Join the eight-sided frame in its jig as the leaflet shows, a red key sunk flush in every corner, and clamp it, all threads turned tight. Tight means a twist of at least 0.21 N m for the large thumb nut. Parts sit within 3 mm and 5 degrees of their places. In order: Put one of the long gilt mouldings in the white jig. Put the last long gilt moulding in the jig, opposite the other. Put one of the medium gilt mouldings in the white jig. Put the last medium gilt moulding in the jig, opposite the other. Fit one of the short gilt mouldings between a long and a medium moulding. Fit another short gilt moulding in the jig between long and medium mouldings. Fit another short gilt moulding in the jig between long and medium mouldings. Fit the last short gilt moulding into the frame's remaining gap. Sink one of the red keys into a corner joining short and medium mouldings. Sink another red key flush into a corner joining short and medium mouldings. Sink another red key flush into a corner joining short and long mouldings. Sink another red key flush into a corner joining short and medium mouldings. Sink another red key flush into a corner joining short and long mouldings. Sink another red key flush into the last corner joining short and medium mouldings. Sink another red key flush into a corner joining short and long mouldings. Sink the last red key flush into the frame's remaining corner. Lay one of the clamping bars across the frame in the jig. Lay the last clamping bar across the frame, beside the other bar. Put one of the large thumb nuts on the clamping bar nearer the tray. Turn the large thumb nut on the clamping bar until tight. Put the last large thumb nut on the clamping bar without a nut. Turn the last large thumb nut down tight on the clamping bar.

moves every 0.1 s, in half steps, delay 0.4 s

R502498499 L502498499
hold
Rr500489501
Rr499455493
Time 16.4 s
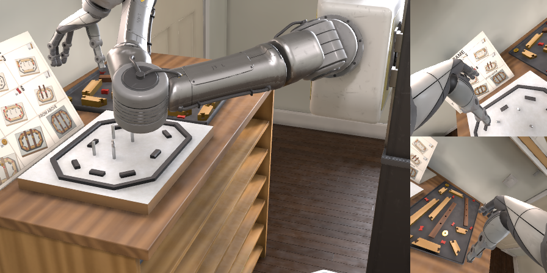C526 R505592698500600500408500540103t509490633i525612635m507613635r489613631e586578743 L423611587500600500592500460104t509510633i525388635m506387635r489387631e468598499

Ri501500500r499437468
Rr500449443
Rr500478451
hold
Rr501500493
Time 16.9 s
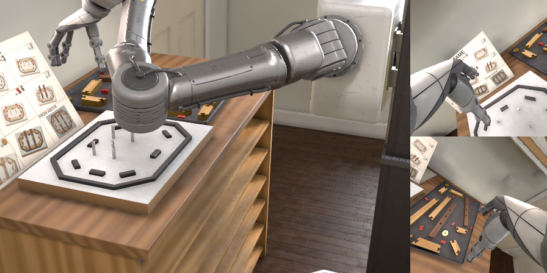C526 R505592698500600500408500540103t509490633i525612635m507613635r488565621e586578743 L423611588500600500592500460104t509510633i525388635m506387635r489387631e468598499

Rr501500498
B500500503
B501500513
B503501526
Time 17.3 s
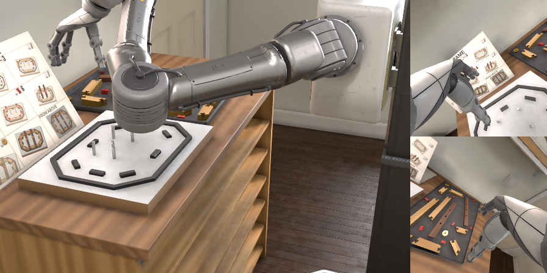C526 R505592698500600500408500540103t509490633i526612635m507613635r488543572e586578743 L423611588500600500592500460104t509510633i525388635m506387635r489387631e468598499

B504501538
B505501549
B505501560
B506502569
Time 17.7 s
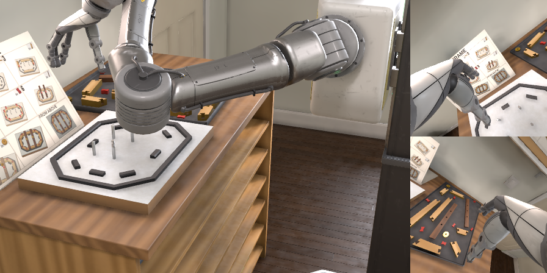C526 R501592696500600500407500536103t509490633i526612635m507613635r489543571e579578742 L423610582500600500593500464104t509510633i525388635m506387635r489387631e471598495

B507502575
B508502579
B507503581
B507503580
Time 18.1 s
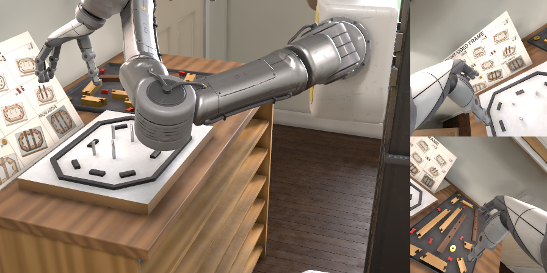C526 R482592678500600500402500521103t509490633i526612635m507613635r489543571e552578737 L424611553500600500598500479104t509510633i525388635m506387635r489387631e486598475

B507502577
B507502572
B506502564
B505501554
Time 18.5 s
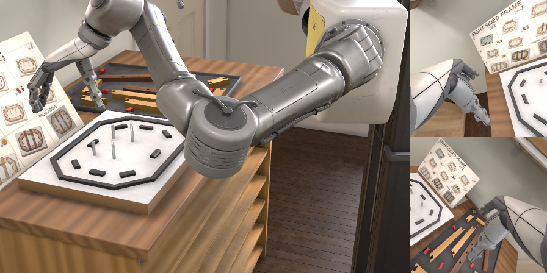C526 R463592653500600500400500501103t509490633i526612635m507613635r489543571e524578727 L431611519500600500600500499104t509510633i525388635m506387635r489387631e504598458

B504501543
B503501531
B502500518
hold
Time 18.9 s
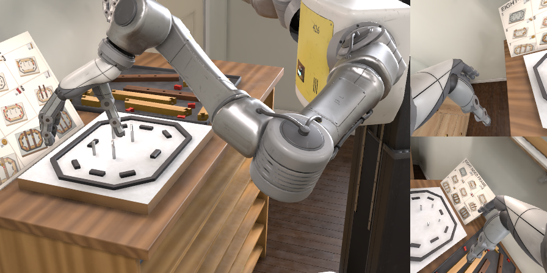C526 R449592623500600500402500479103t509490633i526612635m507613635r489543571e489578705 L446611485500600500598500521104t509510633i525388635m506387635r489387631e534598439

hold
hold
hold
hold
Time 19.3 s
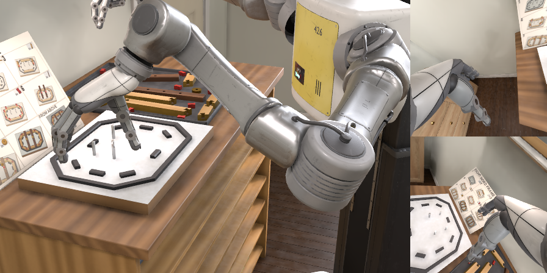C526 R446592613500600500404500473103t509490633i526612635m507613635r489543571e481578699 L452611475500600500596500527104t509510633i525388635m506387635r489387631e542598435

E499500
E483498
E455495
E422492
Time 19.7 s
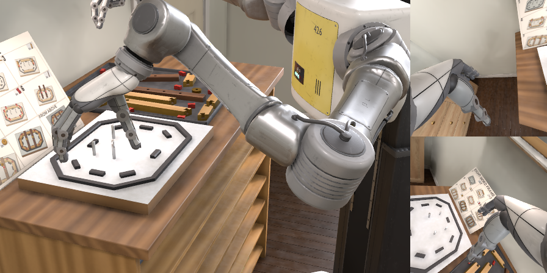C526 R446592614500600500404500473103t509490633i526612635m507613635r489543571e481578699 L452611476500600500596500527104t509510633i525388635m506387635r489387631e542598435

E399490
E396490
E416492
hold
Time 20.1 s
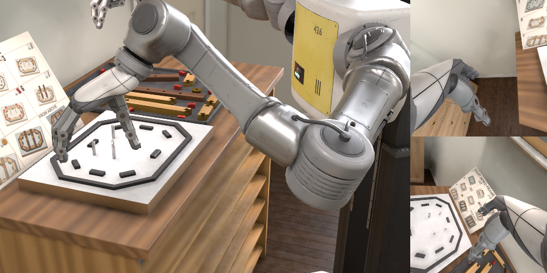C526 R446592614500600500404500473103t509490633i526612635m507613635r489543571e481578699 L451611476500600500596500527104t509510633i525388635m506387635r489387631e542598435

hold
hold
hold
hold
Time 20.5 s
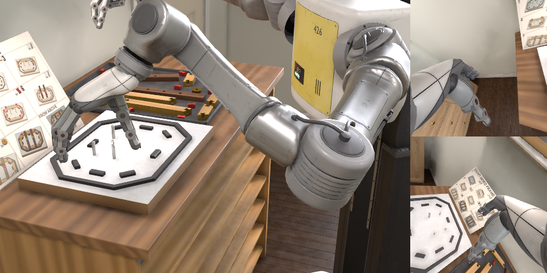C526 R446592614500600500404500473103t509490633i526612635m507613635r489543571e481578699 L451611476500600500596500527104t509510633i525388635m506387635r489387631e542598435

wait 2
R504498505500504500500t501505501i500497501m500497500 L506498498
R504498511500510500500t501508501i500493501m500494500 L511498494
R504498526500526500500t502510500i500490500m500491500e516470511 L522498484
R505498540500542500500t502510500i500490499m500490500e530446520 L533498474
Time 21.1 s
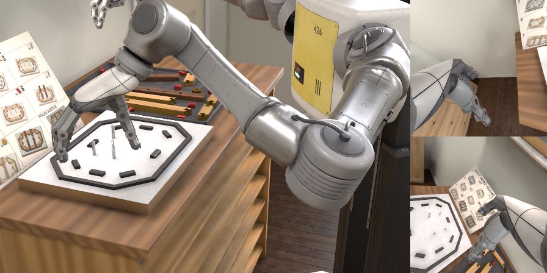C526 R446592614500600500404500473103t509490633i526612635m507613635r489543571e481578699 L451611476500600500596500527104t509510633i525388635m506387635r489387631e542598435

R506496555501556502500t502510500i500491499m500489500e537436521 L547498463
R506496561501564502500t502510500i500491500m500489500e535436516 L557498456
R505498566500570500500t502510500i500491500m500490500e530440509 L561500454
R503498566500570500500t502510500i500490500m500490500e527444504 L561500456
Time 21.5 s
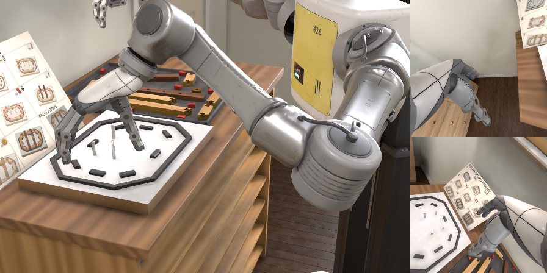C526 R446593619501600500400501491084t511502634i526601635m506603635r489543571e485572702 L455611473500600500596500527104t509510633i525388635m506387635r489387631e547597433

R504498568502570499500t502510500i500490500m500490500e522452501 L560498459
R504500568502568499500t502509500i500489500m500489500e518458498 L561498461
R505510566502568499500t500499500i500499500m500499500e516464499 L563498462
R503526566502570499500t500510498i499494499m500495498r500500499e510478499 L565498461
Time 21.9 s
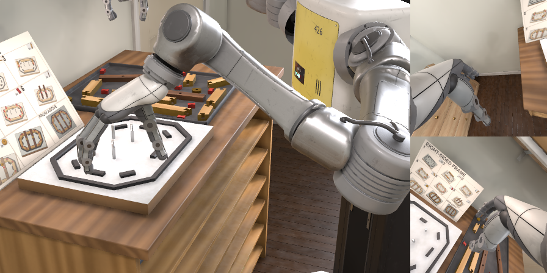C526 R447592630500600499405500532061t512513634i526590635m506591635r489543571e491563705 L465611465500600500596500527104t509510633i525388635m506387635r489387631e558596429

R504552568502570499500t500499500i500498500m500498500r501500500e504494499 L566498463
R504578568502570499500t500502500i500496500m500496500r500500501e499506503 L564498466
R504592568502570499500i500501501m500500501e495514504 L565498468
R504596568502568499500t501518497i499492499m500493498r500500498e494516502 L564498472e582466512
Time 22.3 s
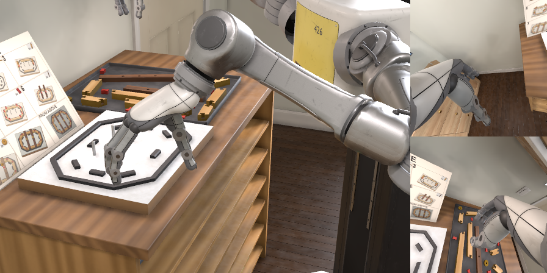C526 R447595646500600499437501577043t514521634i525581635m506582635r489543571e497553706 L479611456500600500596500526104t509510633i525388635m506387635r489387631e581589426

R504596568502568499500t500500501i500499500m500499500r500500499e492520503 L565500474e564522508
R505594566503568501500t499498501i500499500 L567502473
R505594558502562499500i501502500m500501501r500500501 L569500473
R504594549500552500500 L569500474
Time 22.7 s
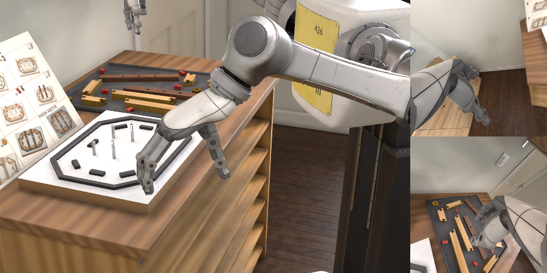C526 R448613660500600499482501598033t515527633i525576635m506577635r489543571e497555707 L492610449499600500596501526104t509510633i525388635m506387635r489387631e600578428

R503594535500534500500i500501500 L570500476
R503592520501518502500 L567500480
R503592508 L559500482
R503586501 L548502486
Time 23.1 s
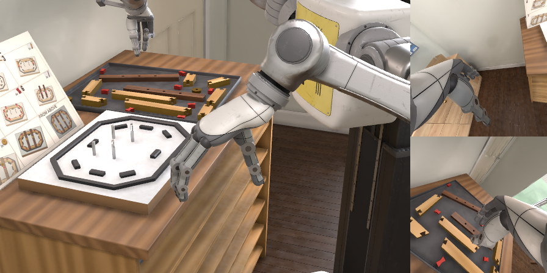C526 R448633672501600500526500597034t514525634i526575635m506576635r489543571e496561708 L505610444499600500596501526104t509510633i525388635m506387635r489387631e611594429

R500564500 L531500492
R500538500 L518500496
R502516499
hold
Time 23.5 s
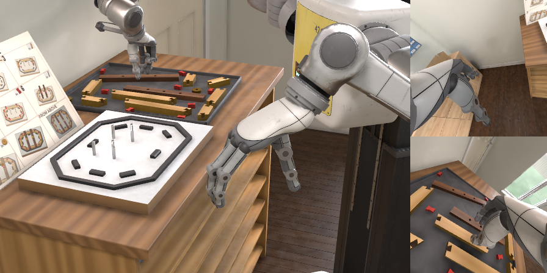C526 R449652675500600500533500594035t514525634i525576635m506576635r489543571e492568707 L517610440499600500596501526104t509510633i525388635m506387635r489387631e617605432

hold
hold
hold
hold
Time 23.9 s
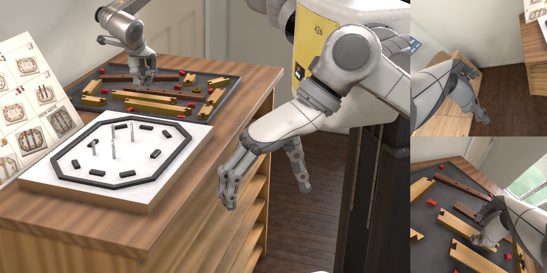C526 R448657674500600500533500594035t514525634i525576635m506576635r489543571e490571707 L519610439500600500596500526104t509510633i525388635m506387635r489387631e618607432

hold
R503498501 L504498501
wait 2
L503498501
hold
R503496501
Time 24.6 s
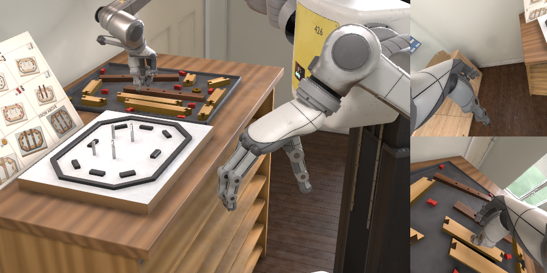C526 R449657674500600500533500594035t514525634i525576635m506576635r489543571e490570707 L520610439500600500596500526104t509510633i525388635m506387635r489387631e618607432

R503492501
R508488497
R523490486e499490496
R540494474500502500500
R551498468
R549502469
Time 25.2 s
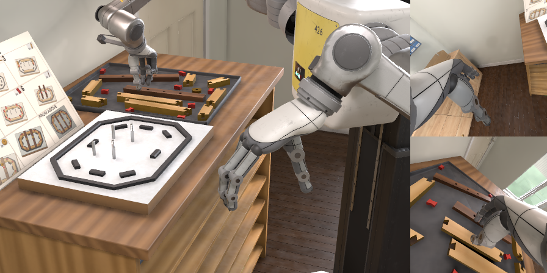C526 R449656674500600500533500594035t514525634i525576635m506576635r489543571e491570707 L520610439500600500596500526104t509510633i525388635m506387635r489387631e618607432

R532506481
R514510491
R506508498
hold
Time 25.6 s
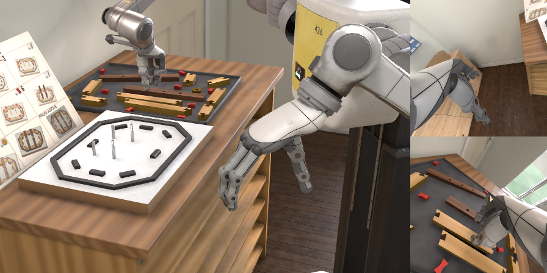C526 R458656668499600500534500594035t514525634i525576635m506576635r489543571e491569707 L520610439500600500596500526104t509510633i525388635m506387635r489387631e618607432

hold
hold
hold
R492504515506500498500
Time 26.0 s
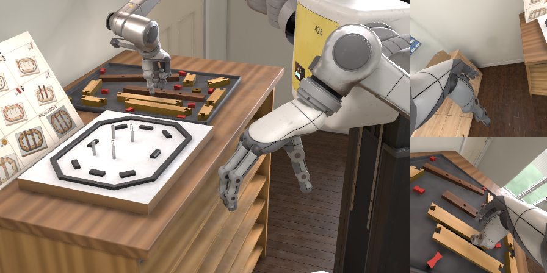C526 R459657667500600500534500594035t514525634i525576635m506576635r489543571e490570706 L520610439500600500596500526104t509510633i525388635m506387635r489387631e618607432

R485510530509500497500
R481514538513500494500
R481514538513500496500
R489516523
R497516509
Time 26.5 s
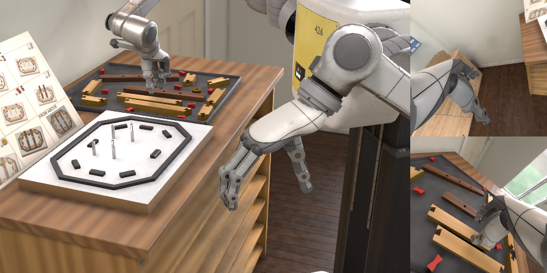C526 R458658670501600503534496594035t514525634i525576635m506576635r489543571e489571706 L520610439500600500596500526104t509510633i525388635m506387635r489387631e618607432

R503512501
hold
R503504501
R504502505
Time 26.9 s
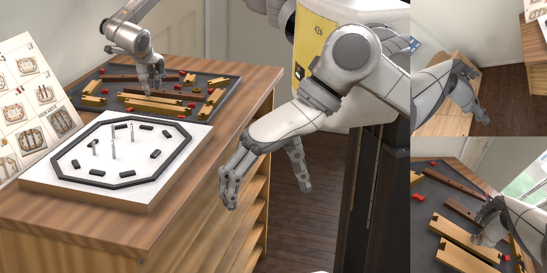C526 R455662675504600509534490594035t514525634i525576635m506576635r489543571e488573705 L520610439500600500596500526104t509510633i525388635m506387635r489387631e618607432

R506502511
R507502515
R508504516
R508504518
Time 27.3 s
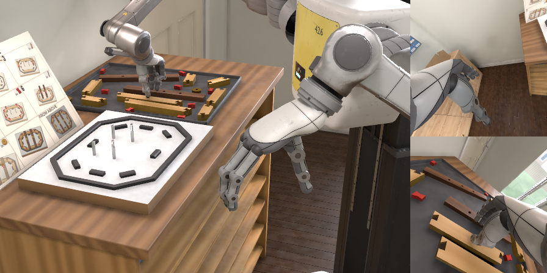C526 R455662675503600509534491594034t514525634i525576635m506576635r489543571e488573705 L520610439500600500596500526104t509510633i525388635m506387635r489387631e618607432

R508504516t501503499
R504502511
R503494508t501504499
R503484501t500503500
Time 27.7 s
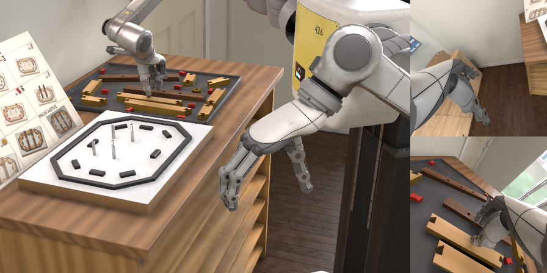C526 R456662678503600508534491594037t514522634i525576635m506576635r489543571e490572707 L520610439500600500596500527104t509510633i525388635m506387635r489387631e618607432

R510482486496500501500t500500501
R518488471491500503500
R522494465487500504500
R521496468487500504500
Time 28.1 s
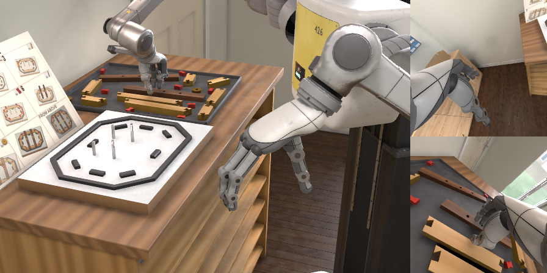C526 R457661679503600509534491594033t515526633i525576635m506576635r489543571e491571708 L520610439500600500596500526104t509510633i525388635m506387635r489387631e618607432

R514498478
hold
hold
hold
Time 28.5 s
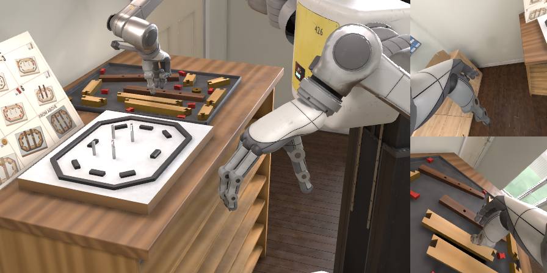C526 R460660673501600502534497594034t514525634i525576635m506576635r489543571e492571708 L520610439500600500596500526104t509510633i525388635m506387635r489387631e618607432

hold
R503486501
R502470499
R501444496
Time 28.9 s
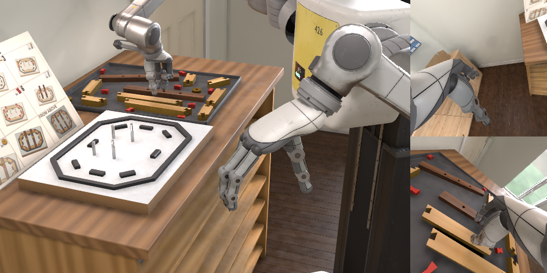C526 R461659671500600500534500594034t514525634i525576635m506576635r489543571e493571708 L520610439500600500596500526104t509510633i525388635m506387635r489387631e618607432

R497428492e511470501
R496436487
R494458483
R497482486
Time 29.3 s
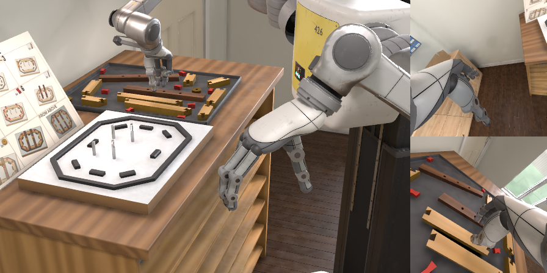C526 R461654671500600500534500594034t514525634i525576635m506576635r489543571e494568709 L520610439500600500596500526104t509510633i525388635m506387635r489387631e618607432

R498494494
hold
hold
hold
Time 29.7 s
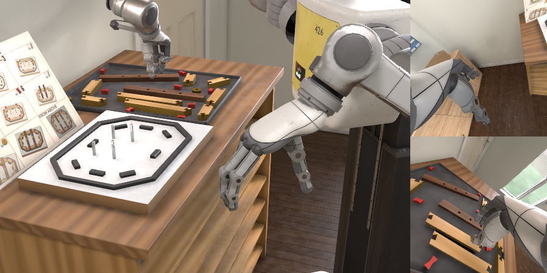C526 R459644668500600500534500594034t514525634i525576635m506576635r489543571e494565708 L520610439500600500596500527104t509510633i525388635m506387635r489387631e618607432

hold
R502506499
R502518499
R502542499
R503562501
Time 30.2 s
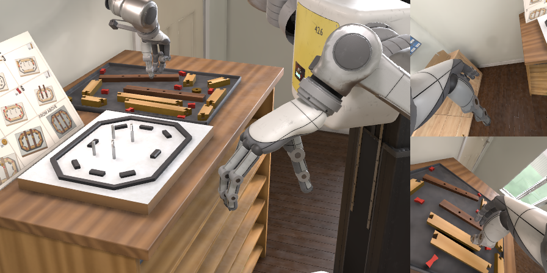C526 R459644667500600500534500594034t514525634i525576635m506576635r489543571e494565708 L520610439500600500596500526104t509510633i525388635m506387635r489387631e618607432

R503558501
R503538501
R503516501
hold
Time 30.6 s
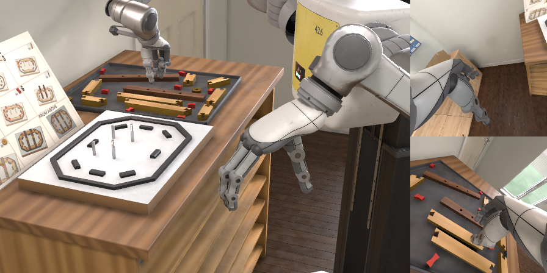C526 R459652667500600500534500594034t514525634i525576635m506576635r489543571e491568707 L520610439500600500596500526104t509510633i525388635m506387635r489387631e618607432

hold
hold
hold
R492504515504500499500
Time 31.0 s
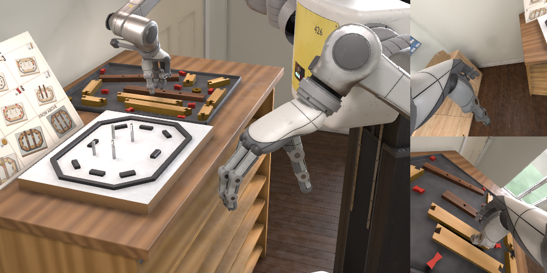C526 R459657667500600500534500594034t514525634i525576635m506576635r489543571e490570706 L520610439500600500596500526104t509510633i525388635m506387635r489387631e618607432

R485510530509500497500
R482514540513500496500
R483514537512500498500
R489516525508500499500
R497516509
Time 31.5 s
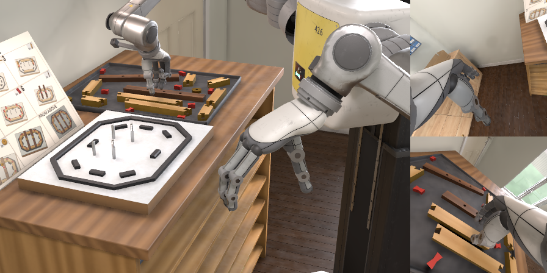C526 R458658669501600502534498594034t514525634i525576635m506576635r489543571e490571706 L520610439500600500596500526104t509510633i525388635m506387635r489387631e618607432

R503512501
R502506499
R503504501
R503504503t500499500
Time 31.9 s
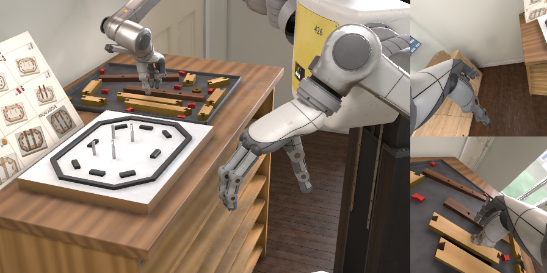C526 R455661675503600509534490594034t514525634i525576635m506576635r489543571e488573705 L520610439500600500596500526104t509510633i525388635m506387635r489387631e618607432

R504504507
R506504511
R506504513t500499500
R507504515
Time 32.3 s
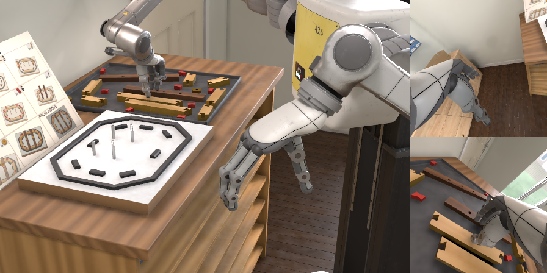C526 R455662675503600509534491594033t515526634i525576635m506576635r489543571e488573705 L520610439500600500596500526104t509510633i525388635m506387635r489387631e618607432

R506504513t500502499
R505502509
R504494507t501504499
R503484501t501503500
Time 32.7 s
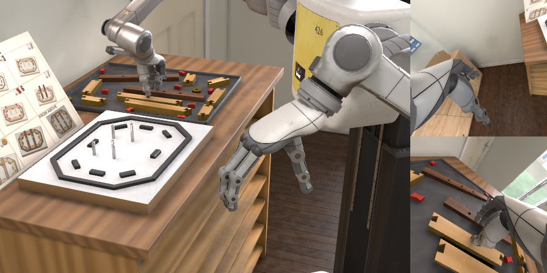C526 R456662677502600508534491594037t514523634i525576635m506576635r489543571e490573706 L520611439500600500596500527104t509510633i525388635m506387635r489387631e618607432

R510484486496500501500e503490501
R518490471491500503500t500500501e502488499
R522494465487500504500
R520494466487500504500
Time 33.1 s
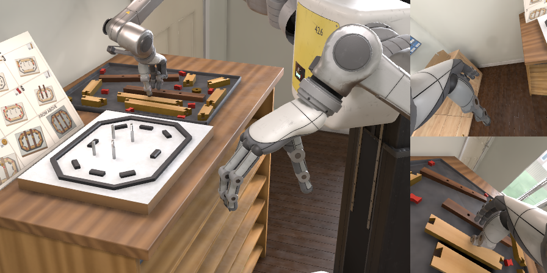C526 R456662678503600509534491594035t514525633i525576635m506576635r489543571e490572707 L520610439500600500596500526104t509510633i525388635m506387635r489387631e618607432

R514496478
hold
hold
hold
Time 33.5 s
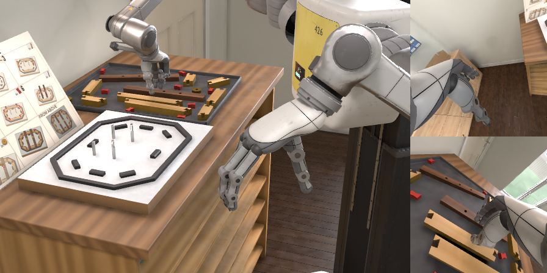C526 R459660672500600502534498594034t514526634i525576635m506576635r489543571e492570708 L520610439500600500596500526104t509510633i525388635m506387635r489387631e618607432

hold
R503486501
R503472501
R499446498
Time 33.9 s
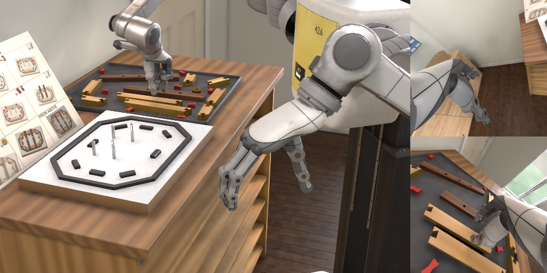C526 R460660670500600500534500594034t514526634i525576635m506576635r489543571e492570708 L520610439500600500596500526104t509510633i525388635m506387635r489387631e618607432

R499430496
R499436490
R498456488
R497478491
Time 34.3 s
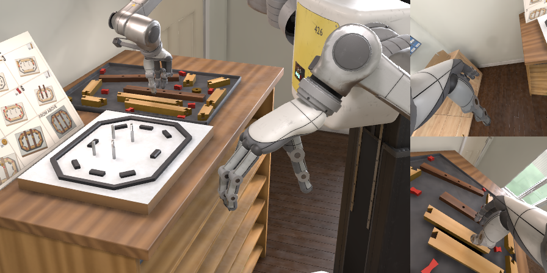C526 R460657670500600500534500594034t514526634i525576635m506576635r489543571e493569708 L520610439500600500596500526104t509510633i525388635m506387635r489387631e618607432

hold
hold
hold
hold
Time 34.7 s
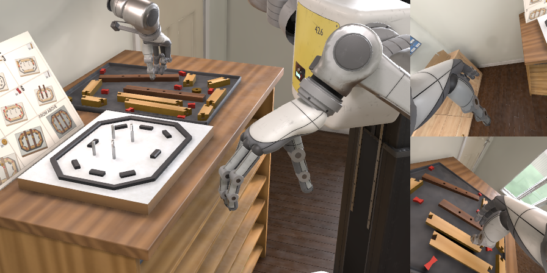C526 R460644668500600500534500594034t514526634i525576635m506576635r489543571e495565709 L520610439500600500596500527104t509510633i525388635m506387635r489387631e618607432

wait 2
B500500501
R502498499498502501500
hold
R503498501500500500500
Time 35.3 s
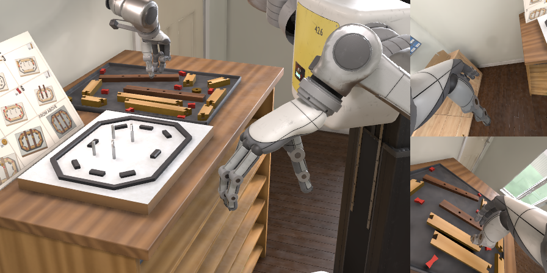C526 R459644668500600500534500594034t514526634i525576635m506576635r489543571e494565708 L520610439500600500596500526104t509510633i525388635m506387635r489387631e618607432

hold
hold
hold
R503506501
R503518501
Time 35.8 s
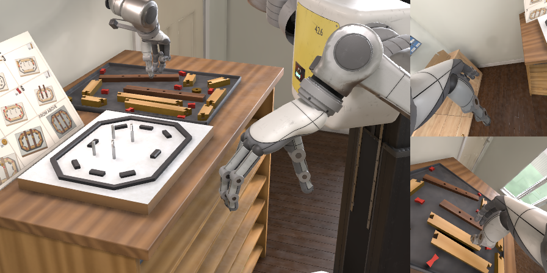C526 R459644667500600500534500594034t514526634i525576635m506576635r489543571e494565708 L520610439500600500596500527104t509510633i525388635m506387635r489387631e619607432

R503544501
R500562500
R500558500
R503538501
R504516501
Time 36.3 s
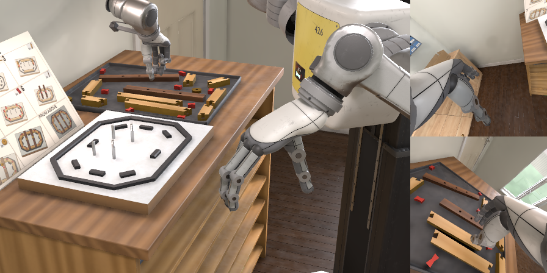C526 R459647667500600500534500594034t514526634i525576635m506576635r489543571e494566708 L520610439500600500596500527104t509510633i525388635m506387635r489387631e619607432

hold
R503498501
hold
hold
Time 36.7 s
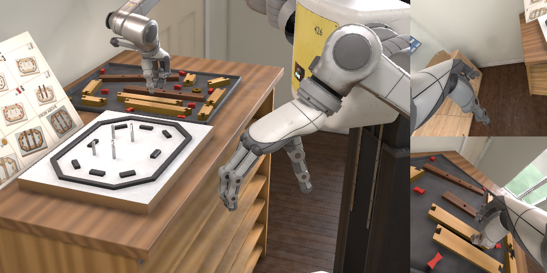C526 R459657667500600500534500594034t514526634i525576635m506576635r489543571e490570707 L520610439500600500596500527104t509510633i525388635m506387635r489387631e619607432

hold
R492504515506500498500
R485510530511500496500
R481514538513500496500
R482514535513500496500
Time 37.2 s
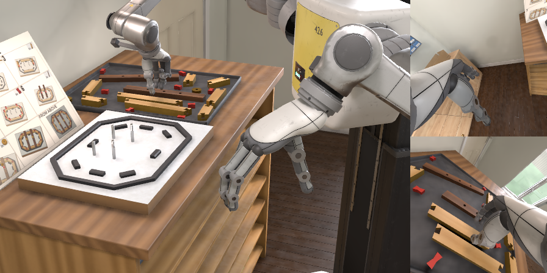C526 R459657667500600500534500594034t514526634i525576635m506576635r489543571e490570707 L520610439500600500596500527104t509510633i525388635m506387635r489387631e619607432

R489516523
R497516509
R501512502
R503506501
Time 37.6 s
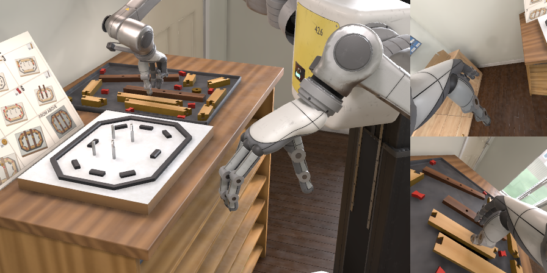C526 R456660674503600508534491594034t514526634i525576635m506576635r489543571e489572706 L520610439500600500596500527104t509510633i525388635m506387635r489387631e619607432

Rt500499500
R503504503
R504504507
R506504511
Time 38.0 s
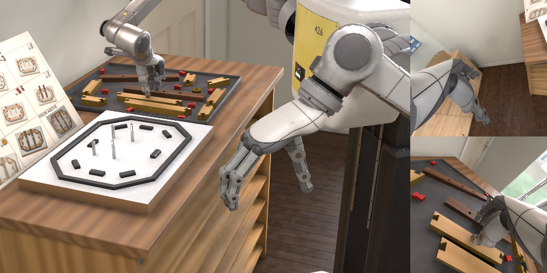C526 R455662675503600509534490594033t515526634i525576635m506576635r489543571e488573705 L520610439500600500596500527104t509510633i525388635m506387635r489387631e619607432

R507504515
R507504515
R506504513
R505502509
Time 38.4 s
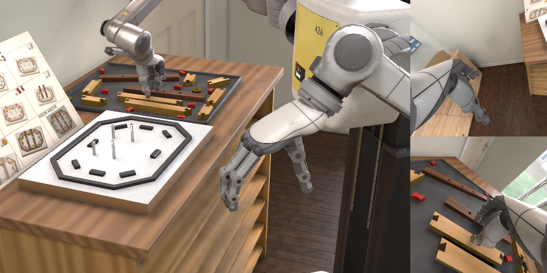C526 R455662676503600509534491594036t514524634i525576635m506576635r489543571e489573706 L520610439500600500596500527104t509510633i525388635m506387635r489387631e619607432

R504494505t501503499
R503486501t501504499
R508486487496500501500t500502500
R518490473491500503500
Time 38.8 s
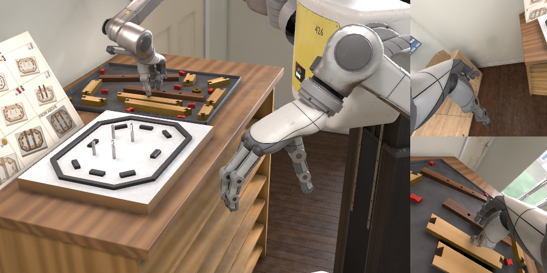C526 R456662678503600509534491594037t514523634i525576635m506576635r489543571e490573707 L520610439500600500596500527104t509510633i525388635m506387635r489387631e619607432

R522494465487500504500t500499500
R522494465487500504500t500499500
R514496478
hold
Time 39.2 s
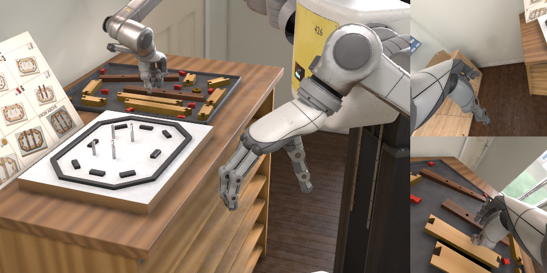C526 R458660675502600506534493594033t515526634i525576635m506576635r489543571e491572707 L520610439500600500596500527104t509510633i525388635m506387635r489387631e618607432

hold
hold
hold
R503492501
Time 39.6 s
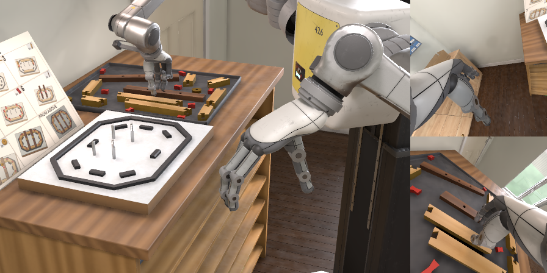C526 R460659670500600501534499594034t514525634i525576635m506576635r489543571e492571708 L520610439500600500596500527104t509510633i525388635m506387635r489387631e619607432

R502484499e503490501
R501480496e499486496
R499482492
R498492488498500501500
R496500489
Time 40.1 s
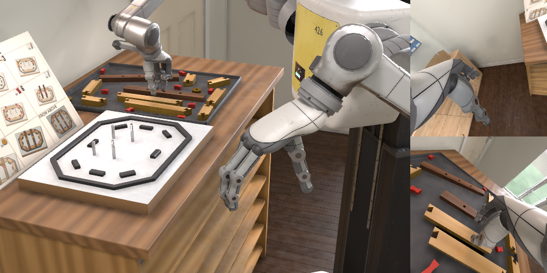C526 R460659670500600500534500594034t514525634i525576635m506576635r489543571e492570708 L520610439500600500596500527104t509510633i525388635m506387635r489387631e619607432

R498506494
R501506497
R502504499
hold
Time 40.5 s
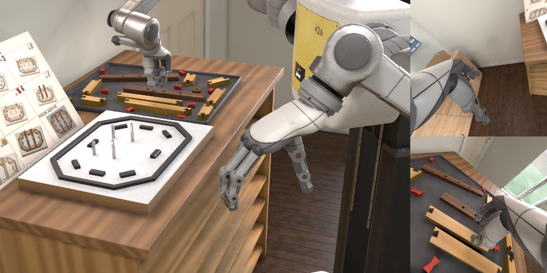C526 R460656668500600500534500594034t514525634i525576635m506576635r489543571e491569707 L520610439500600500596500527104t509510633i525388635m506387635r489387631e619607432

hold
hold
hold
R495504516506500498500
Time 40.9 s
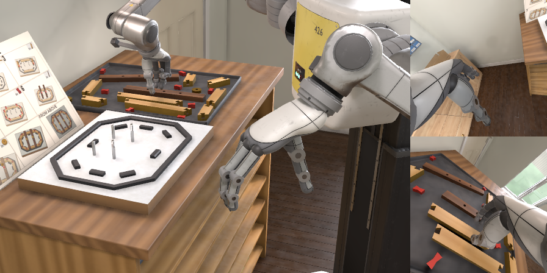C526 R459657667500600500534500594034t514525634i525576635m506576635r489543571e490570707 L520610439500600500596500527104t509510633i525388635m506387635r489387631e619607432

R487510530511500496500
R481514538515500495500
R482514535513500496500
R489516523508500499500
R497516509504500501500
R503512501
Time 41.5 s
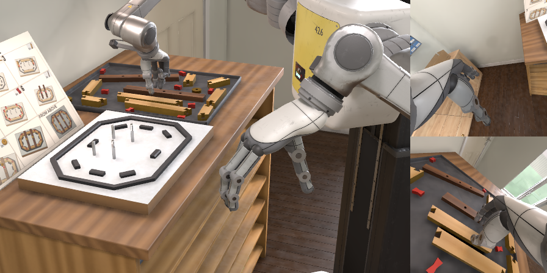C526 R457659671502600504534495594034t514525634i525576635m506576635r489543571e489571706 L520610439500600500596500527104t509510633i525388635m506387635r489387631e619607432

R502506499
R503504501
R503504503
R505504509t500499501
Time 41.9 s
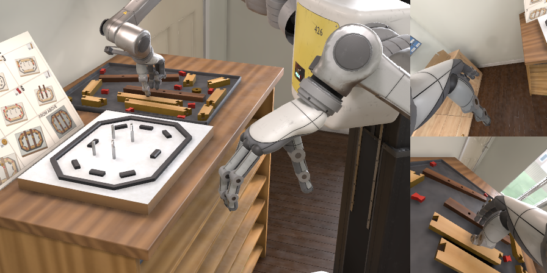C526 R455662676504599510534489594034t514525634i525576635m506576635r489543571e488573705 L520610439500600500596500527104t509510633i525388635m506387635r489387631e619607432

R506504511t500499501
R506504513
R507506515
R506506513
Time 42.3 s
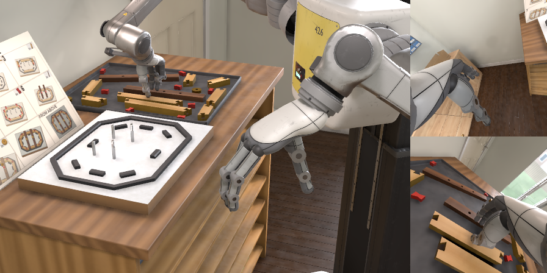C526 R455662675503599510534490594034t515526634i525576635m506576635r489543571e488573705 L520610439500600500596500527104t509510633i525388635m506387635r489387631e619607432

R506504511t501504499
R503496508
R503488503t501505499
R510484486496500501500t500501500
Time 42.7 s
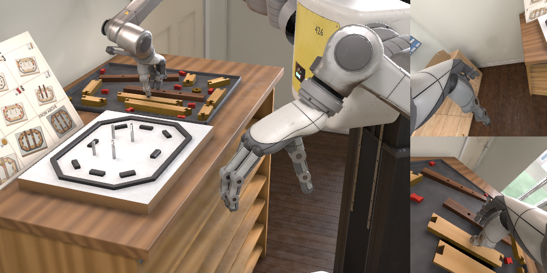C526 R456662677503600509534490594038t514522635i525576635m506576635r489543571e490572706 L520611439500600500596500527104t509510633i525388635m506387635r489387631e619607432

R518488471491500503500
R521494463487500504500t500499500
R521496468487500504500t500499500
R515496480
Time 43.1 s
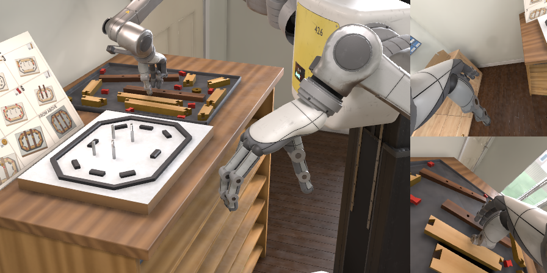C526 R456661678503600509534490594033t515526634i525576635m506576635r489543571e490572707 L520610439500600500596500527104t509510633i525388635m506387635r489387631e618607432

R506498494496500501500
hold
hold
hold
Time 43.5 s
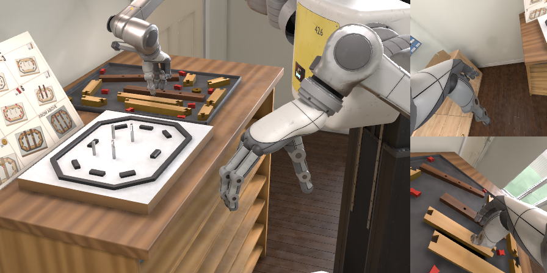C526 R460660671500600501534499594034t514525634i525576635m506576635r489543571e492571708 L520610439500600500596500527104t509510633i525388635m506387635r489387631e619607432

R502486499
R502470499
R501446497
R500430494
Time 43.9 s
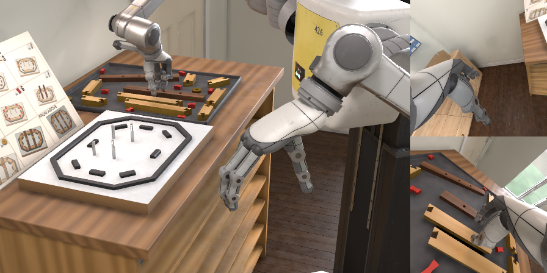C526 R460660670500600500534500594034t514525634i525576635m506576635r489543571e492571708 L520610439500600500596500527104t509510633i525388635m506387635r489387631e619607432

R499436490
R498456488
R497478491
hold
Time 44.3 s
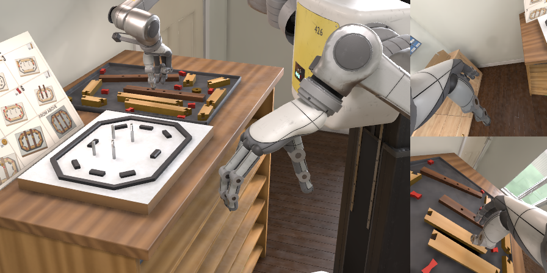C526 R460650669500600500534500594034t514525634i525576635m506576635r489543571e494567709 L520610439500600500596500527104t509510633i525388635m506387635r489387631e619607432

hold
R503500501
hold
hold
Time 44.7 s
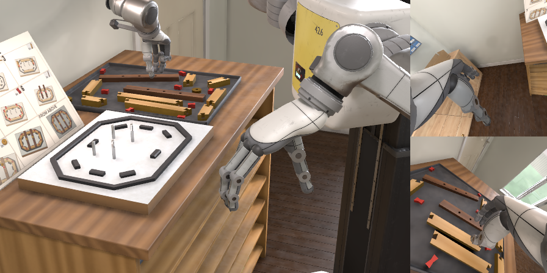C526 R459644667500600500534500594034t514525634i525576635m506576635r489543571e494566709 L520610439500600500596500527104t509510633i525388635m506387635r489387631e618607432

R502506499
R502518499e492500494
R501542502
R500562500498500501500
R503558501
R503538501
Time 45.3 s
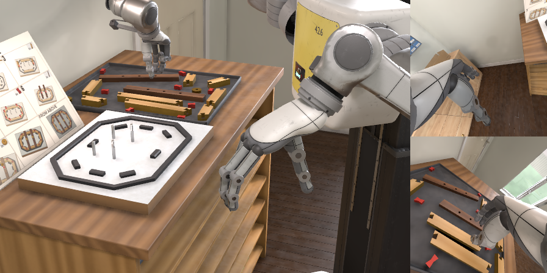C526 R460645667500600500534500594034t514525634i525576635m506576635r489543571e493566708 L520610439500600500596500527104t509510633i525388635m506387635r489387631e619607432

R503516501
hold
hold
hold
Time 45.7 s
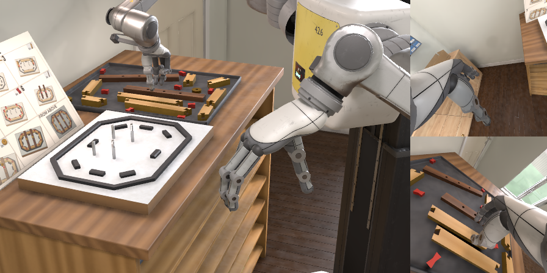C526 R459656667500600500534500594034t514525634i525576635m506576635r489543571e491570707 L520610439500600500596500527104t509510633i525388635m506387635r489387631e619607432

hold
R493504517506500498500
R485510530511500496500
R481512538513500496500
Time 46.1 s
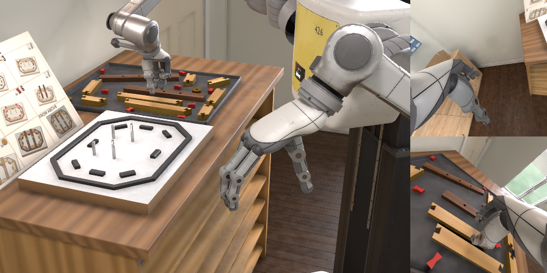C526 R459657667500600500534500594034t514525634i525576635m506576635r489543571e490570707 L520610439500600500596500527104t509510633i525388635m506387635r489387631e619607432

R482512535513500496500
R491514524
R499516509
R503512501
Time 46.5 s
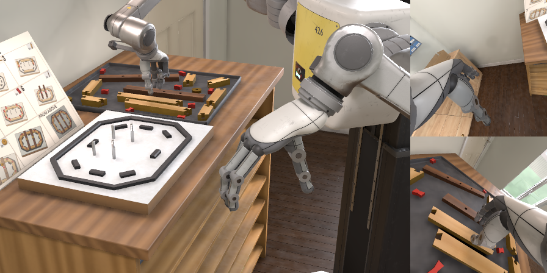C526 R457659672502600506534494594034t514525634i525576635m506576635r489543571e489571706 L520610439500600500596500527104t509510633i525388635m506387635r489387631e619607432

R502506499
R501502502
R501502504
R503502508
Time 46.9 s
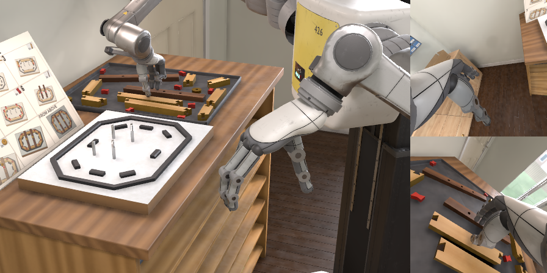C526 R455662675504600509534490594034t514525634i525576635m506576635r489543571e488573705 L520610439500600500596500527104t509510633i525388635m506387635r489387631e619607432

R506502511
R506502513
R507504515
hold
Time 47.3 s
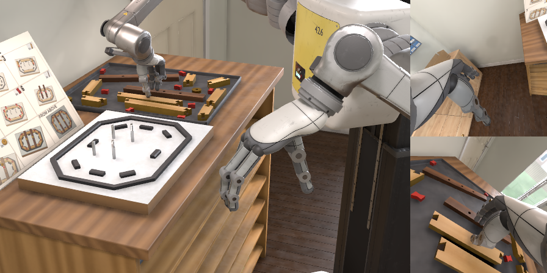C526 R455662676503600509534490594035t514525634i525576635m506576635r489543571e488573705 L520610439500600500596500527104t509510633i525388635m506387635r489387631e619607432

R505502509
R502494506t500503500
R503486503
R511484488496500501500
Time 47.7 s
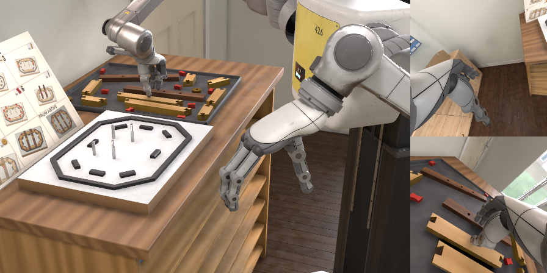C526 R456662677503600509533491594036t514523634i525576635m506576635r489543571e490573707 L520610439500600500596500527104t509510633i525388635m506387635r489387631e619607432

R518488473491500503500
R521494463487500504500t500499500
R520496466487500504500
R514496478
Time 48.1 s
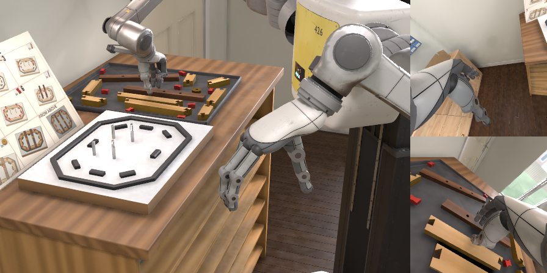C526 R457660677503600508534491594034t515526634i525576635m506576635r489543571e491572707 L520610439500600500596500527104t509510633i525388635m506387635r489387631e618607432

hold
hold
hold
hold
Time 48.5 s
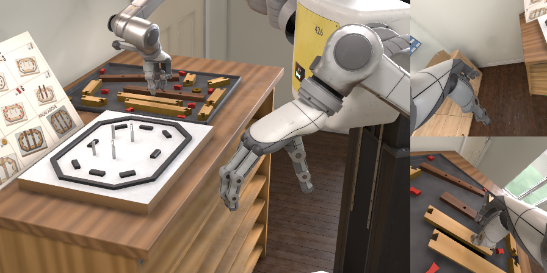C526 R460659670500600501533500594034t514525634i525576635m506576635r489543571e492571708 L520610439500600500596500527104t509510633i525388635m506387635r489387631e619607432

R488500502
R473502503
R468504500e482500485
R473508501
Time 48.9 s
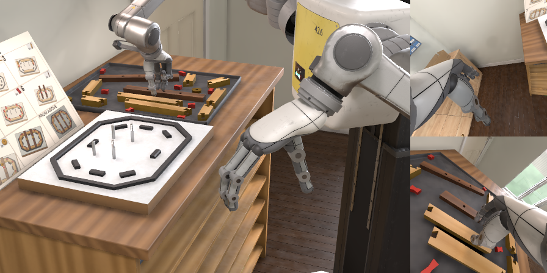C526 R460659670500600500533500594035t514525634i525576635m506576635r489543571e492571708 L520610439500600500596500527104t509510633i525388635m506387635r489387631e619607432

R485514501
R496520501
R503518503
R504512505
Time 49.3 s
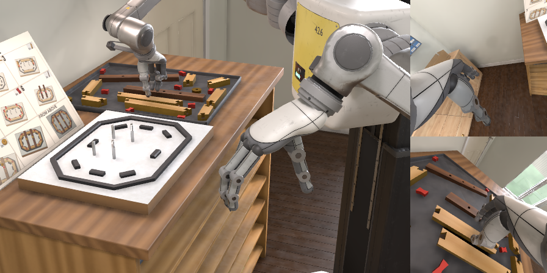C526 R454661670501600500534500594035t514525634i525576635m506576635r489543571e489571706 L520610439500600500596500527104t509510633i525388635m506387635r489387631e618607432

R504508507
R504508507
R504508507500502500500t500501500
R502506506
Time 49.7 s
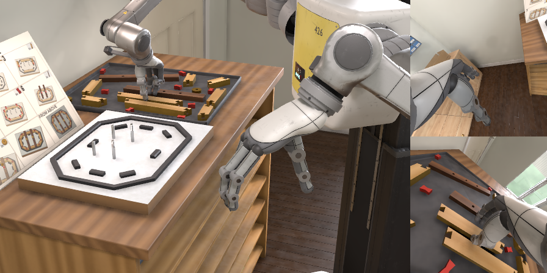C526 R454664670500600500534500594035t514525634i525576635m506576635r489543571e488573705 L520610439500600500596500527104t509510633i525388635m506387635r489387631e618607432

R501504504
hold
hold
Rt500501500i500499500m500499500
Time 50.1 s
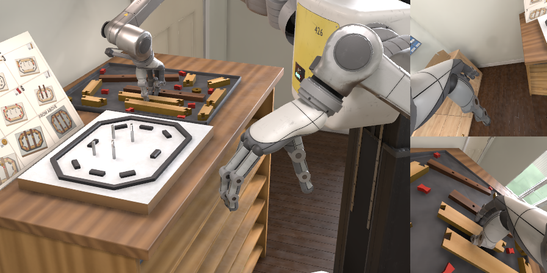C526 R454666672500600500534500594035t514525634i525576635m506576635r489543571e488574706 L520610439500600500596500527104t509510633i525388635m506387635r489387631e618607432

Rt501505500i500496500m500496500
Rm500496500
Rt501504500i500496500m500496500
Rt500499500i500496500m501500500
Ri500498500
Rt502517495i499494498m500492497r500500499
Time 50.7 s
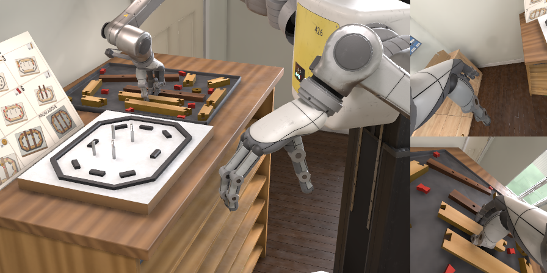C526 R454666672500600500534500594030t515527634i525574635m506573635r489543571e488574706 L520610439500600500596500527104t509510633i525388635m506387635r489387631e618607432

Rt504535488i498486496m499484494r500500497
Rt506545479i497479492m498479490
Rt505542480r500500497
R503500501t505542480i498477491m499478490r500500497
Rt505541480r500500497
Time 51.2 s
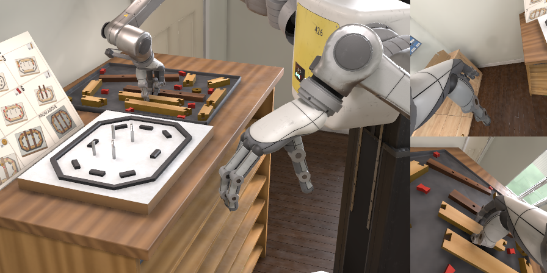C526 R454666672500600500534500594025t515530634i525571635m507571635r489543571e488574706 L520610439500600500596500527104t509510633i525388635m506387635r489387631e618607432

Rt505542480r500500497
Rt505542480r500501497
Rt505542480i496478492r500501497
R500492500t505542480r500501497
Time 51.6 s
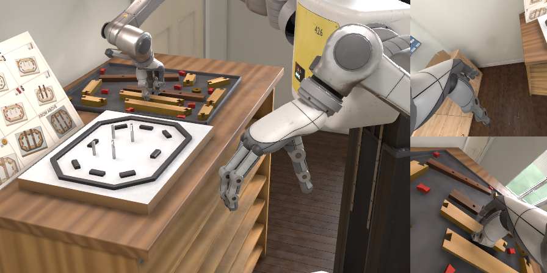C526 R454666672500600500534500594023t515531634i526571635m506571635r489543566e488574706 L520610439500600500596500527104t509510633i525388635m506387635r489387631e618607432

R500476500t505542480r500501498
R500452494500496500500t505542480
R497428484500490500500t504542480r500502499
R485426461500478500500t504542480
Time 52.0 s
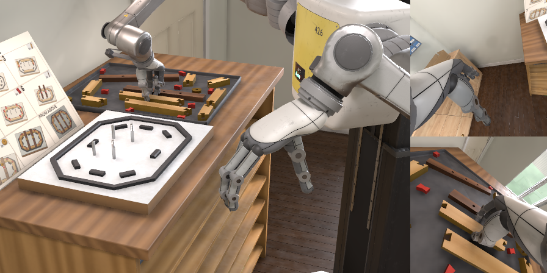C526 R454666672500600500535500594023t515531634i525571635m506571635r489544563e488574706 L520610439500600500596500527104t509510633i525388635m506387635r489387631e618607432

R471448427500460500500t504542480
R460476399500446500500t504542480
R452492383500438500500t504542480e431498426
R452498377500434500500t504542480
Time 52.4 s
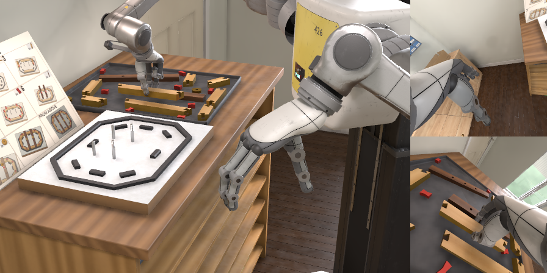C526 R453655670500600500530500595023t515531634i525571635m506571635r489546561e490569706 L520610439500600500596500527104t509510633i525388635m506387635r489387631e618607432

R452498375498432501500t504542480
R452496375498432501500t504542480
R452496375499432503500t504542480
R452498375499434503500t503542480
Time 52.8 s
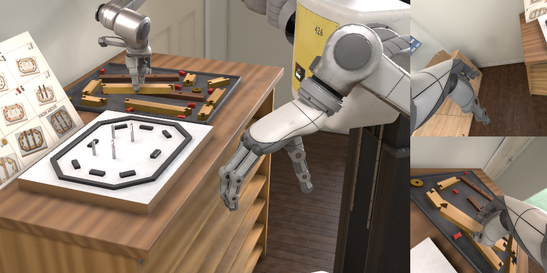C526 R445651648501600500491500600023t515531634i525571635m506571635r489547560e477569692 L520610439500600500596500527104t509510633i525388635m506387635r489387631e618607432

R450498375496432501500t503542480
R451498377496432501500t503542480
R451498379497434503500t503542480
R459502398497444503500t503542480e480500441
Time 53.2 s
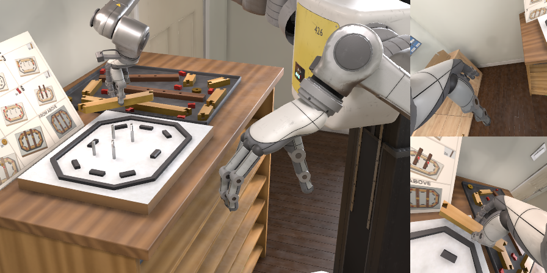C526 R434651622501600501446500584023t515531634i525571635m506571635r489547560e467569676 L520610439500600500596500527104t509510633i525388635m506387635r489387631e619607432

R468510422496456501500t503542480e486506458
R480516454496472501500t503542480
R491518480t503542480
R499516496499496503500t503542480
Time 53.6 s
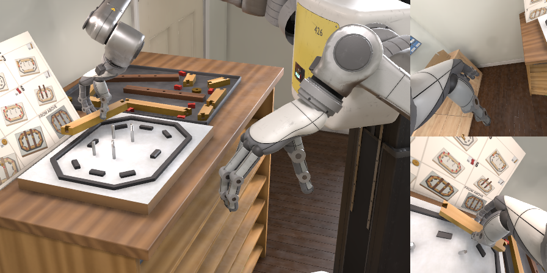C526 R424651597501600501414500550023t515531634i525571635m506571635r489547560e461569662 L520610439500600500596500527104t509510633i525388635m506387635r489387631e619607432

Rt502542480
R501502504498500501500t502542480
Rt502542480
Rt502542480
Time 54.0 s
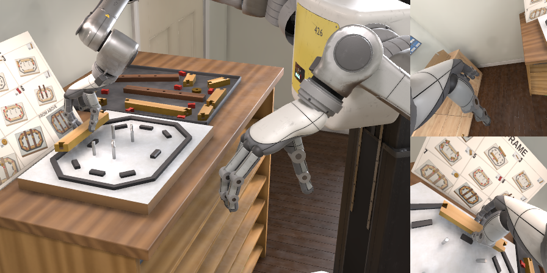C526 R420653588501600500406501535023t515531634i525571635m506571635r489547560e460571659 L520611439500600500596500527104t509510633i525388635m506387635r489387631e619607432

Rt502542480
Rt502542480
Rt502542480
Rt502542480m500479491
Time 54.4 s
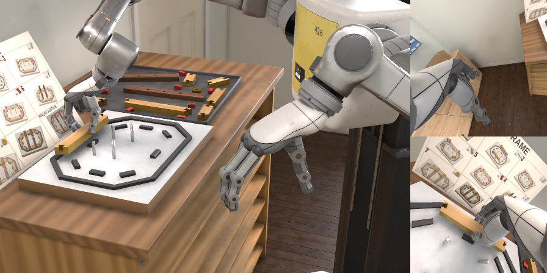C526 R420655588500600500406500535023t515531634i525571635m506571635r489547560e460572659 L520610439500600500596500527104t509510633i525388635m506387635r489387631e619607432

Rt501542480
Rt501542480
R501498504t501542480
Rt501542480
Rt501542480
Rt501542480
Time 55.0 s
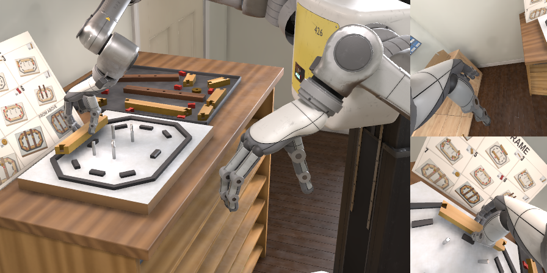C526 R420655588500600500406500535023t515531634i525571635m508571635r489547560e460572659 L520610439500600500596500527104t509510633i525388635m506387635r489387631e619607432

Rt501542480
Rt501542480
R501502504t501542480
R501508504503502501500t501542480
R501510504t501542480
R503510503503502501500t501542480
R501510504t501542480
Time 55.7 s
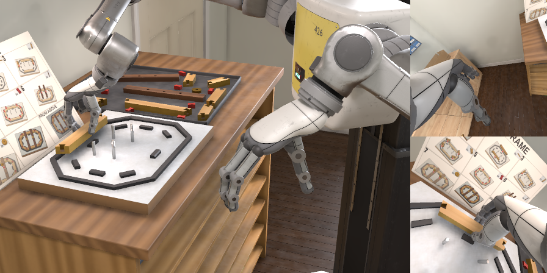C526 R420655588500600500406500535023t515531634i525571635m508571635r489547560e460572659 L520610439500600500596500527104t509510633i525388635m506387635r489387631e619607432

R501510504t501542480
R501510502t501542480
R503510501t501542480
R503508501t501542480
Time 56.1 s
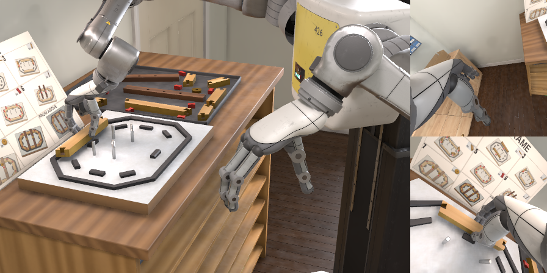C526 R420657588500600501407499536023t515531634i525571635m508571635r489547560e459573658 L520611439500600500596500527104t509510633i525388635m506387635r489387631e619607432

R501506504t501542480
R501498502t501542480
Rt501542480
Rt501542480
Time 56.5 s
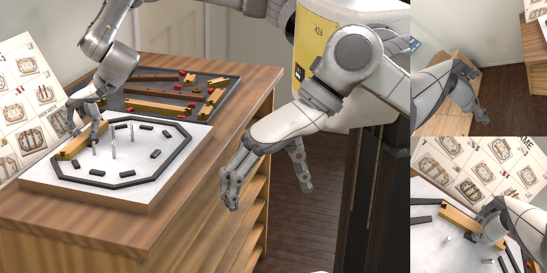C526 R420659588499600502407499536023t515531634i525571635m508571635r489547560e459574657 L520610439500600500596500527104t509510633i525388635m506387635r489387631e619607432

Rt501542480
Rt501542480
Rt501542480
R501500504t500536485i498481494m498481492
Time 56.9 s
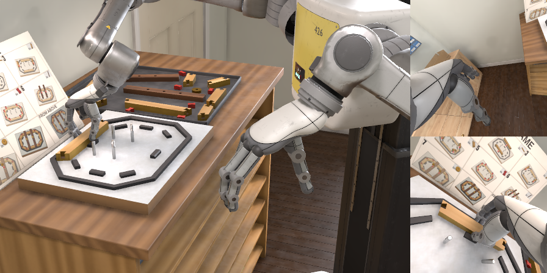C526 R420659588500600501407499536023t515531634i525571635m508571635r489547560e459574657 L520610439500600500596500527104t509510633i525388635m506387635r489387631e619607432

Rt499516495i499492498m499492497
R501498504t500499500i499500500m500499500
Ri499501500m500501500
Ri500501500
Rt500501500i500501500m500501500
Rt500499500i500502500m500502500
Rt499495500i500505500m500505500r500499502
Rm499504500r500498505
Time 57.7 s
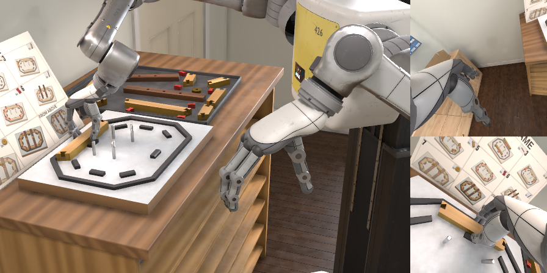C526 R420659588500600501407499536028t515529634i525573636m508573635r489547560e459574657 L520611439500600500596500527104t509510633i525388635m506387635r489387631e619607432

Rt499496500i500502500m499501500r500499506
Ri500499500r500499506
Rt500501500r500499505
R501496502r500499504
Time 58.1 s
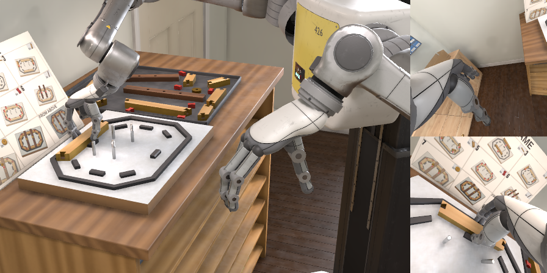C526 R420659588500600502407499536035t514525634i525577636m508577635r489545563e459574657 L520610439500600500596500527104t509510633i525388635m506387635r489387631e619607432

R501486502
R501474504500502500500
R499466517500508500500
R497466535500518500500
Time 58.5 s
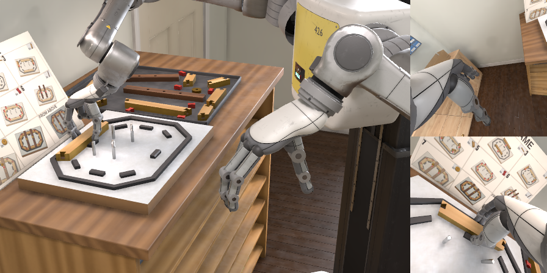C526 R420659588500600502407499536035t514524634i525576636m507576635r489544570e459574657 L520610439500600500596500527104t509510633i525388635m506387635r489387631e619607432

R496476565500534500500
R501490592500550500500
R513498614500560500500
R527502620500566500500
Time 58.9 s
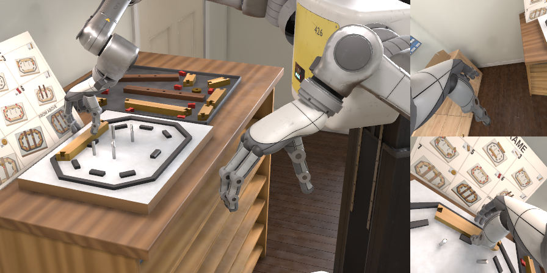C526 R420653591499600502409499542035t514525634i525576636m507576635r489544571e460571660 L520611439500600500596500527104t509510633i525388635m506387635r489387631e619607432

R542500619500568500500
R553500615500568500500
R565500611502568499500
R573500604502568499500
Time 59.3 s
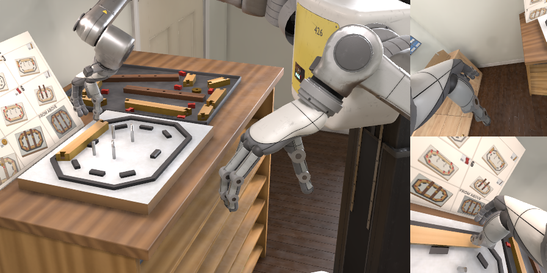C526 R422652612500600501432499574035t514525634i525576636m507576635r489544571e464571670 L520610439500600500596500527104t509510633i525388635m506387635r489387631e619607432

R582500599501570497500
R589500590499568498500e542496562
R594500580499566498500e540486550
R594502568499564498500e541484547
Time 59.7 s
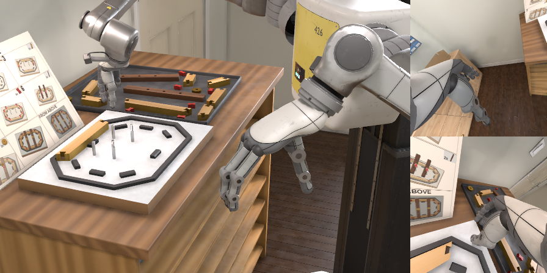C526 R434652634499600500474499597035t514525634i525576636m507576635r489544571e470571683 L520610439500600500596500527104t509510633i525388635m506387635r489387631e619607432

R580514549501550497500
R559532533501536497500
R533536516499520498500
R513532506
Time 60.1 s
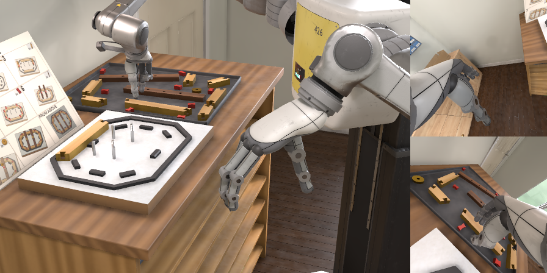C526 R452652651499600500521501598035t514525634i525576636m507576635r489544571e479569695 L520610439500600500596500527104t509510633i525388635m506387635r489387631e619607432

R505518503
R503508501499500498500
hold
hold
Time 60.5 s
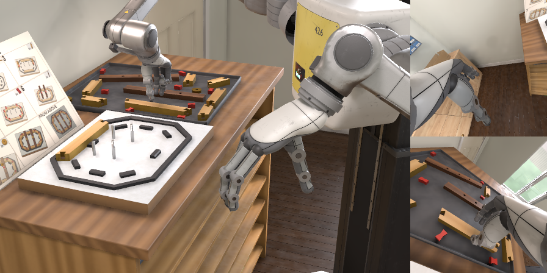C526 R460659655499600500537501593035t514525634i525576636m507576635r489544571e482572699 L520610439500600500596500527104t509510633i525388635m506387635r489387631e618607432

hold
hold
hold
R502498499
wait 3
R503506501502500499500
R503514501
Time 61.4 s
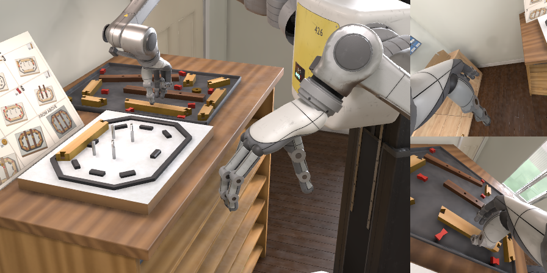C526 R460660655500600500537500593035t514525634i525576636m507576635r489544571e482573699 L520610439500600500596500527104t509510633i525388635m506387635r489387631e618607432

R503522501
R503524501
R503518501
R503512501t500501500i500498500m500498500
Rt501504500i500495500m500495500
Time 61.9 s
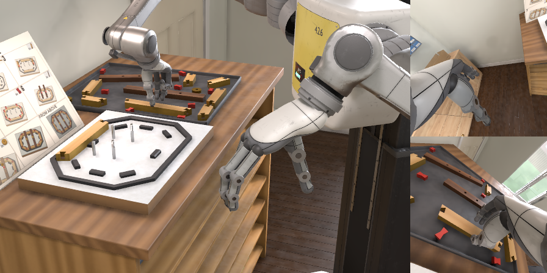C526 R461663655500600500537499593035t514525634i525576636m507576635r489544571e480574698 L520610439500600500596500527104t509510633i525388635m506387635r489387631e618607432

R501502502i501495500m500495500
R501500502t501504500i500495500m500495500
Rt500499500i500499500m500497500
Rt501516496i499492498m499492497r500500499
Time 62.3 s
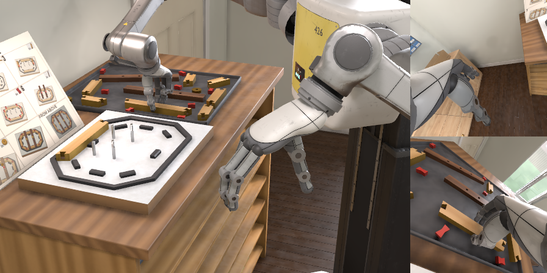C526 R461666655500600501537499593031t515526634i525574636m507574635r489544571e480576697 L520610439500600500596500527104t509510633i525388635m506387635r489387631e618607432

Rt503533488i498484494m499485493r500500497
R502498499t506544479i497478491m499480489
R503484501t505543480m499480490r500500497
R504466499t505543480i497478492m498479490r500500497
R508440491501506502500t505542480r500500497
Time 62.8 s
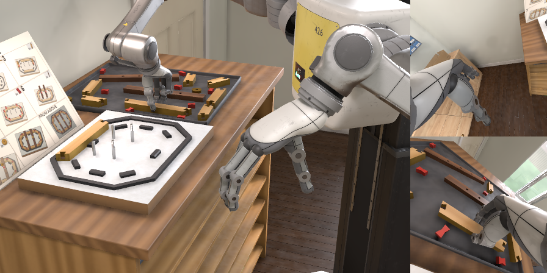C526 R461666655500600500537499593024t515529634i525570635m507570635r489544569e480576697 L520610439500600500596500527104t509510633i525388635m506387635r489387631e619607432

R515424476501514502500t505543480r500500497
R530438446500530500500t505542480i497477491r500501497e484480476
R544464416499546498500t505542480r500501497
R548486391499558498500t505542480
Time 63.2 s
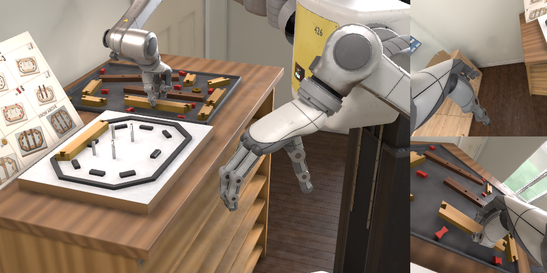C526 R461659654500600501539500592023t515530634i526570635m507570635r489544565e481573698 L520610439500600500596500527104t509510633i525388635m506387635r489387631e619607432

R547496377499566498500t505542480r500501498
R544500372499568498500t505542480e449528429
R538500369497568499500t505542480r499501499e454522427
R530498368497568499500t505542480e461524433
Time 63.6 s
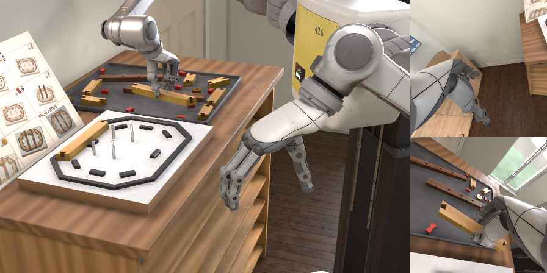C526 R469651638499600501564500577023t515530634i526570635m507570635r489545562e475572691 L520610439500600500596500527104t509510633i525388635m506387635r489387631e618607432

R523498366496568499500t505542480e466528436
R512500365496568499500t505542480e471524438
R504502366496568499500t505542480
R490500370496566501500t505542480
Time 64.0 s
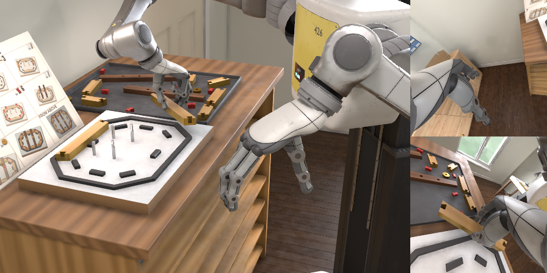C526 R476650611500600502592500539023t515530634i526570635m507570635r489546560e466577676 L520610439500600500596500527104t509510633i525388635m506387635r489387631e619607432

R481500380496562501500t505542480
R477508405496550501500t505542480
R477518436496536499500t505542480
R485524469496520501500t505542480
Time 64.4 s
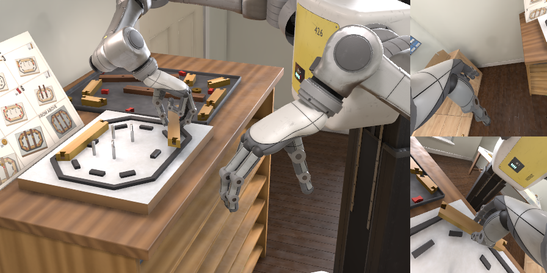C526 R476651584500600502600500493023t515530634i526570635m507570635r488546560e460581662 L520611439500600500596500527104t509510633i525388635m506387635r489387631e618607432

R494524489t505542480
R500516500t505542480
R501506502498502501500t505542480
Rt505542480
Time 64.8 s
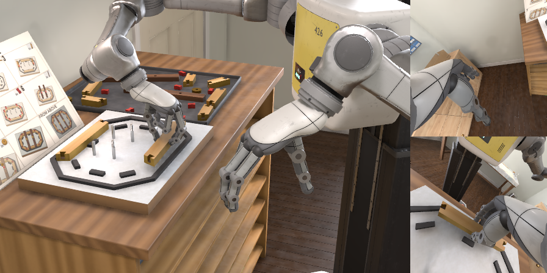C526 R472654569501600501594500466023t515530634i526570635m507570635r488546560e458584655 L520611439500600500596500527104t509510633i525388635m506387635r489387631e618607432

R503498501498500501500t505542480
Rt505542480
Rt505542480
Rt505542480
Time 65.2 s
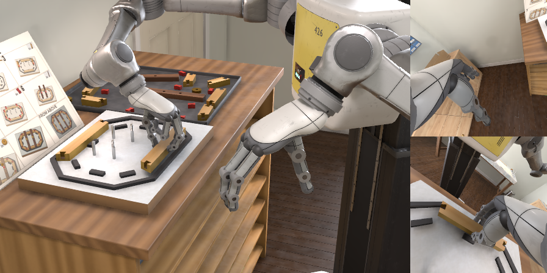C526 R472656569500600501594500465023t515530634i526570635m507570635r488546560e458586655 L520610439500600500596500527104t509510633i525388635m506387635r489387631e619607432

Rt505542480
Rt505542480m499479491
R501502502500502500500t504542480
R503508501t504542480
R503510501t504542480
R503510501t504542480
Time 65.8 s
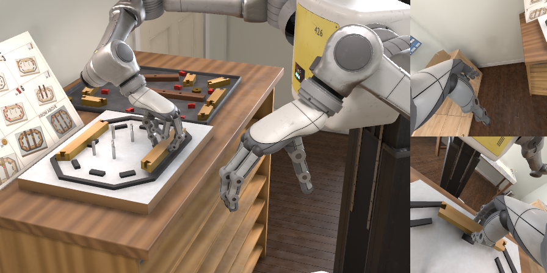C526 R472656568500600500594500465023t515530634i526570635m507570635r488546560e458586655 L520610439500600500596500527104t509510633i525388635m506387635r489387631e618607432

R501510502t504542480
R501510504t504542480m498479490
R503510503t505542480
R503506503t505542480
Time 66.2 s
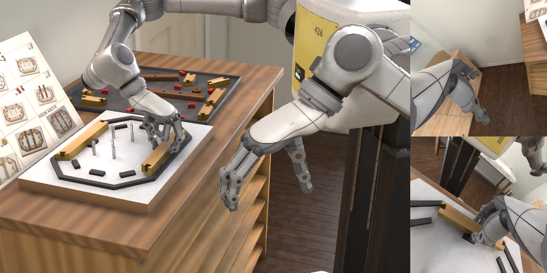C526 R472658568500600500593500465023t515531634i527570635m508570635r488546560e458587655 L520610439500600500596500527104t509510633i525388635m506387635r489387631e618607432

Rt505543480
Rt505543479
Rt505543479
Rt505543479
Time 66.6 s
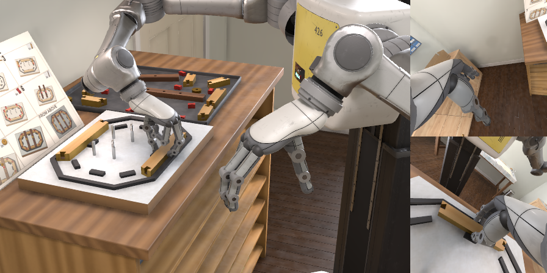C526 R472659568500600500593500464023t515530634i526570635m507570635r488546560e458588655 L520610439500600500596500527104t509510633i525388635m506387635r489387631e619607432

R501502502t505543479i496477491
R501498502t503533487i497482494m499484493
Rt501512497i499494498m500494498
Rt500499500i500500499m499500500
Ri500501500m500501500
hold
Rt500500499i500501501m500501500
Rt500498500i500503500m500503500
Rt499496500i500506500m500506500r500499503
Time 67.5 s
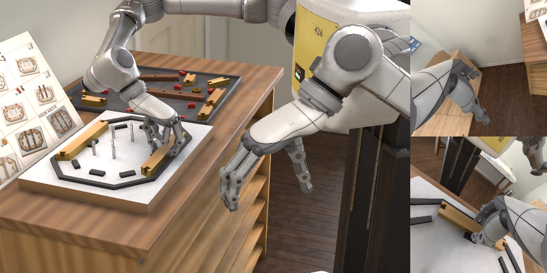C526 R472659568500600500593500464027t515528634i527571635m507571635r488546560e458588655 L520610439500600500596500527104t509510633i525388635m506387635r489387631e618607432

Ri499506500m500504500r501498506
Rt500499500i499502500m500501500r501497507
R503496501r500499506
R503484501r500500505
R501470504i500499500r500500503
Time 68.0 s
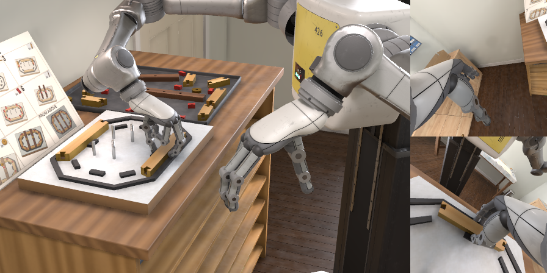C526 R472659568500600500593500465035t514525634i526576635m507576635r489545562e458588655 L520610439500600500596500527104t509510633i525388635m506387635r489387631e618607432

R498444513
R496428527
R494438557t500501500
R493464587
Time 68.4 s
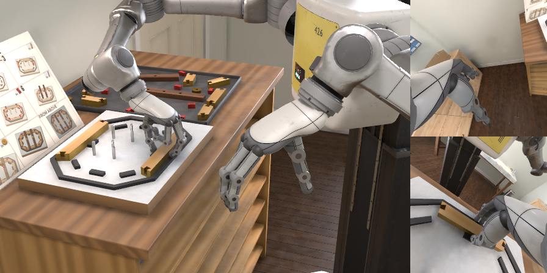C526 R472657568500600500593500464035t514524634i526577635m507576635r489544570e458586655 L520610439500600500596500527104t509510633i525388635m506387635r489387631e618607432

R496486613
R502496626502498499500
R510500632e553484602
R516500630e561482600
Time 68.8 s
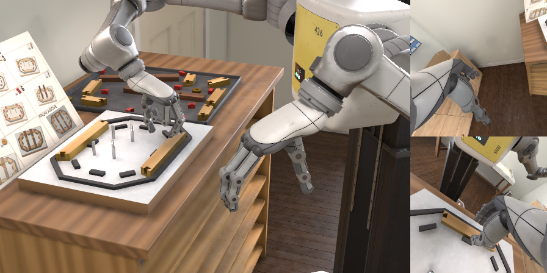C526 R471646576500600500593500464035t514525634i526576635m507576635r489543571e461579666 L520611439500600500596500527104t509510633i525388635m506387635r489387631e618607432

R522500628501498497500e568482597
R526500628e575482591
R532502628502498499500
R539502628
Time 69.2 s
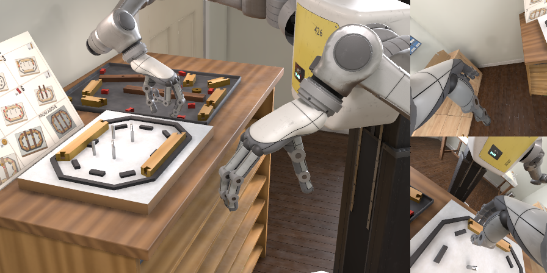C526 R471644601499600500594501465034t514525634i526576635m507576635r489543571e472576688 L520610439500600500596500527104t509510633i525388635m506387635r489387631e619607432

R546500626502498499500
R551500622
R555500619502498499500
R560500617
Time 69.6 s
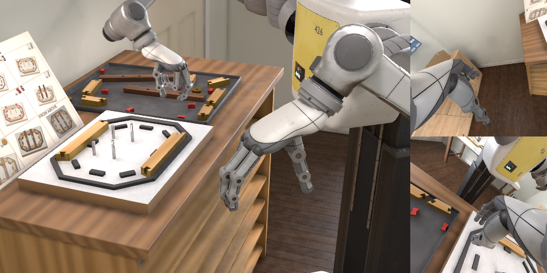C526 R477645627499600499594500466034t514525634i526576635m507576635r489543571e490571707 L520610439500600500596500527104t509510633i525388635m506387635r489387631e619607432

R568500614501498497500
R572504609
R573514598502498499500
R570530582502498499500
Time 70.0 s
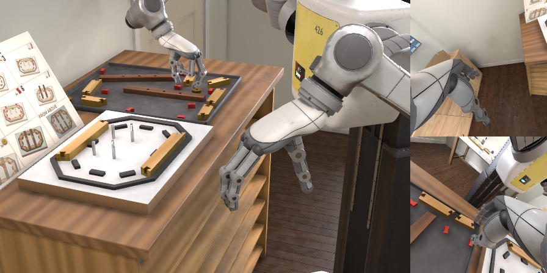C526 R487644651499600499594501467034t514525634i526576635m507576635r489543571e513565720 L520610439500600500596500527104t509510633i525388635m506387635r489387631e619607432

R553554556e540496506
R534570533
R515558514
R506536506
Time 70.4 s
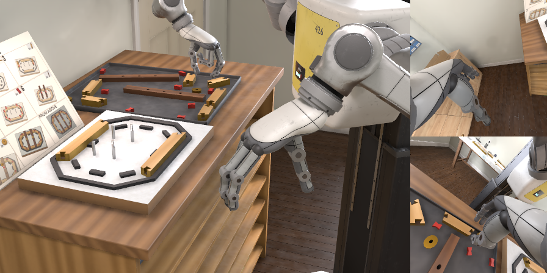C526 R501646672499600499595501468034t514525634i526576635m507576635r489543571e535557724 L520610439500600500596500527104t509510633i525388635m506387635r489387631e619607432

R503514501
hold
hold
hold
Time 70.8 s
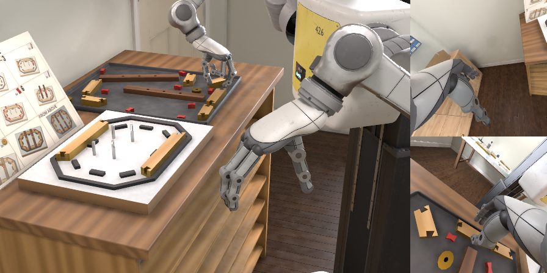C526 R507658678500600500595500469034t514525634i526576635m507576635r489543571e534559725 L520610439500600500596500527104t509510633i525388635m506387635r489387631e618607432

hold
R500504494
R497506486502498499500
R498508482
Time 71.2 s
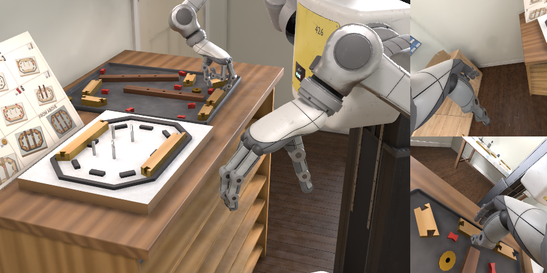C526 R507660678500600500595500469034t514525634i526576635m507576635r489543571e534559725 L520610439500600500596500527104t509510633i525388635m506387635r489387631e618607432

R496508482
R498512488
R501514496
R503512501
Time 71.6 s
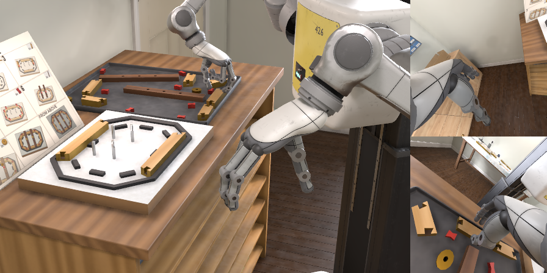C526 R507661676500600501595500469034t514525634i526576635m507576635r489543571e530561725 L520610439500600500596500527104t509510633i525388635m506387635r489387631e618607432

R503506501
R500502500
R496500501
R491500505
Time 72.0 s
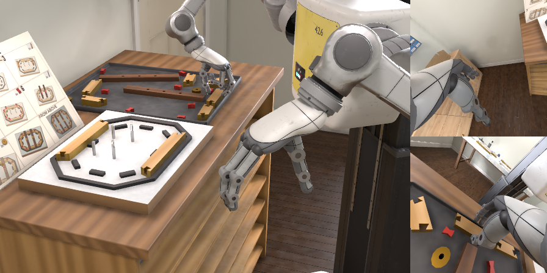C526 R506664675500600501595500469034t514525634i526576635m507576635r489543571e528562724 L520610439500600500596500527104t509510633i525388635m506387635r489387631e618607432

R485498507
R483498506
R485498505
R489500504
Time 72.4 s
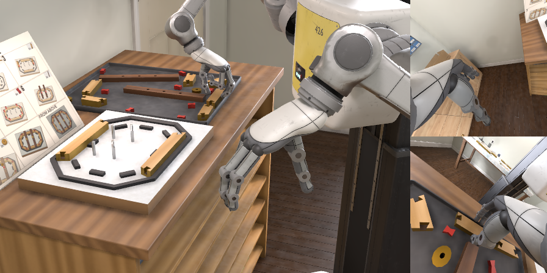C526 R505664675500600501595500469034t514525634i526576635m507576635r489543571e527563724 L520610439500600500596500527104t509510633i525388635m506387635r489387631e618607432

R493498504
R499490503
R503482501
R506482506
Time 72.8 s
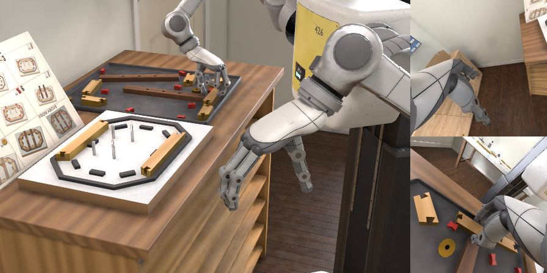C526 R502664676500600501595500469034t515526634i526576635m507576635r489543571e526563724 L520610439500600500596500527104t509510633i525388635m506387635r489387631e618607432

R511486513499500498500
R512490517
R512492517
hold
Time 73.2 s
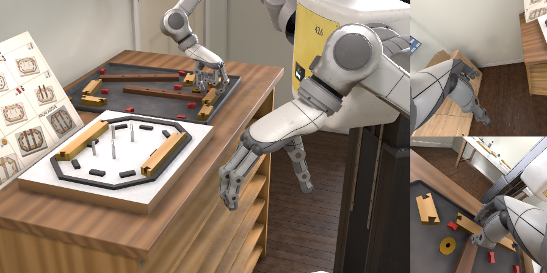C526 R502661677500600501595500469034t515526634i526576635m507576635r489543571e527562724 L520610439500600500596500527104t509510633i525388635m506387635r489387631e618607432

R506498504
hold
hold
hold
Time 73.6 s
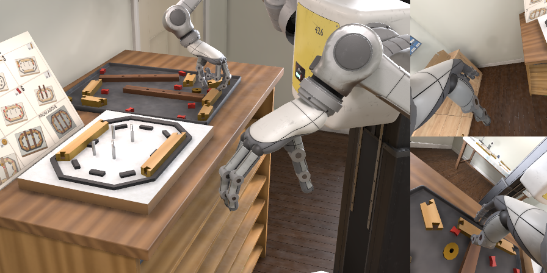C526 R504660680501600500595499469034t515526634i526576635m507576635r489543571e531560724 L520610439500600500596500527104t509510633i525388635m506387635r489387631e618607432

R502508499
R502516499
R502522499
R502522499
R503518501
R503512501i500498500m500498500
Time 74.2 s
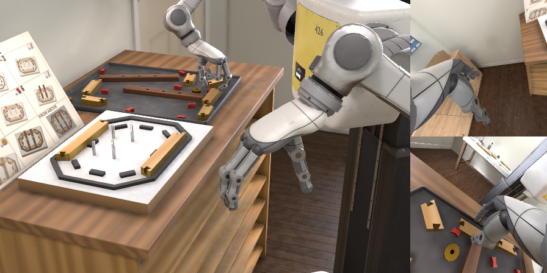C526 R504661680501600500595499469034t515526634i526576635m507576635r489543571e530561724 L520610439500600500596500527104t509510633i525388635m506387635r489387631e618607432

R500506500t500503501i500495500m500495500
Ri500495500m500495500
R502500499t501504500i500495500m500495500
Rt500501500i500498500m500499500
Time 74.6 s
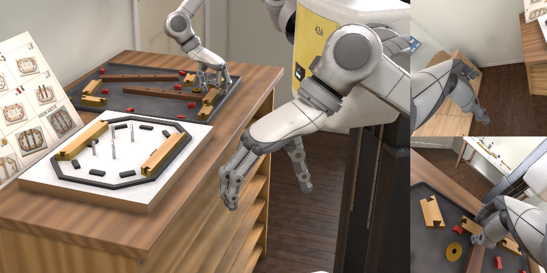C526 R504665679501600500595499469034t515526634i526576635m507576635r489543571e528562724 L520610439500600500596500527104t509510633i525388635m506387635r489387631e618607432

R503500501t502518495i499492498m499493497r500500499
Rt504535487i498485495m499485493r500500497
R503498501t506545479i497478492m499479490
R502486499t505543479i497478491r500500497
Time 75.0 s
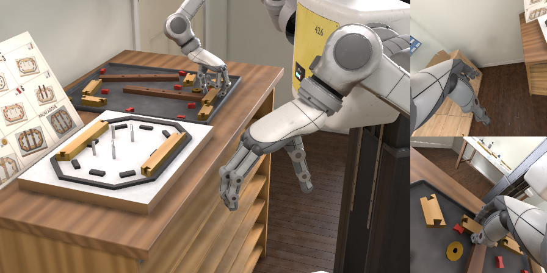C526 R504666679501600500595499469027t515527635i526571636m507571636r489543571e527563724 L520610439500600500596500527104t509510633i525388635m506387635r489387631e618607432

R499470498t505543480i496477491m498478490r500500497
R495450491500494500500t505543480r500500497
R487438479500486500500t505543479r500501497
R468452456500470500500t505544479r500501497
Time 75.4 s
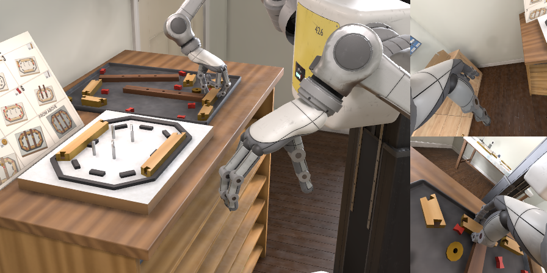C526 R504666679501600500595499469023t515531634i526570635m508571635r489543568e528562724 L520610439500600500596500527104t509510633i525388635m506387635r489387631e618607432

R451476434500454500500t505544479r500501497
R436494416500442500500t505543479r500501497
R431500407500436500500t505543479e355546443
R430500403500434500500t505543479r500501499e353542425
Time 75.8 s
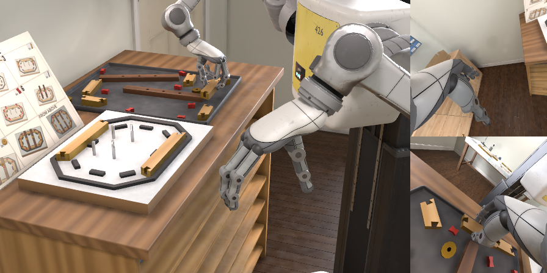C526 R502655677501600500597499476023t515531634i524570635m506570635r489544564e527562724 L520610439500600500596500527104t509510633i525388635m506387635r489387631e618607432

R432498405500434500500t504543479r500501499e363534411
R432498405498434501500t504543479
R430498403499434503500t504543479
R430498405499434503500t504543480
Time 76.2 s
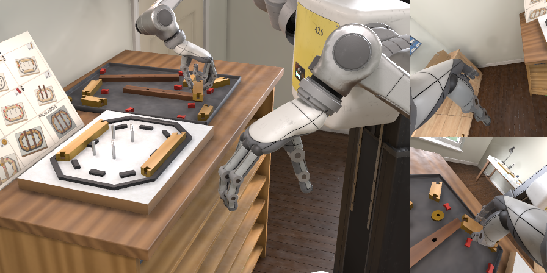C526 R488654659501600500598499518023t515531634i524571635m505570635r489545561e499571713 L520610439500600500596500527104t509510633i525388635m506387635r489387631e618607432

R430498405501434502500t504543480e414508383
R433500408499436503500t503543479e428486381
R437500413499440503500t503543479e444462382
R450500432499452503500t503543479e462464405
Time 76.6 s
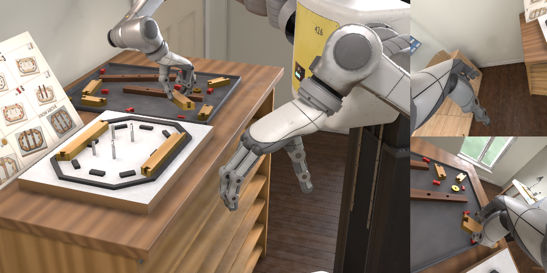C526 R473654639501600500579499561023t515531634i524571635m505570635r489546560e475577692 L520610439500600500596500527104t509510633i525388635m506387635r489387631e619607432

R464504455499466503500t503543479
R480506479499482503500t503543480
R492508494499492503500t503543480
Rt502543480
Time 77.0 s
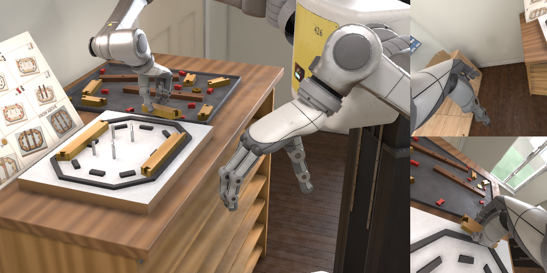C526 R460654620501600500546499589023t515531634i524570635m505570635r489546560e463572669 L520610439500600500596500527104t509510633i525388635m506387635r489387631e619607432

Rt502543480
Rt502543480
Rt502543480
Rt502543480
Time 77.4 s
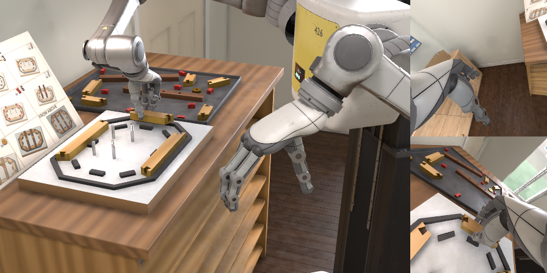C526 R456656616500600500535500594023t515531634i524570635m505570635r489546560e462572665 L520610439500600500596500527104t509510633i525388635m506387635r489387631e618607432

Rt501543480
Rt501543480
Rt501543480
Rt501543480
Rt501543480
R501500504t500543480
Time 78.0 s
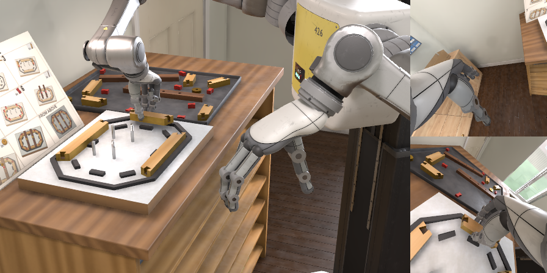C526 R456656616500600500535500594023t515531634i524570635m505570635r489546560e462572665 L520610439500600500596500527104t509510633i525388635m506387635r489387631e619607432

Rt500543480
Rt500543480
Rt500543480
Rt500543480
Rt500543480
R503500503500498500500t499543480
R501506504503494501500t499543480
R501510504503490501500t499543480
R501510504t499543480
R501510504t499543480
R503510503t498543480
R503510503t498543479
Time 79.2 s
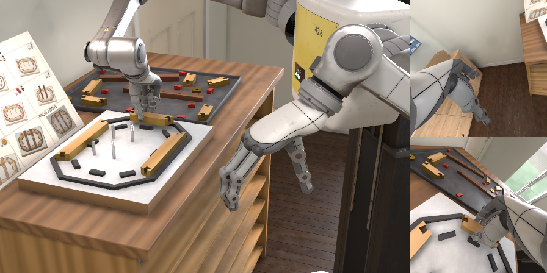C526 R456657616499600501531499595023t515531634i524570635m505570635r489546560e461572664 L520610439500600500596500527104t509510633i525388635m506387635r489387631e619607432

Rt498543480
Rt498543480
Rt498543480
Rt497543479i499477491
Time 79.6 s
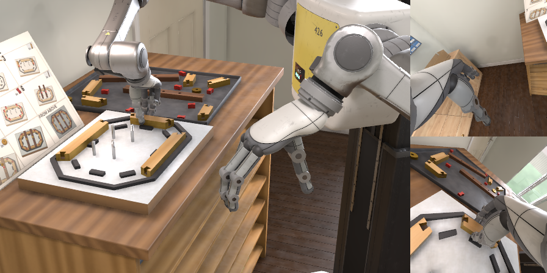C526 R456659616499600501530499595023t515530634i524570635m505570635r489546560e461574664 L520610439500600500596500527104t509510633i525388635m506387635r489387631e619607432

Rt497543479
Rt497543479
R501498502t498531488i497484495m500485494
Rt498510498i499495499m500496499
Rt500500501i500501500m500501500
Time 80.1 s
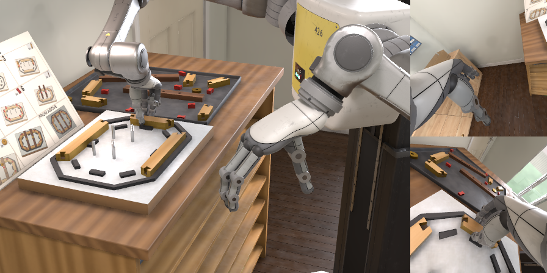C526 R456659616499600501531499595023t515530634i526570635m506569635r489546560e461574664 L520611439500600500596500527104t509510633i525388635m506387635r489387631e618607432

Rt500500499i500501500
Rt500500499i500501500m500501500
Ri500501500
Rt500498500i500503500m500503500
Rt499495500i500505499m500506499r500499504
Ri500504500m500505500r500499506
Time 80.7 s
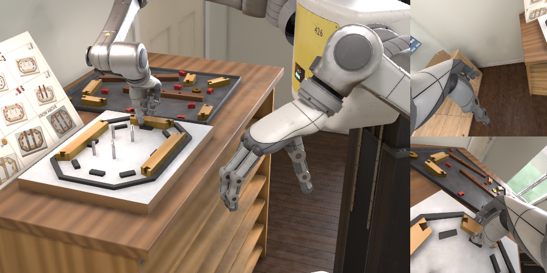C526 R456659616499600501531499595028t515528634i526572636m506571635r489546560e461574664 L520610439500600500596500527104t509510633i525388635m506387635r489387631e618607432

Rt500499500i500501500m501502500r500499506
R503496503r500499506
R503484503r500499505
R500474506500498500500t500501500m500499500r500499504e504472499
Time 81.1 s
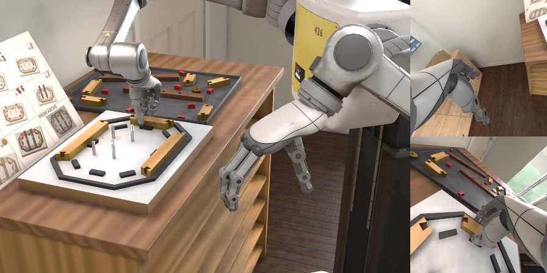C526 R456659616499600501530499595035t514524634i526576635m506576635r489545562e461574664 L520610439500600500596500527104t509510633i525388635m506387635r489387631e618607432

R491466516500490500500e509452501
R482466534500480500500e515454514
R465478560500464500500
R452492584500452500500
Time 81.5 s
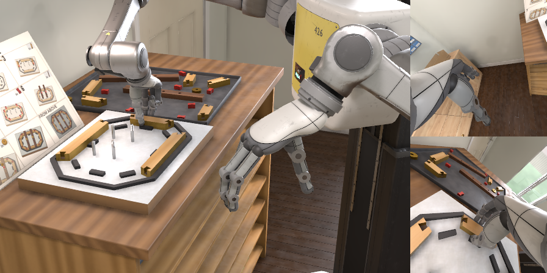C526 R456657616499600501530499595036t514524634i526576635m507577635r489544570e462571664 L520610439500600500596500527104t509510633i525388635m506387635r489387631e619607432

R442498597500442500500
R437500603502436499500
R436498606503434501500
R436498606501434502500
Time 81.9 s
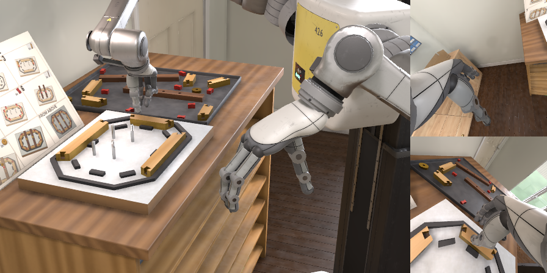C526 R450652625499600501512499599035t514525634i526576635m507576635r489544571e467563673 L520611439500600500596500527104t509510633i525388635m506387635r489387631e618607432

R437498608501434502500
R437500608501434502500
R435500608501434502500
R435498608499434503500
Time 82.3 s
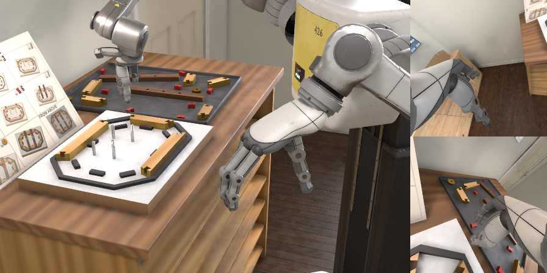C526 R437652645500600501467499594035t514525634i526576635m507576635r489544571e479560691 L520610439500600500596500527104t509510633i525388635m506387635r489387631e619607432

R436498606498434501500
R438498605498434501500
R441500600499438503500
R444504592497444503500
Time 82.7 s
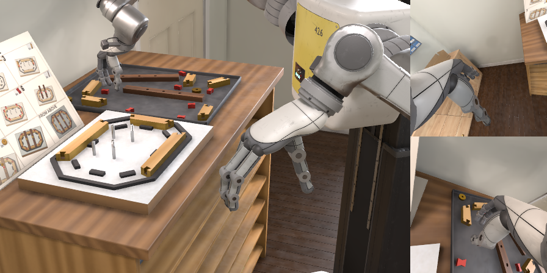C526 R424653667501600501428500569035t514525634i526576635m507576635r489544571e495560707 L520610439500600500596500527104t509510633i525388635m506387635r489387631e618607432

R458518571497458505500e504512507
R472530547497474505500e492518501
R487532523499488504500e486516496
R497526509
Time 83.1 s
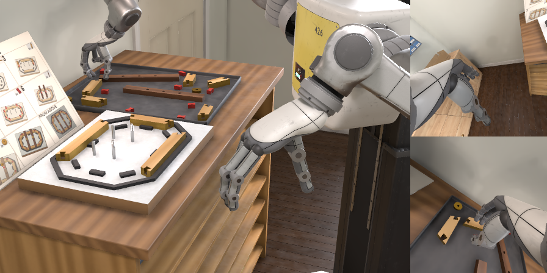C526 R411653687502600501405502531035t514525634i526576635m507576635r489544571e504563714 L520610439500600500596500527104t509510633i525388635m506387635r489387631e618607432

hold
R502502499
hold
hold
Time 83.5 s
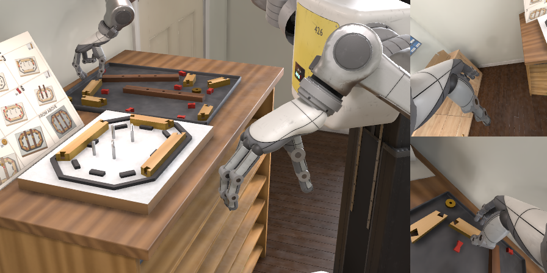C526 R406659696501600500401501514035t514525634i526576635m507576635r489544571e503565714 L520610439500600500596500527104t509510633i525388635m506387635r489387631e618607432

hold
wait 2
R501498497
hold
hold
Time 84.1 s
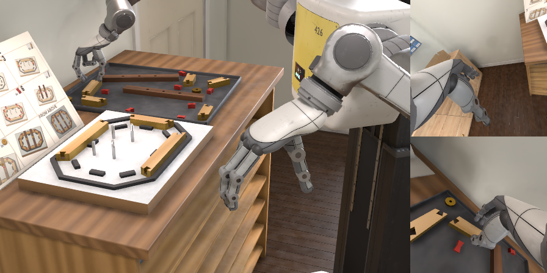C526 R406660696500600500401500514035t514525634i526576635m507576635r489544571e503566714 L520610439500600500596500527104t509510633i525388635m506387635r489387631e618607432

hold
R502506499500498500500
R501516497
R502522499
R502522499
R503516501
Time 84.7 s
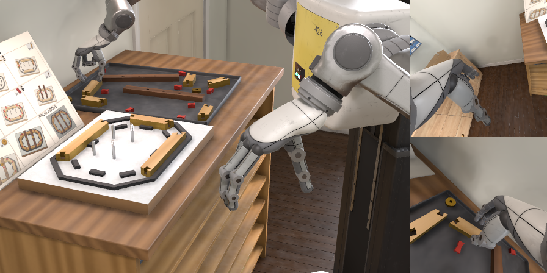C526 R406660695500600500401500514035t514525634i526576635m507576635r489544571e502566714 L520610439500600500596500527104t509510633i525388635m506387635r489387631e618607432

R502510499i500498500m500499500
R502506499t501504500i500495500m500495500
Ri500495500
R503500501i500495500m500495500
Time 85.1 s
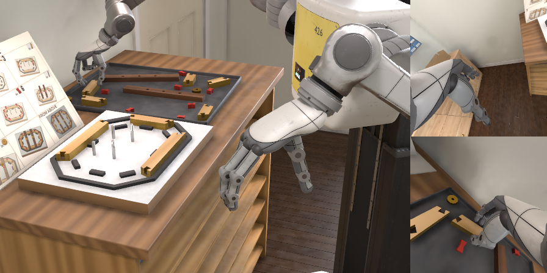C526 R406665695500600500401500513035t514525634i526576635m507576635r489544571e500567713 L520610439500600500596500527104t509510633i525388635m506387635r489387631e618607432

Rt500498500i500497500m501500500
Rt501515497i499493498m500493498r500500499
Rt503533489i498485495m499486494r500500497
R502496499t505544480i497479492m499480490
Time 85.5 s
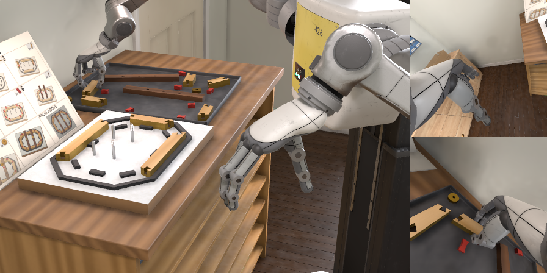C526 R405666695500600500401500513028t515528634i526572636m507572635r489544571e500568713 L520610439500600500596500527104t509510633i525388635m506387635r489387631e618607432

R502484499t505542481m499480490r500500497
R502468499t505543480i496477491m498478490r500500497
R503440497t505542480r500500497
R507418489498504501500t505542480r500500497
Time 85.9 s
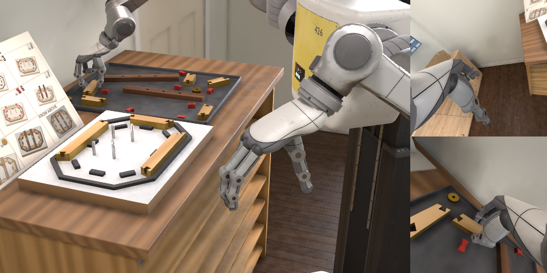C526 R406666695500600500401500514024t515530634i526570635m507570635r489544569e500568713 L520610439500600500596500527104t509510633i525388635m506387635r489387631e618607432

R518404465497512499500t505543480r500501497
R528408440499520498500t505543480m501479490r500501497
R537426410501530497500t505543480r500501497
R543450389502538499500t505543479r500501498e475472477
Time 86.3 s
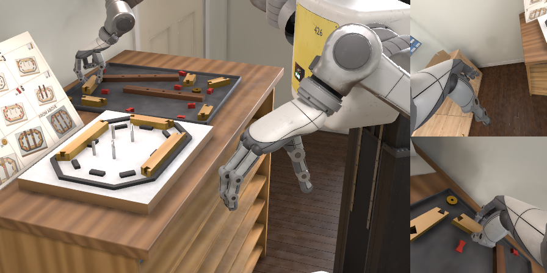C526 R406658695500600500401500514023t515530634i525570635m505570635r489544566e504565715 L520610439500600500596500527104t509510633i525388635m506387635r489387631e618607432

R544474378502542499500t505543479e449474460
R543488376502542499500t504543479r500502499e429478446
R542498374501544497500t504543480e413482430
R540500373501544497500t504542480e404486414
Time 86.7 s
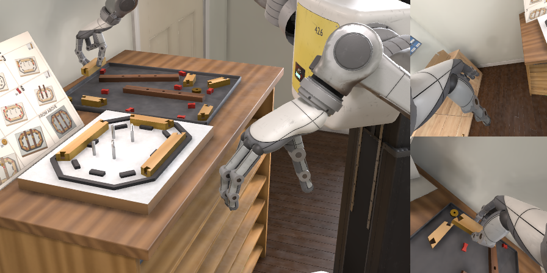C526 R412642681500600499405500530023t515530634i525570635m506570635r489545562e506559714 L520610439500600500596500527104t509510633i525388635m506387635r489387631e618607432

R537500372501542497500t504542480e401488400
R536500368501542497500t504543480e401494388
R534500368499542498500t504543480e408496377
R532500369499544498500t504543480
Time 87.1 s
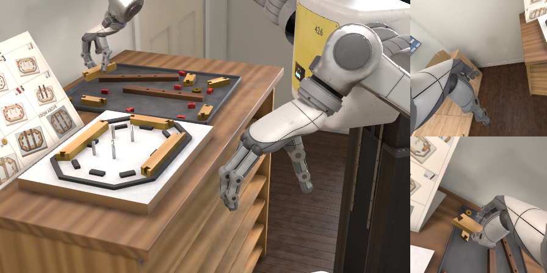C526 R420639656499600499418500558023t515530634i525570635m506570635r489547560e491555702 L520610439500600500596500527104t509510633i525388635m506387635r489387631e618607432

R528500370501544497500t504543480
R526500371501542497500t503543480
R524500370500542500500t503543480
R522500370500542500500t503543480e459520358
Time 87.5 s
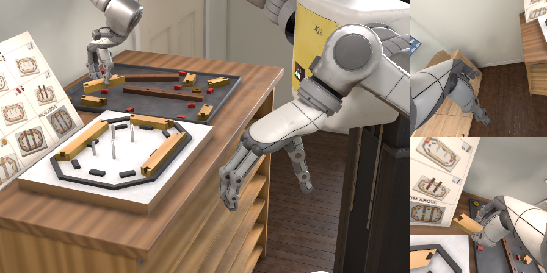C526 R427639629499600499439500579023t515530634i525570635m506570635r489547560e473553678 L520610439500600500596500527104t509510633i525388635m506387635r489387631e619607432

R521502373499542498500t503543479e475504350
R518500372499542498500t503543479e492492344
R514498371498542501500t503543480e501504352
R510498372498542501500t503543480e510514353
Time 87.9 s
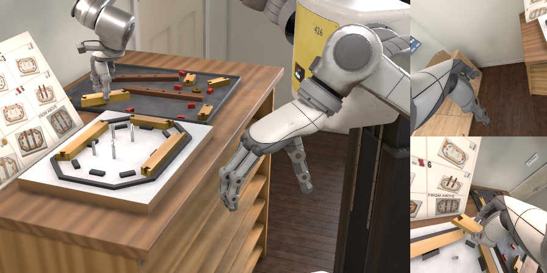C526 R432639602499600500466500594023t515530634i525570635m506570635r489547560e461557650 L520611439500600500596500527104t509510633i525388635m506387635r489387631e619607432

R504498374498542501500t503543479e516528360
R501502375498542501500t503543479e526538358
R497518383498538501500t502543479e531562365
R491536398499534503500t502543480
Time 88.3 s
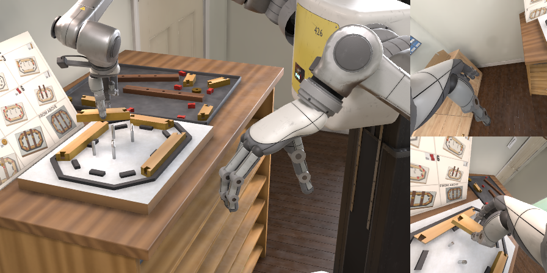C526 R435639575500600501497499600023t515530634i525570635m506570635r489547560e461557619 L520611439500600500596500527104t509510633i525388635m506387635r489387631e619607432

R493560429496524501500t502542480
R495574460496514501500t502542480
R496562489t502543480
R498538501t502543480
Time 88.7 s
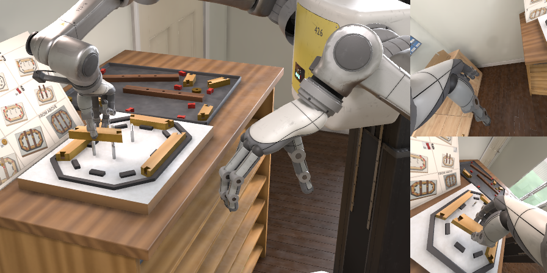C526 R434641550501600501526499597023t515530634i525570635m506570635r489547560e467569592 L520610439500600500596500527104t509510633i525388635m506387635r489387631e618607432

R500516506t502543480m500479491
Rt502542480
Rt501542479
Rt501542480
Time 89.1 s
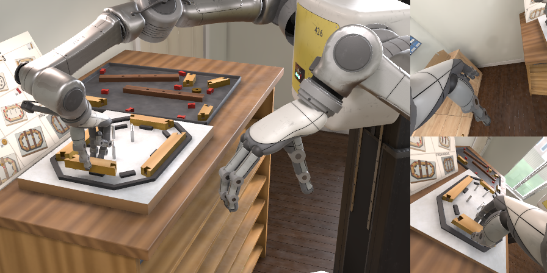C526 R433654541501600500535499594023t515530634i525570635m506570635r489547560e470582584 L520610439500600500596500527104t509510633i525388635m506387635r489387631e618607432

Rt501542480
Rt501542480
Rt501542480
Rt501542480
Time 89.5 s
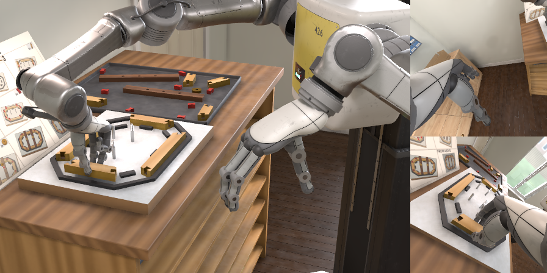C526 R433656541500600500534500594023t515530634i526570635m507570635r489547560e470582584 L520610439500600500596500527104t509510633i525388635m506387635r489387631e619607432

Rt501542480
Rt501542480
Rt501542480
R503498508t501542480
Rt501542480
Rt501542480
R503498503t501542480m498478490
Rt501542480
R501500504t501542480
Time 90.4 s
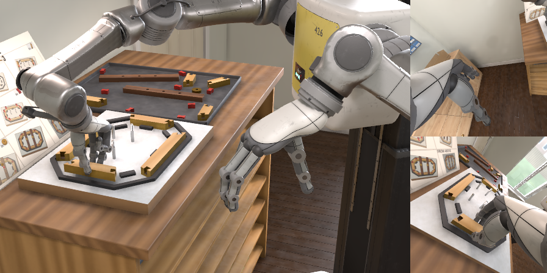C526 R433656542500600500534500594023t515530634i526570635m507570635r489547560e469582585 L520610439500600500596500527104t509510633i525388635m506387635r489387631e618607432

R499504504t501542480
R500508506500502500500t501542480
R499510504t500542480
R501510504t500542480
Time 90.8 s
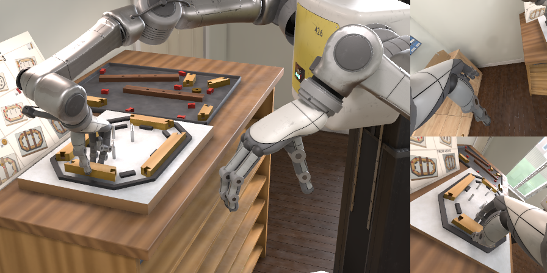C526 R433656542500600500534500594023t515530634i525570635m505570635r489547560e469582585 L520610439500600500596500527104t509510633i525388635m506387635r489387631e618607432

R501510504t500542480
R503510503t500542480
R503508503t500542480
Rt500542480
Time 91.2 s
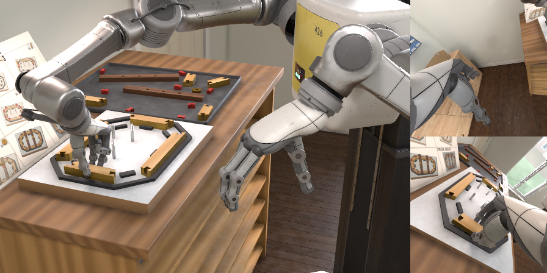C526 R432658542501600500535500594023t515530634i525570635m505570635r489547560e470584584 L520610439500600500596500527104t509510633i525388635m506387635r489387631e618607432

Rt500542480
Rt500542480
Rt499542480
Rt499542480
R503498503t499542480
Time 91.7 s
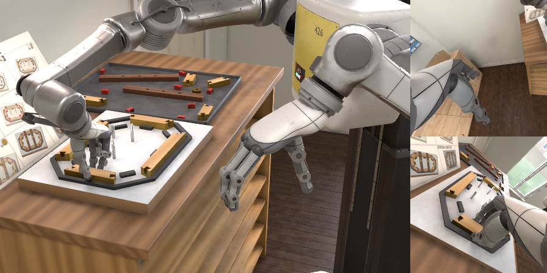C526 R432659542500600500535500594023t515530634i525570635m505570635r489547560e470585584 L520610439500600500596500527104t509510633i525388635m506387635r489387631e618607432

Rt498525491i499487496m501487495
Rt500502500i500499500m500499500
Rt500499500i500501500m499500500
R503498503m499501500
Ri500501500
Rt500500499i500501500m500501500
Rt500497500i499505500m500504500
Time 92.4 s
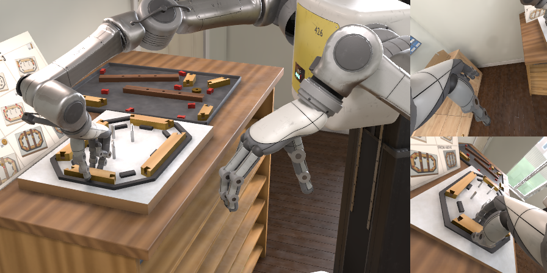C526 R432659542500600500535500594026t515528634i526571636m506571636r489547560e470585584 L520610439500600500596500527104t509510633i525388635m506387635r489387631e618607432

Rt499496500i499506500m500506500r500498505
Ri500506500m501505500r500497507
Rt500500501i500504500m501502500r500497507
R501492504i501502500r500499505
R501478504t500501500i500499500r500500504
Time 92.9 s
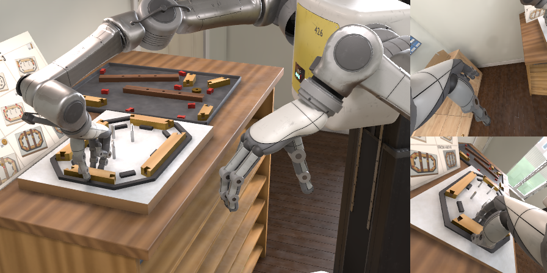C526 R433659542500600500535500594032t515526634i525575635m505574636r489547560e470585584 L520610439500600500596500527104t509510633i525388635m506387635r489387631e619607432

R504456507500502500500i500497500m500499500
R506430513500506500500i500497500
R509420527500516500500
R513430551500534500500
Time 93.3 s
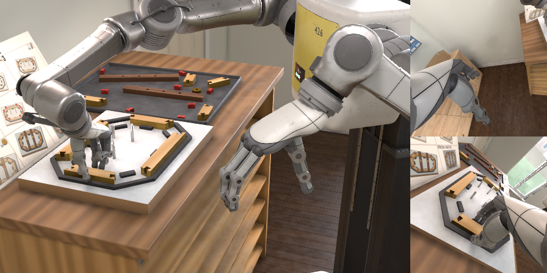C526 R432658542500600500535500594037t514525635i525579635m506577636r489544569e470584584 L520611439500600500596500527104t509510633i525388635m506387635r489387631e618607432

R514456573500550500500
R511478591500560500500
R508494601499566498500e464490613
R505498602499570496500e472492617
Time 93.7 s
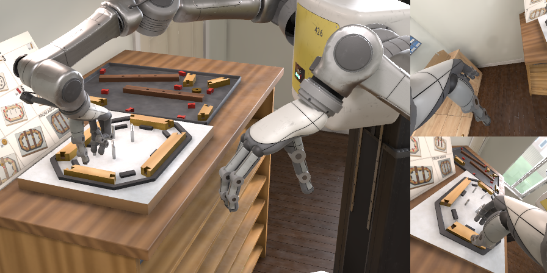C526 R434645545500600500542500591035t514525634i525576635m506576636r489544571e466573592 L520611439500600500596500527104t509510633i525388635m506387635r489387631e618607432

R503500602499570496500e479496619
R498500602499570498500e486502623
R496500602499570498500
R492500602499570498500
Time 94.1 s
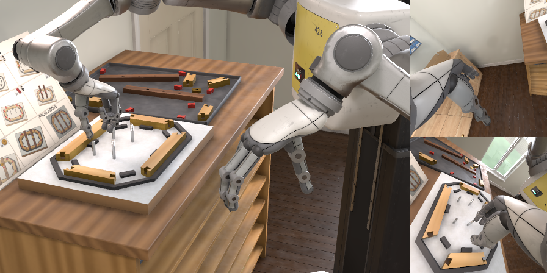C526 R435641563499600500576501565035t514525634i525576635m506576636r489544571e459568616 L520610439500600500596500527104t509510633i525388635m506387635r489387631e619607432

R489500601499568498500
R487500601499568498500
R487498601499568498500
R485500600499568498500
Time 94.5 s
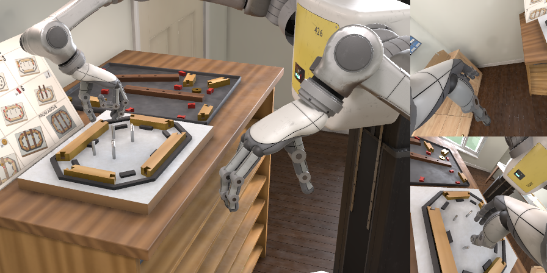C526 R435641583499600500598501521035t514525634i525576635m506576636r489544571e458567643 L520611439500600500596500527104t509510633i525388635m506387635r489387631e619607432

R482500599499568498500
R482500597500568500500e545498597
R480498597498568501500e549492589
R479498596498568501500
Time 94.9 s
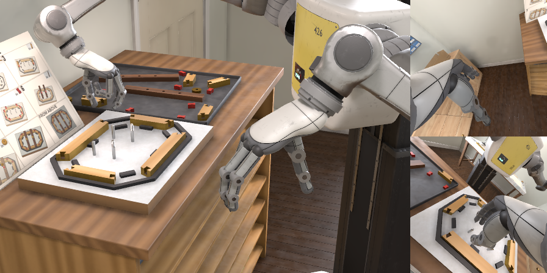C526 R432641603499600500596501472035t514525634i525576635m506576636r489544571e464567667 L520610439500600500596500527104t509510633i525388635m506387635r489387631e619607432

R477498596500568500500
R475500595500568500500
R472498594500568500500
R470498594501568502500
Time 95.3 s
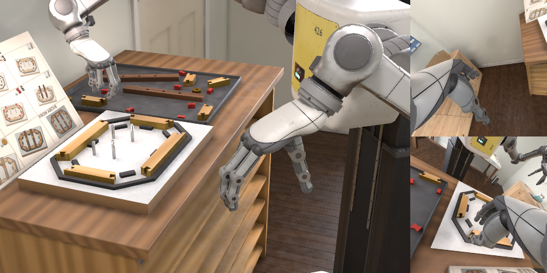C526 R427641623500600500572500430035t514525634i525576635m506576636r489544571e474566687 L520610439500600500596500527104t509510633i525388635m506387635r489387631e619607432

R470498592501566502500
R467500591499566503500
R465512585499564503500
R467532577501560502500
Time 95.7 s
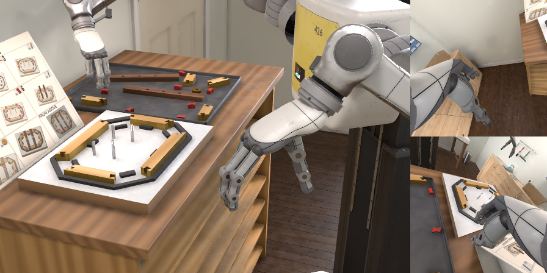C526 R422641642501600500530500405035t514525634i525576635m506576636r489544571e485566701 L520610439500600500596500527104t509510633i525388635m506387635r489387631e619607432

R472556562500548500500
R482576542501532502500e495526504
R492576520501516502500e486526496
R499554504
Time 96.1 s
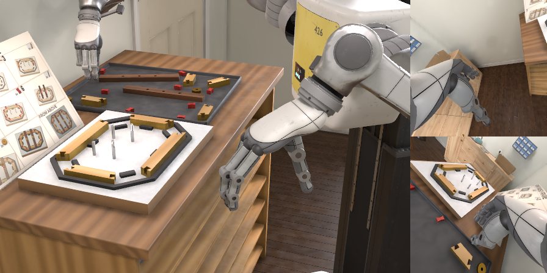C526 R415642659500600500489500401035t514525634i525576635m506576636r489544571e493566707 L520610439500600500596500527104t509510633i525388635m506387635r489387631e619607432

R502530499
R504512499
hold
hold
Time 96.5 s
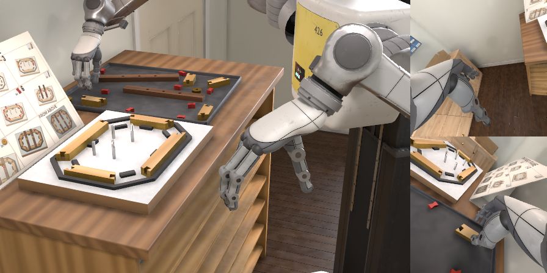C526 R411657668501600499463500407035t514525634i525576635m506576636r489544571e493572709 L520610439500600500596500527104t509510633i525388635m506387635r489387631e618607432

hold
hold
hold
hold
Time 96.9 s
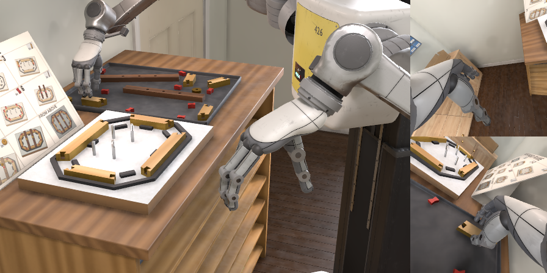C526 R411660668500600500464500407035t514525634i525576635m506576636r489544571e493572709 L520610439500600500596500527104t509510633i525388635m506387635r489387631e619607432

R501498496
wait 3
R502506499
R501516497
R501524497
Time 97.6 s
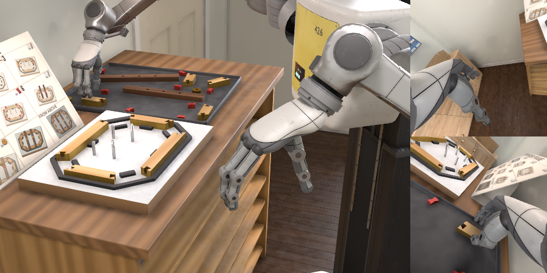C526 R411660668500600500464500407035t514525634i525576635m506576636r489544571e492572709 L520610439500600500596500527104t509510633i525388635m506387635r489387631e619607432

R502524499
R502516499
R502510499t500501500i500498500m500498500
R500504500t501504500i500495500m500495500
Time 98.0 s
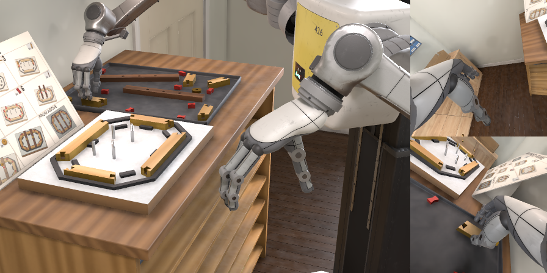C526 R411662667500600500464500407035t514525634i525576635m506576636r489544571e492573708 L520610439500600500596500527104t509510633i525388635m506387635r489387631e619607432

Ri500495500m500495500
R503500501t501504500i500495500m500495500
Rt500499500i500497500m500497500
Rt501516496i499492498m500492497r500500499
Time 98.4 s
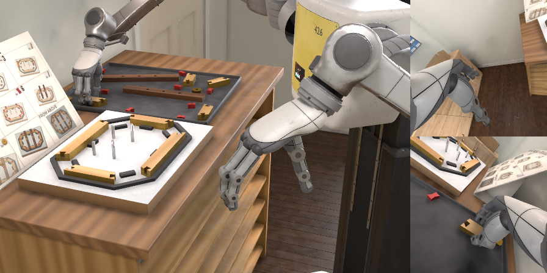C526 R411666667500600500464500407031t515526634i525574635m506574636r489544571e491576708 L520610439500600500596500527104t509510633i525388635m506387635r489387631e619607432

Rt504533488i498485495m500485493r500500497
Rt506545480i497479492m499480490
Rt505543480i497479492r500500497
R502490499t505544480i497477491m499478490r500500497
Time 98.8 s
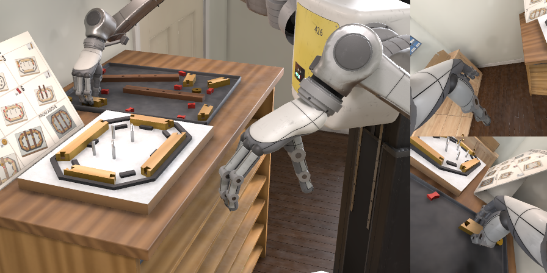C526 R411666667500600500464500407026t515528634i526570636m506570636r489544571e491576708 L520610439500600500596500527104t509510633i525388635m506387635r489387631e619607432

R502478499t505543480r500500497
R504456494t505543480r500500497
R508432487500494500500t505544479i496478491r500501497
R519426468500484500500t505544479r500501497
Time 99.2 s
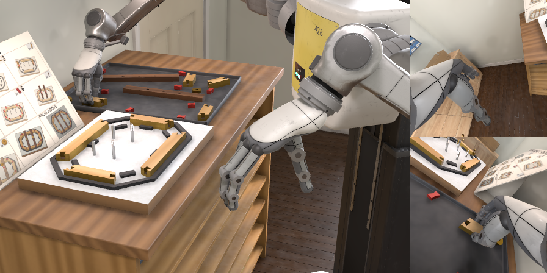C526 R411666668500600500464500407023t515530634i526570635m507570635r489544567e491576708 L520610439500600500596500527104t509510633i525388635m506387635r489387631e619607432

R533444441500472500500t506543479r500501497
R545468413500462500500t506543479m497478489r500501498
R554486397500454500500t506543479
R560496389499448498500t506543480r500501499e466492469
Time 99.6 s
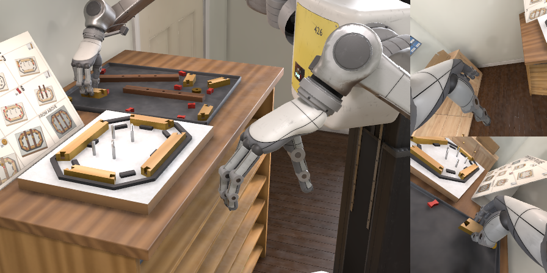C526 R412654665500600500468500405023t515530634i527569635m508570635r489545563e493570709 L520610439500600500596500527104t509510633i525388635m506387635r489387631e619607432

R563500384499446498500t506543479e457492460
R561498387499448498500t506543480
R560498389499450498500t506543480
R551500407499456498500t505543480
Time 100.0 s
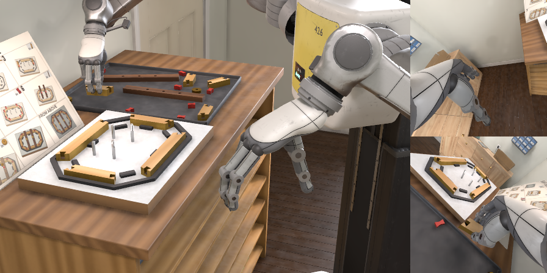C526 R422650645499600500499500400023t515530634i526570635m505570635r489546561e490567705 L520610439500600500596500527104t509510633i525388635m506387635r489387631e618607432

R540504430499466498500t505543480
R526508458500480500500t505543480
R513510481t505543480
R505508496497498499500t505543480i496477491
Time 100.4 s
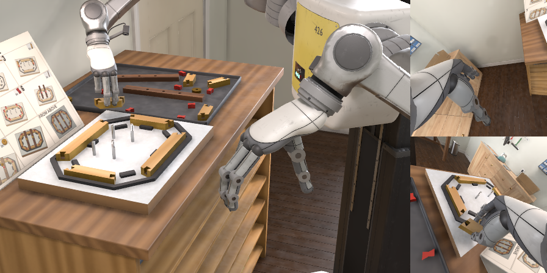C526 R434651623500600501533501406023t515530634i526570635m505570635r489546560e481567697 L520610439500600500596500527104t509510633i525388635m506387635r489387631e619607432

Rt505543480
Rt505543480m501479490
Rt505543480
Rt505543480
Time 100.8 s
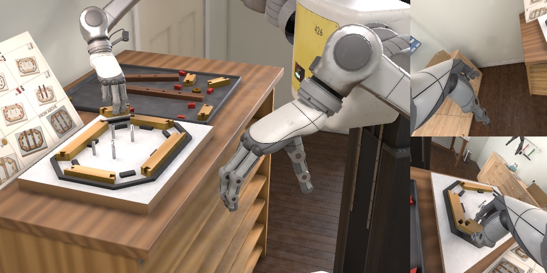C526 R437653617500600500542500409023t515530634i525570635m505570635r489546560e478568693 L520610439500600500596500527104t509510633i525388635m506387635r489387631e619607432

Rt505543480
Rt504543480
Rt504543480
Rt504543480
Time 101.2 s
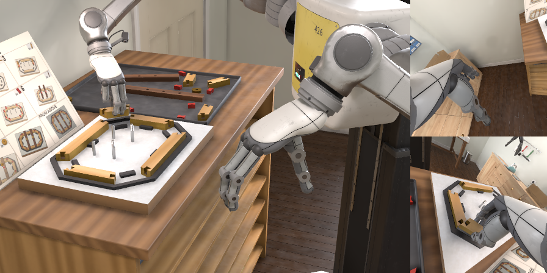C526 R437653617500600500542500409023t515530634i524570635m506570635r489546560e478568693 L520610439500600500596500527104t509510633i525388635m506387635r489387631e619607432

Rt504543480
Rt504543480
Rt504543480
Rt504543480
Rt504543480
Rt504543480
Rt504543480
R503500501t504543480
R503504501502498499500t504543480
R503508501503496497500t503543480
R501510502501496497500t503543480
R501510502t503543480i498477491
R502510499t503543480
R504510499t503543479
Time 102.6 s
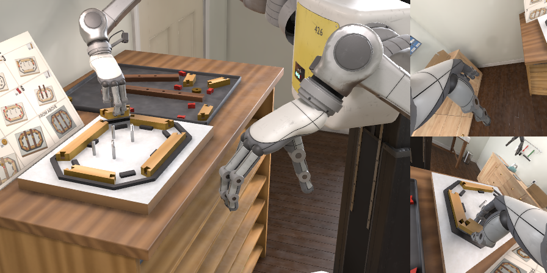C526 R437654617501600501543500410023t515530634i524570635m506570635r489546560e477568693 L520610439500600500596500527104t509510633i525388635m506387635r489387631e619607432

R505508496t503543479
R503506497t503543479
R504508499t503543479
R502510499t503543480
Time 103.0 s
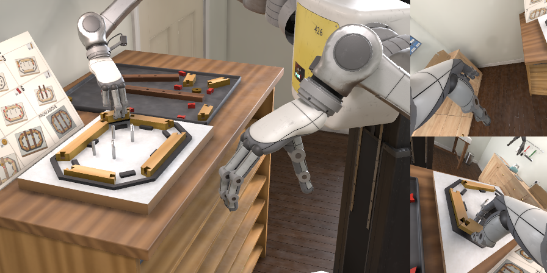C526 R437656617502600501543500410023t515530634i526569635m507570635r489546560e477570692 L520610439500600500596500527104t509510633i525388635m506387635r489387631e619607432

R502510499t503543480
R503510501t503543480
R503510503t503543480
Rt503543480
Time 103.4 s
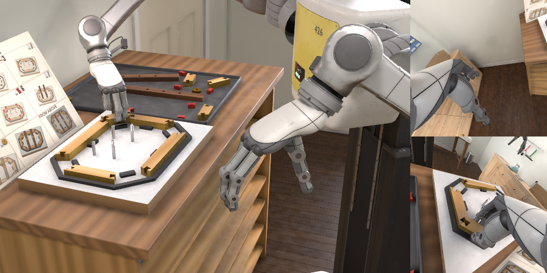C526 R438658616502600501544500410023t515530634i526569635m507570635r489546560e476571692 L520610439500600500596500527104t509510633i525388635m506387635r489387631e619607432

R501502504t503543480
Rt503543480
Rt503543480
Rt503543480
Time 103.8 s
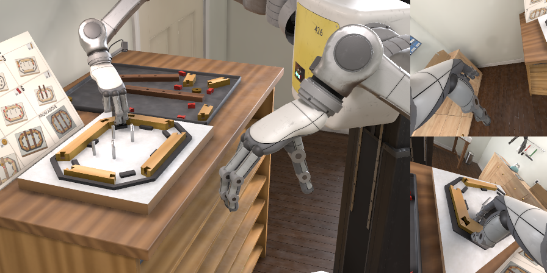C526 R438659616502600501543500410023t515530634i526570635m507570635r489546560e476572691 L520610439500600500596500527104t509510633i525388635m506387635r489387631e619607432

R503500501t503543480
R503498501t501525491i498487496m500488495
Rt500503500i500499500m500499500
Rt500499500i500501500m500501500
hold
Ri500501500m500501500
Rt500500499
Rt500497500i500504500m500504500
Rt499496500i500506500m500506500r500498505
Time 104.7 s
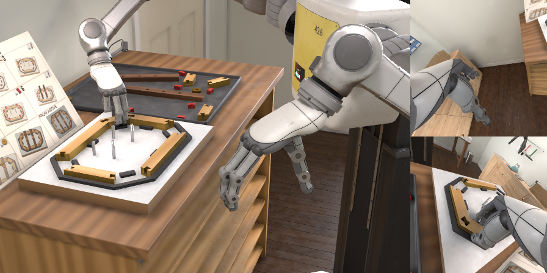C526 R438659616502600501543500410027t515528634i526571636m507571635r489546560e476572691 L520610439500600500596500527104t509510633i525388635m506387635r489387631e619607432

Rm500506500
Rt500499500i500502500m500505500r500499506
R501492502t500501500r500499506
R501478502i500499500r500499505
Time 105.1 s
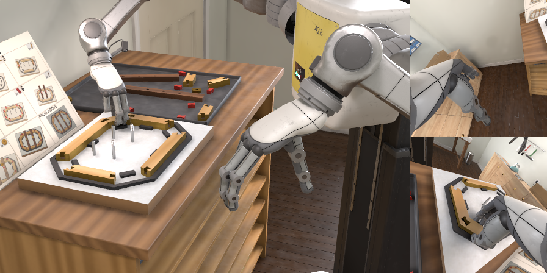C526 R438659616502600501543500410031t515526634i526574636m507574635r489546560e476572691 L520610439500600500596500527104t509510633i525388635m506387635r489387631e619607432

R504458505m500498500r500499504
R511434513i500499500m500497500
R522428535500498500500m500497500r500500501e535458528
R538446563500496500500
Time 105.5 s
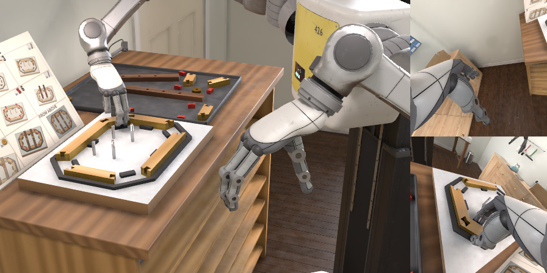C526 R438658616502600501543500410038t514524634i526578636m507580635r489544569e476571692 L520610439500600500596500527104t509510633i525388635m506387635r489387631e619607432

R553472590500494500500
R563490607500494500500
R568498614499494498500
R570502616499494498500
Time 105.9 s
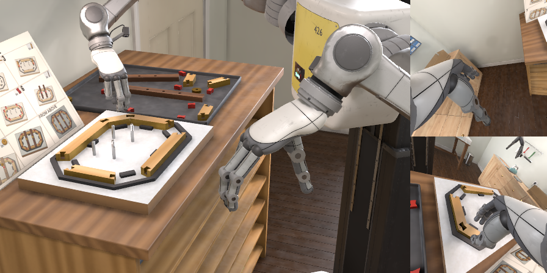C526 R440646620501600501544500410035t514525634i526576636m507577635r489543571e483563698 L520611439500600500596500527104t509510633i525388635m506387635r489387631e619607432

R570500616501494497500
R570500616502492499500
R570500616502492499500
R570500616499494498500
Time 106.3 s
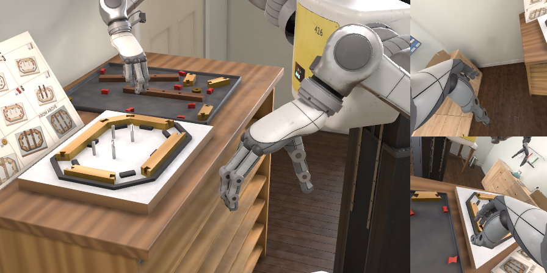C526 R453644642500600500548500412035t514525634i526576636m507576635r489543571e501562713 L520610439500600500596500527104t509510633i525388635m506387635r489387631e619607432

R570500616501494497500
R570500616502494499500
R568500614502494499500e586498518
R568500614502494499500e580504513
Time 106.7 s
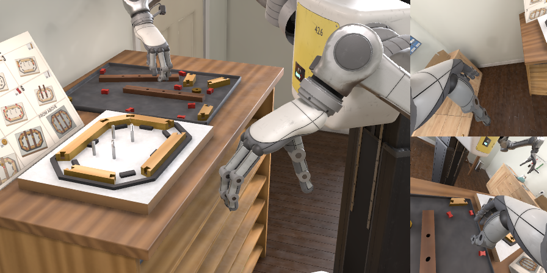C526 R467644665500600500552500414035t514525634i526576636m507576635r489543571e522562722 L520610439500600500596500527104t509510633i525388635m506387635r489387631e618607432

R561500602501494497500
R550500580501494497500
R533500554
R516500528502498499500
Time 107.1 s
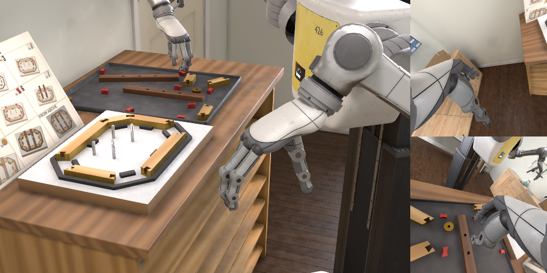C526 R481644689499600500555500417035t514525634i526576636m507576635r489543571e541561726 L520610439500600500596500527104t509510633i525388635m506387635r489387631e618607432

hold
hold
R503498501
hold
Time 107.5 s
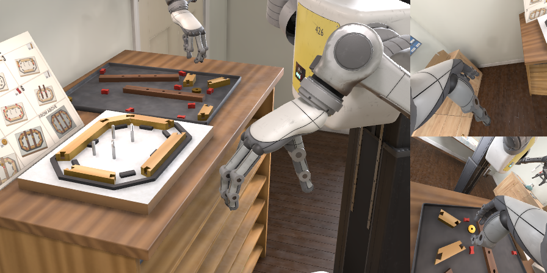C526 R490644703500600500558500418035t514525634i526576636m507576635r489543571e548561727 L520610439500600500596500527104t509510633i525388635m506387635r489387631e618607432

hold
B496500500
B485501500
B469502500
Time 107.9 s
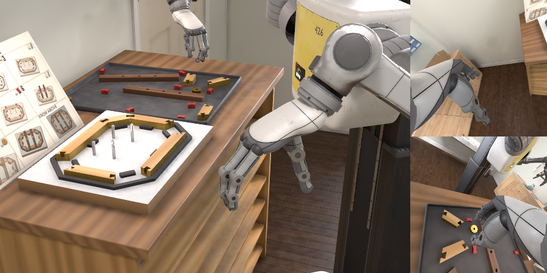C526 R490644704500600500558500418035t514525634i526576636m507576635r489543571e548561727 L520610439500600500596500527104t509510633i525388635m506387635r489387631e618607432

B459502500
B460502500
B472502500
hold
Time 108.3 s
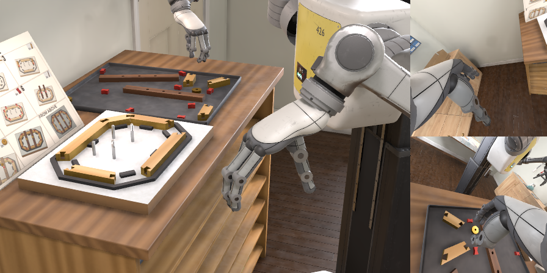C526 R494645705500600500558500418035t514525634i526576636m507576635r489543571e555561728 L524611440501600500596499527104t509510633i525388635m506387635r489387631e624607433

hold
hold
hold
R511496503
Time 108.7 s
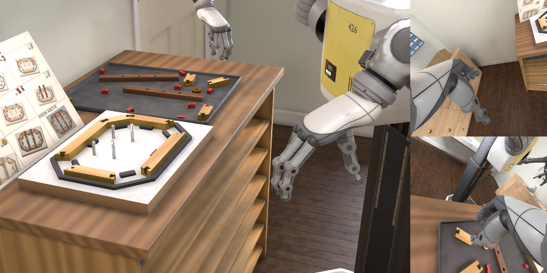C526 R509644708499600500558501418035t514525634i526576636m507576635r489543571e566561731 L540609443499600500596501527104t509510633i525388635m506387635r489387631e636607436

hold
hold
hold
hold
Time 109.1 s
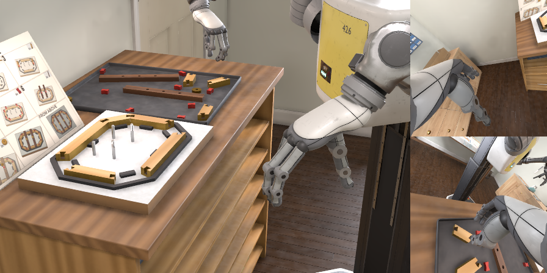C526 R507644708500600500558500418035t514525634i526576636m507576635r489543571e566561731 L537610443500600500596500527104t509510633i525388635m506387635r489387631e635607436

hold
R504510501
R506526500
R504552499
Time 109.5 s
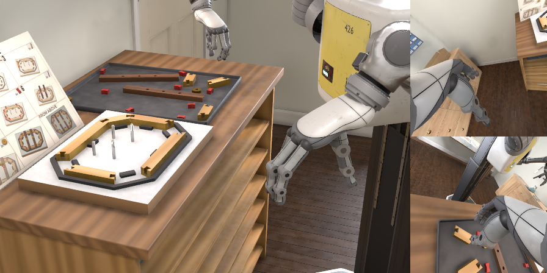C526 R507644708500600500558500418035t514525634i526576636m507576635r489543571e566561731 L537610443500600500596500527104t509510633i525388635m506387635r489387631e636607436

R504570499
R502562499
R503540501
R504516501
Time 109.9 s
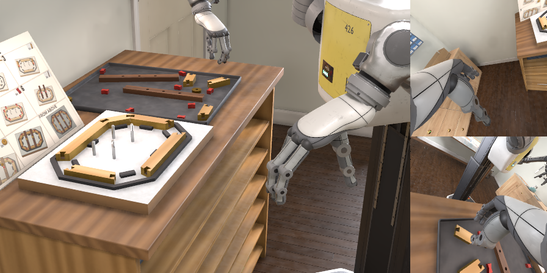C526 R507650707500600500558500418035t514525634i526576636m507576635r489543571e563561730 L537610443500600500596500527104t509510633i525388635m506387635r489387631e636607436

hold
hold
hold
hold
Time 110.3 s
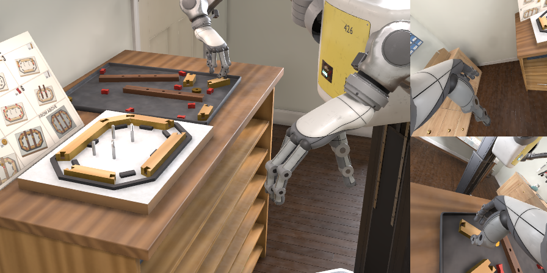C526 R507660708500600500558500418035t514525634i526576636m507576635r489543571e558562730 L537610443500600500596500527104t509510633i525388635m506387635r489387631e636607436

hold
R502500499
R501500497
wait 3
R503506501
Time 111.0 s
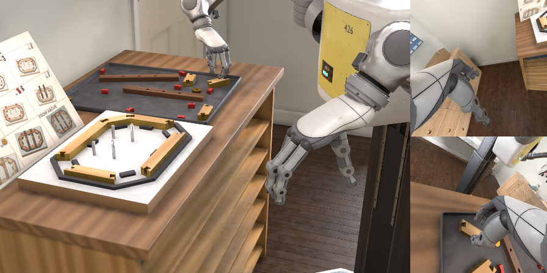C526 R508660707500600500558500418035t514525634i526576636m507576635r489543571e558562730 L537610443500600500596500527104t509510633i525388635m506387635r489387631e636607436

R503516501
R501522502
R500524500
R502518499
R504510499i500497500m500499500
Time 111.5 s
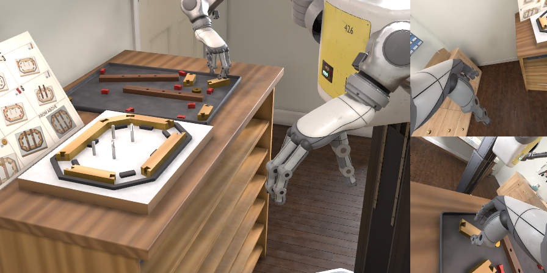C526 R508661707500600500558500418035t514525634i526576636m507576635r489543571e557562730 L537610443500600500596500527104t509510633i525388635m506387635r489387631e636607436

R504504501t501504500i500494500m500495500
R502502499i500494500
Ri500494500m500495500
Rt500498500i500499499m500495500
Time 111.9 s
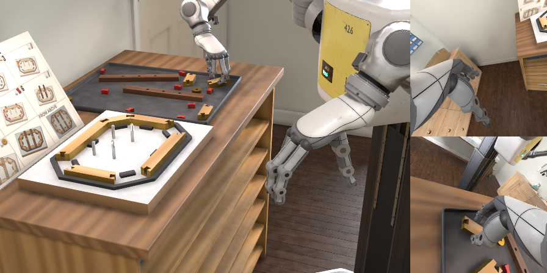C526 R507665707500600500558500418035t514525634i526576636m507576635r489543571e554562730 L537610443500600500596500527104t509510633i525388635m506387635r489387631e636607436

R503500501t500501500i499498499m500499500
R503500501t502518495i498491497m500494497r500500498
Rt504535488i497483495m499487494r500500497
Rt506544480i497477491m499480490r500500497
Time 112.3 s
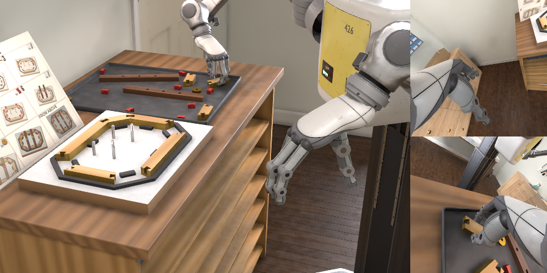C526 R507666707500600500558500418027t515527634i526570636m507571635r489543571e554562730 L537610443500600500596500527104t509510633i525388635m506387635r489387631e636607436

R502492499t505542481r500500497
R502478499t505542481i497476491r500500497
R501456496t505542481m498479490r500500497
R497432486500496500500t505542481r500500497
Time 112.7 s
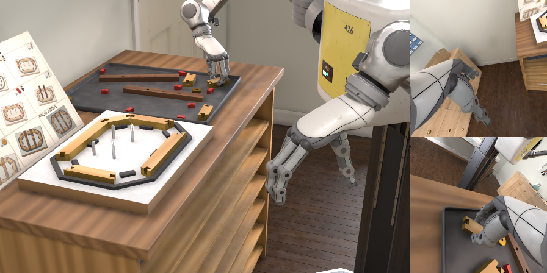C526 R507666707500600500558500418024t515529633i525569635m507570635r489543570e554562730 L537610443500600500596500527104t509510633i525388635m506387635r489387631e636607436

R492430465500486500500t505542480r500501497
R485446436499476498500t505543480r500501497
R475470407499466498500t505543480
R469488388499458498500t505542480r500501498
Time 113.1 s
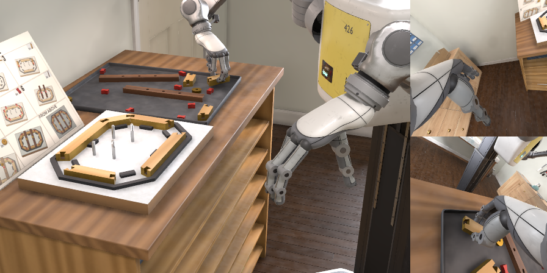C526 R507660707500600500558500419023t515530634i526569635m506569635r489543565e559561730 L537610443500600500596500527104t509510633i525388635m506387635r489387631e636607436

R468496378500454500500t505542480
R467498376500454500500t505542481m500480491r500501499
R470498377498454501500t504542481r500502499
R469498377497454499500t504542480i497476490
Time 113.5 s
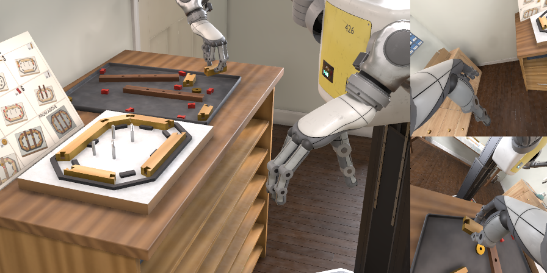C526 R503651692500600500573500431023t515530634i525569635m505569635r489544562e549561729 L537610443500600500596500527104t509510633i525388635m506387635r489387631e635607436

R468498378498454501500t504542480
R468498378498454501500t504542480e373510418
R467498376498454501500t504542480
R468496378500456500500t504542480
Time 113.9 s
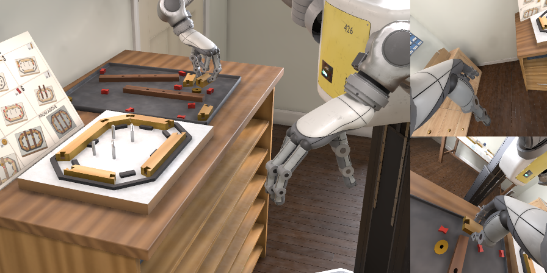C526 R496651667500600500591500459023t515530634i525569635m506569635r489546560e525564721 L537610443500600500596500527104t509510633i525388635m506387635r489387631e636607436

R469498377500454500500t504542480
R468498378498454501500t504542480
R468498380499454503500t504542480e418508369
R470500386499456503500t504542480e432504365
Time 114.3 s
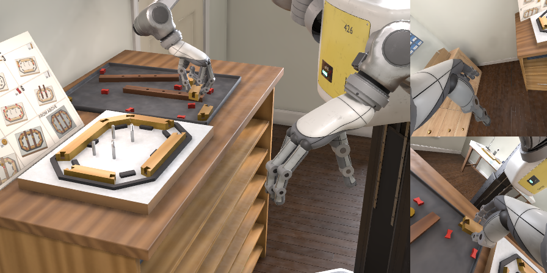C526 R489650641500600500600500491023t515530634i527569635m506569635r489547560e499567701 L537610443500600500596500527104t509510633i525388635m506387635r489387631e636607436

R475500401499462503500t504542480
R482504426498472501500t504542480
R490508457498484501500t504542480
R494510483499492503500t504542480
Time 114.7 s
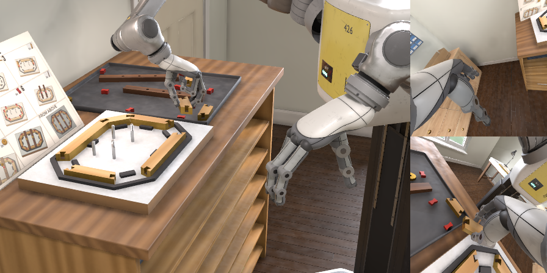C526 R482650616500600501597500524023t515530633i527569635m506569635r489547560e482569675 L537611443500600500596500527104t509510633i525388635m506387635r489387631e636607436

R499508498t504542480i495476490
Rt504542480
Rt504542481
Rt503542481i498475490
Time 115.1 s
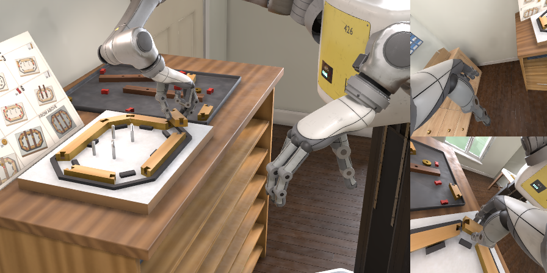C526 R478652601501600500591499541023t515530633i527569635m506569635r489547560e477571662 L537611442500600500596500527104t509510633i525388635m506387635r489387631e636607436

Rt503542481
Rt503542481
Rt503542481
Rt503542481
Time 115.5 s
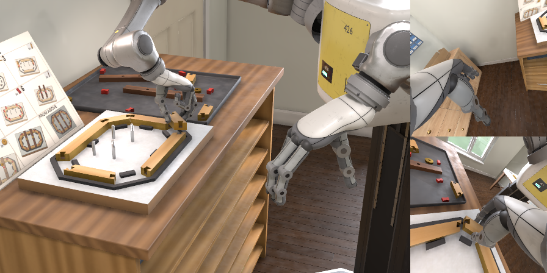C526 R478653601500600500591500542023t515530634i523569635m505569635r489547560e477571661 L537610442500600500596500527104t509510633i525388635m506387635r489387631e636607436

Rt503542481
Rt502542481
Rt502542481
R501500504t502542481
R502500506t502542481m500481491
Rt502542481
Rt502542481
R501498502t502542481
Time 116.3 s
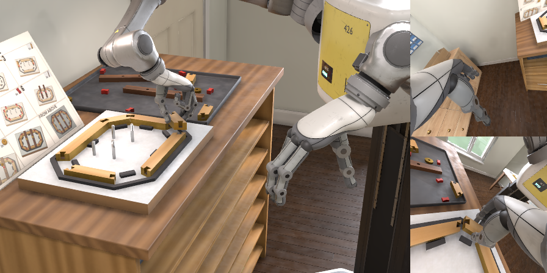C526 R478653601500600500591500542023t515530634i524569635m505569635r489547560e477571662 L537610442500600500596500527104t509510633i525388635m506387635r489387631e636607436

Rt501542481
R503502503502498499500t501542481
R506506504504496499500t501542481
R506510506t501542481
R504510505t501542481
R501510504t501542481
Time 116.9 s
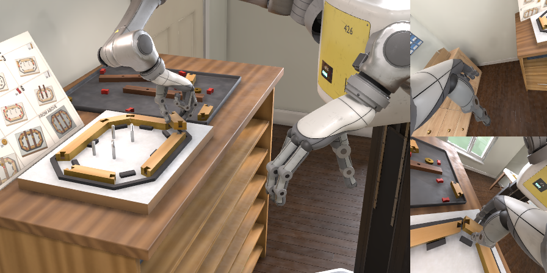C526 R478653602500600501591500542023t515530634i524569635m505569635r489547560e477571662 L537610442500600500596500527104t509510633i525388635m506387635r489387631e636607436

R498510501t501542481
R497510499t500542481
R497508499t500542481
R498506501t500542481
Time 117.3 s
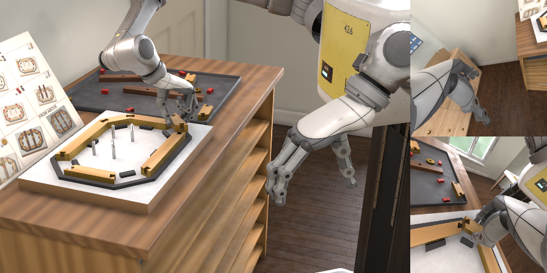C526 R479655602500600502590499543023t515530634i524569635m505569635r489547560e477572661 L537610442500600500596500527104t509510633i525388635m506387635r489387631e636607436

R499508503t500542481
R501510502t500542481
R501510502t500542481
R501512502t500542481
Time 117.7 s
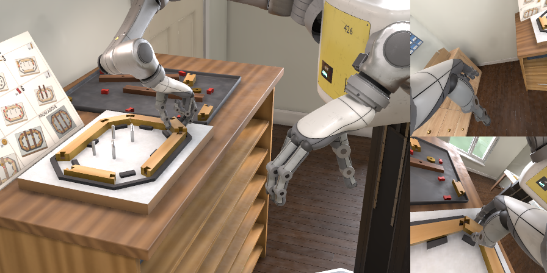C526 R478657602500600502590499543023t515530634i524569635m505569635r489547560e476574660 L537611442500600500596500527104t509510633i525388635m506387635r489387631e636607436

Rt499542481
Rt499542481
Rt499542481
Rt499542481
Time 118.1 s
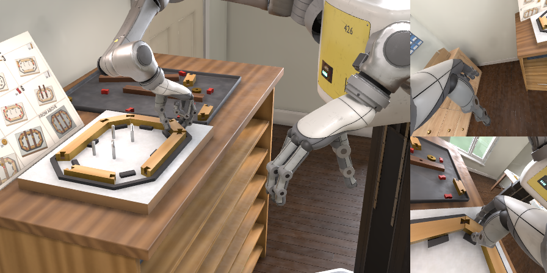C526 R477659602500600502590499543023t515529634i524569635m505569635r489547560e476575659 L537611442500600500596500527104t509510633i525388635m506387635r489387631e636607436

Rt499542481
Rt499542481
R501498502t498532488i498481493m500486494
Rt499512497i500493498m500495498
Rt500499500i500501500m500501500
R503498501
hold
Rt500500499i500501500m500501500
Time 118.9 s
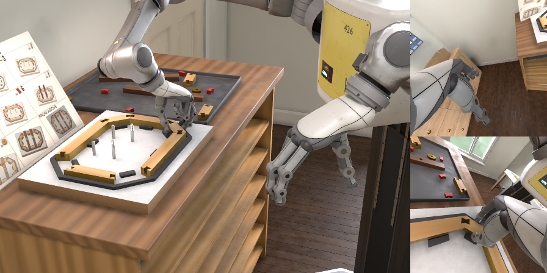C526 R477659602500600502590499543024t515529634i525569635m505569635r489547560e476575659 L537611442500600500596500527104t509510633i525388635m506387635r489387631e636607436

Rt500498500i500503500m500503500
R501498504t499496500i500506500m500506500r500499503
Rt500497501i500504500m501504500r500497506
Rt500499500i501502500r500497507
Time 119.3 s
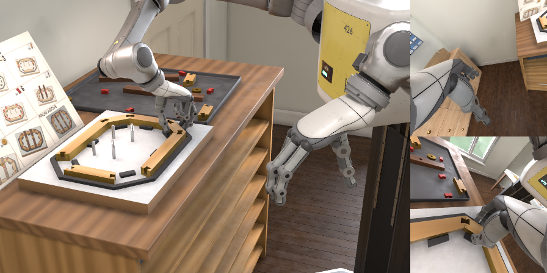C526 R477659601500600502590499543028t515527634i525571636m505571635r489547560e476575659 L537610442500600500596500527104t509510633i525388635m506387635r489387631e636607436

R501496502t500501500r500498507
R501486502
R504472505t500501500r500500503
R511466520500508500500
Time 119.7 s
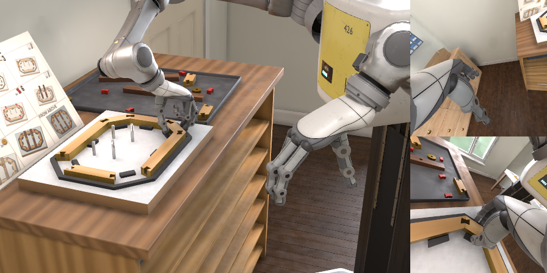C526 R477659602500600502590499543036t514523634i525576636m506576635r489544566e476575659 L537610442500600500596500527104t509510633i525388635m506387635r489387631e636607436

R520468540500516500500r500500501
R532478571498530501500
R545490597498542501500
R553498615497550499500
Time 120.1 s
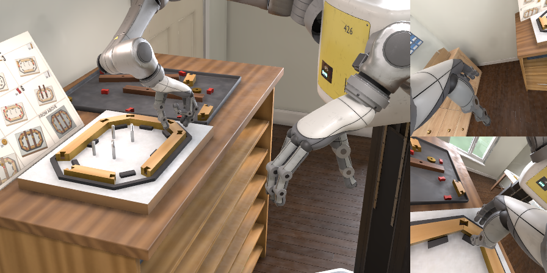C526 R478655603500600502591499541035t514525634i525576636m506576635r489543571e477572662 L537611442500600500596500527104t509510633i525388635m506387635r489387631e636607436

R555500621499554498500e584488636
R555500619499554498500e599484631
R553504609499550498500e601488614
R541518585499538498500
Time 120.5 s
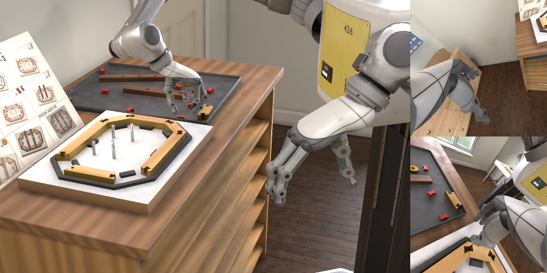C526 R486652620499600501599500516035t514525634i525576636m506576635r489543571e487569685 L537610443500600500596500527104t509510633i525388635m506387635r489387631e636607436

R528532558499524498500
R514536529500512500500
R506530511
R503516501
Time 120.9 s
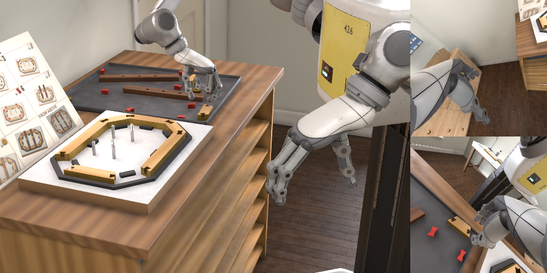C526 R496654642500600500598500482035t514525634i525576636m506576635r489543571e507567708 L537610443500600500596500527104t509510633i525388635m506387635r489387631e636607436

R502504499500500500500
hold
hold
hold
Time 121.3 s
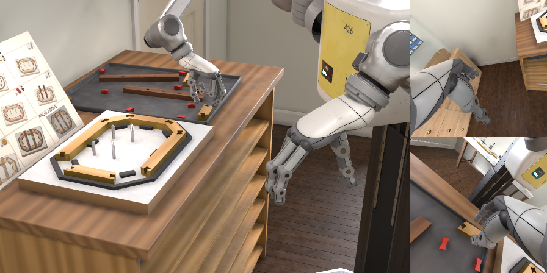C526 R498660645500600500597500476035t514525634i525576636m506576635r489543571e509569711 L537610443500600500596500527104t509510633i525388635m506387635r489387631e636607436

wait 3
R500500500
hold
R502498499
hold
hold
R503506501
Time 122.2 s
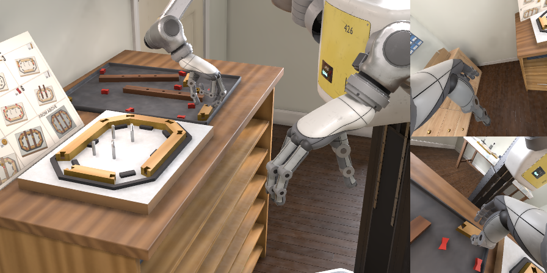C526 R498660645500600500597500476035t514525634i525576636m506576635r489543571e509569711 L537610443500600500596500527104t509510633i525388635m506387635r489387631e636607436

R503512501
R503516501
R503516501
R503512501
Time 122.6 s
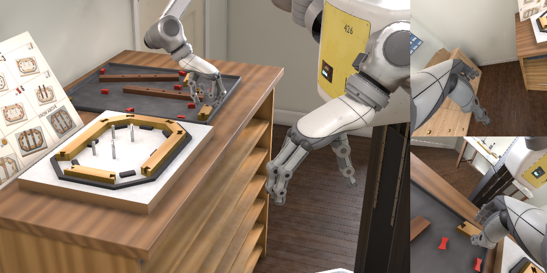C526 R498660645500600500597500476035t514525634i525576636m506576635r489543571e509569711 L537610443500600500596500527104t509510633i525388635m506387635r489387631e636607436

R501506502
R499502503
R494500502
R487500504
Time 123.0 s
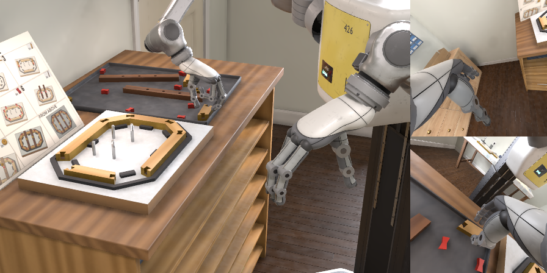C526 R498663645500600500597500476035t514525634i525576636m506576635r489543571e508571710 L537610443500600500596500527104t509510633i525388635m506387635r489387631e636607436

R479498507
R477498508
R477498506
R477500506
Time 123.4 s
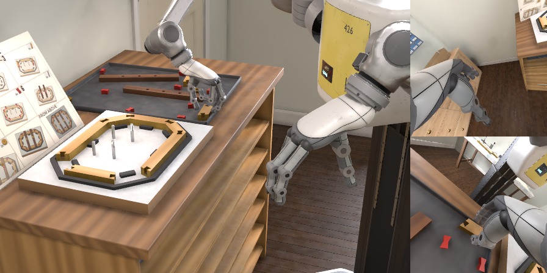C526 R497664645500600500597500476035t514525634i525576636m506576635r489543571e507571710 L537610443500600500596500527104t509510633i525388635m506387635r489387631e636607436

R477500508
R483500506
R491498505
R497490503
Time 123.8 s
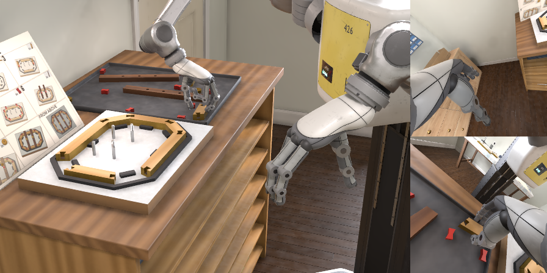C526 R492664647500600500597500476035t514525634i525576636m506576635r489543571e506572709 L537610443500600500596500527104t509510633i525388635m506387635r489387631e636607436

R501480502
R510478499
R518482496
hold
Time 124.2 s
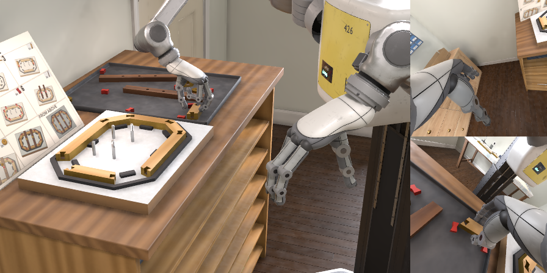C526 R489664648500600500597500476035t514525634i525576636m506576635r489543571e506572709 L537610443500600500596500527104t509510633i525388635m506387635r489387631e636607436

R506496500
hold
hold
hold
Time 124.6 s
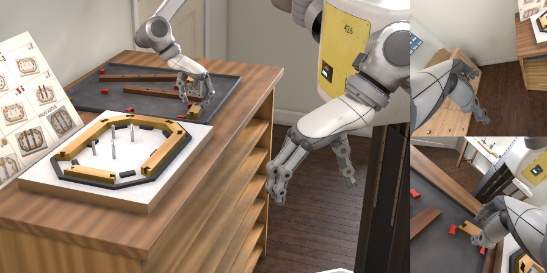C526 R490660647500600500597500476035t514525634i525576636m506576635r489543571e507570710 L537610443500600500596500527104t509510633i525388635m506387635r489387631e636607436

R501508502500498500500
R499518503
R499524503499498498500e485506488
R498524501
R500518500
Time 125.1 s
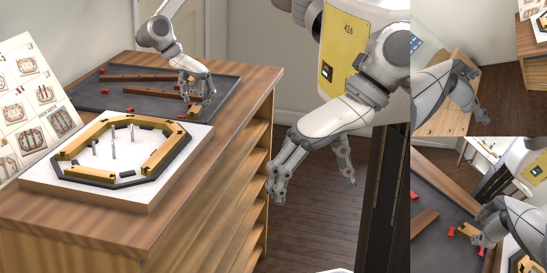C526 R491660647500600500597500477035t514525634i525576636m506576635r489543571e507570710 L537610443500600500596500527104t509510633i525388635m506387635r489387631e636607436

R503512501t500501500i500498500m500498500
Rt501504500i500494500m500495500
R503502501
Rt501503501i500494500m500495500
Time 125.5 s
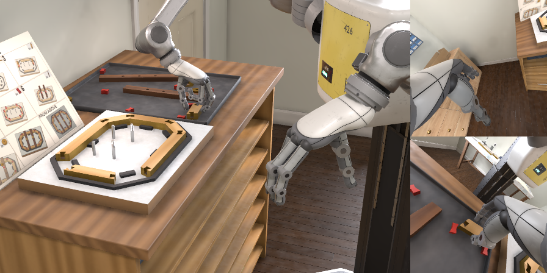C526 R490665647501600500597499477035t514525634i525576636m506576635r489543571e505572708 L537610443500600500596500527104t509510633i525388635m506387635r489387631e636607436

Rt500498500i500499500m500495500
Rt500507499i499495499m500497499
Rt502525492i498488496m500490495r500500498
R501498502t505541484i497480493m500484492r500500497
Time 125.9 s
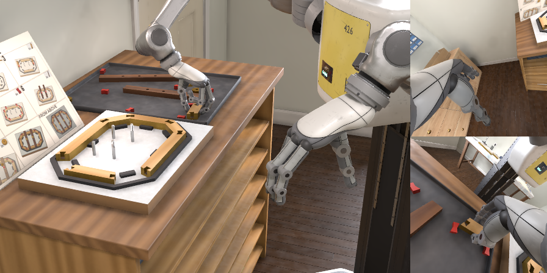C526 R490666647501600500597499477028t515527634i526571636m506572635r489543571e504572708 L537610443500600500596500527104t509510633i525388635m506387635r489387631e636607436

R501486502t505544480i497478491m499481491r500500497
R500466500t505544480i497476491m499479491r500500497
R501438496500496500500t505543479m499479490r500500497
R499418485500492500500t505543479r500500497
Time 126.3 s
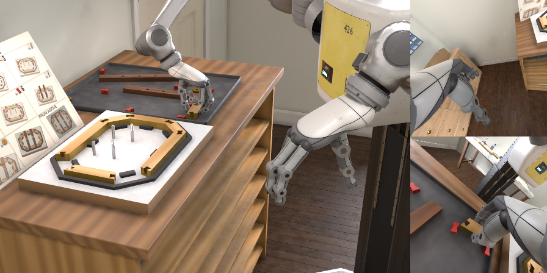C526 R490666647501600500597499477024t515529634i525569635m507570635r489543570e504572708 L537610443500600500596500527104t509510633i525388635m506387635r489387631e636607436

R489410461500478500500t505543480r500501497
R480420435502462499500t505543480m497478490r500501497
R469446407502444499500t505543480r500501497e415484402
R465474389500436500500t505543480e401494373
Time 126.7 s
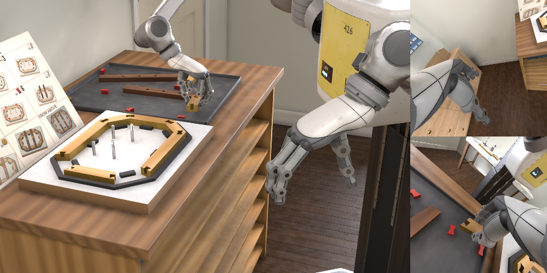C526 R490655646500600500598500480023t515530634i526569636m508570635r489543565e507568709 L537610443500600500596500527104t509510633i525388635m506387635r489387631e636607436

R465492383500432500500t505543480r500501498e404504359
R466496385500432500500t505543480m500479490e419504352
R466498385501430502500t505543480r500502499
R466498385499430503500t505543480
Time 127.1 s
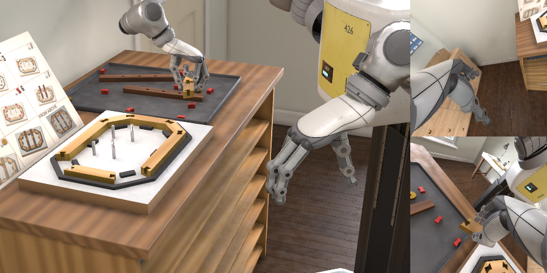C526 R485644632501600500600499509023t515530634i525569636m506569635r489545562e498565699 L537610443500600500596500527104t509510633i525388635m506387635r489387631e636607436

R466500385499432503500t505543480
R466500385499432503500t505543480i497476490e477496350
R464498387499432503500t505543480e493478348
R464498387499430503500t505543480e509466349
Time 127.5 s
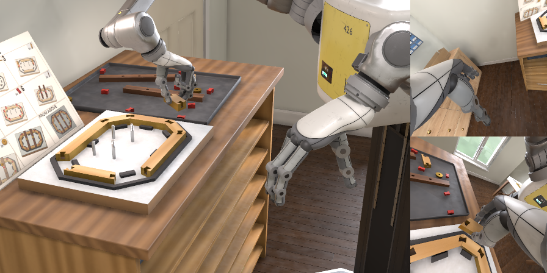C526 R476643605501600501580499560023t515530634i525569636m507570635r489547560e478566662 L537610442500600500596500527104t509510633i525388635m506387635r489387631e636607436

R464498387499430503500t505543480e519472356
R464498386499430503500t505543480e526486369
R462498386497430503500t505543480e529498379
R463498388497430503500t505543480
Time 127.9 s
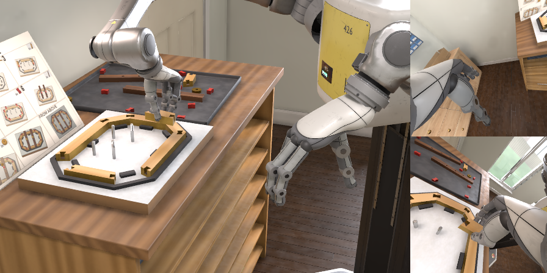C526 R469643581501600501542499591023t515530634i526569635m507570635r489547560e476562631 L537610442500600500596500527104t509510633i525388635m506387635r489387631e636607436

R464500394497434503500t505543480
R469506401497438503500t505543480
R477524424497452503500t505543480
R483544451497468503500t505543480
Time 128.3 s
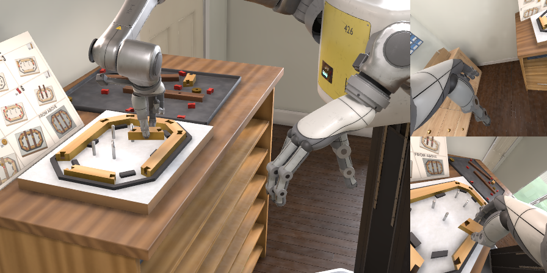C526 R461643557501600501494499600023t515530634i526569635m507570635r489547560e482561606 L537611442500600500596500527104t509510633i525388635m506387635r489387631e636607436

R489546480497484503500t505543480
R494534496t505543480
R499518503t505543480
Rt505543480
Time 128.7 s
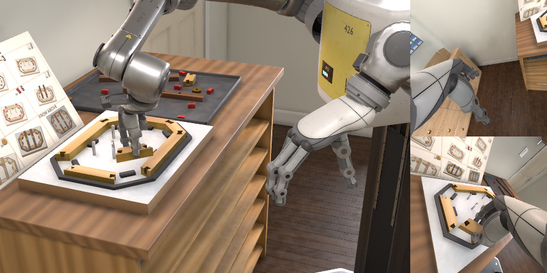C526 R456648540501600501461500592023t515530634i526569635m507570635r489547560e487566593 L537611442500600500596500527104t509510633i525388635m506387635r489387631e636607436

Rt505543480
Rt505543480
Rt505543480
Rt505543480
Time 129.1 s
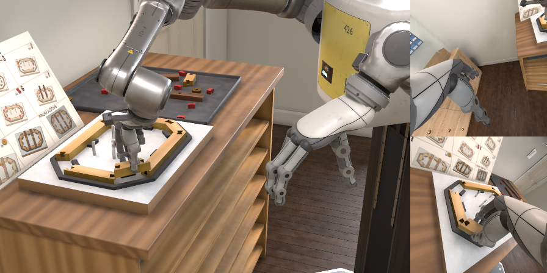C526 R455653539500600500458500591023t515530634i526569635m507570635r489547560e487568592 L537610443500600500596500527104t509510633i525388635m506387635r489387631e636607436

Rt505543480
Rt505543480
Rt505543480
Rt505543480
R501498504t505543480
R502496506t505543480
Rt505543480
Rt505543480
Rt505543480
Rt505543480
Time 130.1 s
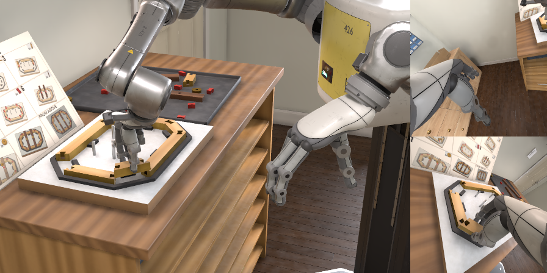C526 R455653539500600500458500591023t515530634i526569635m507570635r489547560e486568592 L537610442500600500596500527104t509510633i525388635m506387635r489387631e636607436

R503502503t505543480
R503506503503502503500t505543480
R504508505t505543480
R503510503501502504500t505543480
R501510504t505543479
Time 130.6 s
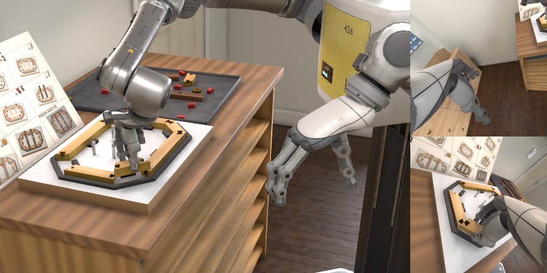C526 R455653539500600500458500591023t515530634i526569635m507570635r489547560e486568592 L537610442500600500596500527104t509510633i525388635m506387635r489387631e636607436

R500510506t505543479
R499508509t505543480
R499508509t505543480
R500506506t505543479
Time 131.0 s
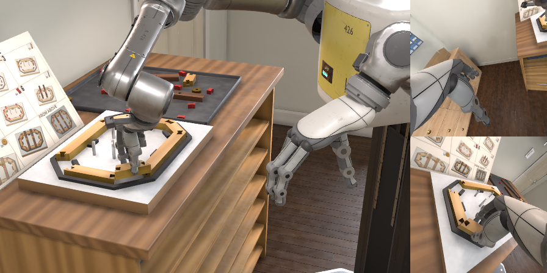C526 R455655539498600501459498591023t515530634i526569635m507570635r489547560e487569591 L537611442500600500596500527104t509510633i525388635m506387635r489387631e636607436

R500506506t505544479
R501508504t505544479
R501510504t505543479
R501510504t505543479
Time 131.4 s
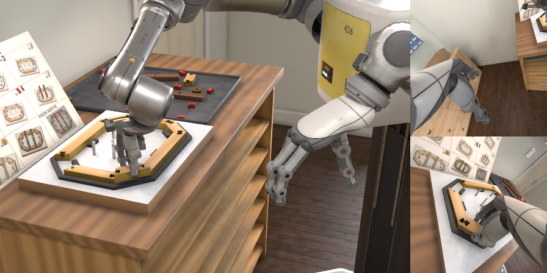C526 R455657541498600501459498591023t515530634i526569635m507570635r489547560e486571591 L537610442500600500596500527104t509510633i525388635m506387635r489387631e636607436

R503506503t505543479
Rt505543479
Rt505543480
Rt505543480
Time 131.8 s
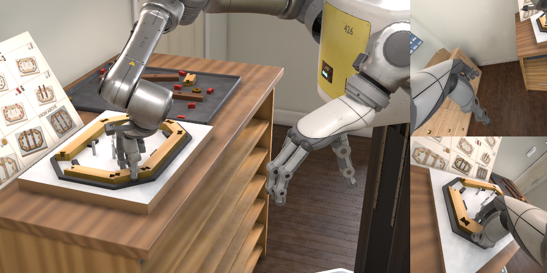C526 R455659541498600501459498591023t515530634i526569635m507570635r489547560e486572591 L537610442500600500596500527104t509510633i525388635m506387635r489387631e636607436

Rt505543480
Rt505543480
R503500501t505543480
R503498501t502523492i498488496m499489495
Rt500499500i500499500m500499500
Ri500501500m500501500
hold
Rt500500499i500501500
Rm500501500
R501498504t499496500i500504500m500504500
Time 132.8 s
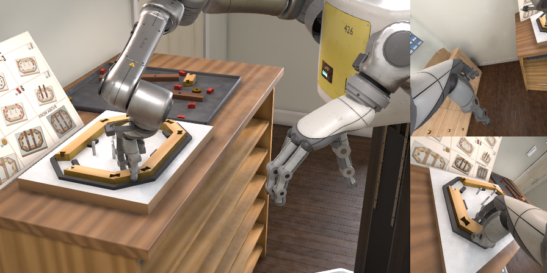C526 R455659541498600501460498591026t515528634i526570636m507571635r489547560e486572591 L537610442500600500596500527104t509510633i525388635m506387635r489387631e636607436

Rt499495501i499506500m500506500r500498505
Rt499497501i499505499
Rt500500501i499501500m500501500r500499506
R501490504i500499500m500499500r500499506
R503476501r500499505
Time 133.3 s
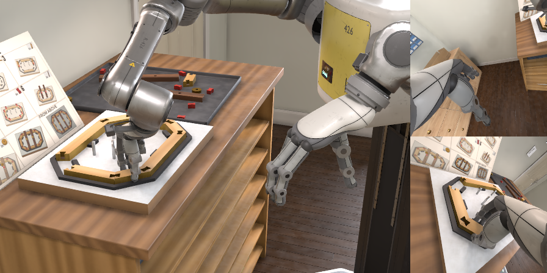C526 R455659541498600501459498591030t515527633i526573636m507573635r489547560e486572591 L537610442500600500596500527104t509510633i525388635m506387635r489387631e636607436

R500452506
R495424516500498500500r500499502
R485418543500494500500
R474436574499488498500
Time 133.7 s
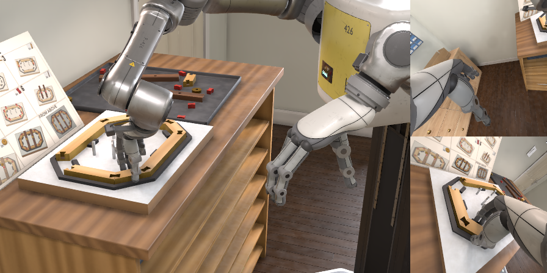C526 R455658541498600501459498591036t514524635i526576636m507577635r489544569e486571592 L537611442500600500596500527104t509510633i525388635m506387635r489387631e636607436

R465462603499484498500
R463484622501480497500
R467494633502480499500
R474498637502480499500e490466621
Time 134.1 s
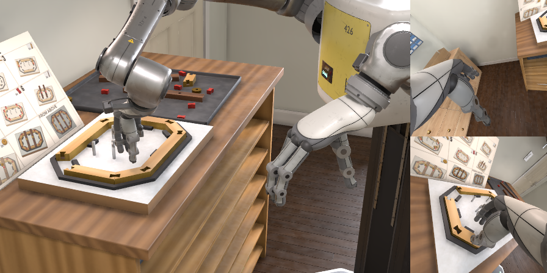C526 R453644546497600501457498590035t514525635i526576636m507576635r489543571e484559602 L537611442500600500596500527104t509510633i525388635m506387635r489387631e636607436

R481496637502480499500e500466620
R486496635502480499500e507472622
R493498635500480500500e514478624
R496500639500480500500
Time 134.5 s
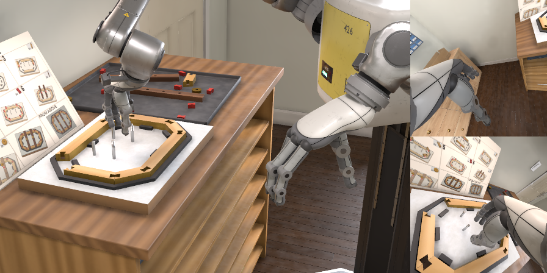C526 R445642571498600501444499583035t514525635i526576636m507576635r489543572e480551627 L537610443500600500596500527104t509510633i525388635m506387635r489387631e636607436

R502498639502480499500
R506498639501480497500
R512498637501480497500
R519498637500480500500e567494630
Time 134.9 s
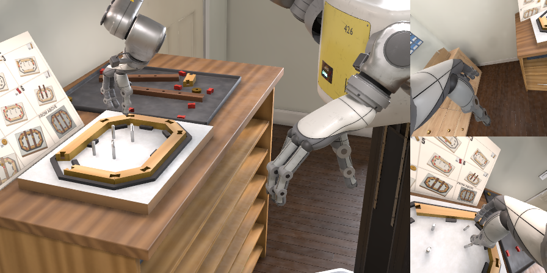C526 R442641599498600500432499574035t514525635i526576636m507576635r489543572e483545654 L537610442500600500596500527104t509510633i525388635m506387635r489387631e636607436

R522498636500478500500
R529498636500480500500
R532500635500480500500e604536634
R538500633502480499500e617548628
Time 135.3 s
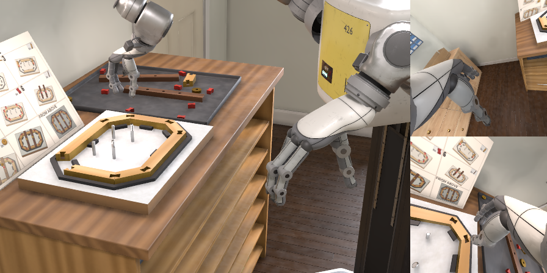C526 R444641627499600500422499563035t514525635i526576636m507576635r489543572e495544682 L537610443500600500596500527104t509510633i525388635m506387635r489387631e636607436

R544500633502480499500
R549498629500480500500
R556498625500480500500
R562498623499480498500
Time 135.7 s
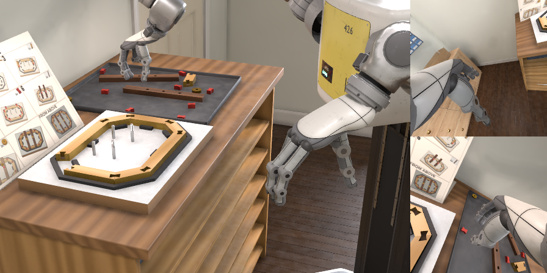C526 R449641655499600500413499550035t514525635i526576636m507576635r489543572e517550710 L537610443500600500596500527104t509510633i525388635m506387635r489387631e636607436

R569500618499478498500e669574551
R577500616500478500500e666576531
R581514604500480500500e649550511
R583534590500482500500e620498494
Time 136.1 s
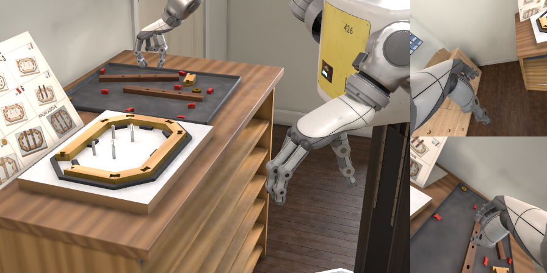C526 R460641681499600500407499537035t514525635i526576636m507576635r489543572e549562729 L537610443500600500596500527104t509510633i525388635m506387635r489387631e636607436

R570558569500486500500e569456485
R549574545500490500500e515440487
R526574521e475454494
R511554507e468474498
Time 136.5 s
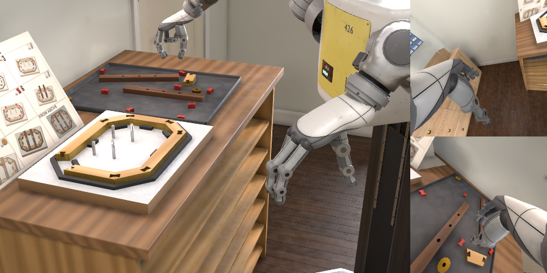C526 R476643703500600500403500522035t514525635i526576636m507576635r489543572e580572732 L537610443500600500596500527104t509510633i525388635m506387635r489387631e636607436

R503528501e475488500
R502510499e487496500
Re498500501
hold
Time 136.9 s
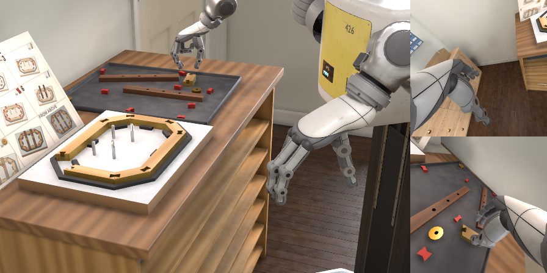C526 R484657712500600500401500516035t514525635i526576636m507576635r489543572e579562730 L537610443500600500596500527104t509510633i525388635m506387635r489387631e636607436

hold
R503498501
hold
hold
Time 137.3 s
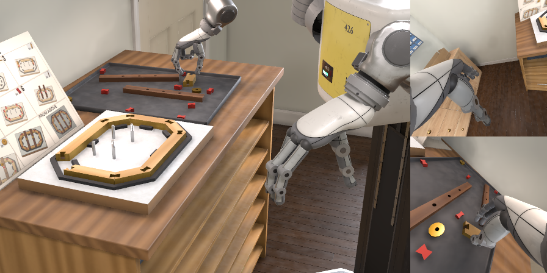C526 R484660712500600500401500516035t514525635i526576636m507576635r489543572e578562730 L537610443500600500596500527104t509510633i525388635m506387635r489387631e635607436

hold
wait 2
R501500497
hold
hold
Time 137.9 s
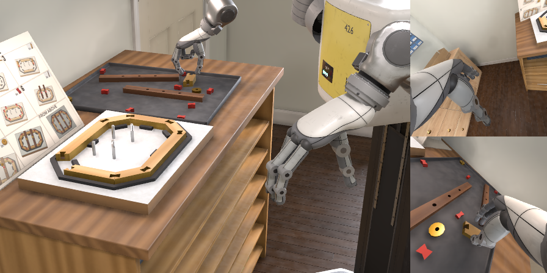C526 R484660712500600500401500516035t514525635i526576636m507576635r489543572e578562730 L537610443500600500596500527104t509510633i525388635m506387635r489387631e636607436

hold
R502508499
R502516499
R502522499500498500500
R502522499
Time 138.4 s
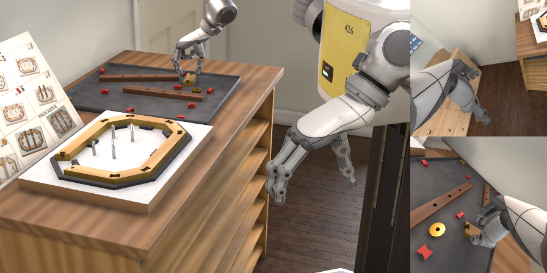C526 R484660711500600500401500516035t514525635i526576636m507576635r489543572e578562730 L537610443500600500596500527104t509510633i525388635m506387635r489387631e635607436

R504518499
R502512499t501503500i500498500m500498500
Rt501506500i500494500m500495500
R502502499t501506500m500495500
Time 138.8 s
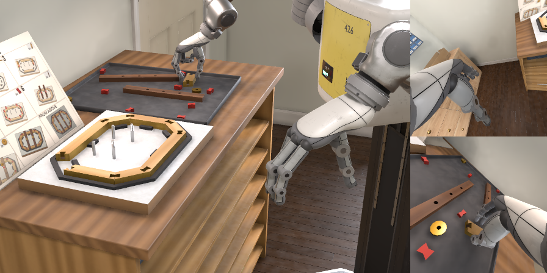C526 R484664711500600500401500516035t514525635i526576636m507576635r489543572e575562731 L537610443500600500596500527104t509510633i525388635m506387635r489387631e635607436

Rt501506500i500494500m500495500
Rt500502499i500498499m500499499
Rt502519494i499490497m500492496r500501498
Rt504535486i497483494m499484493r500500497
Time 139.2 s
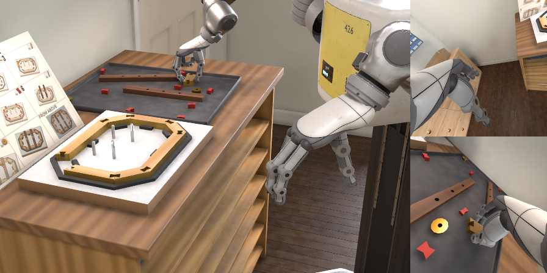C526 R484666711500600500401500516027t515528635i526572636m507573636r489543572e574563731 L537610443500600500596500527104t509510633i525388635m506387635r489387631e636607436

R501496502t506545478i496477491m499479490r500500497
R501484502t505543479r500500497
R502468499t505543480i497476491r500500497
R500442494t505542480m498478491r500500497e532494496
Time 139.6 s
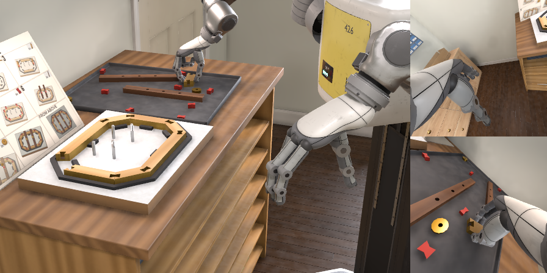C526 R484666711500600500401500516024t515531634i526571635m507571635r489544570e574563731 L537610443500600500596500527104t509510633i525388635m506387635r489387631e636607436

R492420488t505542480r500500497e534494495
R473410469500496500500t505543479r500501497e509496497
R453416446500492500500t505543479m499479490r500501497e477496501
R434444421500490500500t505543479r500501497e432500504
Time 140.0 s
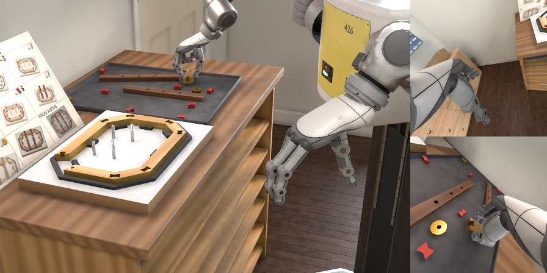C526 R484660711500600500401500516023t515531634i525571635m507571635r489543566e577562730 L537610443500600500596500527104t509510633i525388635m506387635r489387631e636607436

R424474405500488500500t505543479e398498503
R423492395500488500500t505543479r500501499e379498496
R427496394500488500500t505543479r499502499
R432498390500486500500t505543479
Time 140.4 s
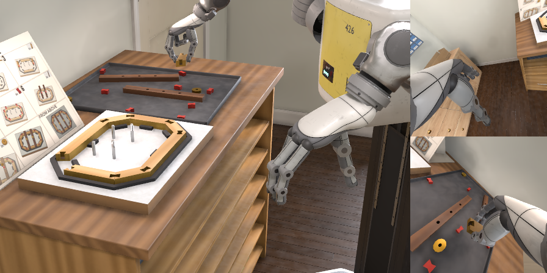C526 R475644701500600500401500511023t515531634i525571635m506571635r489545562e574561730 L537610443500600500596500527104t509510633i525388635m506387635r489387631e635607436

R435498389500486500500t504543479
R438498386501488502500t504543479
R438498386501488502500t504543479
R442498382499486503500t504543479
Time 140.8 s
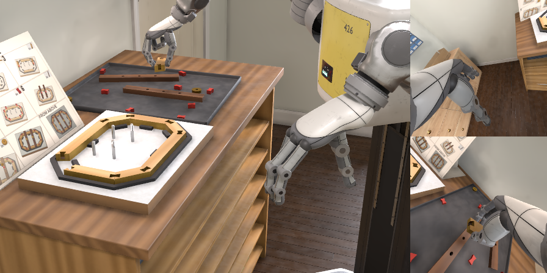C526 R459643679501600500400501502023t515531634i525571635m506571635r489547560e548560728 L537610443500600500596500527104t509510633i525388635m506387635r489387631e636607436

R444496382499486503500t504543479
R446498383499488503500t504542479e396496427
R447498381500488500500t504542479
R449498380500488500500t504542479
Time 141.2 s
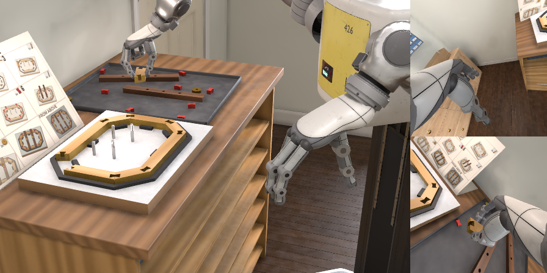C526 R446643655501600500400501493023t515531634i525571635m506571635r488547560e524560718 L537610443500600500596500527104t509510633i525388635m506387635r489387631e636607436

R454498381501488502500t503542480
R456498380499486503500t503542480
R457498379499486503500t503542480
R461498378499488503500t503542480e435510400
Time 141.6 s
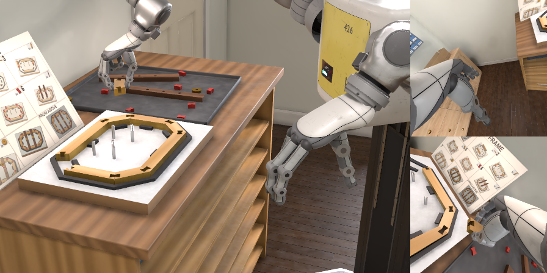C526 R435643630501600501401501484023t515532634i525571635m506571635r488547560e503560702 L537610443500600500596500527104t509510633i525388635m506387635r489387631e636607436

R463498375499488503500t503542480e442508397
R464498375499488503500t503542480
R469496375498486501500t503542480
R473498376498486501500t503542480
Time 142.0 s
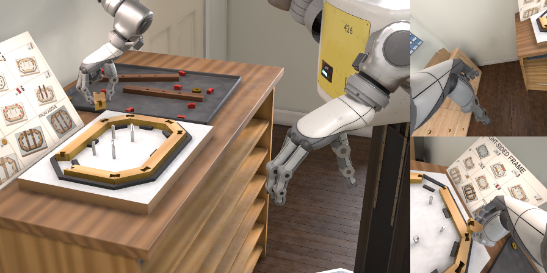C526 R426643604501600501403501475023t515531634i525571635m506571635r488547560e488562683 L537610443500600500596500527104t509510633i525388635m506387635r489387631e636607436

R475498375499488503500t503542480
R481500380499488503500t502542480
R487506391499490503500t502542480
R492526418499492503500t502542480
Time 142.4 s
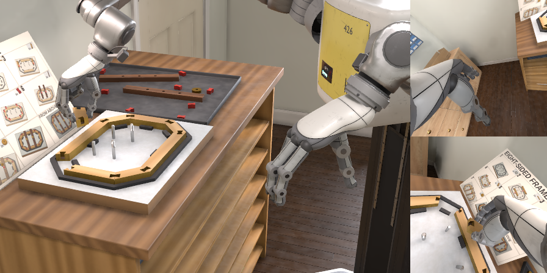C526 R419643578501600501406502466023t515531634i525571635m506571635r488547560e478565661 L537610442500600500596500527104t509510633i525388635m506387635r489387631e636607436

R496544451499494503500t502542480
R497544480t502542480
R499532498t502542480
R501516504t502542480
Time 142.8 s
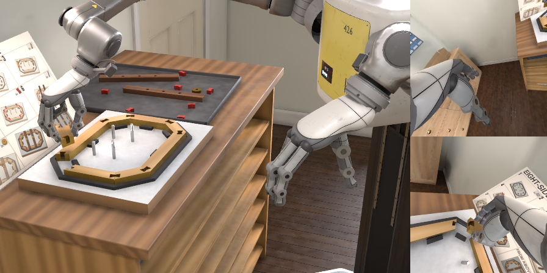C526 R416646554501600501409502459023t515531634i525571635m506571635r488547560e474571641 L537611442500600500596500527104t509510633i525388635m506387635r489387631e636607436

Rt502542480
Rt502542480
Rt501542480
Rt501542480
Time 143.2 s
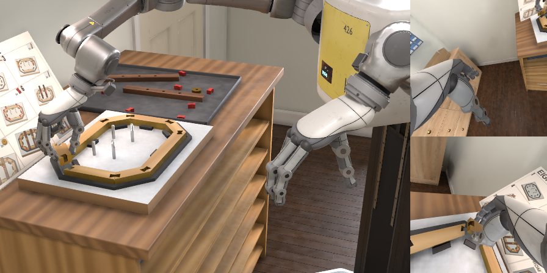C526 R415653551501600501409501458023t515531634i525571635m506571635r488547560e473576638 L537610443500600500596500527104t509510633i525388635m506387635r489387631e636607436

Rt501542480
Rt501542480
Rt501542480
Rt501542480
Rt501542480
R501498504t501542480
Rt500542480
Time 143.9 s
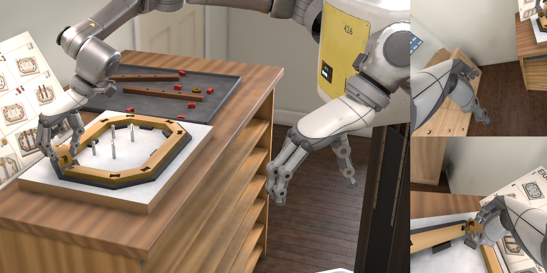C526 R415653552500600501409500458023t515531634i525571635m506571635r488547560e473576638 L537610442500600500596500527104t509510633i525388635m506387635r489387631e636607436

Rt500542480
R501496504t500542480
Rt500542480
Rt500542480
R503500503498500501500t500542480
R504504505497498503500t500542480
R504508505497496503500t500542480
R501510504t500542480
R501510502t499542480
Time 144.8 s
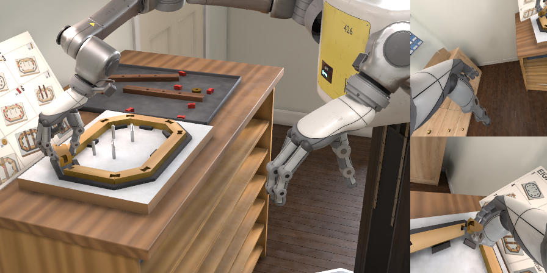C526 R415653552500600500409500458023t515531634i525571635m506571635r488547560e473576638 L537610442500600500596500527104t509510633i525388635m506387635r489387631e636607436

R503510503t499542480
R506508504t499542480
R508506506t499542480
R508506504t499542480
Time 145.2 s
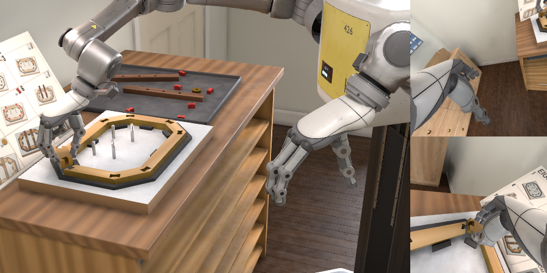C526 R415655552499600499410499456023t515531634i525571635m506571635r488547560e473577639 L537610443500600500596500527104t509510633i525388635m506387635r489387631e636607436

R505508503t499542480
R503510503t499542480
R501510504t499542480
R503508503t498542480
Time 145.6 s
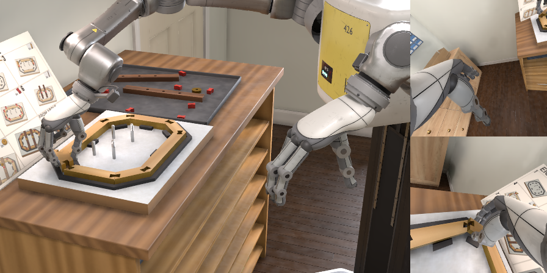C526 R416657552499600499410498456023t515531634i525571635m506571635r488547560e473578640 L537610442500600500596500527104t509510633i525388635m506387635r489387631e636607436

Rt498542480
Rt498542480
Rt498542480
Rt498542480
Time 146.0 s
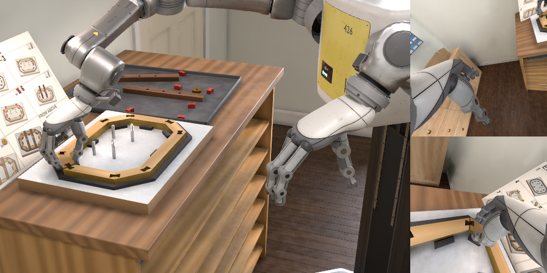C526 R416659552499600499410499456023t515531634i525571635m506571635r488547560e473579639 L537611442500600500596500527104t509510633i525388635m506387635r489387631e636607436

Rt498542480
Rt498541480
R503498503t497528489i499484495m500486494
Rt499507498i500496499m500496499
Rt500499500i500501500m500501500
Ri499501500
Ri499501500
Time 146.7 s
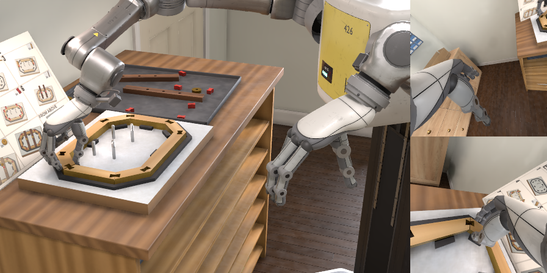C526 R416659552499600499410499456023t515531634i525571635m506571635r488547560e473579639 L537610442500600500596500527104t509510633i525388635m506387635r489387631e636607436

R501498502t500499500m500500499
Rt500497500i500503500m500503500
Rt499494500i500505500m500505500r500498504
Ri501504500r501497507
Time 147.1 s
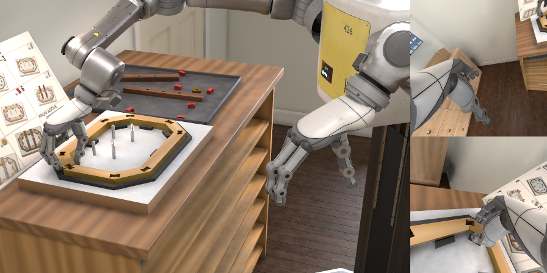C526 R417659552499600499410499456028t515529634i525573636m506573635r488547560e473579640 L537610442500600500596500527104t509510633i525388635m506387635r489387631e636607436

Ri501501500m500501500r501497507
R503494503t500500501i501498500m501499500r500499506
R503484503t500501500r500500504
R501468502t500502500
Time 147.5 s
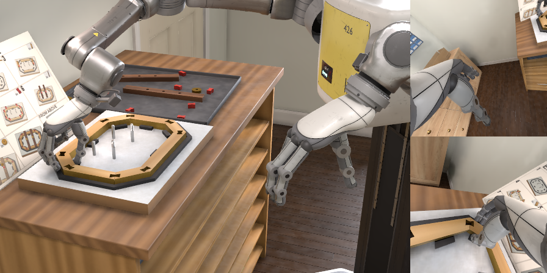C526 R416659552499600499410499456037t514524634i525578636m506578635r489545564e473579639 L537610442500600500596500527104t509510633i525388635m506387635r489387631e636607436

R501446502e504468499
R503434501r500500501e504464501
R503442501
R501464504
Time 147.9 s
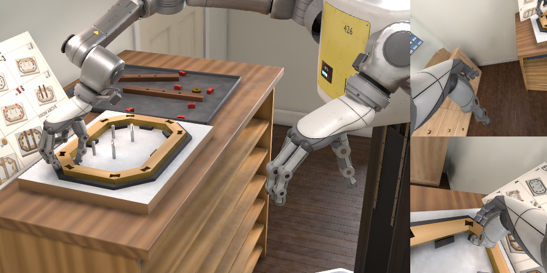C526 R416656553499600499410498456035t514524634i526576636m507577635r489544570e473577640 L537610442500600500596500527104t509510633i525388635m506387635r489387631e636607436

R501484504
hold
hold
hold
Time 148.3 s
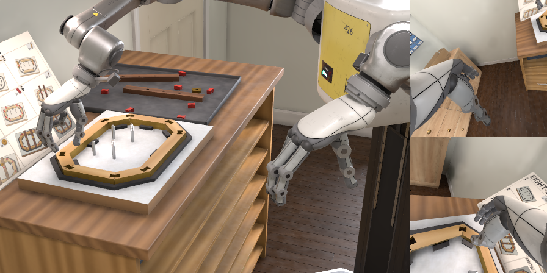C526 R417646552499600499410498456035t514525634i526576636m507577635r489544571e474571641 L537610442500600500596500527104t509510633i525388635m506387635r489387631e636607436

Ri500501500
Rt499495501i499508501m499493496
Rt497483502i496520502m498478481
Rt496472500i496529500m499474464
Rt496472497i493525497m501481457
Rt497482497i493515497m501492471
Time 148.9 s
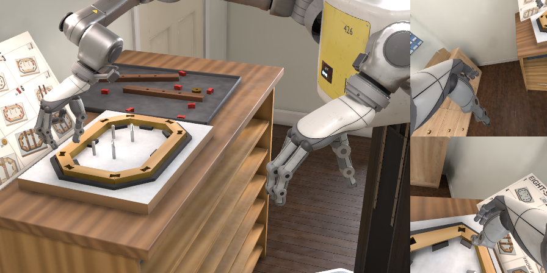C526 R417645552499600499410498456035t514525634i526577636m507576635r489544571e474570641 L537610442500600500596500527104t509510633i525388635m506387635r489387631e636607436

Rm501499485
Rm500500493
hold
hold
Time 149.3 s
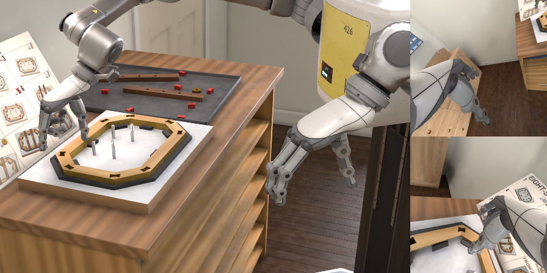C526 R416645552499600499410498456066t509495634i519608635m506547591r489544571e474570641 L537610442500600500596500527104t509510633i525388635m506387635r489387631e636607436

hold
hold
hold
hold
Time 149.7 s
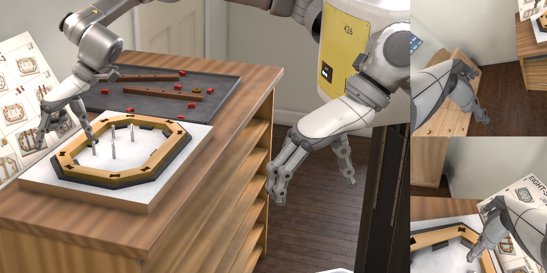C526 R417645552499600499410498456073t509490633i516612634m506547581r489544571e474570641 L537610442500600500596500527104t509510633i525388635m506387635r489387631e636607436

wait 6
R501498510500502500500t501505500i501492501
R501498523500504500500t501509501i500489501
R501498554500508500500t502510501i500488501
R501498586500512500500t502510500i500490499
R503498615500514500500t502510498i500490496
R504498632500516500500t502510495i500490492
R503498636499518498500t502509492i500490490
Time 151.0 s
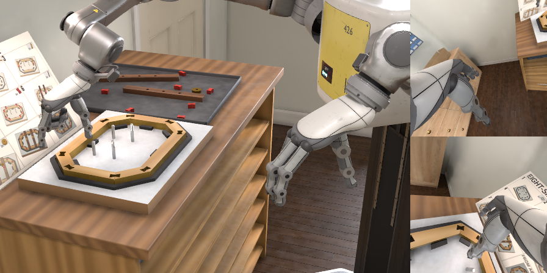C526 R417645555499600499409499458061t510497634i516602635m506547581r489544571e474570642 L537611442500600500596500527104t509510633i525388635m506387635r489387631e636607436

R501498637501520497500t502509491i500491493
R501500637501520497500t502509493i501491496
R502500639501520497500t502510496i501490499e539490586
R503500640501518497500t502508499i501495500e544488582
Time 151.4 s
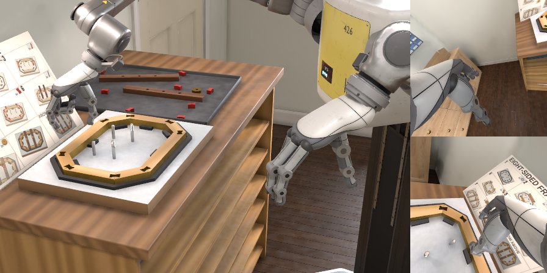C526 R417645582498600498405498470037t513512629i516586627m506547581r489544571e479566665 L537610443500600500596500527104t509510633i525388635m506387635r489387631e636607436

R503498636502518499500i501495500
R503498636500518500500t500504500
R501500637499520498500t501504500i500497500
R501500637501520497500t501504500
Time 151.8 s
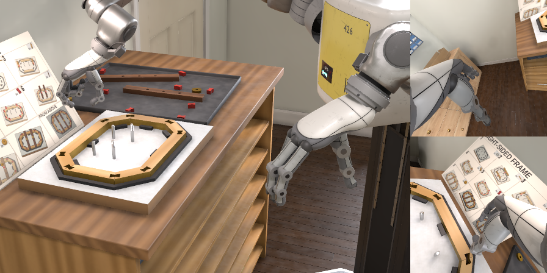C526 R417645610499600499401499483020t515524622i517575624m506547580r489544571e488563684 L537610442500600500596500527104t509510633i525388635m506387635r489387631e636607436

R501500637502518499500t500505499i500494498m500500499r500500499
R503498636502518499500t500501500i500499500m501500500r500499500e551496552
R503498636500520500500m500501500r500500501
R503498634500520500500m500500501r500500501
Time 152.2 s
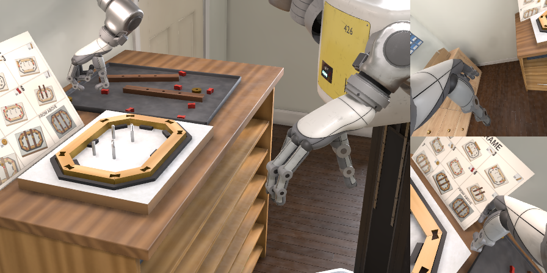C526 R417645638499600499400499497014t516529622i518572624m506547580r489544571e499563699 L537610443500600500596500527104t509510633i525388635m506387635r489387631e636607436

R503504634502518499500i500501500
R502522626501518497500
R501546609500516500500
R501570578500510500500
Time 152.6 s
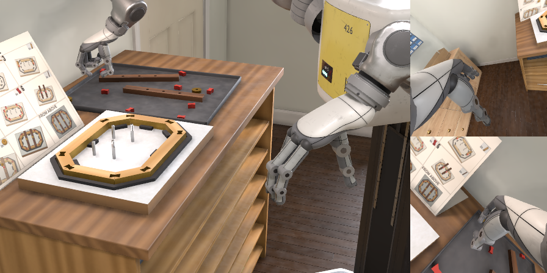C526 R417645666499600499401499510012t516530622i518571624m507547580r489543572e510563710 L537610443500600500596500527104t509510633i525388635m506387635r489387631e636607436

R503578546500506500500e485520494
R502564518e480518490
R501538504
R504516501
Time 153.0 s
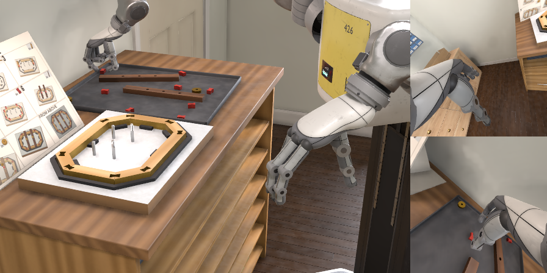C526 R417654688500600499402500521012t516530622i518571624m507547581r489543572e515567715 L537610443500600500596500527104t509510633i525388635m506387635r489387631e636607436

hold
hold
hold
hold
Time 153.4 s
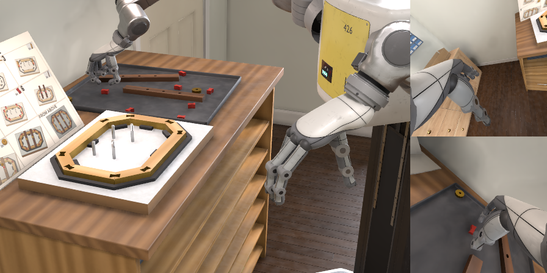C526 R417664691501600499402501522012t516530622i518571624m507547581r489543572e512569714 L537610443500600500596500527104t509510633i525388635m506387635r489387631e636607436

hold
hold
R501498497
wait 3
R502510499503500501500
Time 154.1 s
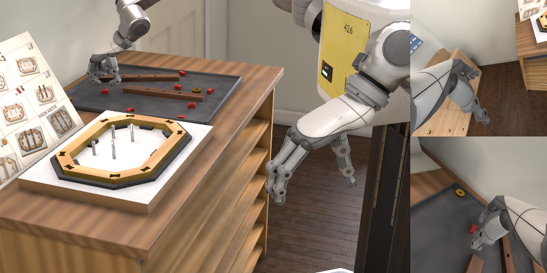C526 R418664691500600499402500522012t516530622i518571624m507547581r489543572e512570714 L537610443500600500596500527104t509510633i525388635m506387635r489387631e636607436

R501522497503500503500
R501528497
R500522500t500502500i500498500
R503514501t501505500i500495500
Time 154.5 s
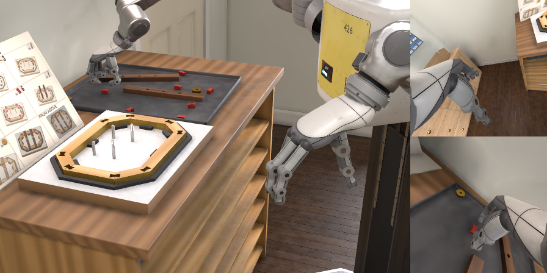C526 R417665691500600500402500522012t516530622i518571624m507547581r489543572e512570713 L537610443500600500596500527104t509510633i525388635m506387635r489387631e636607436

R503506501
Rt501505500i501495500
Rt500506498i501494497m500500499r500500499
Rt501517493i503483491m500500497r500500497
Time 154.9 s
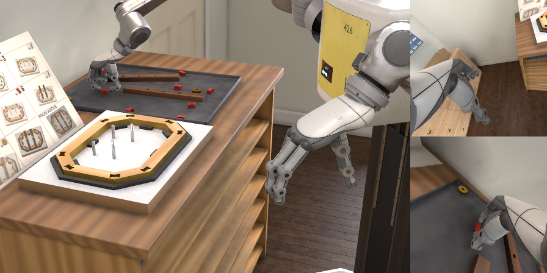C526 R417670690499600501402499522010t517532622i518569624m507547581r489543572e510572712 L537610443500600500596500527104t509510633i525388635m506387635r489387631e636607436

Rt503528487i505474483m500500496
R502498499t503530486i506472483m500500496r500500497
Rt503530486m500500497r500500497
R502494499t503529486m500500497r500500497
R502482499t503530486m500500497r500500497
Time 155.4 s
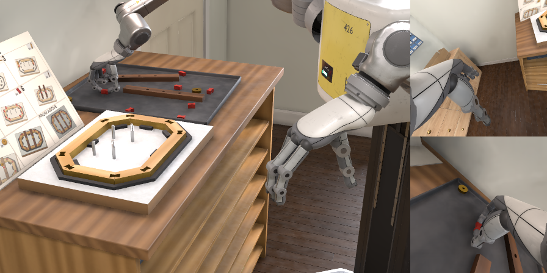C526 R417670690499600501402499522006t517534622i518567623m507547578r489543570e510572712 L537610443500600500596500527104t509510633i525388635m506387635r489387631e636607436

R502466499t503530486m500500497r500501497
R503438491t503530486m500500497r500501497
R503418478500502500500t503530486m500500497r500501497
R503418446500506500500t503530486m500501497
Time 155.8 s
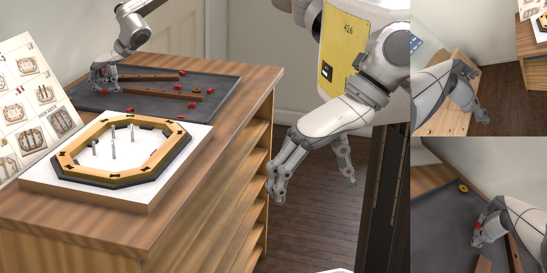C526 R417670690499600501402499522005t517535622i519567623m507547574r489543566e510571713 L537610443500600500596500527104t509510633i525388635m506387635r489387631e636607436

R502436413499510498500t503529486r500501498
R501464384499514498500t503529486m500501498e456478458
R501486369500516500500t503529486m500501499r500502499
R503496364500516500500t503530486
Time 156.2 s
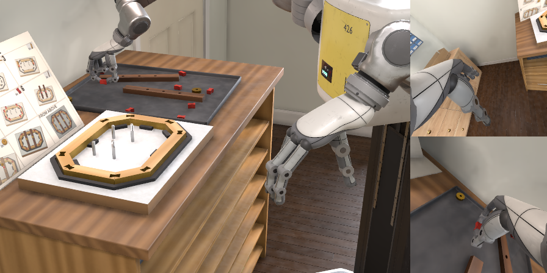C526 R417657687499600501403499523005t517535622i519567623m507547570r489545562e513566714 L537610443500600500596500527104t509510633i525388635m506387635r489387631e636607436

R505498363500516500500t503530486
R505498363502516499500t503529486
R503500364502514499500t503529486
R503500364499514498500t504530486e431500394
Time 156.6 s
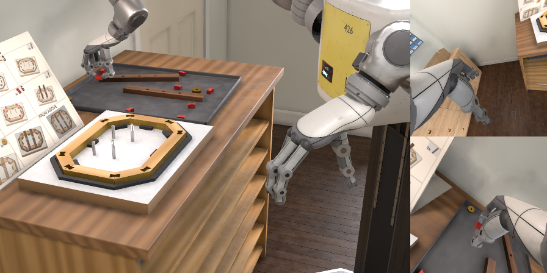C526 R417651664499600500405499532006t517535622i519567623m507548568r489546560e503564704 L537610443500600500596500527104t509510633i525388635m506387635r489387631e636607436

R503500364499516498500t504530486
R504498366500516500500t504529486
R504498366500516500500t504529486
R504498368500514500500t504529486
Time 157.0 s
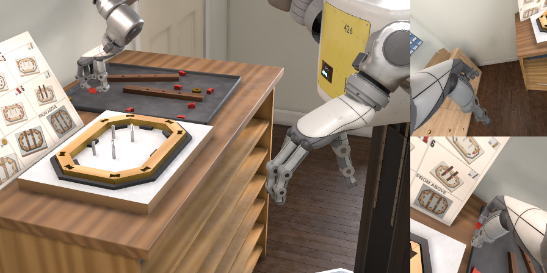C526 R418651636499600501410499543006t517535622i519567623m507549568r489547560e488564685 L537610443500600500596500527104t509510633i525388635m506387635r489387631e636607436

R504498366500514500500t504530486
R504500366501514502500t504530486
R504500366501516502500t504529486
R504498368498516501500t504529486
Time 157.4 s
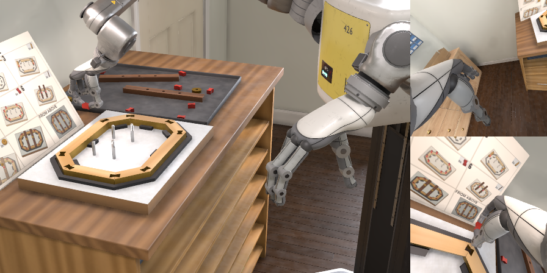C526 R418651607500600500415500553006t517535622i519567623m507549568r489547560e478566661 L537610442500600500596500527104t509510633i525388635m506387635r489387631e636607436

R505498370498514501500t504529486
R504498372499514503500t504529486
R504502380501514502500t504529486
R502512406499510503500t504530486
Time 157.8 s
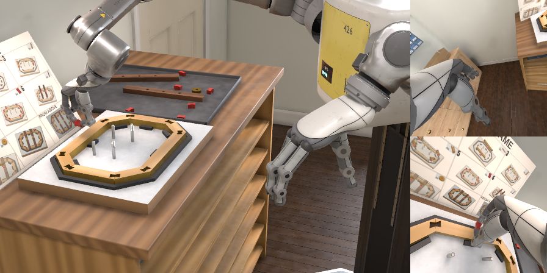C526 R419651579500600501422499562006t517535622i519567623m507549568r489547560e474571634 L537611442500600500596500527104t509510633i525388635m506387635r489387631e636607436

R502522436499506503500t504530486
R501526470t504529486
R502524493t504529486
R501514504498500501500t504529486
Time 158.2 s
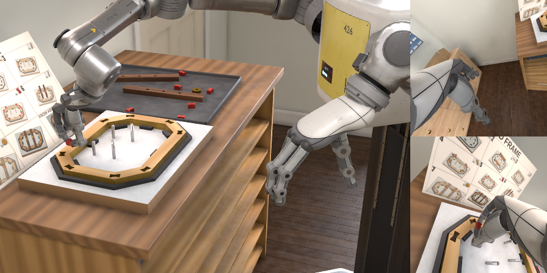C526 R419651553501600501428500570006t517535622i519567623m507549568r489547560e479578607 L537611442500600500596500527104t509510633i525388635m506387635r489387631e636607436

R501504504t504530486
Rt504530486
Rt504529486
Rt504529486
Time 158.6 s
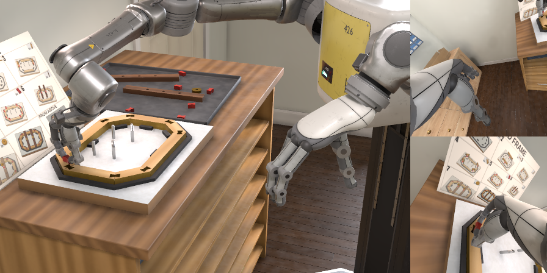C526 R419657547500600501430499571006t517535622i519567623m507549568r489547560e480582601 L537610443500600500596500527104t509510633i525388635m506387635r489387631e636607436

Rt504529486
Rt504530486
Rt504530486
Rt504529486
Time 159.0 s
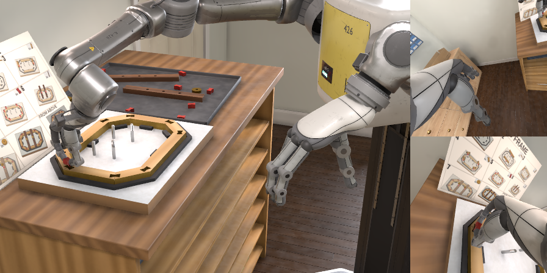C526 R419657547500600500430500571006t517535622i519567623m507549568r489547560e480582601 L537610442500600500596500527104t509510633i525388635m506387635r489387631e636607436

Rt504529486
R501498504t504529486
R502498506t504530486
Rt504530486
Rt504529486
Rt504529486
Rt504530486
R503500503502502499500t504530486
R503502503503504497500t504530486
R503506503503504497500t504529486
R501508504t504529486
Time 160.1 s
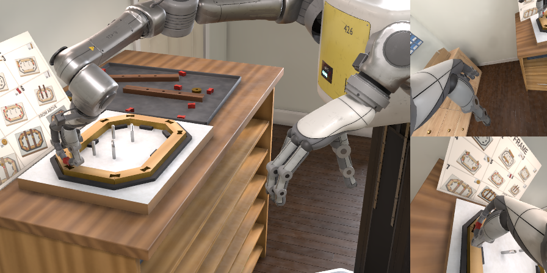C526 R419657547500600500430500571006t517535622i519567623m507549568r489547560e480582601 L537610442500600500596500527104t509510633i525388635m506387635r489387631e636607436

R501510504t504529486
R501508504t504529486
R503506503t504529486
Rt504530486
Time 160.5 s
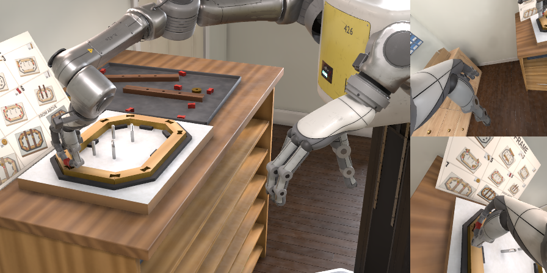C526 R419658547502600502432500573006t517535622i519567623m507549568r489547560e481584599 L537611442500600500596500527104t509510633i525388635m506387635r489387631e636607436

Rt504530486
Rt504529486
Rt504529486
Rt502516494i503485493
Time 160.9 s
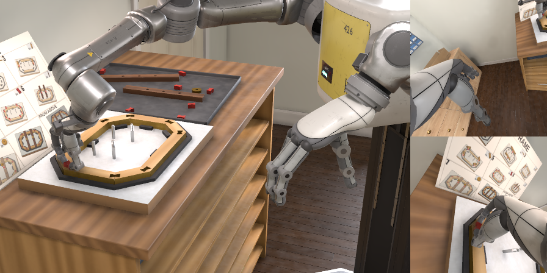C526 R419660547501600502432499573006t517535622i519567623m507549568r489547560e481585599 L537610442500600500596500527104t509510633i525388635m506387635r489387631e636607436

R501498502t500501500i500499500
Rt500499500i499500500
Ri499501500
Rt500500499i500501500
Ri500501500
Rt500497500i500504500
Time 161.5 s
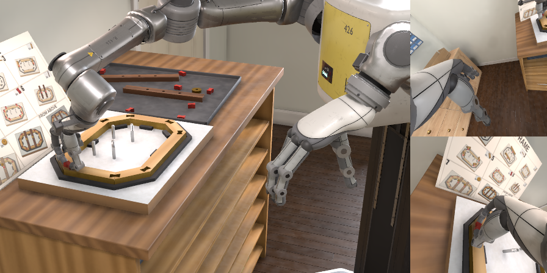C526 R419659547502600502432499573008t517534622i519568623m507549568r489547560e481585599 L537610442500600500596500527104t509510633i525388635m506387635r489387631e636607436

hold
Ri500504500
hold
R503498503i499502500
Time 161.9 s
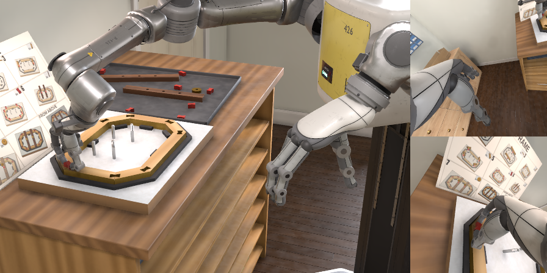C526 R419659547502600502432499573011t517532622i519569623m507549568r489547560e481585598 L537610442500600500596500527104t509510633i525388635m506387635r489387631e636607436

hold
R501492504i499500501
R502482506
R499476515500506500500i500499500m500499504r500499503
R492478534500516500500m500499506r500499505
R486486564500530500500t500501500i500499500m500499511r500497510
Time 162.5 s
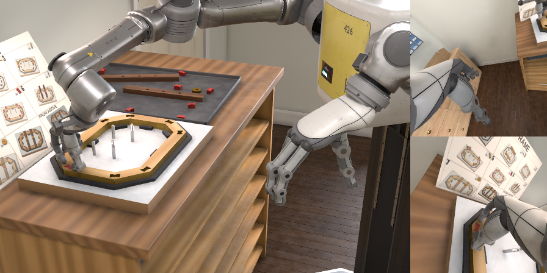C526 R419659547502600502432499573015t516530622i518573623m507549568r489547560e481585599 L537610442500600500596500527104t509510633i525388635m506387635r489387631e636607436

R484492596500544500500t500505499i501495499m500500507r500498507
R488498620500554500500t500501500i500499500m500500505r500499505
R498498632502558499500t500499500
R512498635502560499500
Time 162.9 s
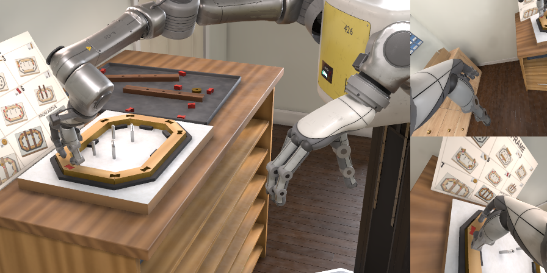C526 R418656552502600502437499578014t516530622i518573623m507547573r489546564e480583602 L537610442500600500596500527104t509510633i525388635m506387635r489387631e636607436

R524498633502562499500
R536500632502562499500
R543498629502562499500e492490596
R553498626501562497500e499470593
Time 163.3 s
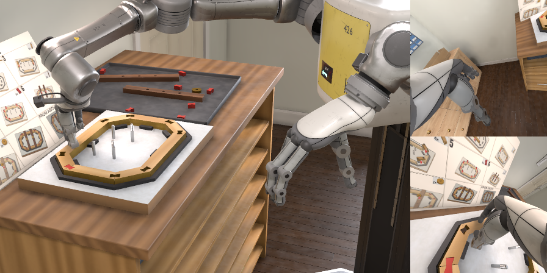C526 R416655576502600502471499596012t516531622i518571623m507547580r489544571e475582617 L537610443500600500596500527104t509510633i525388635m506387635r489387631e636607436

R562498623501562497500e505462591
R571498618501562497500e511474602
R578498613499562498500e518490616
R583500609499564498500e525498620
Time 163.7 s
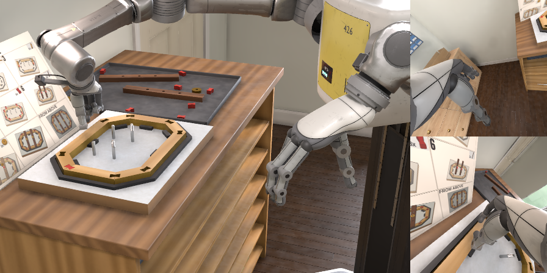C526 R423655602501600501514499599012t516530622i518571623m507547580r489544571e473578639 L537610443500600500596500527104t509510633i525388635m506387635r489387631e636607436

R590500605499564498500e534498619
R596500599501562497500
R602498590499562498500
R608500584499562498500
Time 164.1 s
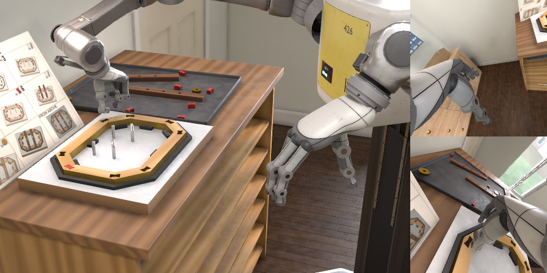C526 R437655625500600500555499584012t516530622i518571623m507547580r489544571e477574663 L537610442500600500596500527104t509510633i525388635m506387635r489387631e636607436

R613498578499562498500
R613500568499560498500
R615502559499558498500
R599512545499550498500
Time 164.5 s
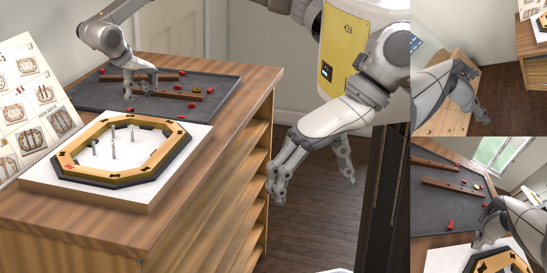C526 R457655644499600500586500552012t516530622i518571623m507547580r489544571e489572689 L537610443500600500596500527104t509510633i525388635m506387635r489387631e636607436

R572530531497536499500
R543540515497522497500
R519538506
R507524502
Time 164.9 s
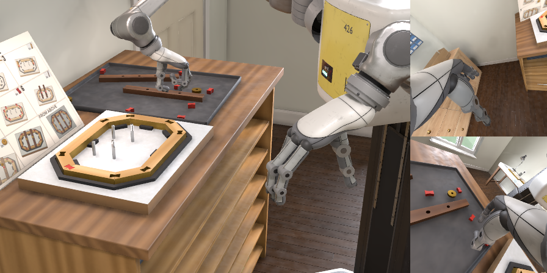C526 R480656657499600501599501513012t516530622i518571623m507547580r489544571e506570709 L537610443500600500596500527104t509510633i525388635m506387635r489387631e636607436

R503510501500500500500
hold
hold
hold
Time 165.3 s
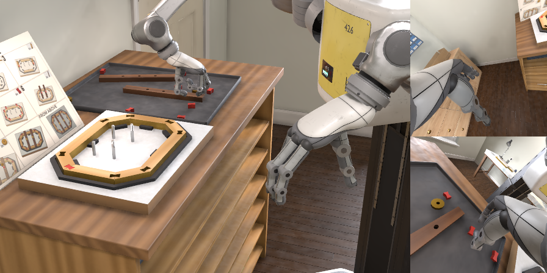C526 R487663660500600500600500500012t516530622i518571623m507547580r489544571e509573712 L537610443500600500596500527104t509510633i525388635m506387635r489387631e636607436

hold
hold
hold
R502500499
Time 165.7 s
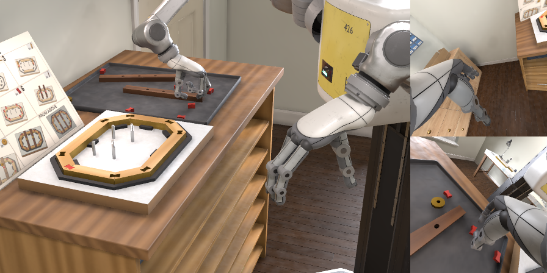C526 R487664660500600500600500500012t516530622i518571623m507547580r489544571e509573712 L537610443500600500596500527104t509510633i525388635m506387635r489387631e636607436

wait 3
R500512500
R500526500499500498500
R500530500
R500522500t500501500i500499500
R503512501t501504500i501496500
R503506501
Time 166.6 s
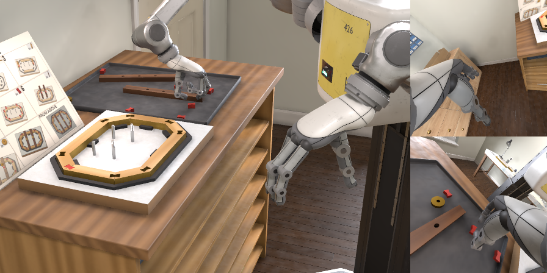C526 R487666660500600500600500499012t516530622i518571623m507547580r489544571e507574711 L537610443500600500596500527104t509510633i525388635m506387635r489387631e636607436

Rt500504500i500496500
Rt500504499i500496498
Rt501515495i502484493m500500498r500500497
Rt502526489i505475486m500500496
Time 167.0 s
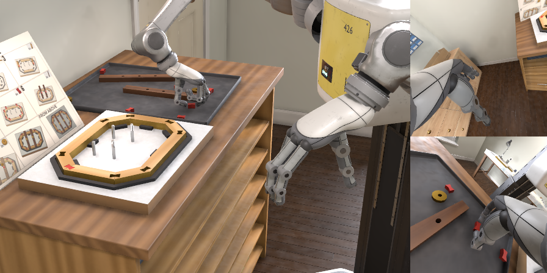C526 R487670660501600500600499499009t517532622i518569623m507547580r489544571e506576710 L537610443500600500596500527104t509510633i525388635m506387635r489387631e636607436

Rt503529487i506473484r500500497
Rt503530487i506473484m500500497r500500497
R503496501t503530486i506472483m500500497r500500497
R503486501t503529486m500500497r500500497
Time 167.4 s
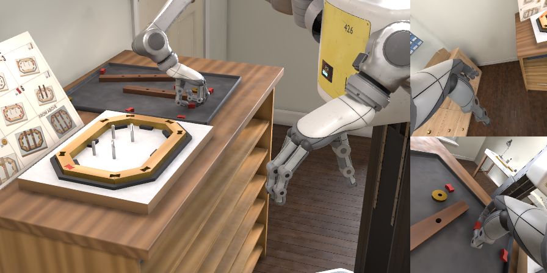C526 R487670660501600500600499499006t517534622i518567623m507547579r489544570e506576710 L537610443500600500596500527104t509510633i525388635m506387635r489387631e636607436

R500470500t503529486m500500497r500501497
R494444494t503529486m500500497r500501497
R486426484t503529486m500500497r500501497
R464436461t503529486m500500497
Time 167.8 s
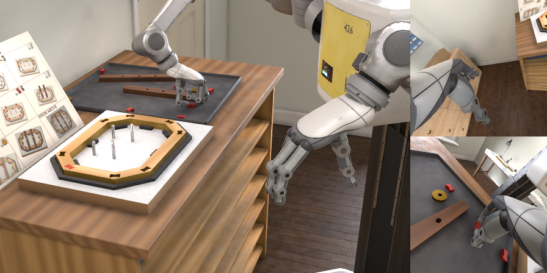C526 R487670660501600500600499500005t517535622i518567623m507547574r489544566e507576711 L537610443500600500596500527104t509510633i525388635m506387635r489387631e636607436

R442460441t503529486m500501498r500501498e447494450
R421482423t503529486m500501498
R412494413t503529486m500501499r500501499
R410498408501500502500t503529486
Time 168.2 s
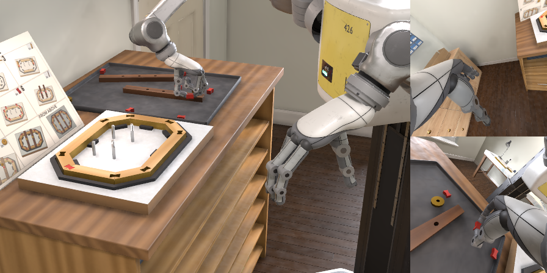C526 R485658658500600500600500499006t517535622i518567623m507547570r489545562e506572710 L537610443500600500596500527104t509510633i525388635m506387635r489387631e636607436

R411500410t503529486
R413498411t503529486
R417500416499502504500t503529486
R435502433t503529486
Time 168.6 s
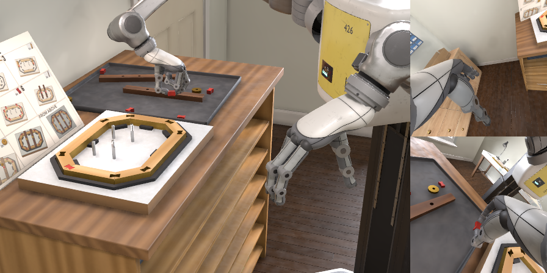C526 R468655642502600500600498500006t517535622i518567623m507548568r489546560e491575693 L537610443500600500596500527104t509510633i525388635m506387635r489387631e636607436

R456506456t503529486
R475508477t503529486
R491510492t503529486
Rt503529486
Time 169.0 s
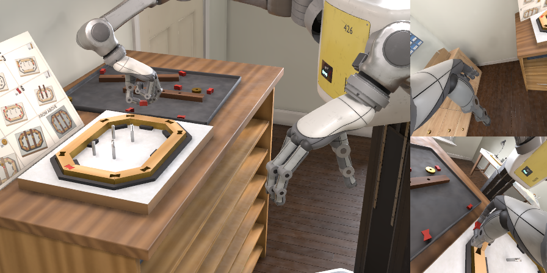C526 R450654624501600500600499499006t517535622i518567623m507548568r489546560e480580674 L537610443500600500596500527104t509510633i525388635m506387635r489387631e636607436

Rt503529486
Rt503529486
Rt503529486
Rt503529486
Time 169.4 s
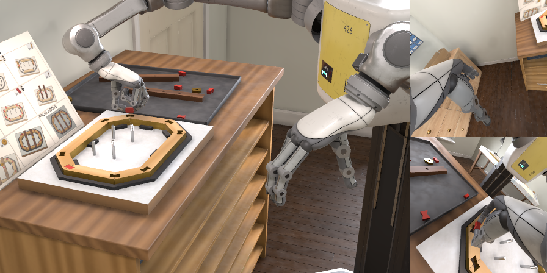C526 R445656619500600500600500499006t517535622i518567623m507548568r489546560e478582670 L537610442500600500596500527104t509510633i525388635m506387635r489387631e636607436

Rt503529486
Rt503529486
Rt503529486
Rt503529486
Rt503529486
Rt503529486
R503500503t503529486
Rt503529486
Rt503529486
Rt503529486
R501498502t503529486
R501500502t503529486
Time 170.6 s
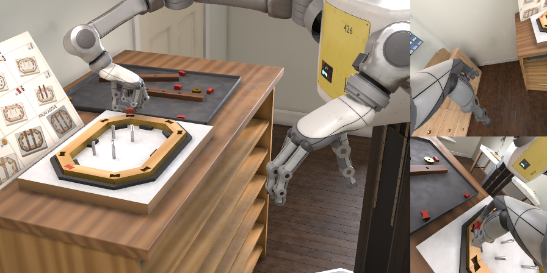C526 R446657619500600500600500499006t517535622i518567623m507548568r489546560e478582670 L537610443500600500596500527104t509510633i525388635m506387635r489387631e636607436

R501504502497500499500t503529486
R503510503497500497500t502529486
R503510503t502529486
R501510502t502530486
R501508502t502530486
Rt502529486
Rt502529486
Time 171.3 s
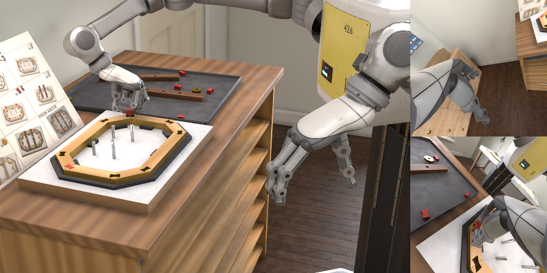C526 R446658619501600499600499499006t517535622i518567623m507548568r489546560e478583670 L537610443500600500596500527104t509510633i525388635m506387635r489387631e636607436

Rt502530486
Rt502530486
R503500501t502530486
Rt501516494i503485493
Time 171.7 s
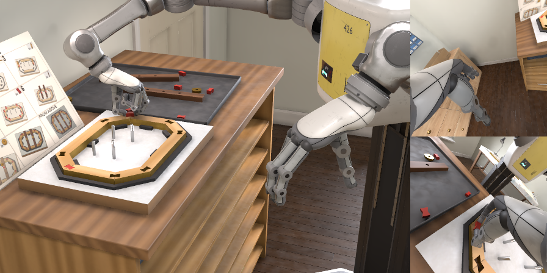C526 R446660619501600499600499499006t517535622i518567623m507548568r489546560e478584670 L537610442500600500596500527104t509510633i525388635m506387635r489387631e636607436

Rt500500499i500499500e497496492
R501498502t500499500i500501500
hold
Rt500501500i500501500
Rt500499500i500501500
Rt499497500i499503500
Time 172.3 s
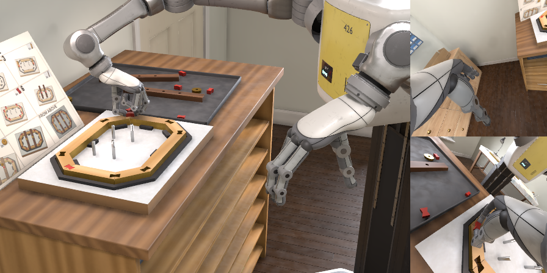C526 R446660619501600499600499499008t517533622i518567623m507548568r489546560e478583669 L537610443500600500596500527104t509510633i525388635m506387635r489387631e636607436

Ri499503500
hold
Ri500501500
hold
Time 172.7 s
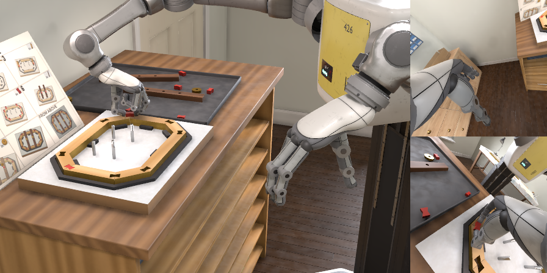C526 R446659619501600499600499499010t517532622i518569623m507548568r489546560e478583669 L537610443500600500596500527104t509510633i525388635m506387635r489387631e636607436

hold
R503492503
R503482503
R506478513m500499504r500499504
R511480528500504500500m500499506r500497507
R521488556500510500500t500501500i500499500m500499511r500497510
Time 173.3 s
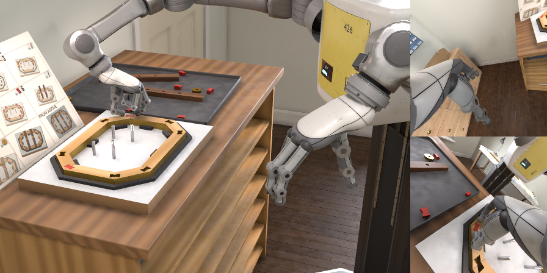C526 R446659619501600499600499499014t516530622i518572623m507548568r489546560e478583669 L537610443500600500596500527104t509510633i525388635m506387635r489387631e636607436

R530494585500516500500t500505499i500496499m500500507r500499506
R540498607500520500500t500501500i500499500m500500505r500500504
R544498618500522500500t500499500i500501501
R547498621499522498500
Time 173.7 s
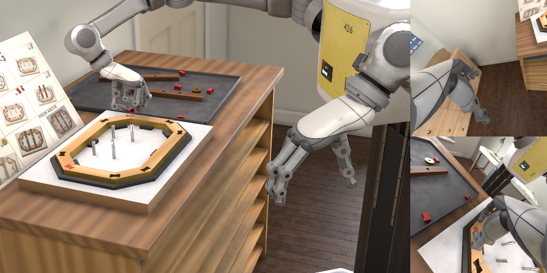C526 R447656622501600499600499498013t516530622i518572623m507547571r489545564e479581672 L537611442500600500596500527104t509510633i525388635m506387635r489387631e636607436

R544498620499522498500
R546500619502522499500
R546500619502522499500
R544498620502522499500
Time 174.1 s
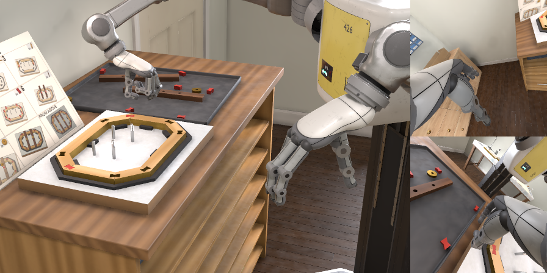C526 R455655645500600499598500483011t516531622i518571623m507547580r489543571e493577696 L537610443500600500596500527104t509510633i525388635m506387635r489387631e636607436

R544498620499522498500
R545500616500522500500
R543502610502520499500
R534514590502516499500
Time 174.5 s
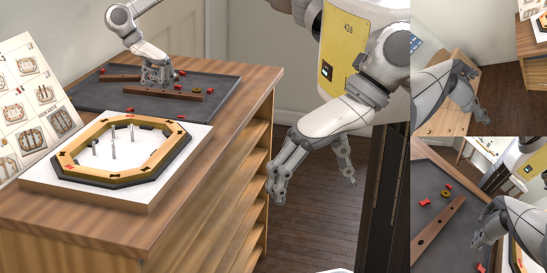C526 R464655669500600499594500467012t516530622i518571624m507547580r489543571e509573712 L537610443500600500596500527104t509510633i525388635m506387635r489387631e636607436

R525532563502512499500
R514540535
R507534515e492508496
R503522503500500500500e489502493
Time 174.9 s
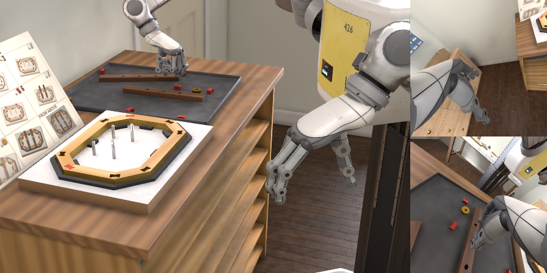C526 R473656693500600499588500453012t516530622i518571624m507547580r489543571e522571721 L537610443500600500596500527104t509510633i525388635m506387635r489387631e636607436

Re494498496
hold
hold
hold
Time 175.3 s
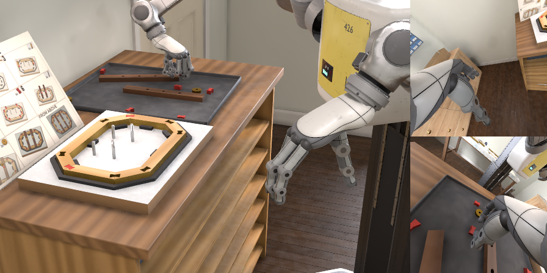C526 R475663699500600500587500450012t516530622i518571624m507547580r489543571e522572721 L537610443500600500596500527104t509510633i525388635m506387635r489387631e636607436

hold
hold
hold
R501498497
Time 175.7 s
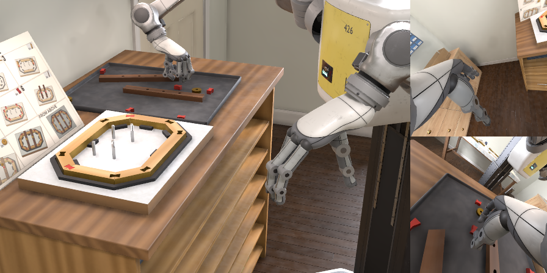C526 R475664699500600500586500450012t516530622i518571624m507547580r489543571e522572721 L537610443500600500596500527104t509510633i525388635m506387635r489387631e636607436

hold
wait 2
R501510497
R501524497500502500500
R501528497
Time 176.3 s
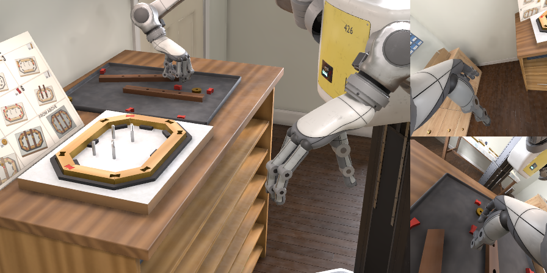C526 R475664699500600500586500450012t516530622i518571624m507547580r489543571e522572721 L537610443500600500596500527104t509510633i525388635m506387635r489387631e636607436

R502524499t500501500i500498500
R502512499t501504500i501495500
R502504499
R504500499t501504500i501495500
Rt500505498i500494497
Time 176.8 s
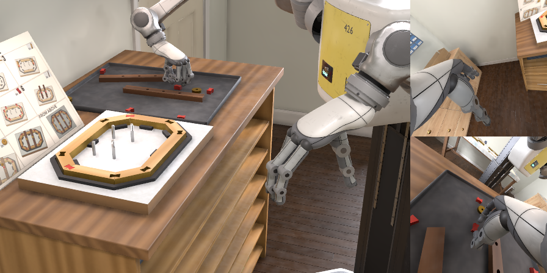C526 R475668699501600500586499449012t516530622i518571624m507547580r489543571e520574720 L537610443500600500596500527104t509510633i525388635m506387635r489387631e636607436

Rt501517494i502483491m500500497r500500497
Rt503527488i505474484
Rt503530487i506473483m500500496r500500497
Rt503530487i506472483m500500497r500500497
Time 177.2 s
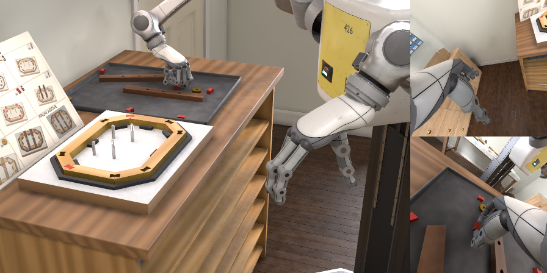C526 R475670698500600500586499449008t517533622i519567624m507547580r489543571e520574720 L537610443500600500596500527104t509510633i525388635m506387635r489387631e636607436

R503496501t503530487m500500497r500500497
R503484501t503530487m500500497r500500497
R501466497t503529486i506472482m500500497r500501497
R502440487501504502500t503529486m500500497r500501497
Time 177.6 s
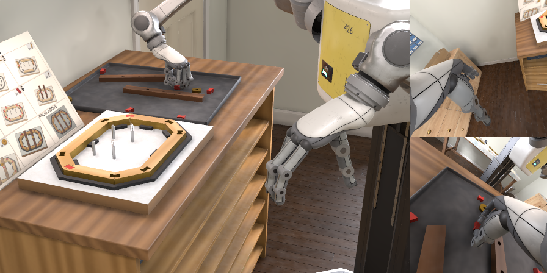C526 R475670699500600500586499449006t517534621i519566623m507547576r489543568e520575720 L537610443500600500596500527104t509510633i525388635m506387635r489387631e636607436

R502424470500508500500t503529486m500500497r500501497
R506436437500518500500t503529486m500501497
R506462405500526500500t503529486r500501498
R507484382500534500500t503529486m500501498
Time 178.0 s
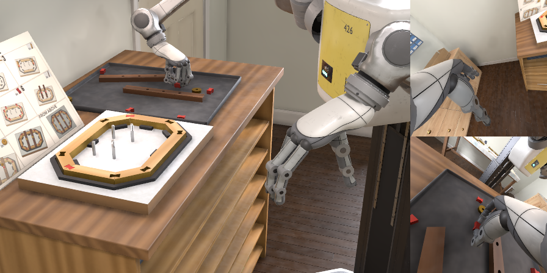C526 R475665698500600500586500449006t517535622i519566623m507547572r489544564e522572721 L537610443500600500596500527104t509510633i525388635m506387635r489387631e636607436

R506494367497538499500t503529486r500502499
R509500362497540499500t503529486
R511500361497540499500t503529486
R509500364498540501500t503529486e471498482
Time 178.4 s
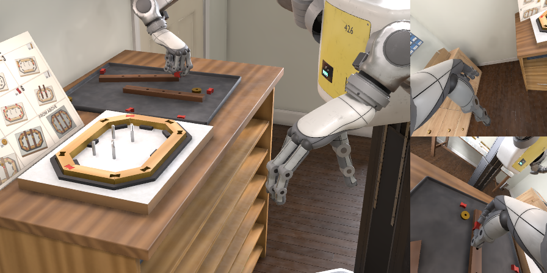C526 R476654684499600501578501437006t517535622i518566623m507548568r489545561e525569721 L537610443500600500596500527104t509510633i525388635m506387635r489387631e636607436

R509498362496540501500t503529486
R509498362496540501500t503529486
R511500361496540501500t503529486
R509500362496540501500t503529486
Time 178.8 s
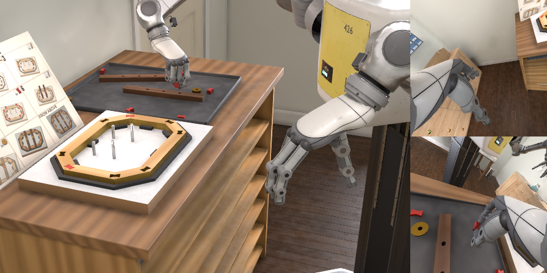C526 R477655659500600502561501420006t517535622i518566623m507548567r489547560e521569720 L537610443500600500596500527104t509510633i525388635m506387635r489387631e636607436

R509498364496540501500t503529486
R510498366497538503500t503529486
R509498370497536503500t503529486e427476419
R508500392496530501500t503529486
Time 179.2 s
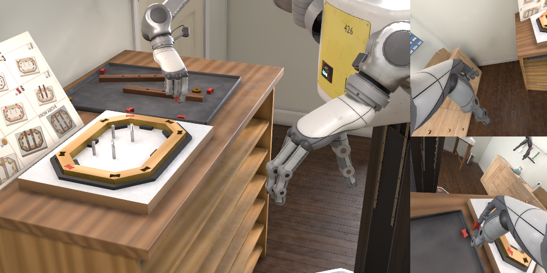C526 R478655628501600501533501406006t517535622i518566623m507548567r489547560e510570712 L537610443500600500596500527104t509510633i525388635m506387635r489387631e636607436

R506504422498524501500t503529486
R505508458t503529486
R503510484t503529486
R502506499498502501500t503529486
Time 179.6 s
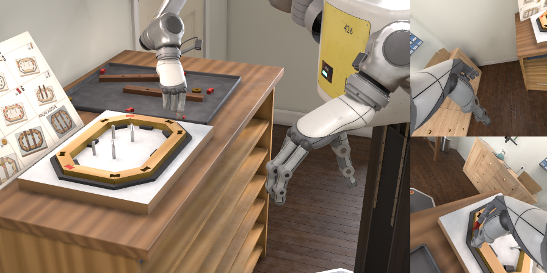C526 R480655601500600501507501400006t517535622i518566623m507548567r489547560e496566697 L537610443500600500596500527104t509510633i525388635m506387635r489387631e636607436

Rt503529486
Rt503529486
R503500501t503529486i506472483
Rt503529486
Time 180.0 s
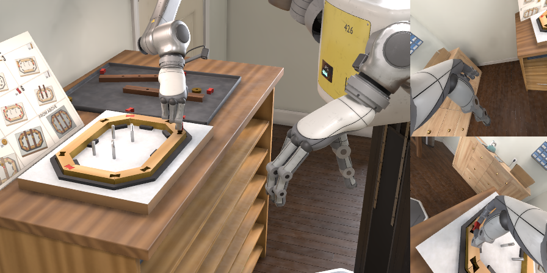C526 R480656593500600501499501400006t517535622i518566623m507548567r489547560e492564691 L537611442500600500596500527104t509510633i525388635m506387635r489387631e636607436

Rt503529486
Rt503529486
Rt503529486
Rt503529486
Rt503530486
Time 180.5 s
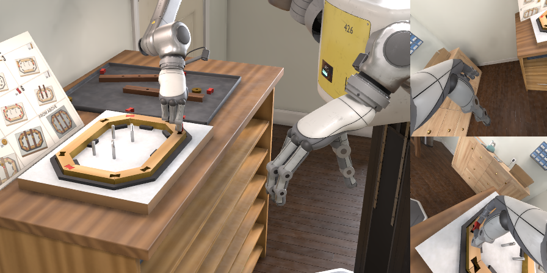C526 R480657593500600500498500400006t517535622i519566623m507548567r489547560e492564691 L537610443500600500596500527104t509510633i525388635m506387635r489387631e636607436

Rt503530486
R501498504t503530486
Rt503530486
Rt503530486
Rt503530486
Rt503530486
R501502502501500502500t503530486
R499506503504500501500t503530486
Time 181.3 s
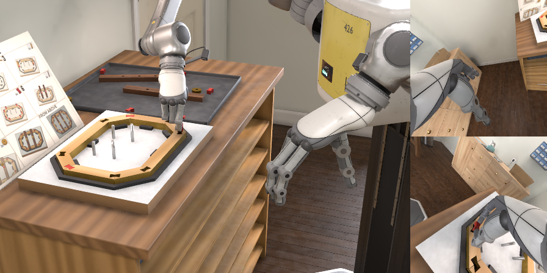C526 R480656593500600500498500400006t517535622i519566623m507548567r489547560e492564691 L537610443500600500596500527104t509510633i525388635m506387635r489387631e636607436

R498508501504500501500t503530486
R500510500504500501500t503530486
R503510501t503530486
R503508501t503530486
R503506501t503530486
Rt503530486
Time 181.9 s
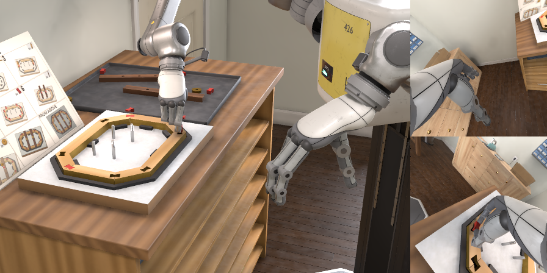C526 R479658593500600503498503400006t517535622i519566623m507548567r489547560e491563689 L537610443500600500596500527104t509510633i525388635m506387635r489387631e636607436

Rt503530486
Rt503530486
Rt503530486
Rt503530486
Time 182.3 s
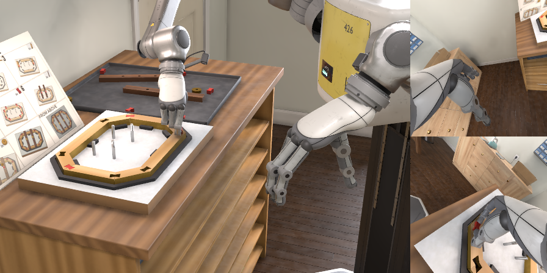C526 R480659593500600503498503400006t517534622i519566623m507548567r489547560e490563688 L537610443500600500596500527104t509510633i525388635m506387635r489387631e636607436

R501500502t503530486
Rt501519493i503482491
Rt500503499i500496499
R503498501t500499500i501500500
Ri500501500
Rt500500499i500501500
Ri500501500
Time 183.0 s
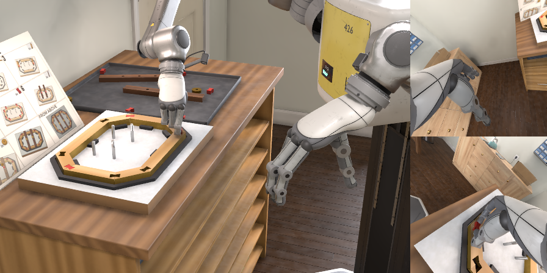C526 R480659593500600503498503400007t517534622i518566623m507548567r489547560e490564688 L537610443500600500596500527104t509510633i525388635m506387635r489387631e636607436

Rt500497500i500504500
Ri499504500
Ri499504500
Rt500499500
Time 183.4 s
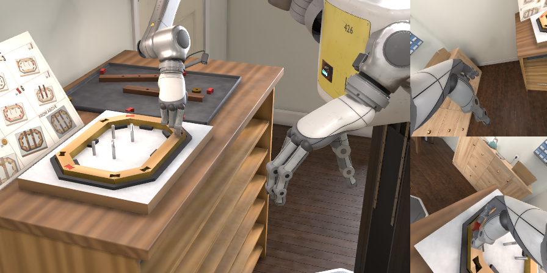C526 R480659593500600503498503400010t517532622i518568623m507548567r489547560e490563688 L537610443500600500596500527104t509510633i525388635m506387635r489387631e636607436

R501496502t500501500
R501486504t500501500
R498478513498502501500m500499503r500499503
R493480530498504501500m500498507r500499505
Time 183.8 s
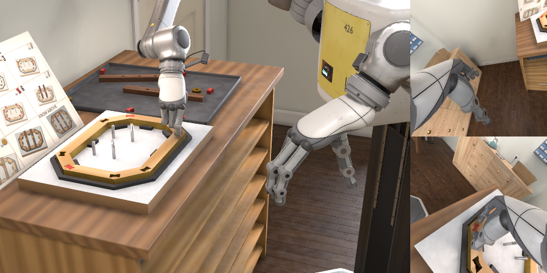C526 R480659593500600503498503400015t516529622i518572623m507548567r489547560e490563688 L537610443500600500596500527104t509510633i525388635m506387635r489387631e636607436

R487486557500506500500m499499512r500497510
R482494590500510500500t500504499i500496499m499500508
R484498615498514501500t500500501i500500501m500501505
R491500630498514501500t500499500i500500501r500500502
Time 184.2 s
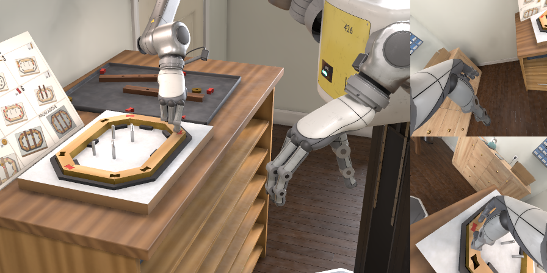C526 R479656595500600503497503400013t516530622i518573623m507547571r489546563e493562692 L537611442500600500596500527104t509510633i525388635m506387635r489387631e636607436

R499500635500514500500
R506500633500516500500i500499500
R513500633500516500500
R520500630500514500500
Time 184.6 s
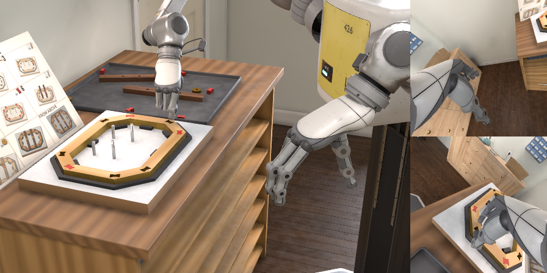C526 R476655617499600502489502401012t516531622i518572624m507547580r489544571e508565710 L537610443500600500596500527104t509510633i525388635m506387635r489387631e636607436

R529500632499514498500
R537500629500516500500
R544500626500516500500e611482524
R552500624500514500500e611486518
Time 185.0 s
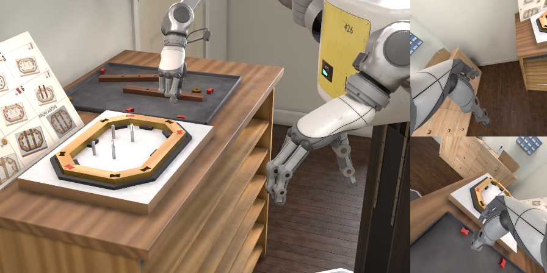C526 R478655644499600501478501402013t516530622i518571624m507547580r489544572e532564724 L537610443500600500596500527104t509510633i525388635m506387635r489387631e636607436

R558500616500514500500
R567500606500514500500
R568510589499512498500
R553528563499510498500
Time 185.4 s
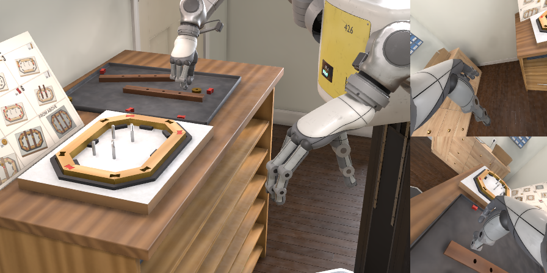C526 R486655671499600500468500405013t516530622i518571624m507547580r489544572e556561730 L537610443500600500596500527104t509510633i525388635m506387635r489387631e636607436

R535540537
R516538516502502499500
R506528506
hold
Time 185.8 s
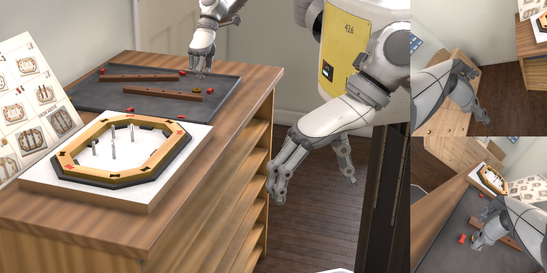C526 R499658689499600499459499409013t516530622i518571624m507547580r489544572e574559730 L538610443500600500596500527104t509510633i525388635m506387635r489387631e636607436

hold
R502498499
hold
hold
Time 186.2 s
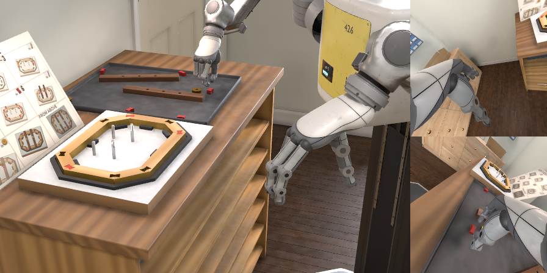C526 R501664691500600500458500409013t516530622i518571624m507547580r489544572e573560730 L537610443500600500596500527104t509510633i525388635m506387635r489387631e636607436

hold
hold
hold
R501498497
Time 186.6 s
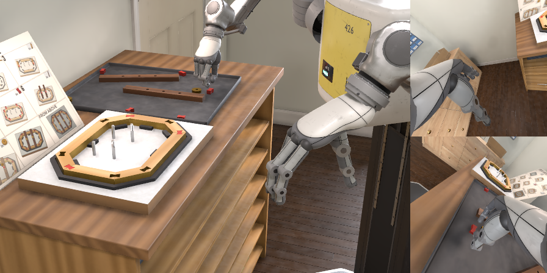C526 R501664691500600500458500409013t516530622i518571624m507547580r489544572e573560730 L537610443500600500596500527104t509510633i525388635m506387635r489387631e636607436

hold
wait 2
R504512501500504500500
R504524499500508500500e480496498
R502528499
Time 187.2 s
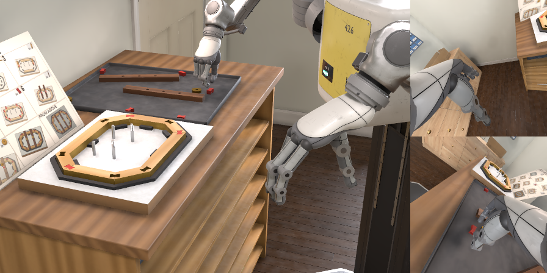C526 R501664691500600500458500409013t516530622i518571624m507547580r489544572e572560730 L537610443500600500596500527104t509510633i525388635m506387635r489387631e636607436

R502524499t500501500i500497499
R502514499t501504501i501494500
R502504499500500500500e487496498
Rt501505500i501495500
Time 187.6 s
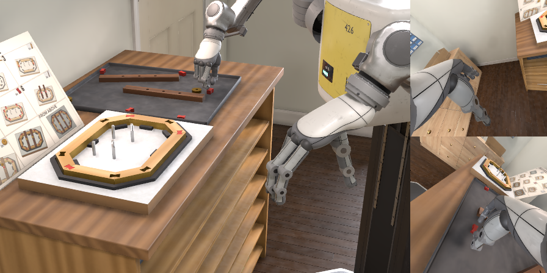C526 R501667691500600500455500410013t516530622i518571624m507547580r489544572e569559730 L537610443500600500596500527104t509510633i525388635m506387635r489387631e635607436

R502500499t501506498i501494497r500500499
Rt502517493i503483490m500500497r500500497
Rt503528487i505474483
Rt503530486i506473482m500500496r500500497
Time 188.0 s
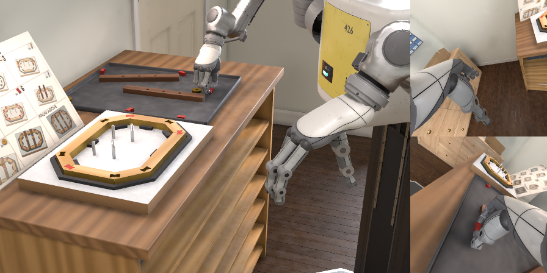C526 R501670691500600500455500411009t517532623i518567625m507547580r489544572e567559730 L537610443500600500596500527104t509510633i525388635m506387635r489387631e636607436

Rt503530487i506473483m500500497r500500497
R503496501t503530487m500500497r500500497
R503484501t503530487m500500497r500500497
R502468499t503530487m500500497r500501497
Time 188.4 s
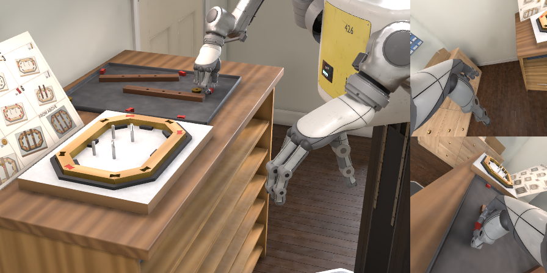C526 R501670691500600500455500411006t517534621i519566623m507547577r489544569e567559730 L537610443500600500596500527104t509510633i525388635m506387635r489387631e636607436

R499444490500496500500t503530487m500500497r500501497
R494426477500490500500t503530486m500500497r500501497
R482436447500476500500t503530486m500500497
R473460418500464500500t503530486m500501498r500501498
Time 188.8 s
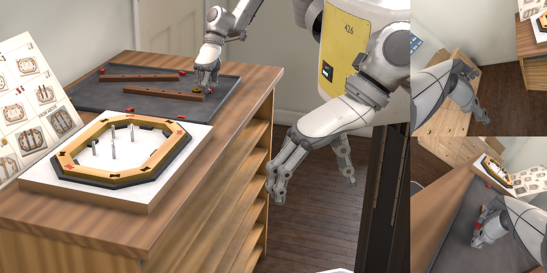C526 R501668691500600500455500410006t517534622i518566623m507547573r489544565e569558730 L537610443500600500596500527104t509510633i525388635m506387635r489387631e636607436

R463484394499454498500t503530486m500501498
R459494383499450498500t503530486r500501499
R457498377498446501500t503530486
R459498377498446501500t503530486
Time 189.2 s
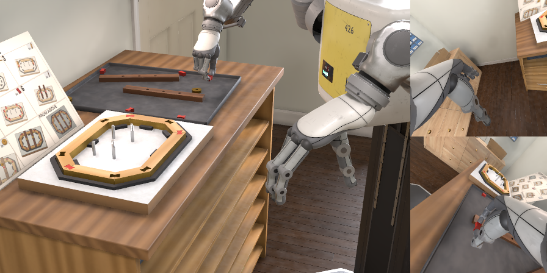C526 R499656683500600500466500406006t517534622i518566623m507547569r489545561e567555729 L538610443500600500596500527104t509510633i525388635m506387635r489387631e636607436

R461498376498446501500t503530486
R461498376500446500500t503530486e354542448
R459498377500446500500t503530486
R459496377500448500500t503530486
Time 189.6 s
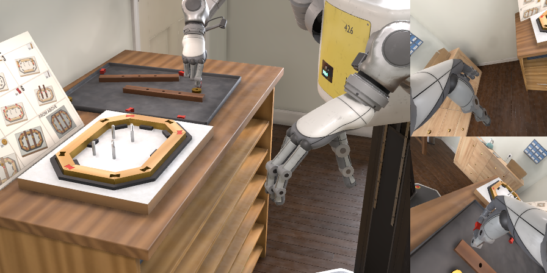C526 R490655659500600500502500400006t517534622i518566623m507548568r489546560e541563727 L537610443500600500596500527104t509510633i525388635m506387635r489387631e635607436

R462498380498448501500t503530486
R464498387498452501500t503530486
R472500410499462503500t503530486
R481504437501472502500t503530486
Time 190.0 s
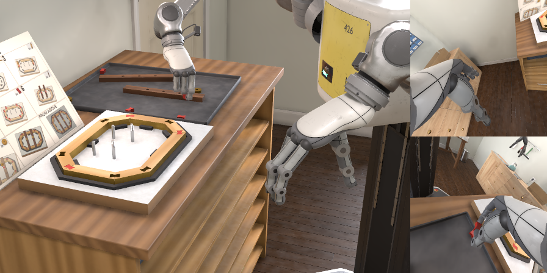C526 R481655634500600501540500408006t517534622i518566623m507548568r489546560e512572714 L537610443500600500596500527104t509510633i525388635m506387635r489387631e636607436

R489506468501484502500t503530486
R496508489t503530486
R500506500t503530486
R503502503498500501500t503530486
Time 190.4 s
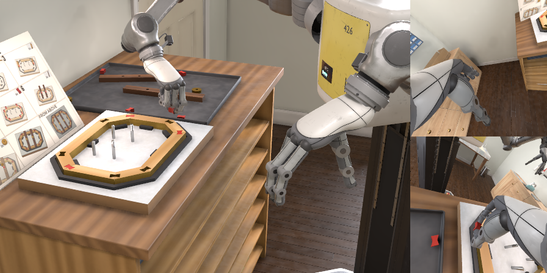C526 R474655612500600500566500425006t517534622i518566623m507548568r489546560e493577696 L537611442500600500596500527104t509510633i525388635m506387635r489387631e636607436

Rt503530486
Rt503530486
Rt503530486
Rt503530486
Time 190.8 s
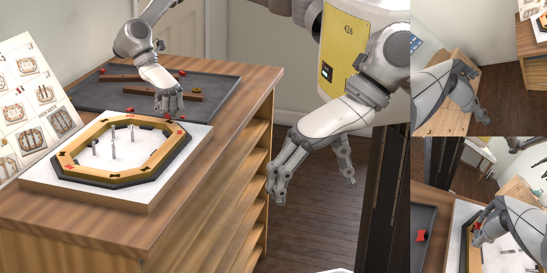C526 R473657609500600500570500428006t517534622i518566623m507548568r489546560e491578694 L537610443500600500596500527104t509510633i525388635m506387635r489387631e636607436

Rt503530486
Rt503530486
Rt503530486
Rt503530486
R501500502t503530486
R501500504t503530486
Rt503530486
Rt503530486
Rt503530486
Rt503530486
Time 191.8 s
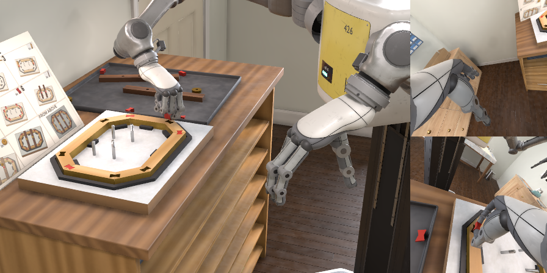C526 R473657609500600500570500428006t517534622i518566623m507548568r489546560e492578694 L537610443500600500596500527104t509510633i525388635m506387635r489387631e636607436

R503500501t503530486
R502504499503500501500t503530486
R502508499503500503500t503530486
R502510499t503530486
R503510501t503530486
R501508504t503530486
R501504502t503530486
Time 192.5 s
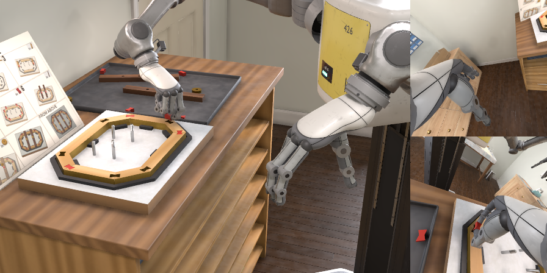C526 R473657609499600501570501428006t517534622i518566623m507548568r489546560e491578694 L537610443500600500596500527104t509510633i525388635m506387635r489387631e636607436

Rt503530486
R503500501t503530486
Rt503530486
Rt503530486
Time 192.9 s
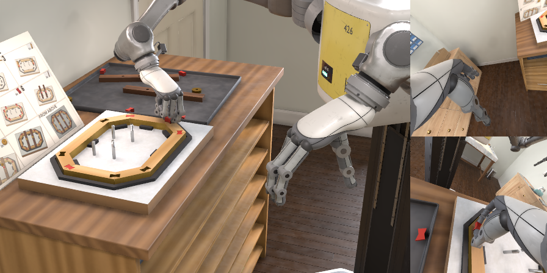C526 R473659609499600501570502428006t517534622i518566623m507548568r489546560e491579694 L537610443500600500596500527104t509510633i525388635m506387635r489387631e636607436

Rt501516494i503485493
Rt500500501i500499500
Rt500499500i500501500
hold
Rt500500499i500501500
Ri500501500
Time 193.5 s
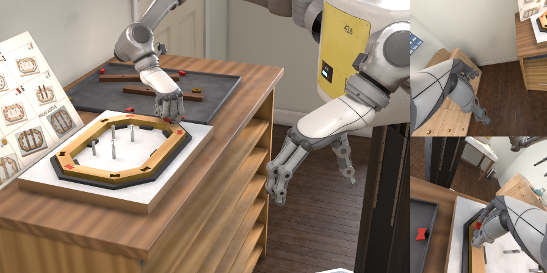C526 R473659609499600501570502428007t517534622i519566623m507548568r489546560e491579694 L537610443500600500596500527104t509510633i525388635m506387635r489387631e636607436

Rt499497499i499504500
Ri499504500
Ri499504501
Rt500500501
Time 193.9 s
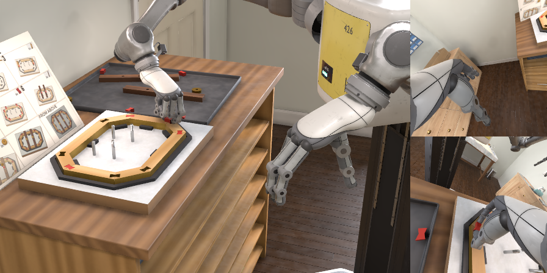C526 R473659609499600501570502428010t517531622i518567623m507548568r489546560e491579694 L537610443500600500596500527104t509510633i525388635m506387635r489387631e636607436

Ri499503501
R501498502t500501500
R501492502
R501484502
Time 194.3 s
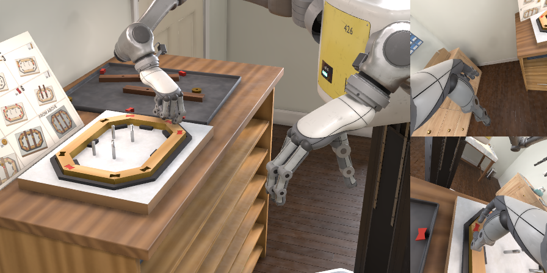C526 R473659609499600501570502428014t516529621i518570623m507548568r489546560e491579694 L537610443500600500596500527104t509510633i525388635m506387635r489387631e636607436

R506480511500494500500m500499503r500499503
R509480527500486500500i500499500m500499507r500499506
R513484551499474498500m500499512r500497510e510488511
R519492576499458498500t500506499i501494498m500500507r500498506e517488520
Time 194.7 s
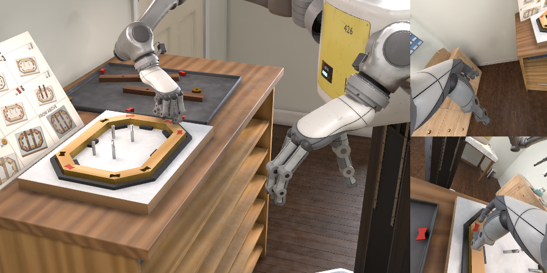C526 R473659609499600501570502428015t516530622i517573624m507548568r489546560e491579694 L537610443500600500596500527104t509510633i525388635m506387635r489387631e636607436

R525498593499448498500t500501500i500498499m499500505r500499505
R525504599501446497500t500506499i501494498m499500500r500501500
R522514583501454497500t500497501i500502501m500500502r500500501
R516534560501466497500r500500501
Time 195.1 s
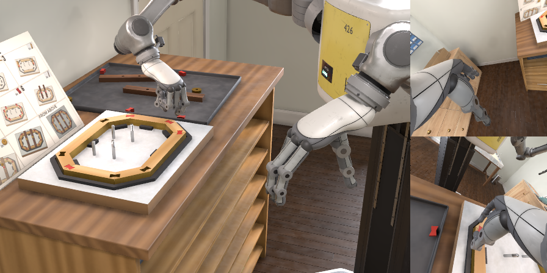C526 R475655618499600500582501442011t517531621i518571623m507547578r489543569e494576698 L537610443500600500596500527104t509510633i525388635m506387635r489387631e636607436

R510542535501480497500
R505536515
R501522504
R503508501
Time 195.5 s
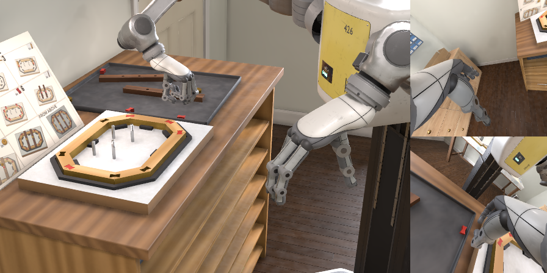C526 R479658635499600499596500471011t517531622i518570623m507547580r489543571e498576702 L537610443500600500596500527104t509510633i525388635m506387635r489387631e636607436

hold
hold
hold
hold
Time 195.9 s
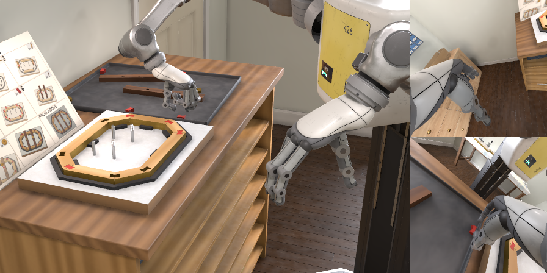C526 R480664637501600500597499475012t516530622i518571623m507547580r489544571e498578702 L537610443500600500596500527104t509510633i525388635m506387635r489387631e636607436

R503514501
R503526501
R503530501
R501522502t500502500i499499500
R501514502t501505500i500496500
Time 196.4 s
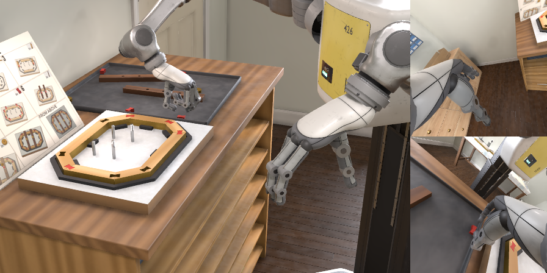C526 R480664637500600500597500474012t516530622i518571623m507547580r489544571e497579702 L537610443500600500596500527104t509510633i525388635m506387635r489387631e636607436

R503506501
Rt501505500i501495500
Rt500505498i501495498m500500499r500500499
Rt501517494i503484492m500500497r500500497
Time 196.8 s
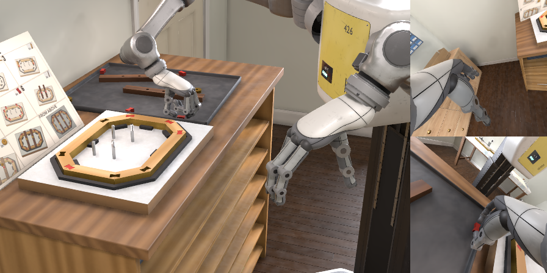C526 R480669637501600500597499475012t516530622i518571623m507547580r489544571e496581701 L537610443500600500596500527104t509510633i525388635m506387635r489387631e636607436

R501500502t503527488i505475485m500500496
Rt503529486i506473483r500500497
Rt503530486i506472483m500500497r500500497
R503496501t503530486m500500497r500500497
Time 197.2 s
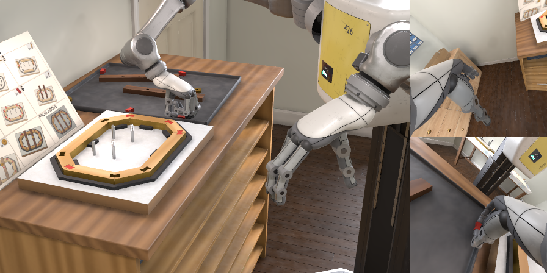C526 R480670637500600500597500474007t517534622i518568623m507547580r489544571e496582701 L537610443500600500596500527104t509510633i525388635m506387635r489387631e636607436

R503486501t503530486m500500497r500500497
R502470499t503530486m500500497r500501497
R504444492500496500500t503530486m500500497r500501497e501470497
R508426478500492500500t503529486m500500497r500501497
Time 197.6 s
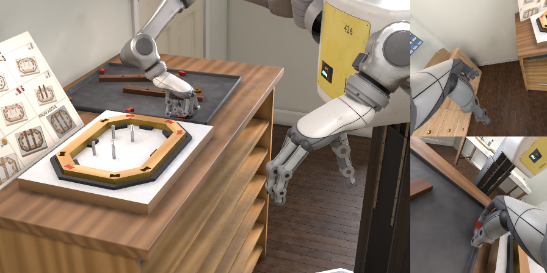C526 R480670637500600500597500474005t517535622i518567623m507547575r489544567e496582701 L537610443500600500596500527104t509510633i525388635m506387635r489387631e636607436

R514434447500484500500t503529486m500500497
R519458418500476500500t503529486m500501497r500501498
R519482392500466500500t503529486
R512494378500462500500t503529486m500501499r499502499
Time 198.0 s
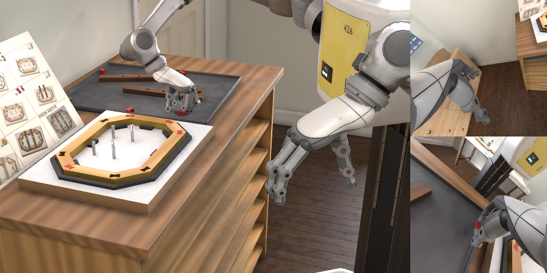C526 R480662636500600500597500476005t517536622i518568623m507547571r489545563e497576701 L537610443500600500596500527104t509510633i525388635m506387635r489387631e636607436

R507500371500462500500t503529486e428512366
R501498371500462500500t503529486
R494498374500462500500t503529486
R487498374498462501500t503529486
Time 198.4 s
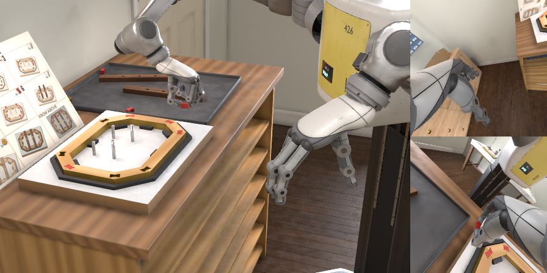C526 R483655618500600500600500495006t517536622i518567623m507548568r489546560e486577685 L537610443500600500596500527104t509510633i525388635m506387635r489387631e636607436

R479498374498460501500t503529486
R471498377498460501500t503529486
R464498379499462503500t503529486
R457500384499462503500t503529486
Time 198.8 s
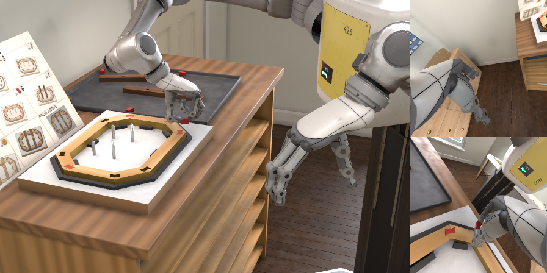C526 R483655591501600501597499523006t517536622i518567623m507548568r488547560e475580655 L537610442500600500596500527104t509510633i525388635m506387635r489387631e636607436

R447500391497462503500t503529486
R443500399497464503500t503529486
R449502422499472504500t503529486
R460504450499480504500t503529486
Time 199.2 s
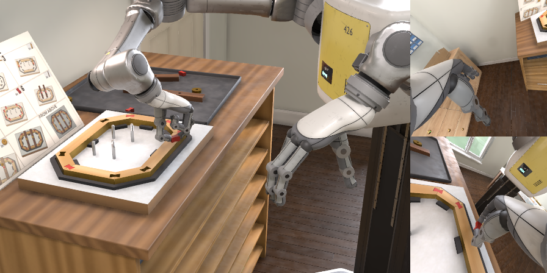C526 R476654565501600501587498549006t517536622i518567623m507548568r488547560e474583623 L537611442500600500596500527104t509510633i525388635m506387635r489387631e636607436

R476506479497488505500t503529486
R489508497t503530486
R496506506t503530486
Rt503529486
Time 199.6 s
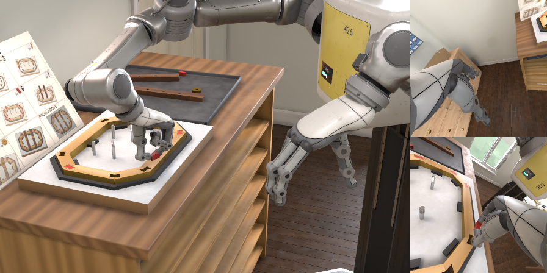C526 R466655546502600501574498567006t517536622i518567623m507548568r488547560e482587598 L537611442500600500596500527104t509510633i525388635m506387635r489387631e636607436

Rt503529486
Rt503529486
Rt503530486
Rt503530486
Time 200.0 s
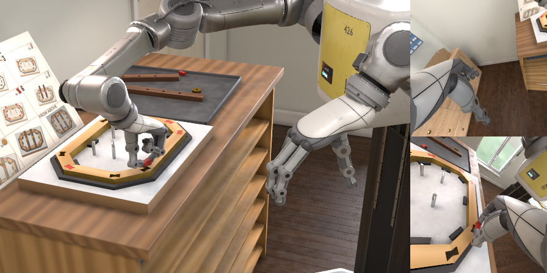C526 R463657544500600500571500570006t517536622i518568623m507548568r488547560e482588596 L537610443500600500596500527104t509510633i525388635m506387635r489387631e636607436

Rt503529486
Rt503529486
Rt503529486
Rt503530486
R503502503t503530486
R503506503499498498500t503529486
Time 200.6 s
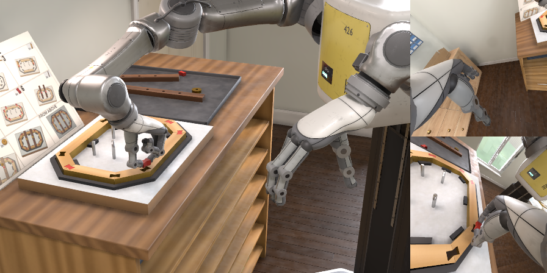C526 R463657544500600500572500570006t517536622i518567623m507548568r488547560e482588596 L537610442500600500596500527104t509510633i525388635m506387635r489387631e636607436

R503508503t503529486
R501508504t503529486
R501508504t503530486
R503508503t503530486
Rt503530486
Rt503530486
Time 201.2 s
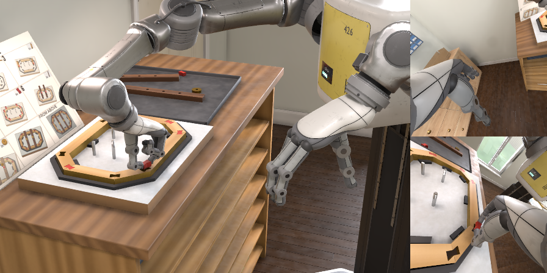C526 R463658544501600500571500571006t517536622i518567623m507548568r488547560e482589596 L537610442500600500596500527104t509510633i525388635m506387635r489387631e636607436

Rt503530485
Rt503530485
Rt503530485
Rt501516494i503485493
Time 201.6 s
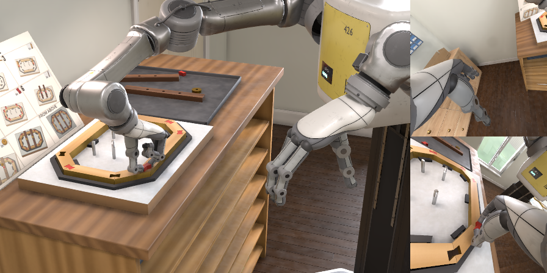C526 R463660544501600500571500571006t517536622i518567623m507548568r488547560e483590596 L537610442500600500596500527104t509510633i525388635m506387635r489387631e636607436

Rt500500501i500499500
Rt500499500i500501500
hold
Rt500500499i500501500
Rt500499500
Rt499497500i499504500
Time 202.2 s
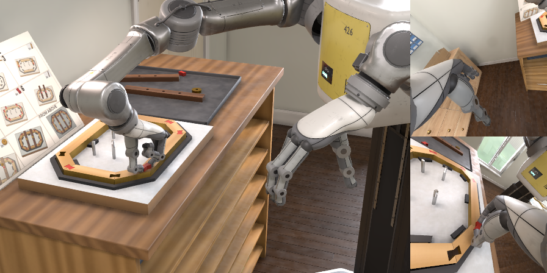C526 R463659544501600500571500571008t517534623i518569623m507548568r488547560e483589596 L537610442500600500596500527104t509510633i525388635m506387635r489387631e636607436

Rt499497500
Ri499504500
Rt500498499
hold
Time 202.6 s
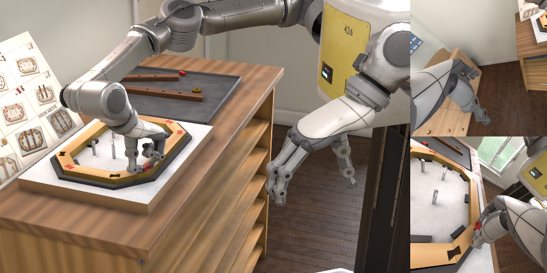C526 R463659544501600500571500571010t517532622i518570623m507548568r488547560e483590596 L537611442500600500596500527104t509510633i525388635m506387635r489387631e636607436

Rt500500499
R501490504t500501501
R501476504t500501501
R501454508500498500500t500499501i500499501m500499504r500498503
R498430520500496500500t500499500m500499507r500499505e496444512
R493428542500488500500t500500501i500498500m500499511r501497511e492422532
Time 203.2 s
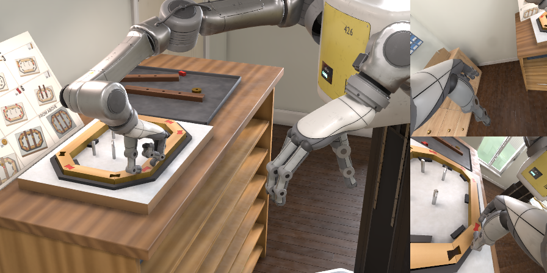C526 R463659544501600500571500571015t516530621i518573623m507548568r488547560e482589596 L537610442500600500596500527104t509510633i525388635m506387635r489387631e636607436

R487448576500480500500t500504499i500497499r501498508e486420558
R483474607499474498500t500501500i500499500e479436583
R483490626499468498500r500500501e478450598
R484496634502466499500e484458602
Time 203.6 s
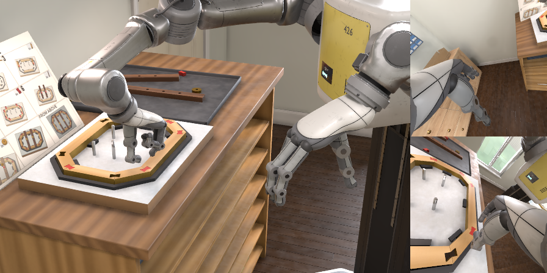C526 R462649546501600500569500572014t516529622i517573624m507547573r488546564e481578600 L537610442500600500596500527104t509510633i525388635m506387635r489387631e636607436

R489498637502464499500e491460604
R491498636502464499500
R493498635502464499500
R495498637502464499500
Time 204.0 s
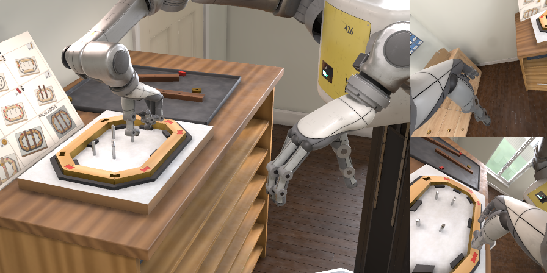C526 R459644568501600499553501585012t516531622i518572624m507547580r489544571e477566621 L537610443500600500596500527104t509510633i525388635m506387635r489387631e636607436

R500500637501464497500
R501500637502464499500
R503498636502466499500e534470607
R505498635502466499500
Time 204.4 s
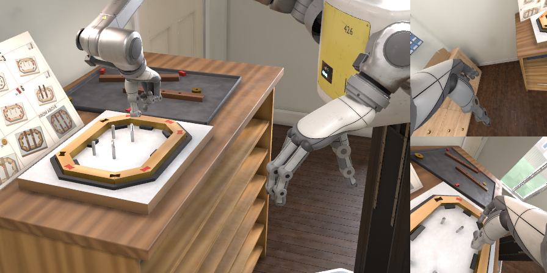C526 R457644595500600499530501595012t516531622i518572624m507547580r489544571e477558644 L537610442500600500596500527104t509510633i525388635m506387635r489387631e636607436

R508498637502464499500
R510500636502464499500
R510498636501464502500
R512498637501464502500
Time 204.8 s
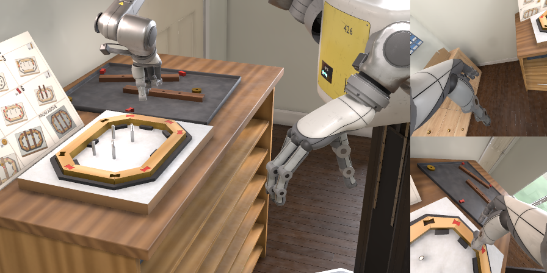C526 R457644622501600499505501600012t516531622i518572624m507547580r489544571e484552668 L537610443500600500596500527104t509510633i525388635m506387635r489387631e636607436

R516498636503466501500
R518500635503466501500
R519500633501464502500
R524500633500464500500
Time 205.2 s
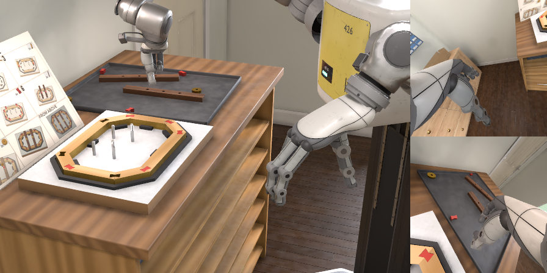C526 R459644650501600499479501598012t516531622i518572624m507547580r489544571e500550694 L537610443500600500596500527104t509510633i525388635m506387635r489387631e636607436

R526498635503466501500
R528498634501466502500
R532498633501464502500
R536500632501464502500e658554544
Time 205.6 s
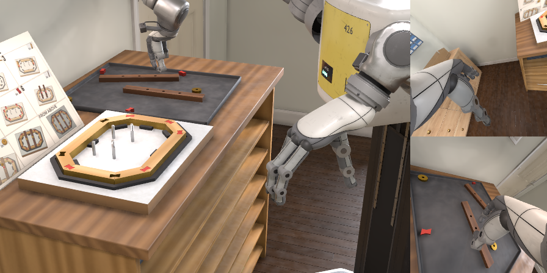C526 R462644674501600499458501591012t516531622i518572624m507547580r489544571e518553712 L537610443500600500596500527104t509510633i525388635m506387635r489387631e636607436

R537502631501466502500e649554528
R539516624501466502500e625546513
R541540611501470502500e594522502
R535562585501476504500e547496497
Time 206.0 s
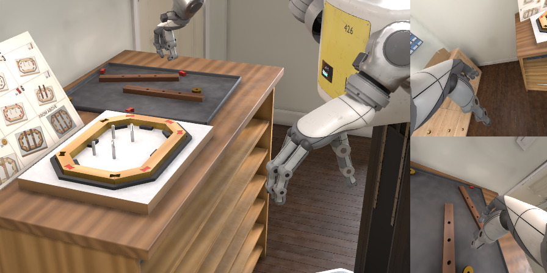C526 R468644704501600500434501575012t516531622i518572624m507547580r489544571e557565731 L537610443500600500596500527104t509510633i525388635m506387635r489387631e636607436

R523578556501486502500e499476496
R512572530501492502500e472470497
R506552511e470478497
R503526503e478488499
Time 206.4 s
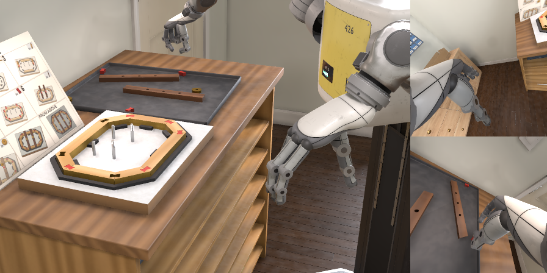C526 R476650728501600500419501558012t516531622i518572624m507547580r489544571e577570732 L537610443500600500596500527104t509510633i525388635m506387635r489387631e635607436

R504508501
hold
hold
hold
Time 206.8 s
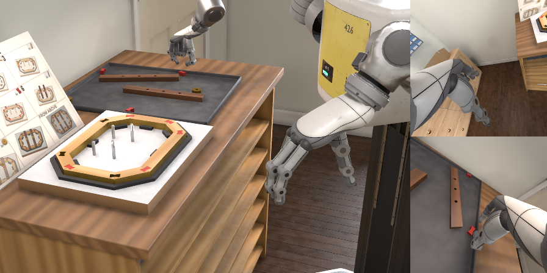C526 R478663733500600500416500554012t516531622i518572624m507547580r489544571e572565732 L537610443500600500596500527104t509510633i525388635m506387635r489387631e635607436

hold
hold
hold
R499498498
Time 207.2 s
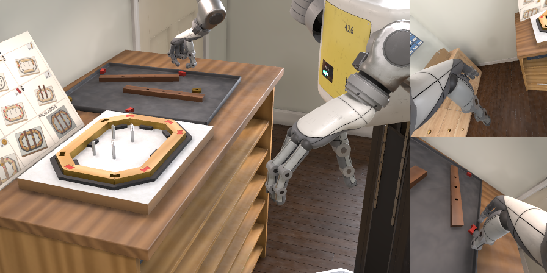C526 R478664733500600500416500554012t516531622i518572624m507547580r489544571e571565732 L537610443500600500596500527104t509510633i525388635m506387635r489387631e636607436

hold
hold
hold
R502514499e485492499
R502526499e467486496
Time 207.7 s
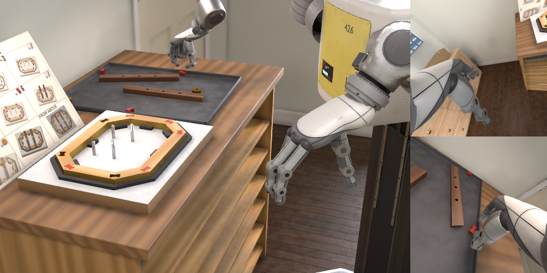C526 R478664733500600500416500554012t516531622i518572624m507547580r489544571e571565732 L537610443500600500596500527104t509510633i525388635m506387635r489387631e636607436

R502530499e467486496
R502524499t500502500i500498500e476490497
R504514499t501505500i501495500
hold
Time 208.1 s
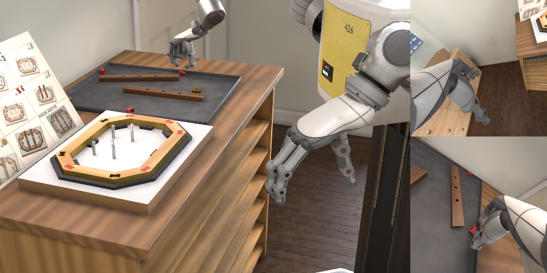C526 R478665733500600500416500554012t516531622i518572624m507547580r489544571e568564731 L537610443500600500596500527104t509510633i525388635m506387635r489387631e636607436

R502500499t500502500i500498500
Rt501510496i502489495m500500499r500500499
Rt502522491i504478488m500500497r500500497
Rt503530486i506472482m500500496
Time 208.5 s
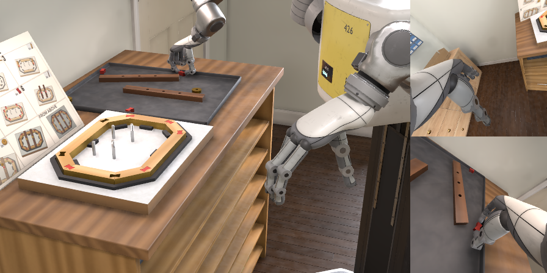C526 R478670733500600500416500554008t517533622i518569624m507547580r489544571e564563731 L537610443500600500596500527104t509510633i525388635m506387635r489387631e636607436

Rt504530486i505474484r500500497
Rt503531486i504473484m500500497r500500497
R504496501t503531486m500500497r500500497
R503484501t504531485m500500497r500500497
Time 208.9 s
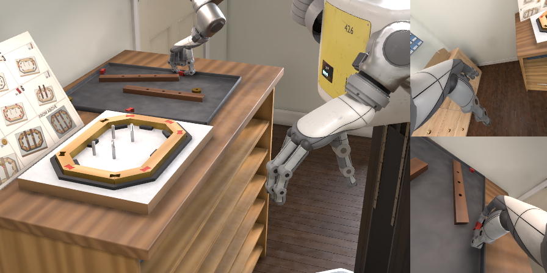C526 R478670733500600500416500554006t517534622i520566623m507547578r489544569e564563731 L537610443500600500596500527104t509510633i525388635m506387635r489387631e636607436

R502468499t504530486m500500497r500501497
R501442496498500501500t504530486m500500497r500501497
R496420489t504530486m500500497r500501497
R485406467500496500500t504530486m500501497r500501498e535498499
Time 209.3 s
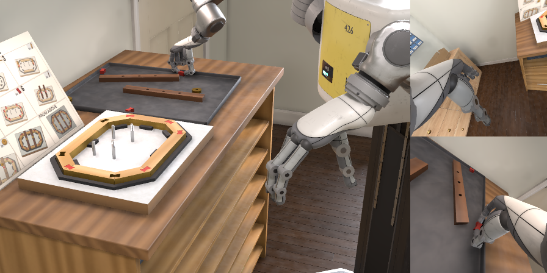C526 R478670733500600500416500554005t517535622i520567623m507547573r489544565e565563731 L537610443500600500596500527104t509510633i525388635m506387635r489387631e636607436

R472410442500492500500t504530485e513502500
R460428412500490500500t504530485m500501499r500502499e479500501
R453452391500486500500t504530485e449498500
R451474379500484500500t504530485e427496497
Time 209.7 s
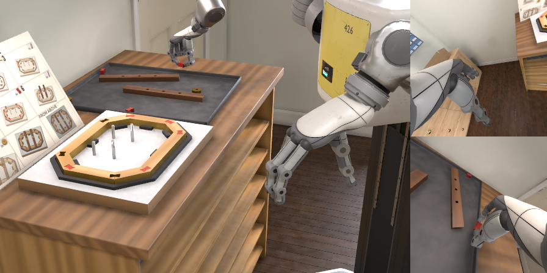C526 R477657731500600500416500554005t517535622i520567623m507547570r489545561e573562731 L537610443500600500596500527104t509510633i525388635m506387635r489387631e636607436

R454490376500484500500t504530485e413494493
R460498374499486498500t504530485e406494489
R464498375498486501500t504530485
R467498376498486501500t504530485
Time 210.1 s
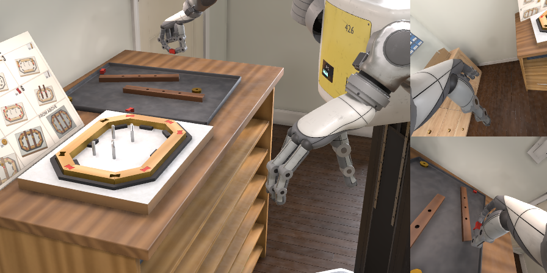C526 R470645716499600500412499548006t517535622i520567623m507548568r489547560e569562731 L537610443500600500596500527104t509510633i525388635m506387635r489387631e636606436

R469500375500484500500t504530485
R469498371500484500500t504530485
R472498372500484500500t504530485
R476498371498484501500t504530485
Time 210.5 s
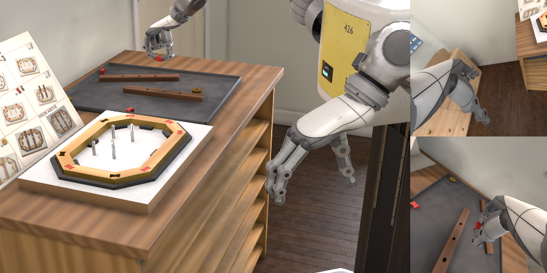C526 R460643687500600500407500538006t517535622i520567623m507548568r489547560e545560727 L537610443500600500596500527104t509510633i525388635m506387635r489387631e636607436

R478498370498486501500t504530485e392494431
R480498370498486501500t505530485e396490423
R480498370500484500500t505530485e400492415
R483500373500484500500t505530485e407500411
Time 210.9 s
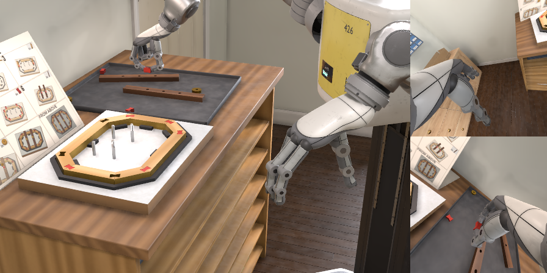C526 R454643660500600500404500527006t517535622i520567623m507548568r489547560e523559718 L537610443500600500596500527104t509510633i525388635m506387635r489387631e636607436

R485498372498484501500t505530485e416500406
R487498372499486503500t505530485
R488498371499486503500t505530485i504473484
R488498371498486501500t505530485
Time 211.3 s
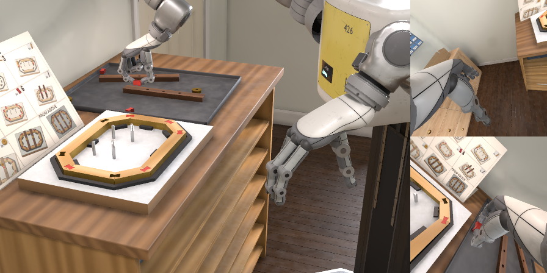C526 R449644633500600500401500517006t517535622i520567623m507548568r489547560e502557701 L537610443500600500596500527104t509510633i525388635m506387635r489387631e636607436

R491498372498484501500t505530485
R493498372500484500500t505530485
R497498370498484501500e459510389
R499498372498486501500e466508387
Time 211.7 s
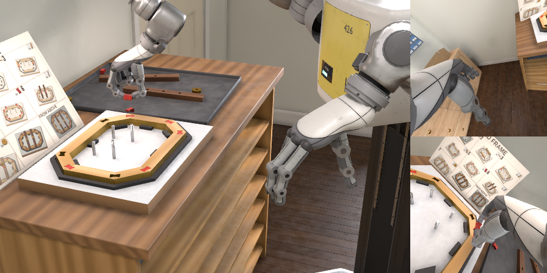C526 R446644606500600500400500507006t517535622i520567623m507548568r489547560e487558680 L537610443500600500596500527104t509510633i525388635m506387635r489387631e636607436

R502498373499486503500
R504498372499484503500
R504500374498484501500
R509506381498486501500
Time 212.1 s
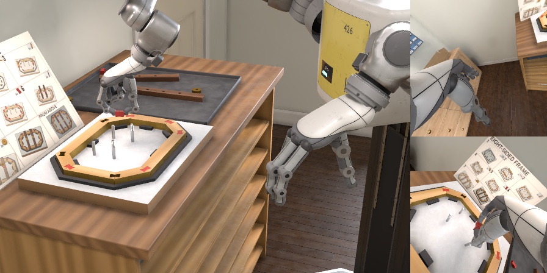C526 R444644579501600500400501496006t517535622i520567623m507548568r489547560e479560658 L537611442500600500596500527104t509510633i525388635m506387635r489387631e636607436

R511516393496488501500
R508540423497490503500
R506560456
R503556484
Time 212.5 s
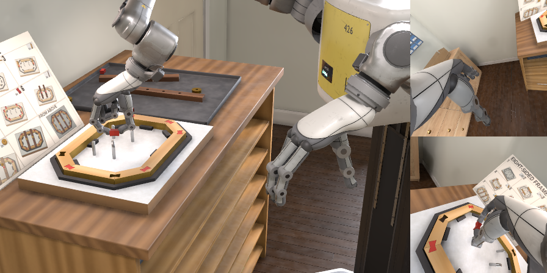C526 R445644555501600501401501486006t517535622i520567623m507548568r489547560e476562641 L537611442500600500596500527104t509510633i525388635m506387635r489387631e636607436

R501536497498498501500
R499516504
hold
hold
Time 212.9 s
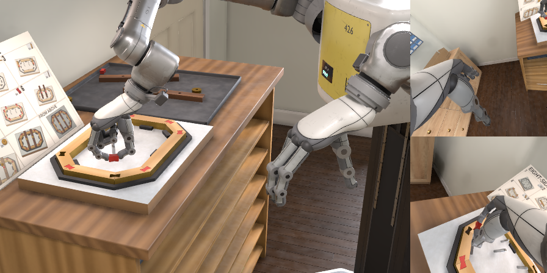C526 R447653537500600501402500480006t517535622i520567623m507548568r489547560e475571624 L537611442500600500596500527104t509510633i525388635m506387635r489387631e636607436

hold
hold
Rt506531484i504474485
hold
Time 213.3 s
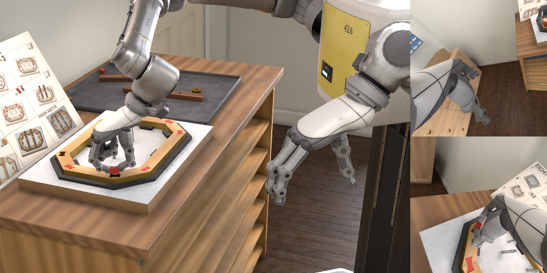C526 R446657537500600500402500479006t517535622i520567623m507548568r489547560e475572624 L537610442500600500596500527104t509510633i525388635m506387635r489387631e636607436

R501498504
R502498506
hold
hold
hold
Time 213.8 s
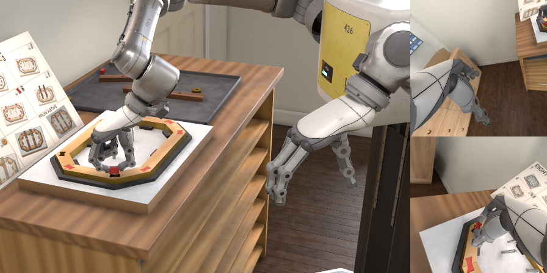C526 R446657537500600500402500479006t517535622i519567623m507548568r489547560e475572624 L537610442500600500596500527104t509510633i525388635m506387635r489387631e636607436

R501498502502506499500
R501500502501514497500
R503502503503518495500
R503504503503520495500
R501504504503516497500
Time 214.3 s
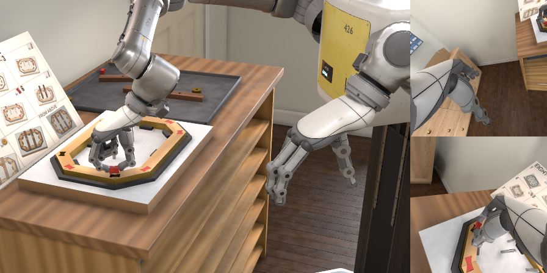C526 R446657537500600500402500480006t517535622i519567623m507548568r489547560e475572623 L537610443500600500596500527104t509510633i525388635m506387635r489387631e636607436

R503506501
R503508501
R501508504500500500500
R501506504
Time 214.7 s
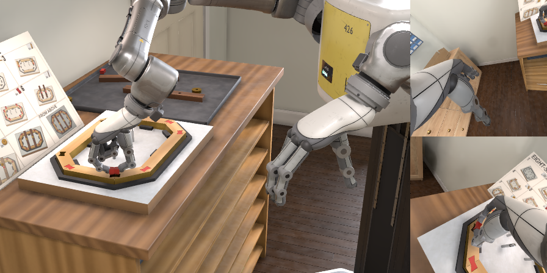C526 R446658538504600502400504493006t517535622i519567623m507548568r489547560e475573620 L537611442500600500596500527104t509510633i525388635m506387635r489387631e636607436

hold
hold
R501498502
Rt505524489i503479490
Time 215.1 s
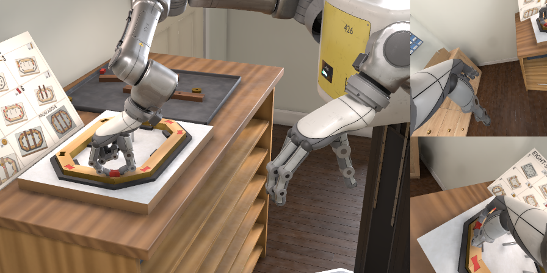C526 R447659537504600502400504494006t517535622i519567623m507548568r489547560e475574619 L537610442500600500596500527104t509510633i525388635m506387635r489387631e636607436

Rt502508497i501492497
R501496504t500499500i499500500
Ri498500500
Rt500499500i499501500
hold
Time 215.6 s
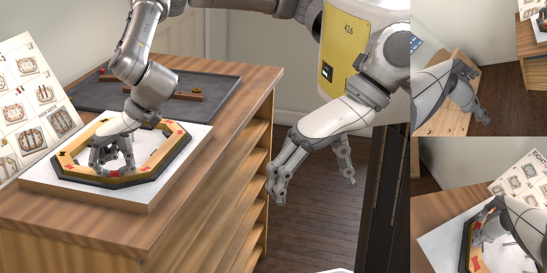C526 R447659537504600502400504494005t517536622i523567623m507548568r489547560e475574619 L537610442500600500596500527104t509510633i525388635m506387635r489387631e636607436

Rt500498500i499503500
Rt500497499i499504499
Rt500497500
Ri499501500m500499502r500499502
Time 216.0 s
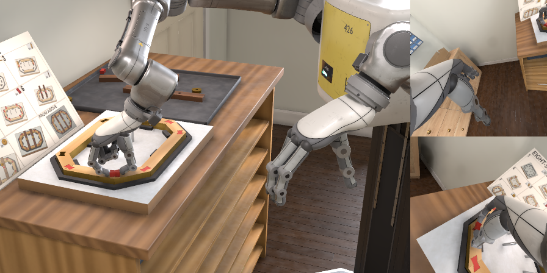C526 R447659538504600502400504494009t517533622i519569624m507548568r489547560e475574619 L537610442500600500596500527104t509510633i525388635m506387635r489387631e636607436

Rm500499506r500497506
R503490501m500498508r500497507
R503478501m500500507r500498507
R501460502m500500506r500499505
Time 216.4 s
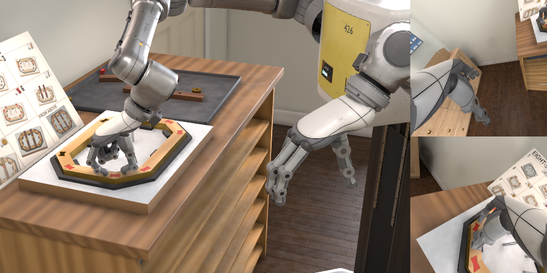C526 R447659538504600502400504494014t516530622i518573623m507548569r489547561e475574619 L537610442500600500596500527104t509510633i525388635m506387635r489387631e636607436

R501448504
R503452503r500500502
R503468503
R501484502
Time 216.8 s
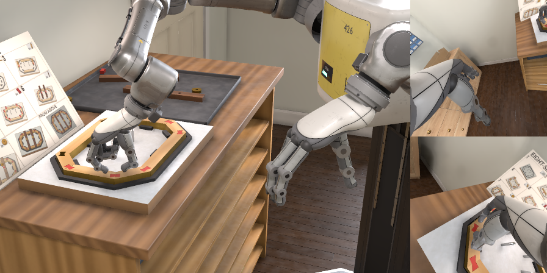C526 R446655538504600502400504494014t516530622i518572623m507547578r489543569e476572620 L537611442500600500596500527104t509510633i525388635m506387635r489387631e636607436

R501494502
hold
hold
Rt500499501i500501502
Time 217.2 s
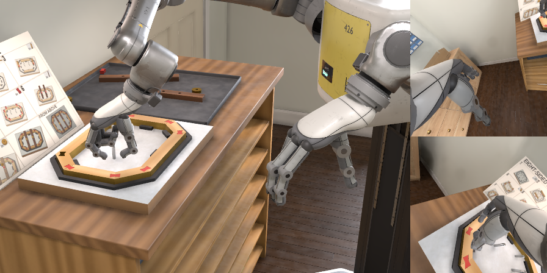C526 R447648538504600502400504494013t516529622i518572623m507547580r489543571e476568621 L537610442500600500596500527104t509510633i525388635m506387635r489387631e636607436

Rt498493506i498510508
Rt496479512i498524512
Rt494468510i499529509
Rt495471504i501523503
Ri501515498
Rt499492498
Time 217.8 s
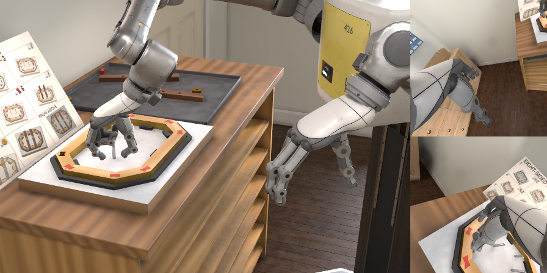C526 R447648538504600502400504494029t514521630i516586633m507547580r489543571e476568621 L537610442500600500596500527104t509510633i525388635m506387635r489387631e636607436

hold
hold
hold
hold
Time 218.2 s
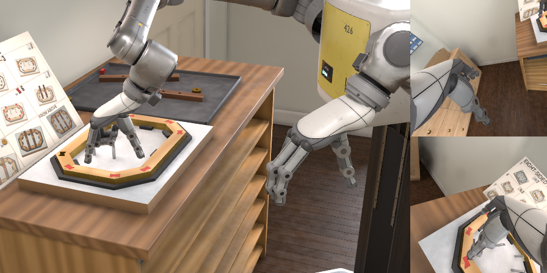C526 R447648538504600502400504494070t509492634i517611634m507547580r489543571e476568621 L537610442500600500596500527104t509510633i525388635m506387635r489387631e636607436

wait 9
R501484504t501505501i500493502
R502470506t501508501i499489502
R501464523500504500500t502511501i500487501
R500468544500508500500t502510500i500489500
R496478577498514501500t502510499i500491499
R498490606500518500500t502509500i500492500
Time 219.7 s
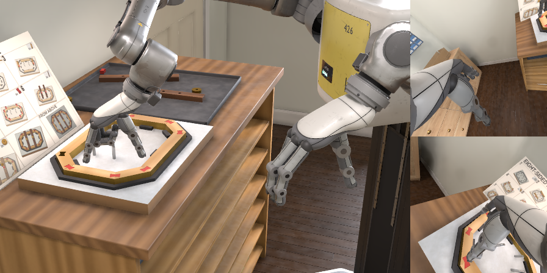C526 R446646538504600502400504494068t509493634i517608635m507547580r489543571e476566622 L537611442500600500596500527104t509510633i525388635m506387635r489387631e636607436

R496498628500522500500t502509500i500491500
R494500635501522502500t502510500i500490500
R495500637503524501500t502510500i500489500
R497500636502524499500t501509500i500489500
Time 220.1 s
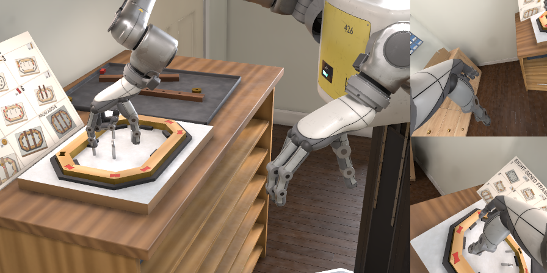C526 R446641549503600501400503501046t511507634i516593635m507547580r489543571e476562634 L537611442500600500596500527104t509510633i525388635m506387635r489387631e636607436

R497500636502524499500t501507500i500489500e524488597
R496500639502524499500t501507500i500489500e530488597
R495498637502524499500t501508500i500494499e534492596
R495500637501524502500t501509500i500495499e539498597
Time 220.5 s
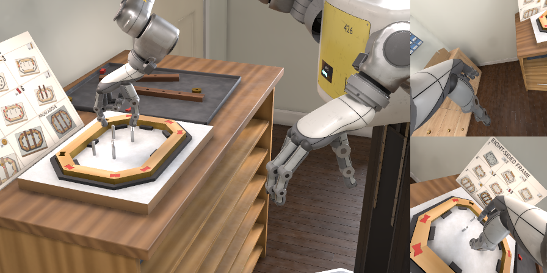C526 R445641572502600501401502515030t513518634i516582636m507547580r489543571e477559650 L537610443500600500596500527104t509510633i525388635m506387635r489387631e636607436

R496500639501524502500t500502500i501494499e544500595
R495500637501524502500t501514495i503481494m500500498r500500498e549502589
R495500637502524499500t500501500i500500501m499500501r499500500e554500585
R496508632500522500500t500500501r500500501e556504578
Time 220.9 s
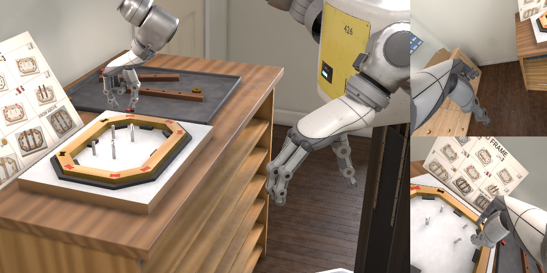C526 R444641599502600500405502531014t515527634i516569636m507547580r489543571e484557671 L537610442500600500596500527104t509510633i525388635m506387635r489387631e636607436

R495530624501522502500t499497502r500500501
R496552607501520502500t501510497i502490496m500500498r500500499
R498572575t500501501i499502500m500500499r501500500
R499580542500506500500t500498501r500500501
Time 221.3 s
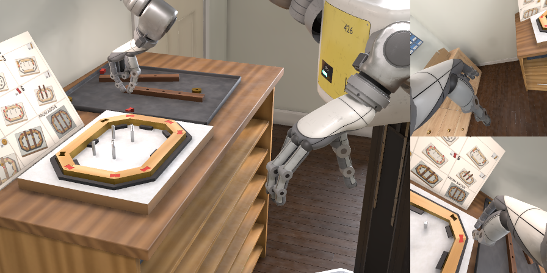C526 R443642631501600500412501548001t516536633i518560634m507547580r489543571e497557695 L537610443500600500596500527104t509510633i525388635m506387635r489387631e636607436

R502564518m500500501r500500501
R504538505501502502500
R503514501i500501500
R502504499
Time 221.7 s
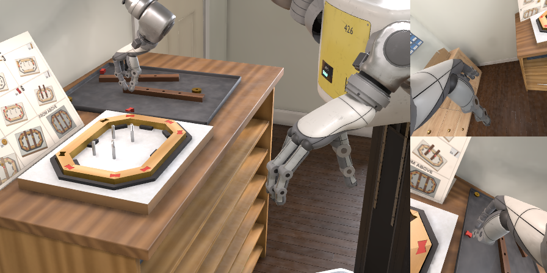C526 R442654650500600499418501558001t516537634i517562634m506547579r490543571e501563702 L537610443500600500596500527104t509510633i525388635m506387635r489387631e636607436

hold
hold
hold
R503498501
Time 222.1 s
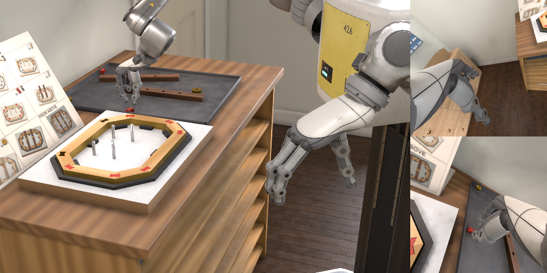C526 R442661651500600500419500559005t516535634i517566635m506547580r489543572e500565701 L537610443500600500596500527104t509510633i525388635m506387635r489387631e636607436

hold
hold
R502498499
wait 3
R503512501
R501524502502500499500
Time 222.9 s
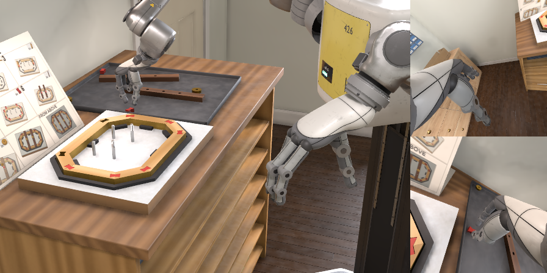C526 R442661651500600500419500559005t516535634i517566635m506547580r489543572e500566701 L537610443500600500596500527104t509510633i525388635m506387635r489387631e636607436

R501528502
R500524500t500501500i500499500
R502514499t501505500i501496500
R503506501
Rt501504500i500495500
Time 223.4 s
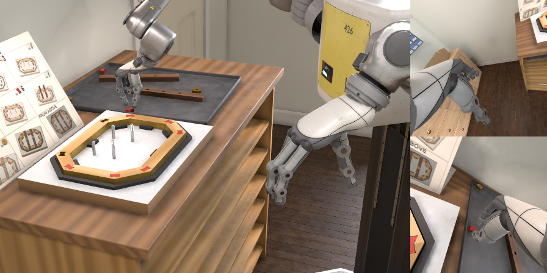C526 R442664651500600500419500559005t516535634i517566635m506547580r489543572e498567700 L537610443500600500596500527104t509510633i525388635m506387635r489387631e636607436

Rt501504500i500495500
Rt501508497i501492497m500500499r500500499
Rt503525490i505476489m500500497r500500497
Rt505539479i508464478m500500496r500500497
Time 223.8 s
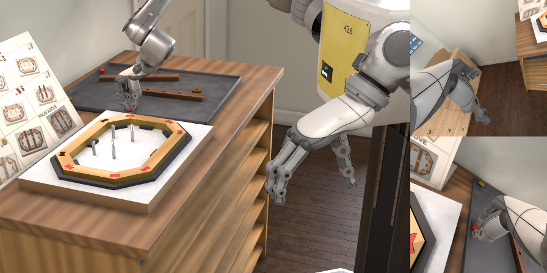C526 R442667651500600501419500559000t517538634i518563636m506547580r489543572e497569699 L537610443500600500596500527104t509510633i525388635m506387635r489387631e636607436

Rt506541476i509461475r500500497
R501496502t505541476i509460474m500500497r500500497
R503482501t505540477m500500497r500500497e501488497
R501466497t505540477m500500497r500500497
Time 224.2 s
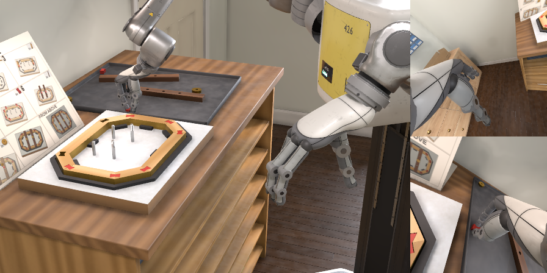C526 R442667651500600501419500559000t517541634i517560635m507547578r489543570e497569699 L537610443500600500596500527104t509510633i525388635m506387635r489387631e636607436

R498440488500496500500t505539478m500500497r500501497
R491424473500494500500t505539478m500500497r500501497
R480436441500486500500t505539478m500500497r500501497
R470464411500480500500t505539478m500500497
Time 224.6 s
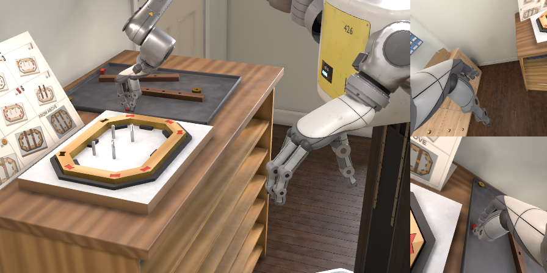C526 R442665651500600500419500559000t517542633i517561635m507547574r489543566e498566700 L537610443500600500596500527104t509510633i525388635m506387635r489387631e636607436

R460486387500476500500t505539478m500500497r500501498
R456496375500474500500t505539478m500501498e439506413
R457498371498472501500t505539478m500501498r500502499e444504409
R459498370498470501500t505539478
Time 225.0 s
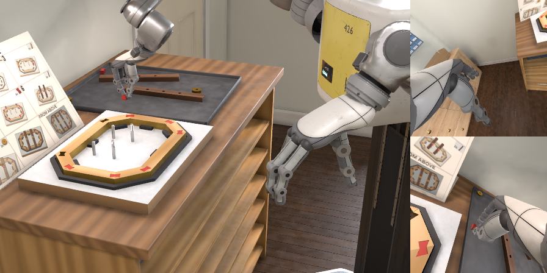C526 R439653645500600500416500555000t517542633i518561635m507547571r489545562e498562698 L537610443500600500596500527104t509510633i525388635m506387635r489387631e636607436

R459498372498470501500t504539478
R457498371499472503500t504539478
R457498373499472503500t504539478
R457498373498472501500t504539478
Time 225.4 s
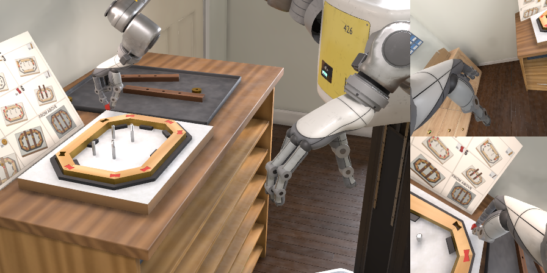C526 R429652617501600501407500536000t517542633i518561635m507549568r489546560e484564677 L537611442500600500596500527104t509510633i525388635m506387635r489387631e636607436

R458500375496472501500t504539478
R460500381497472503500t504539478
R468502403499478503500t504539478
R477504432499484503500t504539478
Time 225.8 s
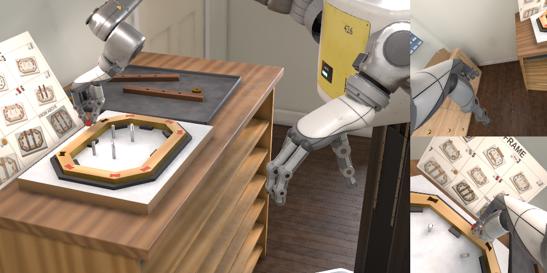C526 R420652590501600501401501516000t517542633i518561635m507549568r489547560e477568657 L537611442500600500596500527104t509510633i525388635m506387635r489387631e636607436

R485508463497490503500t504539478
R494508489t504539478i509459473
R501506502t504539478
R501502504t504539478
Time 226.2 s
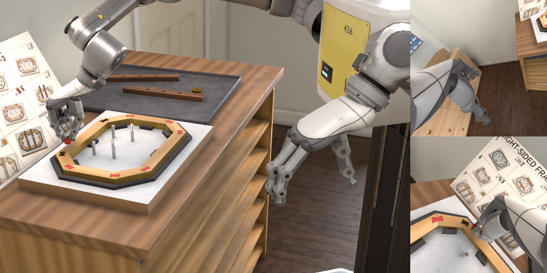C526 R413652567502600501400502499000t517542633i518561635m507549568r489547560e474573641 L537611442500600500596500527104t509510633i525388635m506387635r489387631e636607436

Rt504539478
Rt504539478
Rt504539478
Rt504539478
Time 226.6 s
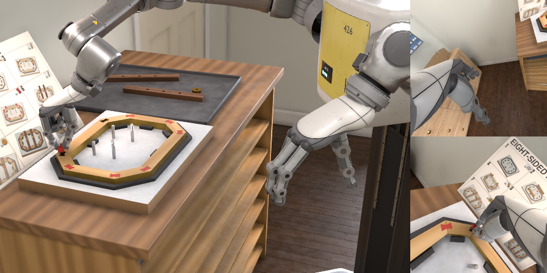C526 R411654563500600500400500496000t517542633i518561635m507549568r489547560e474575639 L537610443500600500596500527104t509510633i525388635m506387635r489387631e636607436

Rt504539478
Rt504539478
Rt504539478
Rt503539478
Rt503539478
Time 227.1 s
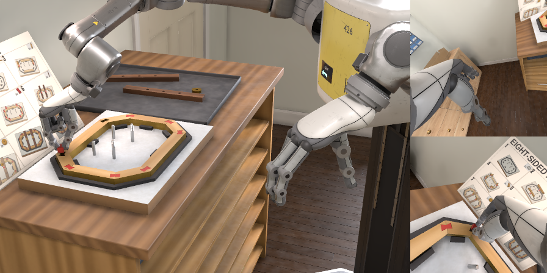C526 R411654563500600500400500496000t517542633i518561635m507549568r489547560e474575639 L537610442500600500596500527104t509510633i525388635m506387635r489387631e636607436

R501498504t503539478
Rt503539478
Rt503539478
Rt503539478
Rt503539478
R503500503501502504500t503539478
R506504504501504510500t503539478
R505506503501504510500t503539478
R503508503500502506500t503539478
R503508501t503539478
R501508504t503539478
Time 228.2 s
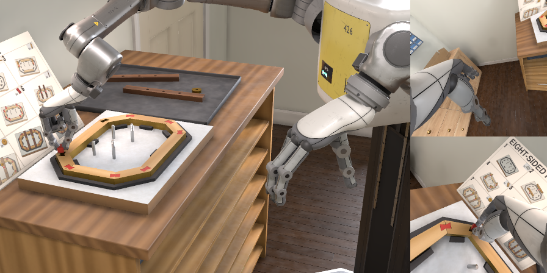C526 R411654564497600501400497497000t517542633i518561635m507549568r489547560e474574639 L537610442500600500596500527104t509510633i525388635m506387635r489387631e636607436

R501506504t503539478
Rt503539479
Rt503539479i509458473
Rt503538479
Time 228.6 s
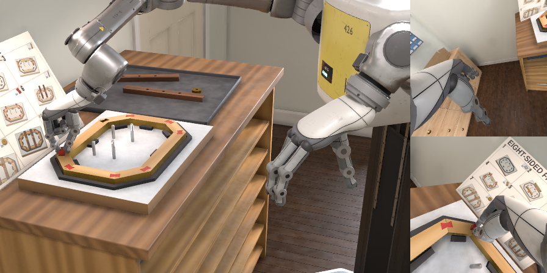C526 R412656564494600501400494498000t517542633i518561635m507549568r489547560e474575639 L537610442500600500596500527104t509510633i525388635m506387635r489387631e636607436

Rt502538478
Rt502538478i509458472
R501500502t502538478
R501498502t501524489i505472486
Rt500504499i501495499
Rt500500499i500501500
R503498503t500500499
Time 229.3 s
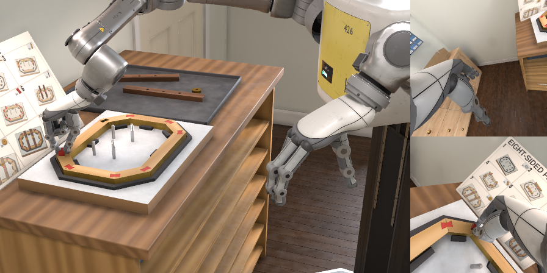C526 R412656564494600501400494498000t517542633i518561635m507549568r489547560e474575639 L537610442500600500596500527104t509510633i525388635m506387635r489387631e636607436

Rt500499500i500500499
Ri500500499
Rt499497500i499503499
Rt498491501i498508500m500500502r500498504
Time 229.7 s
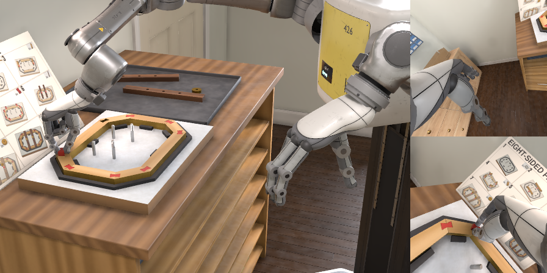C526 R411656564494600501400495498000t517540633i518563636m507549568r489547560e474575639 L537610442500600500596500527104t509510633i525388635m506387635r489387631e636607436

Rt498487501i498511500m500499508r500499505
Rt498487501i499506501m500499506r500499506
Rt499495500i500501500m500499508r500499506
Rt500501500m500500506r500499505
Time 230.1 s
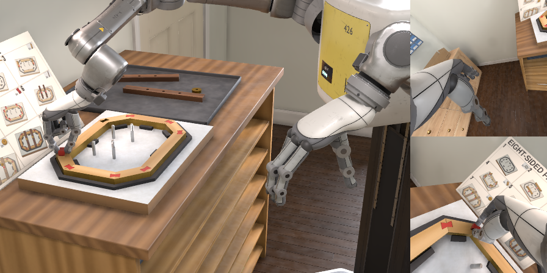C526 R412656564494600501400494498002t517538633i517565635m507548568r489547560e474575639 L537610442500600500596500527104t509510633i525388635m506387635r489387631e636607436

R501494504r500499504
R501484504i500499500r500499502
R504478511500502500500t500501500m500500501
R513480532500508500500
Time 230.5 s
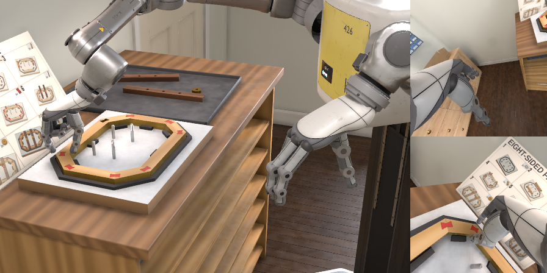C526 R412656564494600501400494498017t515526634i516573635m507547576r489545568e474575639 L537610442500600500596500527104t509510633i525388635m506387635r489387631e636607436

R518486559500514500500
R524492595500522500500
R525498620497528499500
R525500633497532499500
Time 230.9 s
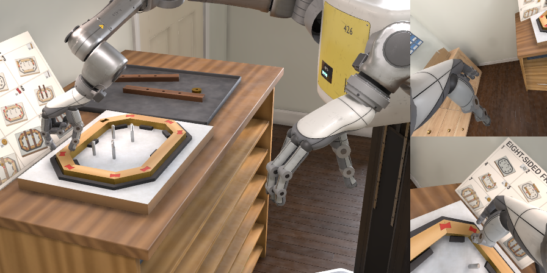C526 R412654565494600501400494499014t515529634i516573635m507547580r489544571e474572641 L537611442500600500596500527104t509510633i525388635m506387635r489387631e636607436

R520500637499534498500e520482580
R517500638501534497500e523484577
R515498638501534497500e528488577
R511500640499534498500e532490578
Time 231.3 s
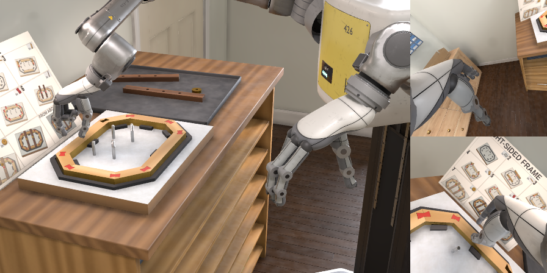C526 R416652585494600500401494516014t515529634i516572635m507547580r489544571e477568658 L537610443500600500596500527104t509510633i525388635m506387635r489387631e636607436

R507500641499534498500e534496575
R505500640499534498500e535500573
R505500640499534498500e537498568
R502498639499534498500
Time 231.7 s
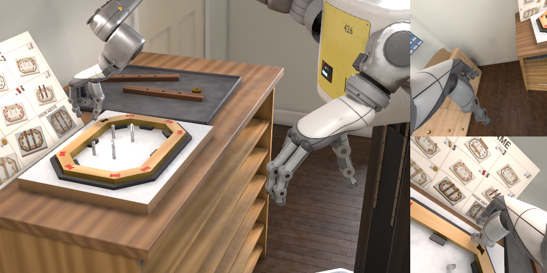C526 R420652612495600501408495539014t515529634i516572635m507547580r489544571e483565674 L537611442500600500596500527104t509510633i525388635m506387635r489387631e636607436

R500498637499534498500
R497500636501532497500
R493500637502532499500
R493498637500534500500
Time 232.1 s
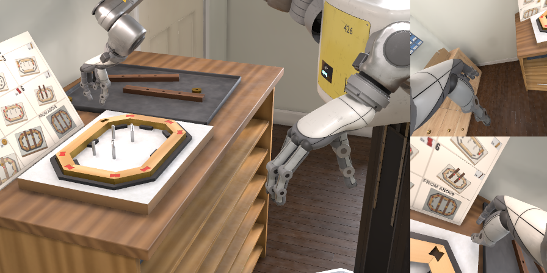C526 R420653641496600501420496560014t515529634i516572635m507547580r489544571e491564690 L537610443500600500596500527104t509510633i525388635m506387635r489387631e636607436

R493498635499534498500
R488498635499532498500
R486498635500532500500
R484498636500534500500e508510510
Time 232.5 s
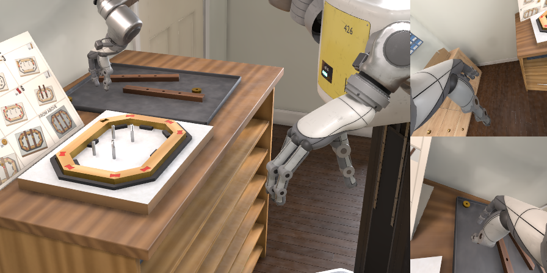C526 R419653669497600502436497577014t515529634i516572635m507547580r489544571e499565700 L537610443500600500596500527104t509510633i525388635m506387635r489387631e636607436

R482498635500534500500e496516501
R479498632500532500500e487522494
R476500630500532500500
R474498625500530500500
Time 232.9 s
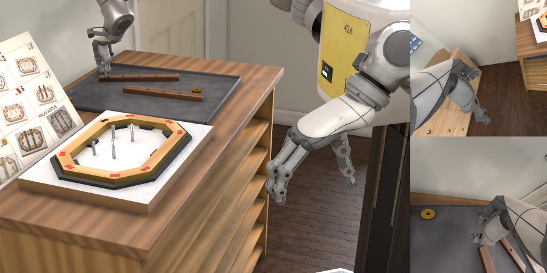C526 R417653697499600501456499590014t515529634i516572635m507547580r489544571e503567705 L537610443500600500596500527104t509510633i525388635m506387635r489387631e636607436

R475506609500528500500
R480526580501520502500
R487542549503512501500
R495540523
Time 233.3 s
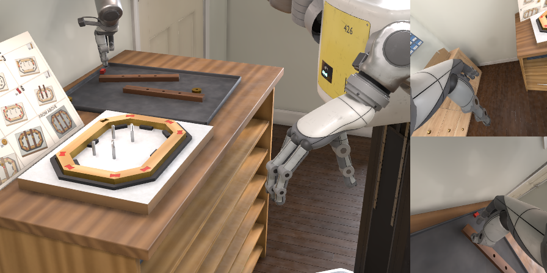C526 R412653724500600500478500598014t515529634i516572635m507547580r489544571e499574703 L537610443500600500596500527104t509510633i525388635m506387635r489387631e636607436

R499526504503502501500
R501512497
hold
hold
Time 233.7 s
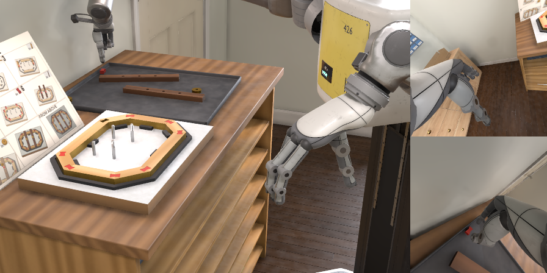C526 R408659739501600499491501600014t515529634i516572635m507547580r489544571e493585697 L537610443500600500596500527104t509510633i525388635m506387635r489387631e636607436

hold
R502498499
hold
hold
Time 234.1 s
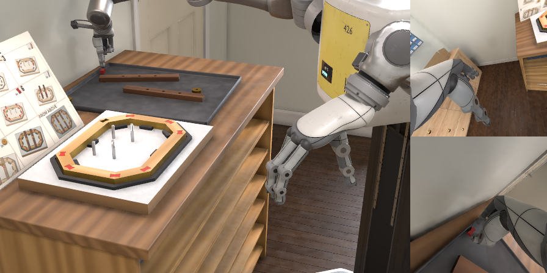C526 R408661740500600500491500600014t515529634i516572635m507547580r489544571e492586697 L537610443500600500596500527104t509510633i525388635m506387635r489387631e636607436

hold
hold
hold
R503496497
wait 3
R504502499
R503506497501498502500
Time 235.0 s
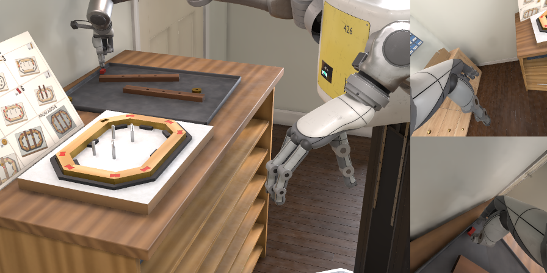C526 R408661739500600500491500600014t515529634i516572635m507547580r489544571e493586697 L537610443500600500596500527104t509510633i525388635m506387635r489387631e636607436

R503512497
R504514499
R503512501
R502506499
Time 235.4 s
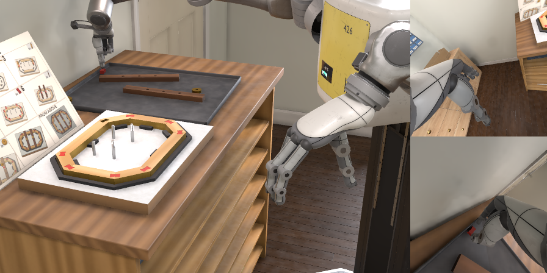C526 R408662739500600500491500600014t515529634i516572635m507547580r489544571e493586697 L537610443500600500596500527104t509510633i525388635m506387635r489387631e636607436

R503500495
R503496491
R504496482
R504498475
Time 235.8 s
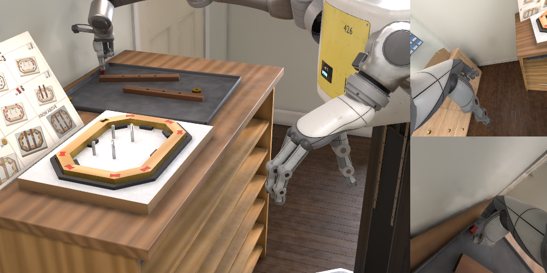C526 R408665739500600500490500600014t515529634i516572635m507547580r489544571e493587697 L537610443500600500596500527104t509510633i525388635m506387635r489387631e636607436

R505498471
R506498473
R506496479
R504496488
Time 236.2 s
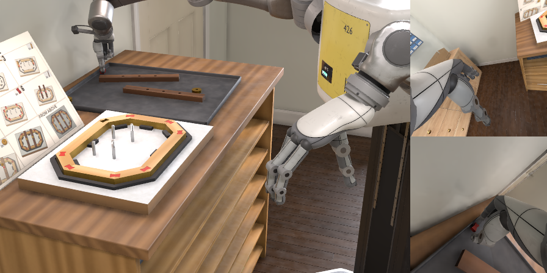C526 R408665736499600500490500600014t515529634i516572635m507547580r489544571e493586697 L537610443500600500596500527104t509510633i525388635m506387635r489387631e636607436

R502488493
R502480499
R501478508
R501484516
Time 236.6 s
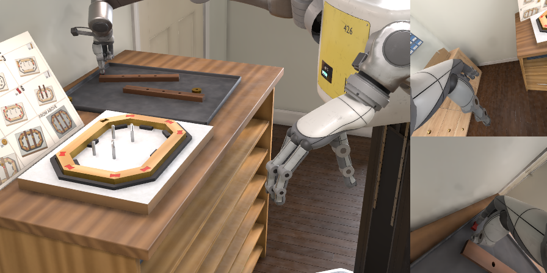C526 R409665731499600500490500600014t515529634i516572635m507547580r489544571e493583698 L537610443500600500596500527104t509510633i525388635m506387635r489387631e636607436

R502490512
hold
hold
hold
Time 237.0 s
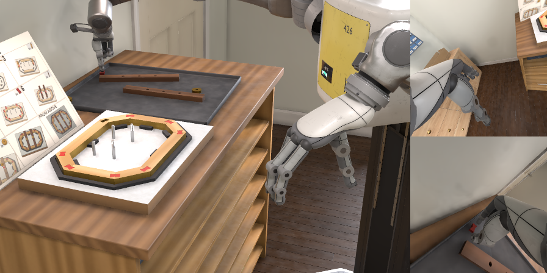C526 R408661733500600500490500600014t515529634i516572635m507547580r489544571e494582698 L537610443500600500596500527104t509510633i525388635m506387635r489387631e636607436

hold
R501512502500488500500
R499526504500476500500
R499530504500482500500
R501522504t500501500i500499500
R503512501t501504500i500496500
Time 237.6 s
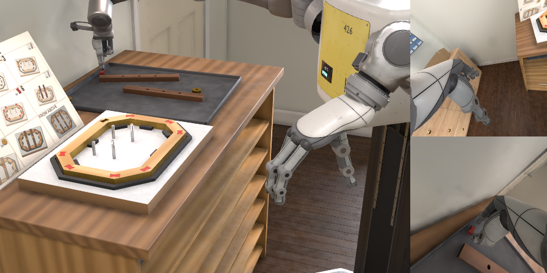C526 R408661733500600500490500599014t515529634i516572635m507547580r489544571e494582699 L537610443500600500596500527104t509510633i525388635m506387635r489387631e636607436

R503504501
R502500499t501504500i500496500
Rt500504500i500495500
R502498499500498500500t500507498i501492498
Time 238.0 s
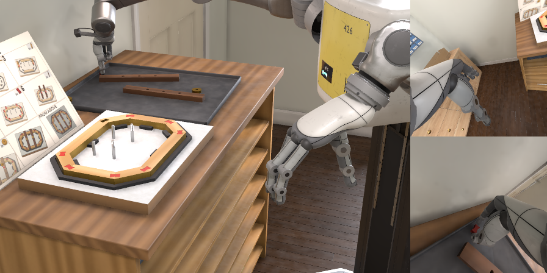C526 R408667734500600500480500598013t515529634i516572635m507547580r489544571e495585699 L537610443500600500596500527104t509510633i525388635m506387635r489387631e636607436

Rt502524491i504476490m500500497r500500497
Rt505539481i508463480
Rt505542478i508461478m500500496r500500497
R504496499t505542478i508461478m500500497r500500497
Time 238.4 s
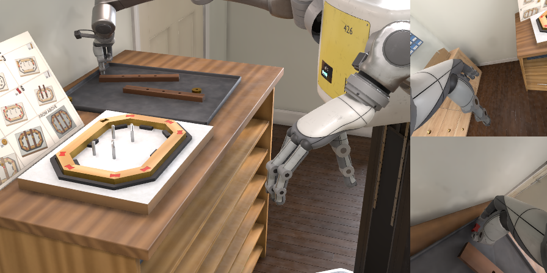C526 R408667734500600500480500598008t516533634i516569636m507547580r489544571e495585699 L537610443500600500596500527104t509510633i525388635m506387635r489387631e636607436

R504484499t505542479m500500497r500500497
R504466499t505541479i508460477m500500497r500500497
R508440491500502500500t505541479m500500497r500501497
R514424478500506500500t505541479m500500497r500501497
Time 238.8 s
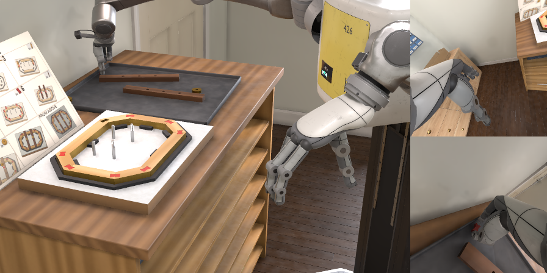C526 R408667734500600500479500598005t516535633i517566635m507547576r489544568e495585700 L537610443500600500596500527104t509510633i525388635m506387635r489387631e636607436

R525434449500510500500t505541479m500500497r500501497
R537458422500514500500t505541479m500500497
R546480398499518498500t505541479m500501497r500501498
R548492385499520498500t505541479e494472487
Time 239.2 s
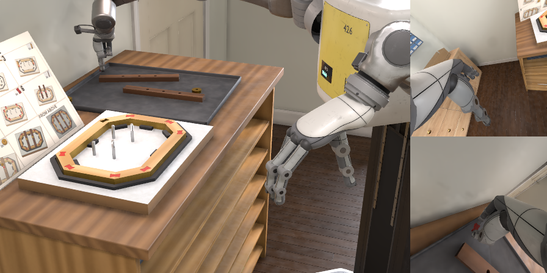C526 R409659733500600500480500598005t516535633i517567635m507547572r489544564e497578702 L537610443500600500596500527104t509510633i525388635m506387635r489387631e636607436

R547498377499522498500t505541479r500502499e484480478
R544500373499522498500t505541479e475486468
R540500373499522496500t505541479
R535500372499522496500t505541479
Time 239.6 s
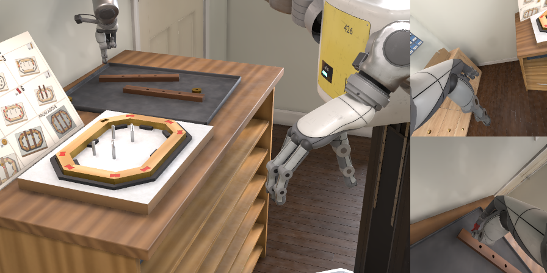C526 R416652716499600501490499600005t516535633i517567635m507548568r489545561e500570703 L537610443500600500596500527104t509510633i525388635m506387635r489387631e636607436

R533500371499524496500t505541479
R530500370499524498500t505541479
R526500369497522499500t505541479
R522500370497522499500t505541479
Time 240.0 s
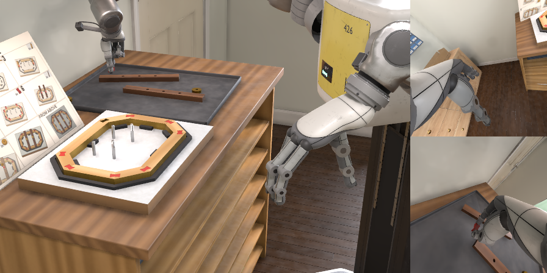C526 R424652691499600501506499600006t516535633i517567635m507548568r489547560e495567696 L537610443500600500596500527104t509510633i525388635m506387635r489387631e636607436

R519500369499522496500t505541479
R516500366499522498500t505541479e452518408
R511500368499522498500t505541479e456516401
R505500370497522499500t505541479e462506393
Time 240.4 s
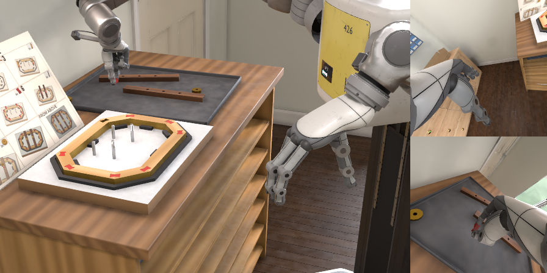C526 R430652664499600501522500598006t516535633i517567635m507548568r489547560e487569685 L537610443500600500596500527104t509510633i525388635m506387635r489387631e636607436

R497500372497522499500t505541479e466512387
R492500382498520501500t505541479e473514389
R490504406500516500500t505541479e481516399
R489504436498510501500t505541479e487514422
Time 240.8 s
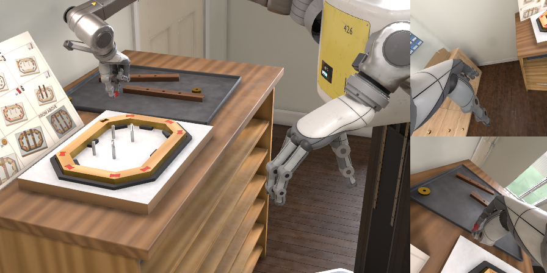C526 R432652637500600501537499593006t516535633i517567635m507548568r489547560e478571665 L537611443500600500596500527104t509510633i525388635m506387635r489387631e636607436

R493506466498506501500t505541479
R499508490t505541479
R501506502t505541479
Rt505541479
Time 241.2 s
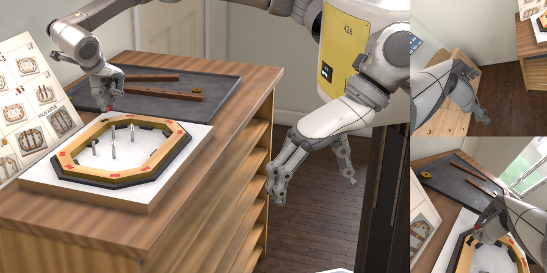C526 R430652615500600501549499587006t516535633i517567635m507548568r489547560e474573646 L537611442500600500596500527104t509510633i525388635m506387635r489387631e636607436

Rt505541479
Rt505541479
Rt505541479
Rt505541479
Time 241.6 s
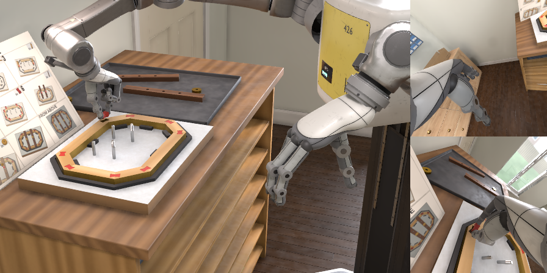C526 R429654612500600500550500586006t516535633i517567635m507548568r489547560e474575644 L537610443500600500596500527104t509510633i525388635m506387635r489387631e636607436

Rt505541479
Rt505541479
Rt505541479
Rt505541479
R501500504t505541479
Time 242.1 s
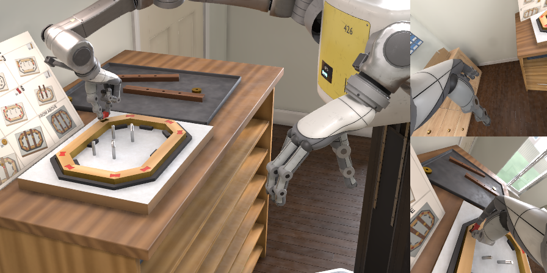C526 R429654612500600500550500586006t516535633i517567635m507548568r489547560e474575644 L537610442500600500596500527104t509510633i525388635m506387635r489387631e636607436

R502500506t505541479
Rt505541479
Rt505541479
Rt505541479
Rt505541479
R501500504499508498500t505541479
R501504504499520496500t505541479
R503508503499524496500t505541479
R503510501t505541479
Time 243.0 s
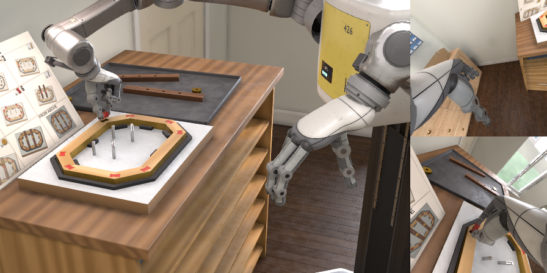C526 R429654612500600500550500586006t516535633i517567635m507548568r489547560e474575644 L537610442500600500596500527104t509510633i525388635m506387635r489387631e636607436

R503508501500504500500t505541479
R503506501t505541479
R503506503t505541479
Rt505541479
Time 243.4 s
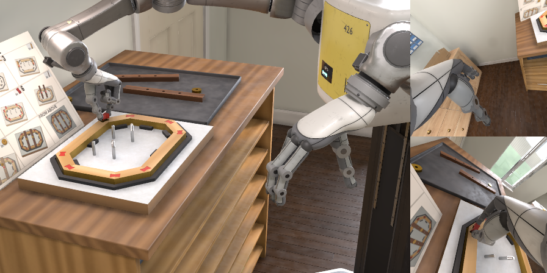C526 R429655612502600500561499579006t516535633i517567635m507548568r489547560e473578643 L537610443500600500596500527104t509510633i525388635m506387635r489387631e636607436

Rt505541479
Rt505541479
Rt505541479
R501500504t505541479
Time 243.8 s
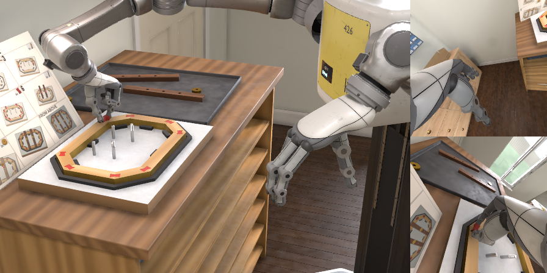C526 R429656612502600500561499579006t516535634i517567635m507548568r489547560e473579643 L537610442500600500596500527104t509510633i525388635m506387635r489387631e636607436

Rt505541479
R501498504t502522492i503478492
Rt500499500i500499500
Ri501500500
R503498501i500501500
Rt500501500
Rt500500499i500501500
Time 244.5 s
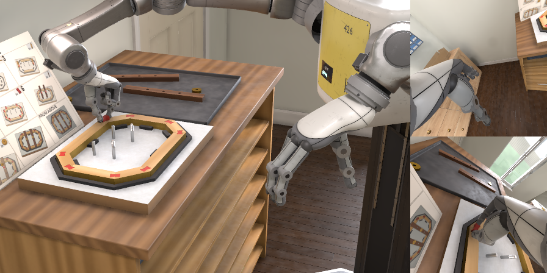C526 R429656612502600500561499579007t516534634i517567635m507548568r489547560e473579643 L537610442500600500596500527104t509510633i525388635m506387635r489387631e636607436

Rt500498499i501503499
Rt500497499
R501494504t500498500
R501486504t499498501i499500501m500499505r500498504
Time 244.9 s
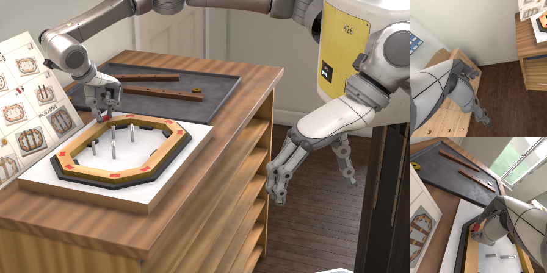C526 R429656612502600500561499579010t516533634i517570635m507548568r489547560e473579643 L537610442500600500596500527104t509510633i525388635m506387635r489387631e636607436

R503470501m500499506r500499505
R503452501m500500506r500499506e504466492
R503450501m499500506r500499506e505460490
R503460503m499500506r500499505
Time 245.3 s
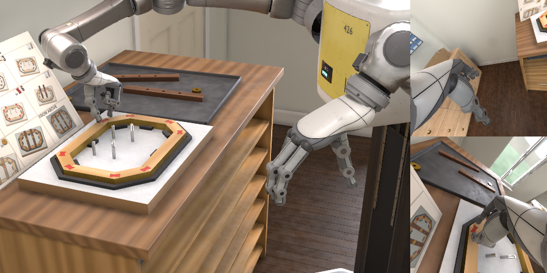C526 R429655612502600500561499579014t515530633i517572635m507548569r489546561e473578643 L537610442500600500596500527104t509510633i525388635m506387635r489387631e636607436

R503478503m500499504r500498504
R501490504m500500502r500499502
Ri499500500m500500501
hold
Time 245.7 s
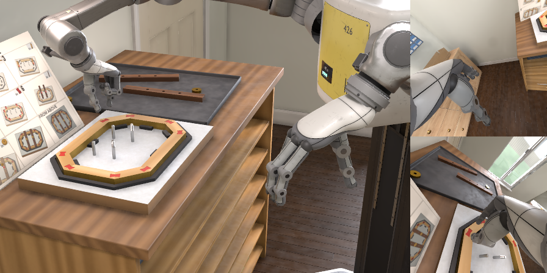C526 R430646612502600500561499580014t515529634i517572635m507547578r489545569e474571643 L537610442500600500596500527104t509510633i525388635m506387635r489387631e636607436

hold
Rt500499500i500502500m500500501
Rt498491502i500512502m499501512
Rt496477502i502523502m498515537
Rt495468499i506530500m499538549
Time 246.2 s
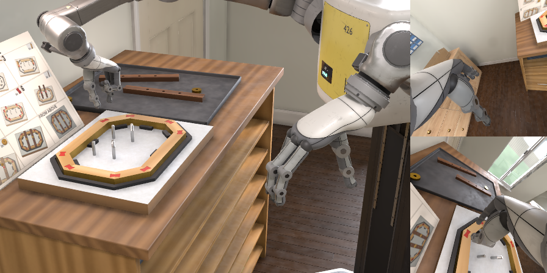C526 R429645612502600500561499579014t515529634i516572636m507547580r489544571e474570643 L537610442500600500596500527104t509510633i525388635m506387635r489387631e636607436

Rt496471497i508526498m499560539
Ri507516497m502548517
Rm502528502
hold
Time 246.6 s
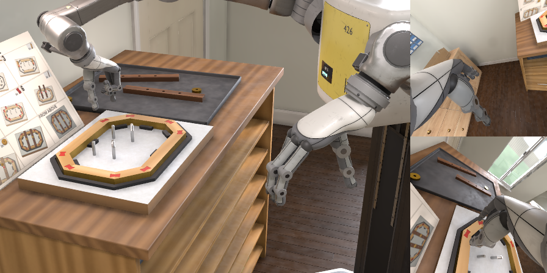C526 R429645612502600500561499579055t511507636i518596638m505561619r489544571e474570643 L537610442500600500596500527104t509510633i525388635m506387635r489387631e636607436

hold
R501498510500498500500t501506501i500494501m500495500
R503498522500496500500t501509501i500491501m500491501
R507498552500492500500t502511500i500489500m500489500
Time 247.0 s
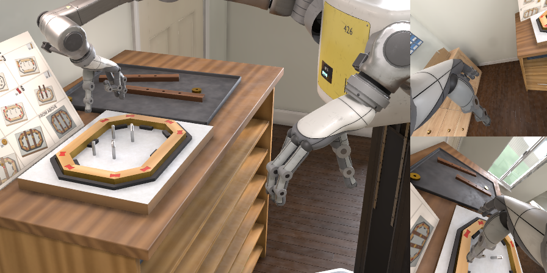C526 R429645612502600500561499579103t509490633i525612635m507611635r489544571e474570643 L537610442500600500596500527104t509510633i525388635m506387635r489387631e636607436

R511500583500486500500t502510500i500490500m500489500
R514498611498482501500t502510500i500490500m500489500
R515498628498478501500t502510500i500490500m500489500
R518498635500476500500t502511500i500490500m500489500
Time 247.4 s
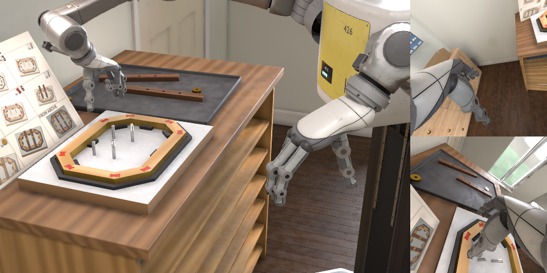C526 R430645617502600500558499581087t510499634i525602636m507603635r489544571e475569647 L537611442500600500596500527104t509510633i525388635m506387635r489387631e636607436

R517498633500476500500t502511500i500490500m500490500
R517498633500478500500t502511500i500489500m500490500
R515498634500478500500t501509500i500495500m500495500e550478587
R516498636503476501500t500502500i500495500m500495500
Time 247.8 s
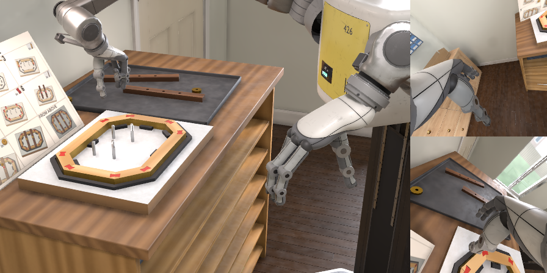C526 R433646641501600499545500589060t512512634i525589636m507589635r489544571e481563668 L537610443500600500596500527104t509510633i525388635m506387635r489387631e636607436

R517498633503476501500t500502500i500496500m500496500
R517498632501476502500t500499500i500499500m500499500
R517498633500478500500t501511498i500494498m500495498r500500499
R517498633500478500500t500501500i500499500m500499500r500500501
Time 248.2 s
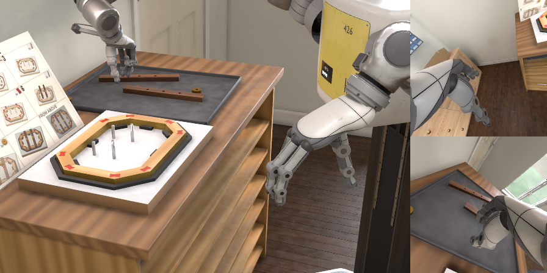C526 R435645669501600500529500596040t514523634i525580636m507579635r489544571e492559688 L537610443500600500596500527104t509510633i525388635m506387635r489387631e636607436

R517502632501478502500t500501500i500499500m500499500
R516514623501478504500i500502501m500502501r500500501e558504552
R513530609501480502500e544508538
R510554579503486501500
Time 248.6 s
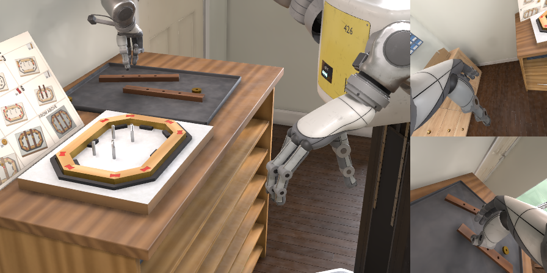C526 R439645696501600499513501599030t515528633i525574635m507575634r489544571e505558704 L537610443500600500596500527104t509510633i525388635m506387635r489387631e636607436

R506570549503492501500
R503562520501496502500
R502538506
R502516499
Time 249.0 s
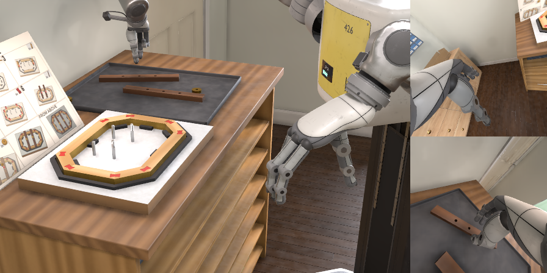C526 R441652719501600499499501600034t515526634i525576636m507576635r489544572e515560713 L537610443500600500596500527104t509510633i525388635m506387635r489387631e636607436

hold
hold
hold
hold
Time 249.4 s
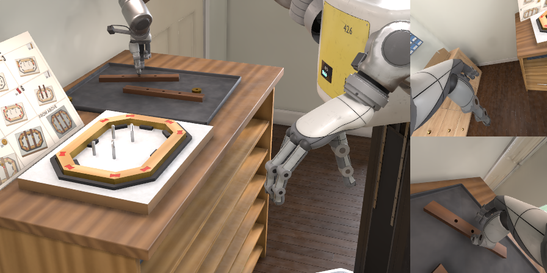C526 R441661721501600500498500600034t515526634i525576636m507576635r489544572e513563713 L537610443500600500596500527104t509510633i525388635m506387635r489387631e636607436

hold
hold
R501496497
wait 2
R502498499
hold
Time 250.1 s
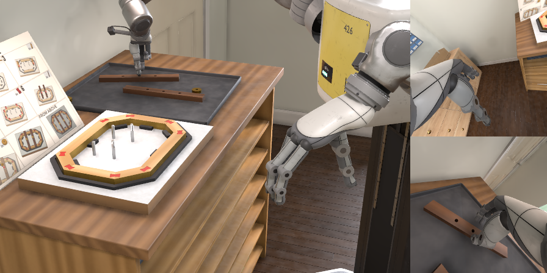C526 R441661721500600500498500600034t515526634i525576636m507576635r489544572e513563712 L537610443500600500596500527104t509510633i525388635m506387635r489387631e636607436

R502500499
R504506499
R504516499503500501500
R504522501
R503522501
R503516501
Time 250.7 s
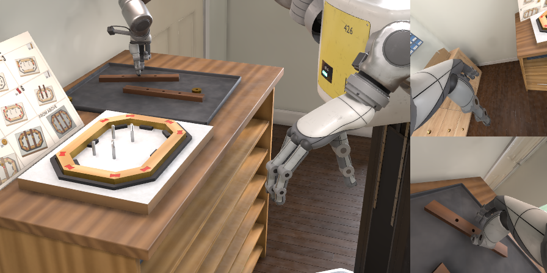C526 R441662721500600500498500600034t515526634i525576636m507576635r489544572e513563712 L537610443500600500596500527104t509510633i525388635m506387635r489387631e636607436

R502510499i500497500m500498500
R502506499t501504501i500494500m500495500
Ri500494500
Ri500497500m500495500
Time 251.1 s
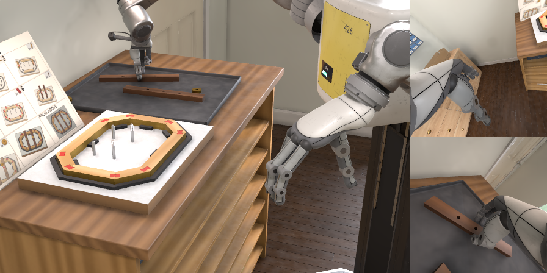C526 R442666721500600501498499600034t515526634i525576636m507576635r489544572e511565711 L537610443500600500596500527104t509510633i525388635m506387635r489387631e636607436

Rt500501500m500499500
Rt502518495i499490497m500493497r500500498
Rt504534487i498482494m499485493r500500497
R502496499t506545479i497476491m499479490r500500497
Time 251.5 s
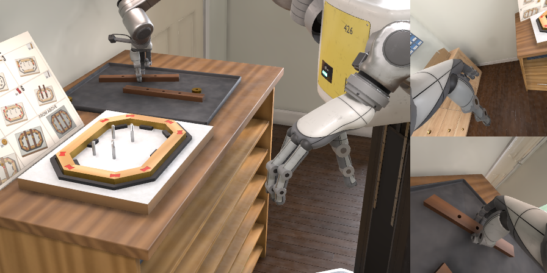C526 R442667721500600501498499600027t515528635i525572636m507572636r489544572e510566711 L537610443500600500596500527104t509510633i525388635m506387635r489387631e636607436

R503484501t505543479r500500497
R502464499t505543479i496475490m499478490r500500497
R504436492t505543479m498478490r500500497
R504414480t505543479r500500497
R507408451500504500500t505543479r500501497e515466499
R506416418500508500500t505543479r500501497e495466485
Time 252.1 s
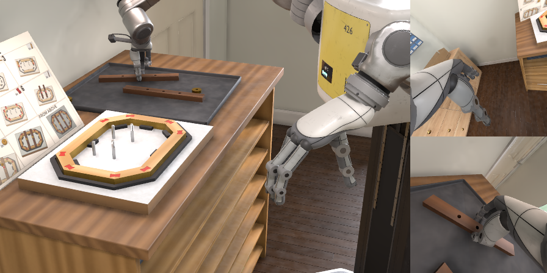C526 R442666721500600501498499600023t515531634i526570636m508571635r489544568e512564712 L537610443500600500596500527104t509510633i525388635m506387635r489387631e636607436

R507446388499510498500t505543479r500501497e471476470
R507476371499510498500t505543479e451486455
R509494362499510498500t505543479r500501498e439490444
R511498361499512498500t505543479e434492436
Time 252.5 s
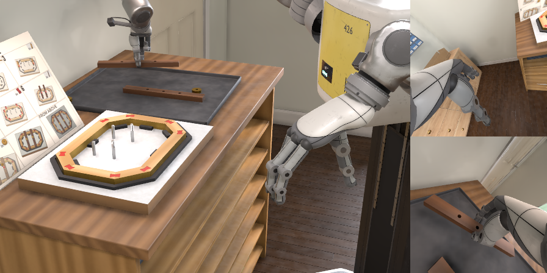C526 R442649714499600501499499600023t515531634i525571636m507571635r489544564e515558713 L537610443500600500596500527104t509510633i525388635m506387635r489387631e636607436

R513498363499512498500t505543479r500502499e435496431
R512500361497512499500t505543479e432502424
R512500361497512499500t505543479e435502418
R511500361499512498500t505543479e437502413
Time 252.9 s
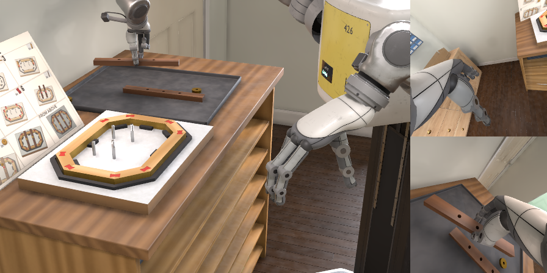C526 R444644688499600501506499600023t515531634i525571636m507571635r489545561e505555703 L537610443500600500596500527104t509510633i525388635m506387635r489387631e636607436

R510498360499510498500t505543479e439506405
R511500361497510499500t505543479e444510403
R513500363498512501500t505543479
R513500363498512501500t505543479
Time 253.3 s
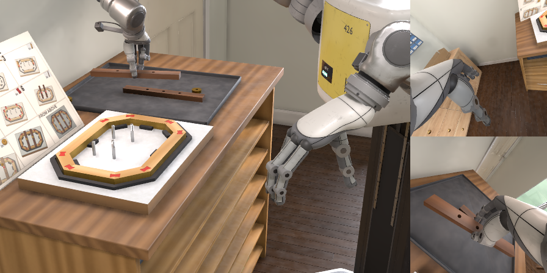C526 R446644660499600501515499599023t515531634i525571636m507571635r489547560e492555687 L537610443500600500596500527104t509510633i525388635m506387635r489387631e636607436

R511500363497512499500t505543479
R511500363497512499500t505543479
R511500368498510501500t505543479
R511500374498510501500t505543479e482520388
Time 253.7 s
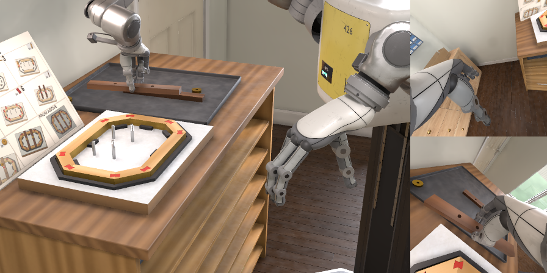C526 R448644632499600501523499597023t515531634i525571636m507571635r489547560e482557667 L537610443500600500596500527104t509510633i525388635m506387635r489387631e636607436

R511502399498508501500t505543479
R508506428498506501500t504543479
R504510463t504543479
R502512487t504543479
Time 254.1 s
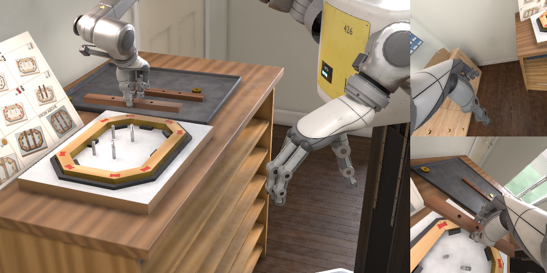C526 R449644607500600501530499595023t515531634i525571636m507571635r489547560e477561650 L537611442500600500596500527104t509510633i525388635m506387635r489387631e636607436

Rt504543479
Rt504543479
Rt504543479
Rt504543479
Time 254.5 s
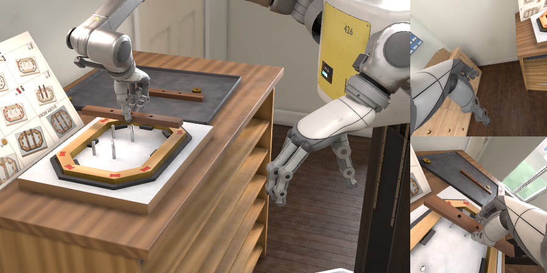C526 R451646590500600501534499594023t515531634i525571636m507571635r489547560e475564635 L537611442500600500596500527104t509510633i525388635m506387635r489387631e636607436

Rt504543479
R501500504t504543479
Rt504543479
Rt504543479
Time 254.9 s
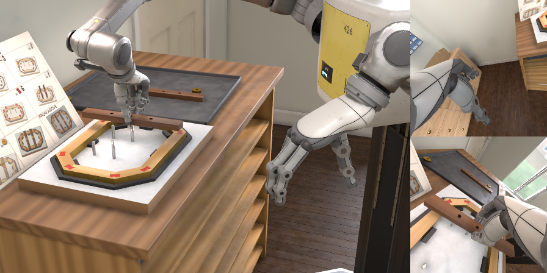C526 R451647590500600500534500594023t515531634i525571636m507571635r489547560e475565635 L537610443500600500596500527104t509510633i525388635m506387635r489387631e636607436

Rt504543479
Rt504543479
Rt504543479
R501498504t504543479
Rt504543479
Rt504543479
R503498503t504543479
Rt504543479
R501500504t504543479
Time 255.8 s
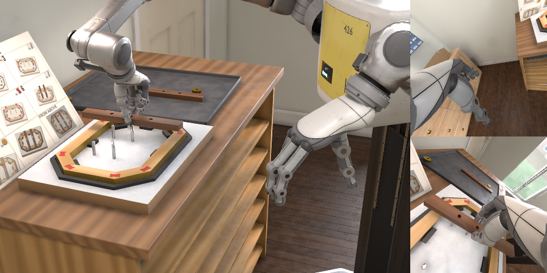C526 R451647590500600500534500594023t515531634i525571636m507571635r489547560e475565635 L537610442500600500596500527104t509510633i525388635m506387635r489387631e636607436

R501504504503502501500t503543479
R501508504t503543479
R503510501t503543479
R503510501t503543479
R503510503t503543479
R501510504t503543479
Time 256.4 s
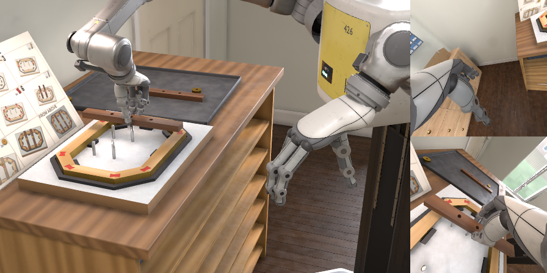C526 R451648590499600501535499594023t515531634i525571636m507571635r489547560e475565634 L537610442500600500596500527104t509510633i525388635m506387635r489387631e636607436

R501510504t503543479
R501510502t503543479
R503510501t503543479
R503510503t503543479
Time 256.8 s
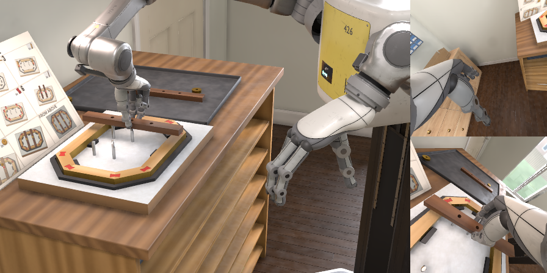C526 R451650590499600501535499594023t515531634i525571636m507571635r489547560e475567634 L537610442500600500596500527104t509510633i525388635m506387635r489387631e636607436

R501510504t503543479
R501510504t503543479
R501510502t503543479
R501510502t503543479
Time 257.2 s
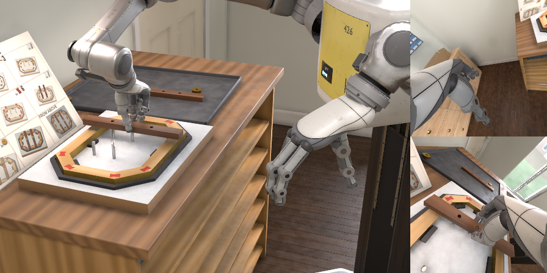C526 R451653590499600501535499594023t515531634i525571636m507571635r489547560e475568634 L537611442500600500596500527104t509510633i525388635m506387635r489387631e636607436

R503508503t503543479
R503502503t503543479
Rt503543479
Rt503543479
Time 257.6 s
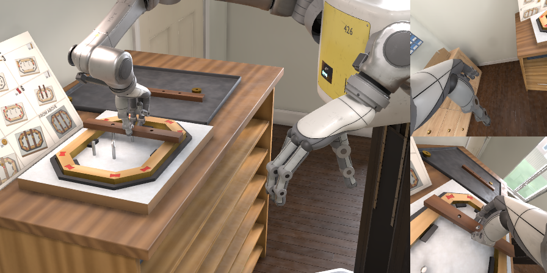C526 R450656590499600501535499594023t515531634i525571636m507571635r489547560e474570633 L537610442500600500596500527104t509510633i525388635m506387635r489387631e636607436

Rt503543479
Rt500523492i499487496m499489496
Rt500499500i500499500m500499500
Ri500501500m500501500
hold
Rt500501500i500501500m500501500
Ri500501500m500501500
Rt499497500i499505500m500505500
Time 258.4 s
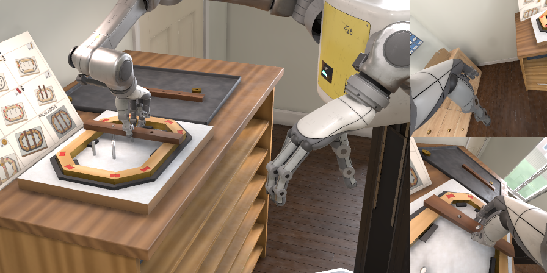C526 R451656590499600501535499594026t515529634i526571636m507571635r489547560e474570633 L537610442500600500596500527104t509510633i525388635m506387635r489387631e636607436

Rt499495500i500505500m500506500r500498505
Ri500503500m500504500
Rt500499500i501500500m500501500r500499506
Rm500498500r500499506
Rr500499505
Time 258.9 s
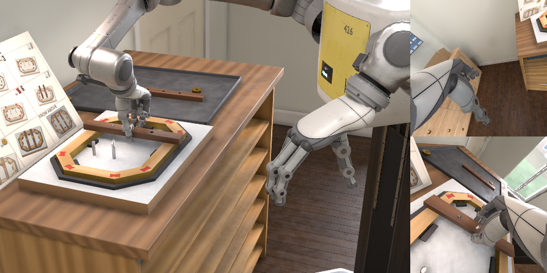C526 R451656590499600501535499594032t515527634i525575636m507576635r489547560e474570633 L537610442500600500596500527104t509510633i525388635m506387635r489387631e636607436

R501490502t500501500r500499504
R501476502r500499502
R503458509
R506444523
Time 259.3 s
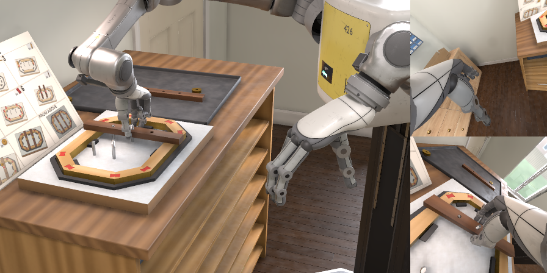C526 R451656590499600501535499594036t514524634i526577636m507577635r489544569e474570633 L537610442500600500596500527104t509510633i525388635m506387635r489387631e636607436

R508448550
R513470582
R515490609500498500500e513474590
R519498625e521474601
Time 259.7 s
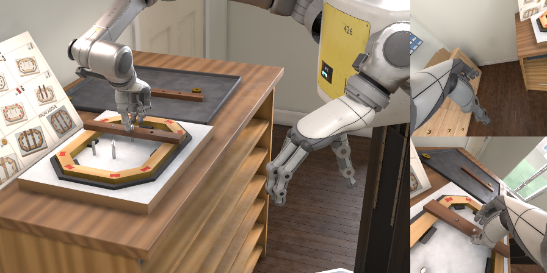C526 R451649592499600501535499594035t514525634i526577636m507576635r489543571e475565636 L537611442500600500596500527104t509510633i525388635m506387635r489387631e636607436

R520498630
R522498630501500497500
R521498632501498497500
R521500632
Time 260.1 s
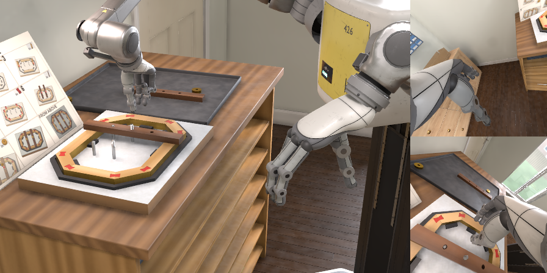C526 R454645612498600501534500594035t514525634i526577636m507576635r489543571e478559655 L537610443500600500596500527104t509510633i525388635m506387635r489387631e636607436

R521502632
R521500632499498498500
R521500632e566490590
R521500632
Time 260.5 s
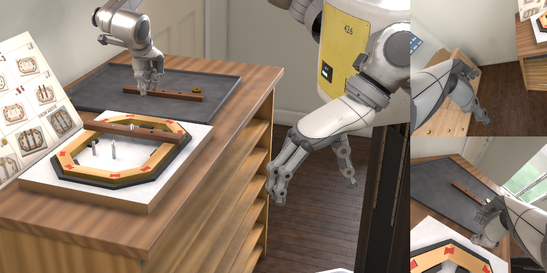C526 R458645638499600500533500594035t514525634i526577636m507576635r489543571e487556678 L537610442500600500596500527104t509510633i525388635m506387635r489387631e636607436

R521508626
R517524614502498499500
R513548590
R510570560
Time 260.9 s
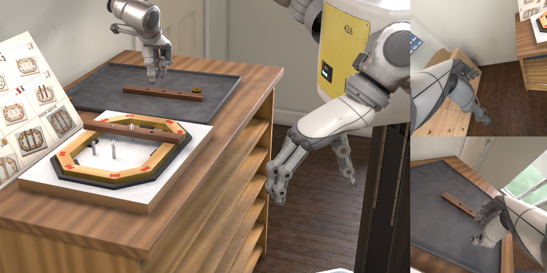C526 R462645665500600499532501595035t514525634i526577636m507576635r489543571e501555698 L537610443500600500596500527104t509510633i525388635m506387635r489387631e636607436

R506568530
R504548511
R501524504
R503508501
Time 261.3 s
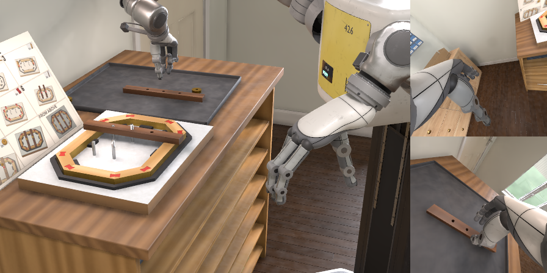C526 R465652683500600499531500595035t514525634i526577636m507576635r489543571e509557707 L537610443500600500596500527104t509510633i525388635m506387635r489387631e636607436

hold
hold
hold
hold
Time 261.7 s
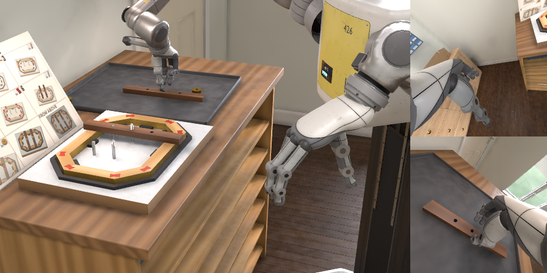C526 R465661686500600500531500595035t514525634i526577636m507576635r489543571e508561708 L537610443500600500596500527104t509510633i525388635m506387635r489387631e636607436

hold
R502498499
R501498497
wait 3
R501508502
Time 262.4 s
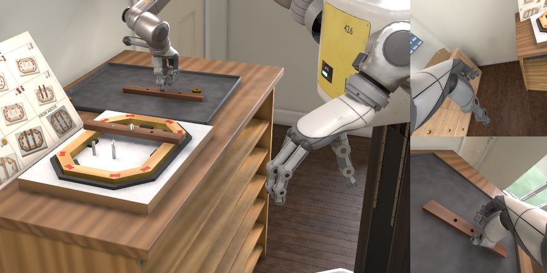C526 R465661685500600500531500595035t514525634i526577636m507576635r489543571e507561707 L537610443500600500596500527104t509510633i525388635m506387635r489387631e636607436

R498516501
R498522501
R500522500
R503518501
R503512501t500502500i500497500m500499500e491500492
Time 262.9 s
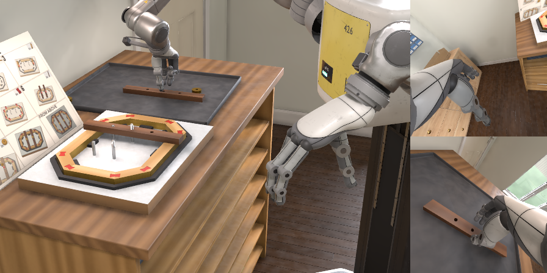C526 R465662685500600500531500595035t514525634i526577636m507576635r489543571e506562707 L537610443500600500596500527104t509510633i525388635m506387635r489387631e636607436

Rt501506500i500494500m500495500
R500502500i500494500
Rt501505500i500493500m500495500
Rt501508498i499494499m500497499
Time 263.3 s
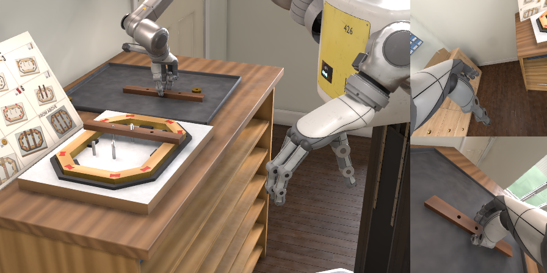C526 R464667685500600500531500595035t514525634i526576636m507576635r489543571e505564706 L537610443500600500596500527104t509510633i525388635m506387635r489387631e636607436

Rt502525492i498487496m499489496r500500497
Rt505540482i496480492m499482492
R503496501t506544478i496477490m499480490r500500497
R503484501t506544478i496475490m499479490r500500497
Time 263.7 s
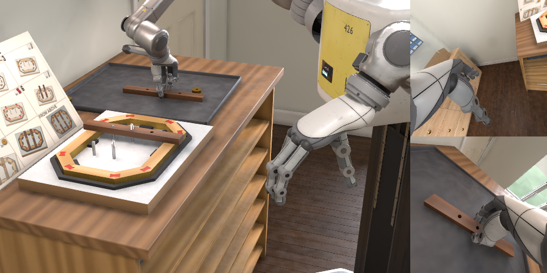C526 R464667685500600500531500595026t515529635i526571636m507572636r489543571e504563705 L537610443500600500596500527104t509510633i525388635m506387635r489387631e636607436

R502468499t505543479i497474490r500500497
R501442497t505543479r500500497
R500418487t505543479r500501497
R495406466t505543479r500501497
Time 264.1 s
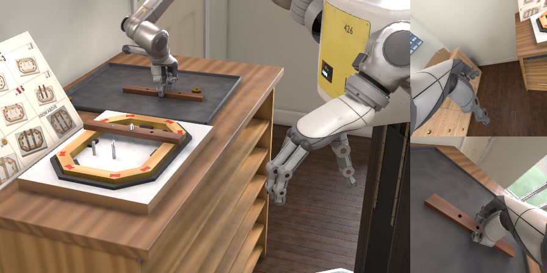C526 R464667685500600500531500595023t515532634i525571636m506571635r489543568e505563705 L537610443500600500596500527104t509510633i525388635m506387635r489387631e636607436

R490410438t505543479r500501497
R483430406t505543479e456474445
R478452383502502499500t505543479r500501498e437478424
R476474371t504543479e426488411
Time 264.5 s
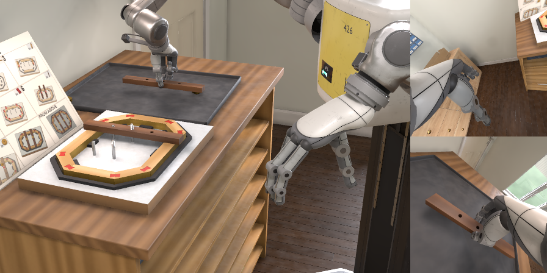C526 R464654683500600500531500595023t515532634i525571636m506571635r489544564e509558707 L537610443500600500596500527104t509510633i525388635m506387635r489387631e636607436

R478490370t504543479r499502499e426500405
R478500372t504543479e431504401
R477500375498502501500t504543479e439508398
R476498373t504543479e444514394
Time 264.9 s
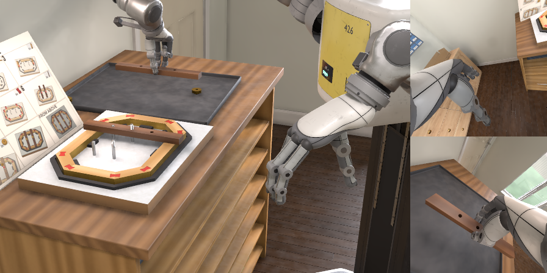C526 R460641664500600501532499595023t515532634i525571636m506571635r489545561e498554694 L537610443500600500596500527104t509510633i525388635m506387635r489387631e636607436

R478498372t504543479e451516392
R478500372t504543479e458516387
R476498373498500501500t504543479e466516385
R476498373t503543479e472522385
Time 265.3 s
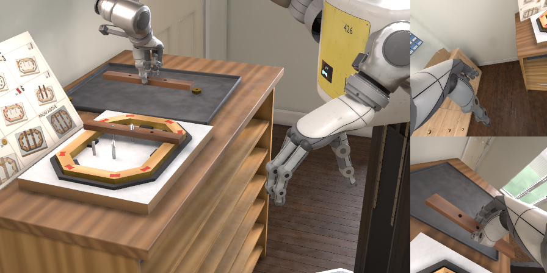C526 R455641637500600501533499594023t515532634i525571636m506571635r488547560e485555673 L537610443500600500596500527104t509510633i525388635m506387635r489387631e636607436

R477500375496502501500t503543479e483510373
R477500375t503543479e492510368
R477496375t503543479
R478498379499500503500t503543479
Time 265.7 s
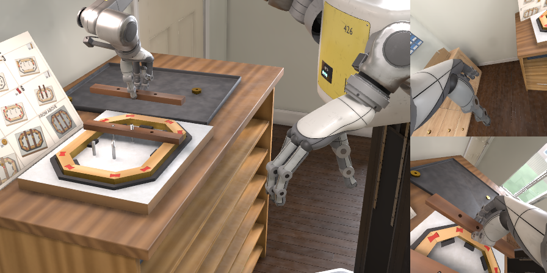C526 R450641610501600501533499594023t515532634i525571636m506571635r488547560e478558649 L537610442500600500596500527104t509510633i525388635m506387635r489387631e636607436

R480502389t503543479
R484512415t503543479
R490524444t503543479
R494528475t502543479
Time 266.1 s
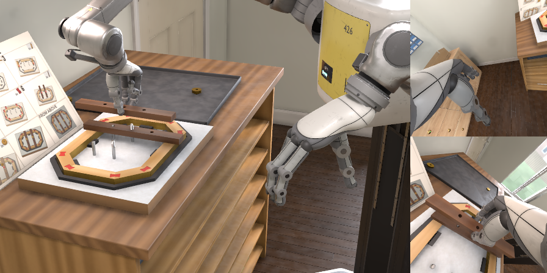C526 R446641587501600501534499594023t515532634i525571636m506571635r488547560e477560629 L537611442500600500596500527104t509510633i525388635m506387635r489387631e636607436

R496524493t502543479
R499514503t502543479
Rt502543479
Rt502543479
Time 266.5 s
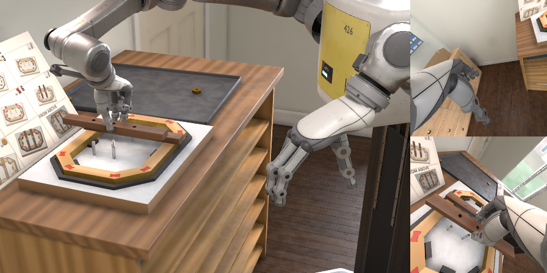C526 R442644567501600501534499594023t515532634i525571636m506571635r488547560e479570608 L537611442500600500596500527104t509510633i525388635m506387635r489387631e636607436

Rt502543479
Rt502543479
Rt502543479
Rt501543479
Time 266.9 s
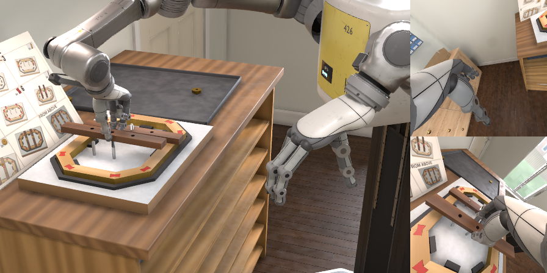C526 R442647566500600500534500594023t515532634i525571636m506571635r488547560e479572608 L537610442500600500596500527104t509510633i525388635m506387635r489387631e636607436

Rt501543479
Rt501543479
Rt501543479
Rt501543479
R502498506t501543479
Rt501543479
Rt500543479
Rt500543479
Rt500543479
R503500503t500543479
R503504503500498500500t500543479
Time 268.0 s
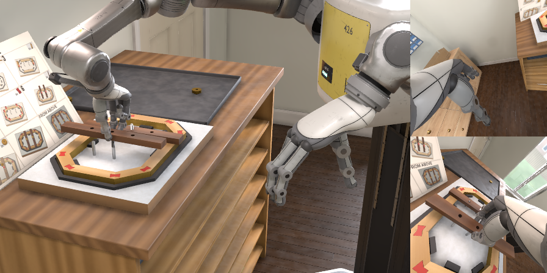C526 R441647567500600500534500594023t515532634i525571636m506571635r488547560e479571608 L537610442500600500596500527104t509510633i525388635m506387635r489387631e636607436

R503508503t500543479
R503510501t500543479
R503510501t500543479
R503510503t499543479
R501510504t499543479
R501510504t499543479
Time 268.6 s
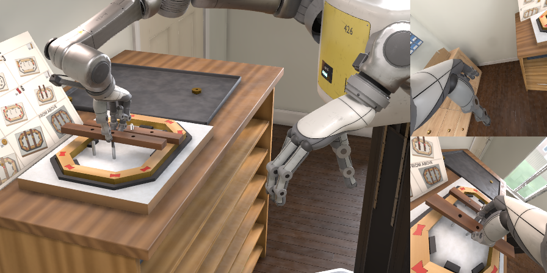C526 R442648567500600500533500594023t515532634i525571636m506571635r488547560e479572608 L537610442500600500596500527104t509510633i525388635m506387635r489387631e636607436

R503508503t499543479
R503508503t499542479i497475490
R501510504t499542479
R501512504t499542480i498475491
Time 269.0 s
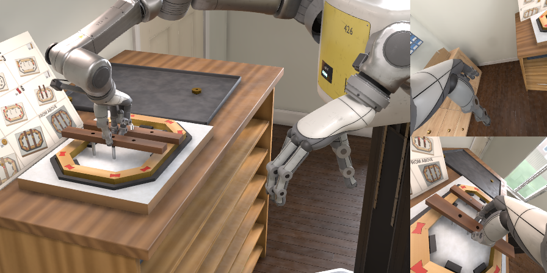C526 R442651567500600500533500594023t515532634i525571636m506571635r488547560e478574608 L537610442500600500596500527104t509510633i525388635m506387635r489387631e636607436

R501510504t499543480
R501508504t499543479i497476491
R503508501t499543479
R503508501t499543479
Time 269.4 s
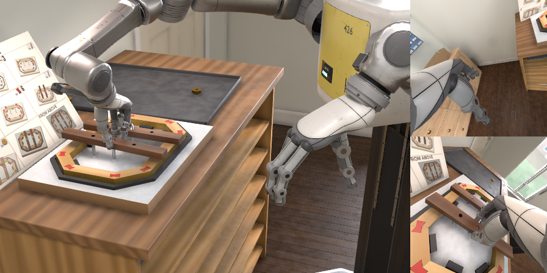C526 R442653567500600500533500594023t515531634i525571636m506571635r488547560e478576608 L537610442500600500596500527104t509510633i525388635m506387635r489387631e636607436

Rt499543479
R501500504498498501500t499543479
Rt499543479
Rt499543479
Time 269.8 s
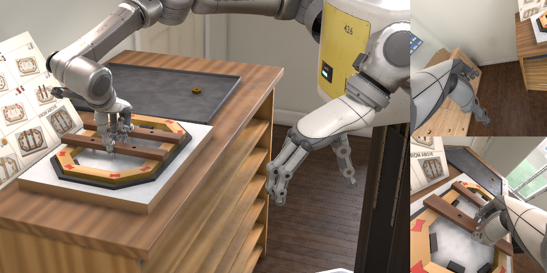C526 R442656567500600500534500594023t515531634i528570636m506571635r488547560e478577607 L537610442500600500596500527104t509510633i525388635m506387635r489387631e636607436

Rt499543479
Rt498523492i497488496m500489496
R503498501500500500500t500499500i500499500m500499500
Ri500501500m500501500
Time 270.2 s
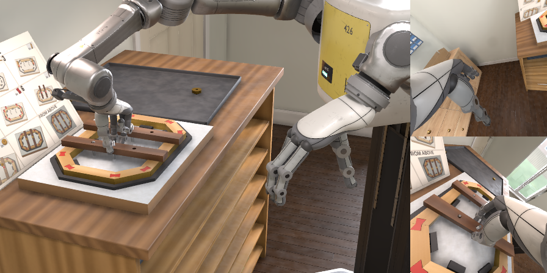C526 R442656567500600500533500594023t515531634i528570636m506571635r488547560e478577608 L537610442500600500596500527104t509510633i525388635m506387635r489387631e636607436

hold
Rt500501500i500501500m500501500
Rt500500499
R501498504t499496500i500504500m500504500
Rt499494500i499505500m500506500r500498505
Rt499496500i499503499r500499505
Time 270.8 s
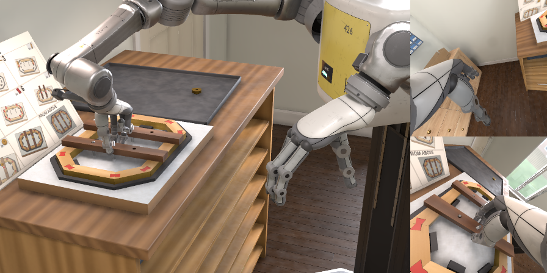C526 R442656567500600500533500594028t515528634i528573636m507573635r488547560e478577608 L537610442500600500596500527104t509510633i525388635m506387635r489387631e636607436

Rt500499500m500501500r501499506
Rt500501500i499499500m500498500r501499506
hold
R503488503i499500500m500499500r500499504
R501474504r500499502
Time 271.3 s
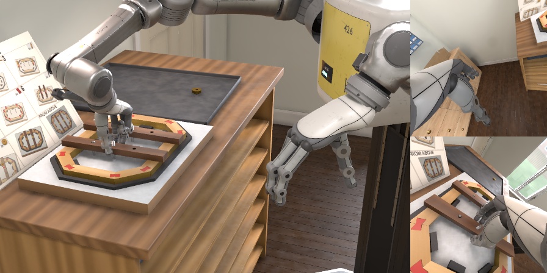C526 R442656567500600500533500594038t514524634i527577635m507579635r489545565e478577608 L537610442500600500596500527104t509510633i525388635m506387635r489387631e636607436

R502456512500496500500i500501500
R501442529500490500500
R498448558500480500500t500498500i500502500m500502500
R489470592500466500500
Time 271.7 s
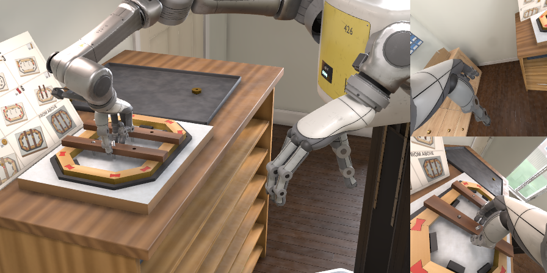C526 R442654567500600500533500594036t514524634i525576635m507577635r489544571e478575608 L537611442500600500596500527104t509510633i525388635m506387635r489387631e636607436

R476492618499456498500e494450595
R465498630499452498500
R457498630502450499500
R453498630503448501500
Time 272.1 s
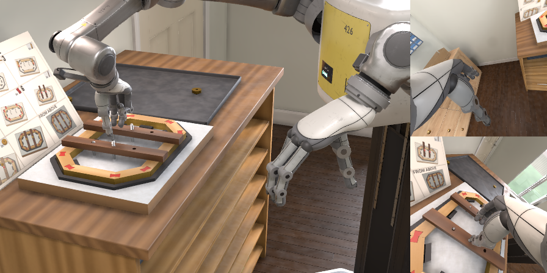C526 R441645577499600500519500598039t514523634i526578635m507578635r489543571e477564620 L537611442500600500596500527104t509510633i525388635m506387635r489387631e636607436

R450498628502448499500
R446498628500450500500
R441498627501450502500
R436498625501448502500e529492598
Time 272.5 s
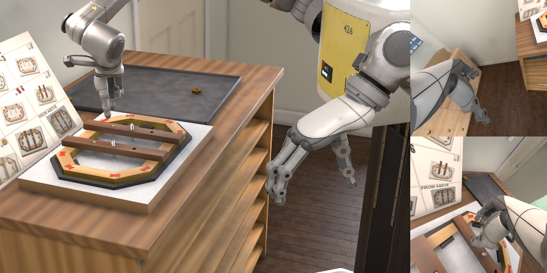C526 R432645604500600500483500599040t514523634i525579635m507579635r489543571e478556643 L537610443500600500596500527104t509510633i525388635m506387635r489387631e636607436

R435498621500448500500e531500593
R431498622501448502500e532508590
R429500621499450503500e532518584
R424498620499450503500
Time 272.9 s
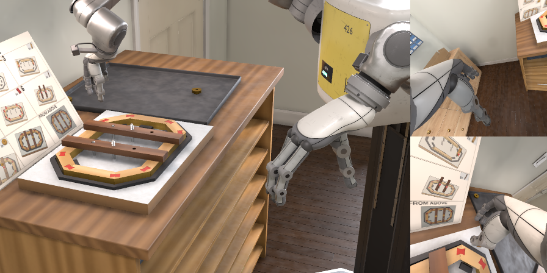C526 R420645629501600500448500586040t514523634i525579635m507579635r489543571e483553665 L537610443500600500596500527104t509510633i525388635m506387635r489387631e636607436

R424506614499450503500
R425520605499454503500
R437544584499462503500
R456570557497474505500
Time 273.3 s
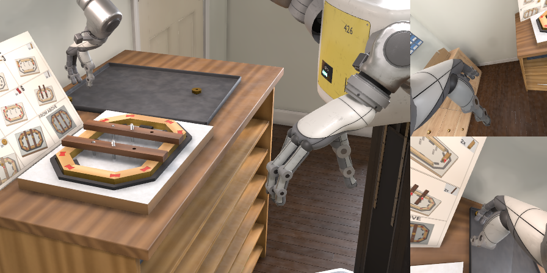C526 R405645654502600500421501561040t514523634i525579635m507579635r489543571e490556683 L537610443500600500596500527104t509510633i525388635m506387635r489387631e636607436

R476574529497486505500
R491554511
R501528502
R504510499
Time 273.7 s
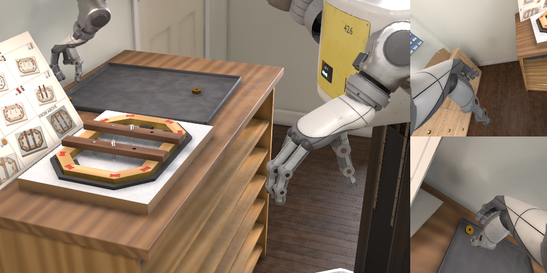C526 R392654671502600500407501537040t514523634i525579635m507579635r489543571e490568690 L537610443500600500596500527104t509510633i525388635m506387635r489387631e636607436

hold
hold
hold
hold
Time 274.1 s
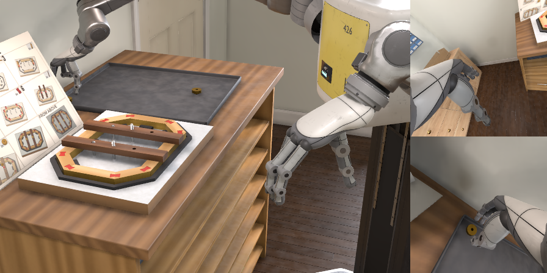C526 R391662673500600500406500535040t514522634i525579635m507579635r489543571e489573690 L537610443500600500596500527104t509510633i525388635m506387635r489387631e636607436

hold
R502498499
R501498497
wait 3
R489498504502500506500
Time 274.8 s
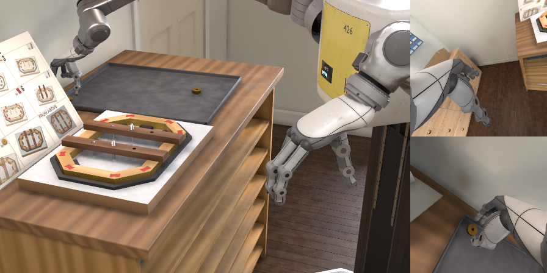C526 R391662672500600500406500535040t514522634i525579635m507579635r489543571e489573690 L537610443500600500596500527104t509510633i525388635m506387635r489387631e636607436

R475500508506500511500
R468502511506500513500
R470502510504500513500
R481506506503500509500
R495512504
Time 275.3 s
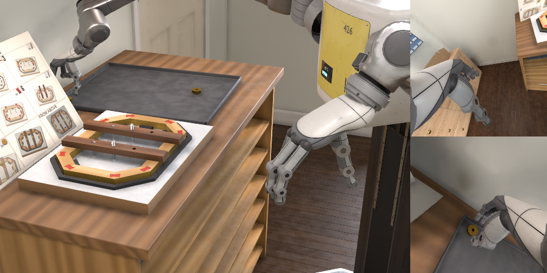C526 R389662672498600500406498535040t514522634i525579635m507579635r489543571e488574688 L537610443500600500596500527104t509510633i525388635m506387635r489387631e636607436

R503512501
hold
R506502498
R508502497
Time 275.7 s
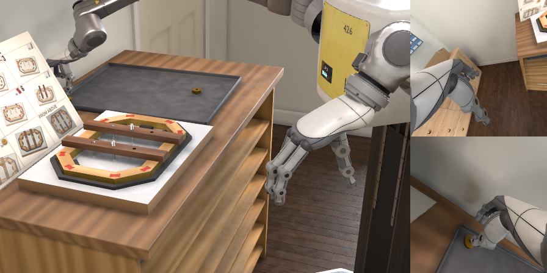C526 R383663674491600504407490535040t514522634i525579635m507579635r489543571e486576686 L537610443500600500596500527104t509510633i525388635m506387635r489387631e636607436

R513502496
R520502496
R523502494e504484501
R523502494t499495501
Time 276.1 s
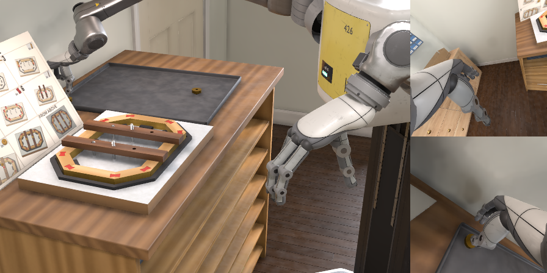C526 R384664674491599504407490535038t514524634i525579635m507579635r489543571e486576686 L537610443500600500596500527104t509510633i525388635m506387635r489387631e636607436

R517502494
R511500496t499494501
R508492499t499494501
R508484499t499494501
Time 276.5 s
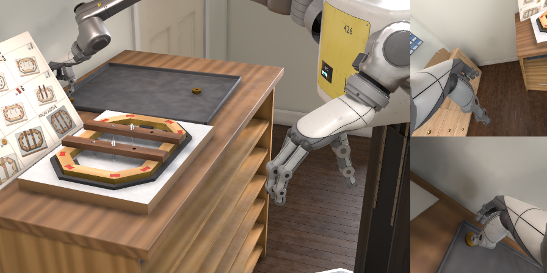C526 R387664673490599504407490535036t515526633i525579635m507579635r489543571e487573687 L537610443500600500596500527104t509510633i525388635m506387635r489387631e636607436

R516484497498500494500t499497501
R527488493496500489500t500501500
R533492491494500487500t501503499
R530494490494500489500
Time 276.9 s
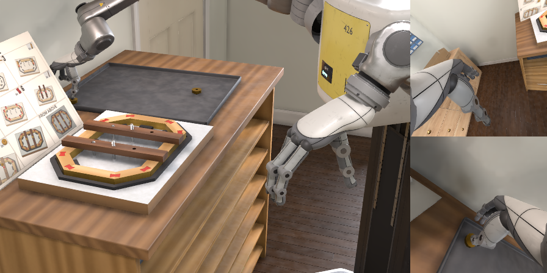C526 R389663672491599504407490535041t514521634i525579635m507579635r489543571e488571688 L537610443500600500596500527104t509510633i525388635m506387635r489387631e636607436

R519496494497500492500
hold
hold
hold
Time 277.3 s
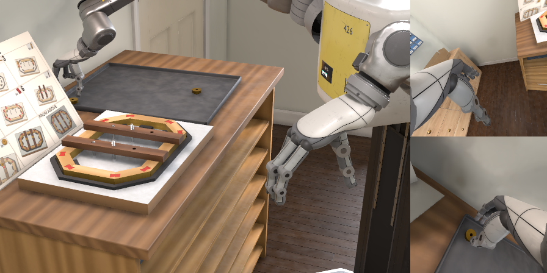C526 R394661670497600501406497535040t514522634i525579635m507579635r489543571e490569691 L537610443500600500596500527104t509510633i525388635m506387635r489387631e636607436

R503498501
hold
hold
hold
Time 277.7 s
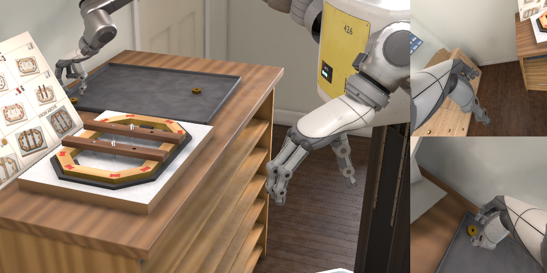C526 R396661670500600501406500535039t514523634i525579635m507579635r489543571e491569691 L537610443500600500596500527104t509510633i525388635m506387635r489387631e636607436

R503508501498496501500
R503518501498494501500
R503526501
R503526501i500499500m500498500
R502518499t501504500i500495500m500495500
R503510501500500500500
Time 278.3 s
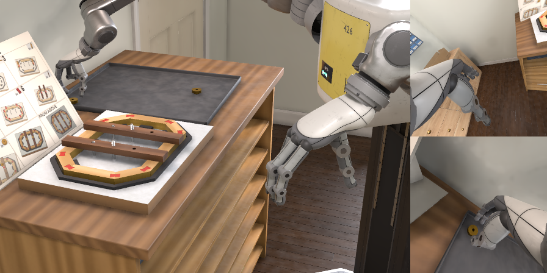C526 R396663670500600500406500533039t514523634i525579635m507579635r489543571e491570691 L537610443500600500596500527104t509510633i525388635m506387635r489387631e636607436

R504504501i500495500m500495500
R504502501t500503500i500495500m500495500
Ri500495500m500495500
Rt500503500i500495500m500495500
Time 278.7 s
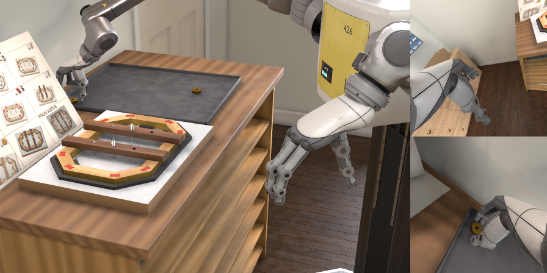C526 R396667670500600500405500532033t514526634i525575635m507575635r489543571e490572690 L537610443500600500596500527104t509510633i525388635m506387635r489387631e636607436

Rt500500501i500501500m500495500
Rt500506499i500497499m500498499r500500499
R503498501t501514496i499494498m500495497r500500497
R503486501t501514496r500500497
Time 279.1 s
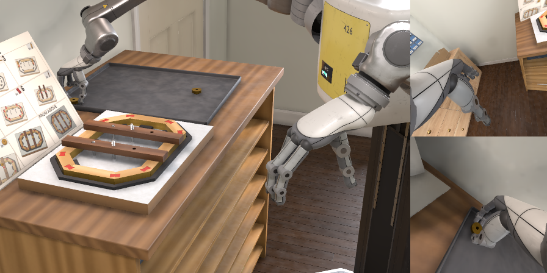C526 R396668670500600500405500532026t515527634i526570636m507569636r489543571e490573690 L537610443500600500596500527104t509510633i525388635m506387635r489387631e636607436

R502468499t501512497r500500497
R505438496t501513497i499492498m500493498r500500497
R511416488t501514497r500500497
R526406464t501515497i499491498r500500497e518444504
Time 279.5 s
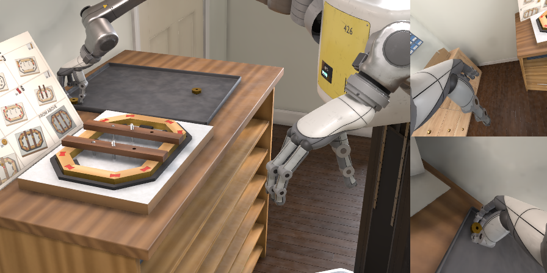C526 R396667670500600500405500532023t515530634i526570635m507568635r489543569e490572691 L537610443500600500596500527104t509510633i525388635m506387635r489387631e636607436

R543416439t501517496i498491498m499492497r500501497e516440497
R558442415t501519494i498490497m499491496r500501497
R568470401499502498500t501519494r500501497
R574490393t501519494
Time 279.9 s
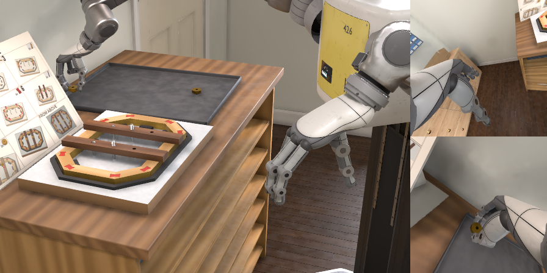C526 R398653667499600500405500532023t515529634i526569635m507568635r490544565e494564693 L537610443500600500596500527104t509510633i525388635m506387635r489387631e636607436

R577496390t501519495r500501498
R578498387t501519495r499502499e479474450
R576498388501502497500t501519495
R577498390t501519494
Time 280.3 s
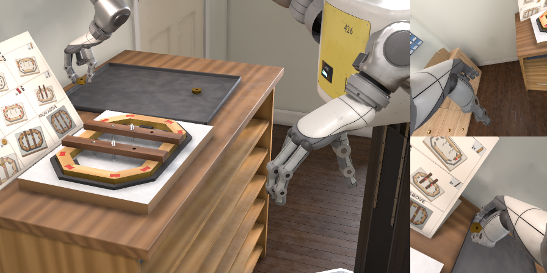C526 R411645648499600499406499533022t515530634i525569635m506568635r489545561e495555691 L537610443500600500596500527104t509510633i525388635m506387635r489387631e636607436

R577498390t501519494m500492497
R577500390t501519494
R577500390t501519495e469486413
R576500394t501519495e471486408
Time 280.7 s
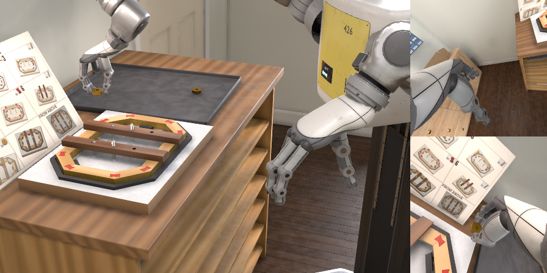C526 R426644625499600500406499534022t515530634i525569635m506568635r489547560e491550681 L537610443500600500596500527104t509510633i525388635m506387635r489387631e636607436

R572500400500502500500t501519495e476490409
R558502422t501519494
R541506446t501519494
R521508474499500498500t501519494
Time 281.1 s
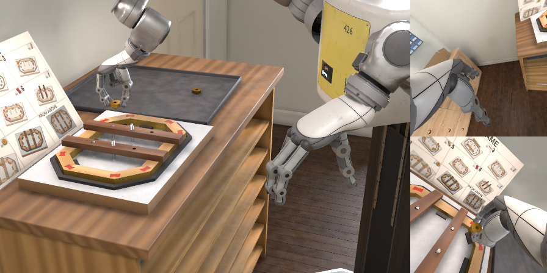C526 R442645602500600500406500534022t515530634i525569635m507568635r488547560e485546664 L537610442500600500596500527104t509510633i525388635m506387635r489387631e636607436

R508510491t501519495
R502506499t501519495
R503502501t501519495
Rt501519494
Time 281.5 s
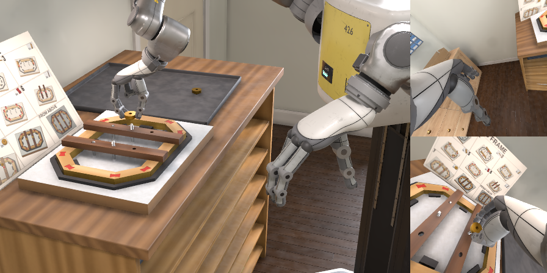C526 R451646590499600500406499535022t515530634i525569635m507568635r488547560e482547652 L537611442500600500596500527104t509510633i525388635m506387635r489387631e636607436

Rt500519494
Rt500519494
Rt500519494
Rt500519495
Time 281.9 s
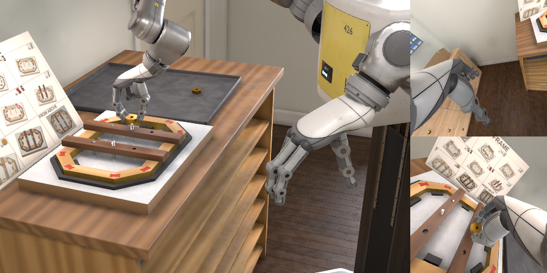C526 R451647589500600500406500535022t515530634i525569635m507568635r488547560e482547652 L537610442500600500596500527104t509510633i525388635m506387635r489387631e636607436

Rt500519495
Rt500519494
Rt500519494
R501498504t500519494
Rt500519494
Rt500519494
R501500504t500519494
Rt500519495
Rt500519495
R501500504499500503500t500519495
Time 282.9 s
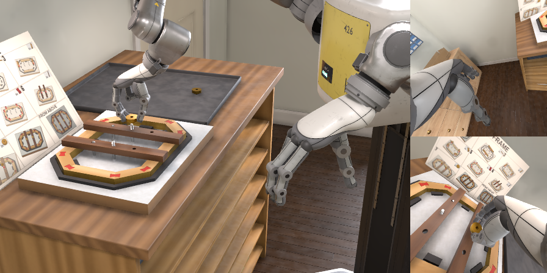C526 R451647589500600500406500535022t515530634i525569635m507568635r488547560e482547652 L537610442500600500596500527104t509510633i525388635m506387635r489387631e636607436

R500502506497500505500t500519494
R499506509496500506500t500519494
R501508508495500504500t500519494
R502510506t500519494
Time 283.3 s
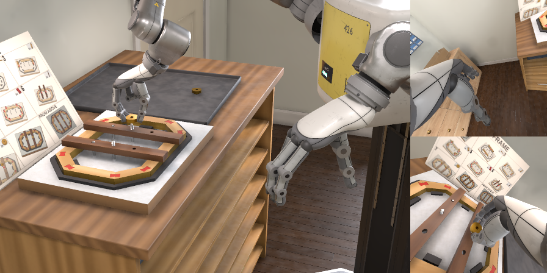C526 R451647590499600500406500535022t515530634i525569635m507568635r488547560e482547652 L537610442500600500596500527104t509510633i525388635m506387635r489387631e636607436

R501510504t500519494
R501508502t500519494
R501508502t500519494
R501508502t500519494
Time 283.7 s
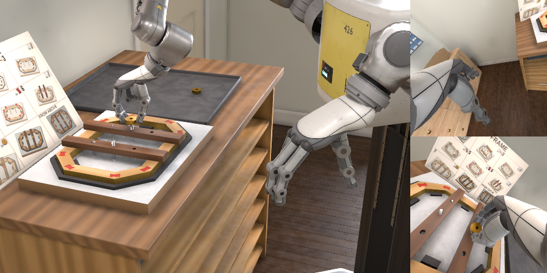C526 R450649591497600497406498535022t515530634i525569635m507568635r488547560e482548653 L537610443500600500596500527104t509510633i525388635m506387635r489387631e636607436

R501506504t499519494
Rt500519494
Rt499519494i499490497
Rt499519494
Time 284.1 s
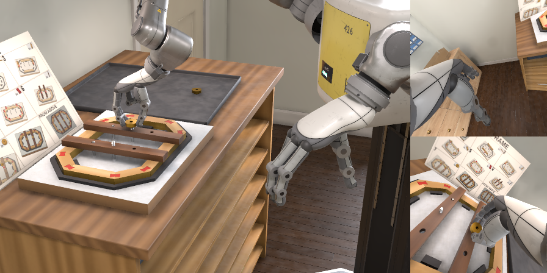C526 R450651590497600497406498535022t515530634i525569635m507568635r488547560e481550653 L537610442500600500596500527104t509510633i525388635m506387635r489387631e636607436

R501498502t499519494
Rt499519494
Rt499519495
Rt499519494
Rt499520494
R501500504500518500500t499520494
R503502503501542502500t500521494i498489497
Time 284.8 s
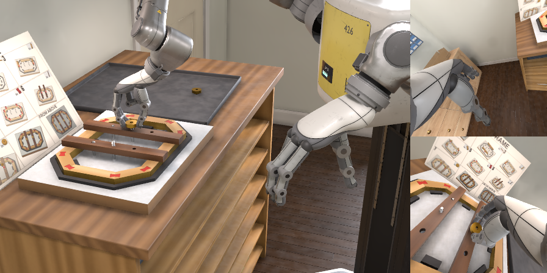C526 R450651590497600497406498535022t515529634i526569635m507567635r488547560e481550653 L537610442500600500596500527104t509510633i525388635m506387635r489387631e636607436

R503502503500574500500t500521494
R501502504500602500500t499520494
R501502504500618500500t499519495i498490497
R503502503502624499500t499519495m500494498e484550438
R503502503499624498500t499518495i499491497
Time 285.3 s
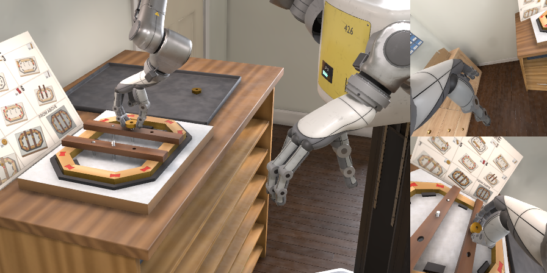C526 R450651590496600498420498560022t515530634i526569635m507567635r488547560e479552646 L537610442500600500596500527104t509510633i525388635m506387635r489387631e636607436

R503502503500624500500t499518495i499492497m500495498
R501502504500624500500t499517495
R501502504499624498500t499517496i498493498
R501502504499624498500t499519495i498492498e491554516
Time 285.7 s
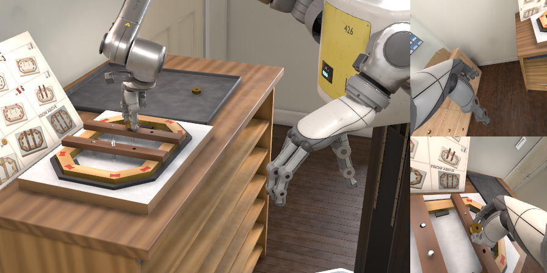C526 R451651590496600502493498600022t515529634i526568635m507567635r488547560e476561635 L537611442500600500596500527104t509510633i525388635m506387635r489387631e636607436

R501502504500624500500t500521494i498491497m499494498
R501502504500624500500t500520494
R502502506497624499500t500520494
R502502506497624499500t500520494
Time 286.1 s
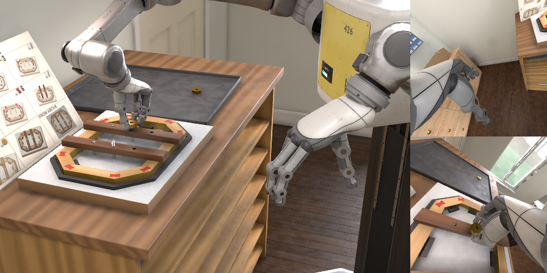C526 R451651590499600504572498569022t515529634i526568635m507567635r488547560e474573635 L537611442500600500596500527104t509510633i525388635m506387635r489387631e636607436

R502502506498624501500t500521494e514508605
R502502506498624501500t500522494m500494498
R502502506497626499500t500522494
R500502506496626499500t500521494
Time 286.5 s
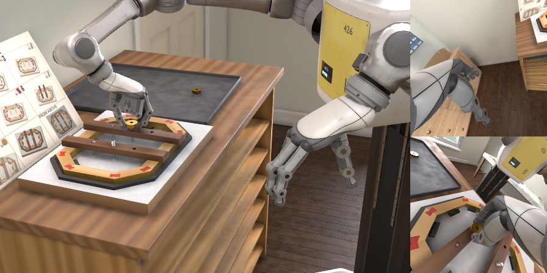C526 R451651590502600504599498489022t515529634i526568635m506567635r488547560e474579650 L537611442500600500596500527104t509510633i525388635m506387635r489387631e636607436

R503502508496624499500t500519495
R504502507496606499500t500508498i499496499m500497499
R504502505496582499500t500499500i500499500m500499500
R504500505498532501500t500499500i500500499m500500499
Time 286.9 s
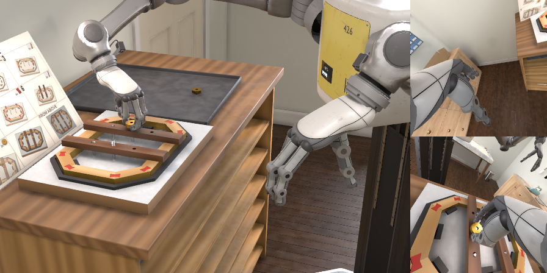C526 R450651590504600502554499416022t515529634i526568635m506567635r488547560e480576673 L537610443500600500596500527104t509510633i525388635m506387635r489387631e636607436

R504500505499480504500t500499500i500501500
R503500503501432504500t500499500m500500499e478524465
R503498503501400504500t500498500i500501500m500501500
R503496503501382504500t499495500i500505500m500505500r500499502
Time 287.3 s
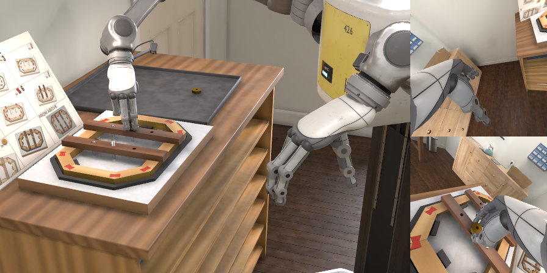C526 R450651590504600498502498400024t515528634i526569635m506568635r488547560e486571683 L537610443500600500596500527104t509510633i525388635m506387635r489387631e636607436

R503496503499376504500t500497500i500506500m500508500r500498505
R503496503501376502500t500499500m501507500r501497507
R503496501503376501500i500501500m501503500r501498507
R502498499503378501500m500499500r500499505e476498379
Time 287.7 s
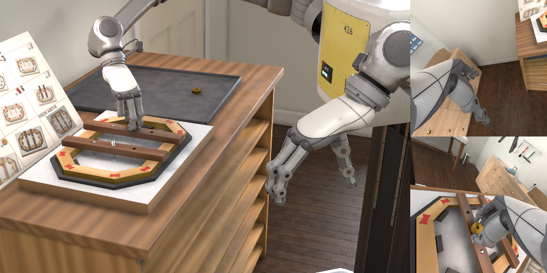C526 R450651590501600500561499421030t514526634i526573635m506572635r488546561e480576673 L537610443500600500596500527104t509510633i525388635m506387635r489387631e636607436

R502498499503378501500r500500503
R501498502503376503500m500499500r500500502
R501498502503376503500
R501498502503376503500e504458437
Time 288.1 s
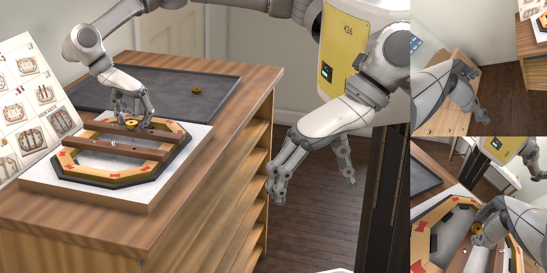C526 R451651590500600498600500497036t514524634i526577635m507578635r489543569e474578652 L537610443500600500596500527104t509510633i525388635m506387635r489387631e636607436

R501498502503378503500
R501496502503376503500
R501496502501376504500
R501498504501378502500
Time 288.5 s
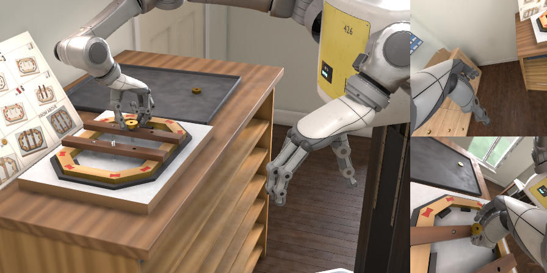C526 R451651590501600498567501575036t514524634i526577635m507577635r489543571e474572638 L537611442500600500596500527104t509510633i525388635m506387635r489387631e636607436

R499498504501376502500e515444525
R501498502499376503500
R500496500499376503500
R501496502499378503500
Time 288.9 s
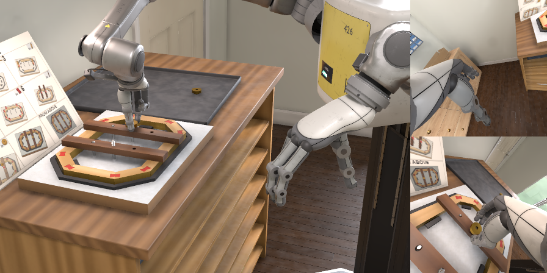C526 R451651590501600500485501599036t514524634i526577635m507577635r489543571e476562637 L537611442500600500596500527104t509510633i525388635m506387635r489387631e636607436

R503496501498378501500
R503496501498392501500t501503500i500496500m500496500
R503496501496416501500t501504500i500495500e522490571
R503498501496450501500i500495500m500495500
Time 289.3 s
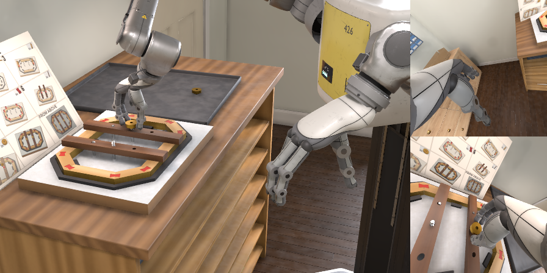C526 R450651590501600501414500552036t514524634i526577635m507577635r489543571e479553649 L537610442500600500596500527104t509510633i525388635m506387635r489387631e636607436

R504496501496478501500t501503500i500495500m500495500
Rt500509498i499495499m500496499r500500499
R503498501t502522494i498490497m499491496r500500497
Rt503532488i497484494m499486493
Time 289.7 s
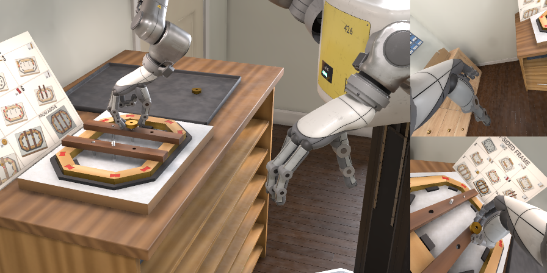C526 R450651591500600501400500494028t515528634i526572635m507573635r489543571e483550663 L537610443500600500596500527104t509510633i525388635m506387635r489387631e636607436

R503498501500518500500t503531488r500500497
R501498502500544500500t503533487i497482494m500484493r500500497
R501498502499576498500t503532487r500500497
R501498502500602500500t503534486i497481494m499483493r500500497e477516411
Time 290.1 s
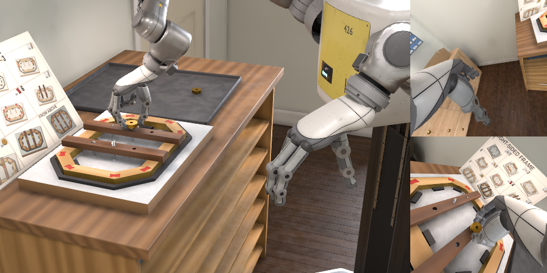C526 R451651590500600500400500491023t515531634i526570635m506570634r489543569e484550664 L537610442500600500596500527104t509510633i525388635m506387635r489387631e636607436

R501498504500618500500t503535485m499483493r500501497
R501498504502624499500t503533487i498482494m499484494r500501497
R501498504502624499500t502530489i498485495m500487495r500501497
R501498504502624499500t501526491i498487496m500489496r500501498
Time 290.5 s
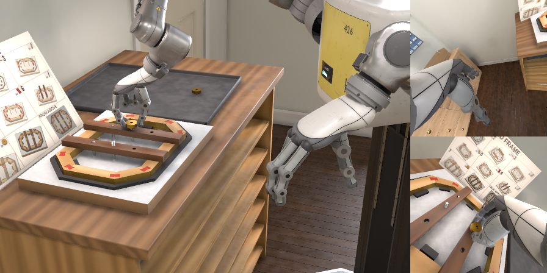C526 R451651590501600499408501539022t515531634i525570635m506570634r489543565e480552653 L537610442500600500596500527104t509510633i525388635m506387635r489387631e636607436

R501500504500624500500t501521493i497490497m501492497e487548454
R501500504500624500500t500517495i498492497m501494497r500502499
R501500504500624500500t500514496i498493498m500495498
R501500504499624498500t500515496
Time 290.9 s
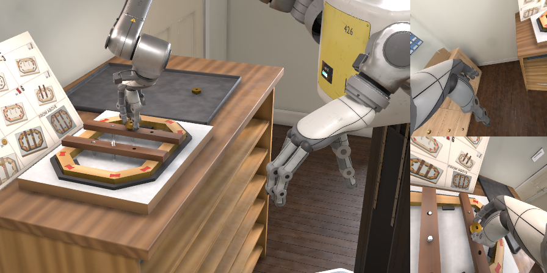C526 R451651590500600500471500596022t515530634i527569635m506569635r489545561e476561639 L537611442500600500596500527104t509510633i525388635m506387635r489387631e636607436

R501498504499624498500t500520494i498491497m500492497
R501498504499624498500t501524492i498489496m500490496
R501500504498624501500t501527491i498487496m500489496
R502498506498624501500t501529490m499488495e503524577
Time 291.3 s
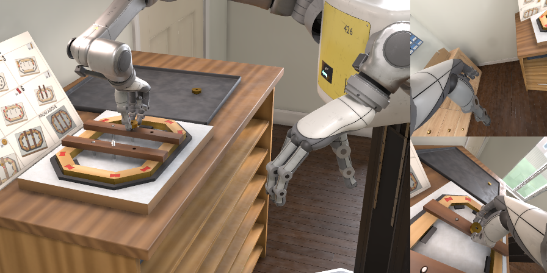C526 R451651590500600500546500589023t515530634i526569635m507569635r489547560e475568635 L537611442500600500596500527104t509510633i525388635m506387635r489387631e636607436

R502498506498624501500t501529490i497487496
R502500506497626499500t501528490
R502498506497624499500t501526491i498489496m500490496
R502498506497624499500t501525492m501491497e536486613
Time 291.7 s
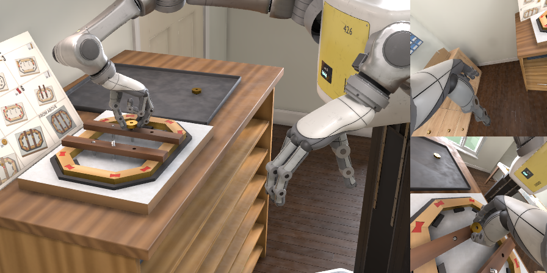C526 R450651590500600500599500511022t515530634i526568635m506569635r489547560e474578648 L537610442500600500596500527104t509510633i525388635m506387635r489387631e636607436

R501498504498624501500t500525492i498489497
R504498505496624501500t500522493i498491497m500492497
R504498505496608501500t500510498i499496499m500496499
R504498505496582499500t500499500i500499500m499500500
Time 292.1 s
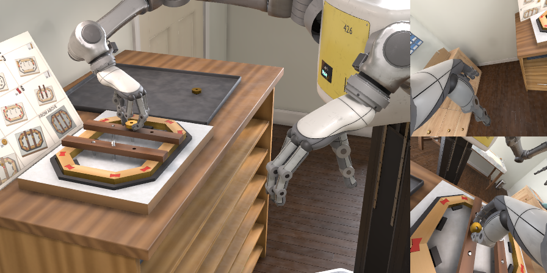C526 R450651590500600501572501430022t515530634i526569635m506569635r489547560e479577669 L537611443500600500596500527104t509510633i525388635m506387635r489387631e636607436

R503498503496532501500i500500499
R503498503498480501500t500499500m500500499
R501500504500432500500i500501500m500500499
R499500503500398500500t500498499i500502500m500501499
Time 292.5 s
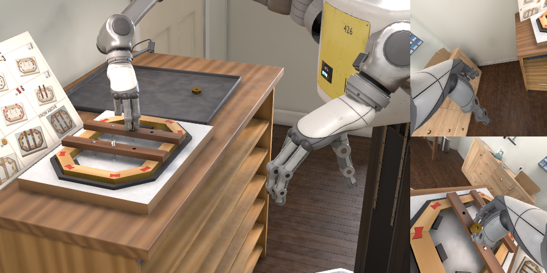C526 R450651590501600501505501400024t515529634i526570635m506570635r489547560e486569683 L537610443500600500596500527104t509510633i525388635m506387635r489387631e636607436

R501500502498382501500t499495500i500506501m500504500r500499502
R502500499500376500500t499496500m501505500r500498505e455528391
R503498501502376499500t500498500i499504500r500497507
R502496499503376501500r500498507
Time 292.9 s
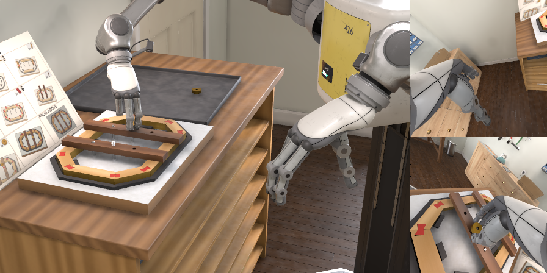C526 R450651590500600500542500409027t515528634i526571635m506572635r489547560e483575679 L537610443500600500596500527104t509510633i525388635m506387635r489387631e636607436

R502498499503376501500m500500501r500499505
R502498499503376501500r500500503
R501498502503376503500r500500502e493476403
R501498504503376503500t500500501
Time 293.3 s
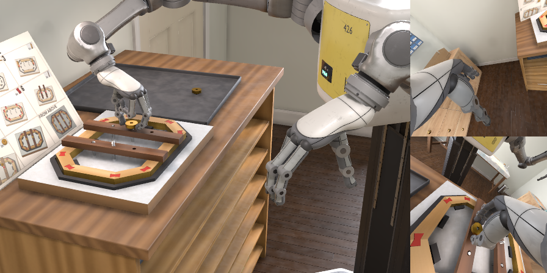C526 R451651590500600498597499475036t514524634i525577635m507577635r489544568e475580658 L537611442500600500596500527104t509510633i525388635m506387635r489387631e636607436

R501496502503378503500
R501496502503376503500
R501498502503376503500e510446473
R501498504501376504500
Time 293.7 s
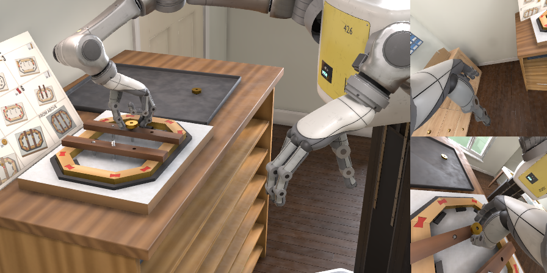C526 R451651590501600498581501558036t514524634i525577635m506576636r489543571e474575641 L537611442500600500596500527104t509510633i525388635m506387635r489387631e636607436

R501496502501376502500
R499496504501376502500
R499496503501376502500
R501496502499376503500e517454558
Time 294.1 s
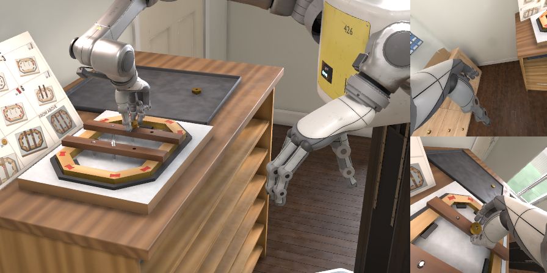C526 R451652590501600499507501600036t514524634i525577635m506576636r489543571e475565636 L537611442500600500596500527104t509510633i525388635m506387635r489387631e636607436

R503496501499376503500
R503496501499376503500t500502500m500499500
R503498503499392503500t501505500i500497501m500495500
R501498504498418501500t501506500m500494500
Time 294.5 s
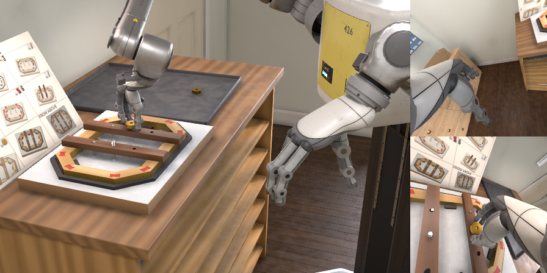C526 R450651590501600500428501569036t514524634i525577635m506576636r489543571e478556645 L537610442500600500596500527104t509510633i525388635m506387635r489387631e636607436

R501498504498450501500t501505500i500495500m500494500
R503498501496478501500t501504500i500494500
Rt501512496i500493498m500495497r500500499
R503498501t503528490i499487496m500487494r500500497
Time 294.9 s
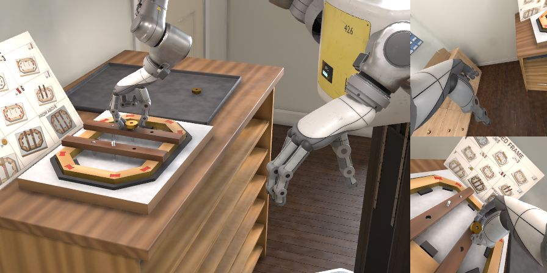C526 R451651590500600501400500501028t515529634i525575636m506572636r489543571e482552662 L537610443500600500596500527104t509510633i525388635m506387635r489387631e636607436

Rt503529489i498487495m500486493
R501496502500518500500t502521493i498490497m500489496r500500497e495496479
R501496502500542500500t502520493r500500497
R500496500500574500500t502521493r500500497
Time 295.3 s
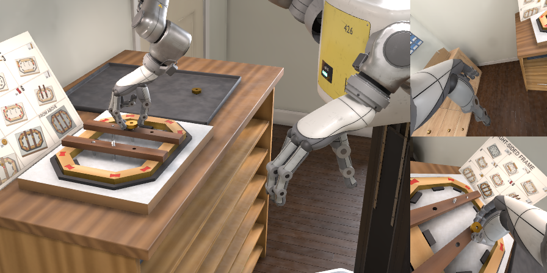C526 R451651590500600500400500492024t515531634i526571636m506571635r489543571e483552665 L537611442500600500596500527104t509510633i525388635m506387635r489387631e636607436

R500498500500602500500t502524492i498489497m499488495r500500497e477514411
R501498502500620500500t503527490i498488496m499487494r500501497
R501496502502624499500t503528489i498487496r500501497
R501498502502624499500t503528490m500488495r500501497
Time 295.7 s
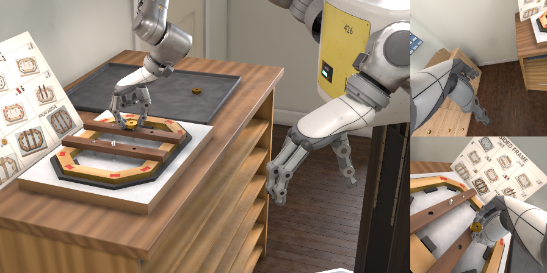C526 R451651590500600499402500520023t515531634i526571635m507570635r489544566e481552658 L537610442500600500596500527104t509510633i525388635m506387635r489387631e636607436

R501496504502624499500t503528490r500501498
R501496504502626499500t502527490e487550456
R501498504500624500500t502526491i497489497m500489496r500502499
R501498504500624500500t502524492m501491497
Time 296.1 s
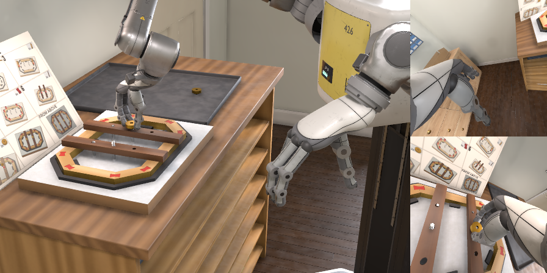C526 R451652590500600499450501587021t515532634i526570635m506569634r489545562e477559641 L537611442500600500596500527104t509510633i525388635m506387635r489387631e636607436

R502498506499624498500t502522493i498490497
R502498506499624498500t501521493i498490497m500492496
R502498506500624500500t501520494i498491497m500492497e496540537
R502498506500624500500t501520494m500493497
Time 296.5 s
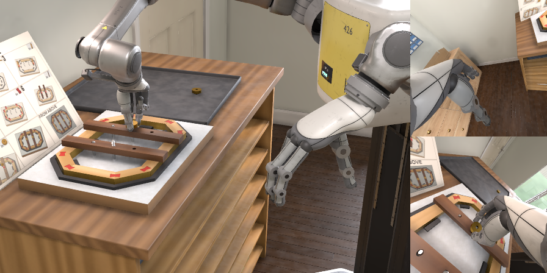C526 R451651590500600500536500593022t515531634i526571635m506569635r489547560e474569636 L537611442500600500596500527104t509510633i525388635m506387635r489387631e636607436

R502498506499624498500t501522493i498491497m500492497
R502498506497624499500t502524492i498490497m500491497
R504498505497624499500t502525491m500491496
R504498505497624499500t502527491i498489497m500490496e528494615
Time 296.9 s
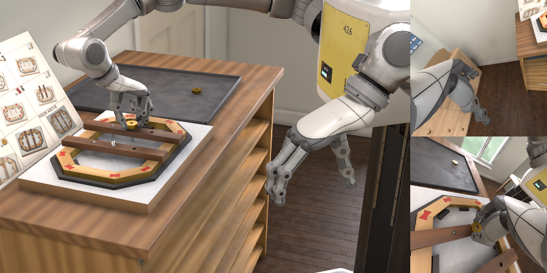C526 R450652590499600501595500532023t515531634i526570635m506569635r489547560e473577643 L537611442500600500596500527104t509510633i525388635m506387635r489387631e636607436

R504498505497626499500t502527490
R504496505498626501500t502527490i498488496
R504496505498624501500t502525492i498489497
R506496504496608499500t501511497i499495498m500496498
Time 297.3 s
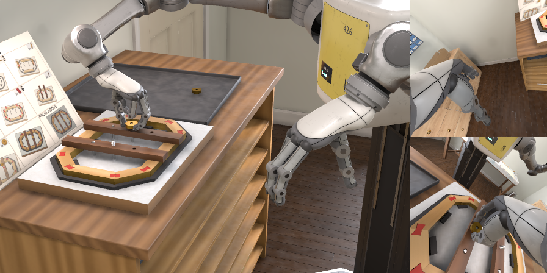C526 R450652590500600501585501448022t515531634i526570635m506569635r489547560e477579664 L537610443500600500596500527104t509510633i525388635m506387635r489387631e636607436

R505496503496582499500t500499500i499500500m500499500
R505496503496532499500i500501500m500500499
R504496501498480501500t500499500m501500500
R503500503500432500500i500501500m500501500
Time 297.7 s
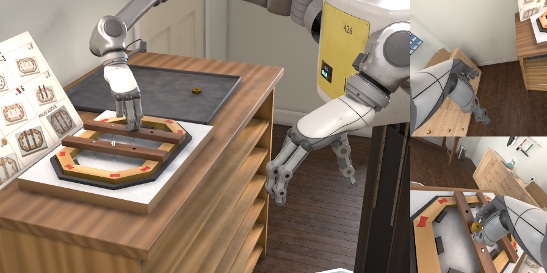C526 R450652590500600501518501402022t515531634i526571635m506569635r489547560e485572682 L537610443500600500596500527104t509510633i525388635m506387635r489387631e636607436

R503500501500398500500t500499500i500502500m500501500
R501500502500382500500t499496500i500504500m500504500r500499502
R500498500500376500500t499495500m500505500r500498505
R502498499500376500500t499497500m501504500r500499506e462510380
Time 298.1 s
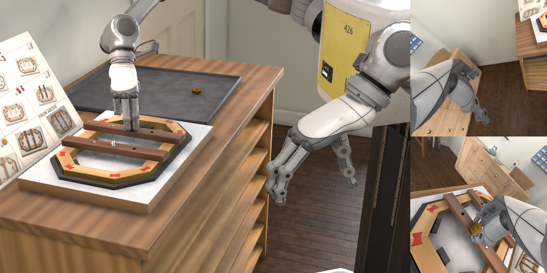C526 R451651590500600500524500403027t515529634i526572635m506572635r489547560e484574682 L537610443500600500596500527104t509510633i525388635m506387635r489387631e636607436

R502496499502376499500i500501500r500499506
R503496501503376501500r500499505
R503496501503376501500t500501500r500498504
R503500501503376503500
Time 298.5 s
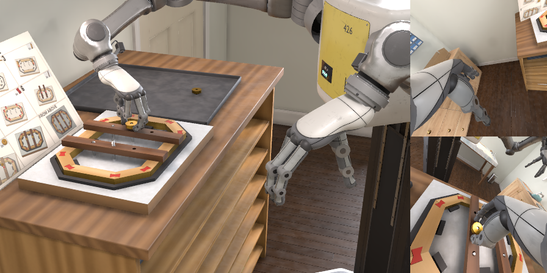C526 R450652590500600498589499454035t514524634i526576635m506577635r489545565e477580664 L537611443500600500596500527104t509510633i525388635m506387635r489387631e636607436

R501498502503376503500
R501498502503376503500r500500501
R501496504503376503500e506448454
R501498504503376503500
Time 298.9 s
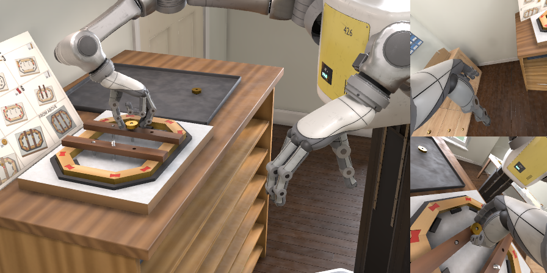C526 R451652590500600498592500539035t514525634i526576635m507577635r489543570e473578644 L537610442500600500596500527104t509510633i525388635m506387635r489387631e636607436

R501496504503376503500
R501498504501376502500
R499496503501376502500
R501496502501378502500
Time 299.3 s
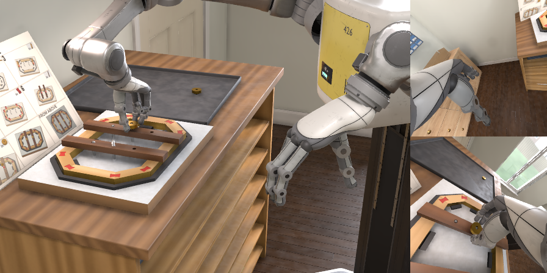C526 R451651590501600499529501596035t514525634i526576635m507577635r489543571e475568636 L537610442500600500596500527104t509510633i525388635m506387635r489387631e636607436

R501496502501376502500
R501496504499376503500e520462573
R503498503498378501500t500501500
R503496503498394501500t501504500i500497500m500496500
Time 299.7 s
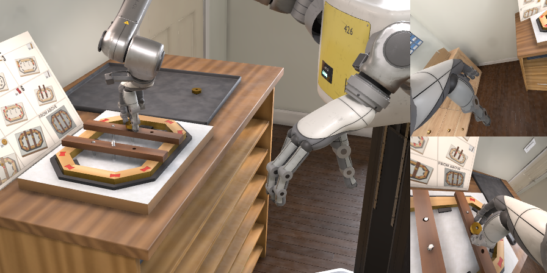C526 R450652590501600500444501583035t514525634i526576635m507577635r489543571e477559642 L537610442500600500596500527104t509510633i525388635m506387635r489387631e636607436

R503498503498418501500t501505500i500496500m500495500
R501498504496450501500i500496500m500495500
Rt501504500i500496500m500495500
R503500501498496501500t500501500i500498500m500499500
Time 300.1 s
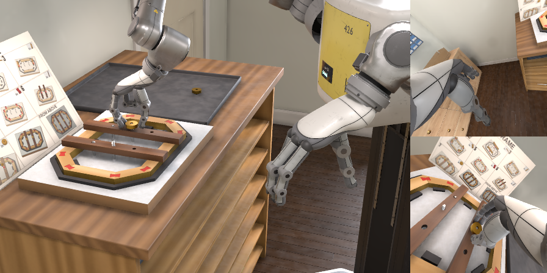C526 R451651590501600501401501514033t515526634i526576635m507576635r489543571e481553659 L537610443500600500596500527104t509510633i525388635m506387635r489387631e636607436

R503500501t502519495i499492498m499492497r500500498
Rt504535486i498485495m499484493r500500497
R501498504500516500500t505540482i497481493m499481491r500500497
R501498502500542500500t504536484i497483494r500500497e489500460
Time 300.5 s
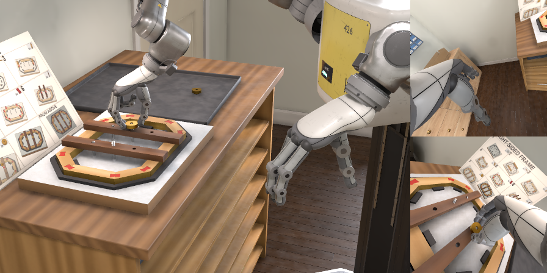C526 R450651590500600500400500492026t515529634i526572635m507572636r489543571e483553665 L537610442500600500596500527104t509510633i525388635m506387635r489387631e636607436

R499498503500576500500t504536484i497482494m500481492r500500497
R499498503500602500500t503533486i497483494m500483493r500500497
R499498503500618500500t503530488i497485495m500485494r500500497e477522405
R499498503500624500500t502526490i497488496m500487495r500501497
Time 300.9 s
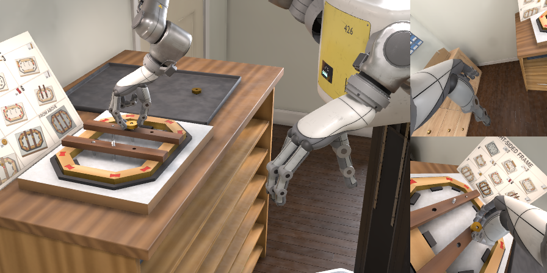C526 R451651590500600500400500505021t516533634i526570635m506571635r489543568e482553662 L537610443500600500596500527104t509510633i525388635m506387635r489387631e636607436

R501498504502624499500t502523492i497490497m500489496r500501497
R501498504502624499500t501520494i498492498m500491497
R502500506502624499500t501519494r500501498
R502500506500624500500t501519494i498492498
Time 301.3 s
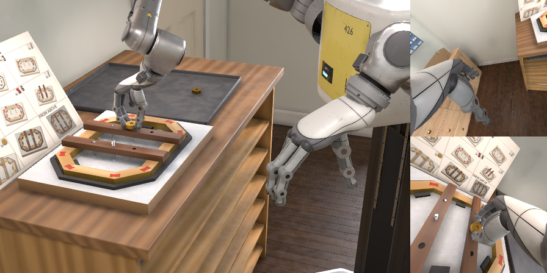C526 R451651590500600499433501574022t516532634i526570635m507570635r489544564e478557645 L537611442500600500596500527104t509510633i525388635m506387635r489387631e636607436

R504500505500624500500t501519494r500501499e493536479
R504500505499624498500t501521494r500502499
R503498503499624498500t502525492i498491497m500490496
R504500505497624499500t502525492e492544540
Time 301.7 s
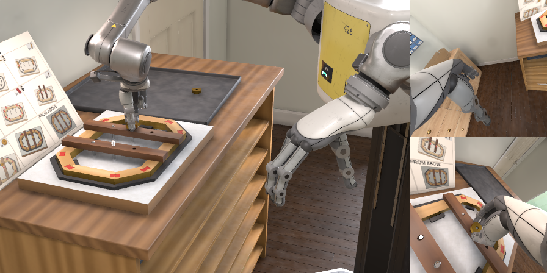C526 R450651590500600500515500599023t515531634i526570635m507570635r489545561e475567636 L537611442500600500596500527104t509510633i525388635m506387635r489387631e636607436

R504500505498624501500t502525492
R504500505498624501500t502525491m499490496
R503500503497624499500t502525492
R503498503497624499500t502527491
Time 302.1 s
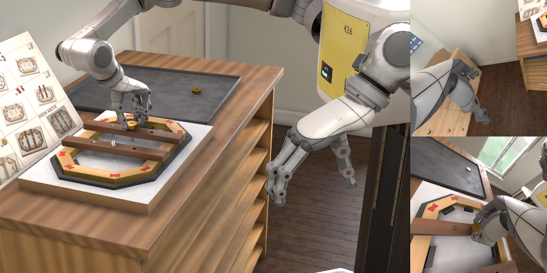C526 R450652590500600500586500552022t515531634i526569635m507570635r489547560e474574640 L537611442500600500596500527104t509510633i525388635m506387635r489387631e636607436

R503498503497624499500t502527490i499490497m500489496
R503498503497624499500t502527491
R503498503496624499500t502527491
R504498505496624501500t501524492i498491497m500490496
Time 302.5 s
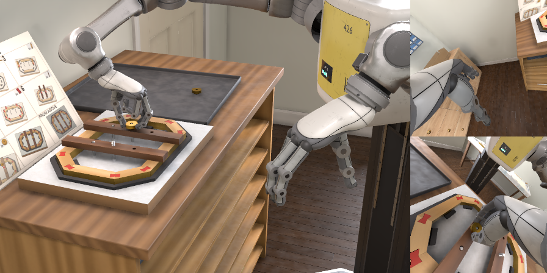C526 R450652590499600501598501478022t515531634i525569635m506570635r489547560e474577653 L537610443500600500596500527104t509510633i525388635m506387635r489387631e636607436

R503498503496608501500t500511497i499496499m500495498
R505498503496582499500t500499500i499500500m500499500
R505498503496532499500i500501500m499500500
R503498503498480501500t500499500m500501500
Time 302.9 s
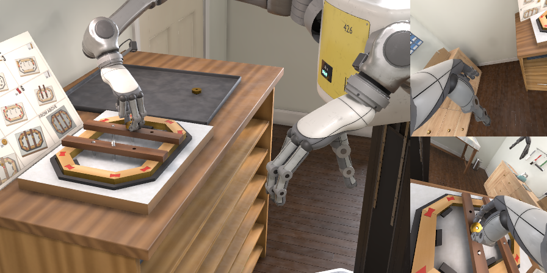C526 R450652590500600502535502406022t515531634i526569635m506570635r489547560e483574679 L537610443500600500596500527104t509510633i525388635m506387635r489387631e636607436

R501500502500430500500i500501500
R501500502500398500500t500499500i500502500m501501499
R500500500498382501500t499495499i500505500m500504499r500499502e455540410
R500500500500378500500t499495500m500504500r500498505
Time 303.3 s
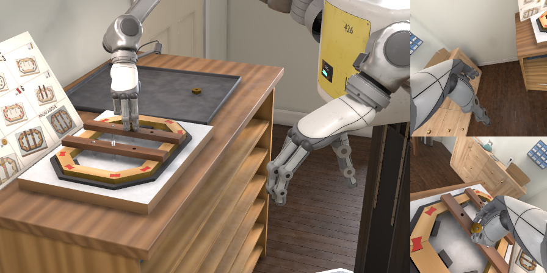C526 R451652590500600500504500400026t515529634i526570635m506572635r489547560e486569684 L537610442500600500596500527104t509510633i525388635m506387635r489387631e636607436

R502498499500376500500t499497500r500499506
R502496499503376501500r500499506
R502496499503376501500t500501500r500499505
R503498501503376501500i499501500r500498504e486486389
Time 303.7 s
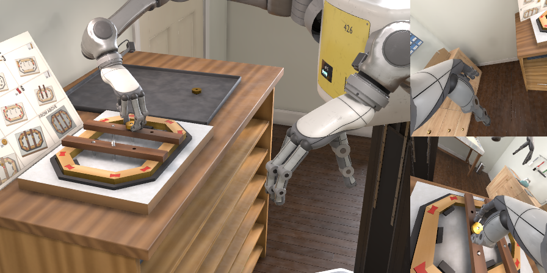C526 R450652590500600499576500435034t514525634i526575635m506576635r489546562e478578669 L537610443500600500596500527104t509510633i525388635m506387635r489387631e636607436

R503498501503376501500r500499503
R501496502503376503500
R501496502503376503500
R501498502503376503500
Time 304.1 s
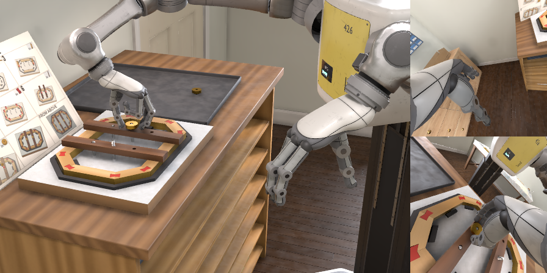C526 R451652590500600498600500507035t514524634i526576635m506576635r489544569e474580653 L537611442500600500596500527104t509510633i525388635m506387635r489387631e636607436

R501498504503374503500e510444473
R499496504503376503500
R501496502501376502500
R501496502501376502500
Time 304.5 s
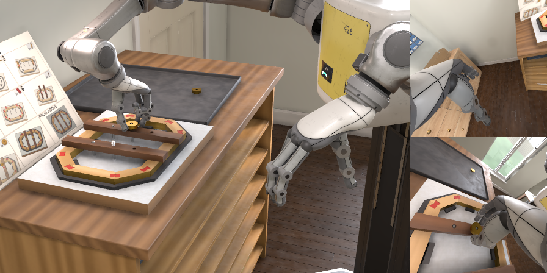C526 R451652590501600498558501581035t514525634i525577635m506576635r489544571e474573638 L537611442500600500596500527104t509510633i525388635m506387635r489387631e636607436

R501496502501376502500
R501496502499376503500
R501498502499376503500e519462576
R501496502499376503500i500501500
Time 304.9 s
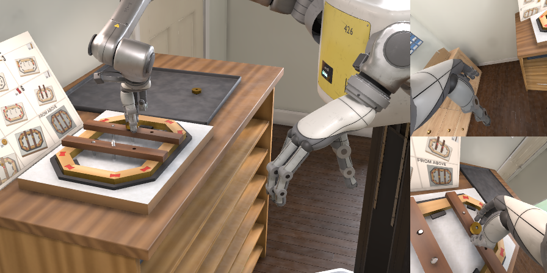C526 R451652590501600500464501593035t514525634i525577635m506576635r489544571e476560639 L537611442500600500596500527104t509510633i525388635m506387635r489387631e636607436

R503496503498394501500t501504500i500498500m500496500
R503496503498418501500t501505500i500496500
R503498503498450501500m500495500
R501498502498478501500t501504500i500497500m500495500
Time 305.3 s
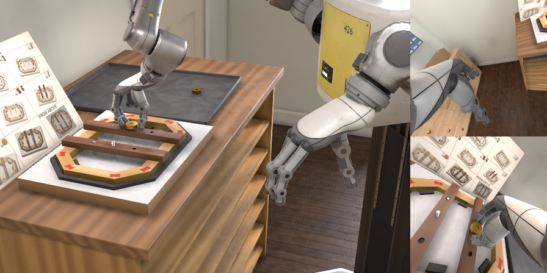C526 R450652590500600501405500532035t514525634i525577635m506576635r489544571e480553654 L537610442500600500596500527104t509510633i525388635m506387635r489387631e636607436

Ri500500501m500499500
Rt501511497i500496499m500496498r500500499
Rt503528490i499488496m500488494r500500497
R503498501498518501500t505541481i498480493m499480491e496498480
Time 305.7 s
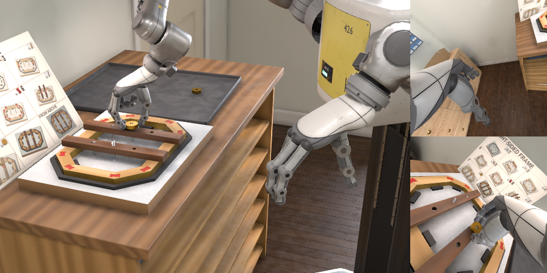C526 R451652590500600501400500492027t515529634i525573635m506571635r489544571e483552664 L537610443500600500596500527104t509510633i525388635m506387635r489387631e636607436

R501498502498542501500t504537483i497482494m499482492r500500497
R500498500500574500500t504539481i497481493m500481491r500500497
R500498500500602500500t504538482m501483492r500500497e476516411
R499498503500620500500t504536483i497482494m500484493r500500497
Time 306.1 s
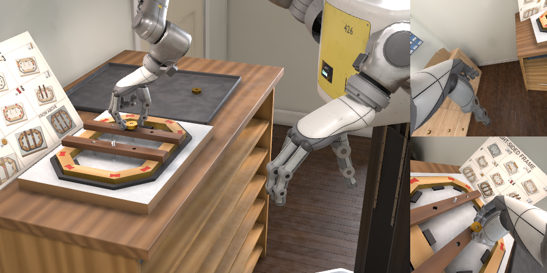C526 R451652590500600500400500496021t516533633i526572635m506570634r489544569e483552663 L537610443500600500596500527104t509510633i525388635m506387635r489387631e636607436

R499498503502624499500t503533485i496484495m499485493r500501497
R499498503502624499500t503530488i496487496m499487495r500501497
R499498504502624499500t502527490i497488497m500489496r500501497e484546440
R501498504500626500500t502525491i498489497m501490496
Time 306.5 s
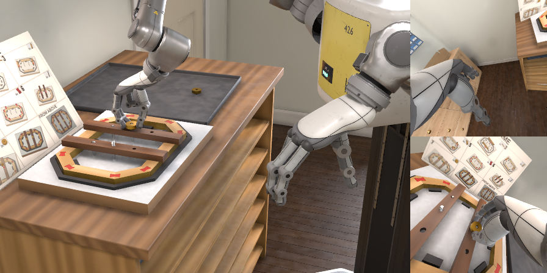C526 R451652590500600499418501558021t516533633i527571634m507569634r489544565e479554648 L537611442500600500596500527104t509510633i525388635m506387635r489387631e636607436

R501498504500624500500t502524491m501491496r500501498
R502498506499624498500t501523492i498490497r500502499
R502498506499624498500t501522492
R502498506499626498500t502524491i498489497
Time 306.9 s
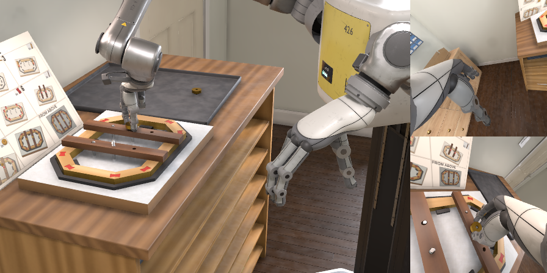C526 R451652590500600499492501600022t516532634i526572635m506569634r489545561e476563637 L537610442500600500596500527104t509510633i525388635m506387635r489387631e636607436

R502498506499626498500t502526490m499490496e495540535
R504498505499624498500t503530488i498487496m499489495
R504498505500624500500t503532487i497486496m500488495
R504498505497624499500t503533487
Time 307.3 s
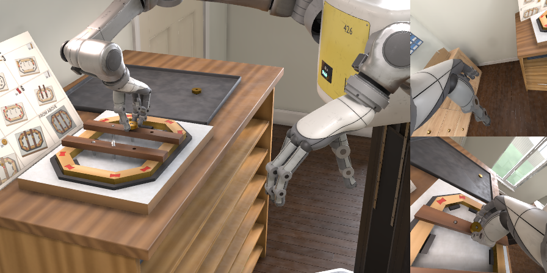C526 R451652590500600499572501569022t515531633i526571635m507569634r489547560e474575638 L537611442500600500596500527104t509510633i525388635m506387635r489387631e636607436

R504498507497624499500t503532487
R504498505497626499500t503531488i498487496m499489496
R504498505497626499500t502530488i498488496m499490496
R506498504497624499500t502528489i498489496m500491496e542476608
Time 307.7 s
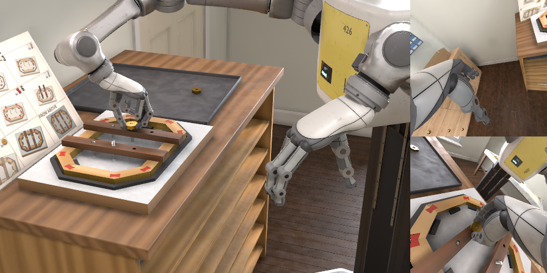C526 R450652590499600500599501489022t515531634i525571635m507568634r489547560e474579653 L537611442500600500596500527104t509510633i525388635m506387635r489387631e636607436

R506498504496624499500t502525491i499490497m500492497
R505498503496606499500t501511497i500495499m500496499
R505496503496582499500t500499500i500499500m500499500
R506498500497534499500i499500500m500500499
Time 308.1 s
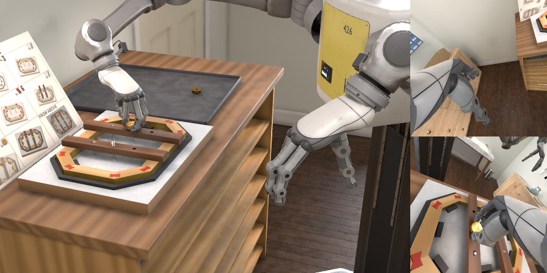C526 R450652590499600501555501416022t516532633i525571635m506569634r489547560e481577675 L537610443500600500596500527104t509510633i525388635m506387635r489387631e636607436

R504498501498482501500t500499500i499501500
R503498503500434500500m500500499
R503500503500402500500t500499500i500502500m500501500
R503500501500386500500t499496500i500504500m500503500
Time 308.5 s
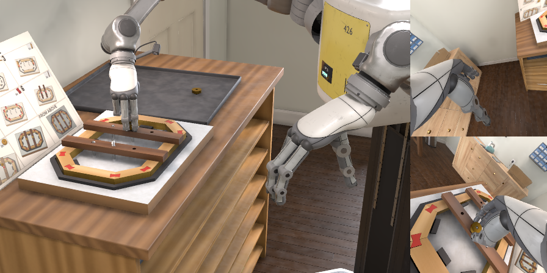C526 R450652590500600500502500400025t515529634i526572635m506570635r489547560e486570684 L537610443500600500596500527104t509510633i525388635m506387635r489387631e636607436

R502498499500382500500i500503500m500504500
R502498499502380499500i500501500m500502500
R502498499503382501500m501502500r500498505e469502382
R503498501503382501500i501500500m501501501
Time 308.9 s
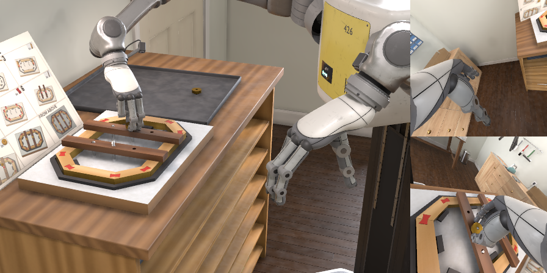C526 R451652590499600499559500419030t515527634i525574635m506572634r489547560e481578675 L537610443500600500596500527104t509510633i525388635m506387635r489387631e636607436

R501496502503382501500m501502501r500499506
R501498502503382501500r500499506
R501498502503382503500i500501500r500499505
R501498502503380503500
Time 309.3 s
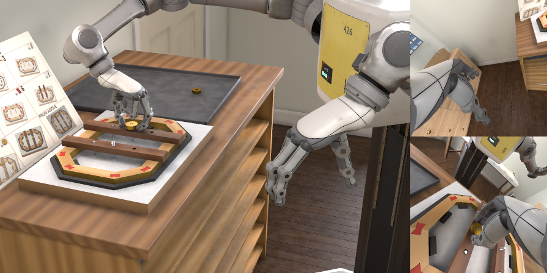C526 R451652590500600498600500490034t514525634i525575635m506575634r489545564e474580654 L537611442500600500596500527104t509510633i525388635m506387635r489387631e636607436

R501496502503380503500r500499502e504456450
R501498502503382503500
R501496504501382504500
R501498504501380504500e511446501
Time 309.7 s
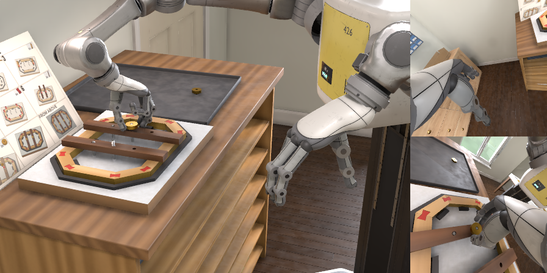C526 R451652590501600498573501568035t514525634i526576635m507577635r489544570e474575639 L537611442500600500596500527104t509510633i525388635m506387635r489387631e636607436

R499496504501380504500
R501496502501382504500
R501496502499382503500
R501498502499382503500
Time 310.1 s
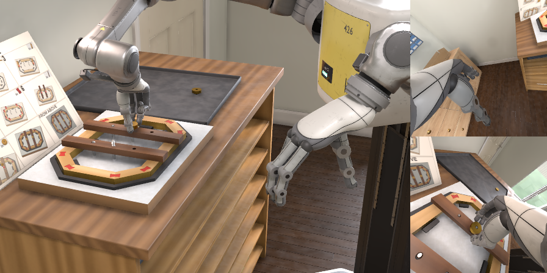C526 R451652590501600499497501600035t514525634i526577635m507577635r489543571e475565637 L537611442500600500596500527104t509510633i525388635m506387635r489387631e636607436

R501498504499382503500i500501500e520466573
R503498503499398503500t500503500i500497500m500496500
R503496503498422501500t501504500m500495500
R501496502498454501500i500496500m500495500
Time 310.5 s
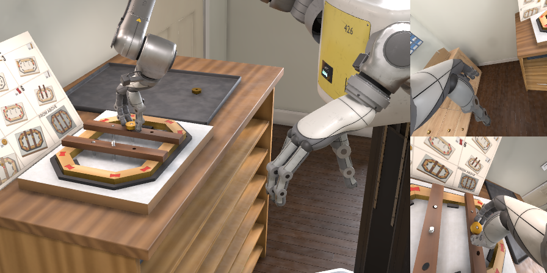C526 R451652590501600500424501564035t514525634i526577635m507577635r489543572e478556647 L537611442500600500596500527104t509510633i525388635m506387635r489387631e636607436

R501498502498480501500t500503500i500496500m500495500
Rt500503500i500496500m500495500
Ri500496501m500500499
Rt500503500i499499500m500497499
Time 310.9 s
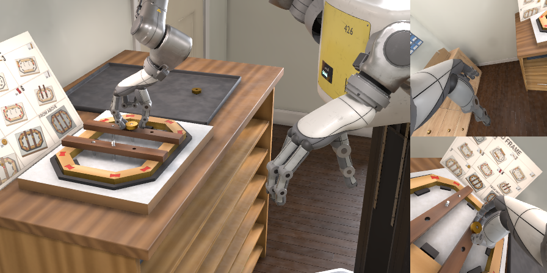C526 R451652590500600500401500513028t515528634i526574635m507572635r489543572e481552659 L537610443500600500596500527104t509510633i525388635m506387635r489387631e636607436

R503498501498506501500t502520494i498491497m500489496r500501498
R503498501500516500500t504535486i497482493m499481492r500500497
R501498502500536500500t503532487i498484494m499483492r500500497
R501498502500556500500t503534486i498482494m499482492r500500497
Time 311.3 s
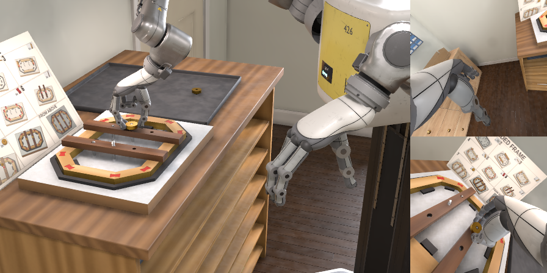C526 R451652590500600500401500511025t515530634i526571636m507571635r489543572e482552660 L537611442500600500596500527104t509510633i525388635m506387635r489387631e636607436

R503498501500570500500t504538483i497480493m499481491r500500497
R501498502500576500500t505540480i497479492m499480490r500500497e485516437
R501498502500578500500t504540480r500500497
R501498502500578500500t504539481r500501497
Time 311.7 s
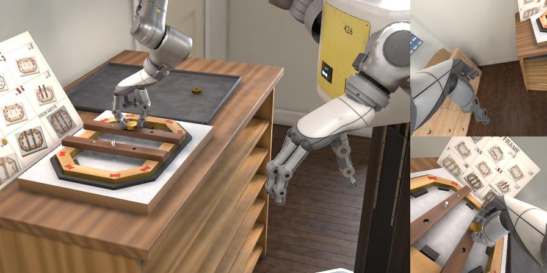C526 R451652590500600500406500533021t516532634i526570635m506569635r489544568e480554654 L537610442500600500596500527104t509510633i525388635m506387635r489387631e636607436

R501498502500578500500t504539481r500501497
R499498503500578500500t504539481r500501497
R499498503500578500500t504539481
R499498504500578500500t504539481r500501499
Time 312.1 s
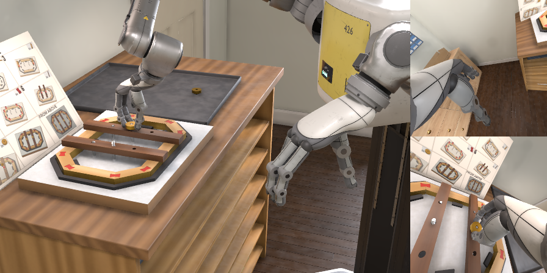C526 R451652590500600499437501577020t516533633i527570635m506568635r489544564e477557644 L537611442500600500596500527104t509510633i525388635m506387635r489387631e636607436

R499498504500578500500t504540481m500481491r499502499
R501498504499578498500t504540481
R501498504499578498500t504540481
R500498506500578500500t504540481e494532496
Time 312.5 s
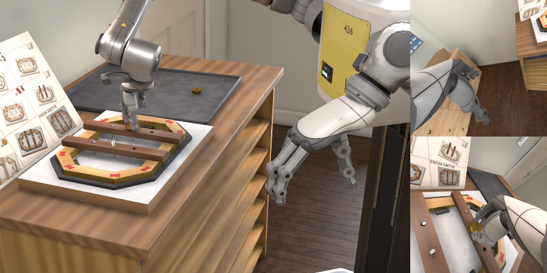C526 R451652590500600499486501599020t516532633i527570635m506568635r489545561e475564637 L537611442500600500596500527104t509510633i525388635m506387635r489387631e636607436

R502498506500578500500t504540481
R502498506500578500500t504540480
R502498506500578500500t504540480
R502498506500578500500t504540480
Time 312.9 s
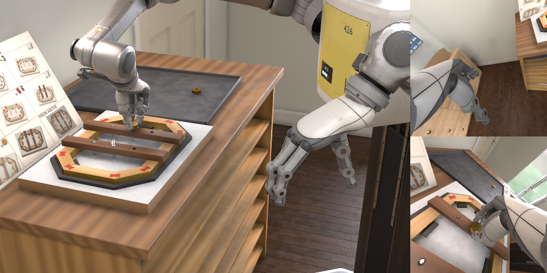C526 R451652590500600499540500592020t516532633i527570635m506568635r488547560e474571636 L537611442500600500596500527104t509510633i525388635m506387635r489387631e636607436

R503496508500578500500t504540480
R503496508499578498500t504540480
R504496505497578499500t504541480e503514546
R504496507498580501500t504541480
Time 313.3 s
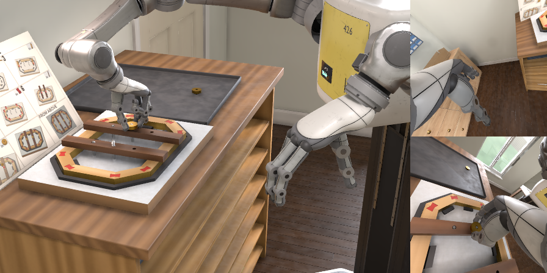C526 R450652589500600500582500557020t516532633i527570635m506568635r488547560e473577640 L537611442500600500596500527104t509510633i525388635m506387635r489387631e636607436

R504496507500580500500t504541480m499482492
R504496507499578498500t504541480
R504496507497564499500t504541480
R504496505497544499500t504541480
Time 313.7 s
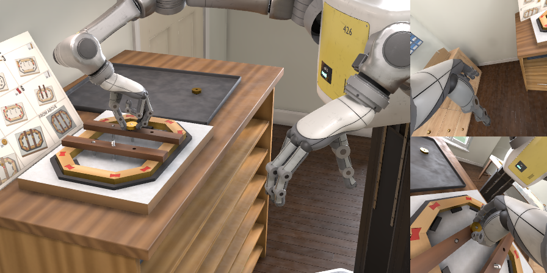C526 R450652590499600500600501505020t515531633i527569635m506567634r488547560e474579649 L537611442500600500596500527104t509510633i525388635m506387635r489387631e636607436

R506496504499532498500t504541480
R506496504499528498500t504541480i496480492
R503498501500494500500t504542480
Rt504541480
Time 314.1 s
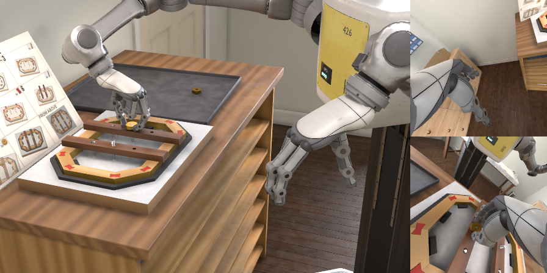C526 R450652590500600500593500462020t515531633i527569635m505567635r488547560e476580660 L537610443500600500596500527104t509510633i525388635m506387635r489387631e636607436

Rt503541480
R503498503t503541480
Rt503541480
R503498503500502500500t503541480
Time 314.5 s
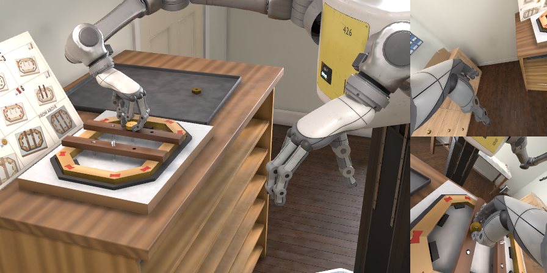C526 R450652590500600500592500460020t515532633i526569635m505567635r488547560e476581660 L537610443500600500596500527104t509510633i525388635m506387635r489387631e636607436

R503498503500514500500t503541481
R503498503500526500500t503541481
R503498503498534501500t503541480
R503498503498538501500t503541480
R503498503500536500500t503541480
R503498503500530500500t503541480
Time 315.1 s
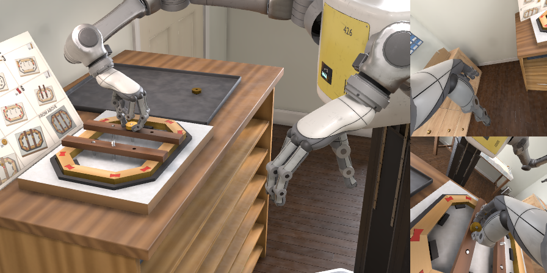C526 R450652590500600500589500455020t515531633i526569635m505567635r488547560e476581663 L537611442500600500596500527104t509510633i525388635m506387635r489387631e636607436

R503498503500520500500t502541480
R503498501498512501500t502541480
Rt502541480
R503498503500506500500t502541480
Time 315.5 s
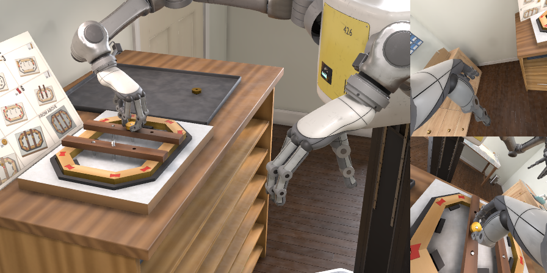C526 R450652590500600500576500435020t515531633i526569635m505567635r488547560e478580669 L537610443500600500596500527104t509510633i525388635m506387635r489387631e636607436

R503498503500506500500t502541480
R503498503500506500500t502541480
Rt502541480
Rt502541480
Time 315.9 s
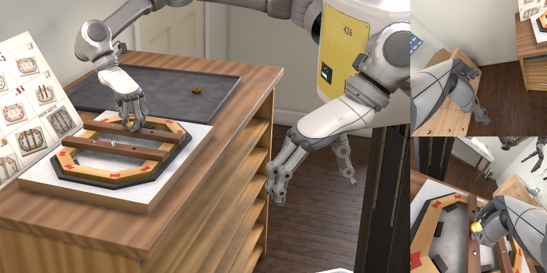C526 R450652590499600500572500430020t515531633i526569635m505567635r488547560e479580670 L537610443500600500596500527104t509510633i525388635m506387635r489387631e636607436

Rt502541480
Rt502541480
Rt502541480
Rt502541480
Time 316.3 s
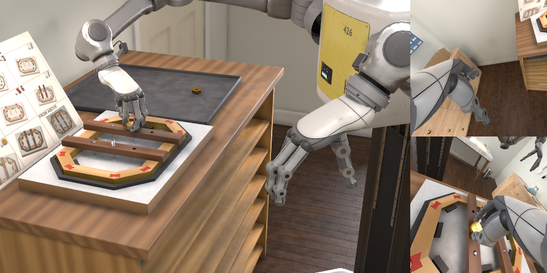C526 R450652590500600500570500429021t515531633i526569635m506567635r488547560e479580671 L537610442500600500596500527104t509510633i525388635m506387635r489387631e636607436

Rt501541480
Rt501541480
Rt501541480
Rt501541480
Rt500528489i497486495m501488495
Rt500507498i499497499m500497499
R503496503t500499500i500501500m499500500
Rm499500500
Ri500501500m500501500
Rt500501500i500501500
Rt500498499i500504500m500503499
Rt499494499i500507500m501509499r500498504
Rt499494500r501497507
Rt499497501r501497507
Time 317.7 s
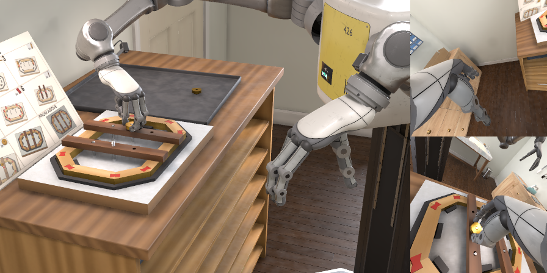C526 R450652590500600500570500428026t515528634i526571635m505569636r488547560e479580671 L537610442500600500596500527104t509510633i525388635m506387635r489387631e636607436

Rt500500501i499500501m501501501r500499506
Rr500500504
R503496501i499500500m501500500r500500503
R503486501
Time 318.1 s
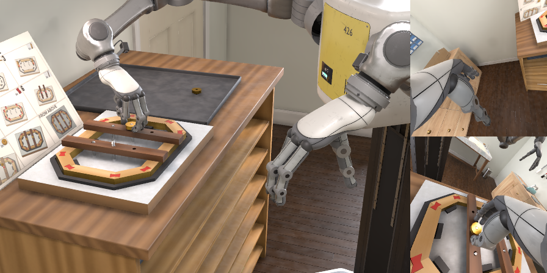C526 R450652590500600500570500428039t514522634i526578635m506578635r489544567e479580671 L537610443500600500596500527104t509510633i525388635m506387635r489387631e636607436

R508480506500498500500i500501500
R521482518500492500500
R538488538500482500500
R557492563500472500500
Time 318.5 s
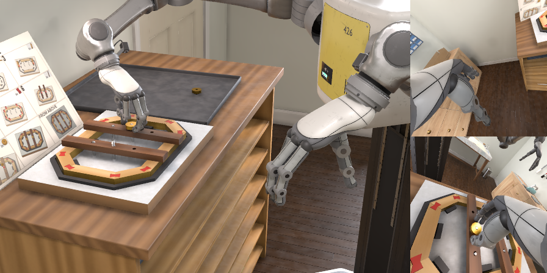C526 R450651590500600500570500428038t514523634i525578635m507578635r489543571e479579671 L537610442500600500596500527104t509510633i525388635m506387635r489387631e636607436

R570496584499462498500
R576498601499456498500e533484561
R572500609501456497500e537482561
R570500614501454497500e542484564
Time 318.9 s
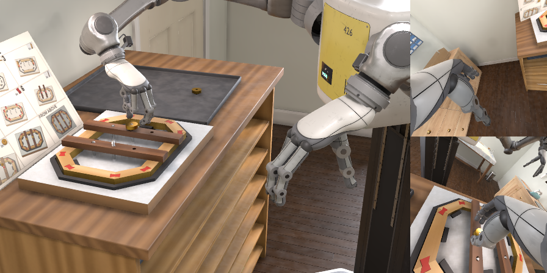C526 R457648597499600500577501437039t514523634i525579636m507578635r489543571e482576677 L537611442500600500596500527104t509510633i525388635m506387635r489387631e636607436

R564500616501454497500e543488559
R558500618502454499500e547486558
R553500621502454499500e551486557
R549500623503454497500e554484556
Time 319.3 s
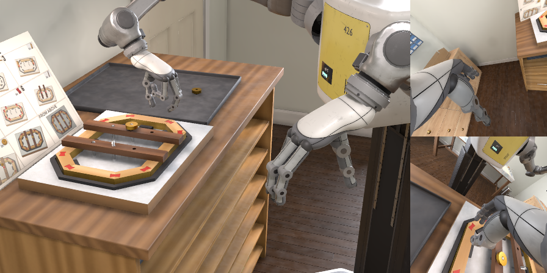C526 R472648618499600499593501464039t514523634i525579636m507578635r489543571e490573691 L537610443500600500596500527104t509510633i525388635m506387635r489387631e636607436

R544500625503454497500
R538500626504454499500
R532500626504454499500
R526500628504454499500
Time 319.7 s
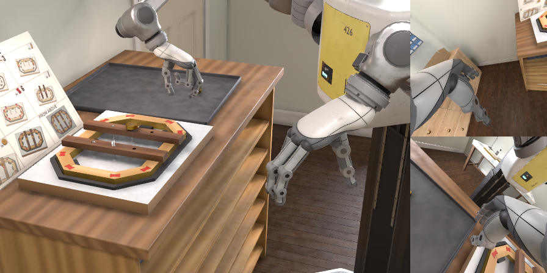C526 R482648639498600498600501491039t514523634i525578636m507578635r489543571e499570702 L537610443500600500596500527104t509510633i525388635m506387635r489387631e636607436

R520502628504456499500
R513510620502458499500
R505524604502464499500
R501548573504474499500
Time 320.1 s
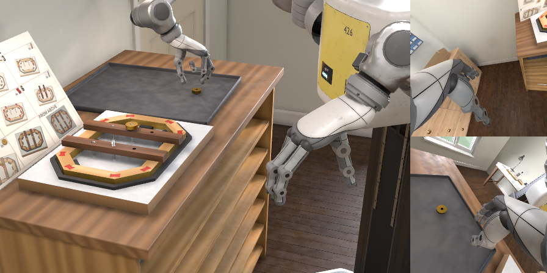C526 R489649668499600499596501528039t514523634i525578636m507578635r489543571e516567716 L537610443500600500596500527104t509510633i525388635m506387635r489387631e635607436

R498562543504484499500
R498552520
R500530506e488504496
R503512501e492498496
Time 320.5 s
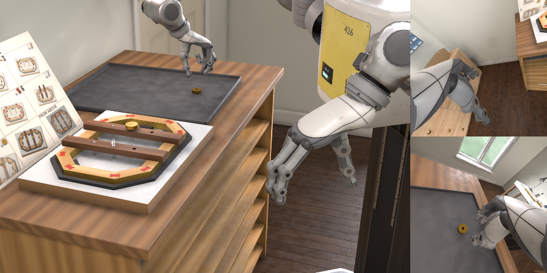C526 R491654688500600499586501551039t514523634i525578636m507578635r489543571e526566721 L537610443500600500596500527104t509510633i525388635m506387635r489387631e635607436

R504502501501500502500
hold
hold
hold
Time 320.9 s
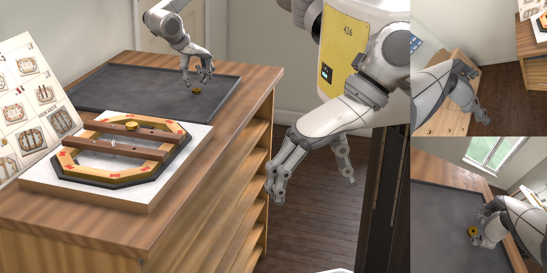C526 R490662691500600500585500553039t514523634i525578636m507578635r489543571e523568720 L537610443500600500596500527104t509510633i525388635m506387635r489387631e635607436

hold
hold
R501498497
hold
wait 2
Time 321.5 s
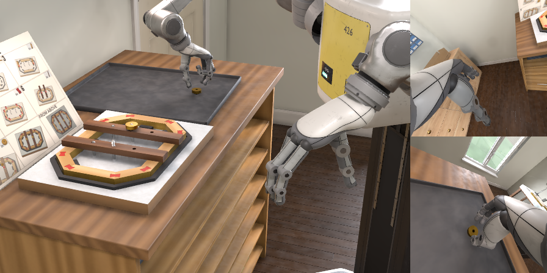C526 R490662691500600500584500554039t514523634i525578636m507578635r489543571e524568720 L537610443500600500596500527104t509510633i525388635m506387635r489387631e635607436

R502508499
R502518499500502500500
R503524501
R503522501t500502500i500497500m500499500
R502516499t501505500i500494500m500496500
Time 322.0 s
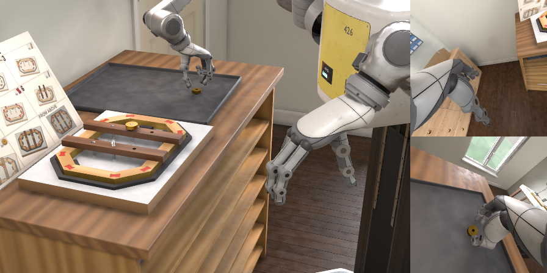C526 R490662690500600500584500553039t514523634i525578636m507578635r489543571e523568720 L537610443500600500596500527104t509510633i525388635m506387635r489387631e635607436

R502510499m500496500
R502506499t501504500i500494499m500496500
Rt501504500i500494499m500496500
Ri500497500m500496500
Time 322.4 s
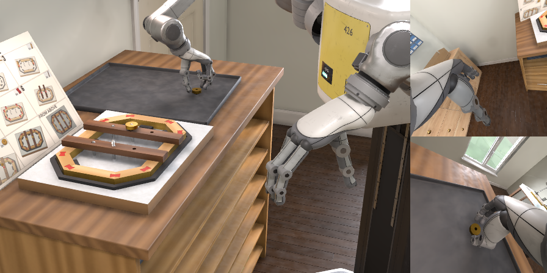C526 R490667690500600500585500553036t514524634i525577636m507578635r489543571e521570719 L537610443500600500596500527104t509510633i525388635m506387635r489387631e635607436

R503500501t500499500i500501500m500496500
Rm500496500
Rt500504499i500497499m500499499
R500498500t501513497i499493498m499497498r500500498
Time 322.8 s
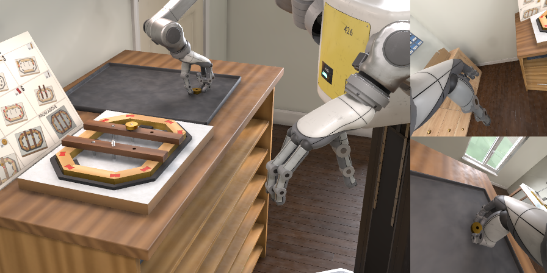C526 R490668690500600500585500553026t515529634i526571635m507572635r489543571e521570719 L537610443500600500596500527104t509510633i525388635m506387635r489387631e635607436

R500486500t502517496i499492498m499495498r500500497
R502468499t501512497i499494499m500496499r500500497
R501442497t501513497i499492499m500495499r500500497
R499420490500496500500t501513497i499491498m500495498r500500497
R489408468500488500500t501514496i498490497m500494497r500500497
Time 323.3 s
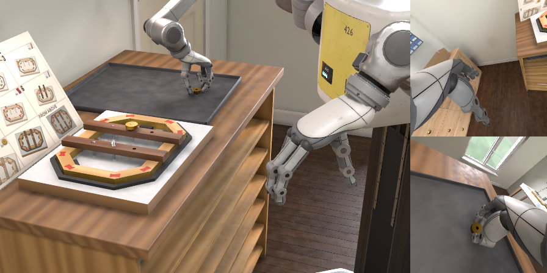C526 R490668690500600500585500553023t515530634i526570635m507570634r489543570e521570719 L537610443500600500596500527104t509510633i525388635m506387635r489387631e635607436

R478410442502480499500t501517496i498490497m500493498r500501497
R466430412502472499500t501519495i498489497m500493498r500501497e441486461
R457452390502464499500t501519495r500501497e413492441
R454474381500460500500t501519494e401496425
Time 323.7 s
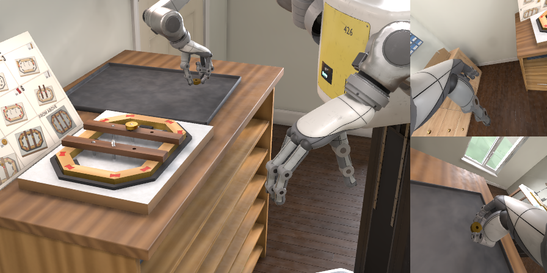C526 R490655689500600500584500554023t515531634i526570636m507569635r489543566e525566721 L537610443500600500596500527104t509510633i525388635m506387635r489387631e635607436

R455490378500460500500t501519494r500501498
R456496380500460500500t501519494e406498407
R456498380498460501500t501518494i498488496r500502499e413478390
R454498381498458501500t501518494e422468381
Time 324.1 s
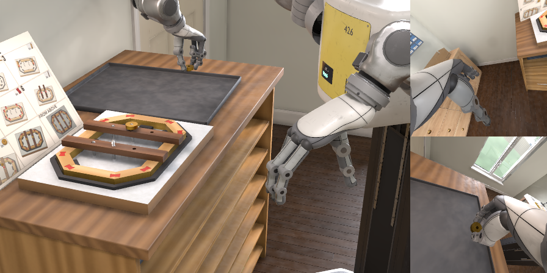C526 R482642670500600500570500571022t515531634i526570636m507569635r489545562e510564710 L537610443500600500596500527104t509510633i525388635m506387635r489387631e635607436

R453498379498458501500t501518494e433466375
R456498380498460501500t501519495e444476377
R456496380499460503500t501519495e453486379
R454498382499460503500t501519495e461496384
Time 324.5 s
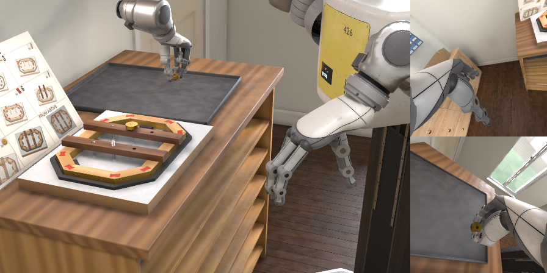C526 R473641645500600500547500588022t515531634i526570636m507569635r489546560e491560688 L537610443500600500596500527104t509510633i525388635m506387635r489387631e635607436

R454500382498458501500t501519494
R454498381498458501500t501519494
R454498382499460503500t501519494
R454498382497460503500t500519494
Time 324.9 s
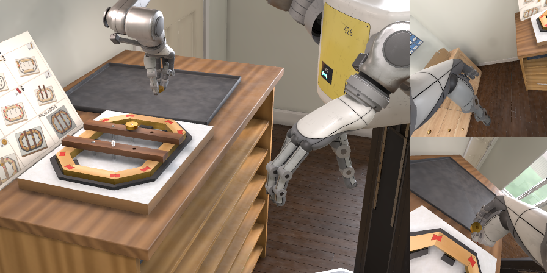C526 R463641620500600501520499598022t515531634i526570635m507569635r489547560e481557663 L537611442500600500596500527104t509510633i525388635m506387635r489387631e636607436

R452498383496458501500t500519494
R454498387496460501500t500519494
R459500396499464503500t500519494
R469512420499472503500t500519494
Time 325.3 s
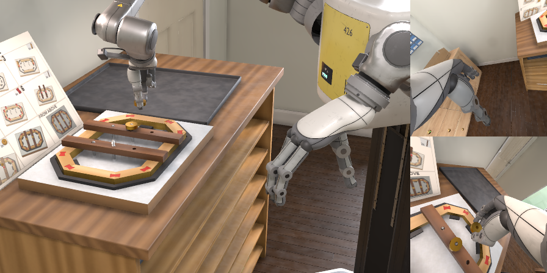C526 R453641595501600501491499600022t515531634i526570635m507569635r489547560e477559640 L537610442500600500596500527104t509510633i525388635m506387635r489387631e635607436

R478522446497480503500t500519494
R488526477497490503500t500519494
R496522495t500519494
R499514504498498501500t500519494
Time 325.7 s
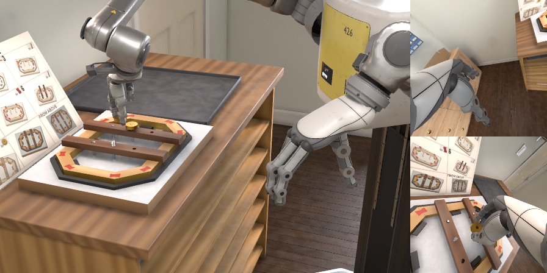C526 R444642571501600501465499594022t515531634i526570635m507569635r489547560e478562621 L537611442500600500596500527104t509510633i525388635m506387635r489387631e635607436

Rt500519494
R501498504498500501500t500519494
Rt500519494
R501498502t500519494
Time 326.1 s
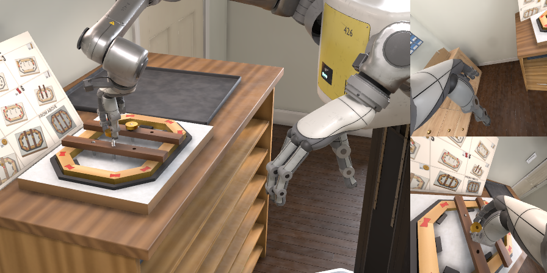C526 R442647566500600500459500591022t515531634i526570635m507569635r489547560e478565618 L537610443500600500596500527104t509510633i525388635m506387635r489387631e635607436

Rt500519494
Rt500519494
Rt500519494
Rt500519494
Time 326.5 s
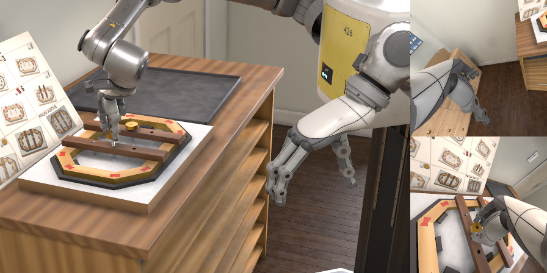C526 R441647566500600500458500591022t515531634i526570635m507569635r489547560e477565619 L537610442500600500596500527104t509510633i525388635m506387635r489387631e636607436

Rt500518494
R502498506t499518494
Rt499519494
Rt499519494
Rt499519494
Rt499518494
Rt499518494
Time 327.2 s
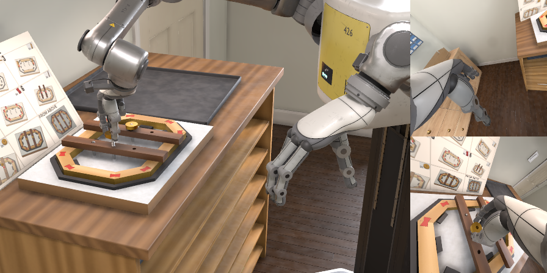C526 R441647566500600500458500591022t515531634i526570635m507569635r489547560e477565619 L537610442500600500596500527104t509510633i525388635m506387635r489387631e635607436

R503500503503500501500t499518494
R505504503505500503500t499518495
R505506503505500503500t499518495
R503508503t499518495
R501510504t499519495
R501510504t499519495
R503508503t499519494
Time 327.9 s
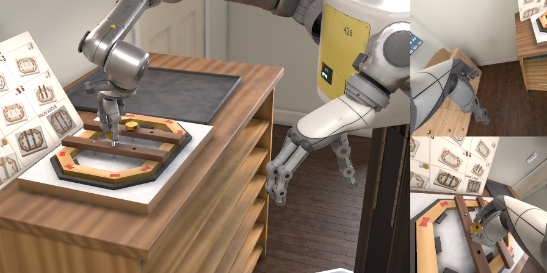C526 R442648566499600502458498591022t515531634i526570635m507569635r489547560e478565617 L537610442500600500596500527104t509510633i525388635m506387635r489387631e635607436

R503508503t499519494
R503506503t499519494
Rt499519494
R501500504t499518494
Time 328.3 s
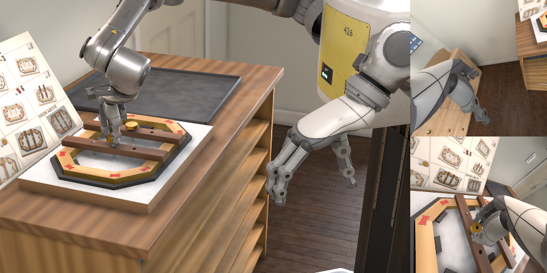C526 R442650567499600503458497591022t515530634i526570635m507569635r489547560e477567617 L537610442500600500596500527104t509510633i525388635m506387635r489387631e635607436

Rt498518494
Rt498518495
R503500503500506500500t499522493i498487496m500492497
R503500503500526500500t499525492i498486495m500491496
R501500502500550500500t499524492
R501502502502576499500t499524492e508534449
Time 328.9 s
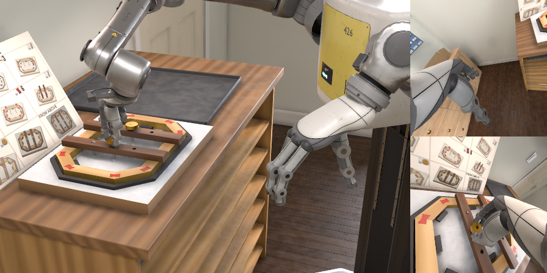C526 R442651567499600503458497591022t515530634i526570635m507569635r489547560e477567617 L537610442500600500596500527104t509510633i525388635m506387635r489387631e635607436

R501502504500596500500t499525492e512530441
R501500502500604500500t499526492
R501500502500600500500t499517495i498491497m499494498
R501500504500582500500t500504499i500498499m500498499
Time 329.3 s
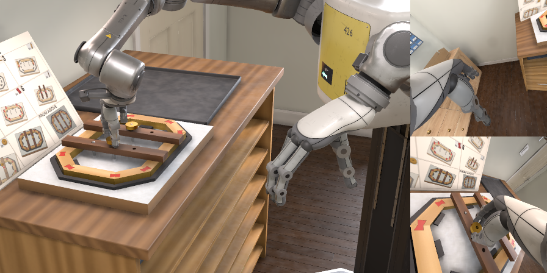C526 R442651567500600503482497598022t515530634i526569635m507568634r489547560e478572612 L537610442500600500596500527104t509510633i525388635m506387635r489387631e635607436

R501500504500550500500t500499500i500499500m501500500
R503500503498500501500t500499500i500501500m501500500
R503498503497454503500m500501500
R501496504497414503500t500499500i500501500
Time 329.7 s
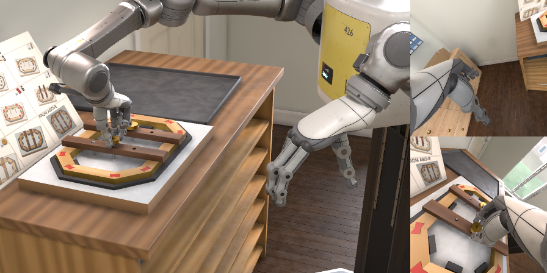C526 R442651566502600503549497587022t515530634i526570635m507569635r489547560e479581606 L537611442500600500596500527104t509510633i525388635m506387635r489387631e635607436

R499494504496390501500t499497500i500503500m500504500
R499492504498380501500t499496500i500504500m500505500e506418530
R501492504498380501500m500504499
R503494503498380501500t500499500m500503500r500498504
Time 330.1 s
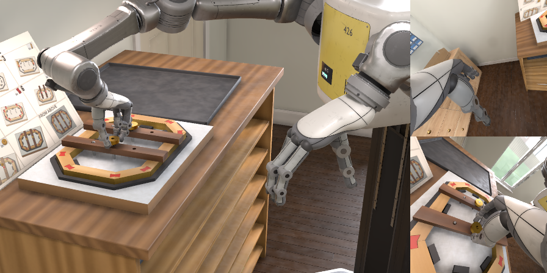C526 R442651566501600502542498591026t515528634i526572635m508570635r489547560e478576608 L537611442500600500596500527104t509510633i525388635m506387635r489387631e636607436

R503496503500380500500m499501500r500497507
R503496503500380500500m499501501r500497507
R503498501500382500500r500499506
R501496502498382501500r500500504
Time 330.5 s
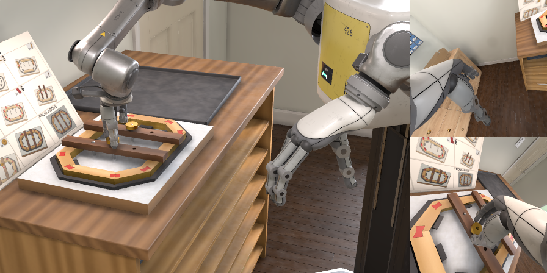C526 R442651567500600500459500591034t514525634i526576635m508575634r489547561e479560617 L537611442500600500596500527104t509510633i525388635m506387635r489387631e635607436

R501498504497380499500i500501500e501488605
R501498504497380499500
R501498504497388499500t500502500i499498500m500498500r500500501
R499498504497410499500t501504500i500496500m500495500
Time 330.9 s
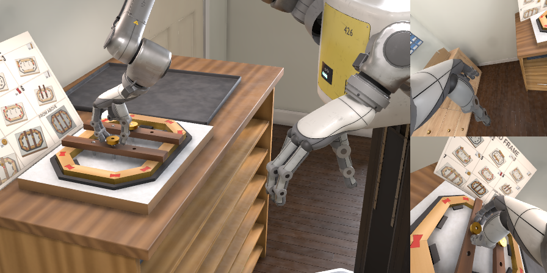C526 R442651567500600501404500528035t514525634i526576635m507577635r489543569e479552634 L537610442500600500596500527104t509510633i525388635m506387635r489387631e635607436

R497498503496436499500t501504500i500496500m500495500
R496498501496468499500t501504500i500496500m500500499
R499498503t501503500i500496500m500501499e500506506
Rt500500501m500502500
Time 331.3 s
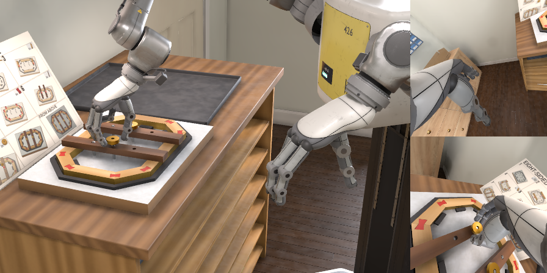C526 R442651567500600502414501448033t515526634i526575635m507576635r489544571e480553652 L537610443500600500596500527104t509510633i525388635m506387635r489387631e636607436

Rt501509498i499496499m500494499r500500499
R499500504500508500500t502519494i498492497m500489497r500500497
R501500504500526500500t502520493
R501498502500550500500t502521493i499490497m499491497r500500497
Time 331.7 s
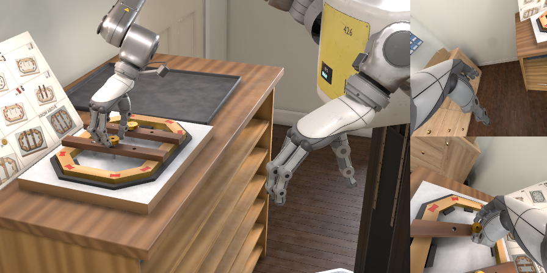C526 R442651567500600501427500431027t515529634i526571635m507574635r489544571e480555656 L537611442500600500596500527104t509510633i525388635m506387635r489387631e636607436

R501498502500580500500t502524491i498488496m499488495r500500497
R498498501500600500500t503529488i498485495m499486494r500500497
R498498501501608502500t503533486i497483494m500484493r500500497
R499498503503610501500t504537483i497482494m500482493r500501497e497504398
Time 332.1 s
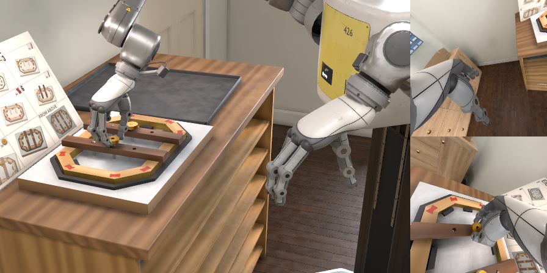C526 R442651567500600500420500441022t516532633i525570635m507572634r489544569e480553652 L537610443500600500596500527104t509510633i525388635m506387635r489387631e635607436

R499498504502608499500t504539482r500501497
R499498504502610499500t504537483m499483493r500501497
R499498504502610499500t503534486i498485495m499485494
R499498504502610499500t502529488i498488496m499487495r500501498
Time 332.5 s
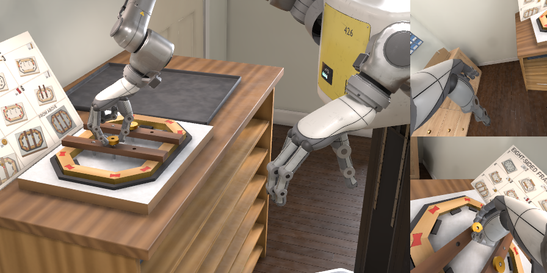C526 R442651566500600499400500505021t516532633i526569634m507571634r489544565e480552635 L537611442500600500596500527104t509510633i525388635m506387635r489387631e635607436

R499498504502608499500t502526491i498490497m499489496
R501498504502608499500t501522492i499492497m499491496r500502499
R502498506499608498500t501520493i499493498m500492497
R502498506499610498500t501519494
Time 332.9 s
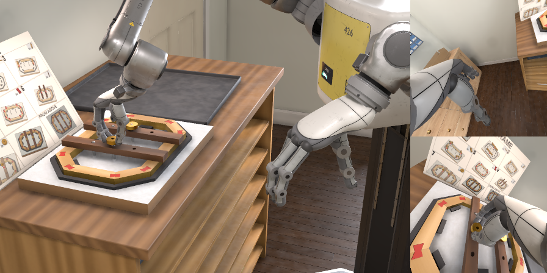C526 R442651566500600499433501574021t516532634i526568635m507571634r489545561e479559619 L537611442500600500596500527104t509510633i525388635m506387635r489387631e635607436

R502498506499610498500t501522492i498491497m500490496
R503498503500602500500t501517495i499494498m499493498
R503498503500584500500t500504499i500499499m500498499
R504498505497552499500t500499500i501500500m500501500
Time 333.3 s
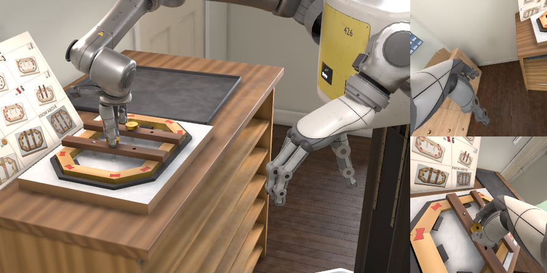C526 R441651566500600499503501600022t515531633i526569635m507571634r489547560e478571610 L537611442500600500596500527104t509510633i525388635m506387635r489387631e635607436

R503498503497504499500i500501500
R503498503498458501500t500500499m500501500
R503498501500420500500t500500499i500502500m500501500e508452493
R503498501500398500500t500497500i500504500m500504500
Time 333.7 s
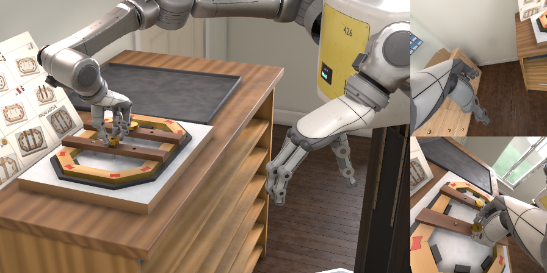C526 R441651567500600501564500577024t515530634i526570635m507572635r489547560e478581608 L537610443500600500596500527104t509510633i525388635m506387635r489387631e635607436

R505498503500388500500t500497500m500503500
R505498503500388500500m500501500r500499501
R501496504501388502500i500502500m500501500r500498505
R501496504501388502500t500499501r500499505
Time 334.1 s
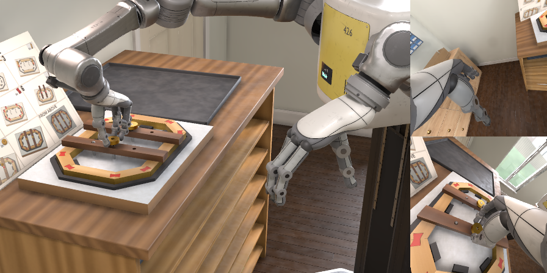C526 R441651567500600500533500594028t515528633i526571635m507573635r489547560e478573609 L537611442500600500596500527104t509510633i525388635m506387635r489387631e636607436

R503496503500390500500i500502501m500501501r500499506
R503498501500390500500r500499505
R501498502498390501500r500499505
R501498504498390501500r500499503e501474586
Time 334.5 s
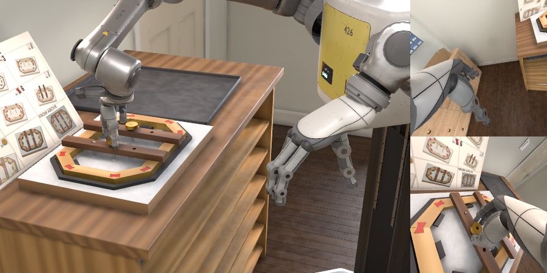C526 R441651567500600500454500589034t514525633i526575635m507576635r489545563e479559617 L537610442500600500596500527104t509510633i525388635m506387635r489387631e635607436

R501496504497390499500r500499502
R501498504497390499500
R501498504497392499500
R502500506497398499500t500502500i500497500m500497500e506508574
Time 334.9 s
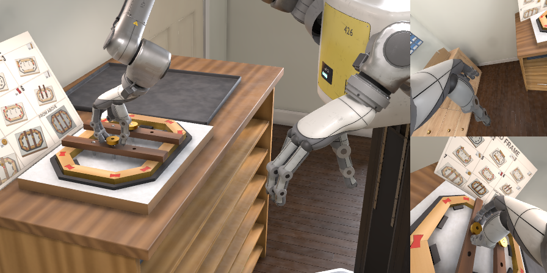C526 R442651567500600500404500530036t514524634i526577636m507576636r489544570e479552633 L537611442500600500596500527104t509510633i525388635m506387635r489387631e636607436

R499498504496416499500t501505500i500494500m500494500
R496496501496440499500t501505500i500494500
R496496501496470499500t501504500i500495499m500500499
R497498503496490499500t501504500i500499499m500501499
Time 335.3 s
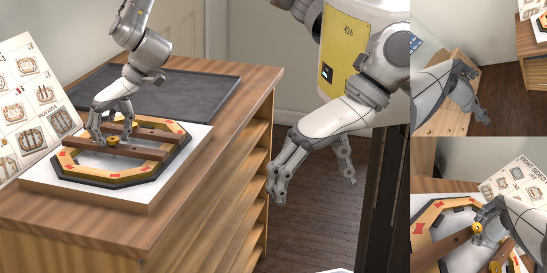C526 R442651567500600501412501453035t514525634i526577636m507576636r489543571e480552651 L537610443500600500596500527104t509510633i525388635m506387635r489387631e636607436

Rt501512497i499493498m500493497r500500499
Rt502525491i498487496m499485495r500500497
R501498502499508498500t504538483i497479493m499480492
R501498502500528500500t505541480i496479492m499480491r500500497
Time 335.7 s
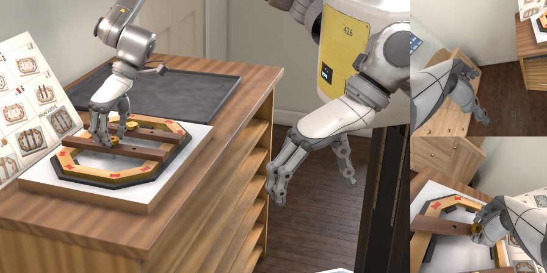C526 R442651567500600501435500424026t515529634i526571635m507573635r489543571e480556657 L537610442500600500596500527104t509510633i525388635m506387635r489387631e636607436

R501500504500554500500t505540482r500500497e504464448
R501498502502582499500t503533486i497483494m500483493r500500497e497484442
R499498503502602499500t503531488i498484495m500484494r500500497
R499498503501614502500t502527490i498486496m500486495r500501497
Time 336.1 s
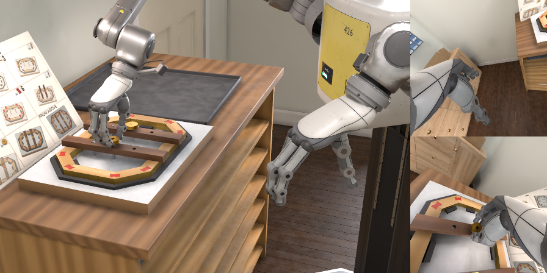C526 R442651567500600500434500425021t515531634i526569635m506570634r489543569e480556657 L537610442500600500596500527104t509510633i525388635m506387635r489387631e636607436

R499498503503622501500t501523492i498488497m500488496r500501497
R499500503503624501500t501519494i499491497m500491497r500501497
R501500504502624499500t500516495i499493498m500493498r500501498e498530393
R501500504502624499500t500514497i499496499m500495499
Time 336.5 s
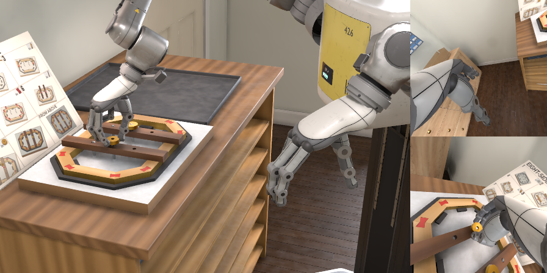C526 R442651566501600499402501478021t515531634i526569635m507570635r489544564e480551642 L537610442500600500596500527104t509510633i525388635m506387635r489387631e635607436

R501500504503624497500t500514496m500495498r500502499e501550409
R503500503503624497500t501519495i499494499m499493498
R503500501502624499500t501519494i499494498
R503500501500624500500t501519495
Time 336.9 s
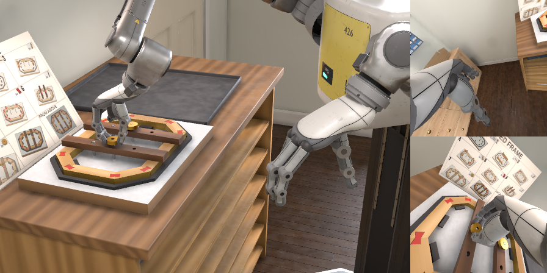C526 R441651567500600499421501561023t515530634i526568635m507570635r489545561e479556622 L537610442500600500596500527104t509510633i525388635m506387635r489387631e635607436

R503500503499620498500t501514496i499495498m500494497
R501500504499600498500t500505499i500498500m500497499
R501500502499574498500t500499500i500500501m501500500
R503498501497522499500m500501500
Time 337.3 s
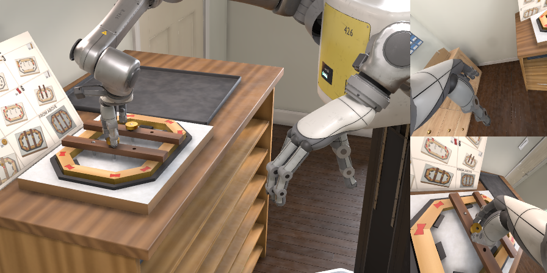C526 R441651567500600500486500599023t515530634i526568636m506570635r489547560e479566611 L537611442500600500596500527104t509510633i525388635m506387635r489387631e635607436

R503500501497468499500t500499500i500501500
R503500501498422501500t500499500e506450500
R504498501498394501500t500497500i500503499m500502500
R505496503500380500500t499494500i500507499m500505500r500499503
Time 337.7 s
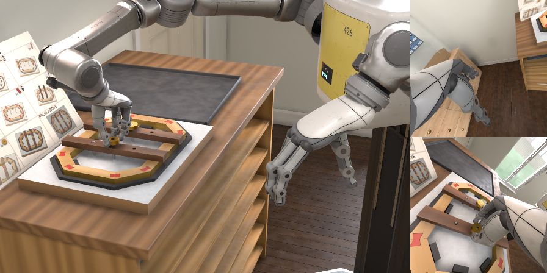C526 R441651567500600501557499582025t515529634i526569636m507572636r489547560e478579608 L537610443500600500596500527104t509510633i525388635m506387635r489387631e636607436

R503496503500378500500t499495500i499506500r500499505
R501496504500378500500t500499500i499504500r500499506
R501496504498378501500r500499506
R503498501498378501500r500499505
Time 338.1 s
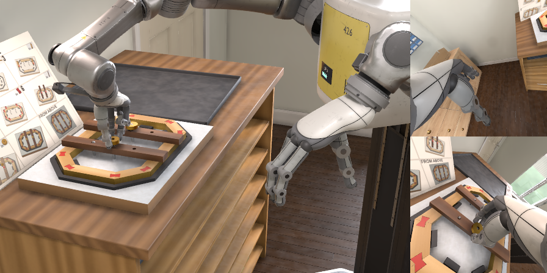C526 R441651566500600499501501600030t515526634i526572636m506573635r489547560e479566611 L537611442500600500596500527104t509510633i525388635m506387635r489387631e636607436

R503496501498378501500t500501500r500498504e503460583
R503496501498378501500
R501496504498378501500
R502500506498384501500e500504601
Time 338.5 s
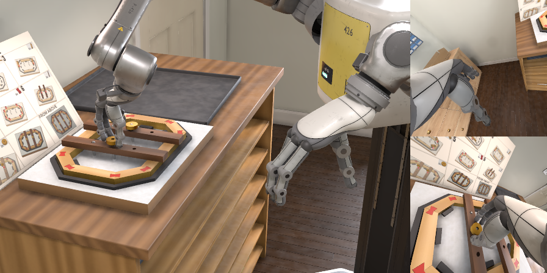C526 R441651567501600500424500565036t514524634i525577635m506577635r489545568e480554624 L537611442500600500596500527104t509510633i525388635m506387635r489387631e635607436

R502500506497390499500e502510588
R501498504497406499500t501504500i500496500m501496500e502514569
R497496503496424499500t501505500i500495500m501495500
R496498501496452499500i500495500m500495500
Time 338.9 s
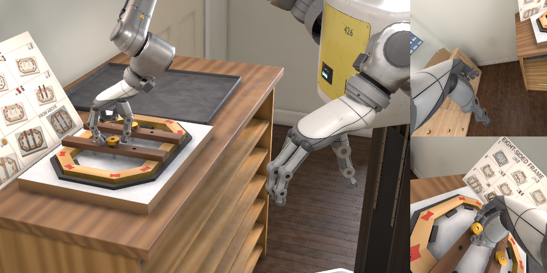C526 R442651567500600501402500483036t514525634i525577635m506577635r489543571e480550643 L537610442500600500596500527104t509510633i525388635m506387635r489387631e636607436

R494498502496478499500t501504500i500495500m499500500
Rt500499500i500499500m500499500
Rt501515496i499493498m500492497r500500499
R501498502497502499500t503530489i498486495m500485494r500500497
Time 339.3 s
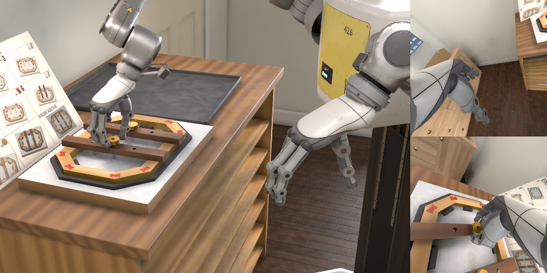C526 R442651567499600502431501428028t515528634i525573635m507573636r489543571e480554655 L537611442500600500596500527104t509510633i525388635m506387635r489387631e636607436

R501498504497516499500t505539483i497481493m499482492
R503498503499536498500t503530488i498485495m499488495r500500497
R504498501502560499500t502528490i498486496r500500497e503470446
R503498501502586499500t503529489i498484495r500500497
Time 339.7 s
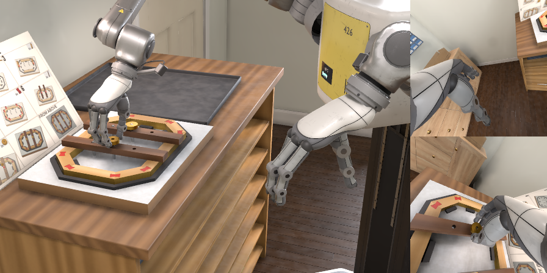C526 R442651567500600500435500424023t515530634i525571635m507570635r489543570e480556657 L537611442500600500596500527104t509510633i525388635m506387635r489387631e636607436

R500498500501602502500t503531487i498483494m500487494r500500497
R500498500503608501500t503530488m500488495r500501497
R500498500503610501500t502528489i498485495m500490496r500501497
R501498502502610499500t502526491i497487496
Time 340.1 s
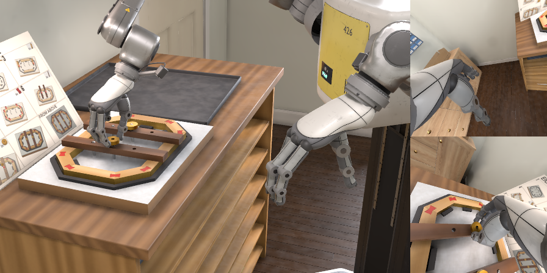C526 R442651567501600500415501448021t516532633i526571635m506569634r489543566e481550648 L537611442500600500596500527104t509510633i525388635m506387635r489387631e636607436

R501498502502610499500t502525491i497488496m500492497r500501498
R501498502504610499500t501524491
R501498502504612499500t501523492i498489496m500493497r500502499
R501498502502610499500t501523492i498489497e499552429
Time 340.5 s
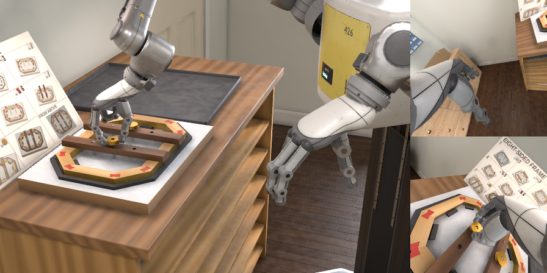C526 R442651567501600499402501521021t515532634i527570635m506568634r489544562e480551630 L537610442500600500596500527104t509510633i525388635m506387635r489387631e635607436

R501498502502608499500t502526491i498488496m500492497e502552436
R501498504502610499500t502528490i498487496m500491496
R501498504500610500500t502528489i498486495m500490496
R501498504499610498500t502528489
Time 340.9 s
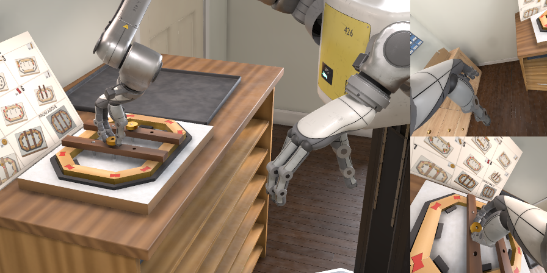C526 R442651567501600499445501584022t515531634i525570635m506568634r489546561e480559615 L537611442500600500596500527104t509510633i525388635m506387635r489387631e635607436

R501498504499598498500t501515496i499493498m500495498
R501498504499578498500t500499500i500500501m500499500
R502498506500538500500i500501500m500501500
R501498504500490500500
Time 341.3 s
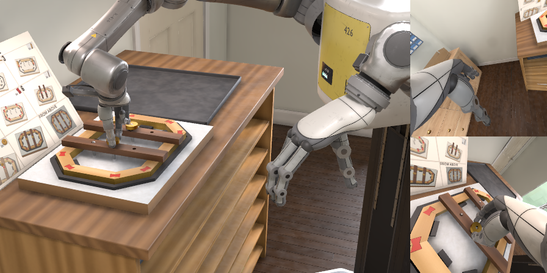C526 R442651566500600499520501598021t516532633i525571635m506569634r489547561e479572608 L537611442500600500596500527104t509510633i525388635m506387635r489387631e635607436

R501498504500448500500t500500499i500501500m500501500
R501498502498416501500i500501500m500501500
R501496504498398501500t499497500i500504500m500504500e509430508
R501496504500392500500t499496500m500504499
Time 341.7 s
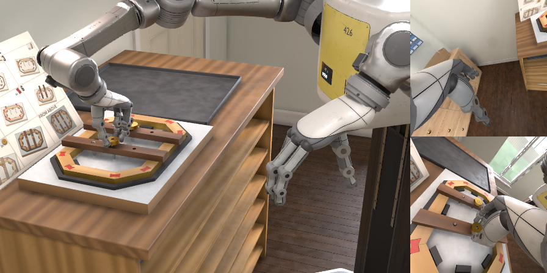C526 R442651566500600499559500581025t515529634i525572635m506570635r489547561e478578608 L537610443500600500596500527104t509510633i525388635m506387635r489387631e636607436

R503496503501392502500i500502500
R503498503501392502500i500499500m500501500r500499501
R503496503498392501500t500499501i500499500m500501501r500498505
R503496501498392501500t500500501i500501500r500497507
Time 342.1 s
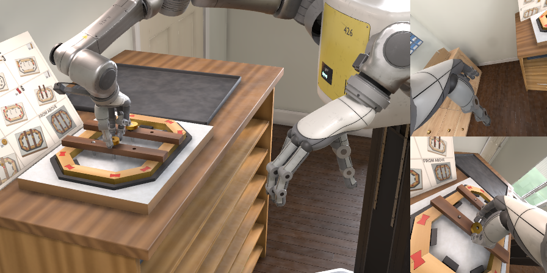C526 R441651567501600499501501600031t515527633i525575635m506573634r489547561e480565610 L537610442500600500596500527104t509510633i525388635m506387635r489387631e636607436

R501496502498392501500r500498507
R501498504498392501500r500499505
R503498503498394501500m501501500r500500503e501480584
R503498503498394501500r500500502
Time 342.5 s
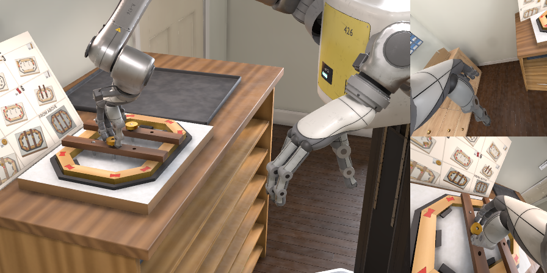C526 R442651567501600500430501572035t514524634i525575635m506576635r489545564e481553620 L537611442500600500596500527104t509510633i525388635m506387635r489387631e635607436

R501498504498394501500
R499498504497396499500e498516589
R499498504496406499500t500503500i500498500m500498500e501514567
R499498503496424499500t501505500i500496500m500496500
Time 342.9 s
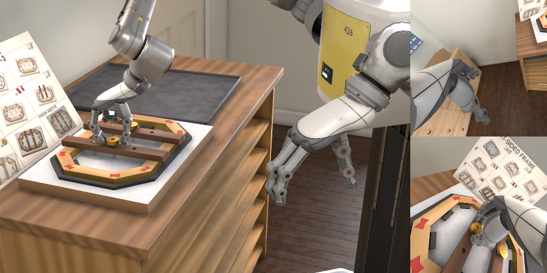C526 R442651566501600500400501502035t514525634i525577635m507577635r489543570e481548637 L537610443500600500596500527104t509510633i525388635m506387635r489387631e635607436

R496496501496450499500
R495496504496478499500t501504500i500496500m500496500
Rt500499500i500496500m500496500
Rt500501500i500499501m500499501
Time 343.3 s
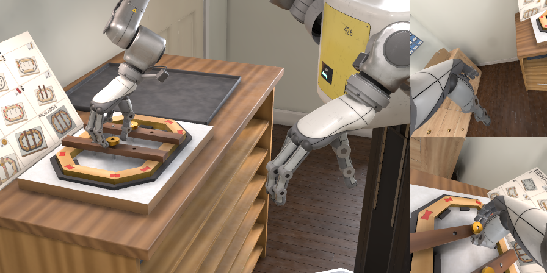C526 R442651567500600501423501436033t515526634i525575635m507576635r489543571e481551651 L537610443500600500596500527104t509510633i525388635m506387635r489387631e635607436

Rt501516496i499494498m499495498r500500499
R501500502t503532488i498486495m499487494r500500497
Rt504536485i498484494m499484493
R500500500t504537484i498482494m499484493r500500497
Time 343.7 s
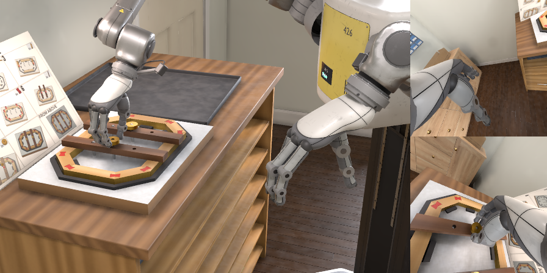C526 R442651567500600500434500425027t515528634i525571635m507571635r489543571e481554656 L537610443500600500596500527104t509510633i525388635m506387635r489387631e636607436

Rt504538483i498481493r500500497
Rt504536485i498482494m500486494r500500497
Rt503532487i497484495m500488495r500500497
Rt502528489i497487496m500490496r500501497
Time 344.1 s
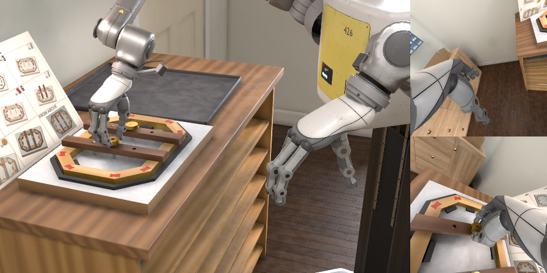C526 R442651567500600500434500425021t516532634i525570635m506569634r489543569e481554656 L537610443500600500596500527104t509510633i525388635m506387635r489387631e635607436

R502500499500502500500t501523492i498489497m500492497r500501497
R502500499500518500500t501521493i499490497m500493498
R502500499500542500500t501521493i499491497m500494497r500501498
R502500499502568499500t500520493e502474442
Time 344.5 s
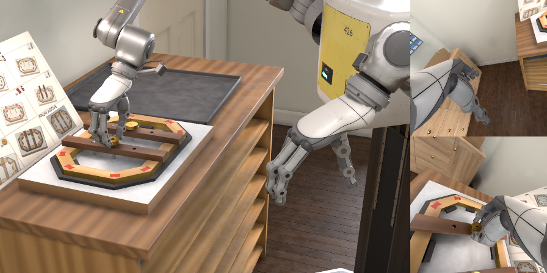C526 R442651567500600500434500425021t515532634i525570635m506569634r490543564e480554656 L537610443500600500596500527104t509510633i525388635m506387635r489387631e635607436

R502500499502588499500t501523492i498490497m500492497r500501499
R500500500500600500500t501528490i498486496m500489496r499502499
R502500499501606502500t503535485i498483494m500486494
R501500497503610501500t503535485
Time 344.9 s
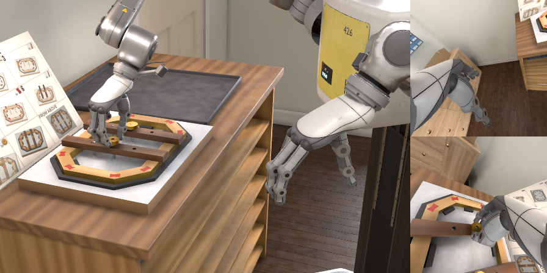C526 R442651567501600499421500439022t515531634i525571635m506570634r489545561e481549648 L537610443500600500596500527104t509510633i525388635m506387635r489387631e635607436

R501500497503612501500t502535485
R500500500503610501500t502534486m499487495e499530403
R500500500502608499500t502533487i498485495m499488495
R500500500502610499500t501531488i498486495m500489496
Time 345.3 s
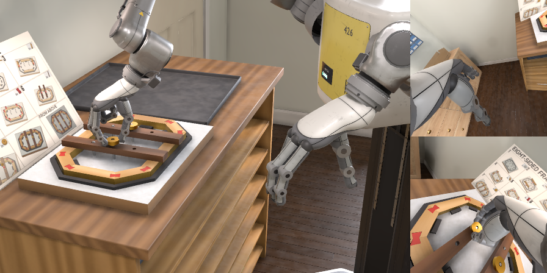C526 R442651567501600498400501505021t516532633i526570635m507569634r489547560e481549633 L537610443500600500596500527104t509510633i525388635m506387635r489387631e635607436

R500500500502610499500t501528489i498487496m500490496
R500500500502610499500t500526490m500491496e500560437
R500500500500610500500t500525491i498488497m500491497
R500500500500610500500t500525491i498488496
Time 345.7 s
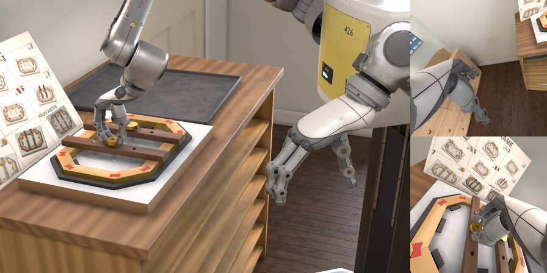C526 R442651566500600499432501574021t516532634i526570635m506569634r488547560e480556617 L537610442500600500596500527104t509510633i525388635m506387635r489387631e635607436

R501500502500610500500t500523492i498488496m500491497
R501500502500594500500t500510497i499494498m500496498
R501500502500572500500t500499500i500499500m499500500
R501500504500528500500i500501500
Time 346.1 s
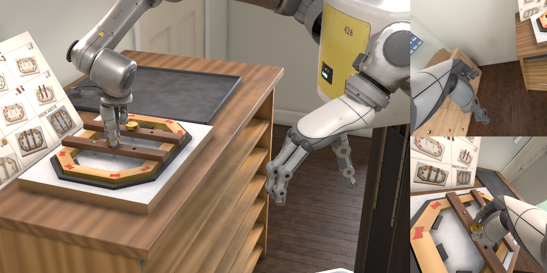C526 R442651566500600499494501600022t516532633i526571635m507570634r488547560e480564609 L537610442500600500596500527104t509510633i525388635m506387635r489387631e635607436

R503500503500482500500t500499500m500500499
R503498503500440500500i500501500m500501500
R501498504500412500500t500499500i500501500m500502500e510442499
R501496504500396500500t499496500i500504500m500505500
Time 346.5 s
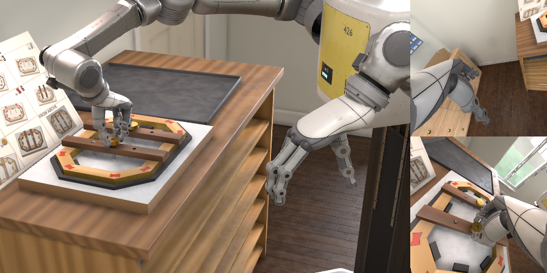C526 R442651566500600500556500583024t515531633i526572635m507571635r488547560e479577606 L537610443500600500596500527104t509510633i525388635m506387635r489387631e636607436

R501496504500392500500
R501496504500392500500i500502500m501502500
R501496504498392501500t500498500i500499500r500498504
R503496501498392501500i500499500r501497507
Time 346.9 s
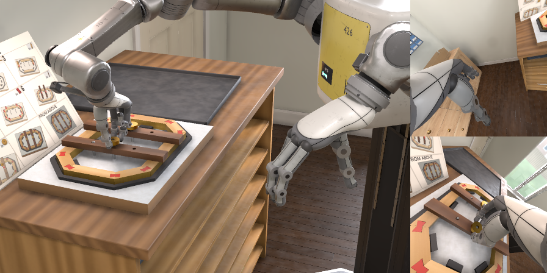C526 R441652566500600500516500599028t515529634i526574635m506573635r488547560e480567607 L537611442500600500596500527104t509510633i525388635m506387635r489387631e636607436

R503496503498392501500m500500501r501497507
R503496503499394503500t500499501r500499506e503460565
R501498504499394503500i500501500r500500504
R501498502498392501500r500500503
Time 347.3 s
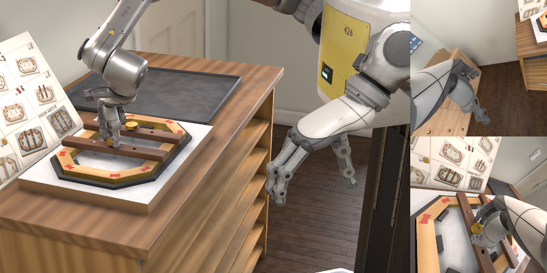C526 R441652566501600500441501581034t515526633i526576635m507576634r489545562e481554616 L537610442500600500596500527104t509510633i525388635m506387635r489387631e635607436

R501498504497394499500e499494591
R501498504498396501500
R501498504498402501500
R499498504497414499500t501504500i500498500m500497500
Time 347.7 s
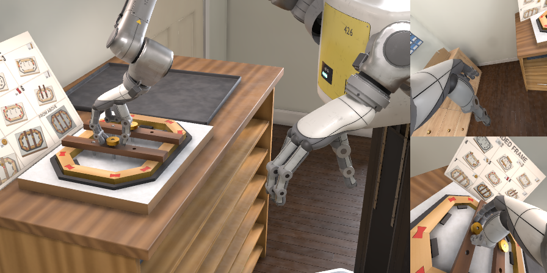C526 R442652566500600500401500517035t514524634i526576635m507576635r489544570e481547632 L537610442500600500596500527104t509510633i525388635m506387635r489387631e636607436

R497498505496430499500t501506500i500496500m500495500
R497498503496452499500t501506500m500495500
R495498504496476499500t501505500i500496500m500495500
Rt500500499i500496501m500499500
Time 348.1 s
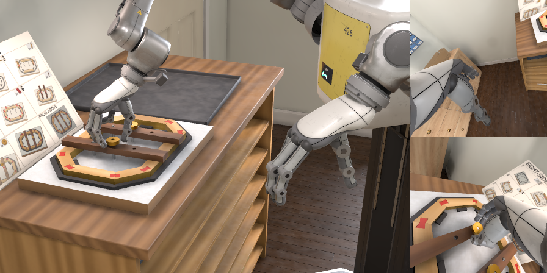C526 R442652566500600501416501446035t514525634i526577635m507576635r489543571e481549648 L537610443500600500596500527104t509510633i525388635m506387635r489387631e635607436

Rt500502499i500499500m500499499
Rt502517495i499495498m499492497r500500499
R501500502499512498500t503532490i498489496m499485494r500500497
R501500502499532498500t505543481i497482494m499480491e507462451
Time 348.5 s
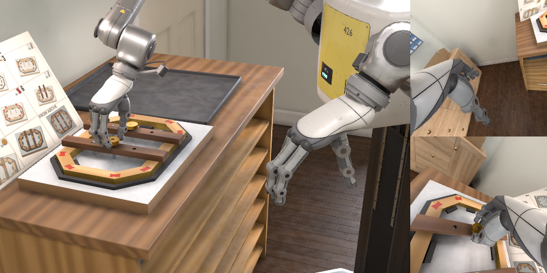C526 R442651566499600500435500424026t515529635i526572635m507571636r489543571e480554655 L537610443500600500596500527104t509510633i525388635m506387635r489387631e636607436

R500500500502556499500t505542481i498483494r500500497e506462441
R498498501502580499500t504539483r500500497e501480439
R496498501500596500500t504535486i498486495m499482492r500500497
R496498501501606502500t503531488i498489496m499485494r500500497
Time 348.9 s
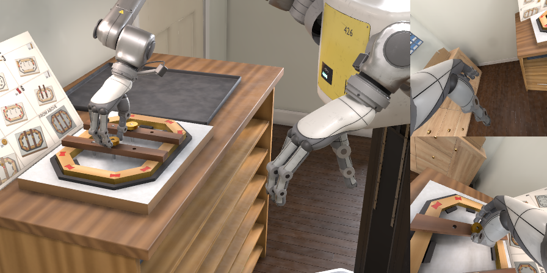C526 R442652567501600500431500427022t515531634i525569635m506570635r489543569e481551652 L537610443500600500596500527104t509510633i525388635m506387635r489387631e635607436

R498498501503610501500t502526491i498492498m500488496r500501497
R499498503503612501500t501522493i499495498m500490496r500501497
R497498503503612501500t501518495i499496499m500491497r500501497
R497500503502610499500t500516496i499497499m500492497r500501498e499536410
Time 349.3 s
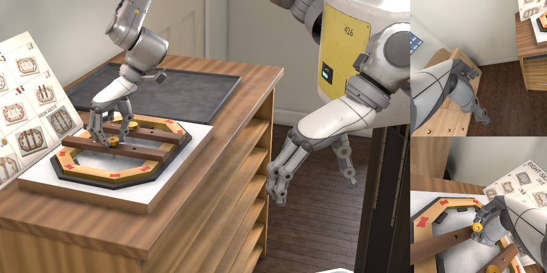C526 R442652566502600499403501475021t515531634i526568634m506570635r489543565e481548639 L537610442500600500596500527104t509510633i525388635m506387635r489387631e635607436

R499498504502610499500t501516495r500501499
R499498504502610499500t501518495m500492497r500502499
R501500504502612499500t501521494i499495499m499490497
R501500504502612499500t501524492i499493498m499488495e498566444
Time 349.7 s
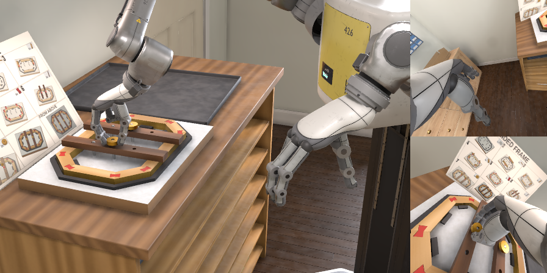C526 R441652566501600499414501551023t515530634i525569634m507570635r489545561e481552621 L537611442500600500596500527104t509510633i525388635m506387635r489387631e635607436

R501498504502610499500t501525492
R501498504502610499500t501523492
R501500504500604500500t500515496i499495499m500492497
R503500503500584500500t500503499i500499499m500498499
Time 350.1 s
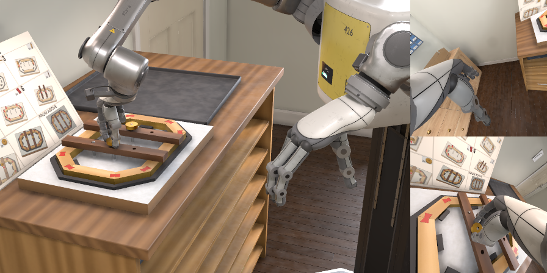C526 R441652566501600499465501594023t515530634i525569635m507570635r489547560e480560612 L537611442500600500596500527104t509510633i525388635m506387635r489387631e635607436

R503498503500554500500t500499500i500500499m500499500
R503498503500506500500t500499500i500501500m500500499
R503498501500462500500t500499500m500501500
R504498501498424501500t500499500i500501500
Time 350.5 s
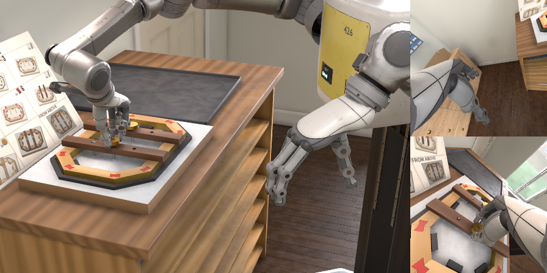C526 R441652567500600500547500589023t515531634i525569635m506571635r489547560e479576606 L537610442500600500596500527104t509510633i525388635m506387635r489387631e636607436

R504498501498402501500t499497500i500503500m500503500e510434505
R503496503501392502500t499495500i500506500m500505500r500498504
R501496504501392502500t499497500i500506501r500497507
R503496503500392500500i500503501m500502500r500497507
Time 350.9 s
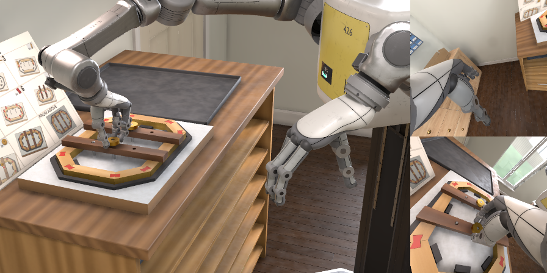C526 R441652566501600500543500591027t515528634i525571635m506572635r489547560e479573607 L537611442500600500596500527104t509510633i525388635m506387635r489387631e636607436

R501496504498392501500i500499500r500499506
R501498502498392501500i500498500r500500504
R503498501498394501500i500499500r500500503e505454559
R503498503498394501500
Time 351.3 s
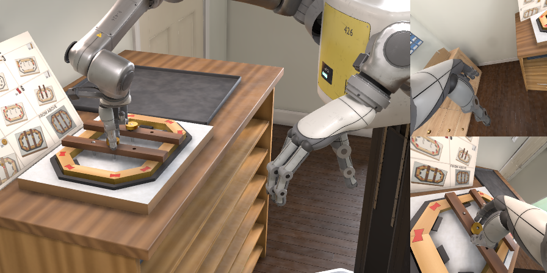C526 R441652566501600500468500595036t514525634i525578635m506577635r489544566e481558612 L537611442500600500596500527104t509510633i525388635m506387635r489387631e636607436

R503496503498392501500
R501496504498394501500
R499498504498396501500e496500590
R499498504496400501500
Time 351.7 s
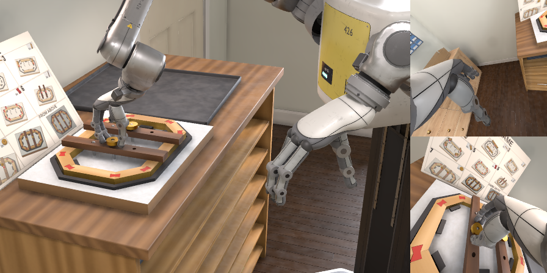C526 R441652566501600500411501545036t514525634i525576636m506577635r489543571e482548625 L537610443500600500596500527104t509510633i525388635m506387635r489387631e635607436

R501500504496406499500t500502500i500498500m500498500
R499500504497420499500t501505500i500495500m500495500
R497498503496440499500t501505500i500494500m500495500
R495498504496466499500t501505500i500494500m500495500
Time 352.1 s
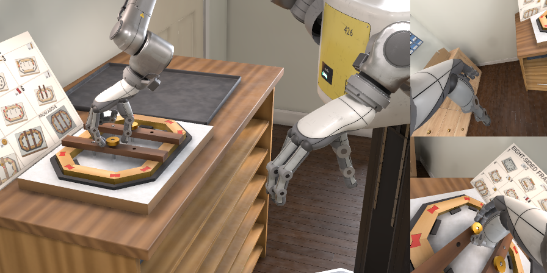C526 R442652566500600501404501470036t514525634i525576636m506577635r489543571e482547642 L537610443500600500596500527104t509510633i525388635m506387635r489387631e636607436

Rt500505499i500497499m500497499
R499498503t502522493i499490497m500490496r500500498
Rt504537485i498483494m500484493r500500497
Rt504538483i497483493m499483492r500500497
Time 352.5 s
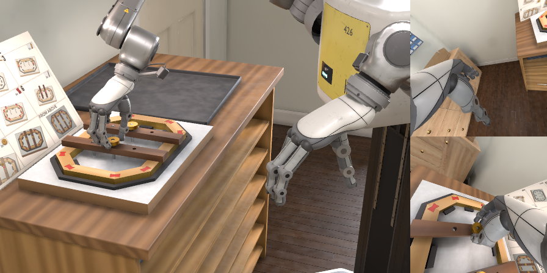C526 R442652566500600501432501426026t515529634i525571636m506573635r489543571e480553654 L537610442500600500596500527104t509510633i525388635m506387635r489387631e636607436

R499498503499520498500t504537485i497482494m499482493r500500497
R499498503499544498500t504534486i497484494m499484493r500500497
R499498503502570499500t503531488i498485495m500485494r500500497e504468437
R499498503503590501500t502526490i498488496m500488495r500501497
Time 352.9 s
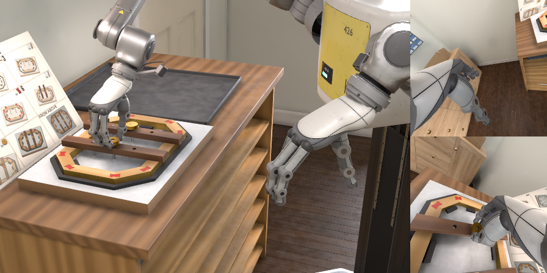C526 R442652567500600500434500425021t515531634i526568635m507570635r489543569e480554655 L537610442500600500596500527104t509510633i525388635m506387635r489387631e636607436

R497498503501604502500t502521493i498490497m500490496r500501497
R497498503501610502500t501518495i498492498m499492497r500501497
R499498503503612501500t501517495i498493498
R499498503502612499500t501516495i499494498m500494498r500501498
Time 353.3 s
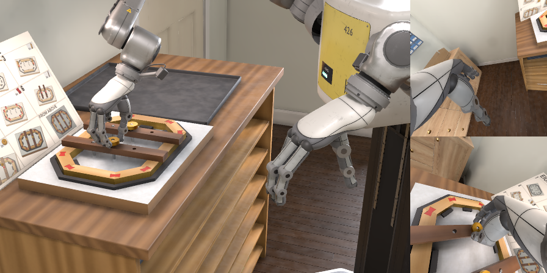C526 R442652566502600500413501452021t515531634i526568635m507570635r489544565e481548644 L537611442500600500596500527104t509510633i525388635m506387635r489387631e636607436

R499498504502612499500t501517495e501532407
R499498504502612499500t502521494i499493498m500492497r500502499
R501498504502612499500t502526491i498491497m499490496
R501498504502612499500t502527491i498490497
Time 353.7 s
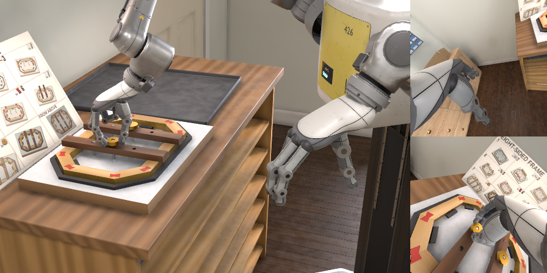C526 R441652566501600499403501526023t515530634i525568635m506570635r489545562e481549627 L537611442500600500596500527104t509510633i525388635m506387635r489387631e635607436

R501498504502612499500t502527491i498489497m500489496
R501498504501612497500t502527491e498568450
R501498504501612497500t502526491
R501498504499610498500t502523493i499491497m500490496
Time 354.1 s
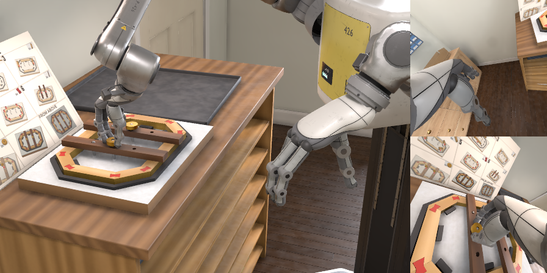C526 R441652566500600499450501587022t515530634i525568635m506570635r489547560e481558613 L537611442500600500596500527104t509510633i525388635m506387635r489387631e635607436

R501498504500596500500t501510498i499495499m500495499
R503498503500574500500t500499500i500499500m500499500
R503498503499528498500i500501500m500500499
R503500503499482498500t500499499m500500499
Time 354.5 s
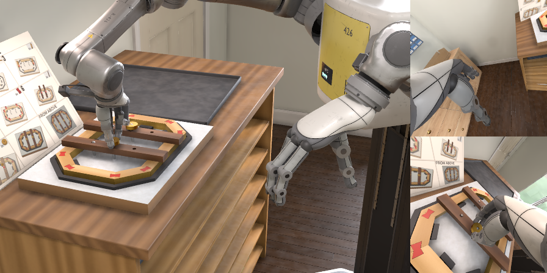C526 R441652567500600500526500597022t515531634i525568635m507570635r489547560e479572606 L537611442500600500596500527104t509510633i525388635m506387635r489387631e635607436

R503498501498440501500i500501500m500501500
R504498501498410501500t500499500i500502500m500502500
R503496501500394500500t499495500i499506500m500506500r500499502e513430506
R503496503501390502500i499507499m500505500r500498505
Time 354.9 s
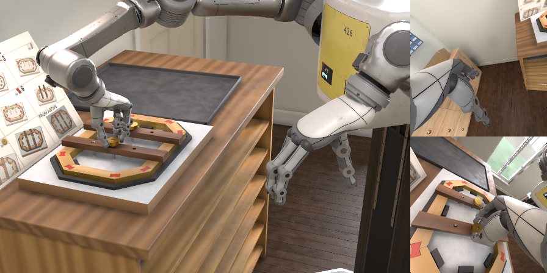C526 R441652567501600500560500580025t515529634i526569636m507572635r489547560e479577606 L537610443500600500596500527104t509510633i525388635m506387635r489387631e635607436

R503494503501390502500t500497500m500502500r500499506
R501496504498390501500i501501500r500499506
R501496502498392501500t500501500r500499505
R503498501498392501500r500498504e505450553
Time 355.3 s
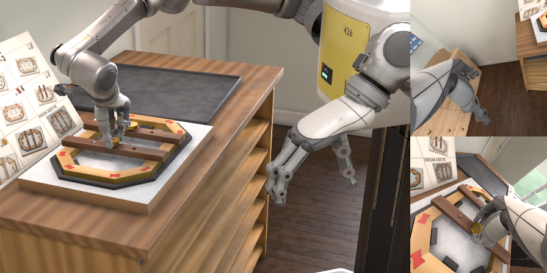C526 R441652567501600499500501600033t514525634i525574636m507576635r489546562e481563608 L537610442500600500596500527104t509510633i525388635m506387635r489387631e636607436

R503498501498392501500
R503496503498392501500
R501496504498392501500r500500501
R501498504498392501500e498492589
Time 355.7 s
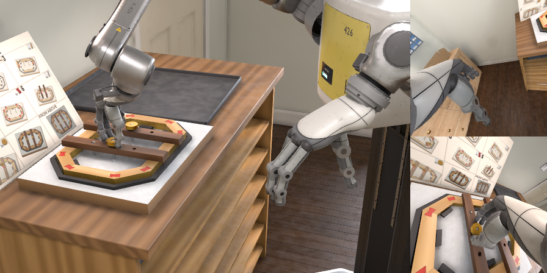C526 R441652567501600499429501570036t514524634i526577635m507577635r489544569e482551618 L537610443500600500596500527104t509510633i525388635m506387635r489387631e635607436

R501498504498396501500
R501498504497404499500
R499498504496414499500t500501500i500498500m500498500
R497500505496428499500t501504500i500495500m500495500
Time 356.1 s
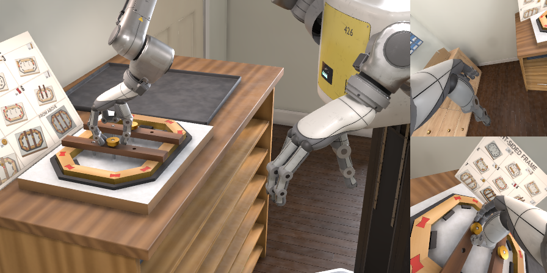C526 R442652566501600500400501499035t514525634i526576635m507577635r489543571e482546635 L537610442500600500596500527104t509510633i525388635m506387635r489387631e636607436

R497498503496448499500
R497498503496474499500i500495500m500495500
Rt500503501m500499500e497514509
Rt500500501i499500500m500501500
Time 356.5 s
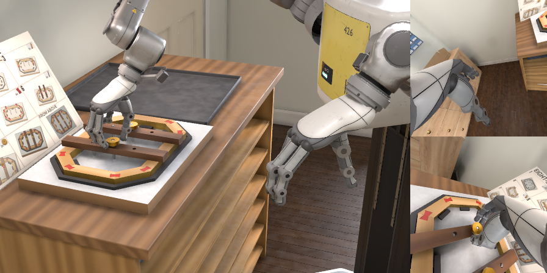C526 R442652567500600501422501437033t514525634i526575635m507575635r489543571e481550650 L537610442500600500596500527104t509510633i525388635m506387635r489387631e636607436

R501498502t501512497i499494498m500494498r500500499
Rt503528489i498486495m499486494r500500497
R501500502500510500500t502523492i498488497m499488496
R501498502500530500500t502526491i498487496m499488495r500500497
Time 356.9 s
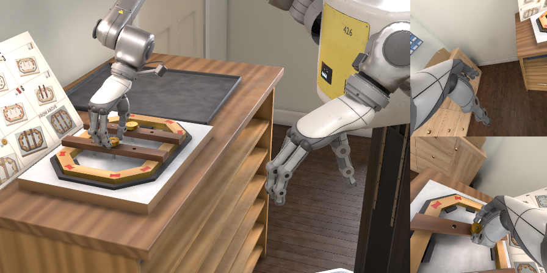C526 R441652567500600500435500424026t515528634i526571636m507572635r489543571e481553654 L537610442500600500596500527104t509510633i525388635m506387635r489387631e636607436

R503498501502556499500t503530488i497485495m500486494r500500497e505468446
R501498502502582499500t503531488i497484495r500500497
R501498502500598500500t503533487i497481494m500483494r500500497
R501498502501608502500t503533487m499484494r500501497
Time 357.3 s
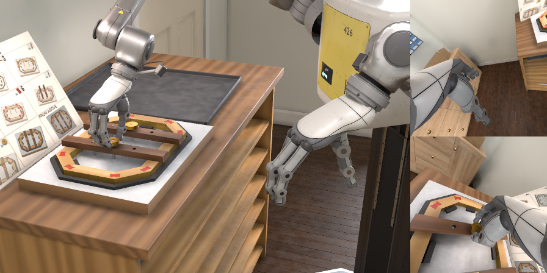C526 R442652567501600500431500428022t515531633i526570635m506570634r489543569e481549650 L537610443500600500596500527104t509510633i525388635m506387635r489387631e636607436

R501498502503616501500t503531488i497484494m499486494r500501497
R501498502504620501500t502526491i497488496m500489496r500501497
R501498502504620499500t501521493i498490497m501492497
R501498504502620499500t501518495i498492498m501494498r500501498
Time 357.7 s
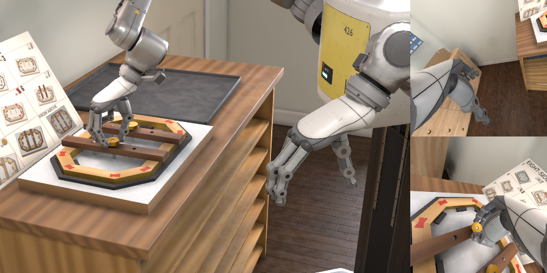C526 R442652567501600498402501478021t515531634i526568635m507569635r489543565e482546637 L537610442500600500596500527104t509510633i525388635m506387635r489387631e636607436

R501500504502620499500t500515496i499494498m500495498
R501500502502620499500t500514497i499495499m500496499r500502499
R501500502502620499500t500513497e496572438
R501500502499618498500t501516496m500495498e497570446
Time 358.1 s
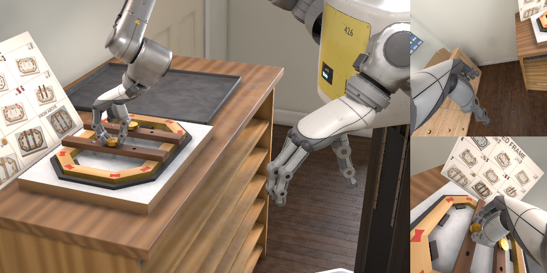C526 R441652567501600499419501558022t515529634i526568635m507568635r489545561e481552619 L537611442500600500596500527104t509510633i525388635m506387635r489387631e635607436

R501500502499616498500t500512497i499496499m500496499
R501500502499596498500t500504499i500498499m500498499
R501500502499566498500t500499500i500500499m500499500
R501500504500516500500m500500499
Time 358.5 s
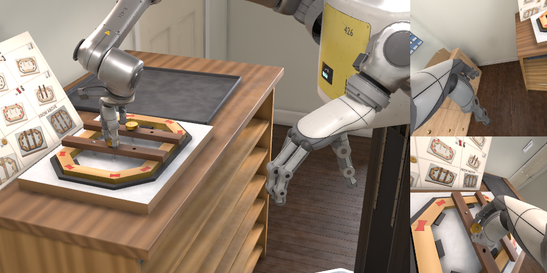C526 R442652567500600500490500600023t515529634i526568636m507569635r489547560e480565608 L537610442500600500596500527104t509510633i525388635m506387635r489387631e635607436

R503500501500466500500t500499500i500501500
R503498501498422501500t500499500m500501500
R503498501498396501500t499497500i500503500m500502500
R503496503500384500500t499495500i499507500m500506500r500498503
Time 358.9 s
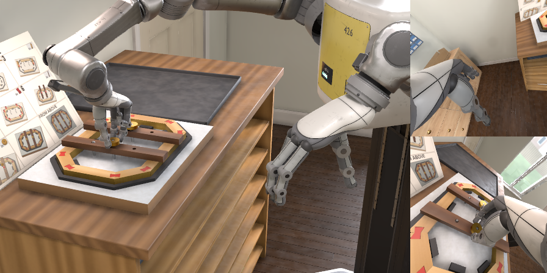C526 R441652567500600500547500588025t515528634i527569635m507571636r489547560e479574606 L537610443500600500596500527104t509510633i525388635m506387635r489387631e635607436

R503496503500382500500r500499505e511428532
R501496502500382500500t500499500m500503500r500499506
R501496502499382503500t500501500r500499506
R503498501498382501500r500499505
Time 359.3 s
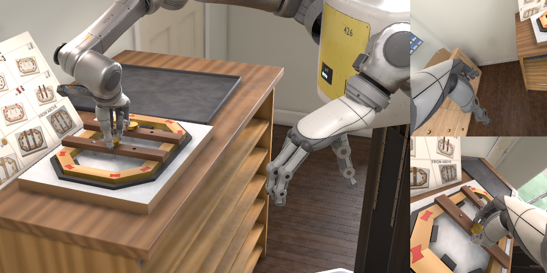C526 R441652567500600499501501600028t515526634i527571635m507572635r489547560e480565608 L537611442500600500596500527104t509510633i525388635m506387635r489387631e636607436

R503498503498382501500t500501500r500499504
R503498503498382501500e500476589
R501496504498386501500
R501496504498394501500
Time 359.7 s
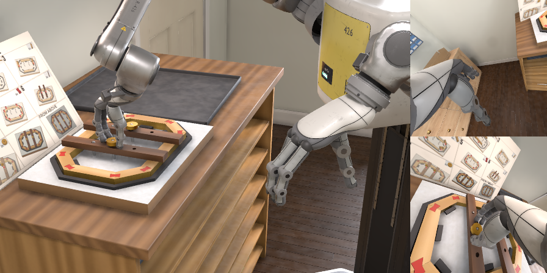C526 R441652567500600500426500567037t514524634i526577635m507577635r489545567e482551617 L537611442500600500596500527104t509510633i525388635m506387635r489387631e635607436

R501498504497402499500e496512582
R501500504497414499500t501503500i500498500m500497500
R499498504496428499500t501505500i500496500m500495500
R497498505496450499500t501505500i500496500m500495500
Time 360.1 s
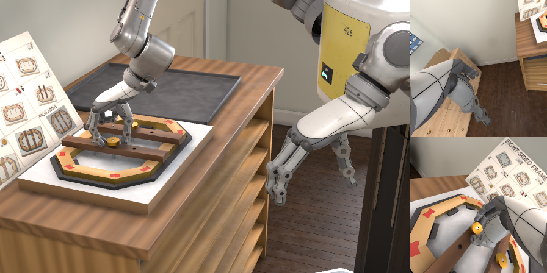C526 R442652567500600501402501480036t514524634i526577635m507577635r489544571e482546639 L537610442500600500596500527104t509510633i525388635m506387635r489387631e635607436

R495498504496474499500t501504500i500496500m500495500
Rt500499500i500496500
Rt500505499i500499500m500498499
Rt502519495i499494498m500493497r500500498
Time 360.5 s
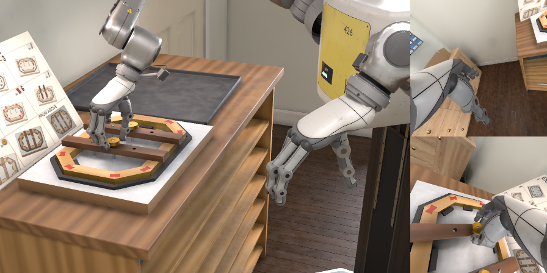C526 R442652567500600501430501429029t515528634i526574635m507573635r489544571e481551652 L537611442500600500596500527104t509510633i525388635m506387635r489387631e636607436

R503500503498512501500t503530490i498489496m500488495r500500497
R503498501500532500500t503532488i498487496m499487495r500500497
R503498501501558497500t503533487i498485495m499485494r500500497e507462439
R502498499502582499500t504534485i498483494m499484493r500500497e502480438
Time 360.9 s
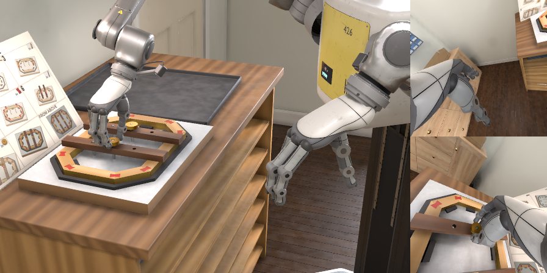C526 R442652567500600500435500424025t515529634i526571635m507570635r489544571e480553654 L537611442500600500596500527104t509510633i525388635m506387635r489387631e636607436

R500498500501598502500t503534485r500500497
R500498500501608502500t503531487i497485495m500486494r500501497
R500498500501614502500t502529489i497486496m500488495r500501497e499506397
R500498500503616501500t502526490i498488496m500490495r500501497
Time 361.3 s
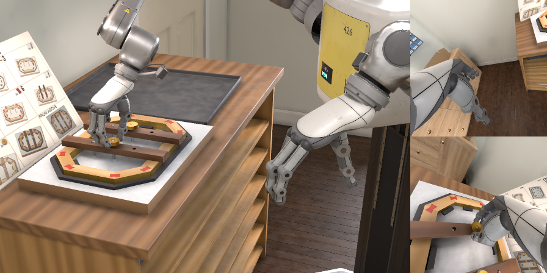C526 R442652567502600500416501445021t516532634i526571635m506569635r489544567e482547645 L537610442500600500596500527104t509510633i525388635m506387635r489387631e636607436

R500498500502616499500t502524492i499489497m500491496
R498498501502618499500t501522493i499491498m500492497r500501498
R499498503502618499500t501521493m500492497e499552420
R499498503502616499500t501520494i498492498m500493498
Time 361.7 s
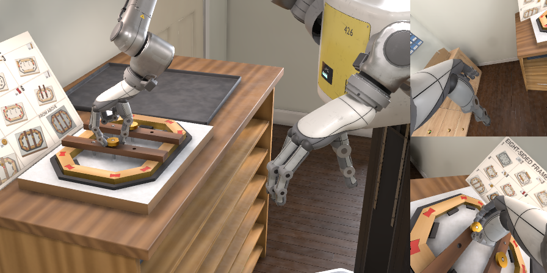C526 R442652567501600498402501518021t515532634i525570635m507569635r489545563e482548627 L537610442500600500596500527104t509510633i525388635m506387635r489387631e636607436

R499498503502616499500t501520494i498493498
R499498503502616499500t501520494e495574453
R501498502502610499500t501515496i499494498m499495498
R501498502502590499500t500504499i500498499m500498499
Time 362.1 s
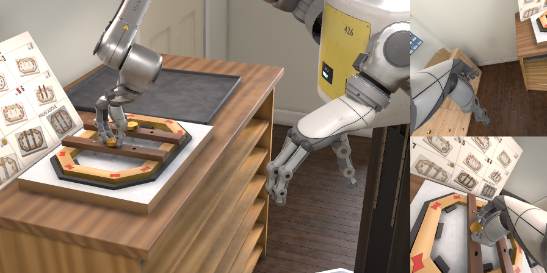C526 R442652567501600498447502585022t515531634i526570635m507569634r489546560e481557613 L537611442500600500596500527104t509510633i525388635m506387635r489387631e635607436

R501498504500562500500t500499500i501500500m501500500
R501498504500512500500m501501500e503508491
R501498504498464501500t500499500i500501500m500501500
R501498504499422503500m500501500
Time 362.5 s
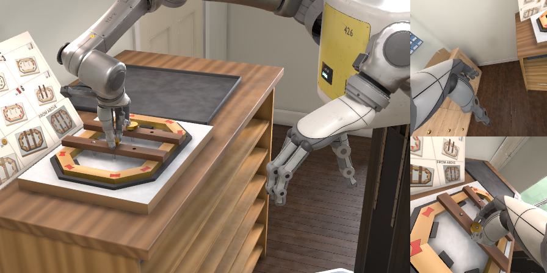C526 R442652566501600499522501597023t515531634i525571635m506569635r489546560e480570606 L537610442500600500596500527104t509510633i525388635m506387635r489387631e635607436

R501498504501398502500t500497500i499504500m500503500
R501496502501386502500t499496500i500505500m500506500r500499504
R501496502501384502500r500498506
R501496504498386501500r500497507
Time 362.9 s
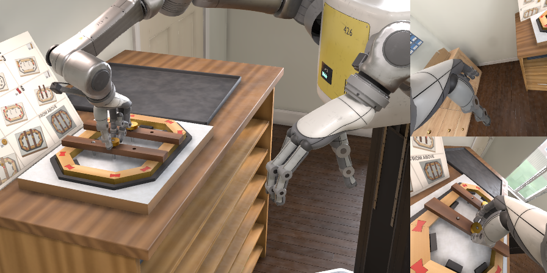C526 R442652566501600499521501598027t515528634i526572635m507571635r489546560e480566607 L537610442500600500596500527104t509510633i525388635m506387635r489387631e636607436

R501496504498386501500r500499506e506446557
R503496501499386503500r500500505
R503496501499386503500
R503496503498386501500
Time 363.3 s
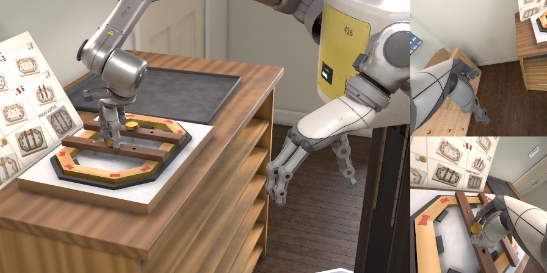C526 R441652567500600500443501582036t514525634i526577635m507577635r489544565e482553615 L537611442500600500596500527104t509510633i525388635m506387635r489387631e635607436

R501498504498392501500t500502500i500499500m500498500e495494592
R499498504498412501500t501505500i500496500m500495500
R499498504498436501500
R499498504498466501500t501504500i500496500m500495500
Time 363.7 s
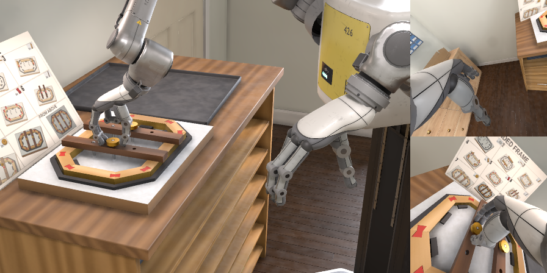C526 R442652566500600500401500514036t514524634i526577635m507577635r489544571e482545631 L537610442500600500596500527104t509510633i525388635m506387635r489387631e635607436

R499498503t501504500i500496500m500495500
Rt500499500i500496500m500495500
R501500502497502499500i500496500m499500500
Rt500502499i500501500m500499499
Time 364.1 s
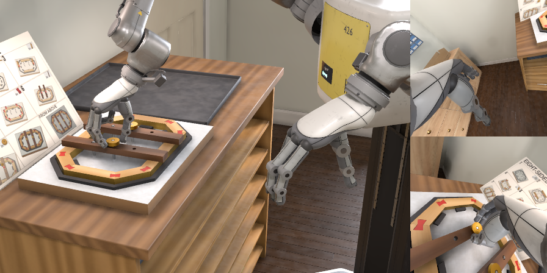C526 R442652567500600501409500458028t515528634i526573635m507573635r489544571e482545642 L537610443500600500596500527104t509510633i525388635m506387635r489387631e636607436

Rt502521494i499493498m499491496r500500499
R501498504500510500500t504535487i498485495m499483493r500500497
R501498502500524500500t503533488
R501498502500544500500t503531489i497485495r500500497
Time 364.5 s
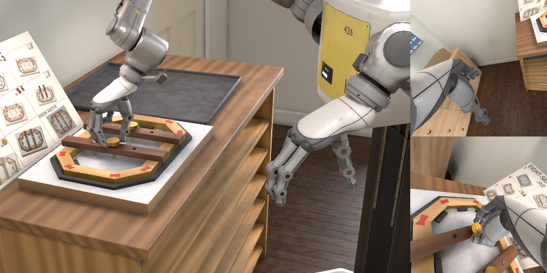C526 R442652566500600500410500456026t515527634i526570635m507570636r489544571e482546643 L537611442500600500596500527104t509510633i525388635m506387635r489387631e636607436

R501498502500562500500t503531488r500500497e502496442
R501498502500572500500t504535486i497483494m500484493r500500497
R501498502502576499500t504539483i497481493m500482492r500500497
R501498502502576499500t505543479i497479492m499480490r500501497
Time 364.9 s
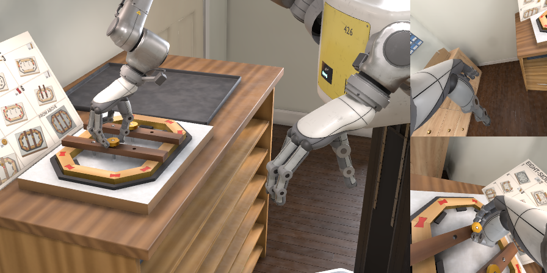C526 R442652567500600499406500467021t515531634i526569635m506568635r489544568e482546640 L537610443500600500596500527104t509510633i525388635m506387635r489387631e636607436

R501498502502576499500t505543479r500501497
R501498502500576500500t505543479r500501497
R501498502500576500500t505542480
R501498502502576499500t504542480r500501499e500532443
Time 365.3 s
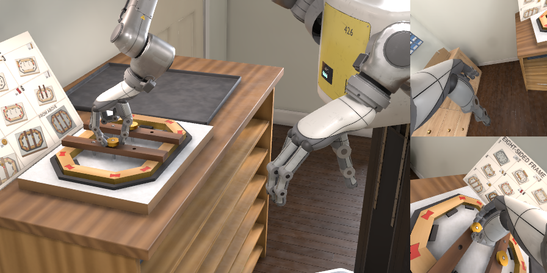C526 R442652567501600499401501517021t515531634i525569635m507568635r489544564e482546627 L537610442500600500596500527104t509510633i525388635m506387635r489387631e636607436

R501498502502576499500t504542480r499502499
R501498502502576499500t504542480
R499498503500576500500t504542480
R499498504500574500500t504542480
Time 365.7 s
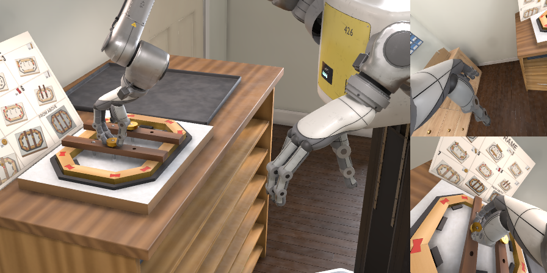C526 R442652567500600499424501565020t515531634i525569635m504567634r489545561e482551617 L537610442500600500596500527104t509510633i525388635m506387635r489387631e636607436

R501498504500576500500t504543480
R501498504500576500500t503543480
R499498503499576498500t503542480
R499498504499576498500t503542480
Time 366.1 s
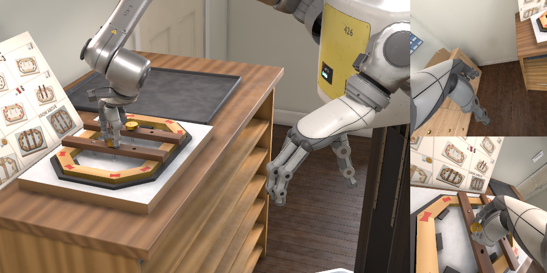C526 R442652566500600499468501595020t515531634i525569635m504567635r488547560e481560609 L537610442500600500596500527104t509510633i525388635m506387635r489387631e636607436

R499498504500570500500t503542479i496478491
R499498504500546500500t503543480
R499498504500524500500t503543480
R503498503500492500500t502543479
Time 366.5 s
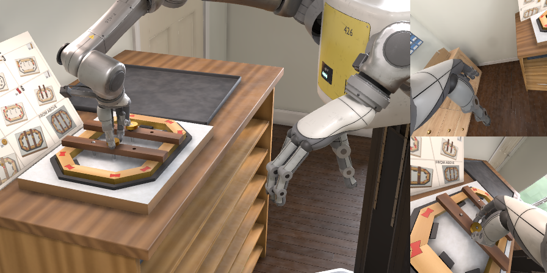C526 R442652566501600499520500598020t515531634i526569635m504567635r488547560e480570606 L537610442500600500596500527104t509510633i525388635m506387635r489387631e636607436

Rt502543479
Rt502543479
R503498503500502500500t502543479m502481491
Rt502543479
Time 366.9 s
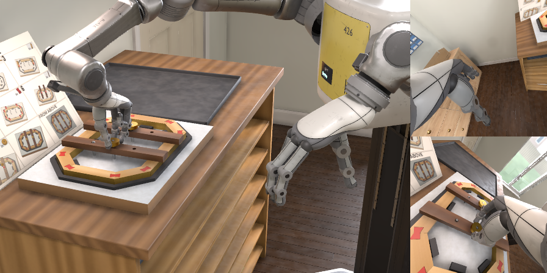C526 R442652566501600500544500590021t515531634i525569635m504568635r488547560e479573606 L537610442500600500596500527104t509510633i525388635m506387635r489387631e636607436

Rt500525491i499488496m500489495
Rt500502499i500499499m498497499
Rt500499500i500501500m498500500
Ri499501500m499500500
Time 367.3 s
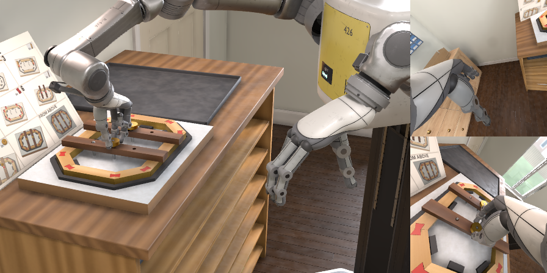C526 R442652566501600500538500593021t515531634i525569635m507568635r488547560e480572606 L537611442500600500596500527104t509510633i525388635m506387635r489387631e636607436

Rm499501500
R501498502t500501500i499501500
Rt500497499i500504500m499504499
Rt499493499i500509500m500509499r500498505
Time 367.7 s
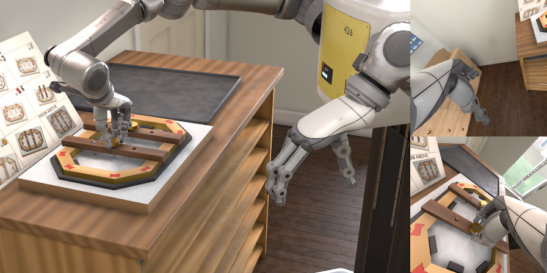C526 R442652566501600500538500592025t515528634i525571635m505569635r488547560e479573606 L537610442500600500596500527104t509510633i525388635m506387635r489387631e636607436

R503498503t499494500m501509500r501497507
Rt500498501i501504501m502504501r501497507
Ri501499501m502500501r500499506
Rr500500504
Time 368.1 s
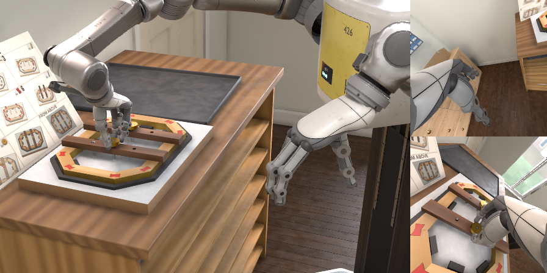C526 R442652566501600500539500592033t514525633i525576635m504574634r488546561e480573606 L537610442500600500596500527104t509510633i525388635m506387635r489387631e636607436

R501490504i500499500m501501500
R501478504r500500501
R503458503m500501500
R506434506
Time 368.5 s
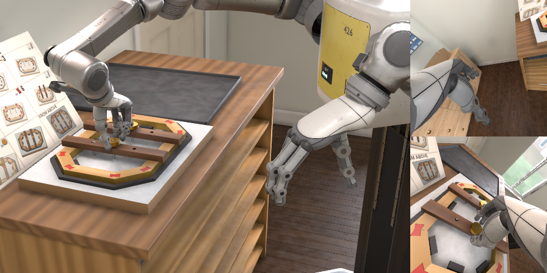C526 R442652566501600500539500592039t514523634i526579636m506578635r489544570e479573606 L537610442500600500596500527104t509510633i525388635m506387635r489387631e636607436

R515416518t500498500i500502500m500502500
R532410538t499494500i500506500m500505500
R548420562t499491500i500509500m500509500
R565444582t499492500i500508500
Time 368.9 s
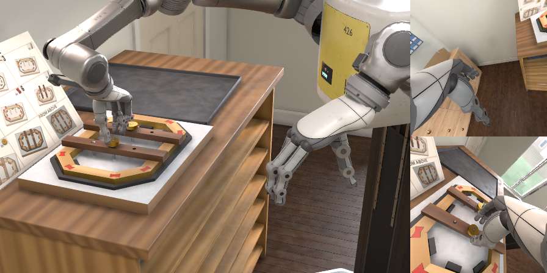C526 R442644567500600500539500592039t514523634i526579636m507579635r489544571e480567607 L537611442500600500596500527104t509510633i525388635m506387635r489387631e636607436

R576468595e509436602
R580486602e513448601
R583496603
R582500601
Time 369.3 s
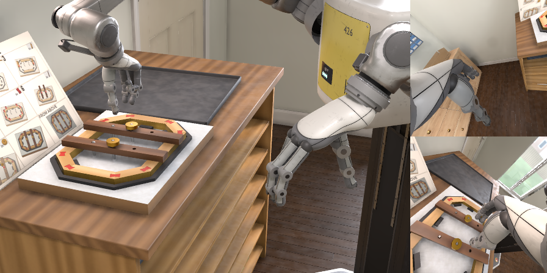C526 R451629577499600499538501592056t513515634i526587636m507587635r489544571e481551623 L537611442500600500596500527104t509510633i525388635m506387635r489387631e636607436

R583500603
R582500601
R582500601e530482591
R579500598e535484585
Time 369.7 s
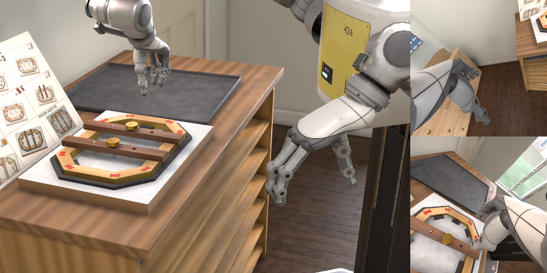C526 R467627598499600499538501592059t512513634i526589636m507588635r489544571e484542645 L537611442500600500596500527104t509510633i525388635m506387635r489387631e636607436

R572500588
R556500568
R536500545502500499500
R518500523
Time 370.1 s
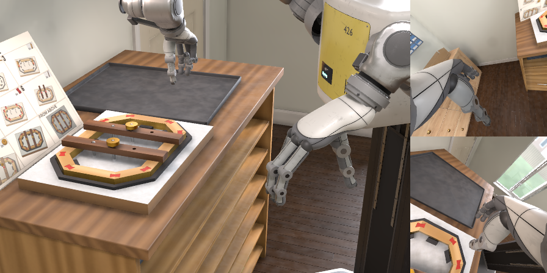C526 R484627617499600499538501592059t512513634i526589636m507588635r489544571e491537665 L537610443500600500596500527104t509510633i525388635m506387635r489387631e636607436

hold
hold
hold
hold
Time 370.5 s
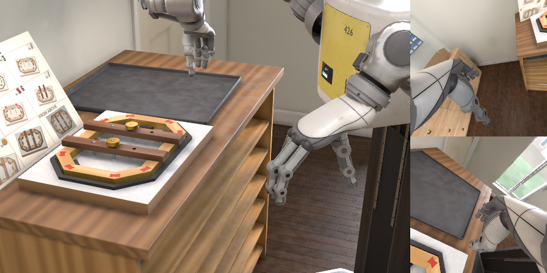C526 R492627627499600499538501592059t512513634i526589636m507588635r489544571e495537675 L537610443500600500596500527104t509510633i525388635m506387635r489387631e635607436

hold
hold
R503500503
hold
hold
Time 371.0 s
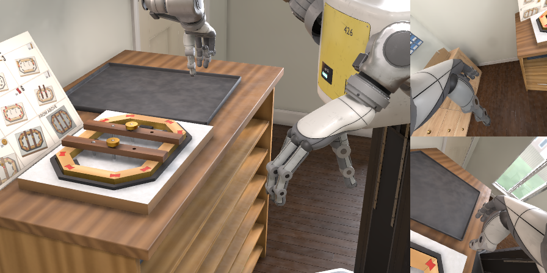C526 R492627627500600500538500592059t512513634i526589636m507588635r489544571e495537674 L537610442500600500596500527104t509510633i525388635m506387635r489387631e635607436

R501498504
hold
hold
hold
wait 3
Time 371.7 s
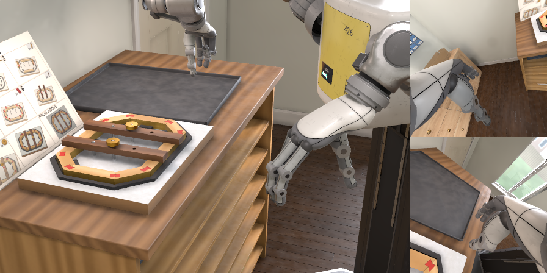C526 R492627628500600500538500592059t512513634i526589636m507588635r489544571e495537675 L537610442500600500596500527104t509510633i525388635m506387635r489387631e635607436

hold
hold
hold
hold
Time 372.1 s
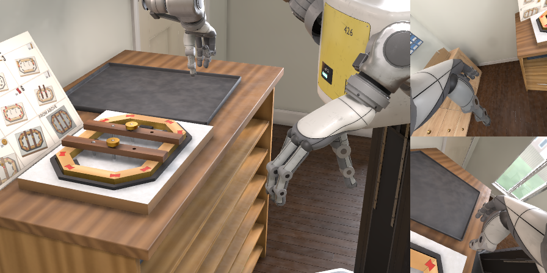C526 R492627628500600500538500592059t512513634i526589636m507588635r489544571e495537675 L537610442500600500596500527104t509510633i525388635m506387635r489387631e635607436

hold
hold
hold
hold
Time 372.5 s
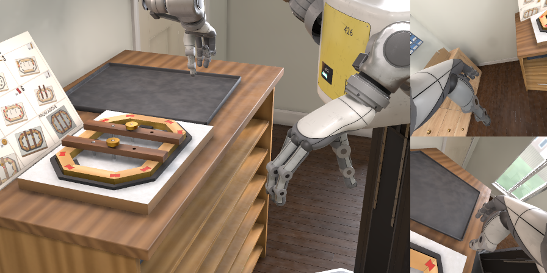C526 R492627628500600500538500592059t512513634i526589636m507588635r489544571e495537675 L537610442500600500596500527104t509510633i525388635m506387635r489387631e635607436

done
